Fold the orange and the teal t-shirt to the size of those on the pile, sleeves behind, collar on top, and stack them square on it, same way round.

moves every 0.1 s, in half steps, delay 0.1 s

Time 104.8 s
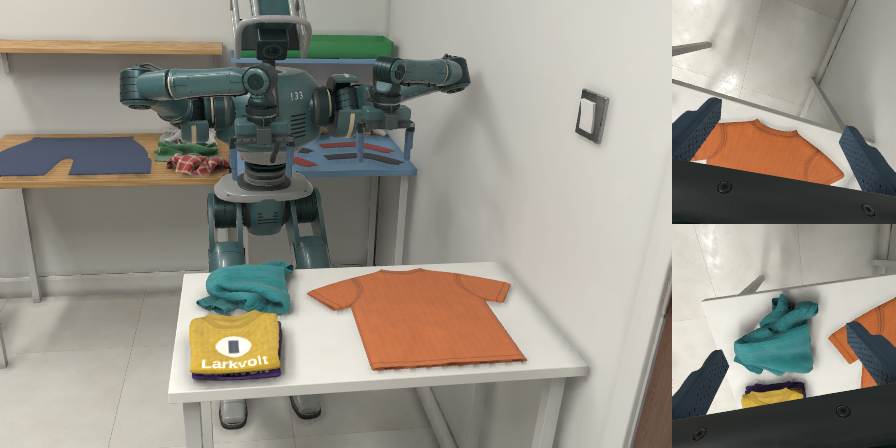C523 R462622599499600500597501524110e391580621 L533624639500600501597500524110e580580696

hold
R498498486496500499500 L493500495498500500500
R497492466492500497500 L484500484496500499500
R496488446487500496500 L474500473494500499500
R494484432483500496500 L467500468492500499500
R495482424481500497500 L463500465490500497500
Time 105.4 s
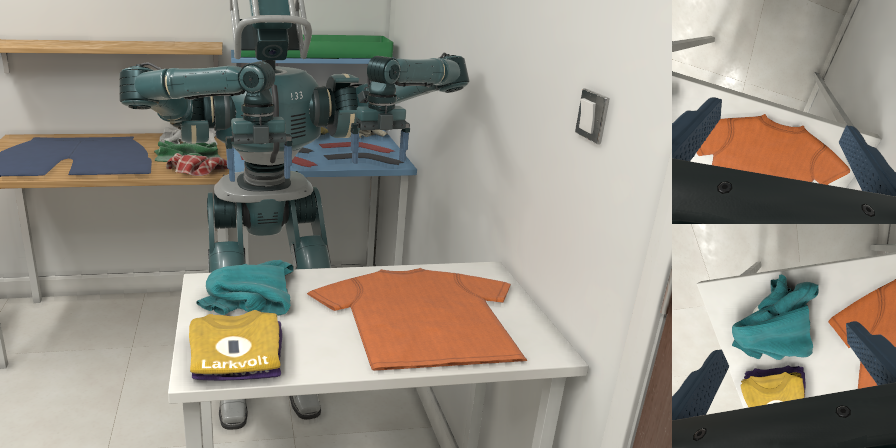C523 R461621591502600493597500524110e391580621 L529624635501600498597500524110e578579693

R494480420479500495500 L460500461490500497500
R494482418479498495500 L460500461490500497500
R493482420479498495500 L462500463490500499500
R496482428481500495500 L467500468492500499500e476484475
R496484442485500494500 L474500473492500499500
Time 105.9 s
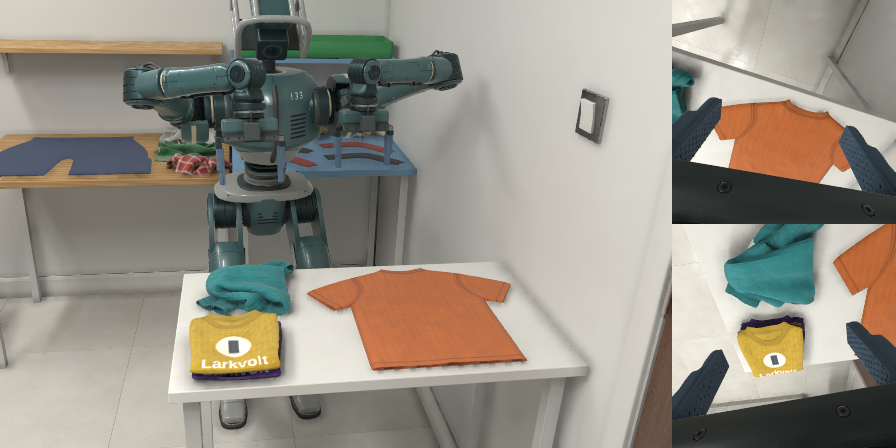C523 R459616570506597476597500524110e393580621 L519624626503599489597500524110e572576684

R497490462490500497500 L481500482
R499496482
L500500498
hold
R500500502500500500460 L500500500500500500460
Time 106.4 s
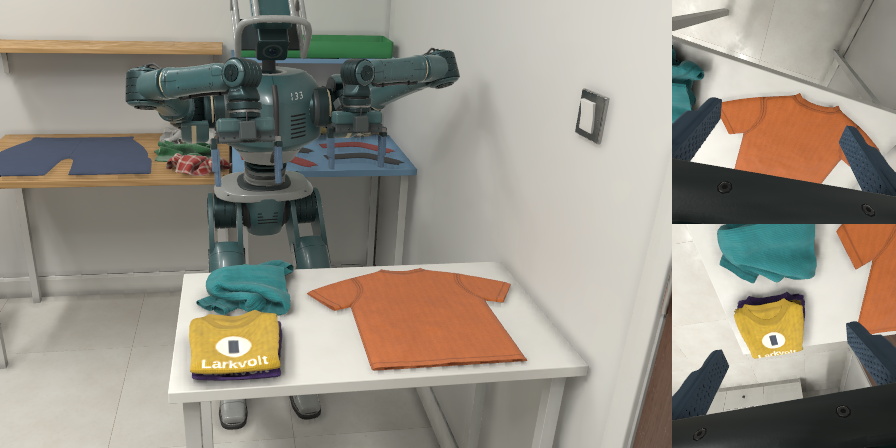C523 R459614563507595470597500524110e395580621 L516624623503599486597500524110e569574681

R498504500500502500460 L488504502500500500460
R494510501500506500460 L472508502502504500460
R490518501500510500460 L454512503502506500460
R490522501502510500460 L446514502504506499460
R490526499502512500460 L438516503504508499500
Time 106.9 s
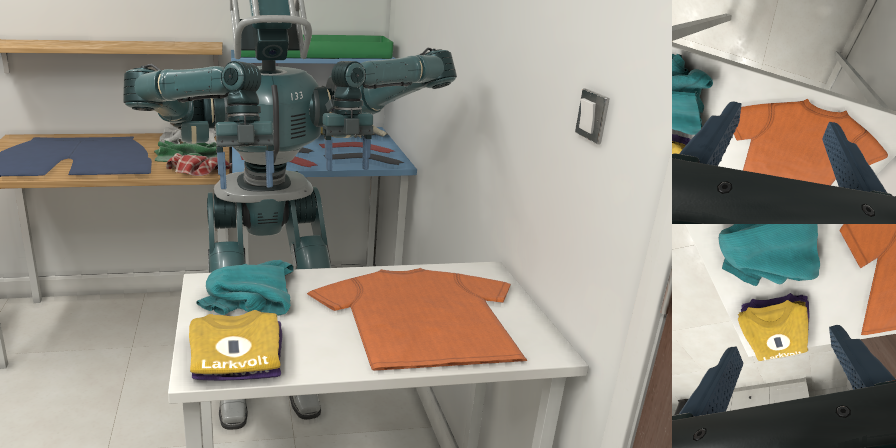C523 R458617563506595470598500520077e394580621 L509626623503599487598500522072e567573678

R488528500502514500468 L432516502504510501500
R486530500502516500500 L426518503504510501500e456492462
R484530500502516500500 L424520503504510501500e450492461
R484532500502516500500 L420520506504510501500e443496458
R484532500502516500500e488504500 L418522504504510501500e441500458
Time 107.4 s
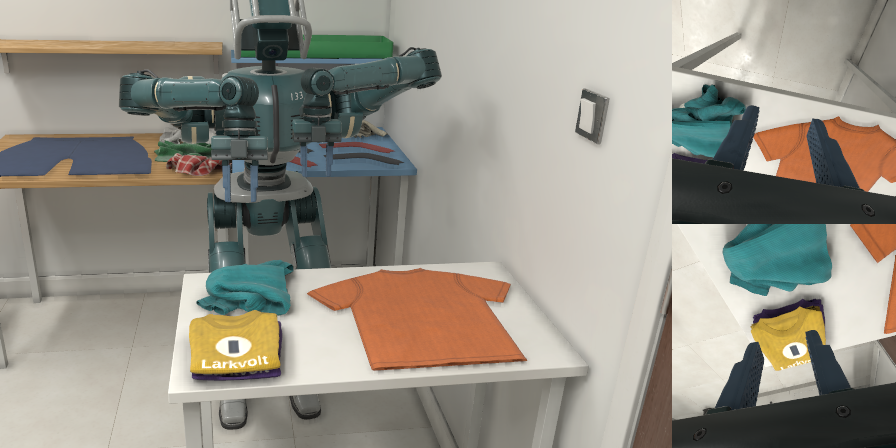C523 R454624563502596471600500506041e391583620 L491631624502600491599499513046e555572668

R486532500502516500500 L416522504506512501500
R486532502502516500500 L418522504506512501500
R486534502502516500500 L418520504504512501500
R484532500502516500500 L418520504504510501500
R484530500502516500500 L422520503504510501500
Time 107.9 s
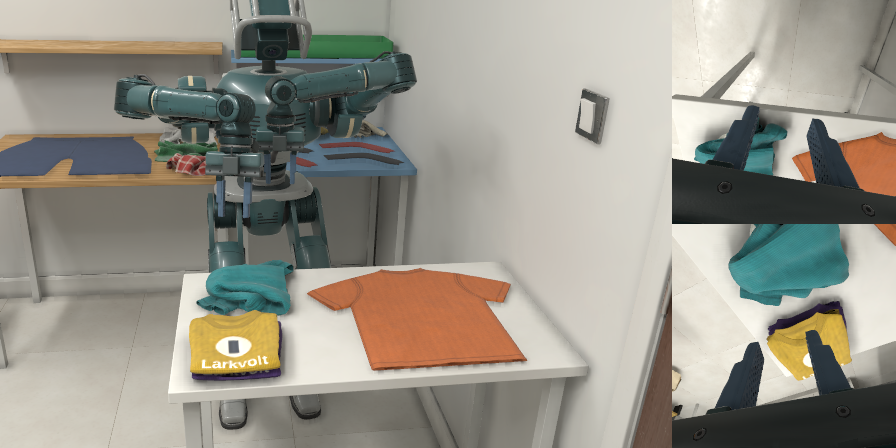C523 R450633563498596472600499491041e389585620 L469636625501600495600499503046e539573657

R486530500502516500500 L426520505504510501500
R488528502502514500500 L432518504504510501500e437508481
R490526501500514500500 L436516503504508499500
R490522501500512500500 L444514502502508500500
R492518499502510500500 L452512503502506502500
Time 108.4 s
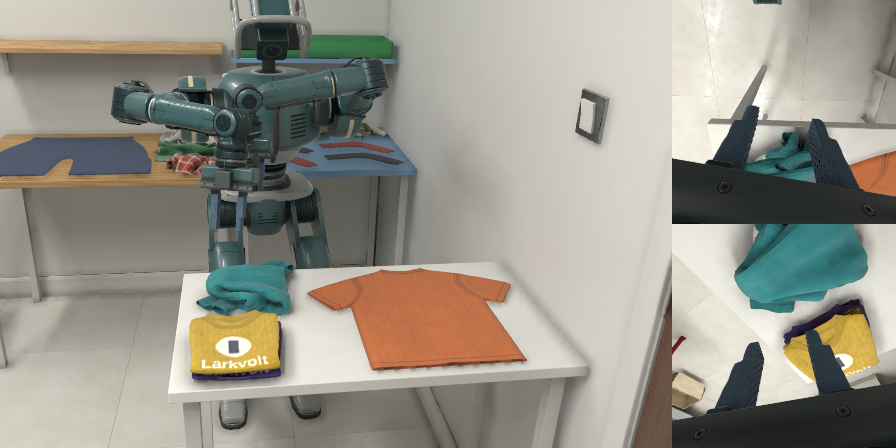C523 R447640564495596474598499478041e387588619 L450641625501600499600499494046e522576651

R494512499 L468508501502504502500
L486504500
hold
hold
hold
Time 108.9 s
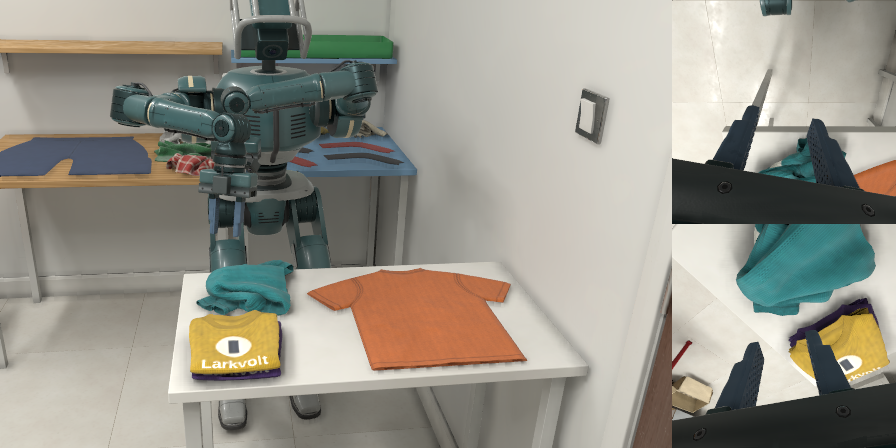C523 R446642563494597475597500475041e387589619 L445642626500600500600500492046e515578649

B503499503
B512498511
R500502500 B525496522
B539494533
L501502496 B549493541
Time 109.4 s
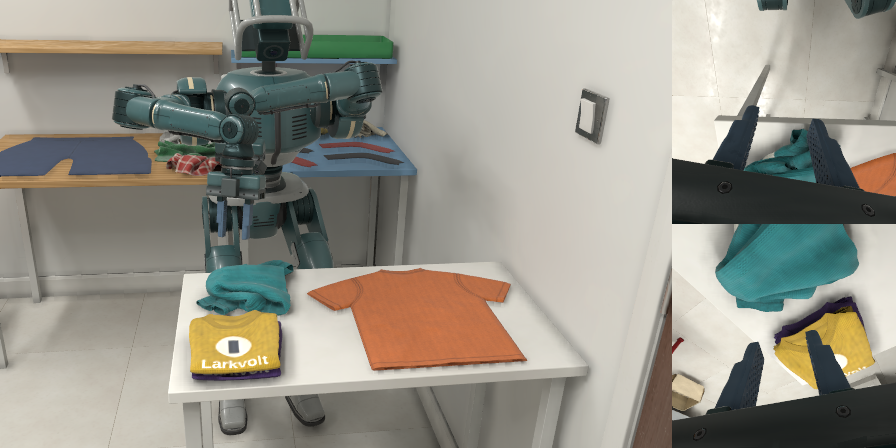C523 R453642557495596474598499479041e390589612 L449642619500600500600500496046e518578646

B557492548
B562492553
B565491556
B565492556
B562492553
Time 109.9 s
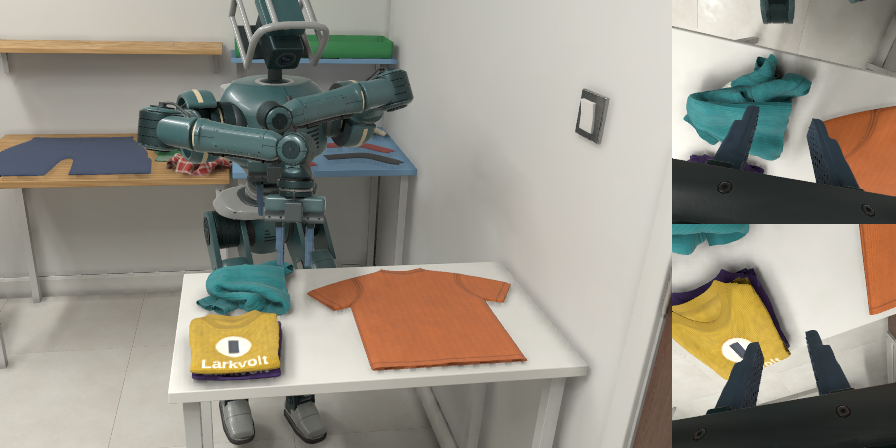C523 R488642528500597474600500498041e414589572 L473643588500600500599500515046e534578629

B557493549
B549493543
B539494535
B527496524
B515498513
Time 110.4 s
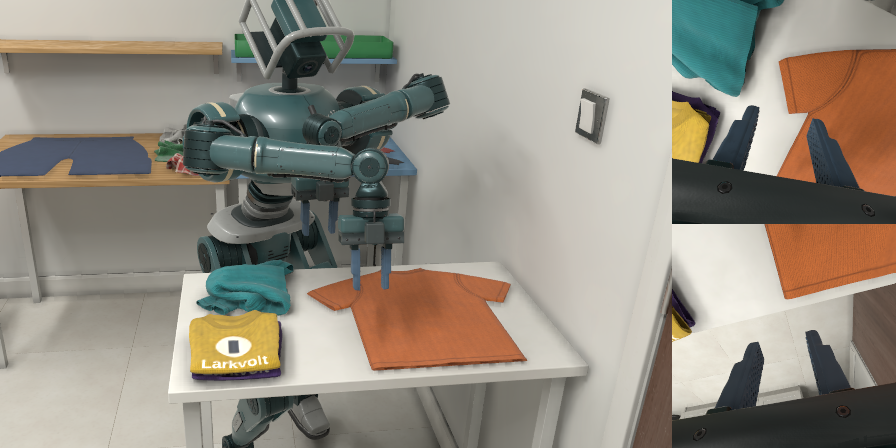C523 R522643509504597474599500513041e444589540 L497643567500600500595500530046e552578616

hold
hold
hold
hold
hold
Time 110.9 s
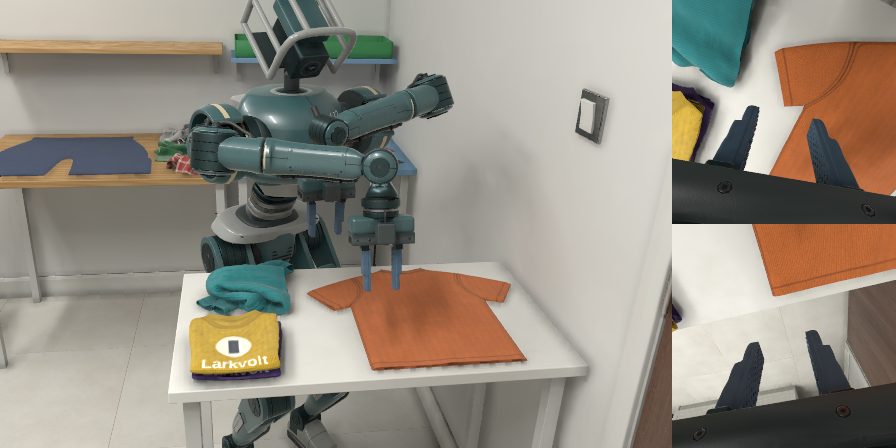C523 R524642509504597474599500515041e448589536 L499642565500600500595500531046e555578615

hold
R500516500504500501500 L500516500500498500500
R500536500506500501500 L500536500500494500500
R500552500510500501500 L500552502500492500500
R498558498512500502500 L500556502500492500500
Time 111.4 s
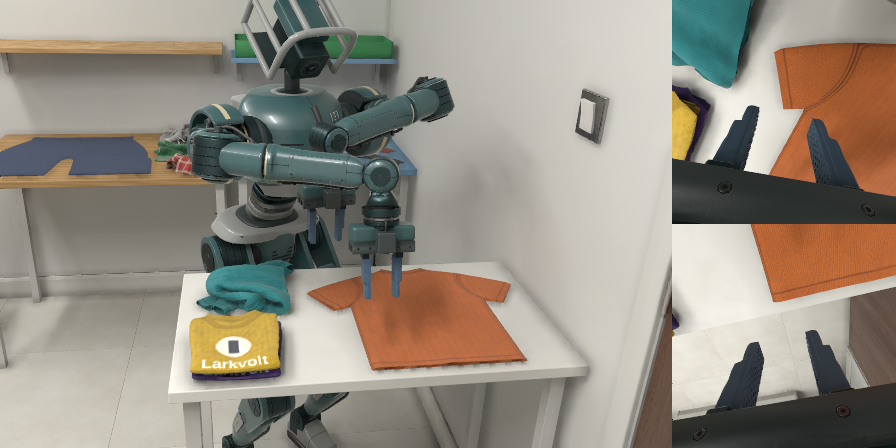C523 R525647508504597477599500515041e449591536 L500647565500600500594500534046e555579614

R498564498512500502500 L500562502500492500500
R498570500514500502500 L502568502500490500500
R498570500514500502500 L500570502500490500500
R500568500514500502500 L500568502500490500500
R500566500512498502500 L502566502500490500500
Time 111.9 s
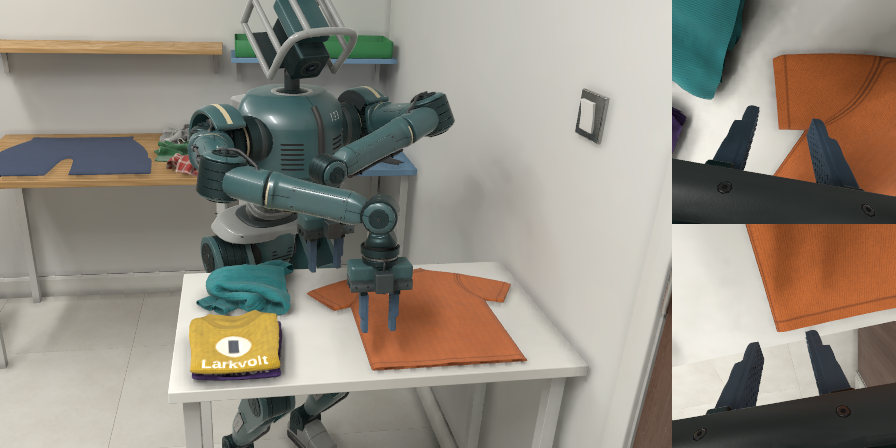C523 R524665508502599490599500515041e451601535 L500665566500600500591499542046e556587611

R498562498512498502500 L502562502500490500500e497524492
R498552498510500503500 L500552502498492500500
R500540500508500501500 L500540500498494500500
R500524500 L500524502
L500508500
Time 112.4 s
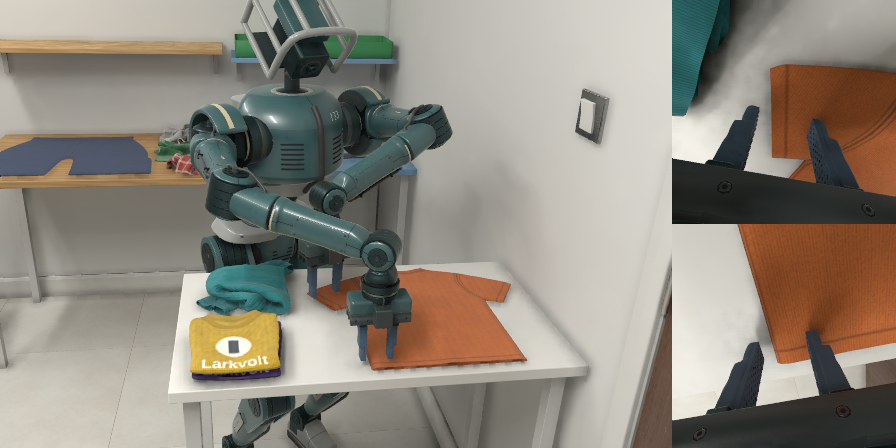C523 R524678508500600500599500515041e455610535 L500678566500600500588500548046e555594609

hold
hold
R500500500 L500500500
R500506500 L500506500
R500512500 L500512500
R500514500 L500512500
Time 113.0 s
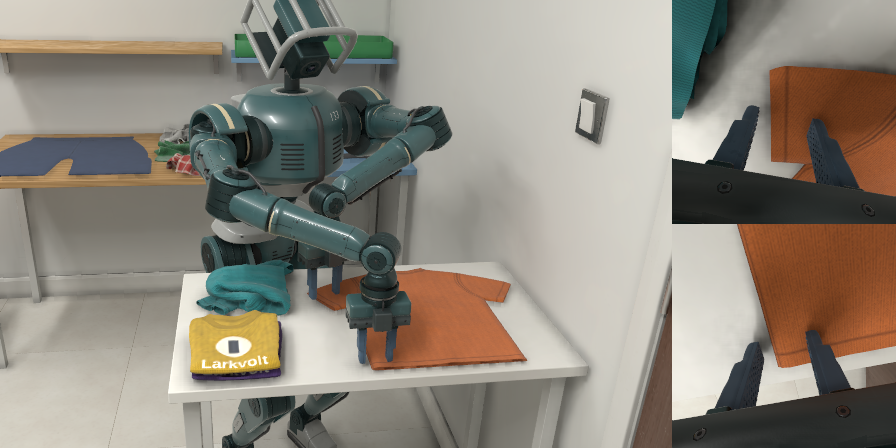C523 R524680508500600500599500515041e455610535 L500680567500600500588500548046e554594609

R500510500 L500508500
R500508500 L500506500
L500506500
L500508500
L500508500
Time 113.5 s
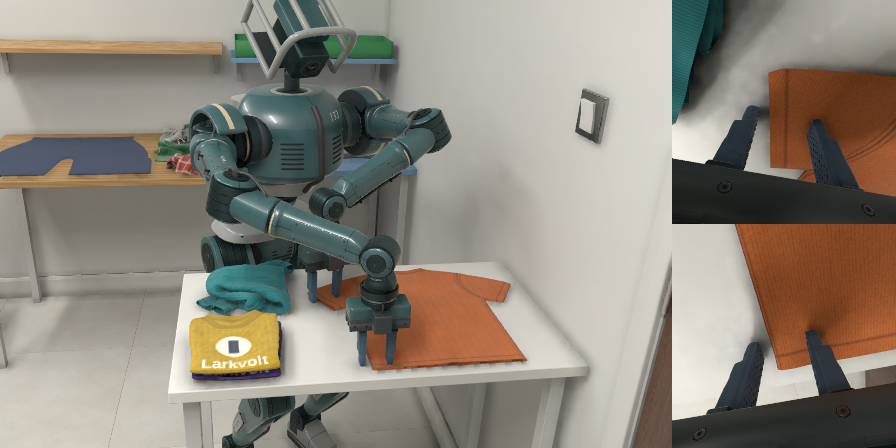C523 R524681508501600499599499516041e455611536 L500682567500600500588500548046e554596608

L500506500
L500506500
R498510500
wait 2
R500508502500500502495 L502506500500500502494
R502508502 L504506501
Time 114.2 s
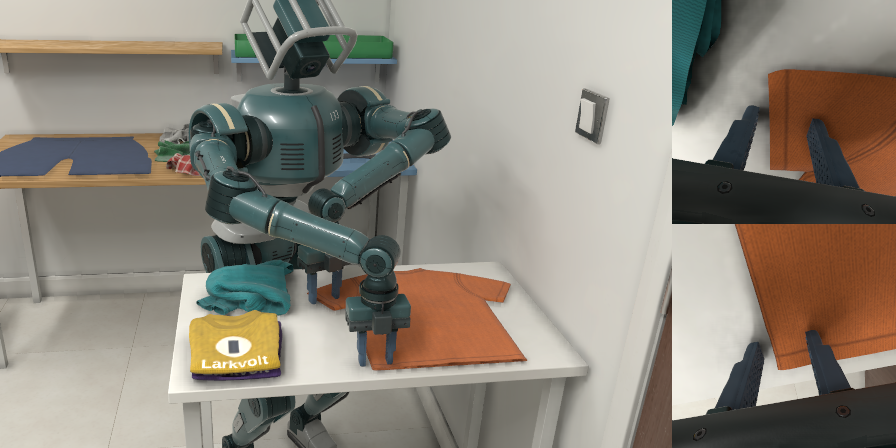C523 R524681508501600499599499516041e455611535 L500682567501600500588500548046e554596608

R504508501500500502491 L504506501500500502493
R504508501 L506506501
R502510502502500502494 L504506501500500500492
R504510501 L507506503
R502508502500500502495 L507506503500500502494
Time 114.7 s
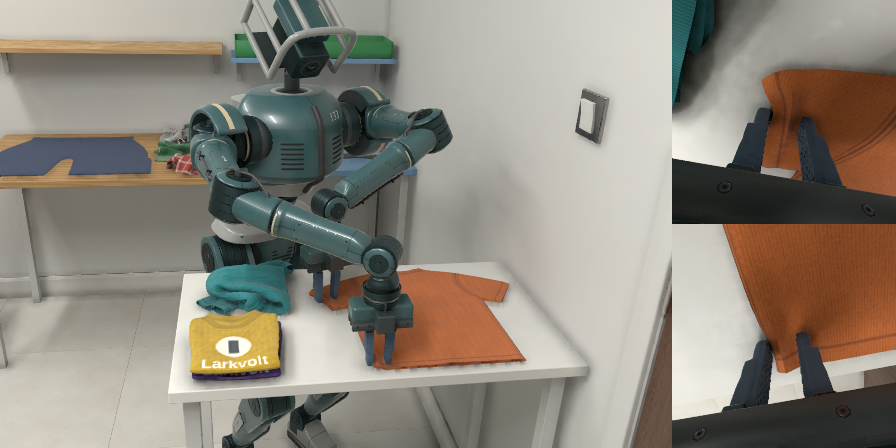C523 R525681508501600500599499516024e456611536 L501682567501600500588500548027e555596609

R504508501 L507506503
R502510502500500502495 L507506503500500500495
R504510501 L507506503
R502508502500502502495 L507506503500500500494
R504508501 L508506503
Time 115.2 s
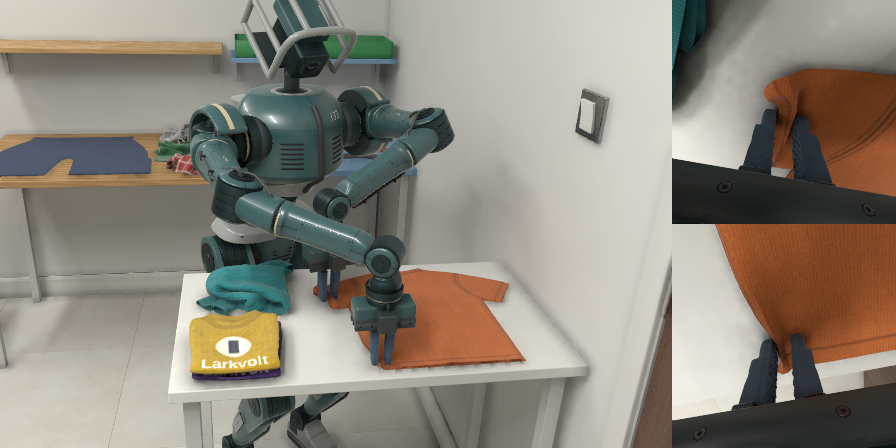C523 R526680508501600500599499516011e457612536 L502682568500600500588500548013e556596609

R502510500500500502497 L507506503500500500496
R504510501 L508506503
R504508501 L507506503
R506508501 L508506503
L508508503
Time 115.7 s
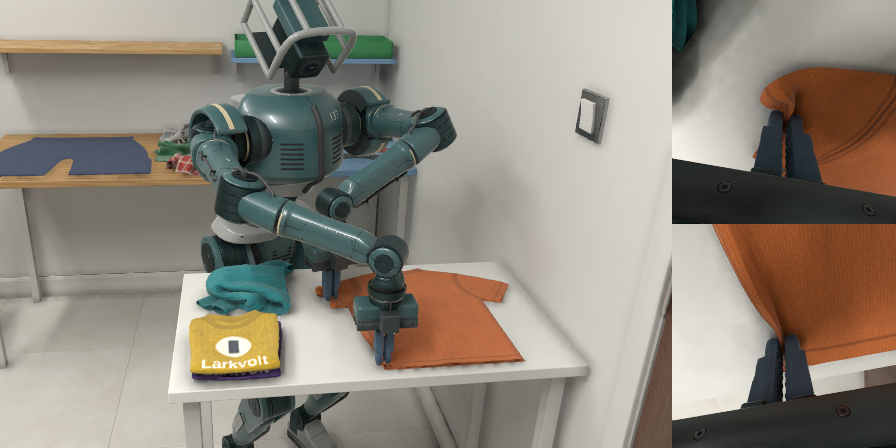C523 R527680508500600499599500515005e459612537 L503682569500600499588500548005e557595610

R502510502
L504506501
hold
R502508502
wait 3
R500504502 L502502500
R500500502502500502500 L502496500
R500498502 L502490500
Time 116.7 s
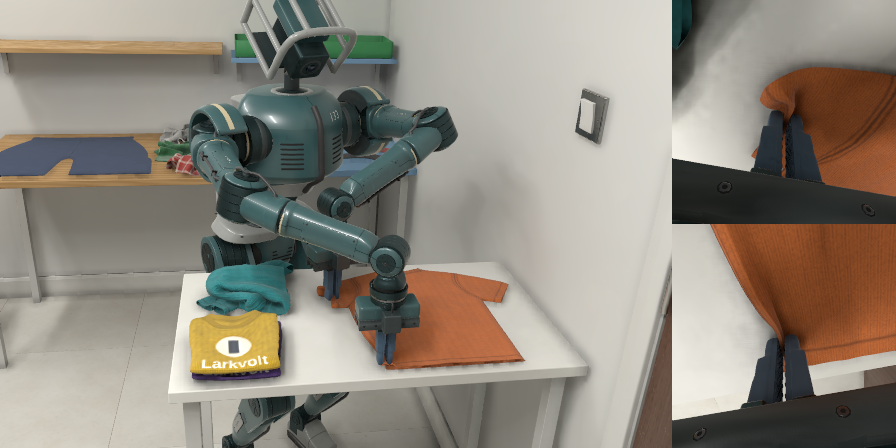C523 R528680509500600499599500515005e460612537 L504682569500600500588500548005e558595610

R500494502 L502486500
R500492500 L500484500
R500492500 L500484500502502502500
R496494499500500502500 L498482498
R492494499 L494480499501502504500
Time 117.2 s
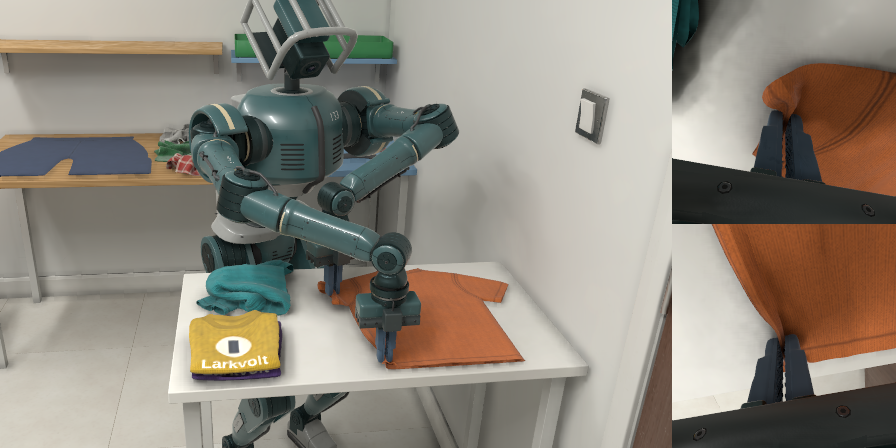C523 R528679509500600500599500515005e460611537 L504679569500600500588500548005e559594611

R483492496499500504500 L488478498497502507500
R477492497499500504500 L483478496497504510500
R473494496499500506500 L479476495498506512500
R467496495499500508500 L475476494498506514500
R465496493499500508500 L473478494498506514500
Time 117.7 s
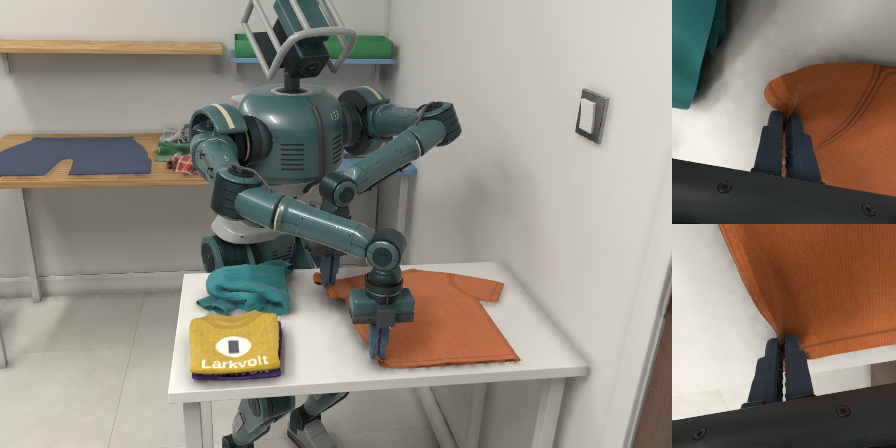C523 R523677508496600500599504515005e457609536 L501673568493600499589507545005e560592612

R465494495499500506500 L473480494498506514500
R465496495499500506500 L473480494496504515500
R465496495499500506500 L473482496496504513500
R469496494501500506500 L475484496497506510500
R471496496501500506500 L475486496497506510500
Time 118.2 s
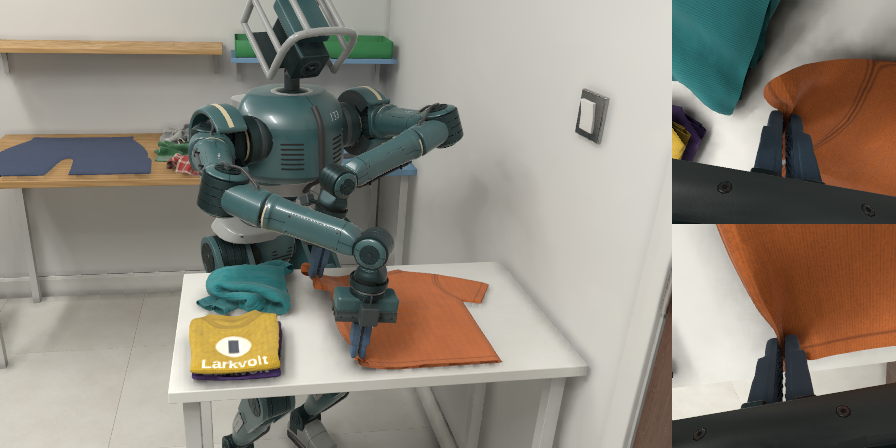C523 R514676507490599499598510515005e451608534 L494667566480598497589519541005e562594612

R471498496499500506500 L477488495497504510500
R469498496499500506500 L477488495497504508500
R469498496499500506500 L475488496497504508500
R469498496 L475488496497504508500
R471498496499500504500 L475490496499504508500
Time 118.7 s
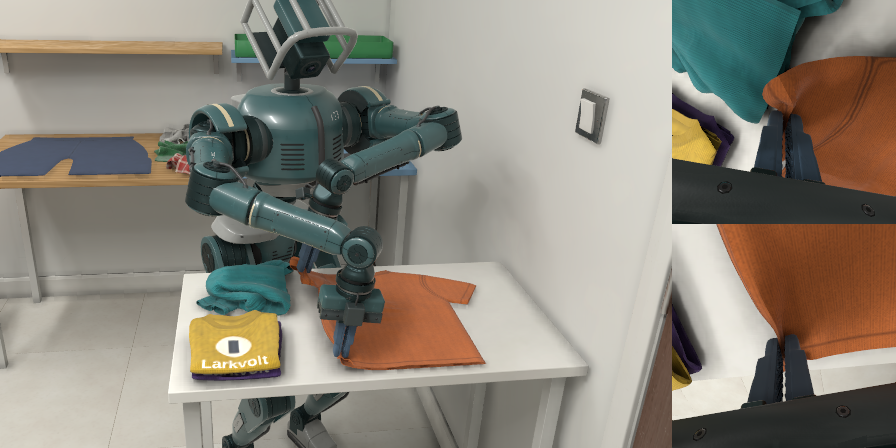C523 R506675506485599498598515515005e446606533 L487664565472596496589528536005e561595612

R469498496499500506500 L475490496499504506500
R469498496 L473492496497502507500
R469498496501500504500 L473492496497502508500
R469500496501500504500 L475494496497504507500
R471500498499500506500 L477494495497504507495
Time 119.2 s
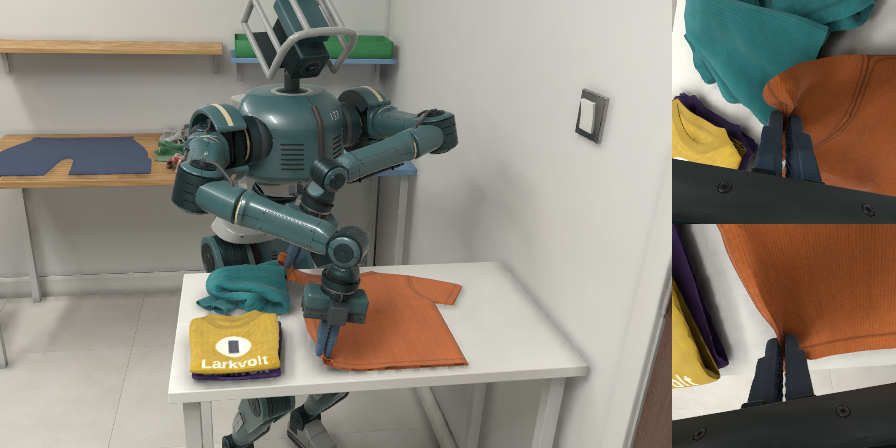C523 R498674505481598498597519515005e440605533 L481661564465594495588534533005e559597610

R482500499 L484496498
hold
L500500500
hold
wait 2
R508496503498500500500 L519498503501502494500
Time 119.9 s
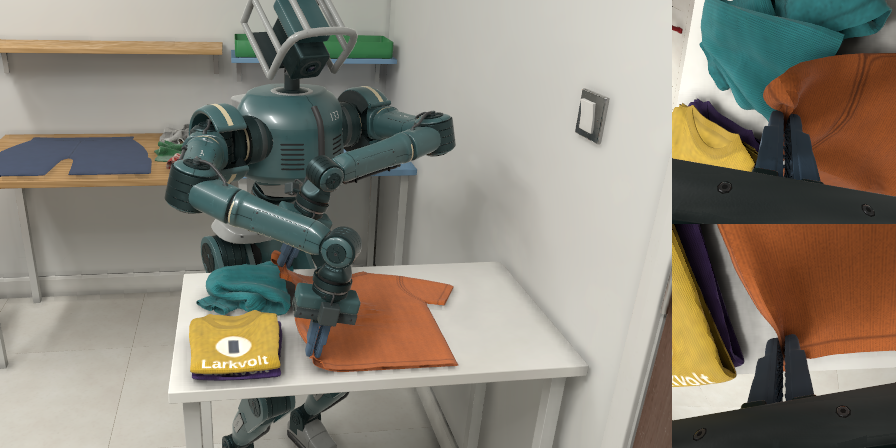C523 R494674504479598497597522515005e438605532 L477661563463593495588537531004e558598610

R519494503496498499500 L537496507501504490500
R523492503494498501500 L546496508500506488500e516480512
R523494503494498501500 L544498508498506488500e516482512
R520494501492500503500 L542500508499506490500e516484512
R518496501492500503500 L539500506499506492500
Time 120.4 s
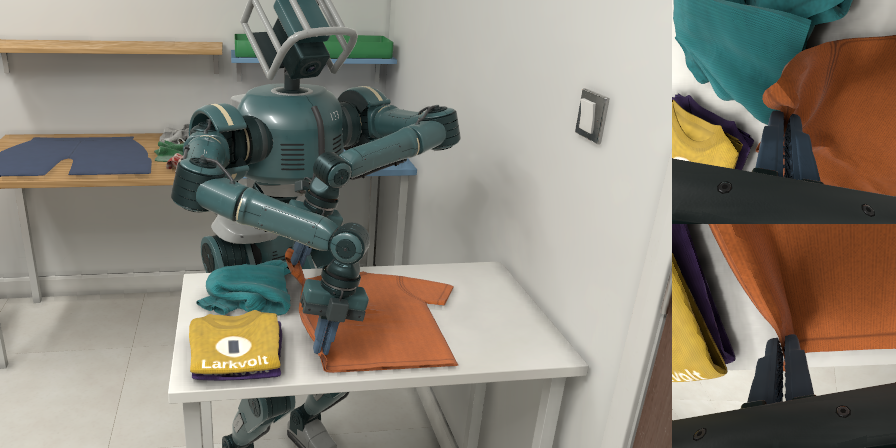C523 R499673505478597493596522515005e441604533 L486660565470595496591530528004e561594612

R518498501492498503500 L539500506499506494500
R516498502494498503500 L537500507499506496500
R516500502495498505500 L537502507500506498500
R516502502493498507500 L537504507498506500500
R514504502491498509500 L535508507498506500500
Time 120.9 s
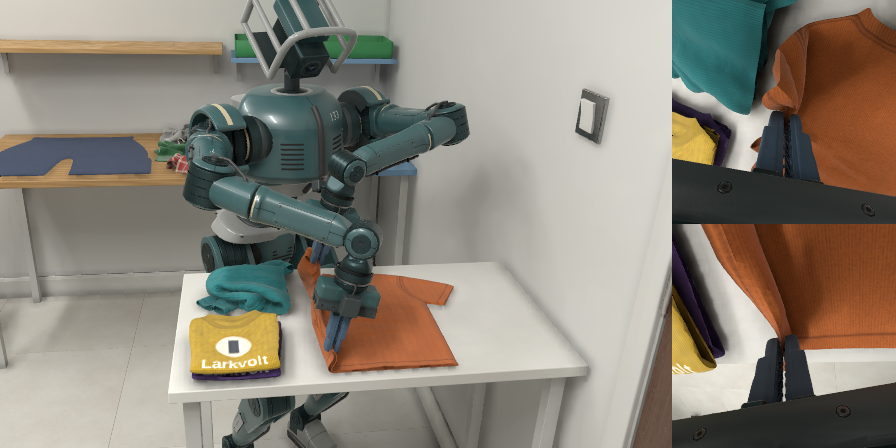C523 R503672505475596487595526515005e446604533 L496660567474597496594526523004e567593616

R512502502492498511500 L533510505498506502500
R512504502492498511500 L531512506499506504500
R512504500492498511500 L531514506497506505500
R512506500494498513500 L529516506497506505500
R510504501494498513500 L527516504497506505500
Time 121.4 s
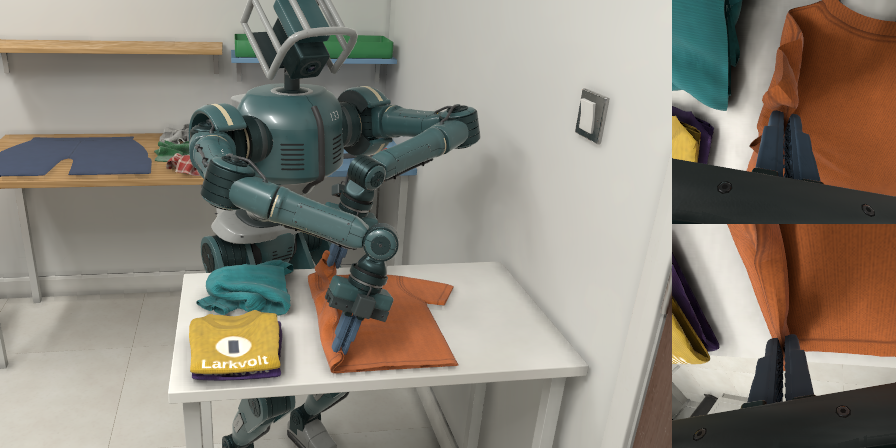C523 R507673506467592480592536514005e455604535 L505663568471596496594529517004e574596621

R508506501494496511500 L525518504497508505500
R506506501492496511500 L525518503497508505500
R506506501494498513500 L523522503497506505500
R508506501494498513500 L523522503497506505500
R506506499494498511500 L521524505497508505500
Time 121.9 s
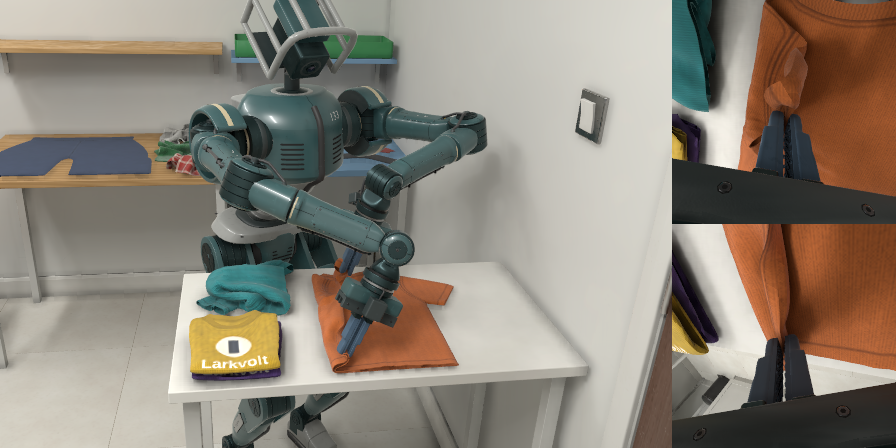C523 R509675506457586474587547514005e463606538 L511668569467594495594533511004e580601625

R504506499494498511500 L519524503497506507500
R504506501494498511500 L514524502497504507500
R506504501495498511500 L514522502497504507500
R504504499495498509500 L512522500499502504500
R502504500497498507500 L510520501499500504500
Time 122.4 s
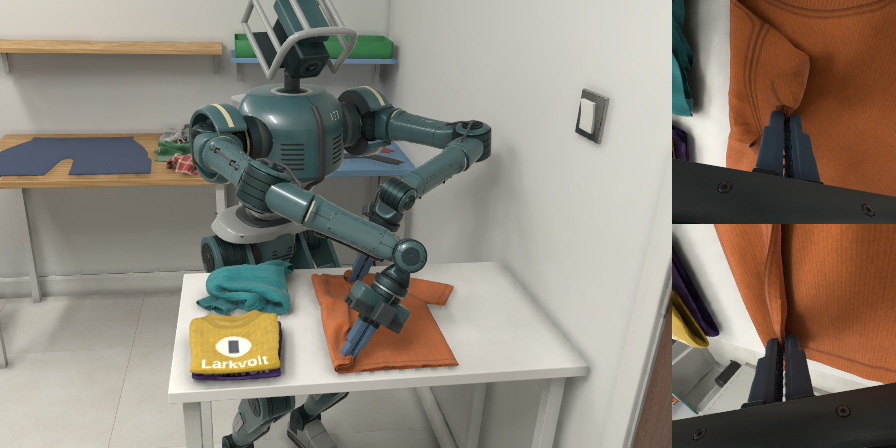C523 R510676506449580468581557512005e470608541 L516674571462592494592539505004e584607630

R502504500497498507500 L506518501499500504500
R502504500497498507500 L504516501499500504500e503508504
L504510499
R500500500 L502504500500500502500
hold
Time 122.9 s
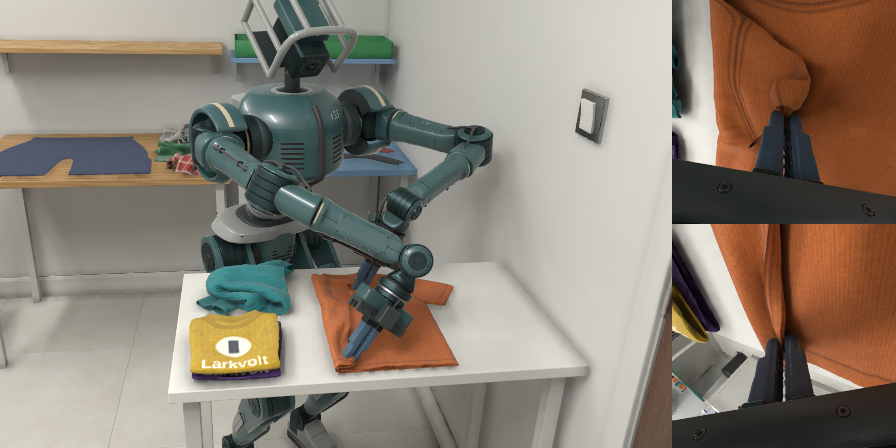C523 R511677506445576465578561512005e473609543 L518678571459591493591542505004e586610631

hold
R500500500500500500506 L500500500500500500510
R500500500500500500509 L500500500500500500513
hold
R502498500500500500504 L500498500500500500507
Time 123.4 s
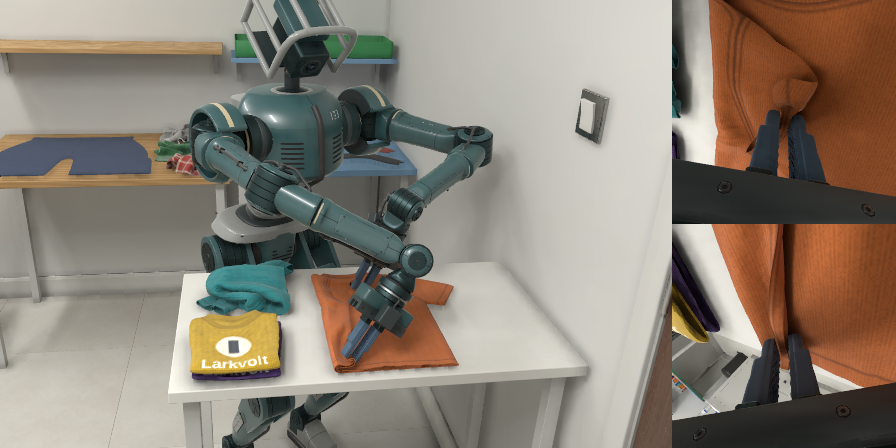C523 R511677506445576465578561512014e473609543 L518678571458591494591542505014e586610631

L502498500
R502500500500500500503 L502496502500500500505
R502498500 L502496502
R504498501 L502496500
R506498501 L504496499
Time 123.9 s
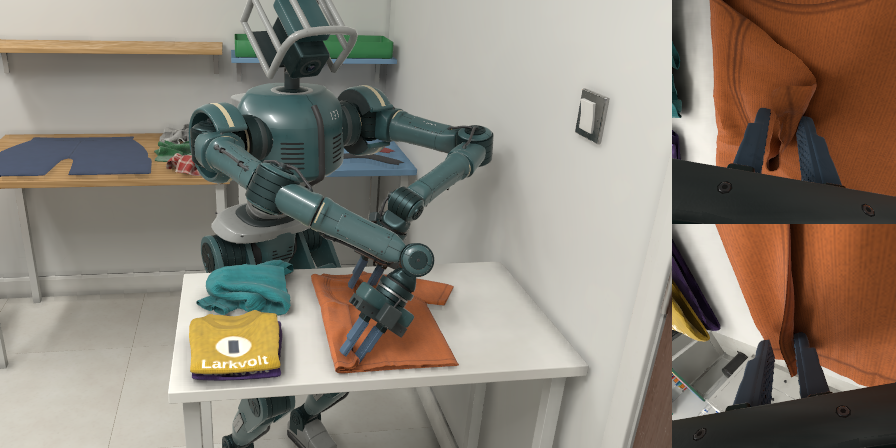C523 R511676506445576465578561512021e473609544 L518678571458591494591542505026e586610632

R508496501 L506496501500500498500
R510494503502500498500 L508494501499500496500
R512494502501500494500 L508492501501500494504
R516492502501500494500 L510490501501500494500
R516492502501500494505 L510488503501500494506
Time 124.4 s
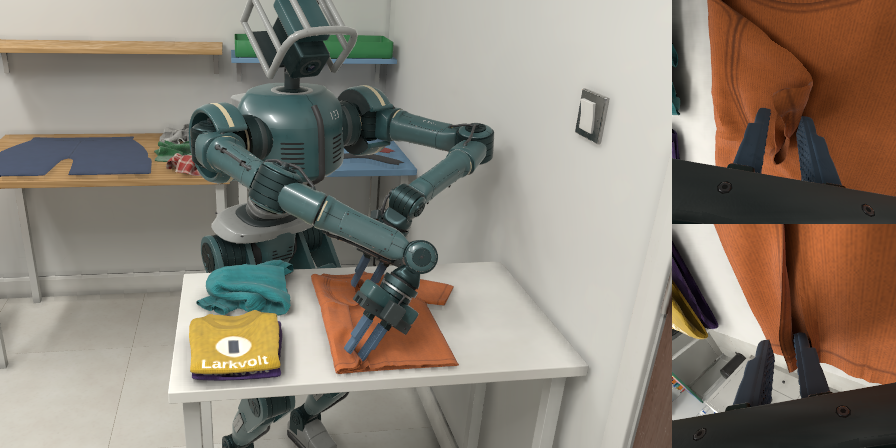C523 R514675507447577466579560512021e475609544 L520676571460592494592540505027e586609632

R519490503501500492500 L512486502501500492500
R519486503500500488503 L514482502503500490500
R521484503502500486500 L516478502502500488500
R521482503501500482503 L518474501502500484505
R523480505501500480500 L521472503503500481500
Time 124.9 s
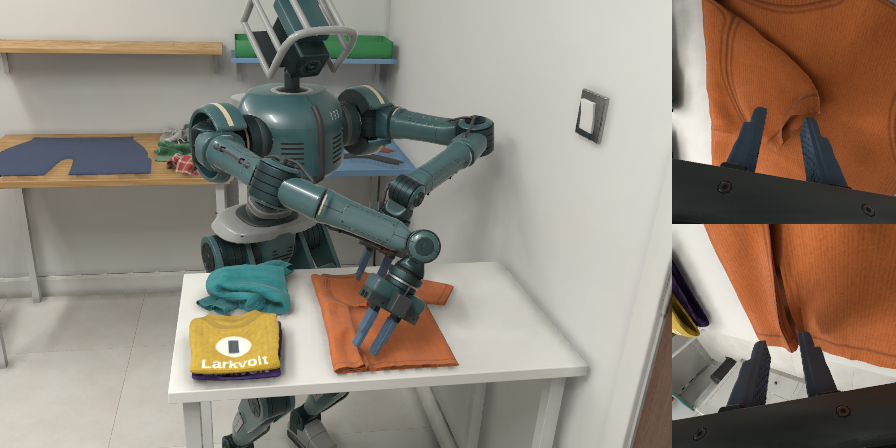C523 R519672507454582467584552513028e474607544 L523672571468595495595532506033e586604632

R525478504503498479503 L523470503503500481500
R527478506503498479500 L525470503503500481500
R527476506501500480500 L525472503503500481503
R527476508501500482500 L525474504503500481500
R529476508501500482503 L529474506504502483500
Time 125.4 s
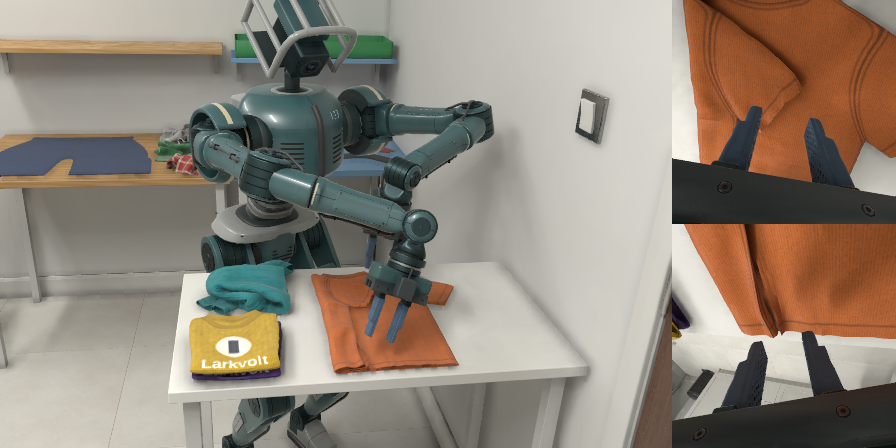C523 R525667509470590468592536514034e470602542 L529664572485599498599515507041e584595631

R534476509501500482500 L531474506504502483500
R536476511501500482500 L533474505502502484503e493468505
R537476515501498482500 L533474507502502484500
R537474515501498480500 L536474509504504483500
R538472515501500480500 L540474508503504481500
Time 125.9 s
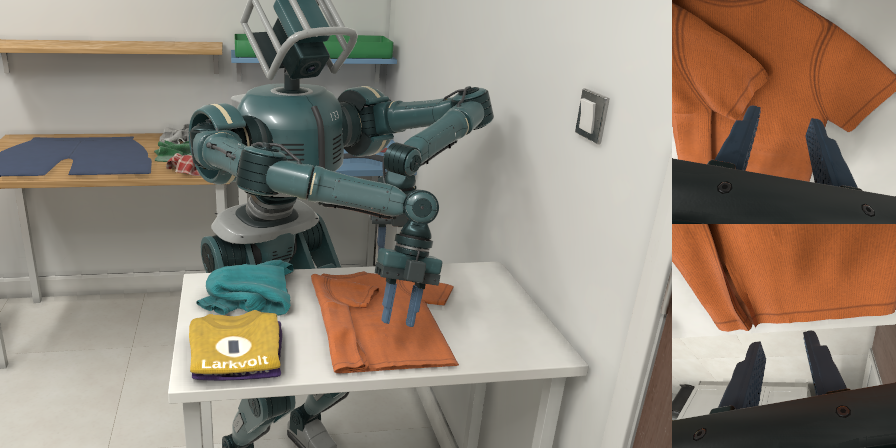C523 R534660511486594469597520515037e468599541 L538657574500600500600500505044e582587632

R541474516501500480503 L542474508503504481500
R545472520501500482500 L542474510504504483500
R543472518501500482500 L542476510502504486503
R528482512 L527486508501502490500
hold
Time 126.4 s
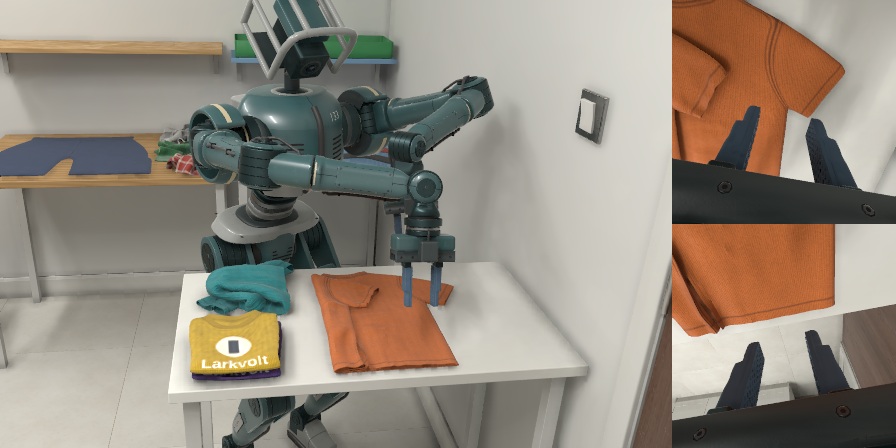C523 R545653516503595469599502515040e469597542 L548650576515599502599485501047e582581635

L500500500
hold
hold
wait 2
R516514498500496498500 L518520499507500503500
R530528496498494498500 L536538501511502508500
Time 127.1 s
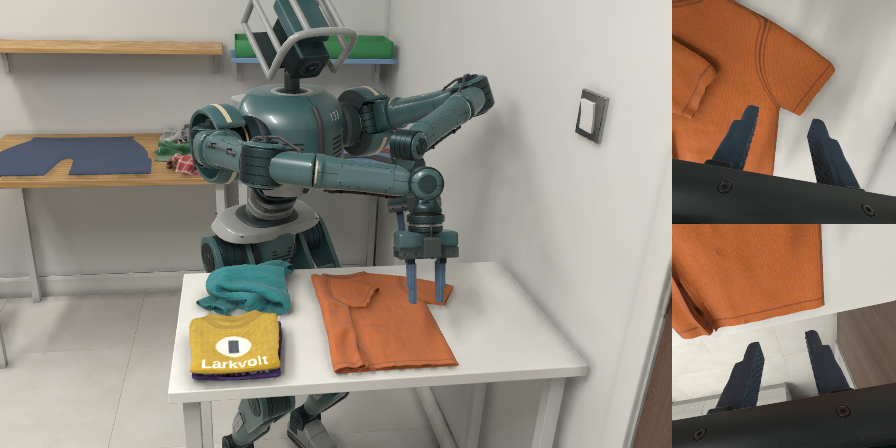C523 R546652516504595470599501515040e469597542 L549650576517599502599483501047e582581635

R535538493496492499500 L544548500514502510500
R533534493496492499500 L540544500513502508500
R527532494498492498500 L535542501511502508500
R526530496498492498500 L532540499509500509500
R522532497498494498500 L526538500509500507500e504522497
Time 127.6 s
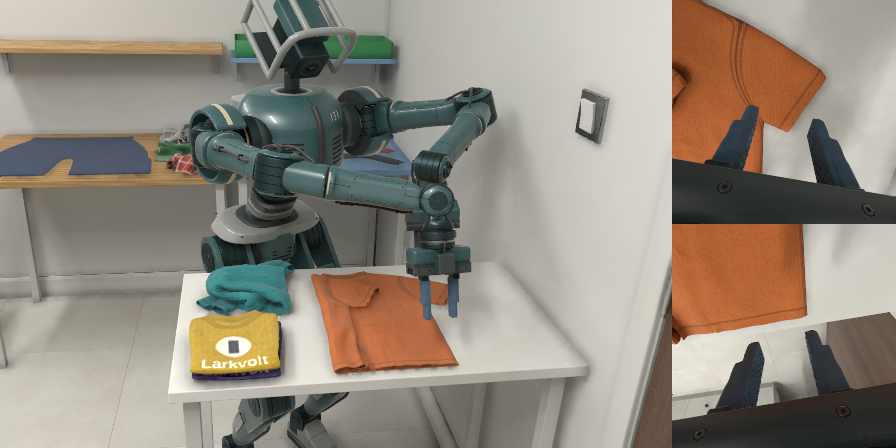C523 R554660515507594468598500522040e476602546 L559660577510599513600491498047e586589635

R516530498498496498500 L520536501507500505500e501518496
R512530498 L514534500505500503500
R510528497500496500500 L512534500505500503500
R508528499500496500500 L510532501505500505500
R506528499500496500500 L510530501505500505500
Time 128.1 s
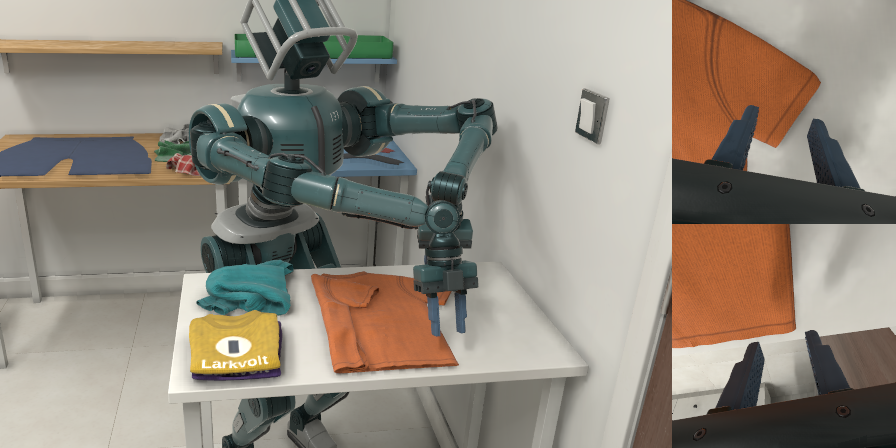C523 R558668514509594467597499526040e480607548 L564670577505598520600496498047e586595634

R504528499 L508530501
R504528499500498500500 L506528499502500502500
R504526499 L504526499
R502522500 L502524500500500502500
R500514500 L500516500500500502500
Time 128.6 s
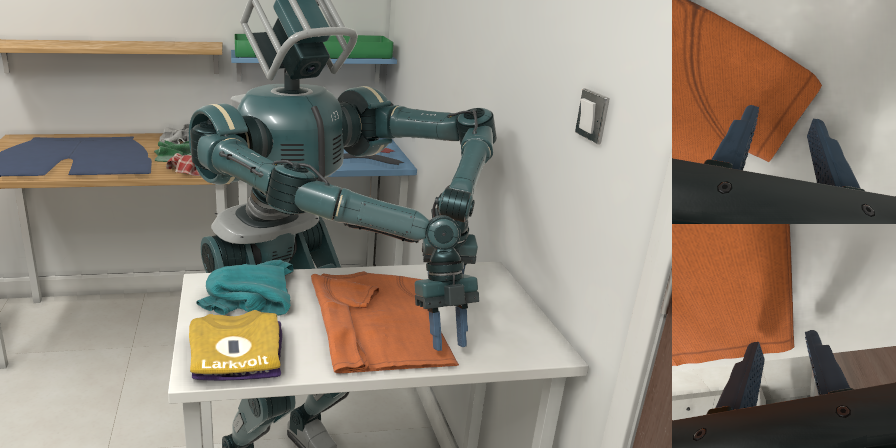C523 R559676514510594467596500528040e482612550 L566678577502597522600499498047e586600633

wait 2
L500498500
hold
R500500500
R502504500 L500504500
R502510498 L500510502
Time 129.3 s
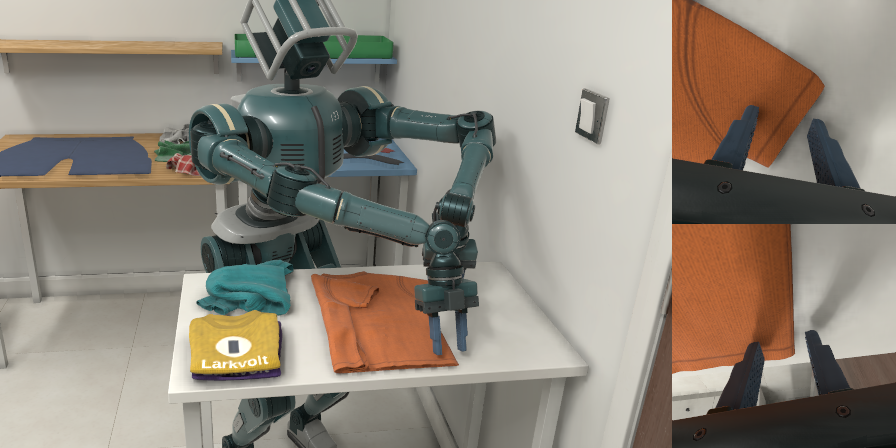C523 R559678514510594467596500528040e482613550 L566680577501597523600500498047e586602633

R501512496500498500500 L501512504
R501510496 L501510504
R502508498 L500508502
R502508498 L500508502
L500508502
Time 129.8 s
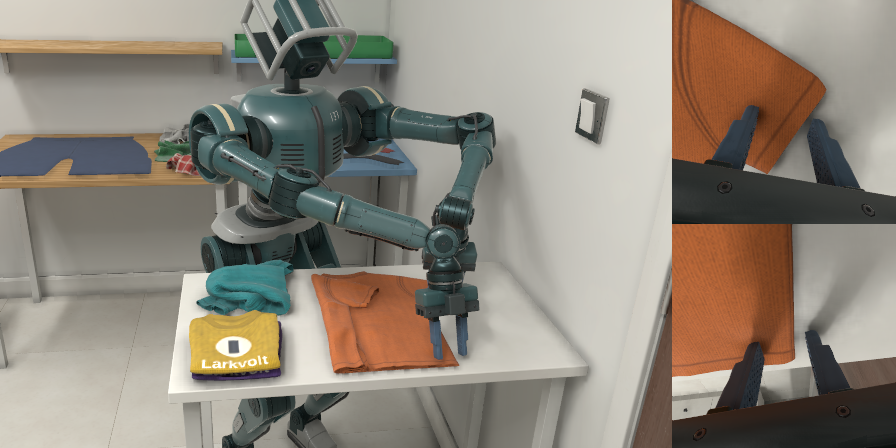C523 R560680513510594467596500529040e483614551 L566682578501597522600500498047e586603633

R500508498
hold
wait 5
R500508498500500500495 L500508502502500500493
R498508498 L496508501
R495508497500500500492 L496508501502500498490
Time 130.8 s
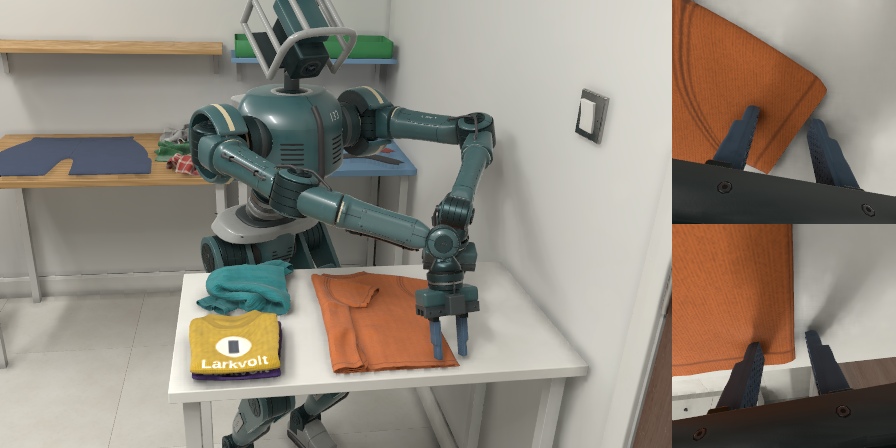C523 R560680513510594467596500529039e483614551 L566682578500598522600501498042e587603633

R494508499 L494508501
R494508499502500498493 L496508501500500498495
R493510497 L494508501
R496510499502500500496 L496508501502500500495
R494510499 L494506501
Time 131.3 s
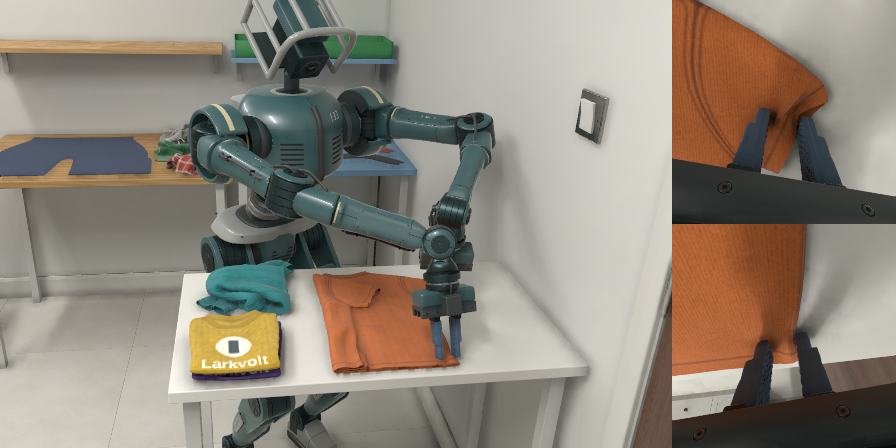C523 R558680512511594467596499529023e481614549 L565682578501598522600500498027e586603633

R494510499500500500494 L494508501502500500494
R492510497 L492508501
R494510499502500500496 L494508501500500498494
R493510497 L492508501
R494510499500500502497 L494506501500500500497
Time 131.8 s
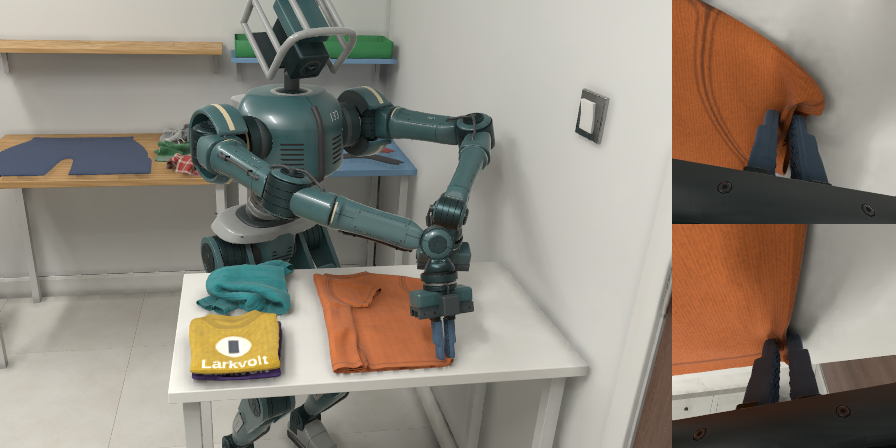C523 R557680512511594467596499529009e480614548 L563682578501597522600500498010e586603632

R492510497 L492506501
R492510499 L494508501502500500495
R492510497 L492508501
hold
R493510497
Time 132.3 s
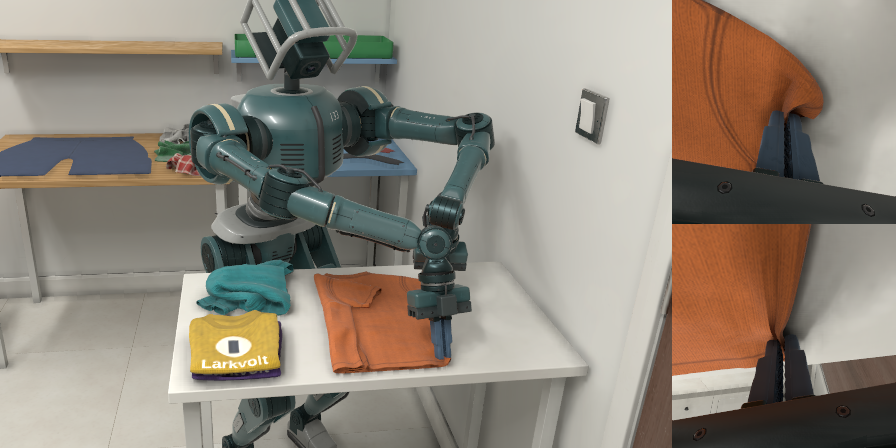C523 R556680512511594467596499529005e478613547 L561682578501597522600499498003e585603631

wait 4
L498506500
R498508498
hold
L498508502
hold
hold
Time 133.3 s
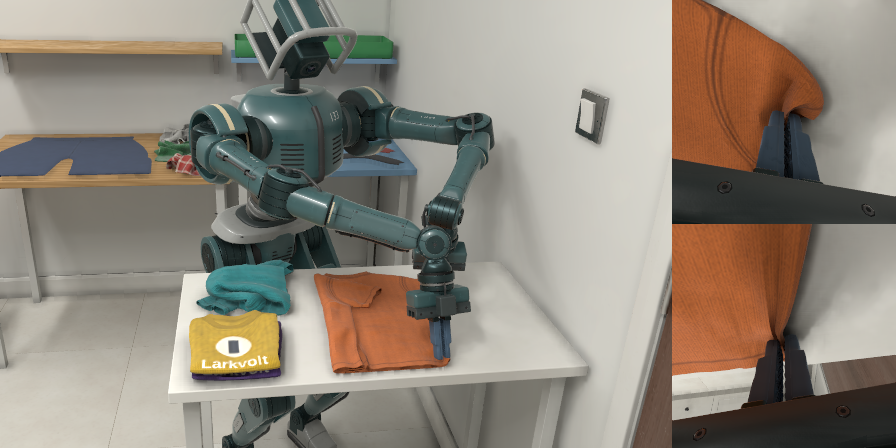C523 R556680512511594467596499529005e478613547 L561682578501597522600499498003e585603631

R496504499 L498502500500502500500
R494500499502500500500 L496496501
R494496499 L496490499498500500500
R494492499 L494482499498500498500
R494488501502502498500 L492476499497500496500
R494488501503502495500 L490472497497500494500
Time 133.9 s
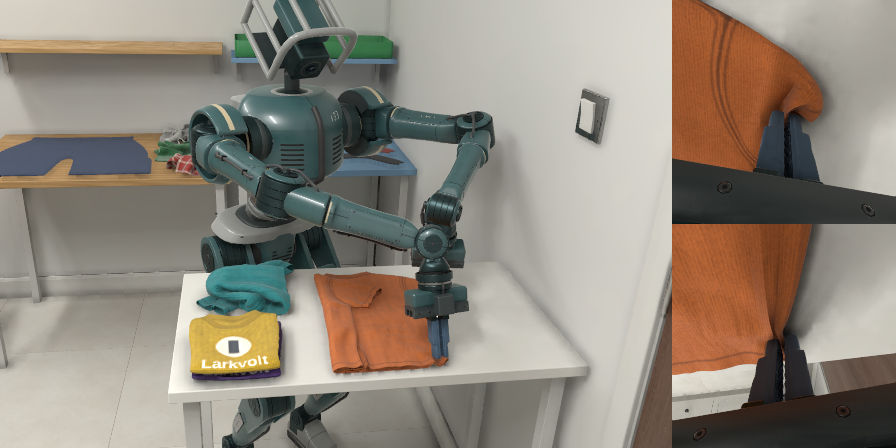C523 R555679512511594468596499529005e477612546 L560680578502598521600499497003e586601632

R492488499505504493500 L483466496495498493500
R492488499505504491500 L481464497495496493500
R490488497505504489500 L477464497495496491500
R488490498506502489500 L475468496495496491500
R488492498506502489500 L471470496493496491500
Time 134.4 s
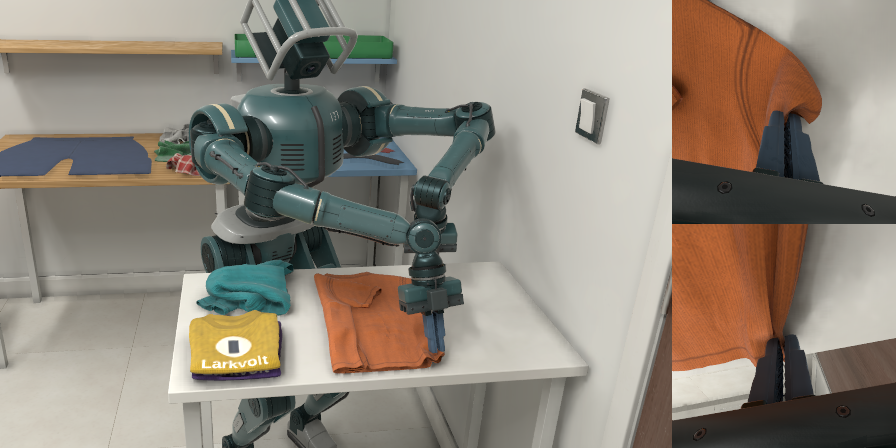C523 R552676511516594471596491526005e471610542 L556671577507598517600492500003e584596631

R488492500507504491500 L469474496491494493500
R488494500505504491500 L463476495489494494500
R486494498505504491500 L459476496487492492500
R484496498507502491500 L457478494489492492500
R484494498507502491500 L457480494489492494500
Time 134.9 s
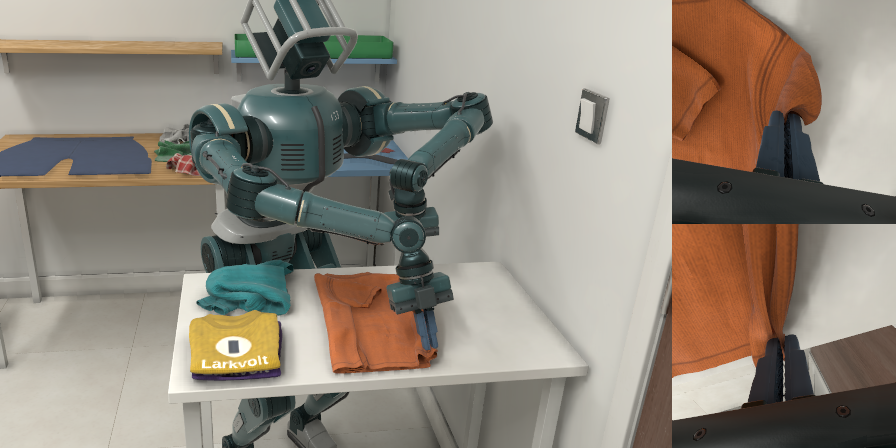C523 R549674511524594475596482522005e463610538 L547664575514599509599485506003e581590629

R486498498506502489500 L457486494491490493500e471474480
R486498498506504489500 L459492496495490491500e468480476
R486500500506504489500 L459498496497490492500e466488473
R486502500506502489500 L459504494497490492500e465498471
R486504498506502489500 L459510494499490492500e463502469
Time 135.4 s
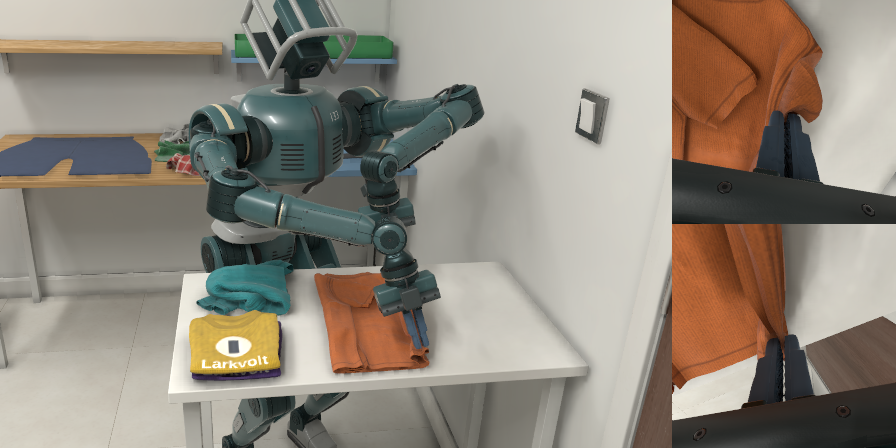C523 R545673511532592479594471519005e454611535 L536661574521598504597479515003e574585624

R486504498508504487500 L457514494499490492500e461504467
R486504498508504487500 L459518494499490492500
R486504498506502487500 L461520494499490492500
R488504498506500489500 L465520495499490494500
R488504498506500489500 L469520496499492494500
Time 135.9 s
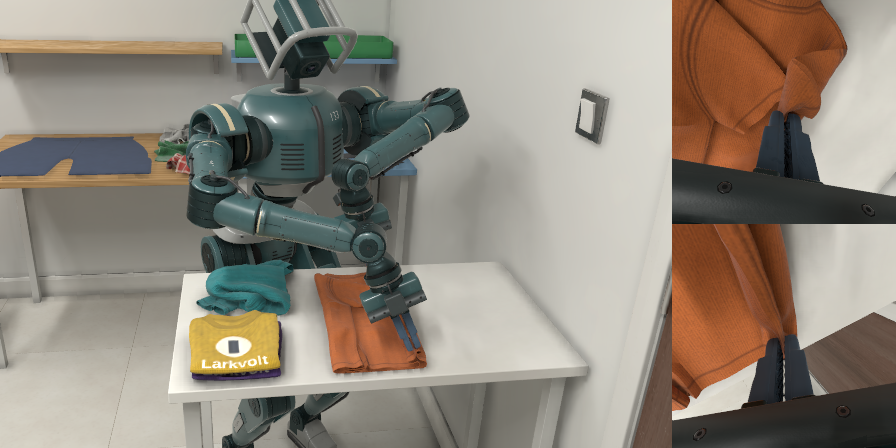C523 R541674510542589484590460514005e445613533 L525664572528596504593472524003e563586616

R490504499505500489500 L473522496499496494500
R492506499504500487500 L475522497499496494500
R494506499505500489500 L477522497499496494500
R492506499505498489500 L479524497
R494506499503498490500 L481526497499498496500
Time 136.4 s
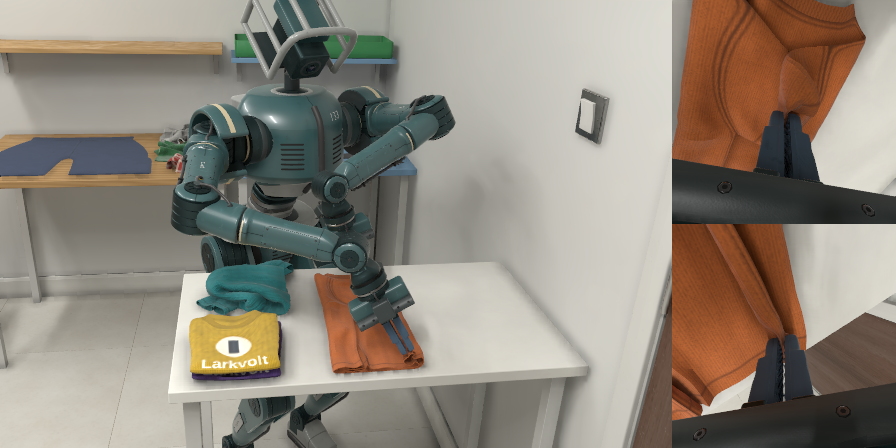C523 R539675510551585488586450512005e438616533 L518670571533594505590467529003e555589610

R494510499503500490500 L484526498499498496500
R496508501503500490500 L486528500499498496500
R496508499503498492500 L490528497499498496500
R498504498503498493500 L494518499
R500502498502500498500
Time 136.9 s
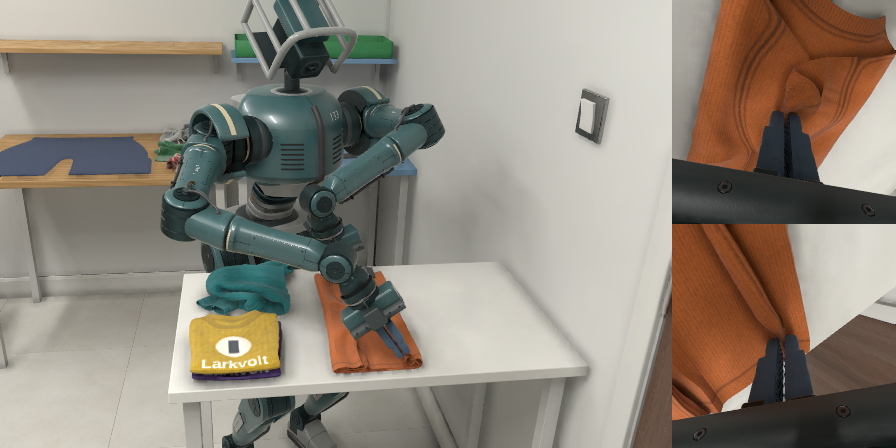C523 R537677510559580491581442512005e433619533 L514677571536593505588464531003e549593607

hold
hold
R500500500
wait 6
R500498500500500500506 L498500500500500498510
R500498500500500500509 L498498500500500498514
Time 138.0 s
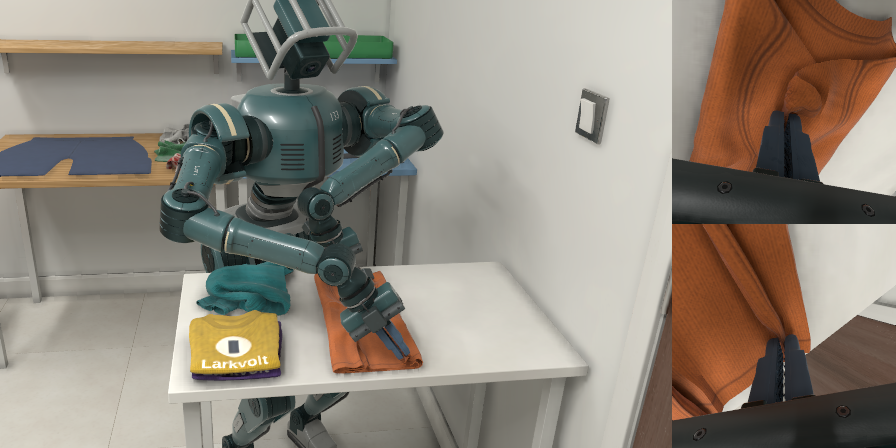C523 R537677510559580492580442512005e433620533 L514678571536593505588464531003e549594607

R498496500
R498496500 L500496498500498500506
R498496500 L498496498
R498496500498500500505 L498494500502500500505
R498494498 L498494500
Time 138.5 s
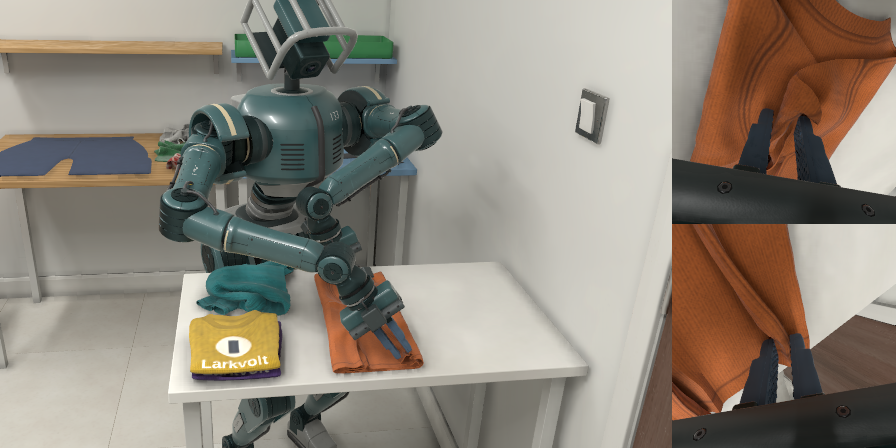C523 R537676510559580492580442512014e433619533 L513677570537593506588463531021e548594606

R496494499 L498494500500500500500
R494492499500500502500 L494494499
R492492499 L492494499
R490492499500500502500 L490492499500500502500
R488492498501500504503 L488490498499500504504
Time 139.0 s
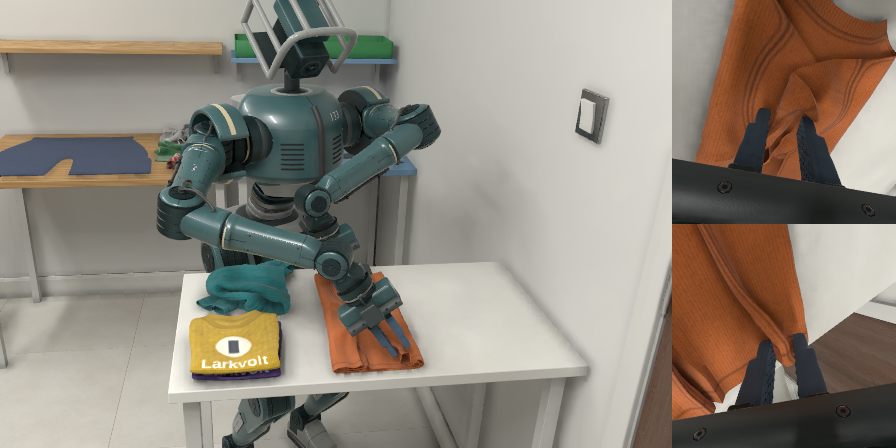C523 R536675509559581491581442512019e432618533 L512675570537593506588463531026e547593606

R488490498 L490488497499500504500
R486488498499500504500 L494486499499500504500
R486484498499502504500 L498482498499500506500
R488480500501502504506 L500476498499498508505
R488478500503504504500 L502472498498496512500
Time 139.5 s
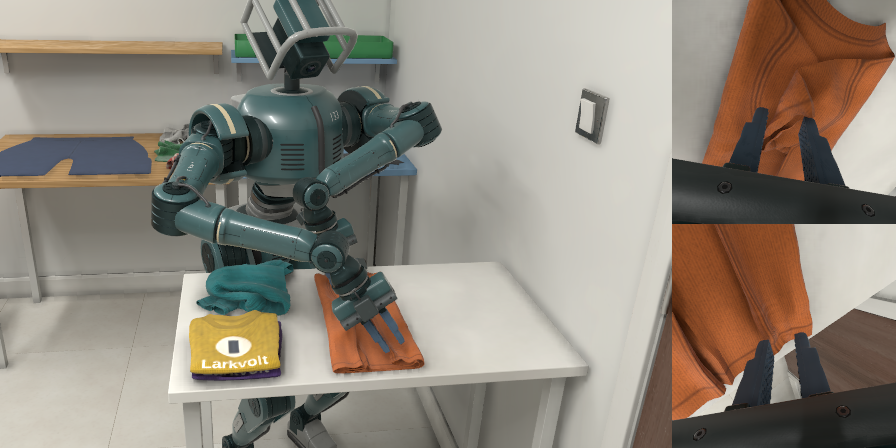C523 R532672509556582491583445512022e429616533 L510672570533594505589467531030e549591607

R486474500505506505503 L504468497496496515500
R488470502507506505500 L503466495496494515500
R490470503507506503504 L505464493496494515505
R491472505507506503500 L505468493496492517500
R493472505508508503500 L507470493496490517500
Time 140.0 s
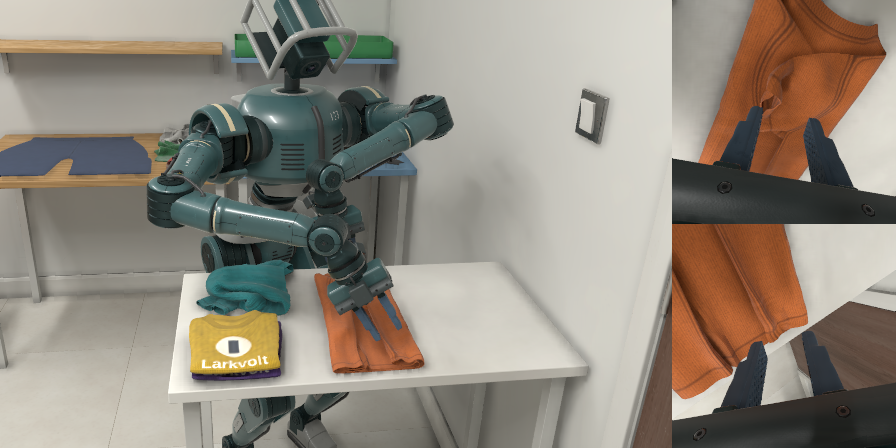C523 R529665509553585492585448506035e427613532 L511664569521598503591479536040e556588611

R497476507508510501500 L511474492496488513500
R499478508510510501500 L515476490496486513500
R501478510512512500500 L523478489498482512500
R502480512514514500503 L531478488498478512500
R502482516514516500500 L537478489497472510500e530490524
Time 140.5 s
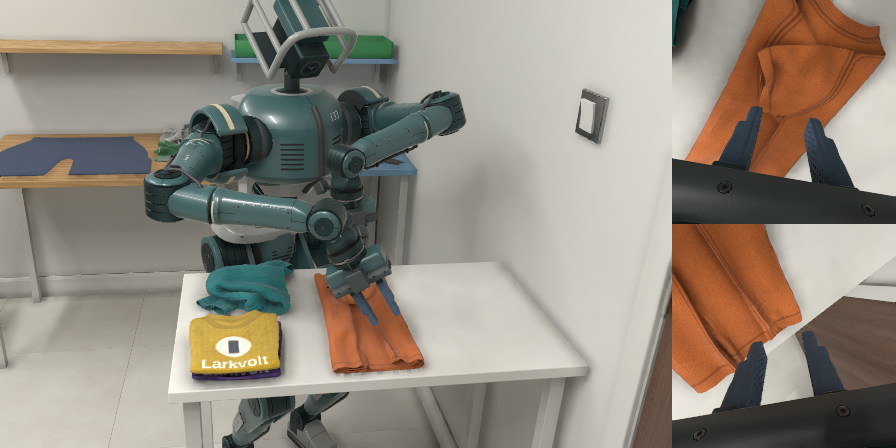C523 R528658511551586494586449494035e427610532 L514657567508600501588492547040e564587616

R503480518516518500500 L543480488497470510500
R503480518516520500500 L548480485497466510500
R503482518518520499500 L552480484497464510500
R505482518518520501500 L552482484499464510500
R505482518518520501500 L552484484500464512500
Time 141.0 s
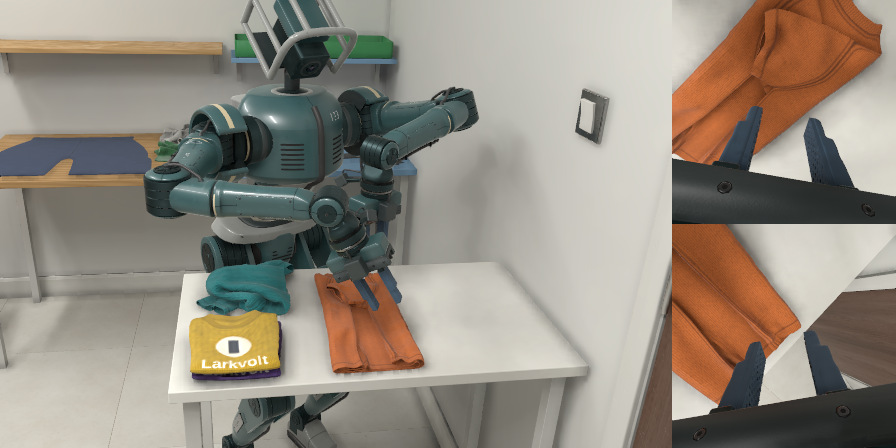C523 R529653516551586498582451472038e427608532 L526651563498600500571502570040e572586622

R505486520518520501503 L553486486502464512500
R503488520518520501500e504486499 L551488487501464510500e516504512
R505488518516520502500 L547490487501464508500e516500516
R504490516516518502500 L543492490501466510503
R505492518516516502500 L539492490503468510500
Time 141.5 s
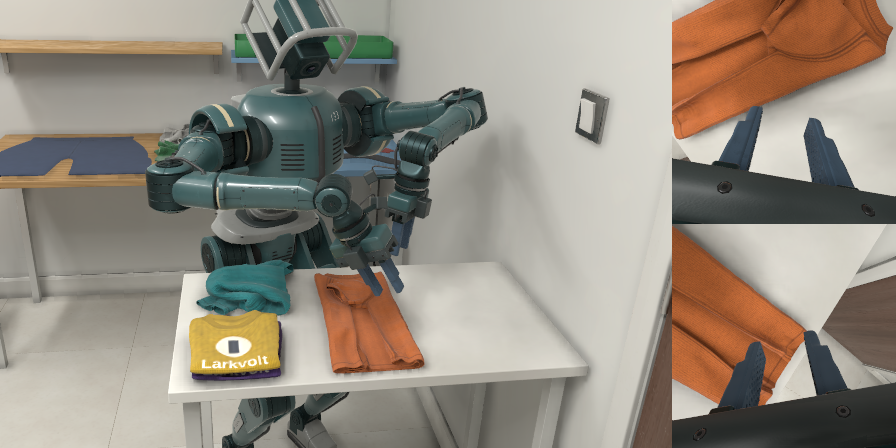C523 R530649520550587503576458450038e428605532 L539648559489599498544506589040e578587627

R506494515514514502504 L535494491503470508500
R508494515514514502500 L533494491503470508500
R508494515516514502500 L533496491503470508500
R509494517517514504500 L533496491501470508500
R509494517515514504500 L533496491501470508500
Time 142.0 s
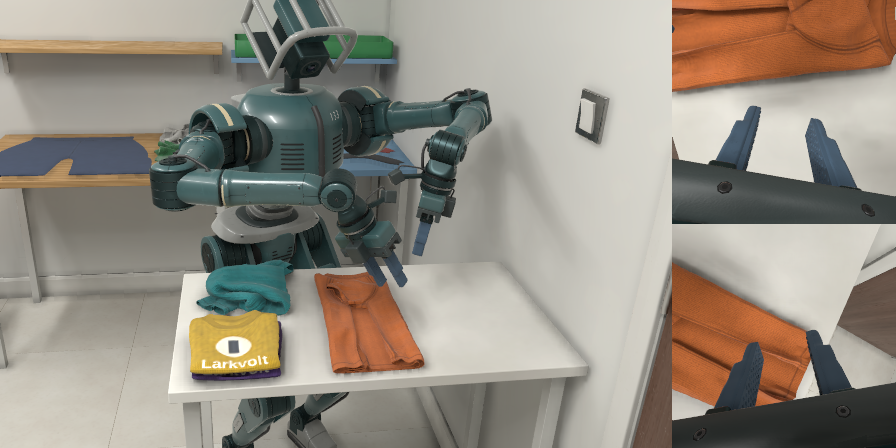C523 R532647525549587508568467435042e430604532 L548646557482598497516506598043e581589630

R510494517515512504500 L531496491501472508500
R512494514517512504500 L531496491501472508500
R512496514517512504500 L529496494501470508500
R512496516515514504503 L529498494501470508500
R512496516515512504500 L529498494501472508500
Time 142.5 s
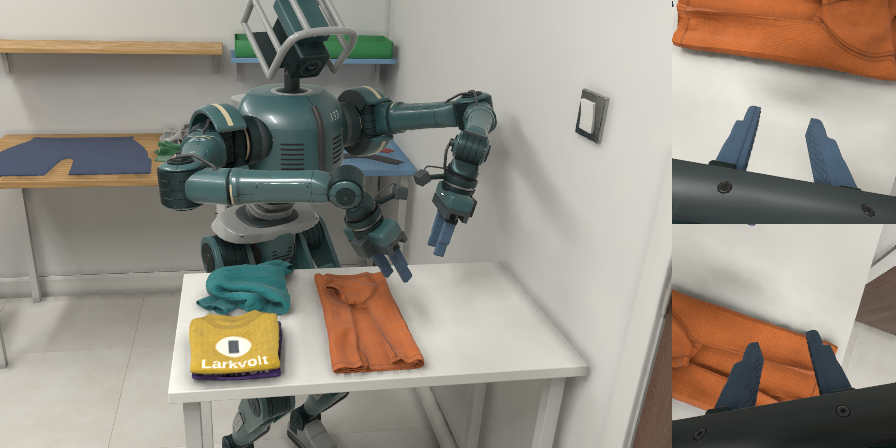C523 R534646529548587515561480423042e434604532 L557645555476597492489505599043e584590633

R514496516515512504500 L529498494501472508500
R514498516515512504500 L527498494503472508500
R514498516515512504500 L525498494503472508500
R516498516517510504500 L525498494501472508500
R516500516515510504500 L525500494501474508500
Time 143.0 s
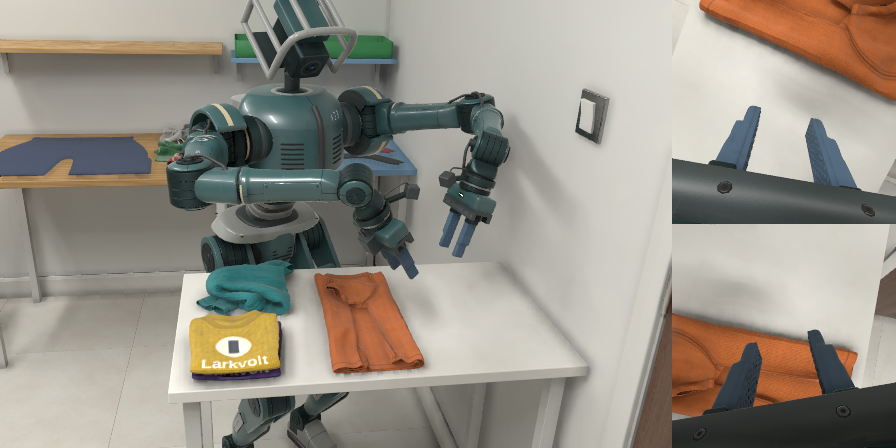C523 R538645533547586521552493415045e438604532 L564645553472595487463502593043e586591635

R510500511508506503500 L516500496501482506500
hold
hold
hold
B500500499
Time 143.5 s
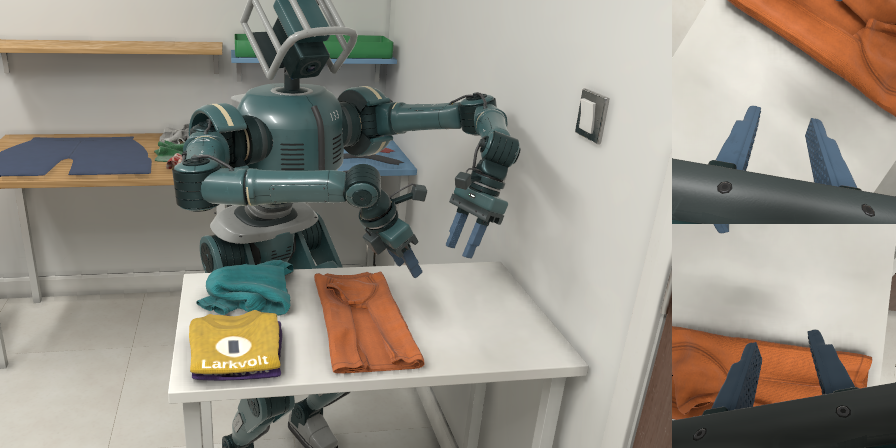C523 R540645535546585525548500412045e441604533 L567645553470594484451500587043e587592637

B502500491
R500500500 B505501475
B509502457
B513502444
L500500500 B515501435
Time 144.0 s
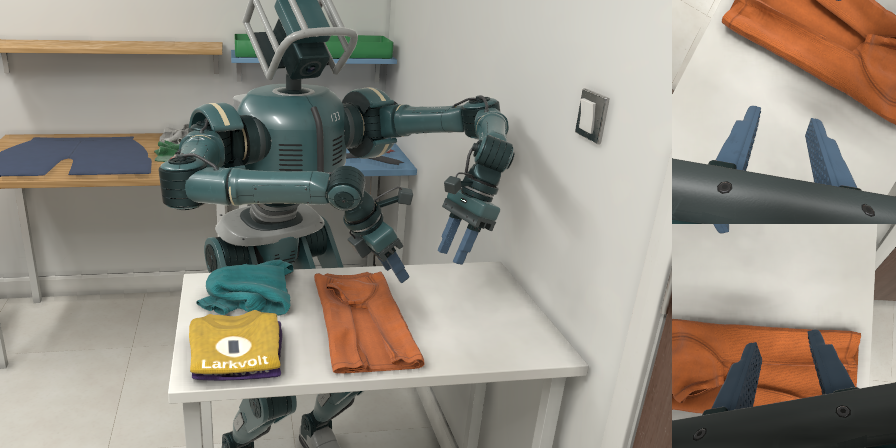C523 R531645528548585521540500408045e434604534 L560645543469594486459500591043e587592628

B516501432
B515501434
B513502443
B510501456
B506501472
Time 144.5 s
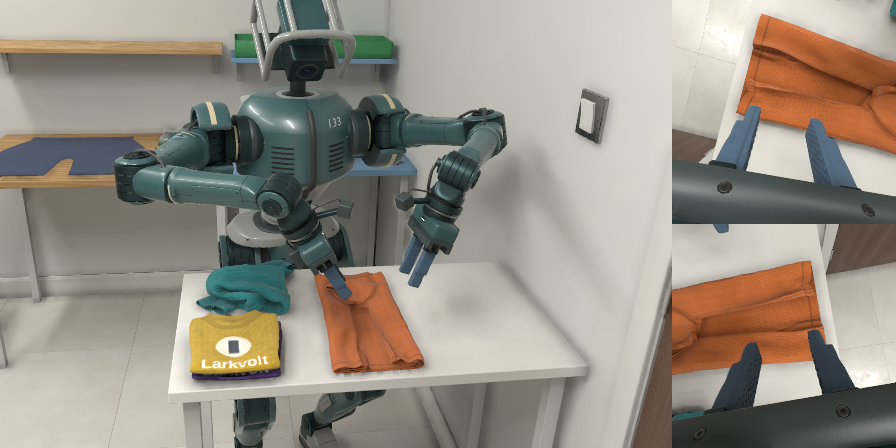C523 R506645512552585510519500402045e412604539 L537645520467594494481500598043e583592596

hold
hold
hold
hold
hold
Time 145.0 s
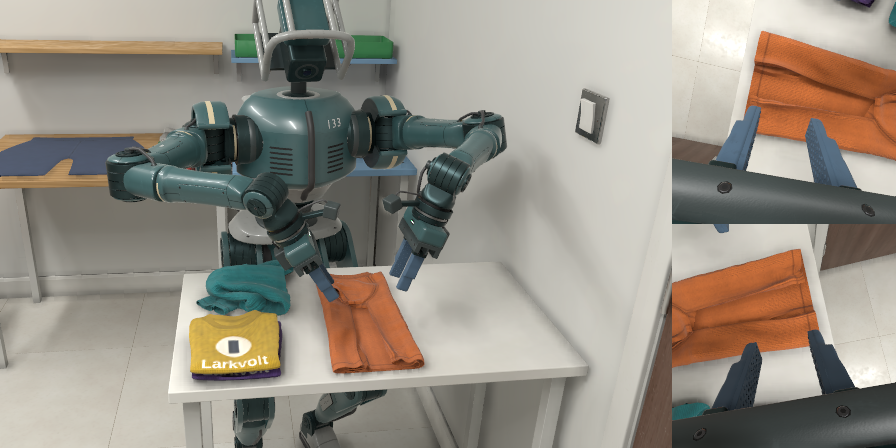C523 R502645510552585508515500401045e408604541 L534644517466594495484500599043e581592589

hold
R507522495 L509522491
R514544488502500502500 L516544484502500500500
R518556485 L517556479
R518552487502500502500 L517552479502502502500
R516548488 L516550482
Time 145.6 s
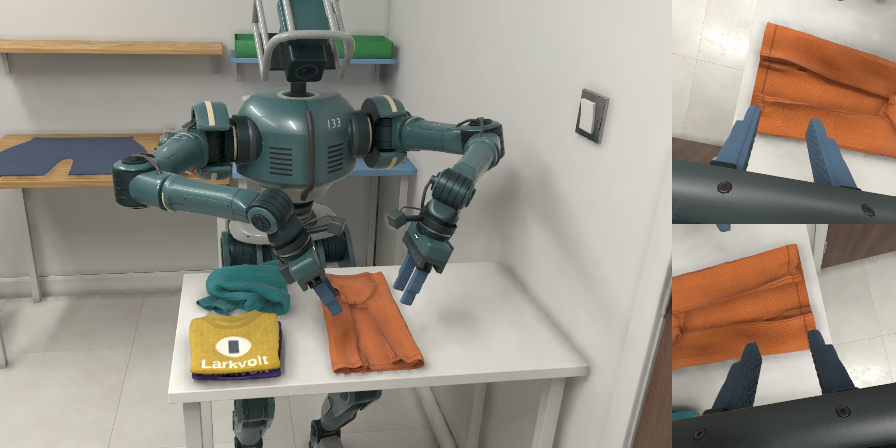C523 R505652508551585509516501401045e411608540 L536652515466594496484499599043e580596587

R514546488502502500500 L514548484502500500500
R513542490 L510544486502500500500
R511540492502500502500 L510540488
R509536493502500502500 L509538491502500500500
R509534495502500502500 L507538493502500500500
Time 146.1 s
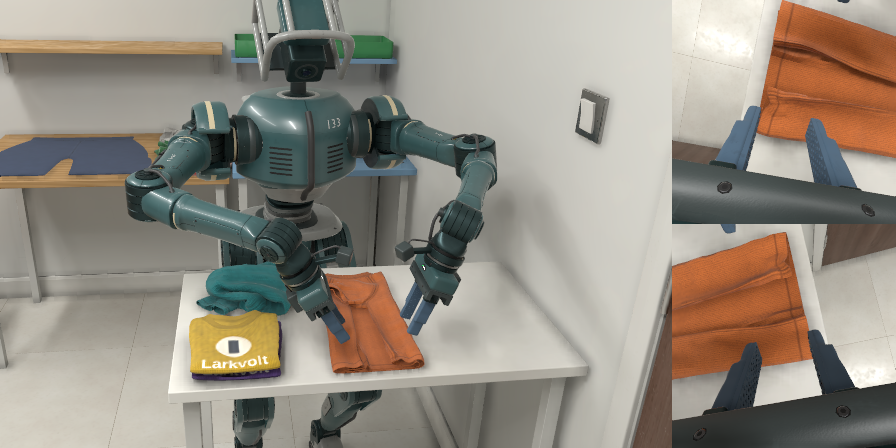C523 R508664505551586510515503401045e417613540 L540664511466594498485497599043e576604584

R507532495502500502500 L505536493502500502500
R507532495 L507534495502500502500
R505530495502500502500 L505532495
R506528497 L505530495502500500500
R506524497502500502500 L503528495
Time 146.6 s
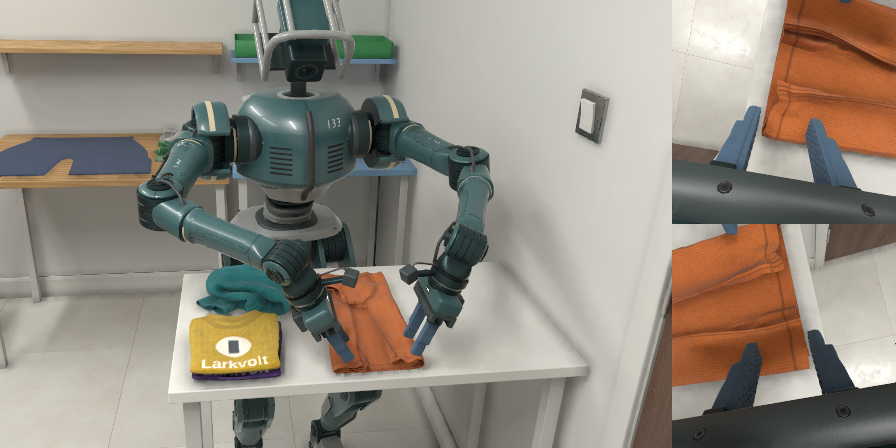C523 R510672504549586512515506401045e422618540 L541673509465594500485495599043e573610582

R502520498 L502524498502500500500
R502514500
R500506500 L500504500
L500500500
hold
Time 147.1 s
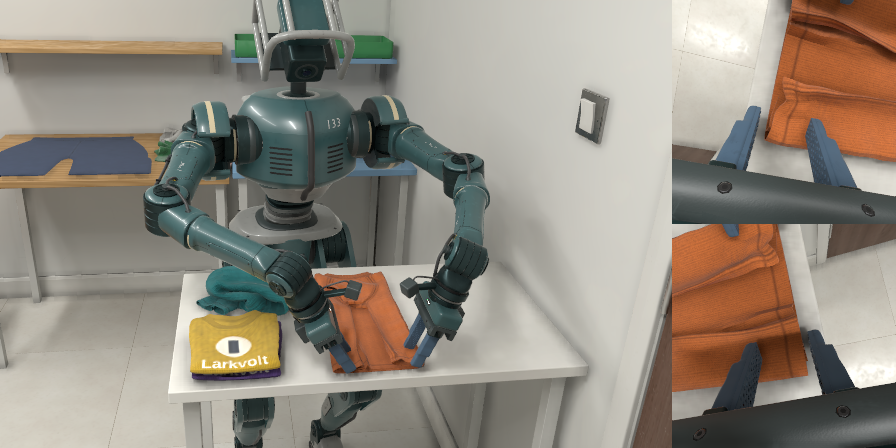C523 R511677504549586513515507401045e424620540 L542678509465594501485493599043e571613581

hold
R502502500 L498504500
R506508501 L496510501
R507512503 L496512501
R504510501 L498510500
R504506499 L498508500
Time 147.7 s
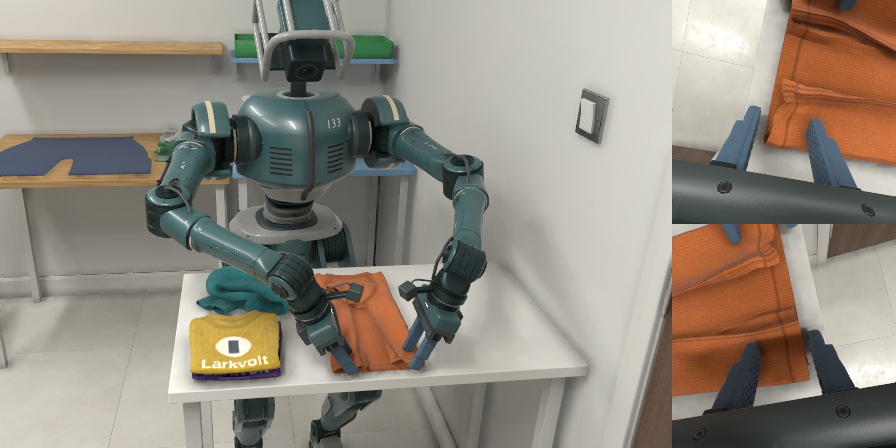C523 R512679504549586513515507401045e424621540 L541680509465594501485493599043e571614581

R504506501 L496508501
R504506501 L496506499
R502506502 L498506498
R502506502 L498506500
R502506502 L498508500
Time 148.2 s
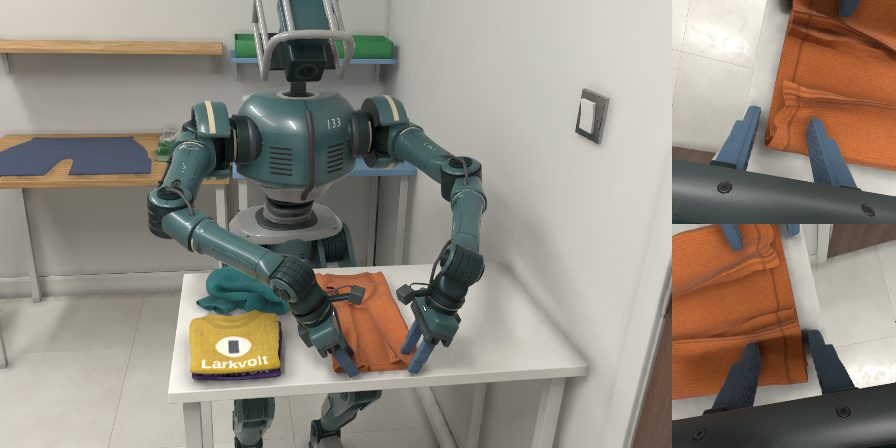C523 R513680504549586513515507401045e425621540 L540681509465594501485493599043e570615581

L498508500
R502508500
R502508500
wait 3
R501508504 L498508502
R501508506500500502494 L499508504500500500494
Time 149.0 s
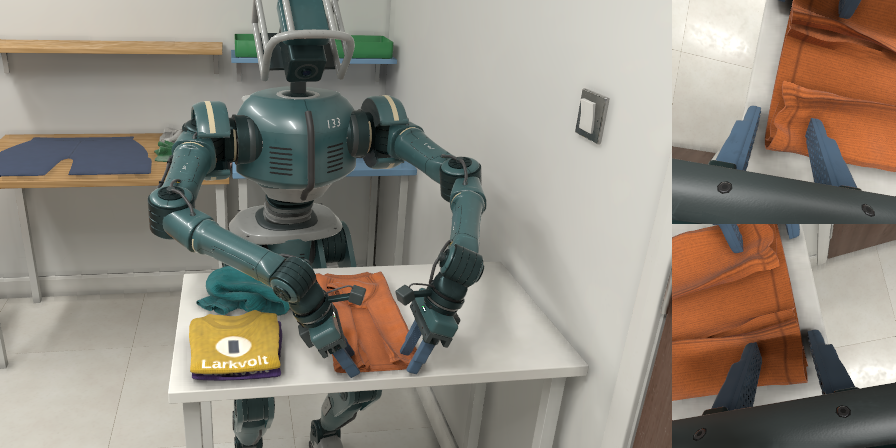C523 R513680504549586513515507401045e426622540 L540682509465594501485493599043e569615581

R501508506 L499508506
R499508506500500500489 L499506506500500500492
R499506506 L499508504
R499508504500500500493 L501508504500498500493
R499508506 L501508506
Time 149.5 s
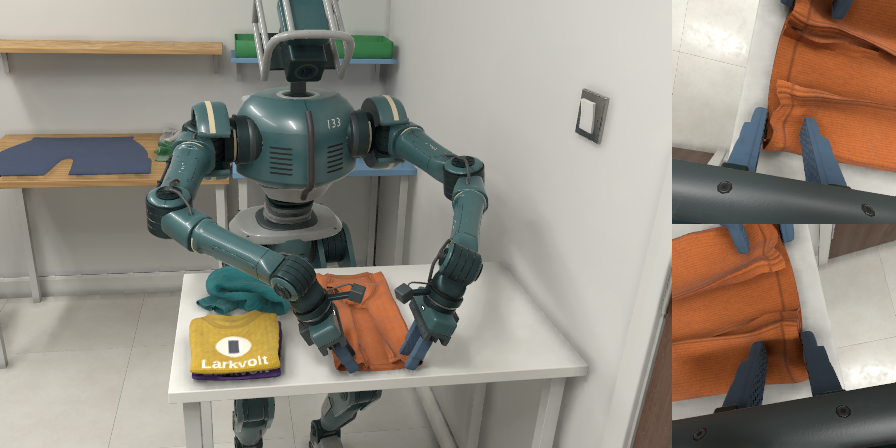C523 R513679506549586514515507401029e425621540 L540681510465594502486493599028e571614581

R499508504500500502495 L501508504500500500495
R499508506 L501508506
R499510504500500502494 L501508506500500498494
R499508506 L499508506
R497508507500500500494 L501508506500500500495
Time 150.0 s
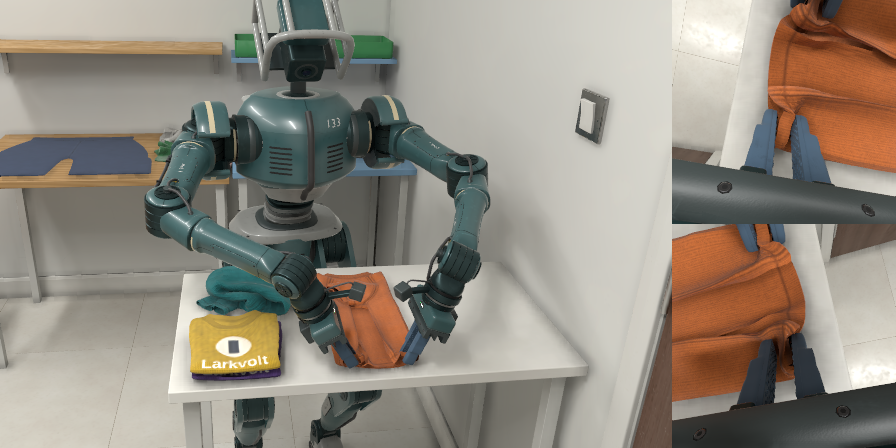C523 R513679507549586514515507401016e424621540 L540681512465594501485493599015e573614582

R497510507 L501508506
R499510504500500500497 L501508506500500500496
R499510506500500502500 L499508506
R497510507 L501510506
hold
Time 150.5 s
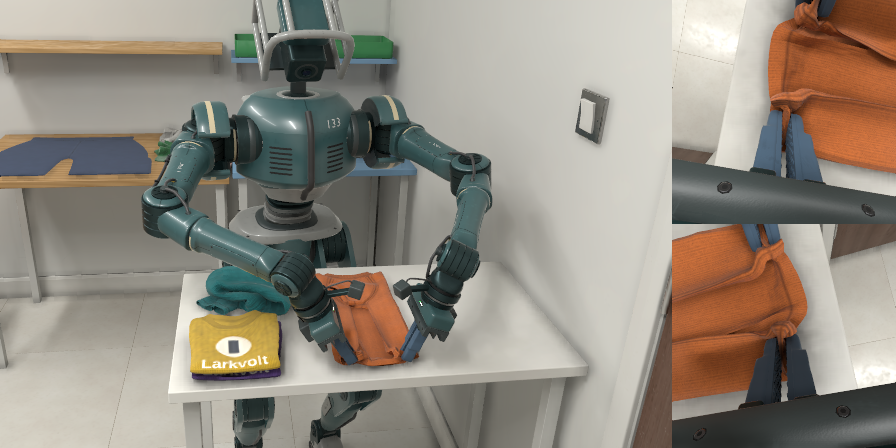C523 R513679508549586513515507401007e423621540 L539681513465594501485494599006e575613583

hold
R500510502
hold
hold
hold
hold
hold
hold
R498508502
R498510502
hold
hold
hold
hold
hold
hold
hold
hold
R500510502
hold
hold
hold
hold
hold
hold
hold
hold
hold
hold
R498508502
R498510502
hold
hold
hold
hold
hold
R500510502
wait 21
R499504504 L499506506
R497498508498498502500 L499500508
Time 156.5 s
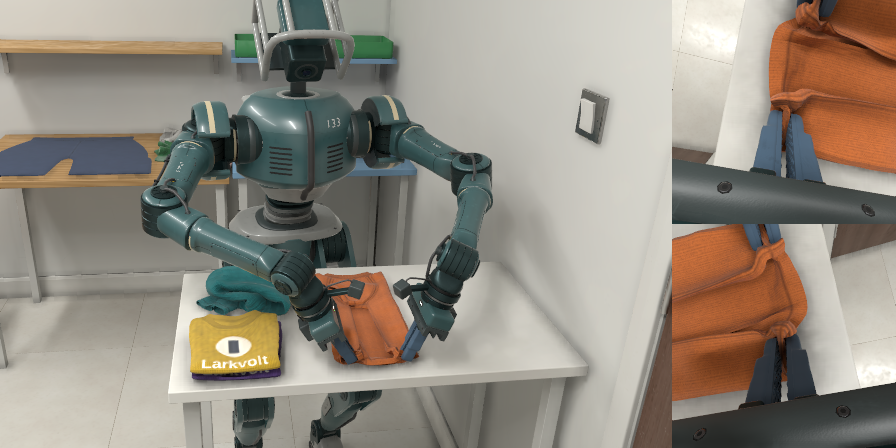C523 R513679509549586513515507401007e422621540 L539681513465594501485494599006e576613584

R497490510 L499492510500500498500
R497482510496500501500 L499484510
R496474515496502499500 L498474512498500498500
R497470521496502499500 L498470516494502499500
R496466525494502499500 L497466523492502499500
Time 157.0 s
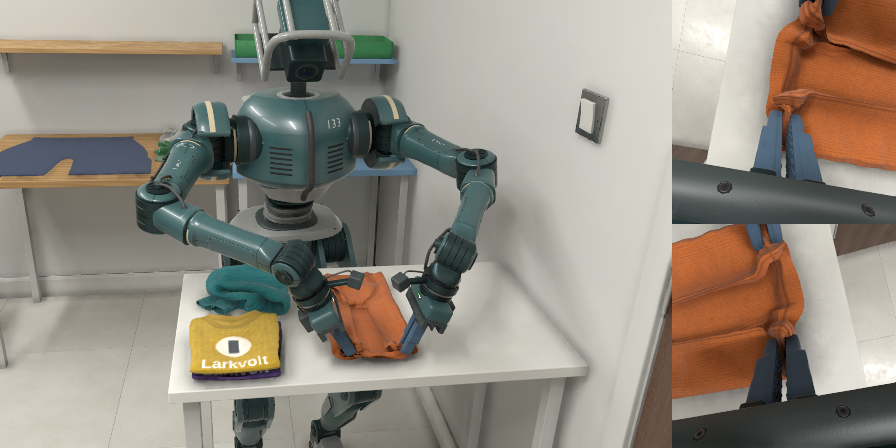C523 R512676511549587511515505401006e419619540 L539678515466594500485494599006e579611586

R496464527493502497500 L497462525490502499500
R496464527495502497500 L497462525490504499500
R496464527495502497500 L497464523492504499500
R497468525495504497500 L497468521494504499500
R497470523 L497472519494504499500
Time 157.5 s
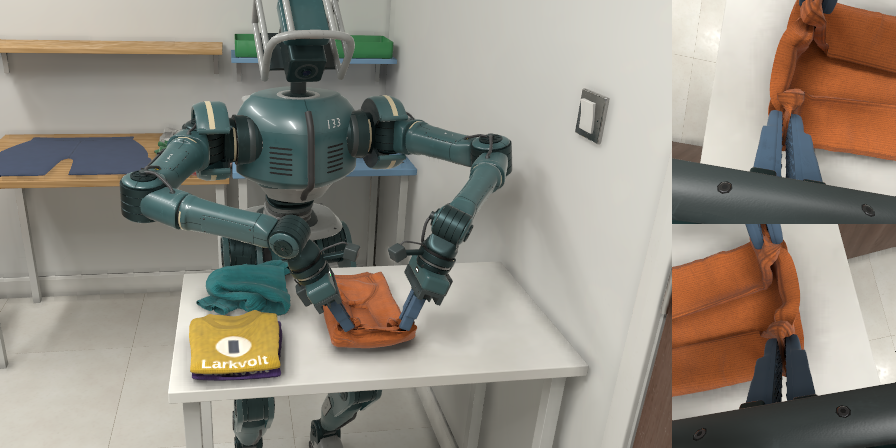C523 R511667518551586506513499401006e413613540 L538669521467594493488503599006e587604592

R497474523498502498500 L497474519494504499500
R497474523498502498500 L499474518496504499500
R497476521 L499476518495504497500
R497478521500504498500 L498478516495502497500
R497480519 L496480517498502498500
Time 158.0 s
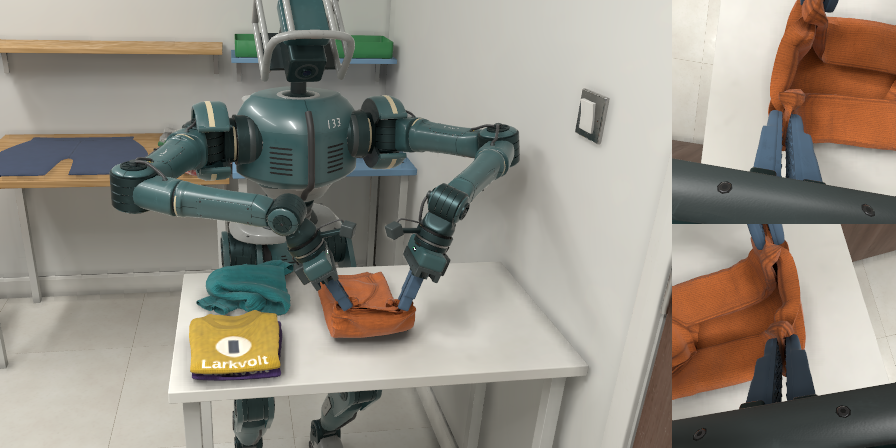C523 R510659524552585502510496401006e409609541 L537662526468594489491508599006e592600597

R496482517 L496482515498504498500
R497490510500502500500 L497490510
L501496504
hold
hold
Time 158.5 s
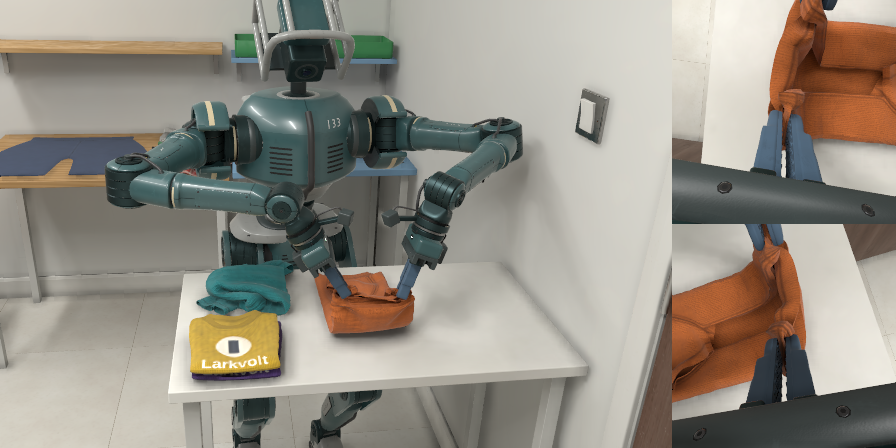C523 R510656527553585501508496400006e407607541 L537658529469594488494510599006e593598599

hold
B496499503
B485496509
B471491518
R499496504 B458487526
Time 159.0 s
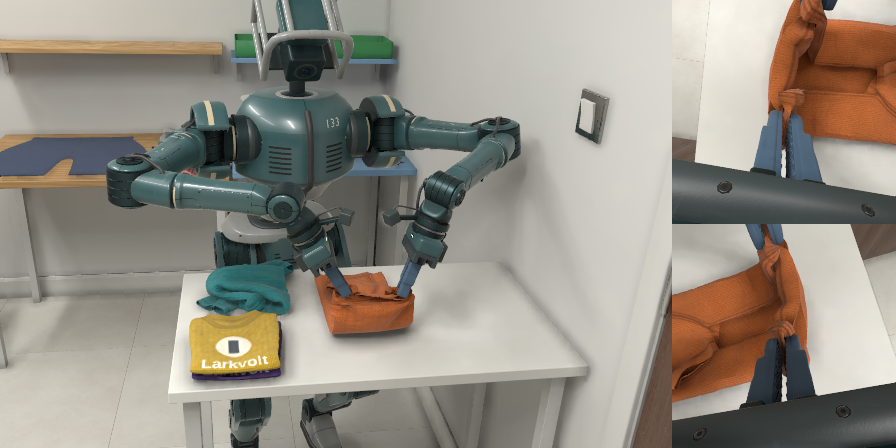C523 R510656531553585502509496401006e407607543 L537658533469594488492510599006e593598602

B449484532
B443482535
B442481536
B444482535
B451485530
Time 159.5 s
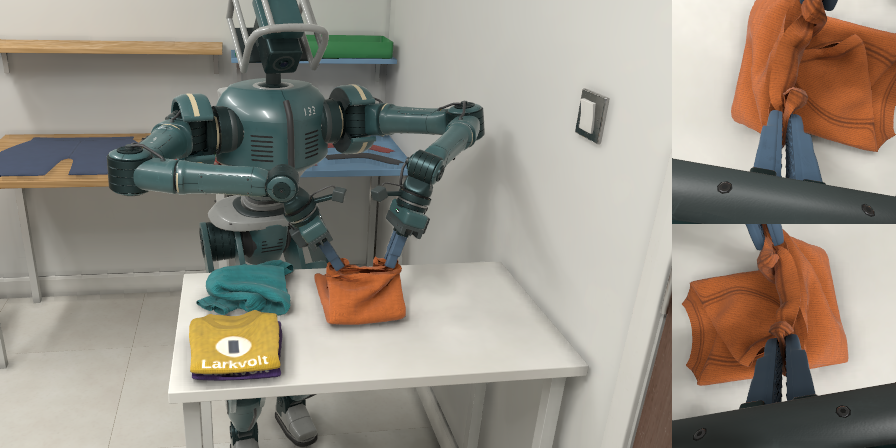C523 R506656560552585508521496402006e402607558 L532658565471594484480511597006e580598638

B461488524
B475492516
B489496508
hold
hold
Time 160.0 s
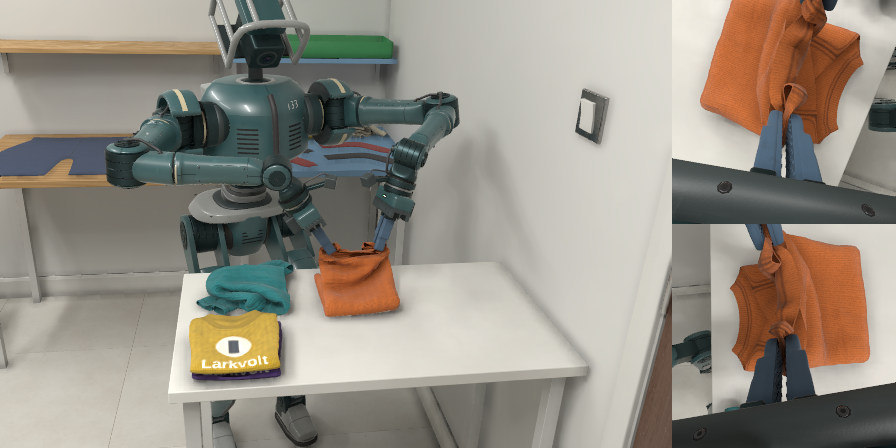C523 R502656574552585511528496404006e398607567 L528658582472594482474511596006e570598662

hold
hold
hold
hold
R499512510492504499500 L499512506496504499500
R499526520483510496500 L498524512492508499500
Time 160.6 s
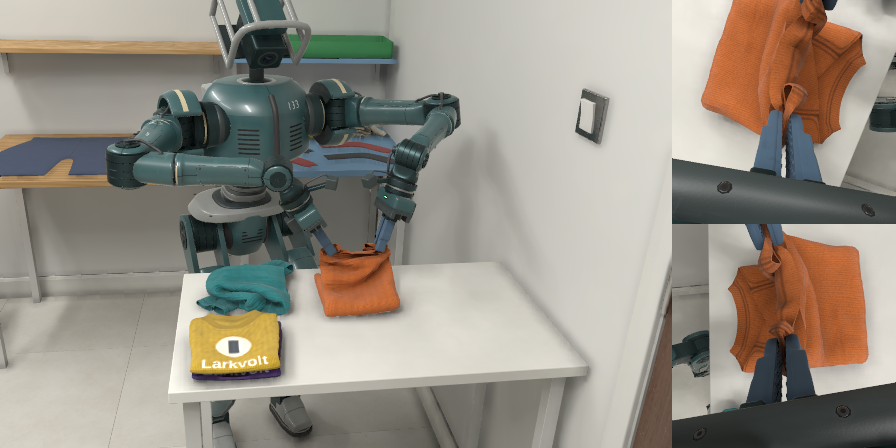C523 R502656574552585511527495404006e399607567 L529658581472594482474511596006e570598661

R497530525479510495500 L498530516490508497500
R499528522479510495500 L500528516488506498500
R499528522481508497500 L498528514488506498500
R499526522483506496495 L498528514488506498500
R499526518483504496500 L498526514485506496500
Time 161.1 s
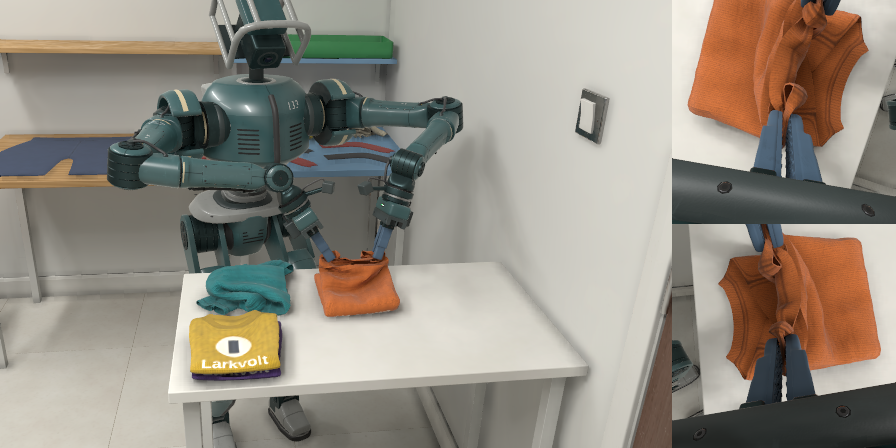C523 R502664580555583491519477404006e399608567 L528666585472593474481521596006e573601666

R499526518484504498500 L500524514483504496500
R499524518484504498500 L500524514483504496500
R501522518484504498500 L500526514483502496500
R498522512486504500500 L499522510483502496500
R497520510488502500500 L501518510485502496500
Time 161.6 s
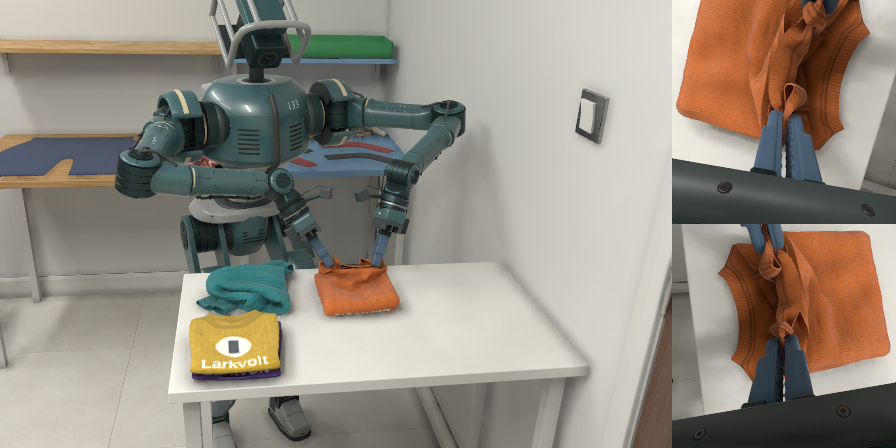C523 R502670584556579477514463408005e403612567 L528672589474589462485536592006e576605673

R499516508490500497500 L501516508488500498500
R499512506492500497500e508506501 L499512504490500499500
R501512504492500499500 L498510502492500499500
R501510504494500499500 L500508502494500499500
R498508502494500499500 L500508502496500499500
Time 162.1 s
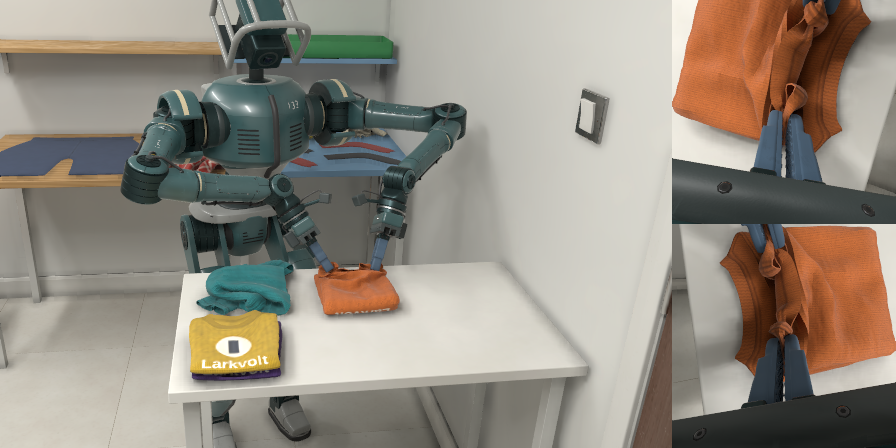C523 R502674586557576470513455412005e406615567 L527676591476585453487545588006e578607678

R498506502 L498506502
R500504502498500500500 L498504500498500500500
L500502500
hold
hold
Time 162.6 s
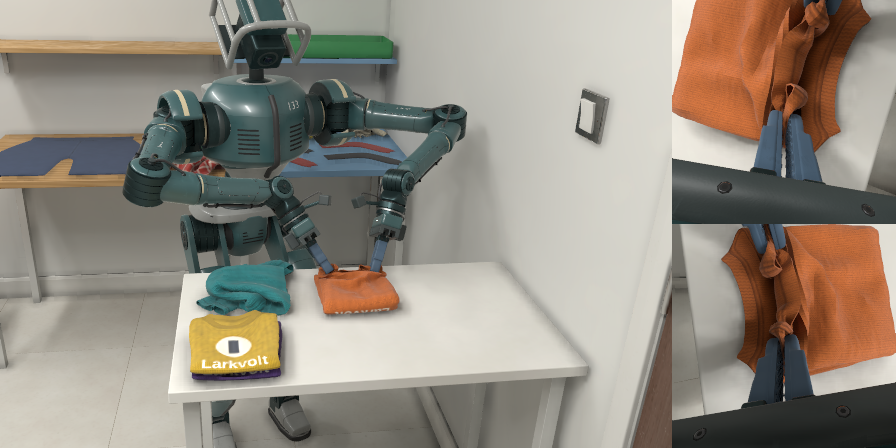C523 R502675587557576468513453413005e407616568 L527677591476584451487547587006e578608679

hold
hold
hold
L502500498
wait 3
R500500500500500500510 L500498500500500498506
R500498500500500500512 L500498500500500498510
L500496502
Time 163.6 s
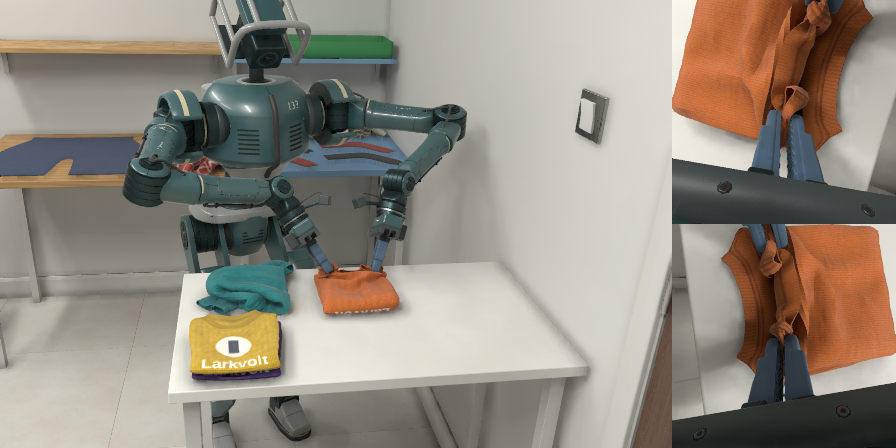C523 R502675587557576468513453413007e407616568 L528677591476584451487547587012e578608679

R498498500500500500505 L498496502500500500504
R498498500
R500498500500500500504 L500498502500500500504
R500498500 L500498502
R500498502 L501498504
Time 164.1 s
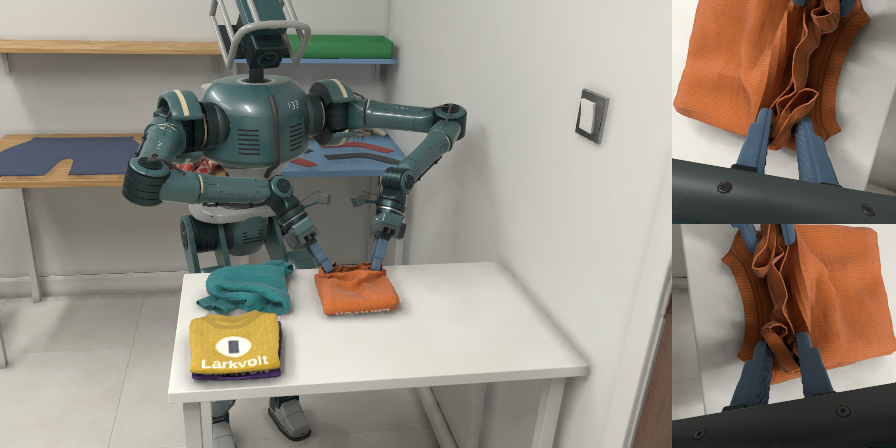C523 R501674587557576468513453413025e406616567 L527676591476584451487547587024e578608679

R499498504 L499498506502500500500e500494502
R499498510502500502500 L499498510e501492504
R498498514504500501500 L498500514504500501500e501490504
R497498519504500501500 L497498519504500501503e501492506
R495500523506500501500 L497498521506500501500e501496508
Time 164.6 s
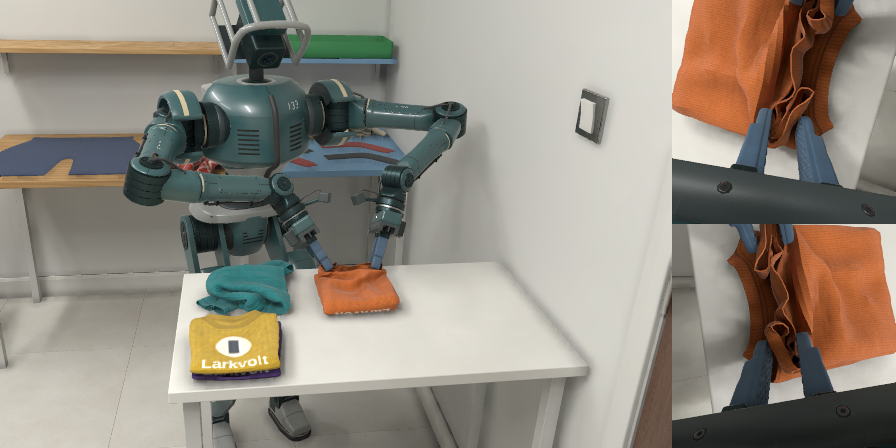C523 R501674588557576469514454412025e407616567 L527675593476585452487546588024e578606680

R497500523506500501503 L497500523506500501500
R497496523506500501500 L497498523506502501500
R495490523504502499500 L497492523504502499500
R493488523506502499500 L497488523504502499500
R493486521506502501503 L497486523506502499503
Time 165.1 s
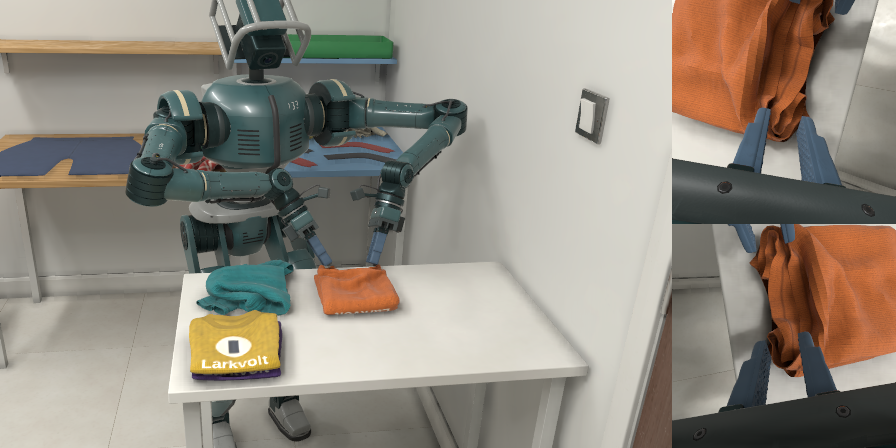C523 R500673594556578473513459410028e408616568 L526674599475587457487541590027e579605683

R494484515506504501500 L499484518504504499500
R496482513508504499500 L498484512504504499500
R492480503510506499500 L499482506502506498500
R491476493510508501500 L498480500501508494503
R490472485512512500500 L500476498499510492500
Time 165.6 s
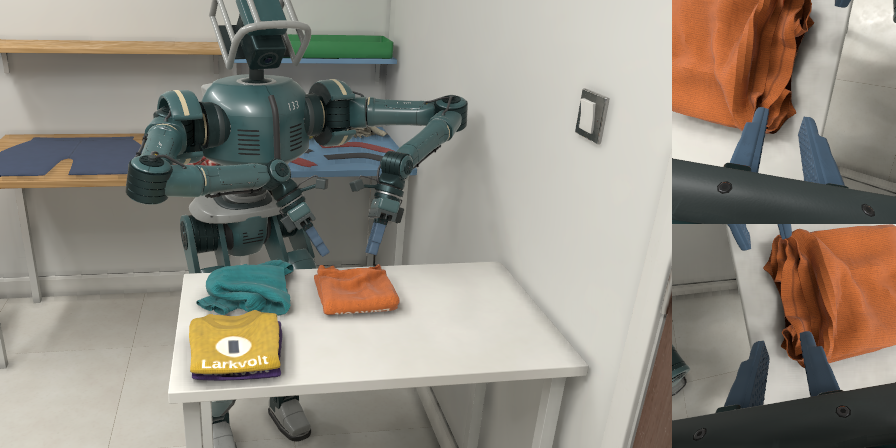C523 R498668598555580476510465407031e408615567 L526670603475588460491538592030e580603686

R489470479514514502504e475478497 L500474498499514490500
R486468474516518502500e476474499 L500472498498516486500
R486468472518520501503 L500472498498518484503
R486468470518522501500 L500474498498520484500
R487468467519524503500 L497474496498522484500
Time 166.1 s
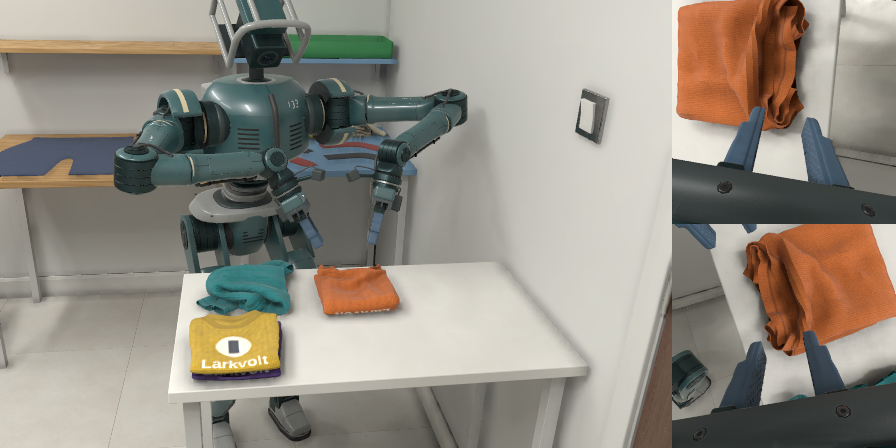C523 R495660593552583480497479402036e401610567 L526663602479590462507540591036e579599684

R489470465517526504500 L497474494497522482500
R491476465517526504500 L499476496497522482500
R493482469516526502500 L499480496497522482500
R498486470514526502503 L499486496499522482503
R500490472512526502500 L499490496500520484500
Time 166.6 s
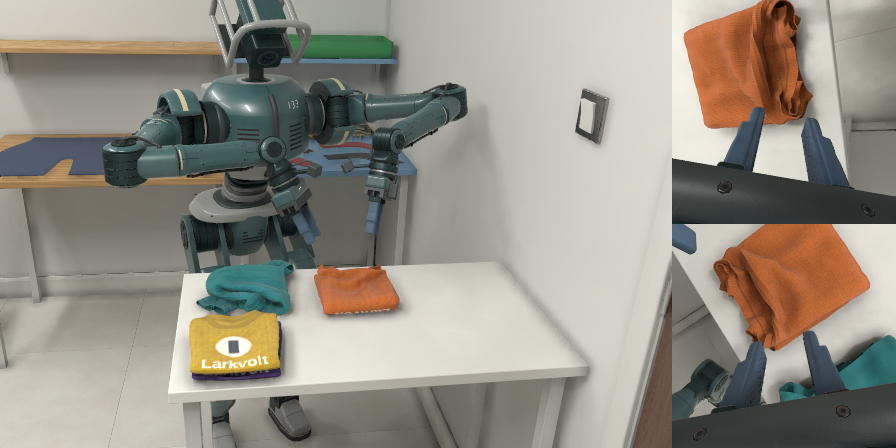C523 R492653584546587483475494403036e397607567 L526657601486592464531539587036e578595681

R503494475512524502500 L497490496498520484500
R503496477510524503500 L497492496498522484500
R504496475510524503500 L495492495498522484500
R504496475510524503500 L493494493500522484500
R504498475510526503500 L491494493500522484500e489482481
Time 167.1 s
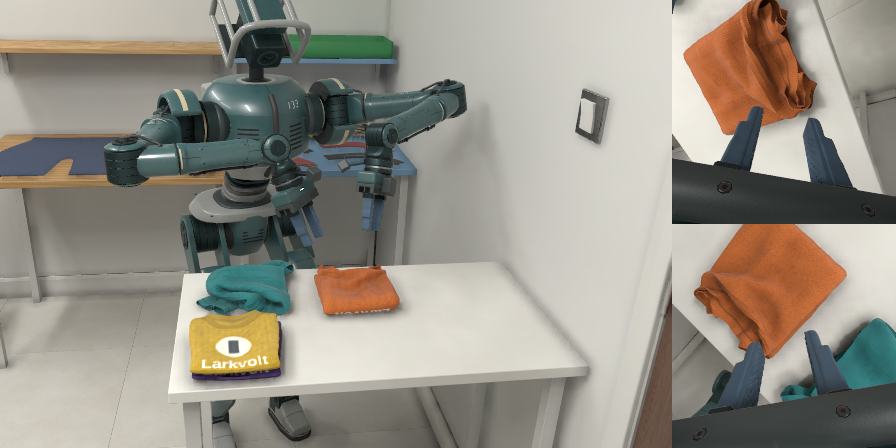C523 R493651578540590483453504412039e398606567 L525654600493593464552534578039e576592677

R504498475510526503500e512490500 L491494493500522484500
R504496475510526503503e512488500 L491494495500522484503
R503496475510526503500e512494500 L489494494502522484500
R503496475510528503500 L489494492502524484500
R503498475510528503500 L487496492502524484500
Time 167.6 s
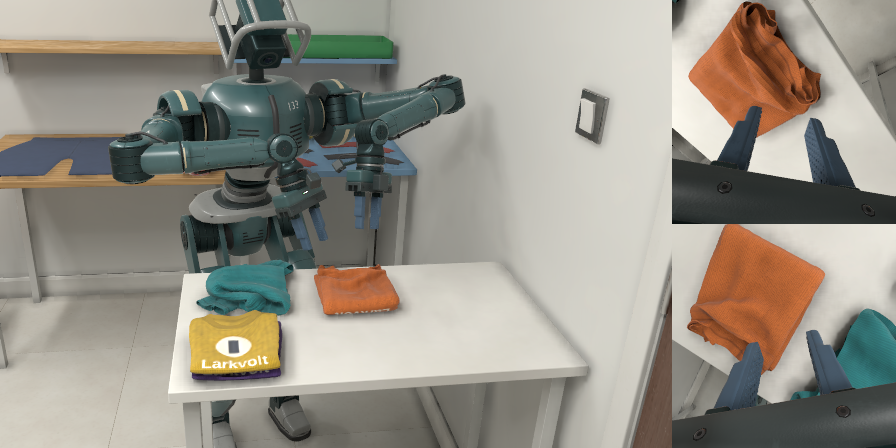C523 R494651571534593483434511426042e401605567 L523653599500594465572524565042e573588672

R504498475508528503500 L487494492502524484500
R504498475508530503500 L485496492502524484500
R504498475508530503500 L484496490501526482500
R503498475508530503500 L484498490503526481500
R504500475506530501503 L482498490504524483500
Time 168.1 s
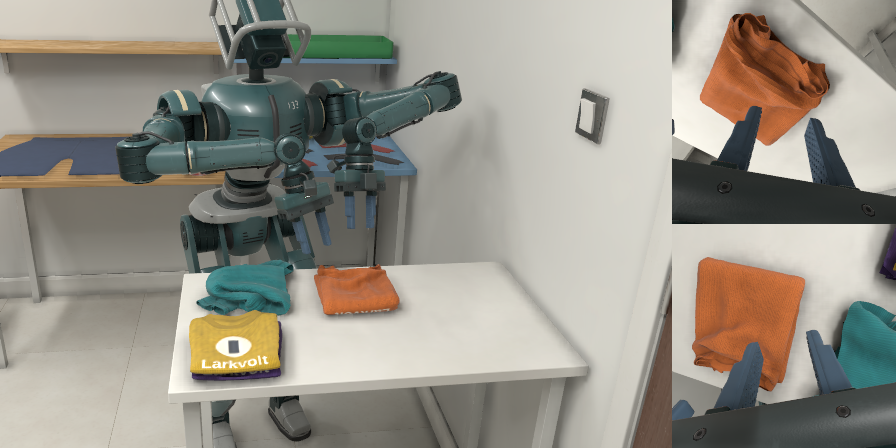C523 R494650565527595483416515447042e405604567 L519652596506594466587511547042e569585665

R504500475506530501500 L480498491504524483500
R504500475507530503500 L482498490504526483503
R504500475507532503500 L482498490506528483500
R503500477505530503500 L483500492506526483500
R502500484502520502500 L489500494503516490500
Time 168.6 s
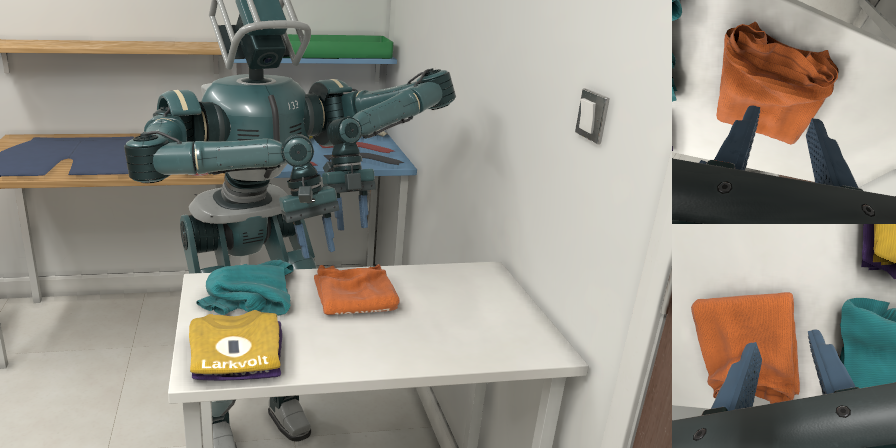C523 R496650558520596483405515474045e409604567 L514651594513594468597495525045e563582658

L495500497
R500500500 L500500500
hold
hold
hold
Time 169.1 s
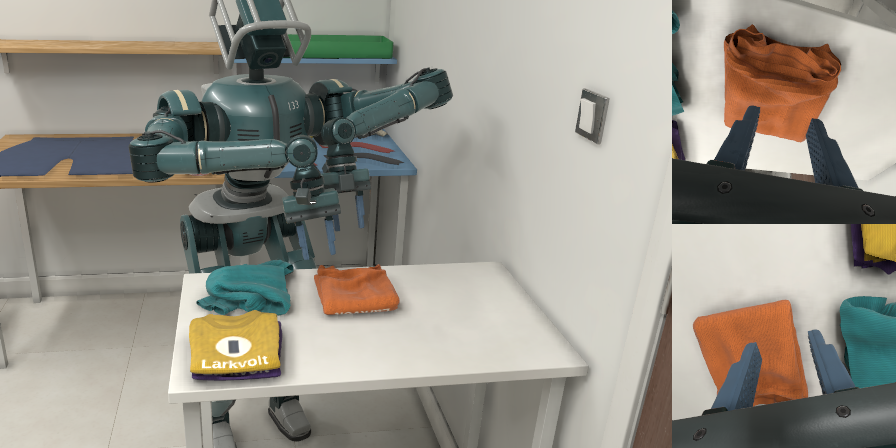C523 R496650556518597482403515483045e411604568 L513651593515593468598490518045e561581656

R504514497499498496500 L483514494501498496500e478494477
R508528497501498494500 L468528486501496492500
R507536495501498494500 L461534481501496492500
R508534497501498494500 L463534485501496492500
R508532499501498494500 L468534488501498494500
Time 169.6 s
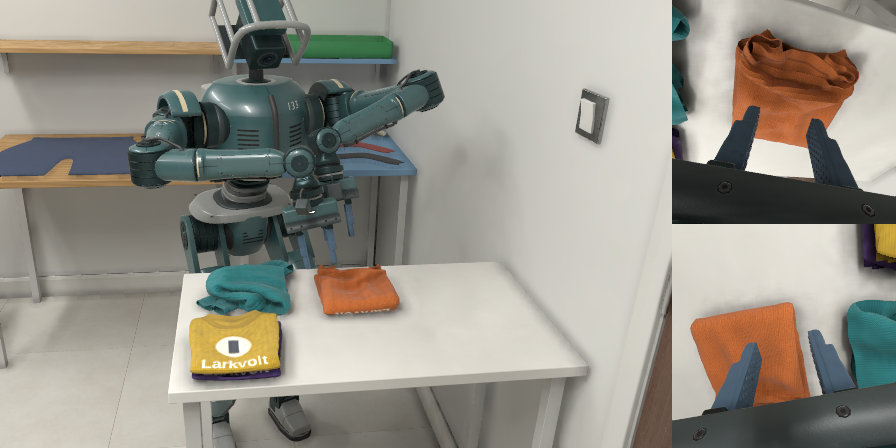C523 R497655555522596483404518481045e410606567 L507656590521593469597485520045e555582649

R508532497 L470534488501498494500
R508532497501500496500 L476532487501498496500
R508530499 L478530491501498496500
R504530497500500498500 L485528492499498496500
R504528497500498498500 L487530494499498496500
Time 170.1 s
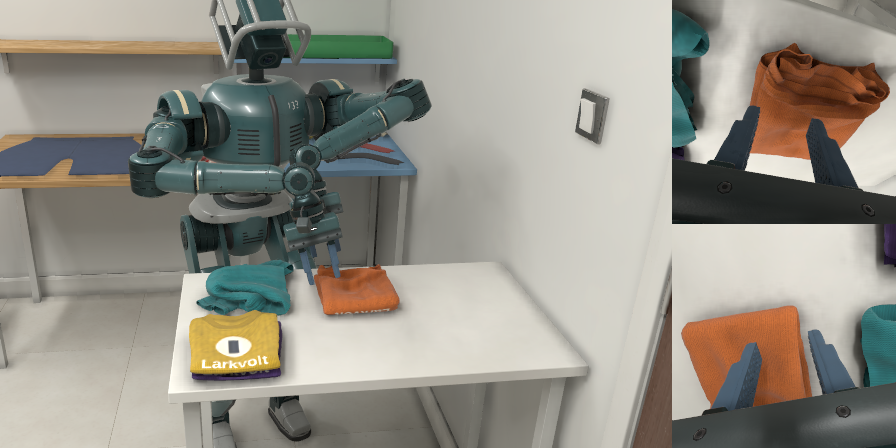C523 R499664555525595484404522481045e410612567 L500665587526592470595480522045e546585639

R504528499 L489530495
R504528499500500498500 L489528495500500498500
R504526499 L490526497500500498500
R504526499 L492526497
R502524500 L495526497500500498500
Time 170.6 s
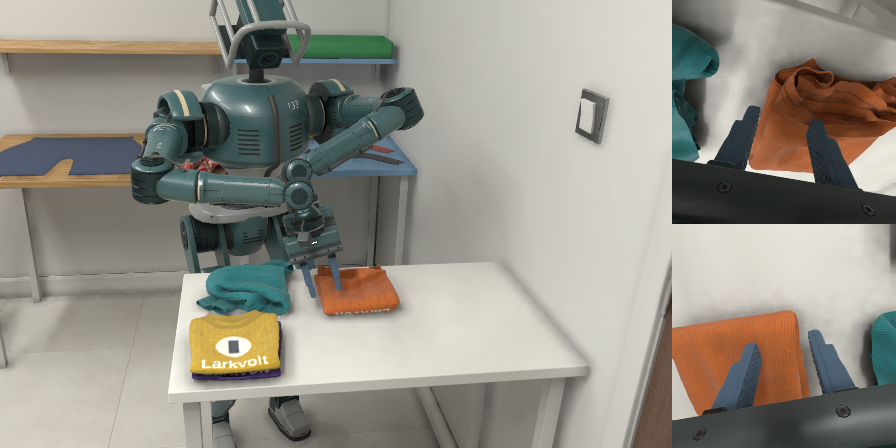C523 R500671554527595484405523480045e410615568 L497672586529591470595478523045e542590635

R502522500500500498500 L498524498
R500514500 L498514498
R500506500
R500500500
hold
hold
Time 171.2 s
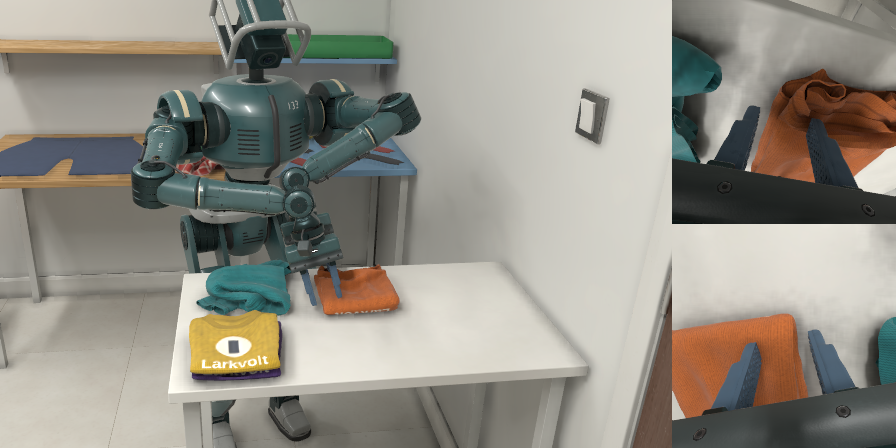C523 R500675554528595483405524480045e410618568 L497676586529591470595477523045e540592633

hold
hold
R502500498
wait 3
L500502500
R502506500 L502506500
R504512497 L504512497
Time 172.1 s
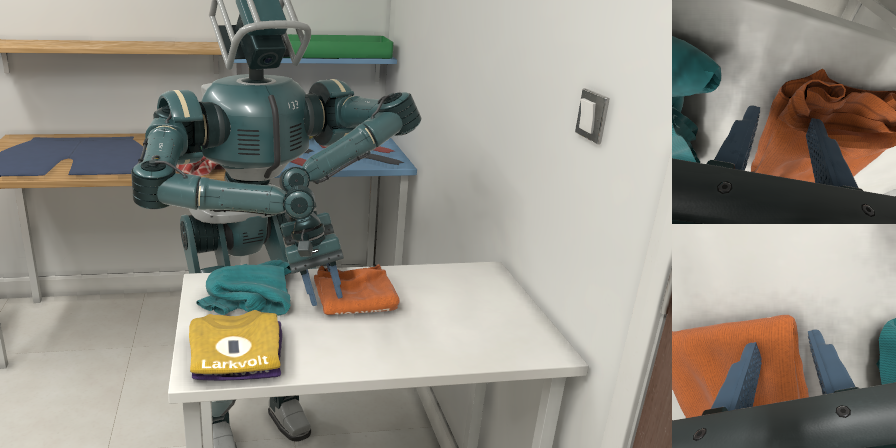C523 R500675554528595483405524480045e410618568 L497676586529591470595477523045e540592633

R504514497 L503512495
R502510498 L502508498
R502508498 L502506498
R502508498 L502506498
R502508500 L502506498
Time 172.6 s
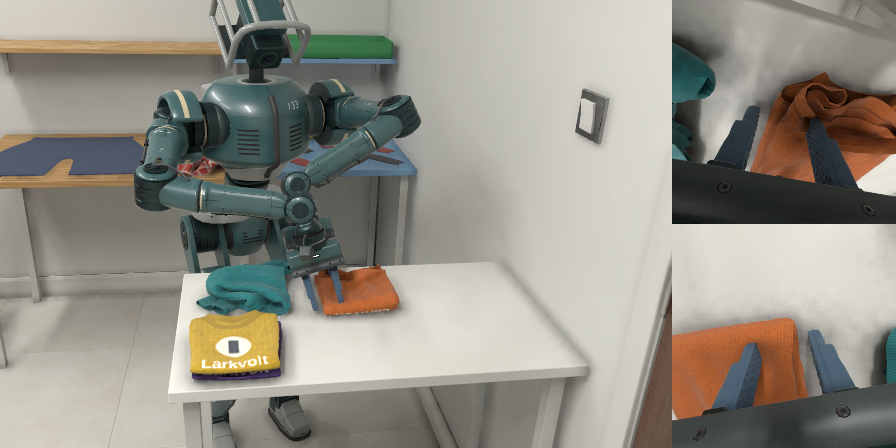C523 R501678553528595483405524480045e411619568 L497679585529591470595477523045e540594633

R502508500 L502506498
R502506500 L502506498
R502508498 L502506498
R502508498 L502506498
L504508497
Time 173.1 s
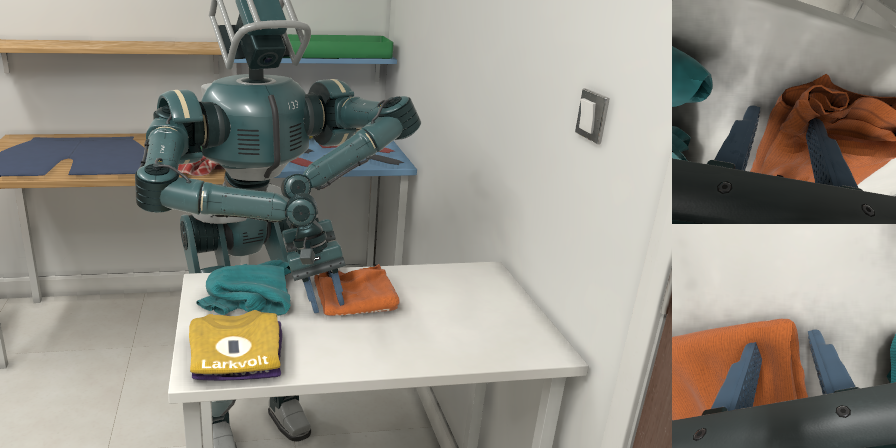C523 R501679553527595483405524480045e412620568 L498680585529591470595477523044e540595633

hold
L504508497502498500500
hold
hold
hold
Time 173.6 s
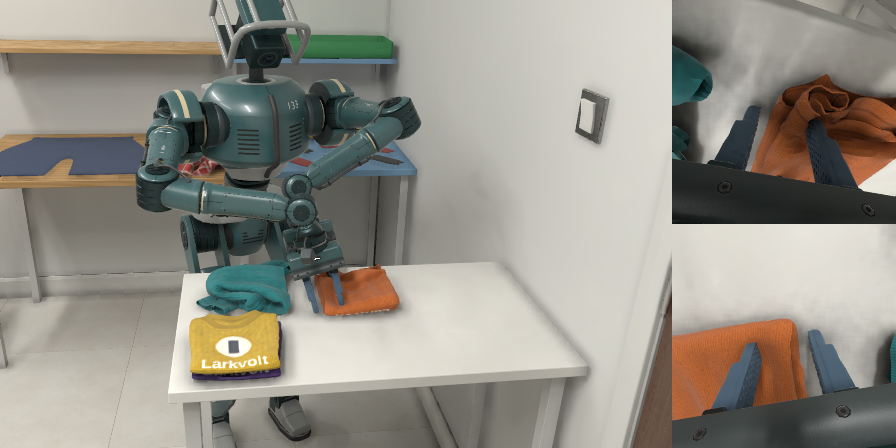C523 R501679553527595483405524480045e412620568 L498680585529591471595478523044e540595633

R504508499501500496500 L504506497501498496500
R506508499501498494494 L506506499501498494494
R508508499501498492500 L508508499501498492500
R510508501503498492489 L512506500501496492494
R512508500503498490500 L512508500501496492500
R508506501501498492494 L512506500503496490492
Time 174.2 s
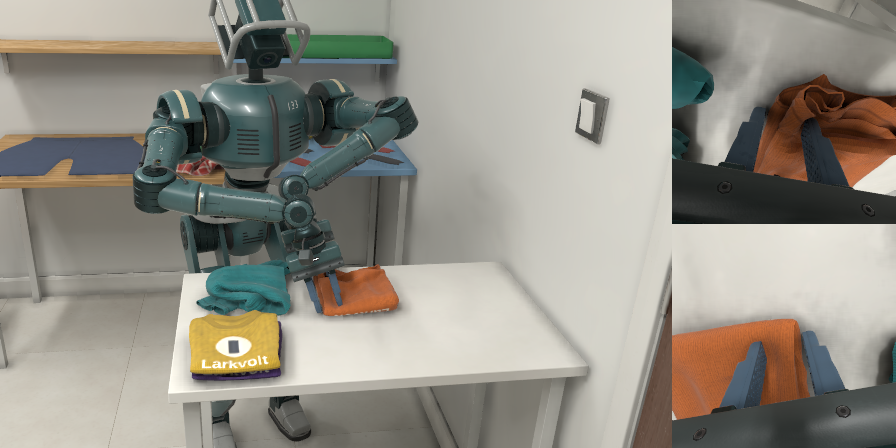C523 R502679553531594484406527480034e411621568 L498680585532590472594474524033e538595632

R510506501501498490500 L512508500503496490500
R510504501501498492493 L512506500501496492495
R510506501503498492500 L514506500501496492500
R508504501503498492494 L512506500503496492493
R506504499501498492500 L512506500503496490500
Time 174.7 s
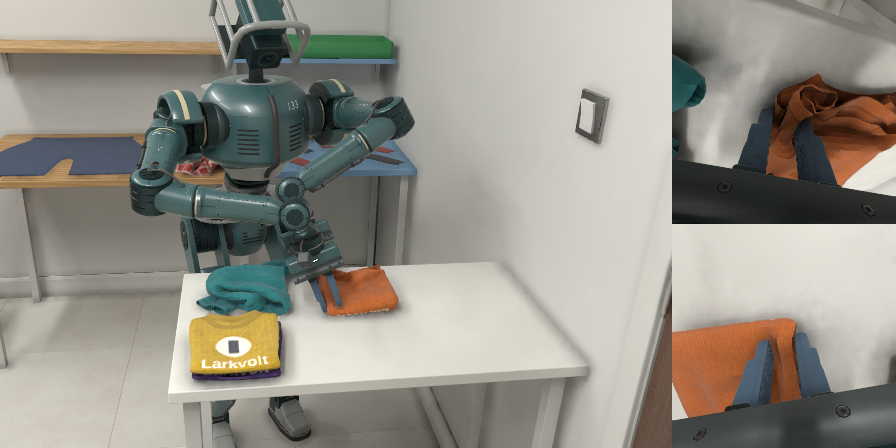C523 R504679554537592486408534478022e409622568 L499680585538588473591468526022e536595631

R506504499501498492494 L508504501501496492494
R508504499501500492500 L510504501501496492500
R506504499501500494496 L506504501503498493496
R506506499501498494500 L506506501503498492500
R504508499501498494500 L506506501501498494500
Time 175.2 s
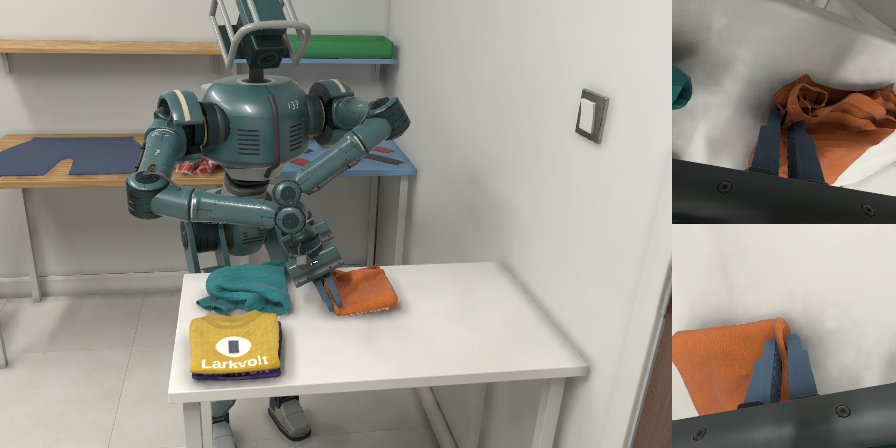C523 R505679554544589487411540478008e407624569 L501680585545586475588461528008e533595629

R502506500 L504506501
hold
hold
R502508500
L502508502
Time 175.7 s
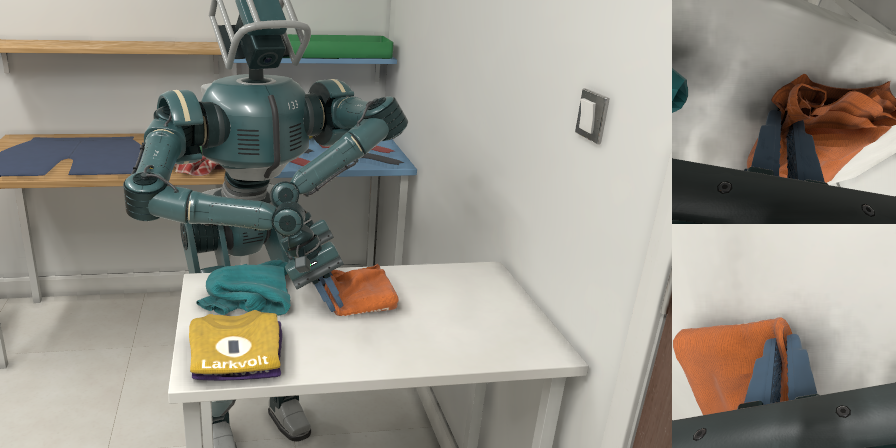C523 R506679554547588488413543477008e406625569 L502680585548584476586459529008e532595629

hold
hold
R500508498 L502506502502500500500
hold
L502508502
hold
hold
hold
hold
R502510498
hold
R500508500
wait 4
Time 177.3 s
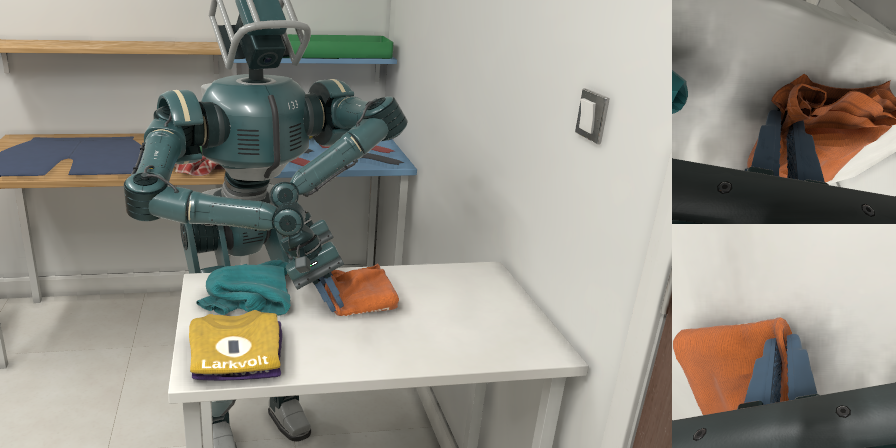C523 R506679554547587488413544477008e406625569 L502680585549584476586458529008e531595629

R500510498
hold
hold
R500508498
hold
hold
hold
R502510498
hold
R500508500
hold
L502508502
R500510498
hold
hold
hold
R500508498
hold
hold
hold
hold
R500510498
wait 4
R500508498
hold
hold
hold
R500510500
hold
L502506502
hold
L502508502
hold
hold
R504490499501502504500 L506488501501500504500
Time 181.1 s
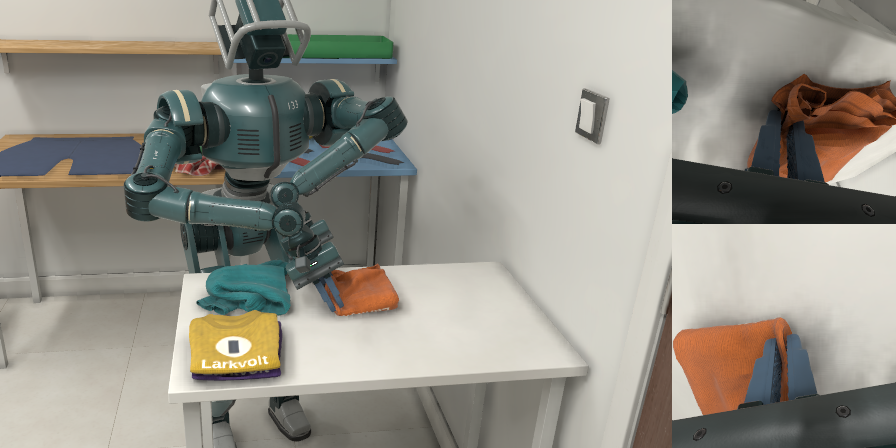C523 R506679554547587488413544477008e406625569 L502680585549584476586458529008e531595629

R508470499501502508500 L512468502501502506500
R512456500499502510500 L512456502501502508500
R510450501497502510500 L510452501499502510500
R506450499498504512500 L506450499500504512500
R506450499498502512500 L506448499500504512500
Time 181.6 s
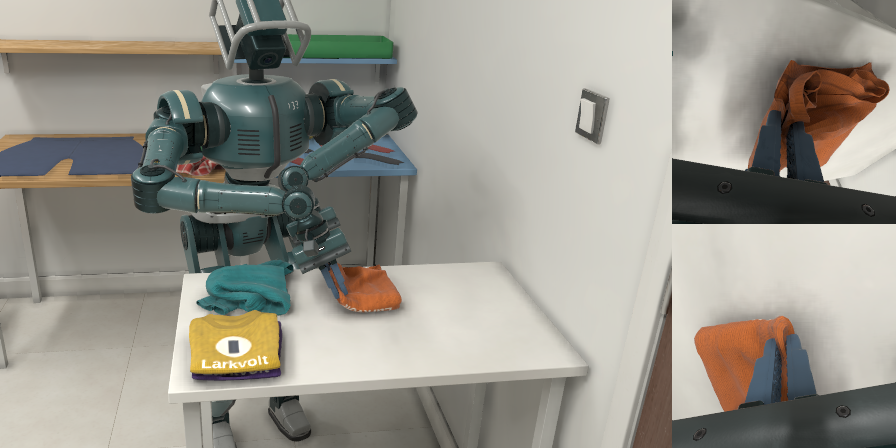C523 R508670554540591487410537478008e410620568 L504671585542587475589464527007e537590633

R506448497498502514500 L502448498498504512500
R505446495496502517500 L499446496496504515500
R505444493495502519500 L501444496496506517500
R505444493495502519500 L503442493495506519500
R505444489495504521500 L501442492493506521500
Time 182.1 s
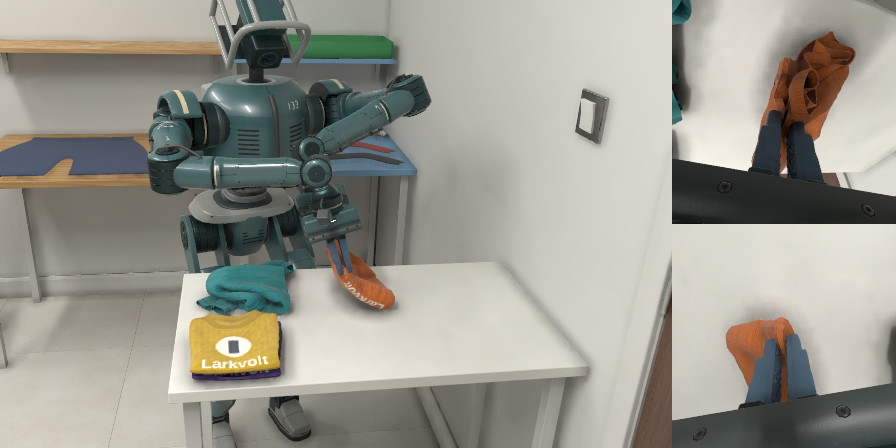C523 R509656553526595484405523479008e419610569 L505656584529591471595477524007e546583640

R503446490493502521500 L501444490493504521500
R503450490493502521500 L503450490495504521500
R502454486495502521500 L502454488495504519500
R500460484497500519500 L498460484495504519500
R495464480496498517500 L491464481492502517500
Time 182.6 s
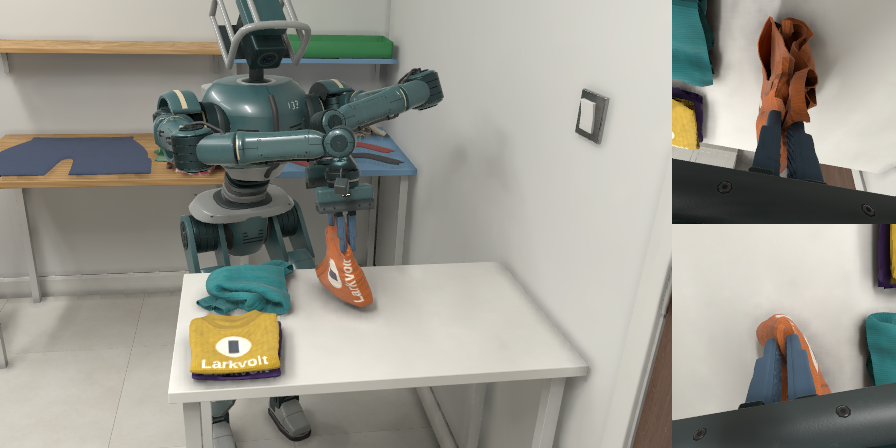C523 R510642551508597479402504481007e431600573 L505643581511593465598496521007e555581649

R486464476496498517500 L480466477492502517500e503494506
R480466471498498514500 L472466472494502517500e495496497
R475468467498498514500 L465466467494500517500
R471472464498496514500 L458472464492500517500
R467474464498494514500 L454474462492500517500
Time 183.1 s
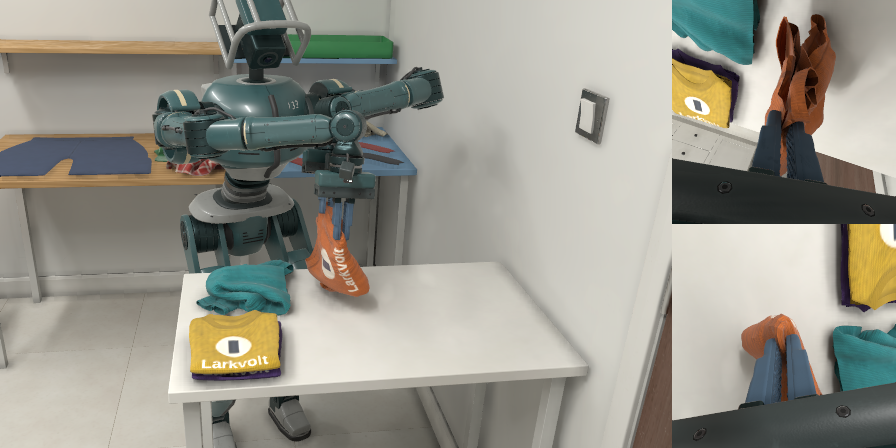C523 R505633544495597478403490479007e437593576 L499634574496591459597513519007e555581649

R463478465498494514500 L452478462492498515500
R463482465498496514500 L450482465494498513500
R463488467498496512500 L451488469494500513500
R463494471498496512500 L451494471494500511500
R461498471497496510500 L452498473494498511500
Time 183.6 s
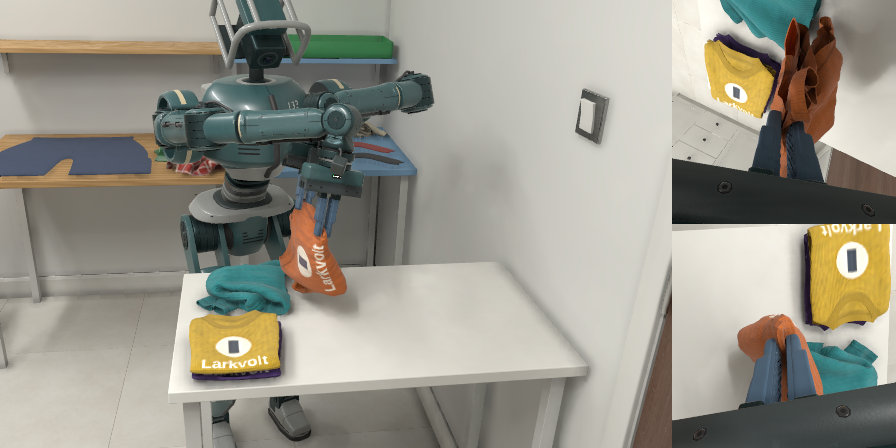C523 R496629535484596476406478475007e437590577 L486629564485587454595526519007e549582643

R458498474497496510500 L450498473493498509500
R454498474495494511500 L448498473491500509500
R454498474495494511500 L446498474491500509500
R452498475495496509500 L443498472493500509500
R448500475493496509500 L440500474493500509500
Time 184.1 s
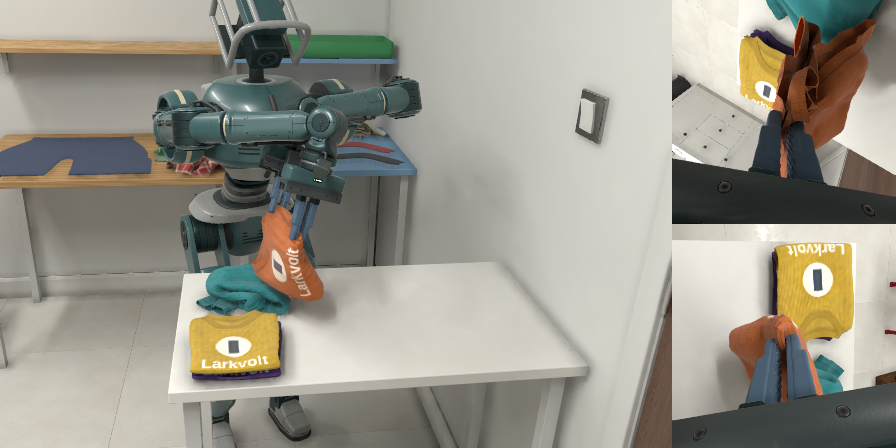C523 R484628528476593473410468471007e431589575 L473629557479583448592535518007e541584636

R444500474493496509500 L438500475491498507500
R442500474493496507500 L436500475491498507500e452498479
R440498476493496507500 L434498475493500505500
R438500477493494507500 L432498477493500505500
R442500478493494507500 L434500479492498503500
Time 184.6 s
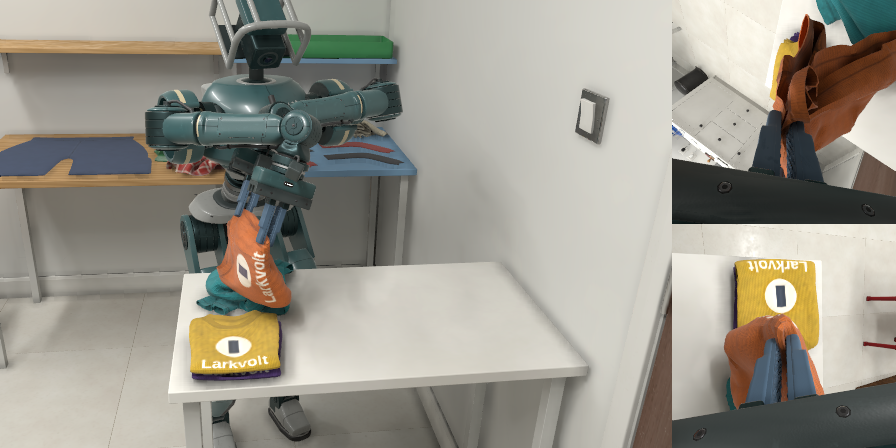C523 R469628522470589466413460470007e419589571 L456629550475578443590541517007e529585630

R464500487 L456502486494498503500
R487498496
R500500500498500500500
R502500500
hold
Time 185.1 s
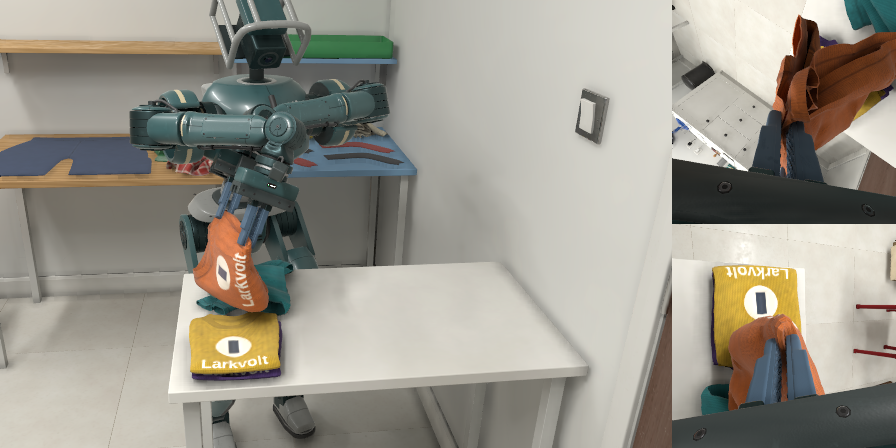C523 R462628520469588463415457470007e411589570 L449629547474575440589544516007e522586628

hold
B505502496
B515507484
B528513469
B541518455
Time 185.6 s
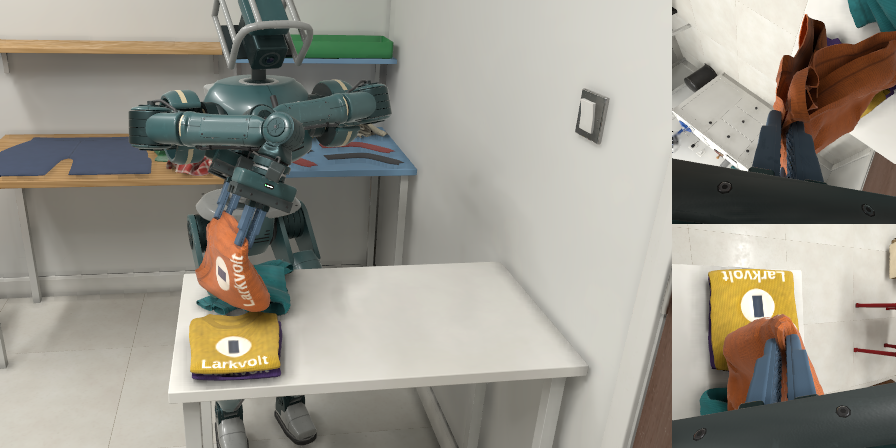C523 R461627517468588464414457472007e411589569 L448629545472575440589543514007e523585625

B550522447
B555523442
B554523442
B550521446
B540517456
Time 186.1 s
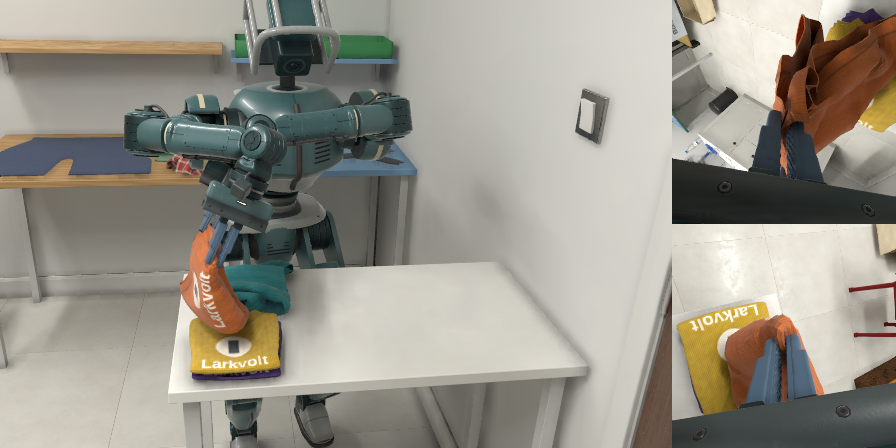C523 R450628498461588471410457490007e411589560 L443629528461576447590543496007e531585594

B527512470
B512506486
hold
hold
hold
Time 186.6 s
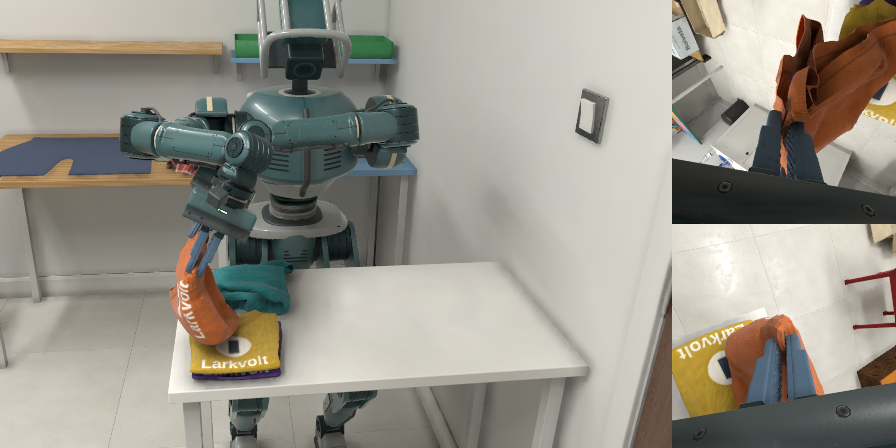C523 R445628492459588474410457496007e411589556 L440629523457575450589543489007e533586578

hold
hold
hold
R500500500 L500500500
hold
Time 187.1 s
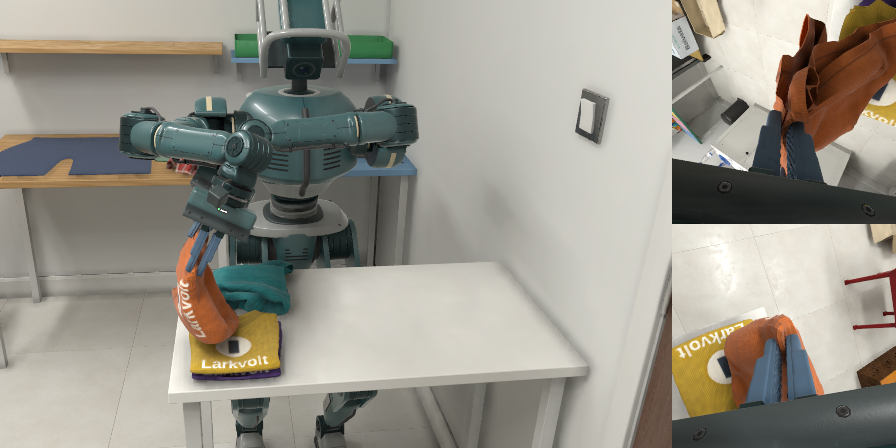C523 R444628493459588474410457496007e410589556 L440629523457575450589543489007e533585578

hold
hold
hold
hold
hold
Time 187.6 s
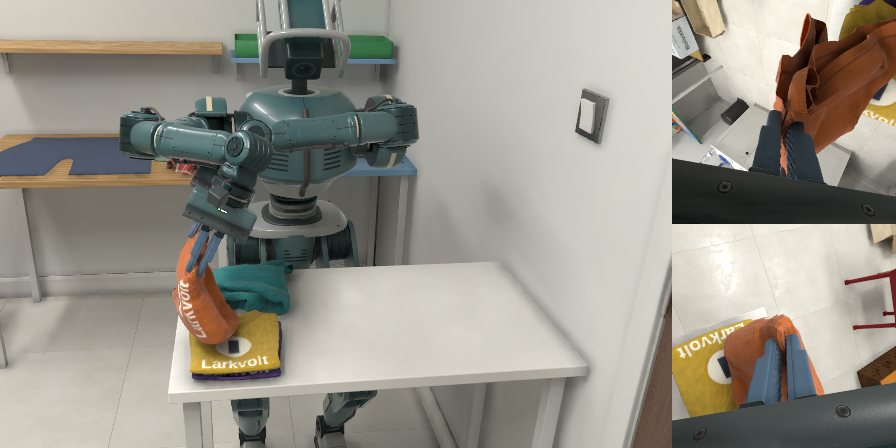C523 R445628493459588474410457496007e410589556 L440629523457575450589543489007e533586578

hold
hold
hold
hold
hold
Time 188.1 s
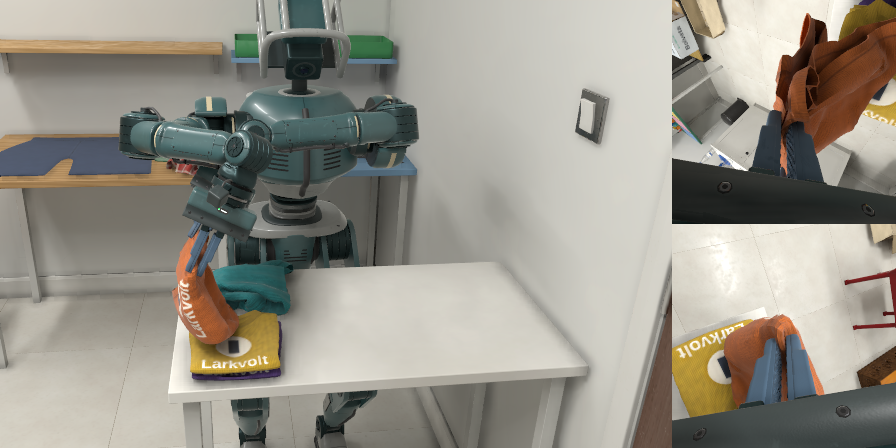C523 R445628493459588474410457496007e410589556 L440629523457575450589543489007e533586578

hold
hold
hold
hold
hold
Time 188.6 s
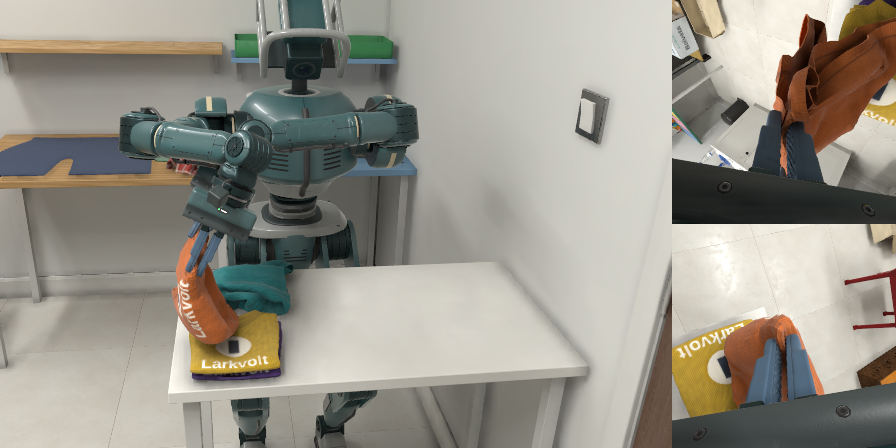C523 R445628493459588474410457496007e410589556 L440629523457575450589543489007e533586578

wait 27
R490500497498500502500 L488500498499502504500
R477502497499502504500 L475500497497506508500
R471502496499502506500 L469502496497508510500
R471502496499502506500 L471502496497506510500
R475502496497500507500 L471502494497506510500
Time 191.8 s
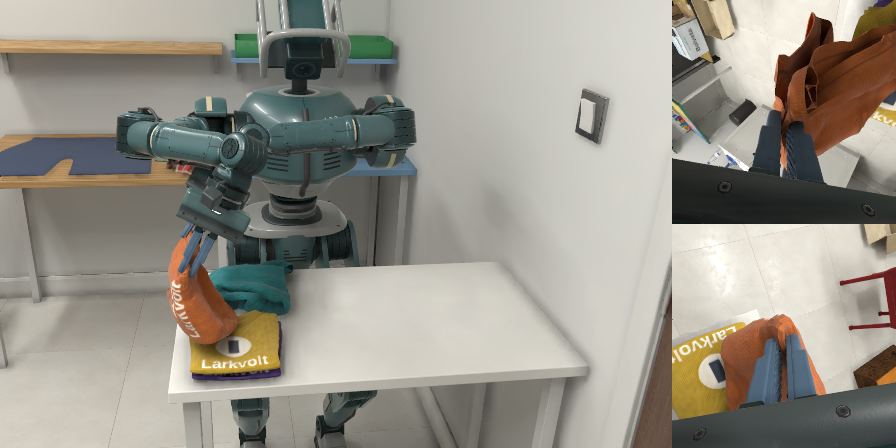C523 R441628492457586474411455497007e409589556 L436629522452573451587547486007e532588578

R475504497497500507500 L473502496497506508500
R475506497 L473504496499506508500
R475506496501502504500 L473506498499506508500
R475508496499502504500 L473506496499504508500
R475508496499502504500 L473508496499504506500
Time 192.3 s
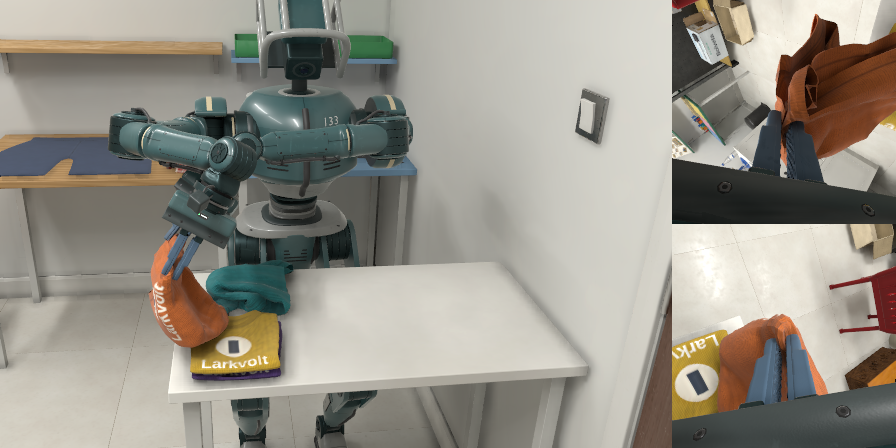C523 R434629491453584473413450498007e405589557 L429630521445568452582554481007e528592577

R475510497499500504500 L475508497499504506500
R477510495501500504500 L475510497499504506500
R477512495501502504500 L475512497499504506500
R477512495499502504500 L475512497499504506500
R477514497 L477512497
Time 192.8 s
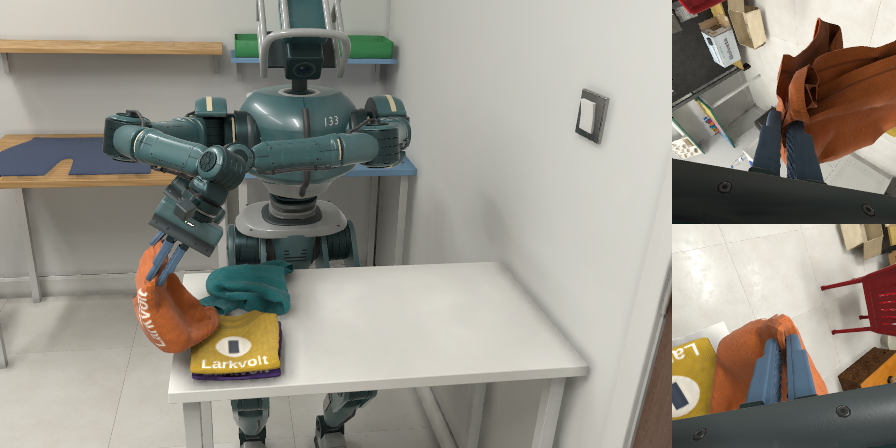C523 R428632490449582474415447500007e402591557 L422633520439565454578558478007e524596577

R481512497498500502500 L477512497499502504500
R488508498 L486508498
hold
R500500500
hold
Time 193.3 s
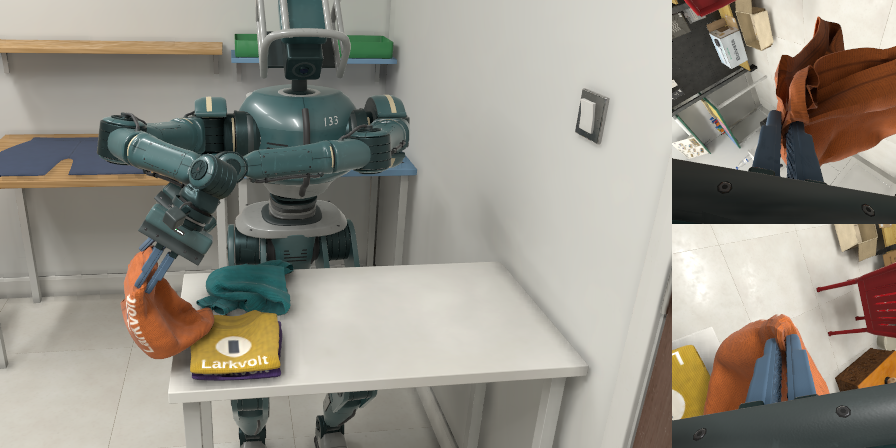C523 R424634490448581473416446500007e400592558 L418635519437562454577560477007e520599577

hold
hold
L500500502
L498500502
L498500502
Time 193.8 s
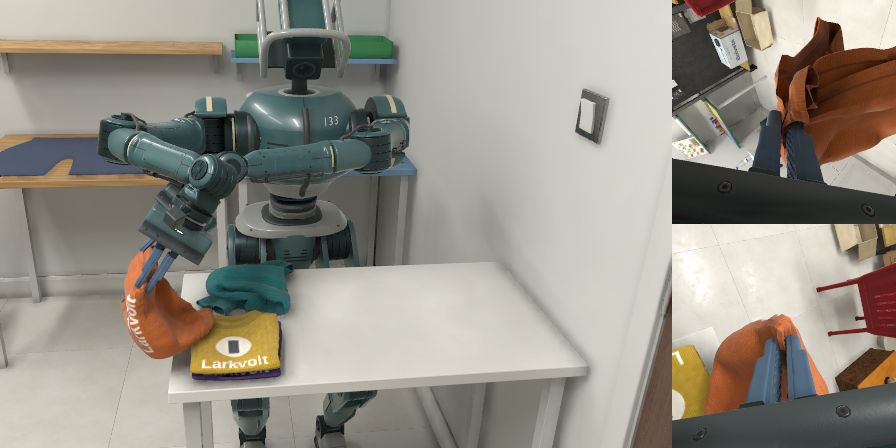C523 R424634490448581473416446500007e399592558 L418635519437562454577560477007e520599577

hold
hold
hold
hold
hold
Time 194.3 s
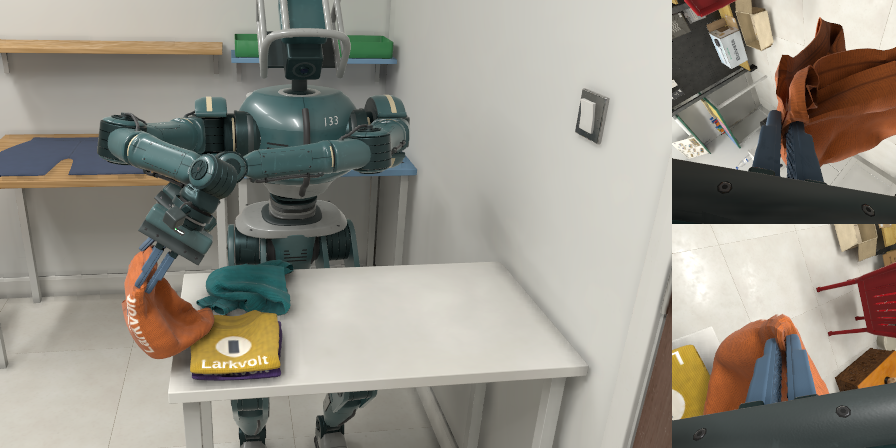C523 R424634490448581473416446500007e399592558 L418635519437562454577560477007e520599577

hold
hold
hold
R510484501501498496500 L510484503501498496500
R521466503503498492500 L521468505503496493500
R527456504502498488500 L525458506503496492500
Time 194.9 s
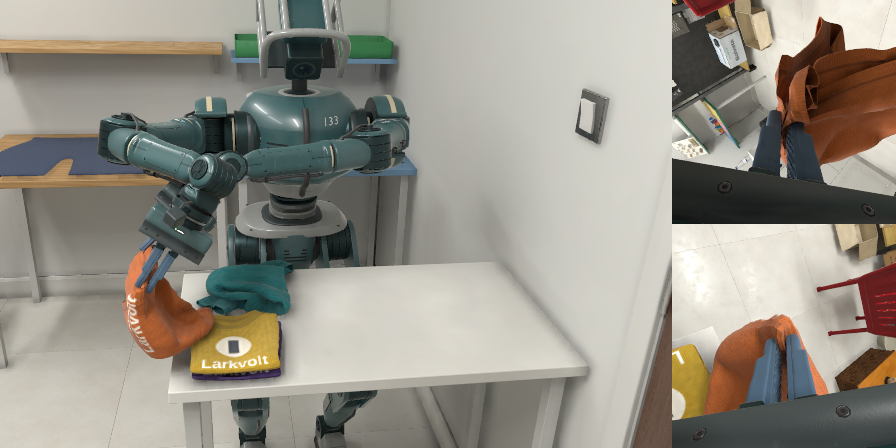C523 R424633490449581473416447500007e400591558 L419634519438563454577559477007e521598577

R527460504502498488500 L525460506503496490500
R525466503502496488500 L525466504505494489500
R525466504500496488500 L527466504505494489500
R525466504500498488500 L527468506505494489500
R525468504502498488500 L527470506504494487500
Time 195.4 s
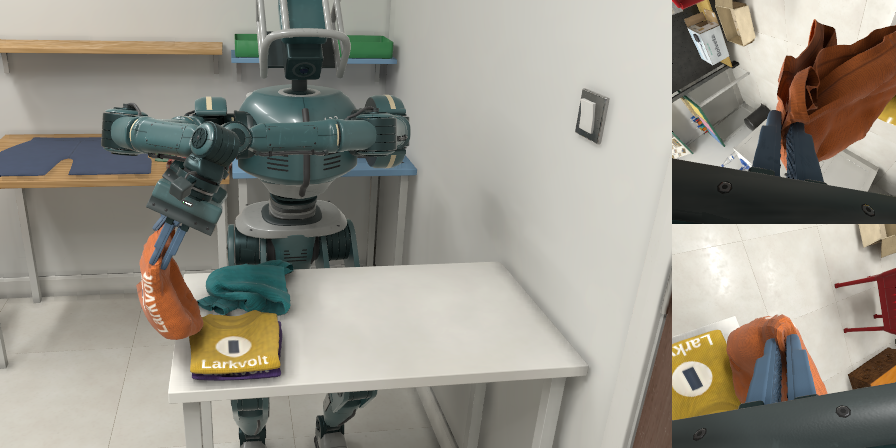C523 R431623491459587474410456496007e402587558 L426624521447570453583553483007e523589578

R527472504502496488500 L525472506504494487500
R527472504500496488500 L525472506504494487500
R527472506502498488500 L527472508504494487500
R527472506502498488500 L529472508504494487500
R527474506502498488500 L529474508506494487500
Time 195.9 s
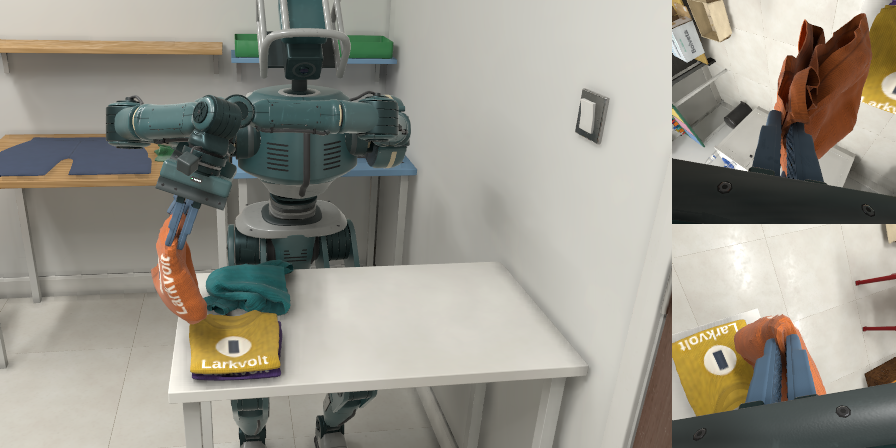C523 R438615492469592474406467493007e404584559 L433617522458577453590543490007e523582580

R527476506500498488500 L527476506506494487500
R527478506502496486500 L525478508506492487500
R525480506502496486500 L525482508504492487500
R517488504 L517488506503496492500
hold
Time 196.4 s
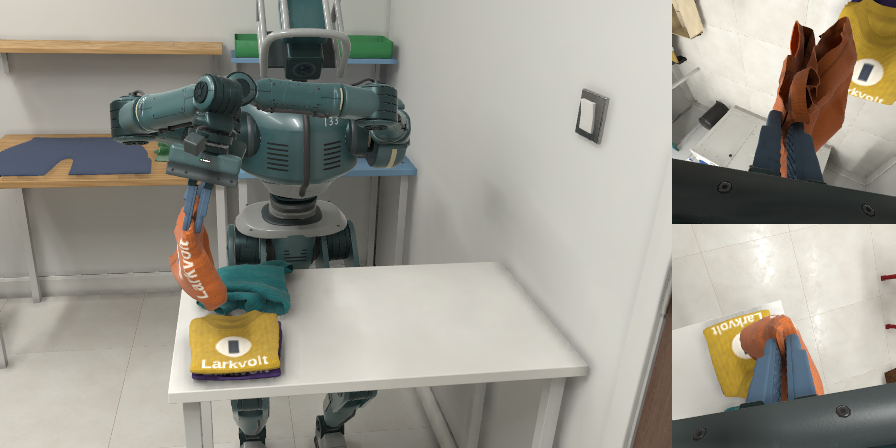C523 R445609494481595475403478490007e406582559 L440610524470584454594533498007e523577583

hold
hold
hold
R525500508499500496500 L527500508501498496500
R553500517501498494500 L555500516503496492500
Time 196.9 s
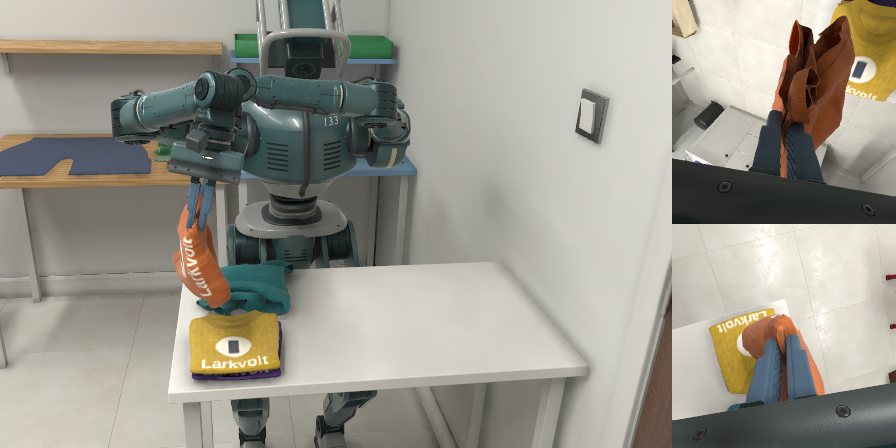C523 R446609494482595475403479490007e406582559 L441610524471584454595532499007e522576583

R570500522503498493500 L572498520505494489500
R568500523503498493500 L568498523505496489500
R562500521501498492500 L564500523505496491500
R562500523501498492500 L564500523505496491500
R562500523501500494500 L564498521505496491500
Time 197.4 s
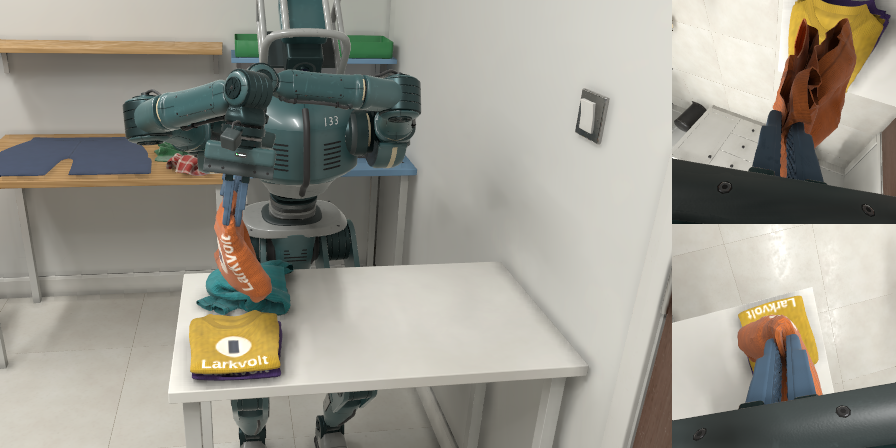C523 R461609500488597477402485488007e413582557 L457610529480588456597524503007e536573583

R562500521501500494500 L562498521505496491500
R560500522503498493500 L560500522505496491500
R558502522503498493500 L558500522505496491500
R558502522501498494500 L558500522505496491500
R558502522501500494500 L558500522505496491500
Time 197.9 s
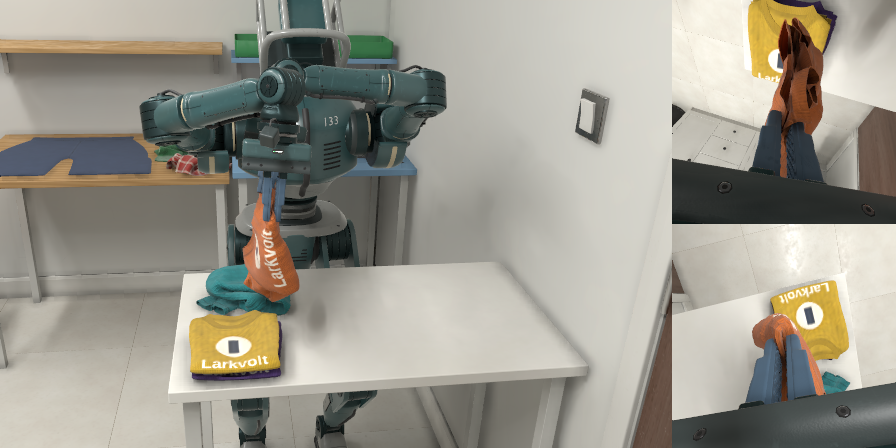C523 R477609505494597478401491487007e422581557 L473610535488590459598516507007e548570585

R556502524501500494500 L558502522505496491500
R554504525501498496500 L556504522505496491500e539490519
R554504523501498496500 L554504525505496493500
R554506523501498496500 L554504525505496493500
R554506525501500496500 L554506523505496493500
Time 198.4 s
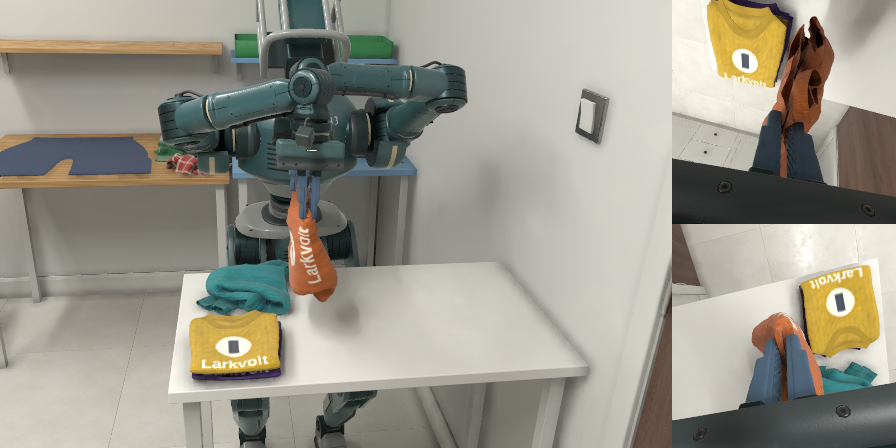C523 R492610511498598479401495486007e431581557 L488610541496592462599509511007e559568590

R552506525501500496500 L552508523505498491500
R550506525501500496500 L550508525505498491500
R550508525501498496500 L550508525503498493500
R550508525 L548508523503496493500
R546508524502500498500 L546506522505496493500
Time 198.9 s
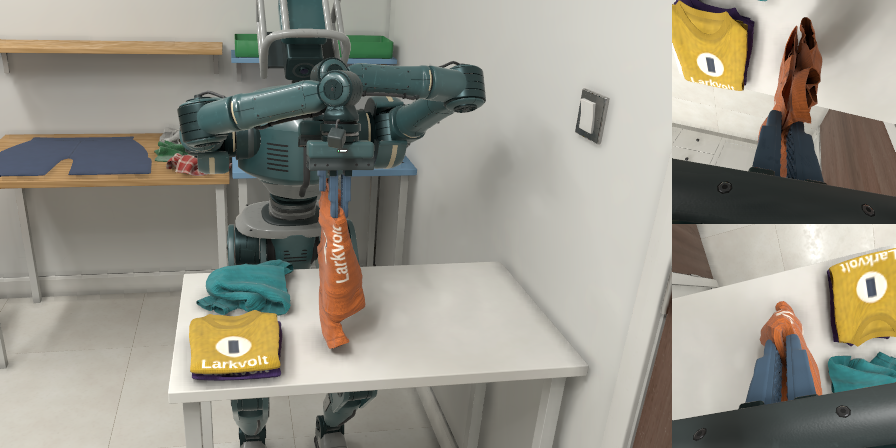C523 R506611518502598480401499485007e440582558 L501612548502594466599503514007e569569594

R528504514502500498500 L528504514
R509502505 L509502507
hold
L498500500
hold
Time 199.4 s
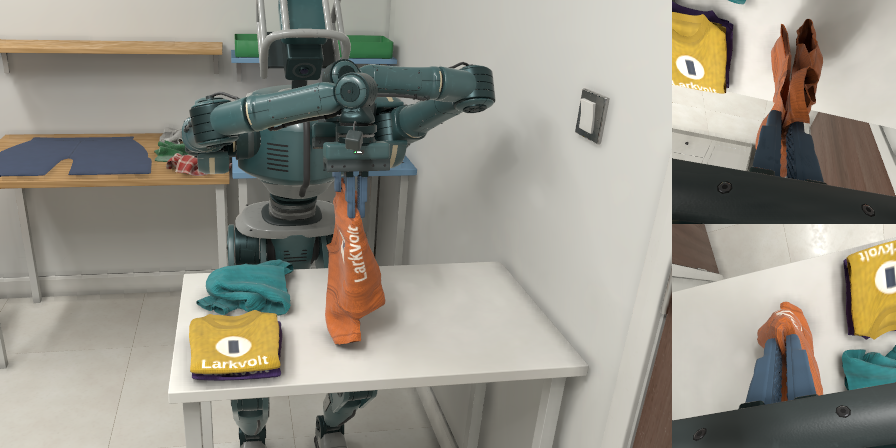C523 R512613521503598481401500485007e444582559 L507613551505595468599499515007e574569596

hold
hold
hold
R500500502
hold
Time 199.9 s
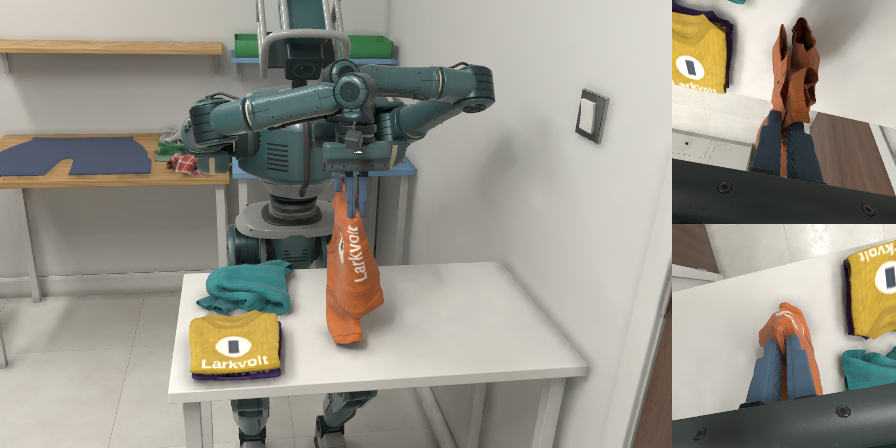C523 R512613521503598481401500485007e444582559 L507613551506595468599499515007e574569596

hold
hold
hold
hold
hold
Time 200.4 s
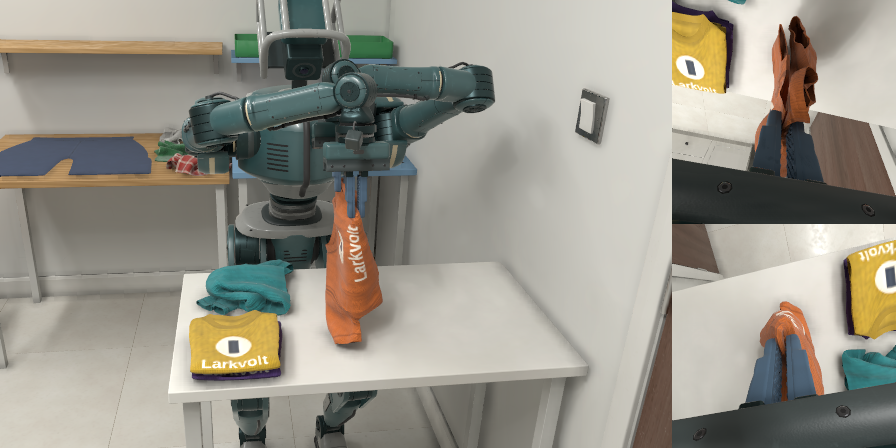C523 R512613521503598481401500485007e444582559 L507613551505595468599499515007e574569596

hold
R510494513502500500500 L510494513502500498500
R520488525504500497500 L520488525504500497500
R525484533504500497500 L525486533504500497500
R523486533504500497500 L525486535504500497500e522490523
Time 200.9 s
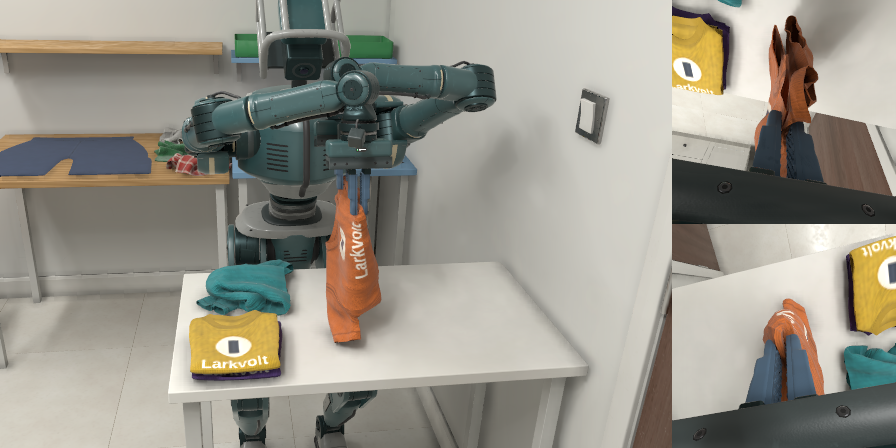C523 R514612524504598482401501485007e446582560 L509612553506595469599498515007e575569597

R523488531506500497500 L525488533504498497500e520488523
R523486533506498497500 L525486533506498497500
R523486533504498497500 L525488533
R525486533504500497500 L523486533506500497500
R525486531506500497500 L523486531506500497500
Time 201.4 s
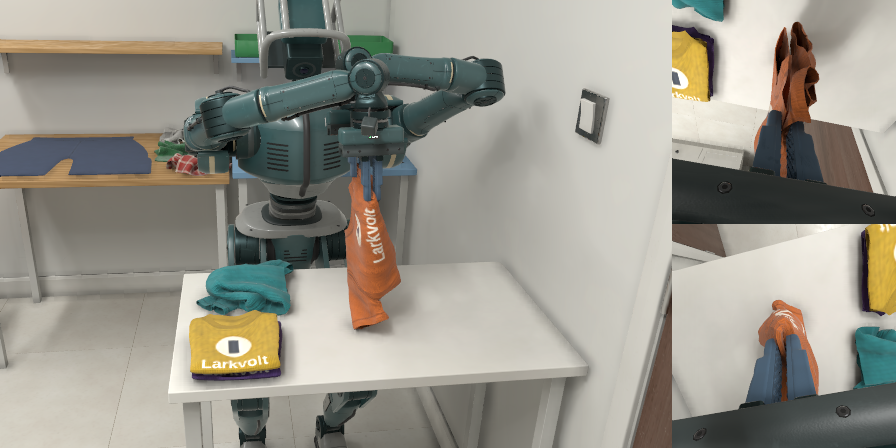C523 R520608532506599486401504484007e449580561 L516609562508596472599496516007e581567603

R523486531506500497500 L523486531506500497500
R523486531504500497500 L525488533506498497500
R520486529504500497500 L523488531
R515492520 L513492520
L505498505502500498500
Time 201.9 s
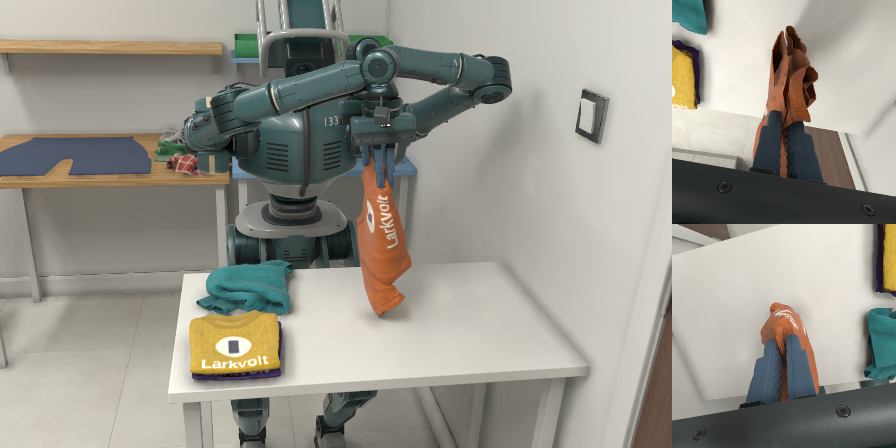C523 R526604540508599490401507485007e454578564 L522605570510597476598494516007e585566608

L500500500
hold
hold
L500500500
hold
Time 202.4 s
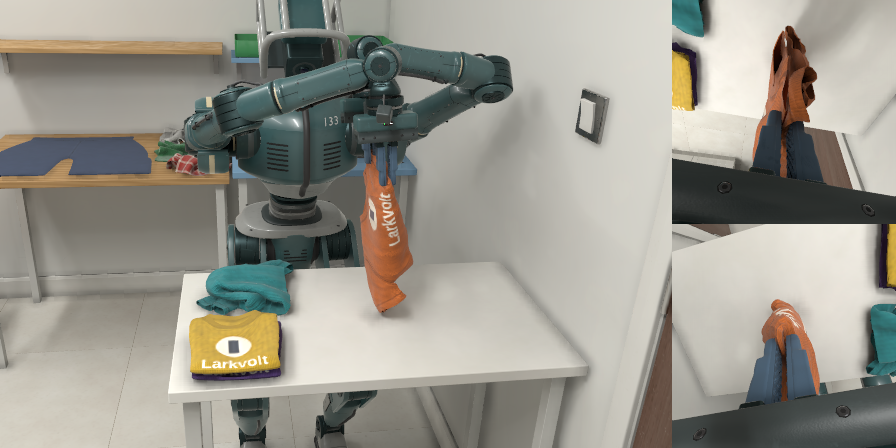C523 R527604541508599491401507485007e455578565 L522605571511597477598493516007e585566608

hold
hold
R508508501500500498500 L508510501
R516518500 L516522502
R518526501499498496500 L518528501500498498500
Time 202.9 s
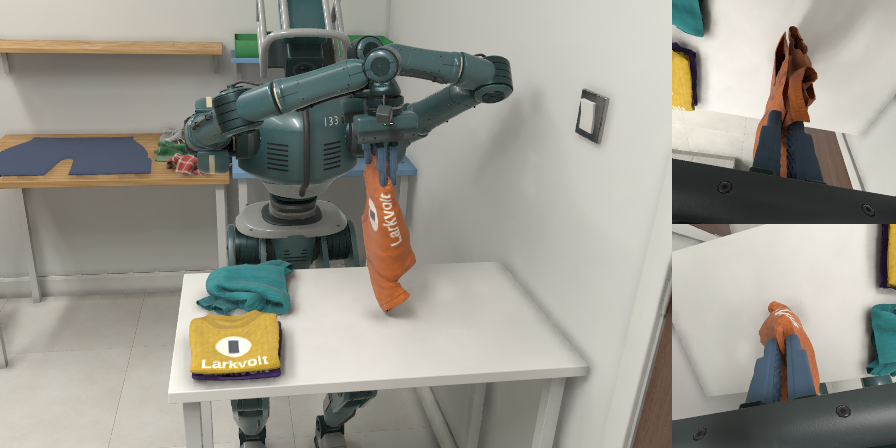C523 R527605541509599490401507485007e455578564 L523605571511597477598493516007e586567608

R514528500 L512528502
R506528499499500496500 L506528501499500496500e505502503
R502528500499500496500 L502530500499500496500e502502500
R498530498499500496500 L498530500497498496500
R492534497499500496500 L492534499499498496500
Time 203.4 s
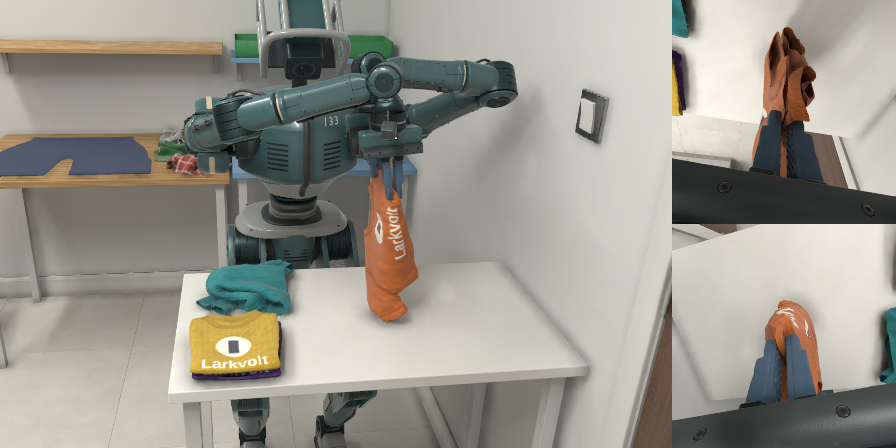C523 R530612541512599490402510484007e454582563 L526613572513596477598491517007e589569609

R483536496499498494500 L483536496499500496500
R477536495497498494500 L477536495499500496500
R471536494497500496500 L471538496497498496500
R467538495499500496500 L467540495499498496500
R465540495499500496500 L465538493499498496500
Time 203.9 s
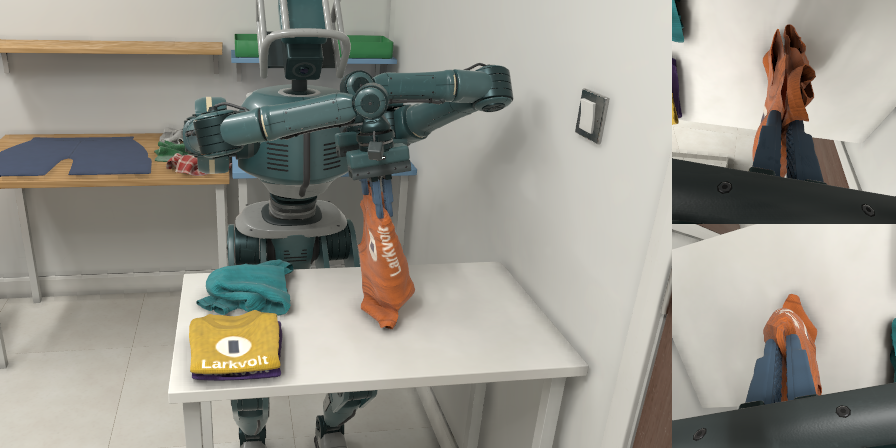C523 R526621540516598488402514483007e445588557 L521622571517595475598487518007e584570603

R463542493499500496500 L463538493499498496500
R465540495499498496500 L463538495497500496500
R465538495499498496500 L465538495497500496500
R467538495499500496500 L467540495
R467538493 L467540493500500498500e460504473
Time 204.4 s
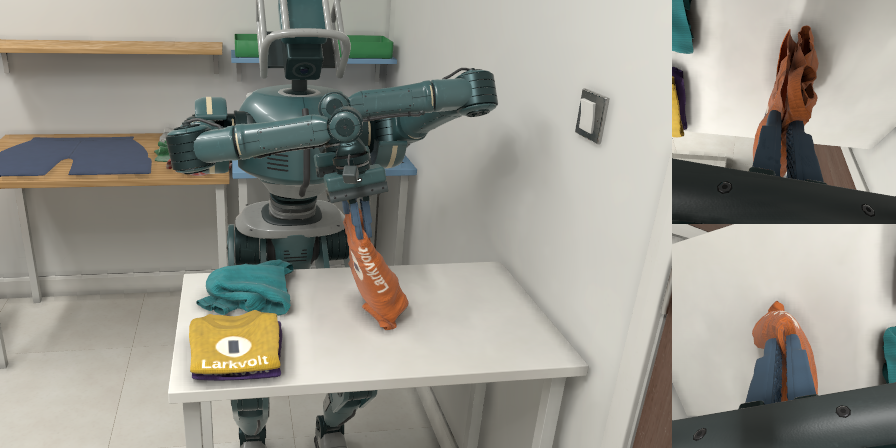C523 R516632539520597488403517482007e433595553 L512633569521594474597484519007e574572595

R467540493498500498500 L465538493498500498500
R465540493 L463538495498498498500
R463540495500500498500 L463540495
R463540493500500498500 L463540493498500498500
R463540493498500498500 L463540493498500498500
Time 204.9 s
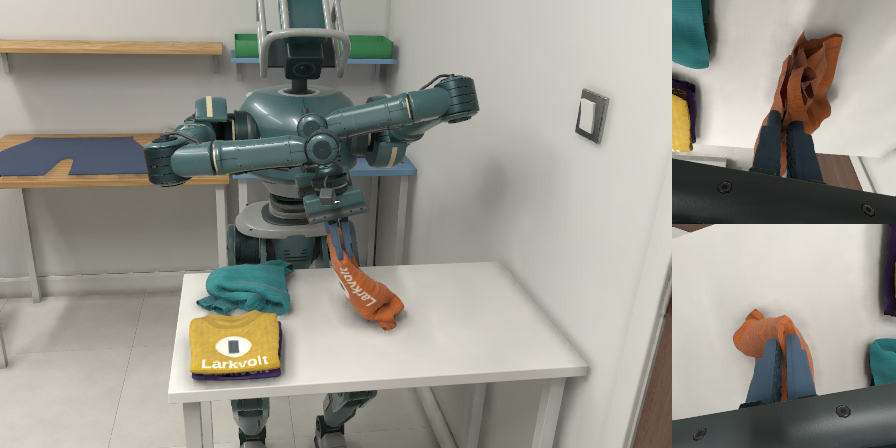C523 R507642537521597486403519482007e422601552 L502643568523594473596482520007e563574587

R465536493498498498500 L465536495498500498500
R467534495 L465534495500500498500
R467532495499500496500 L467532495500500498500
R469530494e460514506 L469530494498500498500
R469528494497500496500e465510507 L469528494497498496500
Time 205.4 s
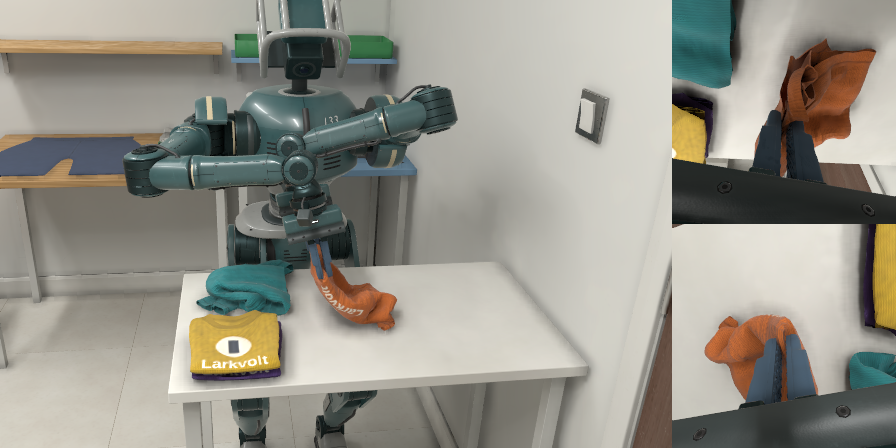C523 R498652535523596485404520481007e411607553 L493653566525593472596481521007e551579582

R473526494 L471526496
R473524496499500496500 L473524496499500496500
R475520496499500496500 L475520496
R475520496499498496500 L475518496499498496500
R485512496 L486512498500498498500
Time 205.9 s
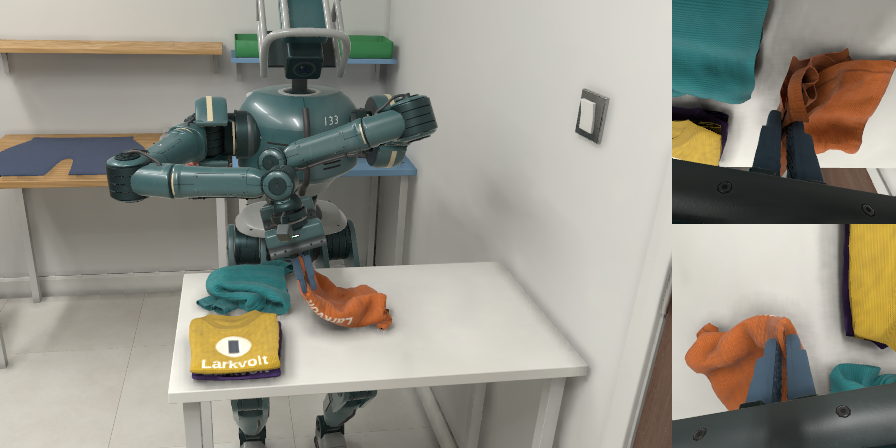C523 R491658534526595484405523481007e402610555 L486659565528592471595478522007e541582579

R494504499
L500500500
hold
hold
hold
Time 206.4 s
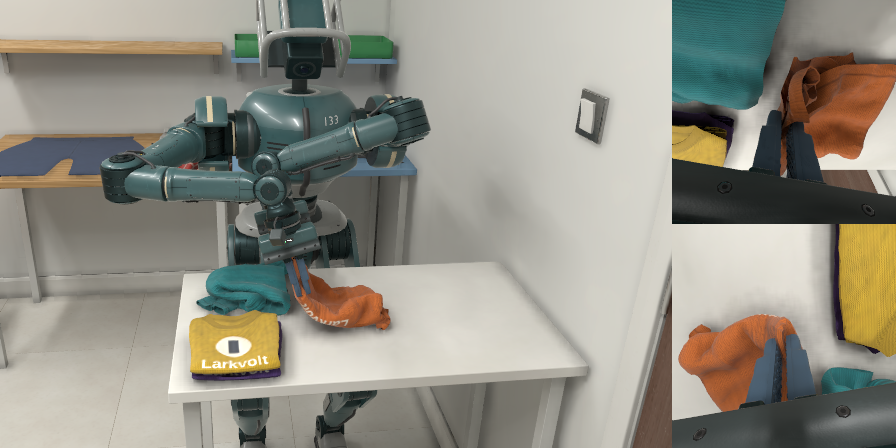C523 R489660534527595484405524480007e400611556 L484661564529591471595477522007e538583579

hold
hold
hold
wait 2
R502496502 L502496502
R517480504500500502500 L517480504500500502500
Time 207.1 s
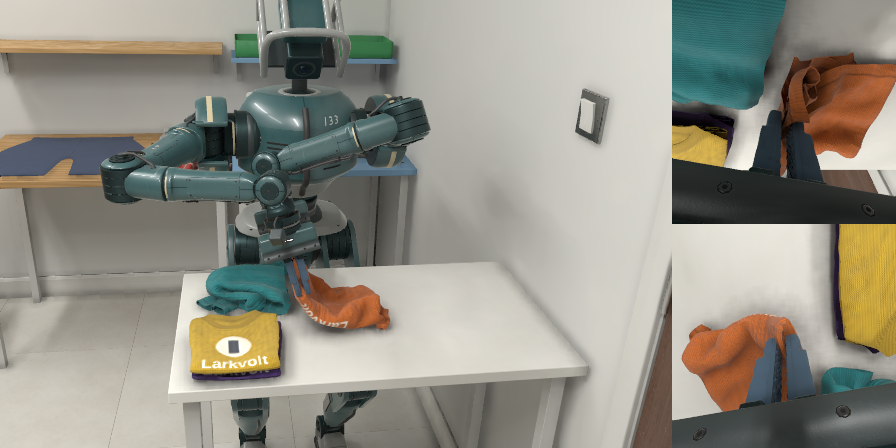C523 R489660534527595484405524480007e400611556 L484661564528591471595477522007e538583579

R533462507501502506500 L533462507501502504500
R544452508499502506500 L544452510501502504500
R542450510499502506500 L544450510501502504500
R540450508501502506500 L540450510
R540450508 L540450508500500502500
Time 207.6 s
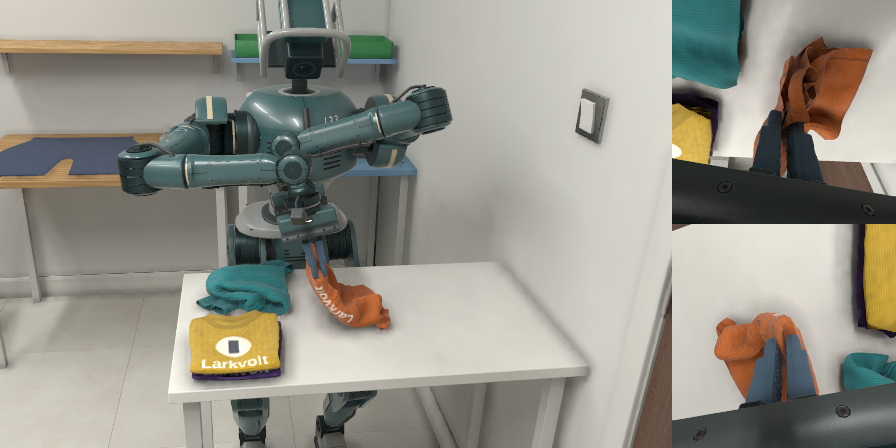C523 R497649536523596484404520482007e409606553 L493650566525592471596481521007e549578582

R540450510501500504500 L540450508503500504500
R538450511 L538450509
R538450509502500502500 L538450511502500502500
R536450509 L538450511500500502500
R536450509 L536450509500502502500e546478536
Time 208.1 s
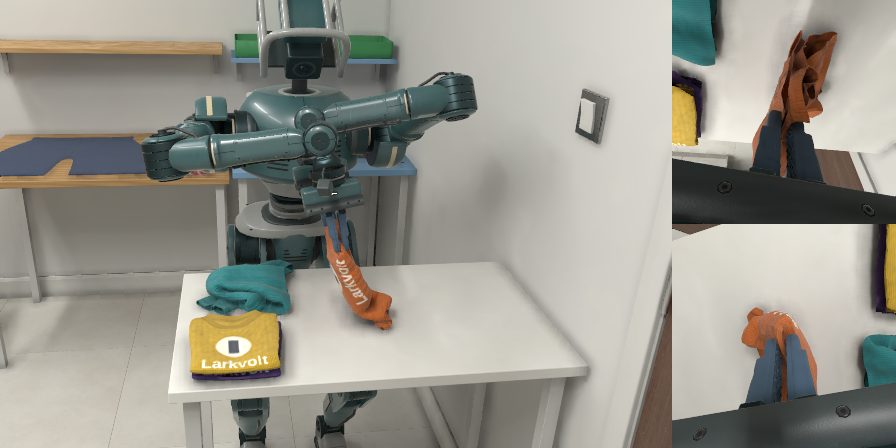C523 R508636538520597485403517482007e422598552 L503637569522594472596483520007e563572588

R536450509500500502500 L536450509502502502500
R534450509502500502500 L534450509502500502500
R534448509 L534450509
R534448509 L534448509500500502500
R534446509502500500500 L534448509502502502500
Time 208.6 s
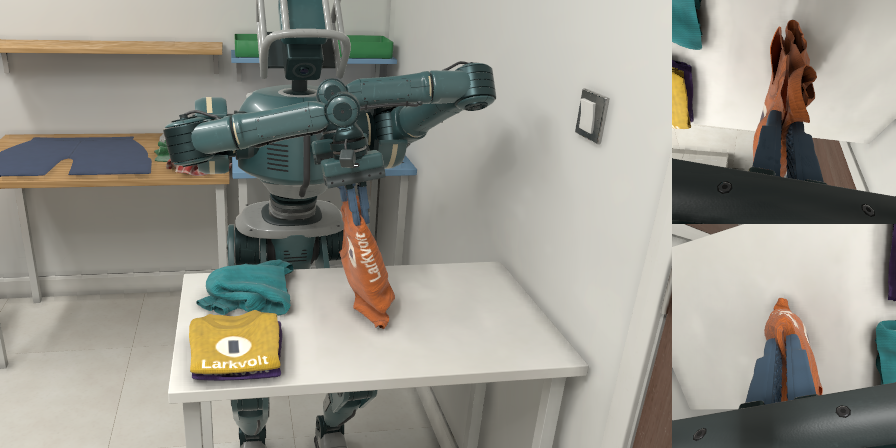C523 R517623541519597487403517482007e433590554 L512624571520594473597485519007e574568597

R532448510 L534448511
R532448510 L530446510502500502500
R530446510 L530446510e523486533
R528450510502500500500 L528450510e521486531
R517470506 L517470508502500500500
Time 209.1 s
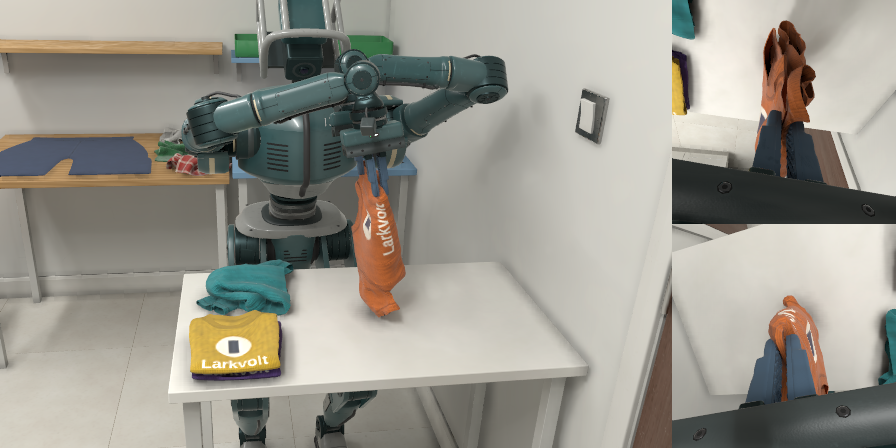C523 R525609544519597488403517483007e443582559 L520610574518595474597487519007e582566605

L506490501
hold
R500500500
hold
R500500498 L498500498 B499500501
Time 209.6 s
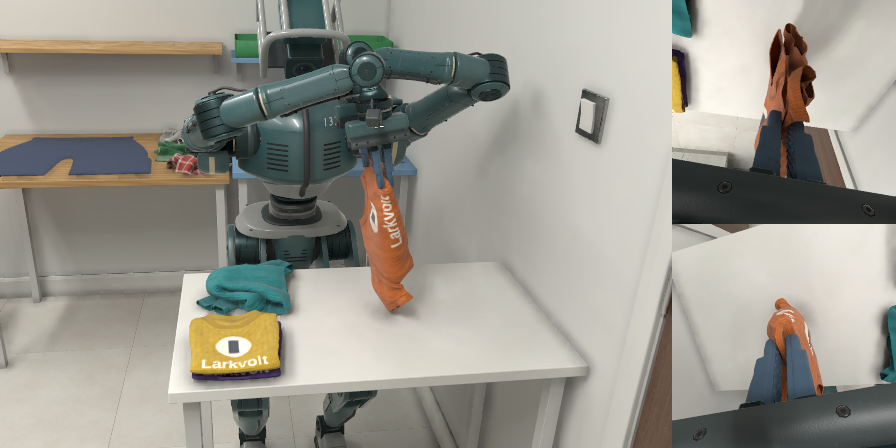C523 R526606544519598489403517483007e447580560 L522607574518595475597487518007e584565607

R497500494500502500500 L497500496 B499499502
R495500493 L497500494500502500500 B498499504
R493500491500502500500 L495500493 B498499506
R490500489500504500500 L495500491500504500500 B497500508
R490500487500504500500 L494500487500504500500 B496499509
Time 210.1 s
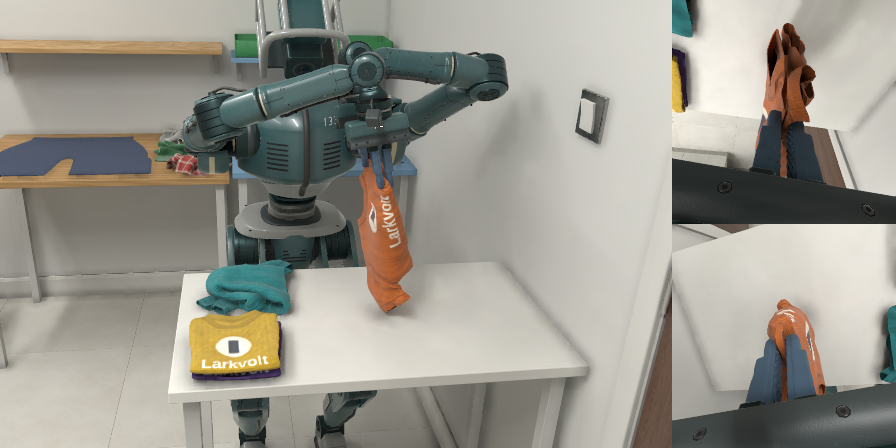C523 R526606544519598489403517483007e447580560 L521607574518595475597487519007e583565608

R488500484500504500500 L492500485500504500500 B495499511
R485500482500506500500 L490500483500506500500 B494499513
R483500478500506500500 L489498481500506500500 B494499514
R483500478500506500500 L489498479500506500500 B494498515
R480500475500506500500 L486500476500506500500 B493498517
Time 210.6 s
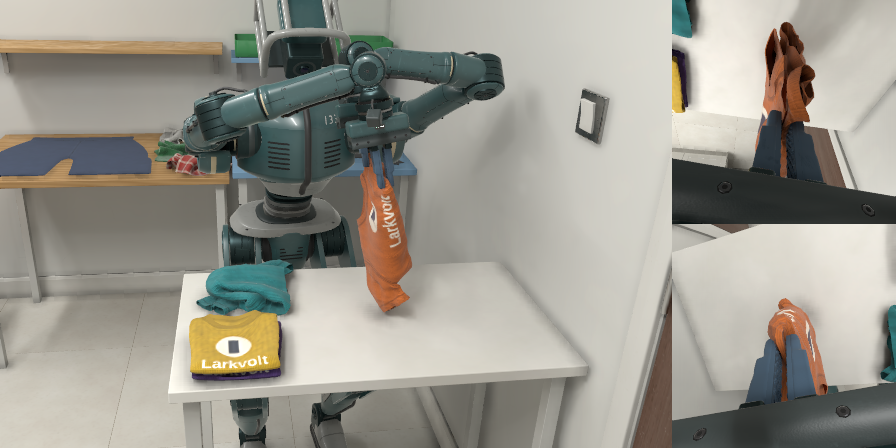C523 R527606544519598489403517483007e447581561 L522607574518595475597487518007e582566613

R478500473500508500500 L484500474500508500500 B492498519
R478500473500508500500 L486500476498508500500 B492498520
R478500471500508500500 L486500474498508500500 B492498520
R475500467500508500500 L484500470500508500500 B491498521
R475500467500508500500 L483500468500508500500 B491498522
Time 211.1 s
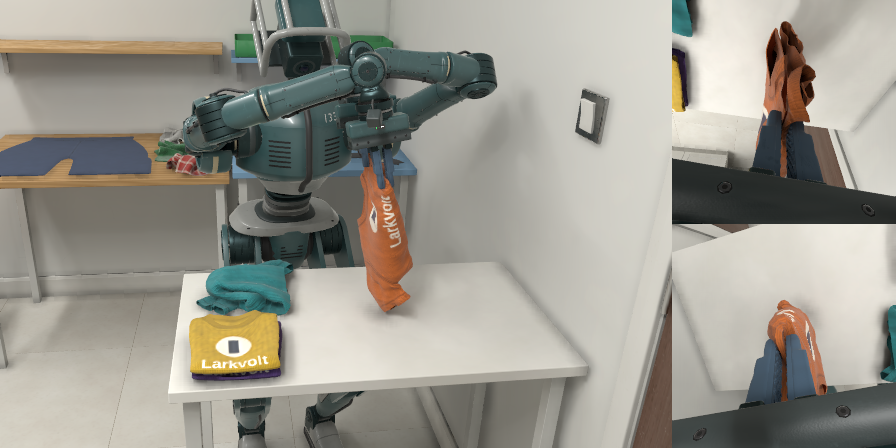C523 R527606544519598489403517483007e447581561 L522607574518595475597487518007e579567619

R473500468498510500500 L482500470500508500500 B490498523
R473500466498510500500 L481500468500510500500 B490497524
R471498466500510498500 L481498466500510500500 B490497524
R471498464500510498500 L481498466500510500500 B490497525
R473500464500510500500 L481500466500510500500e479498483 B490498525
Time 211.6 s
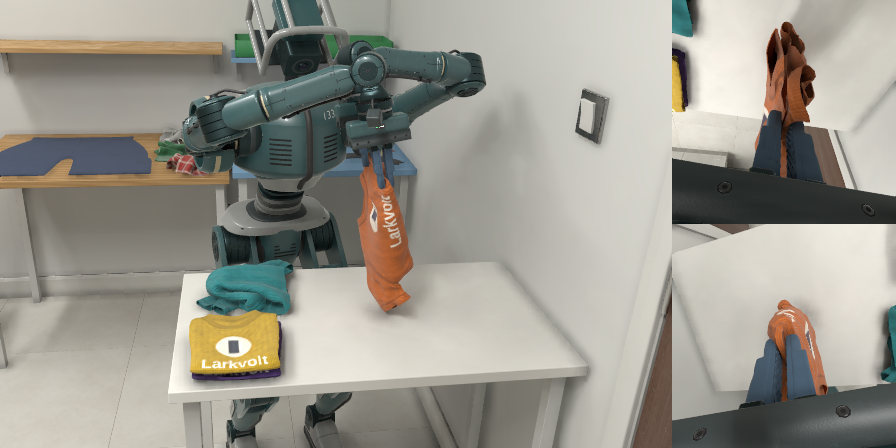C523 R527606544519597489403517483007e448582561 L522607574518595475597487519007e575567627

R473500466500510502500 L483500466500510500500e479498483 B489497526
R471500464500510500500 L483500466498510500500 B489497525
R468500462500510500500 L481502464500510500500 B489497525
R471500464500510500500 L479500467500510500500 B490498525
R475500465500508500500 L483500468500510500500 B490498525
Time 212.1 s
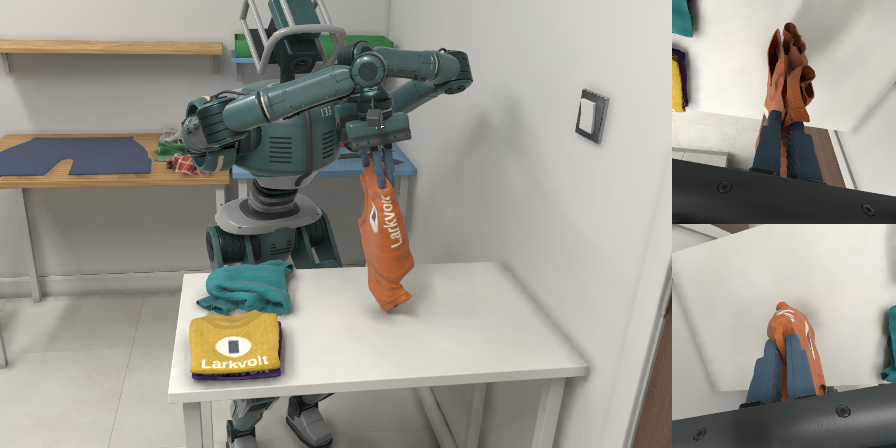C523 R527606544519598489403517483007e448582561 L522607574518595475597487519007e569568636

R473500468500508500500 L483500468498510500500 B490498524
R473500468500510500500 L481500468500508500500 B490497523
R473500468500510500500 L482498470500508500500 B491497523
R475500467500508500500 L484500470500508500500 B491498522
R477500469500508500500 L486500472500508500500 B491498521
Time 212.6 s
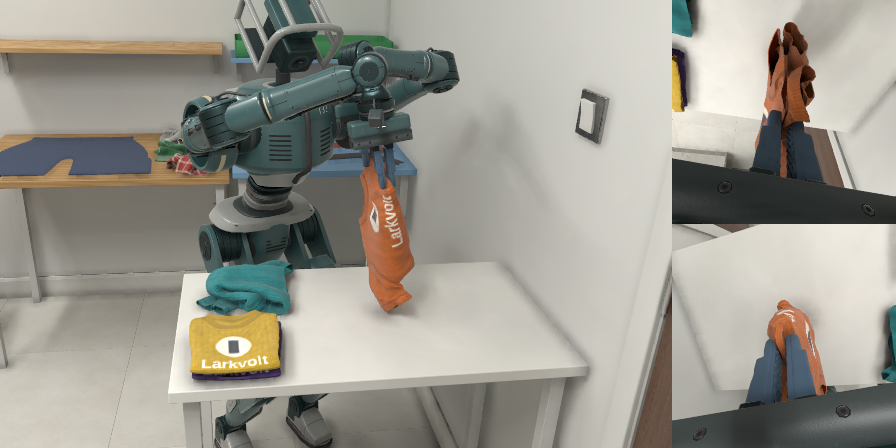C523 R527606544519598489403517483007e449583561 L522607575518595475597487519007e562569642

R478500473498508500500 L486500474500508500500 B492498520
R478500473498508500500 L486500474498508498500 B492498519
R480500475500506500500 L488500475498508500500 B493498517
R483500478500506500500 L489500479500506500500 B493498516
R485498480500506500500 L489498481500504500500 B494499515
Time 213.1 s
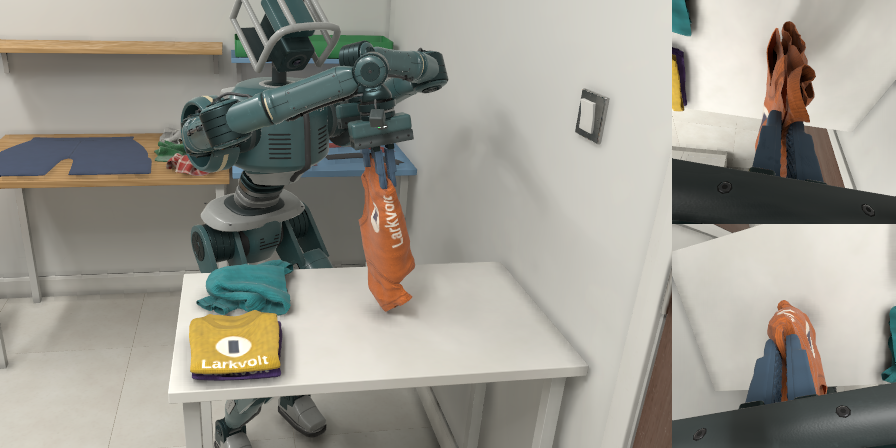C523 R528606545519598489403517482007e449583561 L523607575518595475597487519007e556570648

R485500480500506500500 L489500481500504500500 B495499513
R488500484 L494500485500504500500 B495499511
R490500485500504500500 L492502487500504500500 B496499510
R490500487 L494500489500504500500 B496499509
R495500491 L497500492 B497499507
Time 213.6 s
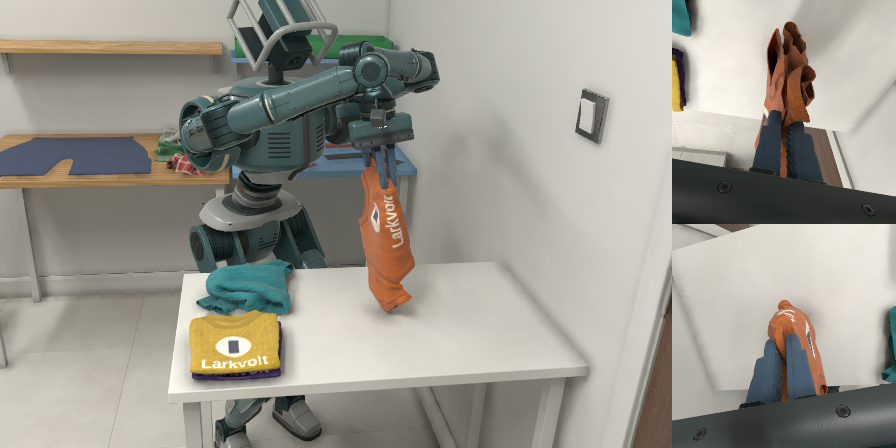C523 R528606545519598489403517482007e450584562 L523607575518595475597487520007e552571651

R495500493500502500500 L497500492500502500500 B498499505
hold
hold
R500500500
R500500500
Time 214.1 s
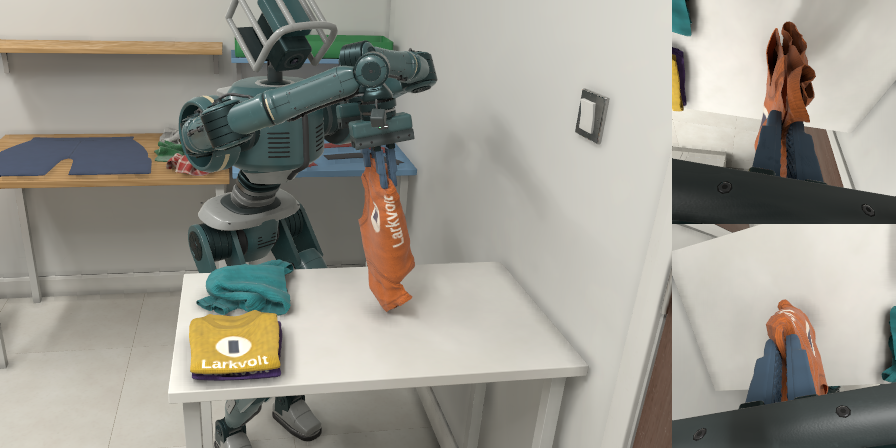C523 R528606545519598489403516482007e450584562 L523607575518595475597487520007e550571651

hold
hold
hold
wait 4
R517498508499500496500 L517500508500500498500
R537498515497498492500 L537498515501498494500
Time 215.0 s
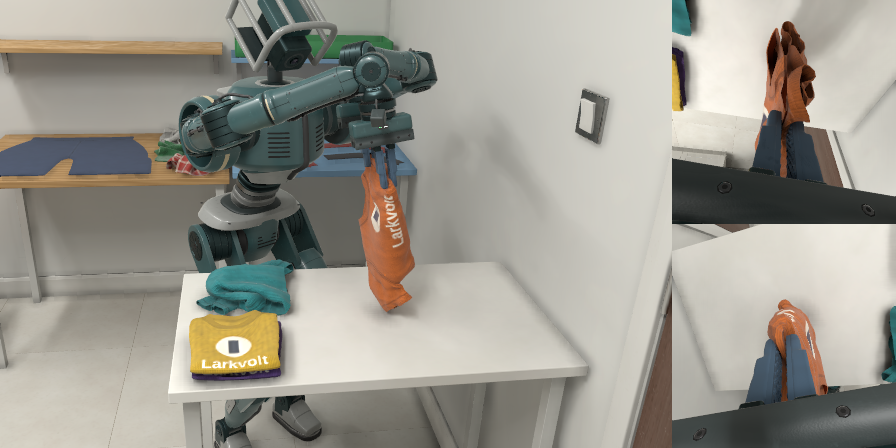C523 R528606545519598489403516482007e450584562 L523607575518595475597487520007e550571651

R556498522497498490500 L555496520501498492500
R564496525496498488500 L564496523501498492500
R570496526496498486500 L570496526501498492500
R575496530496498484500 L577496529501496490500
R579496531496498484500 L583496530500496488500
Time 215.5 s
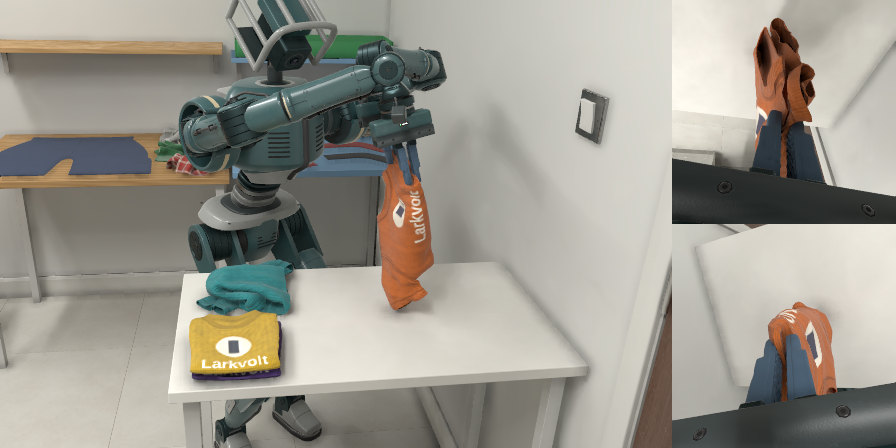C523 R542606550527595486405524480007e458583566 L537607580524594476596481521007e558571658

R582496533495496482500 L583496532500496488500
R582496533495496482500 L581494531500496488500
R579496531496496484500 L579494529500496488500
R575494530496496484500 L575496528501498490500
R569496528496498486500 L571496528501498490500
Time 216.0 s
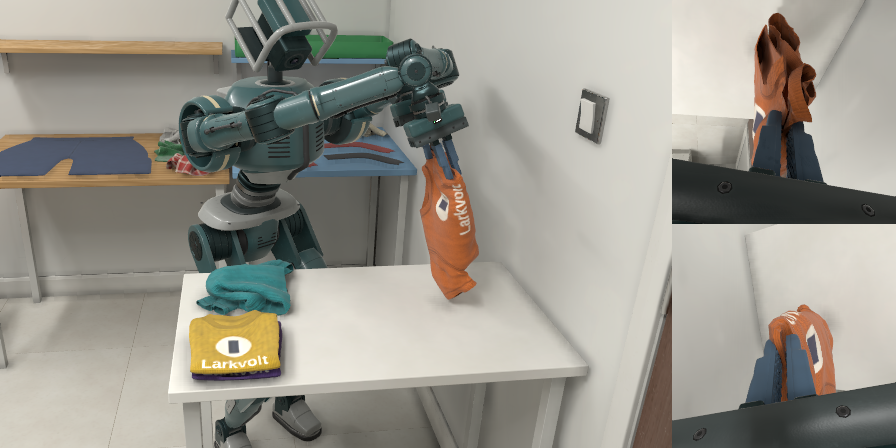C523 R563605558541590484410537476007e471583574 L558605588534591477593471524007e567571669

R558496524496498488500 L558498524501498492500
R548496521497498490500 L547498519501498492500
R535496515497498492500 L535498515499498494500
R520500511497498494500 L520498511
R499508504 L499506504498498498500
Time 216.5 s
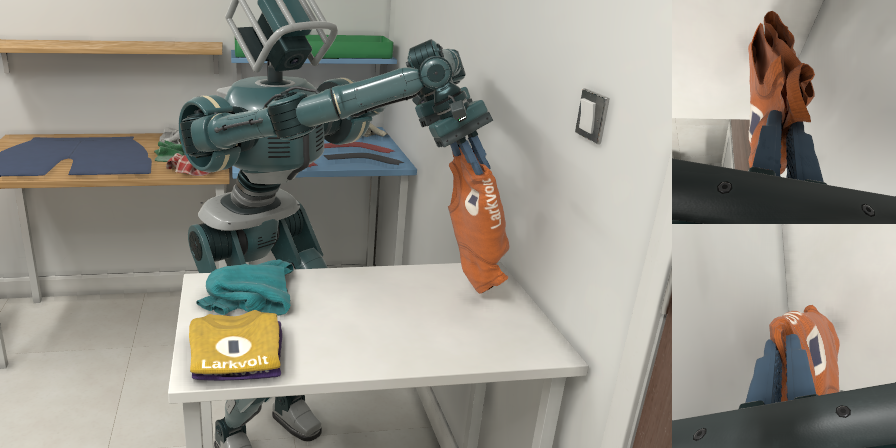C523 R577604564549585482414544473007e480583583 L573605594541588478590465525007e572572676

R480518499502500500500 L478516499498500498500
R459530494502502502500 L459530496496500499500
R445540494503502504500 L445540494e494500489
R436546493505500505500 L438546493498500500500
R434548491505500505500 L436548491498500500500
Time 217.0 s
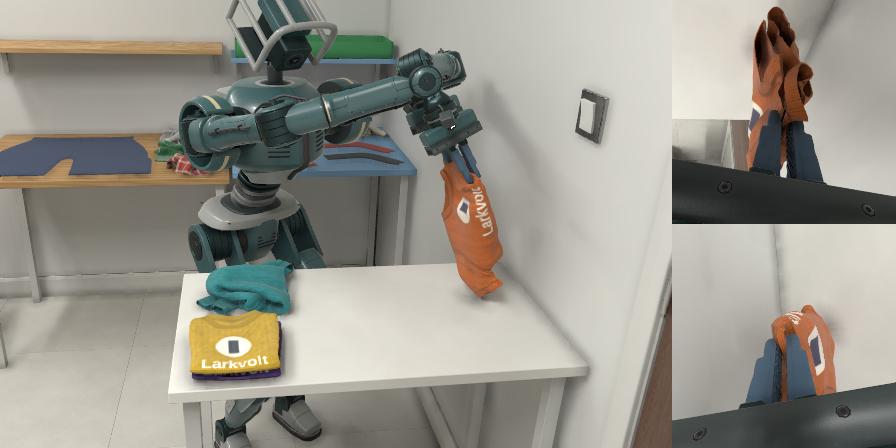C523 R571610564549585482414544474007e472587574 L566611594542587475590465527007e572573676

R438548493505500505500 L440550492
R445548494 L444548492
R447548494503500506500 L444548492
R444550492503502506500 L444550492
R444554492505502505500 L445552494
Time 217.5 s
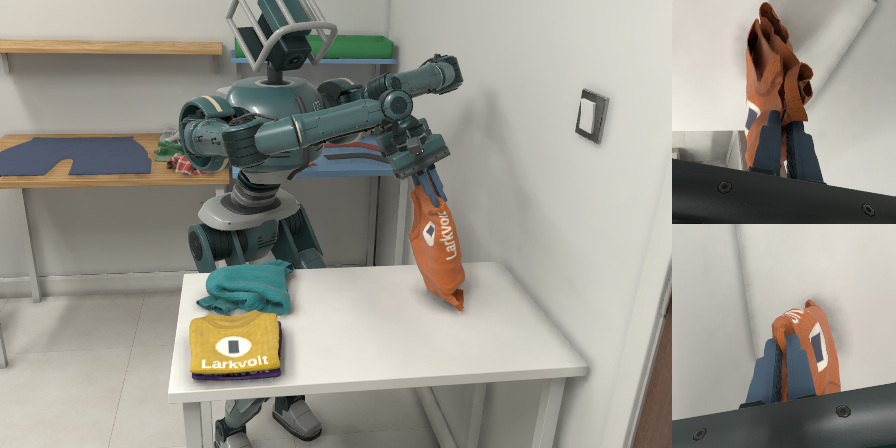C523 R555622562546588485412541475007e458593562 L550623592542587474590465527007e569576668

R444554492 L445554494
R442556492503500506500 L442556492
R442556492503500506500 L442556490
R442556492 L442556492
R442556492501500504500 L442556492
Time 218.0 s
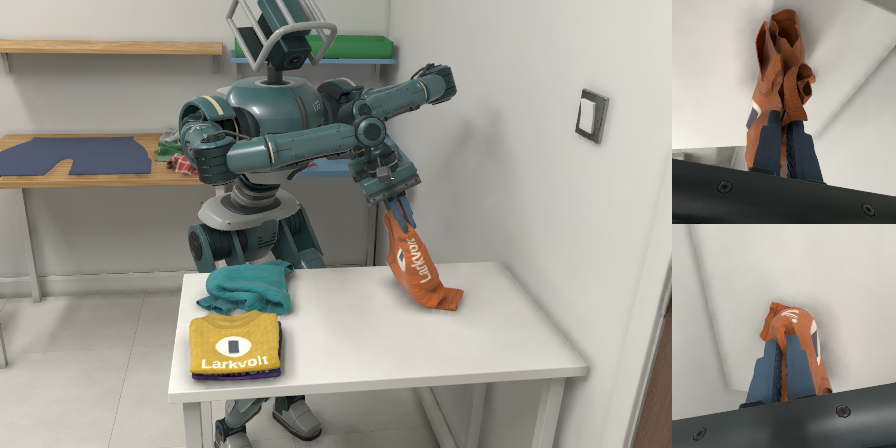C523 R540637560542590486410538477007e444601556 L535638590542587474590465527007e564580658

R440556492501500504500 L440556490
R440558490 L440558490500500502500
R438560489500502502500 L438560489
R436562491501502504500 L436562491500500502500
R436562491 L438562491498502502500
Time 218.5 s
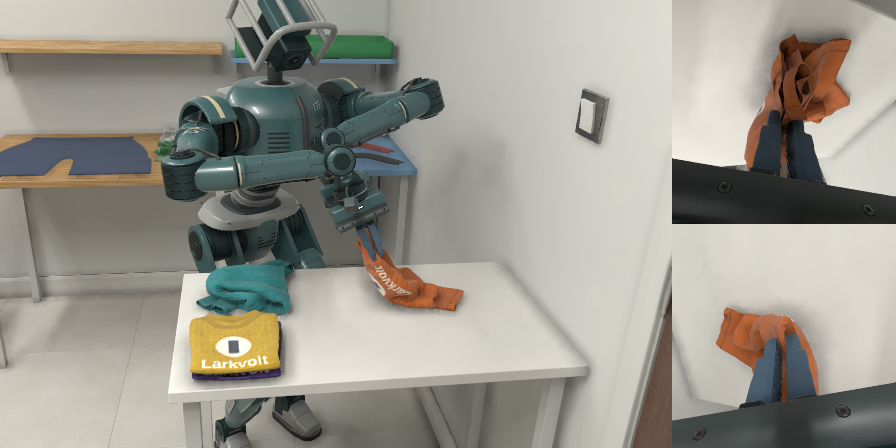C523 R525652558540591486409536478007e429608553 L520653587541587475590465527007e554587646

R440558490500500502500e444516502 L440558490499502504500
R446552492501500504500 L446552490
R450546493 L448546491501500504500
R452540493501500504500 L455542494
R456536492 L457538494499502504500
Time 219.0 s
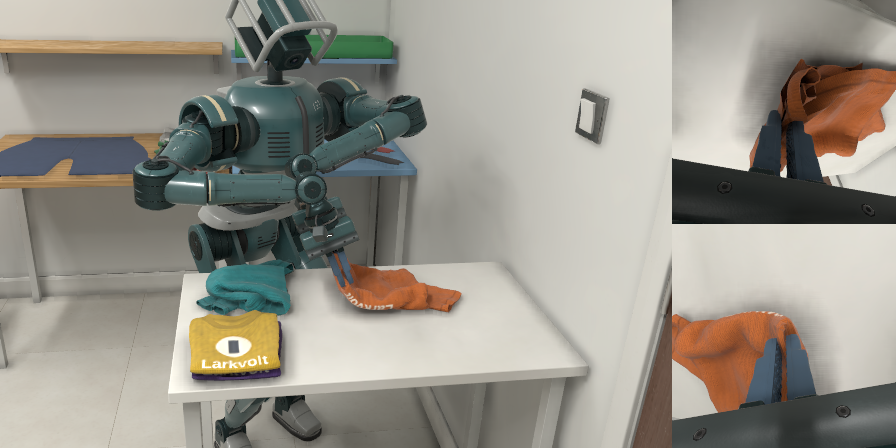C523 R509667555537592486408534478007e415613553 L505667585539588474591468527007e544596637

R463532493498500502500 L461532494
R463530495499502504500 L465530495499502504500
R469524496 L469524496
R477518497 L477518497
R488510498500500502500 L488510498
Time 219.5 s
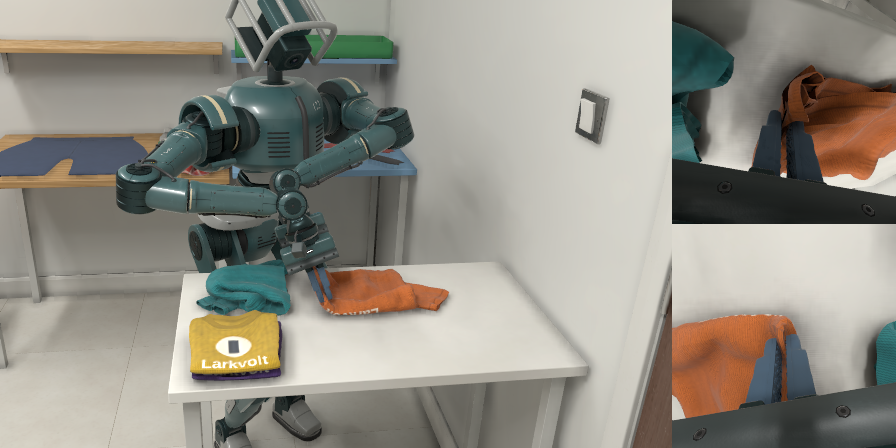C523 R499675554534593485407531479007e406615555 L495676584536589473592471526007e536602633

hold
hold
hold
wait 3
L502500498
hold
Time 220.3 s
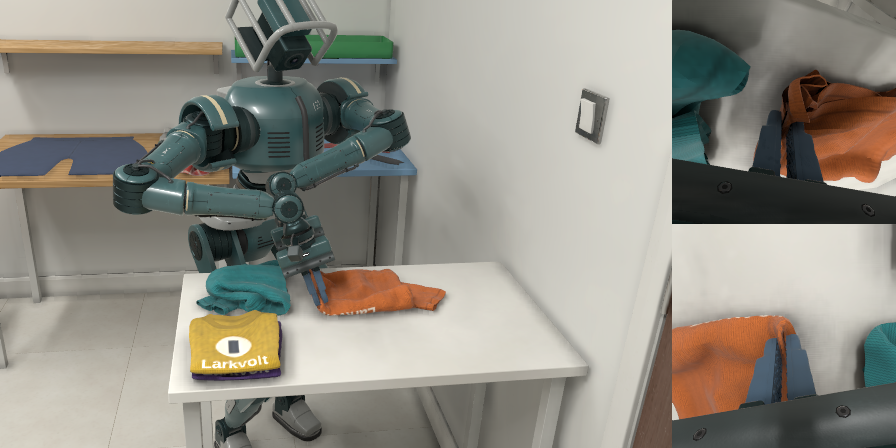C523 R498676553534593486407530479007e405616555 L493677583536589472592471525007e535603633

hold
hold
R500500500500500500508 L500500500500500500508
R500500500500500500512 L500500500500500500512
L498500500
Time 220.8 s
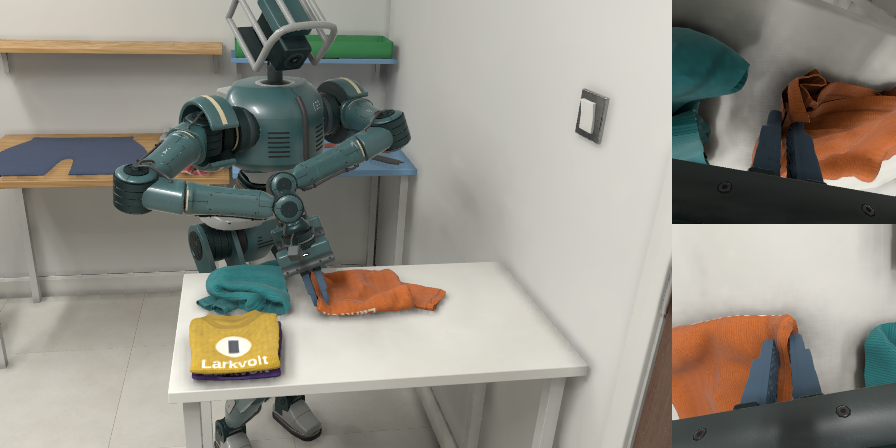C523 R498676553534593486407530479017e405616555 L493677583536589472592471525012e535603633

R498498500498500500505 L498498500500500502507
L498498500
R498498498500500500504 L498498500500500500505
R498498498 L496498499
R496496499 L496498499
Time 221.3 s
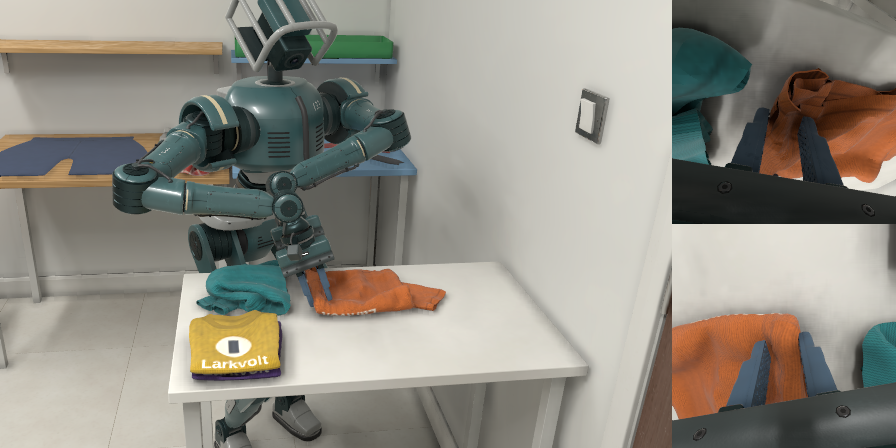C523 R497676553533593485407530479028e404616555 L493677583535589473592471525028e535603633

R494496499 L494496499500500502500
R490494499498500502500 L488496498501502504500
R486494498 L481494497501502504500
R481492497499500504503 L479492497499502506500
R481490497 L484488498499502506500
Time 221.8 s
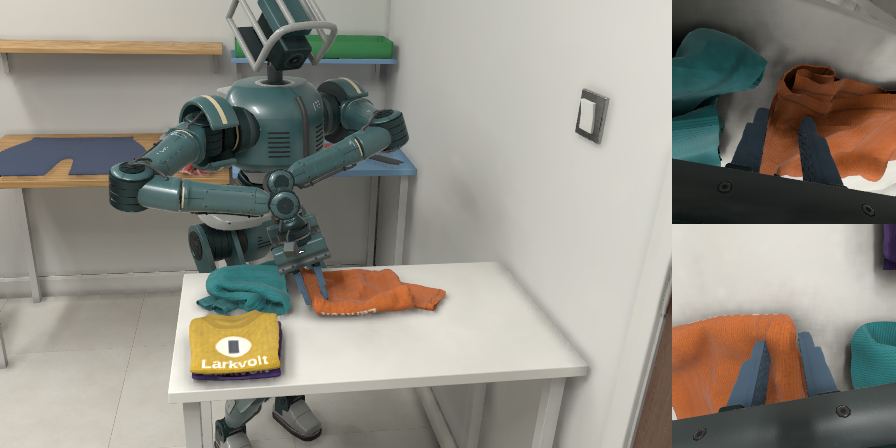C523 R495674553532593484407529479029e403615556 L490676582533590473593473525028e534602632

R484488498501500504500 L490486499497502508503
R488482500 L498482500497502510500
R490476499500498502500 L506476501497498510500
R492466503498494502500 L517466504498494512500
R493460505498490502504 L523458507496490517503
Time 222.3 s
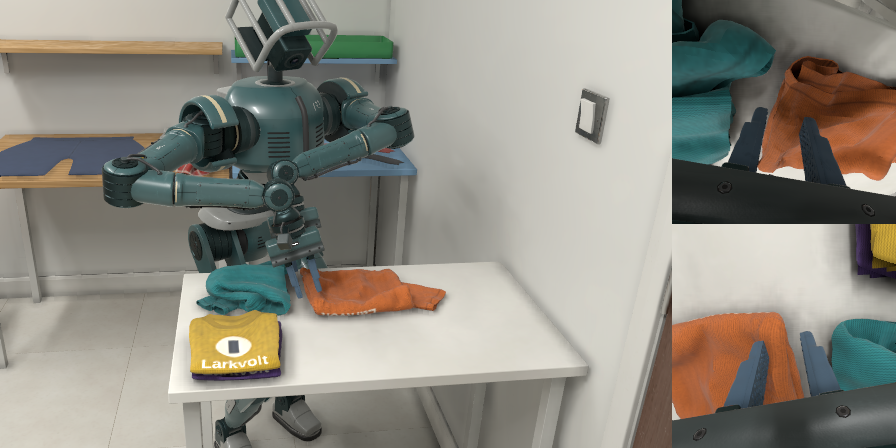C523 R491670553530594485406527478031e400613557 L489671583525592471595482525031e537601634

R493456507498488502500 L532456510497486519500
R495458505498486502505 L534458509497482519500
R495464507498484502500 L534462509499482518500
R495468509498484502500e498484500 L534468509499482518500
R497476510498482502500e498486498 L532476510499480518500
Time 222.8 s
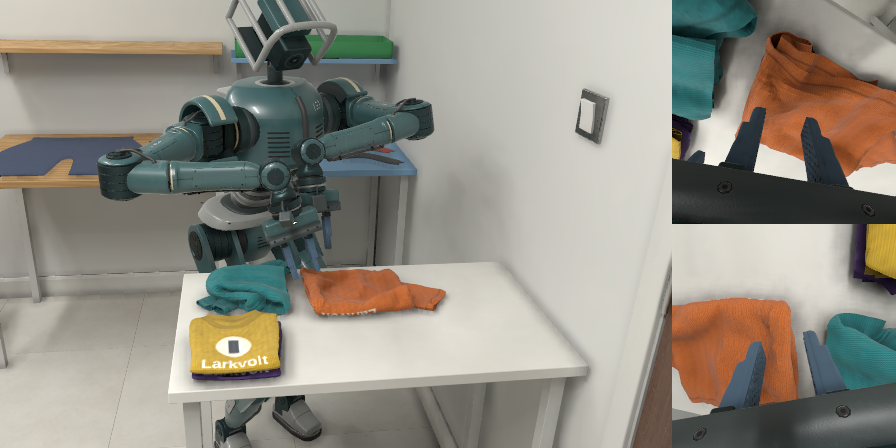C523 R489659554530594487409524466037e398610557 L497660585514595471592499538034e550598641

R498480512496480503500e500490502 L532480510499478518503
R498484514494478503500e498494500 L534484511501478518500
R498484514494476501500e498494502 L534486513503476518500
R498486516494472501500 L536486513503472520500
R497486519492470501500 L536486513503470520500
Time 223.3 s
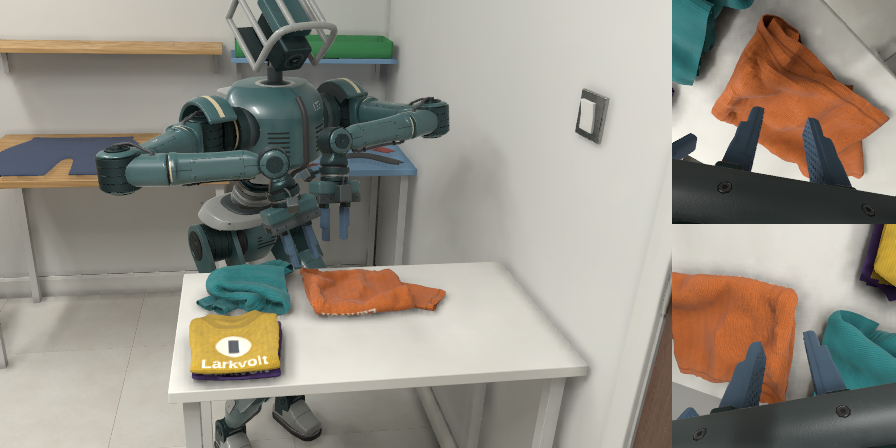C523 R489654558531595489417521448037e397607557 L505655588503596472581513557037e561598649

R497486523490468499500 L538486515505470520500
R497488523490466499503 L539488517505468518500
R495490523490466499500 L538488515505466518500
R496490525490464499500 L538490515507466519500
R496490527490464499500 L537492515509468517500
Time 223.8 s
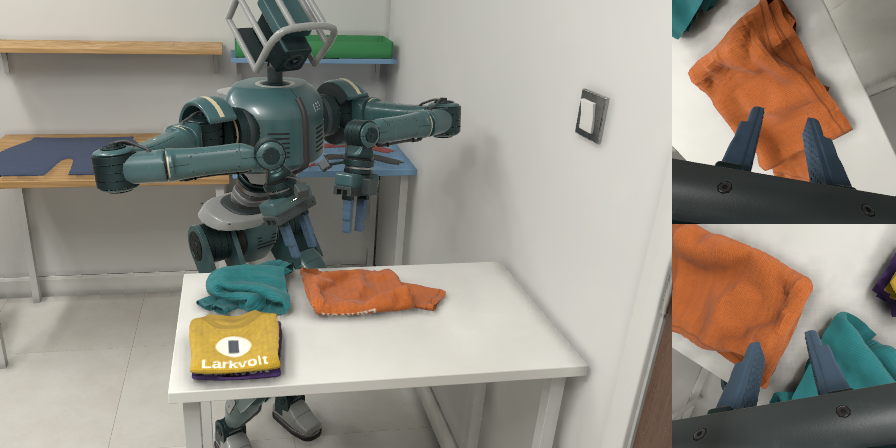C523 R488651564534594490437515424040e395606558 L516652592494597475558523578037e570601658

R496492527490464501500 L536492513509468517500
R496494525488466502500 L534494511506468515500
R496496527488466502500 L532496512506468513503
R496496527488468502500 L528496510508470513500
R496498527488468502500 L525496508508472511500
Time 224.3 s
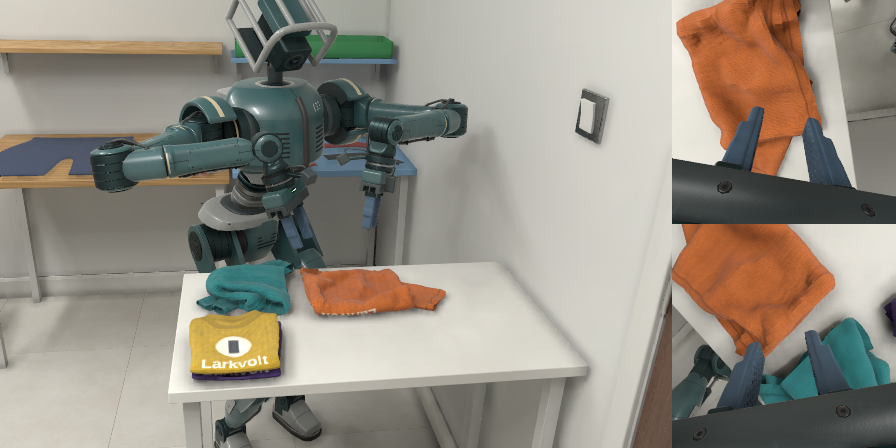C523 R487649571535593492465505407040e394606558 L524650595487597479529524593037e576603666

R498500527488468502500e504490499 L523500509508474511500
R498502531488468502500 L523502509507472509500
R501502536488468502500 L523504507507472509500
R503504538488466502500 L521504507507474507500
R507504535488468502500 L519504507507474507500
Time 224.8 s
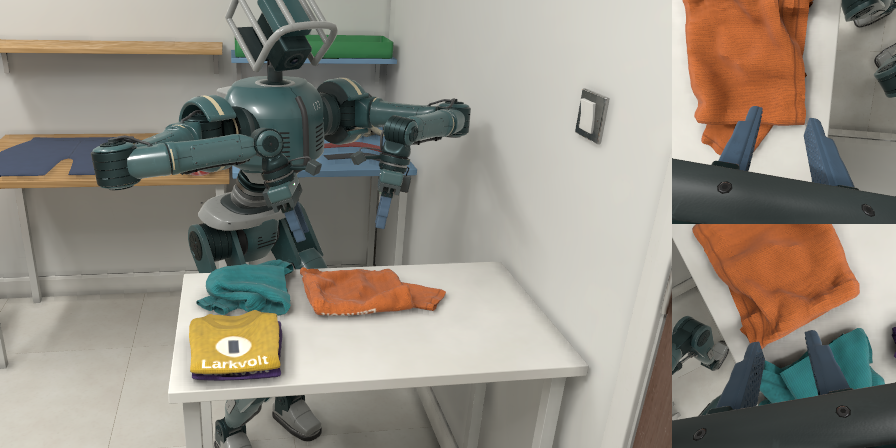C523 R486649579536593492493494400040e396605558 L531650597483597482503519598040e579604671

R507504533488472504500 L517504506507476507500
R504504528490476503500 L515504504505482505500
R503502522494482501500 L510502503503486504500
R502502512498490500500 L504500501502492502500
hold
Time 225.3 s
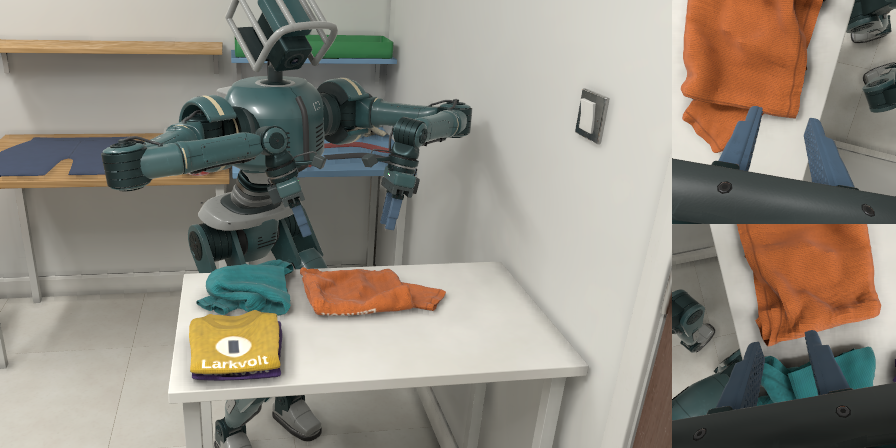C523 R488650586536593492515486402040e401604556 L534651599482597483485514598040e580605673

hold
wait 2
R504500499 L502500502 B500500499
R508500499500498500500 L505500503500498500500 B499500496
R510500501 L509500505 B498500493
R512500502500496500500 L513500506500496500500 B498501490
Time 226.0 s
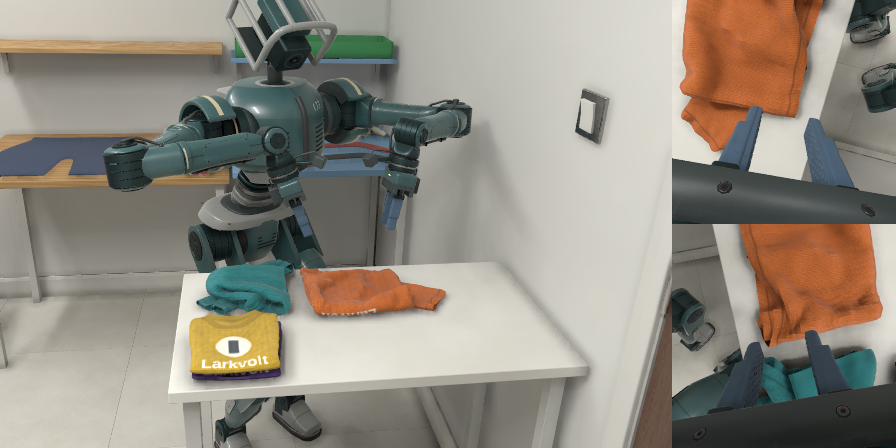C523 R488650586536593493516486402040e402604556 L534651599482597483484514598040e580604673

R518500499500496500500 L517500508500496500500 B498501488
R524500499500494500500 L520502509500494500500 B497501486
R524500501500492500500 L522500511500494500500 B496501484
R527500502500492498500 L524500513500492500500 B496501482
R531500502500492498500 L526500514500492500500 B496501480
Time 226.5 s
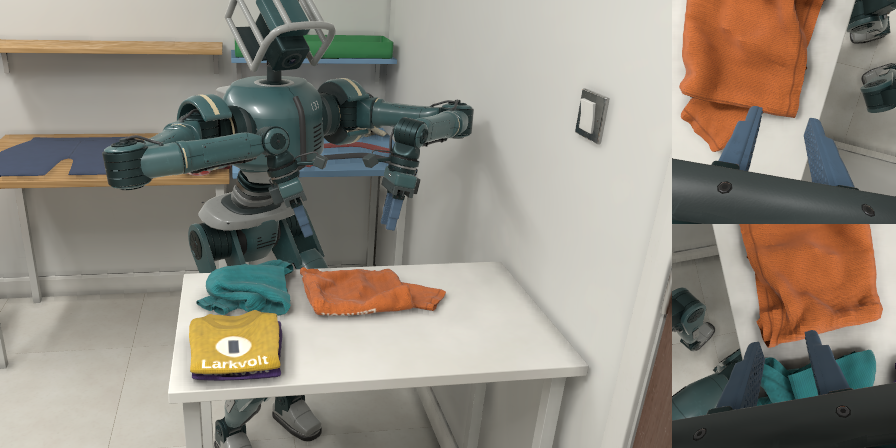C523 R488650586536593493516486402040e401605559 L535651599482597483484514598040e581605673

R532500499500492500500 L528500514500490500500 B495501478
R535500501500492500500 L531500516500490500500 B495502477
R535498503500490500500 L531500518500490500500 B495502476
R536500501500490500500 L533500517500490500500 B495501476
R536500501500490500500 L533500516500490500500 B495501476
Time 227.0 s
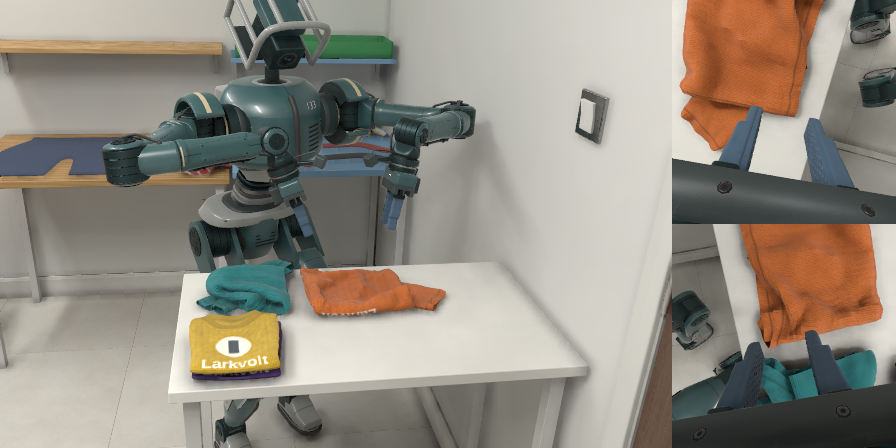C523 R489650586536593493516486402040e399605564 L535651599482597483484514598040e583605672

R535500501500490500500 L531500516500492500500 B495501476
R535500501500490500500e534490495 L531500516500492500500 B495502477
R535500501500492498500e532494495 L531500516500492500500 B495502478
R533498501500492498500 L528500514500490500500 B495501479
R528500500500492500500 L524500513500492500500 B495501480
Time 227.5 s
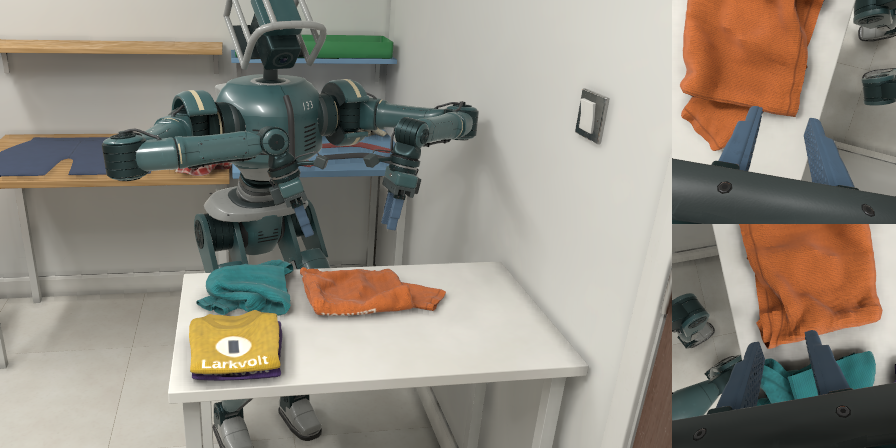C523 R489650586536593493516486402040e397604569 L535651599481597483484514598040e584606672

R526500500500492500500 L522500511500492500500 B496501482
R522500501500494500500 L522500511500494500500 B497501484
R520500501500496500500 L520500509500494500500 B497501487
R516500500500496500500 L513500506 B497501489
R512500500 L509500505500498500500 B498500492
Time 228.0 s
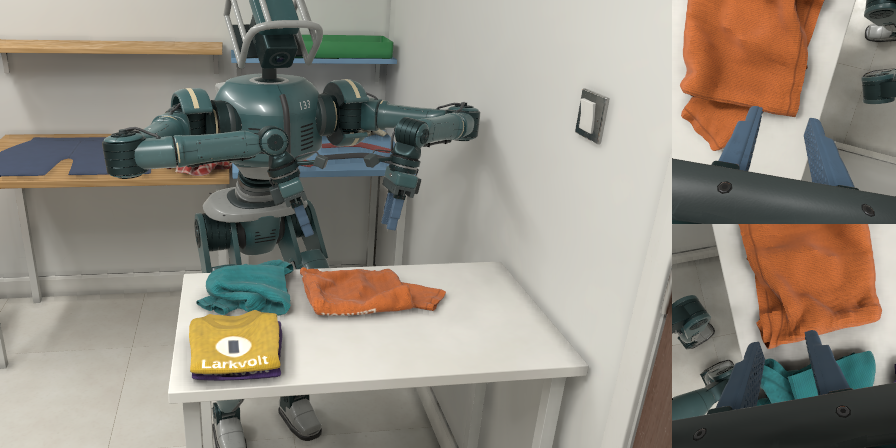C523 R489650586536593493516486402040e396604574 L535651599481597483484514598040e585606671

R508500499500498500500 L507500503500498500500 B499500494
L504500501
hold
hold
R500500500
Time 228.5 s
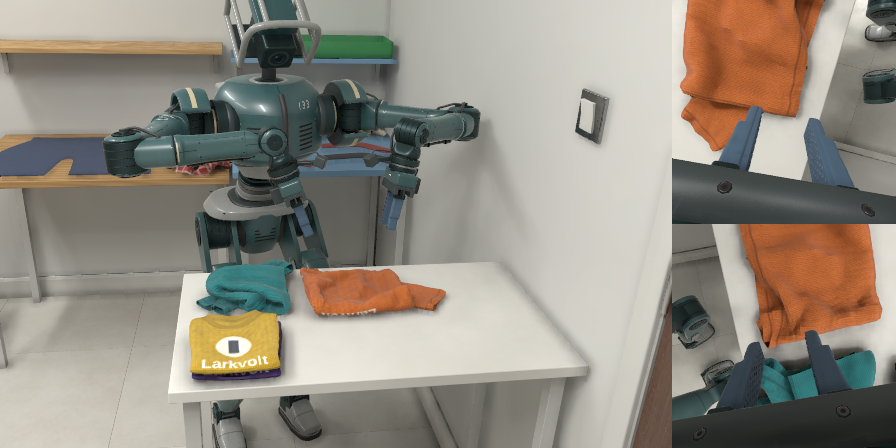C523 R489650586536593493516486402040e395604575 L535651599481597483484514598040e585606671

hold
hold
R499516504 L500516500502500498500
R499532508 L498532500503500495500
R497540510 L498542500505500495500
R500540512 L500542500505498495500
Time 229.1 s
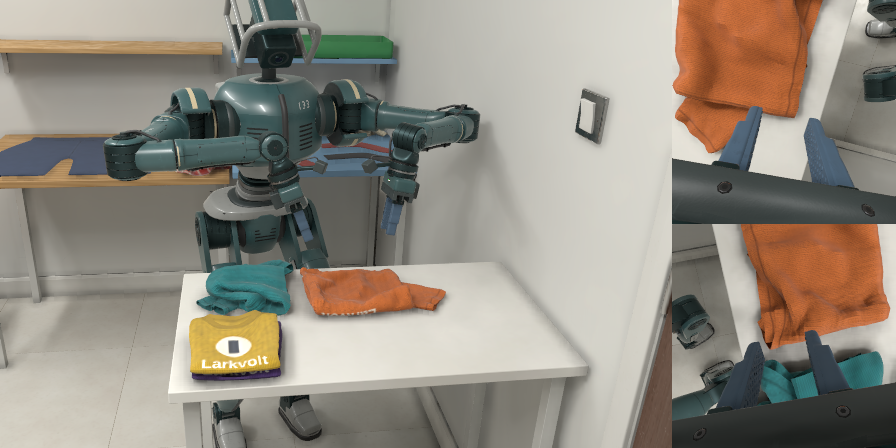C523 R488654587536593492516486402040e395606575 L535655599483597485485513598040e585607670

R500540512 L500540500505498495500
R498540512 L498540500505500495500
R497538510 L498540500505500495500
R497540510 L498540500503500495500
R499538510 L498540500503500495500
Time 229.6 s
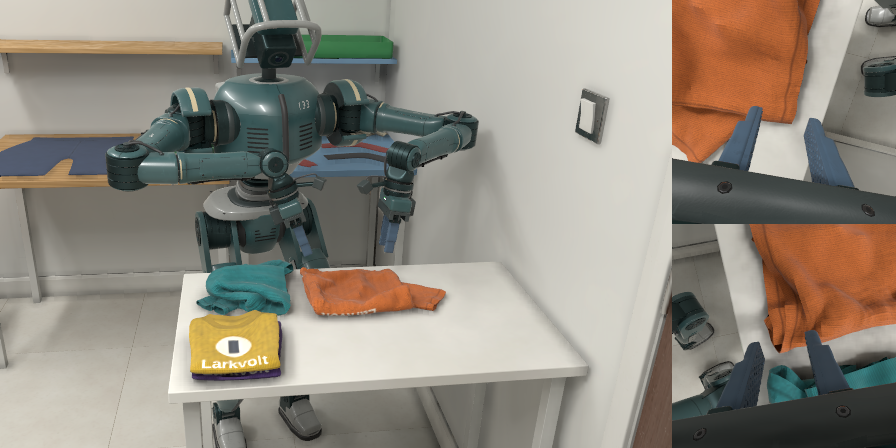C523 R488665590536593492516486402040e396611575 L534666599488599489484509598040e583611667

R499534510 L500538500503500495500
R499522506 L500522500503498495500
L500508500
L500500500500500500500
L500500500
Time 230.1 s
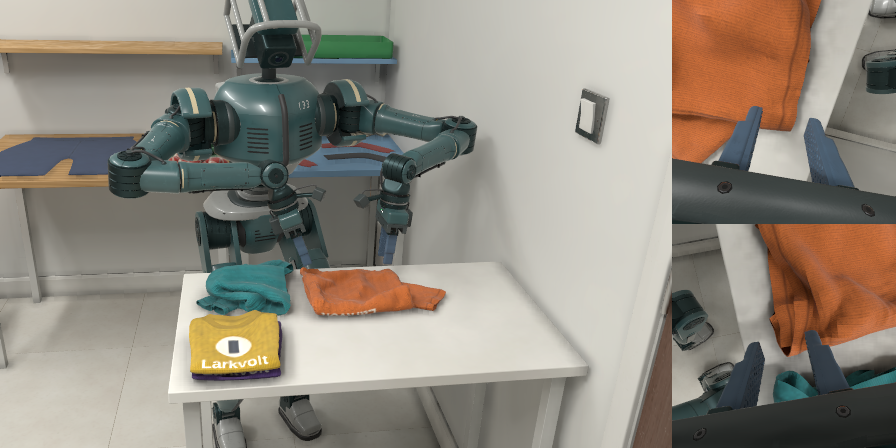C523 R488671592536593492516486402040e396615575 L534672599491599492484507598040e582613665

hold
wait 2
R502508498 L500508502
R502516498 L500516502
R502520498 L500520500502500500500
R502518498 L500518500
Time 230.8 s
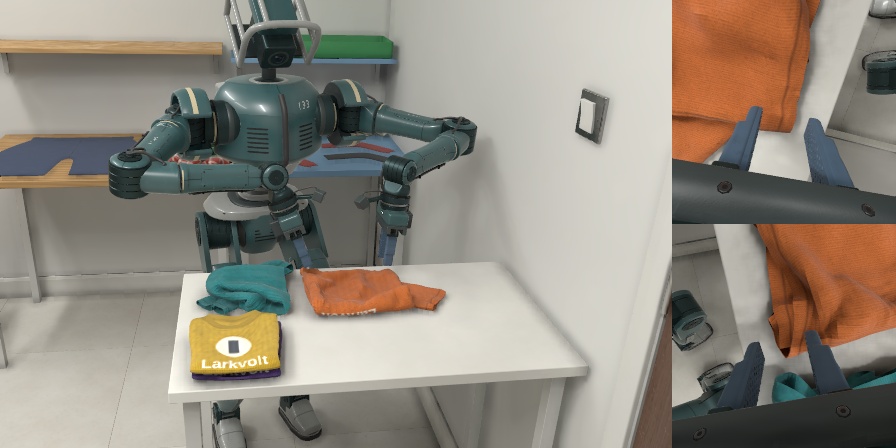C523 R488672592536593492516486402040e396616575 L534674599491599492484507599040e582614665

R502520498 L500518500
R502518498500502500500 L500518500
R502518498 L500520500502500500500
R502516498 L500518500
R502512500 L500510500
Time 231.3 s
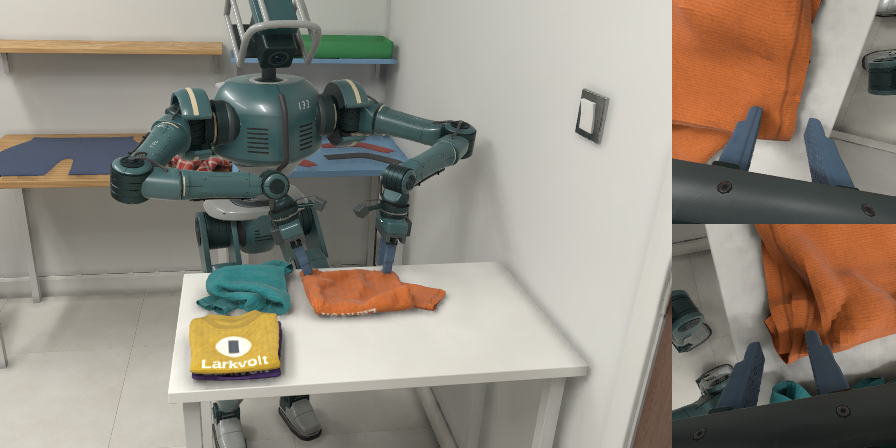C523 R489677591536593492515486402040e397619576 L534679599491599493484506599040e582616664

Re500494498
R500500500
L500500500
R500500500500500500494
hold
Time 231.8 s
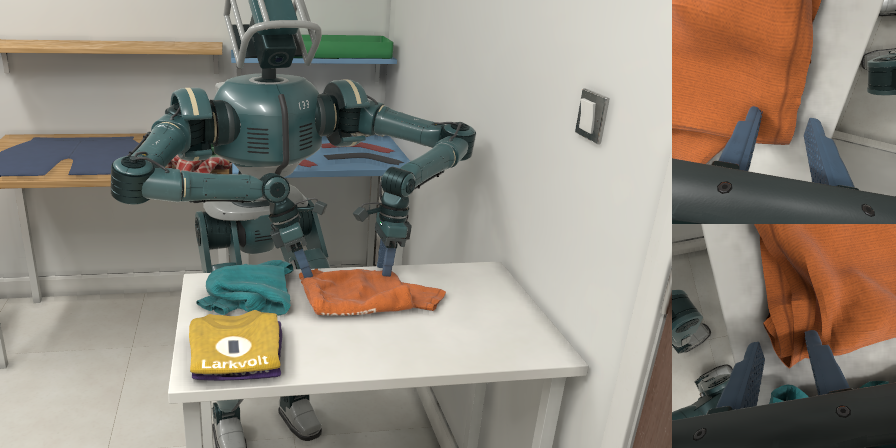C523 R489679591536593492515486402040e397618576 L534680599491599493484505599040e582617664

hold
hold
R500500500502500500495
R500500498
R500500498500500500494
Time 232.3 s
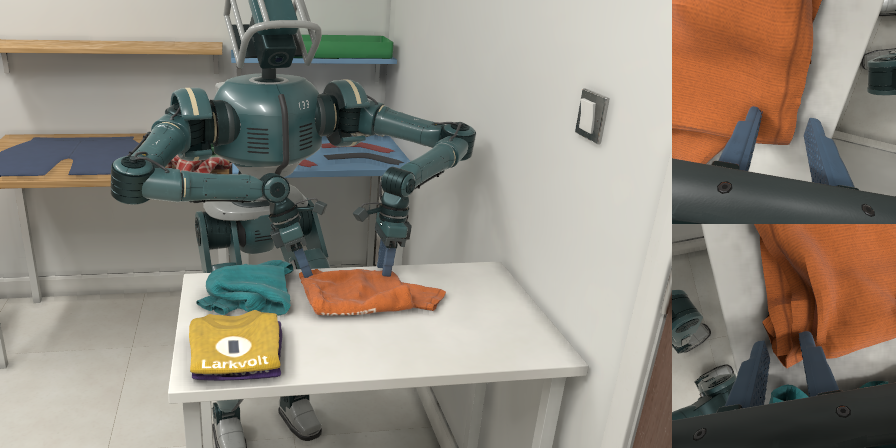C523 R489678591536593492515486402029e397618576 L534680599491599493484505599040e582617664

hold
R500500498500498500493
hold
R502500498500500498495
hold
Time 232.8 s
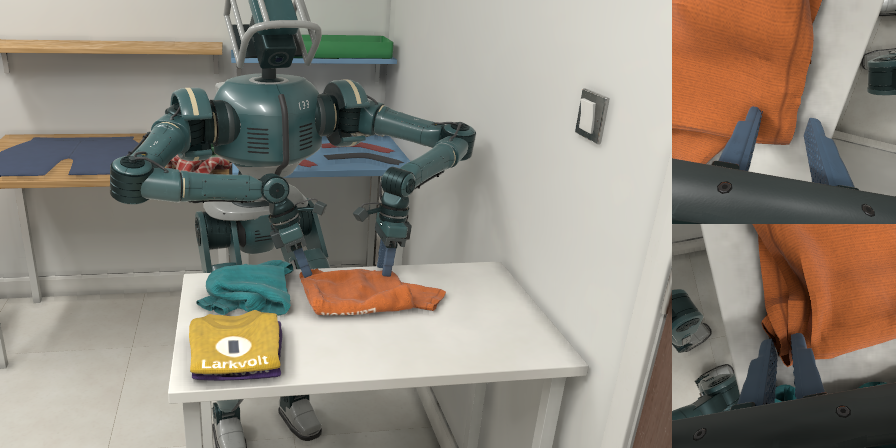C523 R489678590536593493516486402016e397618576 L534680599491599493484505599040e582617664

R500502498500500500497
hold
hold
hold
R500500500500500500495
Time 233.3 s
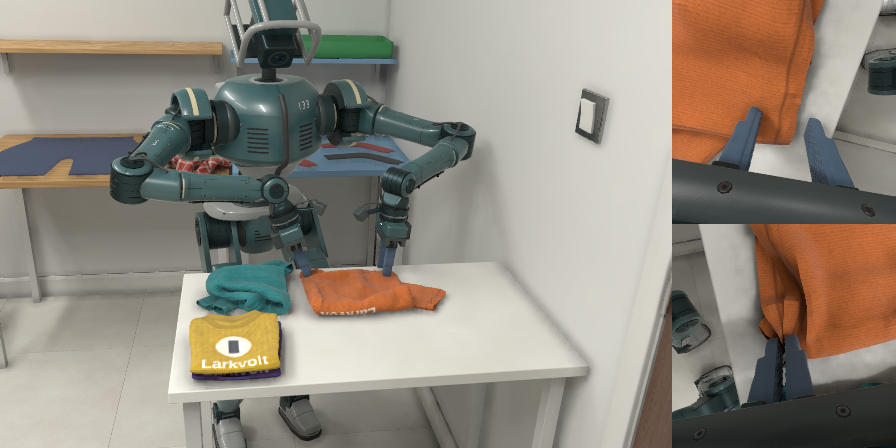C523 R489679590536593493516486402005e396619576 L534680599491599493484505599040e582617664

hold
hold
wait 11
L500504500
L500510500
L498514500
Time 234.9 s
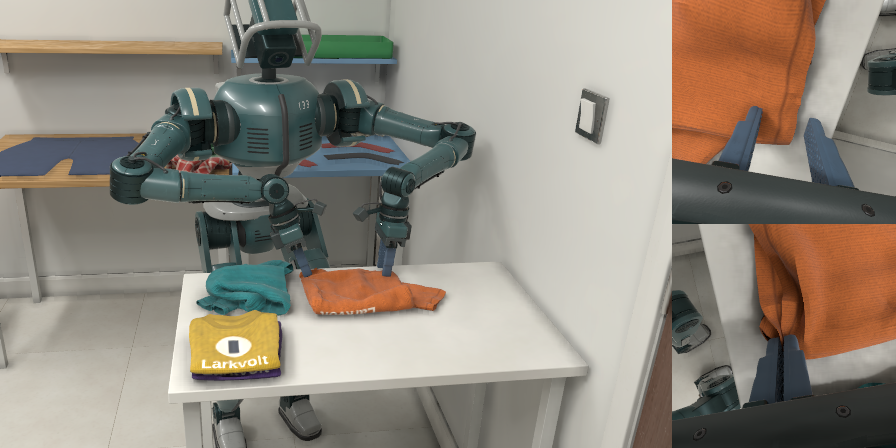C523 R489679590536593493516486402003e396619576 L534680599491599493484505599040e582617664

L498512500
L500508498
L500508498
hold
hold
L500506500
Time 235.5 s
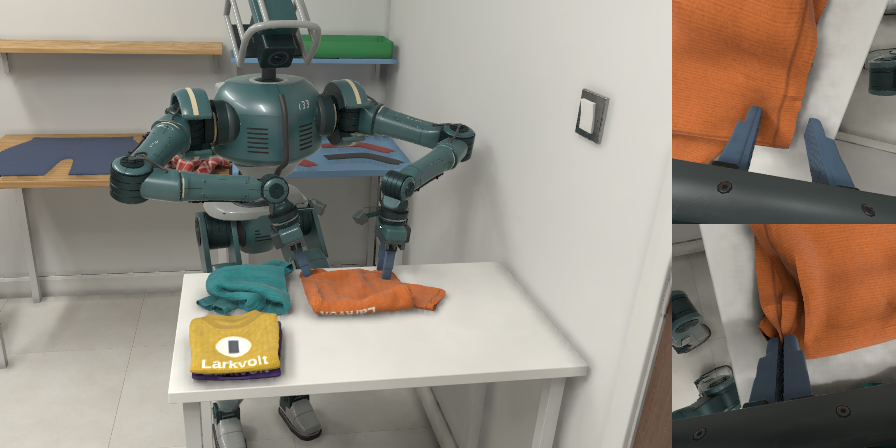C523 R489679590536593493516486402003e396619576 L534682599491599494484505599041e581618664

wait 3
L500506498
hold
L499506496498500500494
L501506494
L501506494498500502489
L501506492
L499506494500500500493
hold
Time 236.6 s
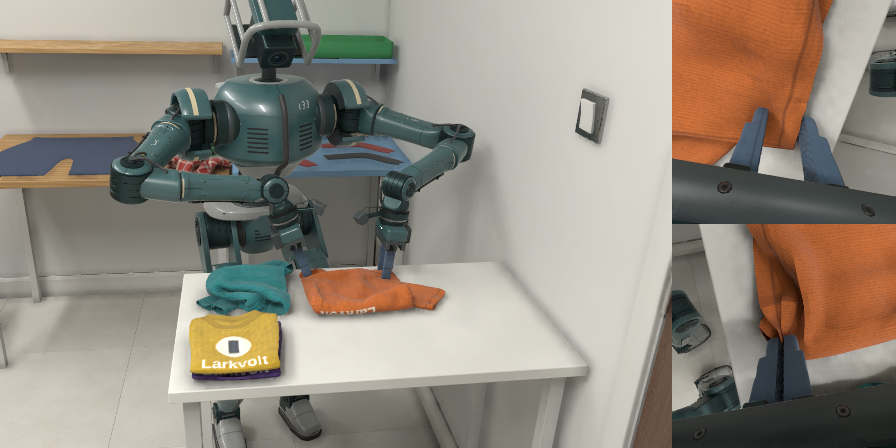C523 R489679590536593493516486402003e396619576 L534682599490599493484505599030e581618664

L500506498500500500496
L500506498
L500506498502500500494
L500506498
L500508498502502502496
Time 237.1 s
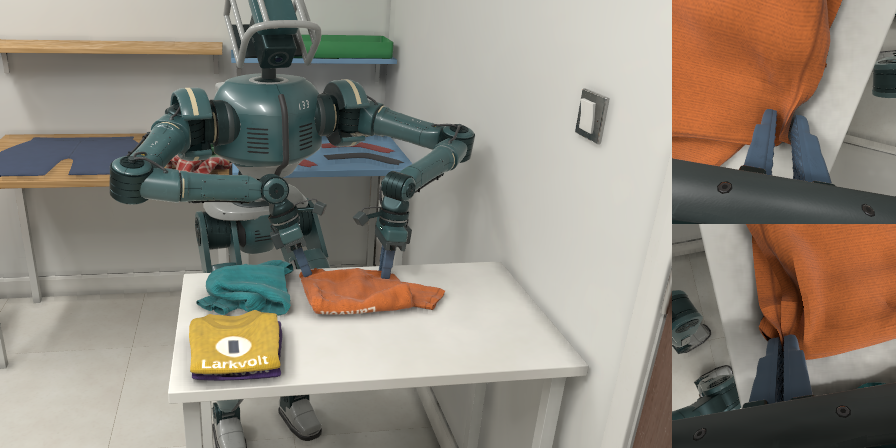C523 R489679590536593493516486402003e396619576 L534682597491599492484506599014e581618663

hold
L500506498500500500497
L501508496
hold
L500506500502500502500
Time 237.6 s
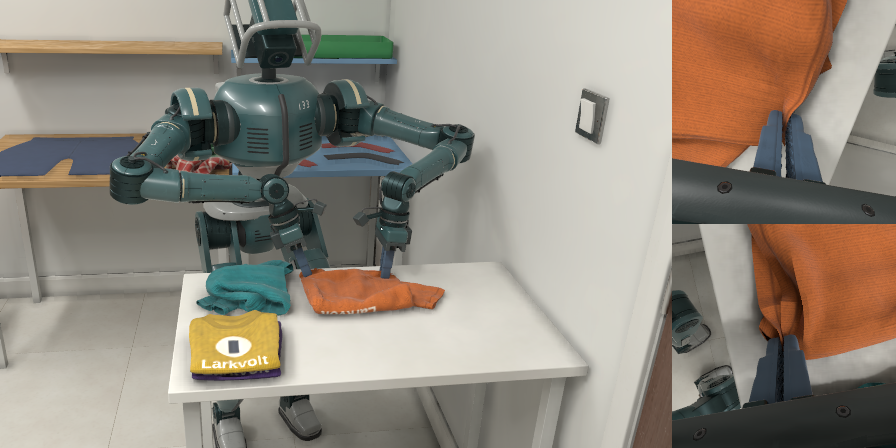C523 R489679590536593493516486402003e396619576 L534682596491599492485506599006e580618662

hold
L500508500
hold
hold
L500506500
hold
hold
hold
L500508500
hold
hold
L500506500
hold
hold
hold
L500508500
hold
hold
L500506500
hold
hold
hold
L500508500
hold
hold
L500506500
hold
hold
hold
L500508500
hold
hold
L500506500
hold
hold
hold
L500508500
hold
hold
L500506500
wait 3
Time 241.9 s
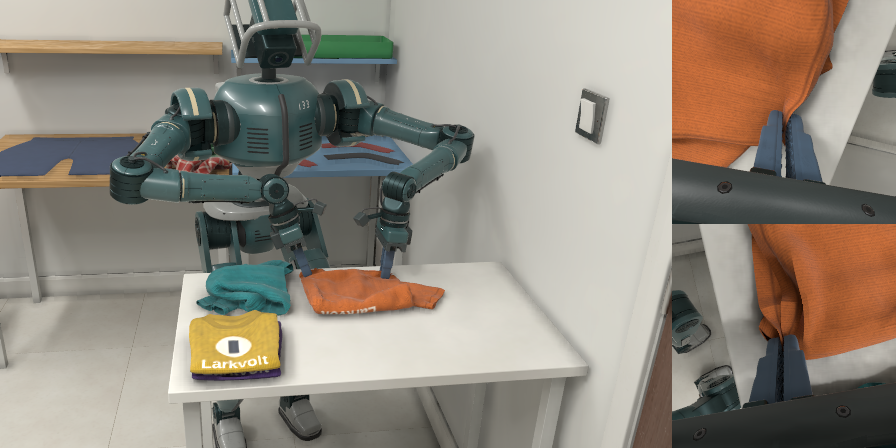C523 R489679590536593493516486402003e396619576 L534682596491599493485506599006e580618662

L500508500
hold
hold
L500506500
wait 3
L500508500
hold
hold
L500506502
hold
hold
R501492496 L502498498
R501486494502500502500 L501490496
R501480492 L501480492502500500495
R501476492502500502500 L501472492
R502470488502500500500 L502466488502498500500
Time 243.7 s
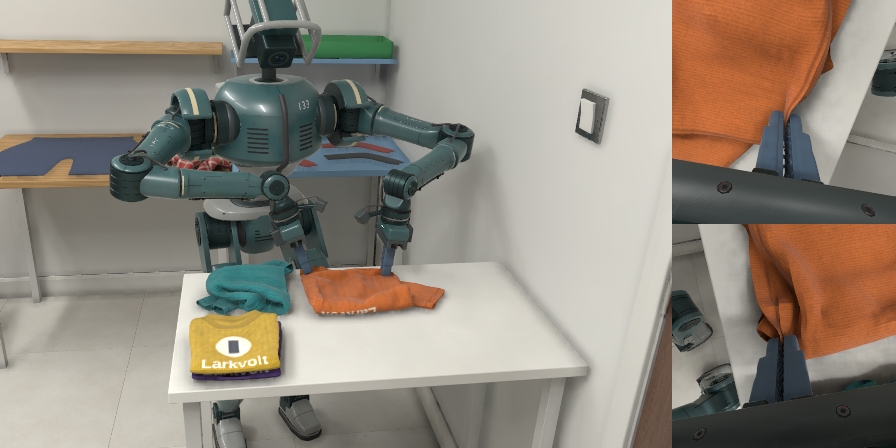C523 R489675589535593494516487402003e396617575 L535679595491599494485505599003e580617661

R504468483504498499500 L504464483502496502500
R503468481504498501500 L501464482504496501500
R503466481506496501500 L503464479506498501500
R503466481506496501500 L503462477506498501500
R503466481506496501500 L503464477506496501500
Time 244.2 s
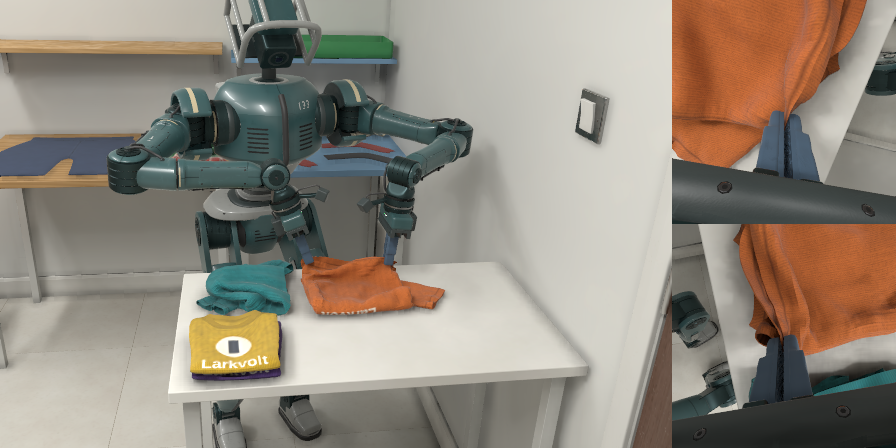C523 R490667585535594499518492402003e396613575 L535670590490599497482501598003e578613658

R503468481506498501500 L503464477506496501500
R503470481506498501500 L503466477506496501500
R503470481506496501500 L504466475504496499500
R504472483506496501500 L504470475504496499500
R502476486506498501500 L503474479504496501500
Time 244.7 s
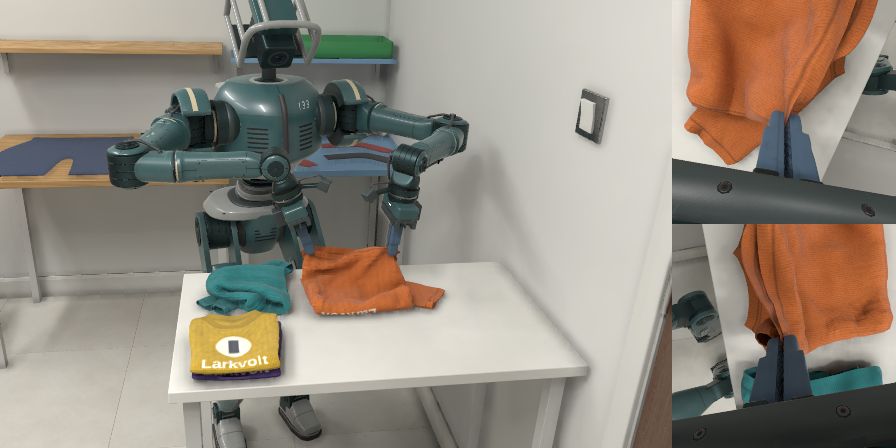C523 R490658580534594505521498402003e396610575 L536661584489599501479496598003e574609652

R501484490506498501500 L502480484504498501500
R501492494 L501490492
R502496498
L500500500
hold
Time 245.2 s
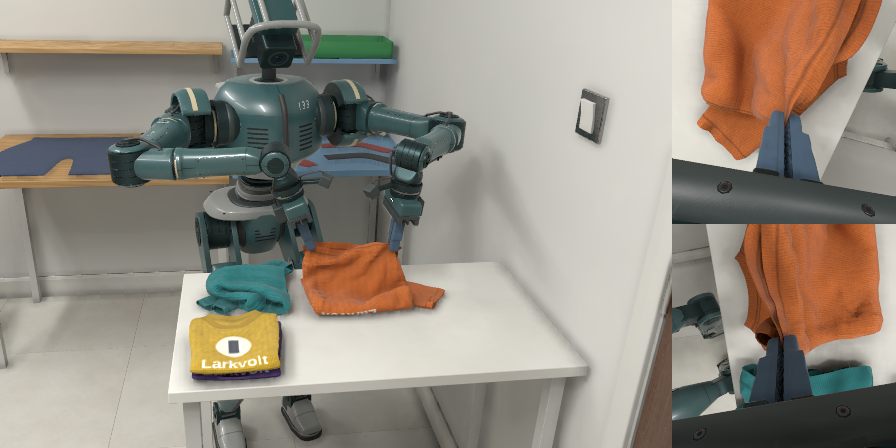C523 R491655578533594509522501402003e397609575 L537657581489599504478494597003e572607648

hold
B506501497
B517503492
B532506485
B545508479
B555509474
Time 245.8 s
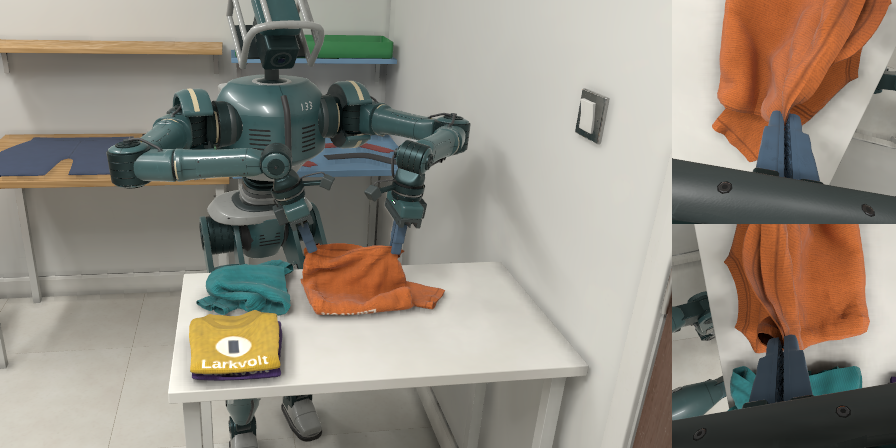C523 R492655572534594508520501402003e399609571 L538657574489599503480494598003e575607640

B560510472
B562510471
B558510472
B551508475
B541507480
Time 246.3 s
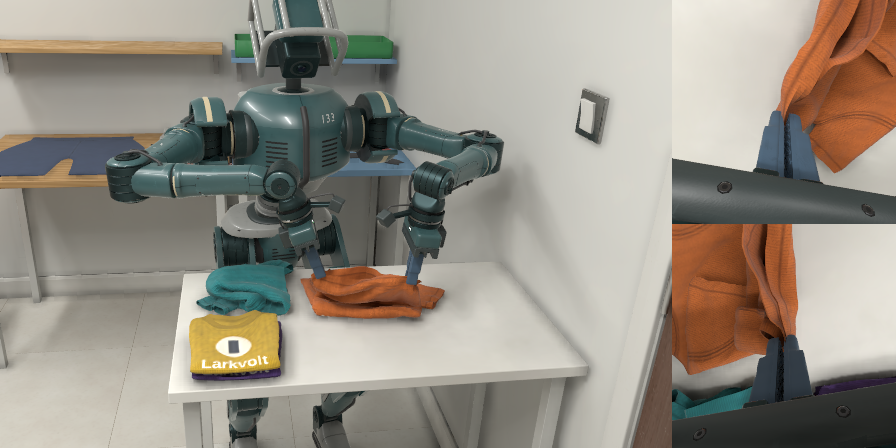C523 R497655542534594505510502401003e404609551 L543657540489599505489494599003e586607602

B529505486
B514503493
hold
hold
hold
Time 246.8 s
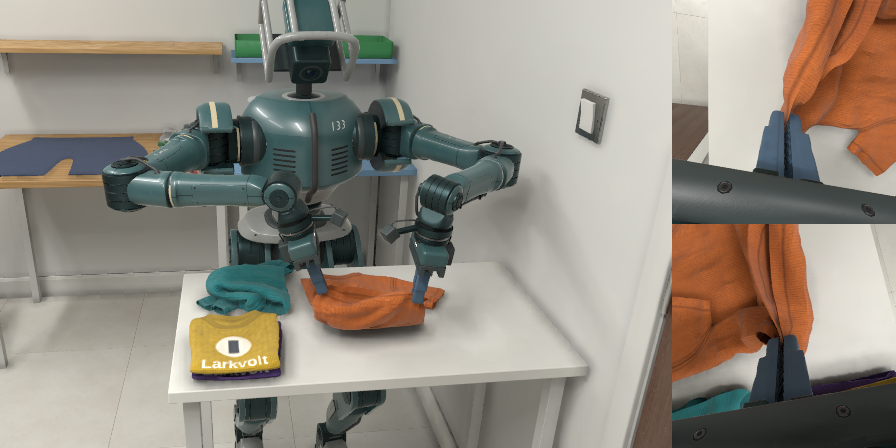C523 R498655529534594503506502400003e405609542 L544657525490599506494494600003e589607585

hold
hold
hold
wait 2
R504506483502498500500 L503508493500498500500
R507514465502496502500 L506516485500496500500
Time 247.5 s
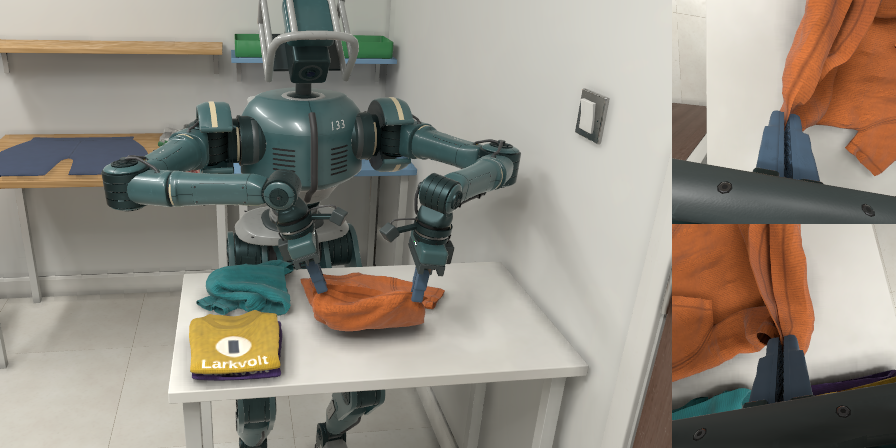C523 R498655530534594503506501400003e405609542 L544657526490599505494494600003e589607586

R511522448504494501500 L509522478498496500500
R512524442504494501500 L511524476498494500500
R512526442504494499500 L513526476498494500500
R513526448504496499500 L511528476500494500500
R510530454504496501500 L511530478
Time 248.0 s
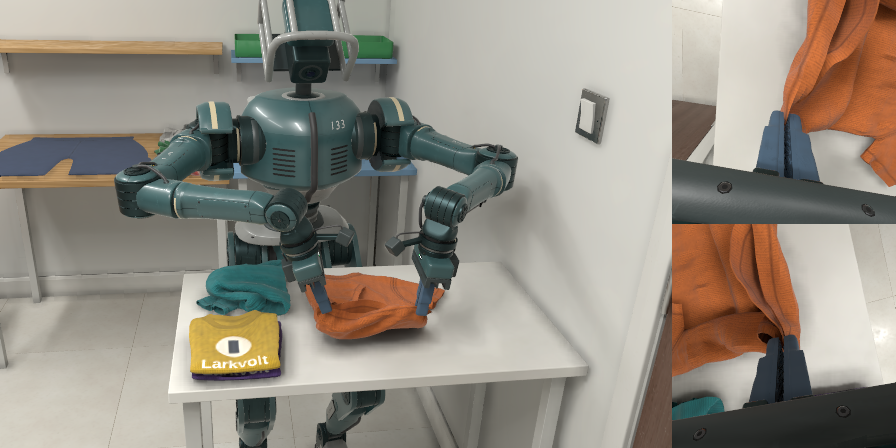C523 R501660517533594509511505401003e412612540 L546663520489599504489495599003e588609584

R508532460504496501500 L511530478502496500500
R507536465504496501500 L511530478504496499500
R508536469504498501500 L509532480506496499500
R506534473504498499500 L510532484506496499500
R507530479504498499500 L508528487506498499500
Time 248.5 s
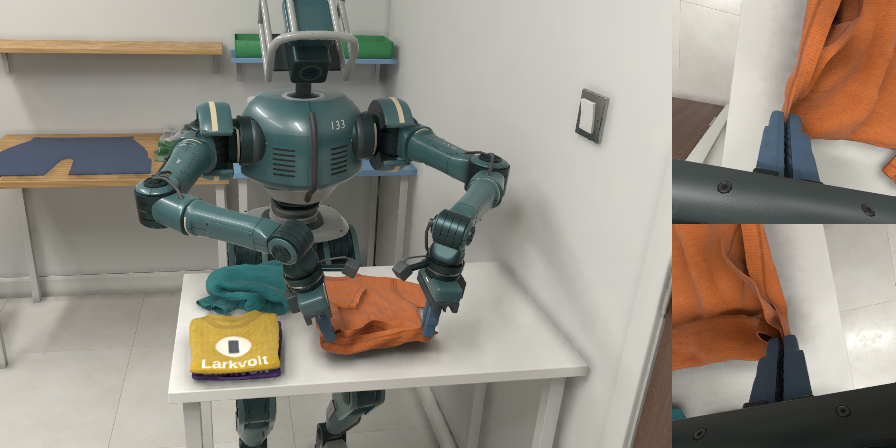C523 R503669507532594514514510402003e421617539 L549671515489599506486492599003e583613581

R506526483504500501500 L506524487
R504520485504500501500 L505522489502500500500
R503520490504500501500 L505522491502500500500
R501518492 L505520493
R501514492502500500500 L503516493
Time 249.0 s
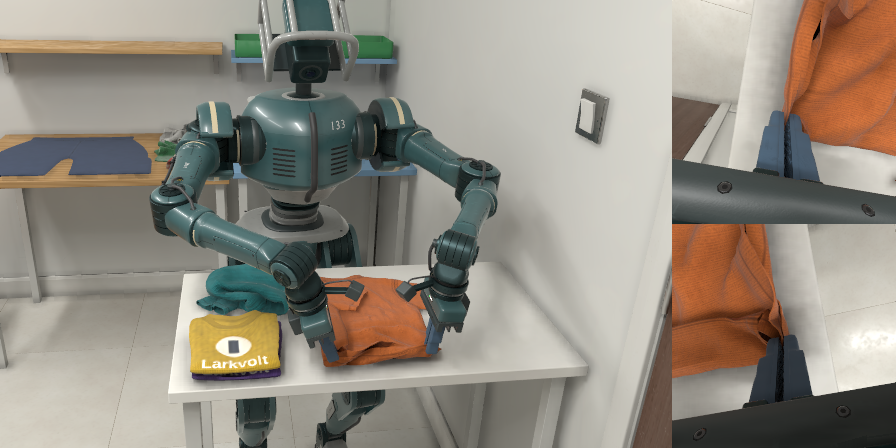C523 R504675503532593518515514402003e428620540 L551677512490599510485489598003e578616578

R501510494502500500500 L501510496
L502506498
L500502500502500500500
hold
L500500500
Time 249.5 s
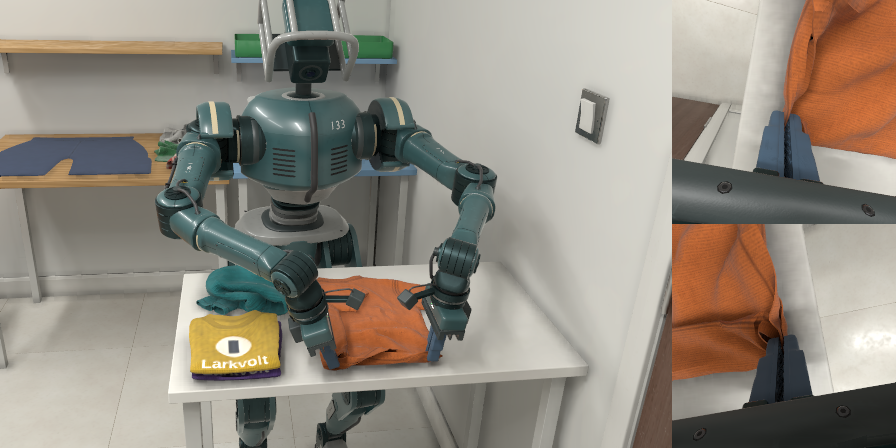C523 R504678502532593520515515402003e430621540 L551680511490599510485488598003e576617577

hold
R500500498500500500510 L500500500500500500510
R500500498500500500508 L500500500500500500508
R500500500500500500510 L500500500500500500513
hold
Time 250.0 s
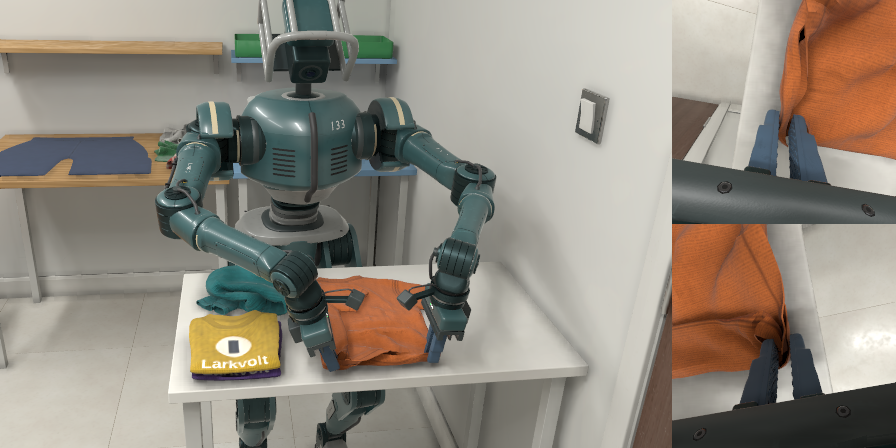C523 R504678501532593520515515402013e430621540 L551680511490599511485488598011e576617577

R500498498502500500505 L500498498500500502507
hold
R502498498500500500505 L500498498500500500505
L500498500500500500500
R500496498 L500496498
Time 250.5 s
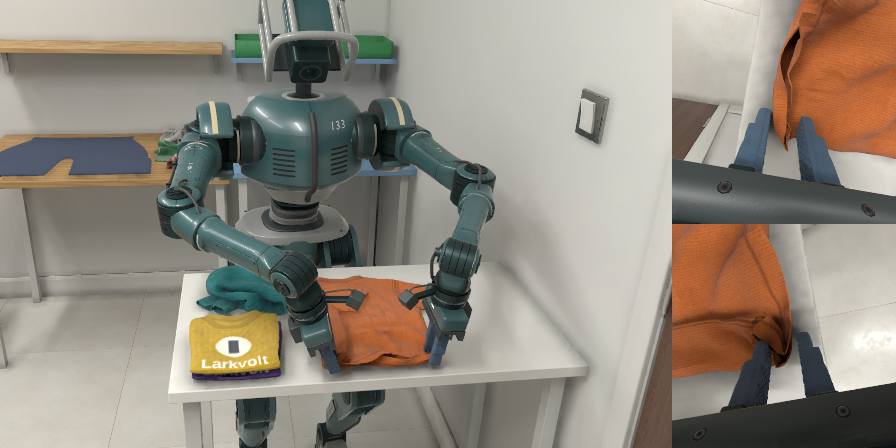C523 R504677501532593520515516402026e430621540 L551679511489599511485488598025e575617577

R501494492498500500500 L501496494498500500500
R502492486496500499504 L500492486494500499505
R504490483492500499500 L504488483492500499500
R504486483490500497500 L504484483490500499503
R503476492488498500500 L501474492488502498500
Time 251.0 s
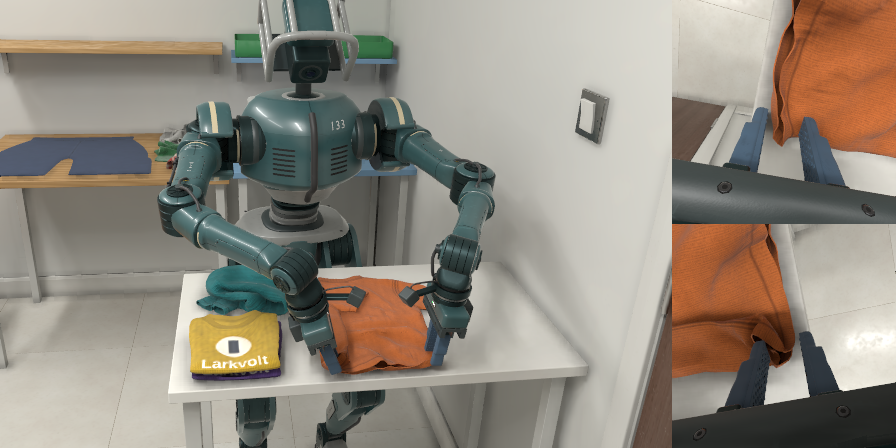C523 R505675498532593516515512402030e431620540 L552677508490599507485492599033e575616577

R500464500486494500504 L498462502488504498503
R499450508484490502500 L496448515488510498500
R498442514482486503500 L495440523488516498504
R498442516482482505500 L494436527490520497500
R498444516482480505503 L492440529492520497500
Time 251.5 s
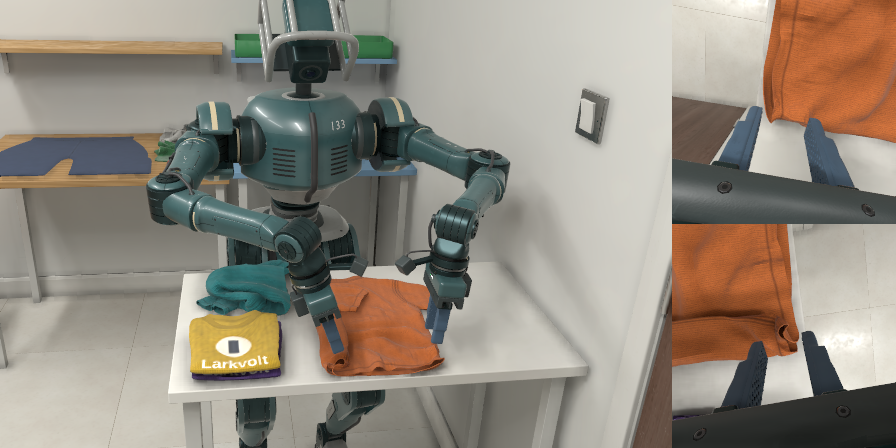C523 R505664500530595505524498403034e426614539 L551665510492600496494504600040e583611581

R500450514485478506500 L490448530493522497500
R502456514485474506500 L490454530493526497500
R502462516485470508500 L489458534495532497500
R502464514485466508500 L489460538497534494504
R502466514485466508500 L487464538497536492500
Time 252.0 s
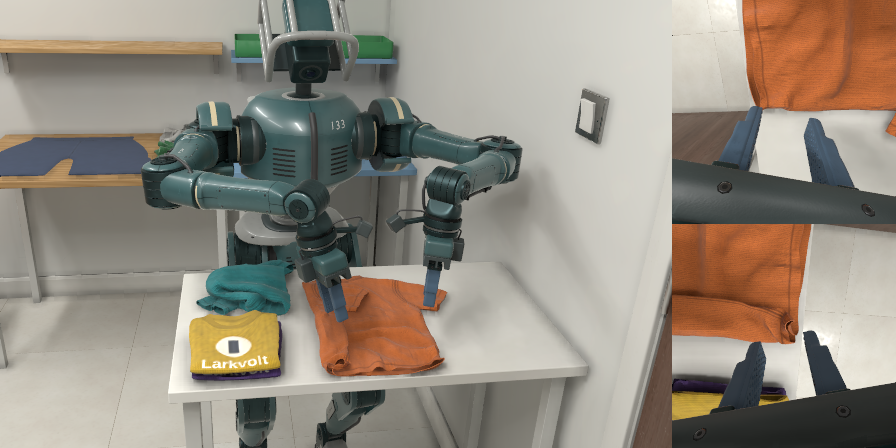C523 R505652503524597497546486412037e425606539 L548652519493599492518509598041e590605587

R502472514487468508503 L487468534497534494500
R501476510489472508500 L488474530497528494500
R501482508491476505500 L491480523497522496500
R501490506494486503500 L496488515500514498500
R498496502
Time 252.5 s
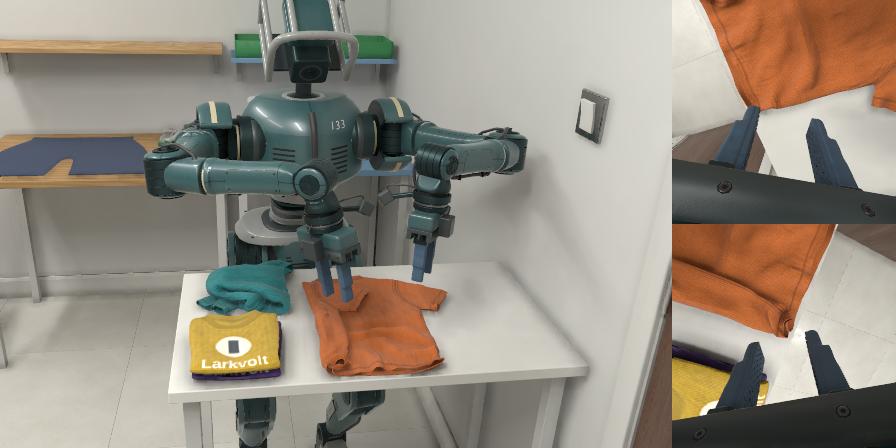C523 R505645506519598493568481429040e426601539 L545645526496599490543511590044e593601590

hold
L500500498500500500500
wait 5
L498500502
hold
hold
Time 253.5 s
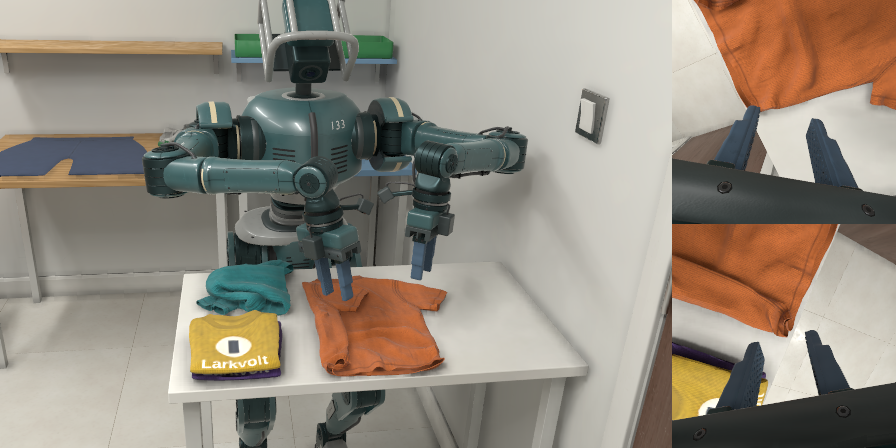C523 R505645506519598493568481429040e426601539 L545645527496599491544510589044e593601590

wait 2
R498500498 L498500498 B499500502
R493500497500502500500 L495500495500502500500 B499500504
R489500495 L491500491 B498499506
R487500494500504500500 L488500490500504500500 B498499508
R483500492500504500500 L484500486500504500500 B498499511
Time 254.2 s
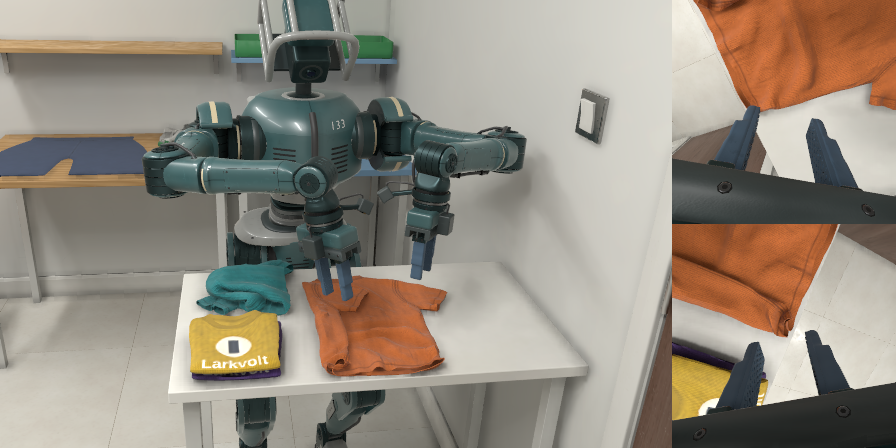C523 R505645506519598493568481429040e425601539 L545645527496599491544510589044e593601591

R481500493500504502500 L484500484500504500500 B498499513
R476500489500506502500 L481502482500506500500 B497499514
R472500488500506500500 L477500481500508500500 B496499516
R470500488500506500500 L475500479500508500500 B496498518
R470500486500508500500 L474500475500508500500 B496498520
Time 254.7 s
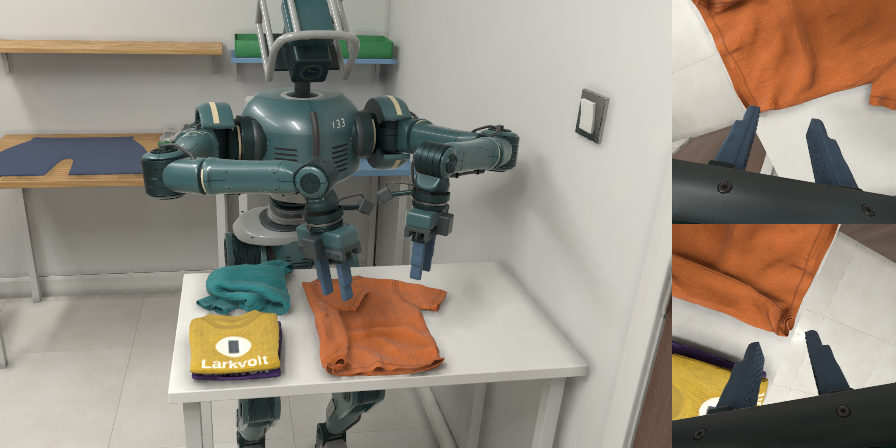C523 R505645506519598493568482429040e425601538 L545645527496600491544510589044e590601593

R468500486500510500500 L472500474500508500500 B496498520
R465500485500510500500 L470500474498508500500 B495498521
R463500485500508500500e466494505 L468500472498508500500 B495498523
R461500483500508500500 L467500470500508500500 B495498524
R461500483500510500500 L467500470500510500500 B495498524
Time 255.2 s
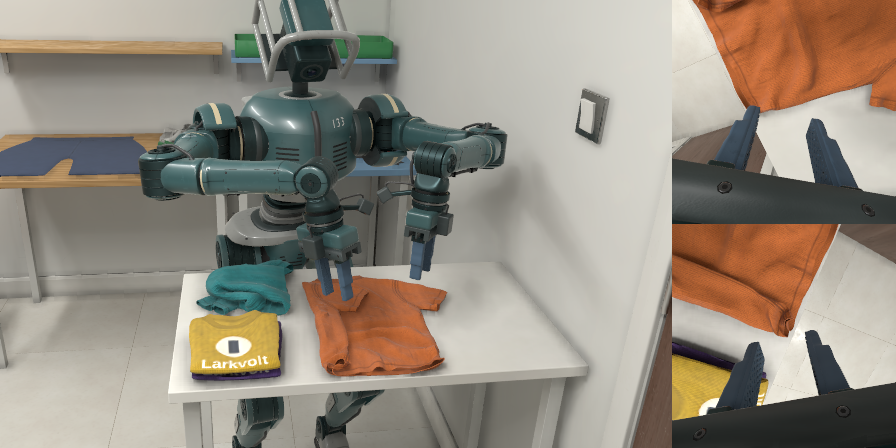C523 R505645506519598493568482429040e425601536 L545645527496599491544510589044e584601597

R459498484500510500500 L467500470500510500500 B495498524
R459498484500510500500 L467500470500510500500 B495498524
R461500483500510500500 L467500470500510500500 B495498525
R461502483500510500500 L467500470500510500500 B495498525
R461500483500508500500 L467500470498510498500 B495498524
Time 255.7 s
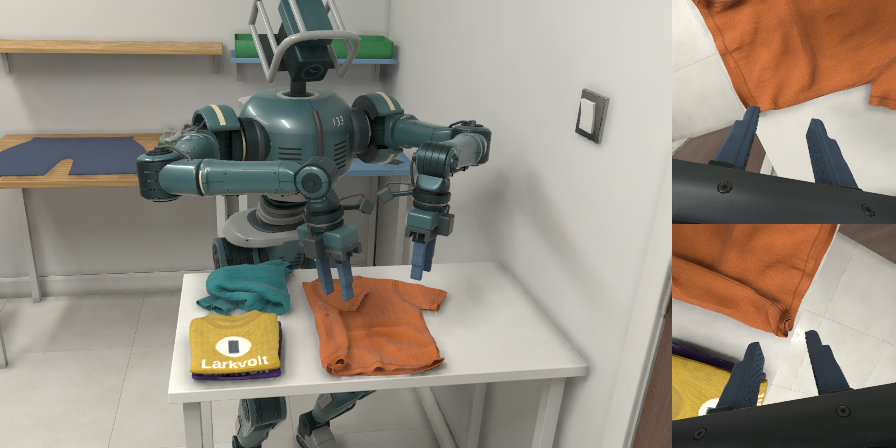C523 R505645506519598493568481429040e424601534 L545645527495600491544510589044e576600600

R463500485500508500500 L468500472498508498500 B495498523
R465500485500508500500 L470500474500508500500 B495498522
R466500487500508500500 L472500474500508500500 B495498521
R468500486500508500500 L474500475500508500500 B496498520
R470500488500508500500 L475500477500508500500 B496498519
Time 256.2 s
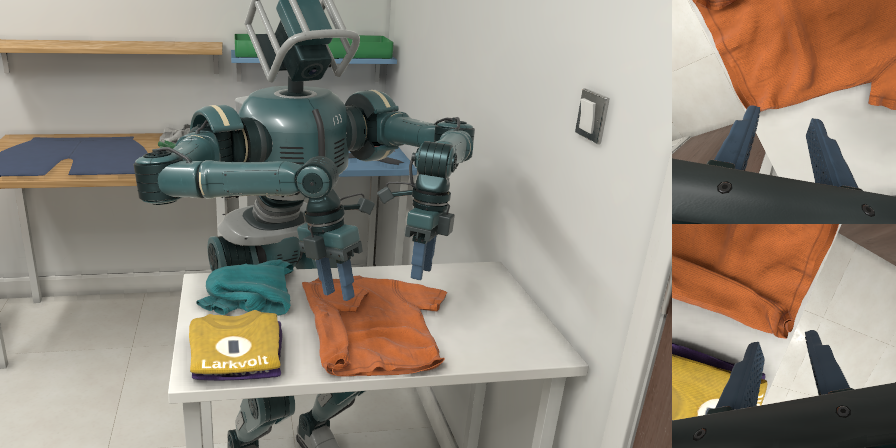C523 R506645507519598493569481430040e424601532 L545645527496599491544510589044e568600604

R474500488500508502500 L477500479500506500500 B496499517
R476500489500506502500 L479500483500506500500 B497499514
R480500491500504500500 L484500484 B497499512
R483500492500504500500 L488500486500504500500 B498499511
R485500494500504500500 L488500490 B498499509
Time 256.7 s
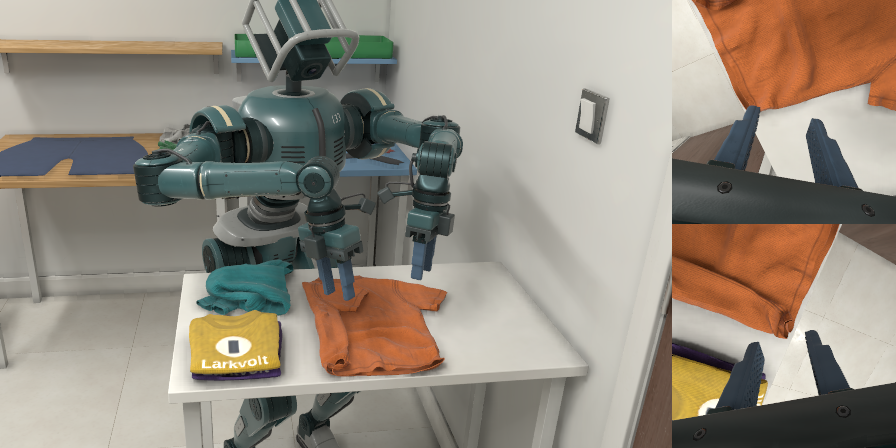C523 R506645507519598493569482430040e424602531 L546645527496600491543510590044e560600605

R489500495 L493500493498502500500 B499499507
L493502495 B499500504
R498500498 L497500496500502500500 B499500502
hold
hold
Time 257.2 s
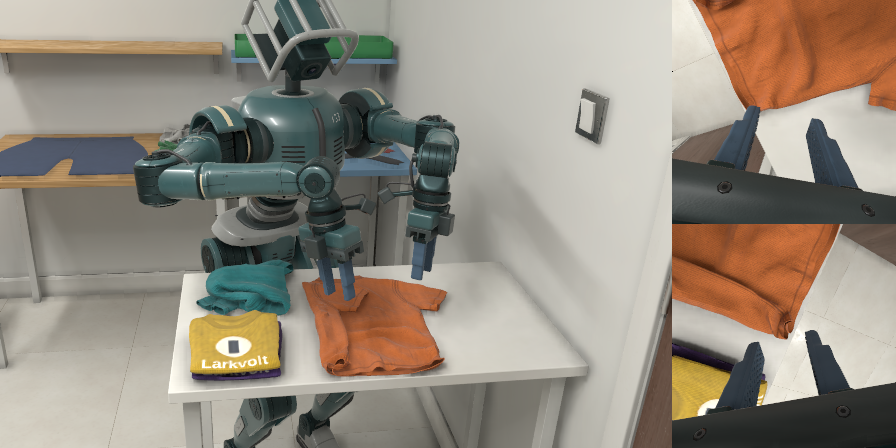C523 R506645507519598493569482430040e424602531 L546645527496599491543510589044e558600606

hold
R500500500
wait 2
R512502500496492501500 L506502511502506498500
R524504501492484503500 L509504523503514495500
R537508503489478506500 L515508534503520495500
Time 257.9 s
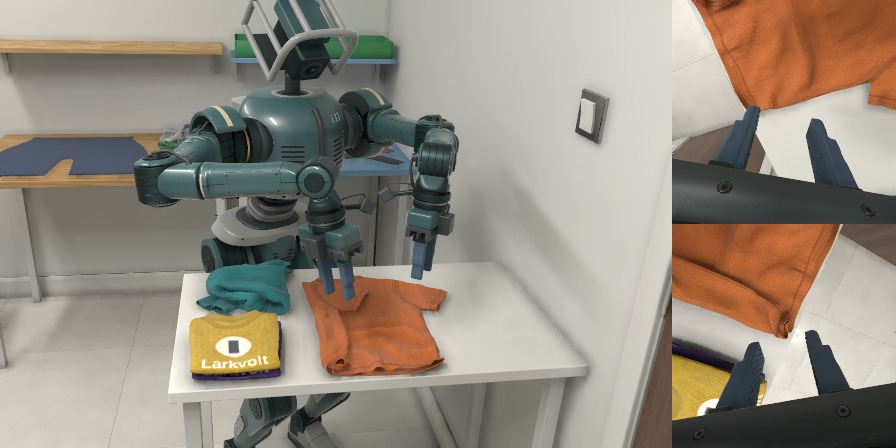C523 R506645507519598492570481431040e424602531 L546645528496600491545510589044e558600607

R541508504487476506500 L518508538503524493500
R545508502487472506500 L520508544505526493500
R547508501485470508500 L521508546507526493500
R549510503485470508500 L521510547507528493500
R553510504485468508500 L521510549507530493500
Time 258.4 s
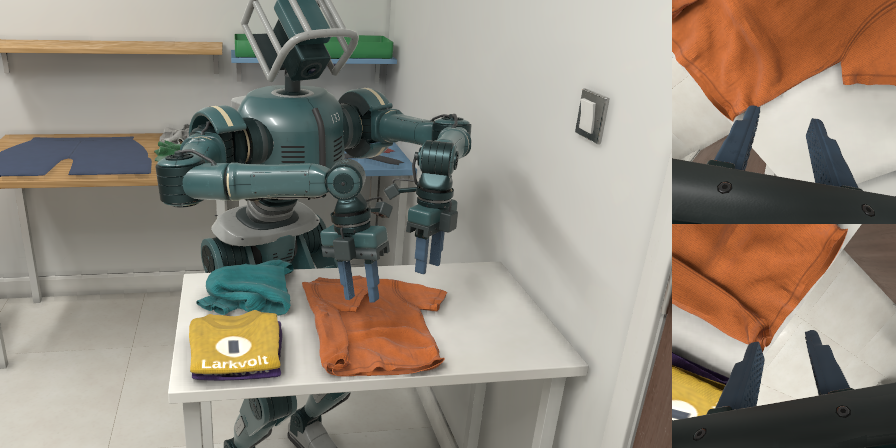C523 R517647507515598485585479452040e435601530 L551647538501600496563503578044e569600613

R553510502485468510500 L521510549509532495500
R553512502485468510500 L521512549509532495500
R551512503485468510500 L521514547510532497500
R547512503487470510500 L518514544508530499500
R543514506489474510500 L516514538508528499500
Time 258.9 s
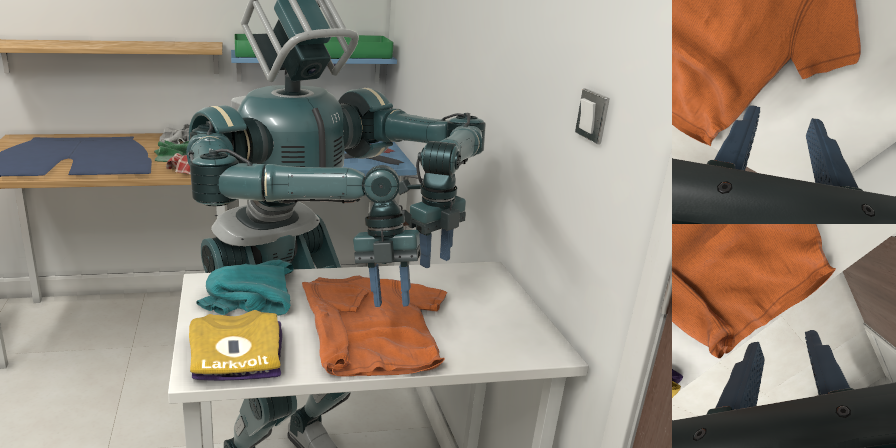C523 R531650508512596477597483481040e450601532 L556650551505600502582495556044e578601620

R541516506489476510500 L513514534508528499500
R539518506491478509500 L511518531508528501500
R535520505493480509500 L510524529509526505500
R535526507493480509500 L508530527509528505500
R536532509493482509500 L508534527507528507500
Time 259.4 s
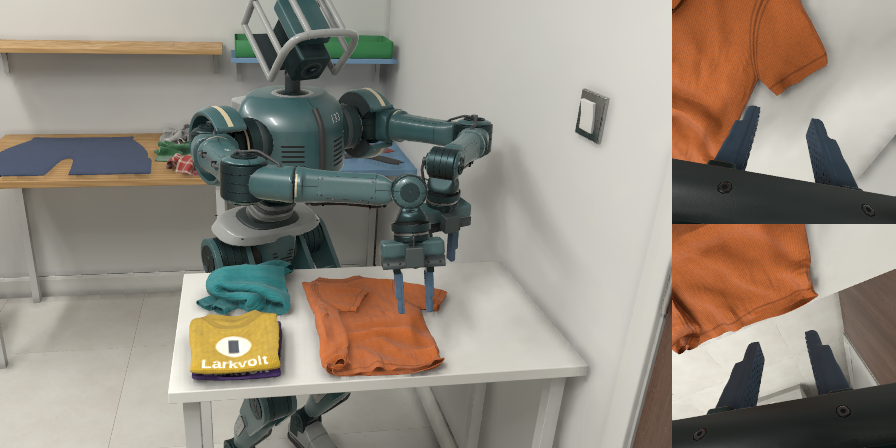C523 R541654509509595471600492503040e462602536 L559654560505600508594492533044e583603626

R534534509495482507500 L508538525507528507500
R531534508495482507500 L507540523507526507500
R527532506495484507500 L505536520505524507500
R523530507495488507500 L507532517505522507500
R521524505497490507500 L506528515505518507500
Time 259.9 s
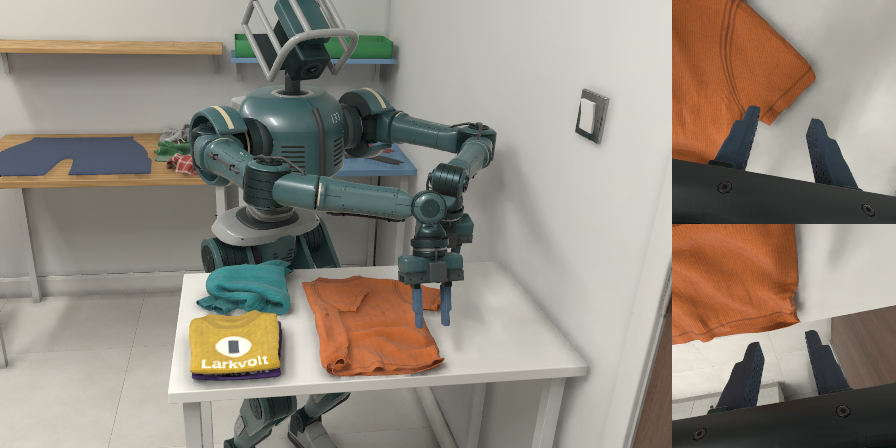C523 R550663511507594468598500520040e472606540 L561664567502599513600497509044e587609630

R517520504499492504500 L503522510503514506500
R508510503 L501512506
R502504502498498500500
hold
hold
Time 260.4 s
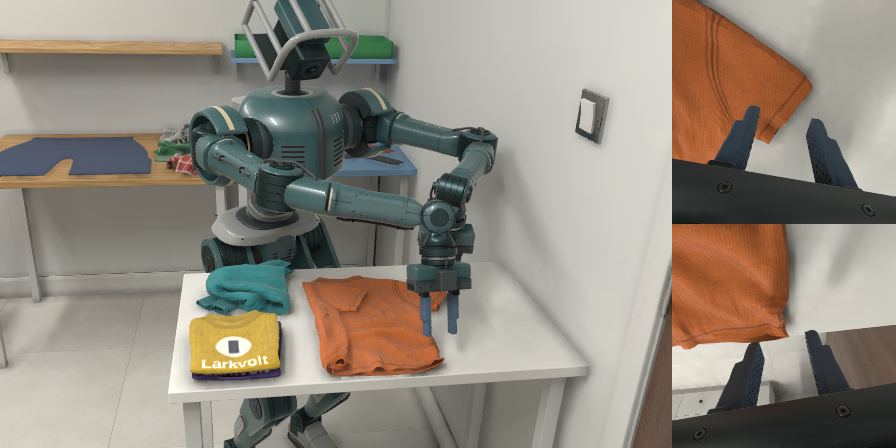C523 R553667512505594466597504525040e476608543 L562669569499599515600501499044e588612631

R500498500
hold
hold
R500498498 L502500498
hold
L500500500
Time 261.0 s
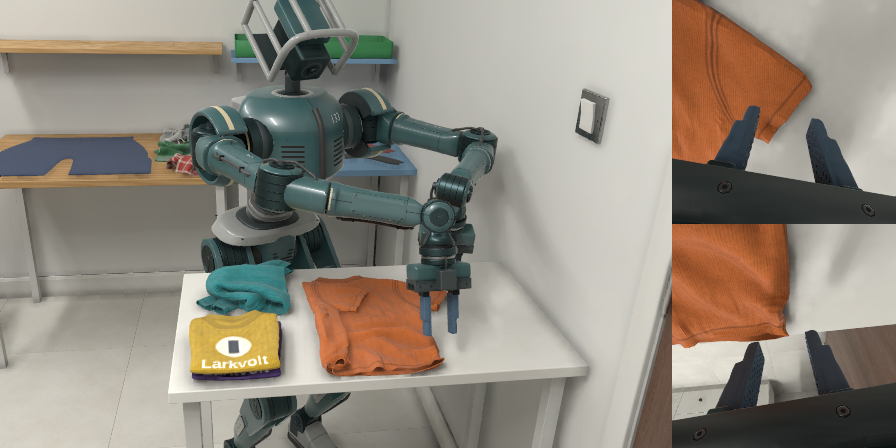C523 R553666512505594466597504525040e476608543 L562669569499599515600501499044e588612631

hold
hold
R500516500502498500500 L500514500
R498530498504494497500 L500528502498500498500
R497538496506492497500 L500536502
R497534496504494497500 L500536502498500498500
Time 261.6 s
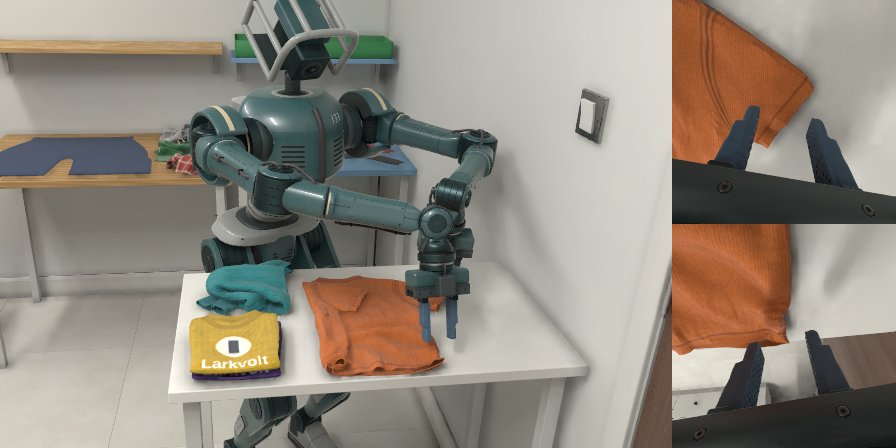C523 R553670512507594468596502528040e476610542 L562672569500599515600500499044e588613631

R497534496504494497500 L498536502
R495532497504494497500 L498532502496500499500
R498522498 L500520502
R500508500502498500500
L500500500
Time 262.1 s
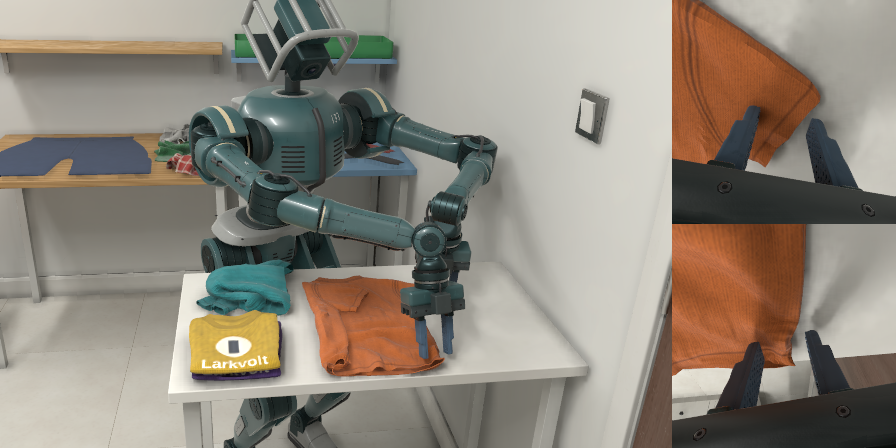C523 R552678511510595471595500532040e474614541 L562680570501599512600499499044e588617632

hold
hold
hold
R500500502
hold
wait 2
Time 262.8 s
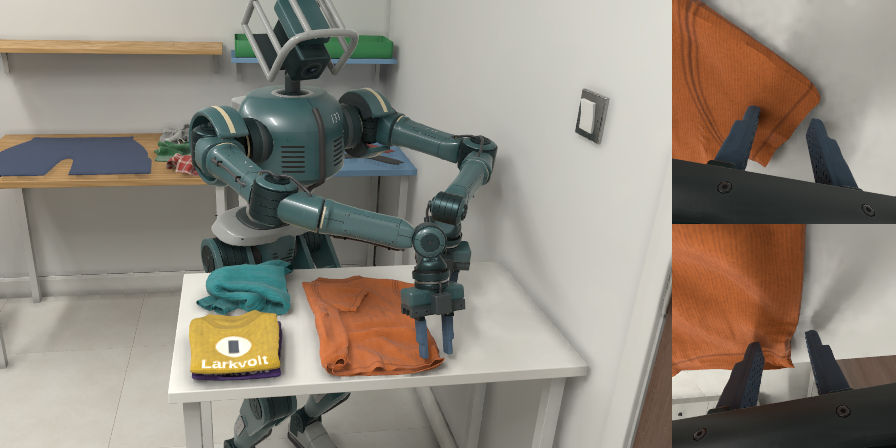C523 R552678511510595471594500533040e474614541 L562680570501599512600500499044e588617633

R502504498 L500504500
R502510498 L500510500
R502514498 L500514502
R502510498 L500510502
R502508498 L500508502
R500508498 L500508500
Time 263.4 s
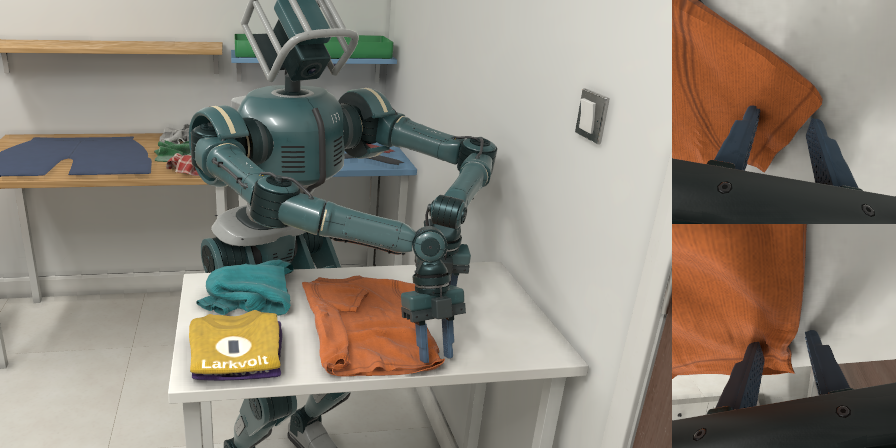C523 R553680511510595471594500533040e475615542 L562682570501599512600499499044e588618633

R500508498 L500508500
L500508502
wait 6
L500508500
R497508496 L496508501
R495508497500500500495 L494508501502500500492
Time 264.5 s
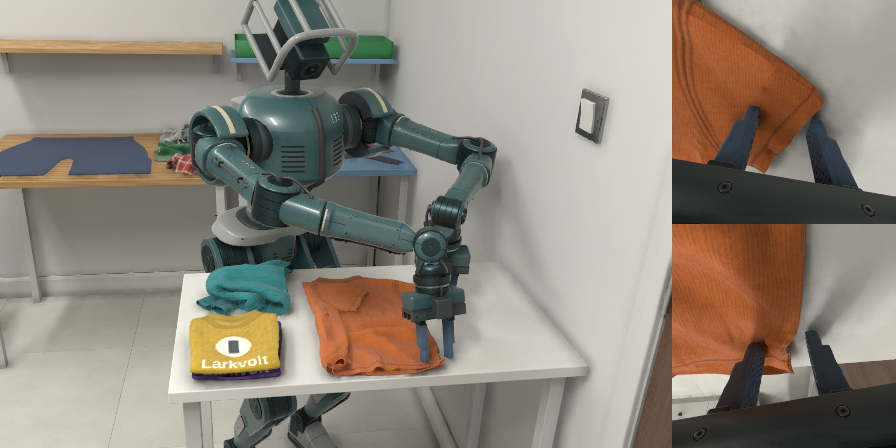C523 R553680511510595471594500533040e475615542 L562682570500599512600500499044e588618633

R493508495 L492508501
R493508495500500500493 L496508501502500500492
R493508495 L496508501
R493508497500500500495 L496508501502500498495
R493508497 L494506501
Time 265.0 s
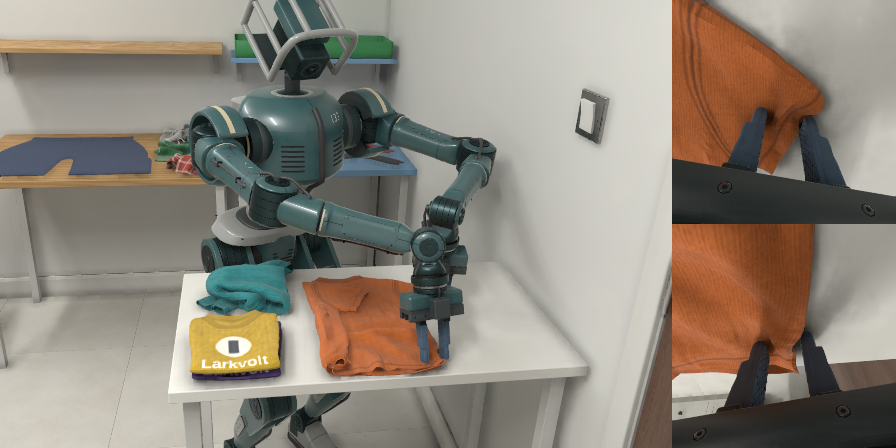C523 R552680510510595471594500533030e474615541 L560682570500599512600501499031e588618632

R495508497502500500494 L494508501502500498494
R493508497 L492508501
R493508497502500500495 L494508501500500500495
R493510497 L494508501
R493510497500500500496 L496506501502500500495
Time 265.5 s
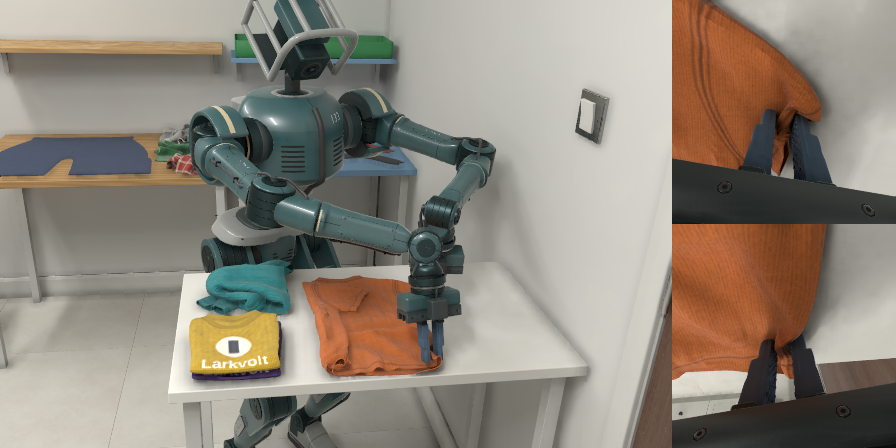C523 R550680509510595471594500533014e472615541 L558682570501599512600500499015e588618632

R493508497 L492506501
R493508497500500500497 L494508501502500500497
R492510497 L492508501
L496508501500500500495
R496510499502500502495 L496506503
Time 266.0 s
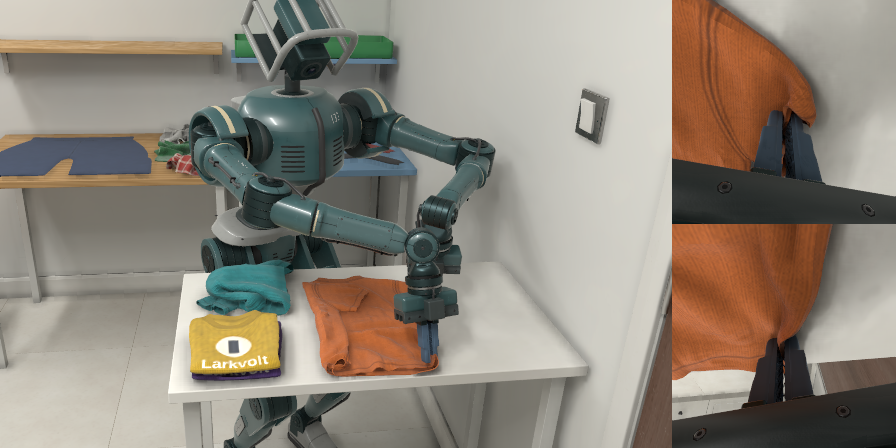C523 R549680509511595471594500533005e471615540 L557682570501599512600499499005e587618631

hold
hold
L500508500
hold
hold
hold
hold
L500506500
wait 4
R496506499500502500500 L498502500502502500500
R494502499 L498496500
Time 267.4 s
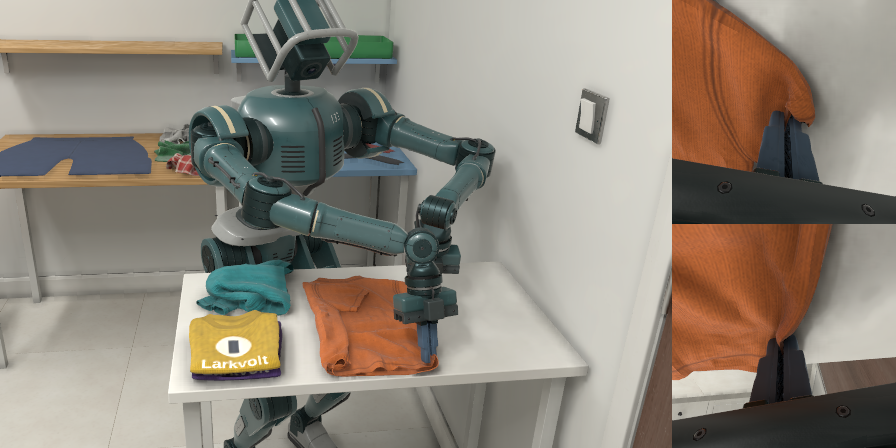C523 R549680509511595471594500533003e471615540 L557682570501599512600500499003e587618631

R494496499500502498500 L496488501
R494492499 L494482499
R494490499501502496500 L492476497499500496500
R494488499503502493500 L490472497499500494500
R492488499505502493500 L486466498497498494500
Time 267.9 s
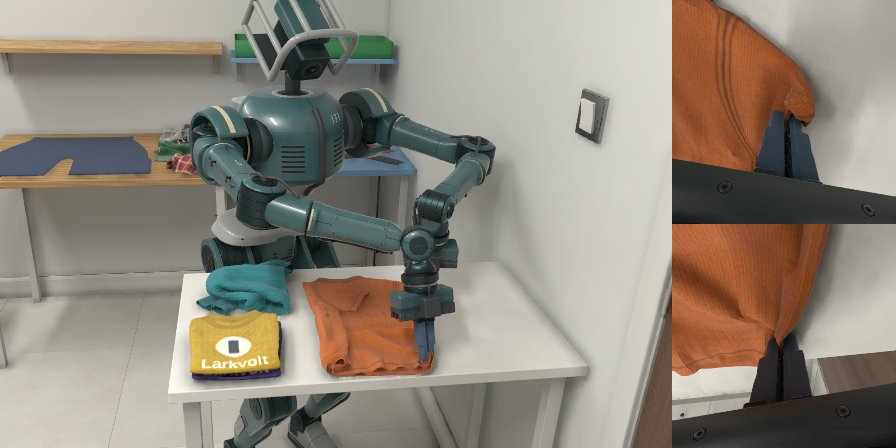C523 R548678509512595471595497532003e468614538 L555678570502599513600498498003e587617630

R492488501505500491500 L481466497497498492500
R490490499505500491500 L477466495497498490500
R490490499507500491500 L475468496495496491500
R490492499507500491500 L473472496493494493500
R488492498505500491500 L471474496493494493500
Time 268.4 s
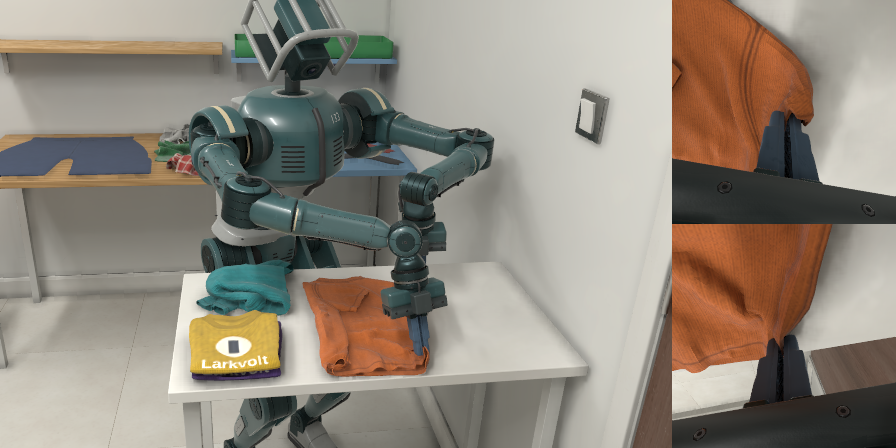C523 R545675509519595476594489531003e462613535 L550669569509599509600491501003e585611627

R488494498505500491500 L465476495493492491500
R486492498507500491500 L461476496493492491500
R484494498507500491500 L459478496493490491500
R486494498507500491500 L457482494491490491500
R486496498507500491500 L459486494493490491500
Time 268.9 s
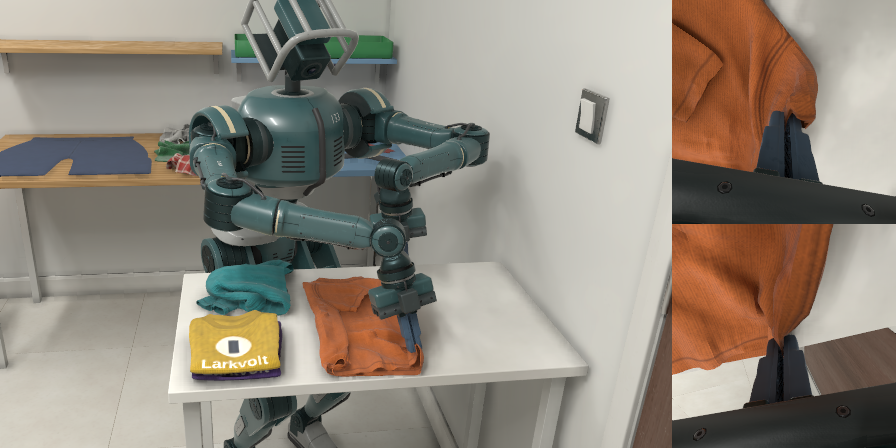C523 R541673508527594480593479530003e454614533 L540663568517599503598483509002e581607623

R486498498505500489500 L459492494495490493500
R486500500505500489500 L461500496497488492500
R486500498506502489500 L461504496499488492500
R486502498506502489500 L459510494499490492500
R484504498506500489500 L459514494499490492500
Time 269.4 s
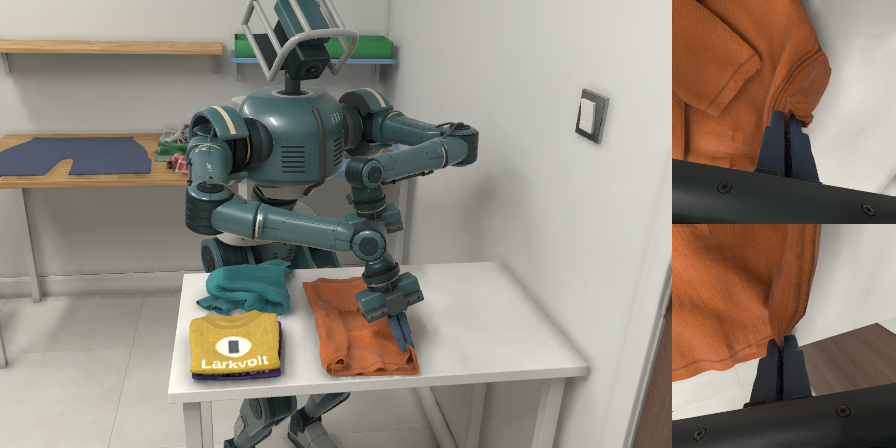C523 R538673508536592485591469528003e445615531 L529662566524597501595477520002e573605616

R486504500506500487500 L461518496499490492500
R486504498506502487500 L463520495499490494500
R488504498506502487500 L465522495499492494500
R490506497505500489500 L469522496499492494500
R492506499505500489500 L475522497499494494500
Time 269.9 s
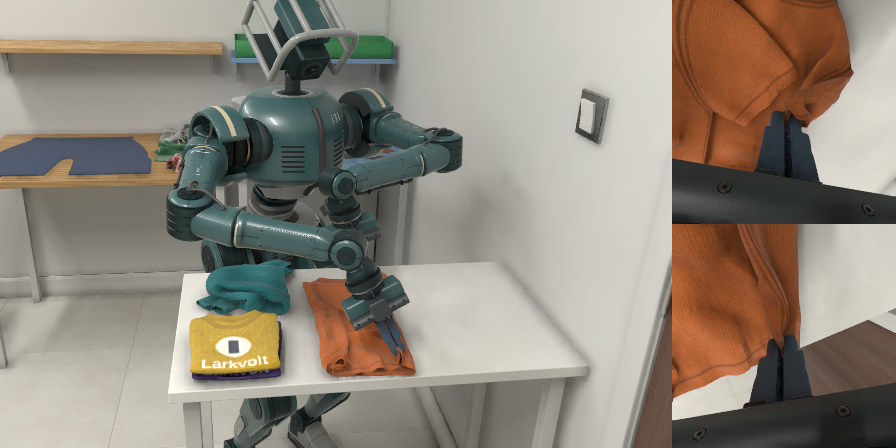C523 R534674507546588489587458526003e437618530 L520667565530595502592471528002e563607609

R492506499505500489500 L477522497499496494500
R492506499504500487500 L477526497499496494500
R492506499504500487500 L479528497499496494500
R494508499505500489500 L482528499499498496500
R496508499505500491500 L484524498499498496500
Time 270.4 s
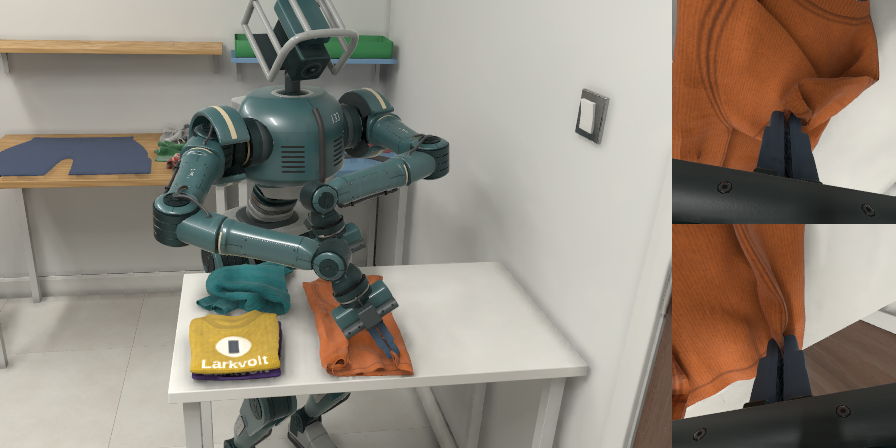C523 R532676507555584493582448524003e430621531 L514673564535594503589466531002e556610605

R496508499505502491500 L486520498499498496500
L490516499
R498502500501500496500 L494510499500500498500
hold
L500500500
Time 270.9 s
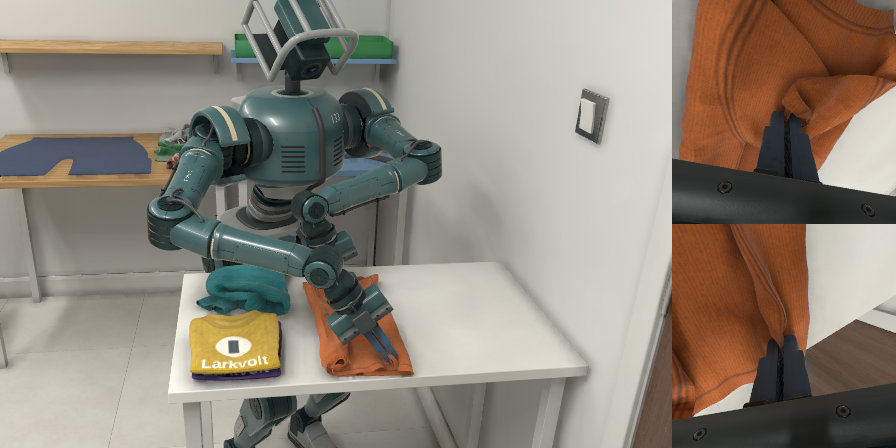C523 R531677507559581495579443522003e427623531 L511677564537593503588464532002e551613603

hold
hold
hold
L497500505
L495500509500498500500
R500500500500498502500 L494500511
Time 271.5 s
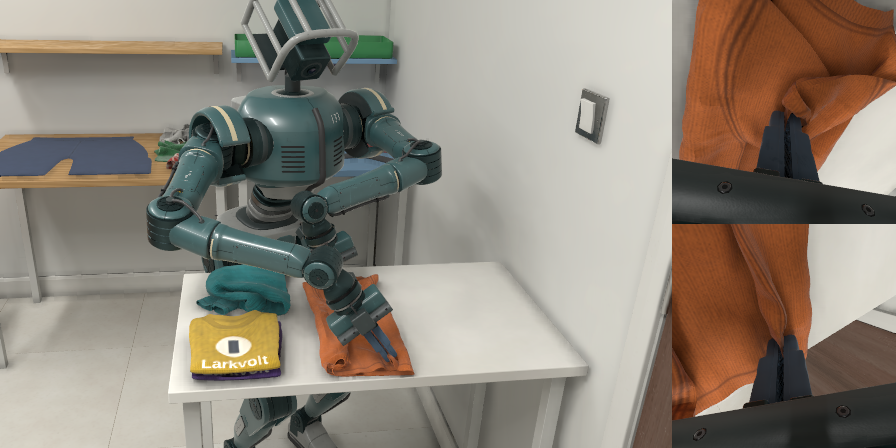C523 R531677507559581495579443522003e427623531 L511677564537593503588464532002e551613603

R500500500500498502510 L493500509500498500510
R500498500500500500505 L495500507500500500506
R498498500500500500503 L496500503500500500504
R498498500
R500496500500500500508 L498498500500500500512
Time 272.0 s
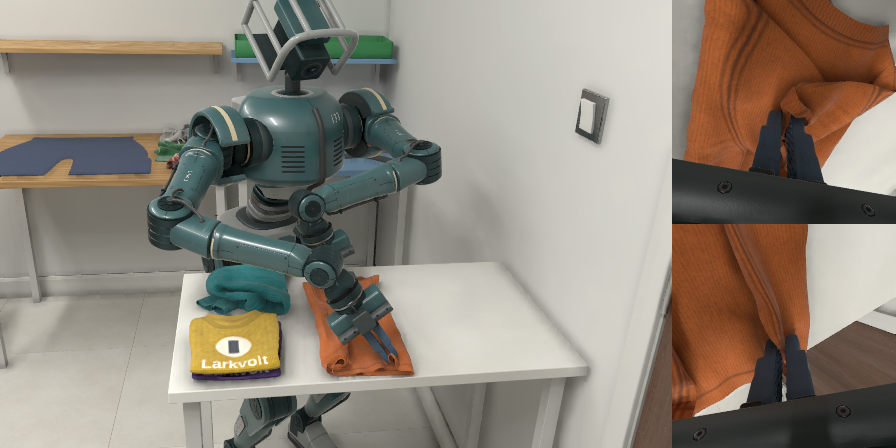C523 R531677507558581495580444523005e427623531 L509677566537593503587464533008e551613603

R498494498
R498494498500500500505 L498496500500500500506
R498494500 L498496500
R498494500 L498496500
R496494499 L496496501
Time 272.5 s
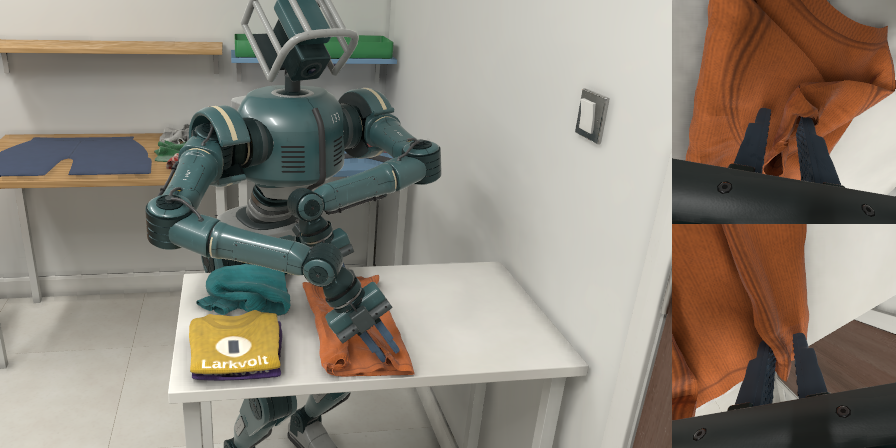C523 R531676507558581495580444523018e427622531 L509677566537593503587464533026e551612603

R492494499 L492494499500500500503
R490492499498500502500 L490492499500500502500
R488490498499502504503 L488490500
R485490496 L490488501499500504500
R484488498501500504500 L492486501499500506509
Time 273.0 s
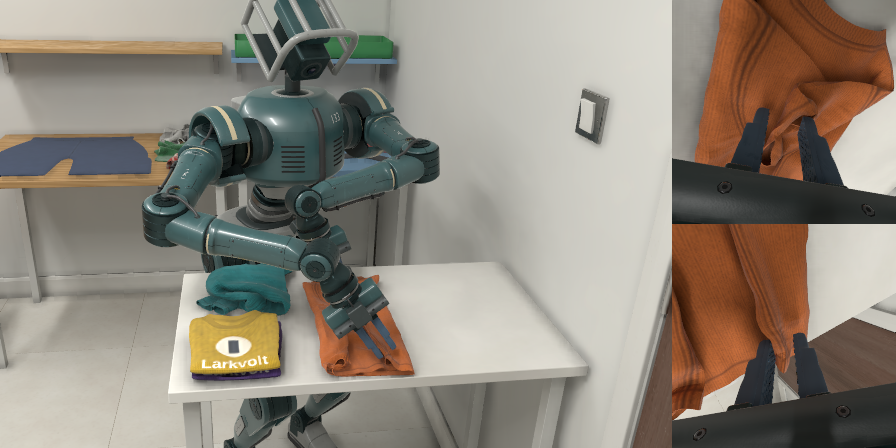C523 R528674507557582494581445523021e425621531 L507675566536593503588465533029e550612603

R484484498501502504500 L496482503501500508500
R486480498503506504506 L499478506501502510508
R482474499507510503500 L503474510504502512500e525484508
R482470501511514505503e494492499 L504472514506502515507e528474512
R482468501515518504500e488480500 L502472516507502517500e532478514
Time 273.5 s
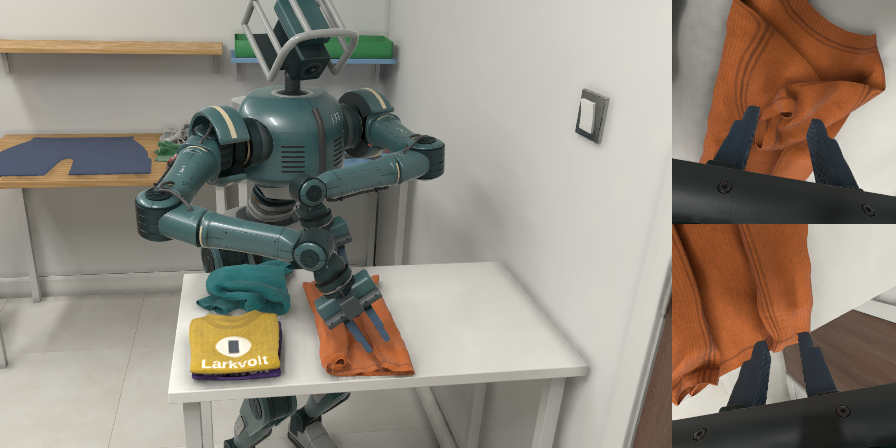C523 R524669506554584494583447518027e422618531 L506670567529596504590472532045e554609604

R482468501515520504504 L503472520507502519508
R482466501514520502500 L505478520507502517500
R482470505514520502500 L505488520506504515507
R484472504516522502500 L503496522506504513500
R486472504517522504503 L502502526504504512507
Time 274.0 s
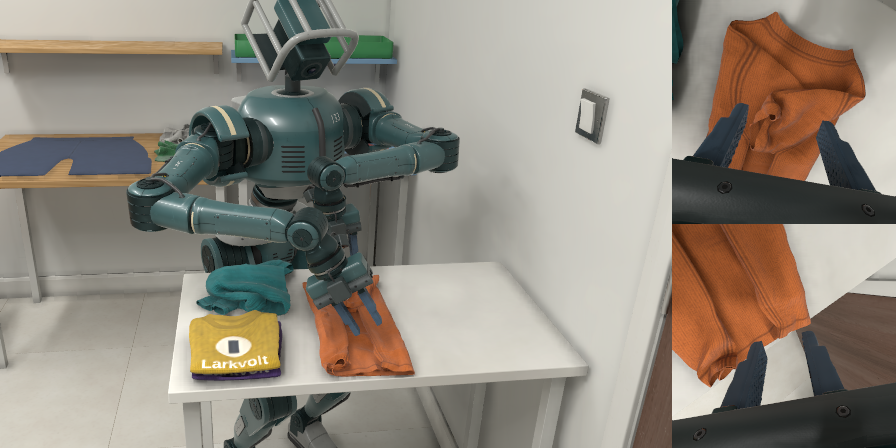C523 R519660507551586496586449496034e419614531 L507664572514599509595484529067e562607608

R487474508519526503500 L504510530504506512500
R487474510521528503500 L505516532504508512507
R488476512523530503500 L503518534503508510500
R488476512521530503503 L503520534503508510507
R489478510518528501500 L503520532503508510500
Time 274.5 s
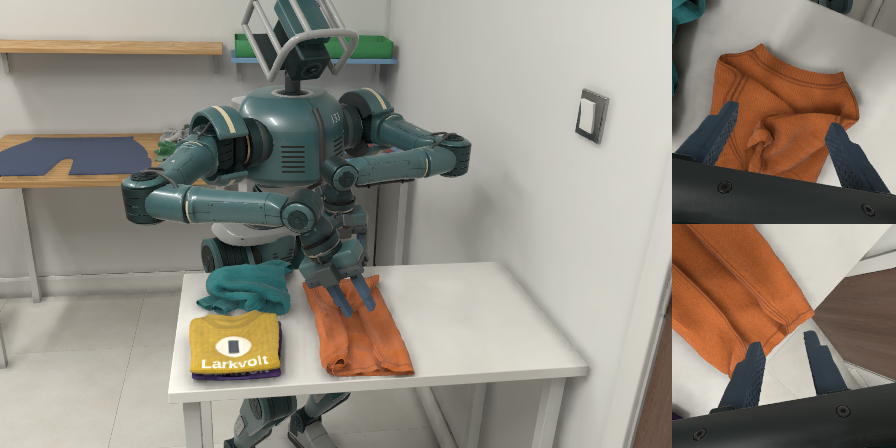C523 R516653509548588499582454467037e417611531 L508666580504599511597493523081e569611613

R489480510518526501500 L504518530503508508508
R491484509514522502500 L503514524503506506500
R495488507510516503500 L503510518503504504500
R497494505506508501500 L499506510
R500498500502502500503
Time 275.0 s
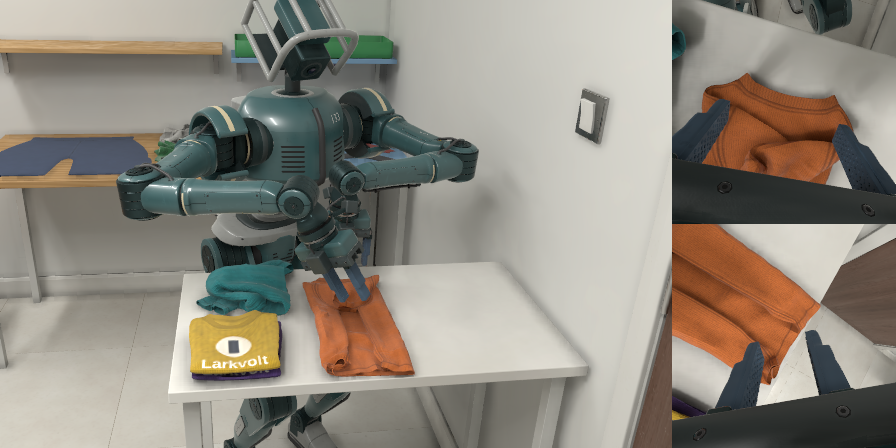C523 R513649511547588501573462444040e416609532 L508670587498599514599499517096e574615617

R500500500
R500500500500500500500
hold
L500500500
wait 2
L502512502
L502524502498500502500
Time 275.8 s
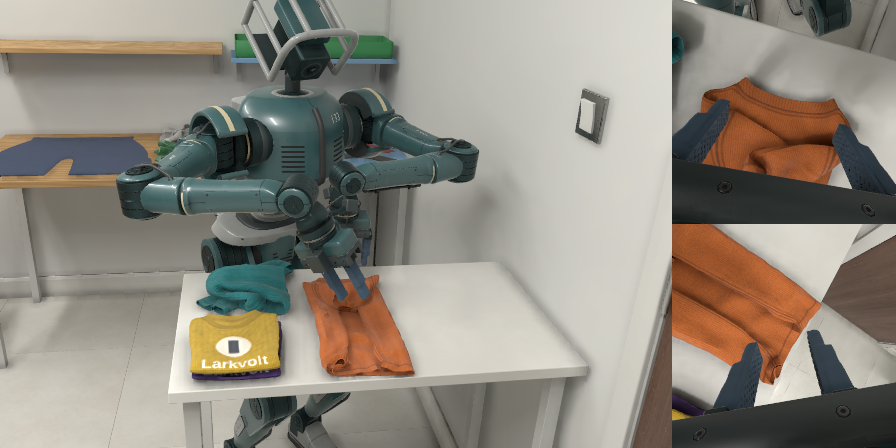C523 R513648511547588501573462442043e415609532 L508671587498599514599499516096e574615617

L502530502
L502530502
L502530502500502500500
L503526504
L502516502
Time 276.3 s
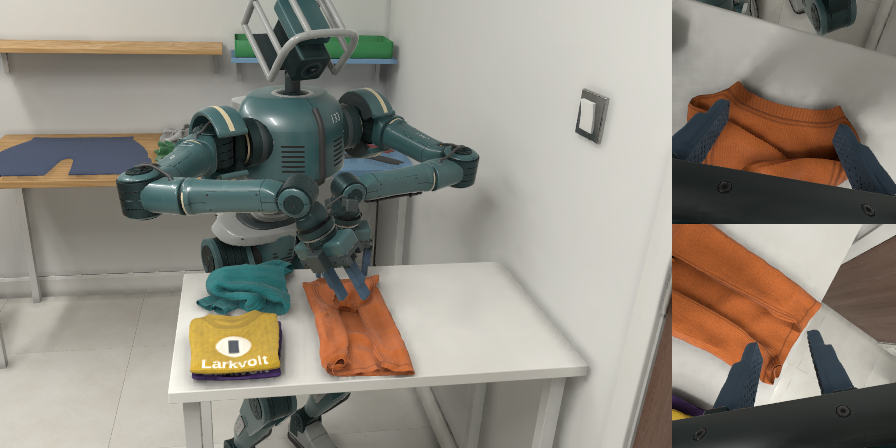C523 R513648511547588501573462442043e415609532 L509678588497599514599501516096e575619618

hold
hold
hold
L498502500
L498508500
L500510502
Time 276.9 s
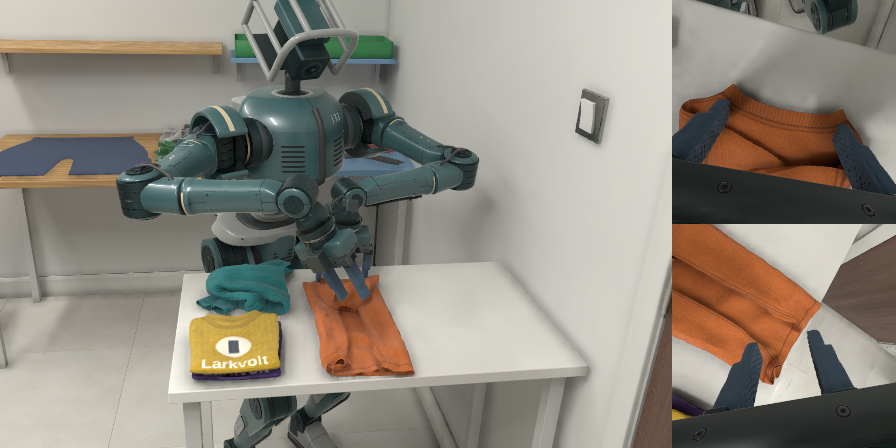C523 R513648511547588501573462443043e415609532 L509680588497599514599500515096e575621618

L500508502
hold
L500504500
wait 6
L500502502
L499502506
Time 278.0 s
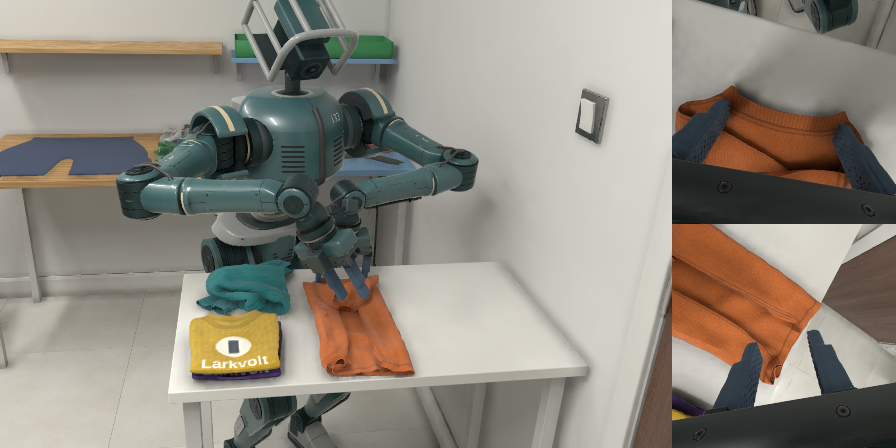C523 R513648511547588501573462443043e415609532 L509682588498599514599500515096e575621618

L497502510
L498502512
L498502512
L499502510
L499502510
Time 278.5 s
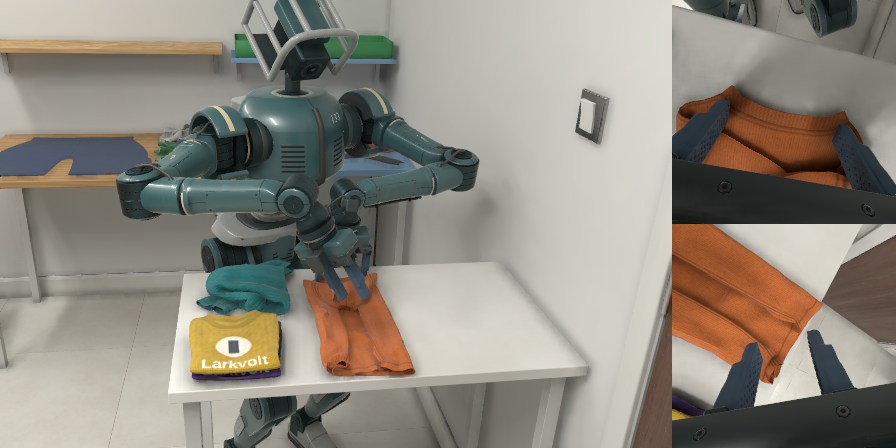C523 R513648511547588501573462443043e415609532 L509682591498599513599500515096e575621619

L500502512
L498502512
L497502510
L497502510
L499502510
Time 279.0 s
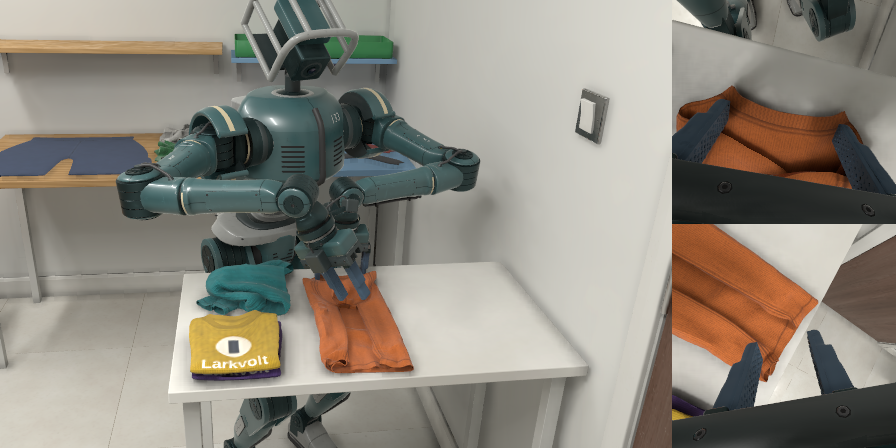C523 R513648511547588501573462443043e415609532 L508682593498599513599500515096e576621619

L499502510
hold
hold
hold
L500486498498498500496
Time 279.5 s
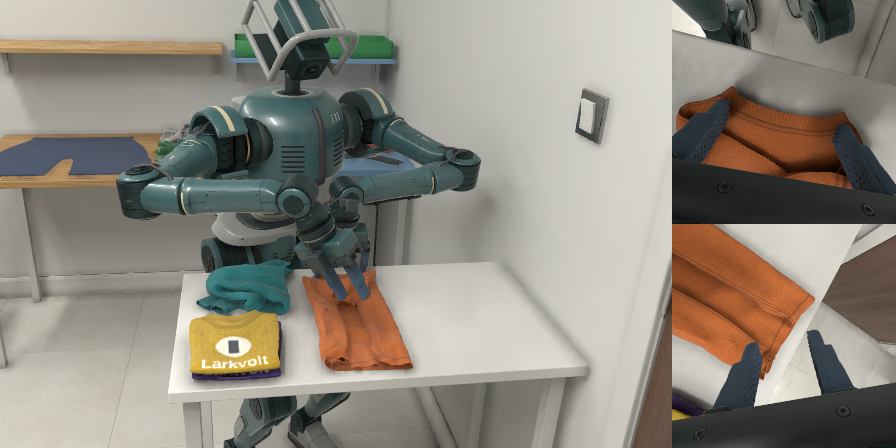C523 R513648511547588501573462443043e415609532 L508682595498599513599500515096e577622620

L501472496498498500492
L501462494496498501500
L503462492496500499492
L506466485494500499500
L509472478494500499490
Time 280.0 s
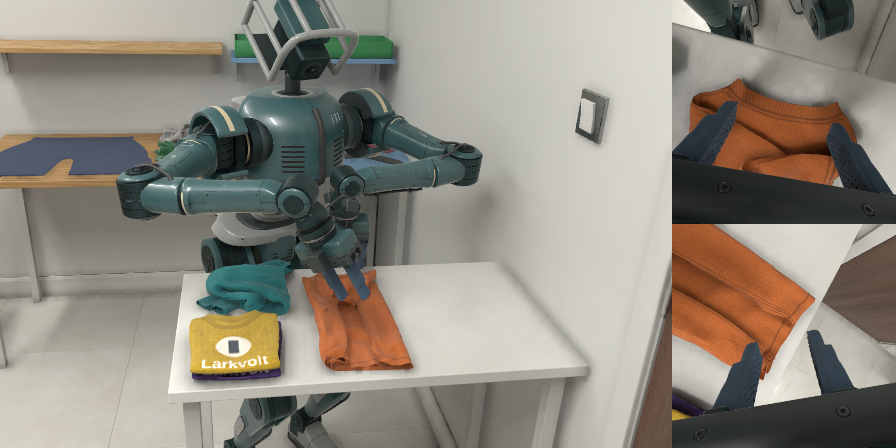C523 R513648511547588501573462443043e415609532 L508675593498599511599500516080e577618620

L516476469492500499500
L521480465492500499488
L525482462492500499500
L525484462492500497488
L520486469494500499500
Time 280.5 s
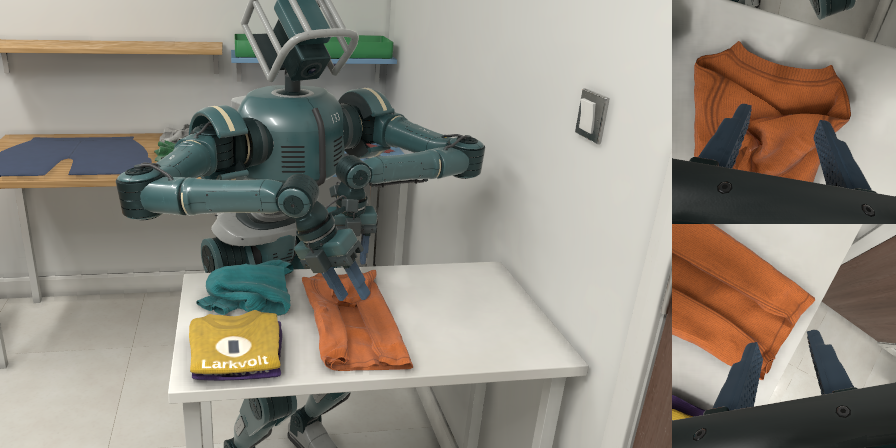C523 R513648511547588501573462443043e415609532 L513669585499600504599501516060e578614620

L515488478496500499500
L508494489
L503498495498500500500
hold
hold
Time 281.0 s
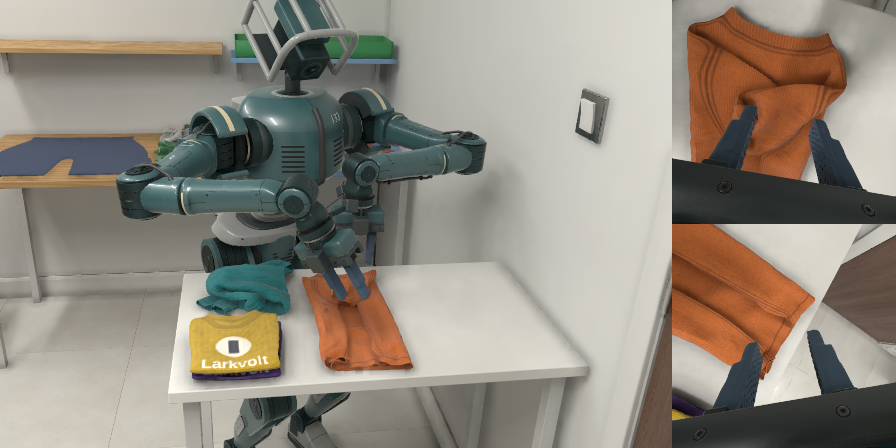C523 R513648511547588501573462443043e415609532 L516666580500600500599500516050e579612621

hold
hold
L498502500
hold
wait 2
L502502500500492500497
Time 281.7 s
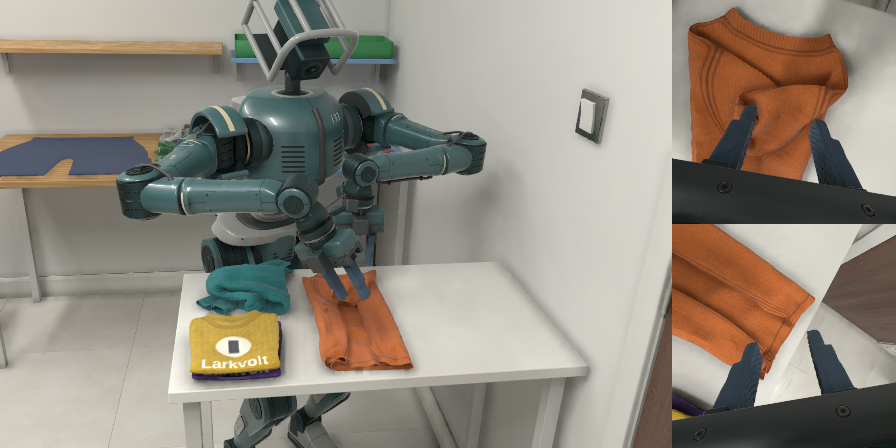C523 R513648511547588501573462443043e415609532 L516666580499600500599501516050e579612621

L504502499500484500494
L506502497500480500500
L506502497500478500497
L506504497500474500500
L508504497500472500497
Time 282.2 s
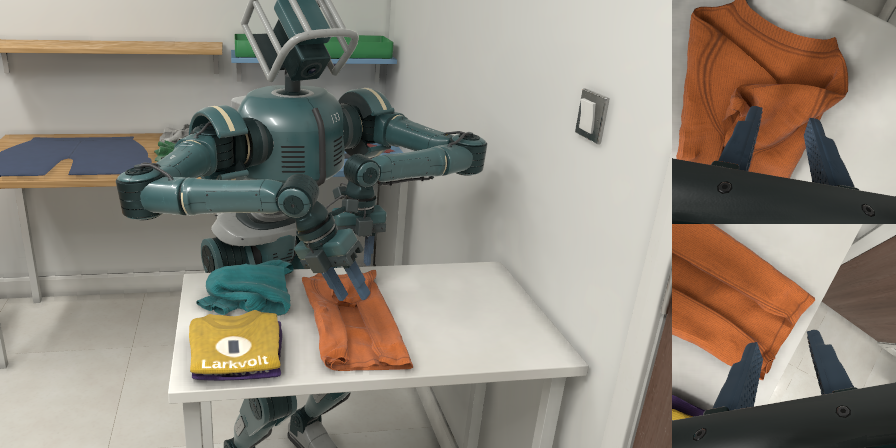C523 R513648511547588501573462443043e415609532 L517667580499600500595501531041e580612621

L508504497500470500500
L508504497500470500497
L508504497500468500500
L508504497500468500497
L508506497500466500500
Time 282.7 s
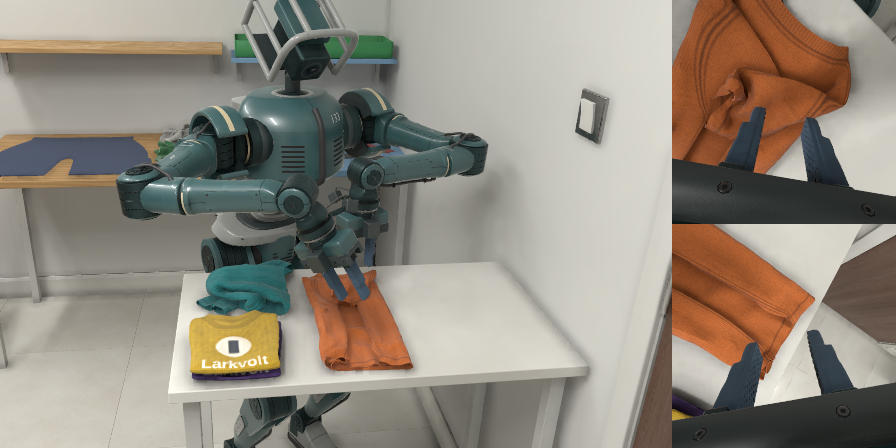C523 R513648511547588501573462443043e415609532 L519668579500600500583500557032e580613622

L508506497500466500497
L508506497500466500500
L506506497500468500496
L506506497500468500500
L504506497500468500497
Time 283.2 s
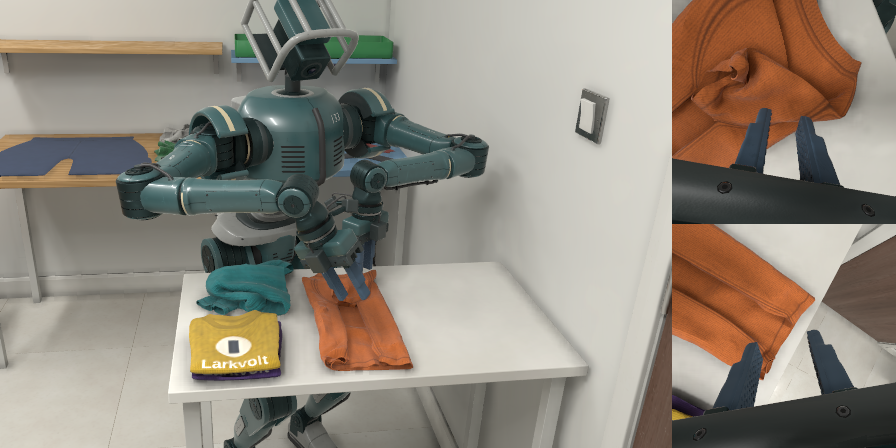C523 R513648511547588501573462443043e415609532 L521670578500600500562500579025e581614623

L504506497500470500500
L502508498500472500500
L502510498500472500500
L500512498500474500500
L498514498500474500500
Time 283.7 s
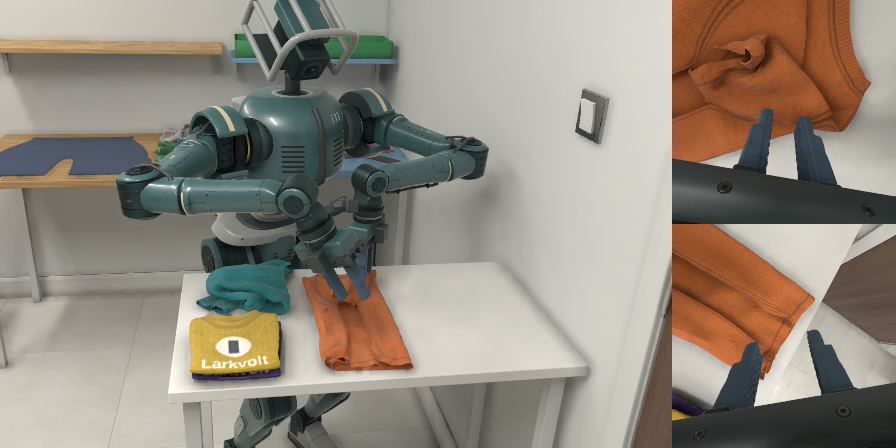C523 R513648511547588501573462443043e415609532 L521672578500600499538501592022e581616623

L496516499500474500500
L493518497500474500500
L493520497500474500500
L493518497500476500500
L492516497500478500500
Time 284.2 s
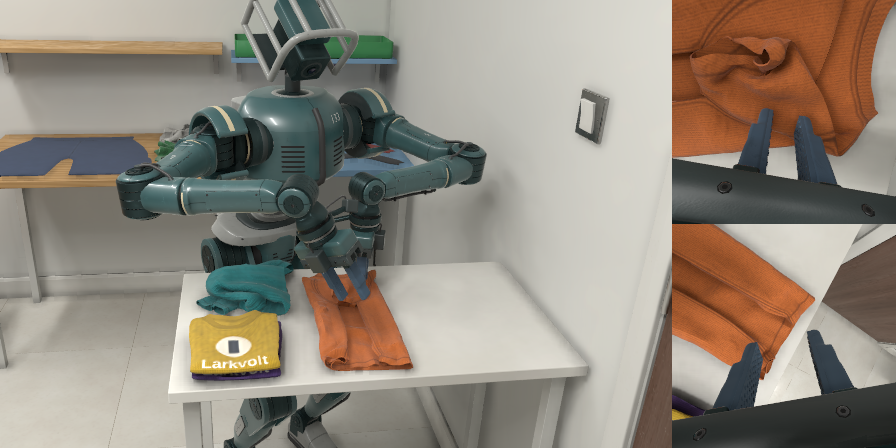C523 R513648511547588501573462443043e415609532 L520676577501600500515500599022e580618622

L492514497500480502500
L490510499500482502500
L484506498500486500500
L475504497500490500500
L467502497500490500500
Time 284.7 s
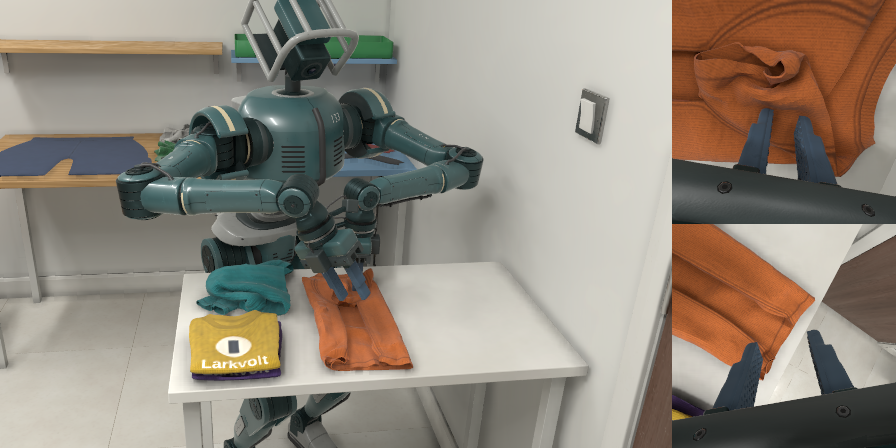C523 R513648511547588501573462443043e415609532 L517679577500600500499500600022e578621621

L463502495500490500500
L459502496500494500500
L457500496500496500500
L455500496
L455500494
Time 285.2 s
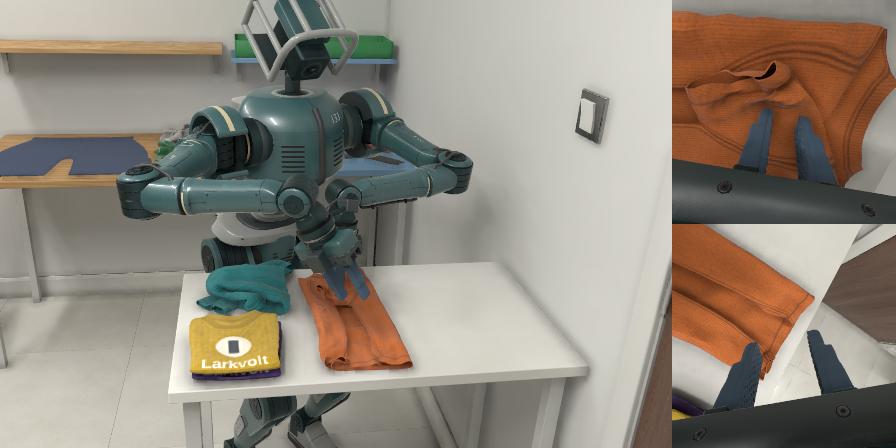C523 R513648511547588501573462443043e415609532 L506679576500600500493500600022e571622615

L459500496
L465496497500500500503
L477492497500498502500
L487484496500498502503
L495476493499496504500
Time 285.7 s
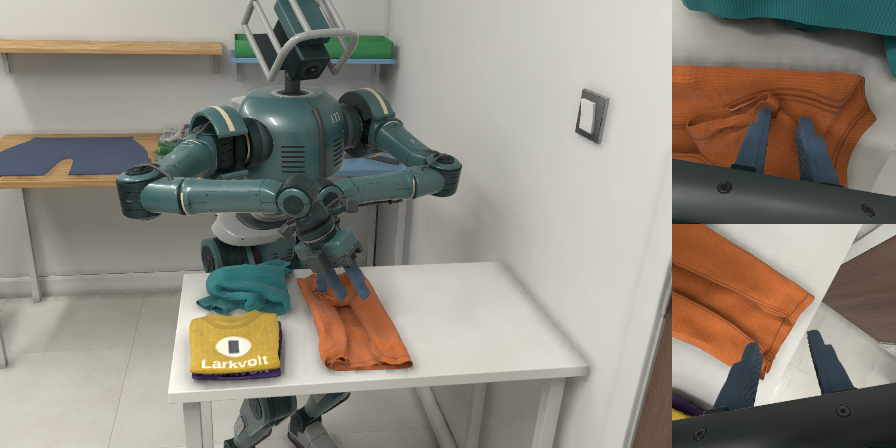C523 R513648511547588501573462443043e415609532 L498678574500600500492500600027e564622610

L495468493499496504500
L497464492499494506500
L501462490499494506506
L514460484499496508500
L527458480499498510503
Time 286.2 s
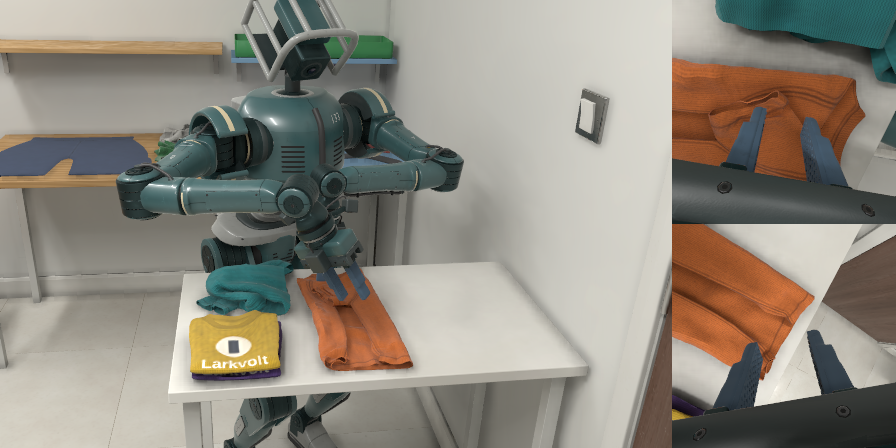C523 R513648511547588501573462443043e415609532 L497670572495600499487501599033e564619610

L545454475500498512500
L559450471498496512504
L568450470498496512500
L569454472498498512503
L559462475499498510500
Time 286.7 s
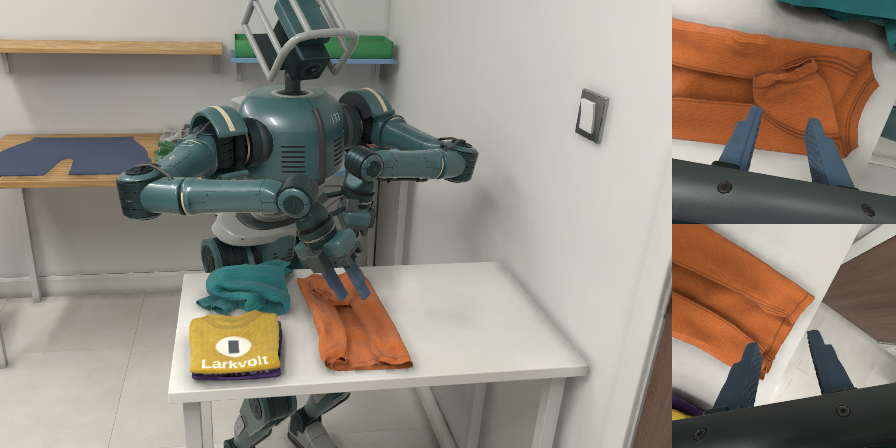C523 R513648511547588501573462443043e415609532 L511657565484599497485500599043e573615616

L544472482499500506500
L525484490
hold
L500500498500500500500
hold
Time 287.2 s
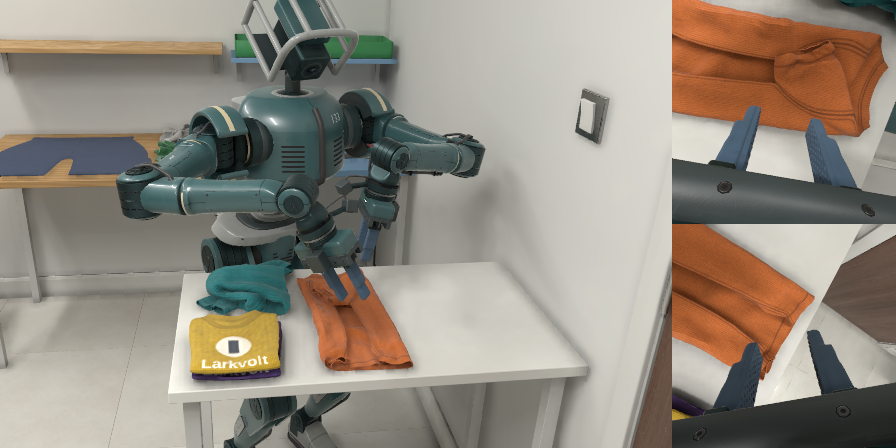C523 R513648511547588501573462442043e415609532 L519652562480598496484500599043e578613620

hold
R498500498508510501500 L508498487500500502500
R493500497514522502500 L516496471499500504500
R491502495516528502500 L521496463499498506500
R489502495516528502500 L521496465499500506500
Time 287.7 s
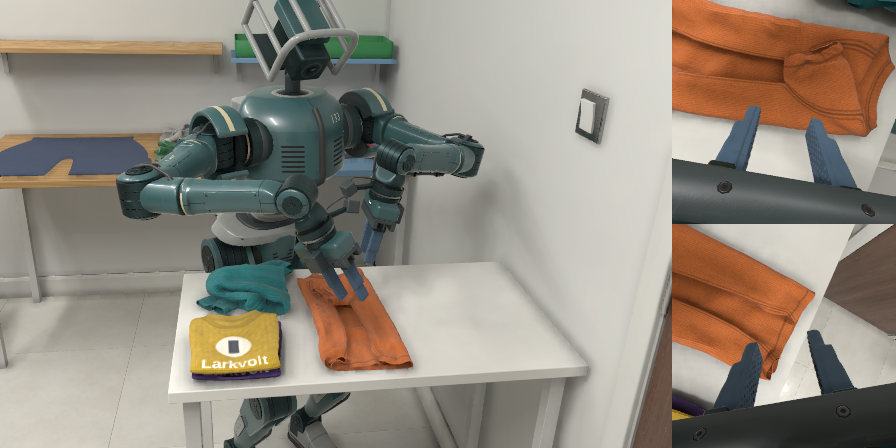C523 R512648511546589502567467433043e415609532 L521652558478597496484500599043e577613619

R489500495518528501500 L521496465499500506500
R489500495516526502500 L521496465499500506500
R489500495516526502500 L521494465
R489500495516526502500 L521494463499500504500
R491500495516526502500 L521494463499500506500
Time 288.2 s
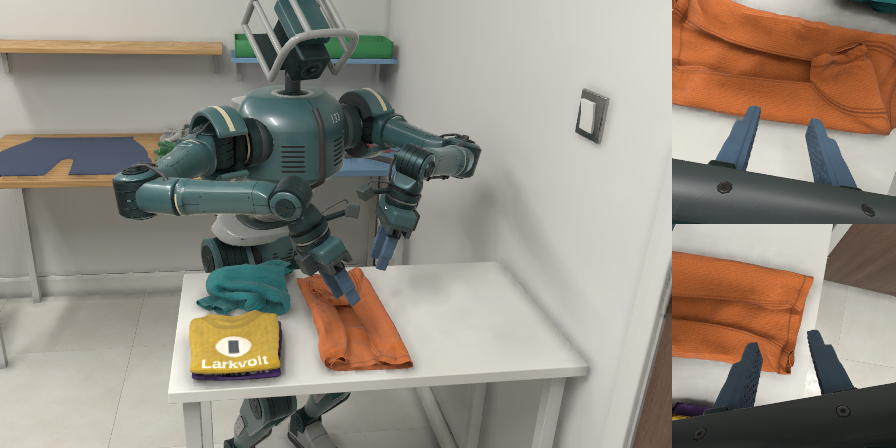C523 R509648510546589504548479415043e414609532 L527650549473596496484500599043e575613617

R492500497516528502500 L521496465499500506500
R492500497518528501500 L521496465499500504500
R489500495518526501500 L521496465499500504500
R489500495516526502500 L519496465499500506500
R492500497515526504500 L519496467499498506500
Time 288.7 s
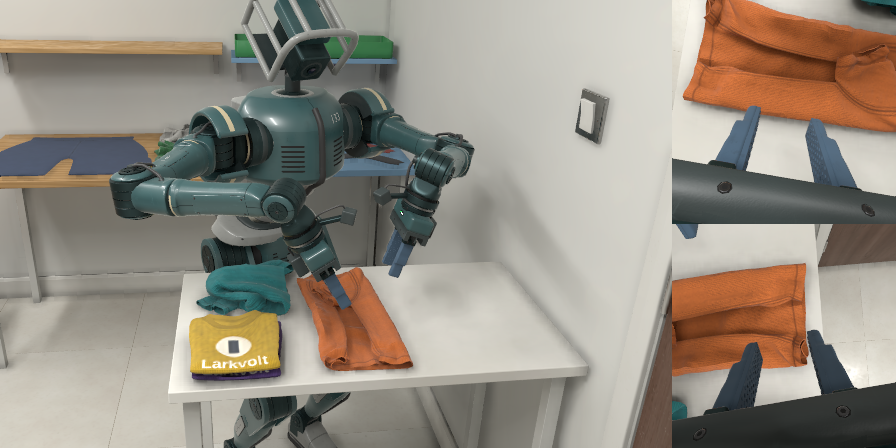C523 R507649509546588507525494403043e412609533 L532649539468595495484500599043e570612613

R496500499510516503500 L513496478
L505498491
hold
hold
L502500502
R504500501 L505500503 B500500498
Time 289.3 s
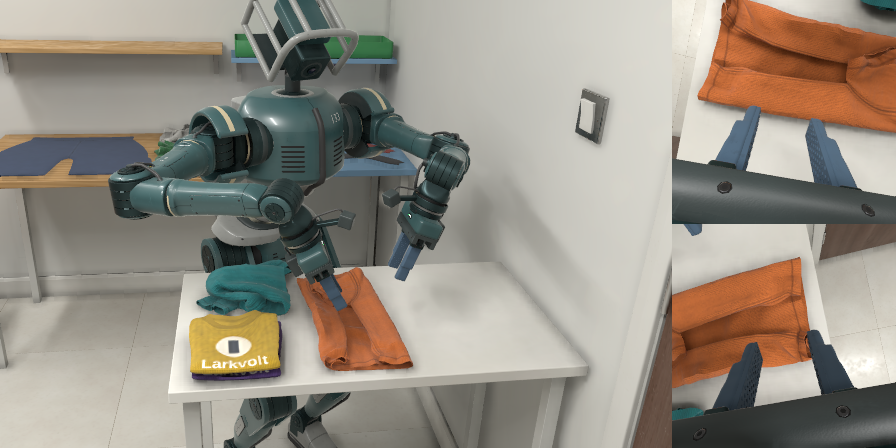C523 R506648509546588508516501401043e412609533 L534649535466594495484500599043e566610611

R508500503500498500500 L507500505500498500500 B501500495
R515500506500496500500 L509500509 B501500492
R519500507500496500500 L514500510500496500500 B502501490
R522500509500494500500 L518500514500494500500 B502501488
R526500510500494500500 L523500517500494500500 B502501486
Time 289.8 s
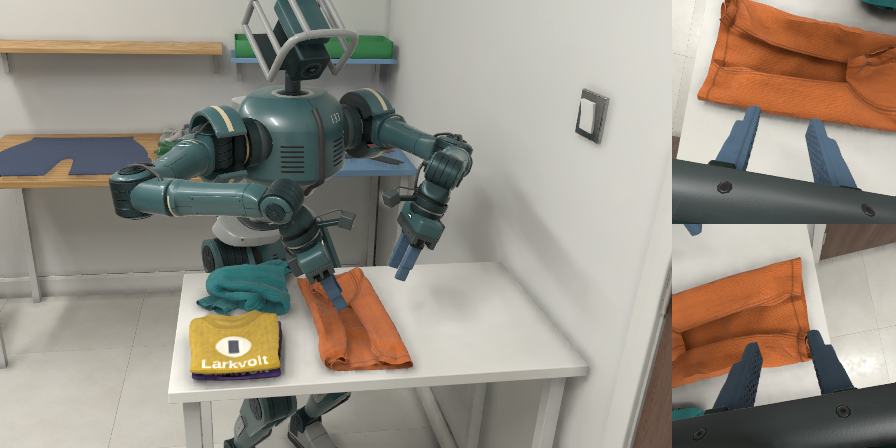C523 R506649509546588508516501401043e412609533 L534649535466594495484500599043e569611610

R530502512500494500500 L523500519500494500500 B502501484
R532500514500492500500 L523500521500492500500 B503501482
R535500515500492500500 L527500522500492500500 B504501480
R538500515500492500500e531494491 L529502522500492500500 B504501479
R541500516500490498500e533494491 L532500524500490500500 B503501478
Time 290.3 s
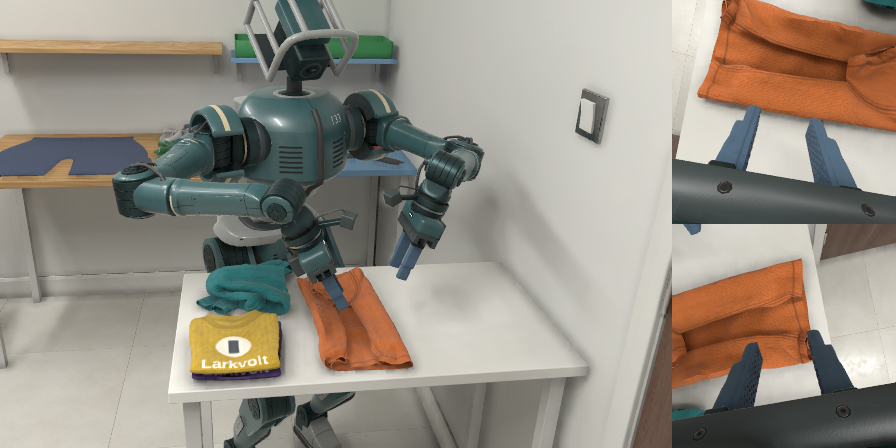C523 R507649509546589508516501401043e413609534 L535649536466594494483500599043e575612609

R541498518498490498500 L534500527500490500500 B503501477
R541500518500490500500 L535500529502490500500 B504501476
R543500518500490500500 L532500528502490500500 B504501475
R545502518500490500500 L534500527500490500500 B504501476
R543500518500490500500 L532500528500490500500 B504501476
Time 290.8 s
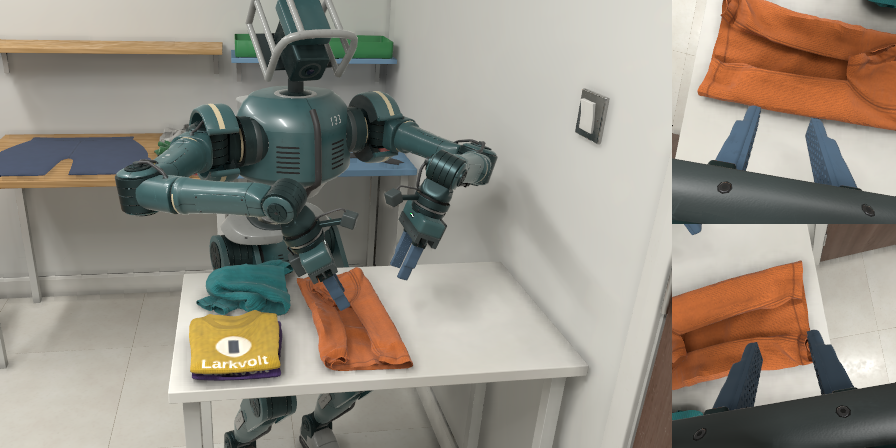C523 R507649509546588508517500401043e414609536 L535649536466594494483500599043e582614606

R541500518500490500500 L532500528500490500500 B504501476
R541500516500490500500 L532500526500490500500 B504501477
R539500517500492500500 L530498524500492500500 B503501478
R537498515500492500500 L529500522500492502500 B503501479
R534500513500492500500 L527500522500492502500 B503501481
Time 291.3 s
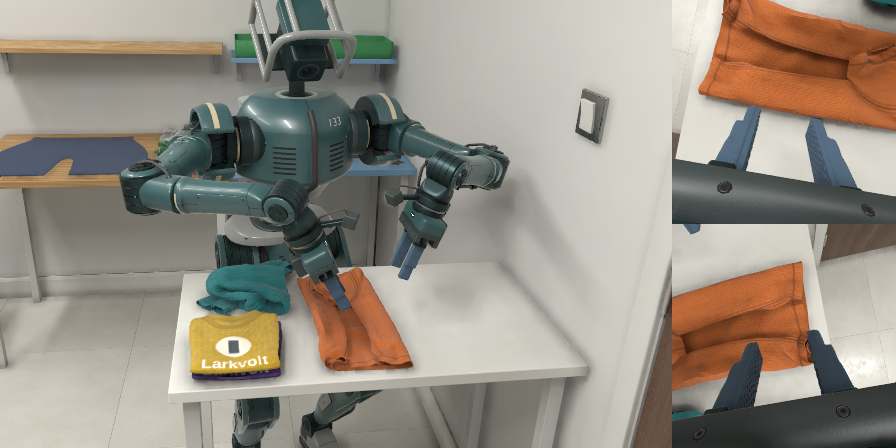C523 R508649509546588508517500401043e415609538 L536649536467594494483500598043e589615603

R532500512500492500500 L525500521500492500500 B503501482
R528500514500494500500 L521500519502494500500 B502501484
R522500511500494500500 L518500516502496500500 B502501486
R519500507 L516500512500496500500 B502501489
R517500506500496500500 L514502510500496500500 B502501491
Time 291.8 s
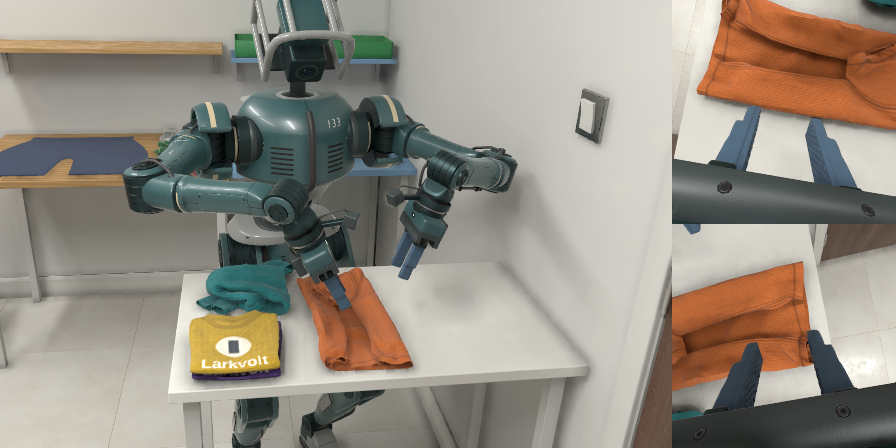C523 R508649509546588508517500401043e416609539 L536649536466594494483500598043e592616601

R513500504 L509500507 B501500493
R507500503 L505498505500498500500 B501500496
R502500502
R502500502500498500500
hold
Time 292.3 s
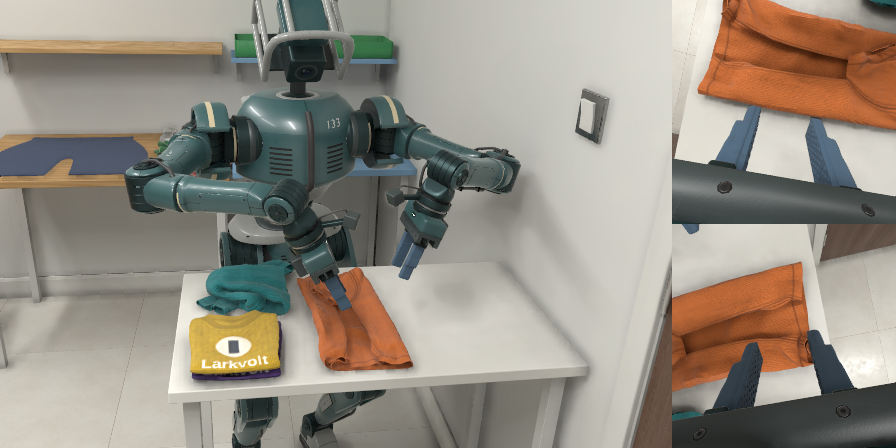C523 R508649509546588508517500401043e417609540 L536649536466594494482500598043e594616600

hold
hold
R498510498 L499512482
R495522497502500502500 L499524464502500500500
R493528495502502502500 L499530454504500499500
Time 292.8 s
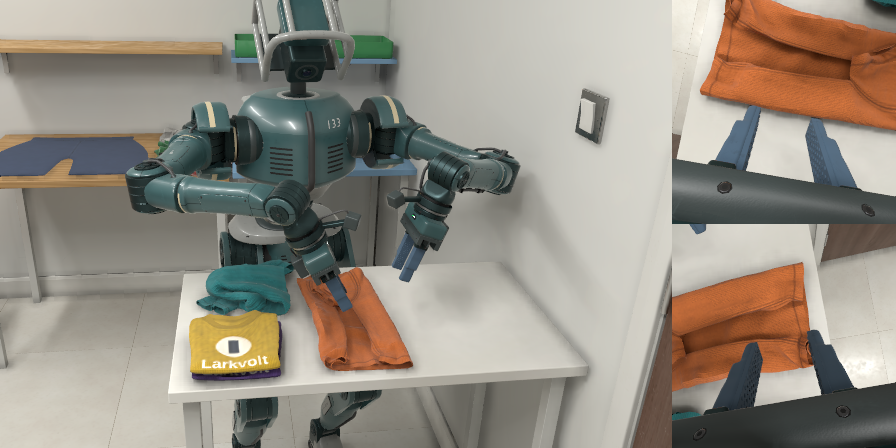C523 R508650509546589509518500402043e417609540 L536650534466594494482500598043e593616600

R493528497502502502500 L499530454504502499500
R493526497502502502500 L500528456
R493526497 L500528456502502502500
R495526497502500500500 L499528454
R493526495504500501500 L497530454502500500500
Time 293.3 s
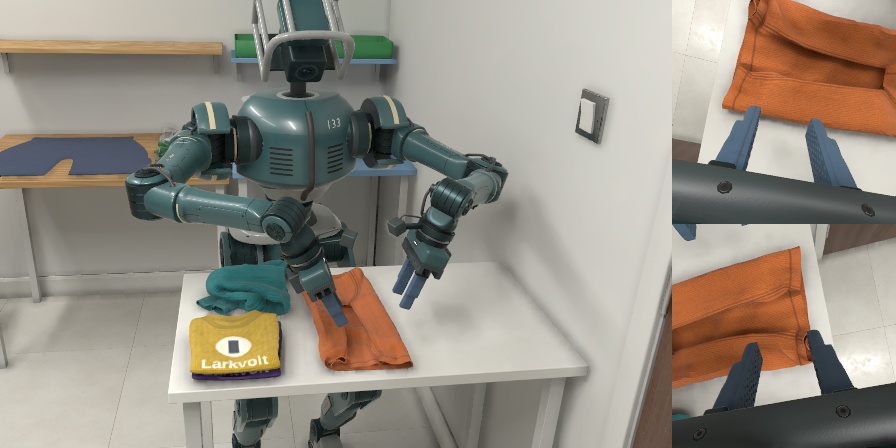C523 R506657508545589510516503401043e417612540 L536658522465594498484496599043e585618592

R493524495 L498528456502500500500
R495524497502502502500 L500526458
R498516498 L500516472500500500500
hold
hold
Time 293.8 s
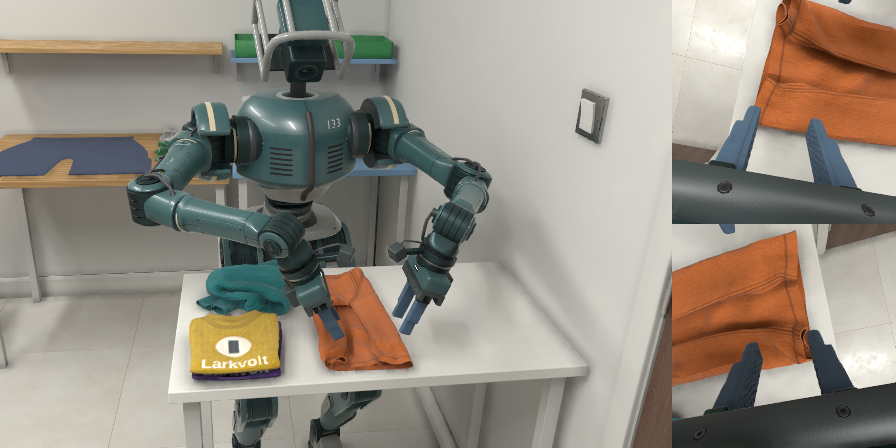C523 R505662507544589512516505401043e417615540 L536664512465594500484495599043e574618585

hold
hold
hold
R495514497503500504500 L501516496502500500497
R493528493503500508497 L505530489504500499500
R492538489503498510500 L504538487504500497500
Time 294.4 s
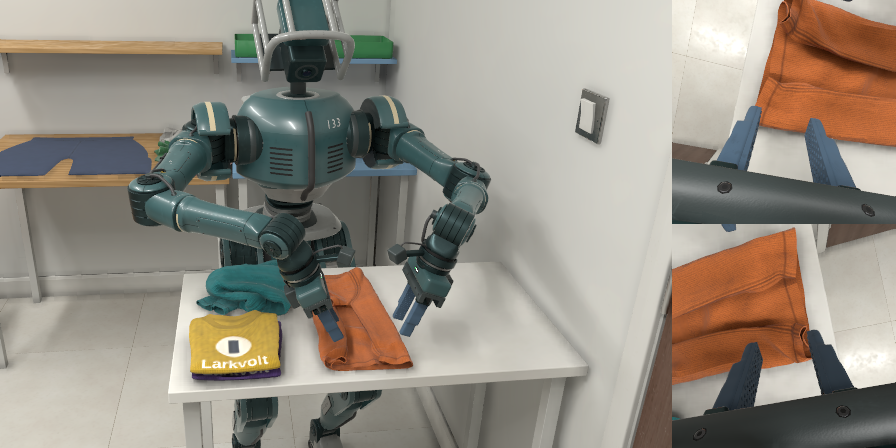C523 R505664507542590513515507401043e417615540 L536665512466594500484494599040e574619585

R494536489503498510500 L504538487504500497500
R495536491506500511500 L506538489504500497500
R493536491506500511497 L506538487504500497496
R493534491503498510500 L504536487504500497500
R493532491503498510500 L505534489504500499500
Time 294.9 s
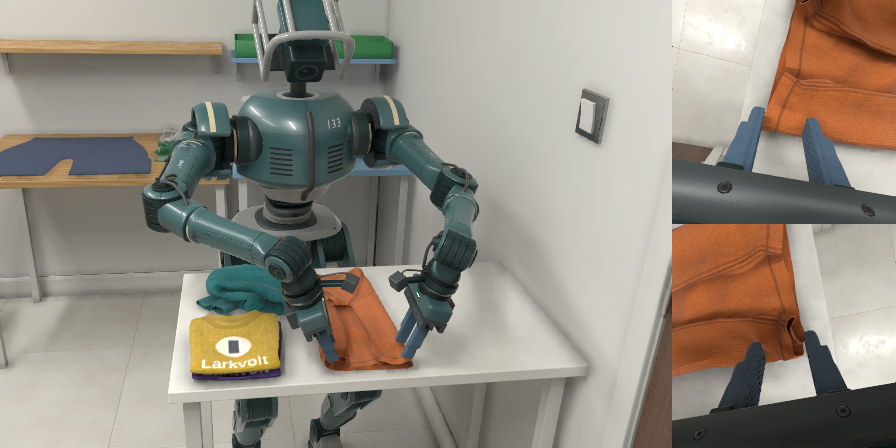C523 R503673504534593517516512402037e424618540 L538675509467594503484491598036e566621581

R495522493 L503522493
hold
L500500500500500498500
hold
hold
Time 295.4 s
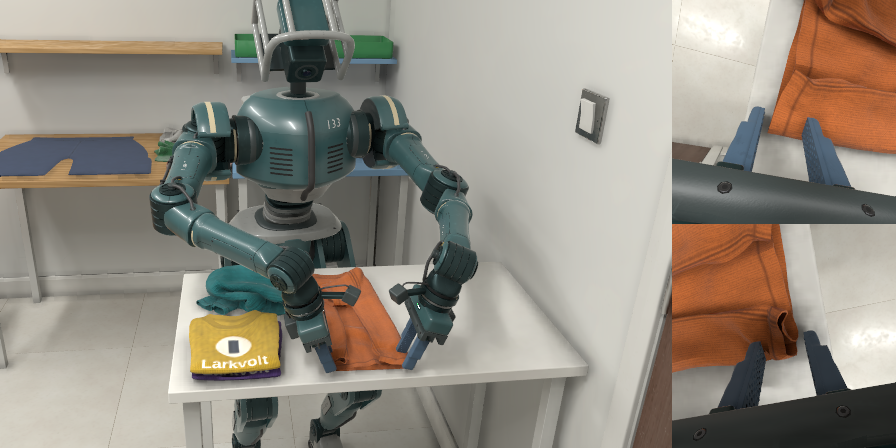C523 R502677503530593519516514402037e427620540 L538679508468595505484490598036e561622579

R502504502 L498504500
R505510503 L496510501
R505512503 L496512501
R504510501 L498510500
R502508502 L498508500
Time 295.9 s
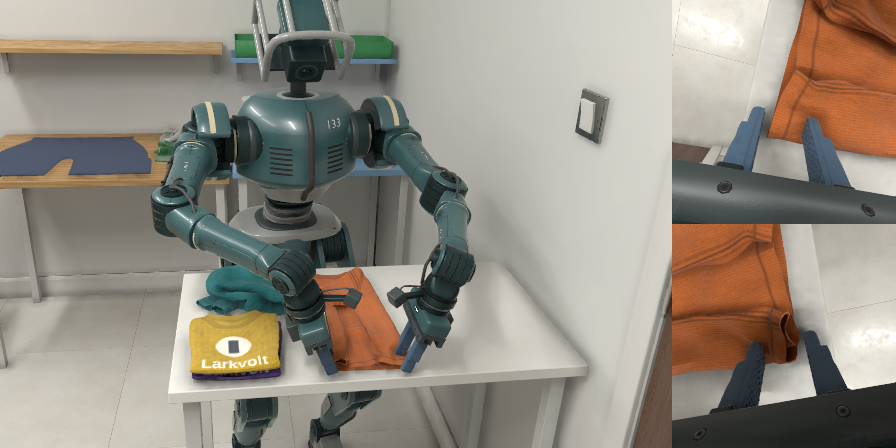C523 R503679503530593518516514402037e427620540 L537681508468595505484490598036e561623579

R502506502 L498506500
R502506502 L496506501
L496508501
R502508502
hold
hold
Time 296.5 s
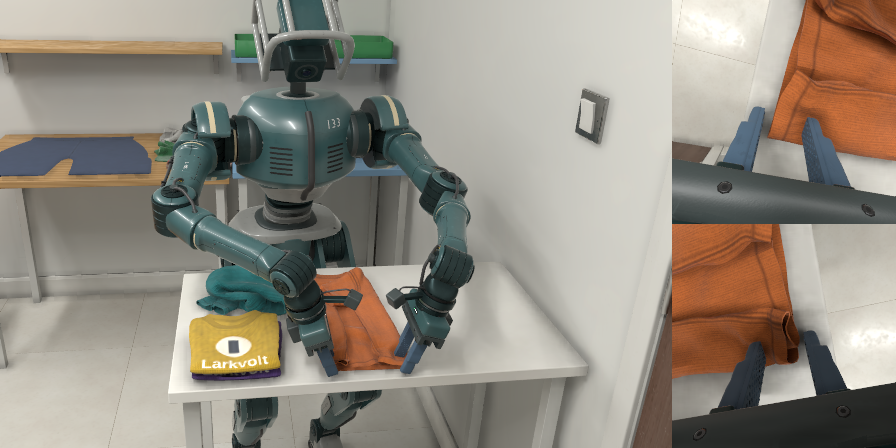C523 R503680503531594518516513402037e428621540 L537681508469595504484490598036e561623580

R502506502
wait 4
R503508504504500501500 L496506503502502502500
R501508506506500501495 L497508505504502501495
R501508508508500501500 L497508507
R499508510508500501489 L495508509507500503491
R500508512508498503500 L495506511
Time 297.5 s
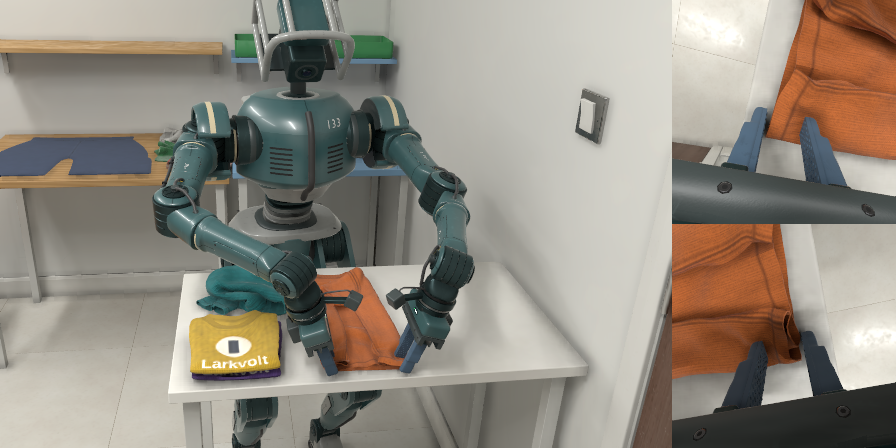C523 R503679503530593519515515402033e428621540 L537681508469595505484490598032e561623579

R500508512508498503492 L495506511506500501492
R500508512508498501500 L497508510
R500506512508500501495 L499508508504502501494
R500506512510500501500 L499508508504502501500
R499506510508500503495 L499508508504500501495
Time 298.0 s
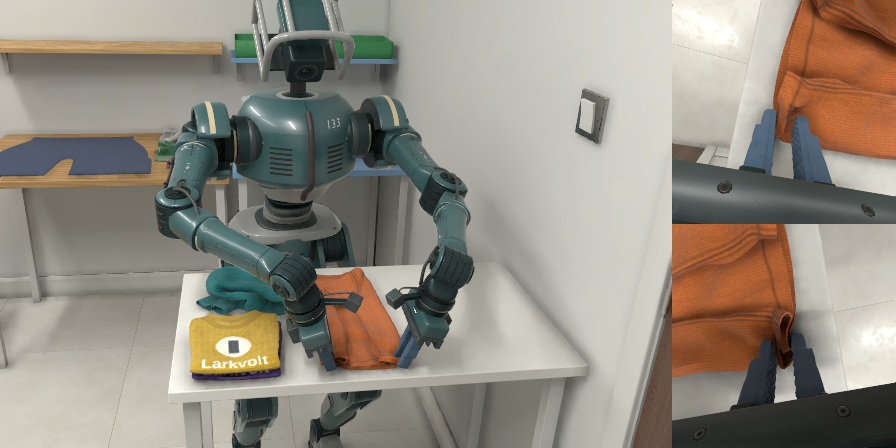C523 R503680505530593524515520403016e429621540 L537681509467594508484487598015e561623580

R499506508508500503500 L499508508506500501500
R499506508508500501496 L499508506504500501496
R499508510508498501500 L499508506504500499500
L501508506
R501506506504500501500
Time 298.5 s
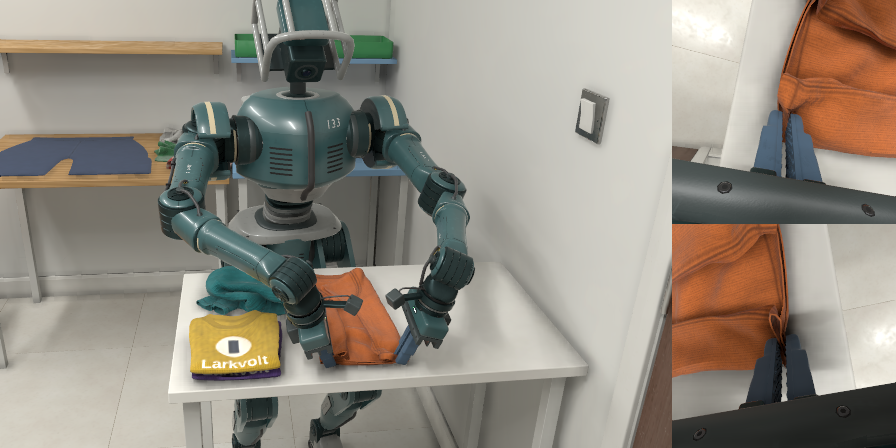C523 R502680506529591529515526405007e431622540 L536681511467594511485484597006e560623579

R501508506
hold
hold
R501506506
hold
hold
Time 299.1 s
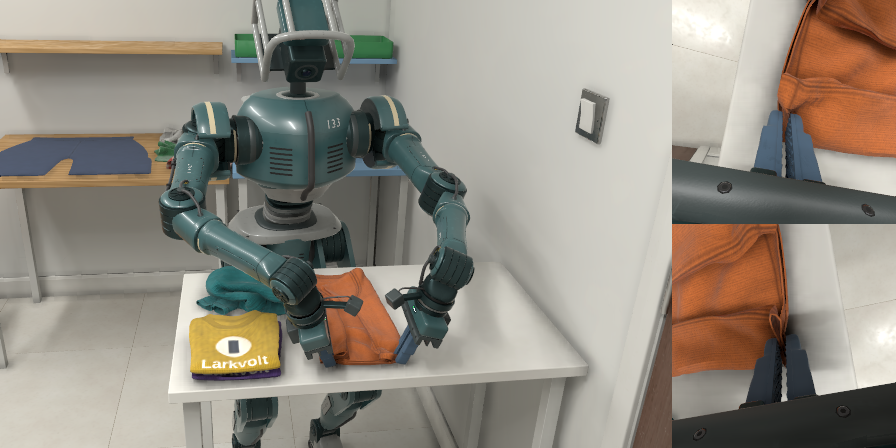C523 R502680507529591530515527405007e431622540 L536681511467594511485483597005e560623579

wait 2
R501508504 L501510504
hold
L500508502
hold
R501506504
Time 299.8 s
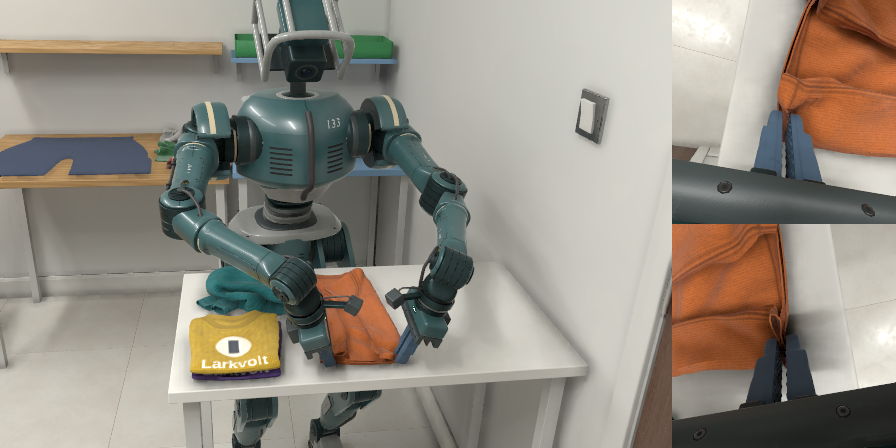C523 R502680507529591530515527405007e431622540 L536681511467594511485483597005e561623580

hold
hold
hold
R501508504
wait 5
R501506504
L500510502
hold
R501508504 L502508502
hold
hold
hold
L500510502
hold
hold
L500508502
hold
R500506502
hold
hold
R501508504
hold
hold
hold
hold
R500506502
hold
R501508504
hold
hold
hold
R500506502
hold
R501508504 L500510502
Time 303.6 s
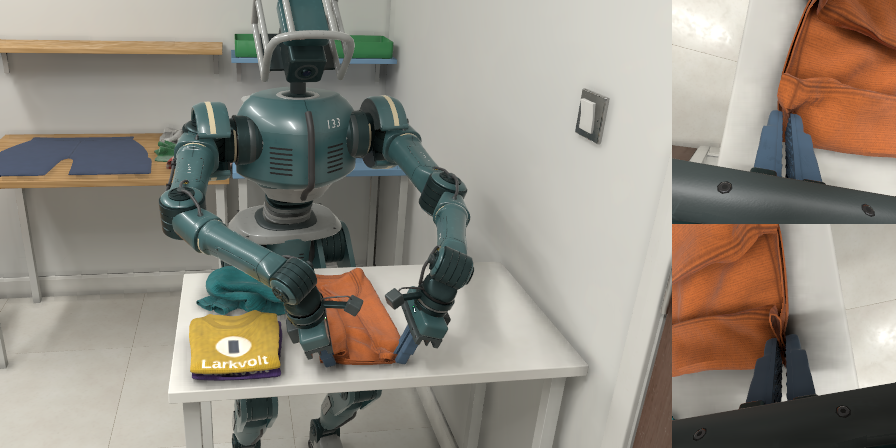C523 R502680507529591530515527405007e431622540 L536681511467594511485483597005e561623580

hold
L500508502
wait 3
R501502506498498500500 L501504504498500500500
R500496512494498501500 L499496508496500499500
R498488514490500499500 L500490512494500499500
R496480515490500499500 L498482512492500499500
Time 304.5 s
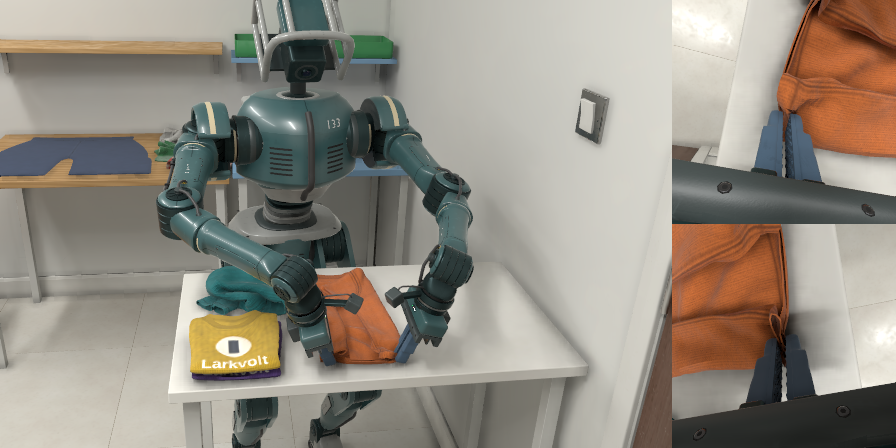C523 R503679508528592528516525404007e429622540 L536681512467594509485485598005e564624581

R496474517488500498500 L498474514488500500495
R497472521488502498500 L497470519488502498500
R495468523488504498500 L497468521486504498500
R495462523488504498500 L495464521486506498500
R496460525486504498500 L497462523486506498500
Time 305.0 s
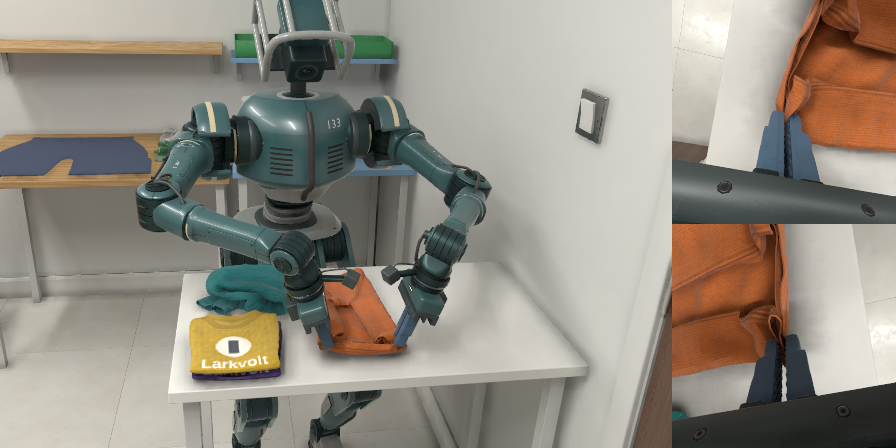C523 R502673513530594517514514402006e419618540 L535675516469595500486495599003e576624587

R496462527486506498500 L497462525486504498500
R494464529486506498500 L496462527488504498500
R494464529486504498500 L494462529488504498500
R494464529486502498500 L494464529488504498500
R494464531488502498500 L496464529490504497500
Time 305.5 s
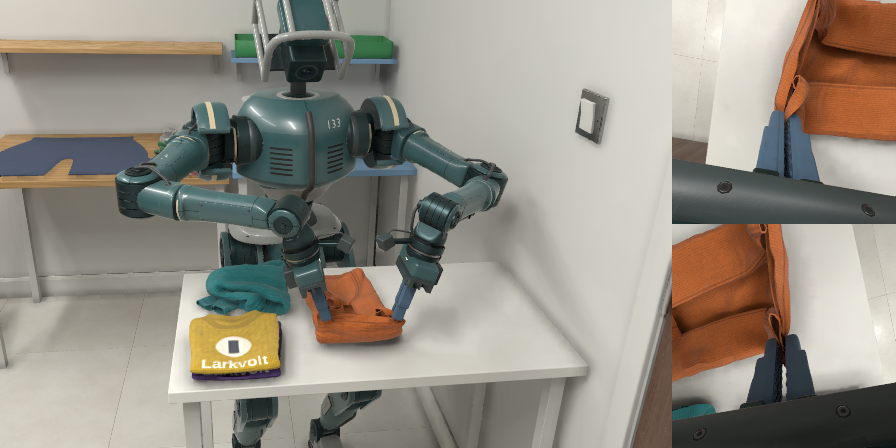C523 R500663520532595503510500400006e411612541 L534665523471595489490508599003e586621594

R494470527490502497500 L496470527492504499500
R495478521492502497500 L495478521494502499500
R497488510494502499500 L497488510
hold
hold
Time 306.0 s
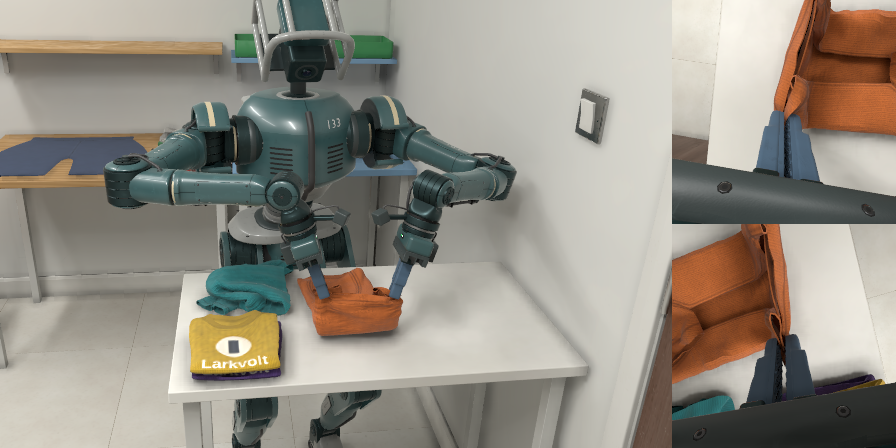C523 R499656526534594493508490401006e406608542 L533658529472594483493516599003e591619598

hold
B499500501
L500502500498500500500 B493498504
B481495510
B466491518
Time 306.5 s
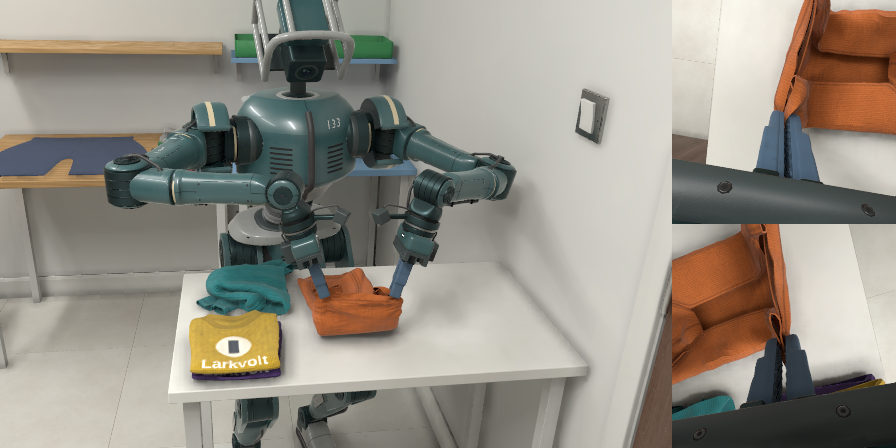C523 R499656526534594493508490401006e406608542 L533658529471594483492515598003e591619599

L499496504 B453488525
B445485530
B440484532
B441484532
R500500500 B444485531
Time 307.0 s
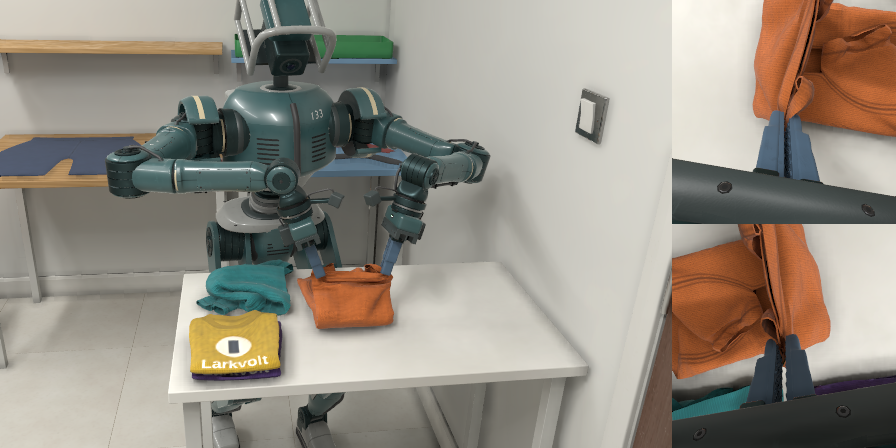C523 R496656550534594496517490402006e402608557 L529658556473594480483516597003e581619631

B452487527
B462490521
B474493514
B489497506
hold
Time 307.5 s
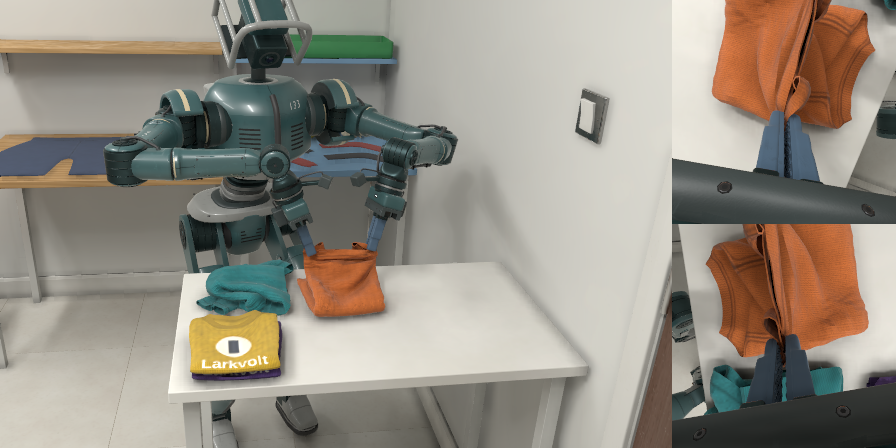C523 R491656572535594499526489404006e397608571 L524657581475594477475516595003e568619660

hold
hold
hold
hold
hold
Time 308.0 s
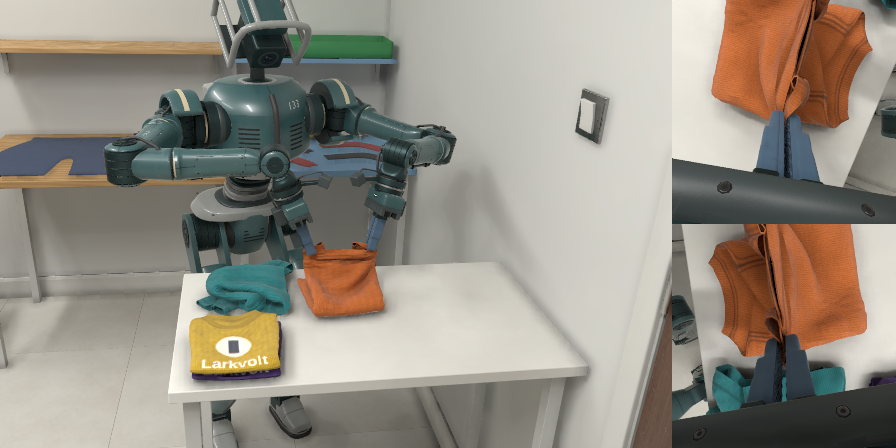C523 R491656572535594499526490404006e397608571 L524658581475594478475516595003e568619661

R499510508494502499500 L499508504496502501500
R496520517488504498500 L497518510492504499500
R495528523482506499500 L498528514488506500500
R494530525477508497500 L496530515486508500500
R494534527477508497500 L496532517486506498500
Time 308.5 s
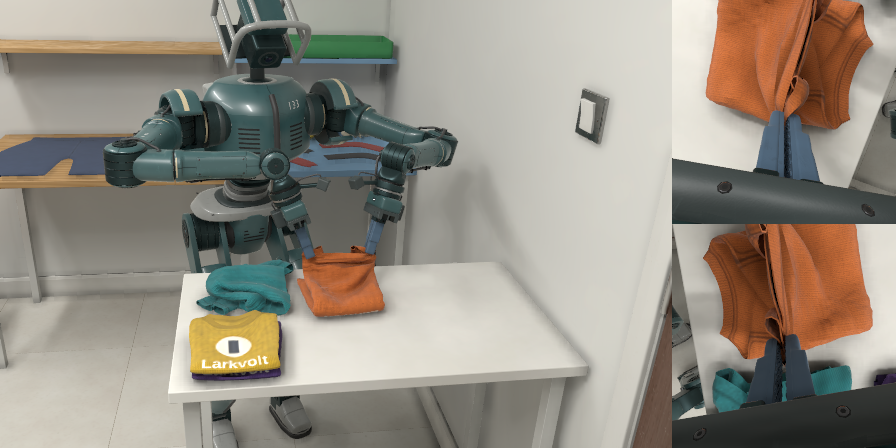C523 R490660576535593488522480405006e396608571 L523662584474593473478522595003e570621664

R494534525479506497500 L494532517486504498500
R494534525481504497500 L494534517484504498500
R494532525483502496500 L496534517483504496500
R494530525485502496500 L496530517483502496500
R493528523487502496500 L494528517483502496500
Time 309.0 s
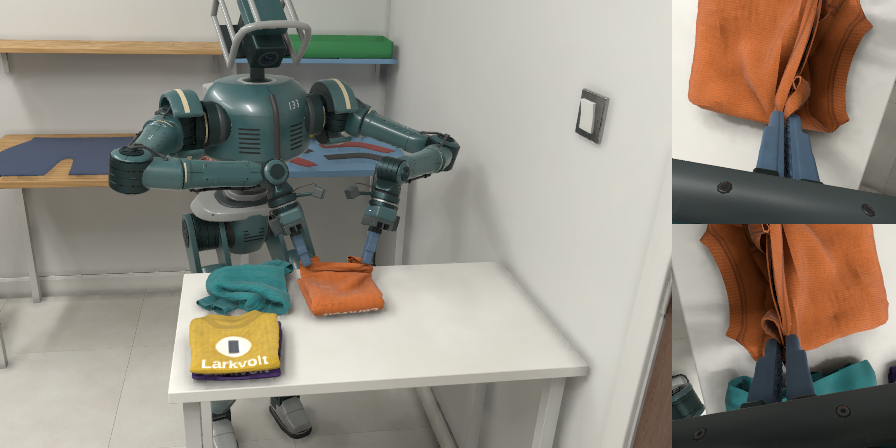C523 R489669582538588471517462409006e398612571 L522670588475588461483536592003e573627673

R493524521490502497500 L496526515485502496500
R495520519492502497500 L498520512490502497500
R496516517494502499500 L498516512492502497500
R498510512496502499500 L497512510494502499500
R499504506 L499506506
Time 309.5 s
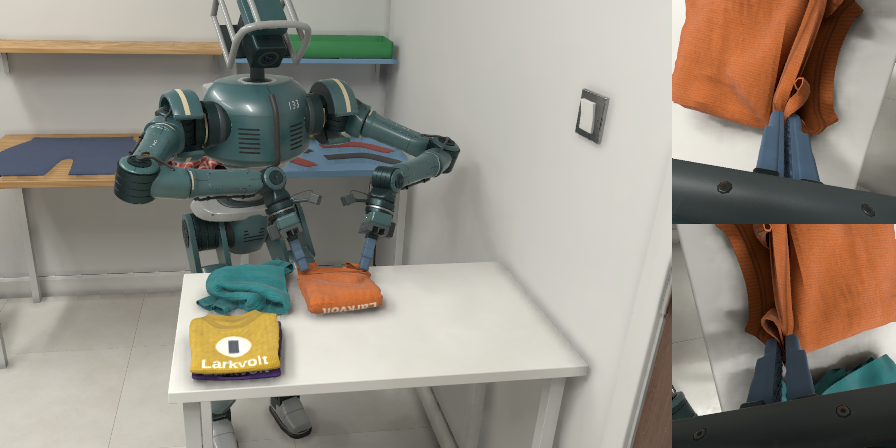C523 R487674587539584463514454412006e401617571 L521676592476584452486546588003e575631680

R498502502498500500500
hold
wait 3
R500502498 L500500498
L502500498
L502500498500500498500
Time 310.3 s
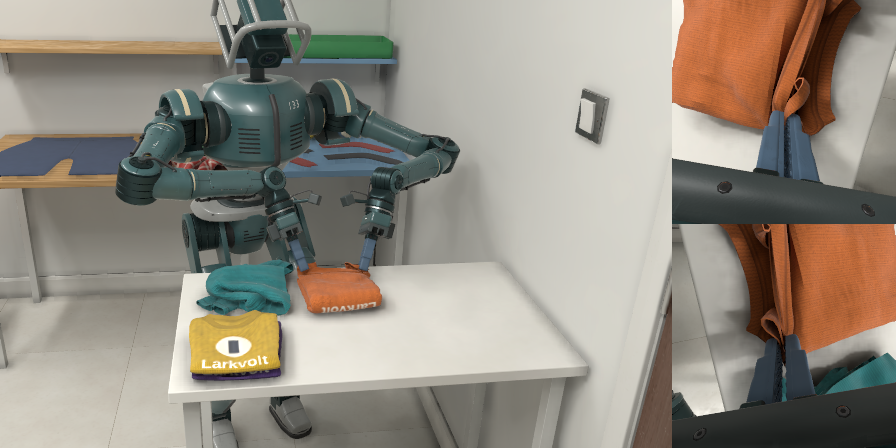C523 R487675588539583461514453413006e401617571 L521676592476584451486547587003e575631681

hold
hold
hold
R500498502500500500509 L498500502498500500510
R501498504500500500514 L499498504498500500516
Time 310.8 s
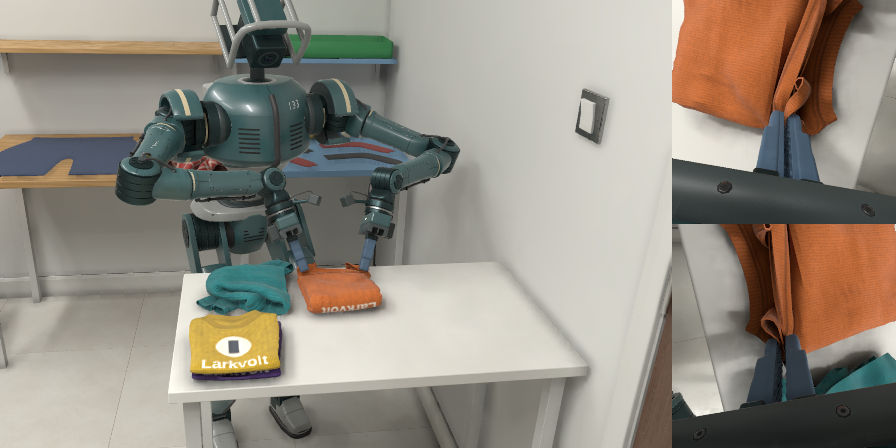C523 R487675587539584461514453413006e401617571 L521676592477584451486547587003e575631681

R499496504 L499496506
R499496506500500500504 L499496506500500500508
R499494506 L499496506
R499494508502500500506 L497494508500500500506
R500492512504500499500e504490499 L496492513504500501500
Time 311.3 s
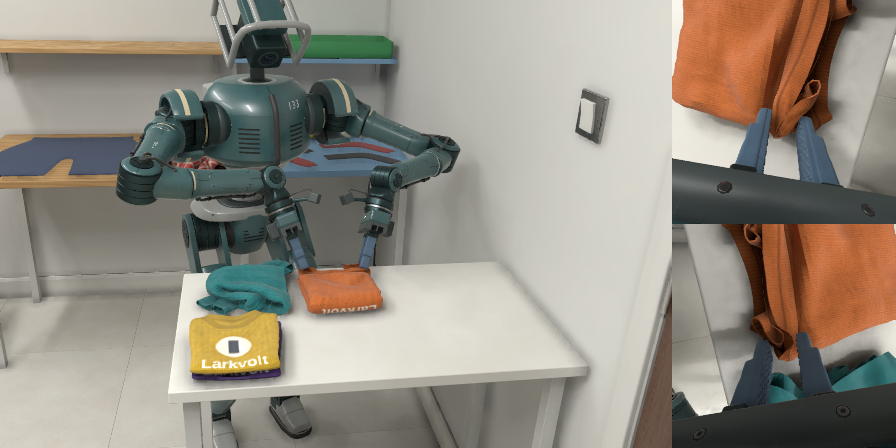C523 R487674589539584461514453413024e402617571 L520676593477584451486547587024e575631682

R500490516508500499506 L494490517508500503506
R500490516514498500500 L496490517513502504500
R500488512518498501508 L496490515517502506508
R503488506520498501500 L495488507519502507500
R504488501520500501508 L494488503519502507508
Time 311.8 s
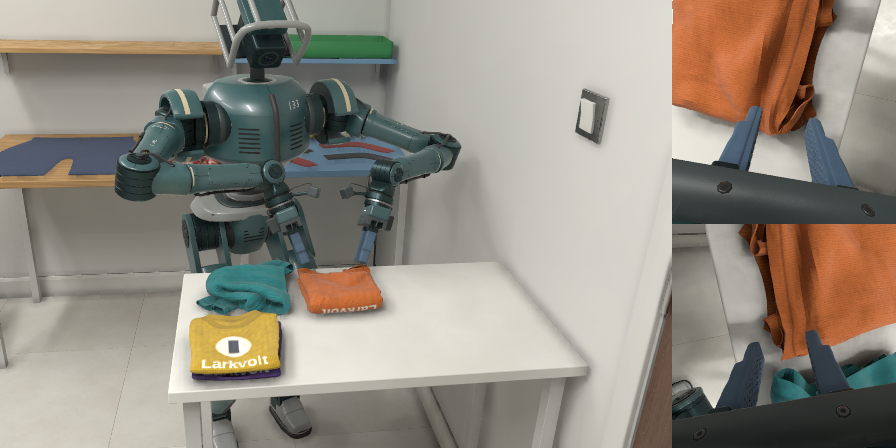C523 R487671592540587470515462409044e401615571 L519673597474587458485539591044e576629682

R504490497518500501500 L496490499519502507500
R504492497516500500500 L498492498517502508500
R502496498
R500498500504500499500
hold
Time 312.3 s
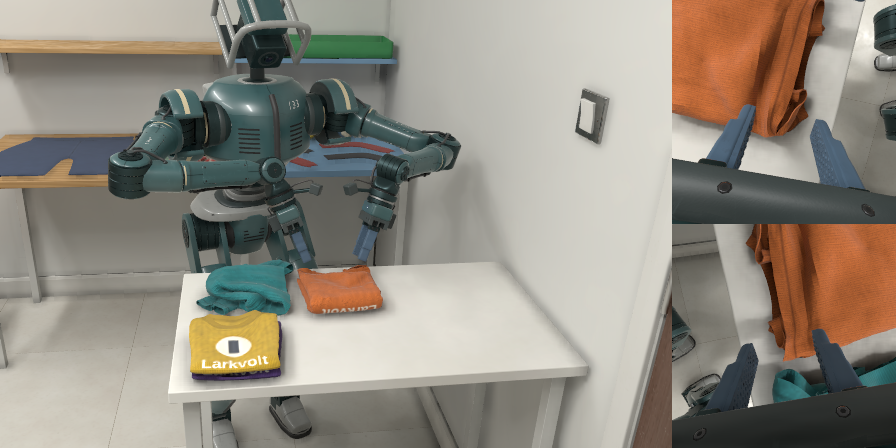C523 R488669592539590483515476404052e397614571 L519671597468590472485525596052e574627677

hold
R501510496500500500503 L498510500500500500503
R501520494500500500506 L498518498500498500505
R501524494 L500524498
R501522494 L500522498500500500503
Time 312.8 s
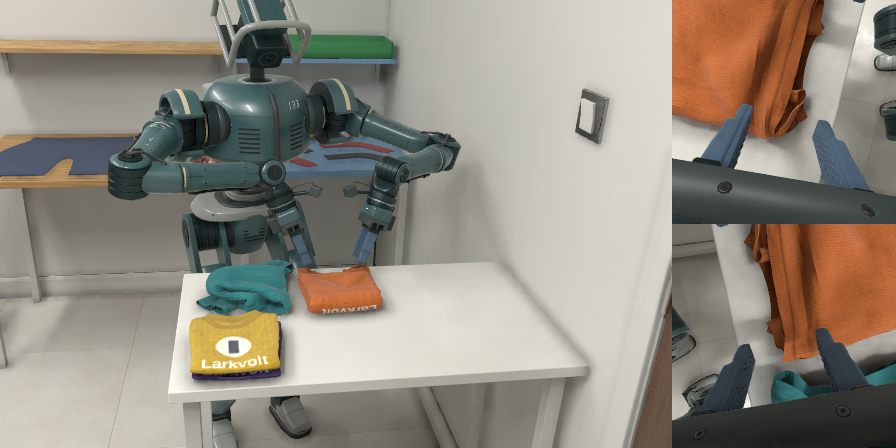C523 R488671591539591484515476404058e397615571 L518673597468590472484525596057e574628677

R501522494 L500522498
R501522492498498502500 L499520496
R501514494 L500514498
R502504500500500500503
hold
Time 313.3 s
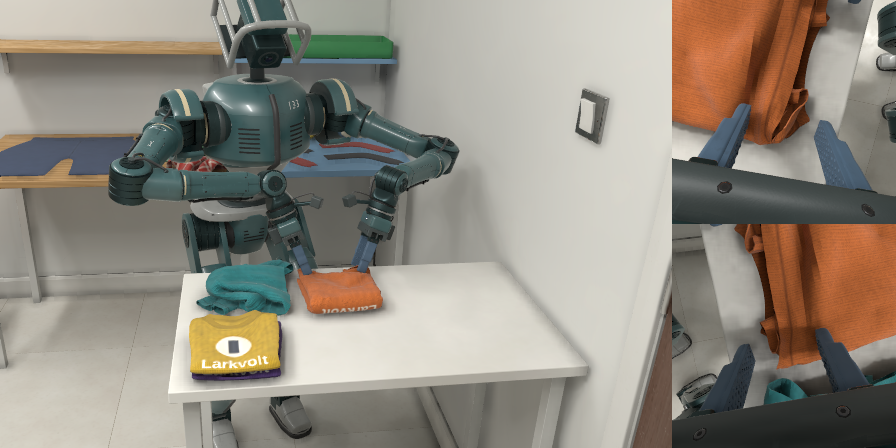C523 R488676590538591484516476404058e397618571 L518678597468590472484525596060e574631677

hold
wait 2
R500502500 L500502498
R502506498 L498506498
R504508497 L495510497
R504508499 L498510498
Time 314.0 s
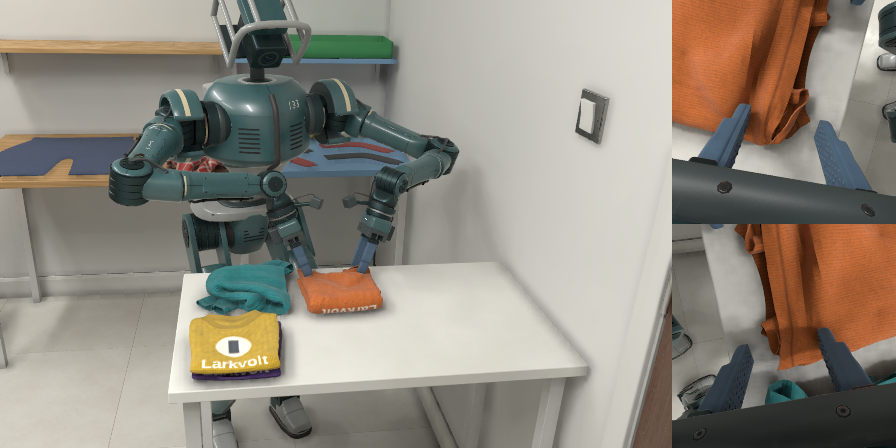C523 R488677590539591484516476404061e397618572 L518678596468590472485525596060e573631677

R502506500 L498506498
R502504498 L498504498
R502504498 L498506498
R502504500
R502506500 L498504498
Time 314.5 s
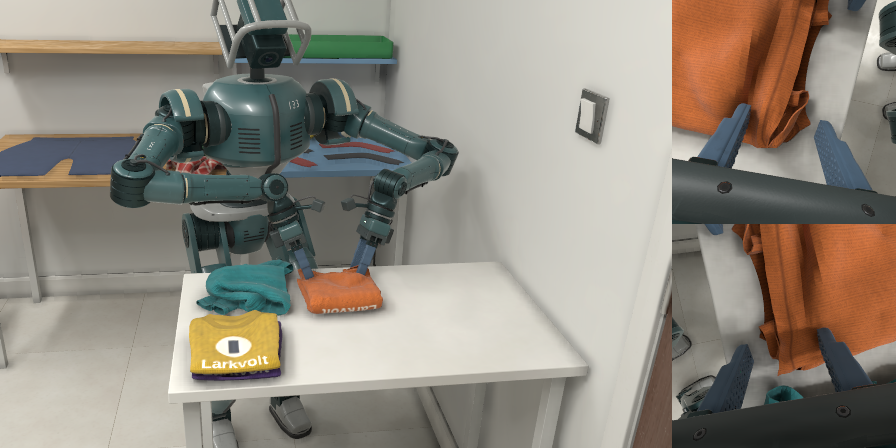C523 R489678589539591484516476404061e398619572 L518680596468591472485524596060e573631676

L498504498500500500500
hold
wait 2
R501504496498500498500 L499504496498500500500
R501506494496500499494 L499506494496500501494
R501506492494500499500 L501506492494498499500
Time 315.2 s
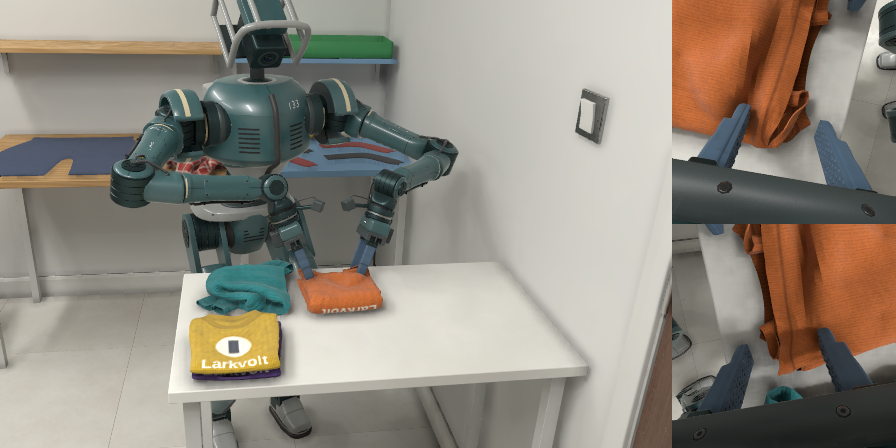C523 R489678589539591484516476404061e398619572 L518680596468591472485524596061e573631676

R501504490494502499492 L501506490494498499488
R500504488 L503504490494500499500
R501504490496500499494 L503502490494500501494
R501504490494500499500 L503504490494500501500
R501504492494500501492 L501504492496500499492
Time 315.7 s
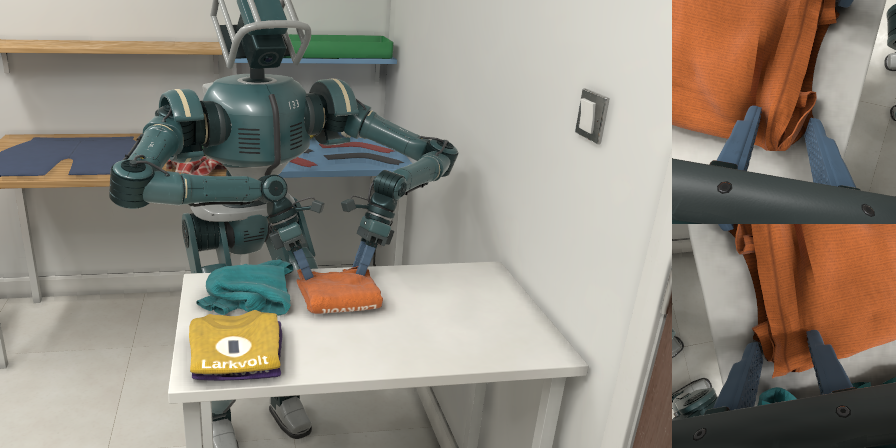C523 R489679588540590480516472405043e398619572 L518680594469590468484528595042e573632676

R501504492 L501504492496500499500
R501502492496500499494 L501502492494500499495
R501504492 L501502492
R501502494496500499494 L501502494496500499493
R501504492494500499500 L501504494496500501500
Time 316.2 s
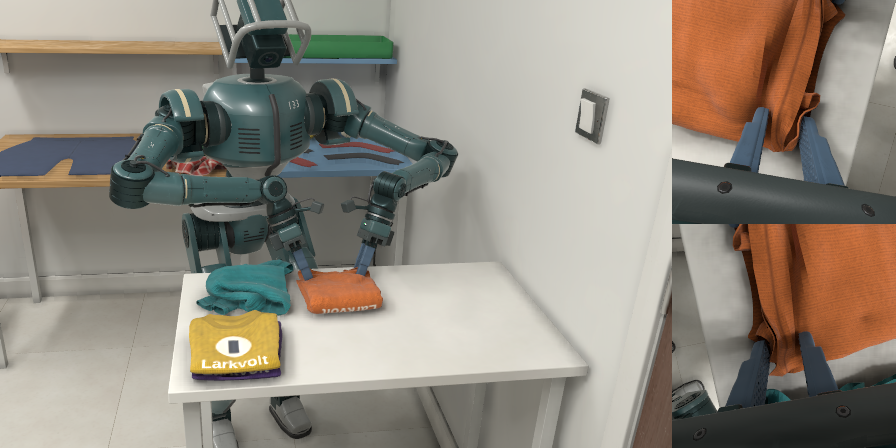C523 R489679586540589477516469406025e398619572 L518680593470589465485532594025e573632676

R501502494494500499494 L501504494496500501494
R501504494 L503504493496498501500
R501502494498500500493 L501504494496498499493
R501504492496502499500 L501504494496500499500
R501504494496500499497 L501504494496500499496
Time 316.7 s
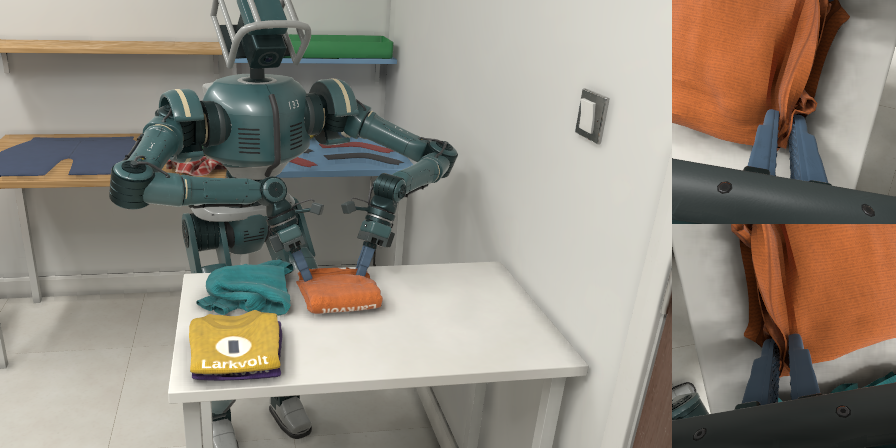C523 R489679585540588474516465408011e398620572 L519681591470587462485535592012e573633677

R501504496496500501500 L503506493
R501504494 L503506495498500500500
L502506498
R500504498500500500500
hold
R500506498 L500508500
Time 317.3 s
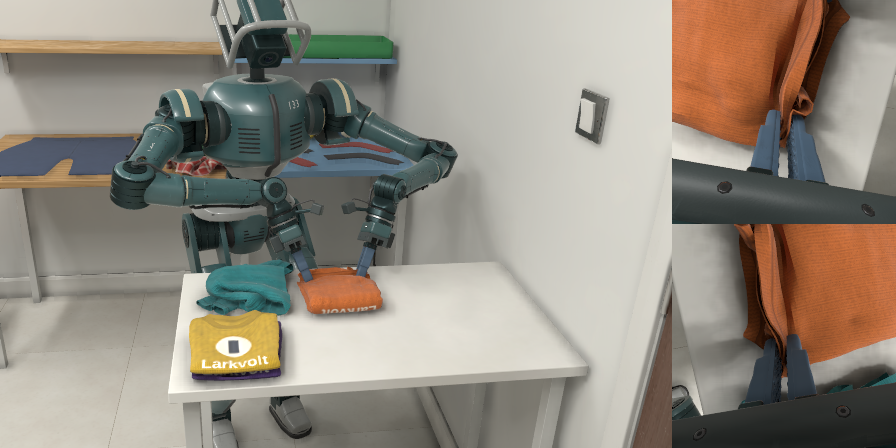C523 R490679584541586471515462409008e398620572 L519681590470586459485538591009e573633677

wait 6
R500508498
hold
R500506498
hold
L500508498
hold
L502508500
hold
hold
hold
L500510500
R500508498
L500508500
hold
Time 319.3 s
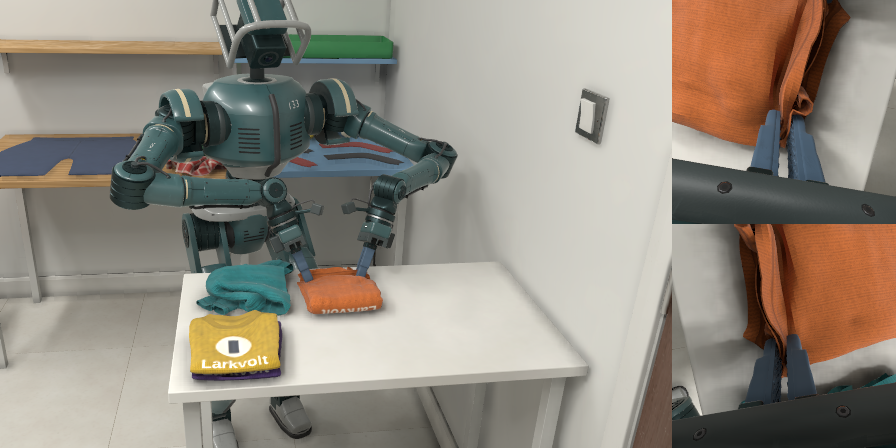C523 R490679583541586471515462409008e398620572 L519681590470586459485538591009e573633677

R500506500
hold
hold
hold
R500508498
hold
hold
R500506500
hold
hold
hold
R500508498
hold
hold
R500506500
hold
L500510500
hold
R500508498 L502508500
hold
hold
hold
R498506500 L500510500
hold
R500508498
L502508500
hold
hold
hold
R500506498
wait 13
R498502498504502501500 L502504500506500499500
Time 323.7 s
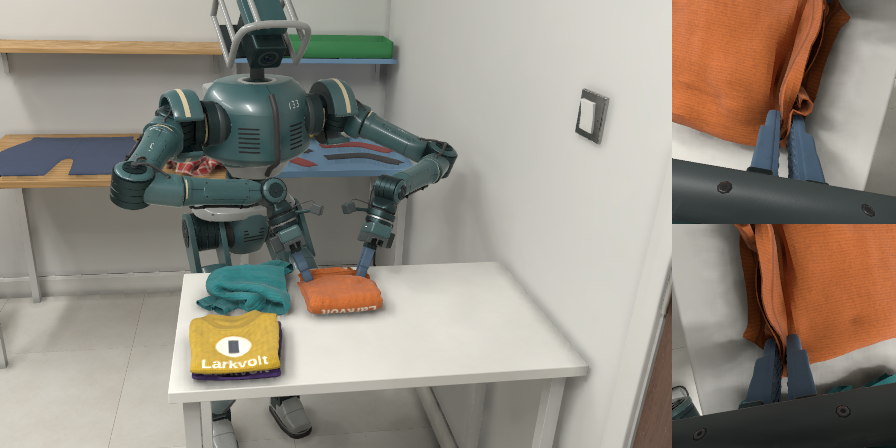C523 R490679583541586471515462409008e398620572 L519681590470586459485538591009e573633677

R498496498507502503500 L502498500510500499500
R500488498510502503500 L502492498512500500500
R500482498512500502500 L502486498512500502500
R499480496512500502500 L501482496512500502500
R499480496512500502500 L501480496514500502500
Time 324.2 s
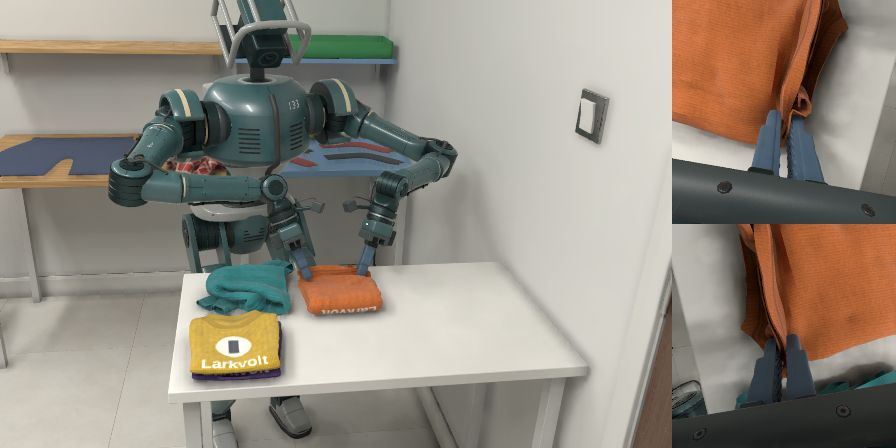C523 R489677583539589478515470406007e397618572 L519678589469589466485530594008e572632674

R501478496514500502500 L499478494514500502500
R501478496514500502500 L499478494514500502500
R501480496512500502500 L499480496512500502500
R500484498508500501500 L500484498508500501500
R500490500 L500490498504502501500
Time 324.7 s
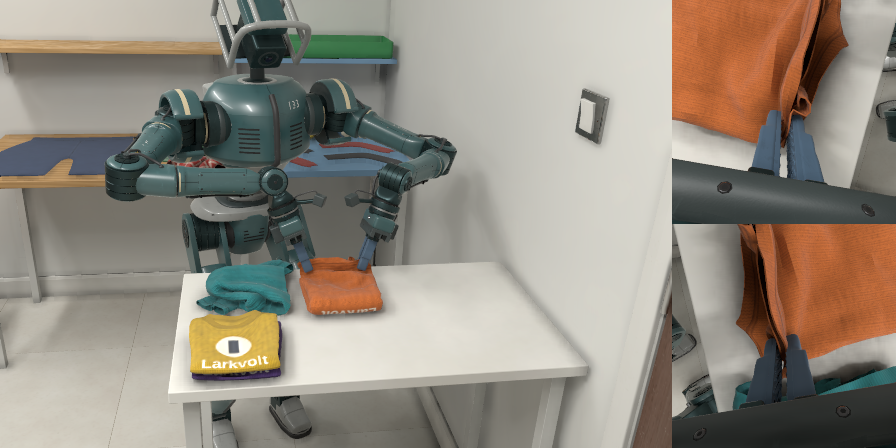C523 R489671582538592488515482403007e396615571 L519673588468592478484518597008e570628668

R500496500502500500500
L502500500502500500500
hold
hold
R499512504492500499500 L498510502492500499500
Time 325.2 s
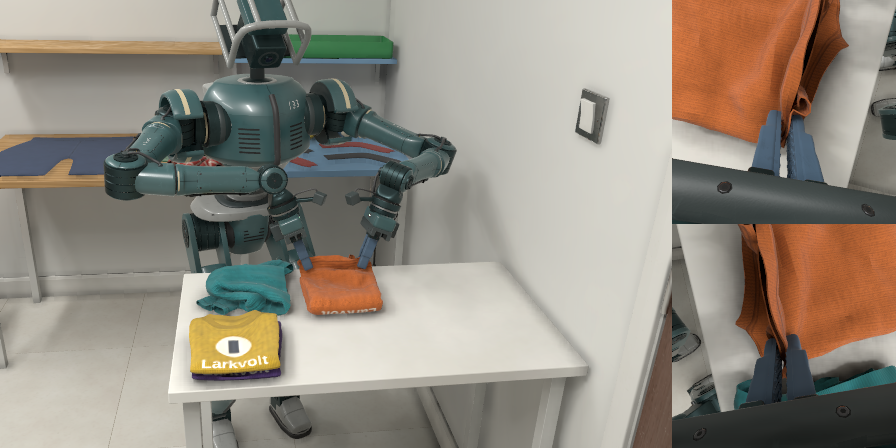C523 R489670582538592490515483403007e395615571 L519672588468592479484516597008e570628666

R499522506486500498500 L499520504484500498500
R499526510481498497500 L499524506479498497500
R497524508481498497500 L499524506477498497500
R497520507483500496500 L497522507480500499500
R497514505488500498507 L497518507482502499500
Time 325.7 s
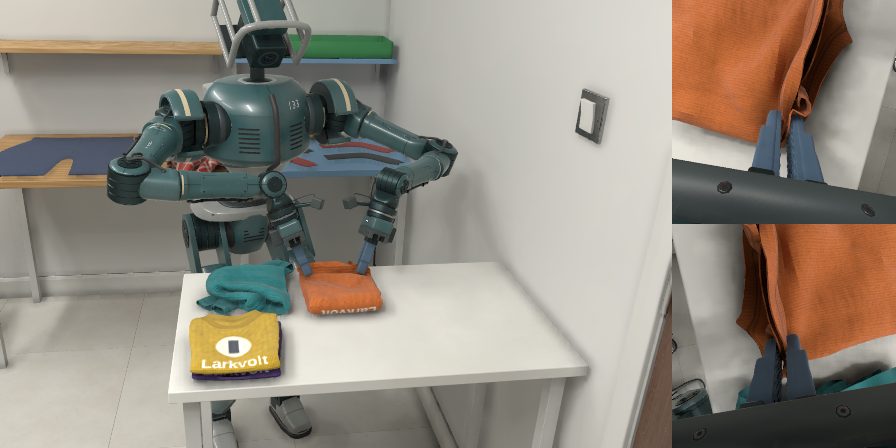C523 R489675584540589477516469406007e396617572 L519677589469589465484531594008e572631673

R499510504490500499500 L499514504484502500500
R499506504494500499519 L498510502488500500500
R499500508500500500500
R499494510508500501520e498492498
R501490510514500500500e496488499 L500502500
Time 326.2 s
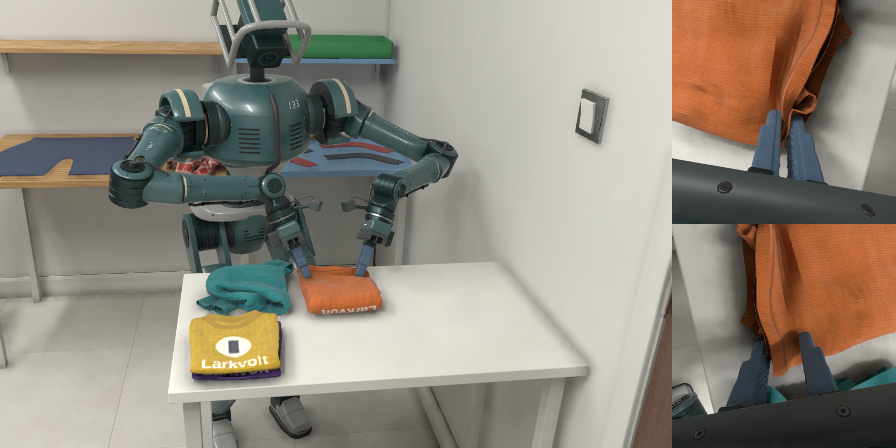C523 R489677585541587473515464408033e397619572 L518679590470585456485541590008e573634679

R501488510516500500518e492490499
R503486508518498499500e490490499
R505486505518498499517
R504488501518500501500
R504490501514500502500
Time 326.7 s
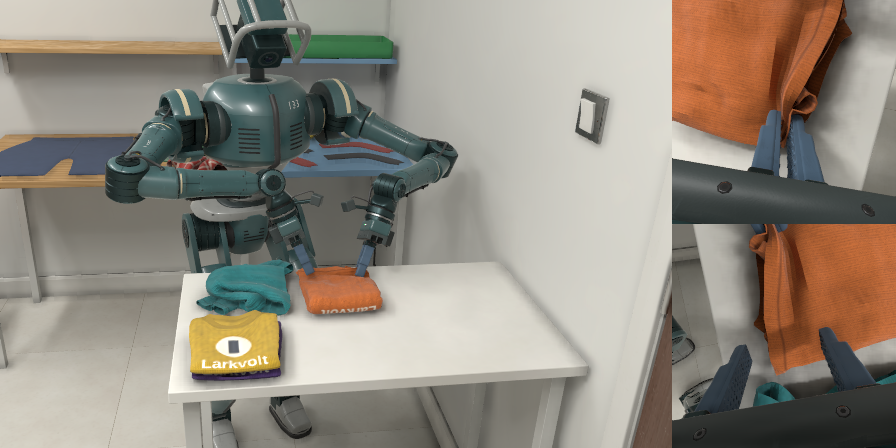C523 R489674587541590487516479404068e396617572 L518679590470585456485541590008e573634679

R502494500508500501500
hold
hold
hold
R502508498502500498500 L500502500
R502514498504500497500
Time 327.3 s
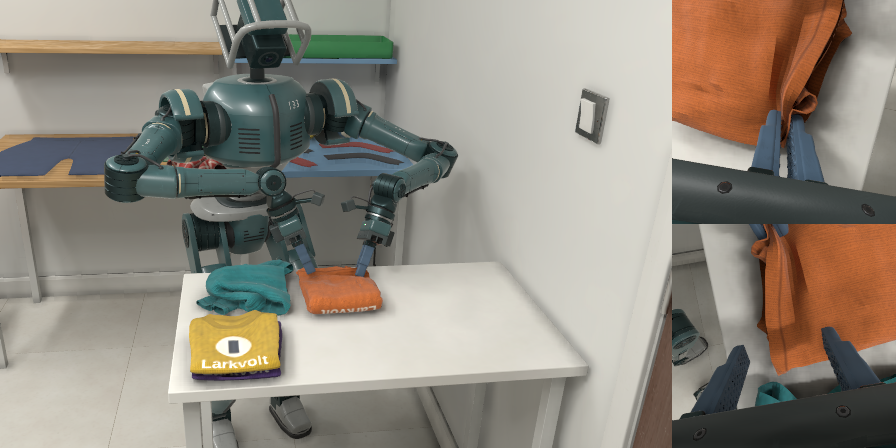C523 R490673588541591492516484403068e395616571 L518680590469585456485541590008e573634679

R501516496504500497500
R503516495504500497500
R503516495504500497500
R502516498504500497500
hold
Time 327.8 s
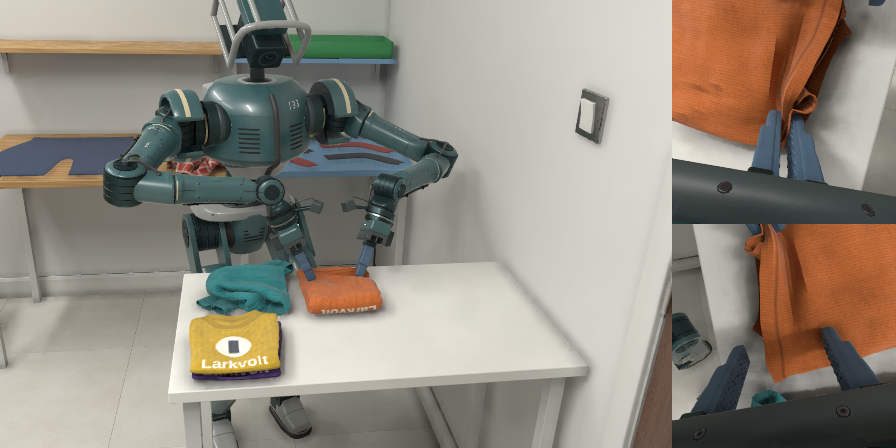C523 R490677587543590495516487402068e394619572 L518680590469585456485541590008e573634679

hold
R502500498
hold
hold
R502504500
R504508501
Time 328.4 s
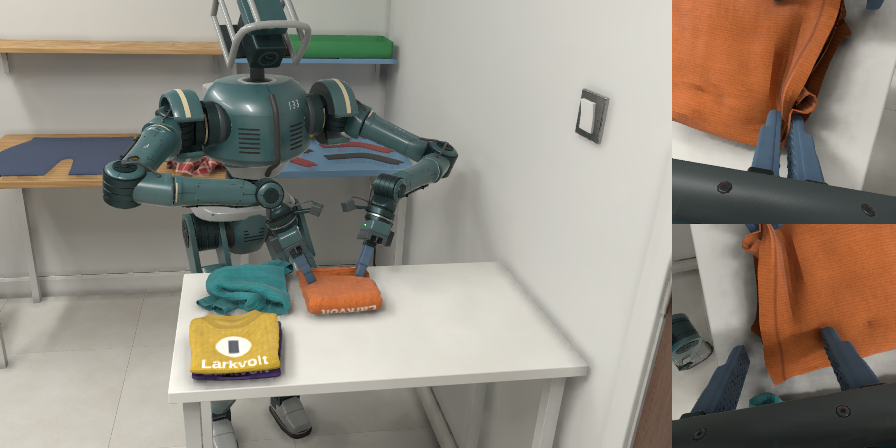C523 R490678586543590496515488402068e394620572 L518680590470585456485541590008e573634679

R506510499
R504508499
R502506500
R502506502
hold
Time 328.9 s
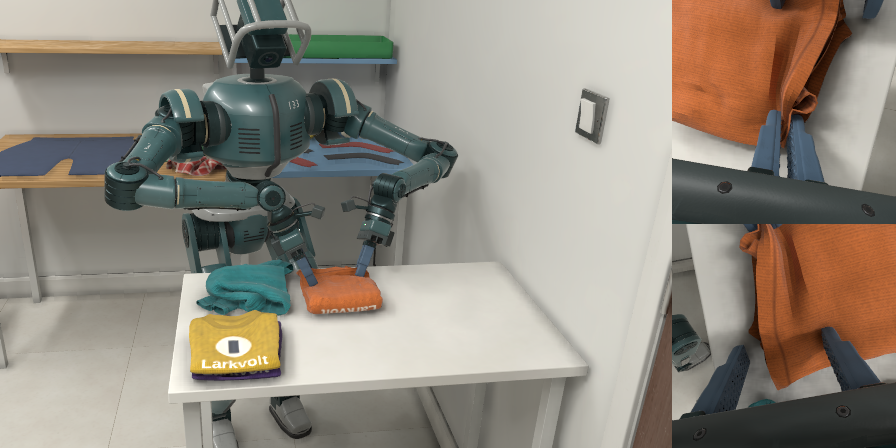C523 R491679586543590495515488402068e395621572 L518679590470585456485541590008e573634679

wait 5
R502506500
R504506497
R503506493498500498493
R503506492
R503504490496500499490
R503504490
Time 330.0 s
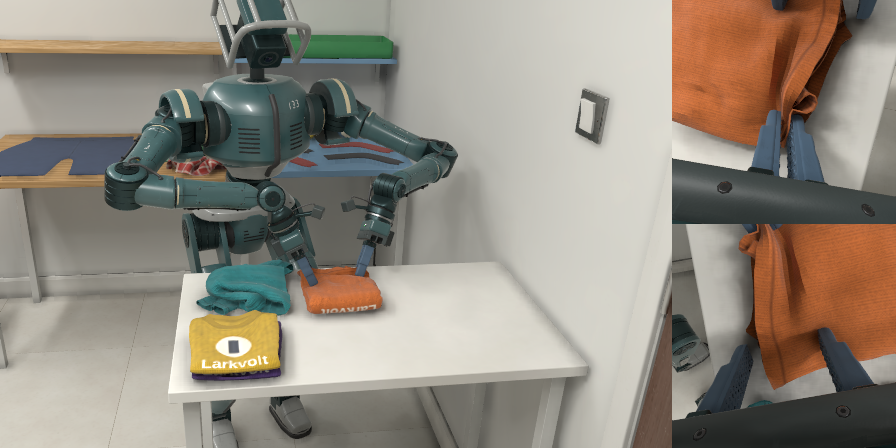C523 R492679586544590495516487402062e395621572 L518680590470585456485541590008e573634679

R501504492498502500493
R501506492498502500500
R501504494498500500490
R501506492496500501490
R501506494498500500493
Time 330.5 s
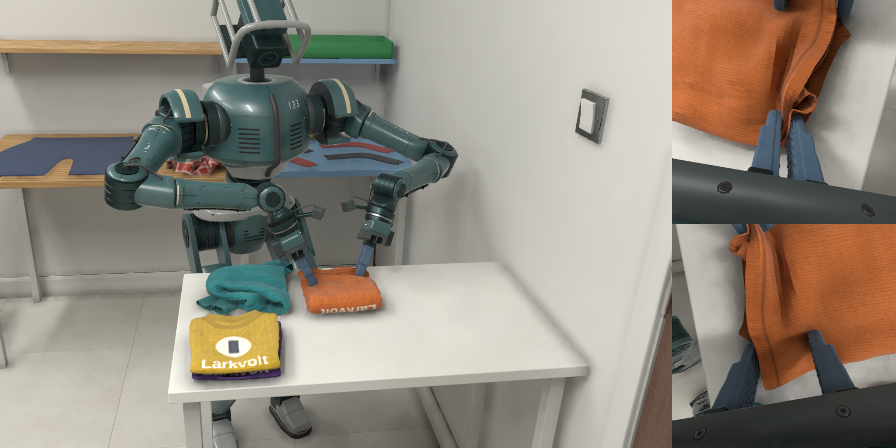C523 R492679584544590493516485402040e395621572 L518680590470585456485541590008e573634679

R501506494498500500500
R501506494498500500492
R501506494
R499508496500500500493
R499508494
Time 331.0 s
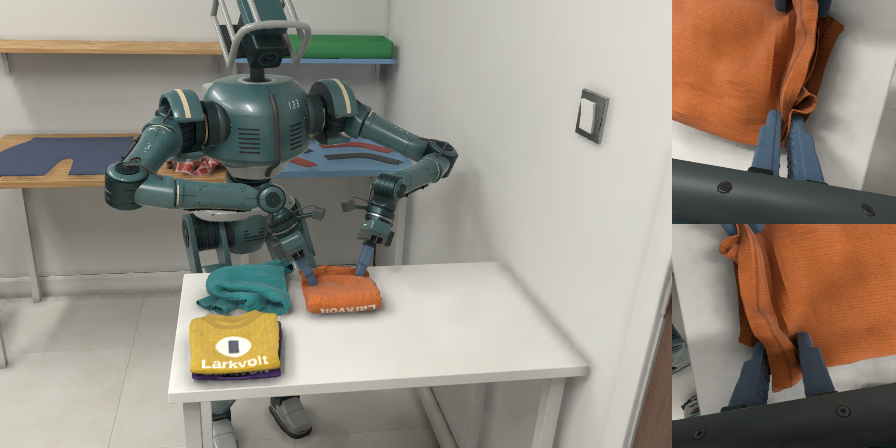C523 R492679582545589490516482403026e395621572 L518680590470585456485541590008e573634679

R499508494498500500492
R499508494
R499510496498500502493
R499510492500500502493
R499510494500500502495
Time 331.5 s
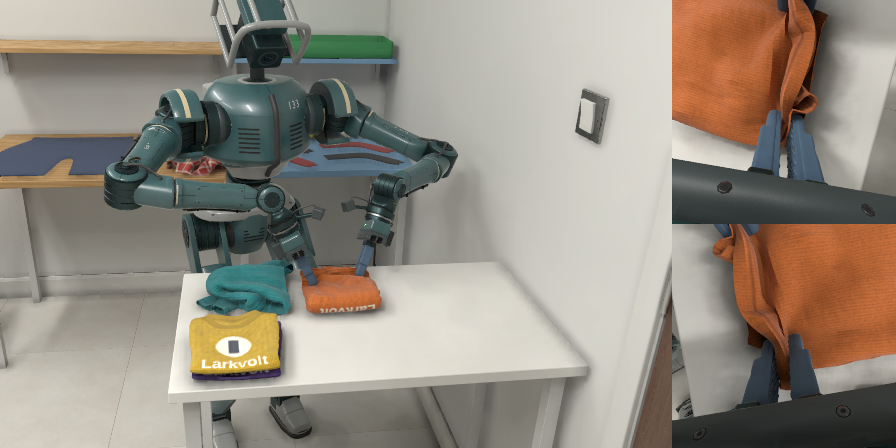C523 R492679581545588489516480403010e395621572 L518679590470585456485541590008e573634679

R497508496500502502495
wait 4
R500510498
hold
hold
R498508498
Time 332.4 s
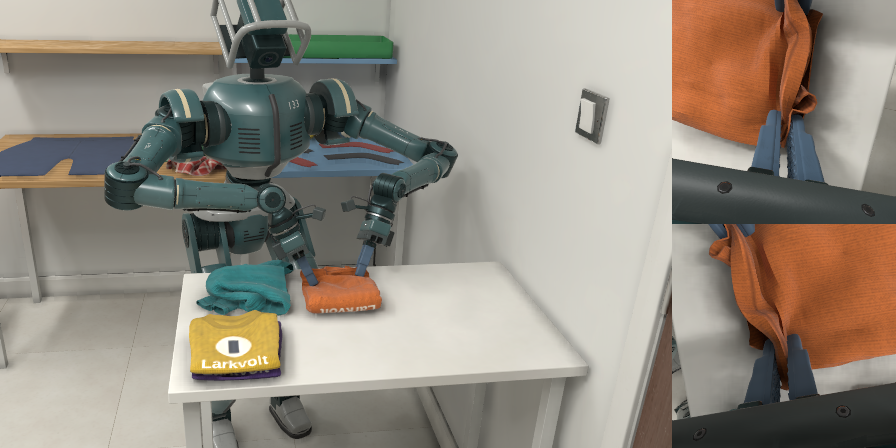C523 R493679580545588488515479403009e395621572 L518680590470585456485541590008e573634679

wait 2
R498504498 L502494498504500501500
R498500498502500502500 L501486496506502501500
R498494498505500503500 L501480492508502503500
R498490498507500503500 L501476492510502503500
R500486498507500503500 L501472492512500502500
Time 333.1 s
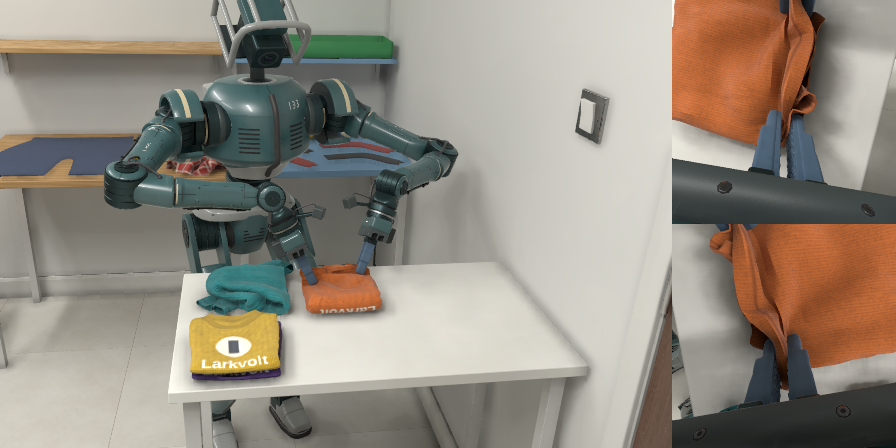C523 R492678580544589490516482403008e395620572 L519677589468586461485536592008e573632677

R499482496506500501500 L501470492512500502500
R501478496507500503500 L501472490510500503500
R501478496508500503500 L502472488510500503500
R501478496508500503500 L502472488510502503500
R499480496508500503500 L503474490508502503500
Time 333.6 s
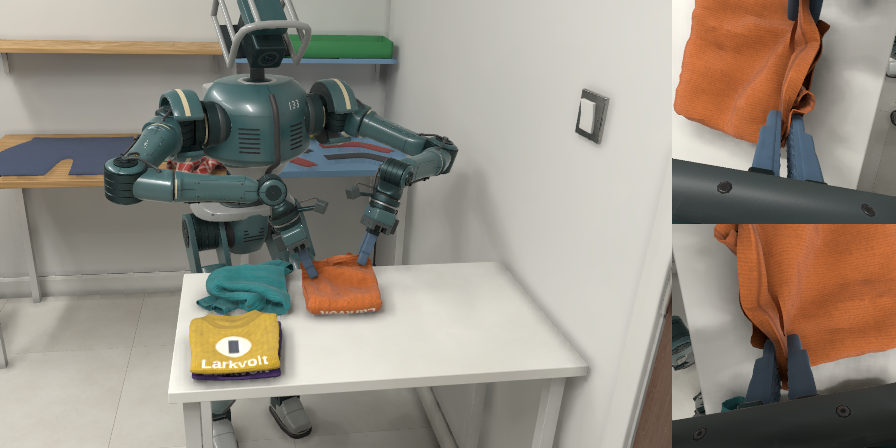C523 R492673579542591496516489402008e395617572 L519669587466589470485526595008e571628670

R500482498 L501478492507500503500
R502486498504500501500 L501484496507500503500
R500492498 L500490498
L500496498
hold
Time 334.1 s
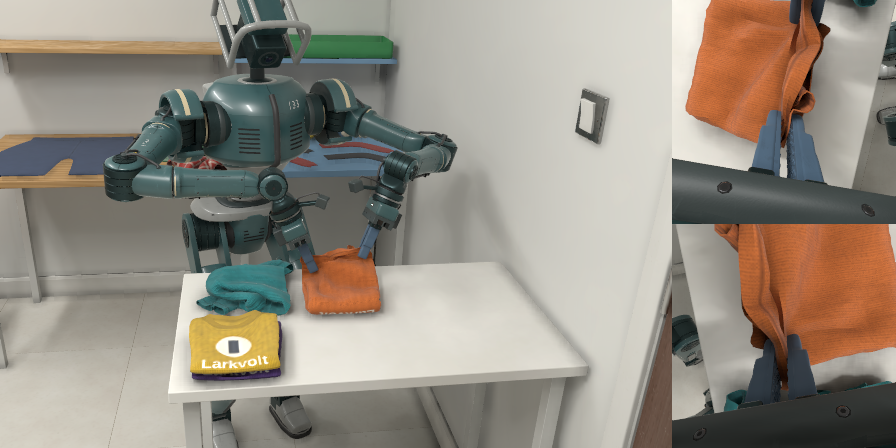C523 R492669578541591500516493402008e395616571 L519665585464590475485521597008e570626666

hold
R501488494502492500500 L501488492502490500500
R504476485502484502500 L502476486504482499500
R505466479502488502500 L503464479506488501500
R505462479502496502500 L504460475508498501500
R503456477502502502500 L504456473508502501500
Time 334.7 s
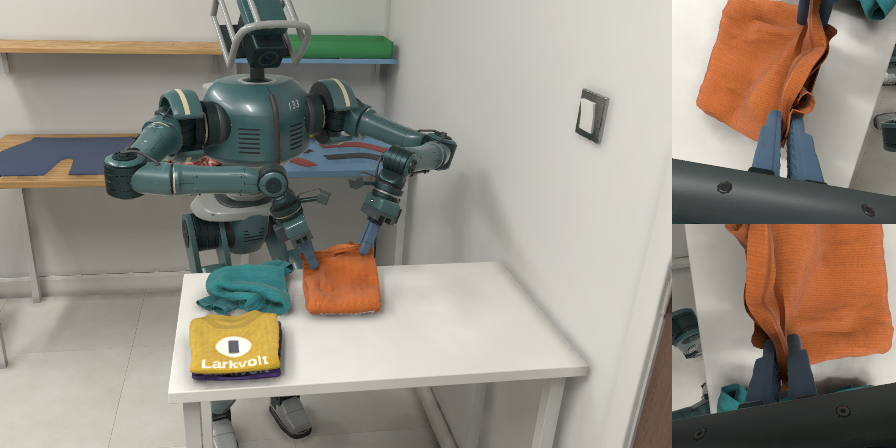C523 R493665576540592504523494403008e396614571 L520660582466590475477518596007e569623664

R503454477502504502500 L503454475508502501500
R503454481502502502500 L503454481508502501500
R504456485502500502500 L502456486506502501500
R500456488502498502500 L501456490506500501500
R499458490502496502500 L497458496504496501500
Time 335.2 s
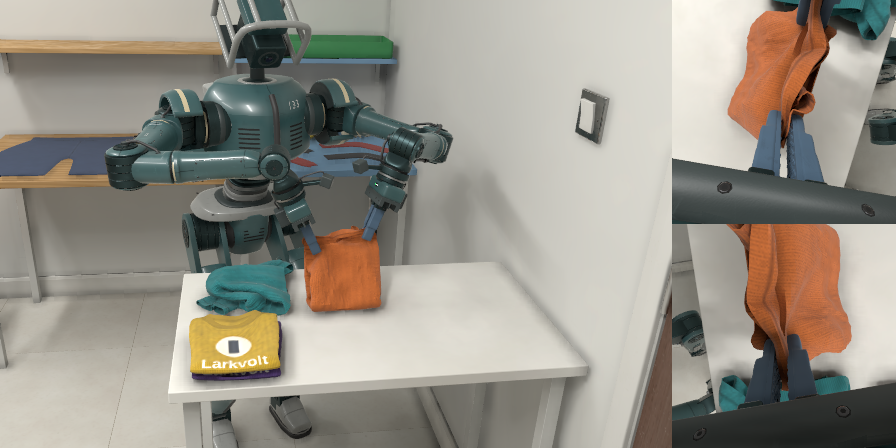C523 R494653571539592505522497402008e397609571 L521648577465592482479511597007e565616655

R497458490504492501500 L494458499505492503500
R495458491504490499500 L490456501505488503500
R492458489502486500500 L488458502505486503500
R490460487502484500500 L486460502504484501500
R490466487502482502500 L484466504505484503500
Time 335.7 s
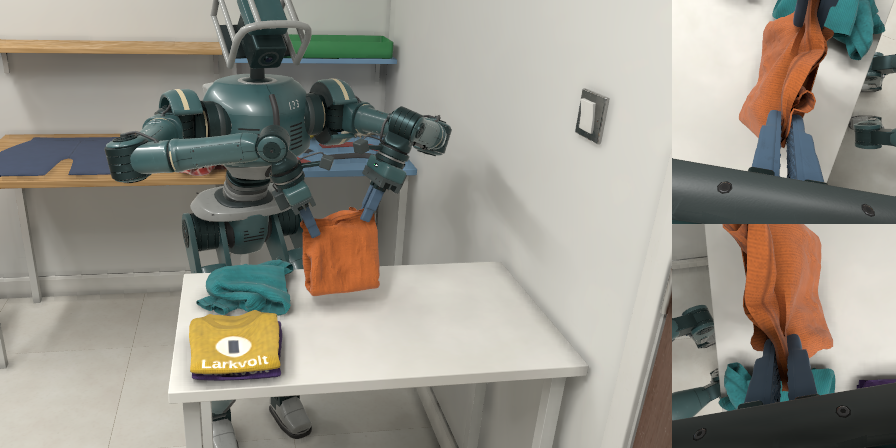C523 R493642568538592511529499404008e398605571 L519637576464592483471506595007e563610652

R490470487502482502500 L485470506503482504500
R490476489500478500500 L483476509503480504500
R490480489500476500500 L481478509505476503500
R490482489498472500500e510488501 L477480511505474503500
R490480487498470500500e514488500 L474482514503470504500
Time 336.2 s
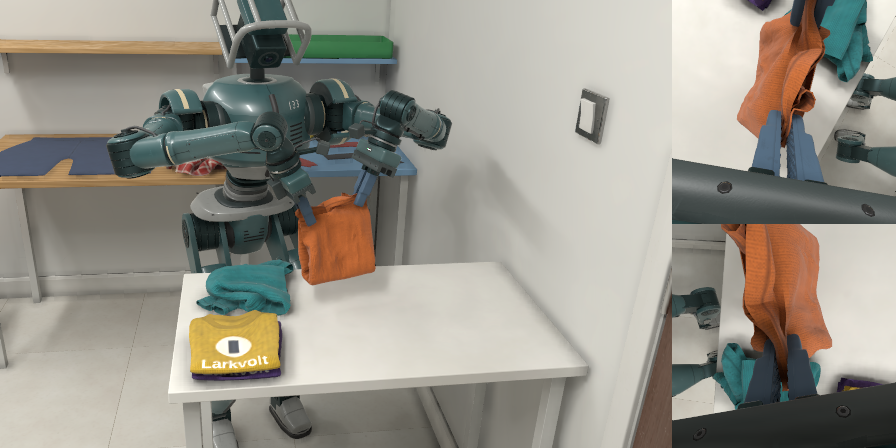C523 R490634565535592518546500411008e400603571 L514630578465591479454502589007e563607652

R490482487500466502500e514490502 L470484516502466502500
R490484489500464502500 L468484517502464502500
R490488489498462500500 L466486517503462504500
R491486491498460500500 L464488517503460504500
R491488493500460500500 L462490516503460504500
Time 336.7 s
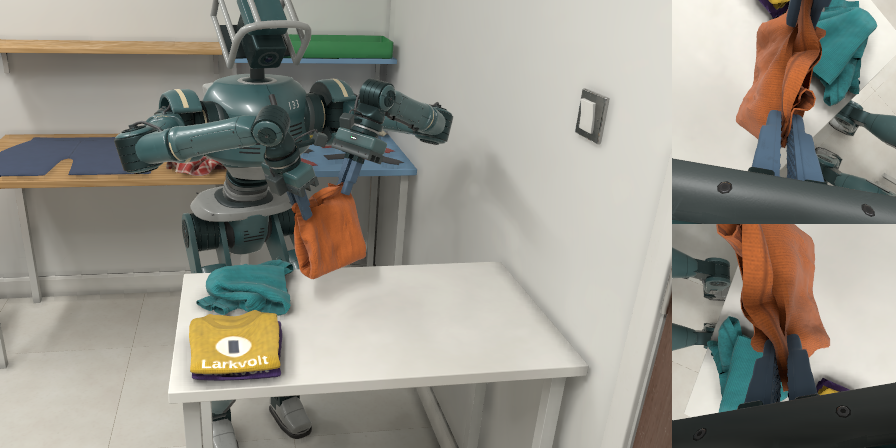C523 R487630562527592527570500429008e404600571 L507625582470591471429500571007e564603654

R491492493498460500500 L462492516503462504500
R493494493498464500500 L464494513501464504500
R493496495498466500500 L465496511500466502500
R493498497498466500500 L465498511500468502500
R493498497498466500500 L463500509500468502500
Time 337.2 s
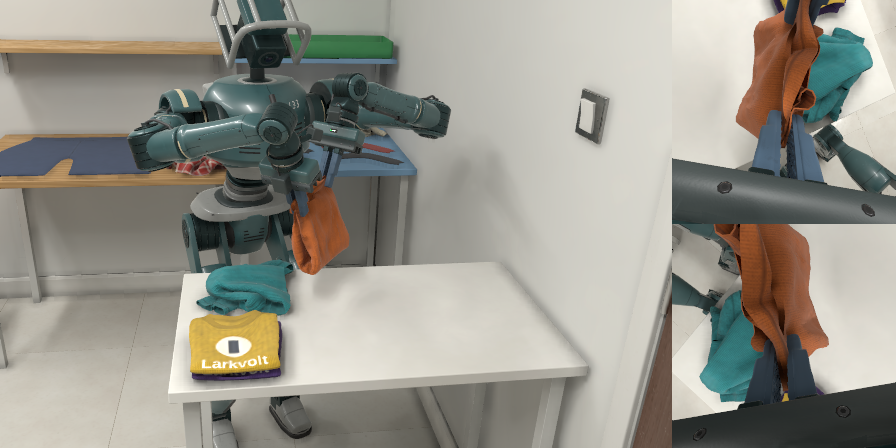C523 R485628561516592534590500457008e411599572 L497623585479591463410497543007e561599652

R494498499500466502500e519486507 L463498509500466502500
R494500501500466502500e517478506 L463498507500466502500e473474482
R492500501498466500500e513478506 L463500507500466502500
R492500501498466500500e511478506 L461500508500466502500
R492500503500466500500e513480506 L460500506500466502500
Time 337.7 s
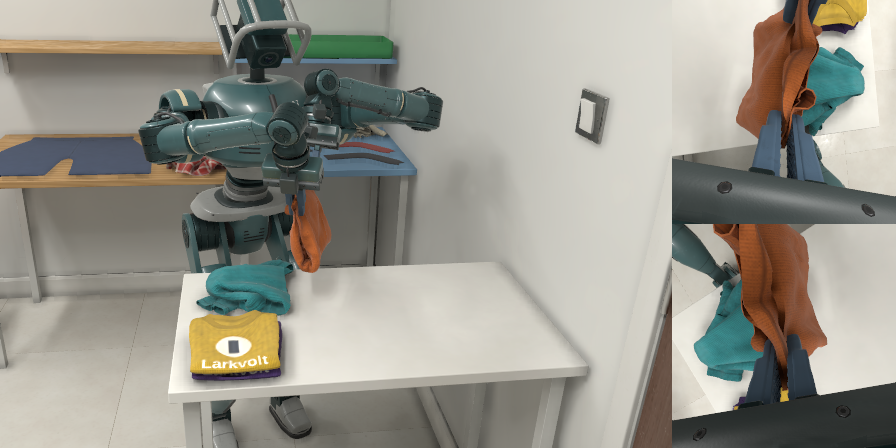C523 R483627561505593537599500486008e416595573 L487623588490590458401496514007e555593647

R493500505500466500500e513480506 L460500504500466502500
R493500505498466500500e509476509 L462500503500466502500
R493498505498468500500e509476509 L462500503500468502500
R493498507500470500500e507476509 L464500503498470500500
R493500507500470500500e505480507 L466500501498472500500
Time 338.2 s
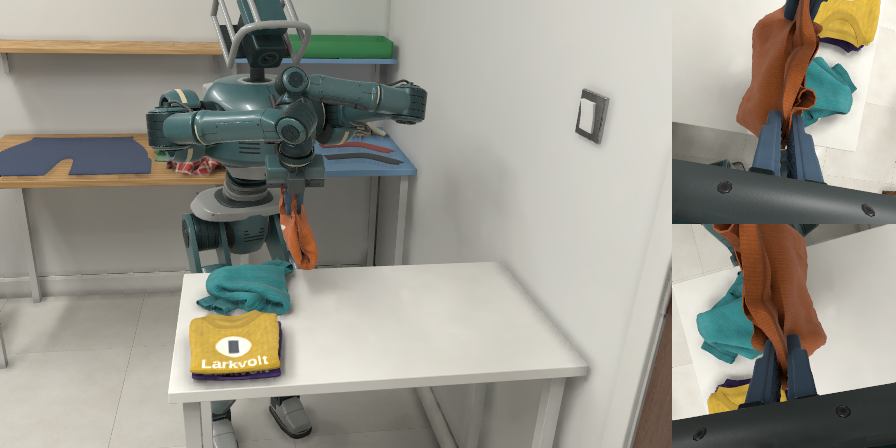C523 R481627562494593536599500516008e419589575 L477623589502590457401495484007e544588640

R493500507500472498500e505488503 L470500500500474502500
R495500507500474500500e505490505 L472500500500476502500
R495500507500478500500 L474500502500478500500
R495498507500480500500e501486506 L478498501500480500500
R495500505500484500500 L482498499500484500500
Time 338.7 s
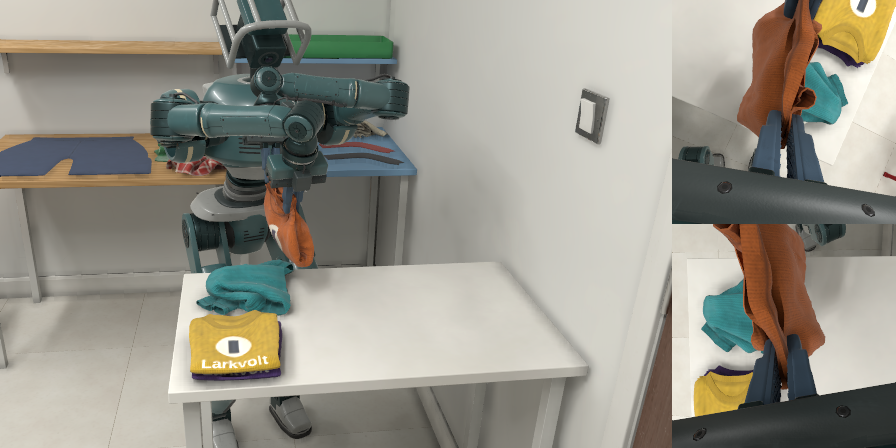C523 R480627564486593534592500539008e420586576 L469623589512590457408494461007e533584635

R497500505498486500500 L486500498500488500500
L492500499
L496500501500498500500
hold
hold
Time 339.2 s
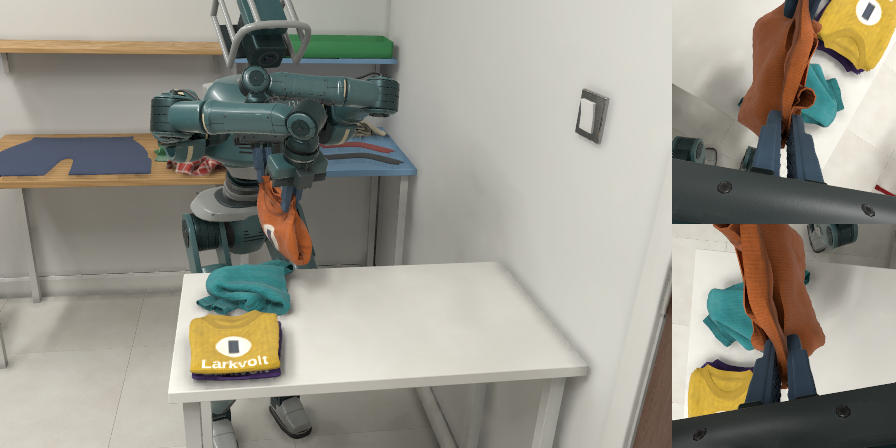C523 R479627565483593532588500547008e420584577 L466623589516590459412494453007e528583634

hold
hold
hold
hold
hold
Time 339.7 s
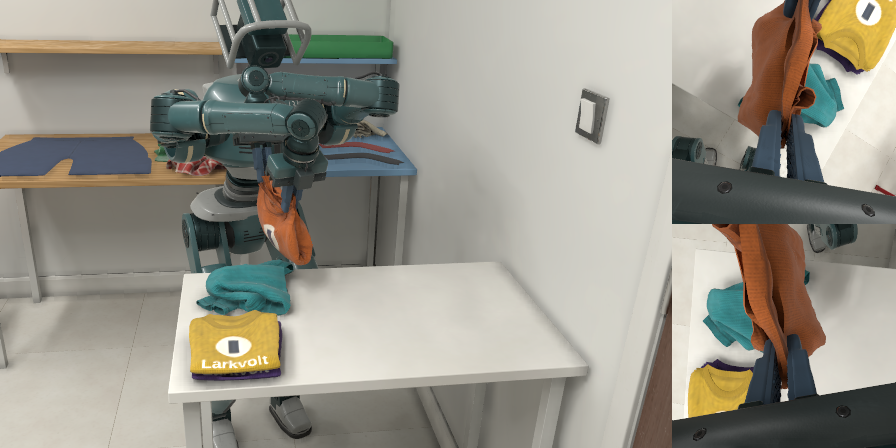C523 R479627564483593532588500547008e420584577 L466623589516590459412494453007e528583634

hold
hold
hold
hold
hold
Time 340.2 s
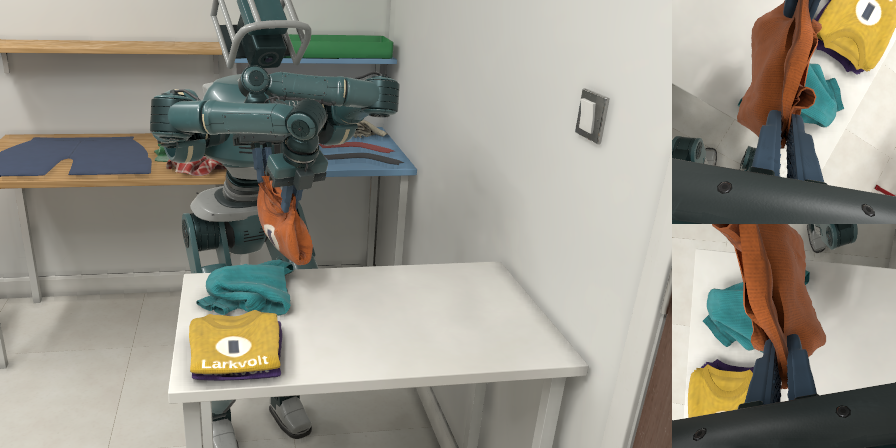C523 R479627564483593532588500547008e420584577 L466623589516590459412494453007e528583634

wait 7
B500499501
B499496503
B497493505
B494489508
B492486510
B491483513
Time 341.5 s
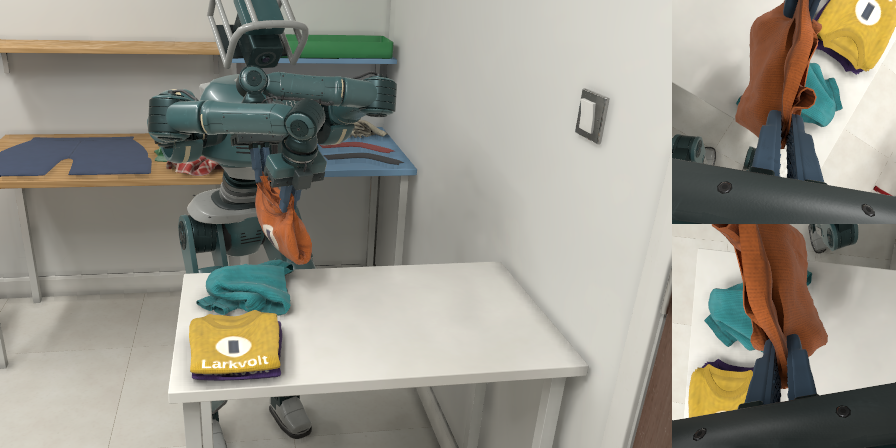C523 R478627565482593531588500548008e419584576 L464623589516590459413494452007e526583635

L500500500 B490480515
B488477517
B487475519
B486472521
B485470523
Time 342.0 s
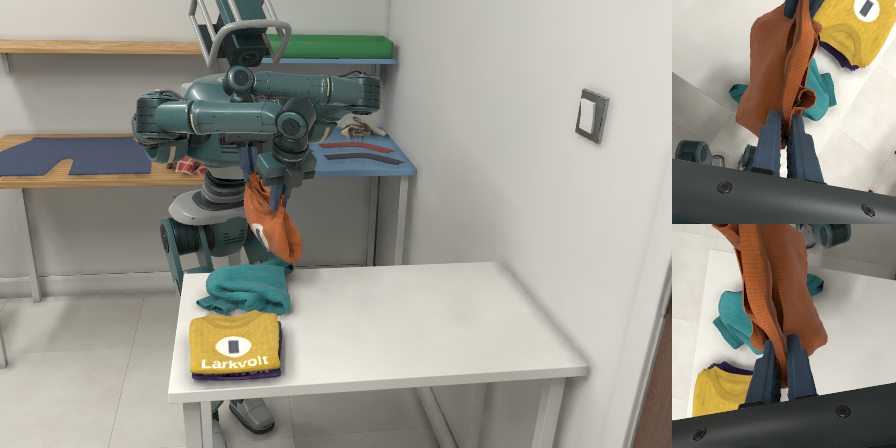C523 R472627566481593530585500553008e413584574 L458623589519590460415494447007e516583639

B483467525
B482465526
B482464527
B482462529
B481461530
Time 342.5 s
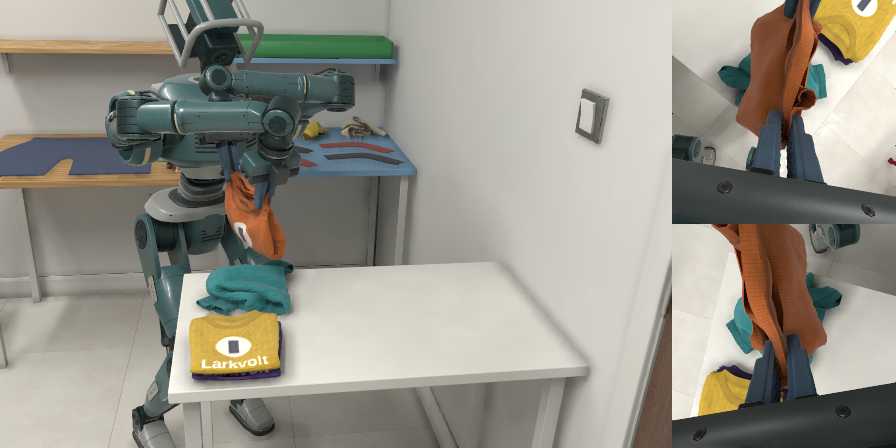C523 R464627568478593528580500561008e404584571 L447623590522590462421494439007e501583644

B480460531
B479459530
B479459530
B480459531
B480459531
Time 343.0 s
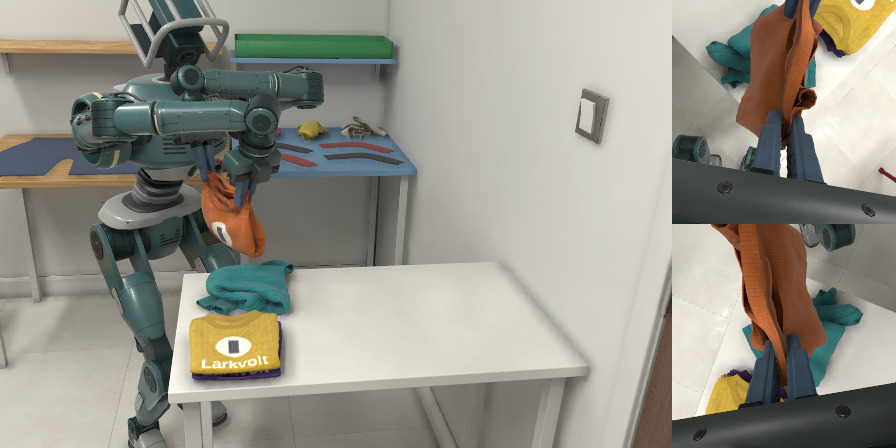C523 R453627569475593526572500569008e393584565 L434623589526590464428494431007e482583649

B480459531
B480459531
B480461530
B481462528
B482464527
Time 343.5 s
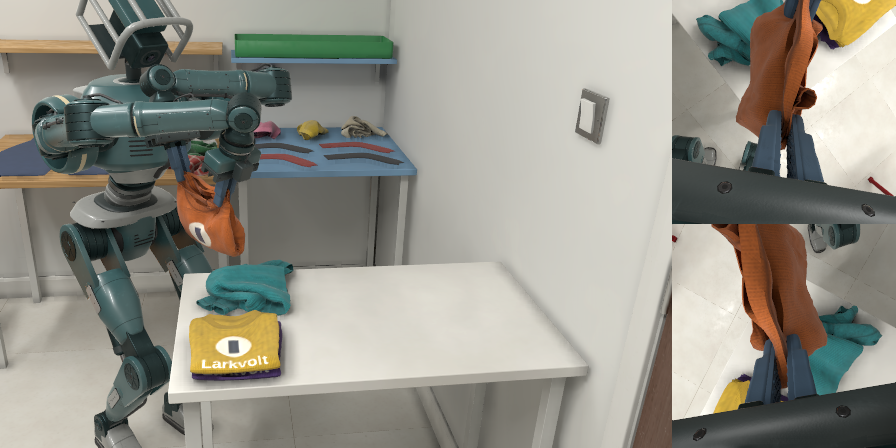C523 R443627569472593523564500577008e383584558 L421623587530590468436494423007e462583652

B482465527
B483467525
B484469523
B486472521
B487474519
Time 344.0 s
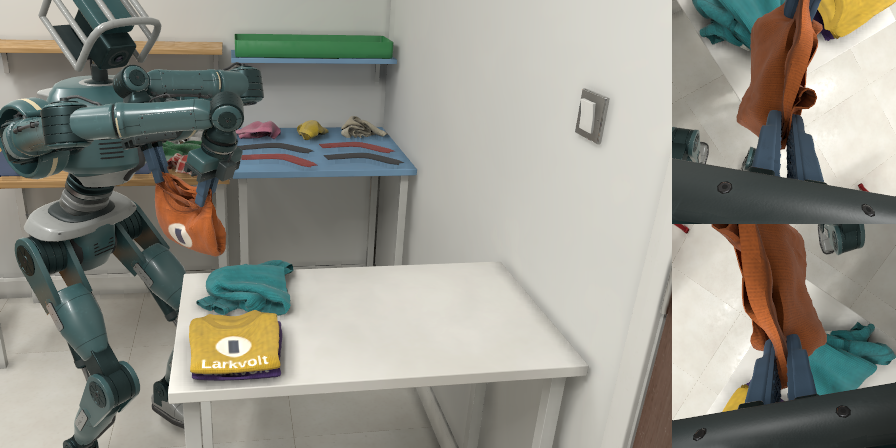C523 R433627568470593520557500582008e376584552 L411623584533590471444494418007e445583652

B489477517
B490480515
B491483513
B493487511
B494490508
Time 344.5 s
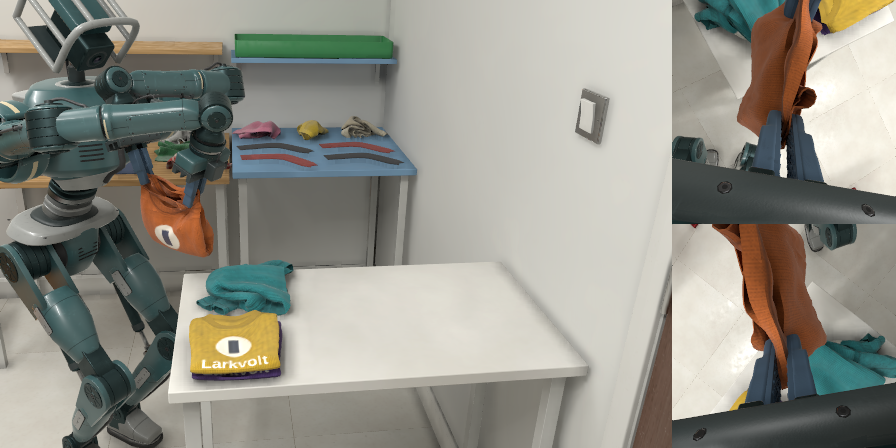C523 R428627567469593518551500586008e371584547 L404623581535590473449494414007e434583652

B496493506
B498496503
hold
B500498501
B501495503
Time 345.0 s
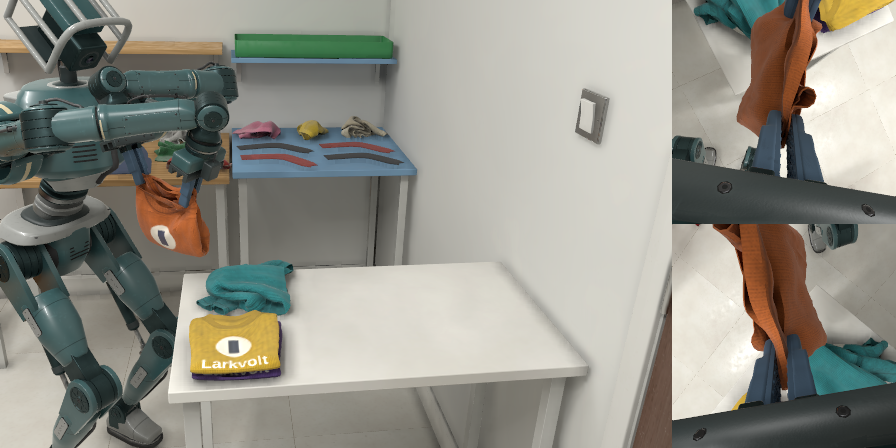C523 R426627567469593518550500587008e370584546 L402623580535590473450494413007e431583651

B502492505
B503490507
B504488508
B504486510
B505483511
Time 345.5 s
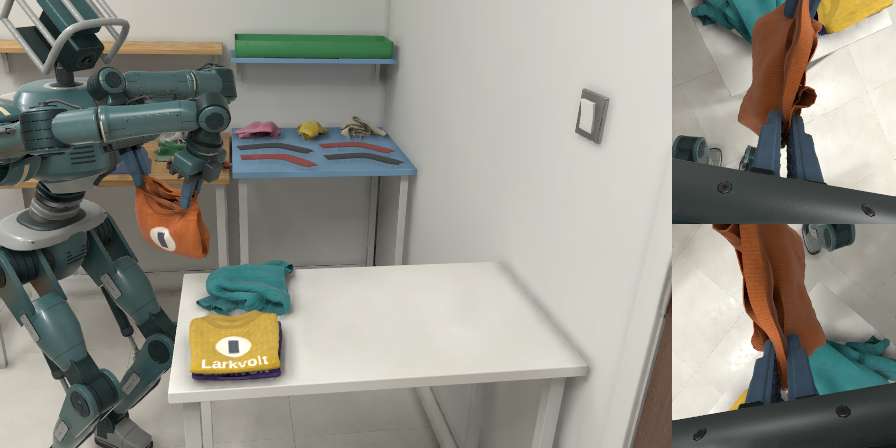C523 R427627565468593517548500588008e371584542 L403623578536590474452494412007e430583649

B506481513
B506479515
B507477516
B508474517
B509472519
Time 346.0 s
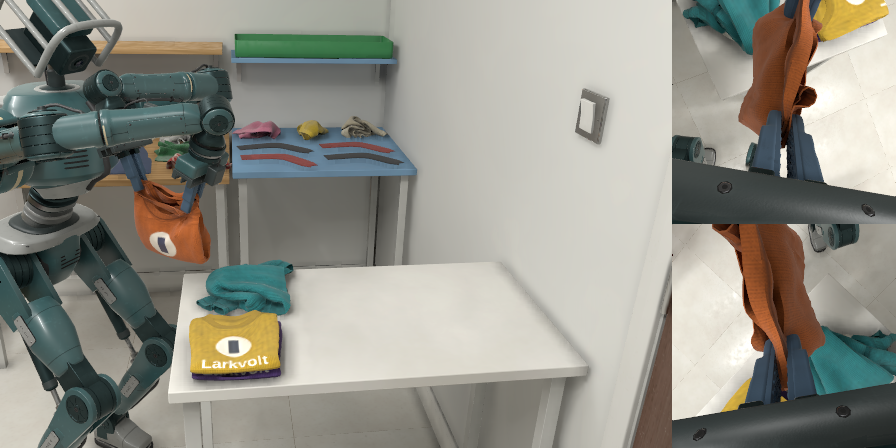C523 R429627559467593515544500590008e374584534 L404623571537590476456494410007e428583644

B509470521
B509469521
B510468522
B510466523
B511465524
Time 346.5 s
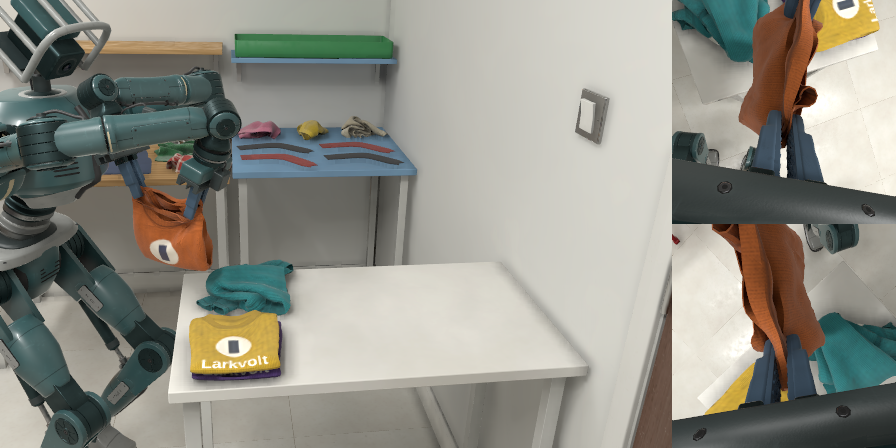C523 R432627550466593513537500593008e380584521 L407623560539590479463494407007e425583634

B511464525
B512463526
B512461527
B512460527
B513460528
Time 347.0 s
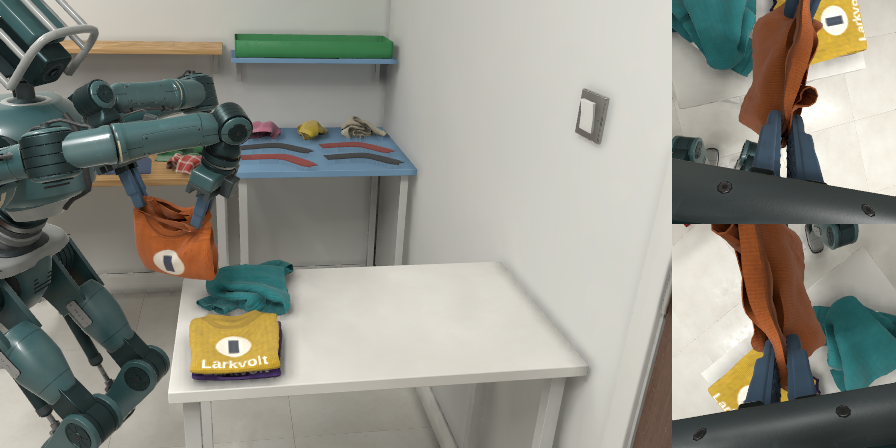C523 R438627540465593510528500596008e388584506 L411623547541590482472494404007e423583623

B513459528
B513459528
B513459528
B513459529
B513459528
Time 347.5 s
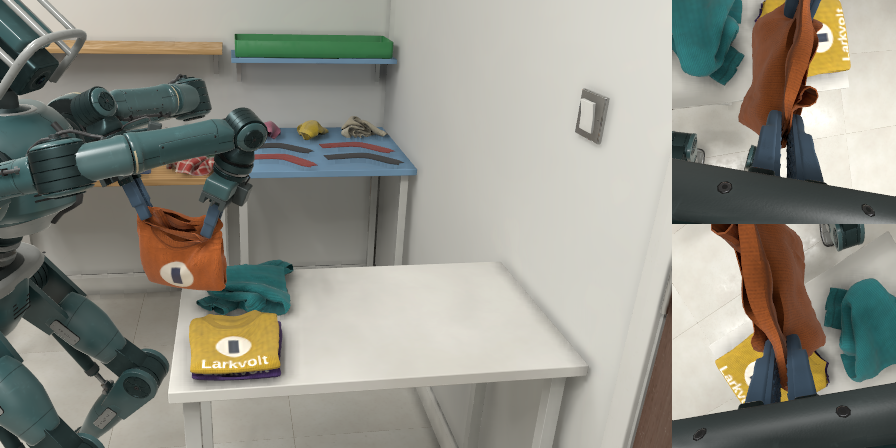C523 R445627529464593506518500598008e399584490 L418623533542590487482494402007e421583610

B512459528
B512460528
B512461527
B513461527
B513461527
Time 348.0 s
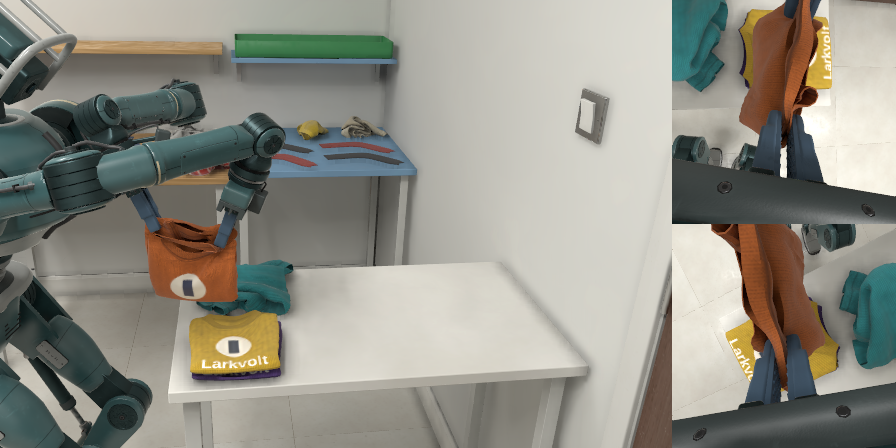C523 R453627519464593502508500600008e411584475 L425623521543590491492494400007e421583597

B512462526
B511463525
B511465524
B510467523
B510468522
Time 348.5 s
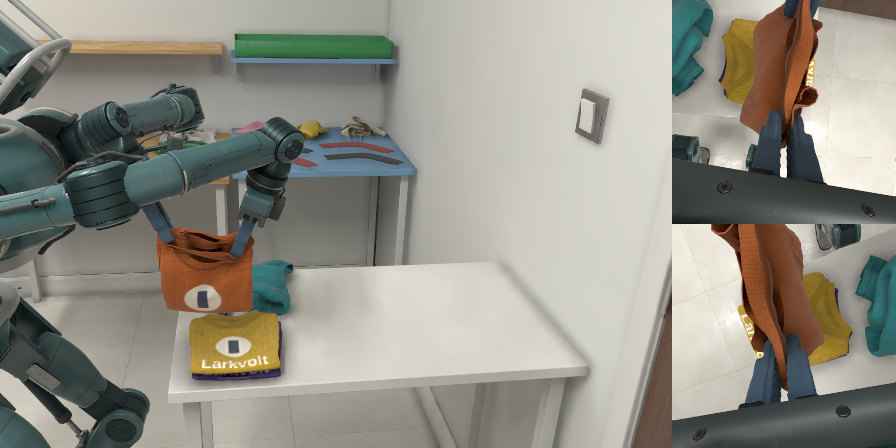C523 R461627510464593499498500600008e424584463 L434623509544590495502494400007e422583585

B509470521
B509471520
B508473518
B507475517
B507478515
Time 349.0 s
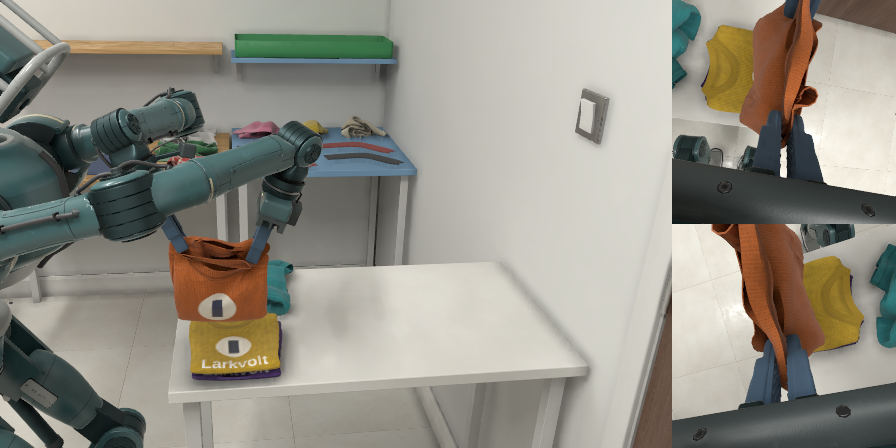C523 R468627504464593496491500600008e434584454 L441623501544590499509494401007e424583576

B506480514
B506482513
B505484511
B504486509
B503488508
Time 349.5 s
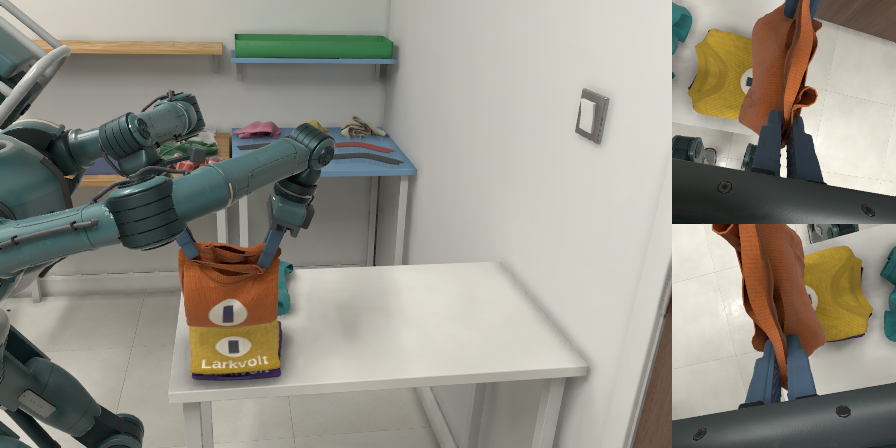C523 R473627500464593495486500599008e442584449 L446623496544590501514494401007e425583570

B502491506
B502494504
B501497502
hold
hold
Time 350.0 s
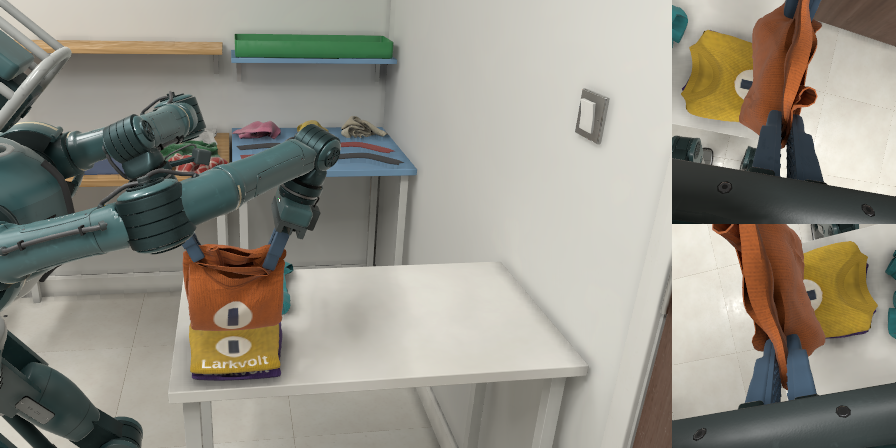C523 R476627499464593494484500599008e445584447 L448623494544590502516494402007e426583567

hold
R501506492498498498500 L501506492494500499500
R502512484496498499500e497492492 L501512482490498497500
R503518475493498497500e494486489 L501516476485498496500
R502518473493498497500e494490485 L502518473483498494500
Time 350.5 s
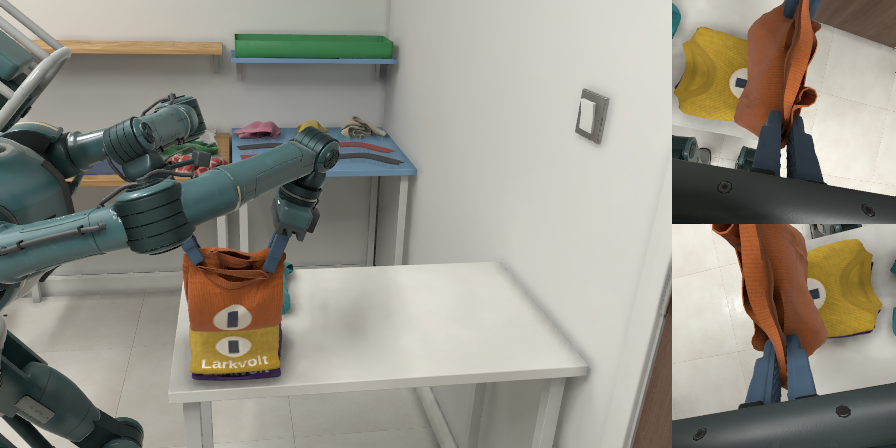C523 R476628497465593492483502599008e445584446 L449624492545589498517490402007e426584567

R502520473492498497500 L502520473481498495500
R503520475492498497500 L503522475481498497500
R501522480491498495500 L503522479483500496500
R502522484491498495500 L502522484485500496500
R502522486492498497500 L500520488485500496500
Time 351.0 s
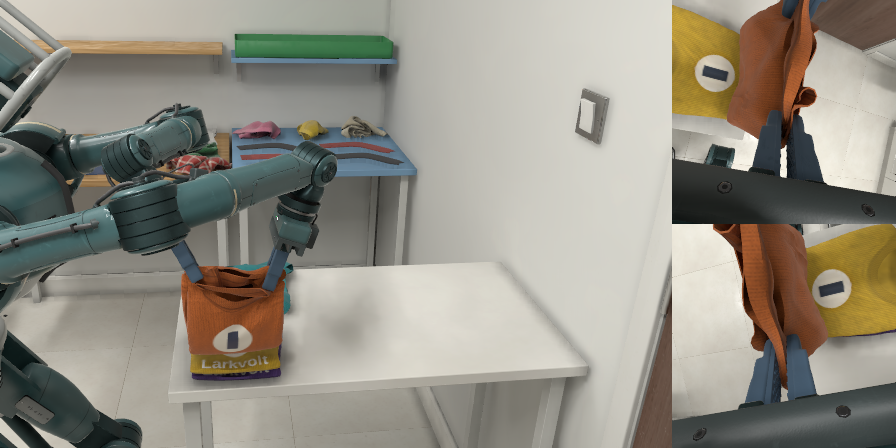C523 R476633491468594485482509598008e444583442 L449629486549586485517474405007e428589568

R502522488492500497500 L502522488485500496500
R503518490492500497500 L503520490487500496500
R501512492493498497500 L501514492492500497500
R499508496 L499506496
hold
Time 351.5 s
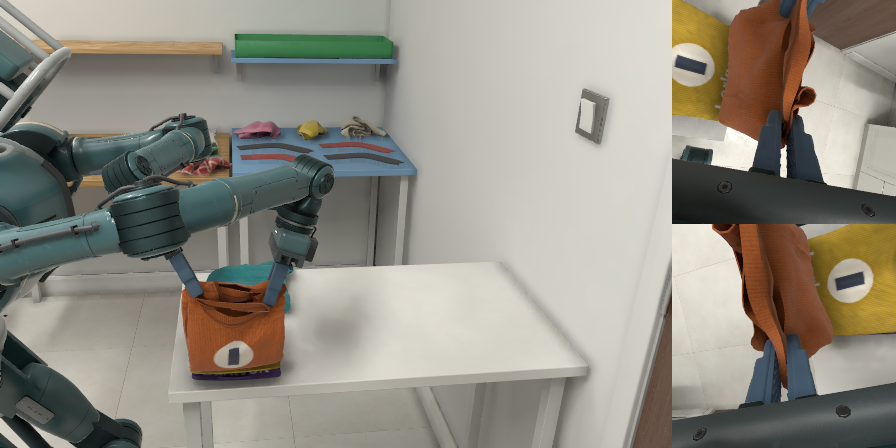C523 R477638488471593478482517597008e444584442 L450634483552582476516463408007e429594570

hold
hold
R501504496498500500500 L499506496498498498500
R501510492496500499500 L499512494496498499500
R501514490494500499500 L499516494494500499500
R501516494494500499500 L499516496494500499500
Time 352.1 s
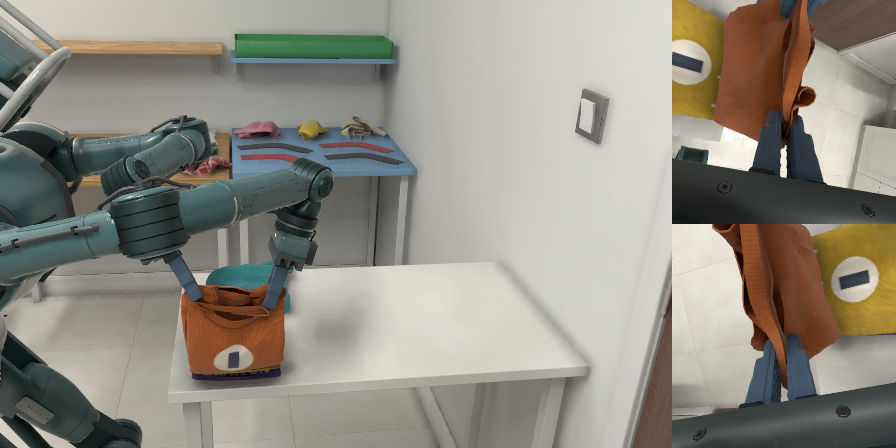C523 R477640487471593477483518597008e444585442 L449636482553581475517461409007e429595570

R500514500494500499500 L498516502494500499500
R497512508494500499500 L497512510494500499500
R495510519494500499500 L497510521494500499500
R494510525492500499500 L494512529494500499500
R494512529492500499500 L493512533494500499500
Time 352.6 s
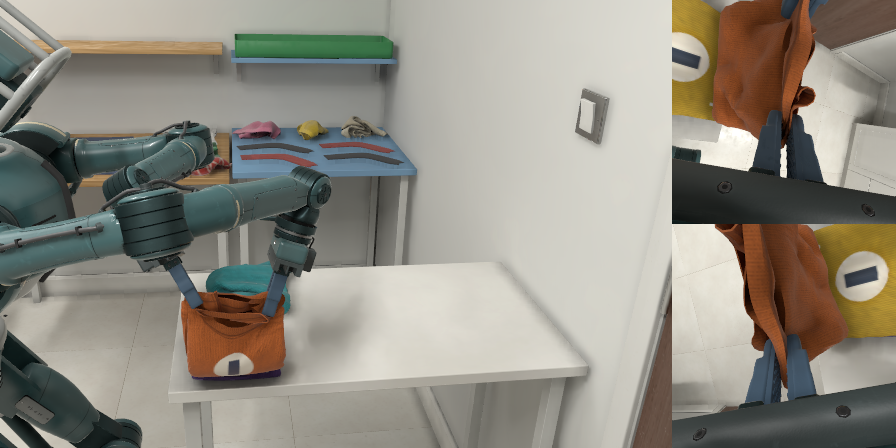C523 R476643488472592472483524596008e445586444 L449640484553579470516456412007e429599574

R494512531494500499500 L493514535494500499500
R495514533494498499500 L494516539494500501500
R493518535492500499500 L492520542494500501500
R494520539492500501500 L492524546492502501500
R494522539492500501500 L492528546492502501500e481520561
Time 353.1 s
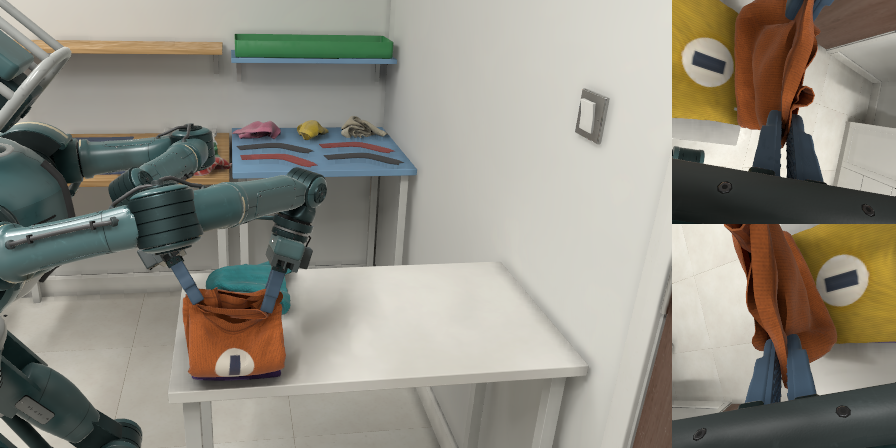C523 R475647496472590466484530594008e446588454 L447644493554577466516451414007e427604586

R494524539492500501500e497512551 L494530545494500501500
R493526535494500501500 L494532541496500501500
R493526533496500501500 L494532539496502501500
R492532531496500501500 L493536537496502503500
R496526531496500501500 L495532535496502503500
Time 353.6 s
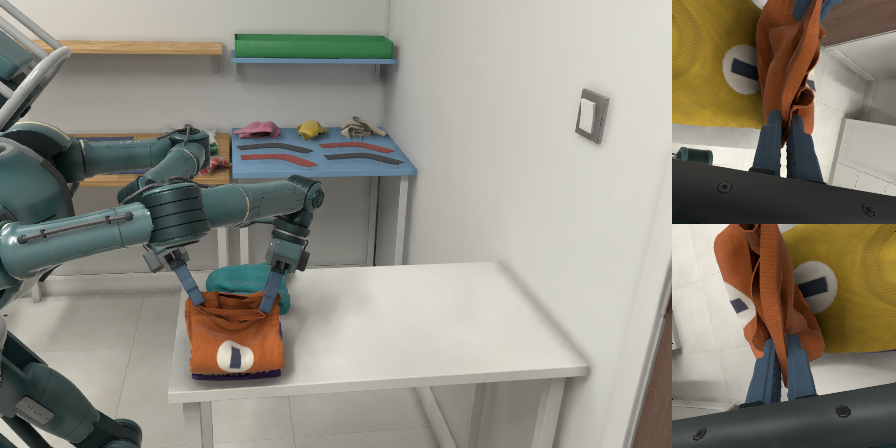C523 R473653506471588461484535592008e446593466 L445652505553575461515446417007e422609601

R496524531496502503500 L495530533
R496524529 L494528531498500500500
R496524525498500500500 L496528527498500500500
R495518519498500500500 L497524521
R496514517 L496518517498500500500
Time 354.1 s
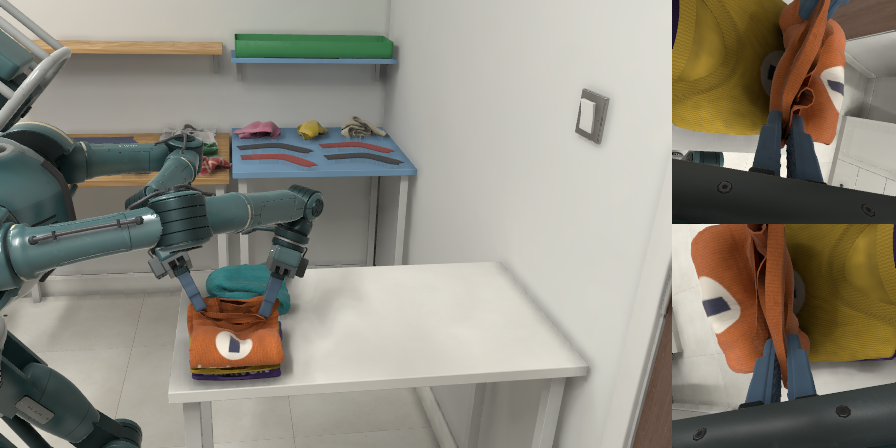C523 R472660514470586460484537591008e445599476 L443660513551575458515444418007e416616611

R499508508 L497510510
hold
hold
hold
hold
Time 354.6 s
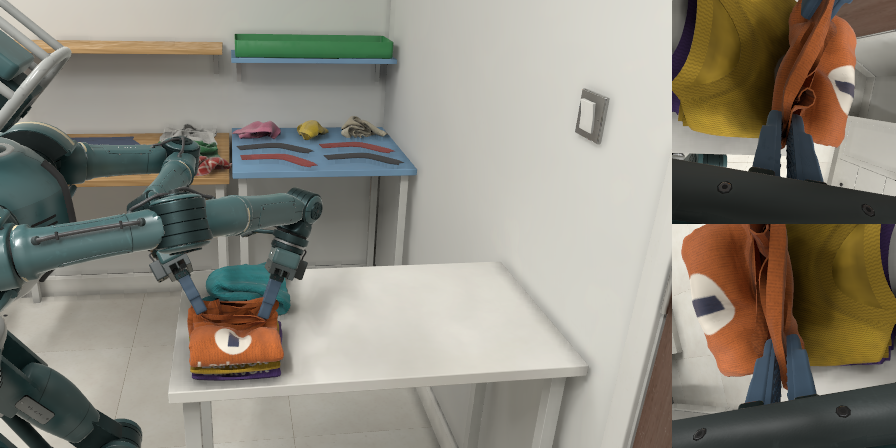C523 R471662516469586459484538591008e445601479 L443662515551575458515444419007e413618614

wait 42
R499504506 L501504506
R498508512 L500510512502502502500
R496512517500498502500 L499514518504502501500
R497512519 L499514518
R497512519 L497516519504500501500
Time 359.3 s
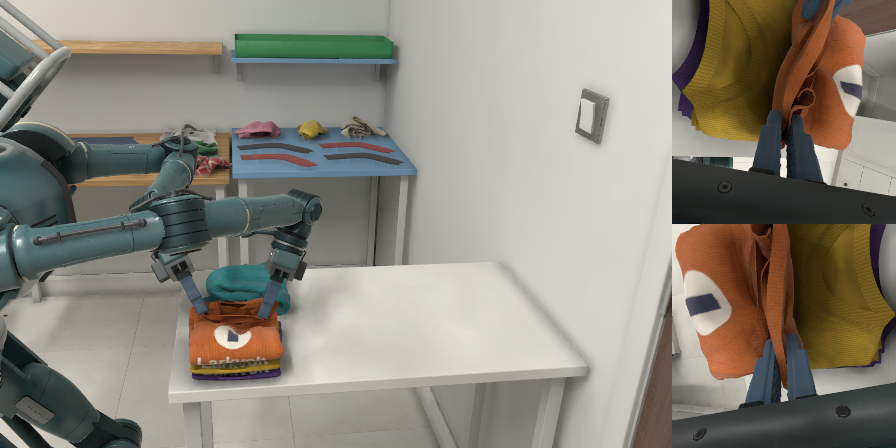C523 R471664518469586459483537591008e444602481 L443664518550576459515445418007e412618615

R497512519502500500500 L497516519504500501500
R497514519 L497516519507500503500
R496512517504500499500 L496514517507500503500e497488507
R496512517 L498512516508502503500e499488504
R498514516504500501500 L498512514508502503500e499492504
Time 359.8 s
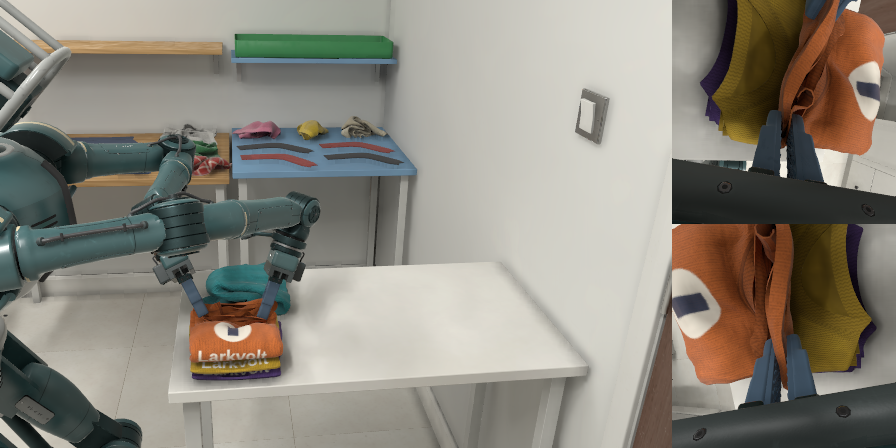C523 R470667523469587461484536592008e442605485 L442668523549579462515449415007e410618618

R498514514504500501500 L498512514508500503500
R498514512506500501500 L499510510507500503500
L499508506505500503500
R497512508
hold
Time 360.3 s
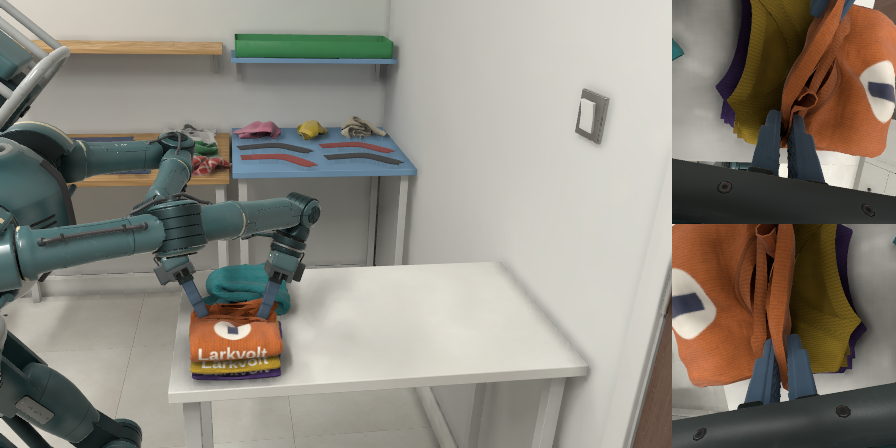C523 R470667524468587462484535592008e441607488 L441670525547581466516454412008e410617618

hold
hold
R499510508506498501510 L502502502502500500503
R499508508508498501506 L500500502504500501506
R499502504508500501500 L501498504
R500496502508500501500 L500496500504500499503
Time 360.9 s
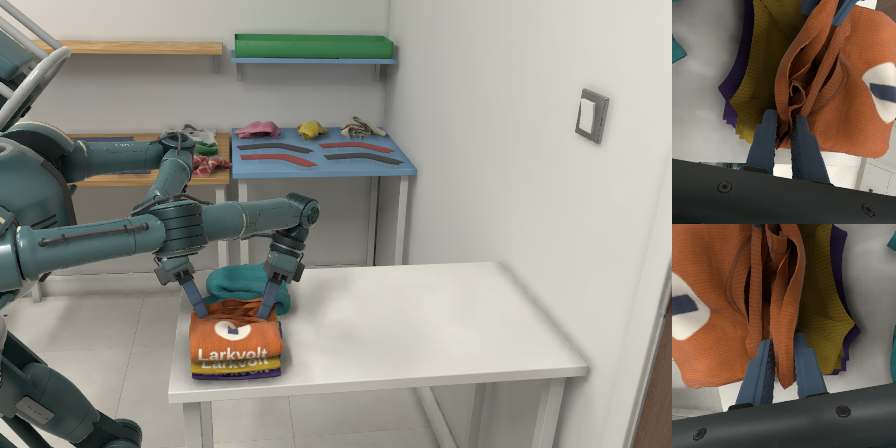C523 R469668526469587463483533593015e441607487 L441670526547582467516455412015e410616618

R501496504507500503500 L500496502504500499500
R501496504507500503505 L500496502504500501500
R499496504508500501500 L501498504504500501500
R499498506508500501506 L501500504504500501503
R497500508506500501500 L499500506506500501500
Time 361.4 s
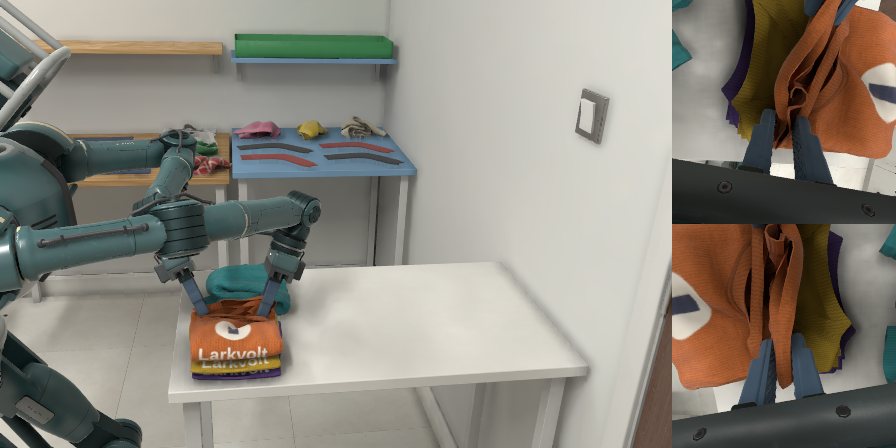C523 R469667526468589468482527595015e443605484 L442669526546583470516459410018e411615617

R498502512506500501507 L497500508508500501500
R498502514506500501500 L496500513510500501500
R497502519506500501500 L496500517510500503500
R495502523506500501500 L497502519510500503500
R495502523506500501500 L499502518508500503503
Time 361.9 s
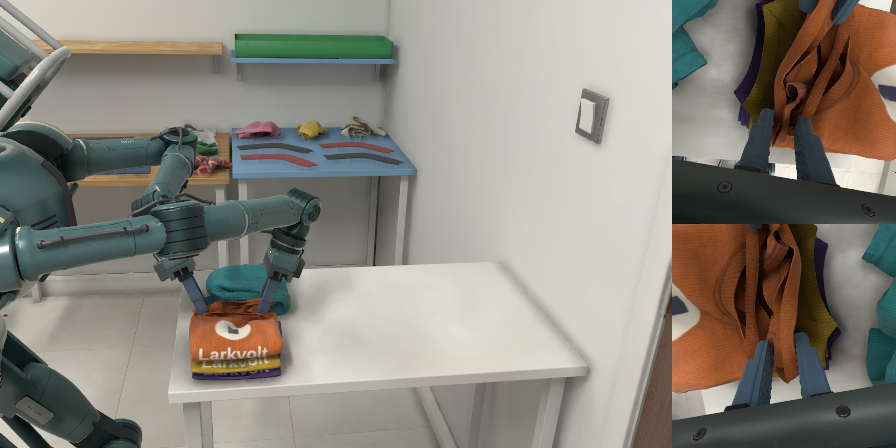C523 R469667530467590473482522596022e442606485 L441669529545586476516466408021e412613616

R495504523506500501500 L497502519508500501500
R495504523506500501503 L497502521506500501500
R496504525506500501500 L497502521504500501500
R495502523506500501500 L497502521504500501500
R497502519506500501500 L496502517504500499500
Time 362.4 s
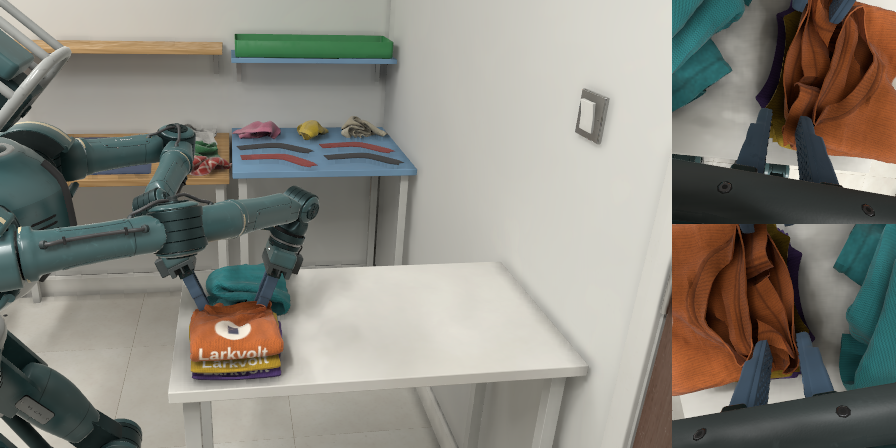C523 R467668536466591479482516597025e441607489 L440669534544588482517472406024e410611618

R498500514506500501506 L498500512506500499507
R499494510508500501500 L499494510506500501500e504482497
R501486508508500501505 L499486506508500503512
R505476503508500499500 L501474504508500503500
R505470503508500499504 L503468504508500501504
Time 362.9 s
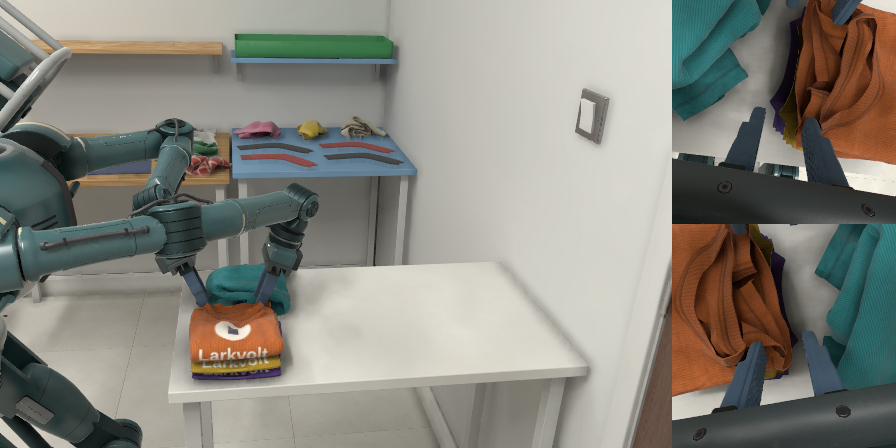C523 R467667539465592484482510598036e441607489 L440668537543589487517477404036e410608619

R504470501506500499500 L503468504508500501500
R502476502504500499500 L502476502506500501500
R502486502 L502486500
hold
hold
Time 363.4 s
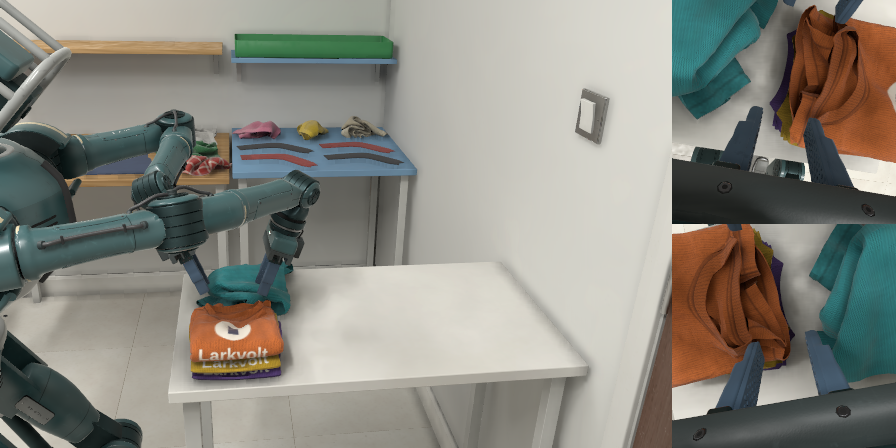C523 R468660540466593489482505598040e442604486 L440661538543590492517483403040e411603617

hold
R504492487502500500507 L500492486504500501507
R508484475502500500513 L498484474507500505513
R512478468 L499480466507500507500
R510478470500502500507 L499480466505500505507
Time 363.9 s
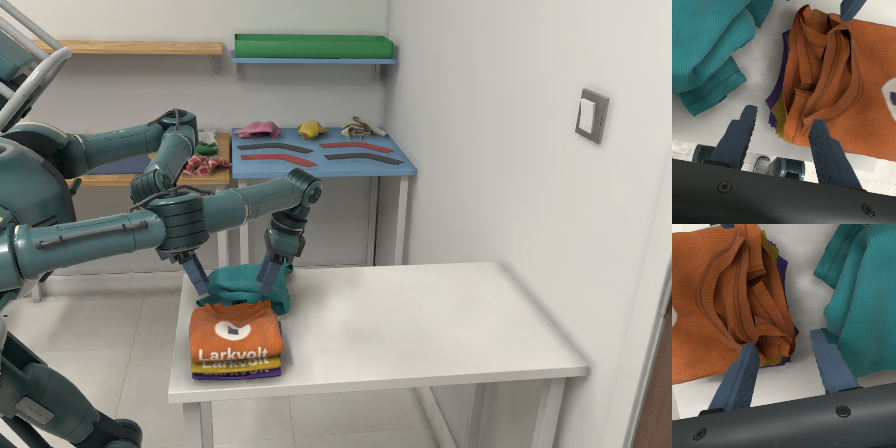C523 R469659538466593490482504598053e443602483 L440660535541591494517486403053e414602613

R510478470 L499480466505500505500
R512478468502500500507e507476465 L499480466505502505506
R512478468502500498500 L499480468507500507500
R510480470 L498482470505500505500
R506490483 L499488480503500504500
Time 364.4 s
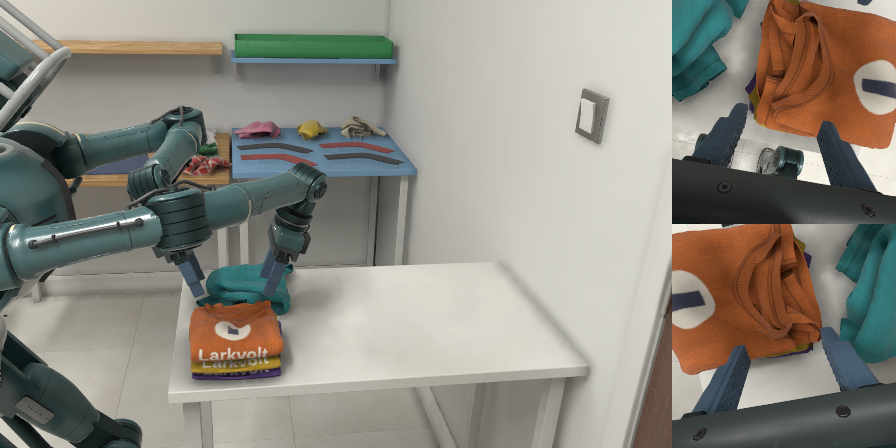C523 R472653529467594491482504598067e445597474 L440654527536593499518492402066e421597602

hold
L500500500
R498500500
hold
hold
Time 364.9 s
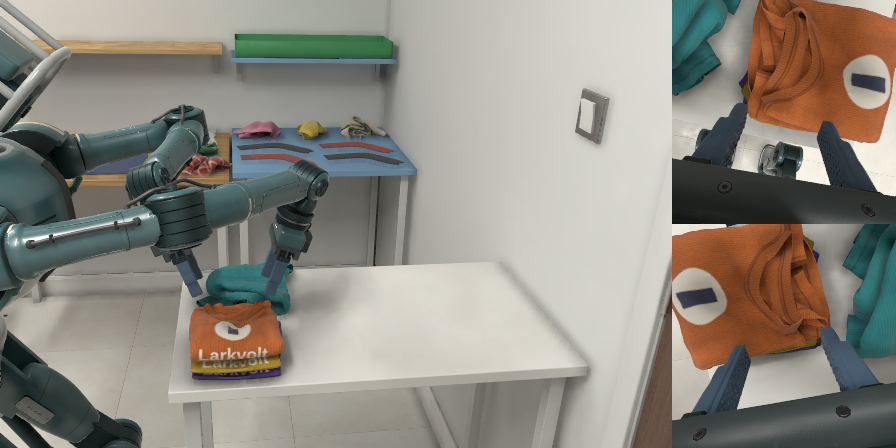C523 R472652527467594491482504598067e446596472 L440653524535594500518493402066e422596599

R500512502498500500492 L501512504498500498492
R501524504494500501485 L501526506495500497483
R499532506492500501500 L501532506495500497500
R499530506492500501486 L503530506495500497486
R499530506492500501500 L503530504495500497500
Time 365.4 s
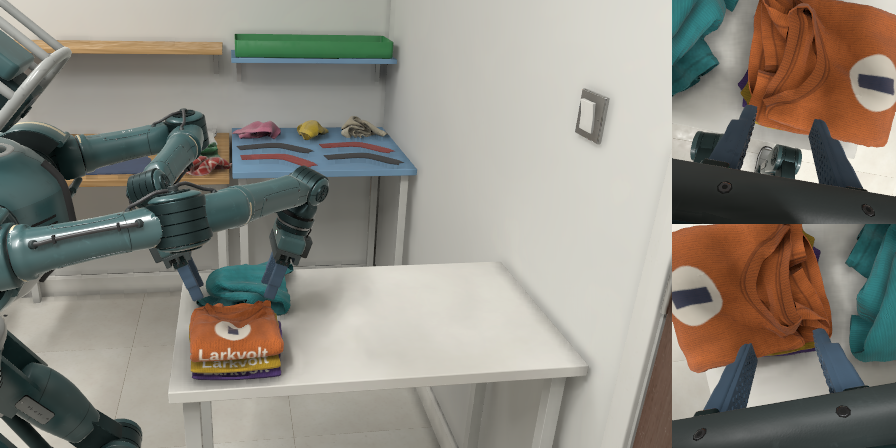C523 R472655528466593488483507598052e445598475 L440657525536593498518491402049e421599601

R499530506490500501492 L501530506493500497492e494516513
R497532507490500501500 L501530506493500497500e494518513
R499528504492500499500 L501528506495500497500e494516515
R499518504 L501520504
R500506502 L500508502498500498500
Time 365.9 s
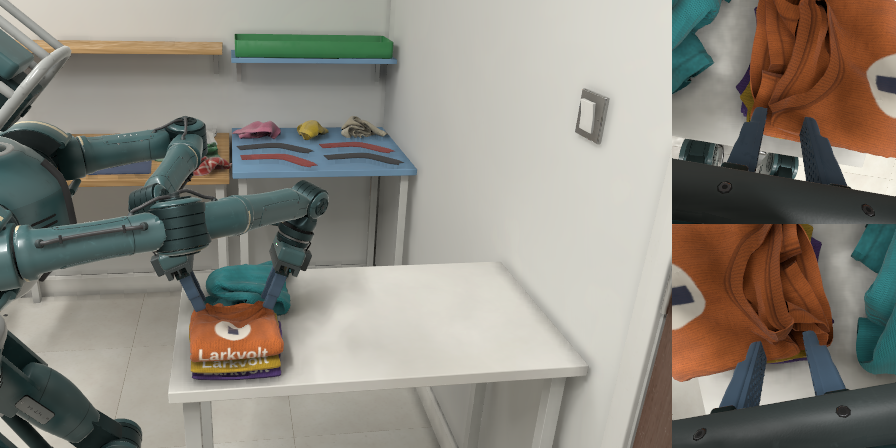C523 R472663529465592480483514597036e443604483 L440665526539592493517485403032e420604604

R500500500500500500500
L500500498500500500500
hold
L500498500
hold
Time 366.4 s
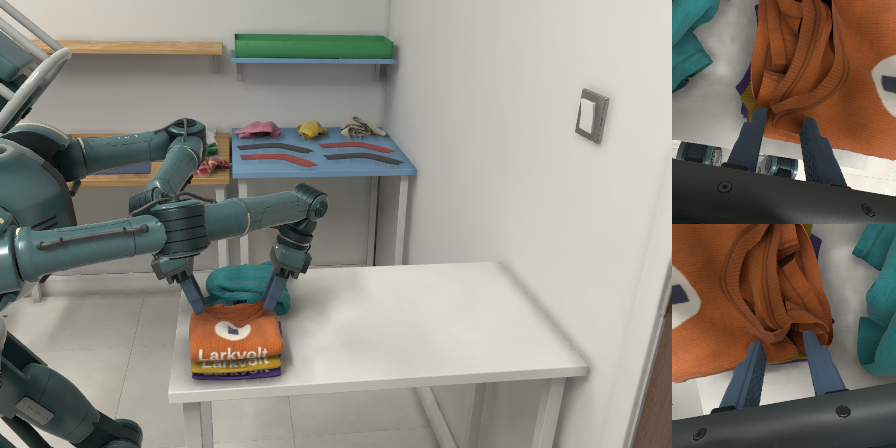C523 R472664530466592480483515597036e443605483 L440666526540592493517485403032e420605604

R498504500 L502504500
R498506498 L504508499
R498508498 L502508500
R498506498 L502504500
R498504498
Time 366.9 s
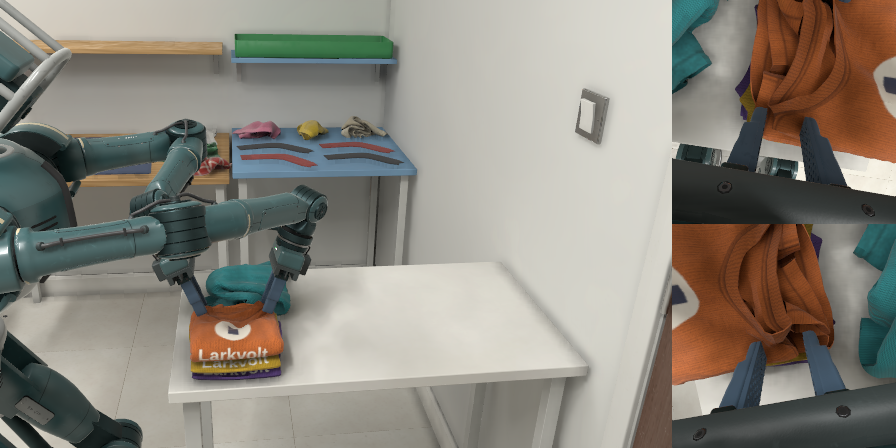C523 R471665529466592480483515597036e443605483 L441667526540592493517485403032e420605604

L502502500
R500504500 L502504500
R498504500
R498504500 L500504500
R498504498
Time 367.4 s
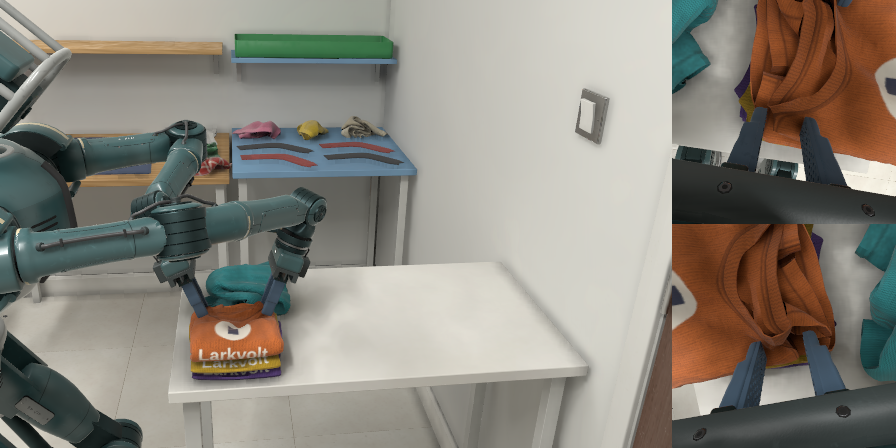C523 R471666529466592480483515597036e444605482 L441668526540592493517485403032e420606604

L502504500
R500504498
R500502500
hold
hold
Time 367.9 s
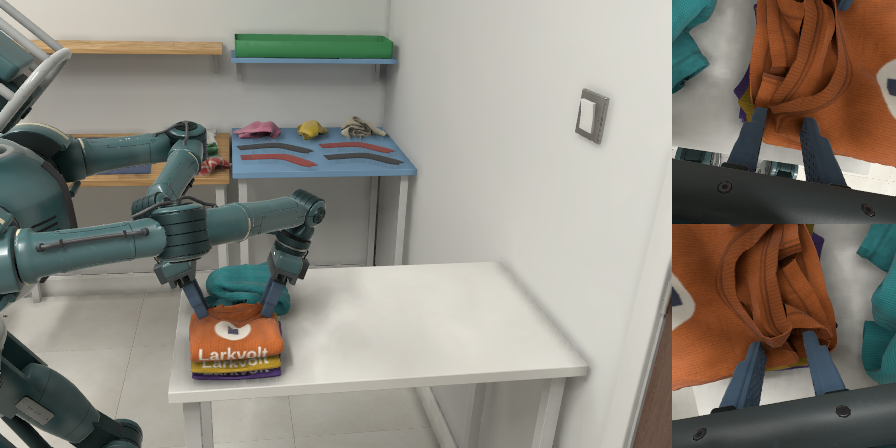C523 R471667529466592480483515597036e444606482 L441668526540592493517485403032e420606604

R500502500 L500502500
R500506498 L500508498
R500508498 L500510498
hold
R500504500 L502504500
R500504500
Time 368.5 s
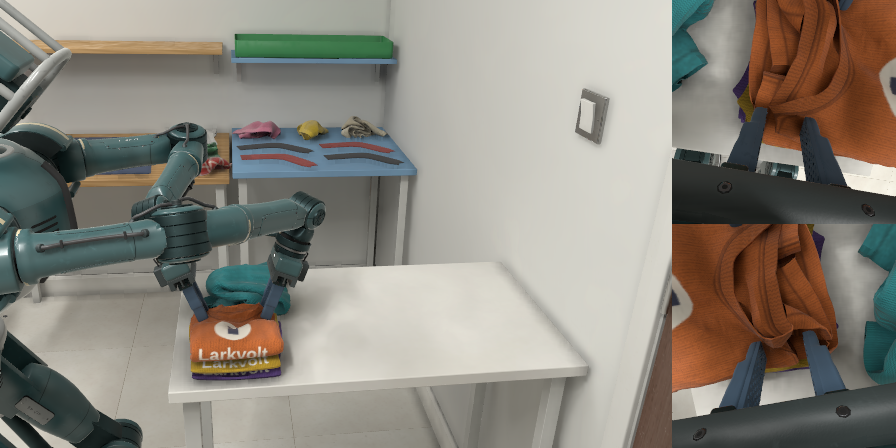C523 R471668529466592480483515597036e444606481 L441670526540592493517485403032e420607604

R500504498
hold
hold
R500504500
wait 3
R498502500498500500500 L500502502
R498502502498500500494 L501502504498500500494
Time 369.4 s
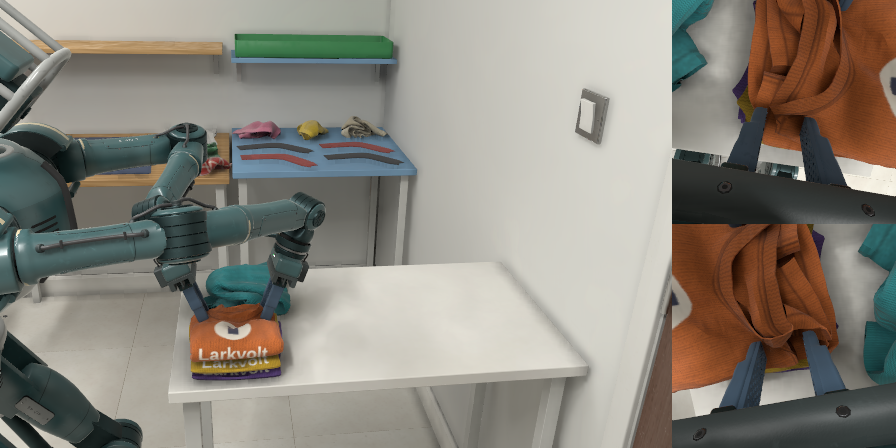C523 R471668529466592480483515597036e444606481 L441670526540592493517485403032e420607604

R499502504498500500500 L501502504
R499504506498500500494 L501502504498500500490
R499504506498500498500 L501502504498500498500
R499502506498500498494 L501502504498500498495
R499502506498500500500 L501502506498500500500
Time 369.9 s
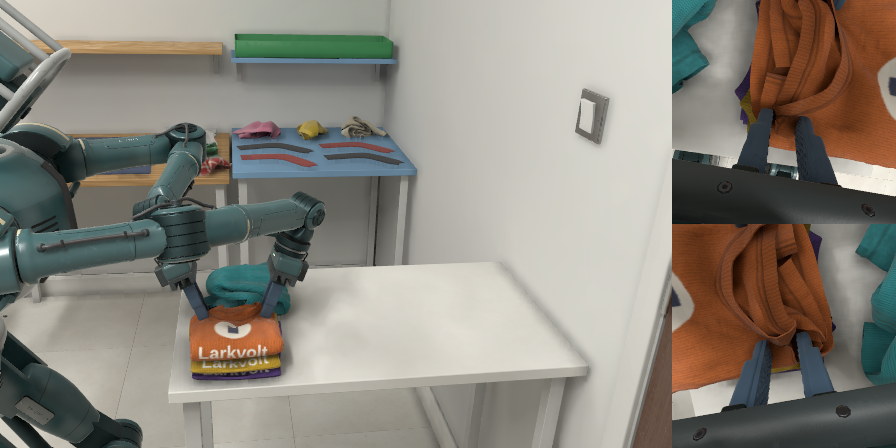C523 R470669530466591478483517597025e443607483 L441670527540591491517483403022e419608606

R499504506498500500495 L501502504498500500495
R499502506498500500500 L501502504498500500500
R499502506498500498495 L499502504498500500495
R499504506 L499502506498500500500
R497504507498500500497 L501504506498500498497
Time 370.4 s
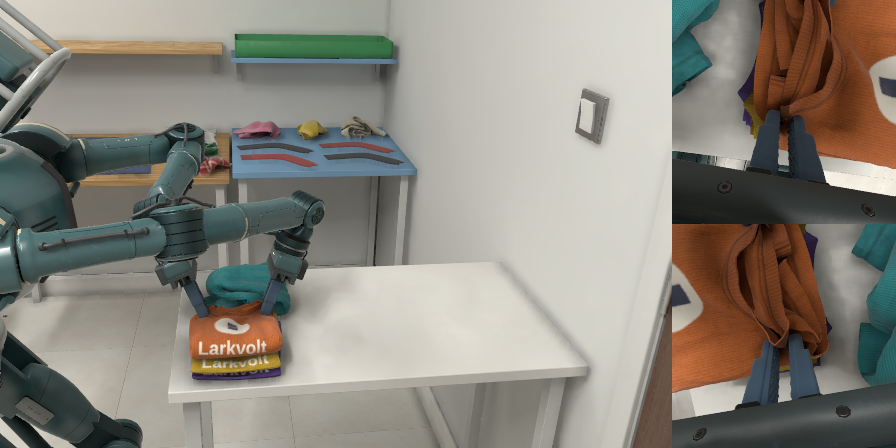C523 R470669531466591476483519597010e442608486 L441670528540591489517481403009e418608608

R497502507 L501504506
R497504508498500500500 L499504506
hold
hold
L500504502500500502490
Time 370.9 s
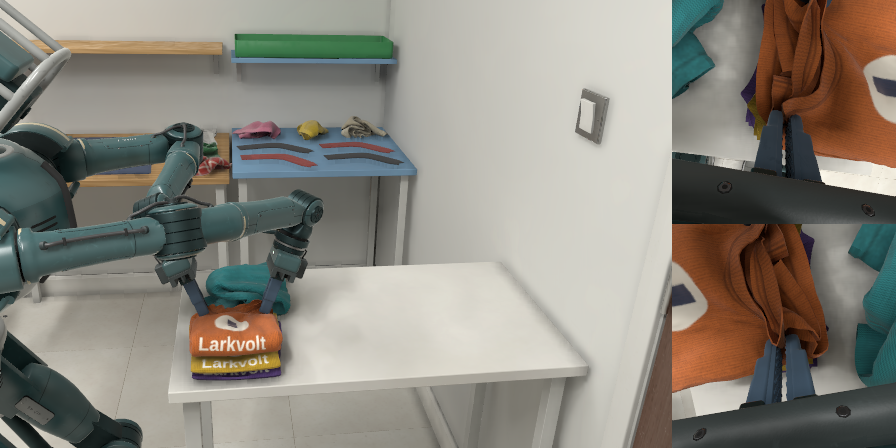C523 R470669532466591475483521596006e440608489 L441670529541590488517479404005e417609609

hold
hold
hold
R499502504
hold
hold
R500504502
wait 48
R499500504502498500504 L499502504500500500510
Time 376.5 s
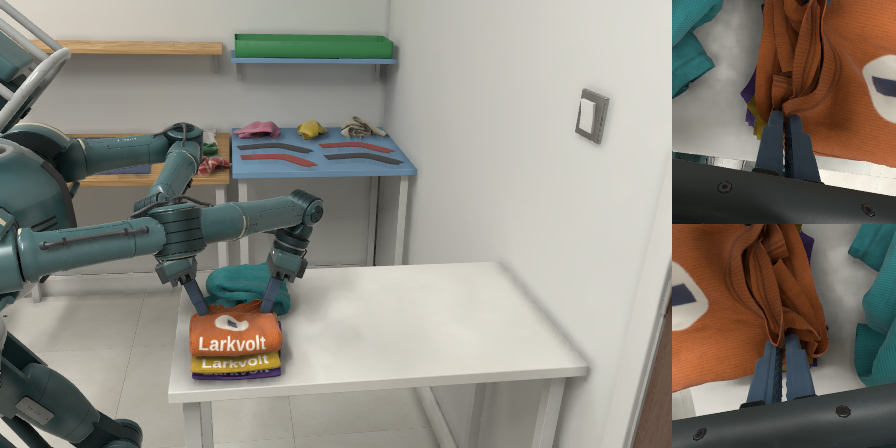C523 R470669532466591475483521596006e440609489 L441670529540591488517479404004e417609610

R499498506502498500506 L499500504502500500507
R499496506504500499500 L501496504502498502500
R499496504504500501500 L500494502
R501494504504500501500 L501494504502500502500
R499494506504500501505 L499496506502500500506
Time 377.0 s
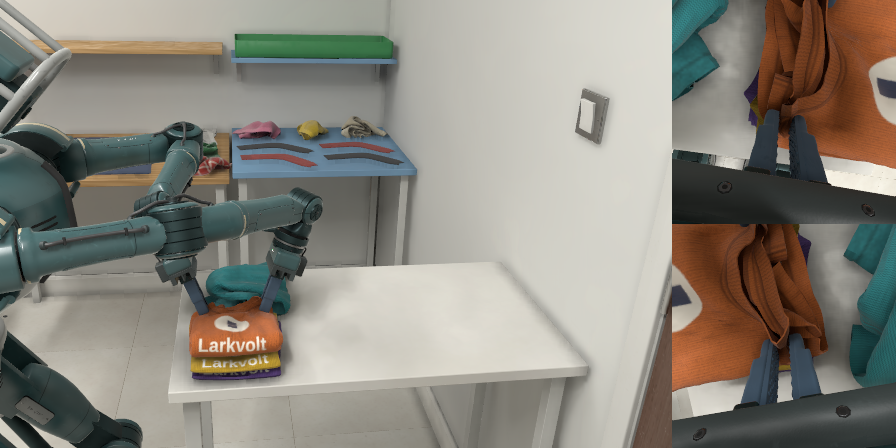C523 R470668533466591476482519597012e441608489 L441669529540591489518480404011e417608610

R499494506504500499500 L499496506504500499500
R499498506504500499500 L499498506504500501500
R499498510508500501500 L497498508506500501500
R498500512510500503500 L498500514508500503500
R496500517512500502500 L496500517512500502500
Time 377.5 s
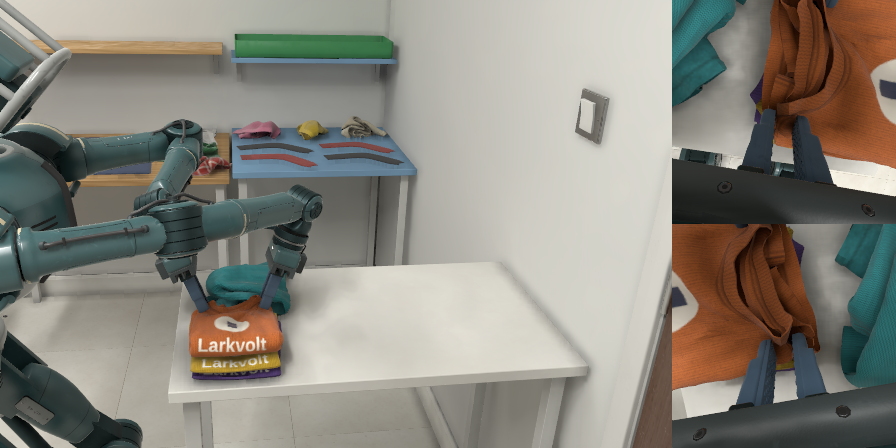C523 R469667535466592480482514597017e441607488 L441668531539592492518484403017e417607610

R495500521512500502503 L497500519512500502500
R495500523510500503500 L495500521512500502500
R496502525508500503500 L495502523510500503503
R496502525508500501500 L497502521508500501500
R497500519506500501507 L496500517506500501507
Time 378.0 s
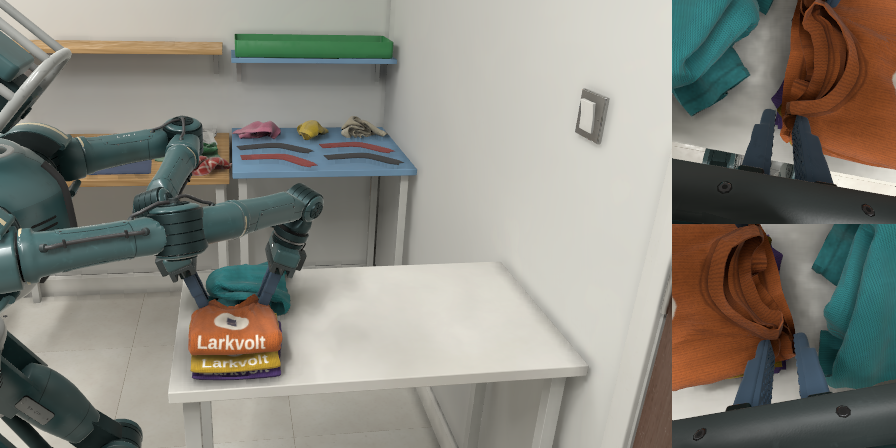C523 R468667540464593489482504598020e441608488 L440668536537593501518494402020e417605609

R501490508504500501500 L497492508
R502480502504500499507 L496482503500500502507
R506468499 L493468497e498476500
R506462497502500498505 L491460493498500502505e498470498
R507458493501500496500 L490458489501500504500
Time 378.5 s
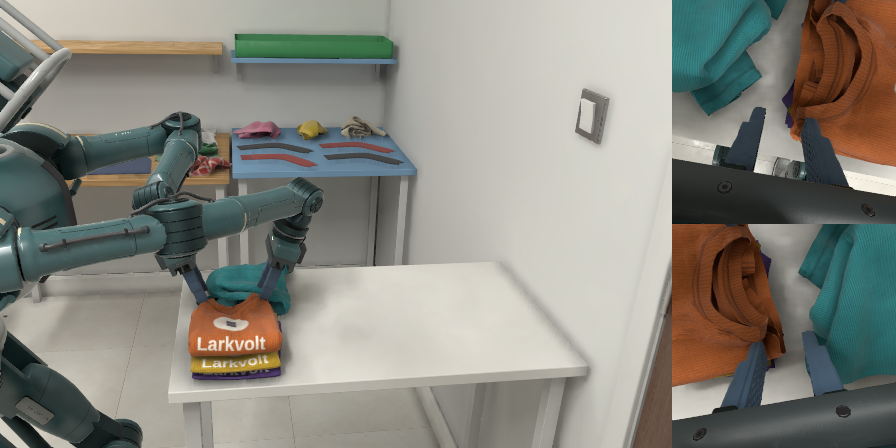C523 R469663542464593493482500598034e441606488 L439665538536593504518497402034e416602610

R508458485501500496506 L492458485501500506505
R509454478501500496500 L495454477503500506500
R506454475501500496505 L494454473503500506506
R506460475501500496500 L494462475503500506500
R507470479501500496500 L495472480503500506500
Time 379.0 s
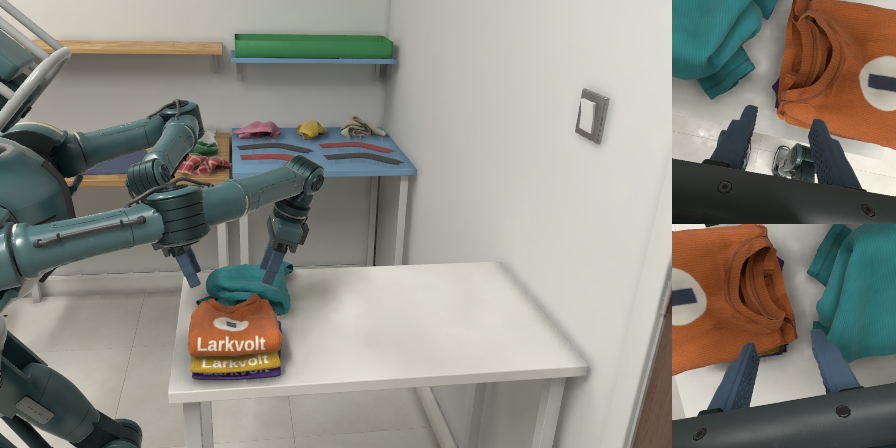C523 R470652538468594494482499598050e443598481 L437653533532594505518499402050e418594606

R505484489 L498482488
hold
R498500500
hold
hold
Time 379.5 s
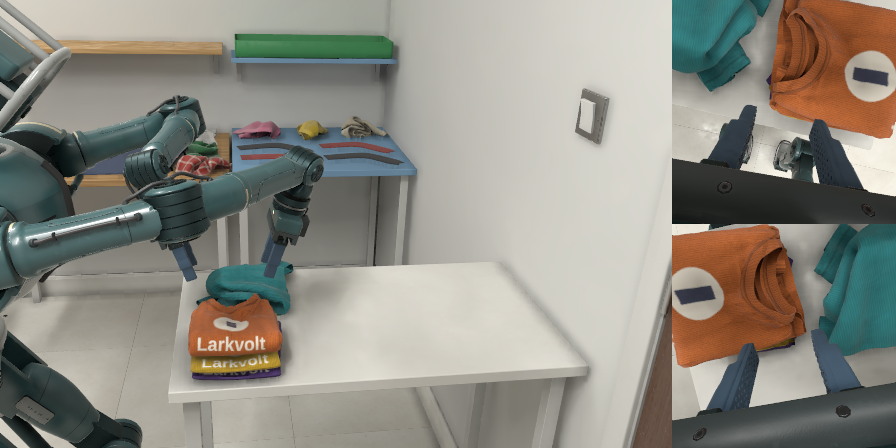C523 R471647536469595495482499598050e444595477 L436649531530595506518500402050e419592602

R502498500498508498500 L499500508
R504496499495516497497 L498498516498502500500
R504494497493522495500 L497496523496502503500
R504492497493524493500 L496494527
R504492497493526493500 L496494529498500502500
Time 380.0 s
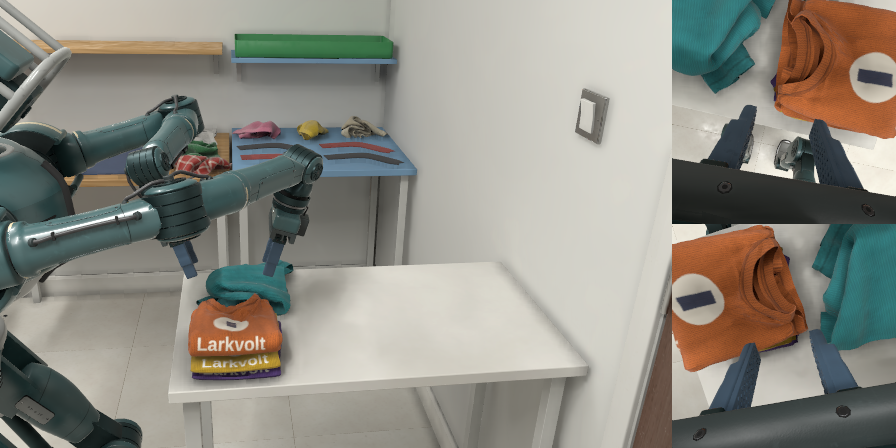C523 R472647535471596495491502600047e444594477 L436648534530595504517499402050e417592606

R504492499493530493500 L496492531498500502500
R504492499493532493500 L497492533496502503500
R504490499493532493500 L495494535
R504490497491534493500e495480497 L495494535496502503500
R504490497493534493497 L495494535496502503500
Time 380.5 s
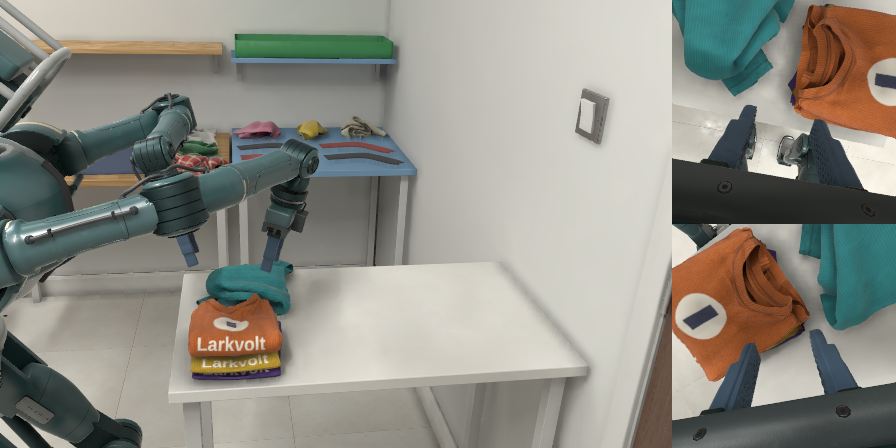C523 R473644535476597496519509598047e444591475 L435646542528596502517497401050e411594615

R504492499493534493500 L497494537496502503500
R504494497493534493500 L497496535
R502496500495534493500 L497496533498502502500
R502498500495534493500 L499498533496502503500e466502527
R500498500495532495500 L501498532496502503500
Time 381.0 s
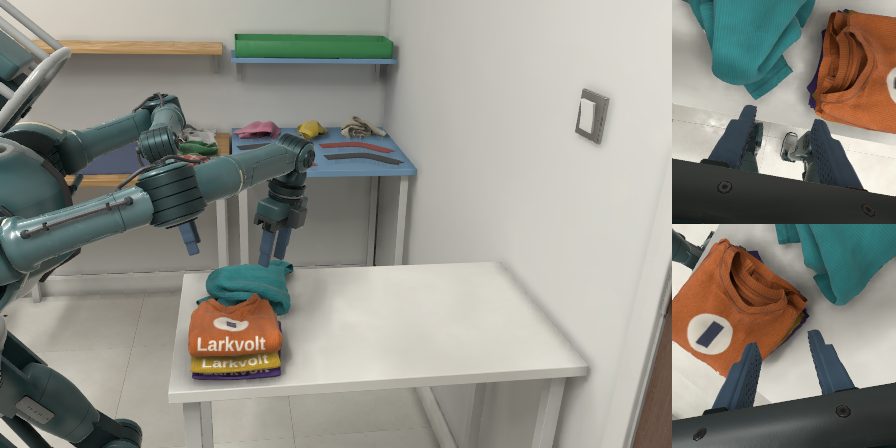C523 R474642535482598496549512587044e443587473 L433645551526597499515495401050e402596625

R500500500495532495500 L501500532498502502500
R500500500495532495497 L503500534498504502500
R500500500497532494500 L505500536
R500500502497532494500 L507500535498502500500
R500500500497532494500 L509500535498504502497
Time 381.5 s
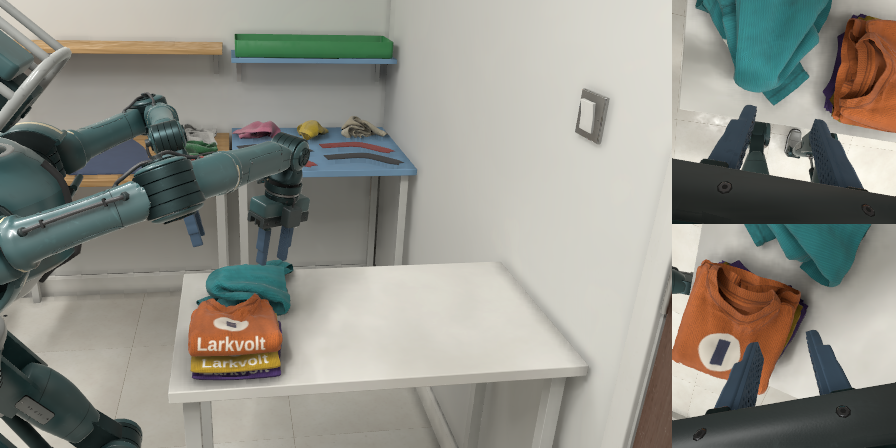C523 R474642535486599497572512568041e443584472 L434645560524597495512492401050e393598632

R498500500497532494500 L511500537498504502500
R500500500497532494500 L514500538498504502500
R500500502497532494497 L515500536
R500500502497532494500 L517500536498504500500
R498500502497532496500e494486501 L519500534498504500500
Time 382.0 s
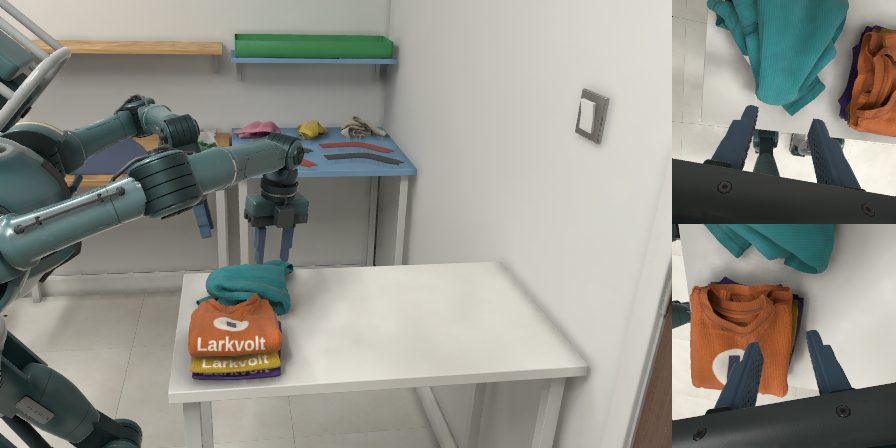C523 R474642535491600498590509543041e442582470 L437645569522597493509491401047e385600636

R498500502499532496500 L521500531498504502500
R500500502499532494500 L520500527498504502500
R502500500499534494500 L522500525498504502500
R500500502499534496500 L523500521498504500500
R498500502499532496497 L523500519500504500500
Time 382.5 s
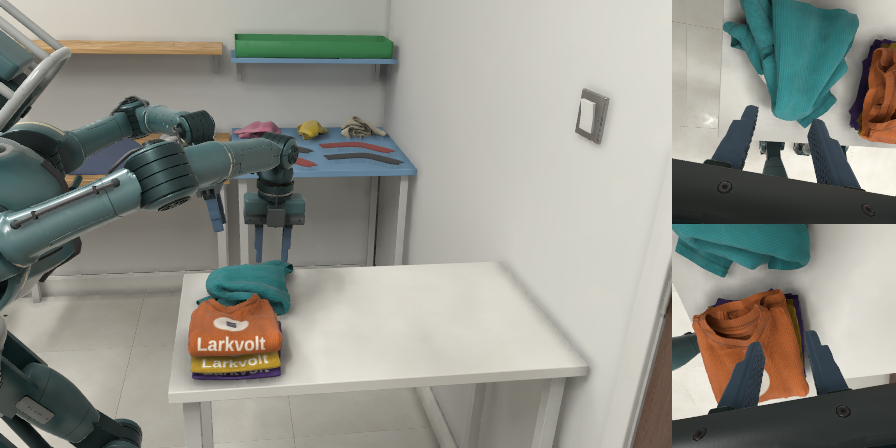C523 R474642535495600499599505514038e441579470 L442645577520598490506489401047e382602638

R498500502499532496500 L524500515500504500500
R498500502499532496500 L528500514498504500497
R499502504499534496500 L532502514498504500500
R499504506499534496500 L534504513498504500500
R497504507499534496500 L536506513498504500500e513498494
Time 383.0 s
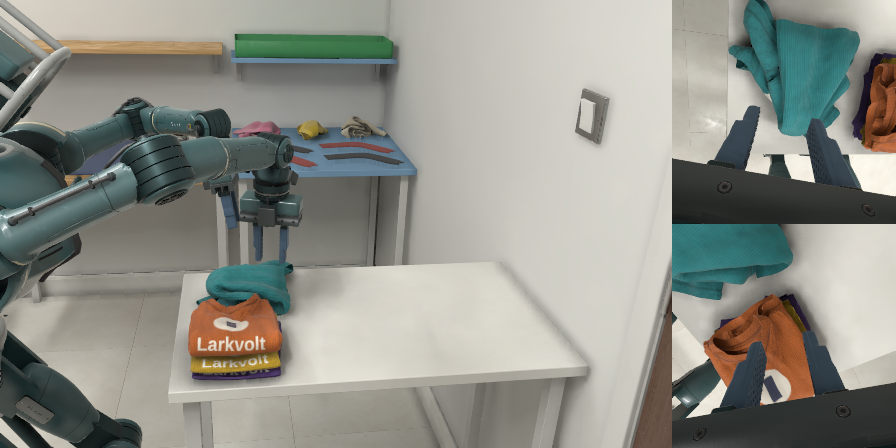C523 R473642536499600499599501484035e440576470 L449645582519598488502488401044e384602637

R497504507501534496496e493488507 L540508512498504498500e515498494
R497504507501534496500 L540508514498504498500e517500491
R497506507502532498496 L540510512496504501500
R497506508502532498500 L540510512498504500500
R497506508502532498500 L542512512498504500500
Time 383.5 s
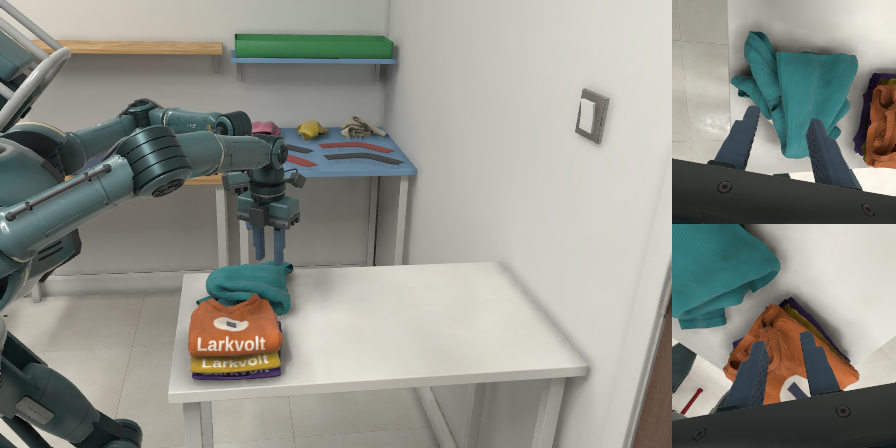C523 R473644538502600500589498455031e439574472 L459648585518597485498485401044e388603635

R497508508502532498500 L540510510498504498500
R497508508502532498497 L538510509498504498500
R495508511502530498500 L533510507498504500500
R495506511502530498500 L531510506498504500500
R495508511500530498500 L529512504498504500500
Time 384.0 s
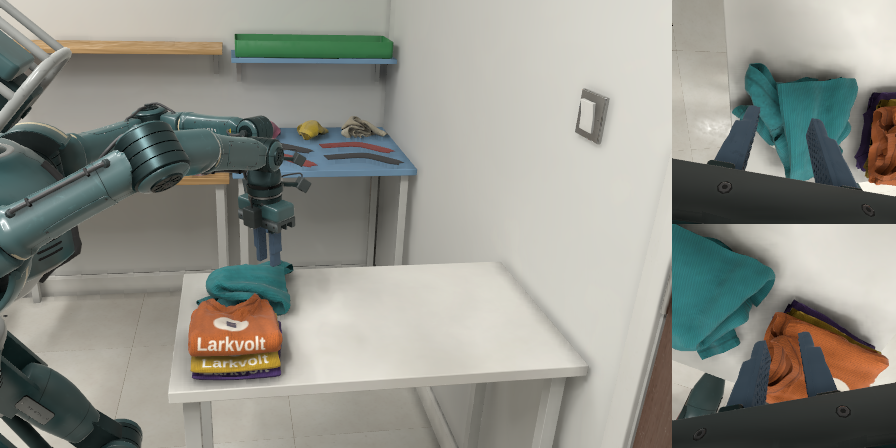C523 R472646540505600501573497431028e437573474 L469650588517597482494483402044e394604632

R497508510502530500500 L527512502500504500500
R496510513502530500500 L526514498500504500500
R496512513502530500497 L528514496498504500500
R494514515502530500500 L525516494498504500500
R496514515502530500500e502510512 L525516494498504500500
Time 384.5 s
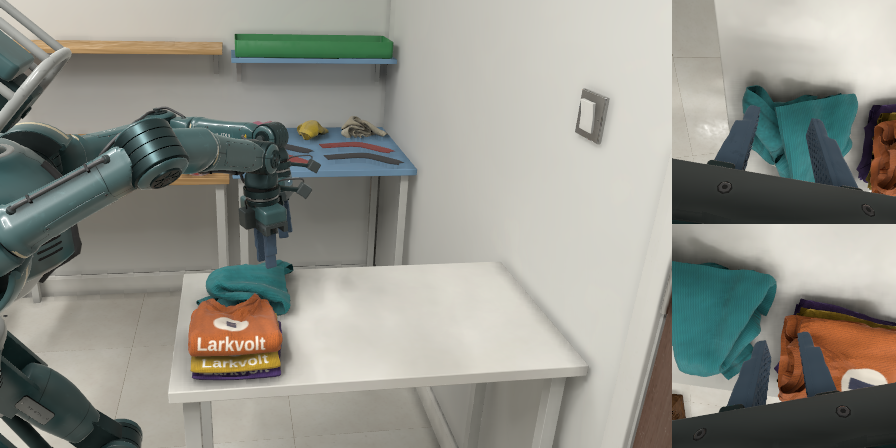C523 R471648543506600501551498414025e436573478 L477654588516597481491482402044e399606628

R496512517502528500500e504514512 L525516492
R496512515502526500500e503514510 L523514491498504500500
R496512513502524498500e501510510 L521514491
R496510513502522498497 L517512493
R495508511502518500500 L515510494500502500500
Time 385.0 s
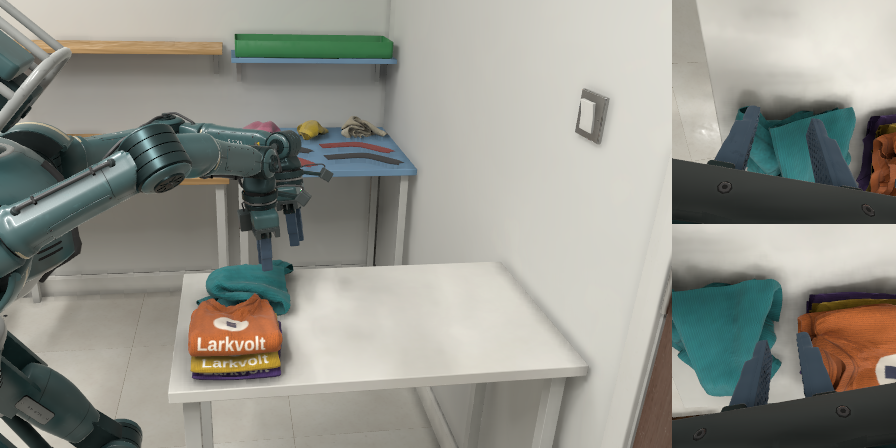C523 R470651547507600501528499404025e436576481 L483658586515597478487480403044e405608624

R497508507500514500500 L512508496
Re504508501
R500502502
L500500500
hold
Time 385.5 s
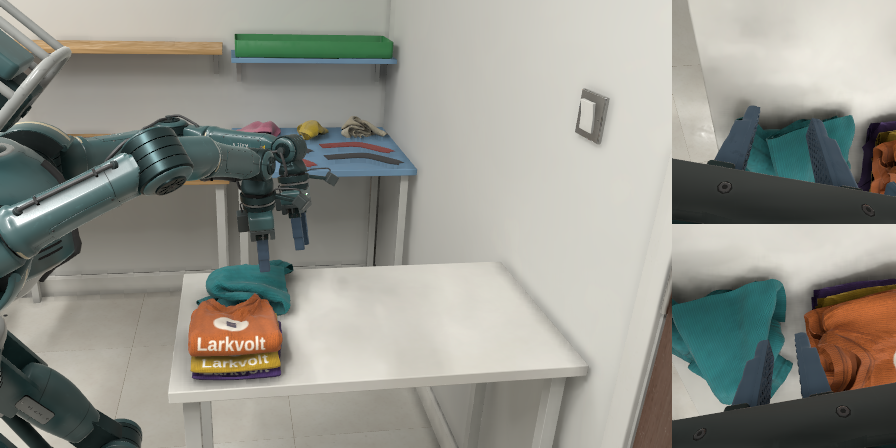C523 R469653549507600500517499402022e437578482 L485659585514597478486480403044e407608622

hold
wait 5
L496500499498508498500
L493502497498516498500
L491504495498522498500
L491504495498526498500
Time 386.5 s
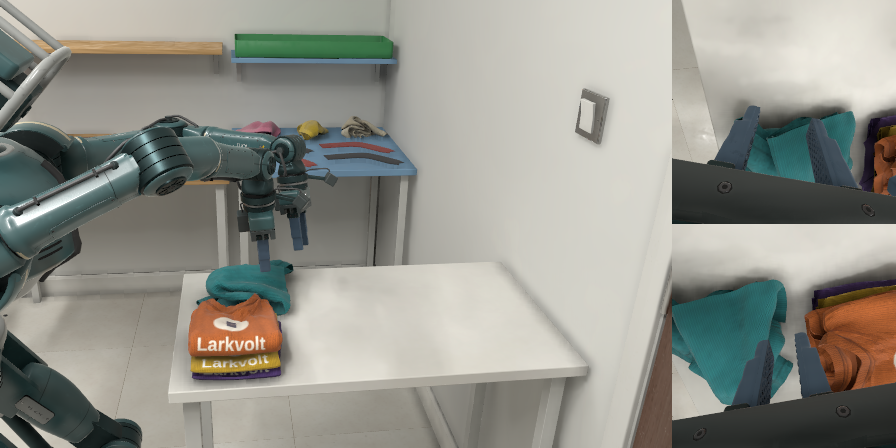C523 R469653549507600501518499402022e437578482 L485660585514596477481479404044e406609622

L491506495498528498500
L491506495498530498497
L489506494498532498497
L489506494495532497500
L489506495495532497500
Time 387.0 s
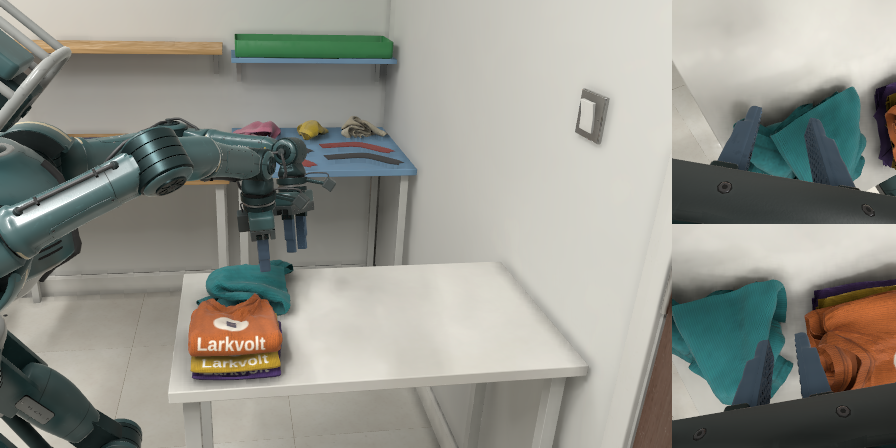C523 R469653549507600501518499402022e437578482 L482661583508596472457478413041e406610622

L489506495495532495500
L489506494495532495500
L489506495495530495500
L492506497497530494500
L491506495495530495500
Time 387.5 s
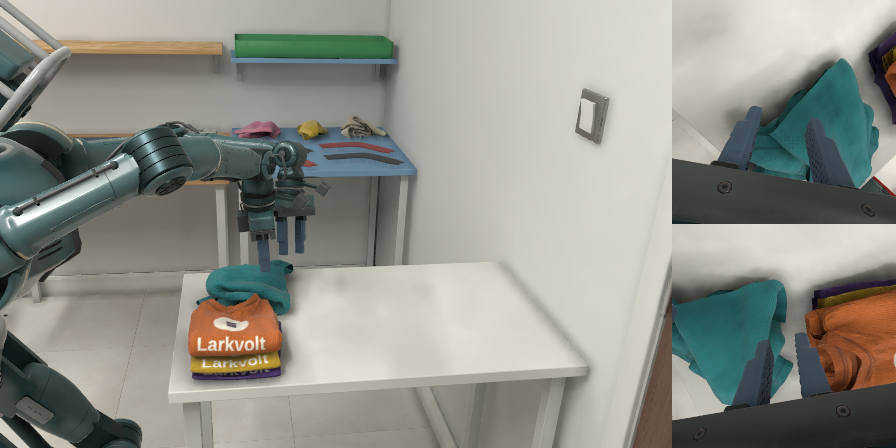C523 R469653549507600501518499402022e437578482 L479663582503594465433477430041e406613623

L489506494495530495500
L489506495495530493500
L492506497495532493500
L491506495493532493500
L491506495493530491500
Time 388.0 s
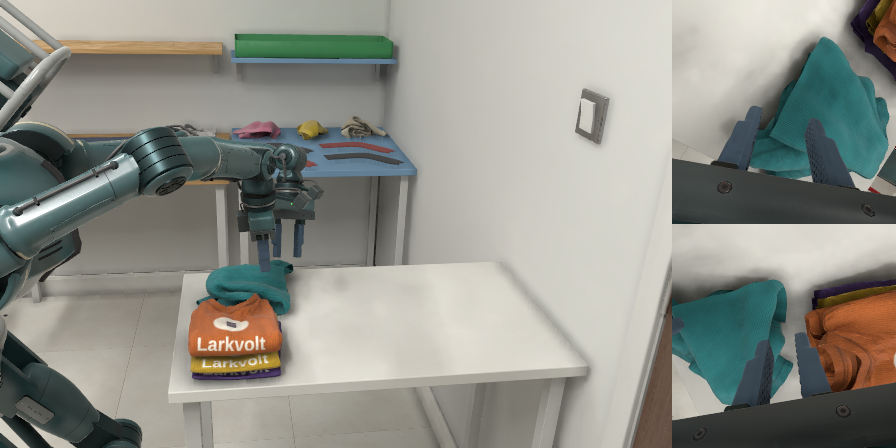C523 R469653549507600501518499402022e437578482 L477664581498592461415478453041e406615622

L491508495493528491500
L492508497495526493500
L493508497495522493500
L493508497497516494500
L494510499497514496500
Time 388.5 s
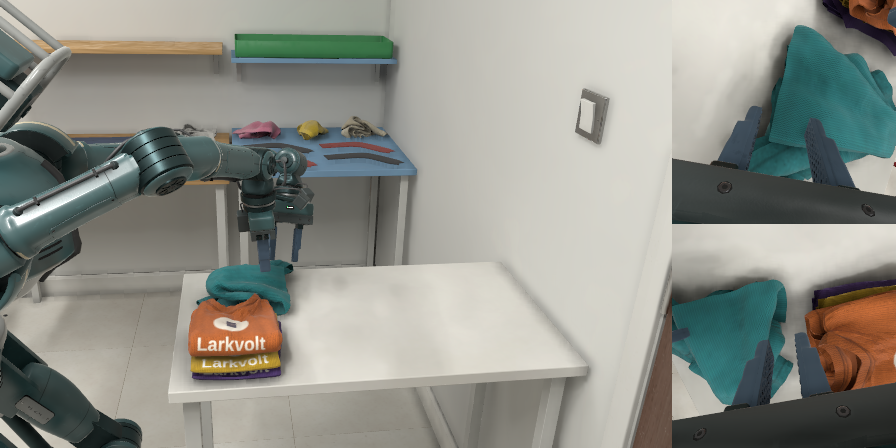C523 R469653549507600501518499402022e437578482 L475666579494590457404483477041e405617623

L496514499499510496500
L498518498499508496500
L498520498
L500524500500504498500
L500526500500504498500
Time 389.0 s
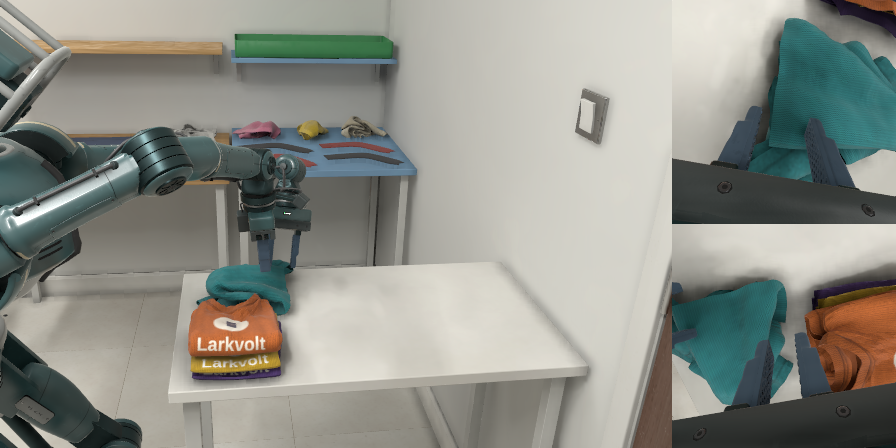C523 R469653549507600501518499402022e437578482 L474670579493590456402486485041e405619623

L498524500500504498500
L498520498500504498500
L500516498
hold
L500504500
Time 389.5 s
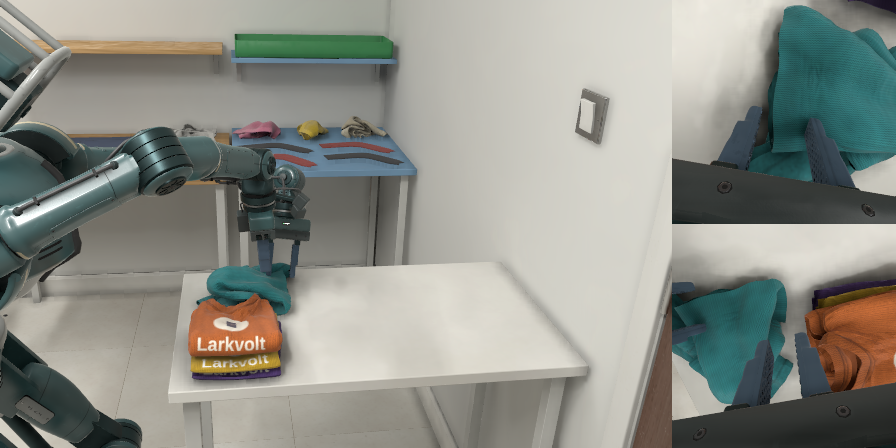C523 R469653549507600501518499402022e437578482 L473676579493590456401487489041e405622622

L500500500e498492502
hold
hold
hold
L500502500499502504500
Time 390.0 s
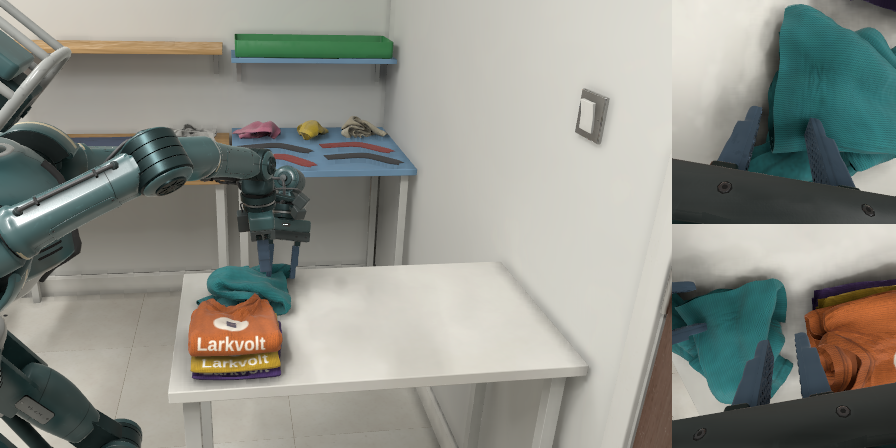C523 R469653549507600501518499402022e437578482 L473676579493590456401487489041e405621622

L500504500499504508500
L500506498499504510500
L500506498499504510494
L498504500499504508500
L498502500499502504495
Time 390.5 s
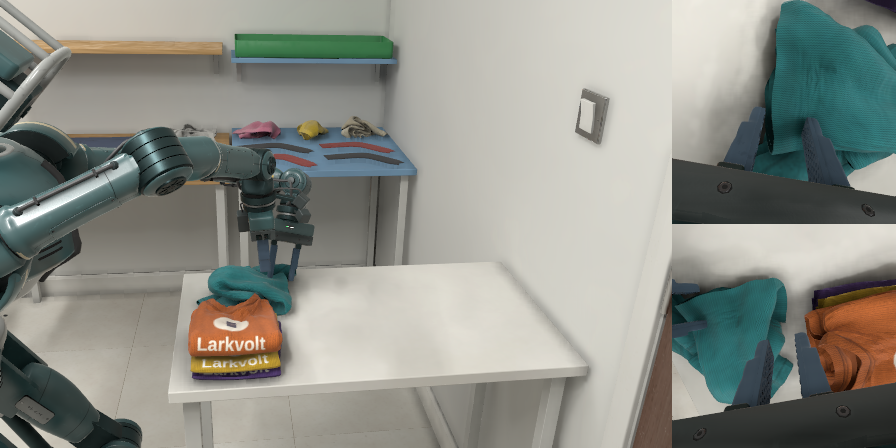C523 R469653549507600501518499402022e437578482 L473677579485588456402480492036e408621619

L498502500500502502500
L496502499500502502493
L496502499
L496502499498500502496
L494502499
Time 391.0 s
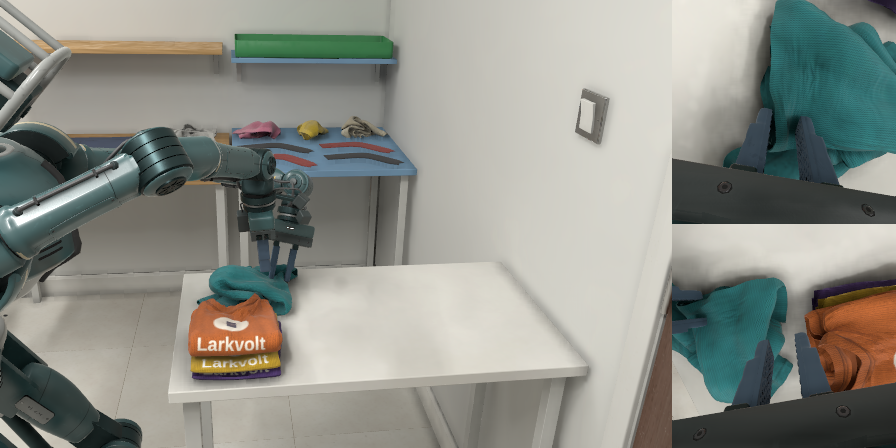C523 R469653549507600501518499402022e437578482 L472677579483588456403478493020e409622618

L494500499500502502494
L494500499500502502500
L494502499500500502495
L494502499500500502500
L494502501500500502497
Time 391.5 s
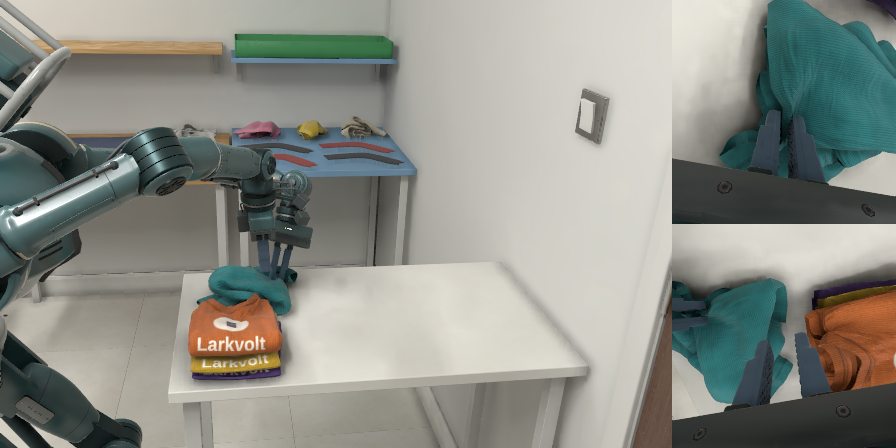C523 R469653549507600501518499402022e437578482 L471677578481587455403476494009e408622619

L496500499
L496500499
hold
L498502500
hold
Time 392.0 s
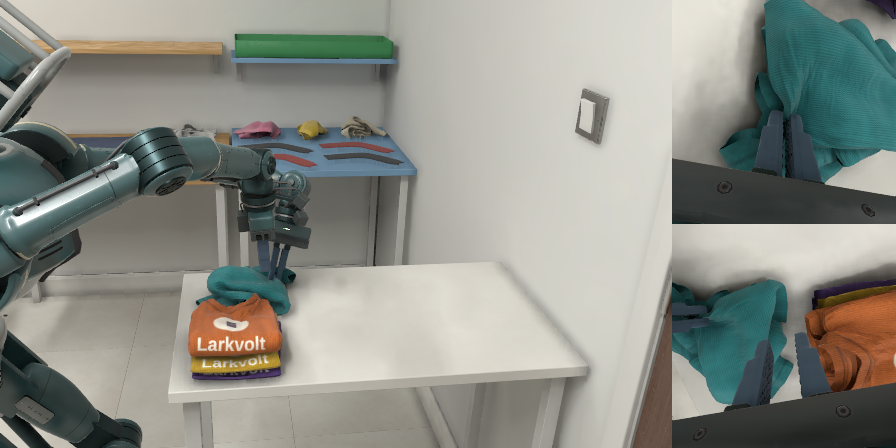C523 R469653549507600501518499402022e437578482 L470677578480587455403475494005e408622619

hold
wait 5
L500494502502500498500
L500488502
L503482504503498495500
L503480504505498495500
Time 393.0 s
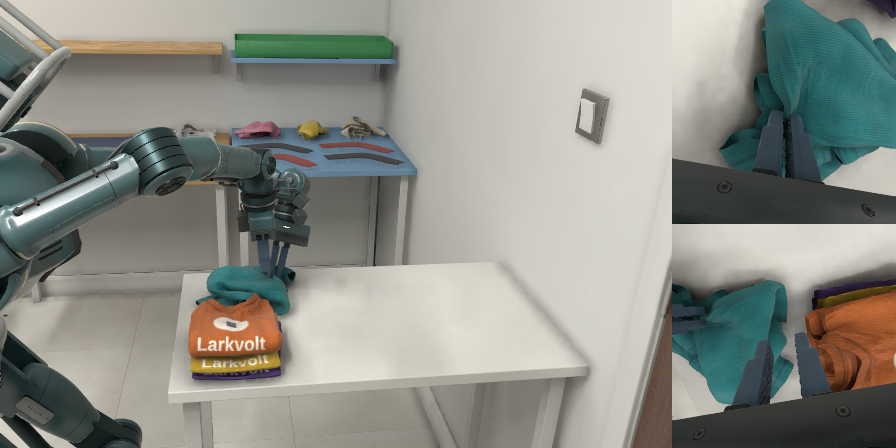C523 R469653549507600501518499402022e437578482 L470676579482588456403476494005e407621620

L503478504507498495500
L505480505507498495500
L505480509505498493500
L508480511505498493500
L510478515507496493500
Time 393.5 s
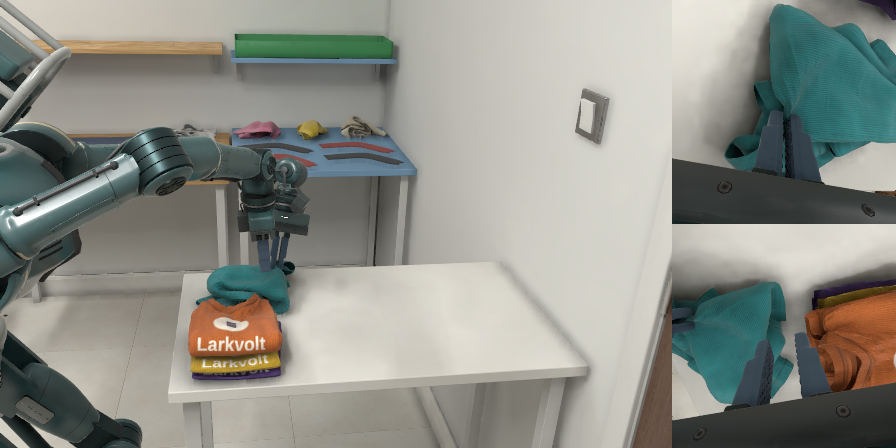C523 R469653549507600501518499402022e437578482 L471671580487591461402482490005e406618622

L512478516507496493500
L513480518507498495500
L513482518507498495500
L512484514505498495500
L508488511503498495500
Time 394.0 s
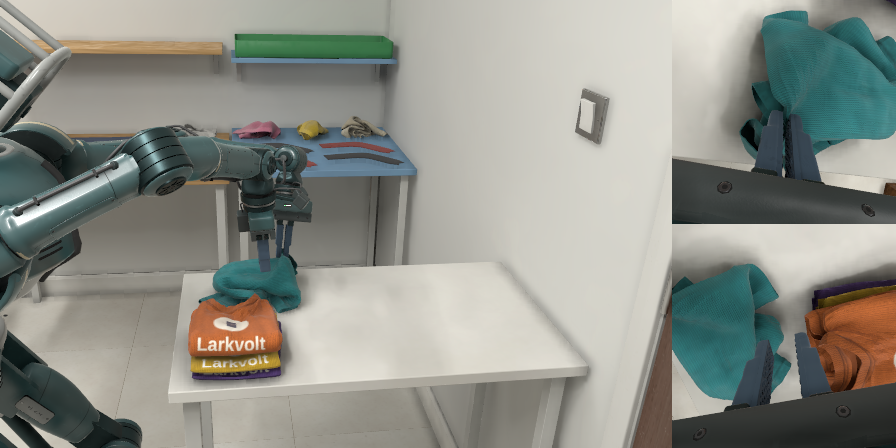C523 R469653549507600501518499402022e437578482 L474665585493594467402488487005e406615623

L505494507
hold
hold
hold
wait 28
R507504503500496502503 L500500500498500498500
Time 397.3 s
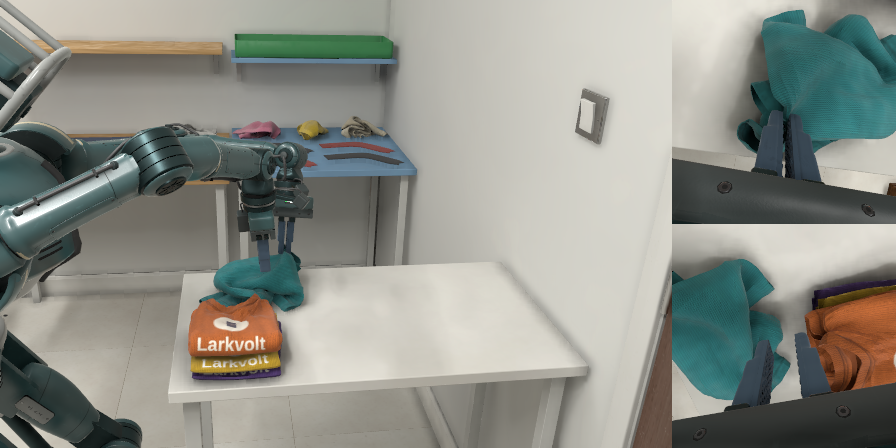C523 R469653549507600501518499402022e437578482 L475664586495594468401490486005e405614623

R513512506501490504504 L500498500494500499500
R518518510501484506500 L500500500492500499500
R520518511501482506500 L500500500490500497500
R522520513503482506500 L500500500490498497500
R520522513503482506504 L500500500490498497500
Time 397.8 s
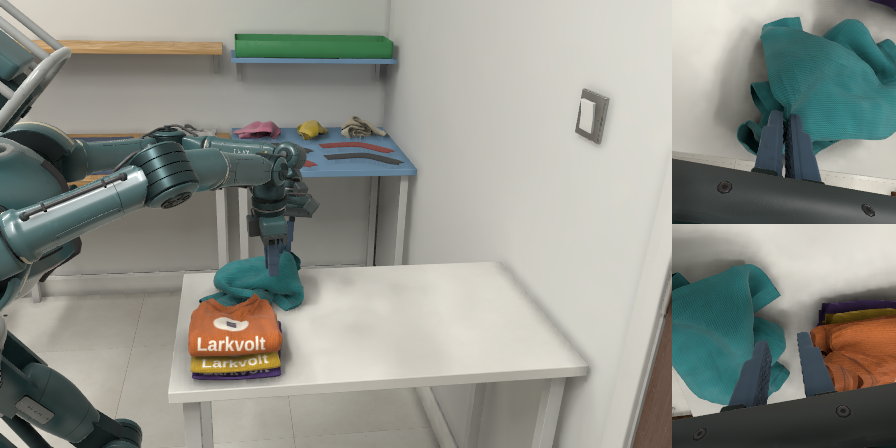C523 R473656551503600502529501404026e438584484 L475664586496592461401491487005e404615624

R520522513503482504500 L500500500490500497500
R518522512503482504500 L500500502492500497500
R518522510503484504500 L500500502494500499500
R515524508503486504503 L500500500494500499500
R513526508504488501500 L500500498494500499500
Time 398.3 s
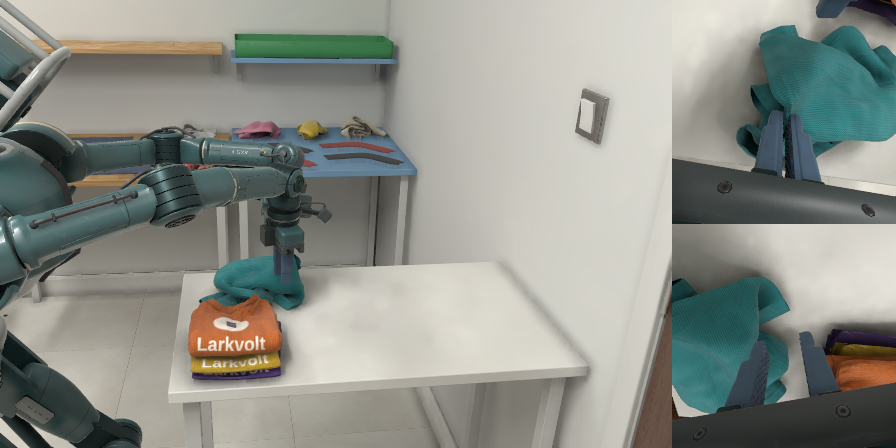C523 R478662554498600504543505410033e439594489 L475664586498589455401491487005e402617625

R511526508504488501500 L500500500494500499500
R511526506504488501500 L502500500494500499500
R509524505504488501500
R509520505504492501500 L500500500496500501500
R507514505502494502503
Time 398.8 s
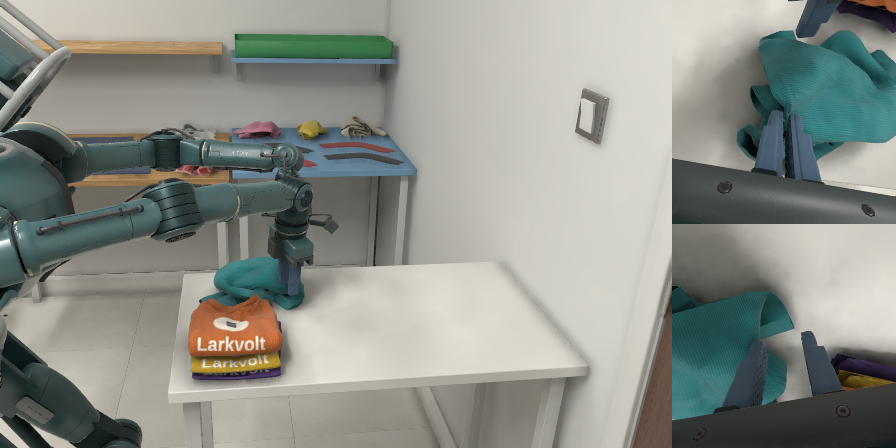C523 R481669555495600507553509415033e438601492 L475664586499587450401491487005e402618626

hold
L500500500500500498500
hold
hold
hold
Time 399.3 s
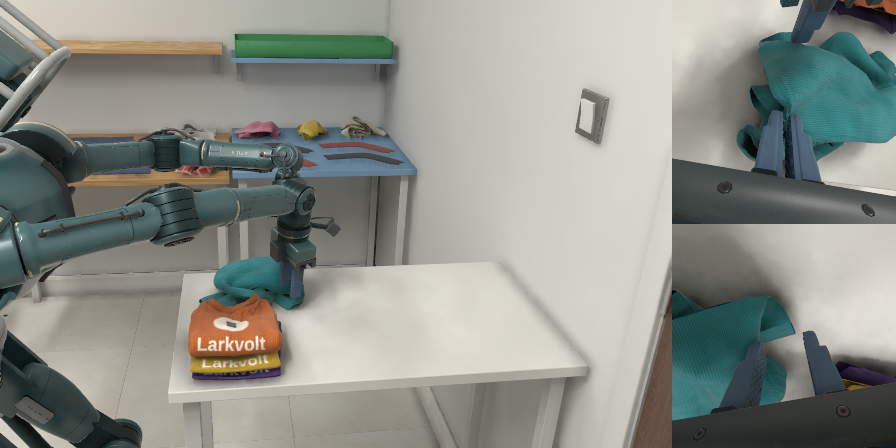C523 R481670556495600508554510416036e438604494 L475664586499586449401492487005e402618626

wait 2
R500512500502496500500
R498524502502492500497
R499528504502490500500
R499526504502490500500
R498528502502490502500
R500526502502490500500
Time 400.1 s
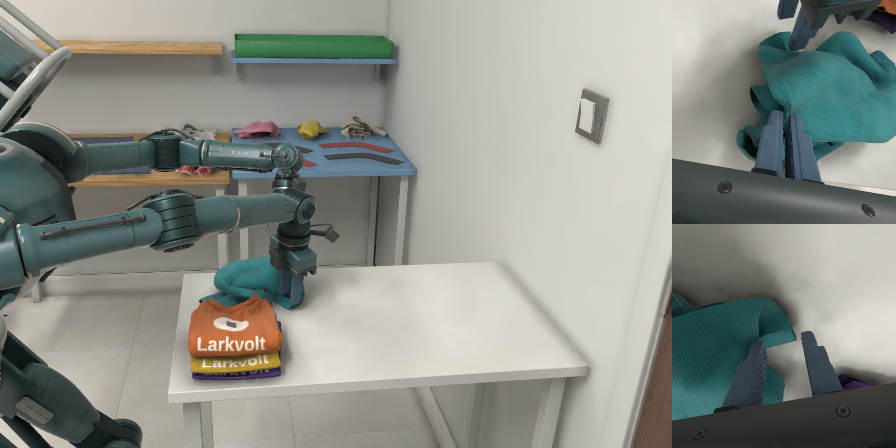C523 R481675557494599509559511420033e438608494 L475664586499586449401492487005e402618626

R500516502
R500506502500498500500
hold
hold
hold
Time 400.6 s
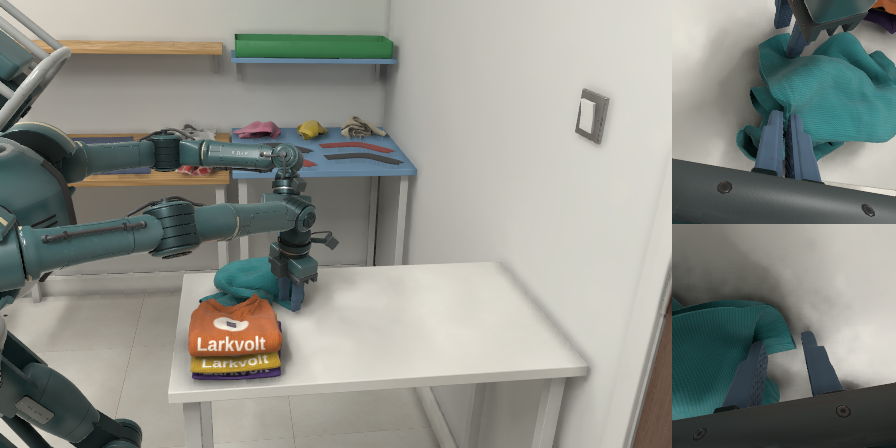C523 R481679557493599510563512423033e437611496 L475664586499586449401492487005e402618626

R500504500
R500510500
R498512500
R500508502
R500508502 L500500500
hold
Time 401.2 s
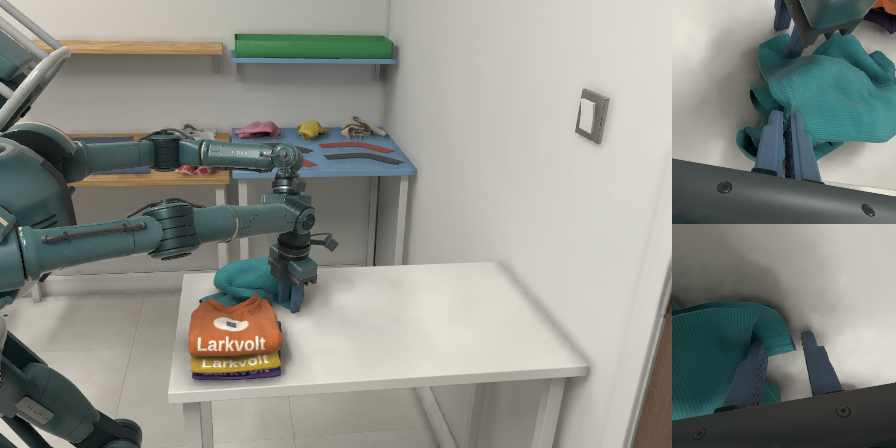C523 R481680557493599509563511423033e436612496 L475664586499586449401492487005e402618626

hold
hold
R500506500
hold
hold
hold
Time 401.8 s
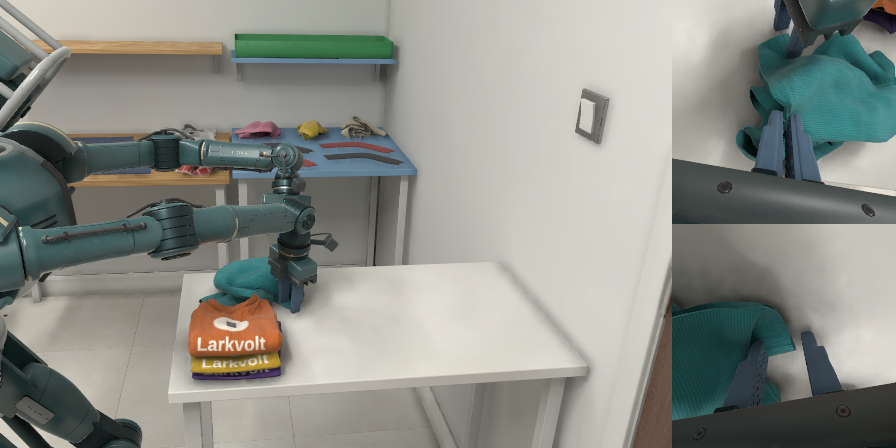C523 R481680557493599509563511423033e436612496 L475664586499586449401492487005e402618626

R498506502
R497506505504498501496
hold
R495506507505500503491
R493506509505500503500
R490506512505500503492
R490506512505498503500
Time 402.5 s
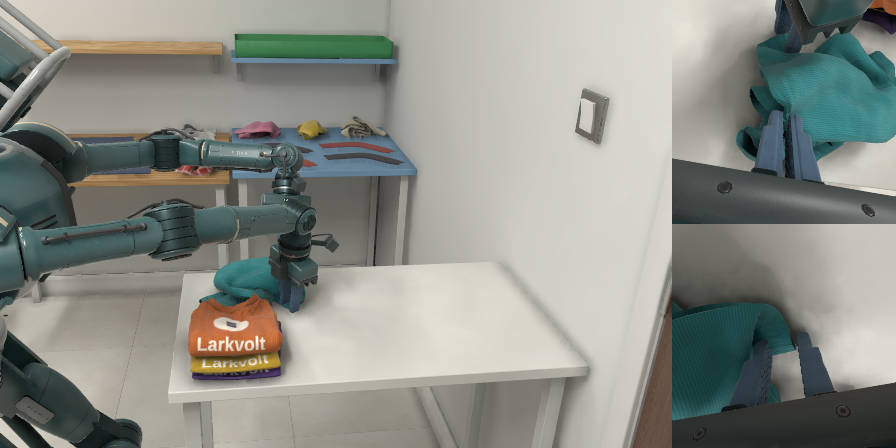C523 R481680557493599511563513423025e437612495 L475664586499586449401492487005e402618626

R491506509505498503496
R491506509505500503500
R491506509505500503495
R491506509505500503500
R493504507505498503497
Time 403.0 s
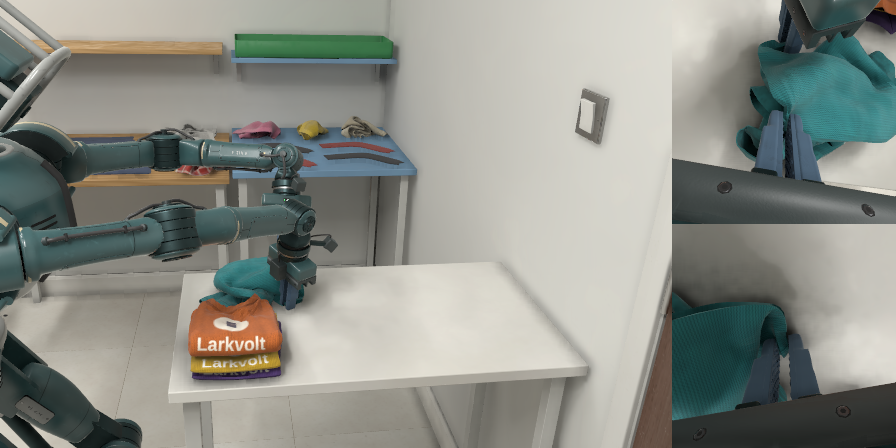C523 R480680558491599513563516424010e437612495 L475664586499586449401492487005e402618626

R491504509
R495504507503500504500
hold
R497506505502500502500
hold
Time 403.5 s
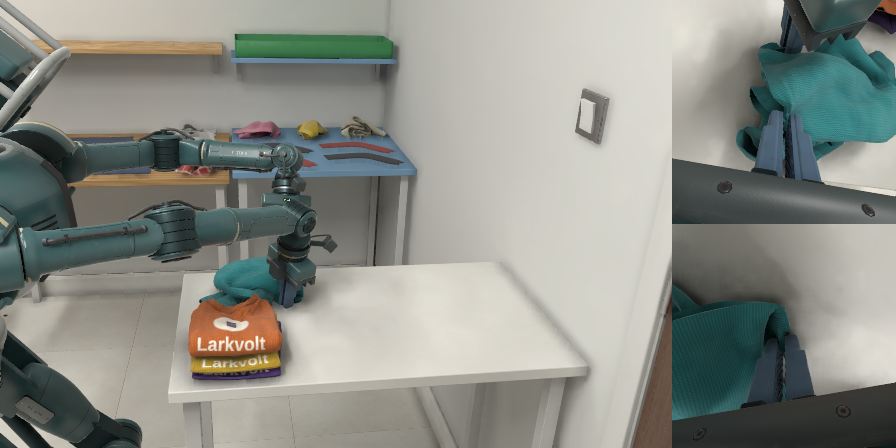C523 R479680559489598515563519424005e437612495 L475664586499586449401492487005e402618626

hold
R496504503
hold
hold
R497506505
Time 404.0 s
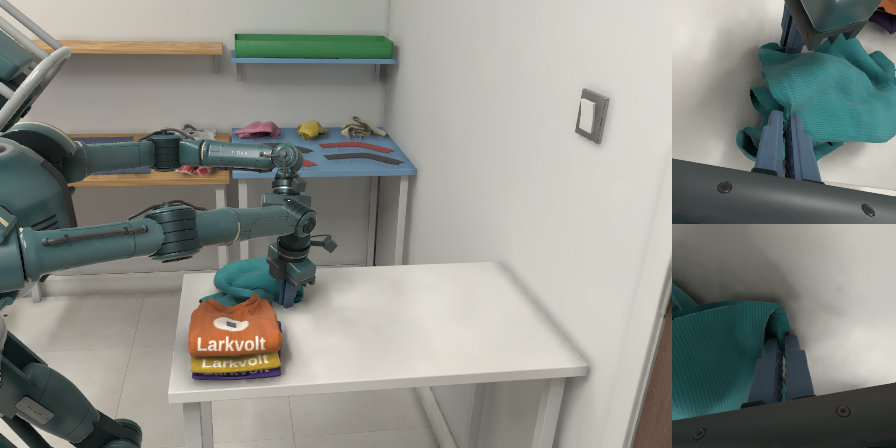C523 R479680559489598515563519425005e437612495 L475664586499586449401492487005e402618626

hold
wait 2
R496504503
hold
R497506505
hold
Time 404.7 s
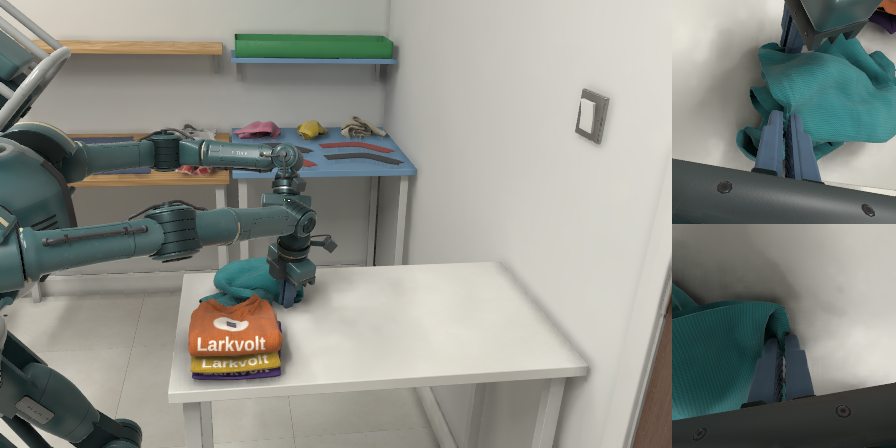C523 R479680559489598515563519425005e437612495 L475664586499586449401492487005e402618626

hold
R496504503
hold
R497506505
hold
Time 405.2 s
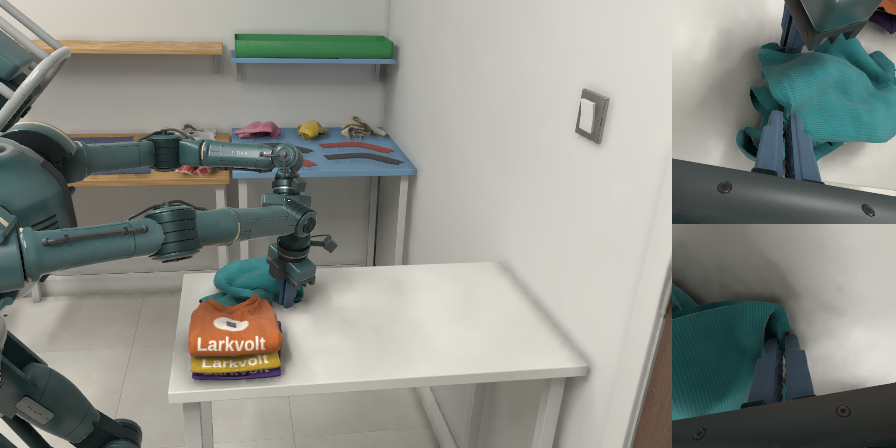C523 R479680559489598515563519425005e437612495 L475664586499586449401492487005e402618626

hold
hold
R496504503
hold
R497506505
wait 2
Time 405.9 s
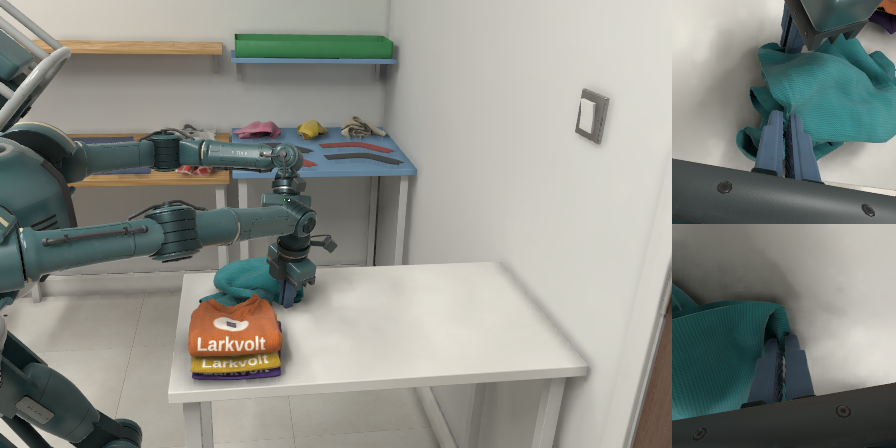C523 R479680559489598515563519425005e437612495 L475664586499586449401492487005e402618626

hold
R496504503
hold
R497506505
hold
hold
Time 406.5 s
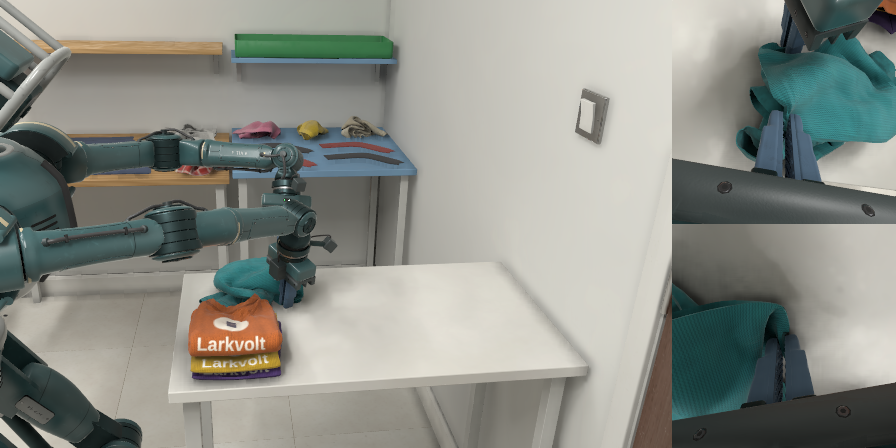C523 R479680559489598515563519425005e437612495 L475664586499586449401492487005e402618626

hold
R496504503
hold
R497506505
hold
hold
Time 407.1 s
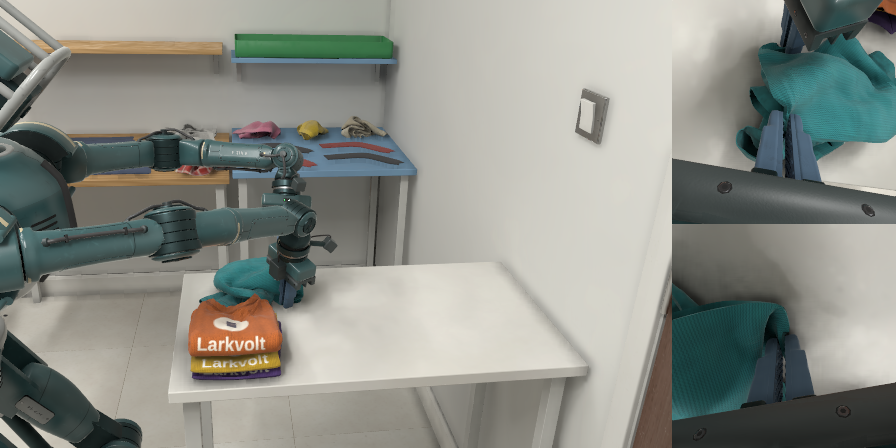C523 R479680559489598515563519425005e437612495 L475664586499586449401492487005e402618626

hold
R496504503
hold
R497506505
hold
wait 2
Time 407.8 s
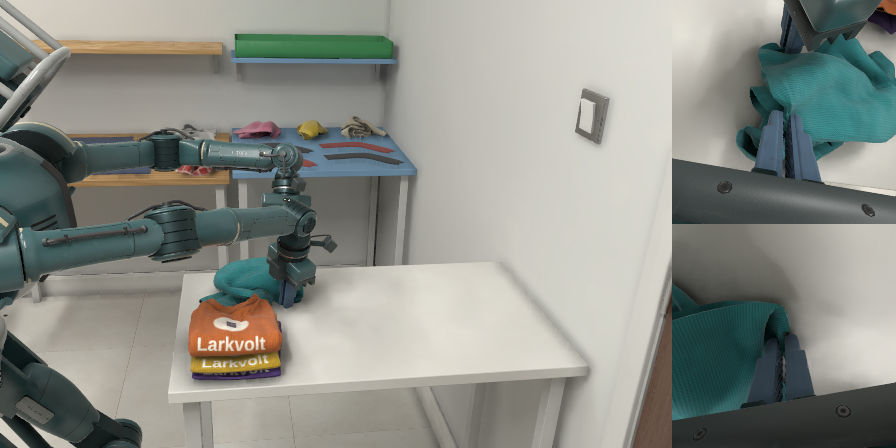C523 R479680559489598515563519425005e437612495 L475664586499586449401492487005e402618626

R496504503
hold
R497506505
hold
hold
hold
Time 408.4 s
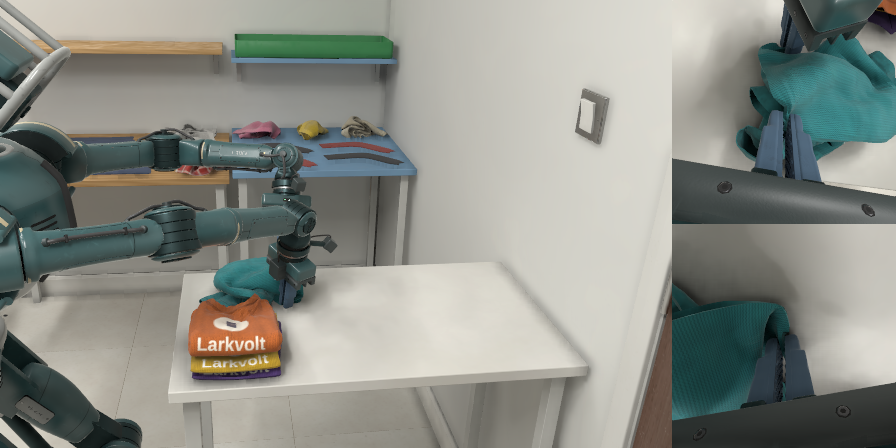C523 R479680559489598515563519425005e437612495 L475664586499586449401492487005e402618626

R496504503
hold
R497506505
hold
hold
R498496502502496500500 L501498504
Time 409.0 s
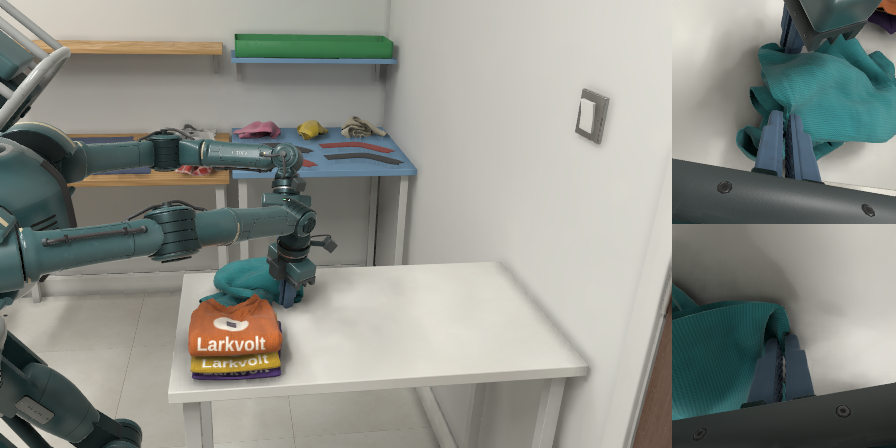C523 R479680559489598515563519425005e437612495 L475664586499586449401492487005e402618626

R500486500504492497500 L501496506502500500500
R503476493503490495500 L501492508
R505468491503488493500 L499490506504498499500
R505466493503486492500 L499488508504498497500
R505464495503484492500 L499488510506498497500
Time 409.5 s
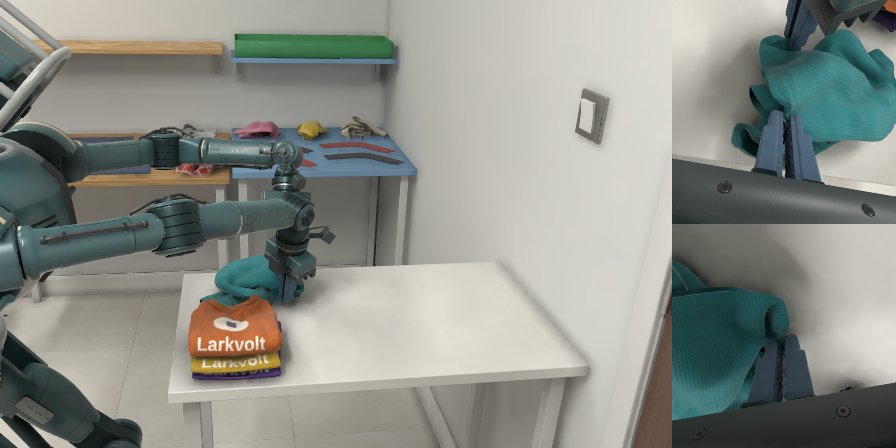C523 R479675559491598517570518431005e439608491 L475662587500587451401492486005e401617626

R505464495503482492500 L502486512506498497500
R504462497505478491500 L500484512505498495500
R504460499505474489500 L500480514507496493500
R504458499504472487500 L500476516509496493500
R504458499504472485500 L501474518509496493500
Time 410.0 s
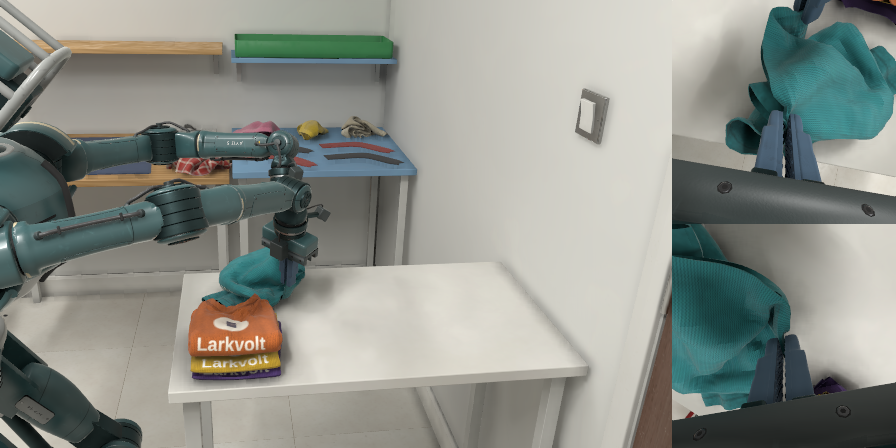C523 R480665558497598519583513446005e442600486 L475658591505590456401498484005e399615628

R504458499506470485500 L501474518509496493500
R504458499504470485500 L501474518509496491500
R504458499504472485500 L498474516509496491500
R502458502502474486500 L498472516509496493500
R502458502502474486500 L500470516509496493500
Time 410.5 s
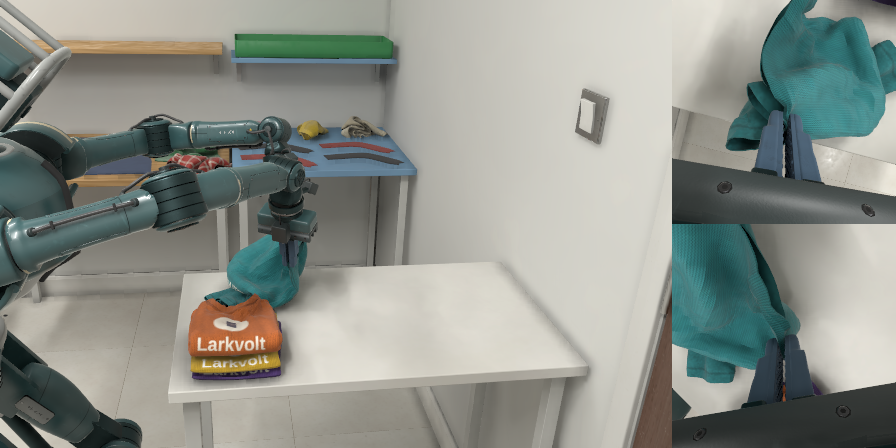C523 R481654558505597523596502471005e442592481 L475651595513592464402506480005e396611631

R502460502500472484500 L500468516509496491500
R504458501500472484500 L499466518509496491500
R503456504500472484495 L499466518509496491500
R503458504500474484500 L498468516509496491500
R501464504500476484500 L500468514507496491500
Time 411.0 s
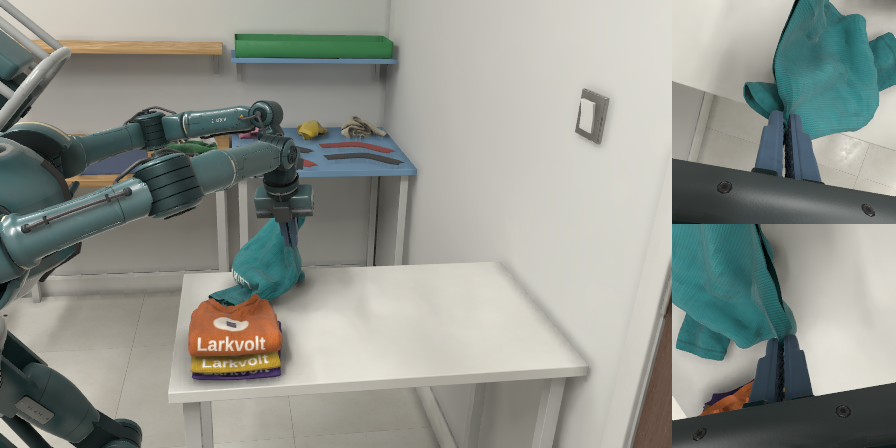C523 R482643558513596525599488495004e441586478 L475643600522594472404516478005e392608633

R501466504500478486500 L500472514507496493500
R501472504498482488500 L499478510505498493500
R502478502499488490500 L499482508503498495500
R500490502499494494500 L499490504502500498500
hold
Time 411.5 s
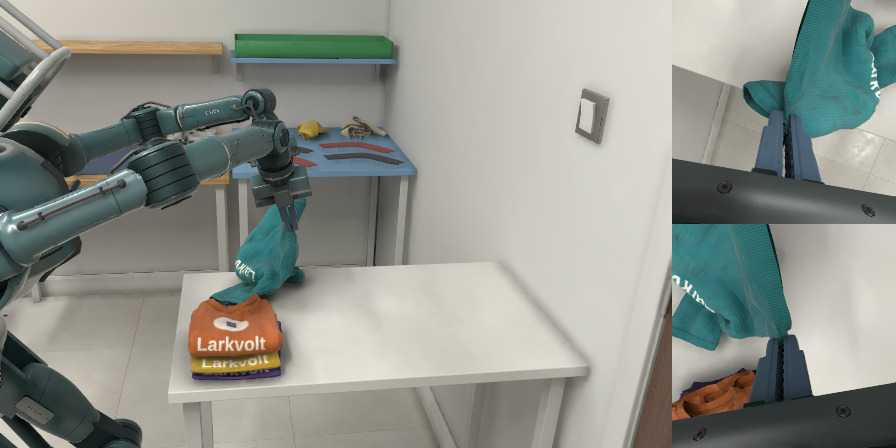C523 R482635559520594526597477511004e440581476 L475636603528593477406523476005e390605634

R500500500
hold
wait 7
R502480502499492494500 L500480502505506493500e492488503
R502458502498486486500 L500458502508512487500e492482503
R500438502500490484500 L501438504508508483500e490476503
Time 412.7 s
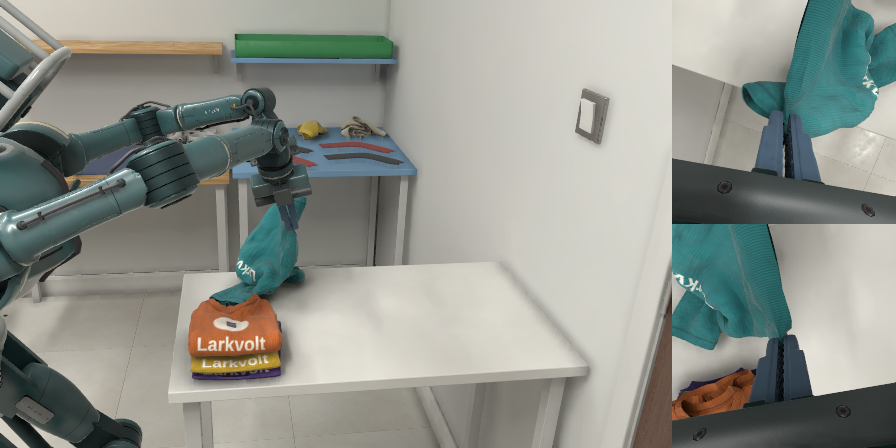C523 R482634559520594526596476513004e440580476 L475635603529593478405524478004e389604635

R501432504502496484500e479458495 L501432504506502483500e490480501
R505424503503500481500 L501424504506500483500
R503422504503500481500 L501424504506500483500
R503422504503500481500 L501424504506500483500
R503426504504500483500 L501426504506498483500
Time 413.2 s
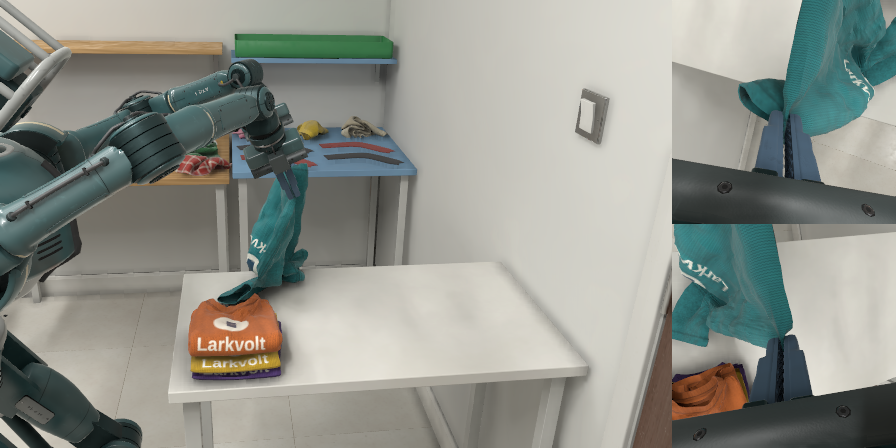C523 R483616560534590529590460517004e435570475 L475617604542589482410540484004e387599635

R503428504504500483500 L503428504506498483500
R505430503503500481500 L503430504503500481500
R505430503503500481500 L503430504503500481500
R505430503503500481500 L501432504506498483500
R503432504503500481500 L503432504506498483500
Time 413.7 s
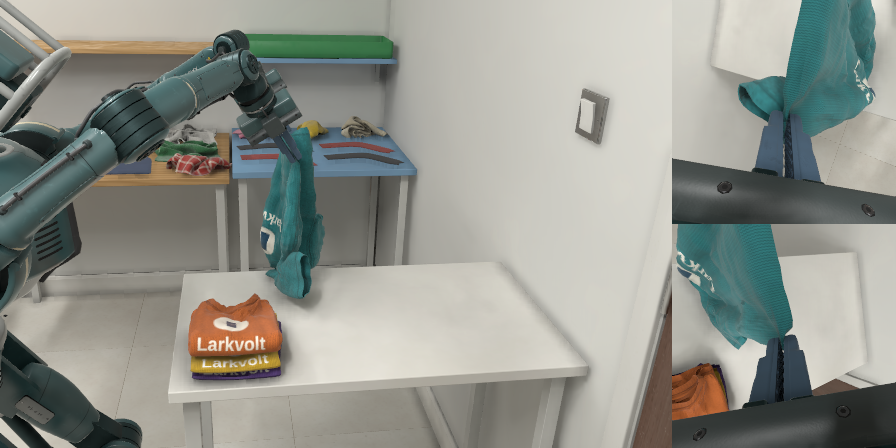C523 R484597561548582531583446515003e430562475 L476598605556582486417554485004e386594635

R502436502504500483500 L503436504504500483500
R504438501504500483500 L503436504504500483500
R504442501504500485500 L502440502502500486500
R504442501502500486500 L502444500502500488500
R502446502502500488500 L502446500502500488500e499478494
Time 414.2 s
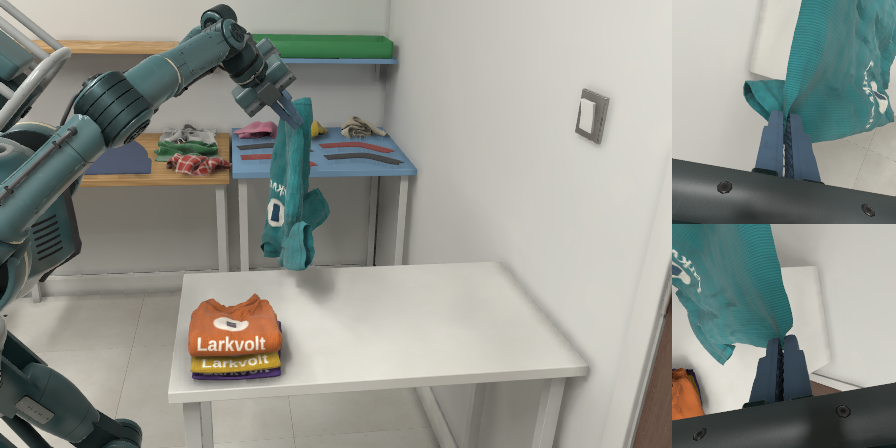C523 R484580561559573534574434513003e425556475 L476581606567573489426566487004e386589633

R502444502502500488500 L502446500502500488500
R502446500502500488500 L502446500502500488500
R504450499503500490500 L502450500503500490500
R502456500501500492500 L502456500503500490500
R502464502501500492500 L502464500501500492500
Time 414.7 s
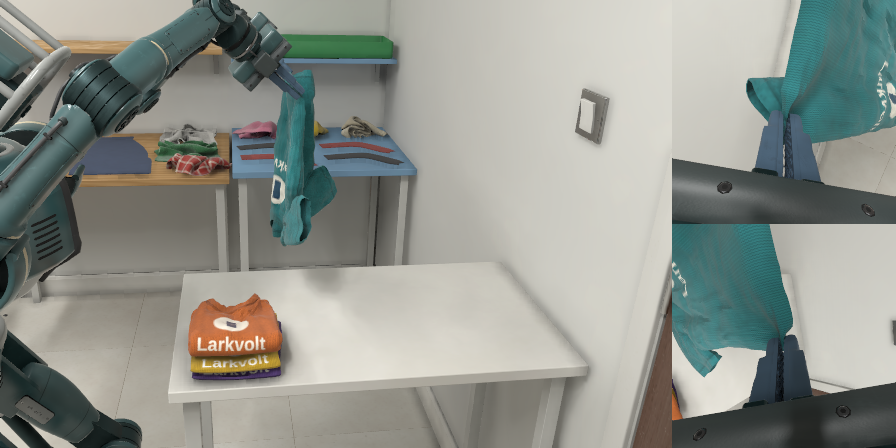C523 R485566562567566535566426512003e421553476 L477567606575566491433574488004e387584631

R500472502501500494500 L500472502501500494500
R502484500501500496500 L500486500
L500494500500500498500
hold
L500500500
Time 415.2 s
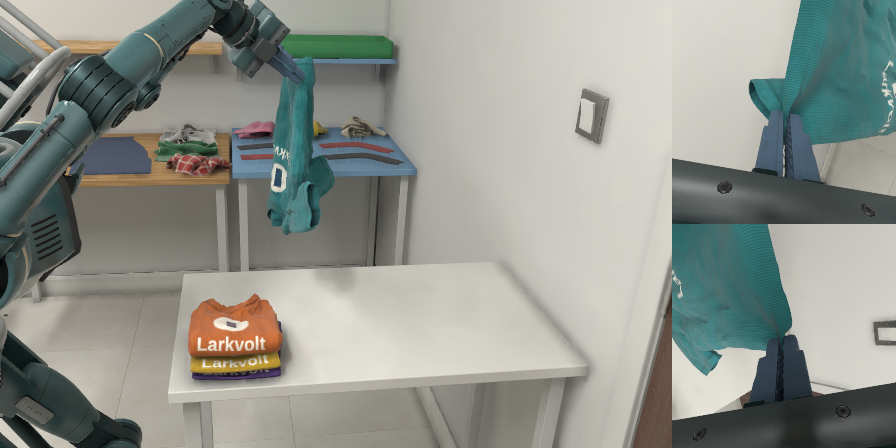C523 R485560562569563535563423511003e419552478 L477561606578563491437577489004e388582630

hold
hold
R500500498 L501500496 B500502500
R501500494 L501500494 B500504499
R503500492 L501500492 B499506499
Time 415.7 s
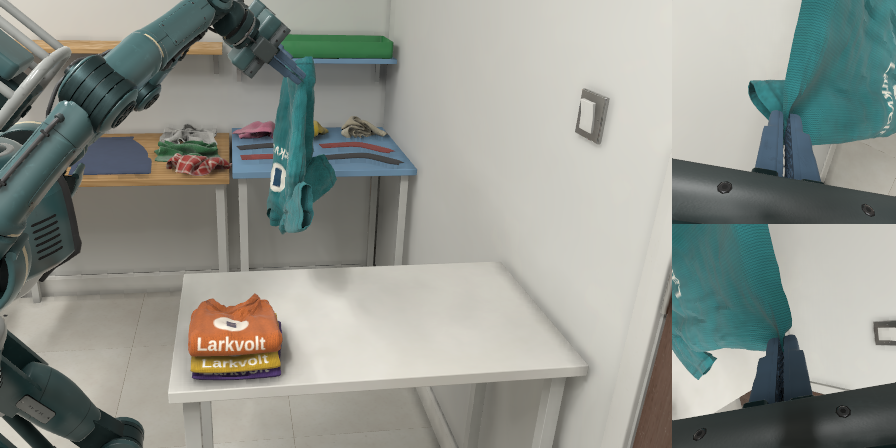C523 R485560562569563535563423511003e419552478 L477561606578562491437577489004e388582630

R505500489 L503500490500498500500 B499508499
R502500486500498500500 L502500484 B499509498
R504500483 L502500484 B499511498
R505500481 L503500481 B499512498
R505500481e499494480 L503500479 B499514497
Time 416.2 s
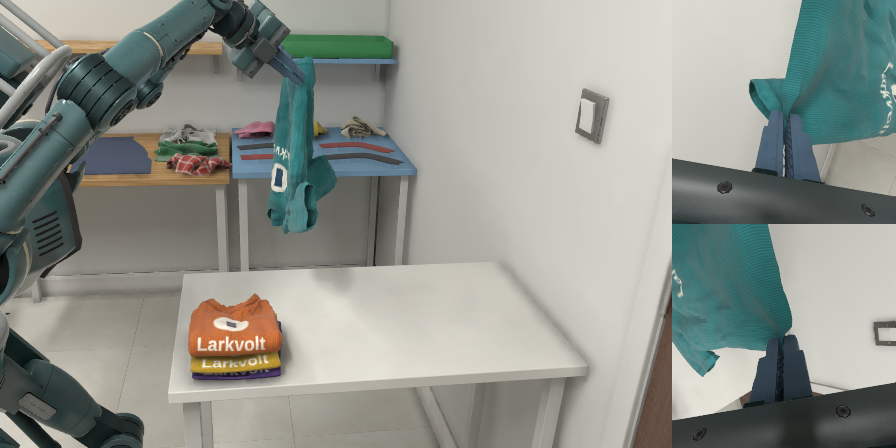C523 R485560561569563536563423511003e419552477 L477561606578562491437577489004e388581633

R505500479500498500500e499494478 L503500479500498500500 B498514497
R506500475 L504500475 B498515497
R506498475 L504498475 B498516497
R507500477 L504500475 B499517497
R507500477 L504502475500498500500 B498517497
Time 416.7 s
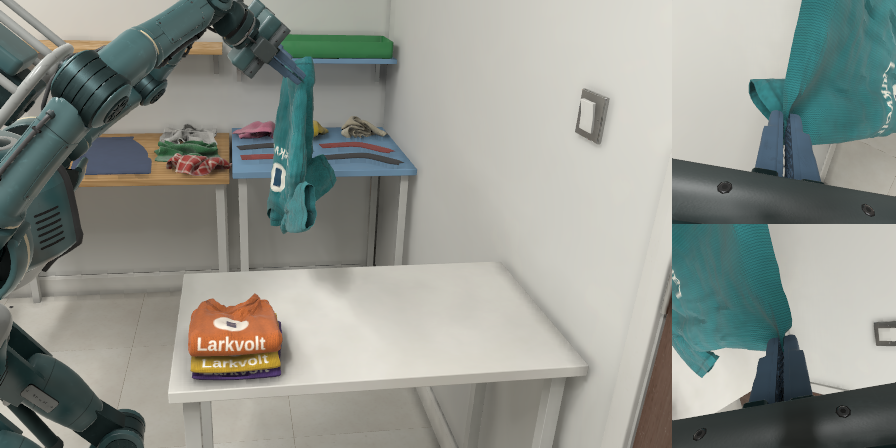C523 R485560562569563536563423511003e417551478 L477561606578562491437577489004e390580638

R504500475500498500500 L504500473 B498517497
R506498473 L504498473 B498516496
R506500475500498500500 L504498475 B499516496
R507502477 L505502479500498500500 B499515497
R505500479 L503500479 B499514498
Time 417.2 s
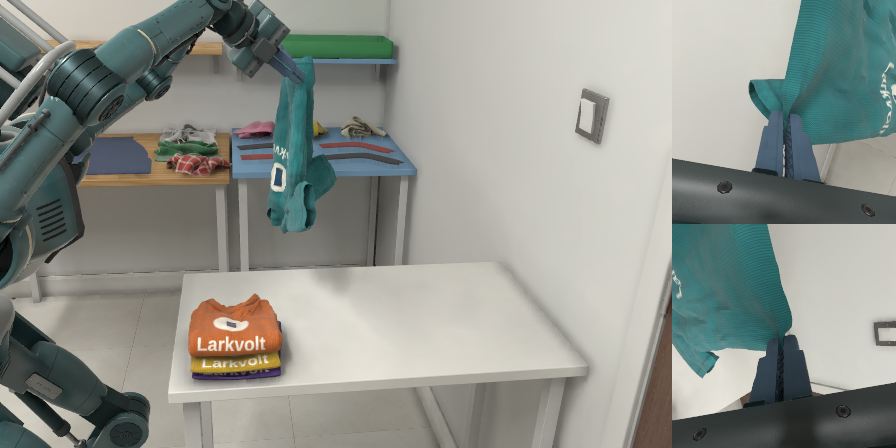C523 R485560562569563536563423511003e415550479 L477561606578562491437577489004e392578644

R503498481500498500500 L503500479 B498513498
R503498481 L503500481 B498512497
R506500483 L504500483 B499511498
R504500485 L502500486500498500500 B499510498
R505502489 L503500490 B499508499
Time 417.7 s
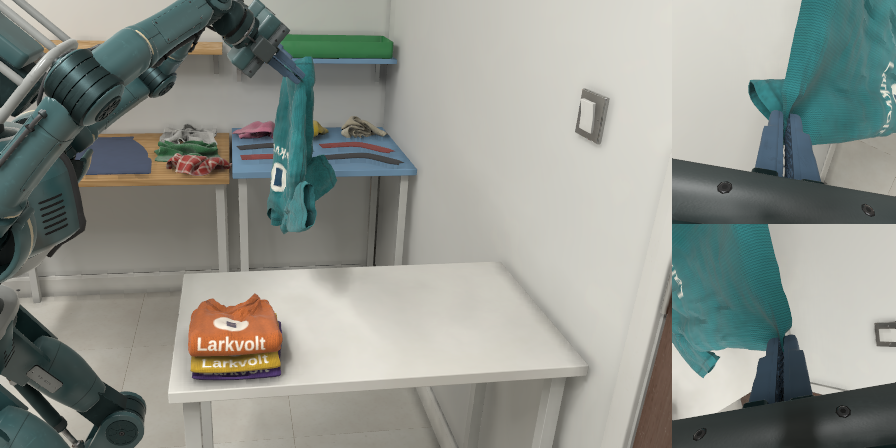C523 R485560562569563536563424511003e414551480 L477561606578562491437577489004e393577648

R503500492 L501500492 B499505499
R501500494 L499500494 B500503499
hold
hold
L500500500
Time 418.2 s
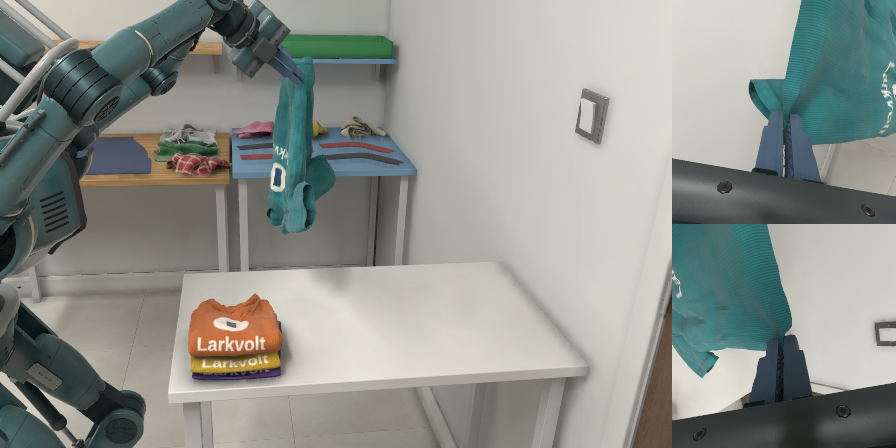C523 R485560562569563536564424511003e413551481 L477561606578562492437577489004e394577649

hold
hold
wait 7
B500501499
B499503498
B498506495
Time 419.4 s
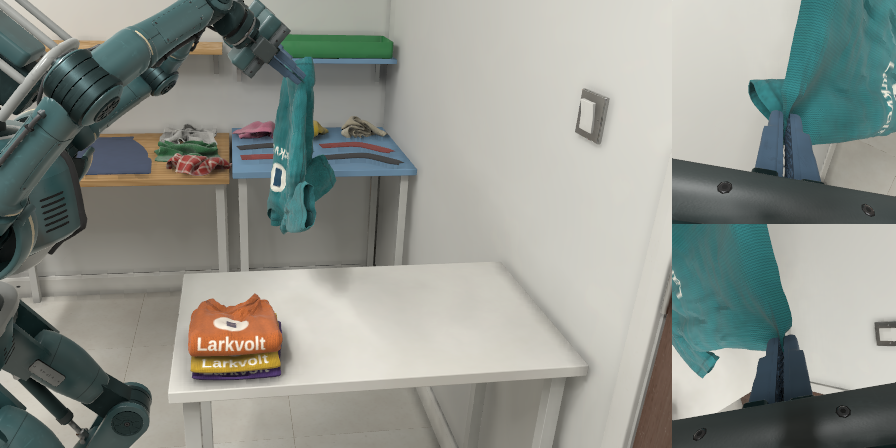C523 R485560562569563535564424511003e413551481 L477561606578562492437577489004e394577649

B497510493
B496513491
B495516489
B495518486
B494521484
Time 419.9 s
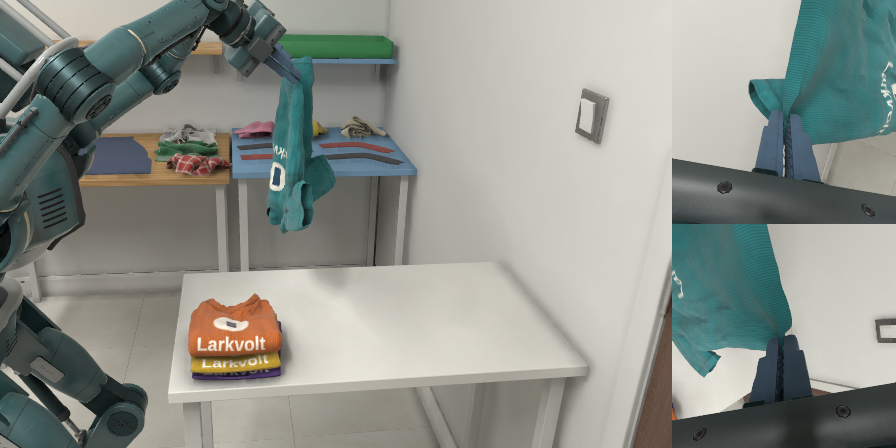C523 R483560564570563533564424509003e409551484 L477561608577562489437577491004e394577653

B493524482
B493527480
B492529478
B491531477
B491533475
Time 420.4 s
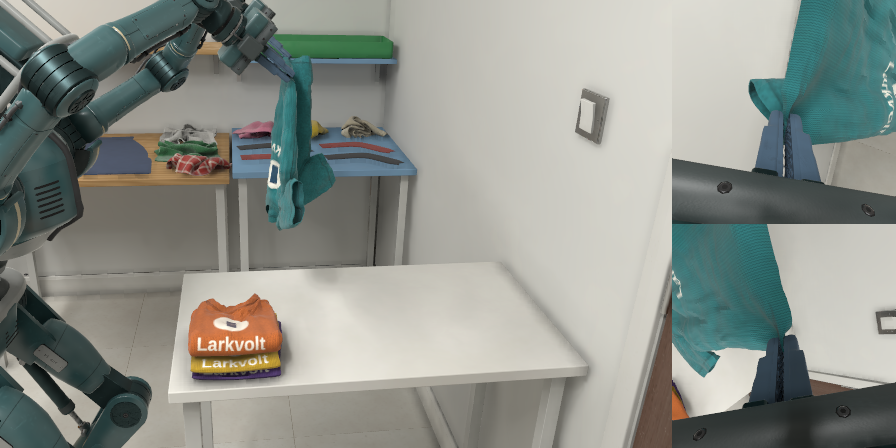C523 R480560567572563528564424505003e401551492 L476561611576563484436577495004e397577662

B491534474
B490536473
B489538472
B489540471
B489540470
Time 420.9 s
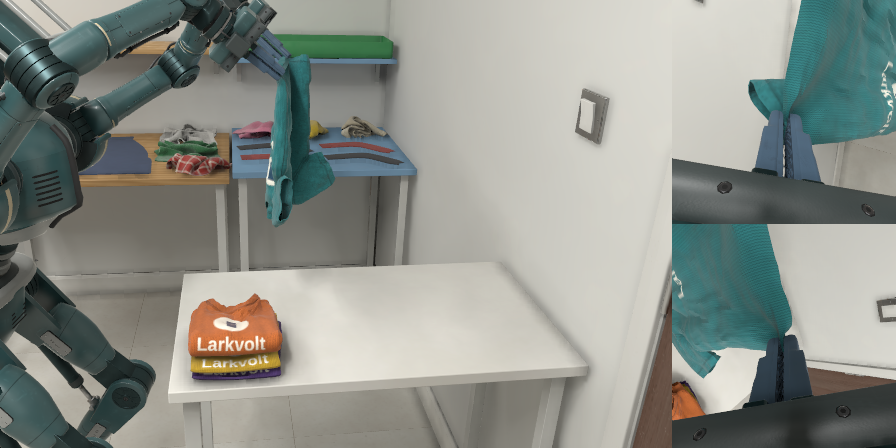C523 R474560571575563521565424498003e389551504 L475561616574562476436577502004e402577673

B489540470
B489541469
B489541469
B489541469
B489541469
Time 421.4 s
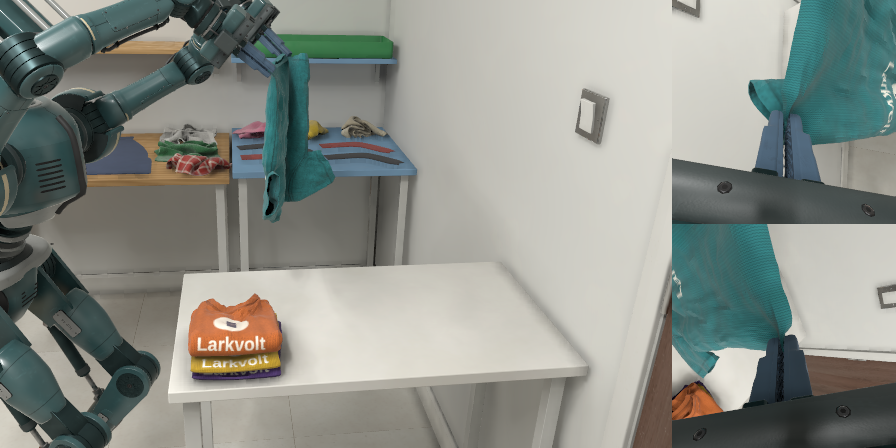C523 R470560577577563512564424491003e377551520 L476561621571562468437577509004e409577687

B489541470
B489541471
B489539471
B489538471
B490536473
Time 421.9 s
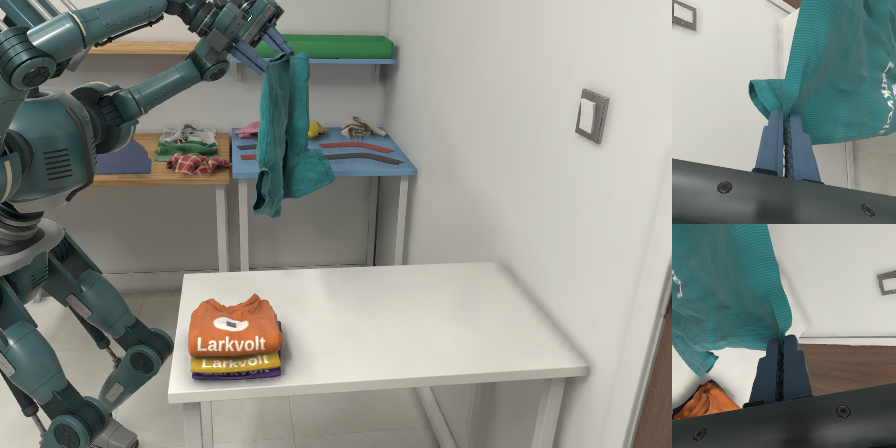C523 R465560583578563504563424484003e367551537 L476561627567562460438577516004e417577699

B491535474
B491532476
B491530477
B492529479
B493527480
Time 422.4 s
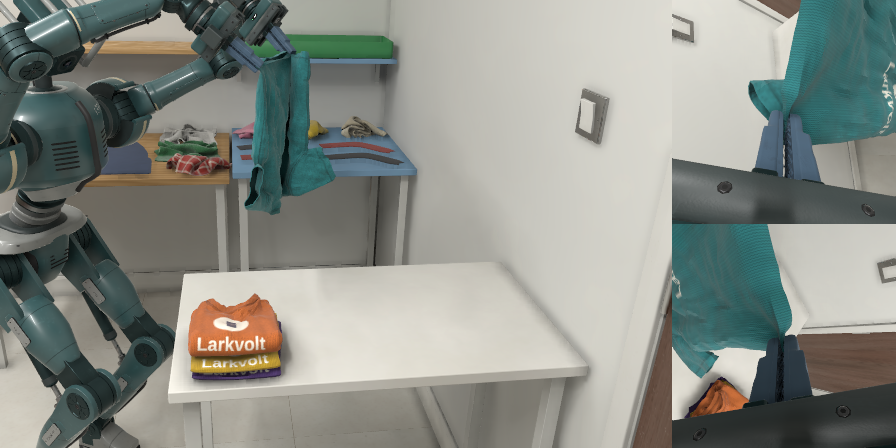C523 R462560589578563497561424479003e360551552 L477561631563562454440577521004e425577709

B493524483
B494521484
B495518486
B496515488
B496512491
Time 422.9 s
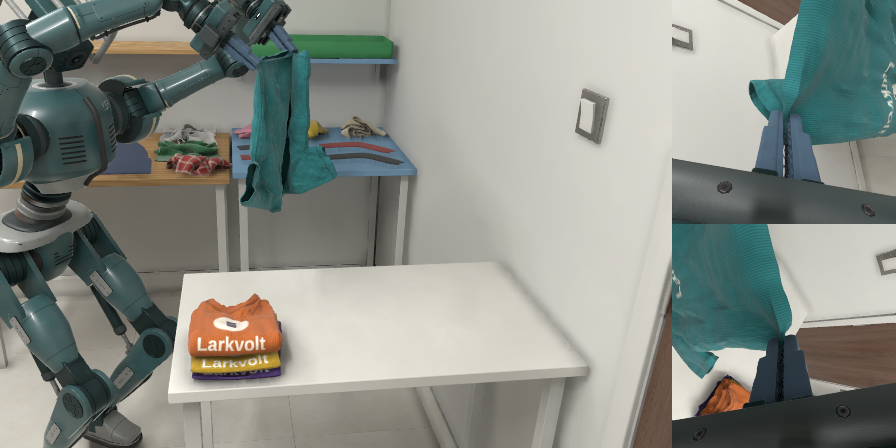C523 R461560593577563492559424475003e356551562 L478561634561562451441577525004e431577715

B497509493
B498506495
B499504497
hold
B501503498
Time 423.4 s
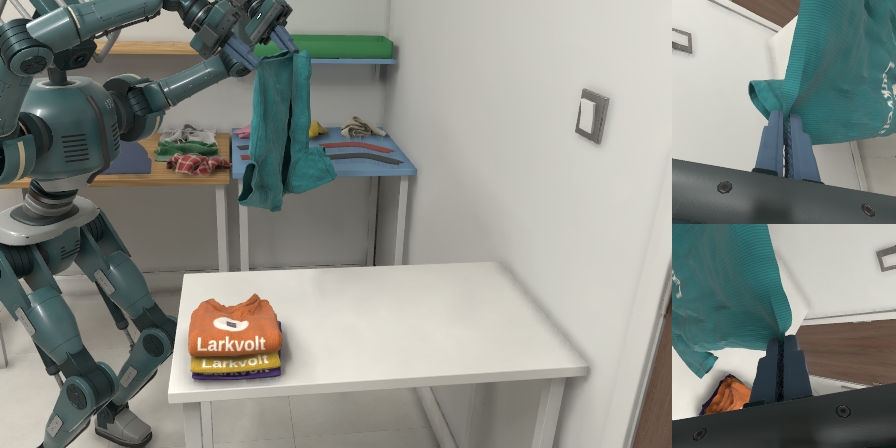C523 R460560594577563491559424474003e355551566 L478561635560562449442577526004e433577717

B503506496
B505509493
B506512490
B507515487
B508518485
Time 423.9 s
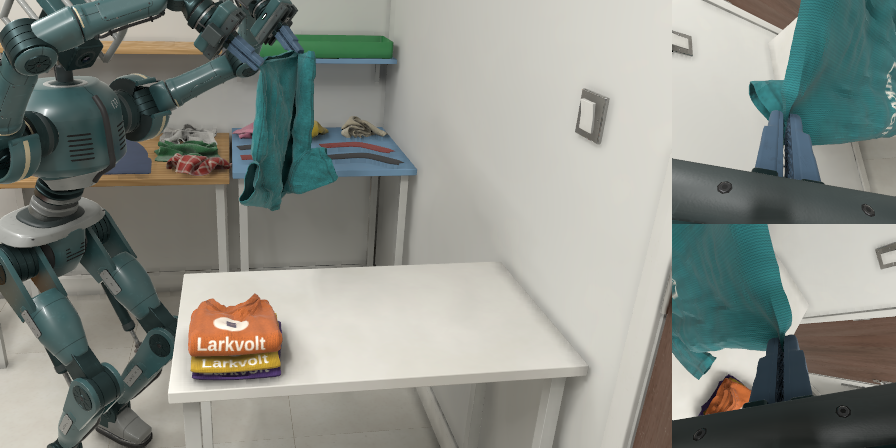C523 R463560593577563489558424472003e357551568 L482561634558562448442577527004e438577717

B510521483
B511523481
B512525479
B513528477
B515530476
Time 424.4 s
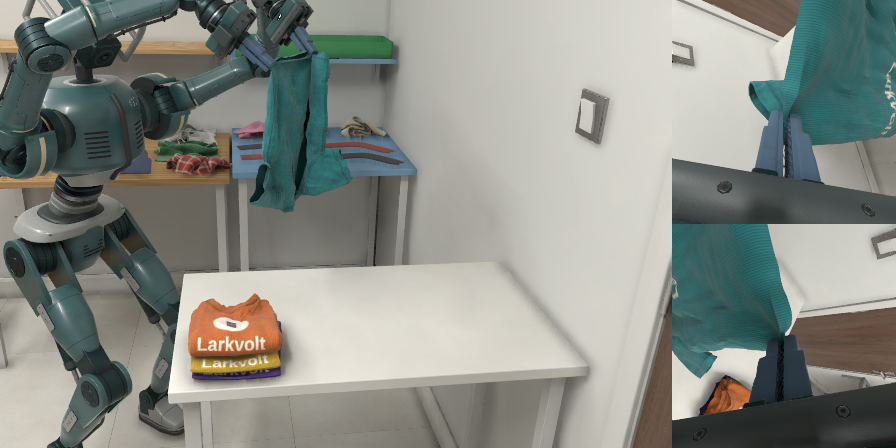C523 R468560592576563484556424468003e361551574 L490561631555562444444577531004e451577717

B516532474
B517533472
B517535471
B518536470
B519538469
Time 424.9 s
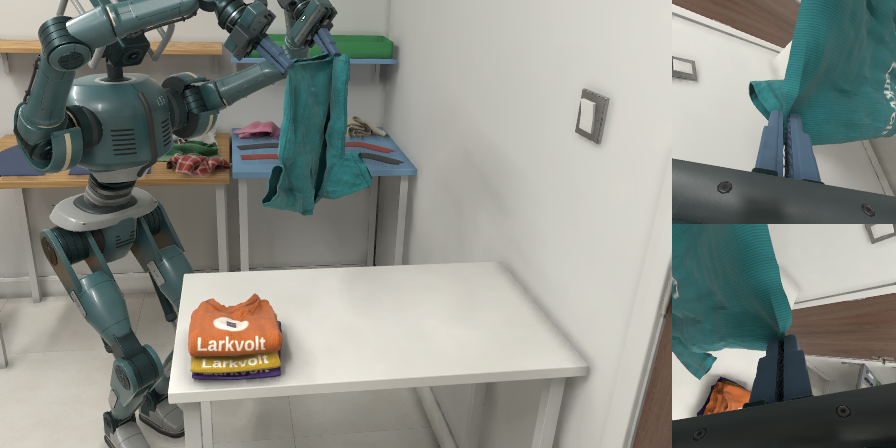C523 R478560590574563476553424463003e368551582 L503561626549562439448577537004e472577716

B519539468
B519540467
B520540467
B521541466
B521541466
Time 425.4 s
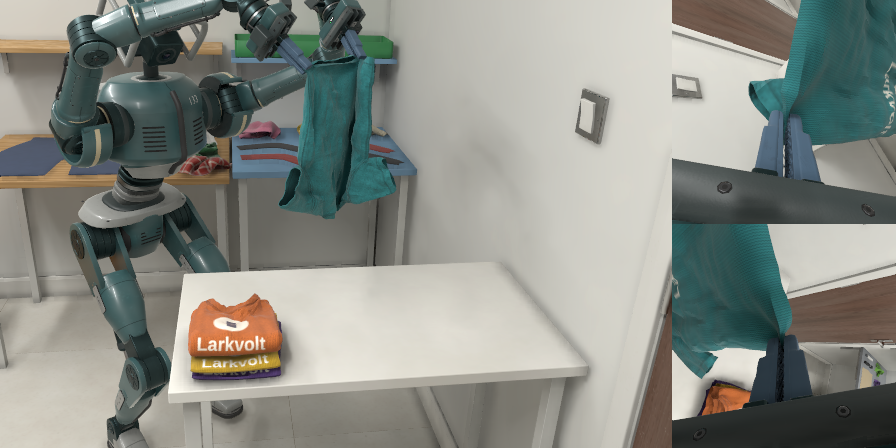C523 R488560586571563467548424457003e378551591 L518561619541562434452577543004e497577712

B520540466
B519540467
B519539468
B519539468
B519538469
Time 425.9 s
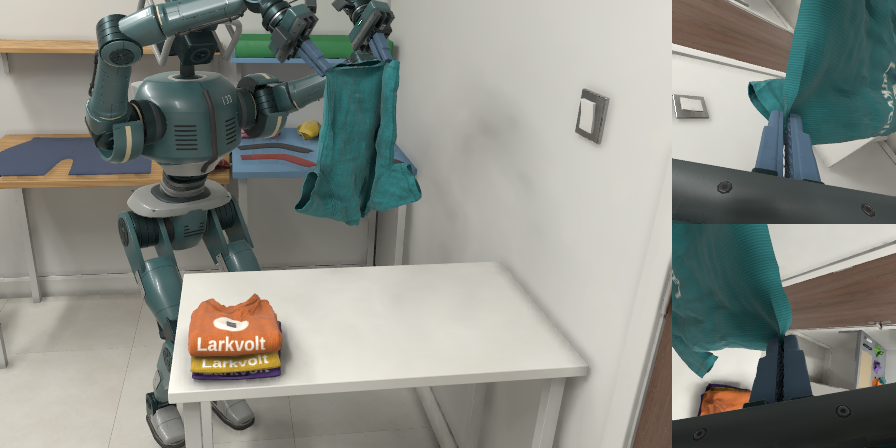C523 R498560580566563459542424452003e390551599 L531561610533562429458577548004e523577704

B518536470
B517534472
B517533472
B516531474
B514529476
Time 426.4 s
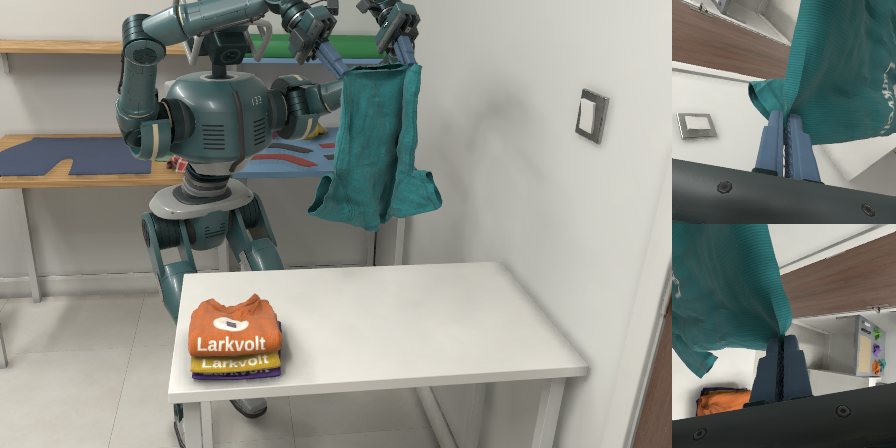C523 R506560574561563452537424447003e401551604 L543561600525562426463577552004e544577695

B513527478
B512525479
B511523482
B509520484
B508517486
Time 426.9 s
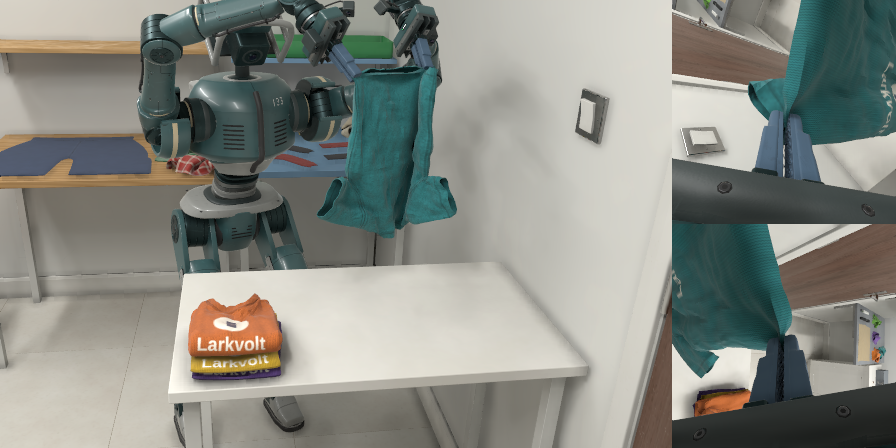C523 R512560569558563448533424445003e409551608 L550561592519562424467577555004e559577686

B507514488
B506512490
B504509493
B502505496
B501502498
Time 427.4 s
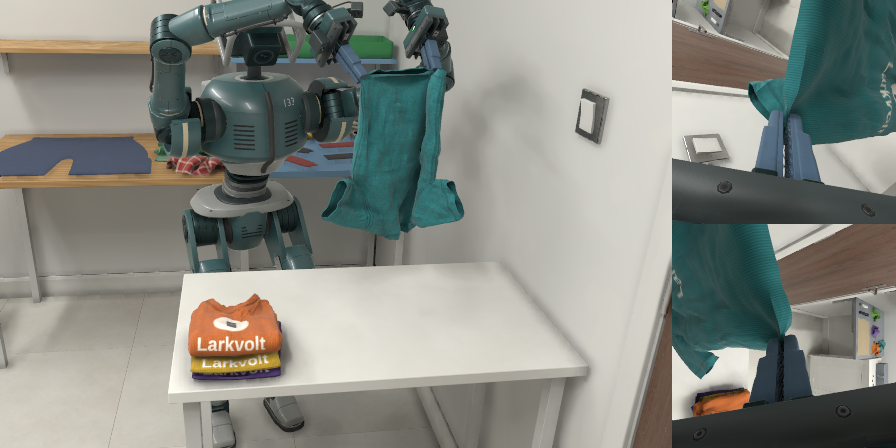C523 R514560567556563446531424443003e414551609 L553561589517562424469577556004e567577682

hold
hold
hold
hold
hold
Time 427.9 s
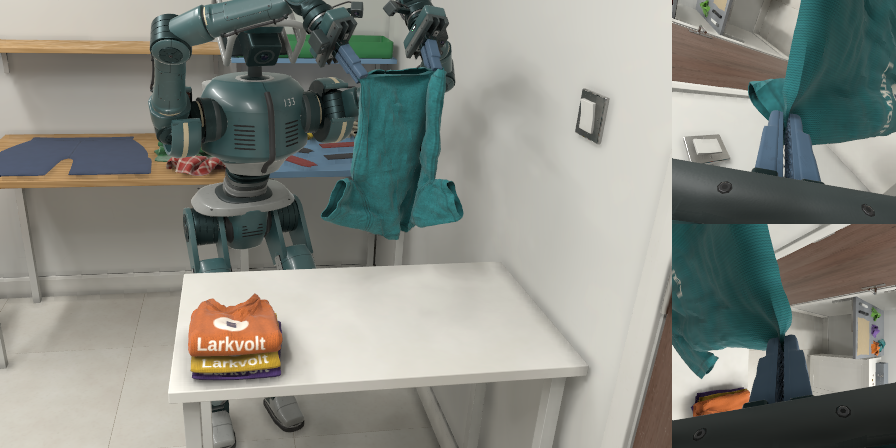C523 R514560567555563445531424443003e414551609 L553561588517562424469577556004e568577681

hold
hold
hold
hold
hold
hold
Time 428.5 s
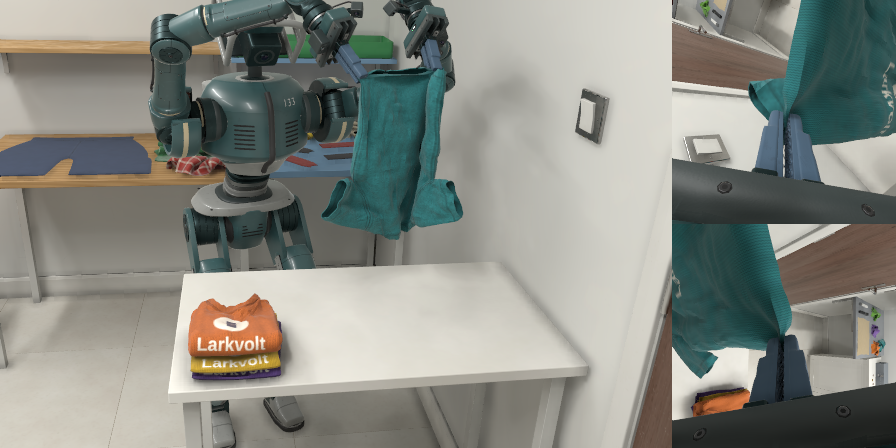C523 R514560567555563445531424443003e414551609 L553561588517562424469577556004e568577681

hold
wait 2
R500500498 L499500496
R500502486498502498500 L501502480498502498500
R500504470495504497500 L504504461495504497500
R499508454493506495500 L506506443493506495500
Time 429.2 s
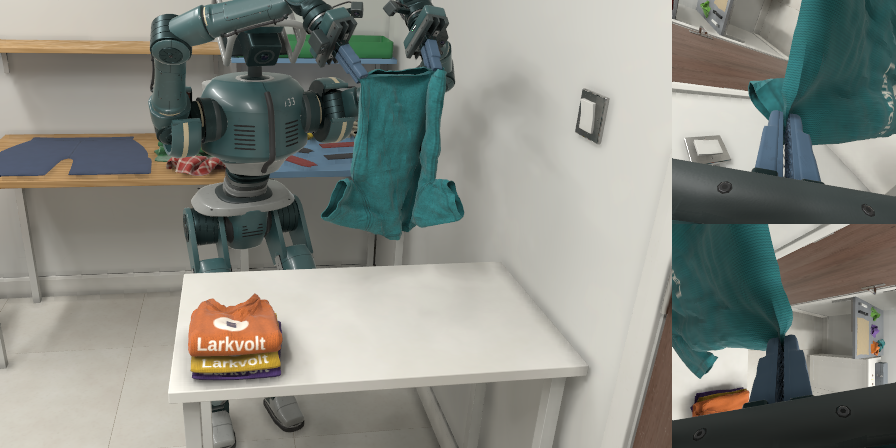C523 R514560566556562445530423444003e414551609 L553561587516562423470577556004e567577680

R498508446491508493500 L504506433491508493500
R497508440489510492500 L505506424489510494500
R499506437489510492500 L507508420487510494500
R500508433487510492500 L506508418487508492500
R500510431487510492500 L508508414487508492500
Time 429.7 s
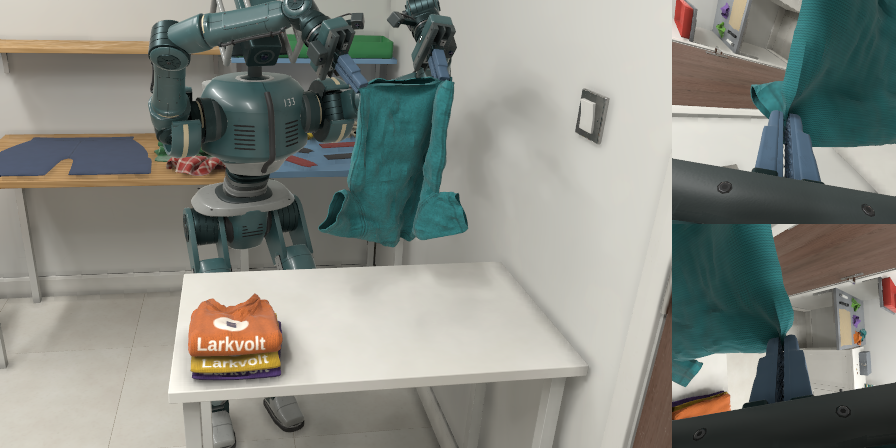C523 R513562552555554436522417448003e414554606 L555563569513555417478583551004e564579671

R499510436487508494500 L506508416487510494500
R499508437487508494500 L507508420487510494500
R500506445489508495500 L506506428487508496500
R501506451491508495500 L503504437489506495500
R500504460491506495500 L503504449492506497500
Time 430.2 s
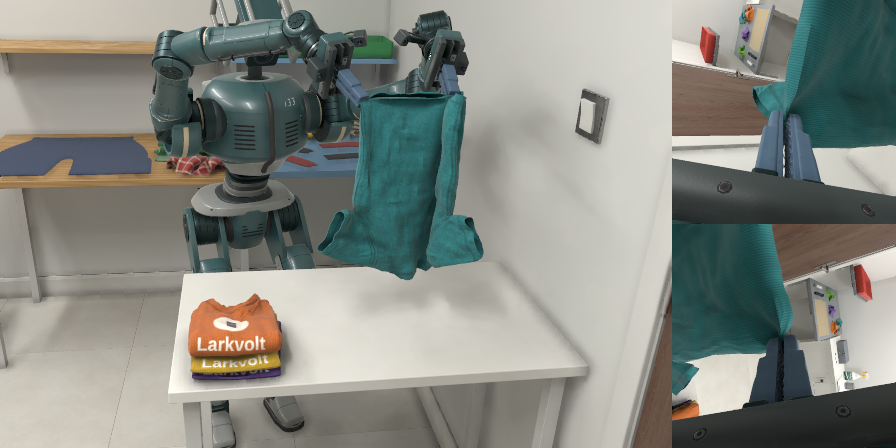C523 R513564535552544426513411457003e417558603 L557565548509545411487589544004e556582659

R502504469493504497500 L502502461493504497500
R500500484496504499500 L503500479496502499500
L499500494
hold
R500500500 L500500500
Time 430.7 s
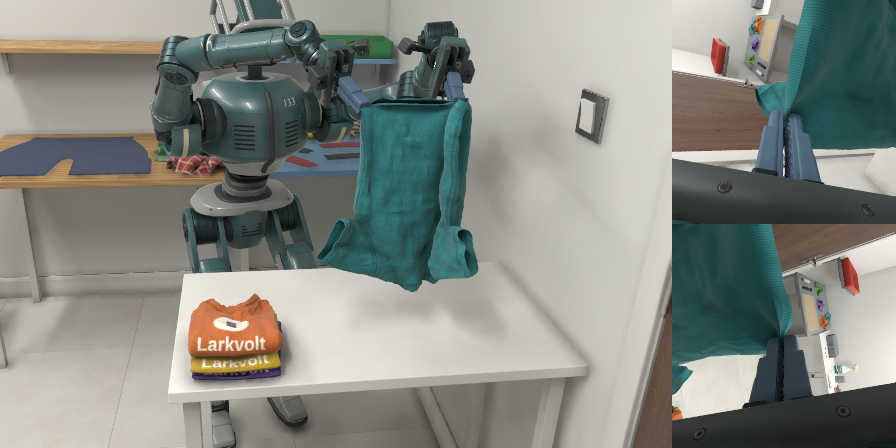C523 R513565528550539422510409461003e420561602 L557566539507540409490591540004e551583654

hold
hold
hold
B508502496
B521507490
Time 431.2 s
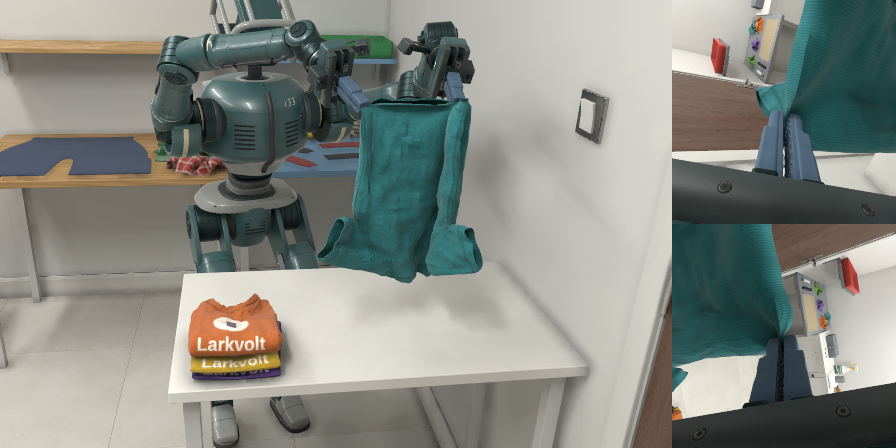C523 R513565528550539422510409461003e420561602 L557566539507540409490591540004e551583654

B535512483
B547515477
B555517473
B558517472
B555517474
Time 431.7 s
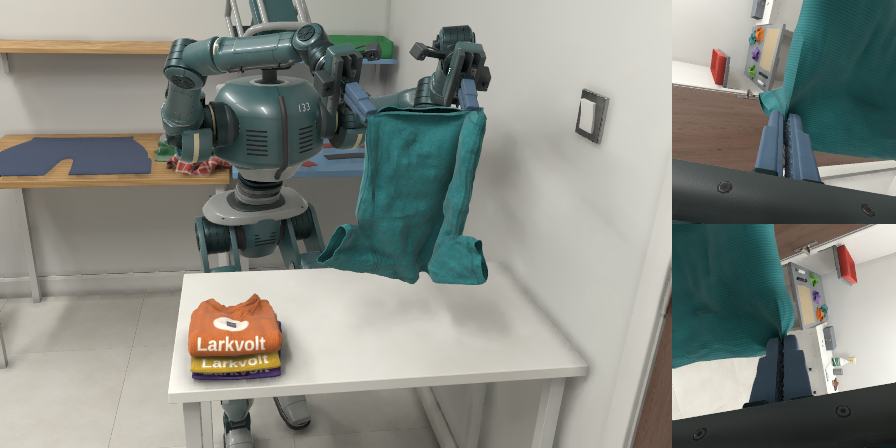C523 R516565510544539419507409460003e427561589 L560566518501540409493591540004e561583632

B547515477
B536512482
B522507489
hold
hold
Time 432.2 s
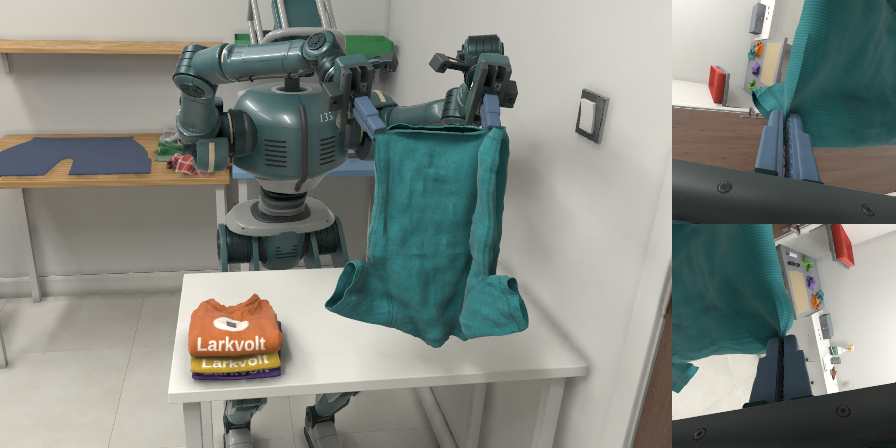C523 R518565487538539416504409459003e435561573 L562567492494541409496591541004e572583606

hold
hold
hold
hold
hold
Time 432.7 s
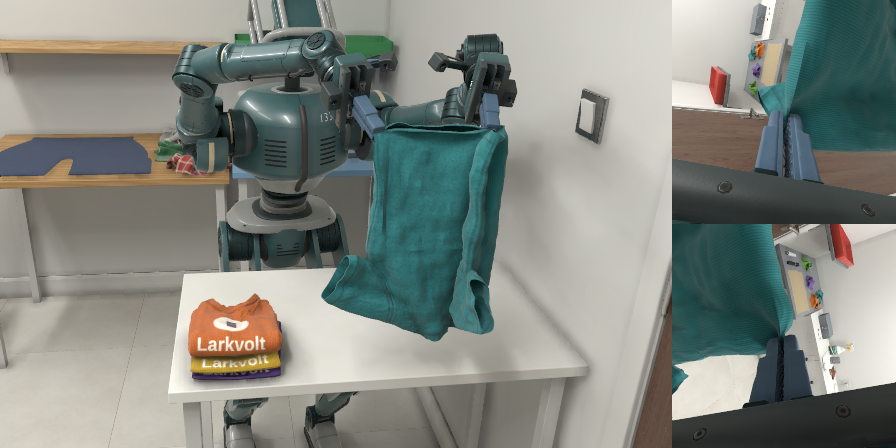C523 R517565487538539416504409460003e435561573 L562566492494540409496591541004e572583607

hold
R501510490498500500500 L501508490498500500500
R503518481494500499500 L503518479494500499500
R504528473492500499500 L504528471492500499500
R506530473492500499500 L504532471492500499500
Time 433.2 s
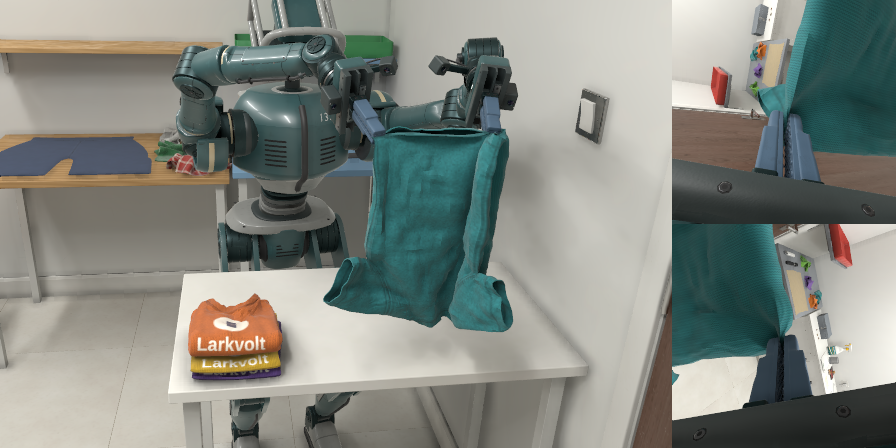C523 R518567486538537415504408461003e435562572 L562568490494539408496592539004e571584606

R504536475494500499500 L503534475494500499500
R503540479496500499500 L503538479494500499500
R500550486 L502548486
R499560492 L501560492500500500500
R497572496502500500500 L499572494502500502500
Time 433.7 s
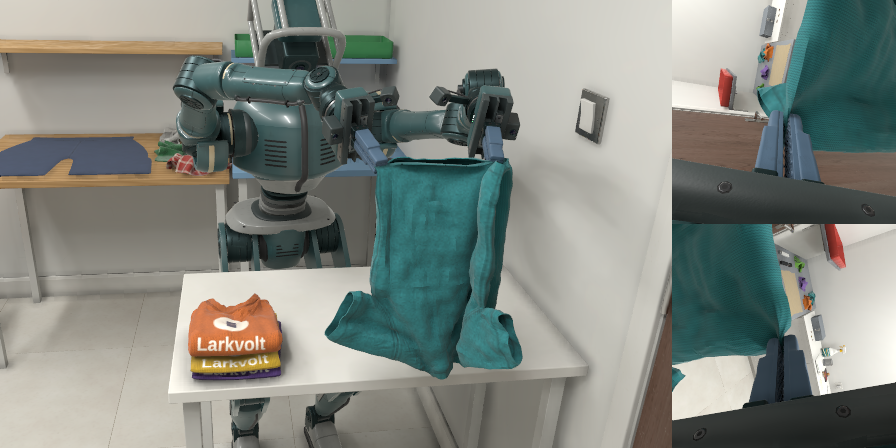C523 R518577480538533414504406466003e436566569 L563578484495534406497594534004e572591604

R497580496504500499500 L499578496504500501500
R500584498506500501500 L499582496
R500578500e499518490 L500576498504500499500
R499570504506500501500e497516490 L500570502506500501500
R497564507506500501500e497516490 L497564507506500501500
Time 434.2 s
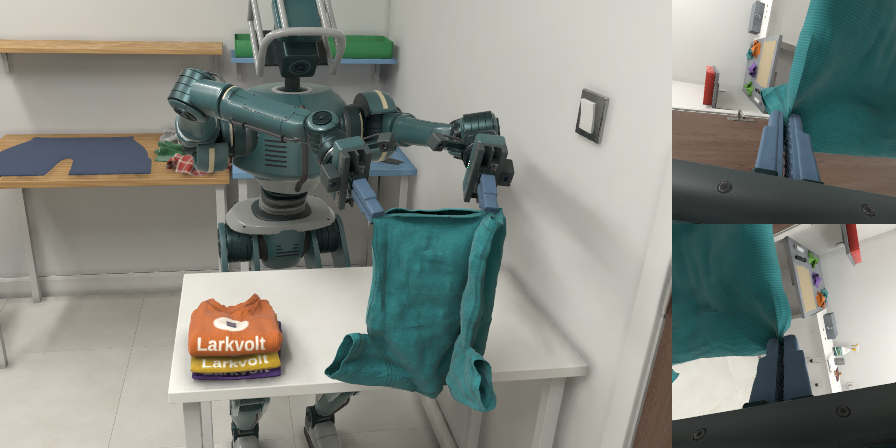C523 R518597479538535415504407463003e434571566 L563598483494536407496593537004e577600605

R495562509508500501500e495516491 L497560510508500501500
R496560513508500501500e495514493 L498560512508502501500
R496554515508500501500 L498554514508500501500
R498550516508500501500 L498552514508500501500
R498540512508500499500 L497540510508500501500
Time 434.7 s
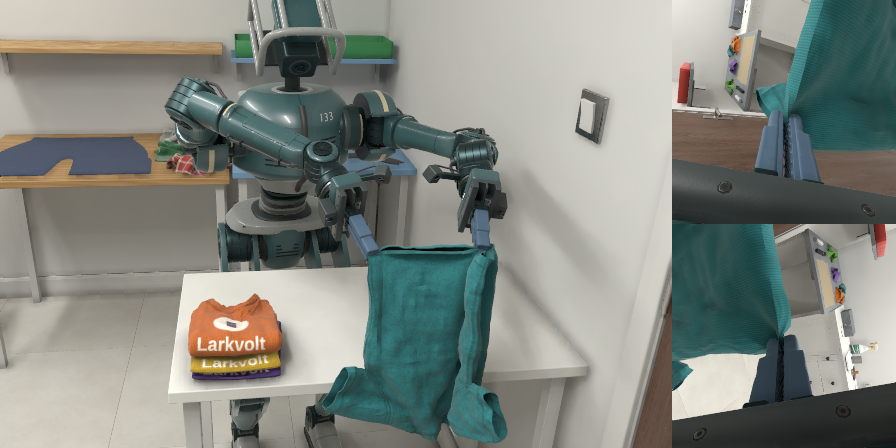C523 R517613481538541417505410457003e433575564 L562614486494543410495590543004e581607607

R497532510506500499500 L497532508
L499516506502500500500
R500506502
R500500500
hold
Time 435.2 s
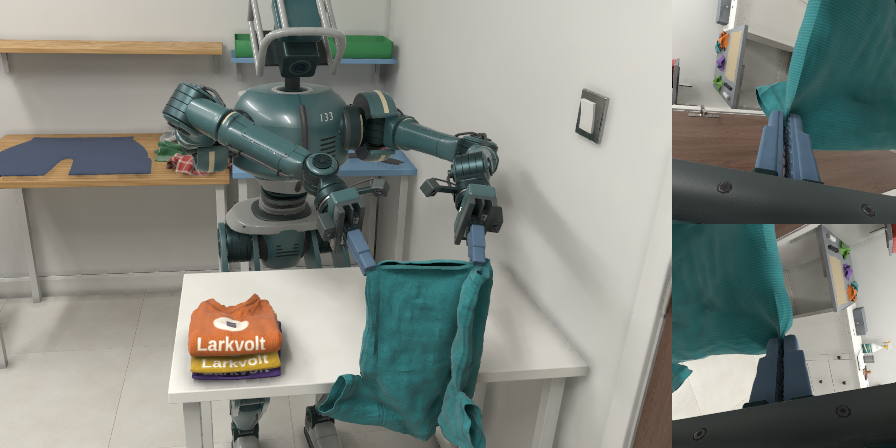C523 R517620483538545419505412454003e432577563 L562621488494546411495588546004e582609609

hold
hold
R498498502
hold
hold
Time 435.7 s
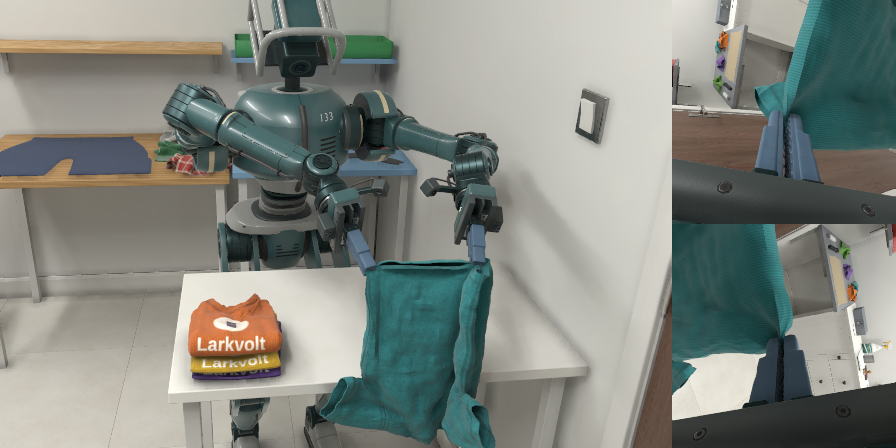C523 R517620483538545419505412454003e432577563 L562621488494546412495588546004e582609608

hold
hold
hold
hold
hold
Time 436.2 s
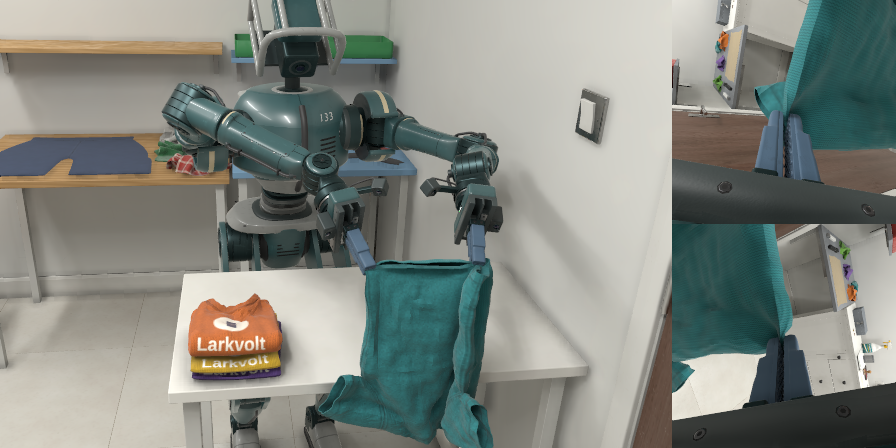C523 R517620484538545419505412454003e432577563 L562621488494546411495588546004e582609608

hold
B499500500
B492498503
B479494508
B465489513
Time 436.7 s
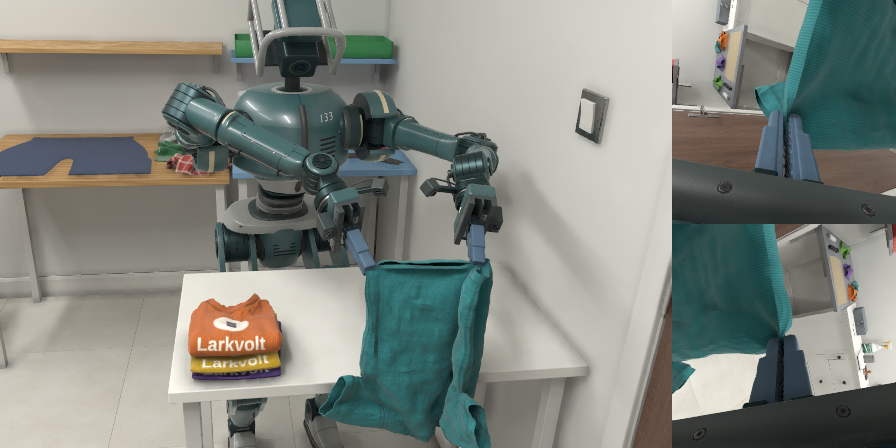C523 R517620484538545419505412453003e432577563 L562621489494546412495588547004e582609610

B453486517
R498496502 B445483520
B441482522
B443482521
B447484520
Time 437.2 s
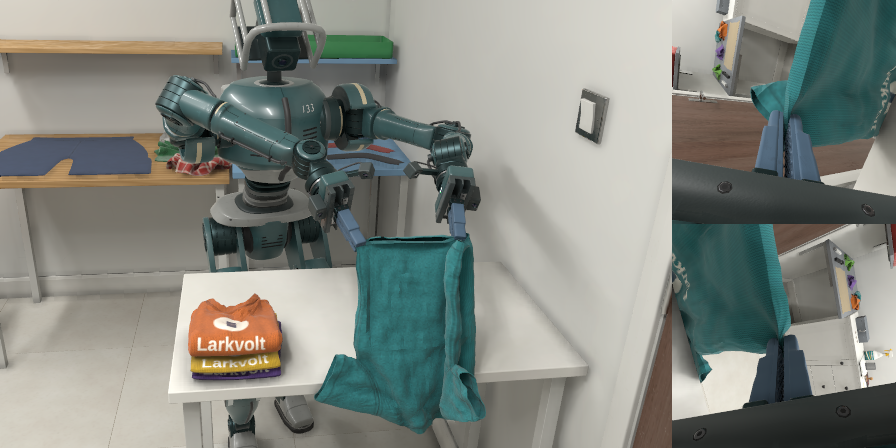C523 R513619508543544422508411454003e423577582 L558621516499546411492588546004e570609637

B456487516
B468491512
B483495507
hold
L501504496
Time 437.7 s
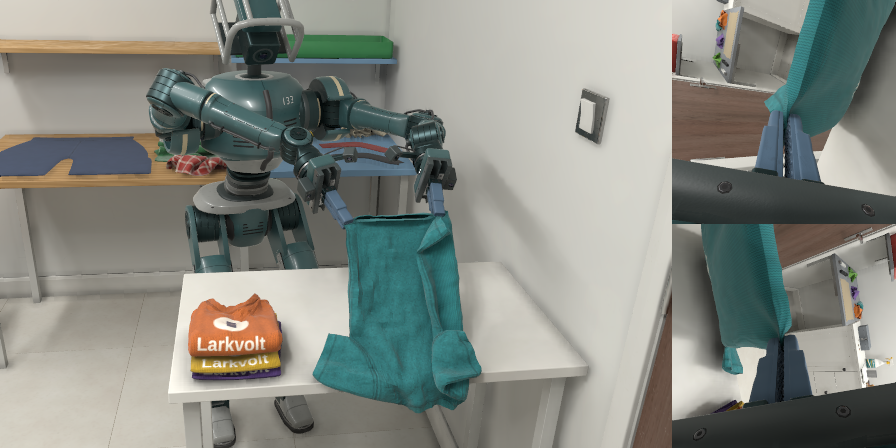C523 R509619529548544424510411455003e415577597 L553620539504546411490589545004e559609660

hold
hold
hold
hold
hold
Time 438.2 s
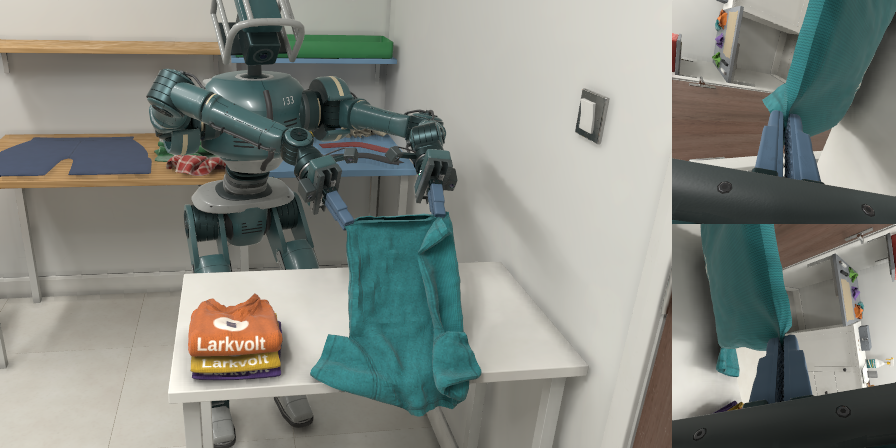C523 R509619528548545424510412455003e415577597 L553621538504546411490588545004e559609660

hold
hold
hold
hold
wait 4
R497506510502500500500 L497506510502500500500
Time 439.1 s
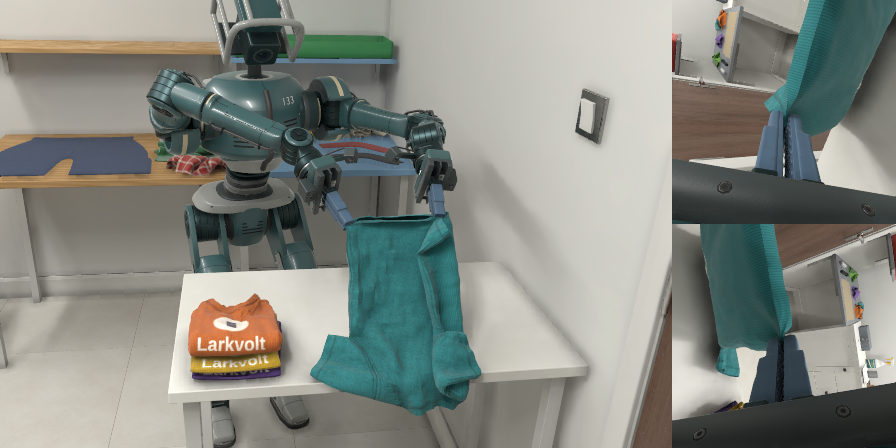C523 R509620528548545424510412455003e415577597 L553621538504546411490588546004e559609660

R495514523506502501500 L497514523506500501500
R494518531508502503500 L496520531508502501500
R495522537510502503500 L495522535508502503500
R494526541510502503500 L493526537510502503500
R492528544510502503500 L494526539510502503500
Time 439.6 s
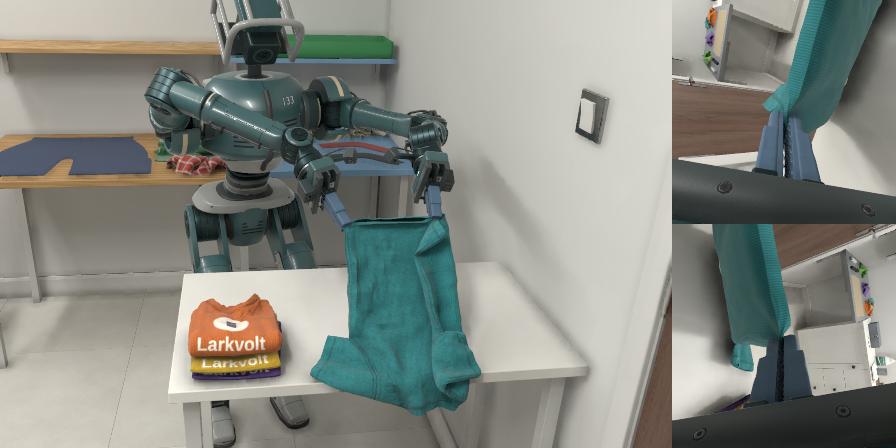C523 R508623534546549426511414450003e414576597 L552625544503550414489586550004e562610664

R492528542510502503500 L494528539510502503500
R492530542512502502500 L494530539510502503500
R494530541512500502500 L493532537512502502500
R494532539510500503500e500496502 L493532537512502502500
R493534537510502503500 L493532535510502503500
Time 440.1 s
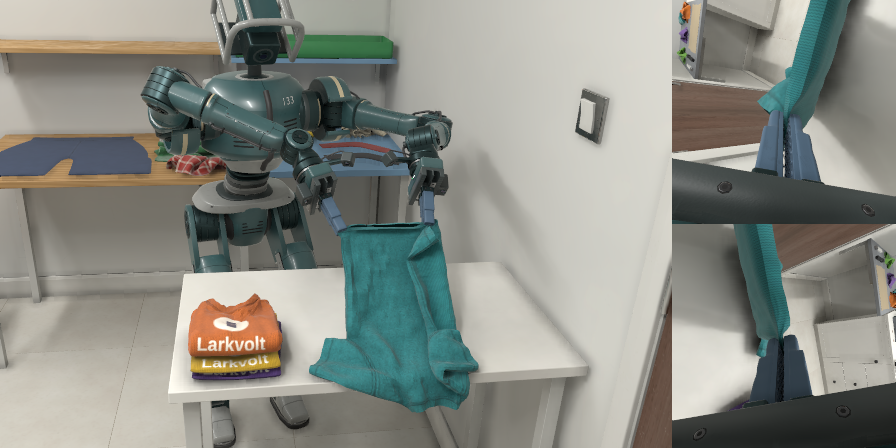C523 R506631545544557431512420441003e412576596 L550632554501559419488580558004e567612671

R494536539510502503500 L495534537510502503500
R492538542512502502500 L493538537510502501500
R492538540512502502500 L493540535510502501500
R494538539510502503500 L493540535510502503500
R494540539510502503500 L495540537512502502500
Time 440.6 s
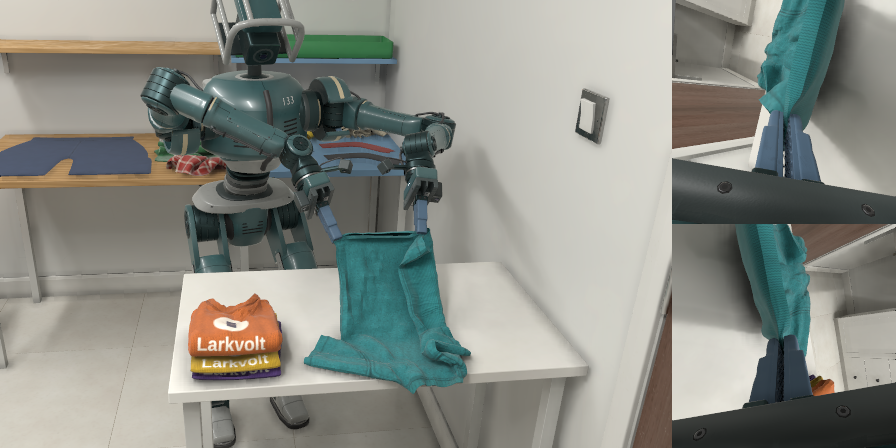C523 R505640555542564436512426434003e412576596 L549642564498566425488575566004e570614676

R494540541512500502500 L495540537512502502500
R492540542512502502500 L493540537512502502500
R492538540512502502500e508506499 L493538535512502502500
R494538539512502502500 L495538535512500502500
R494538539512502502500 L493540537512502502500
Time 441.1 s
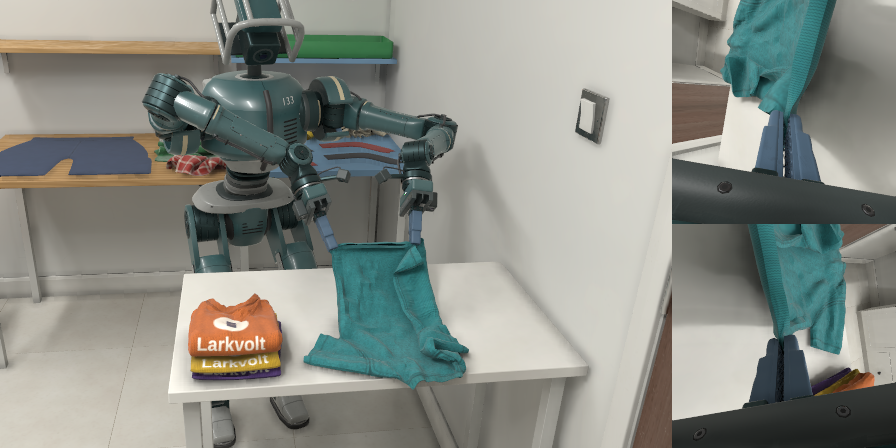C523 R503651566540571442513433427003e414579595 L547652574496574432487567573004e573617682

R492538542514502502500 L493538537514502502500
R492538542515500504500 L493538537514502502500
R492538542515502504500 L493540537514502502500
R494538541516502502500 L493540537514502502500
R494536541516502502500 L493536537516502502500
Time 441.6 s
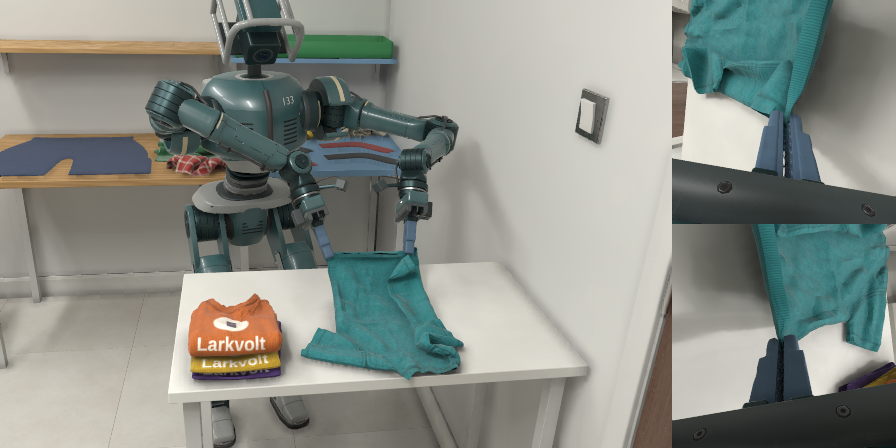C523 R501661577537579451513443419003e415582594 L545662584493581442487557581004e574619686

R493536537514502502500e508510499 L495536535516502502500
R493532535512502502500 L497534533515502504500
R495532535512502502500 L496532531512502502500
R495532533512502502500 L494528527512502502500
R494532531512500502500 L494528527512502502500
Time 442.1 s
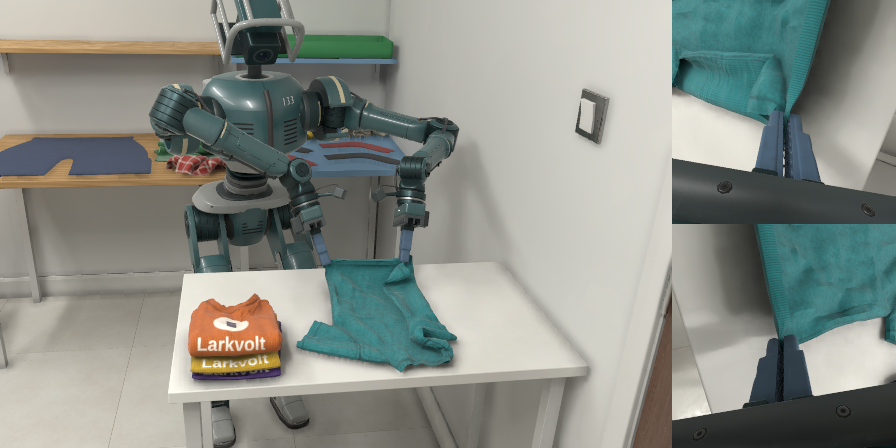C523 R500670586535585460512454412003e417586593 L544671593491588453488546588004e575620689

R494528529512500502500 L496528525510502501500
R495522523510502501500 L497522521508502501500
R496518517506502501500 L498516516506500501500
R497510510 L499510508
R499504504 L498504502502500500500
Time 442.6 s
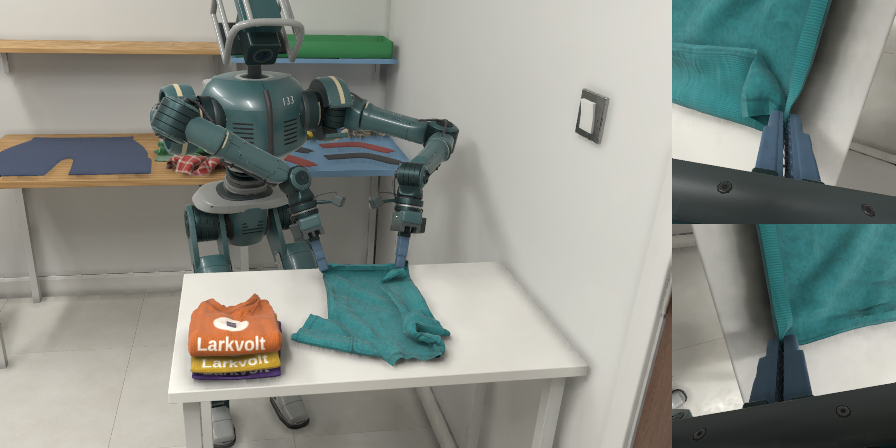C523 R498677593534589468512462408003e418590592 L543677599489591461488538592004e575622690

L500500500
hold
hold
hold
R502500498
hold
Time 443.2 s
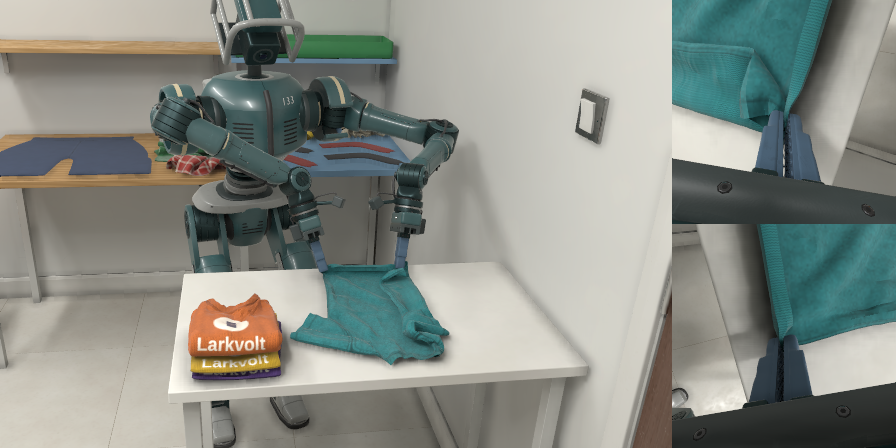C523 R498677594533589468512462408003e418591593 L543678599489592462488537592004e575622690

L502500498
Le502490500
L500500500
hold
hold
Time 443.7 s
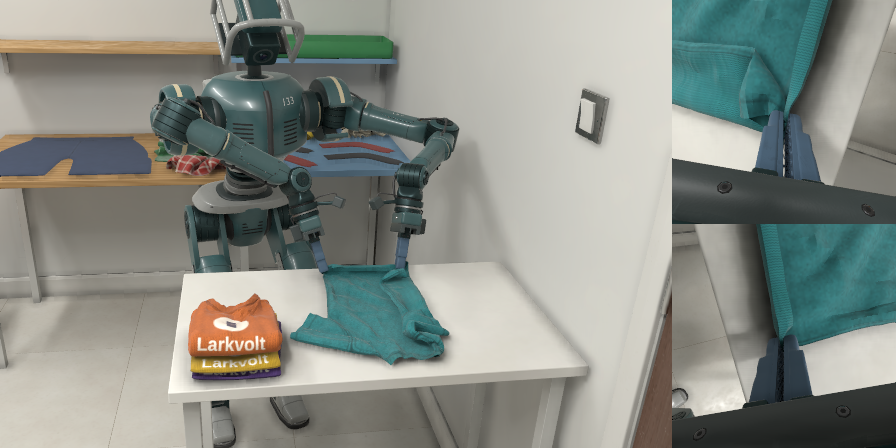C523 R498677593533589468512462408003e418591593 L543678599489592462488537592004e575620690

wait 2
R500502500500500500510 L500500500500498500505
R498502502500498500500 L500500502500496500509
R498502502502496502500 L499502504502496500500
R499502504502496502504 L499502504502496500504
R501502504502496502500 L497502505
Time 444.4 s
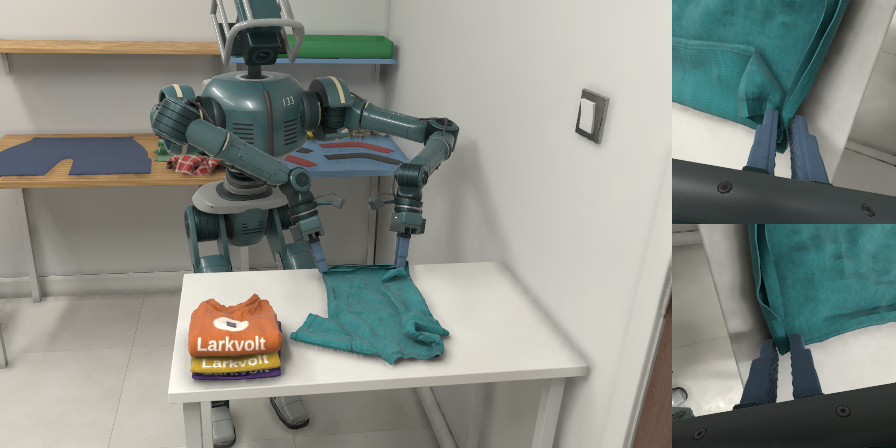C523 R498678594533589469513463408013e418591592 L543678599490592462486537592013e575620690

R499502506 L497502507502496500500
R497502510507500503500 L496502513504498501500
R496502515509500505500 L494502517508500501500
R497502519511500506500 L495502521510500503500
R495502523511502506503 L493502521512500502503
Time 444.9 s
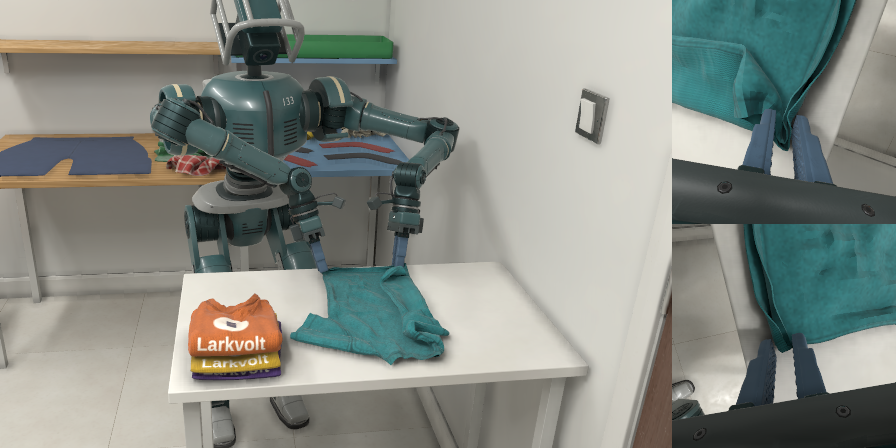C523 R498678596532591473516467407017e418591592 L542679602490593465484534593017e575620690

R495500523511502506500 L493502523512500502500
R495500521511500505500e502494502 L493500523512500502500
R496498517511500505500e500496500 L495500521510500503500
R495496511508500503504e500498500 L496498515508500501504
R497488505505502503500e496494501 L495488507508500501500
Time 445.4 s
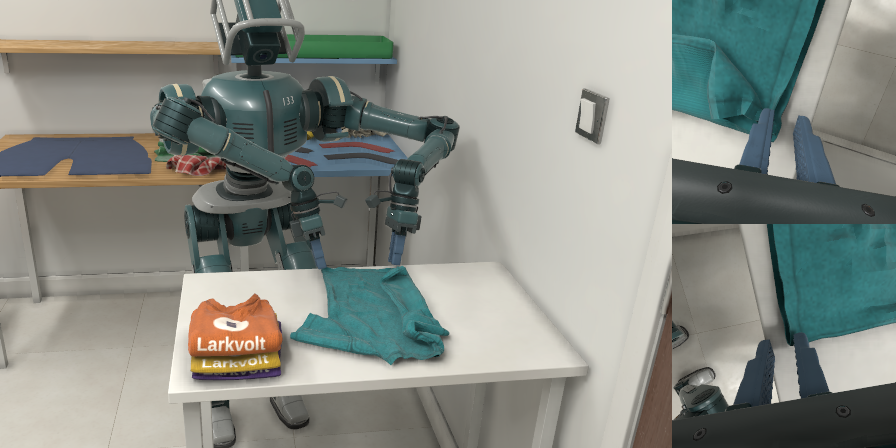C523 R497678601527595482516477404020e419591593 L540679608489596475484523596020e576619690

R498476498500502502504 L494476501506500499504
R499462492498500502500 L497464494506500499500
R496454488498500502503 L497458492506500497503
R497450478 L498458488506498497500
R495450468496500501500 L498460484
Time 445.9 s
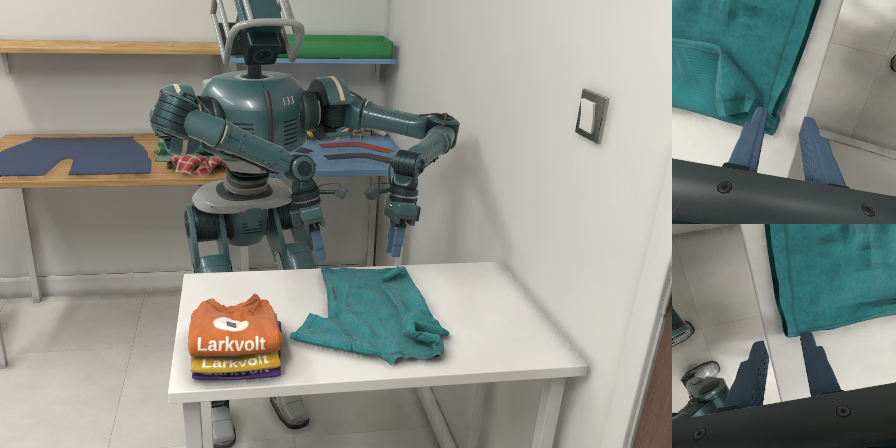C523 R496671601525595483516479404031e416587593 L539672608489597480484518597031e575616687

R496450456494500499500 L499464478504496499500
R495452450492500499505 L498466474506496497505
R495460454492500499500 L498470474504496497500
R497468462494500499500 L499476480502496498500
R499482480 L501488490
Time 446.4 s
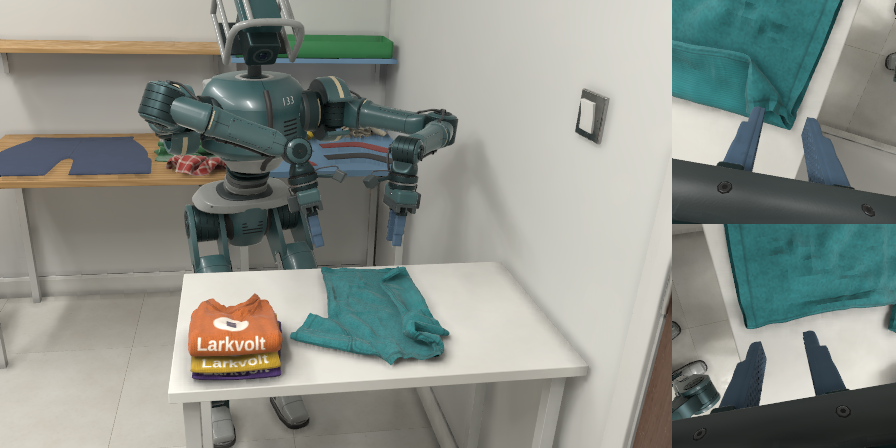C523 R494658590525594478516474405036e410582593 L539663602492598484481514597036e572612680

R499492492 L499496496
hold
R500500500 L500500500
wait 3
R500502502
hold
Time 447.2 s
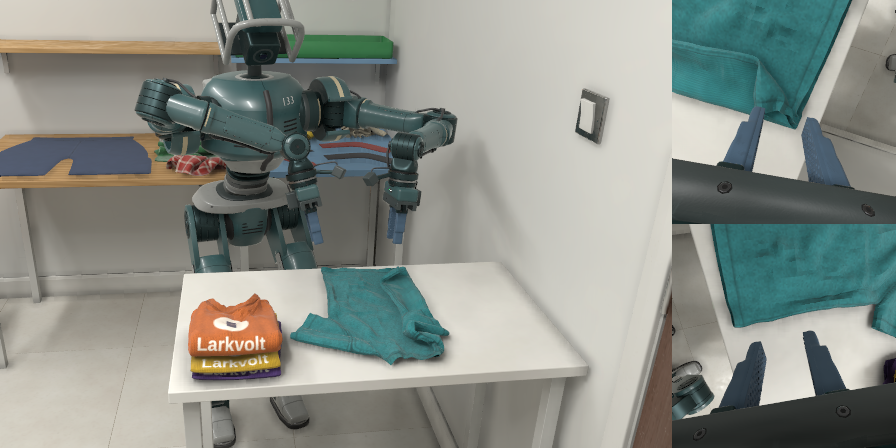C523 R494656587525594477516473405036e409581593 L539661601492598484480514597036e572612678

hold
hold
R487494494500494502500 L502504498502494502500
R472486488501490506500 L503506495504488501500
R459480484499486508500 L503508493504482501500
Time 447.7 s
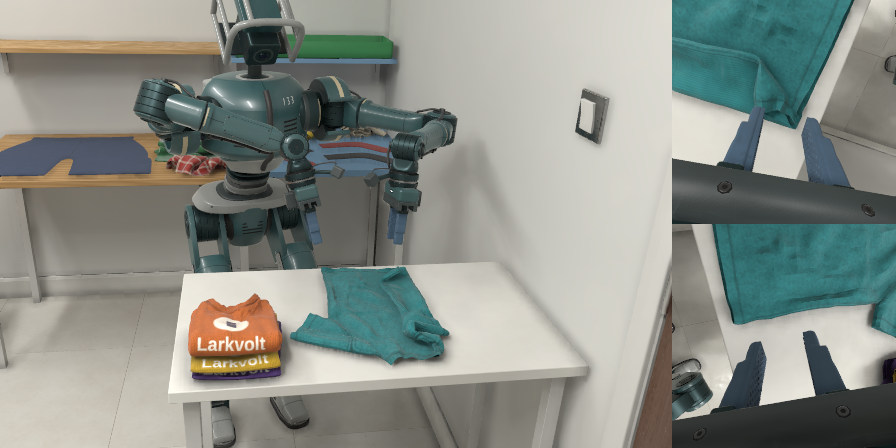C523 R492655587525594478519473405036e408581593 L539661600492599485477513596036e572612678

R451478485501482510500e460486502 L505508493504480501500
R447476481502480512500 L507510493504478501500
R444476478502480512500 L507510491506476501500
R442476478502478512500 L507510491506474501500
R440476478504478512500 L507510491504474499500
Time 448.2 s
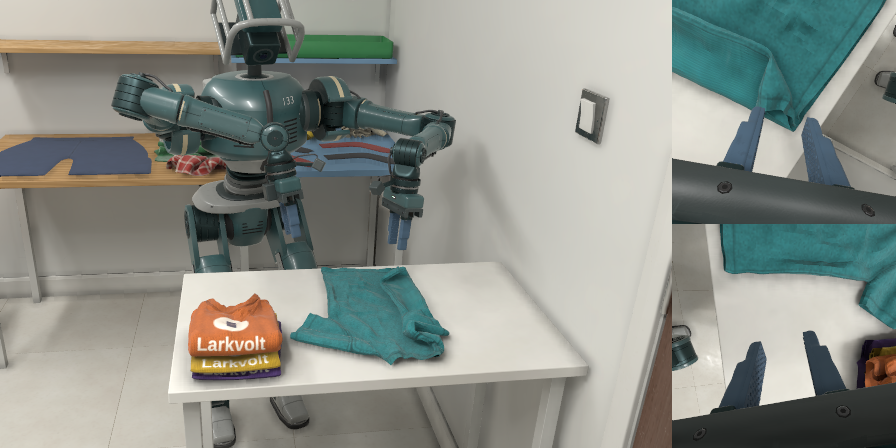C523 R479649582519597483536477410036e397579593 L541664598494599488458508591036e570612676

R440478478504478512500 L507510493502476500500
R442480478504478512500 L505510493502478500500
R440482476504478512500 L505512493502478500500
R440484476504478512500 L505512495502478498500
R436486475504478512500 L505512495501476496500
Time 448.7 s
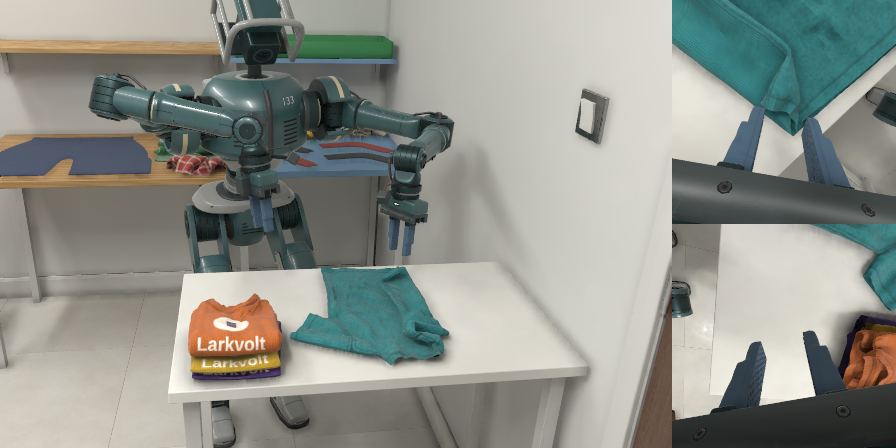C523 R463644576512599490556485419036e385580594 L542667596497599489440507580036e569613673

R433486473506476511500e459502510 L505512495501476494500
R431486472506476511500e459502510 L505512495501476494500
R433486473505476509500e463504509 L505510495501478494500
R438488477505478509500 L505510495501480496500
R444490478505480507500 L506510497501482496500
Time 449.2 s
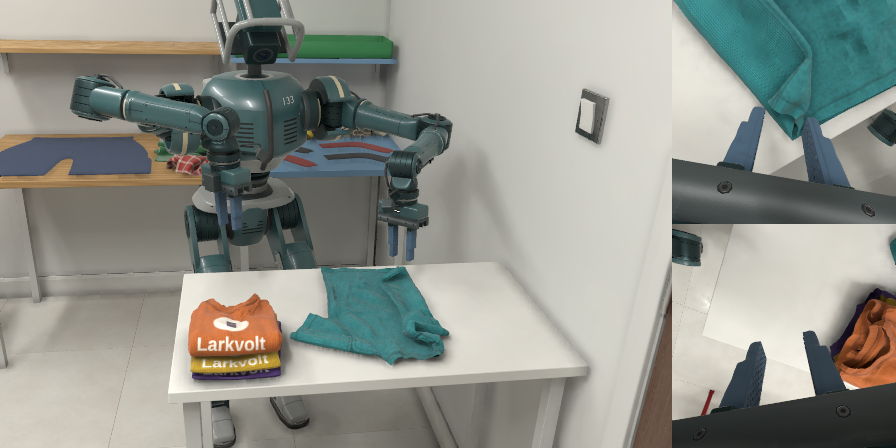C523 R446640570504600496573494432036e374581596 L544669595504599490425510566036e567614671

R455492482505484505500 L504508497501484496500
R466494487503488506500 L502506498499488496500
R481496493
R493498497500498502500
L500500500500500500500
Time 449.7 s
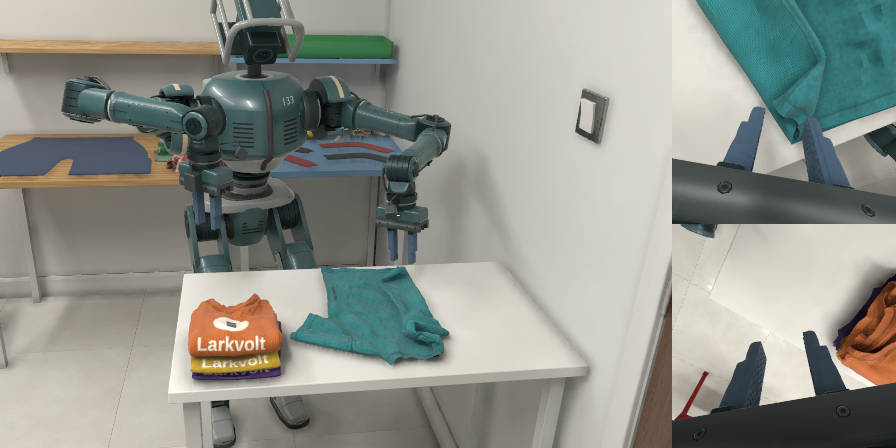C523 R437639566500600500580500440036e368583598 L545671595508599491419512557036e566614670

hold
L500500500502500502497
L501506496507500507500
L505512489512500514500
L505518489515500518500
L505520489515500520500
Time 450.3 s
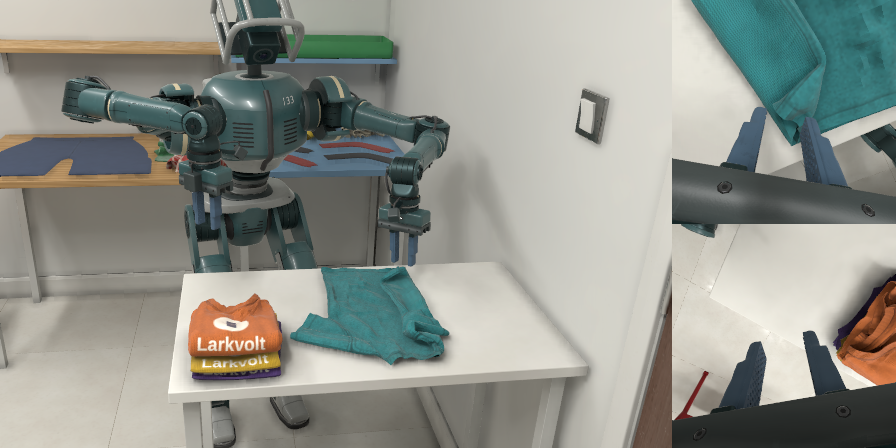C523 R437639566500600500580500440036e368583598 L545672594503600496418505558033e565615668

L503520493512500516500
L500520498510500513497
L498518500507500509500
L500514500507500507495
L500508500
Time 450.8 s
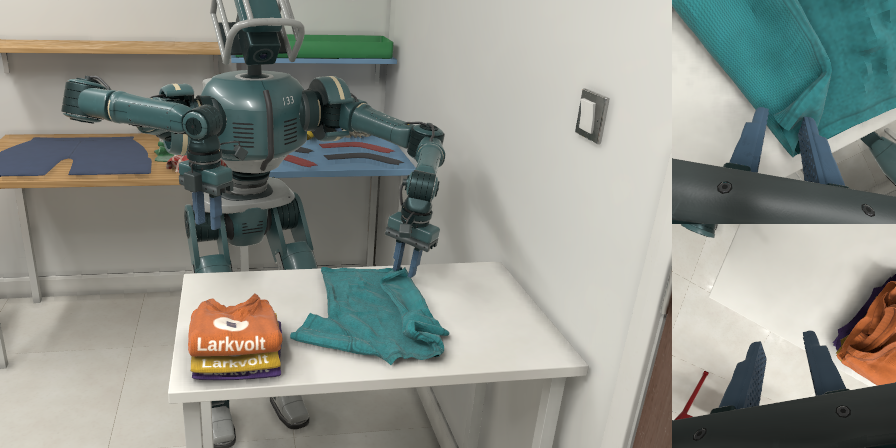C523 R437639566500600500580500440036e369583598 L545677592490599507419488557030e561618663

L500504500502500502495
L498502502
L496502503502500502493
L497500505
L496500503500500502497
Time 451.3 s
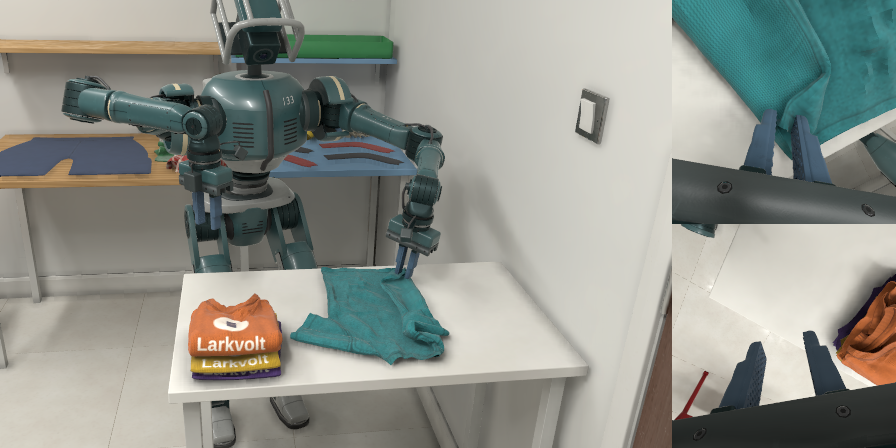C523 R437639566500600500580500440036e369583598 L545679593487599510419484557013e560619662

L495500505
L494500503500500500497
L494500503
L496500503500500500495
L498500502
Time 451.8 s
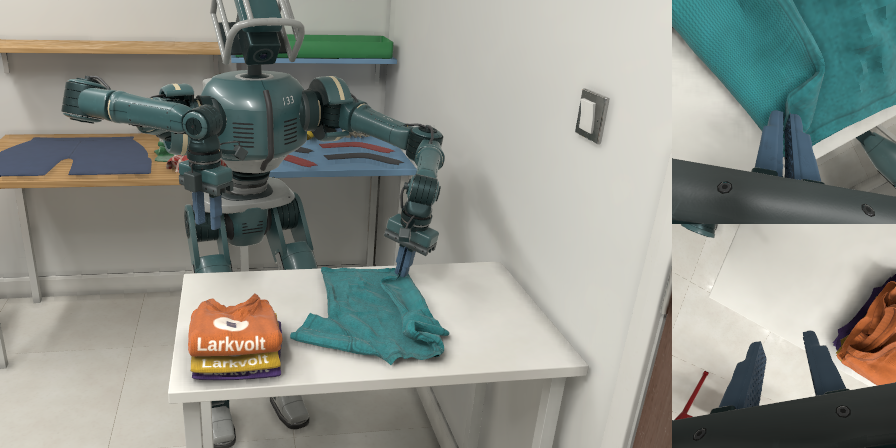C523 R437639566500600500580500440036e369583598 L544679594487599510419483557004e560619662

L498500502
hold
hold
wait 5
L496496501498500498500
L494492503495500495500
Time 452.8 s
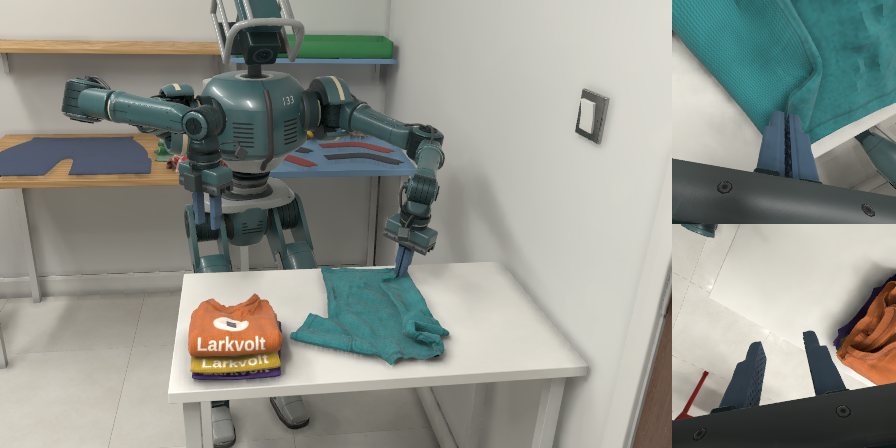C523 R437639566500600500580500440036e369583598 L543679594486599510419483557002e561619663

L493488505495500491500
L491488507492500487500
L487492510488500484500
L486494512485500480500
L484496512483500478500
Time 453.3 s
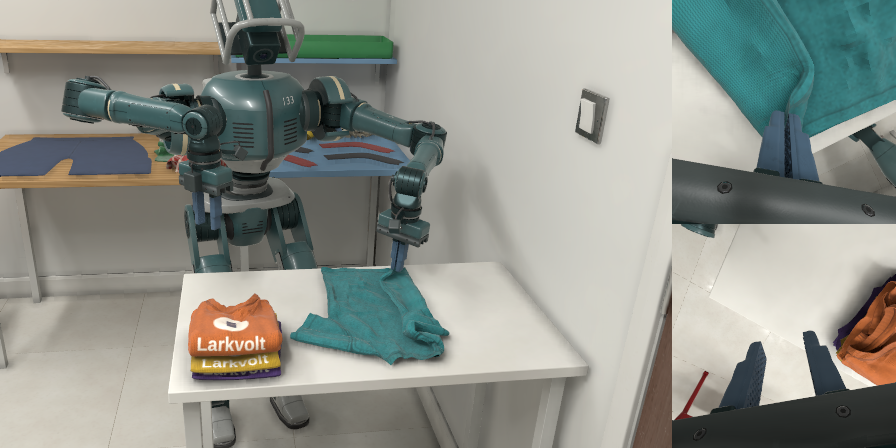C523 R437639566500600500580500440036e369583598 L541676595496600503418495558002e563617666

L484498512483498478500
L486502514483498480500
L486506514485498482500
L488510512488498484500
L487514510490498485500
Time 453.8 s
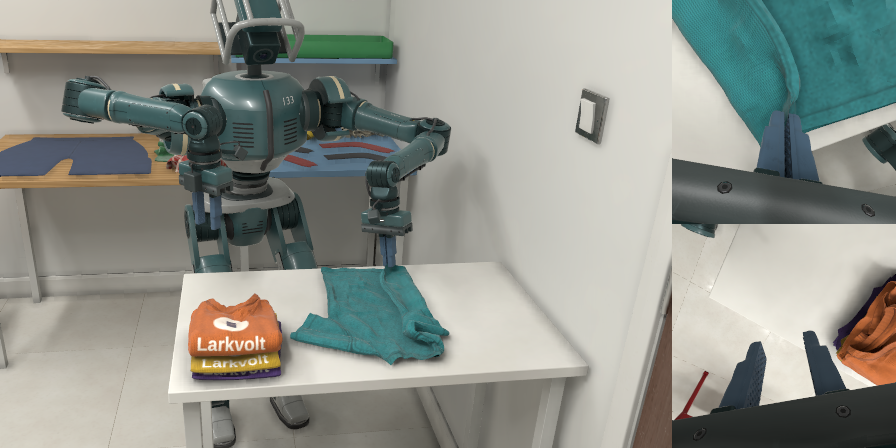C523 R437639566500600500580500440036e369583598 L537676599514598487419519556002e567616670

L489512508490498489500
L491508505493498491500
L497506505
hold
L500500500
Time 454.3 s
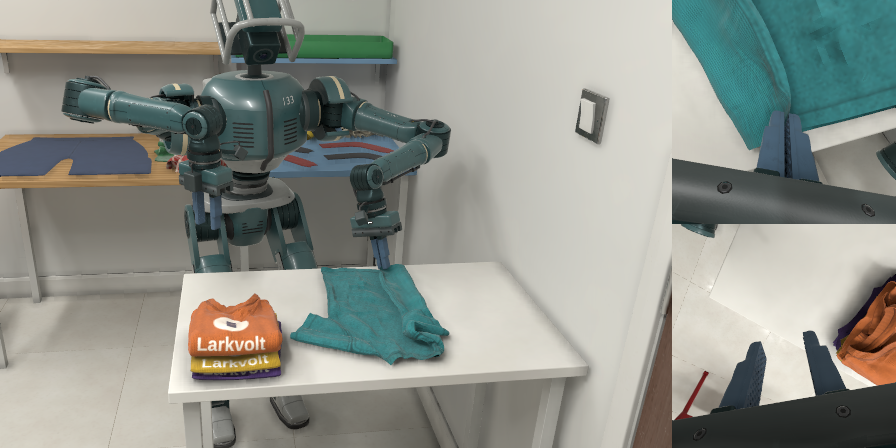C523 R437639566500600500580500440036e369583598 L534679601524595481421531553002e567617670

hold
hold
hold
R503500495 L498500500498500500510
R505500489 L498500502498500498509
R506500487 L496502503
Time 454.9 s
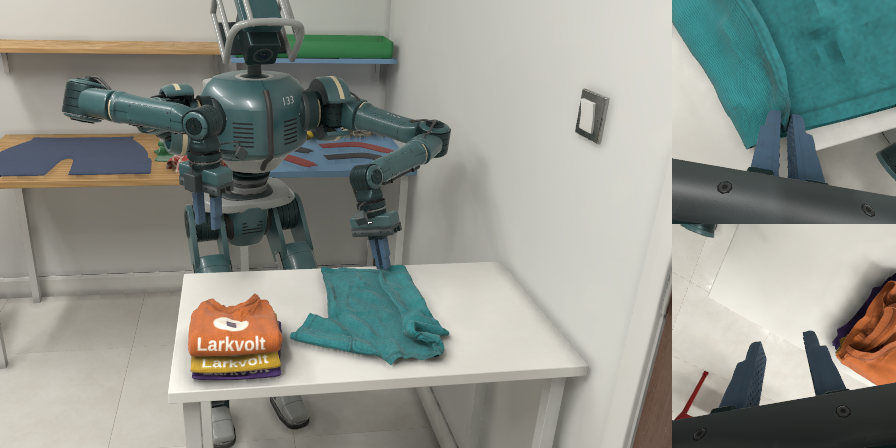C523 R437639566500600500580500440036e369583598 L534679601524595480421531552012e567617671

R506500487500502500500 L496502503500500500504
R506500487 L494500503500500500500
R503502492 L493500505500500500504
R501500496 L489500508
R500500498 L487500510502500502500
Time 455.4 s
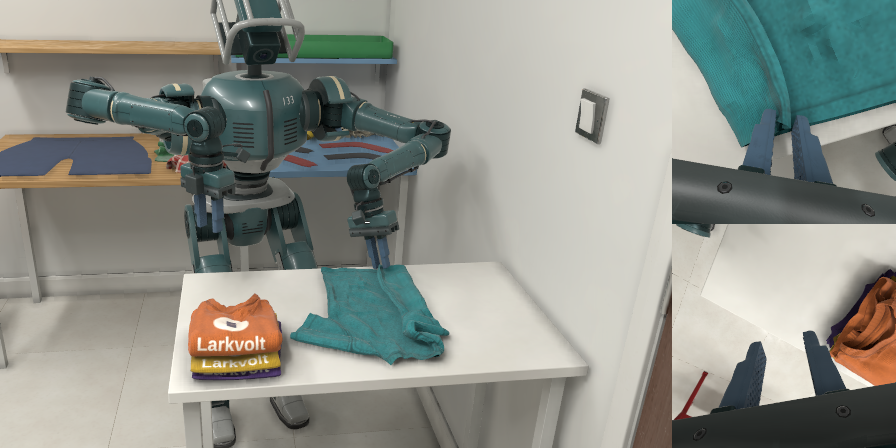C523 R438639563500600500580500440036e371583597 L533679602524595480421531552017e567617670

L485500510505502505500
L481498511505502507503
L482494513505498507500
L482488513503496510500
L479482511503492510500e502486500
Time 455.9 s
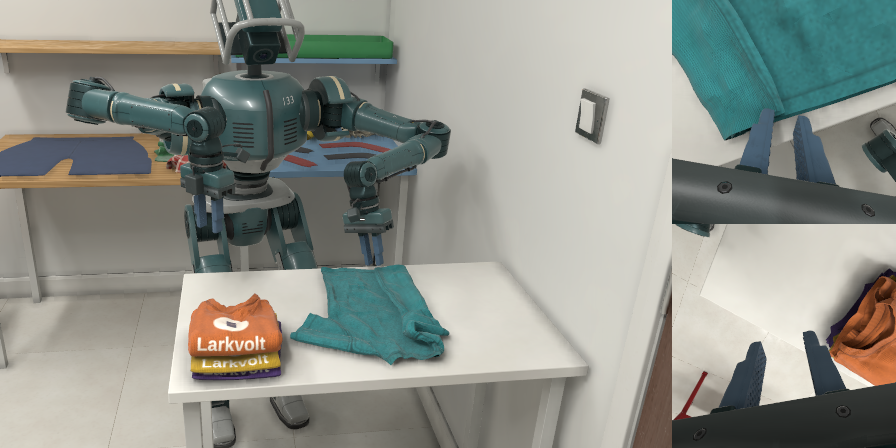C523 R438639563500600500580500440036e371583597 L528678605520597484419525553020e567618670

L477478511505490509505e499486496
L471476512505490509500
L464476515506488511500
L452476519506486511500
L444476520505486509505
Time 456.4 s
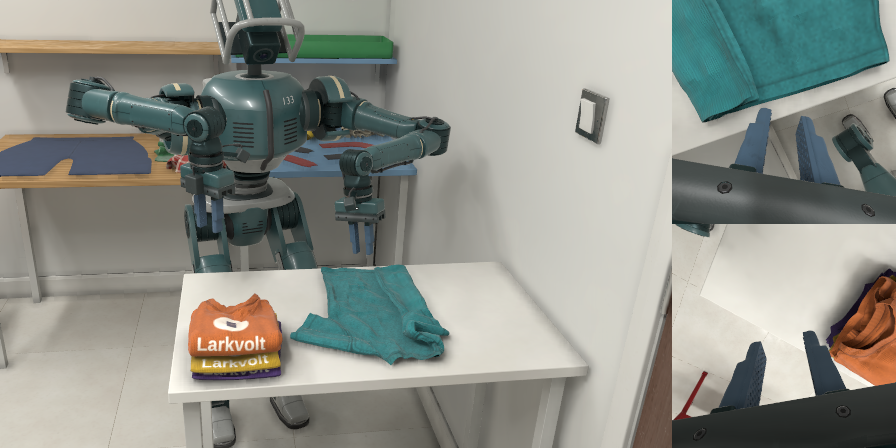C523 R438639563500600500580500440036e371583597 L521672609512599489412515546025e566615669

L436476521507486509500
L432478520507484509500
L428482520507484507500
L426488523507484507503
L419490526507484505500
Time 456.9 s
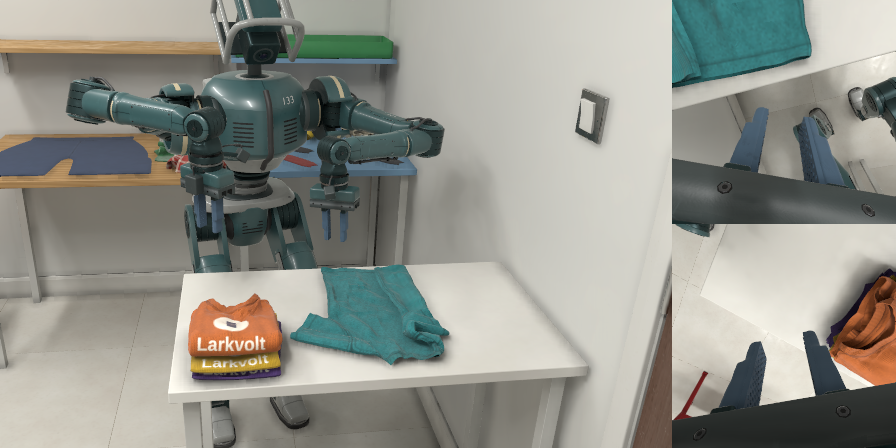C523 R438639563500600500580500440036e371583597 L503667614505600496406507534033e561615662

L411494527507482505500
L399496529507482503500
L391496532507480503500
L391496532505480503500
L399496529505482503503
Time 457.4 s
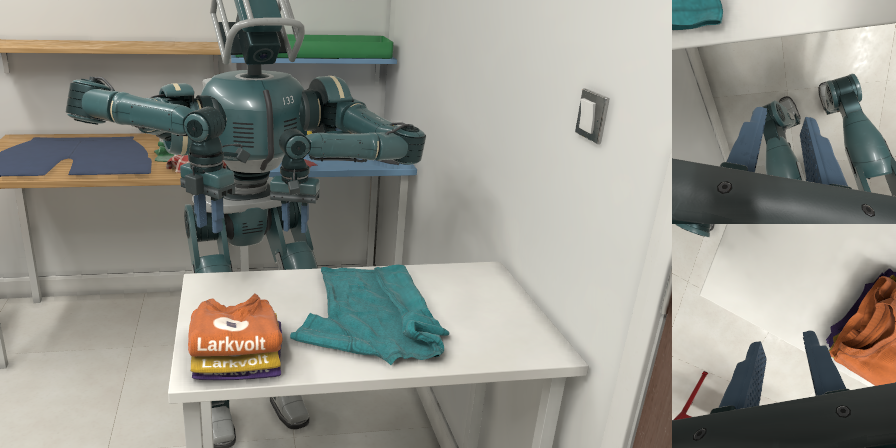C523 R438639563500600500580500440036e371583597 L478665621502600502402502517033e547616650

L417498524505486503500
L434498518504490501500
L463500509502494502500
hold
hold
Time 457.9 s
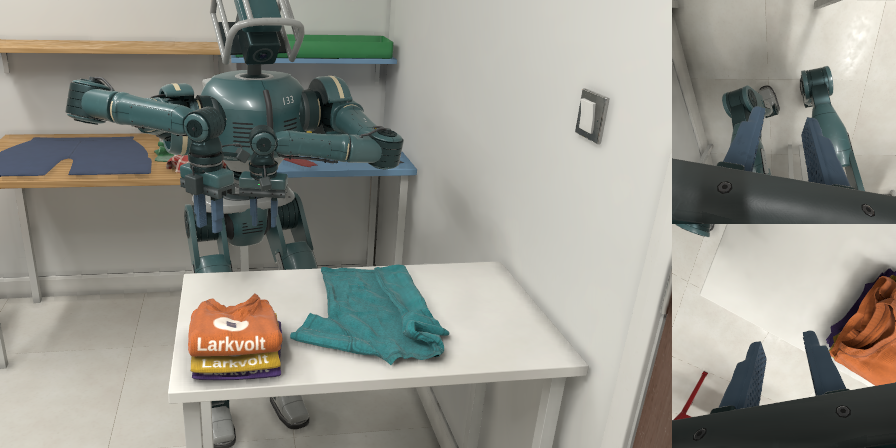C523 R438639563500600500580500440036e371583597 L461664626501600505400500508036e533617642

L502500500500500500500
hold
hold
hold
R500498498
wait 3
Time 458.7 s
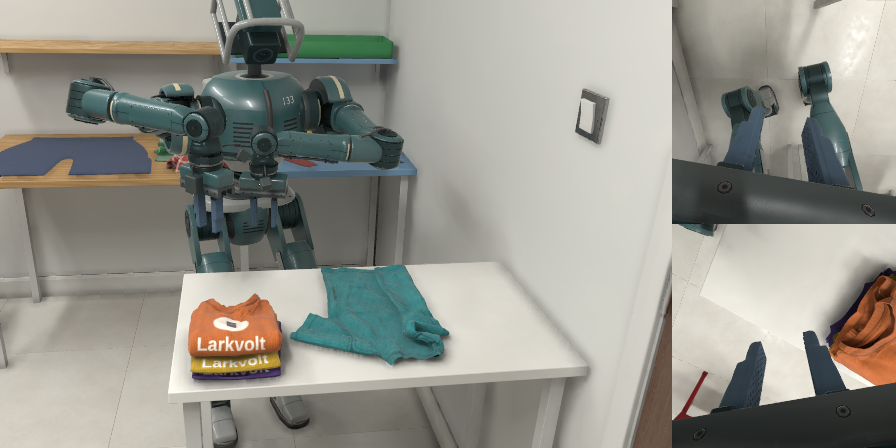C523 R438638562500600500580500439036e371583597 L461664626500600505400500508036e533617642

B504500503
B515500512
B530499524
B544499536
B553499543
B558499547
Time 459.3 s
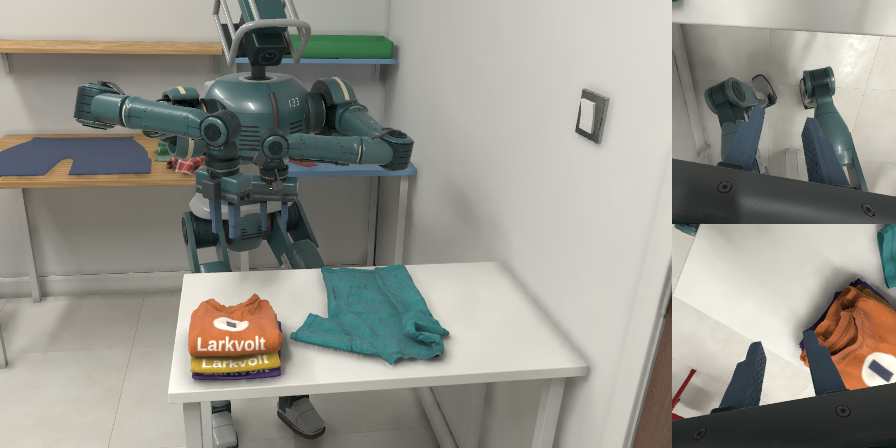C523 R451638552500600499583499445036e382583582 L470664617500600504400500501036e541617637

B559499548
B554500545
B544500537
R499498504 B531500526
B515499513
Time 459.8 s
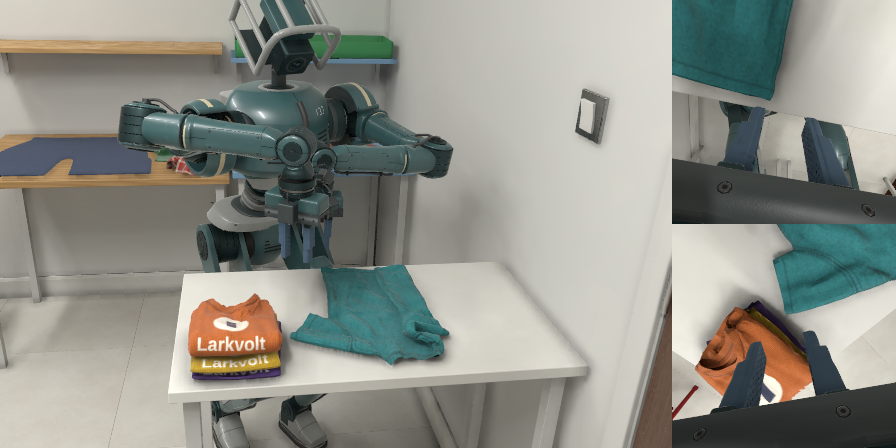C523 R488639529500600500591500459036e415583548 L496665596499600505401500485036e562617628

hold
hold
hold
hold
hold
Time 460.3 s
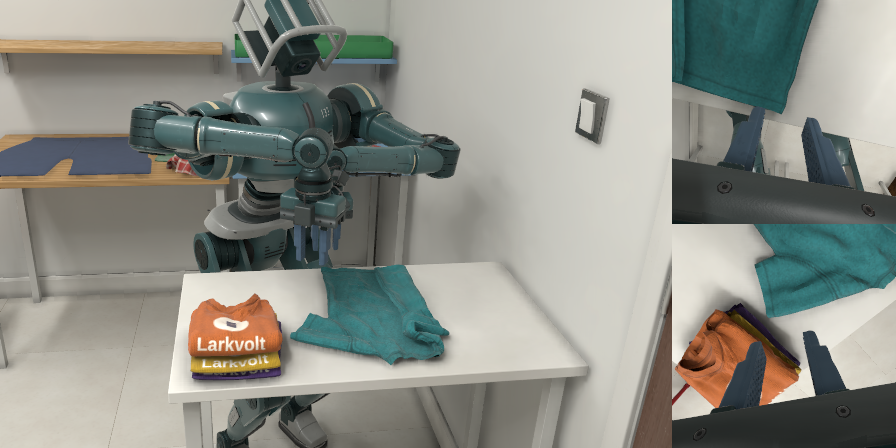C523 R493638527500600500592500461036e420583544 L499664594499600505401500483036e565617627

hold
R497520505500500498500 L500506502500500498500
R495540509 L501514504501500496500
R492556511499500496500 L499520504501500496500
R492564513497500496500 L499522504501500494500
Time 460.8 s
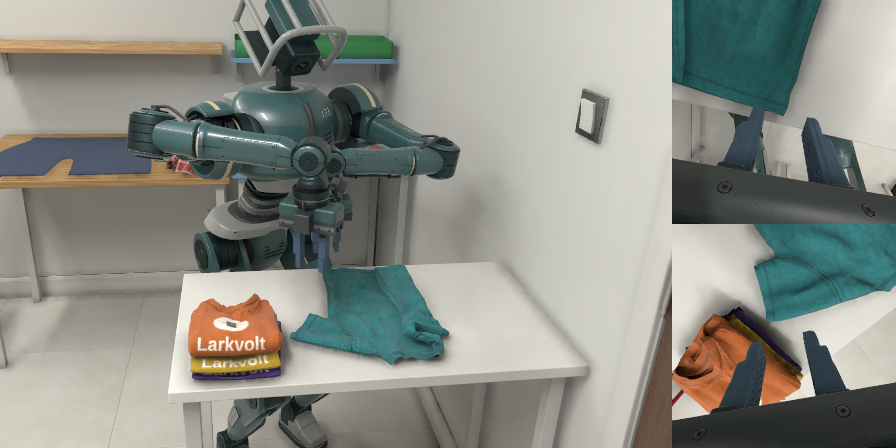C523 R492644528501600499592499461036e418584543 L499666595501600505401502483036e565617627

R490570514497502496500 L499522506501500494500
R492572513499500496500 L499524506501502494497
R494566511499500494500e490520497 L499524504501502494497
R494562511 L499524504501500494500
R493556509497500496500 L499522504501500496500
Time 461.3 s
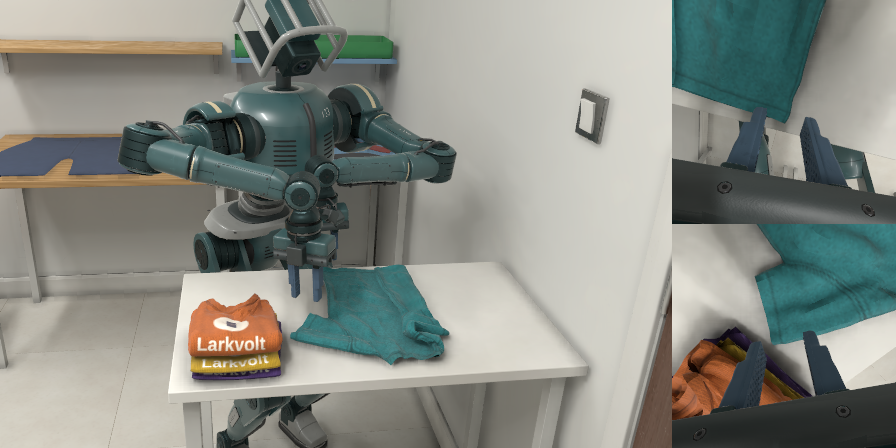C523 R490662531505600498592494461036e415591542 L499672596507600506402508484033e563619626

R495554507 L500524502501500496500
R497550507499500496500 L498524502501500496500
R497546505 L498522502
R495538505500500498500 L498518502500500498500
R498528502 L500514502500500498500
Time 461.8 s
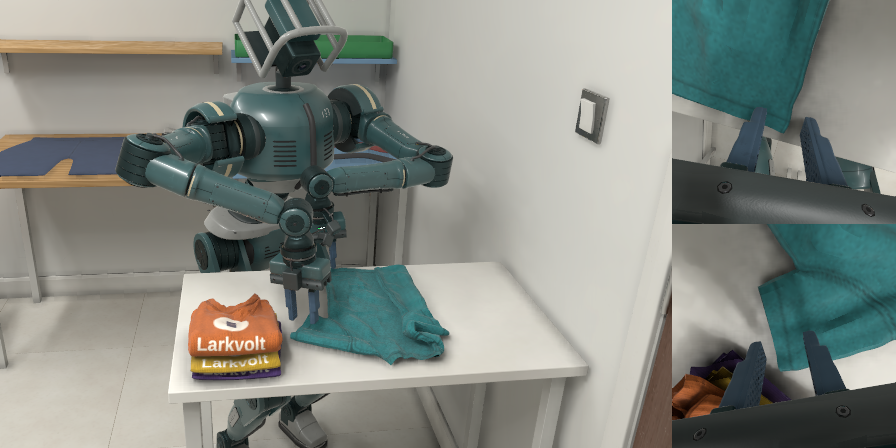C523 R489675533508600497592492461036e414596541 L499678597510599507402511484033e561622625

R498516502
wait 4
L500500500
R500500502 L498500500
hold
hold
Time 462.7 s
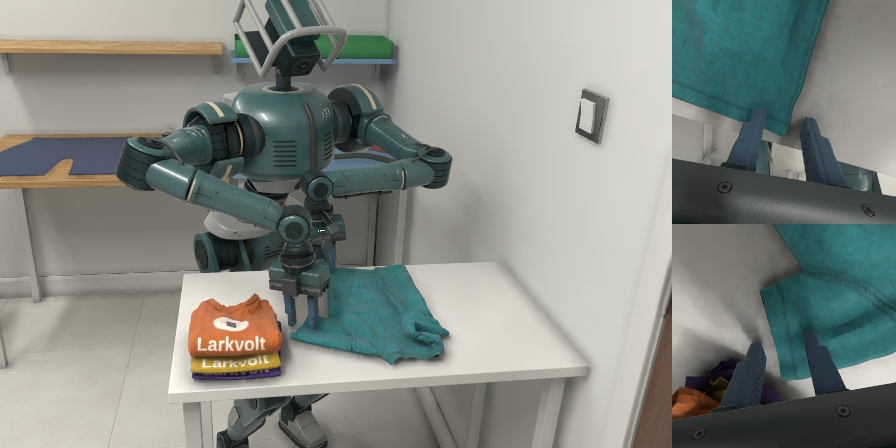C523 R489678533508600497592491461036e414598541 L499680597511599507402512484033e561622625

hold
R500502500 L500504500
R500508500 L500510502
R500512500 L502512502
R500510500 L502508500
R500506500 L500504500
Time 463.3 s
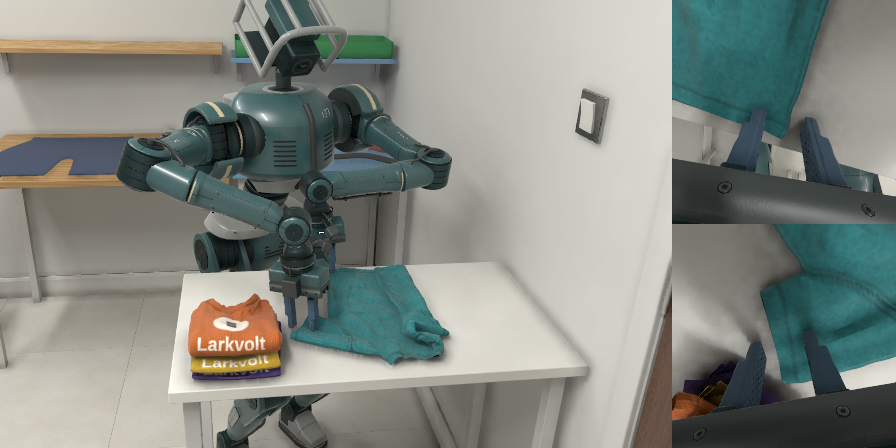C523 R489679534508600497592491461036e414599541 L499681597511599507402512484033e561623625

R500506498 L500504500
R500506498 L500506500
R502506500
R502506500
hold
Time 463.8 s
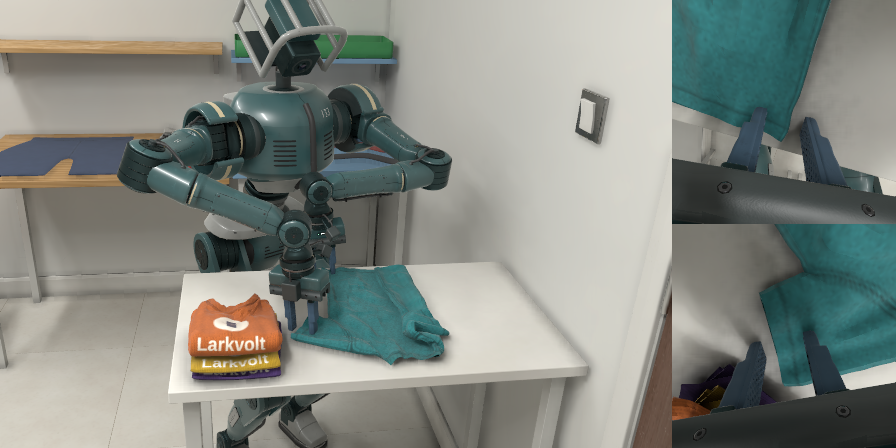C523 R489681533508600496592492461037e415599541 L499682597511599507402512484033e561623625

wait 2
L502506500
R504506499499500496500 L504504501502500498500
R506504497499500496495 L504506501502500498496
R508506497 L506506501
R510504497499500496492 L510506503501500496494
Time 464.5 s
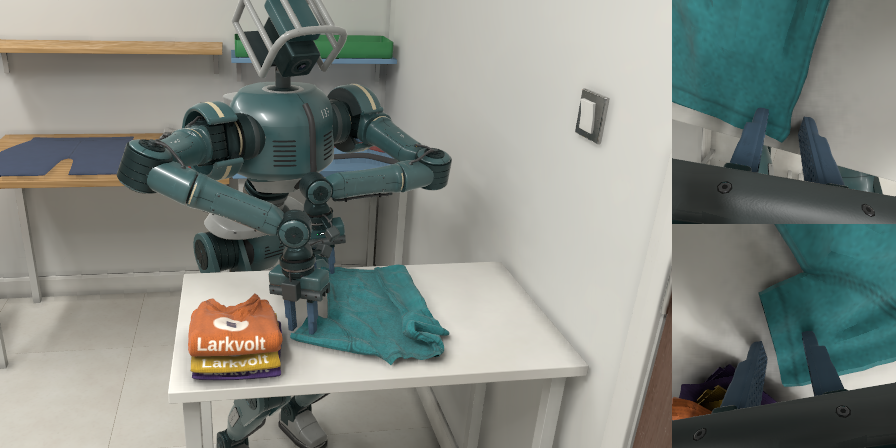C523 R489681533508600496592491461032e415599541 L498682597511599507402512484029e561623625

R510504497 L512504502
R510504497499500496492 L510504503501500496494
R510504497 L510506501
R508504497499500496495 L510504501502500498494
R508504497 L510506501501498496500
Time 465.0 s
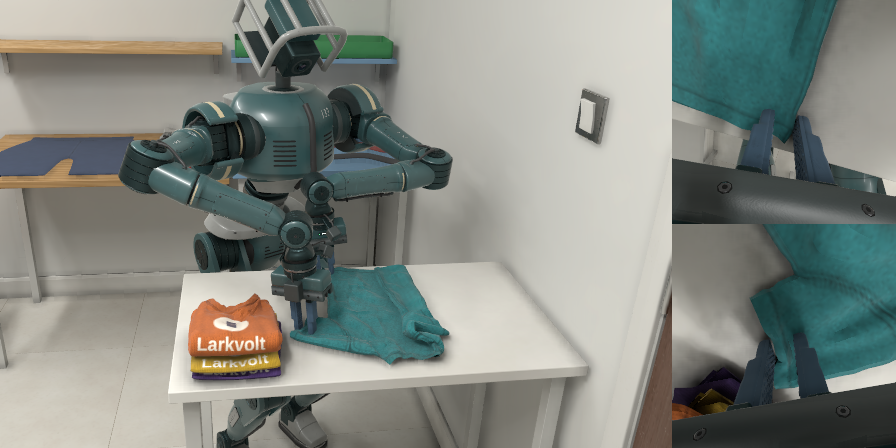C523 R490681533509599496591490461016e415599540 L500682598512599507402513484015e561623625

R507504495499500496495 L508504501501498496496
R507504495 L508504501501500496500
R506504497500500498496 L510504501502500498497
R506506497 L510506501502500498500
R504504499
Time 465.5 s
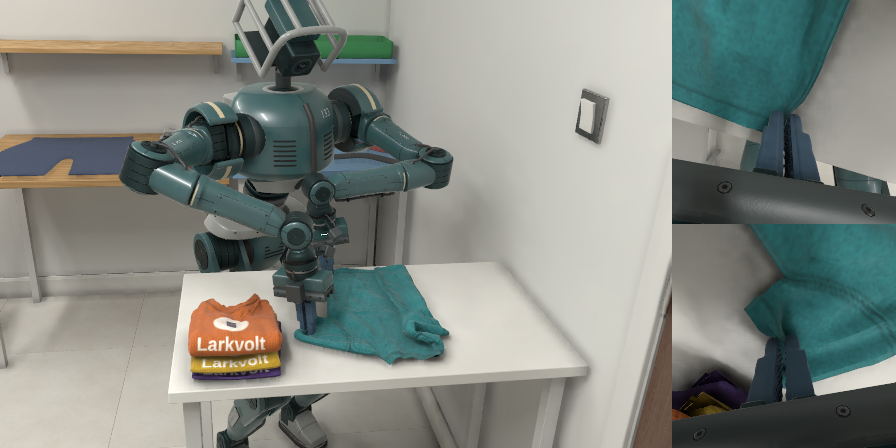C523 R492681532511599496591488461006e416600540 L502682598513599508402515484003e562623626

hold
R502506500
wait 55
R500502500500500500506
R498504500500500500512
hold
R494502503503500504505 L502506502500500498500
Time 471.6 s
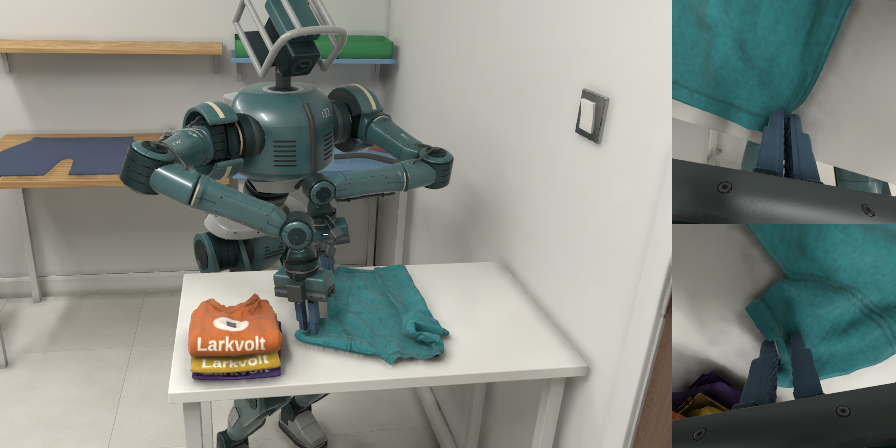C523 R493681532512599495591487461017e416600540 L502682598514599508402515484004e562623626

R494500503
R496496501501498504503
R502486500
R506474499498496502503
R510460501496494503500
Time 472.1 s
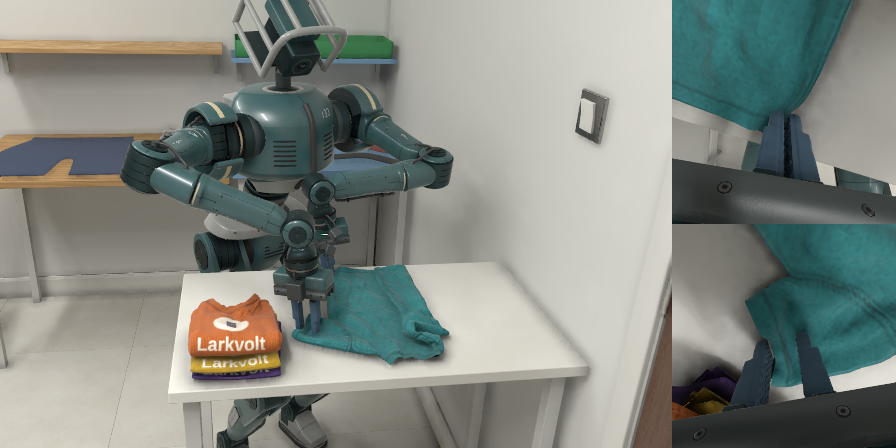C523 R492679532510599496592490462025e416599540 L502682598514599507402515484004e562623626

R514450500495492505503
R518446499492490503500
R522446499492490501500
R529450502492490501500
R540454500490488501503
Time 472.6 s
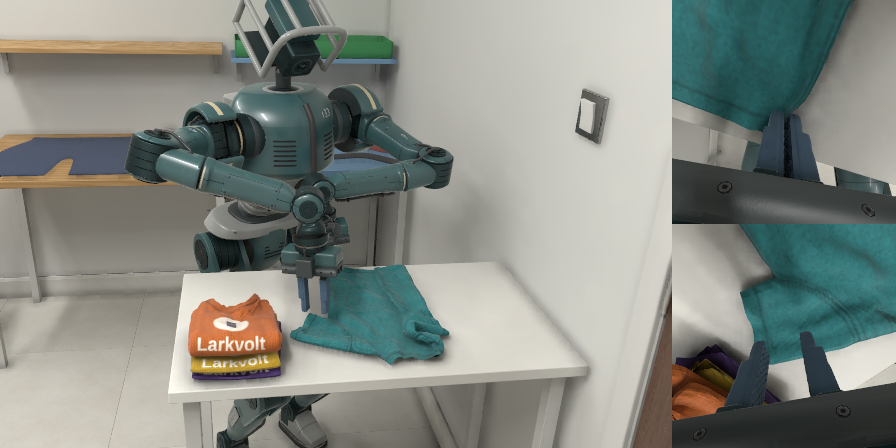C523 R496667532508599491595490469031e419594541 L502682598514599507402515484003e562623626

R555454502488486502500e549472503
R567452502488486500500e562466507
R577456503488486500500
R581460504488484500503
R582470506488484502500
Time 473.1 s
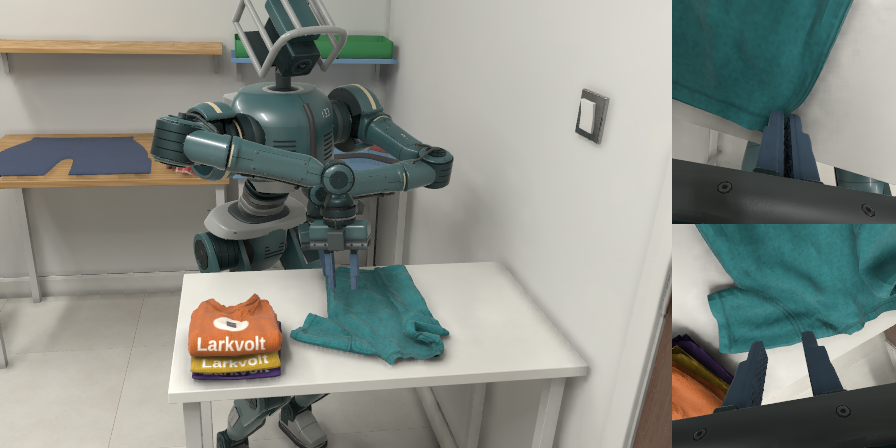C523 R510654533509598482598488482034e432586542 L502682598514599507402515484003e562623625

R576480505486486502500
R574488506486488500500
R572494508488488500500
R574496509486488500500
R574496509486490498500
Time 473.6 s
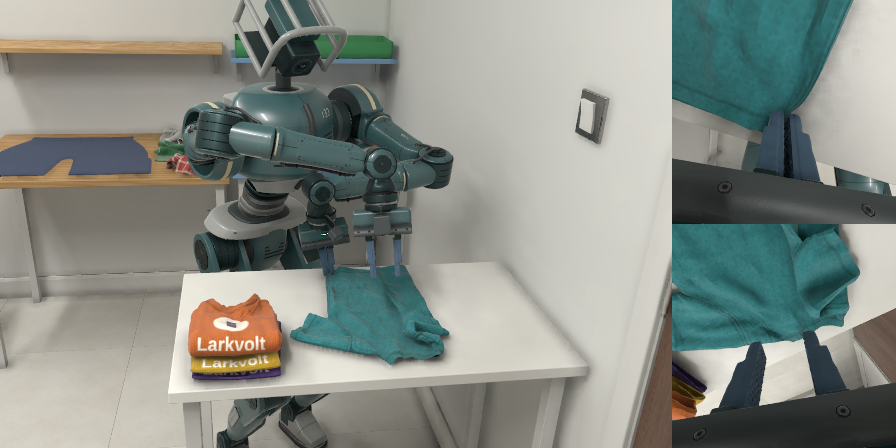C523 R531649535510596472599488495037e451584546 L502682598514599507402515484003e562623626

R570498508486490498500
R566498507488490500500
R553498506490492499500
R541498504492494499500
R523500503
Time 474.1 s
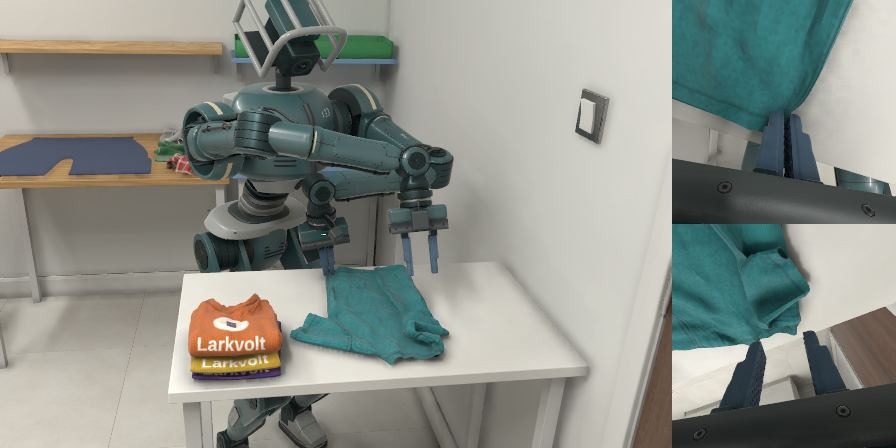C523 R548648537513592463599488505037e467586553 L502682598514599507402515484004e562623625

hold
hold
hold
hold
R502500498
hold
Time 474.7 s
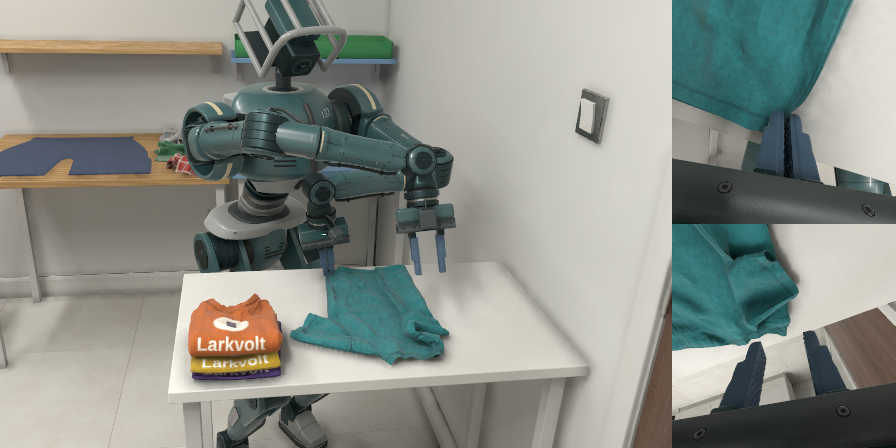C523 R551648537514591461599488507037e469586555 L502682598514599507402515484004e562623626

hold
R500502500
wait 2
R505518503499494504500
R509536507497490510500
R514552512498486516500
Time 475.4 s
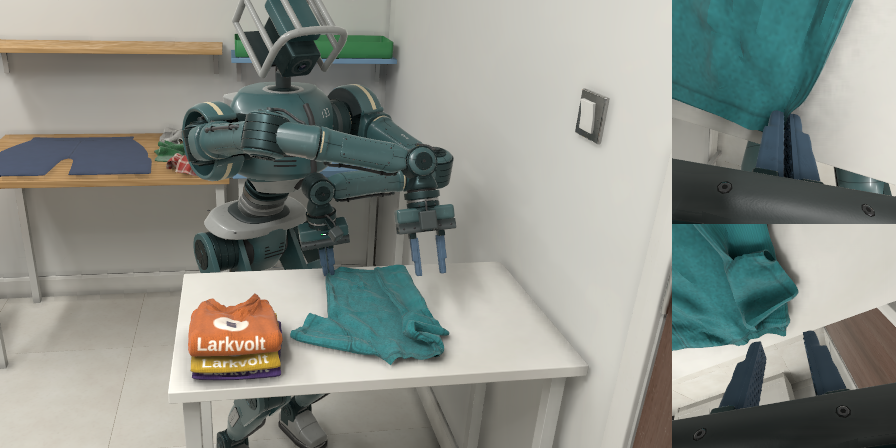C523 R551649537514591461599489509037e470587555 L502682598514599507402515484003e562623626

R516556512499486518500
R514562512499486518500
R512558510498486516500
R507554509500488514500
R505550507500492514500
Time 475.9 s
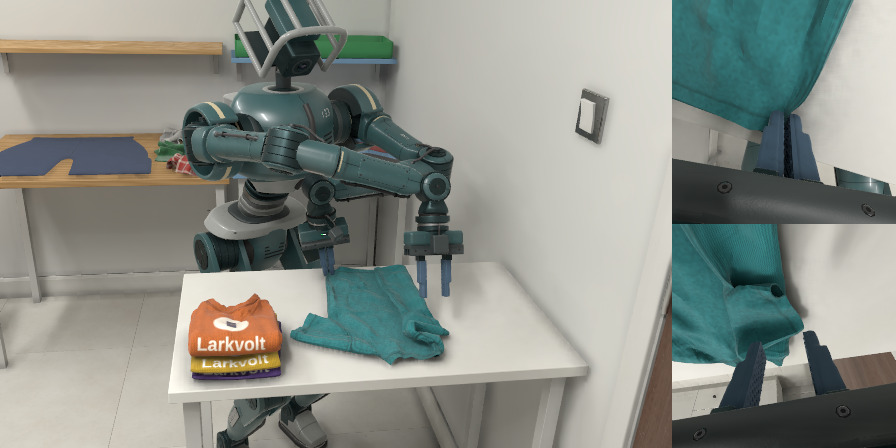C523 R555664540504592461598505521037e479596560 L502682598514599507402515484004e562623626

R503546506502494512500
R503538506501494508500
R500520502
hold
hold
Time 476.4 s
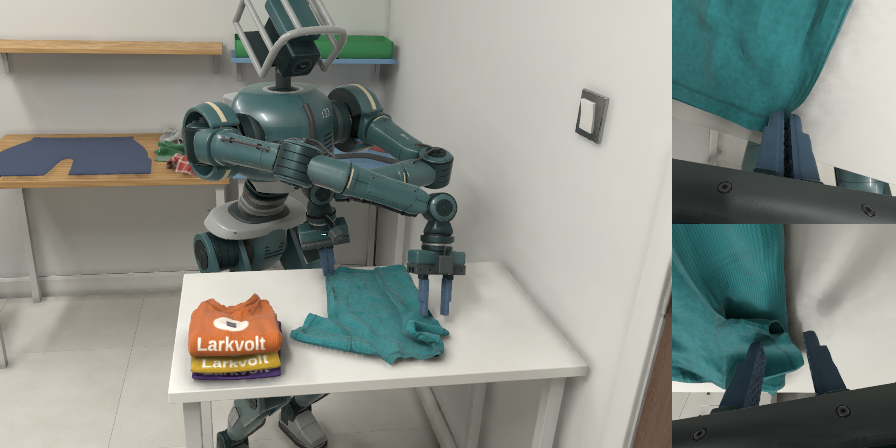C523 R555674542498592462596513527037e484603563 L502682598514599507402515484004e562623626

hold
hold
R503502493500498502500
R504502487
R504504487501496504500
R503506490
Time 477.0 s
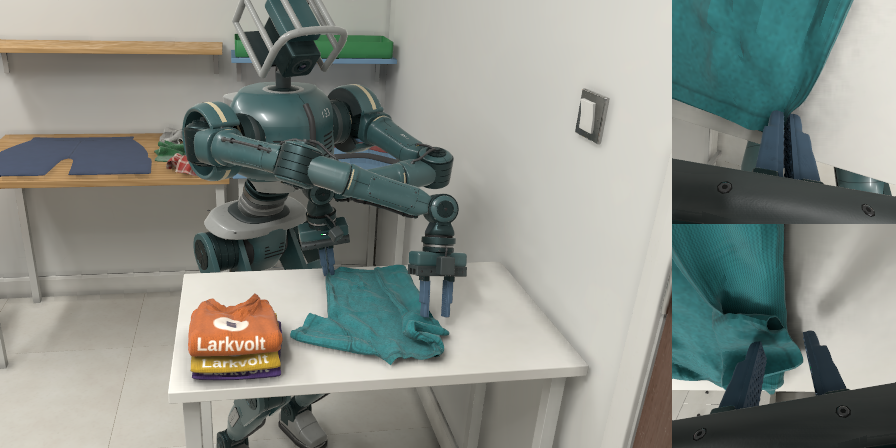C523 R556674540498592462595514528037e485603563 L502682598514599507402515484004e562623626

R503508493500498502500
R501510496
R502512498500500502500
R500512498498502502495
R500508500498502502500
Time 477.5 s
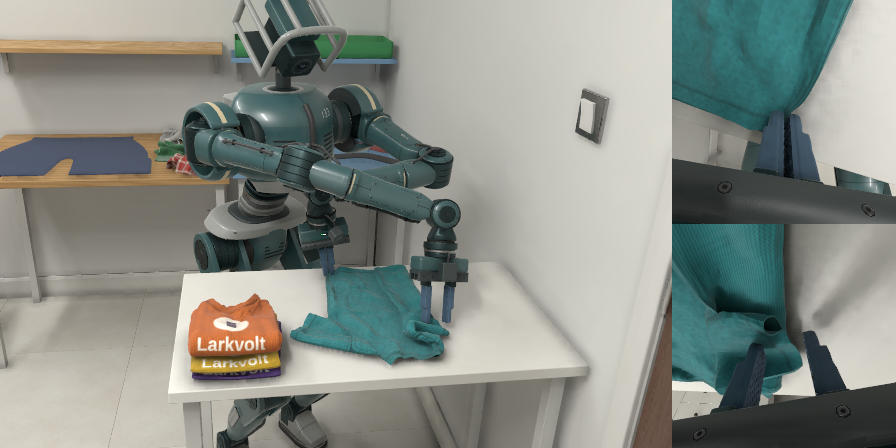C523 R556676539496592462594516529035e486606565 L502682598514599507402515484004e562623626

R500504498500500502495
R498502498501500504500
R496500499500502502495
R496500499498502502500
R493500497498500502493
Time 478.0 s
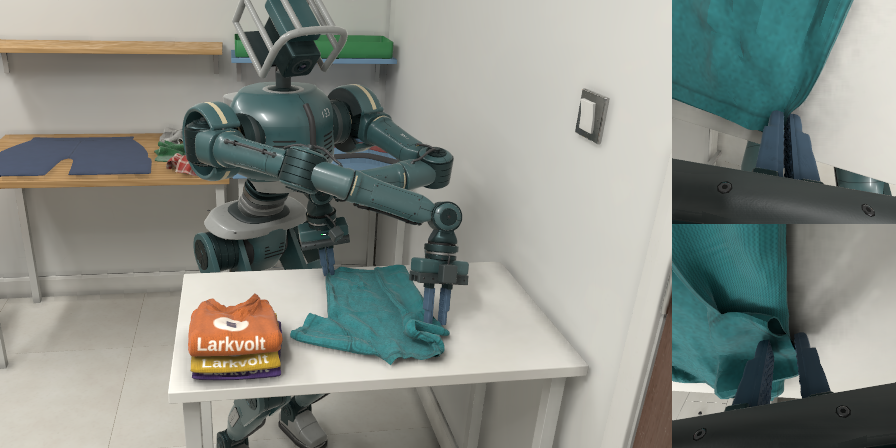C523 R555677538494592462595518527022e487607566 L502682598514599507402515484004e562623626

R493502497501500504500
R493500497500502502496
R494500499500502502500
R494500499498500502497
R495502497
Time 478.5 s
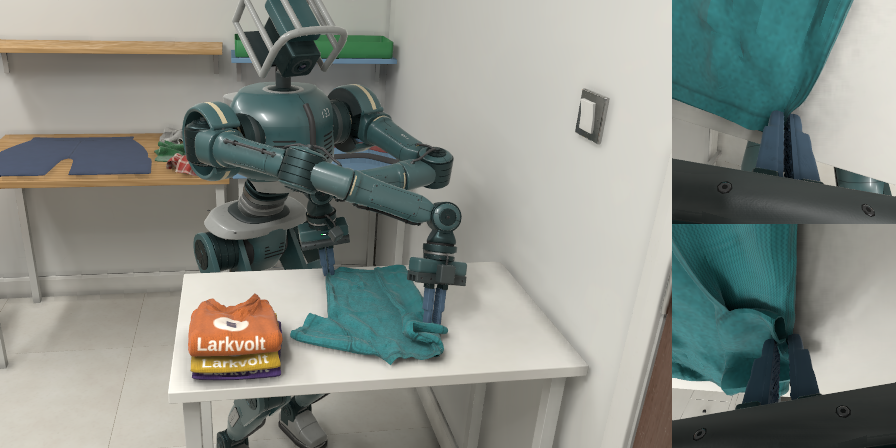C523 R554677538491592461594520527007e486607565 L502682598514599507402515484004e562623626

R495502497500500502495
hold
R498502500
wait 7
R500490500499502496500
R500480502501502494500
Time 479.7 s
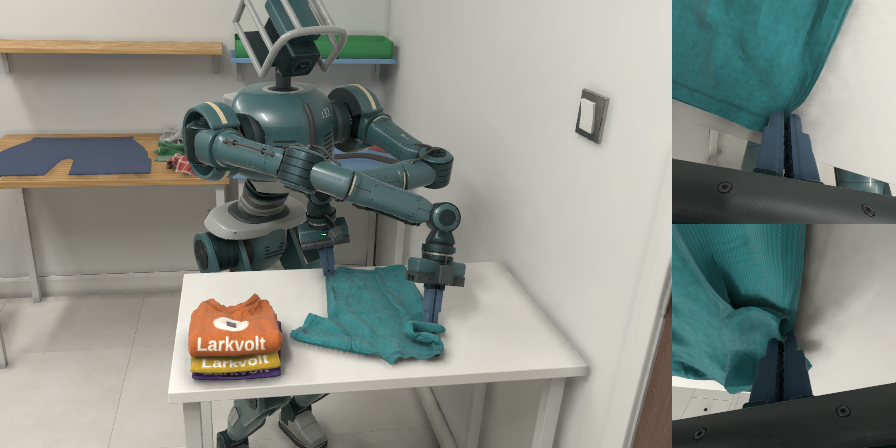C523 R553677538490592461594521527004e486606565 L502682598514599507402515484004e562623626

R503472504501502492500
R505468505501502490500
R507466505500504488500
R507466505500504488500e487468492
R509468505500506488500
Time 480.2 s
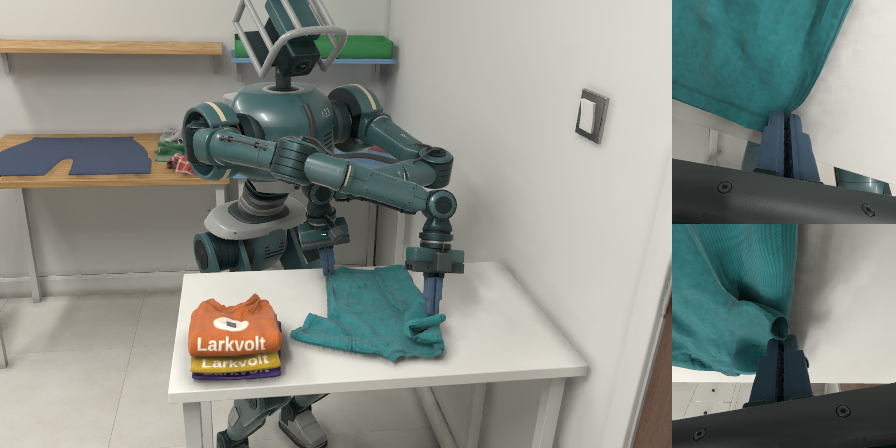C523 R554670539497592461596513525003e483601562 L502682598514599507402515484003e562623626

R511466505498506486500
R513470508498506486500
R515470508498504488500
R517474506498502488500
R519476505498500488500
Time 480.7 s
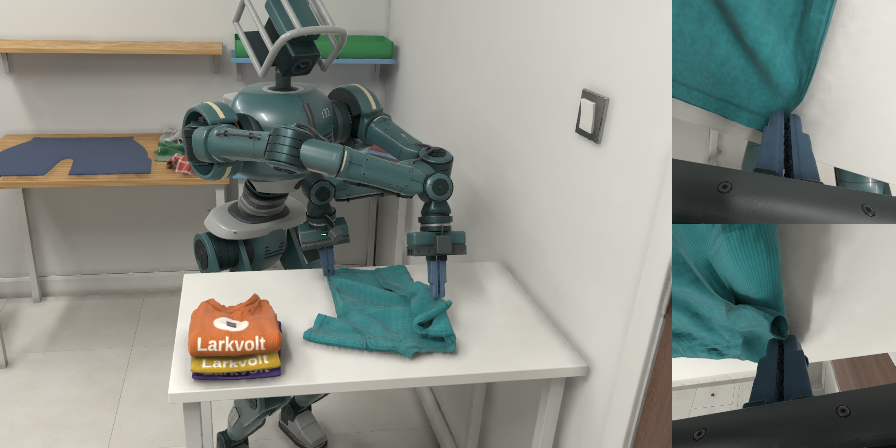C523 R556662540506591460598503520003e480594561 L502682598514599507402515484004e562623626

R521480507498500488500
R523480507498498488500
R521484507498498488500
R517488504499498490500
R508494503
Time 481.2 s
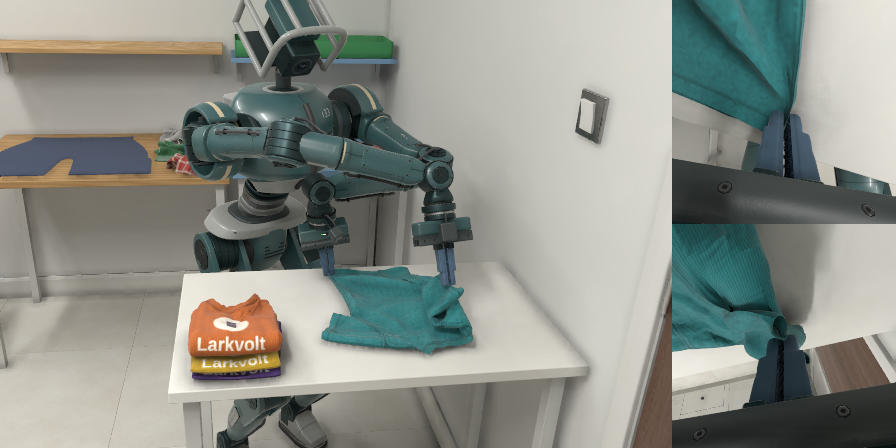C523 R562656542516590459598493521003e480592561 L502682598514599507402515484004e562623626

R504498499
hold
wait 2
R500500500
hold
hold
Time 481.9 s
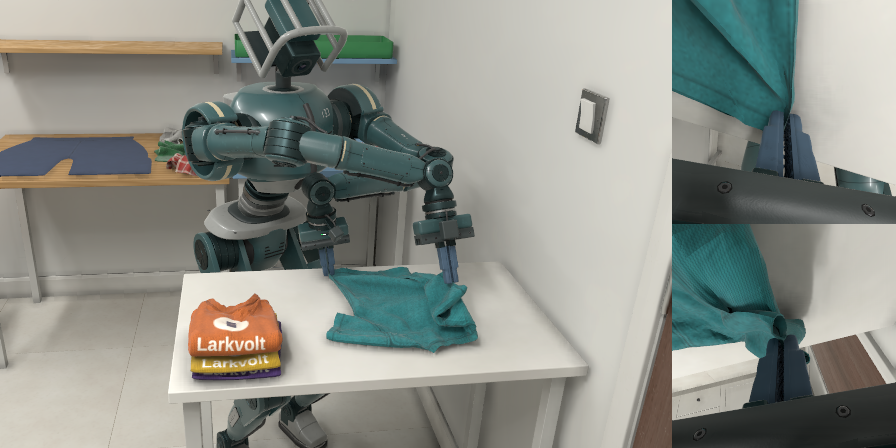C523 R563655543518589458597491521003e480591561 L502682598514599507402515484004e562623626

R502510502500498502500
R505520503499494504500
R507528507499490506500
R507530507499488506500
R507532507497488507500
R507532507497488507500
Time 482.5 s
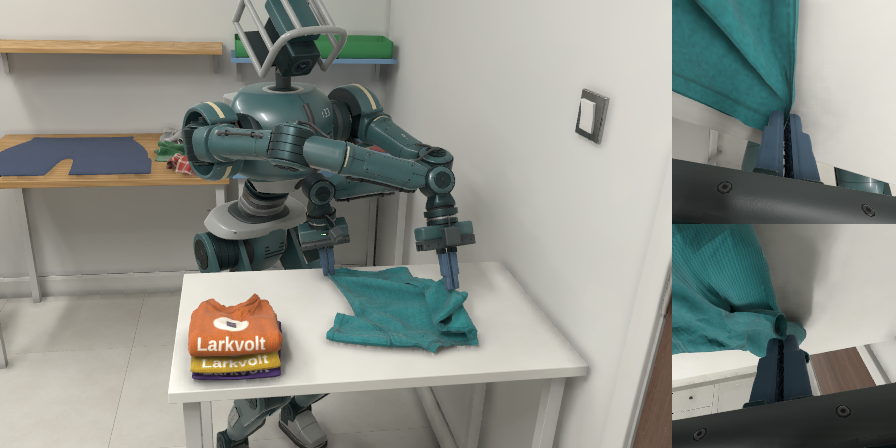C523 R564660544517590459596495527003e482594562 L502682598514599507402515484004e562623626

R505528507497488508500
R503528508497490508500
R503526508497490508500
R503526506497490508500
R503526506497490510500
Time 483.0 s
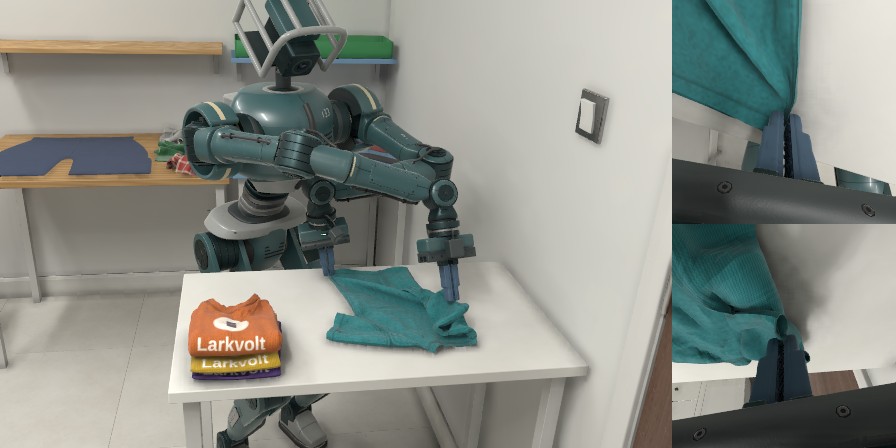C523 R565668546514590458593503537003e485599564 L502682598514599507402515484004e562623626

R501524506497492510500
R501526504498492512500
R499528504498494514500
R498524502498496512500
R499518504497496510500
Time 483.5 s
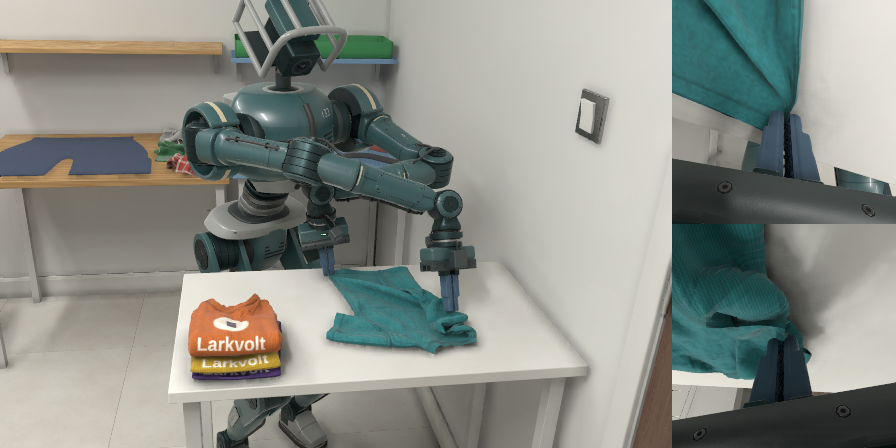C523 R565675547507590457589513543003e489604568 L502682598514599507402515484004e562623626

R498510502
hold
hold
hold
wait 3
R502502498500500502510
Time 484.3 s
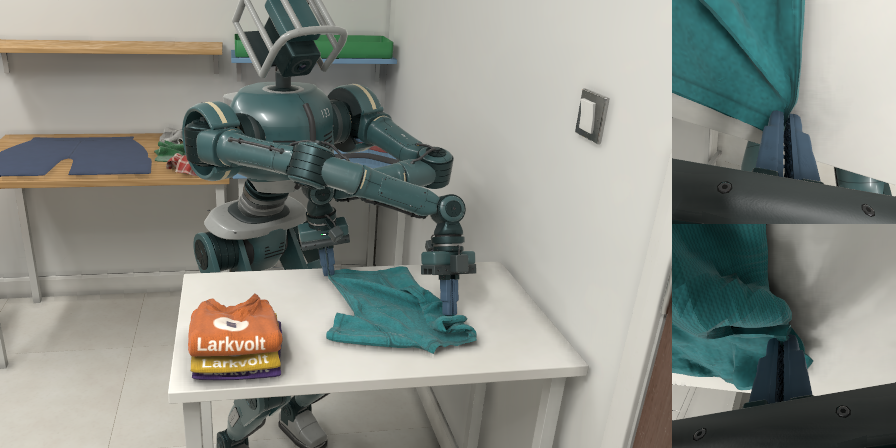C523 R565677547504590456588518544003e491606571 L502682598514599507402515484004e562623626

hold
hold
R502500498500498500504
hold
R502498498
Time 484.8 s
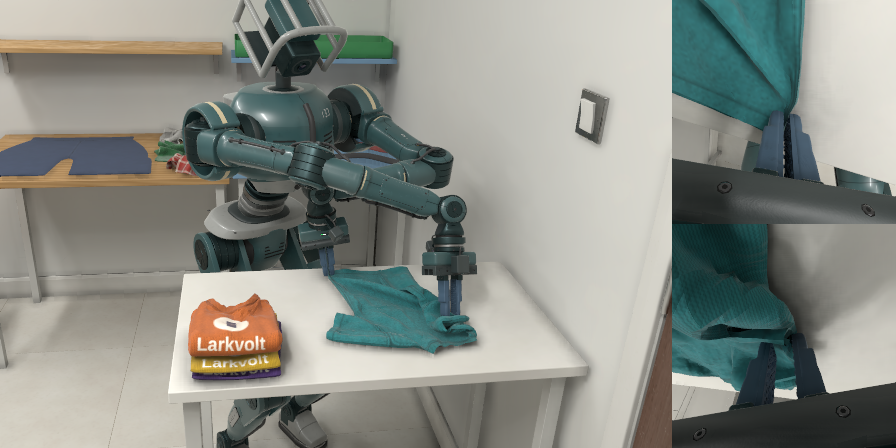C523 R565677547504590456587518545017e491606571 L502682598514599507402515484004e562623626

R502496500
R502492500
R502490500
R502490500
hold
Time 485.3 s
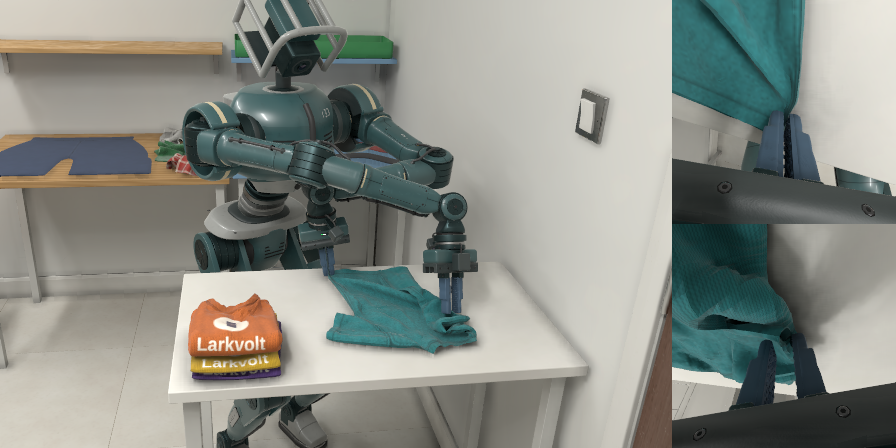C523 R565675547504590456587518545017e491606571 L502682598514599507402515484004e562623626

hold
hold
R502494498502502498507
R506486497502504498513
R507484495499504496500
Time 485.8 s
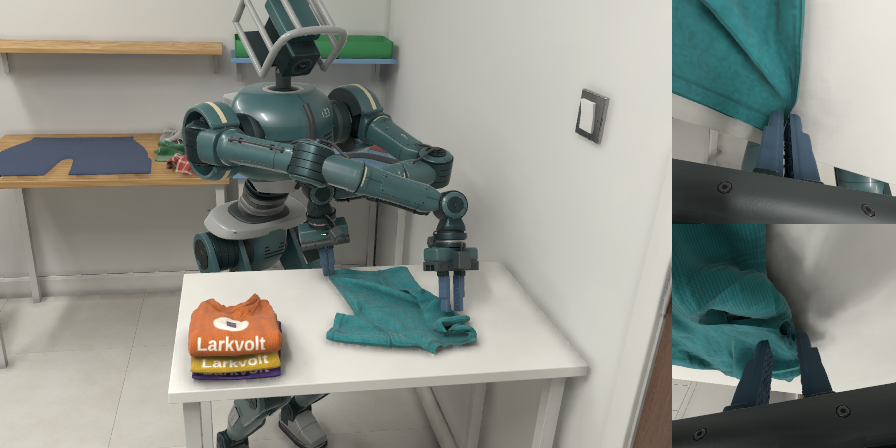C523 R566674547504590457588517544028e491605571 L502682598514599507402515484004e562623626

R509486495499504494503
R513492490501506492500
R514498486503506490503
R514504488503504490500
R512506486501504492500
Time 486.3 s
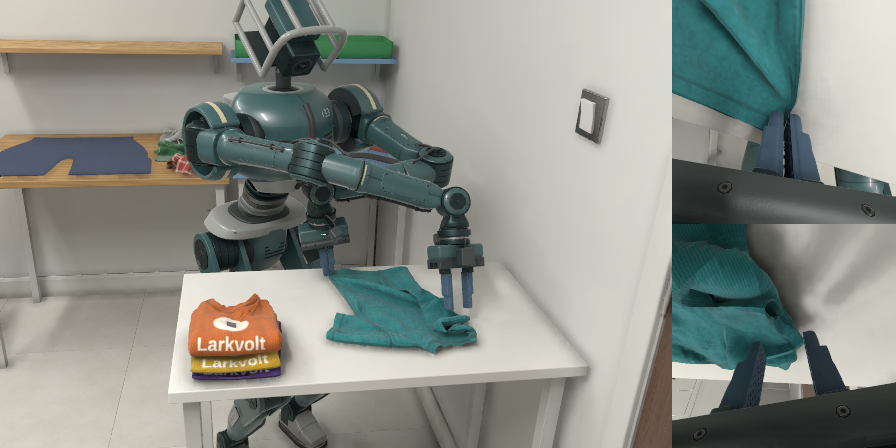C523 R569672545508590457591511541036e491605571 L502682598514599507402515484004e562623626

R509512493501504494500
R506518497
R502520500
R502518500500498500494
R500512498
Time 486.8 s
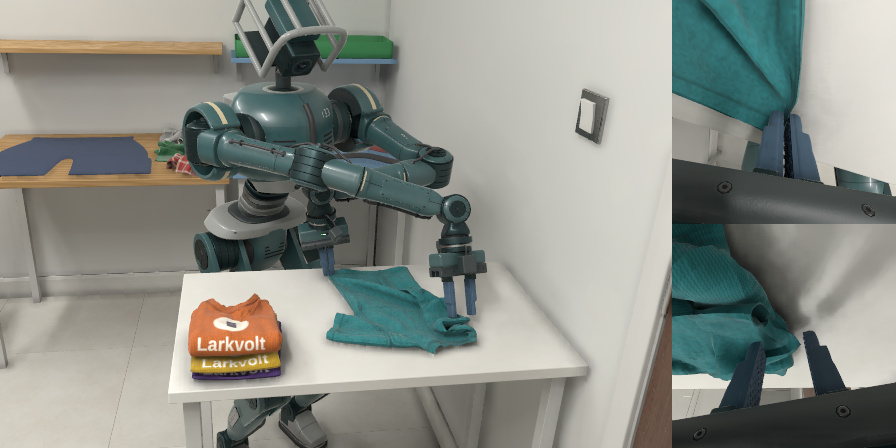C523 R570675543511590458592507539036e492608572 L502682598514599507402515484004e562623626

R498506498500500502492
R498502498
R496500499499502504493
R493500497
R493500497499502504494
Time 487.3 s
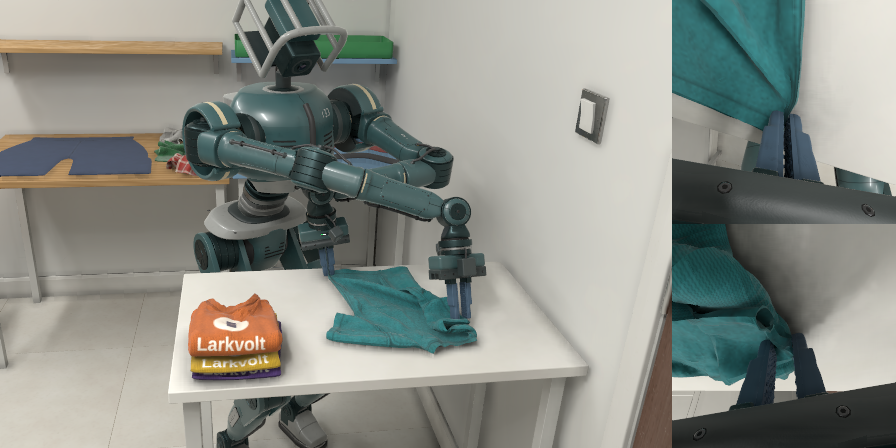C523 R569676543509590457592509538017e492609572 L502682598514599507402515484004e562623626

R493500495499502504500
R493502497501502504497
R493502497501502504500
R493500497501502504495
hold
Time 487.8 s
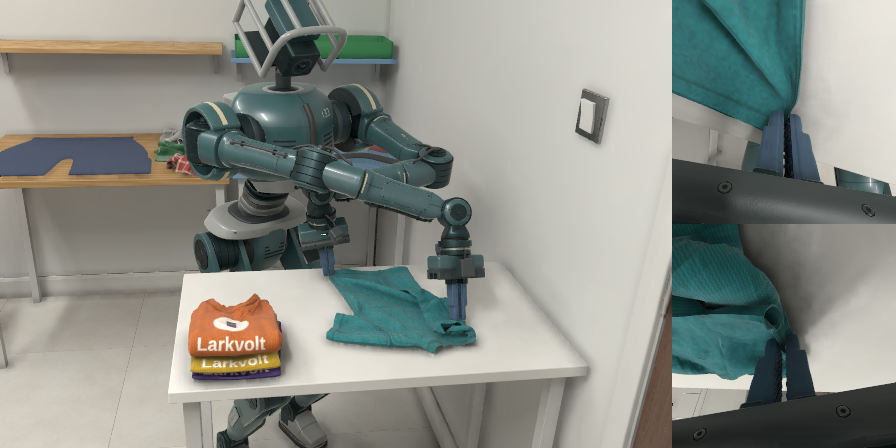C523 R568676542505590457592512537005e492609573 L502682598514599507402515484004e562623626

R498500498498502502500
hold
R500502500500500500500
hold
hold
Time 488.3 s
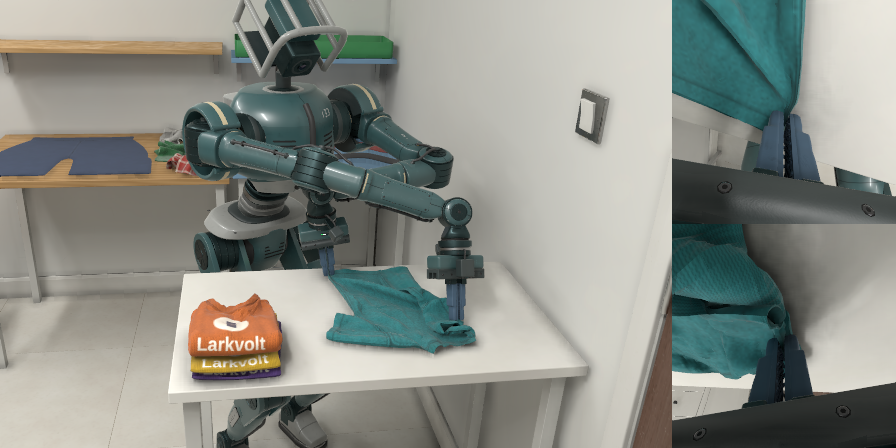C523 R567676542504590457592514536004e493609573 L502682598514599507402515484004e562623626

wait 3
R500492498
R500484498500502500500
R499480496
R499482496500502498500
R497480496500502498500
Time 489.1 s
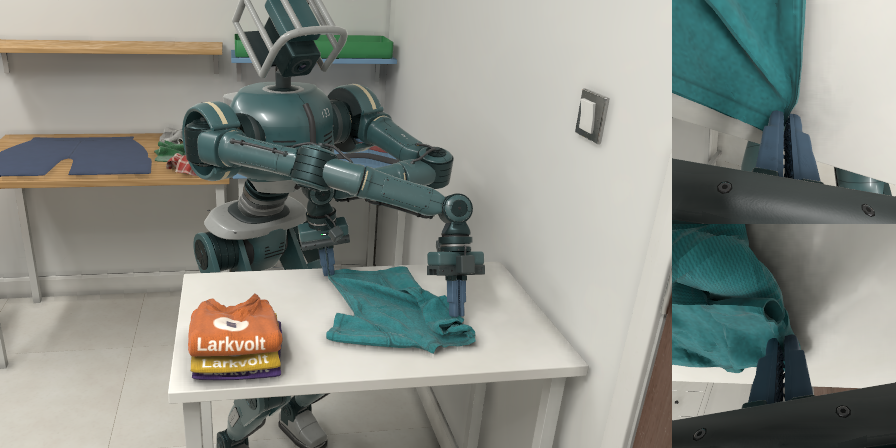C523 R567674541504590457593513535004e492608573 L502682598514599507402515484004e562623626

R497480496
R499480496500502500500
R500482498
R500488500500502498500
hold
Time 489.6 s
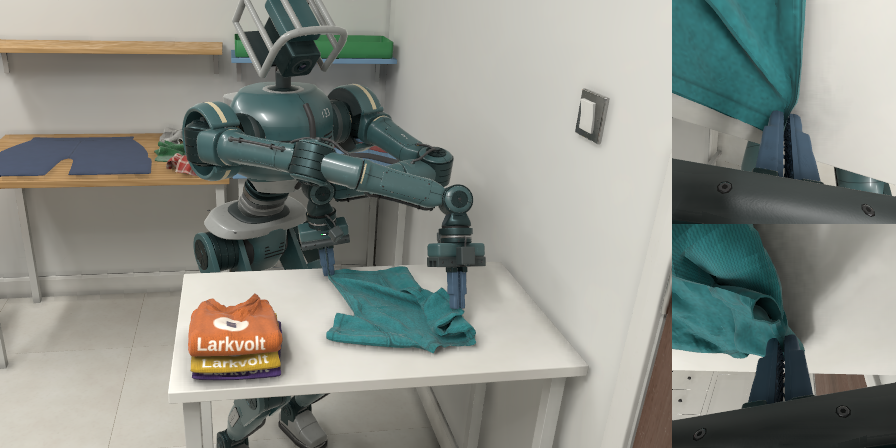C523 R567668541504590456593513534004e491604572 L502682598514599507402515484004e562623626

hold
hold
R502492498
R503484495502500498500
R503476493501502496500
R503474493501502496500
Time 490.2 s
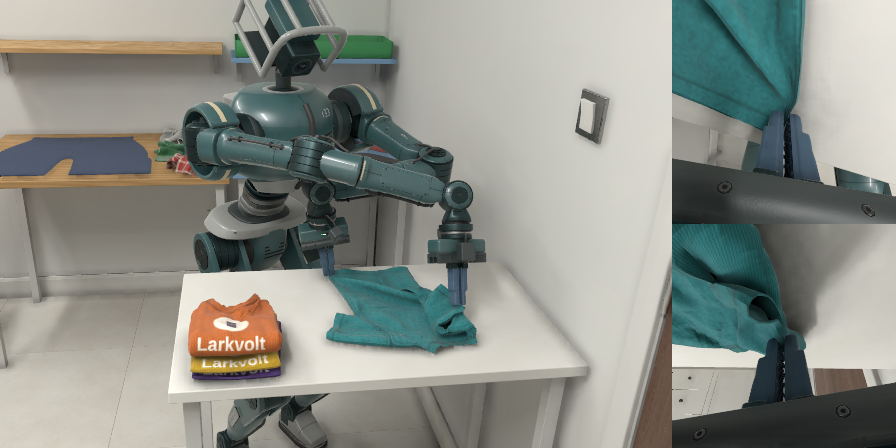C523 R567666540505590456594511533004e491603571 L502682598514599507402515484004e562623626

R503472493501502496500
R503472495501502496500
R501474496499502496500
R501474496499502496500
R501474496501502494500
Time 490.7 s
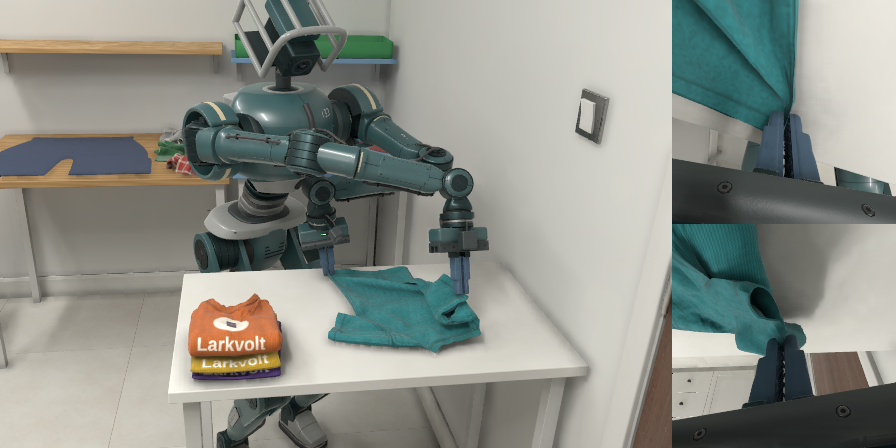C523 R567659539507590457595507532004e489599570 L502682598514599507402515484004e562623626

R501476496
R501480496501502496500
R502484498
R502490498500500498500
hold
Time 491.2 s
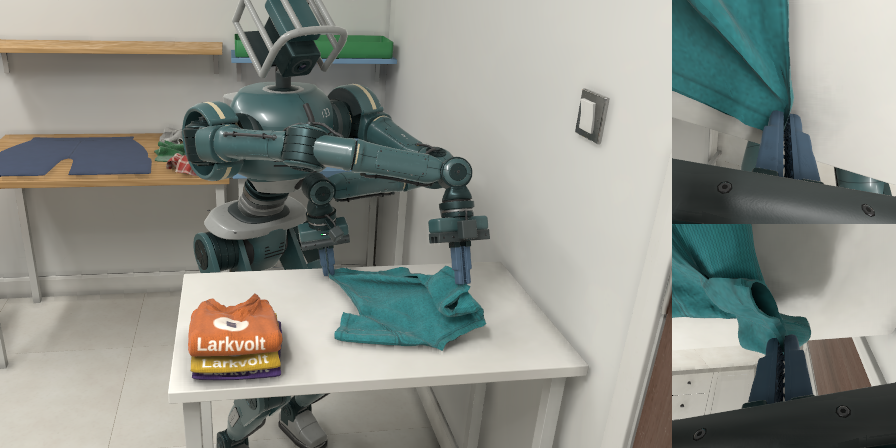C523 R567653538510590458595504530004e488596568 L502682598514599507402515484004e562623626

hold
hold
hold
R499516496499502496500
R497530494499504494500
R497542490499504494500
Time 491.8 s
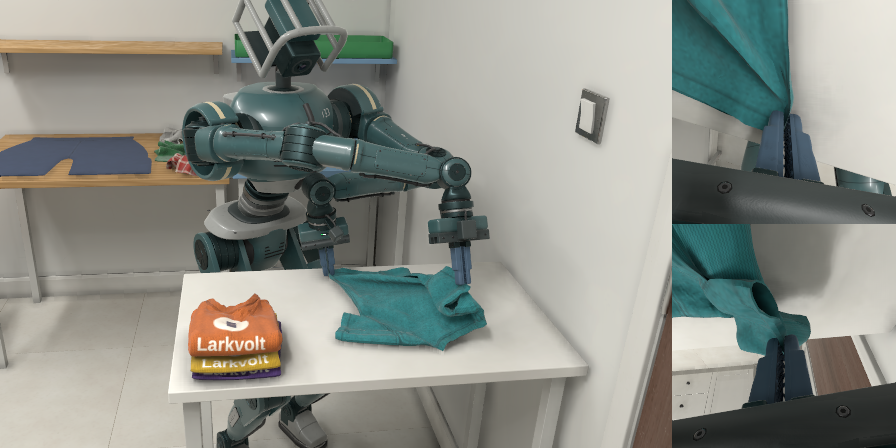C523 R567655538511590457595502530004e487596568 L502682598514599507402515484004e562623626

R497544492499504494500
R497544492497502494500
R495544495
R495542495499500496500
R495540495499502496500
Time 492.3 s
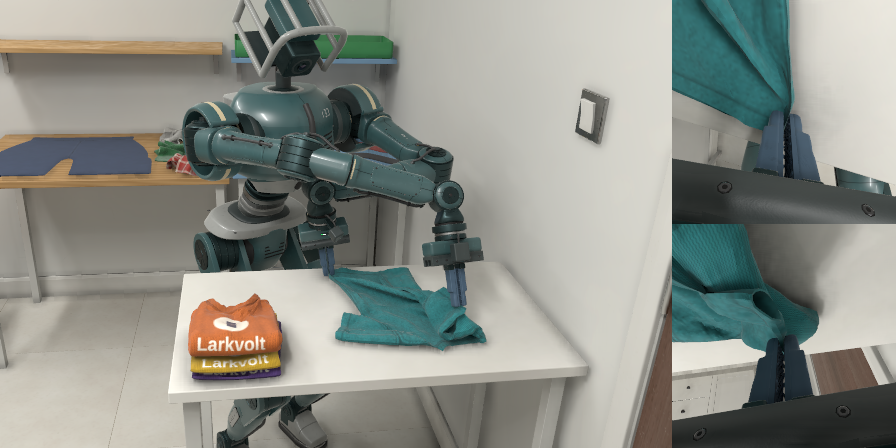C523 R566666536514588455596499528004e485600565 L502682598514599507402515484004e562623626

R495540495
R495538497500504500500
R495534497
R498526498500502502510
R500514498500502500505
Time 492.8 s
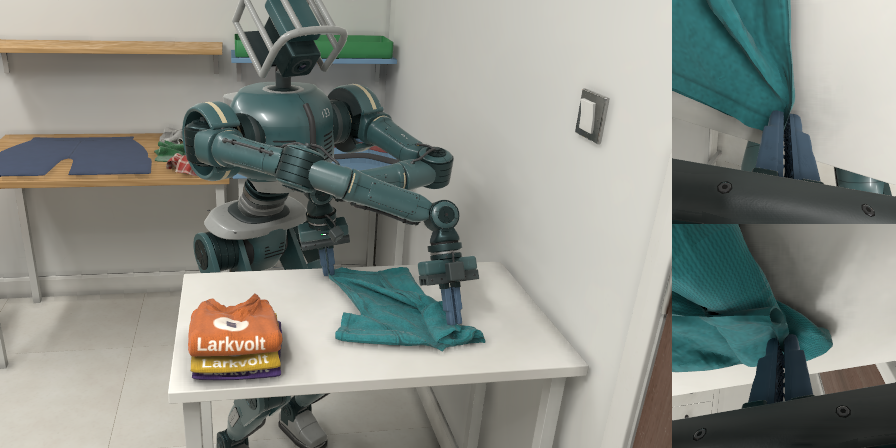C523 R565675535514588455597498526006e485606564 L502682598514599507402515484004e562623626

R500506500500502500503
hold
R500498500
hold
R500500500500500500506
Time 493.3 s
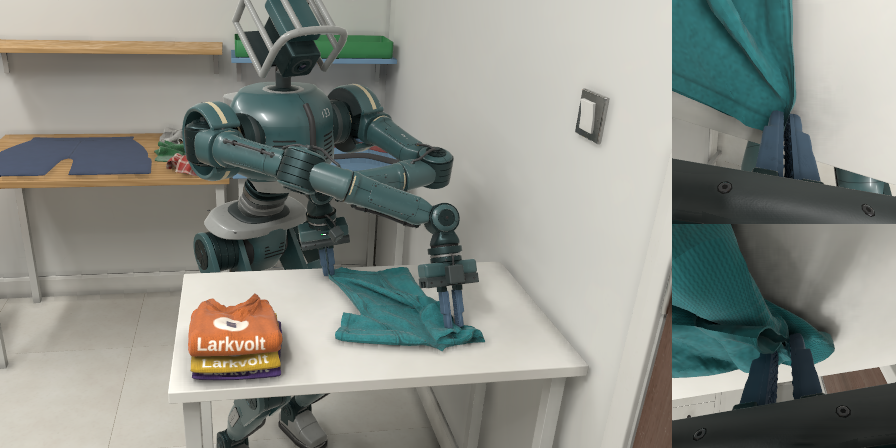C523 R565676535513588455597498525013e486607565 L502682598514599507402515484004e562623626

R500500500
R500500498500500500507
R500498498
R500496500
R500492500
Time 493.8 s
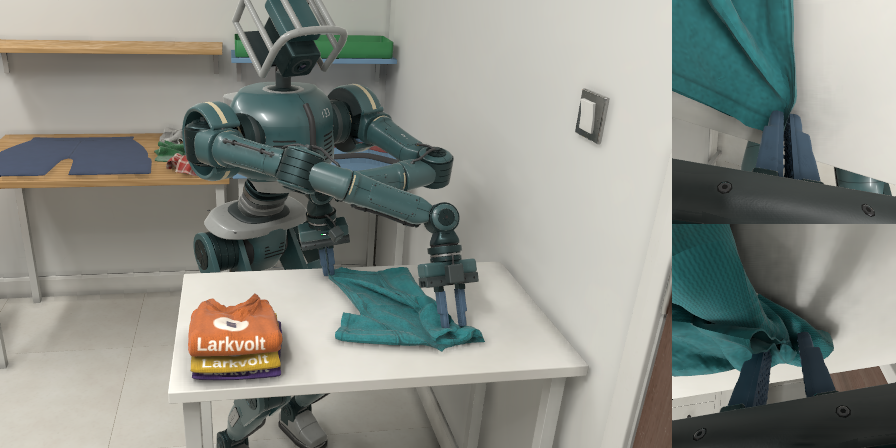C523 R565676534513588455597498525026e486606564 L502682598514599507402515484004e562623626

R500488500500500500504
R500482502502502500500
R498476502
R498470502502504500500
R496464503504504497503
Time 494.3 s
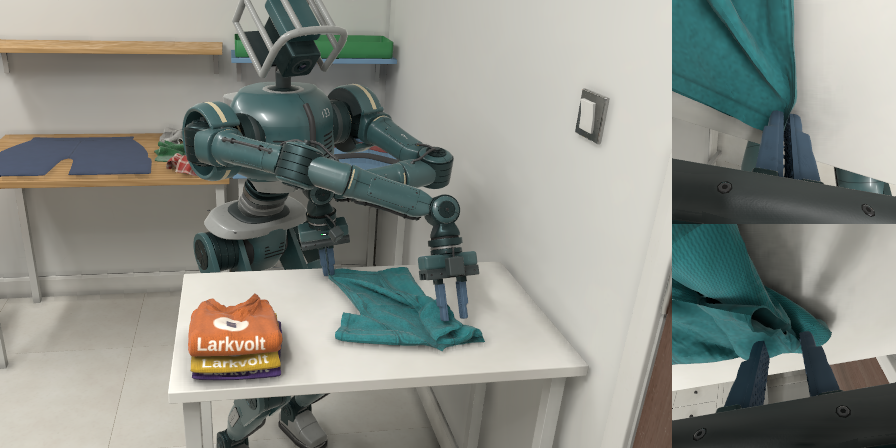C523 R564671535513588455597498524030e485604564 L502682598514599507402515484004e562623626

R484450502506506497500
R470436500508508497500e471446478
R458424500510512497500e454440472
R447418500512512496503e447440469
R449426499512510498500
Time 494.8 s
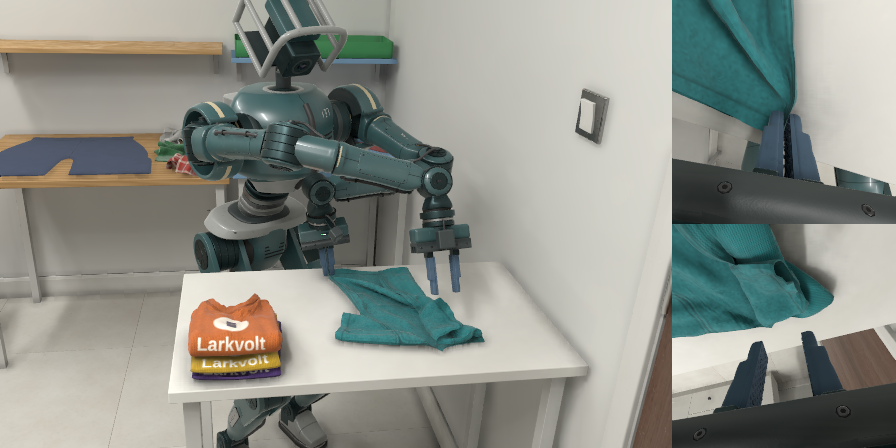C523 R557655535513591460598493516036e478593559 L502682598514599507402515484004e562623626

R458442500508508499500
R476468499504506499500
hold
hold
hold
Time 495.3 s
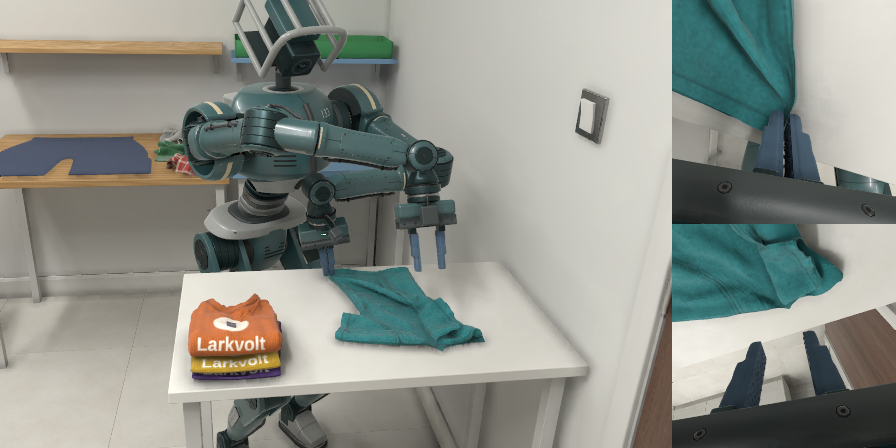C523 R550645535512592464599491511036e469585555 L502682598514599507402515484004e562623626

R500500500
hold
R488500498504502499500
R465504495510506501500
R441504494514508500500
R424506495518510499500
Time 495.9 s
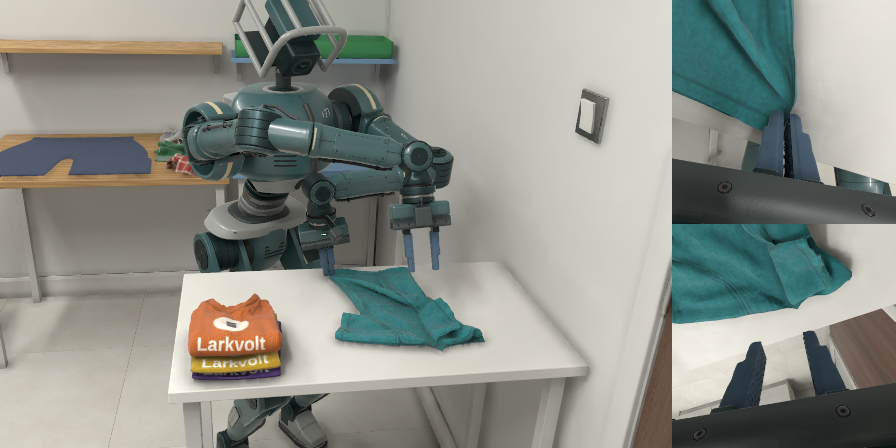C523 R545645535511594467599491508036e466585553 L502682598514599507402515484004e562623626

R422506493518512501500
R426510492518512501500
R435514495518510501500
R441522496516508502500
R447532498514506502500
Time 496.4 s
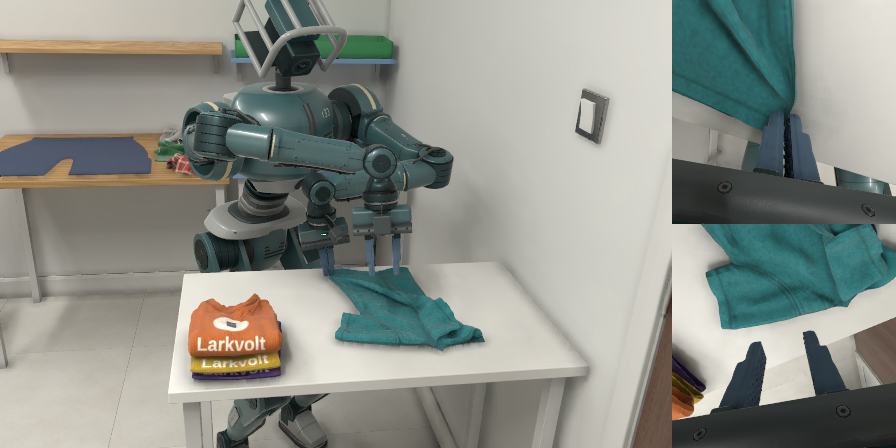C523 R526648533509598482599491497036e448585545 L502682598514599507402515484004e562623626

R451542499514506502500
R453548499514506500500
R460548500512504500500
R464544499510504501500
R474536500508504501500
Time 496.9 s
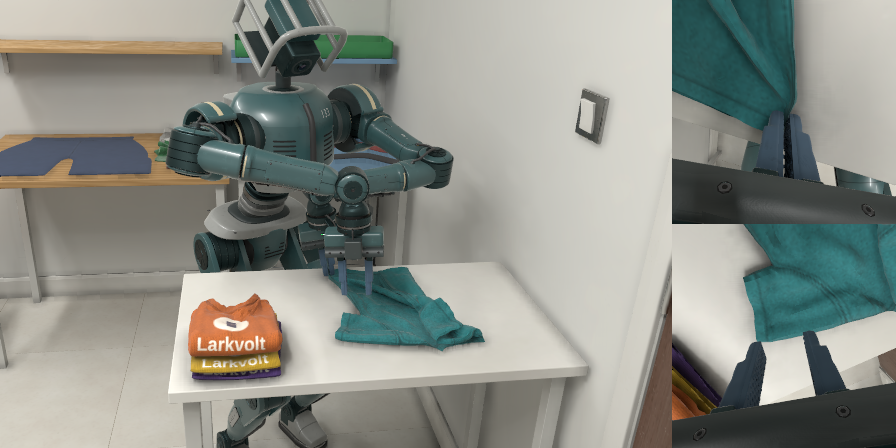C523 R514659533508599493599492491036e437591541 L502682598514599507402515484004e562623626

R482526499
R492512501502500500500
R498502500
hold
hold
hold
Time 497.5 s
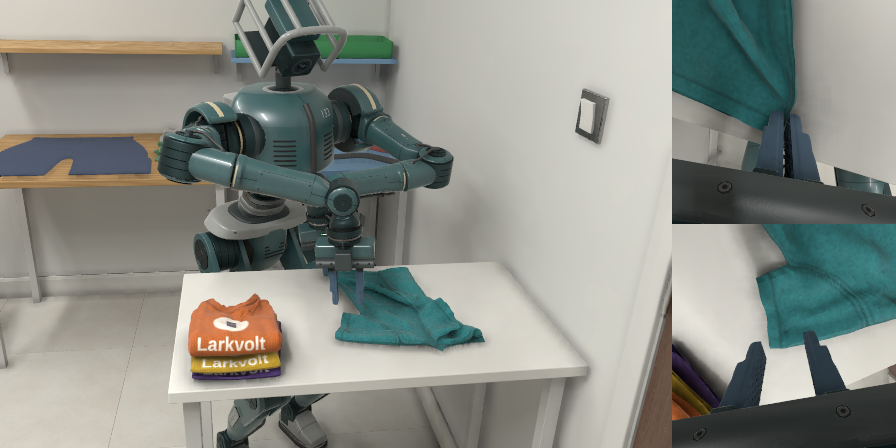C523 R511663533508600496599492489036e433594540 L502682598514599507402515484004e562623626

hold
R502500500
hold
R502500500
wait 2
R498514498500504500500
R495530495502508500500e498508498
R493538493502510500500e498510498
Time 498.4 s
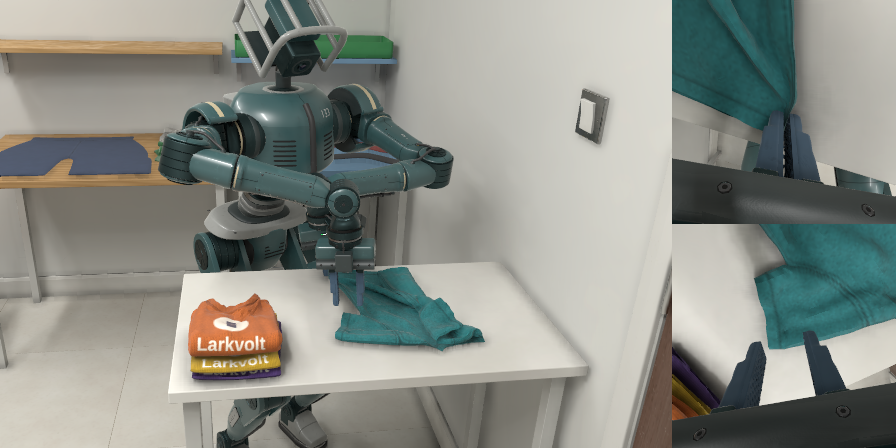C523 R511665533508600496599492488036e433595540 L502682598514599507402515484004e562623626

R493536493502510500500
R493534493502510498500
R493534493502510498500
R493536493502510500500
R493532493502508500500
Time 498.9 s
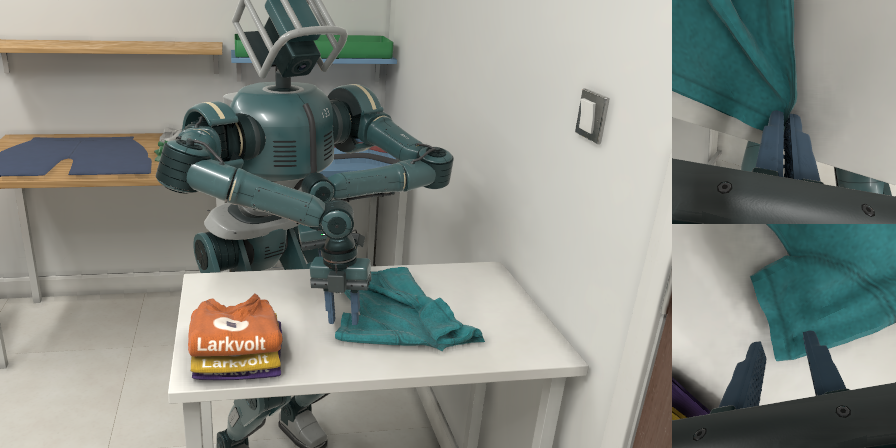C523 R509674531509600497597491479036e433598540 L502682598514599507402515484004e562623626

R495522497
hold
R502500500500502500500
hold
hold
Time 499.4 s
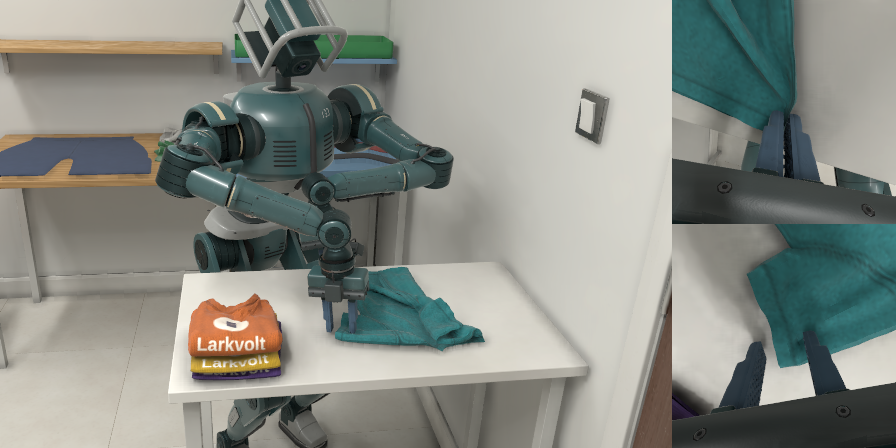C523 R508678530509600498596491475036e432601539 L502682598514599507402515484004e562623626

R500500500
R500506500
R500512500
R502512500
R502508500
R502506498
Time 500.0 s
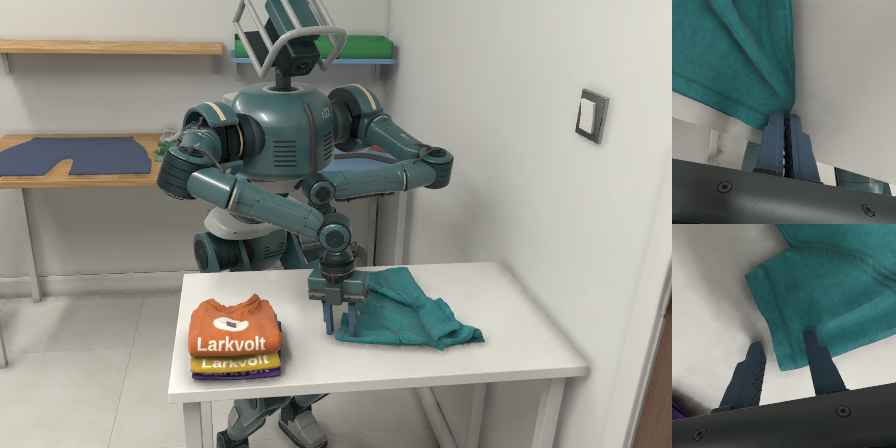C523 R508680530509600498596491475036e433601539 L502682598514599507402515484004e562623626

R500506498
R500506500
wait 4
R502508500
R504506499500500498500
R504506499500500498495
R506506499
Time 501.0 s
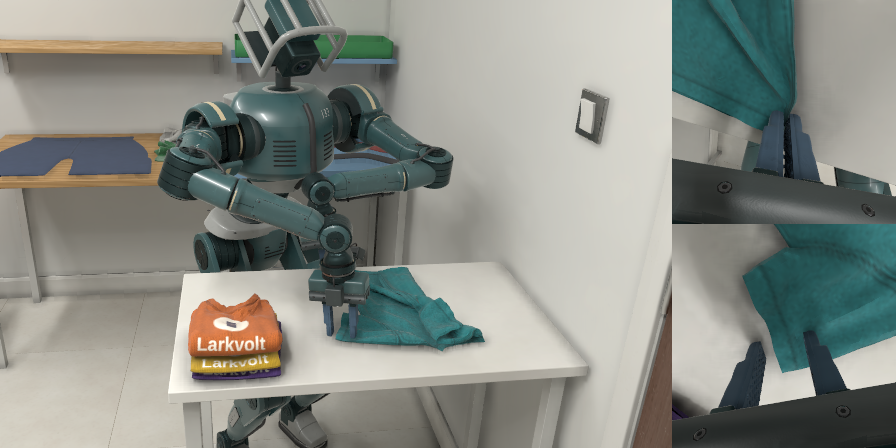C523 R508680530508600497596491475037e433602539 L502682598515599507402515484004e562623626

R510506499499498496493
R512506498
R512506496499500496492
R512504496499500496500
R508504497499500496495
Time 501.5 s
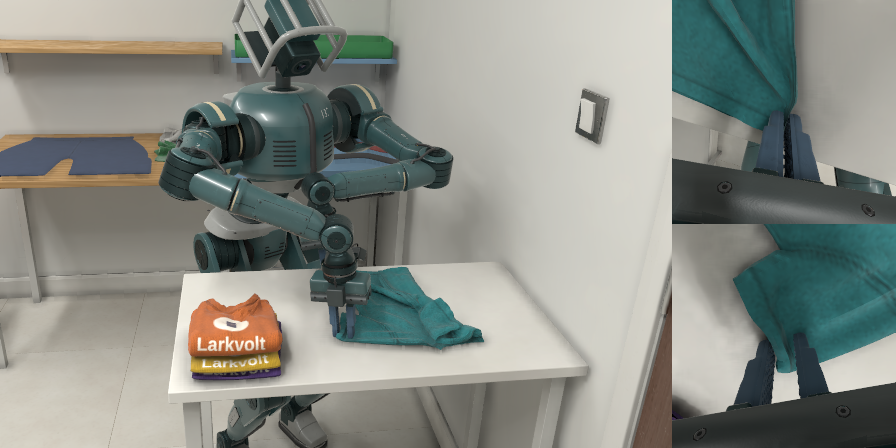C523 R510681530509600497596491475020e434602539 L502682598515599507402515484004e562623626

R508504499499498496500
R506504499499500496495
R508506499
R506506499500500498497
R508506497
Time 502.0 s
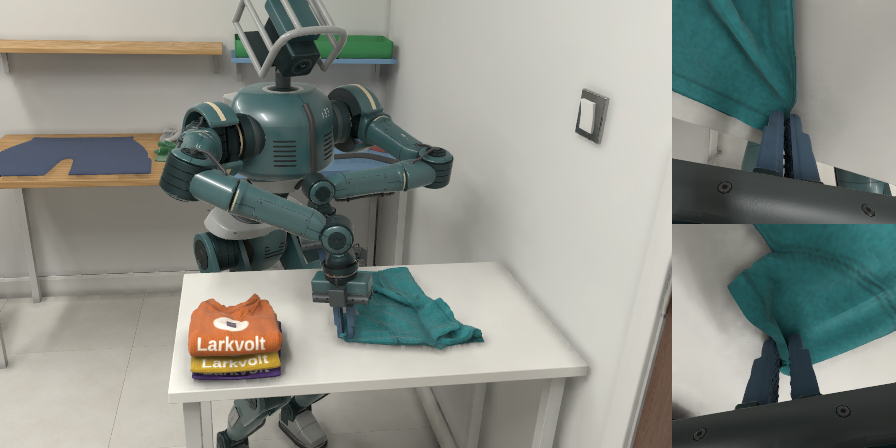C523 R511681530511599496596488475007e434602539 L502682598515599507402515484004e562623626

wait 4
R500506500
hold
R500508500
hold
hold
R500506500
hold
hold
hold
R500508500
hold
hold
R500506500
hold
hold
hold
R500508500
hold
hold
R500506500
hold
hold
R500508500
hold
hold
R500506500
hold
hold
hold
R500508500
hold
hold
R500506500
hold
hold
R500508500
hold
hold
R500506500
hold
hold
R500508500
hold
hold
R500506500
hold
hold
R500508500
hold
hold
R500506500
hold
hold
hold
R498500498
R495498497500502502500
R493494493501504506500
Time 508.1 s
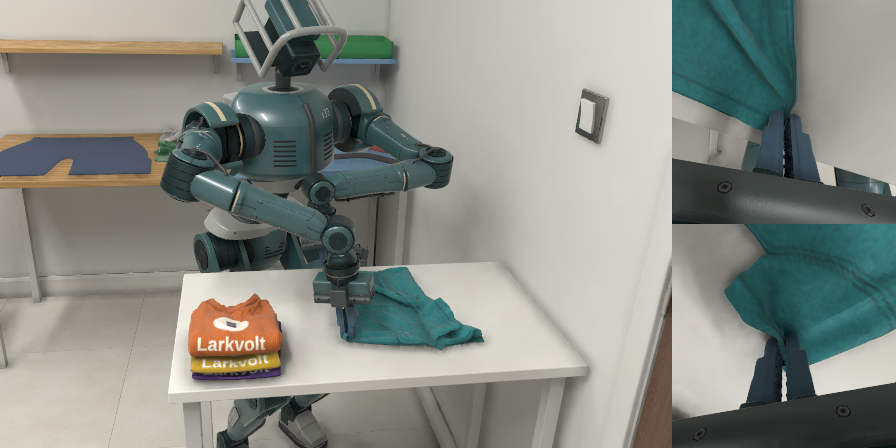C523 R512681529512599496596487476006e434602539 L502682598514599507402515484004e562623626

R491492493501504506500
R489490494499502506495
R487490494499504506500
R487492496
R485496496501504504500
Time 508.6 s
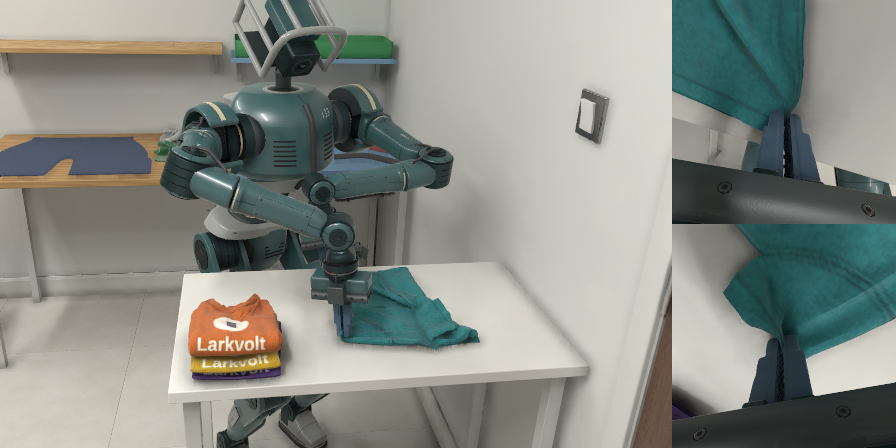C523 R509678528507600496596492473004e434601539 L502682598514599507402515484004e562623626

R481498497501504504500
R477498497499506504500
R475498497499506504500
R477496495501506504500
R477498495501506504500
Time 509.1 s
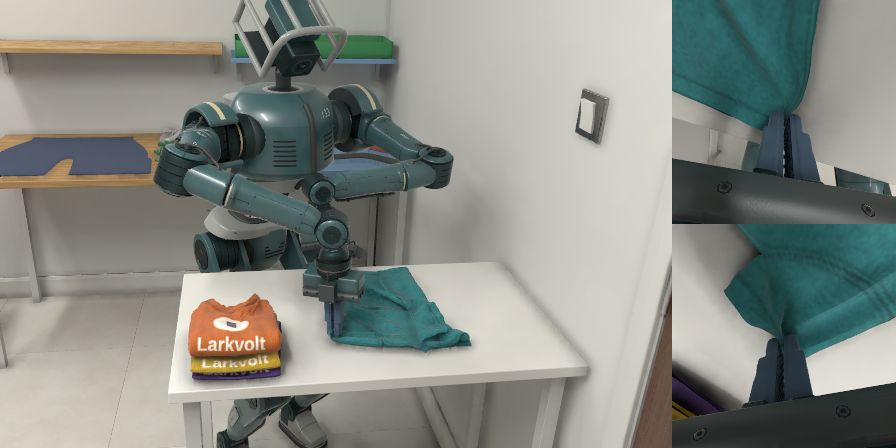C523 R504677527504600495595495469004e431600539 L502682598514599507402515484004e562623626

R477500495
R475500497500504502500
R476500499501506504500
R476500499501506504500
R476500499501506504500
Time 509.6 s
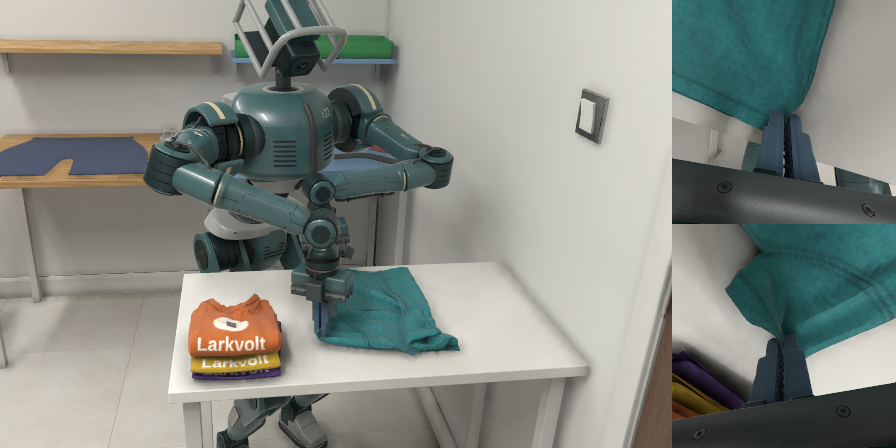C523 R498677526501600495593497464004e426599539 L502682598514599507402515484004e562623626

R474500500500506502500
R474500502500506502500
R476500501500506502500
R480500501500506502500
R484500500502504502500
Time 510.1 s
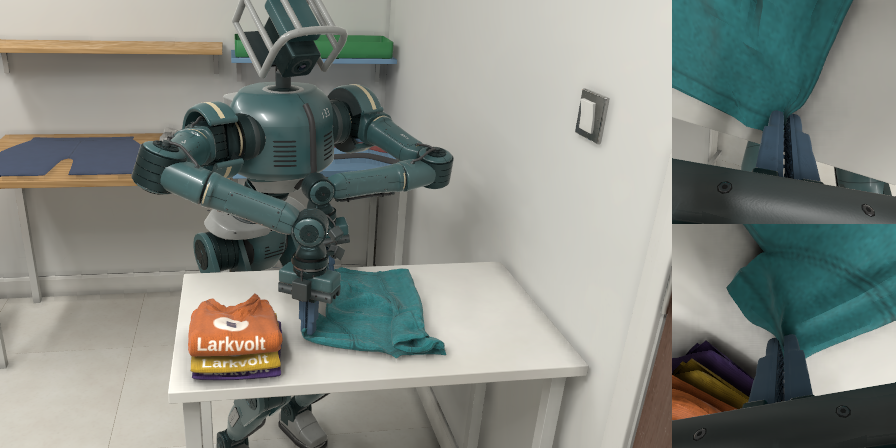C523 R491677527499600496591499459004e421599540 L502682598514599507402515484004e562623626

R488500500
R492500499500502502500
hold
hold
hold
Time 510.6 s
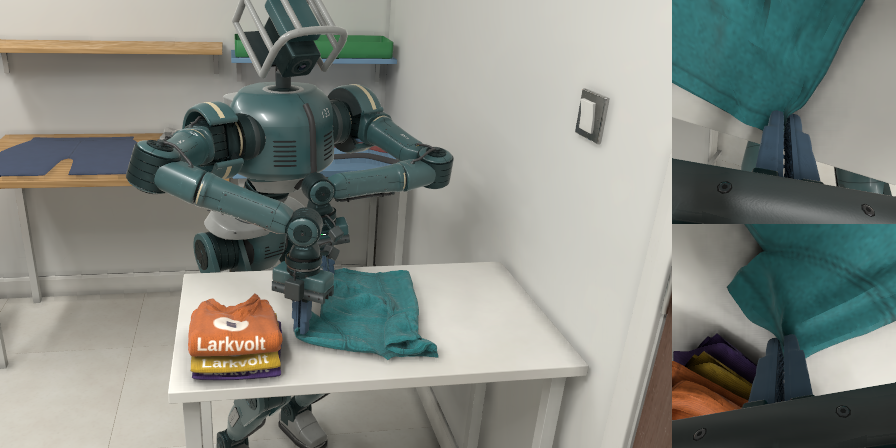C523 R488677527497600496590501457004e419599540 L502682598514599507402515484004e562623626

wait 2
L500502500502500500506
L500504500502500500509
L498502500
L492502499502500500506
L490500499
L488500500500500502500
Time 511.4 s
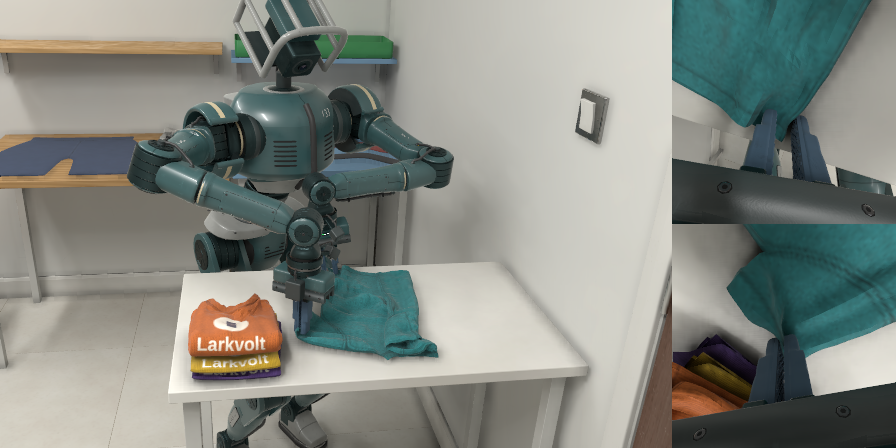C523 R488677527497600496590501457004e419599540 L502682598515598508403517484016e561622625

L484498498499500504500
L479498497499500506500
L479498495499500506500
L481496495499500508505
L487484494497500508500
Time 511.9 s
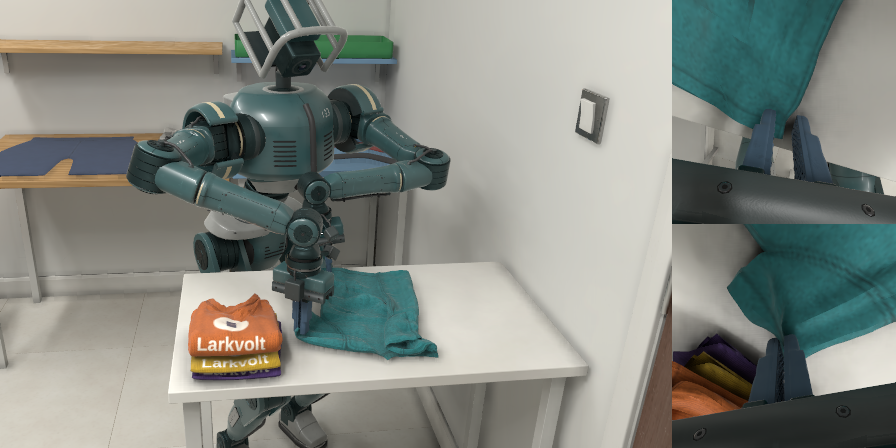C523 R488677527497600496590501457004e419599540 L498681597512599508402513484017e559623624

L493470493495500507508
L499458490493500505500
L502452488491500505500
L510452482488500504500
L519456477488500502504
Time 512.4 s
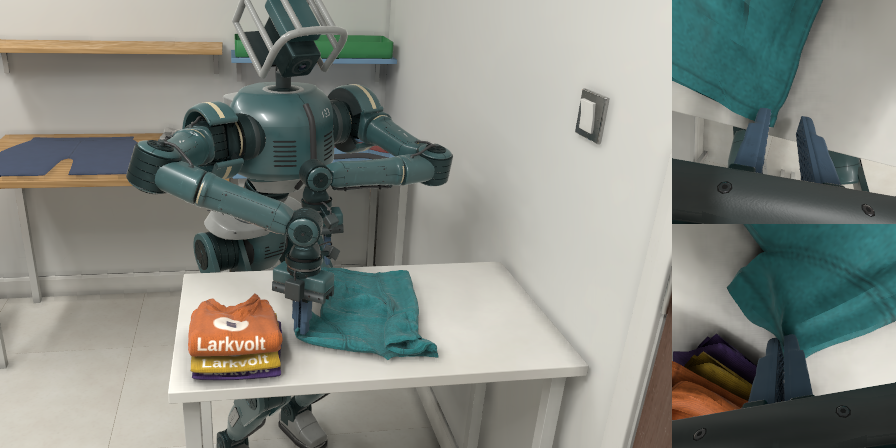C523 R488677527497600496590501457004e419599540 L496673595506600503402506483026e561620625

L530458469486500502500
L543458463484500502500
L553458458484500500500
L558460453484500500503
L560464451482500501500
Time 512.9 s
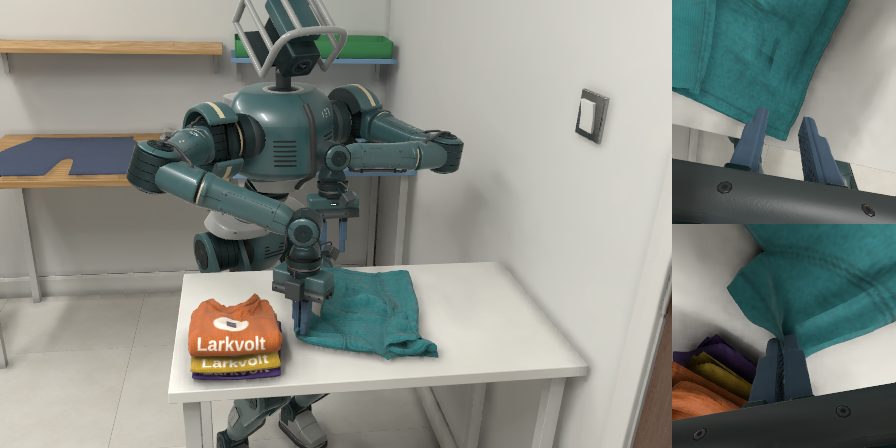C523 R488677527497600496590501457004e419599540 L505662587504599490402502483030e568613629

L561468449482500499500
L557472449484500498500
L551478450486500498500
L547482447486500498500
L543486445484500498503
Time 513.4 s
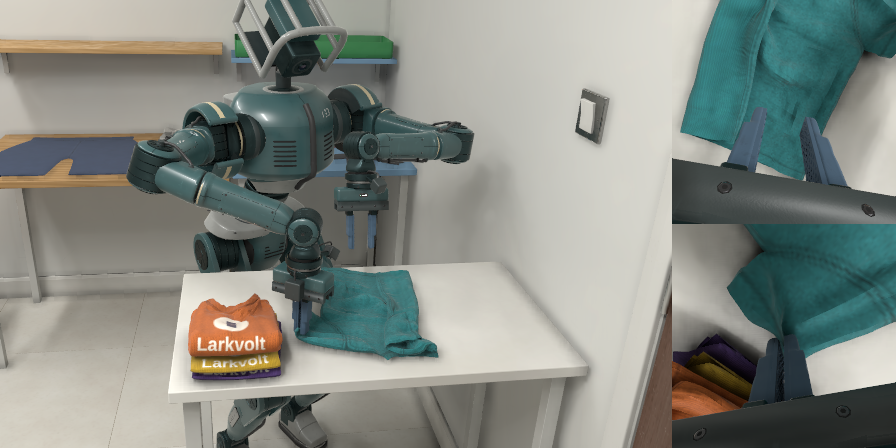C523 R488677527497600496590501457004e419599540 L520654573505597475402500483033e574610635

L542488439483500496500
L541490437483500496500
L539490436485500496500
L539492434486500498500
L537492436486500498500
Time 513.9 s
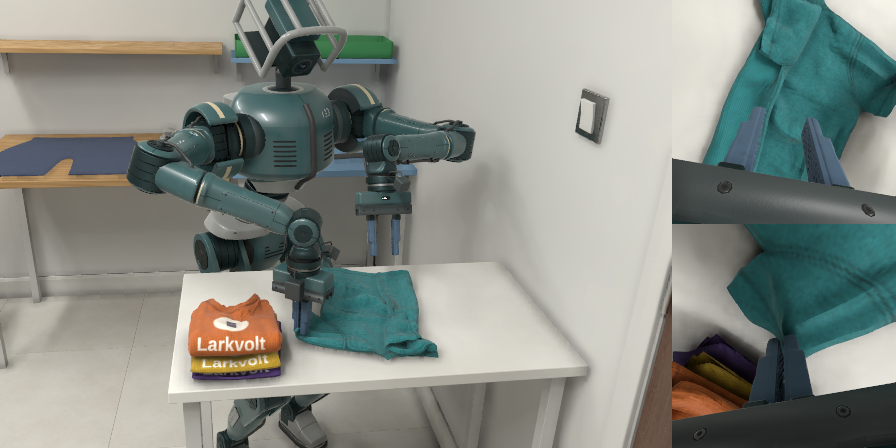C523 R488677527497600496590501457004e419599540 L531651558507592462402501483036e575609636

L538494438486500498500
L534494443486500498500
L529494449488500498500
L523496460490500497500
L518496469492500499500
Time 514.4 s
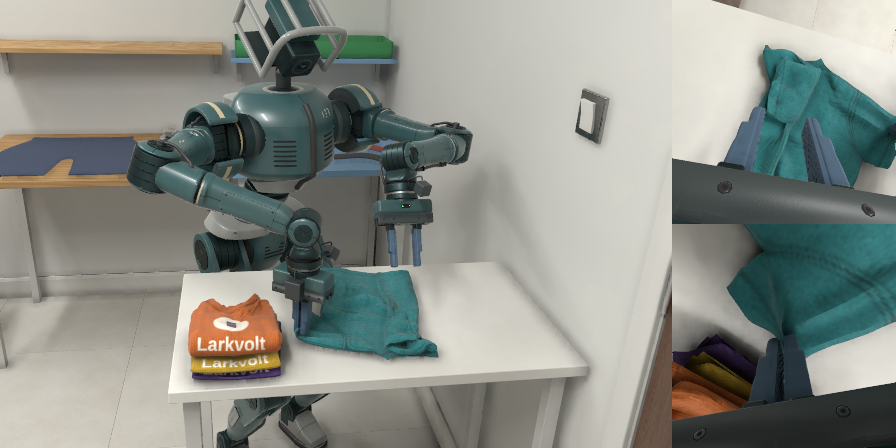C523 R488677527497600496590501457004e419599540 L541649542509587452401500483036e573610633

L510498482
hold
hold
hold
L503512490498500498500
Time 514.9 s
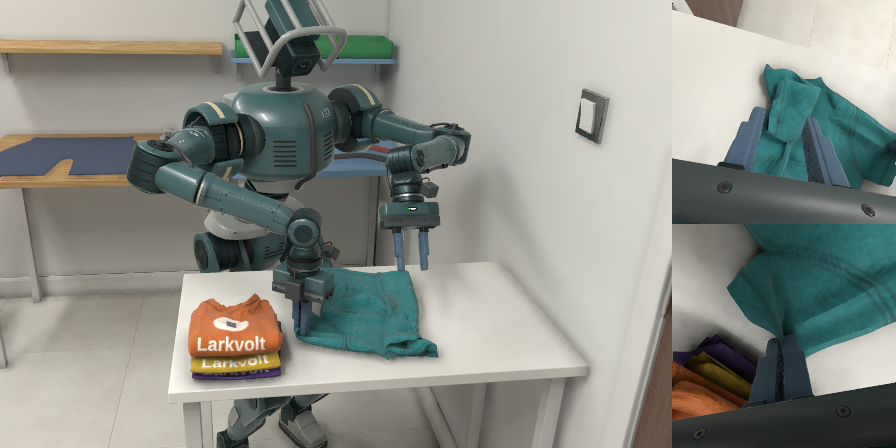C523 R488677527497600496590501457004e419599540 L543648538509585449401500483036e572610632

L503526479
L504532475498500500500
L504530475498500500500
L504530475496500499500
L502530473
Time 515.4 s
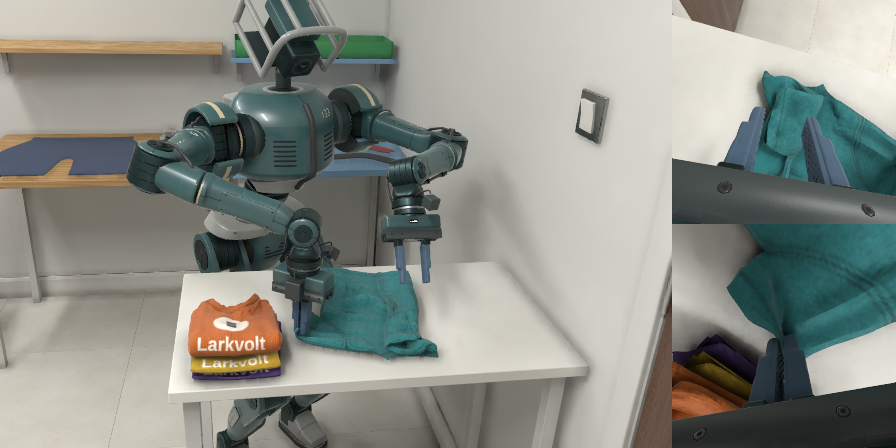C523 R488677527497600496590501457004e419599540 L544654533509584447401500483036e569613630

L504530473496500499500
L503528475
L504518485
hold
hold
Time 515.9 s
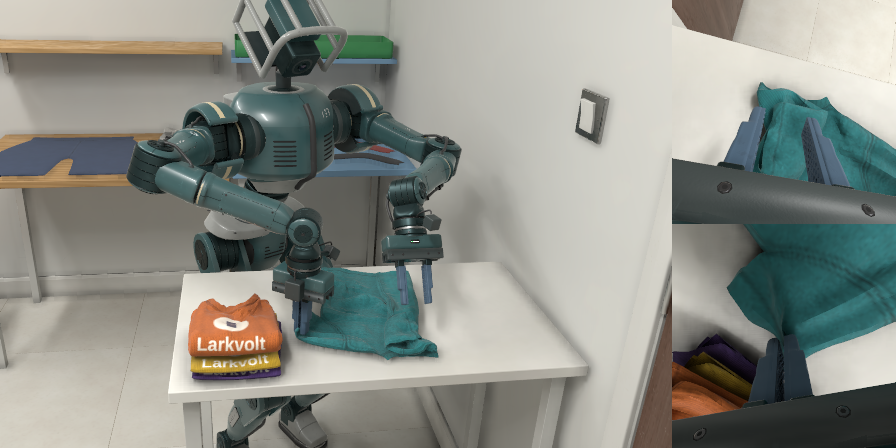C523 R488677527497600496590501457004e419599540 L545661527510583445401501483036e566617627

hold
L501510496505500503500
L501520492509502509500
L501528490512504512500
L503532490514506512500
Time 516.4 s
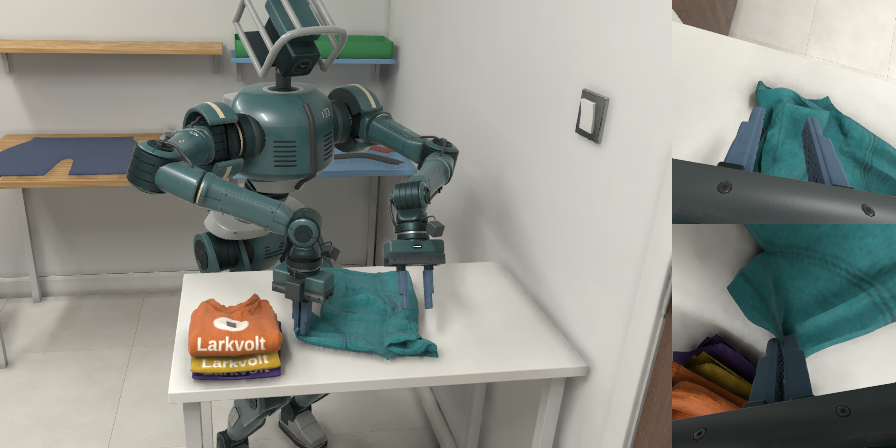C523 R488677527497600496590501457004e419599540 L545664526506586449401498484036e564618626

L505532489514506512500
L503528492512506512500
L501524496508504511500
L500522498505504509497
L500518498503504510500
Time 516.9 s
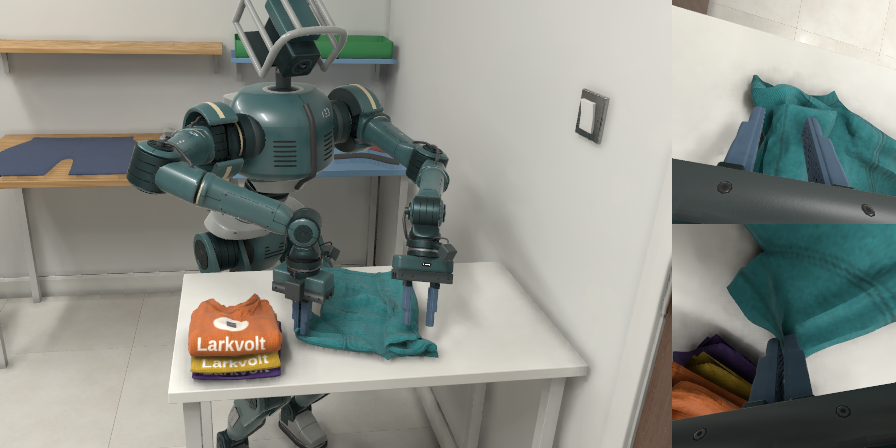C523 R488677527497600496590501457004e419599540 L545671524494590458401488488036e557620622

L500516498503504508500
L500514498503502506500
L500510498503502506500
hold
hold
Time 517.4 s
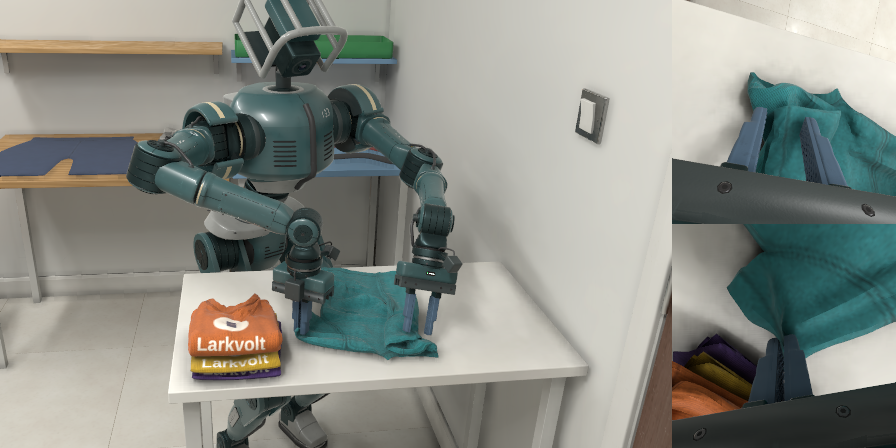C523 R488677527497600496590501457004e419599540 L546675524487591461402482490033e554622620

hold
L498500500498500500496
L498500500498500502491
L498502500
L496500499500500502495
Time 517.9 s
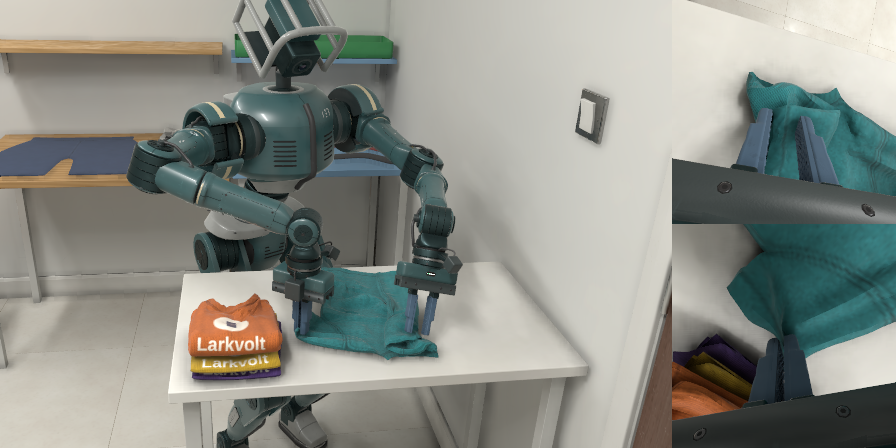C523 R488677527497600496590501457004e419599540 L545675524486591460402481491024e554622621

L494500499500502502500
L494500499500502502496
L494502499
L494502499498500502495
L496500499
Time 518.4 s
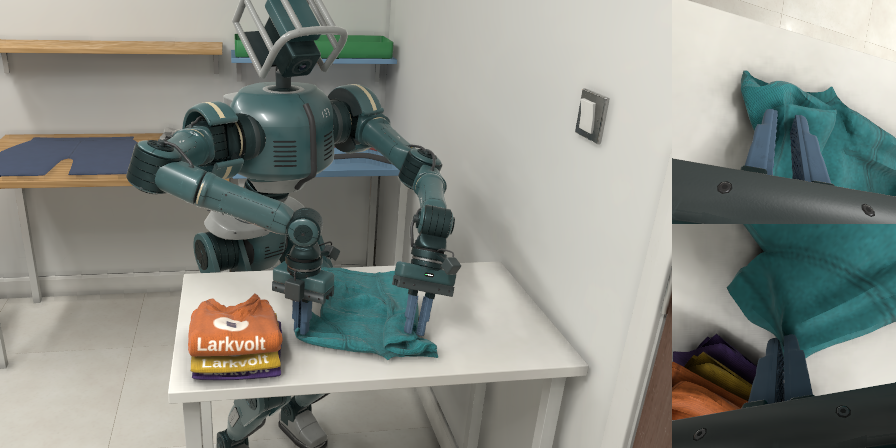C523 R488677527497600496590501457004e419599540 L544675523485590460402480491010e553623620

L498500500500502502497
L496500499500502502500
L496500499
hold
L498500500500500502500
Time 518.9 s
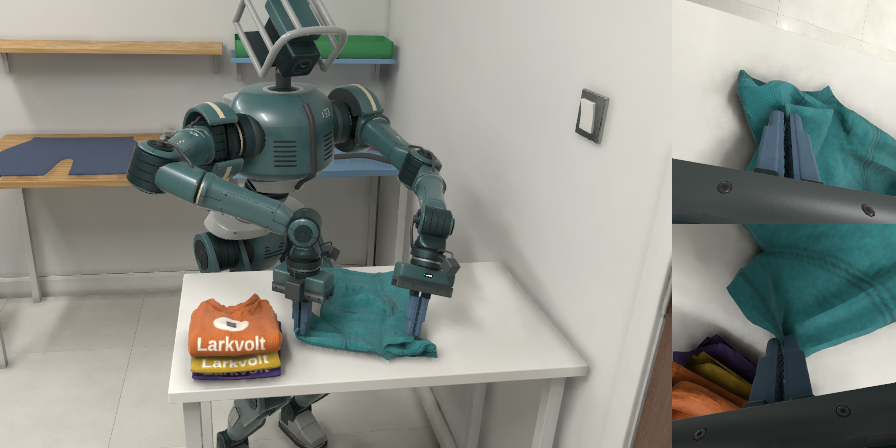C523 R488677527497600496590501457004e419599540 L543675523483590460403478492004e553623620

hold
hold
hold
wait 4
L498490500499500496500
L498480502499498494500
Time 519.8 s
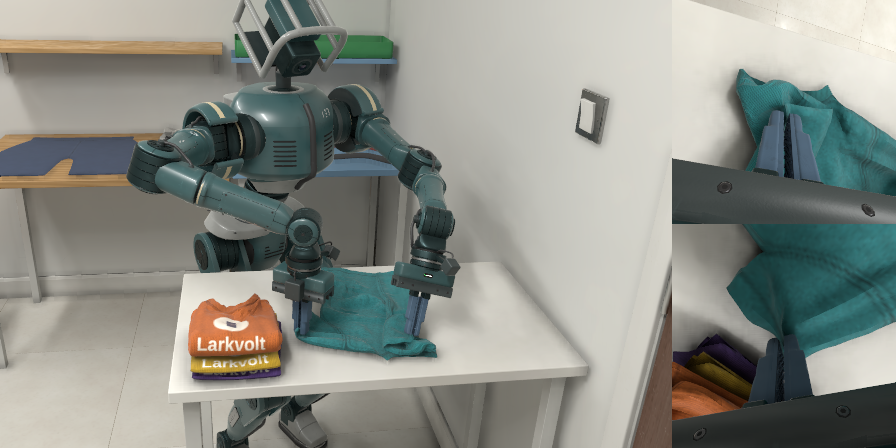C523 R488677527497600496590501457004e419599540 L542675523482590460403477492004e553623620

L498474502499498492500
L500476502499498492500
L498476502499498494500
L500476502499496494500
L498474502499496492500
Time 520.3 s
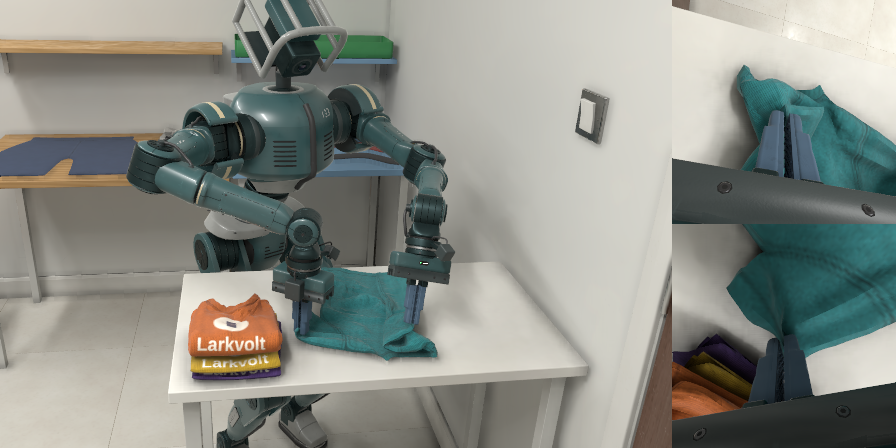C523 R488677527497600496590501457004e419599540 L542669524489590459402484491004e555620621

L498476502499498494500
L498484502499500496500
hold
hold
hold
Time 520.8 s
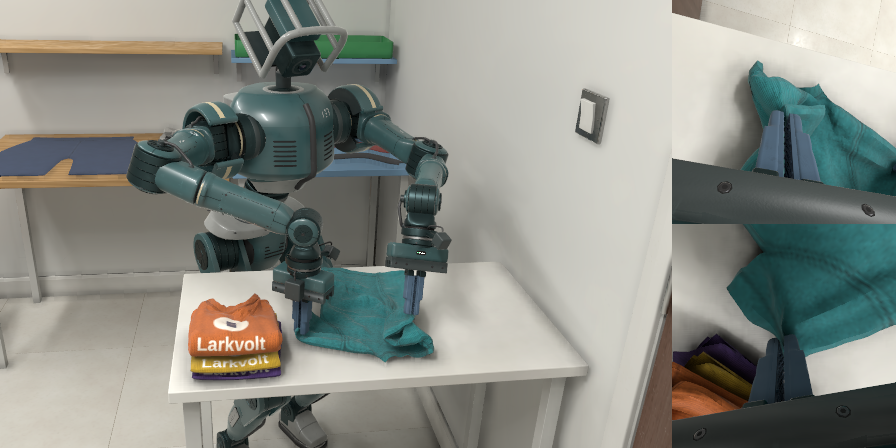C523 R488677527497600496590501457004e419599540 L542665524493590458401488489004e557617621

hold
L504502501500498498500
L509502505499496494500
L513502506499496492500
L513500506499496492500
L513500504499496494500
L513502504501498494500
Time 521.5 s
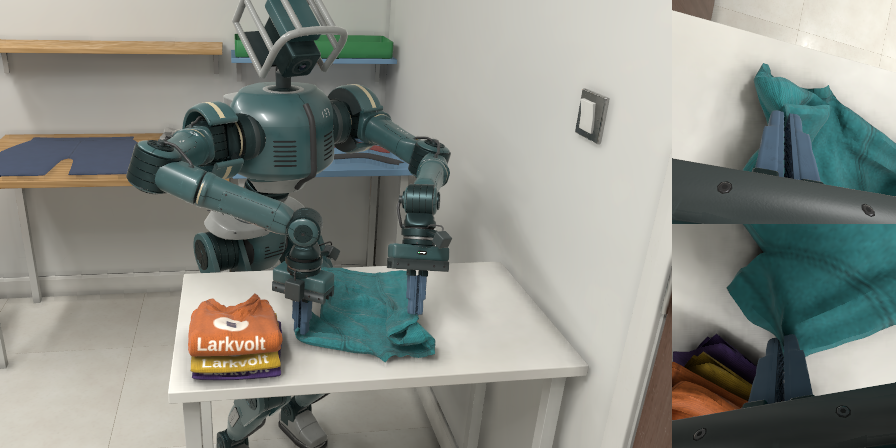C523 R488677527497600496590501457004e419599540 L544665525499590457401492487004e558617622

L513502506501498494500
L513502506499496492500
L513502506499496492500
L511502505501496494500
L511500505501496494500
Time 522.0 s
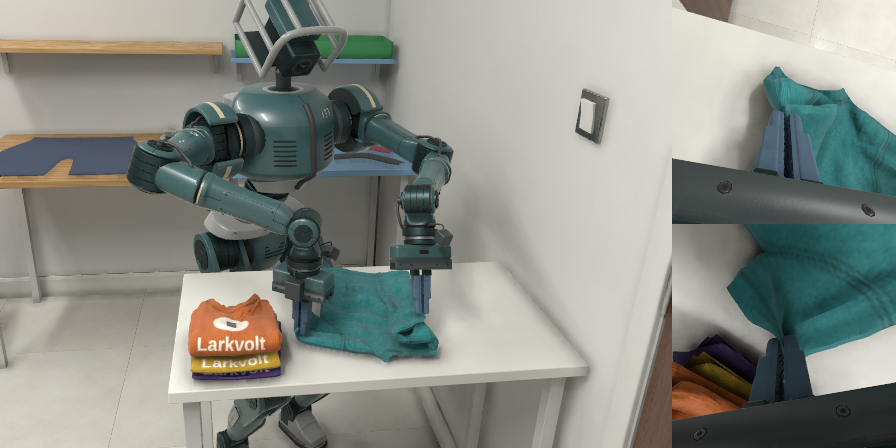C523 R488677527497600496590501457004e419599540 L547666527505590457401498484003e560617624

L511500505499498494500
L513500506499498494500
L513502506499496494500
L513502506
L511502505499498496500
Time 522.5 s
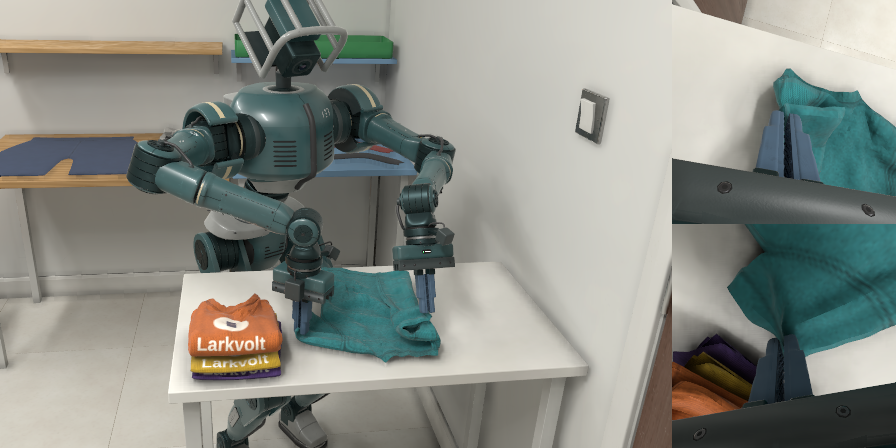C523 R488677527497600496590501457004e419599540 L551666528511590457402503481003e562616624

L513502504501498494500
L513502504501498494500
L513502506499498496500
L511502506499498496500
L511502505499498496500
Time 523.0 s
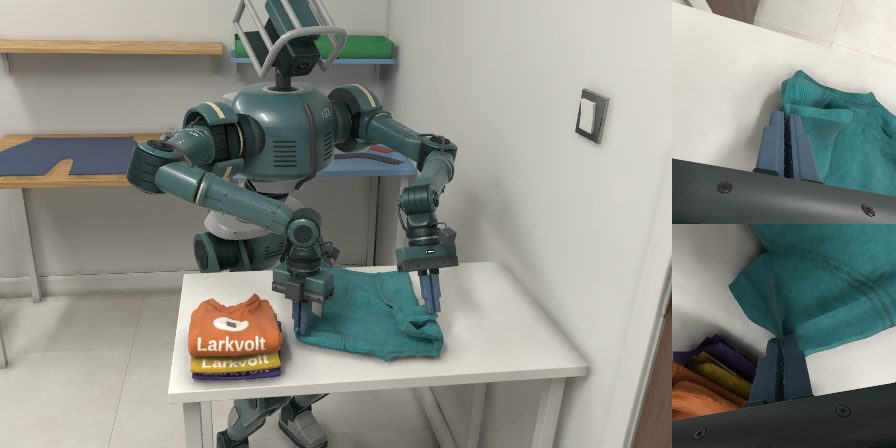C523 R488677527497600496590501457004e419599540 L554666529516589457402508479003e563616626

L511502505499498496500
L513502504499498496500
L513502504499498496500
L513500504499498496500
L513500506499498496500
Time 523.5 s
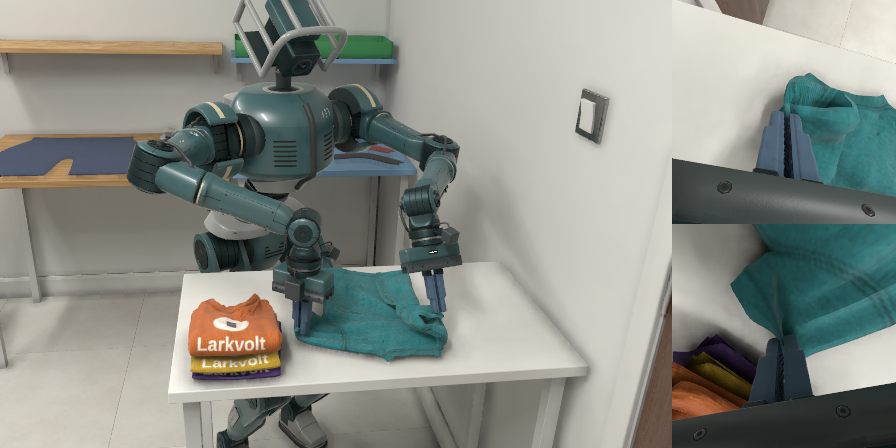C523 R488677527497600496590501457004e419599540 L557667531520588457403511478003e565616627

L511502506499498496500
L511502505499498496500
L510502503499498496500
L513502504499498496500
L511502505499498496495
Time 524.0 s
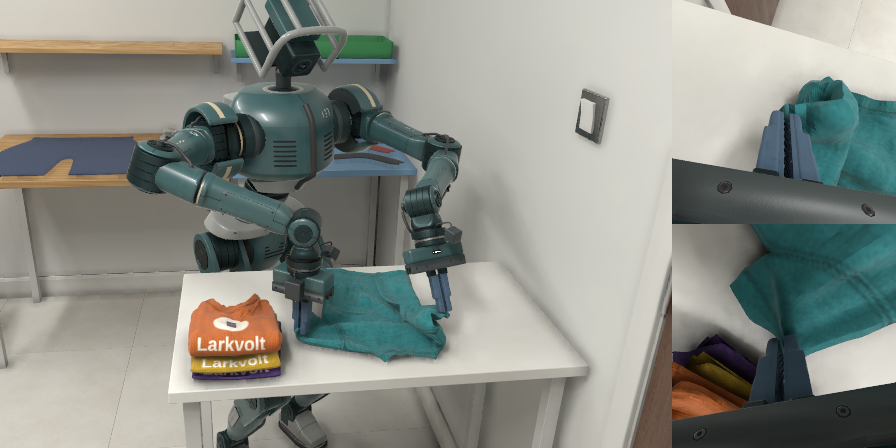C523 R488677527497600496590501457004e419599540 L560667532524587457404514476003e566616628

L511502505
L513502504
L513502504500498498500
L511502505
L511502505499498496500
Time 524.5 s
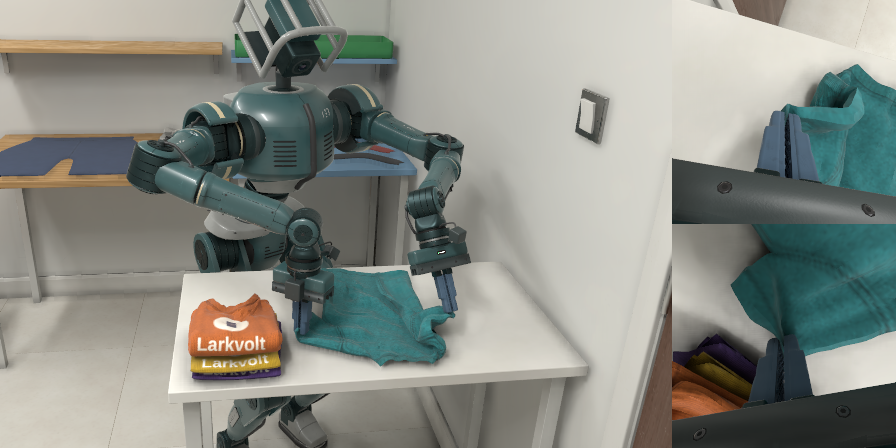C523 R488677527497600496590501457004e419599540 L563668533526586457405516474002e568616629

L513500504
L512500502
L512500502500500498500
L513502504
L511502505500498498500
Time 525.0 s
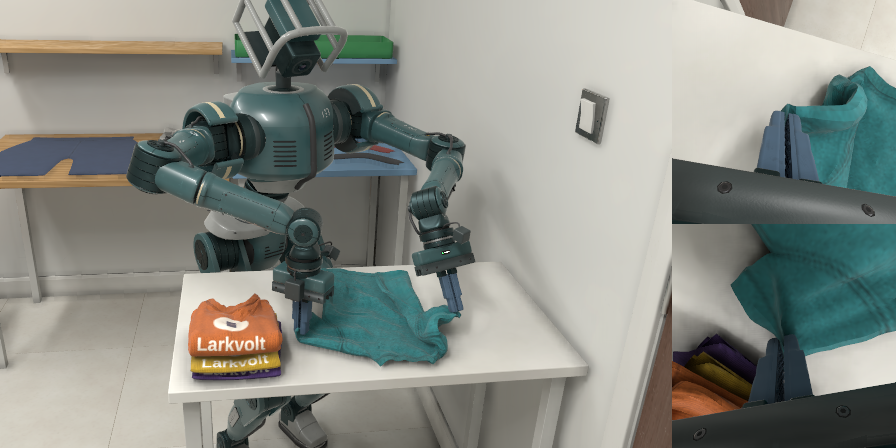C523 R488677527497600496590501457004e419599540 L566668534528586457405518474002e569616630

L511502505500498498500
L511502505499498496500
L513502504
L513502504
L513502504498500498500
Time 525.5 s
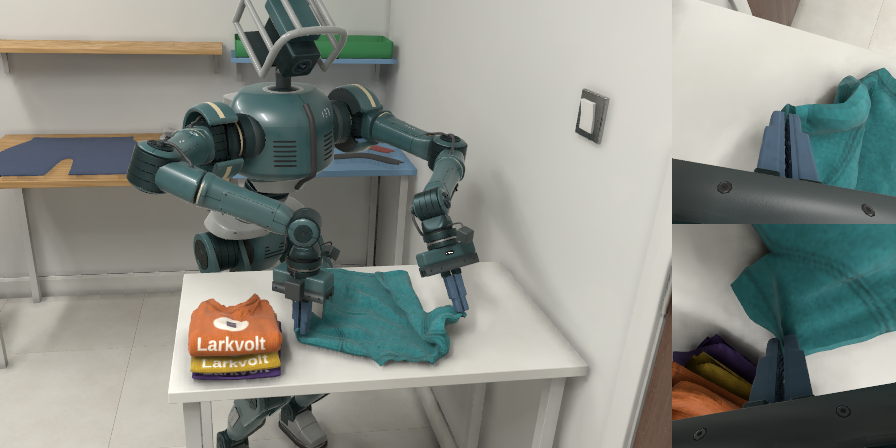C523 R488677527497600496590501457004e419599540 L569668535531585457406520472002e570616631

L510502503498498498500
L510500503
hold
L502500502500500498500
L500500500
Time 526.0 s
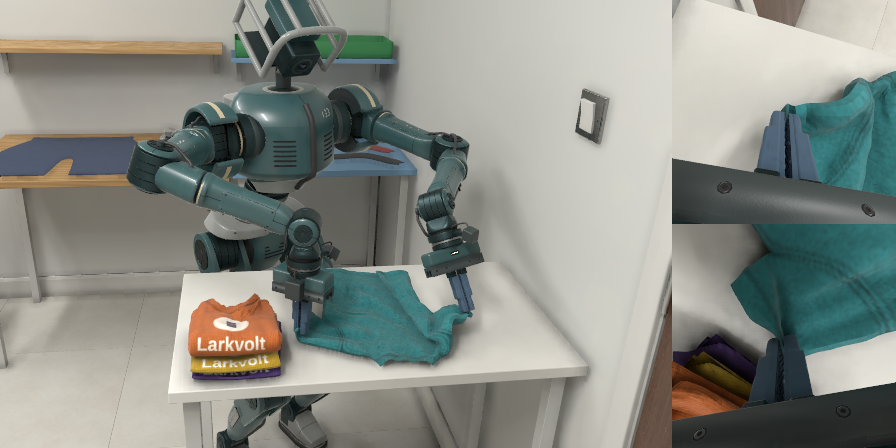C523 R488677527497600496590501457004e419599540 L572669536532584456406520471002e572616633

hold
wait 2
L500500500
L504500501
L511500505498498500500
R500500498 L513500504498496498500
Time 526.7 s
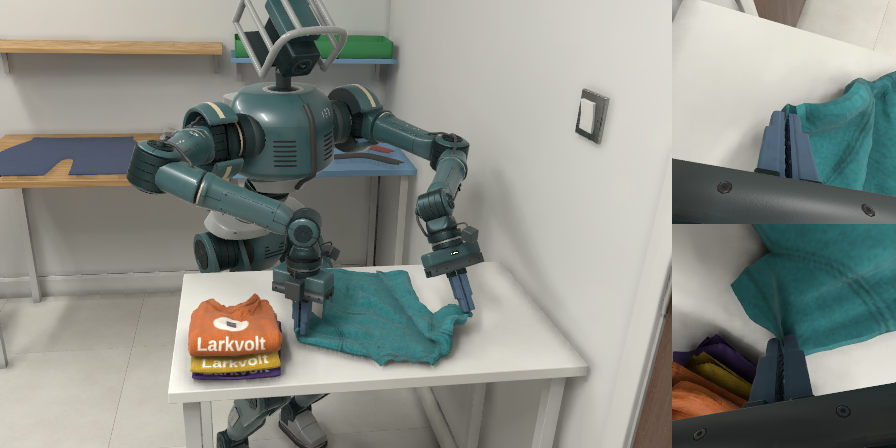C523 R488677527497600496590501457004e419599540 L572669536532584456407521471002e572616633

L513502504
R500500498 L513502504500498498500
L513500506498498498500
R502500498 L511500505498496498500
L511500505
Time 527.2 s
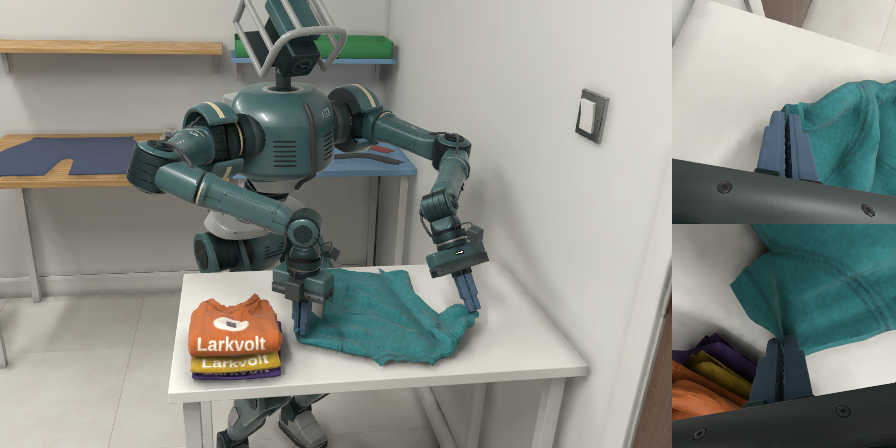C523 R488677526497600496590501457004e419599540 L575669537534583455407522469002e573617634

R500500498 L511502505498498500500
R500500498 L513500504498496500500
R500500498 L513500504498496498500
R500500498 L512500502498496498500
R499500496 L512502502
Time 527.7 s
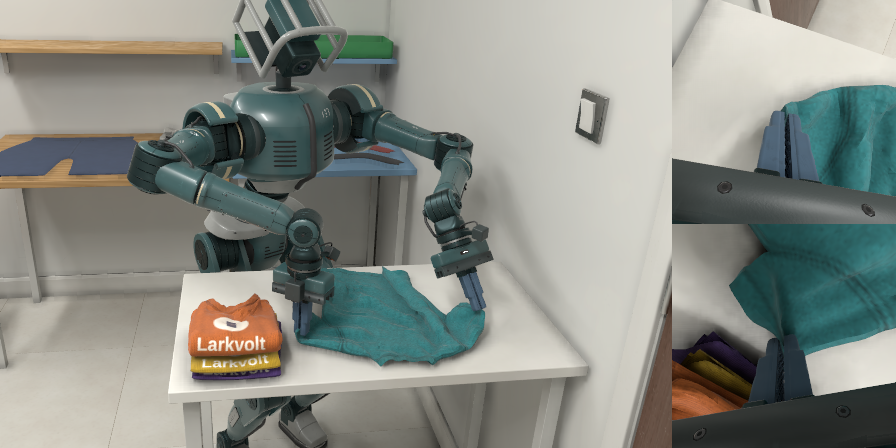C523 R488677526497600496590501457004e419599540 L578669538536582455409521466002e575617636

L512502502498496498500
R501500496 L512502502498496498500
R501500496 L512502502498496500500
R501500496500498500500 L514502502498494500500
R499500496 L512502502
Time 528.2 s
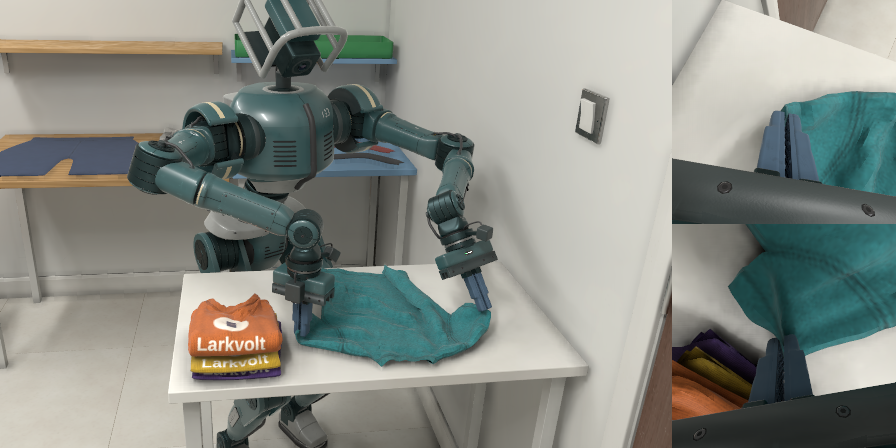C523 R488677525497600496590501457004e419599540 L581669539538581455410522463002e576617637

R499500494500498500500 L510502501498496498500
R499500494 L512504500498494498500
R501500494500498500500 L512504500498494500500
R501500494 L512504500498494500500
R501500494500498500500 L512502502498494500500
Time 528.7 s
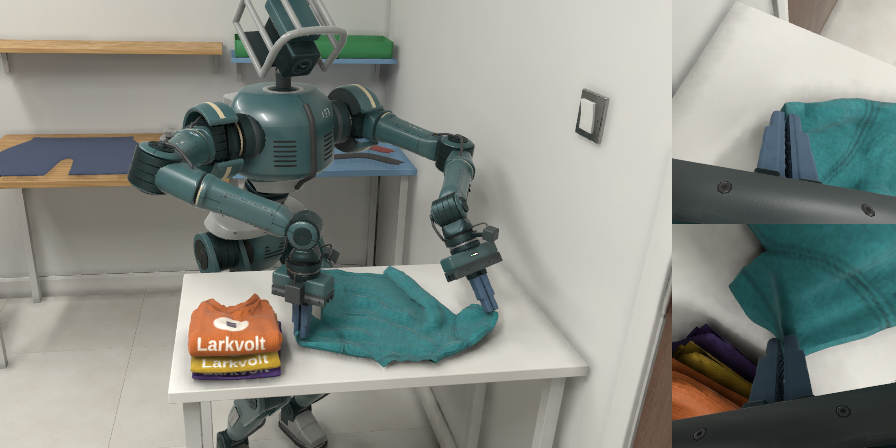C523 R488677523498600496591501459004e420600540 L585670539540580455412521458002e576618637

R501500494 L510502503
L508502501498496500500
hold
hold
hold
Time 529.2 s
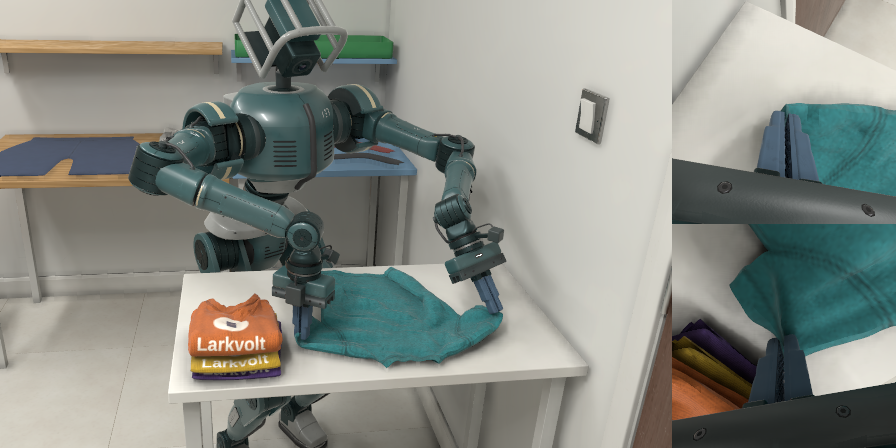C523 R489677522498600496592501460004e420600540 L587671539542579455413520454002e576618638

hold
L488488500500502500500
R500498500500498498500 L475476497503506504500
R500498500499498496500 L467464497503508506500
R502498500497500494500 L461462496501508506500
R502498500 L459464496501508506500
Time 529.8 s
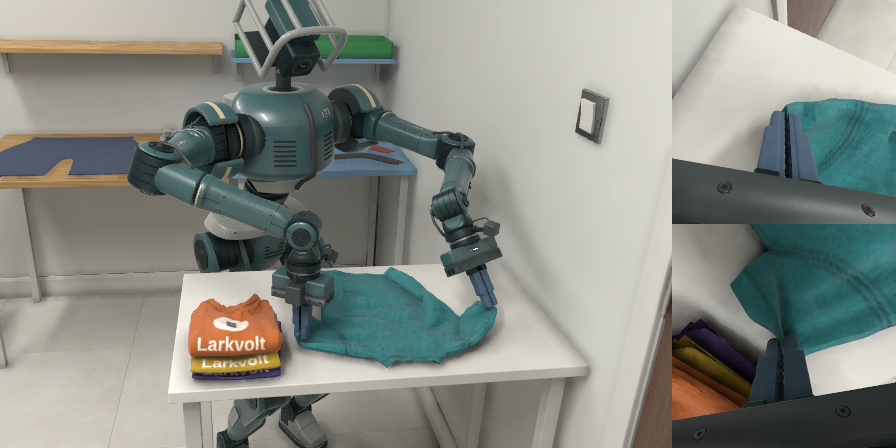C523 R489677522499600496592499461004e419600540 L583667539538580455411519458002e576616637

R500496500499500494500 L459470496503508506500
R500496500499500494500 L459472496503510506500
R500498500499500494500 L457476496503512504500
R502496502499500494500 L457482496505514503500
R500496502499500492500 L457484494506516501500
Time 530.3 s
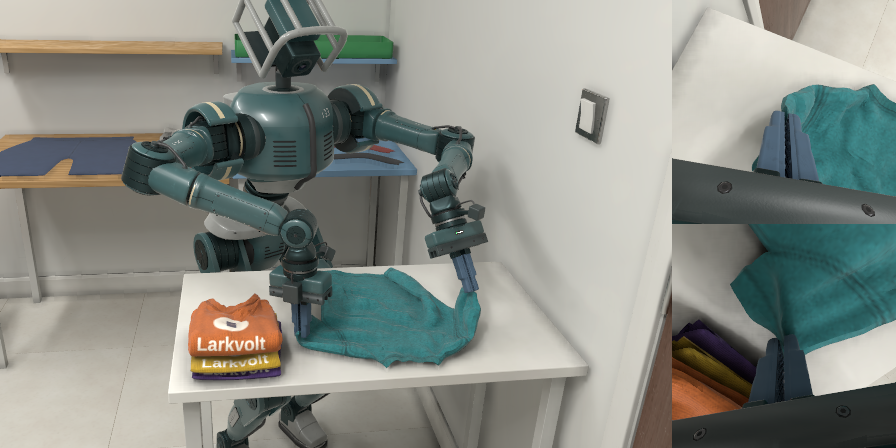C523 R489676522504600494592494461004e416600540 L572658538531583453407515466002e575613636

R500496500499500492500 L457484494506518499500
R500496500499500492500 L459486496506518499500
R500496500499498492500 L457490496506518499500
R500494500499500492500 L457494496506516497500
R500494500499500492500 L457500494506516497500
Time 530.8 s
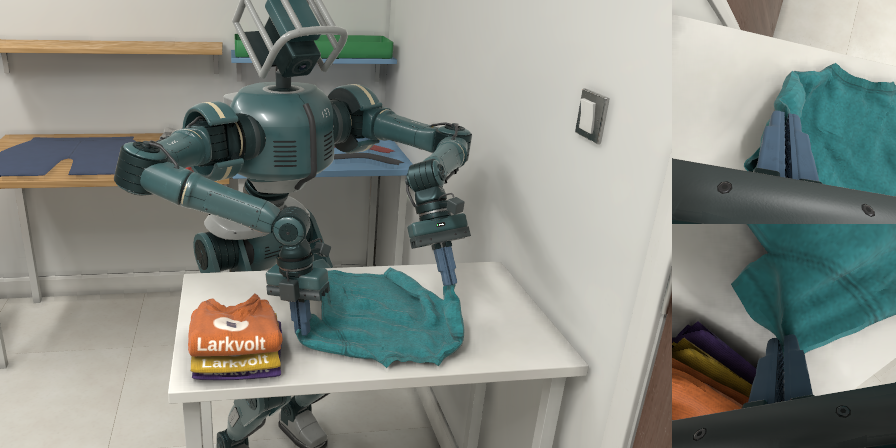C523 R489675523511599493592487462004e412600541 L561655537524585454403517482002e572610633

R502496502499500492500 L457504494506516497500
R502496502499500492500 L457508494506514497500
R502496500499500492500 L457510496508514497500
R502494500499498492500 L459514496508514497500
R502494500499498492500 L459514494508514497500
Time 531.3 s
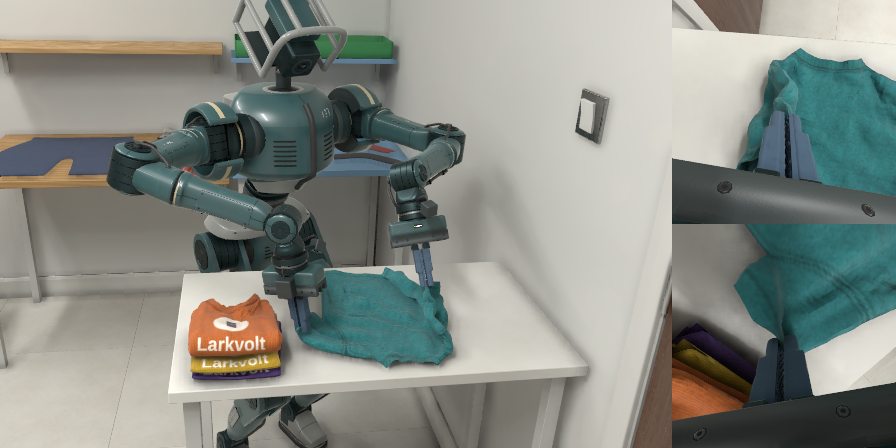C523 R489674523518598492590481462004e408601542 L549656535520587456402520496002e568610629

R500496500499500492500 L461516494507514495500
R500496500499500492500 L461518496507512495500
R500496500499500492500 L463522497507510495500
R502494500501500492500 L465524497508510497500
R502496502501498492500 L465528495509510495500
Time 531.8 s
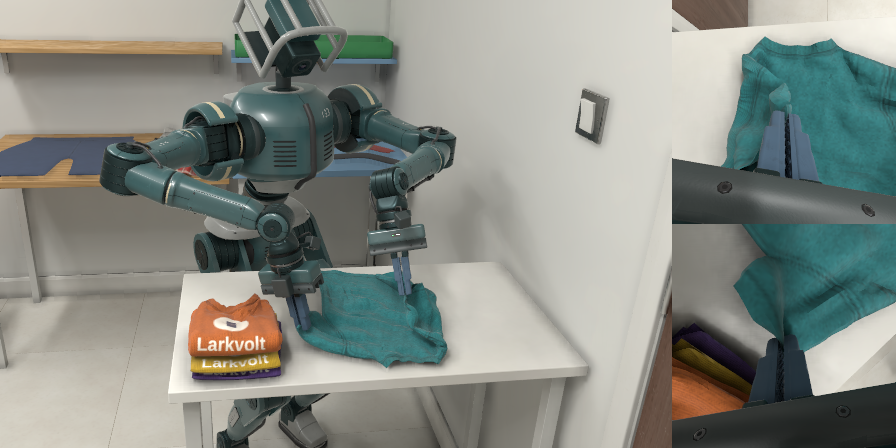C523 R490672523525597491589474463004e405602543 L539660534519590459403524508002e561611624

R500496502499498494500 L467530497509508495500
R500496502499500494500 L469532496509506495500
R500496500499500494500 L475532497507506495500
R500498500 L477532497507504495500
R500498500500500498500 L482530499505504495500
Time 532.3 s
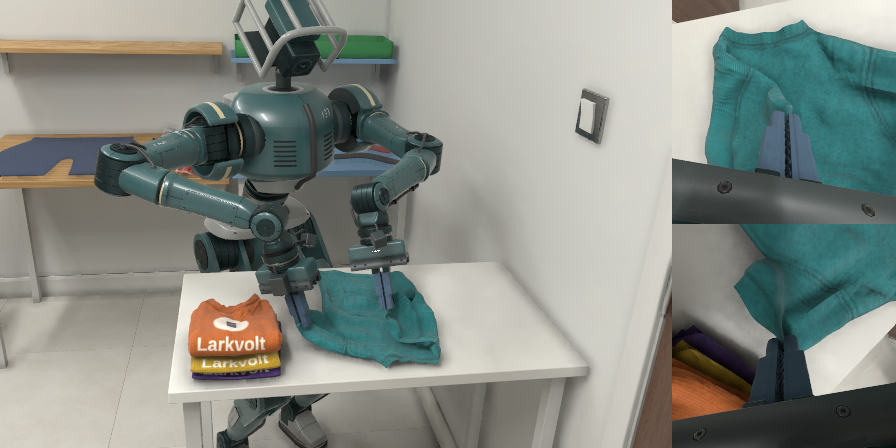C523 R490671523530595492588469464004e402602544 L531668533520592465405527517002e553613619

R500498500502500498500 L484530498505502495500
L488530498503502495500
R500500500500500498500 L488524498504502497500
L492520499
L494510501502500498500
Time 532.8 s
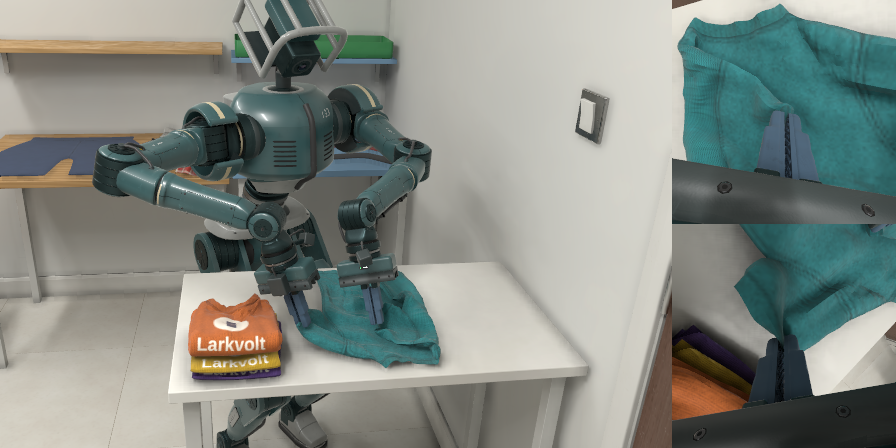C523 R490671523532594492587468464004e401603544 L527676532523592469407530520002e547617616

hold
hold
hold
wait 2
L502500498
hold
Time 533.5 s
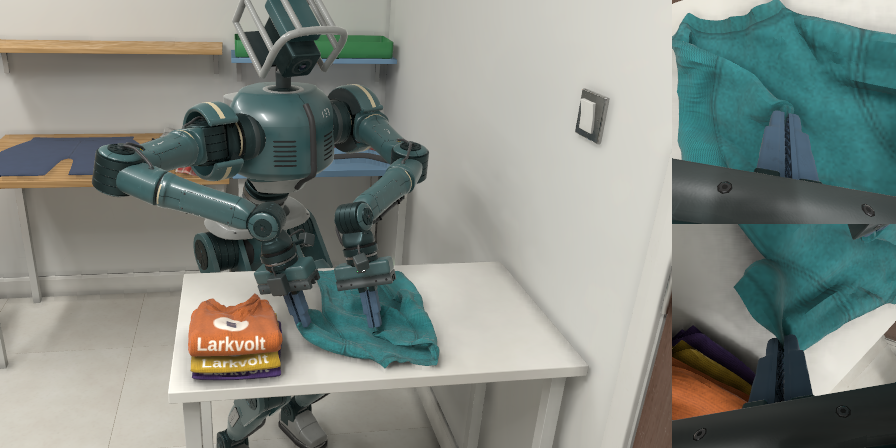C523 R490671523532594492587467464004e401603544 L526677533524592470407531520002e546617616

hold
hold
L498500500500500500510
L496500501
L494500499
L494500499500500502505
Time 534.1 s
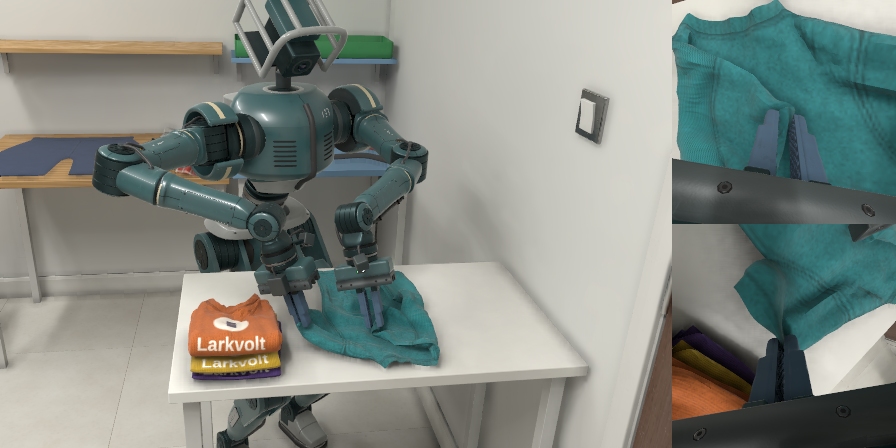C523 R490671523532594492587467464004e401603544 L526677532524592470407530520012e545617616

L496500499
L496500501500500500505
L496500501500500500500
L498498500500502502504
L500492502499502506500
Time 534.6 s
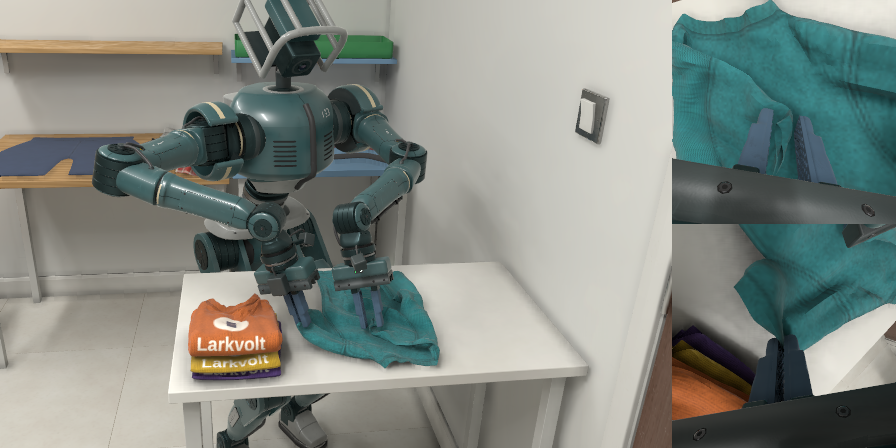C523 R490671523532594492587467464004e401603544 L525677532523593470407530520025e545617616

L503484506499502510504
L508472511500502514500
L511464519500502516500
L513460534502498516500
L511462551504494516503
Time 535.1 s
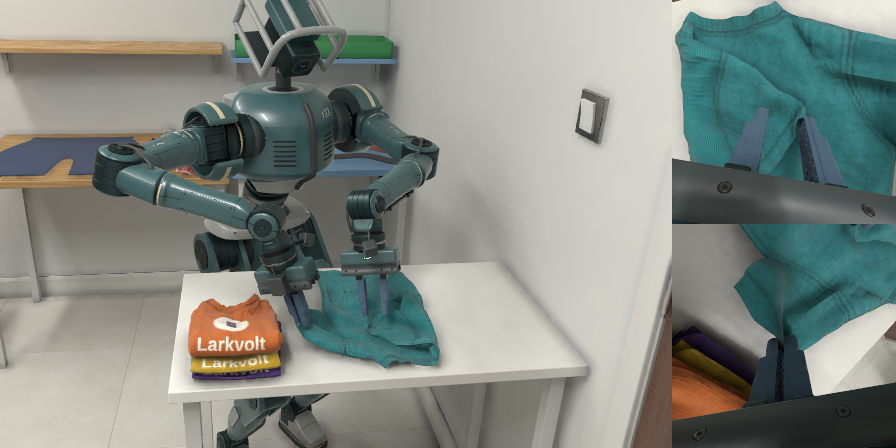C523 R490671523532594492587467464004e401603544 L526671535512594469404519522030e552616618

L510464557506492515500
L510468555508492513500
L507482533
hold
hold
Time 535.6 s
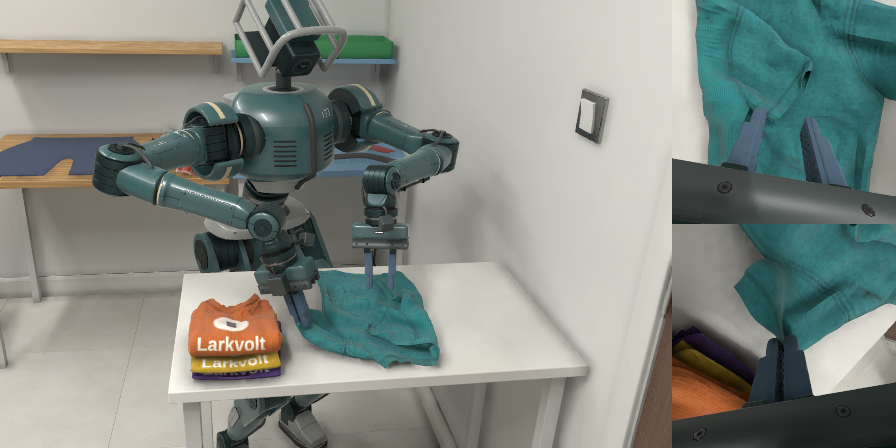C523 R490671523532594492587467464004e401603544 L528663547504596474402509517033e564613626

hold
hold
hold
L492500527504494501500
L484500557510488503500
L481498578515484504500
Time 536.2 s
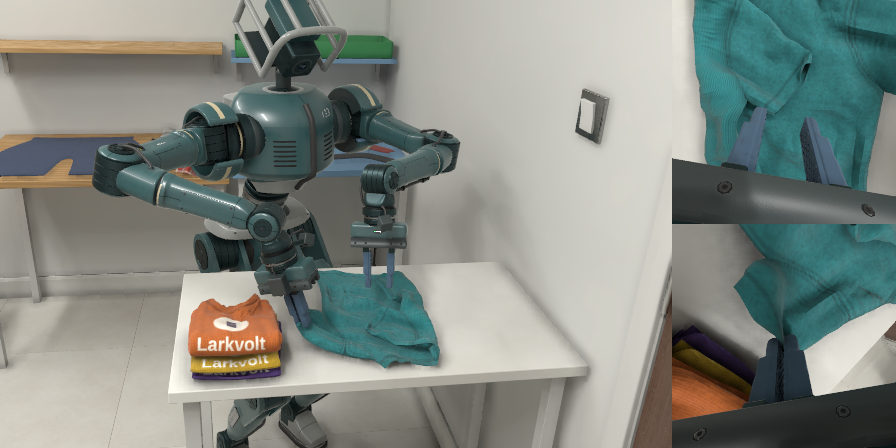C523 R490671523532594492587467464004e401603544 L527664551504597476401508515033e565613626

L478498586515482504500
L474500589516482502500
L472502585516484500500
L467504578516484500500
L460506570516484498500
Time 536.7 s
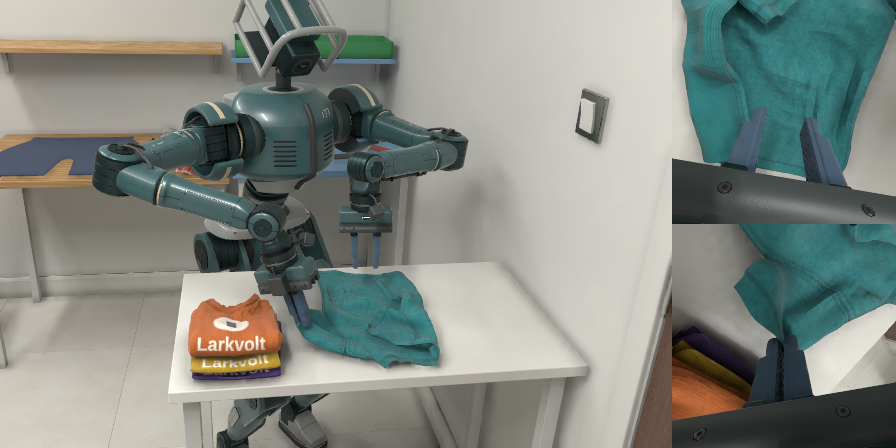C523 R490671523532594492587467464004e401603544 L521663572505599490400505500033e570613631

L453510563518484497500
L446514560518486495500
L445518552514488496500
L446518546510490497500
L449522538508492497500
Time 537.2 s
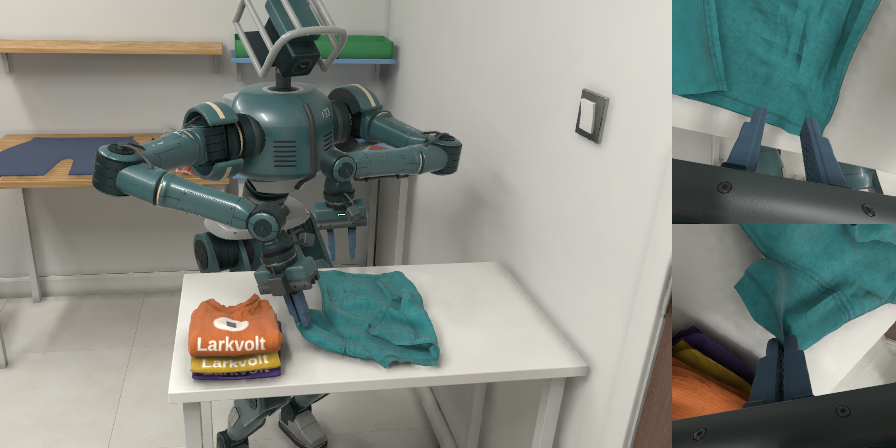C523 R490671523532594492587467464004e401603544 L508667588509600503401509488033e566615628

L454524529506494497500
L461524522504496497500
L470520516502496498500
L483512509
hold
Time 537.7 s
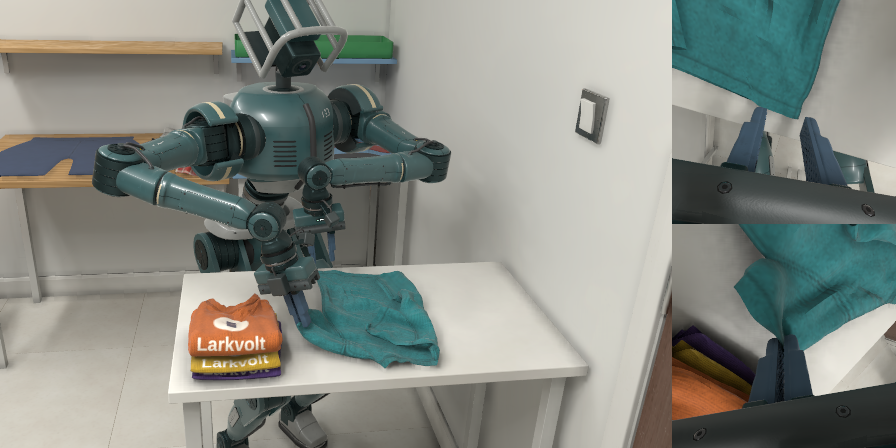C523 R490671523532594492587467464004e401603544 L497672594511599507402512484033e559618623

L500502500
L500500500
L500502500
L498510498
L497520496
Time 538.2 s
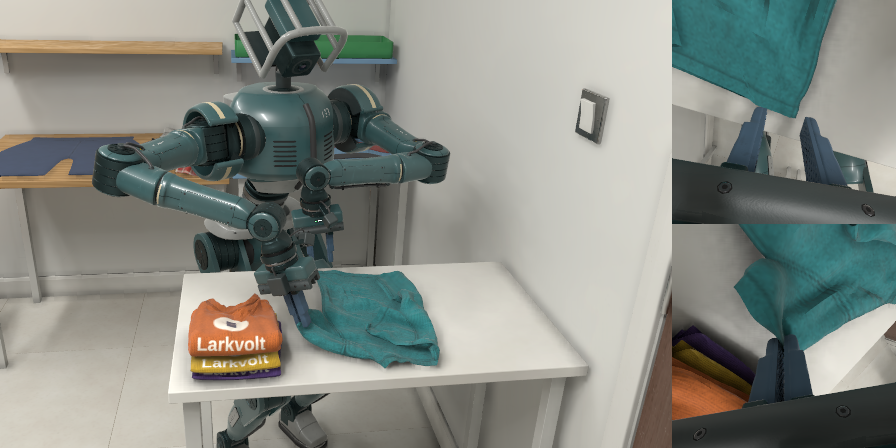C523 R490671523532594492587467464004e401603544 L497673595511599507402512484033e559619623

L495524495
L495526495
L495526495
L497524494
L497514496
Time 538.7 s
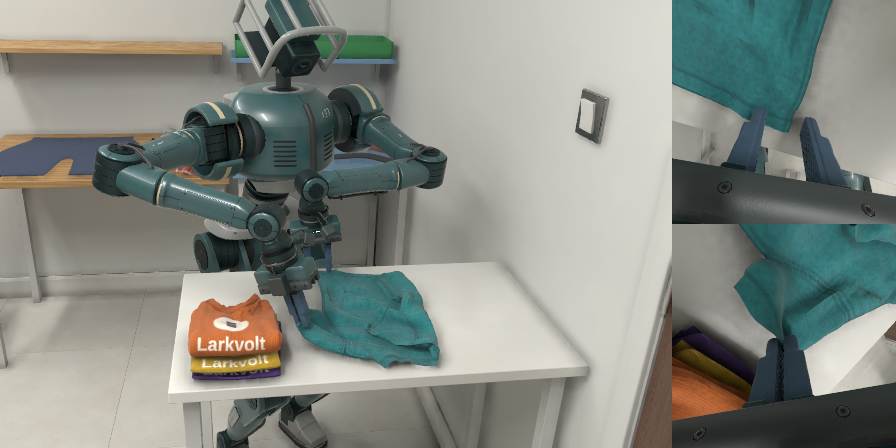C523 R490671523532594492587467464004e401603544 L496679593511599508402512484033e557622622

hold
hold
hold
L500504500
L502510500
L502512502
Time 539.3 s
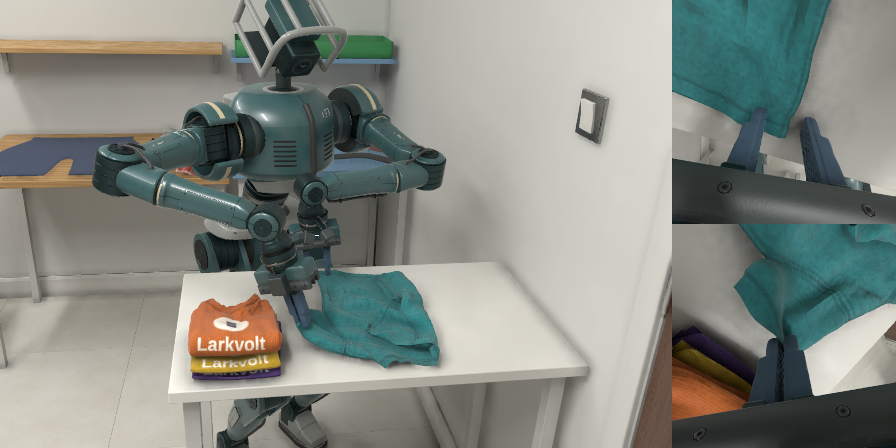C523 R490671523532594492587467464004e401603544 L496681593511599507402512484033e557623622

L502508502
L502508502
hold
L500506500
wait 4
L500504500
hold
hold
L502504502
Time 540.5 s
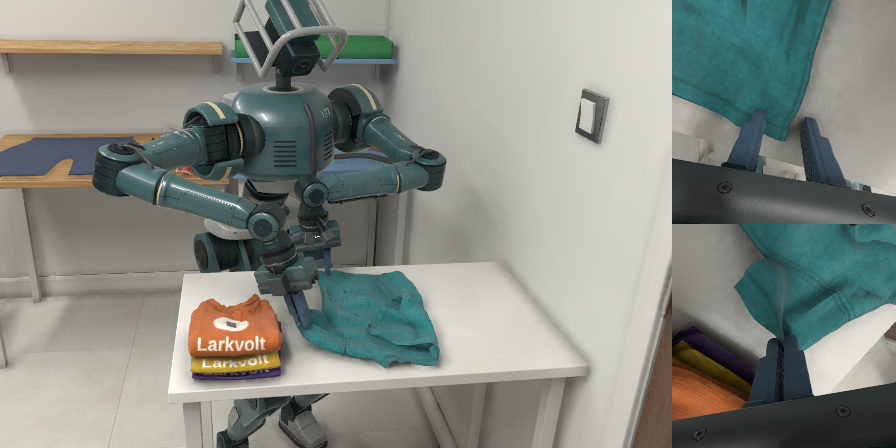C523 R490671523532594492587467464004e401603544 L496682593511599507402512484032e557623623

L504504501
L504506501500500500495
L506504501
L508504503502500498494
L510504503
L508504501500500498495
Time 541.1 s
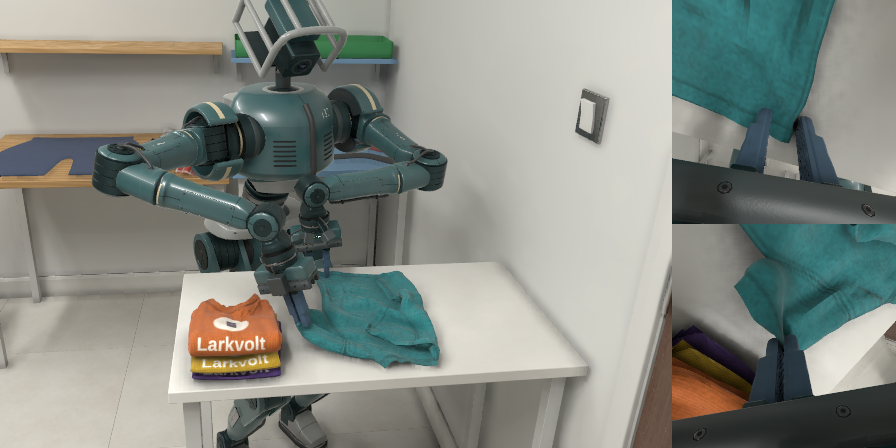C523 R490671523532594492587467464004e401603544 L496682593510599507402511484024e558623623

L508504501
L508504501502500498493
L510504501
L508504501502500498496
L508504501
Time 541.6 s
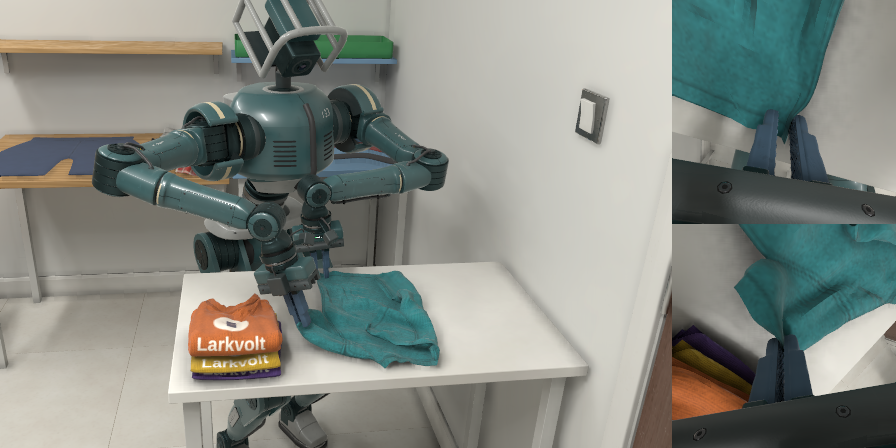C523 R490671523532594492587467464004e401603544 L498682593510599507402511484013e559623623

L508504501500500500497
L508504501
hold
hold
hold
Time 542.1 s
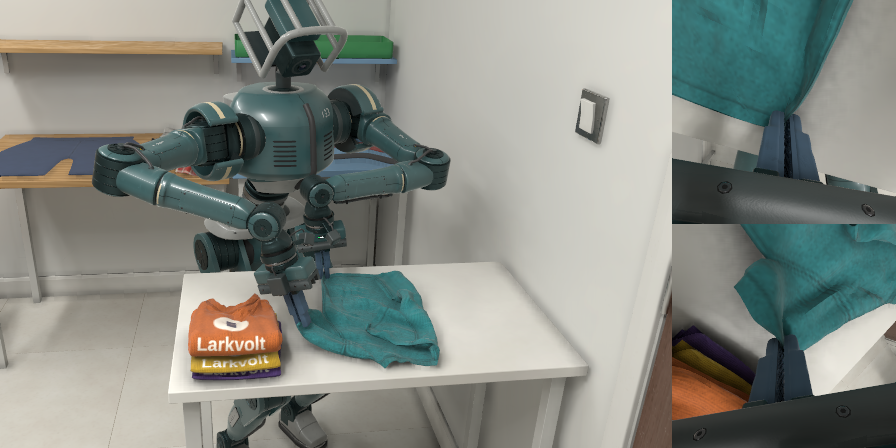C523 R490671523532594492587467464004e401603544 L499682594511599507402512484003e560623624

hold
L502506500
hold
hold
L502504500
hold
hold
hold
L500506500
hold
hold
hold
hold
L500504500
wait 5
L500506500
hold
hold
hold
L500504500
hold
hold
hold
hold
L500506500
hold
hold
hold
L500504500
hold
hold
hold
hold
L500506500
hold
hold
hold
hold
L500504500
hold
hold
hold
hold
L500506500
hold
hold
hold
hold
L500504500
hold
hold
R510486501496494503500 L502498500499498504500
R520472501491486505500 L502492500499498508500
R529462502487482508500 L502486502497498510500
R533462503487480510500 L504484501498500512500
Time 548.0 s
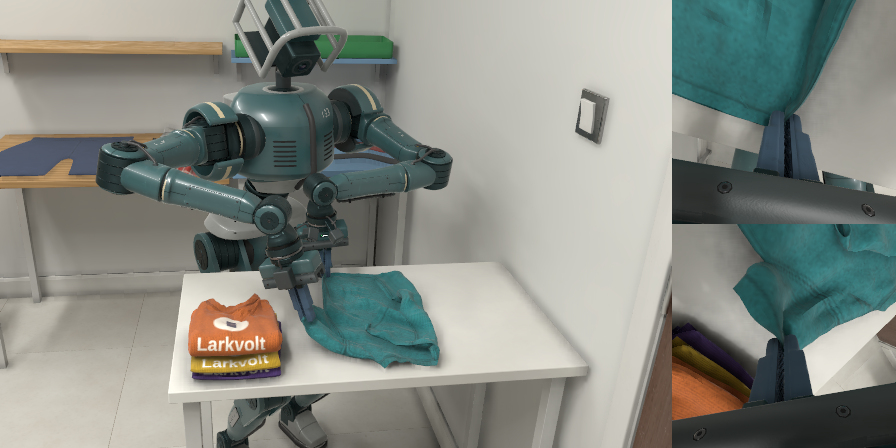C523 R492667523530595490590468471004e403601543 L499681594507600507402508483003e561623625

R537464505486478512500e549468491 L506482499498500514500
R539468504486476516500 L508484501496498515500
R543472506486474518500 L510486501496498515500
R547474505486474518500 L514488500496500517500
R549480505486474518500 L516490502497500519500
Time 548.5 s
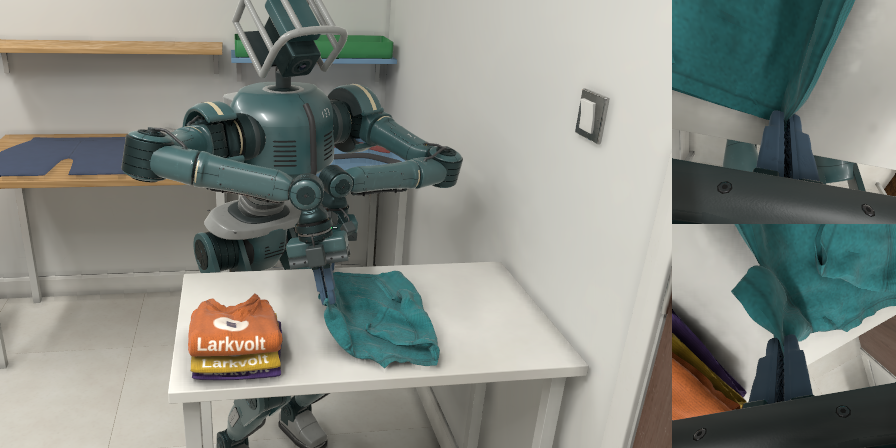C523 R503658525520597484598479494004e416594541 L501677594494600504402495482003e568624630

R549486505488474518500 L517492504496500517500
R551492505488476518500 L517494504498500516500
R553496504490476518500 L516496502498498516500
R555500506491476520500 L516500502498498516500
R556506508493474521500 L516502502496500515500
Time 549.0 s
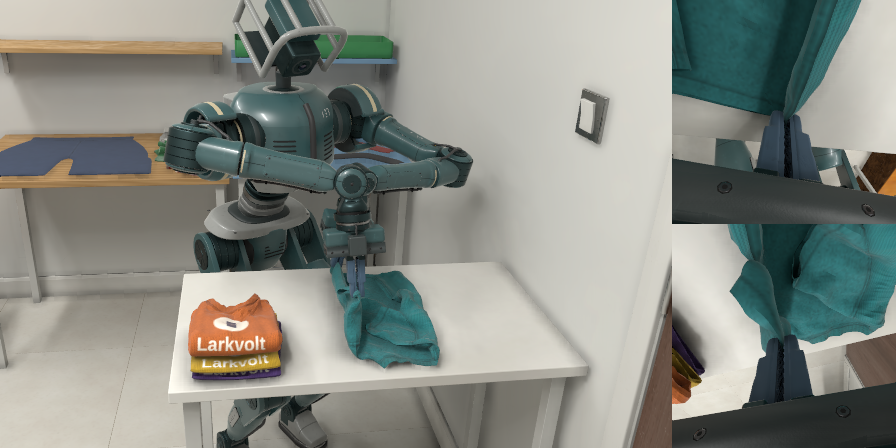C523 R516655526508597477598496518004e436590542 L506675595479598501404479482003e575626639

R553512506493474521500 L516504502498500512500
R551518507495476519500 L516504500498498512500
R551524507494476517500 L514506500498498512500
R550528507496476517500 L512508502498500512500
R545530506496478515500 L510508503497500510500
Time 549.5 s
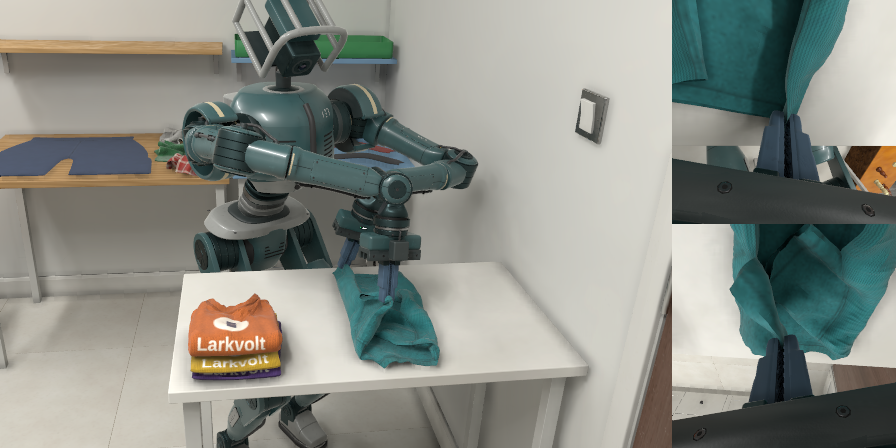C523 R530660528496596473591515539004e457592546 L510676595467594499407467482003e580630647

R535526505498484512500 L508508501499500508500
R521516503499490508500
R508506501498496502500 L502502500
hold
hold
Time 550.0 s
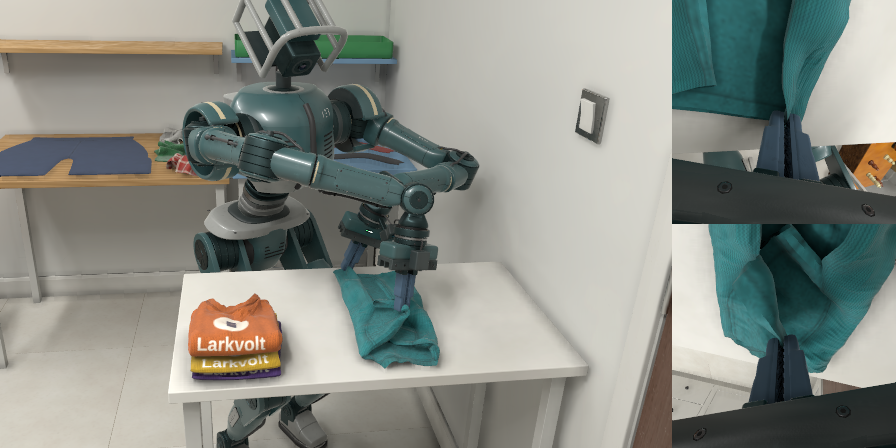C523 R537664529491595471585523548004e468596551 L511678595462593498409463482003e582632651

hold
hold
R506510501500496502500 L502500500500500502500
R514520502499494504500 L504502499498500502500
R521528503499492506500 L506504501499500504500
R523528505499490504500 L504504501499500504500
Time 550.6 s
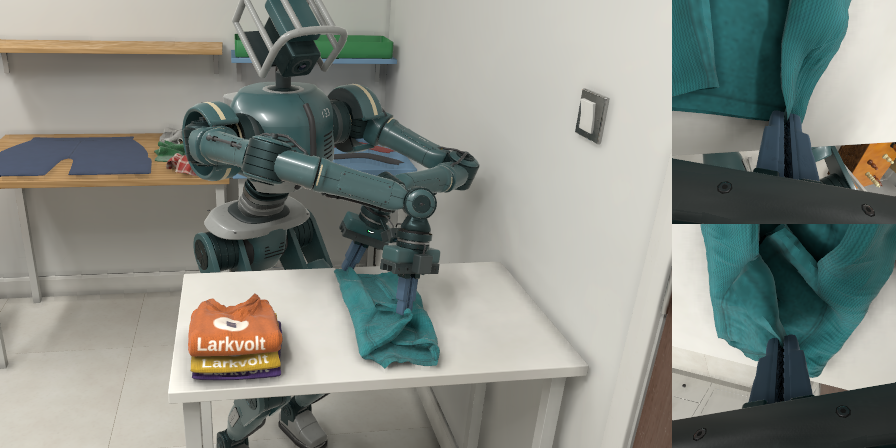C523 R539667529490595470583524550004e470598552 L512678595461592498409462482003e582632652

R521530503499492504500 L504502499499500504500
R518530501499494504500 L504502499499500504500
R516528502501496504500 L506504501
R512520500500496502500 L506504501500500502500
R506512501500498502500 L502502500500500502500
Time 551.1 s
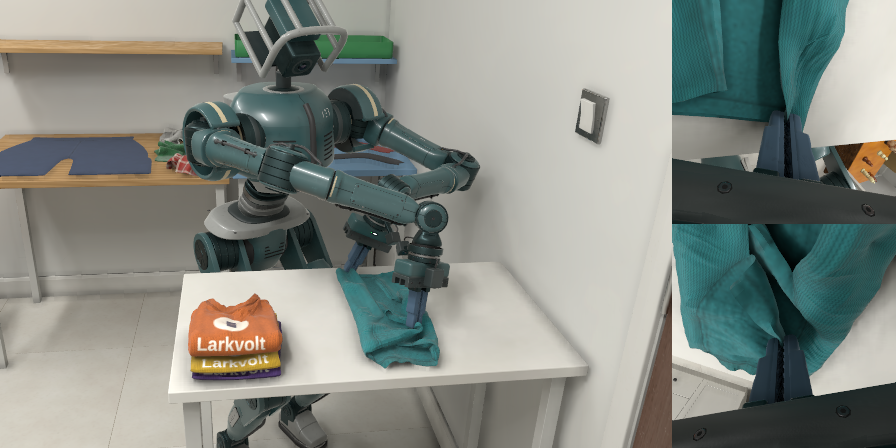C523 R544674530488595470579527554004e477604557 L513679595458591497411458483003e583633654

hold
hold
hold
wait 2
R504500499498500500510 L502500502500500500506
R506500499498500500509 L504500501500500500510
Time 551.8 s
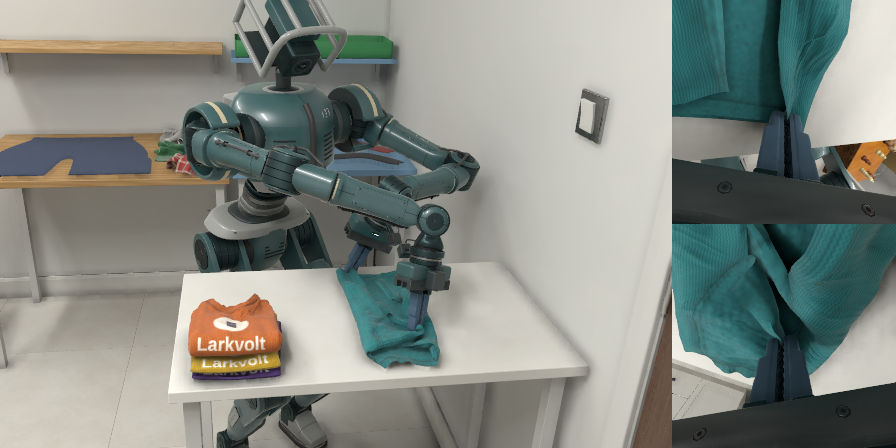C523 R544675530488594469579528555004e479605558 L513679595457590497411458482003e583634655

R508500501 L506500501
R508500501500500500505 L506498501500500498505
R508498501 L507498503
R508498503500500500509 L508498503500500498505
R508498501 L508498501
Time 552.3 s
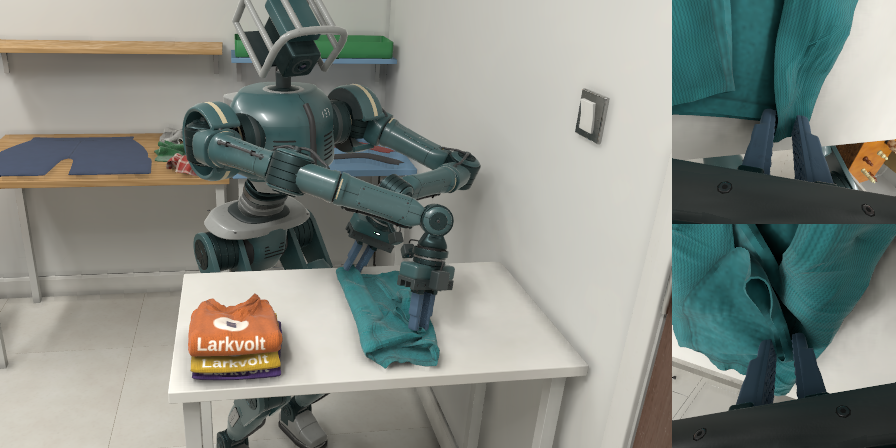C523 R546675530488594469579528554018e481606559 L514679596458591497411458483017e584633656

R508496501500500500504 L508496501502500498503
R506488501500500498500 L508488501501502494500
R507480503501502494504 L508480499501502490505
R505470503503506490500 L508472499502504484500
R503462504502510488503 L508466497501508482500
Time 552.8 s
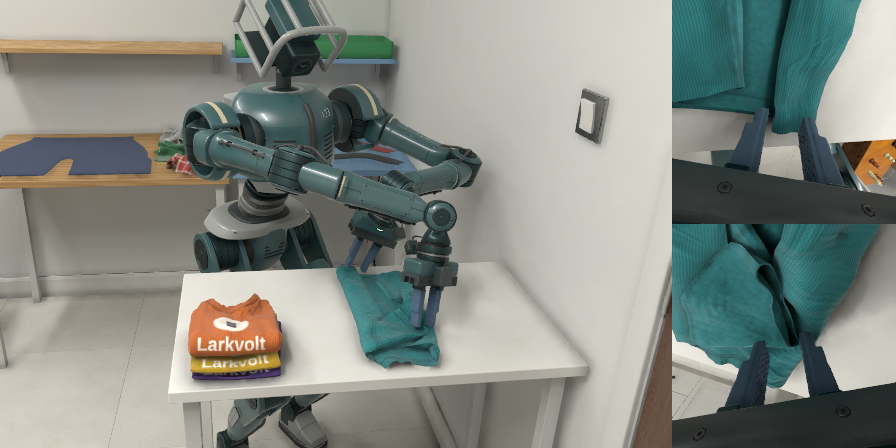C523 R548673530489594469580527554030e481605560 L517676596462593498409462483030e584631655

R494454501504516485500 L507460495501512480500
R484454502506522483503 L509458493499514478506
R478454501508526483500 L507460491497514480500
R478462503506522485500 L505468491498512484500
R486478502505514489500 L503482495499508490500
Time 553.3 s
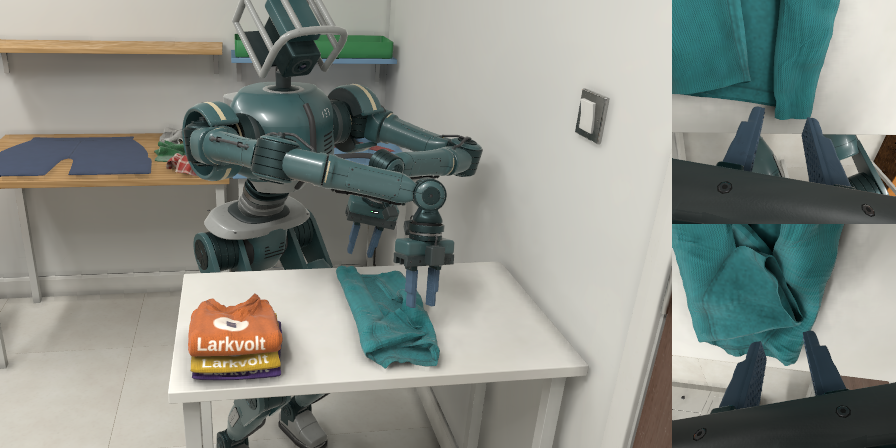C523 R546661531498596474590513541036e473597554 L519666594480598500402480493036e582621647

L502494498
hold
hold
L500500500
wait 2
R498502500
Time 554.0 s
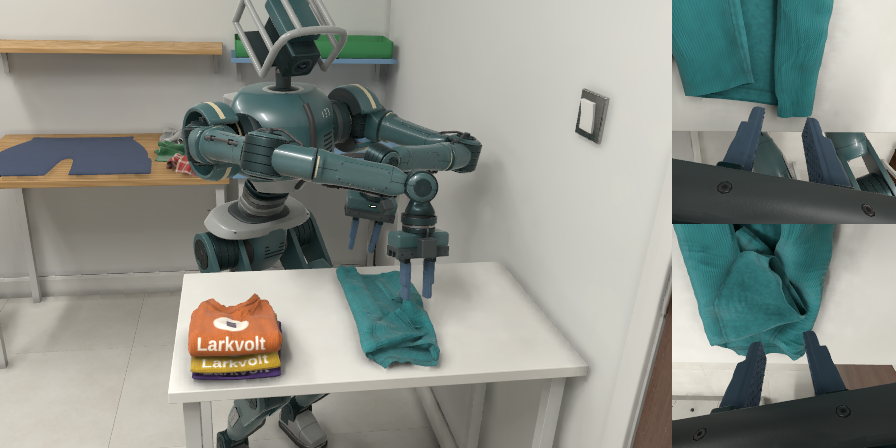C523 R544659531501597476593508536036e469595552 L519664594484599500401484497036e582619645

Re502492502
hold
hold
hold
B501500496
B506501484
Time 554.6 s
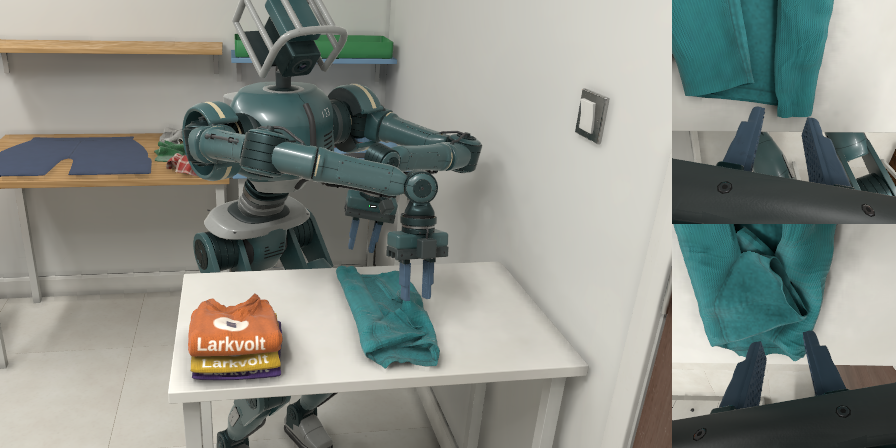C523 R544659531501597476593508536036e469594552 L519664594484599500401484497036e582619645

B512502466
B518503450
B522503438
B525503433
B525503431
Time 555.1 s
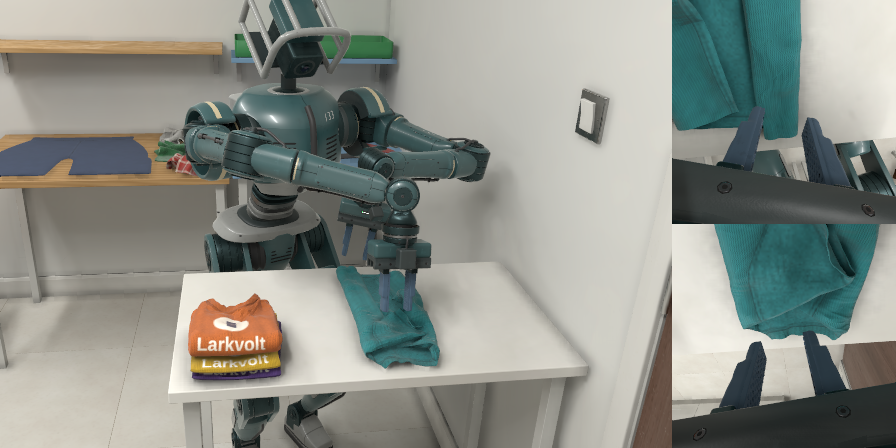C523 R530659517498597475597508523036e459594548 L515664582484599503402484510036e583619625

B523503437
B519502447
B514502460
B507501477
hold
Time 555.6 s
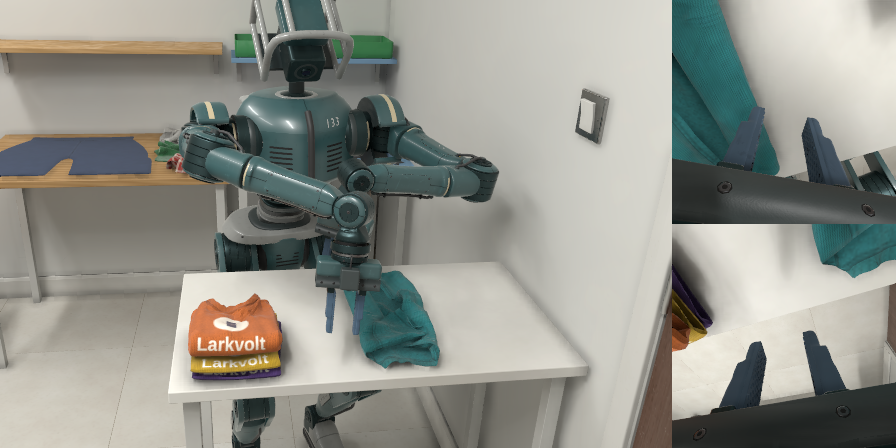C523 R506659498493597477600508502036e443594543 L504664565485599506406484530036e580619593

hold
hold
hold
hold
hold
R500500500503508493500 L514498496500506500500
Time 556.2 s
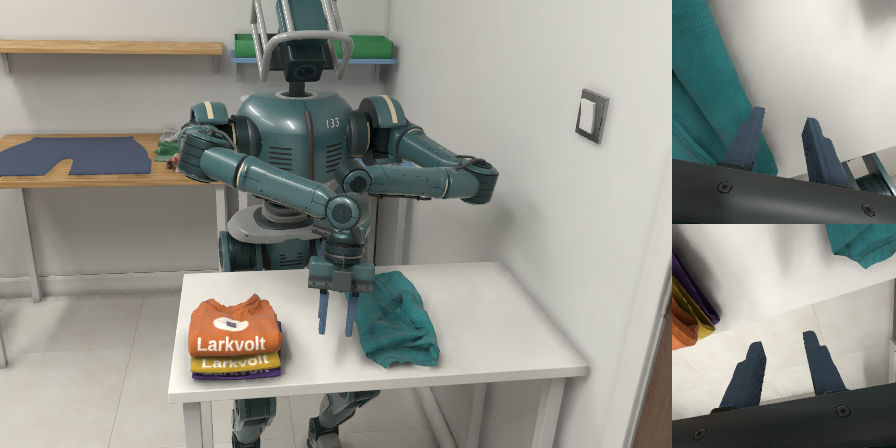C523 R504659498492597477600508501036e442594543 L503664565485599506406484531036e580619591

R500500498504516487503 L527498492498510500503
R497500496508522483500 L537496491498514500500
R498500498509526480500 L541496490498518500504
R497502496511530480500 L546496485498520498500
R498502498511530480503 L548496483496520499500
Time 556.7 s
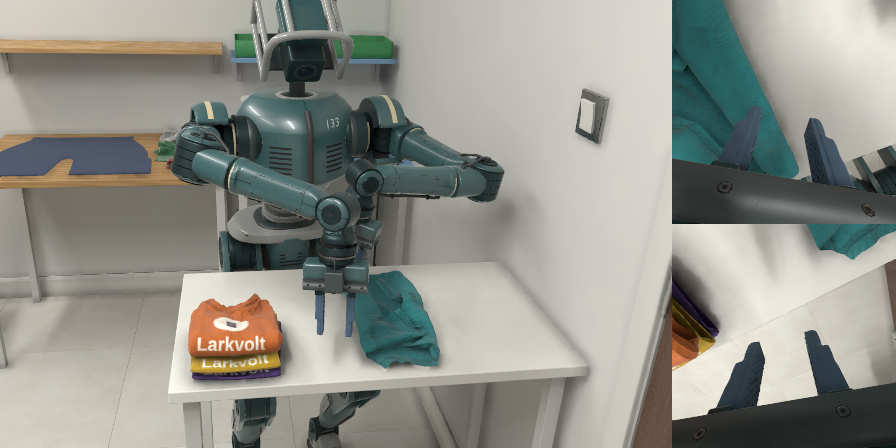C523 R504659497501598482599497486039e438596542 L510663563485599507410484541041e584618594

R500502498511530480500 L548496481496520501500
R500500498512530482500 L546496481498522500500
R500502500512530484500 L545500477498522500500
R500502502514530486500 L544500469496522503503
R501504506514528488500 L545502463497524505500
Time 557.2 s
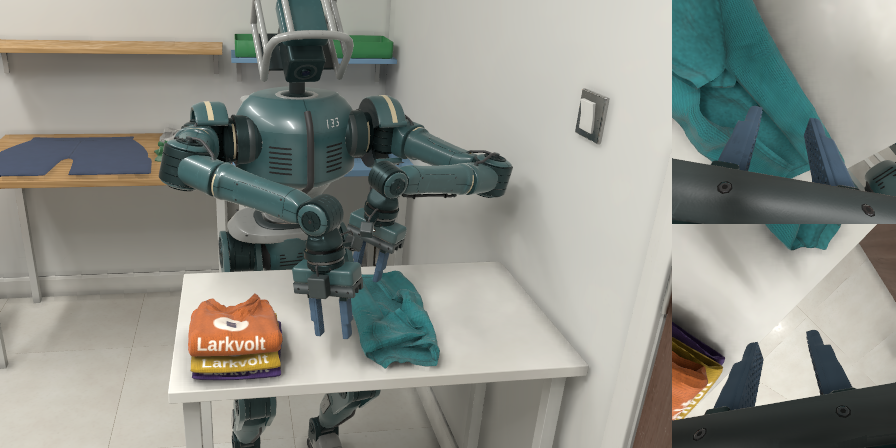C523 R504659497513599490590484459042e432598541 L523662558487599507420485558041e589617599

R503504508512528488503 L545502459497526505500
R506504511512530488500 L546502455497526507500
R506504513515530490500 L545500451497526507500
R506506515515530492500 L545502449497528508500
R506506515515528492500 L541502448497528508503
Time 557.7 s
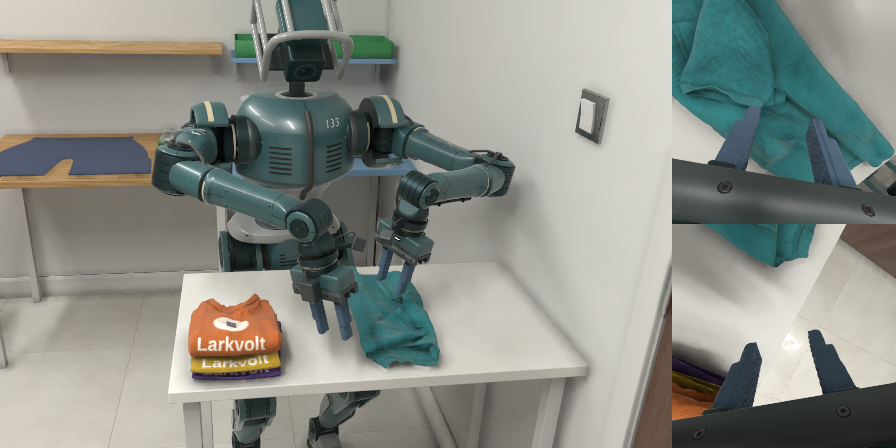C523 R505660499522597497573481434045e429600541 L535663547483598508436483575044e591618600

R508506515515528492500 L539502448495526509500
R510506515515528492503 L535502448495526509500
R510508515515528494500 L531504451495524507500
R510510513514528496504 L526504454493524507500
R514510512514526498500 L520506457493522509500
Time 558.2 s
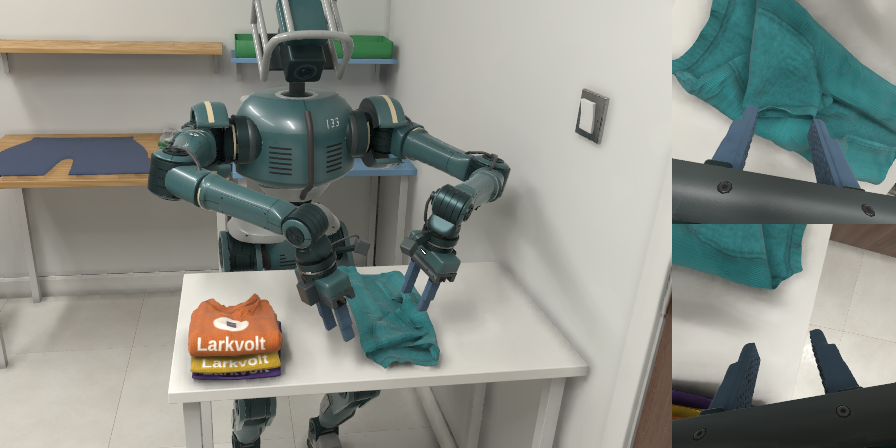C523 R507662503529595504552487416048e427603541 L545663533477597510457480588047e587618596

R518512514516526498500 L516508457493522509503
R524514515516528498500 L516512457493522509500
R529518516516530498500 L516514457493522509500
R533520517516528500500 L514518460493520509500
R533520516514528500503 L512520460493520509500
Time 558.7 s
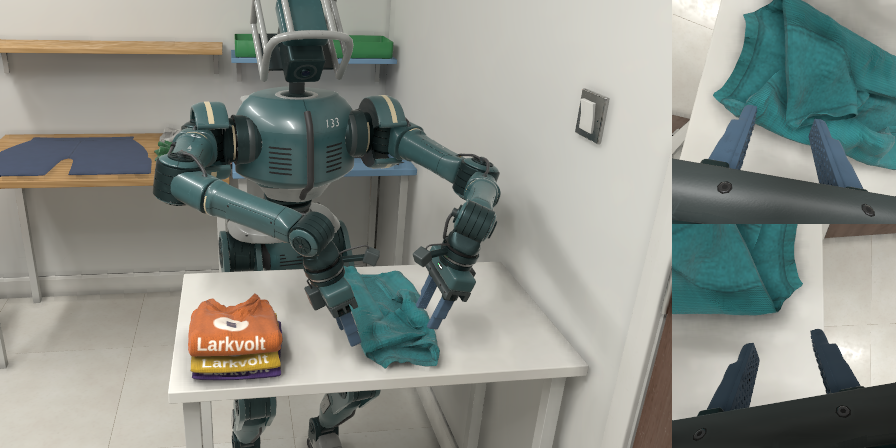C523 R512665507533594509529499404050e430605541 L549666522471595510477482596050e579618590

R532518514512524500500 L511520464493518509500
R528518512512522500500e527506502 L510516468493516509503
R524514511510518501500 L508514475493512507500
R519510507508514501500 L507512481495508505500
hold
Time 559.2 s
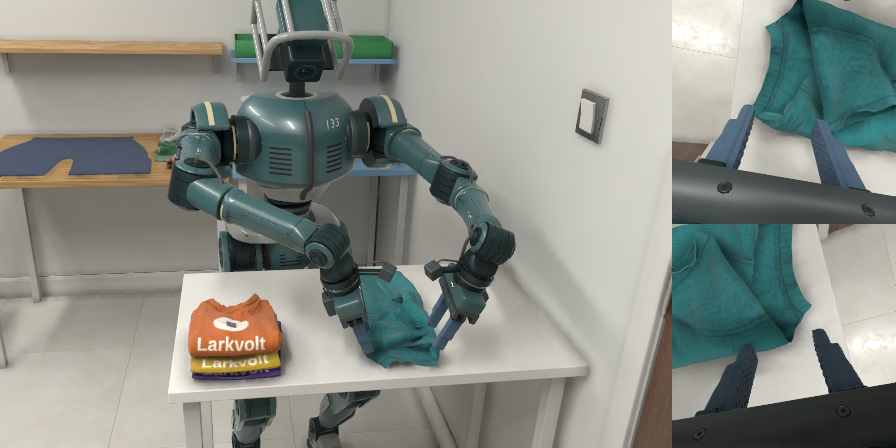C523 R520670510535593512508510401053e437607541 L552670513464593510494486599053e565617582

L501502496498502500500
hold
hold
hold
R500500500
R500504502500500500503 L500504500502500500503
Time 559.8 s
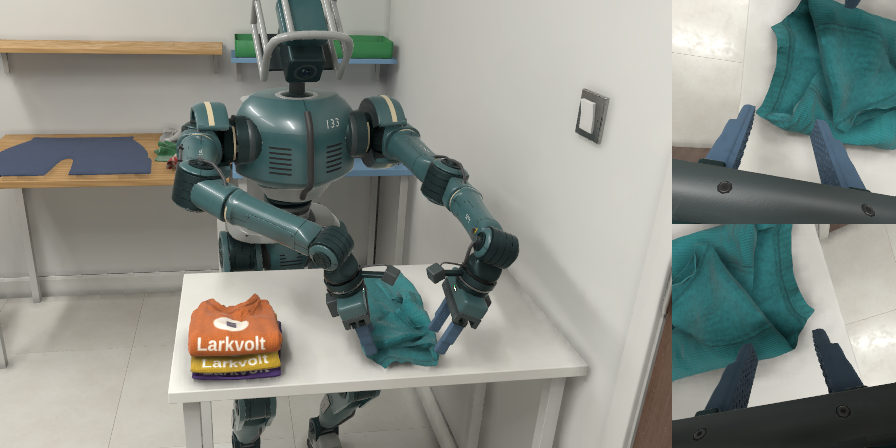C523 R521671511535593513505512401053e438608541 L553671512463593509496488599053e561616581

R503510504 L498512500
R503516506500502500504 L496518501500500500503
R503518506 L500520502
R503516508 L500520502500500500503
R503516508 L498520500
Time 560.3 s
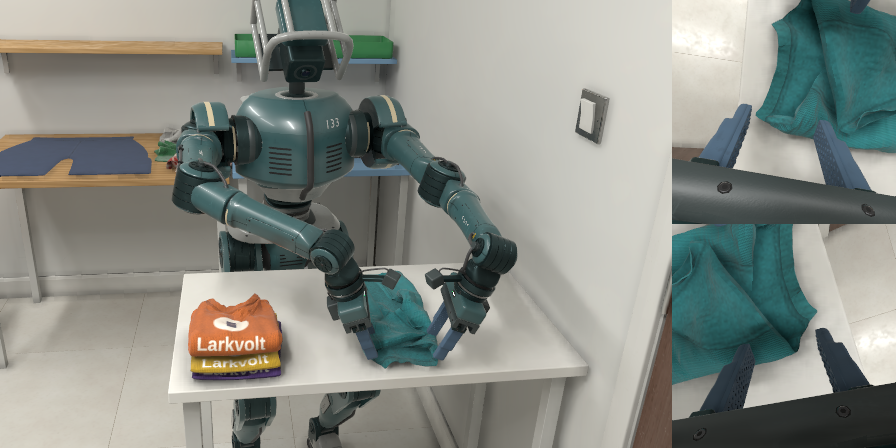C523 R522674512535593513504512401058e438609541 L553674512463593510496488599059e560617580

R503518508500500500505 L498520500500500498503
R501518506 L500518502
R501514504 L500514502
hold
L498502500
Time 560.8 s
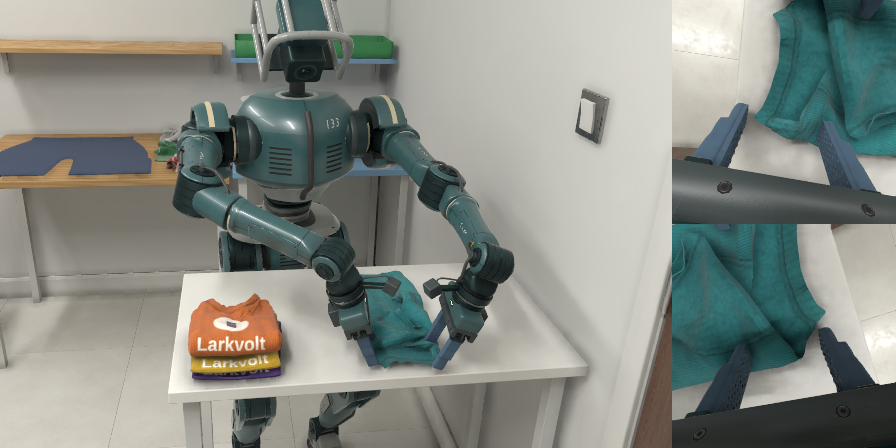C523 R522678513535593513504512401063e438611541 L552679513464593510496488599065e560620581

hold
hold
hold
R502502500 L500504500
R504508501 L498508500
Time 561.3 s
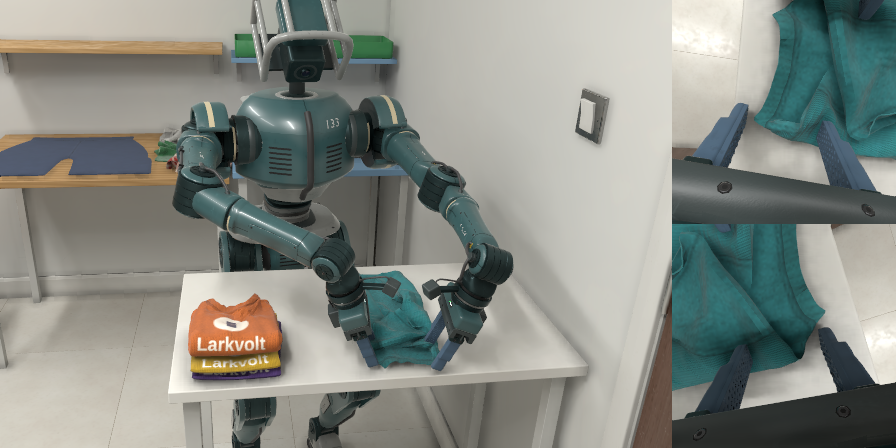C523 R522678513535593513504512401063e438611541 L552679513464593510496488599065e560620581

R505512503 L496512501
R502510502 L496510501
R502510502 L496508501
hold
R502508502
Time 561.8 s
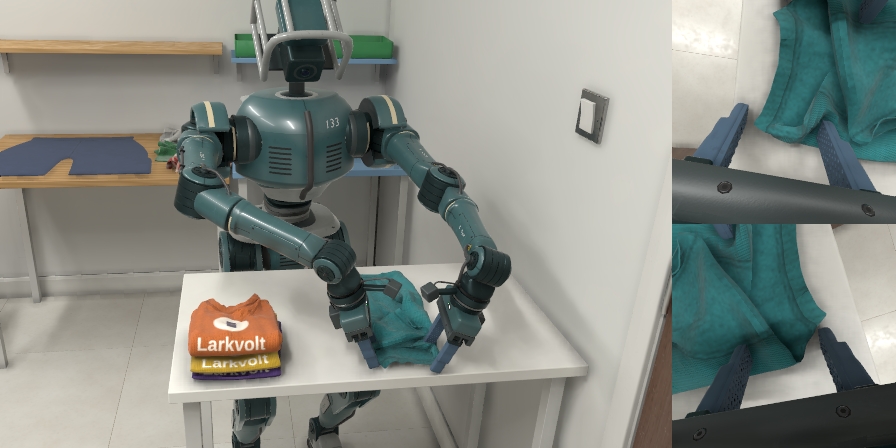C523 R523679513535593512503511401063e439612542 L552681513465593509495488599065e560621581

L496508501
hold
hold
R502506502
hold
L498506500
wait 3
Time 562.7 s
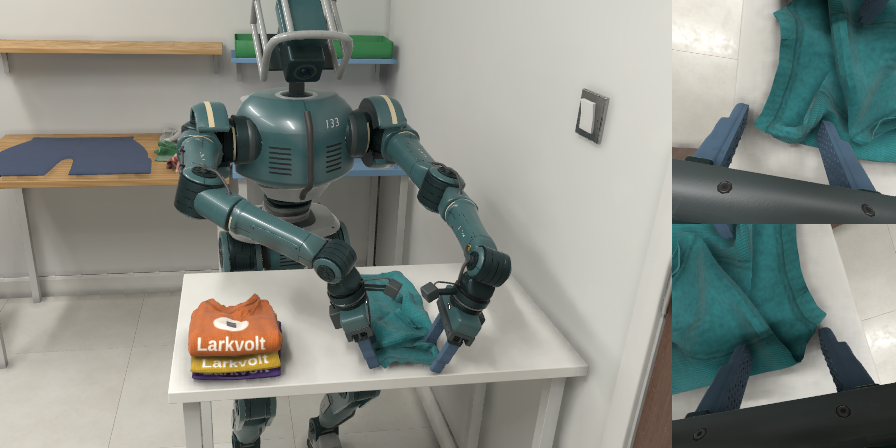C523 R523679513535593512503511401063e439612542 L552681513464593509495488599064e560621581

R501508504 L497508505502500502500
R501508506504498499493 L497506507504500501493
R501508508 L497506508
R502508512506500501487 L497506510504502501490
R500506516 L498506512504502501500
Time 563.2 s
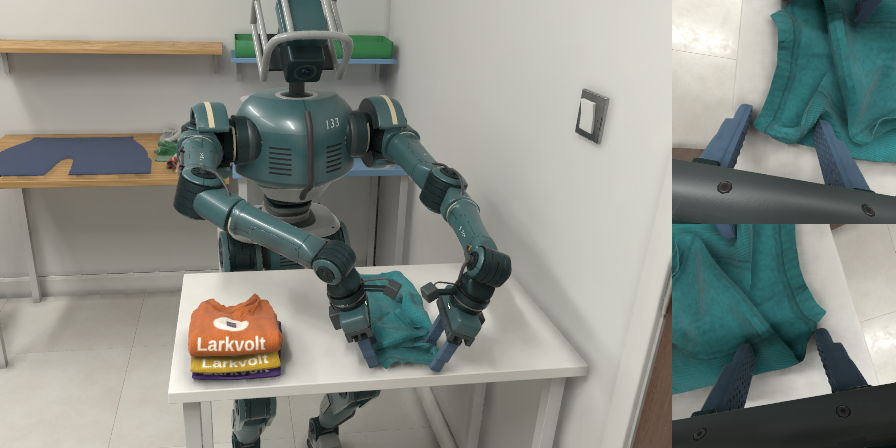C523 R523679513536593512503512401052e439612542 L551681513464593510495488599054e561621581

R500506516506498501490 L498506512504500501490
R500508512 L498506512504500501490
R500508512506500501495 L499506510504500501494
R500508514506500501500 L499506510
R500508514506500501492 L500506512506500499492
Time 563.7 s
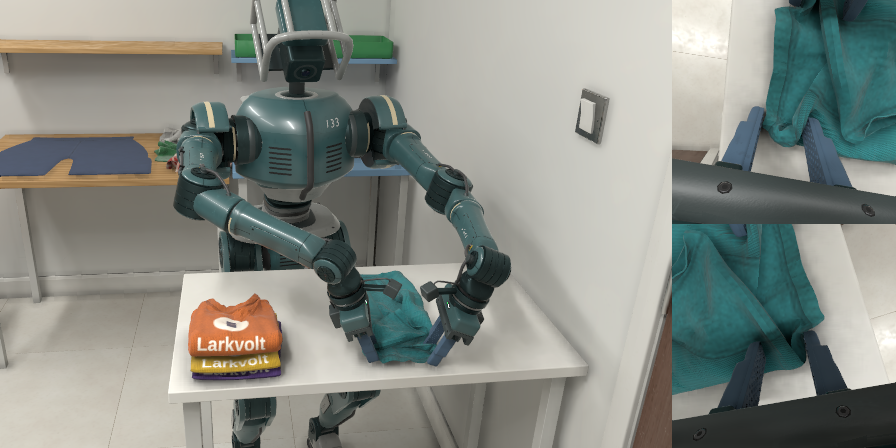C523 R523679515535593514503514401038e439612542 L551681515463592511496486599038e564622583

R500508514 L500506512
R500506514506498501493 L499506510504500499494
R500506514 L500506512504502501500
R502506512504500501493 L500506512504502501492
R502506512504500501500 L499506510506500501500
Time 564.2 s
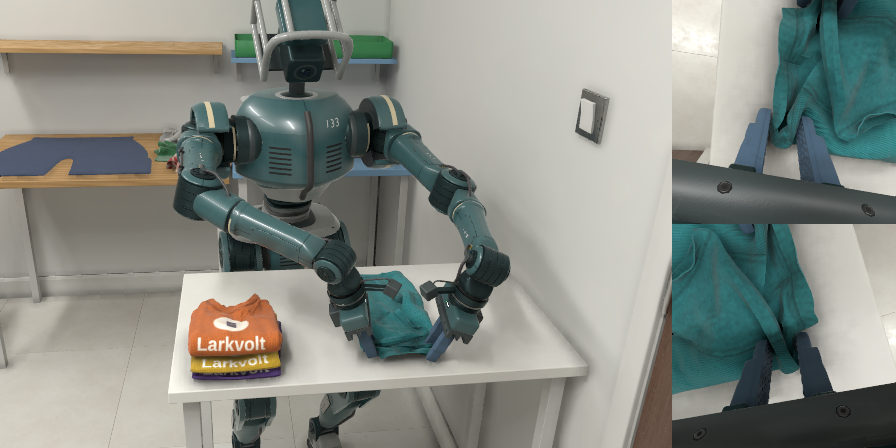C523 R523680517535592517504517401020e439612542 L551681517463592513496484599021e566623584

R501506510504500501494 L499504510504500499494
R499506510 L499506510504500499500
R499506510504500499495 L501506508502500500495
R499506510504498499500 L499506506504500501500
R499506506504498501500 L501508506
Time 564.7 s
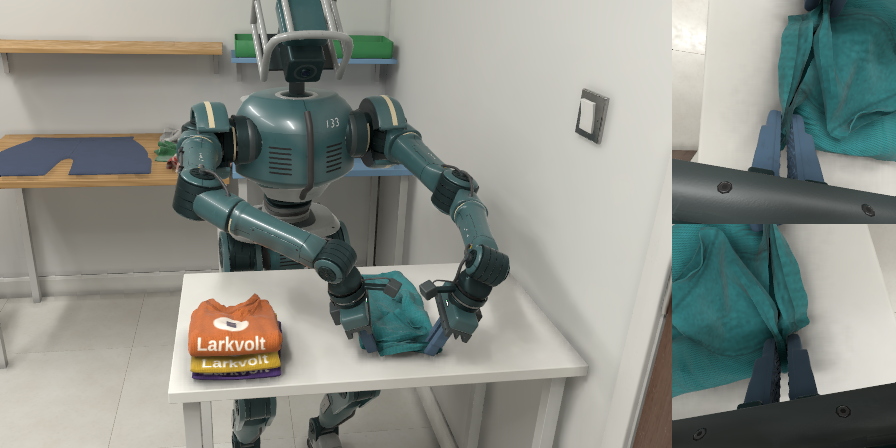C523 R523680519535592519503519402009e438613542 L551681519463592515496482598008e568624585

L501506504
R500506502
hold
R500508502 L500508502
hold
hold
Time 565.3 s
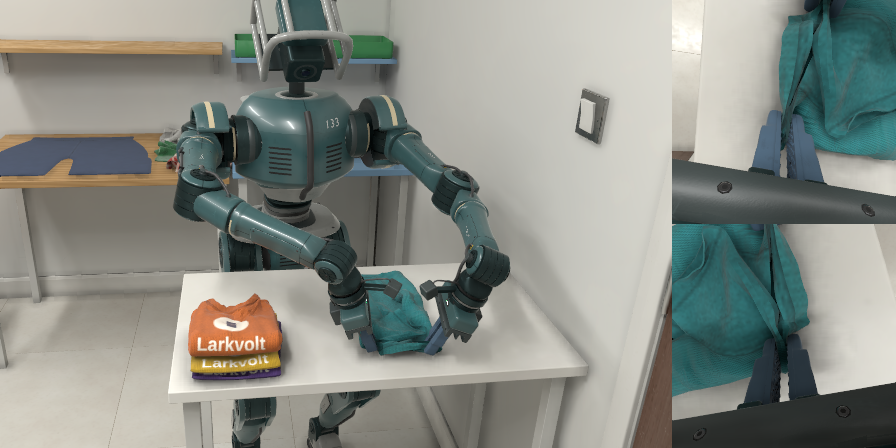C523 R523680520534592520504520402009e439613542 L551681520463591516496481598007e568624585

R500506502 L500508500
hold
hold
hold
R500508500
hold
hold
L500506500
R500506500
L500508500
hold
R500508500
hold
hold
hold
R500506500
hold
hold
R500508500
hold
hold
hold
R500506500
hold
hold
R500508500
hold
hold
hold
R500506500
hold
hold
R500508500
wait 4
R500506500
hold
hold
R500508500
hold
hold
hold
R500506500
hold
hold
R500508500
hold
hold
hold
R498500502498508500500 L500500502496506501500
R499494504494514499500 L501494504492512501500
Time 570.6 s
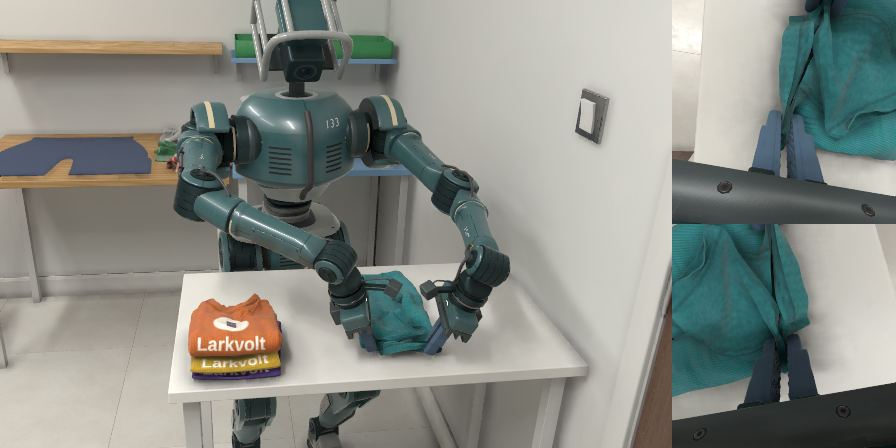C523 R523680520534592520503520402009e439613542 L551681520463591516496481598007e568624585

R499486508490512497500 L501486506490510501500
R497478510487506496500 L501476508490506499500
R496470515487504494500 L502468512490504499500
R497466519489504494500 L500464514490504499495
R495464523489504495500 L498462516490504499500
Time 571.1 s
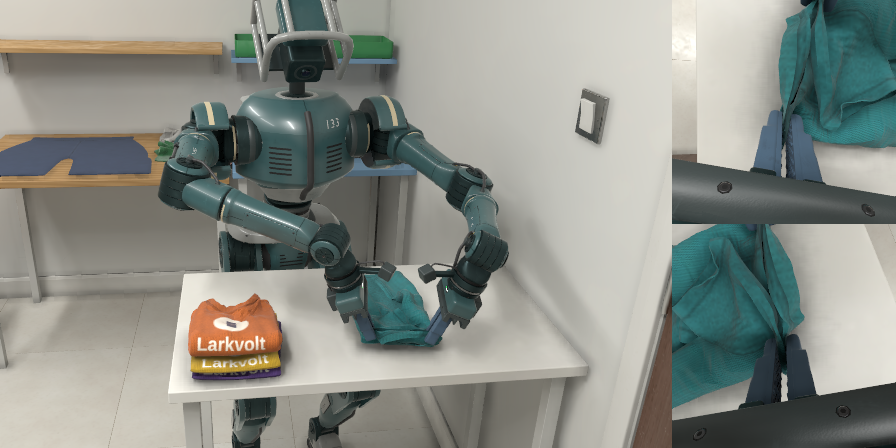C523 R522674523539592508496511401007e432607541 L551676522464592511504489599006e576623590

R495462523490506497500 L499462518490506497500
R496464525490506497500 L499466520490506497500
R498468527492508497500 L497468519490508497500
R497476525492508499500 L498474516490508499500
R497480519492506499500 L498480512492506499500
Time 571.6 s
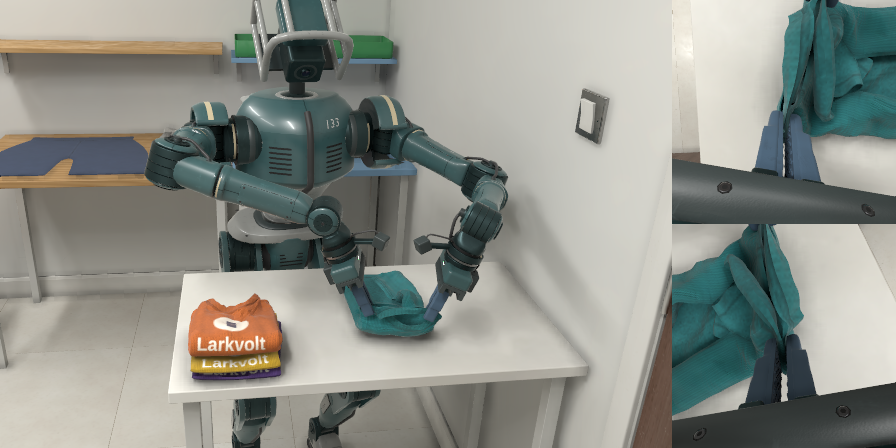C523 R521665529542591497490501400007e427598541 L550667527466594504509499600004e586621596

L499490506
R499496504
L500500500
L500500500500502500500
hold
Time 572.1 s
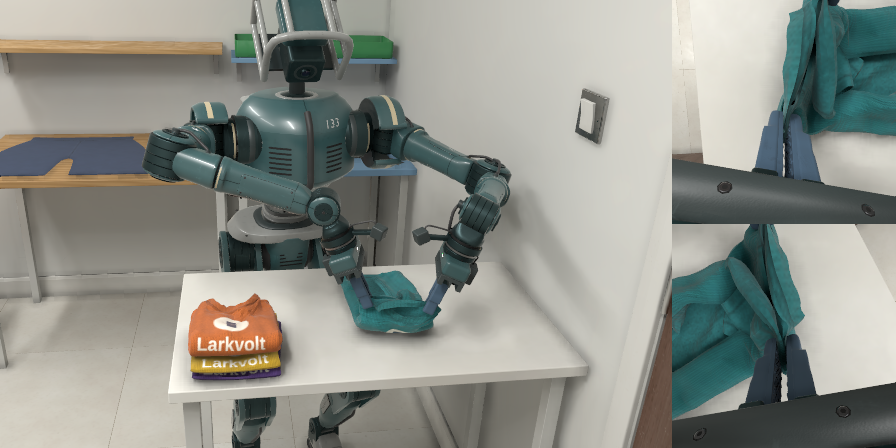C523 R521663531542591494488498401007e426594542 L550665528466594502511501599004e588621598

hold
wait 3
B494498504
B482494512
B467490522
B455486531
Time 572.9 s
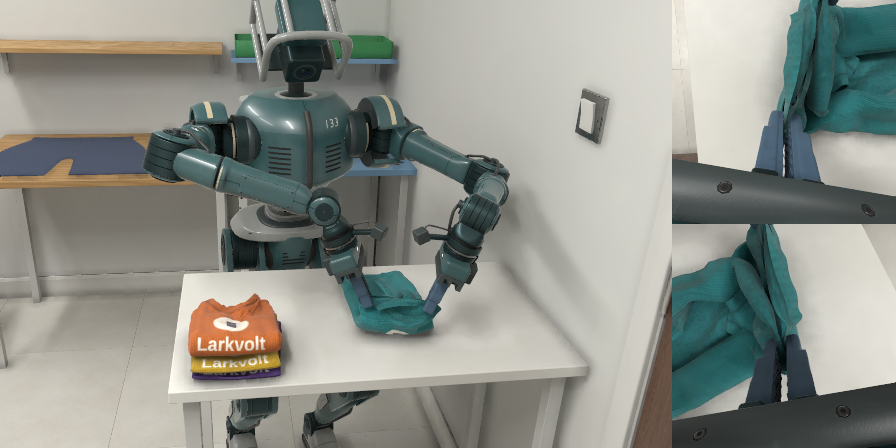C523 R521664534542591495490499401007e426594544 L550665531466594503510501599004e587621602

B447483537
R500500500 B443481539
B444481538
B449483535
B458486529
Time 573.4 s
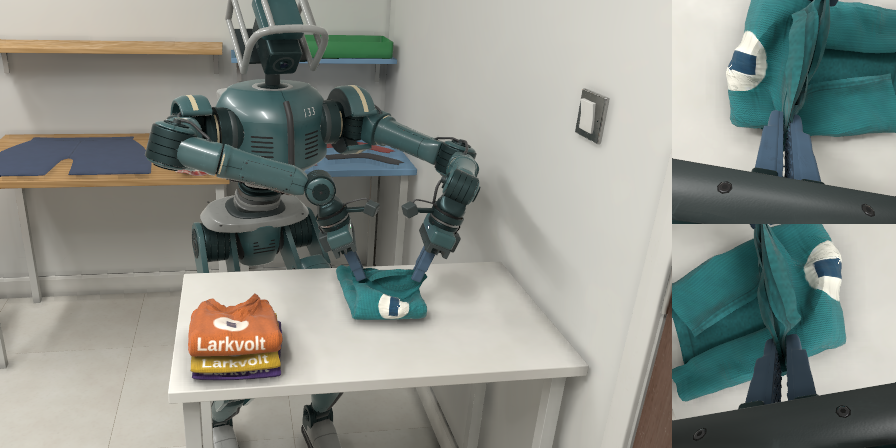C523 R518663563542591500503498400007e422594560 L547665564466594498498502600004e575621639

B470490521
B486495510
hold
hold
hold
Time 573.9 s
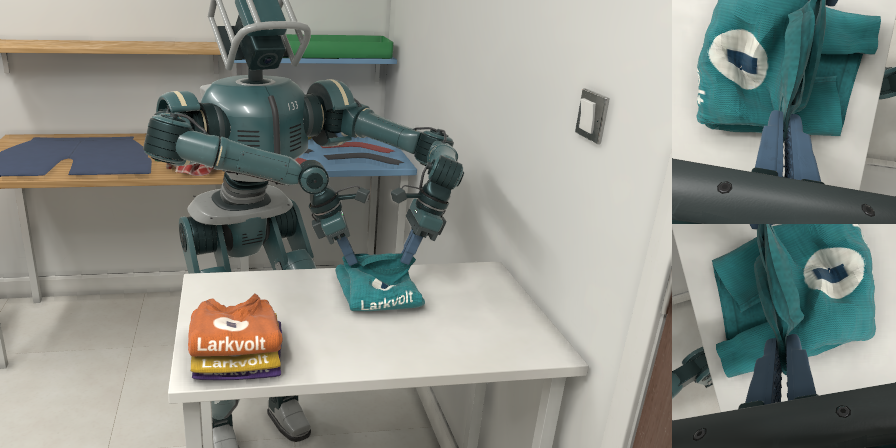C523 R514663578542591502509498400007e419594568 L543665580466594496491502600004e566621657

hold
hold
hold
R499506506494502499500 L499506504494500499500
R498510512488502500500 L499510510488502500500
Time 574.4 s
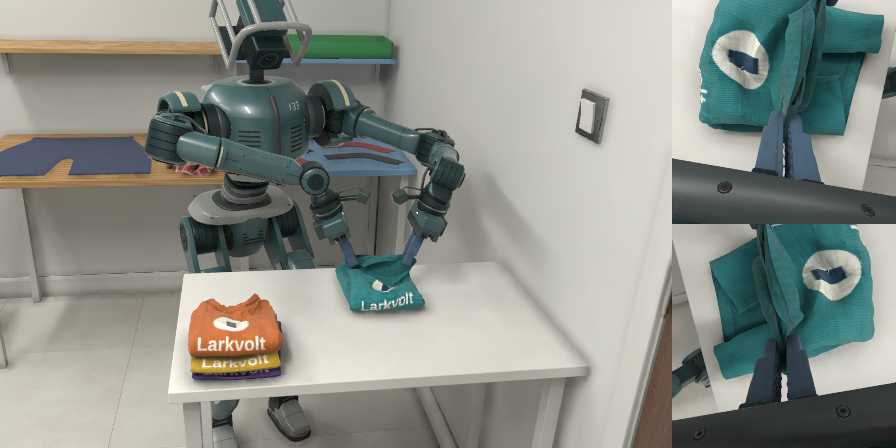C523 R515664577542591502509498400007e419594568 L544665580466594495491502600004e567621656

R497512521484502498500 L498514514482502499500
R495514521482504499500 L498516516480504499500
R493518523480504499500 L496518517478504499500
R495520523478504499500 L498518516478504499500
R495524523478504499500 L498520516478504499500
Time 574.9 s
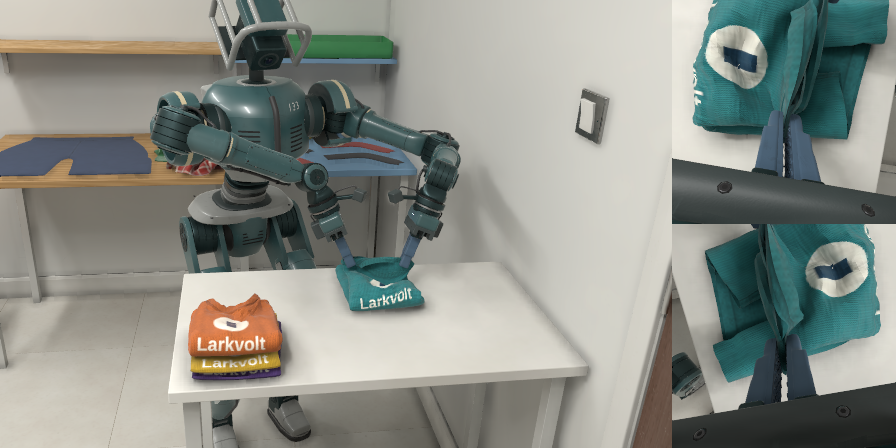C523 R514668582543589486506481402007e423590570 L543669584467592480495519598004e572625667

R495524521478506499500 L498522514478504499500
R495524521480504499500 L498524514478504499500
R495522519480504501500 L498522514478504499500
R494518515482502501500e534502513 L498518514482502501500
R496514513484502500500 L498514512484502500500
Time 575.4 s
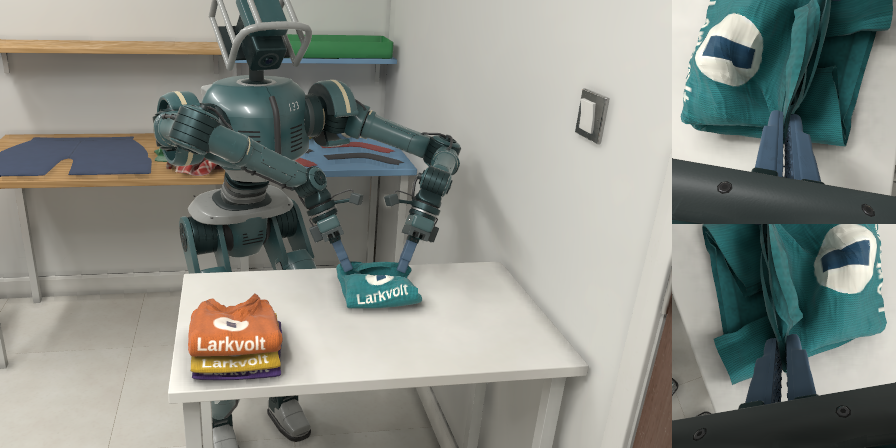C523 R513673587543584467502463407007e432590573 L542675588466587464498538593004e575630680

R497510510488502500500 L499512508488502500500
R497510508492500499500 L499510506492500499500
L501504504494500499500
R498502502498500500500 L500502502
L500500500500500500500
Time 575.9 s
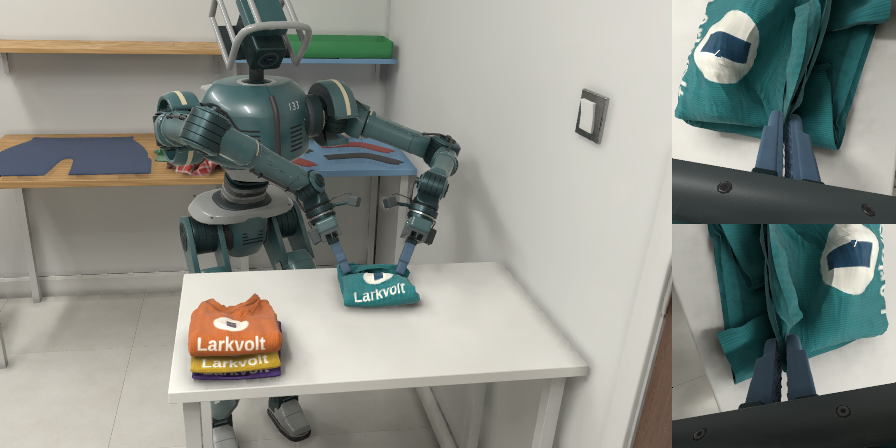C523 R512676589543581460501455411007e437591575 L542677590466584457499546589004e576631687

R500500500
hold
hold
L500502500
L500502498
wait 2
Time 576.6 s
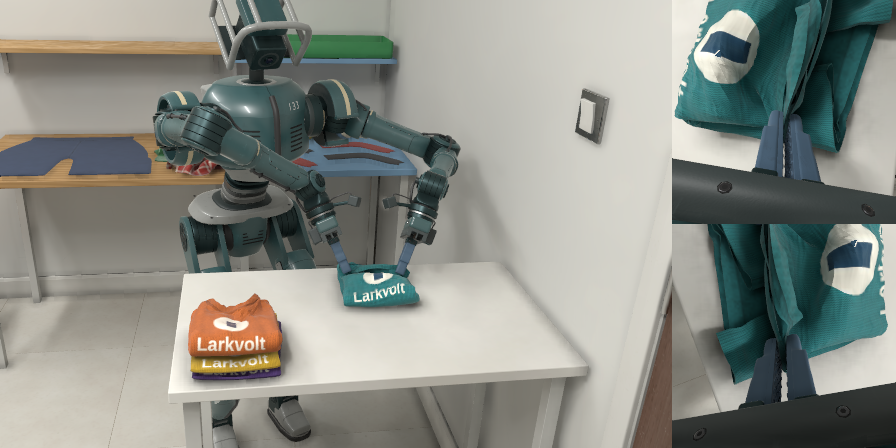C523 R512676589543581459501455411007e437591575 L542677590466584457499545589004e576631686

hold
R500498500506500501505 L500500502506500499510
R500498500512502502508 L500498502512500500511
R500496500516502502500 L500498500516500500500
R500496502518502501503 L500498502518502499503
R500496502519500503500 L498496502518502501500
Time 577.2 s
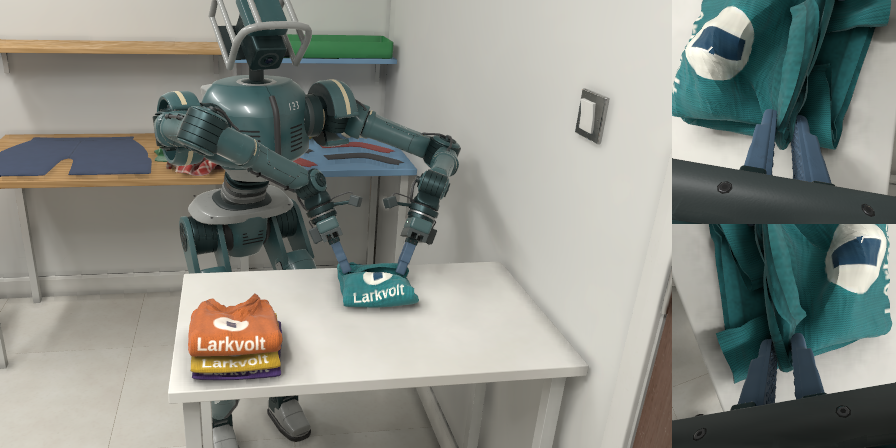C523 R512675589542584465501461408015e435591574 L542677590466587463499539592015e576631683

R501498504519500503500 L501498504518500501500
R499498506520500501500 L501500506520500501500
R497500510520500501500 L499500508520500499500
R497500510516502502500 L497500510518500499500
R499498510512500502500 L497500510514500500500
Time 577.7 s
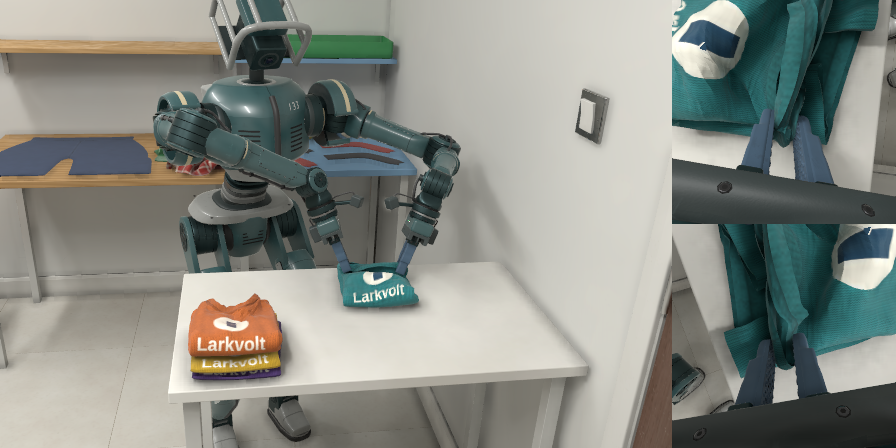C523 R512675591540589480501478402018e430591572 L542676591466592479500522598018e574629676

R499498506508500501500e496496501 L499500506
hold
hold
hold
hold
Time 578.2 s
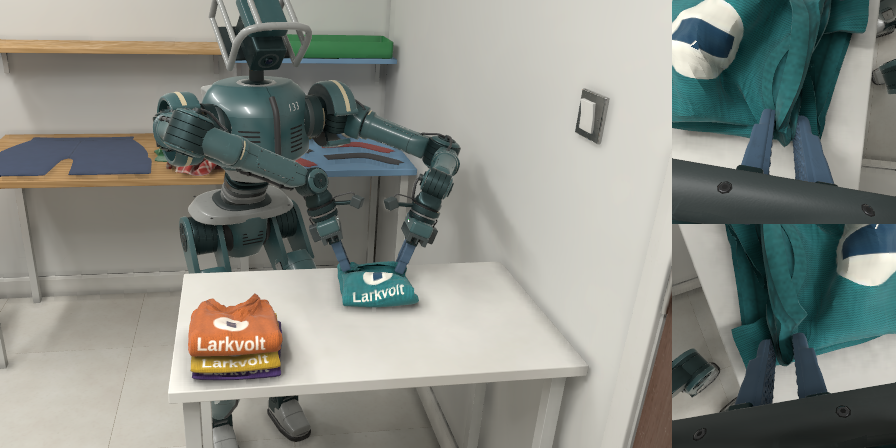C523 R512674592539591486501484401018e429591572 L541676592466593485499516599018e574628674

R499502506504500501500 L499500506504498499500
R498504512506500501500 L499502510508498501500
R496502515510500501500 L498502514510500501500
R496502517510500501504 L496502517512500500504
R497502519510500501500 L495502519510500499500
R497504521510500501500 L497502519510500499500
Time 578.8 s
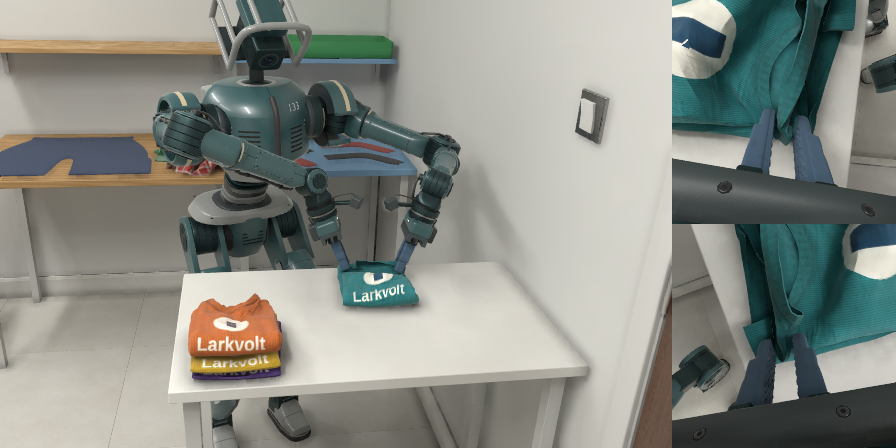C523 R511675595539592492501491400020e428592571 L541676595466594491499509600021e574628674

R497502521508500501500 L497502521508500501500
R495502521506500499503 L497502523508500501503
R495502523506500499500 L497502525506500501500
R495502523506500501500 L495502523506500499500
R497502521504500501500 L497502519
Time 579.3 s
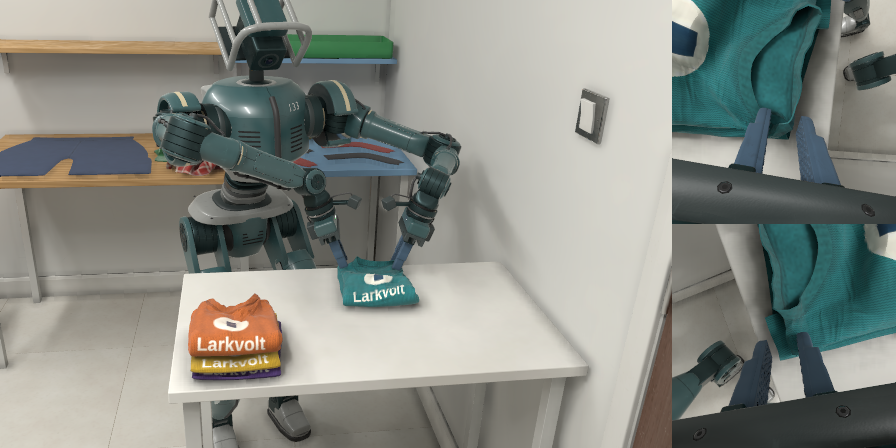C523 R510676600539592498501498400025e428594571 L540677601466594498498502600025e574628675

R498502516502500500500 L496502515502500500500
R499500508502500500500 L499500508502500502500
L501500504
L500500500
hold
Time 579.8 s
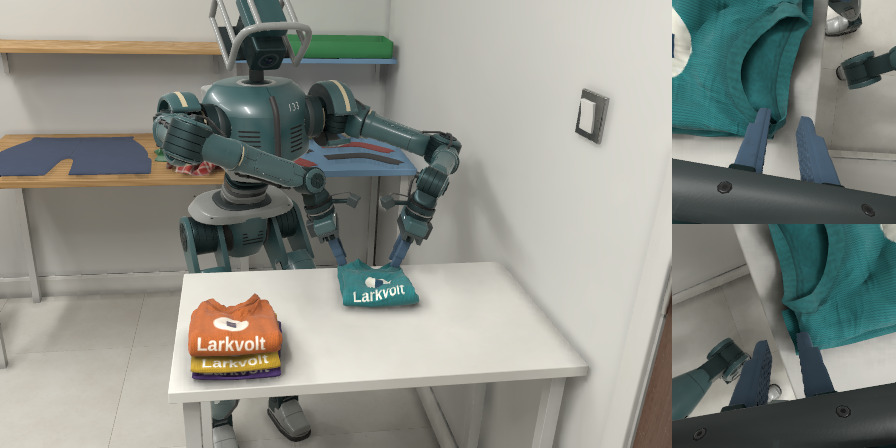C523 R510676604539592500501500400025e428594571 L540677604466594500498500600025e575628677

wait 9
R500500500500500500503 L500498500500500500503
R502492498496498499500 L502490498496500499500
R501484494492498499510 L501482494492500499509
R503480492490498499500 L503480492490500499500
R503482490490498499511 L503482492490498499511
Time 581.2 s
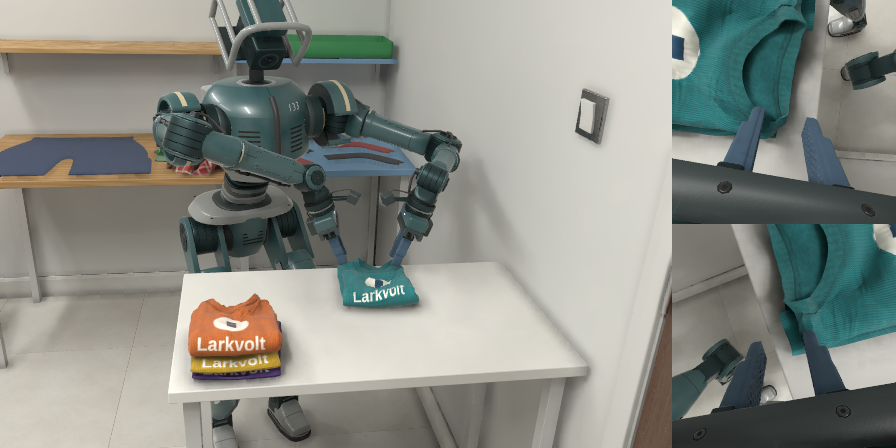C523 R510674603539592497502496400036e428593571 L540675603466594496498503600036e575627678

R504490487490496499500 L503490492490496499500
R504496485490496499513 L503496490490496501512
R504500483492496499500e503488504 L502502488492498501500
R504502483494496499506 L504504487492496499506
R502504486494498499500 L503504490494496499500
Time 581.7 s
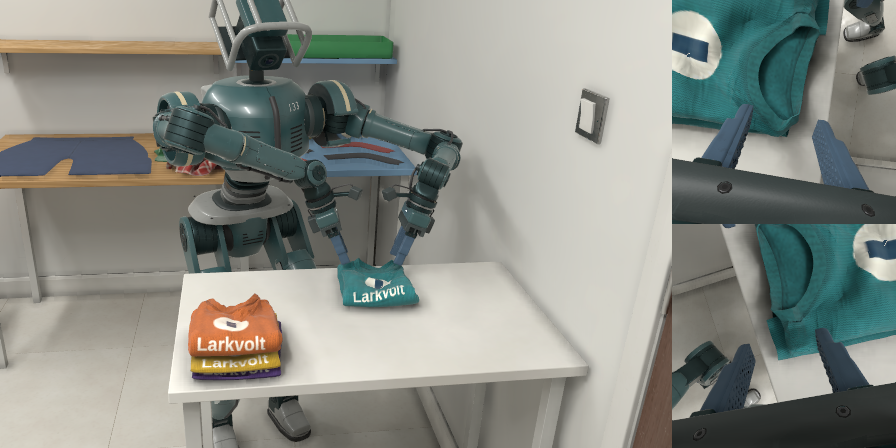C523 R511672599540591491505488401061e429590572 L541673600466593488496512599061e576627680

R503506490494498501500 L503504492494496501500
R501510492496498501500 L501510494
R501516494 L501516496
R499522496 L499520496500500498500
R500520498 L500518498
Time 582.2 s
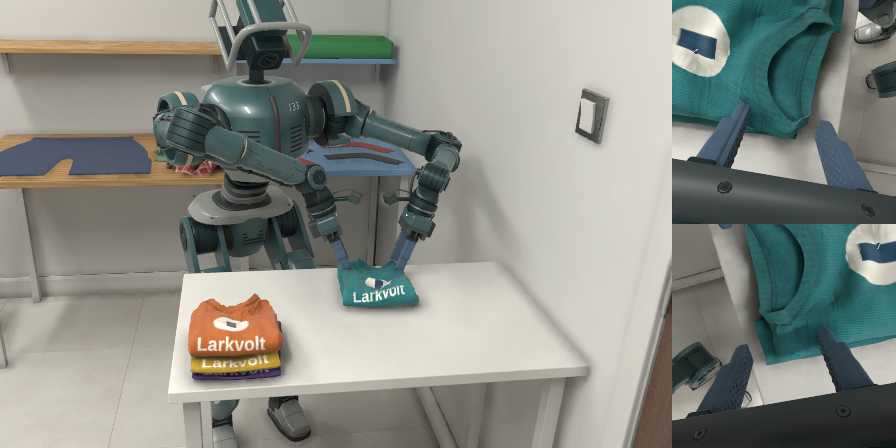C523 R511675597540591488506485401062e430590572 L541676599467593484494515599062e576628681

R500512500 L500510500498498500500
R500504500500498500500
hold
L500500500
hold
R502504500 L498506498
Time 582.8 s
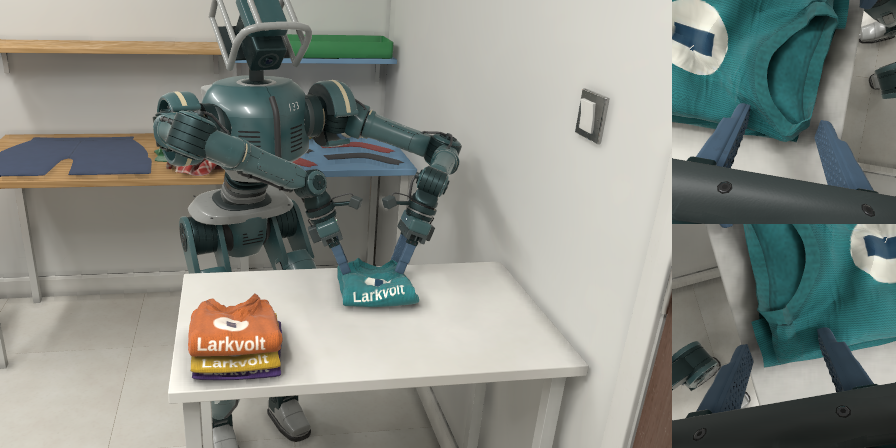C523 R511677596540591489507485401062e430592572 L541677598467593482493516598062e576629681

R506510499 L496512499
R506514499 L495516497
R504510499 L496512499
R502506498 L496508499
R502504498 L498506498
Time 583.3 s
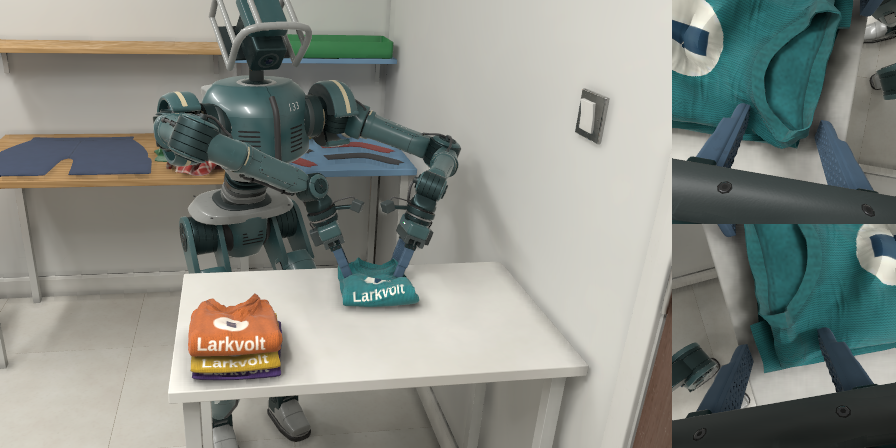C523 R512679596540591489507485401062e431594572 L540680598467593482493516598062e575630681

R502504498 L498508498
L498508498
R502506500
hold
hold
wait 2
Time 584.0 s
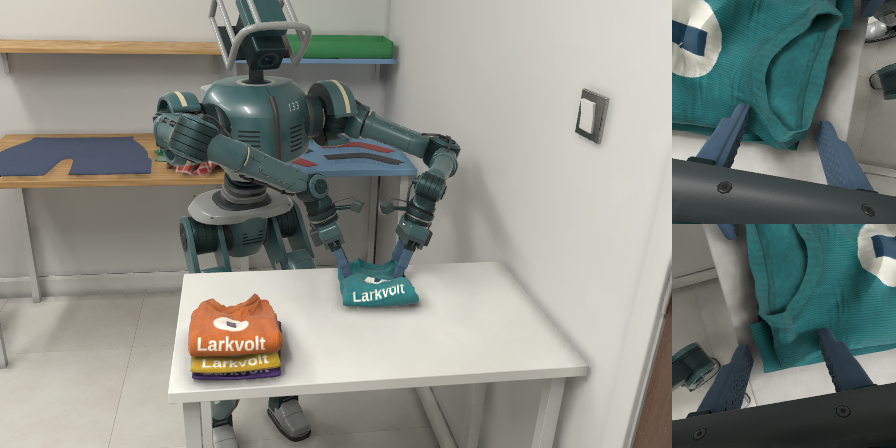C523 R512679596540591489508485401061e431594572 L540681598467593483493516599062e575630680

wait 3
R503506495498502500500
R503506493498502498494 L499506496498500500494
R503506492496500499500 L499506492496500501500
R503504490496500499489 L499506490496500501490
R502504488 L501506490496500501500
R503504490496502501490 L501506492496500501492
R501504490496502501490 L501506490
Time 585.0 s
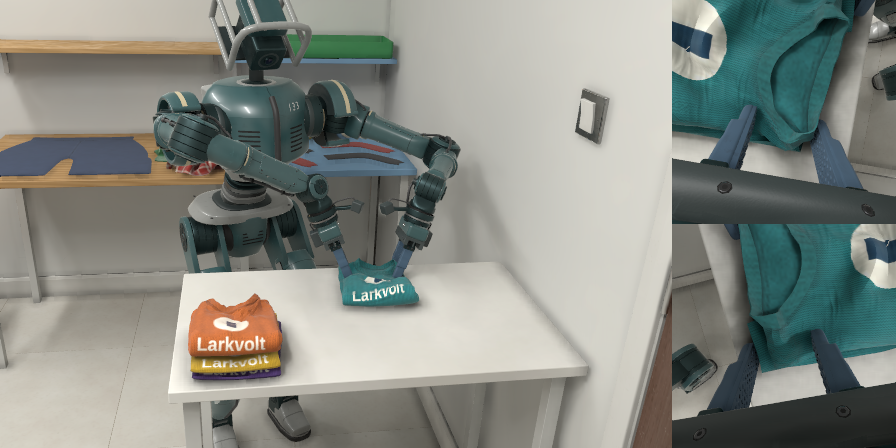C523 R512679595541591488508483402050e431594572 L540681597467593482493517598050e575630680

R501504492496500499495 L501506492496500499493
R501506492 L501506490
R501506492498500500493 L501504492496500499493
R501506490496502501500 L501506490
R501506492496500501493 L501504492496500501493
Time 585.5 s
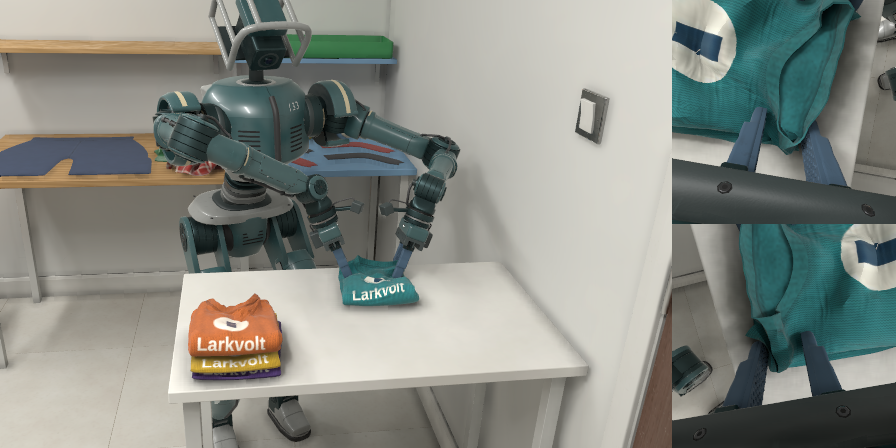C523 R512679593541590485507481402030e431594572 L540681595468592479494520598030e575631679

R501506492498500500500 L503506490
R501506494500500500493 L501504492498500500494
R501506494498500500500 L501506492498500498500
R499506496498500500493 L501506494498500498492
R499508494 L501506494498500500500
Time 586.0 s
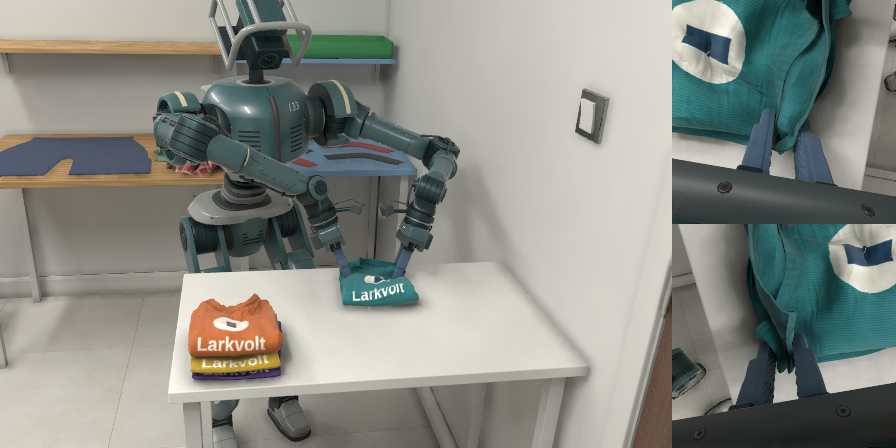C523 R513679592541589483507478403018e431594572 L540681593468592477494522597018e574631679

R499508492500500500493 L501508494498500500495
R501508492498500500493 L501508494
R501508494498500500495 L501508494
R499508496498500502495 L501508496500500498500
L502508498
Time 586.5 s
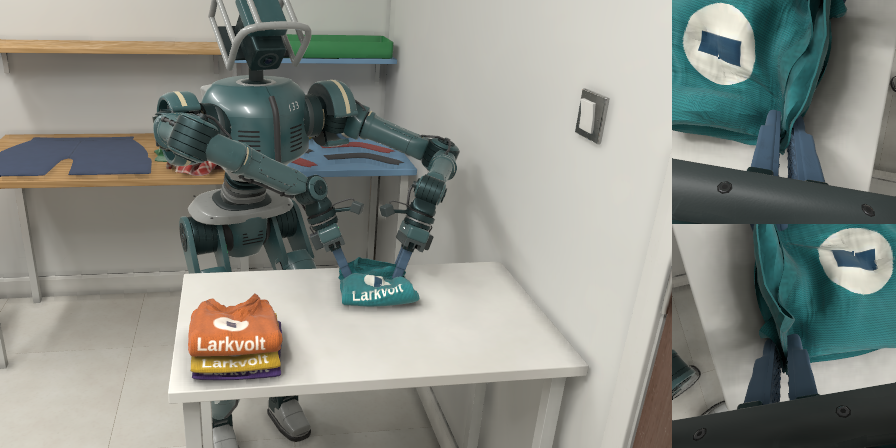C523 R513679590542589480507475403009e431594572 L540681592468591475494524597008e574631678

R500508498
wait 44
L502510498
hold
L502508500
hold
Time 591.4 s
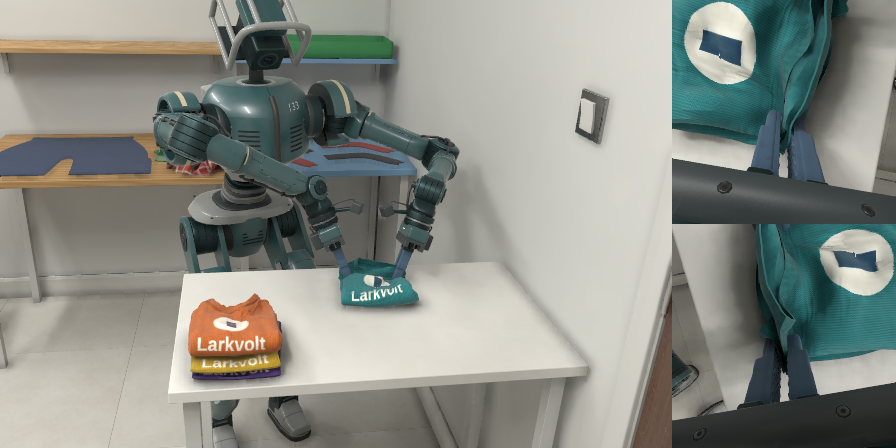C523 R513679590542589480507475403009e431594572 L540681591468591474494525597008e574631678

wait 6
R500502498502504500500 L502502500
R499494496504506499500 L504496499502502502500
R499488494502504502500 L504488497
R499482494 L503478495
R499474492 L503470493500500502500
R500468488 L505464489
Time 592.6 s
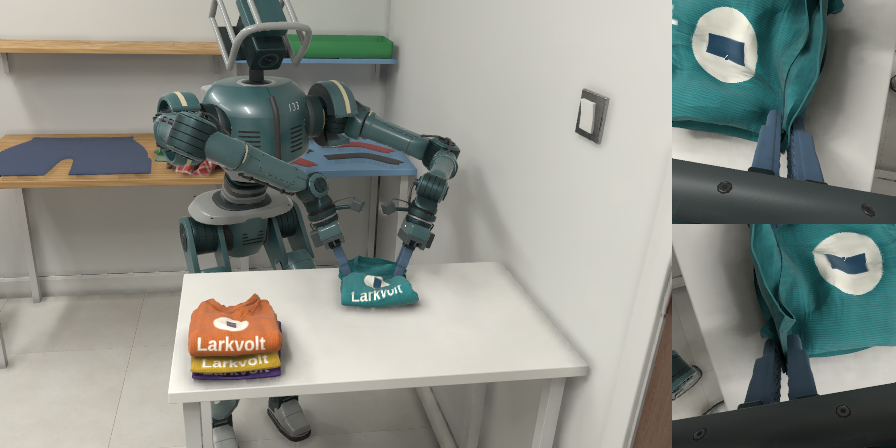C523 R513676589541589480505476403008e430592572 L541678591467591476495524597008e574630678

R502464484500498502500 L504460485500498502500
R501460482500496502500 L504458485
R501464482 L502462486500498502500
R500472486 L503470490500498502500
R501484492 L501484494
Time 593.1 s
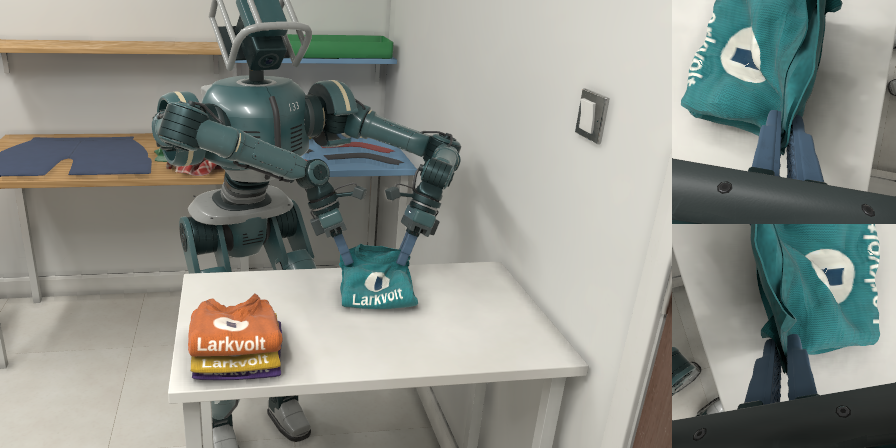C523 R513667585540590481507477403008e426587572 L541668587466591475493524597007e574627674

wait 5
R498502500
hold
hold
hold
R501486492498498500500e496488503 L501486492500498500500
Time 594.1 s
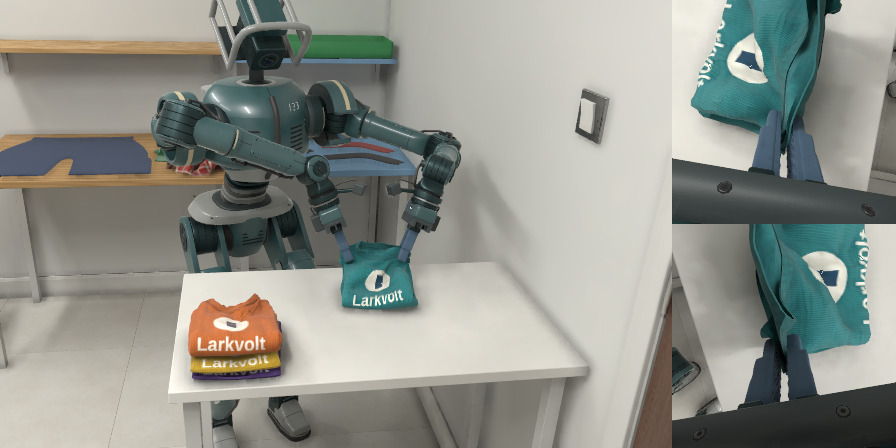C523 R513665584540590481507477403008e425587572 L542666587466591475492523597007e574626673

R501472482498496500500e488482502 L502470484
R500460474e482482501 L501458478500498498500
R500454470500496498500e476484499 L498452474500496498500
R501448465 L500448470498496500500
R501448464500496500500 L499446468498496500500
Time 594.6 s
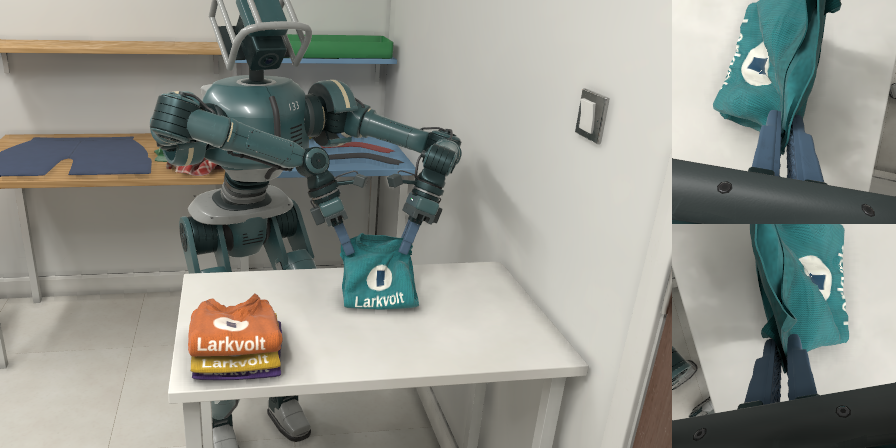C523 R513658580541589482509476403008e422583572 L542659582467591475490523597007e573623669

R501450462498496500500 L499450468500496500500
R499454462498496500500 L497454468500496500500
R496458460498494500500 L493458469498494500500
R492462459500494500500 L491460467498492500500
R488464457498492500500 L487462466498492500500
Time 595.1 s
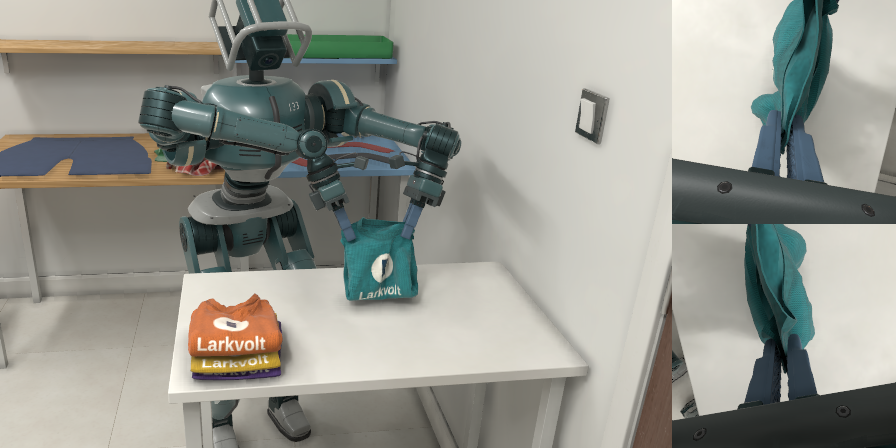C523 R512645570542589483514475404008e416581572 L541646574468591472486524596007e570616660

R483464454498490500500 L481464464498492500500
R479466453498490500500 L477466465498490500500
R477468451496490501500 L473468464498488500500
R475470451496488501500 L470470462496488501500
R474470449496488501500 L470472462496488501500
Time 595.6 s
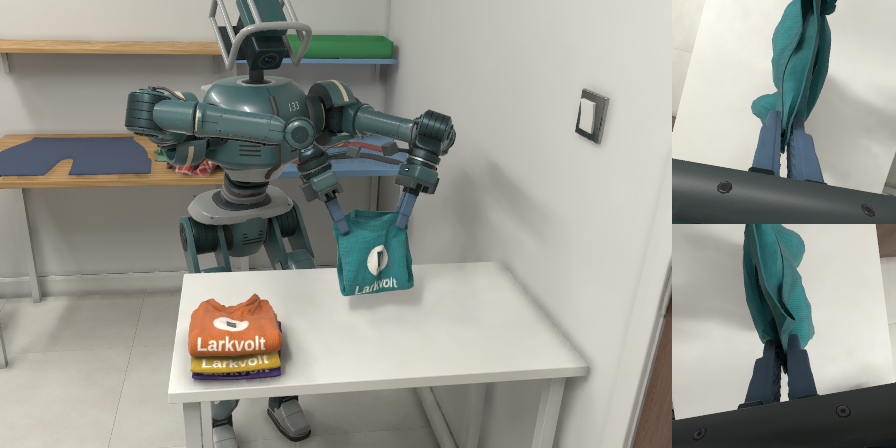C523 R508636558543589485522474406008e409582570 L536637564470590469478526594007e564611652

R472476449496488501500 L471474464496488501500
R473480451496488501500 L469478464498488500500
R471482452498488500500 L467482464498488500500
R471484450496488501500 L464484463496488501500
R469484450496486499500e482504499 L462486463496486501500
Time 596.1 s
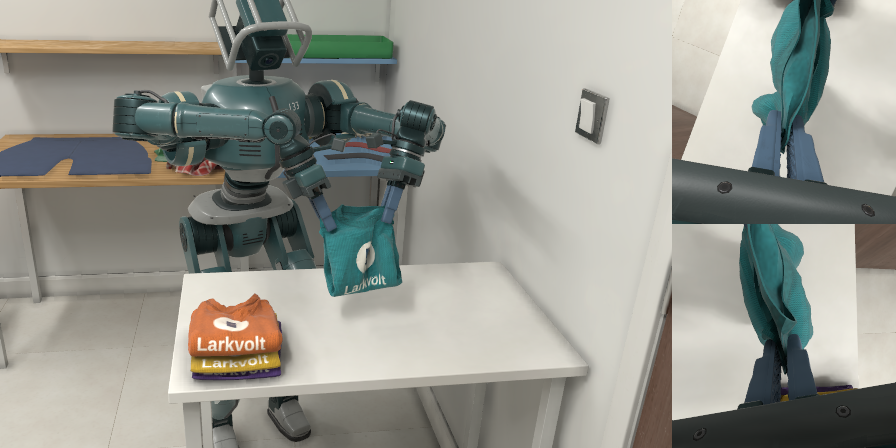C523 R500629545544589488532472409008e403584569 L528630555474589463468528591007e557606644

R466486448496486499500 L460484461496486499500
R462486445496486499500 L456486460496486499500
R462488447494486501500 L456488462496486499500
R464490449494486501500 L456488462496486501500
R467490452496486499500 L459488466496486499500
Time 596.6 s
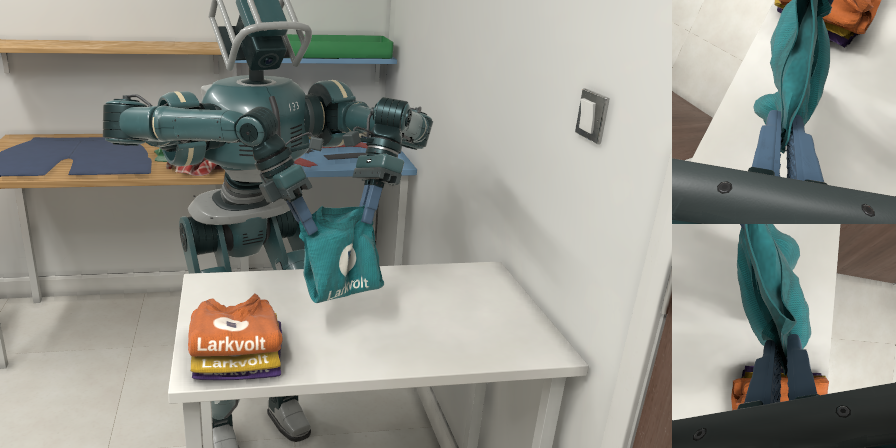C523 R491626531546588490542469415008e398586569 L517627544479588457457531585007e548602637

R467490456496486499500 L461492467496486499500
R470492460496488499500 L465492471496488499500
R477494469496492501500 L473494478498492500500
R483496478498494500500 L479496483498494500500
R492496487 L488498490498496500500
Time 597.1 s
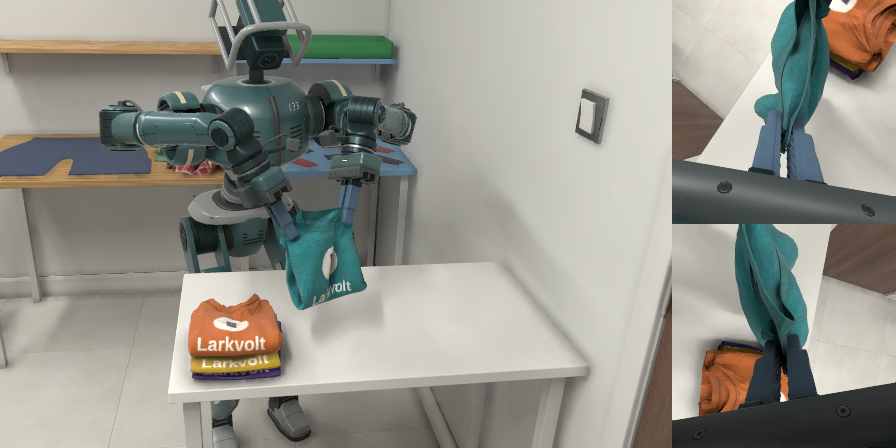C523 R483624521547588493551466421008e397589568 L508625536485587453449534579007e537599631

hold
hold
hold
R500500500500498500500
hold
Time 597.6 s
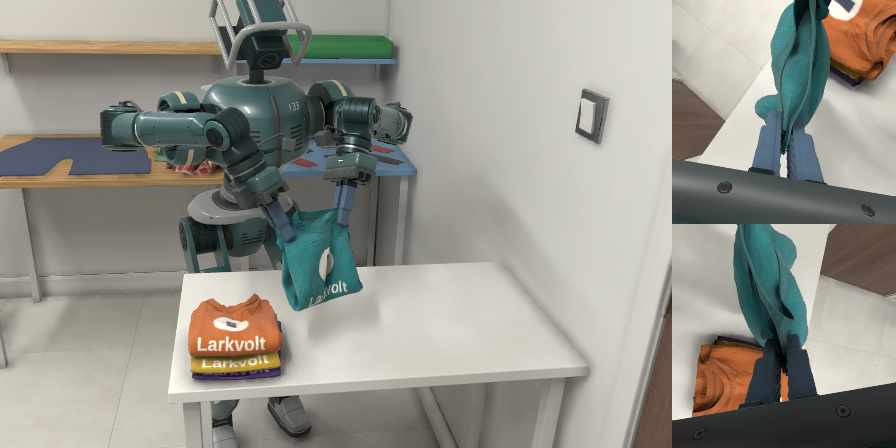C523 R482623519548588493552466422008e397589568 L506624535485586452447535578007e536598630

hold
hold
B502501499
B507504490
B517510476
B529516459
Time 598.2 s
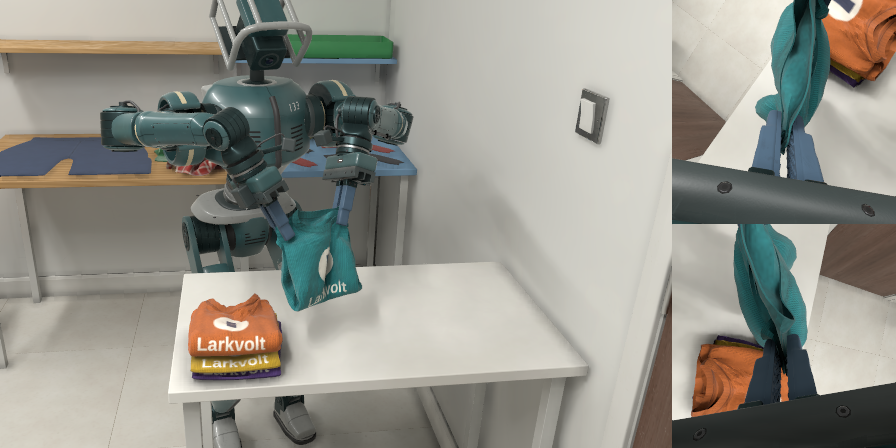C523 R481623518548588493552466422008e397589568 L506624534485586452448535578007e536598629

B540522445
B547525435
B551527430
L500498500 B552527428
B549526431
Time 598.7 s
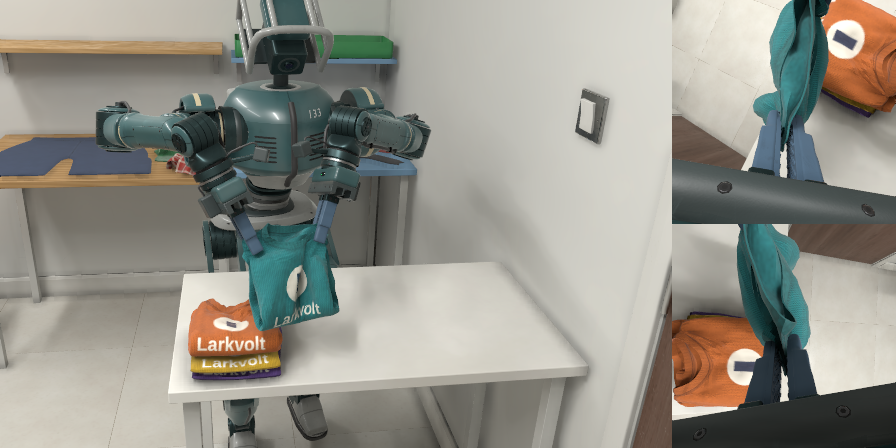C523 R468623501545588484535466413008e395589567 L495624512476586456465534587007e543599599

B544523439
B536519449
B525514464
B513508481
hold
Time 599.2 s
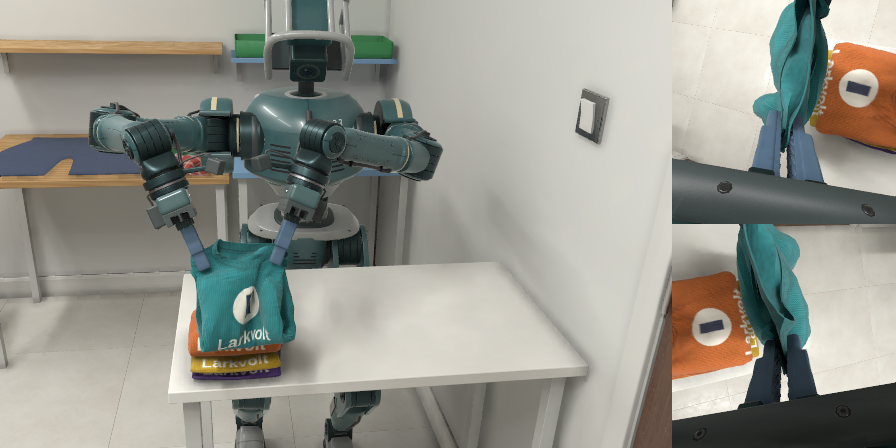C523 R450623487541588475517466408008e392589566 L478624492467586462483534592007e544598567

hold
hold
R500500500500502500500
hold
hold
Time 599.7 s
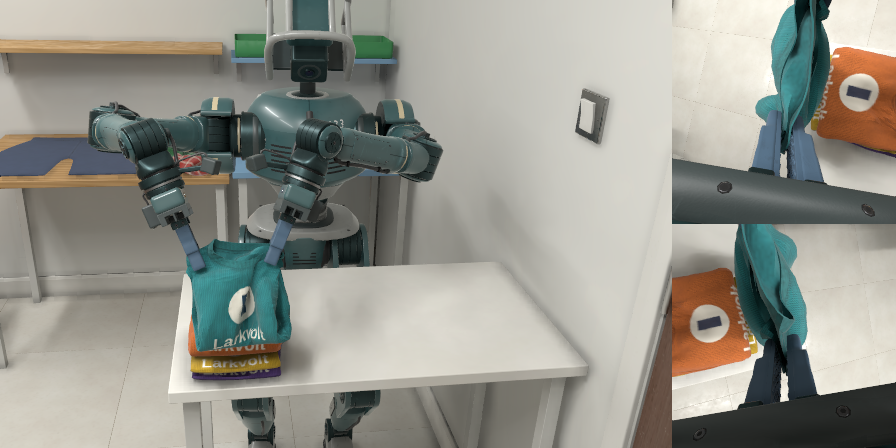C523 R449623487541588475516466407008e392589566 L478624491467586462484535592007e544598566

R498500500
hold
hold
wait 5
R500506500 L500506502
R498514500 L499514504
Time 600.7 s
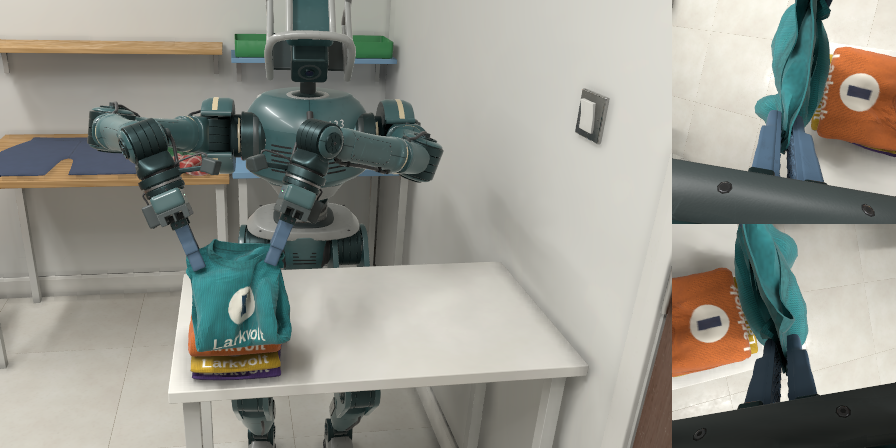C523 R449623487541588475516466407008e392589566 L478624491467586462484535592007e544598566

R496522503 L499522504
R496524503 L499524504
R499524504 L501524504
R497522507 L501522506
R495520509 L499522508
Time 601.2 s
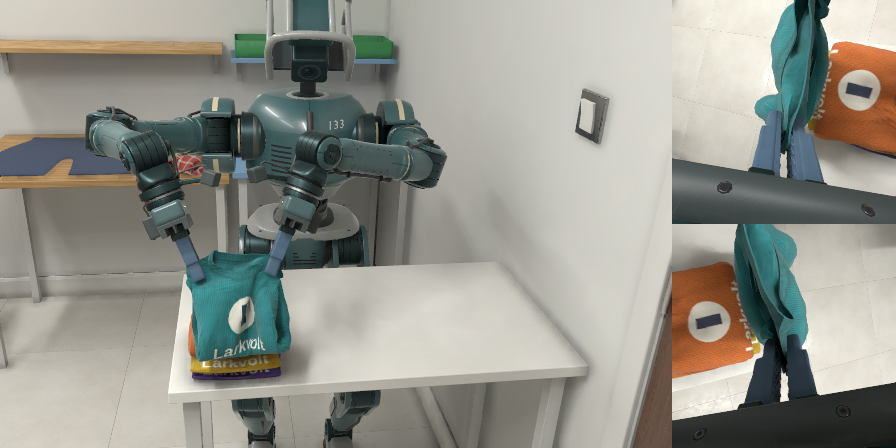C523 R448629488541588475516466407008e390591567 L477630493467586462484535592007e546601565

R496520515 L498520514
R497520521498500498500 L497520521498500498500
R496518525496500499500 L496518525496500499500
R494518527496502499500 L496518527
R494518527496502499500 L496518527498500500500
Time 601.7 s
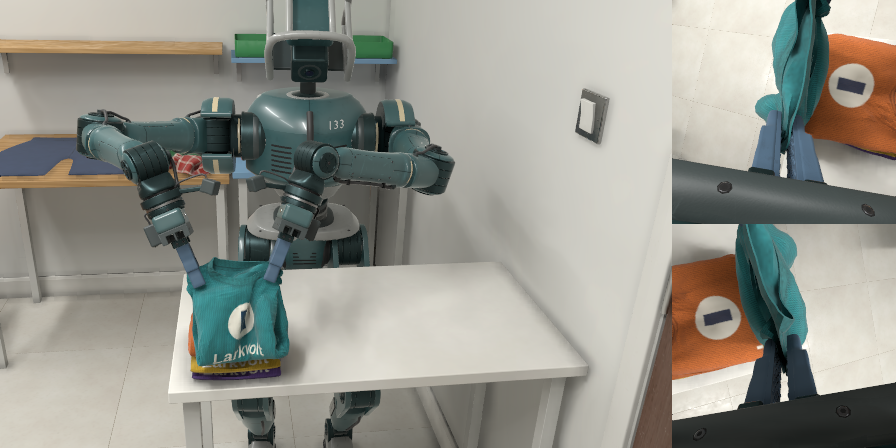C523 R447634493541587473516464408008e385594570 L476635497467586460484536592007e550605565

R494518525 L496518527498500498500
R496516525498500500500 L497516525498500498500
R495516523 L497516523
R495516523498500498500 L497516523498500500500
R495516523 L495516523
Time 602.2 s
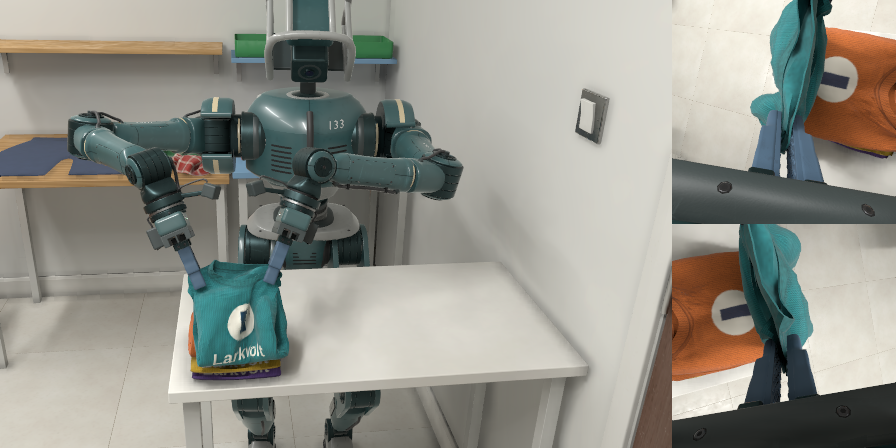C523 R446639499541586471515462409008e378595574 L476640504468585459484538591007e555608566

R496516525 L496516525500500498500
R497516523500500498500 L497516523500500498500
R496520525 L497518523498500498500
R495520523498500498500 L495520523498500498500
R495520523 L495520523
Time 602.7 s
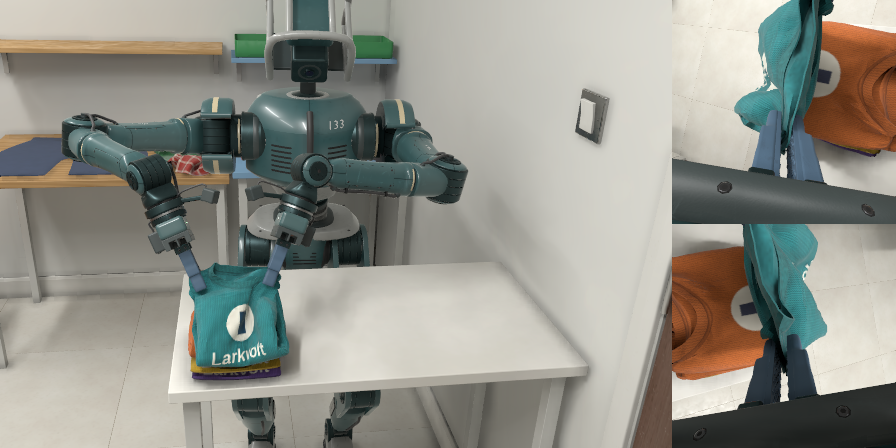C523 R445643505543585470515461409008e373598579 L474644510469585457485540590007e558610566

R497516521 L497518521
R498512514 L498514514
R499506508 L499506508
L501502504
R500500500
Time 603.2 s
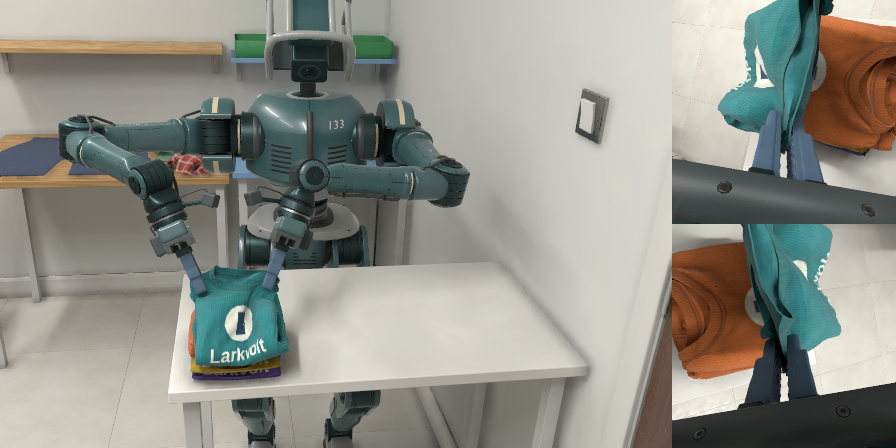C523 R444647509543585469515460410008e370599582 L474648514469585457485540590007e559612567

R500500500498500498500 L500500500498500498500
hold
hold
R500500498
hold
hold
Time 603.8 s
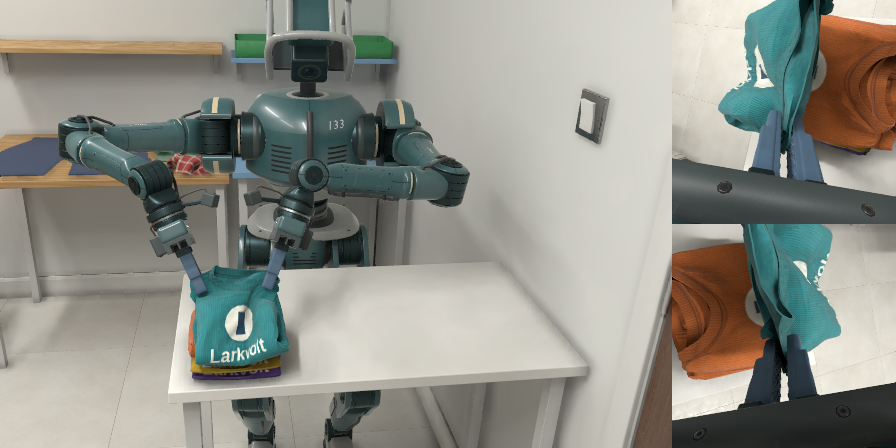C523 R444647509543585469515459410008e370600582 L474648514470585456485541590007e559612567

L500498502
hold
hold
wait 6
R497506507 L501506504
R496512513e493496509 L499512510
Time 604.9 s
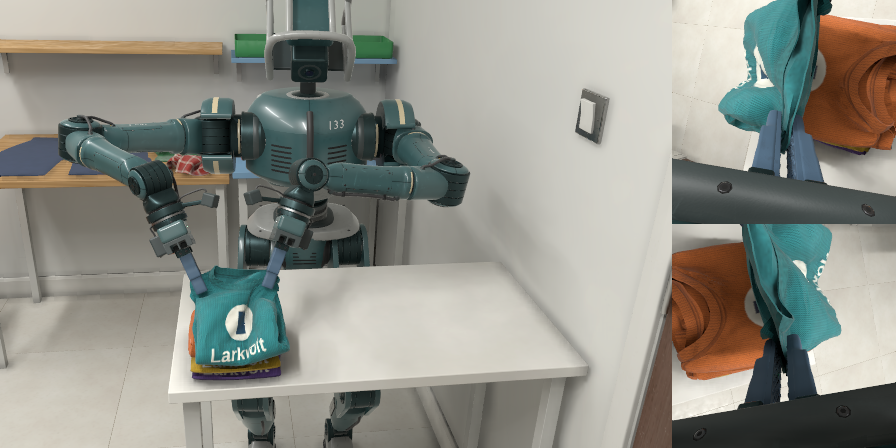C523 R444647509543585469515459410008e370600582 L474648514470585456485541590007e559611567

R495516519498500500500 L498518516
R497516519 L497520519498500500500
R497520521 L497522521
R495520521 L497520521
R495518521498500500500 L497518521498500500500
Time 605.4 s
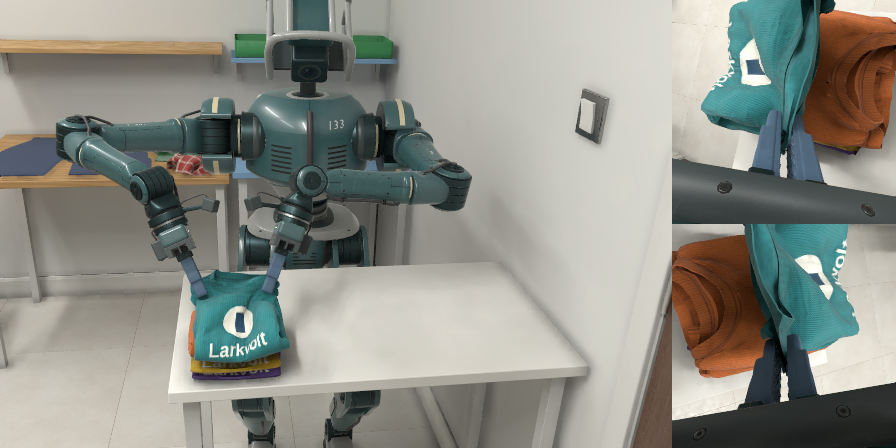C523 R443651514543584468515458410008e367600585 L473653519469584456485542590007e560614567

R495518519 L497518521
R495518521498500498500 L497520521
R497518521 L497518521498500498500
R496514517498500498500 L497514519
R498512512 L500510512
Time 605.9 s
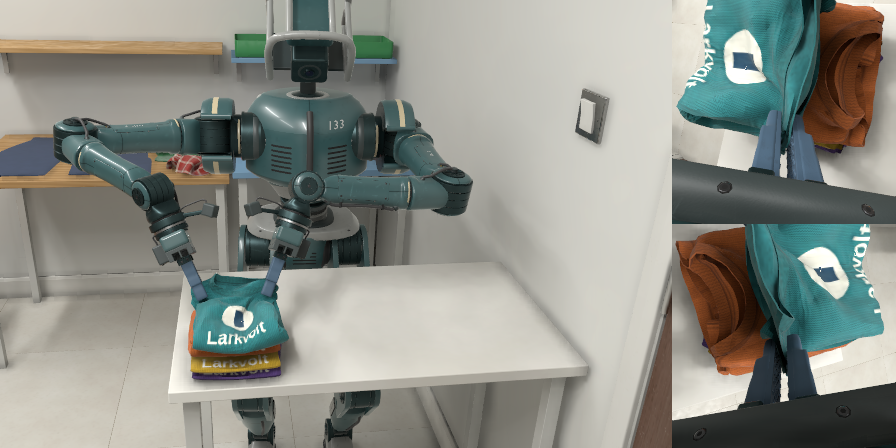C523 R442656519544584467515457411008e364602589 L472657524470583454485544589007e561616568

R497506507 L501508506
hold
hold
hold
R500500500
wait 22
R499504504 L499504504500500498500
R499508506500502498500 L499508508
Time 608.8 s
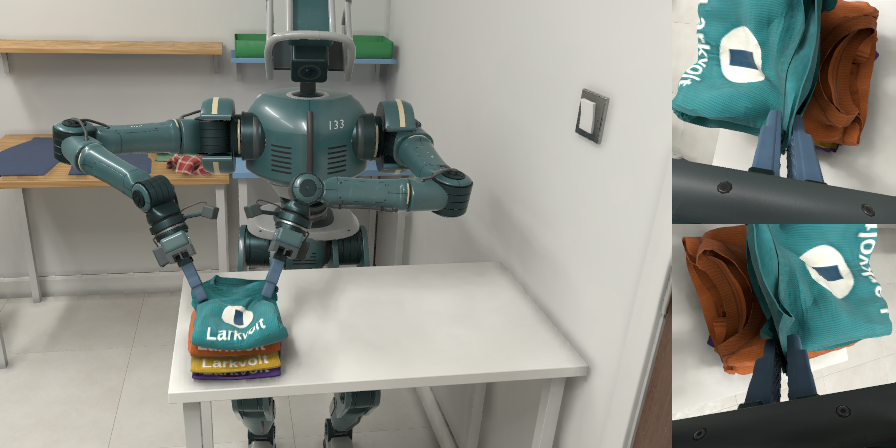C523 R442657521544583467515456411008e363603590 L472659525470583454485543589007e561617568

R499512508 L498510512500500498500
R499514510 L499512510
R497514510 L497512510
R497512508 L497512508
R499510506 L499510506
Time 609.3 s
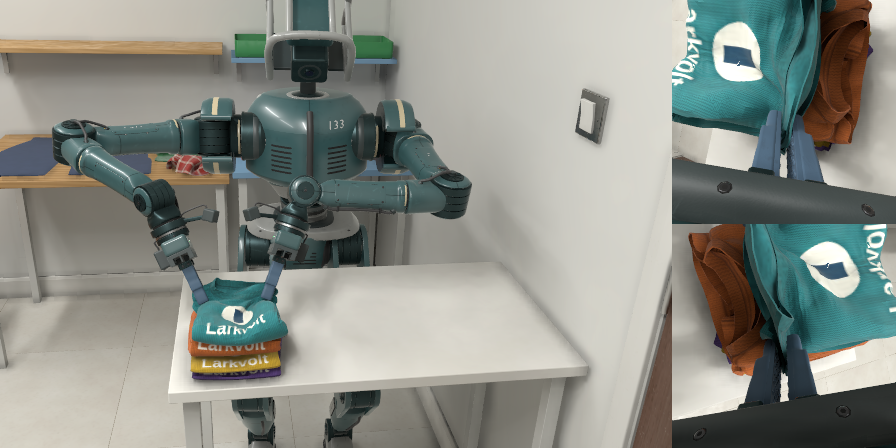C523 R442660523545583466514456411008e362604592 L472661528471584454485544589007e561618568

R501508504 L499508504
hold
L500502502
hold
hold
L500500500
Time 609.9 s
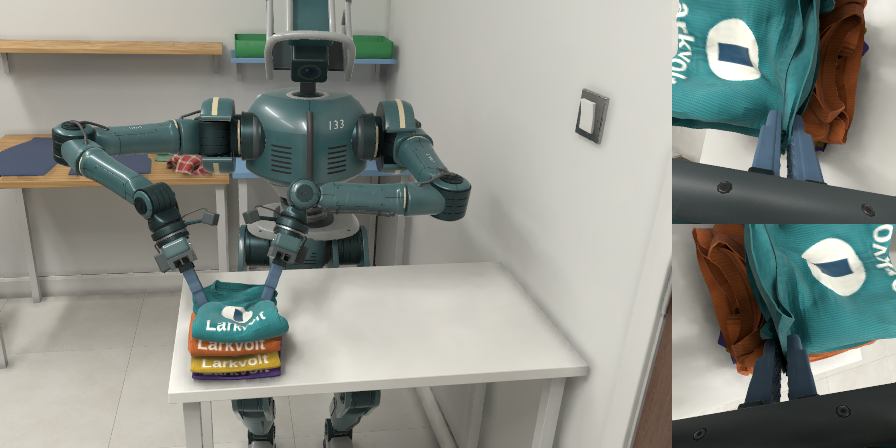C523 R442662524545583466514456411008e362605592 L471663529471584454485544589007e561619568

hold
R500500500500500500510 L500500500500498500506
R498498502502500502505 L500498500504498499500
R499498504504498501500 L498498502506500501508
R501496504508498501504 L498496502508500503500
R501498504510500503509 L499498504510500503505
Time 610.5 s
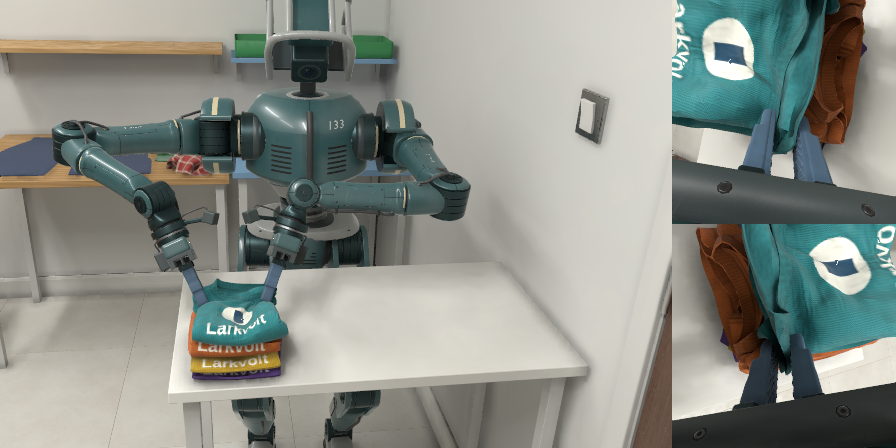C523 R441662524544584469516458410014e362605592 L471663529471585456485541590017e561619568

R498498502512502502500 L501498504512500502500
R497498505514500502500 L499498506514502502500
R497496508519500503500 L499498508519500503500
R499498510523500505500 L497498510523500505500
R499498510525500504500 L497498510525500504500
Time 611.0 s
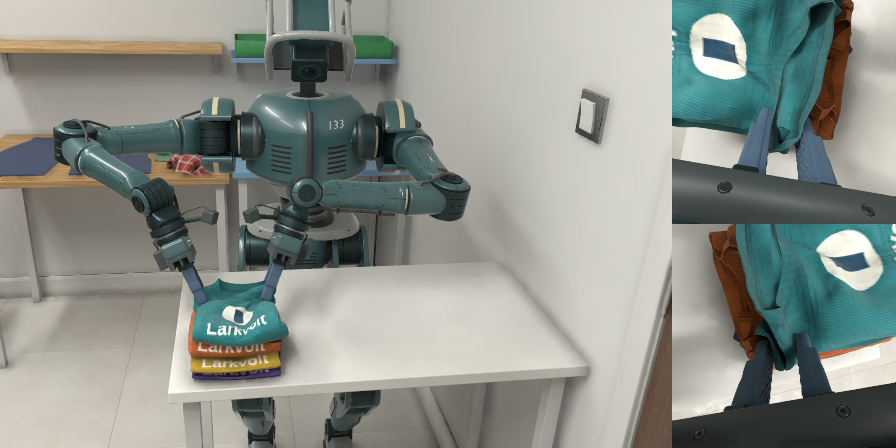C523 R441661526542589481516472405023e364604589 L471662531468589468484528595022e560619568

R499500510521500503500 L497500510521500503500
R497500507512500502500
L499500504504500499500
hold
hold
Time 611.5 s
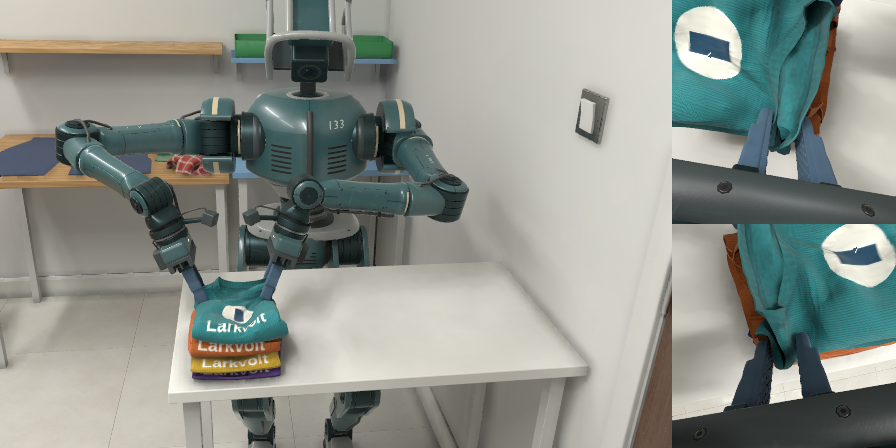C523 R441661528540591492516484403023e367603586 L470662533467592479483516597022e559620568

hold
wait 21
R501500506502500500506 L501500504502502502506
R499500510506500501512 L499500508507502503512
R498500512510500503500 L500500512510500503500
R498500514510500503504e505488495 L498500514510500503505
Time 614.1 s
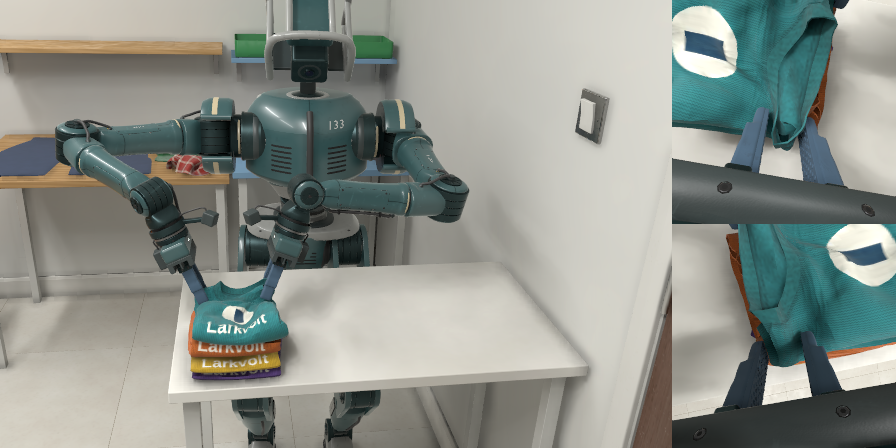C523 R441661529540592494516486402035e367603586 L470662533466592481484514598033e560620568

R498502516510500501500e504490497 L496500517510500503500
R498500516510500501500e500498500 L499500518510500503500
R496502517508500501500 L497500519508500501500
R497502519506500501500 L497502519506500501500
R497502521506500501500 L497502521506500501500
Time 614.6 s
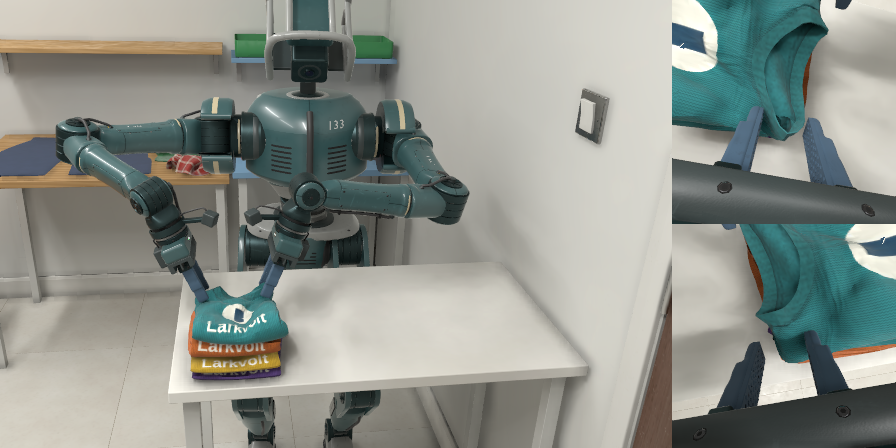C523 R440661533539592502516495401039e367602585 L470662538464593490483504598038e560621568

R497502521506500501500 L497502521506500501500
R497502521506500501500 L497502519
R495502519504500501500 L497504519504500501500
R496502515504500501500 L498502514504500499500
R498502512 L498502512504500499500
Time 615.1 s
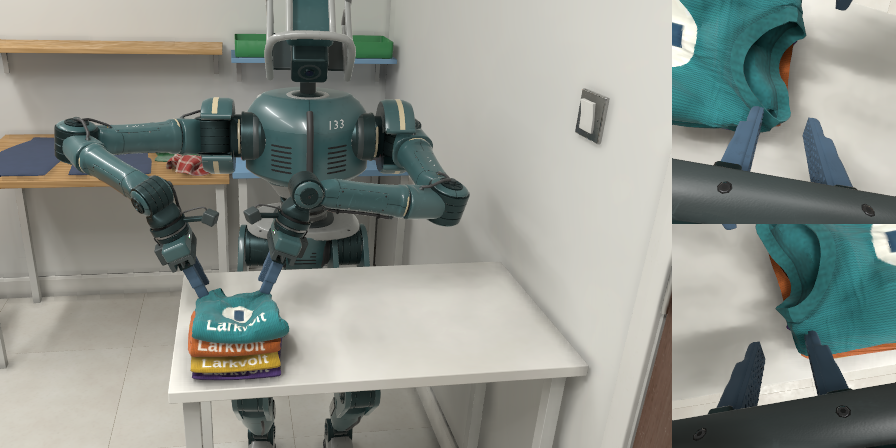C523 R439662538538592506516500401039e365602587 L469663543463593494483500599038e560623568

hold
hold
hold
R500488502498500498500 L500488502496502501500
R499474504494500499506 L501474504494502499506
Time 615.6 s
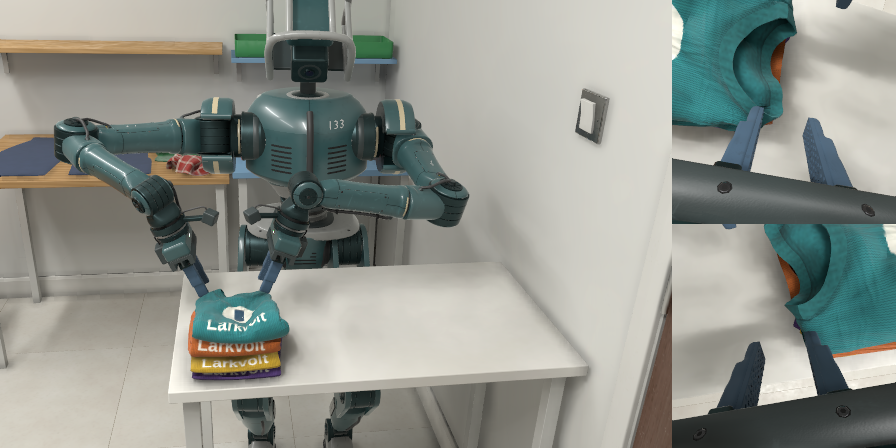C523 R439662540538592508516501401039e365602588 L469663544464593495483498599038e560623568

R497464505492500499500 L501462506492500499500
R497460505490500497510 L501460506490500497509
R498452500486500498500 L503454504486500498500
R498446500481500497508 L502448502481500497508
R498440500477500497500 L504440501477500497500
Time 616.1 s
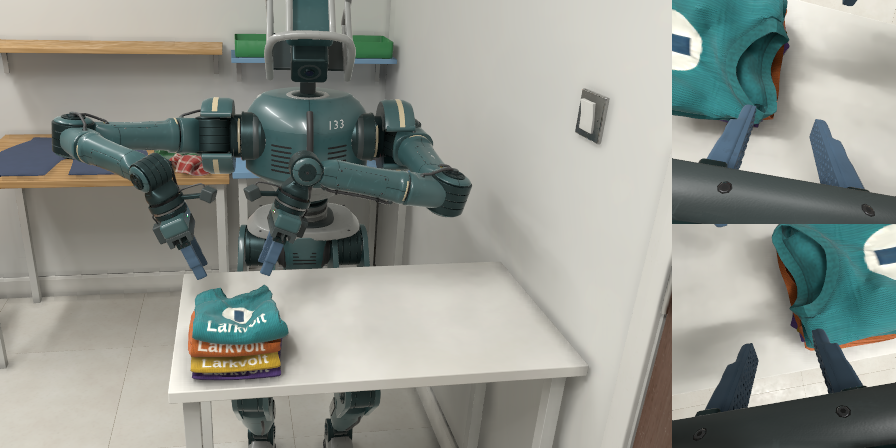C523 R438651540539592498516491402056e362601593 L469652546465592486484509598056e560617567

R496438499475500496508 L504436501473500496508
R496436499473500496500 L504436501473500496500
R496440499473500496508 L504440501473500496508
R496452499479500497500 L504450501479500497500
R498462498484500498500 L502462500484500498500
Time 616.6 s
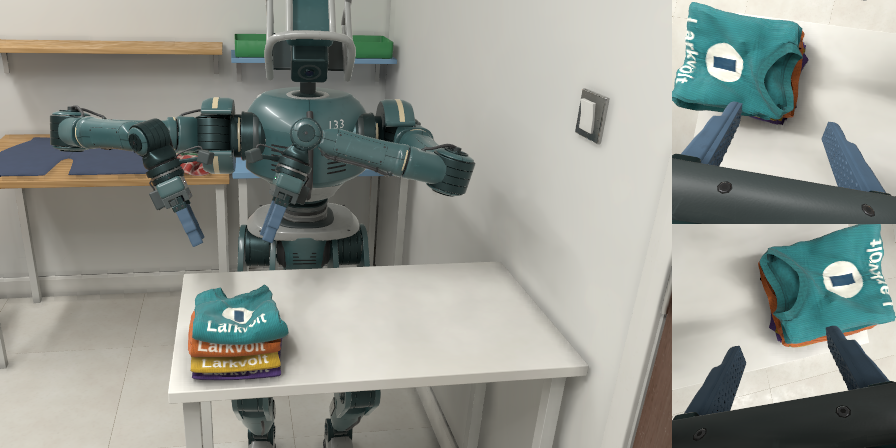C523 R437635540542588477516468407076e358600601 L470636546468588465485532593075e561606567

R498480500492500499500 L502480500
R500492500
R500500500500500500500 L500500500500500500500
hold
hold
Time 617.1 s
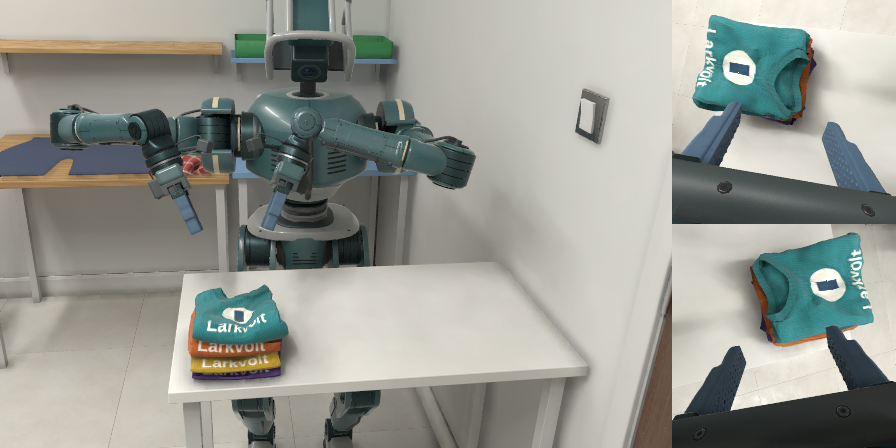C523 R437631540543586472515463408076e357600603 L470632546468586460485537592075e561602567

hold
hold
hold
hold
hold
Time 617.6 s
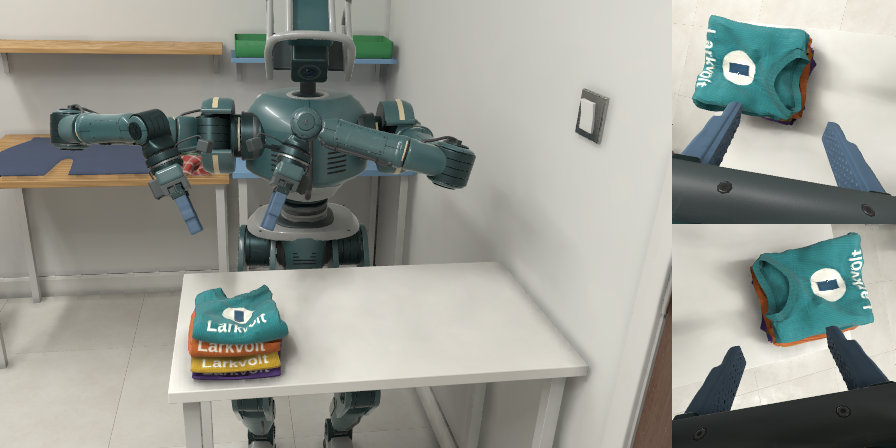C523 R437631540543586472515463408076e357600603 L470632546468586460485537592075e561602567

hold
hold
hold
hold
hold
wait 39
done
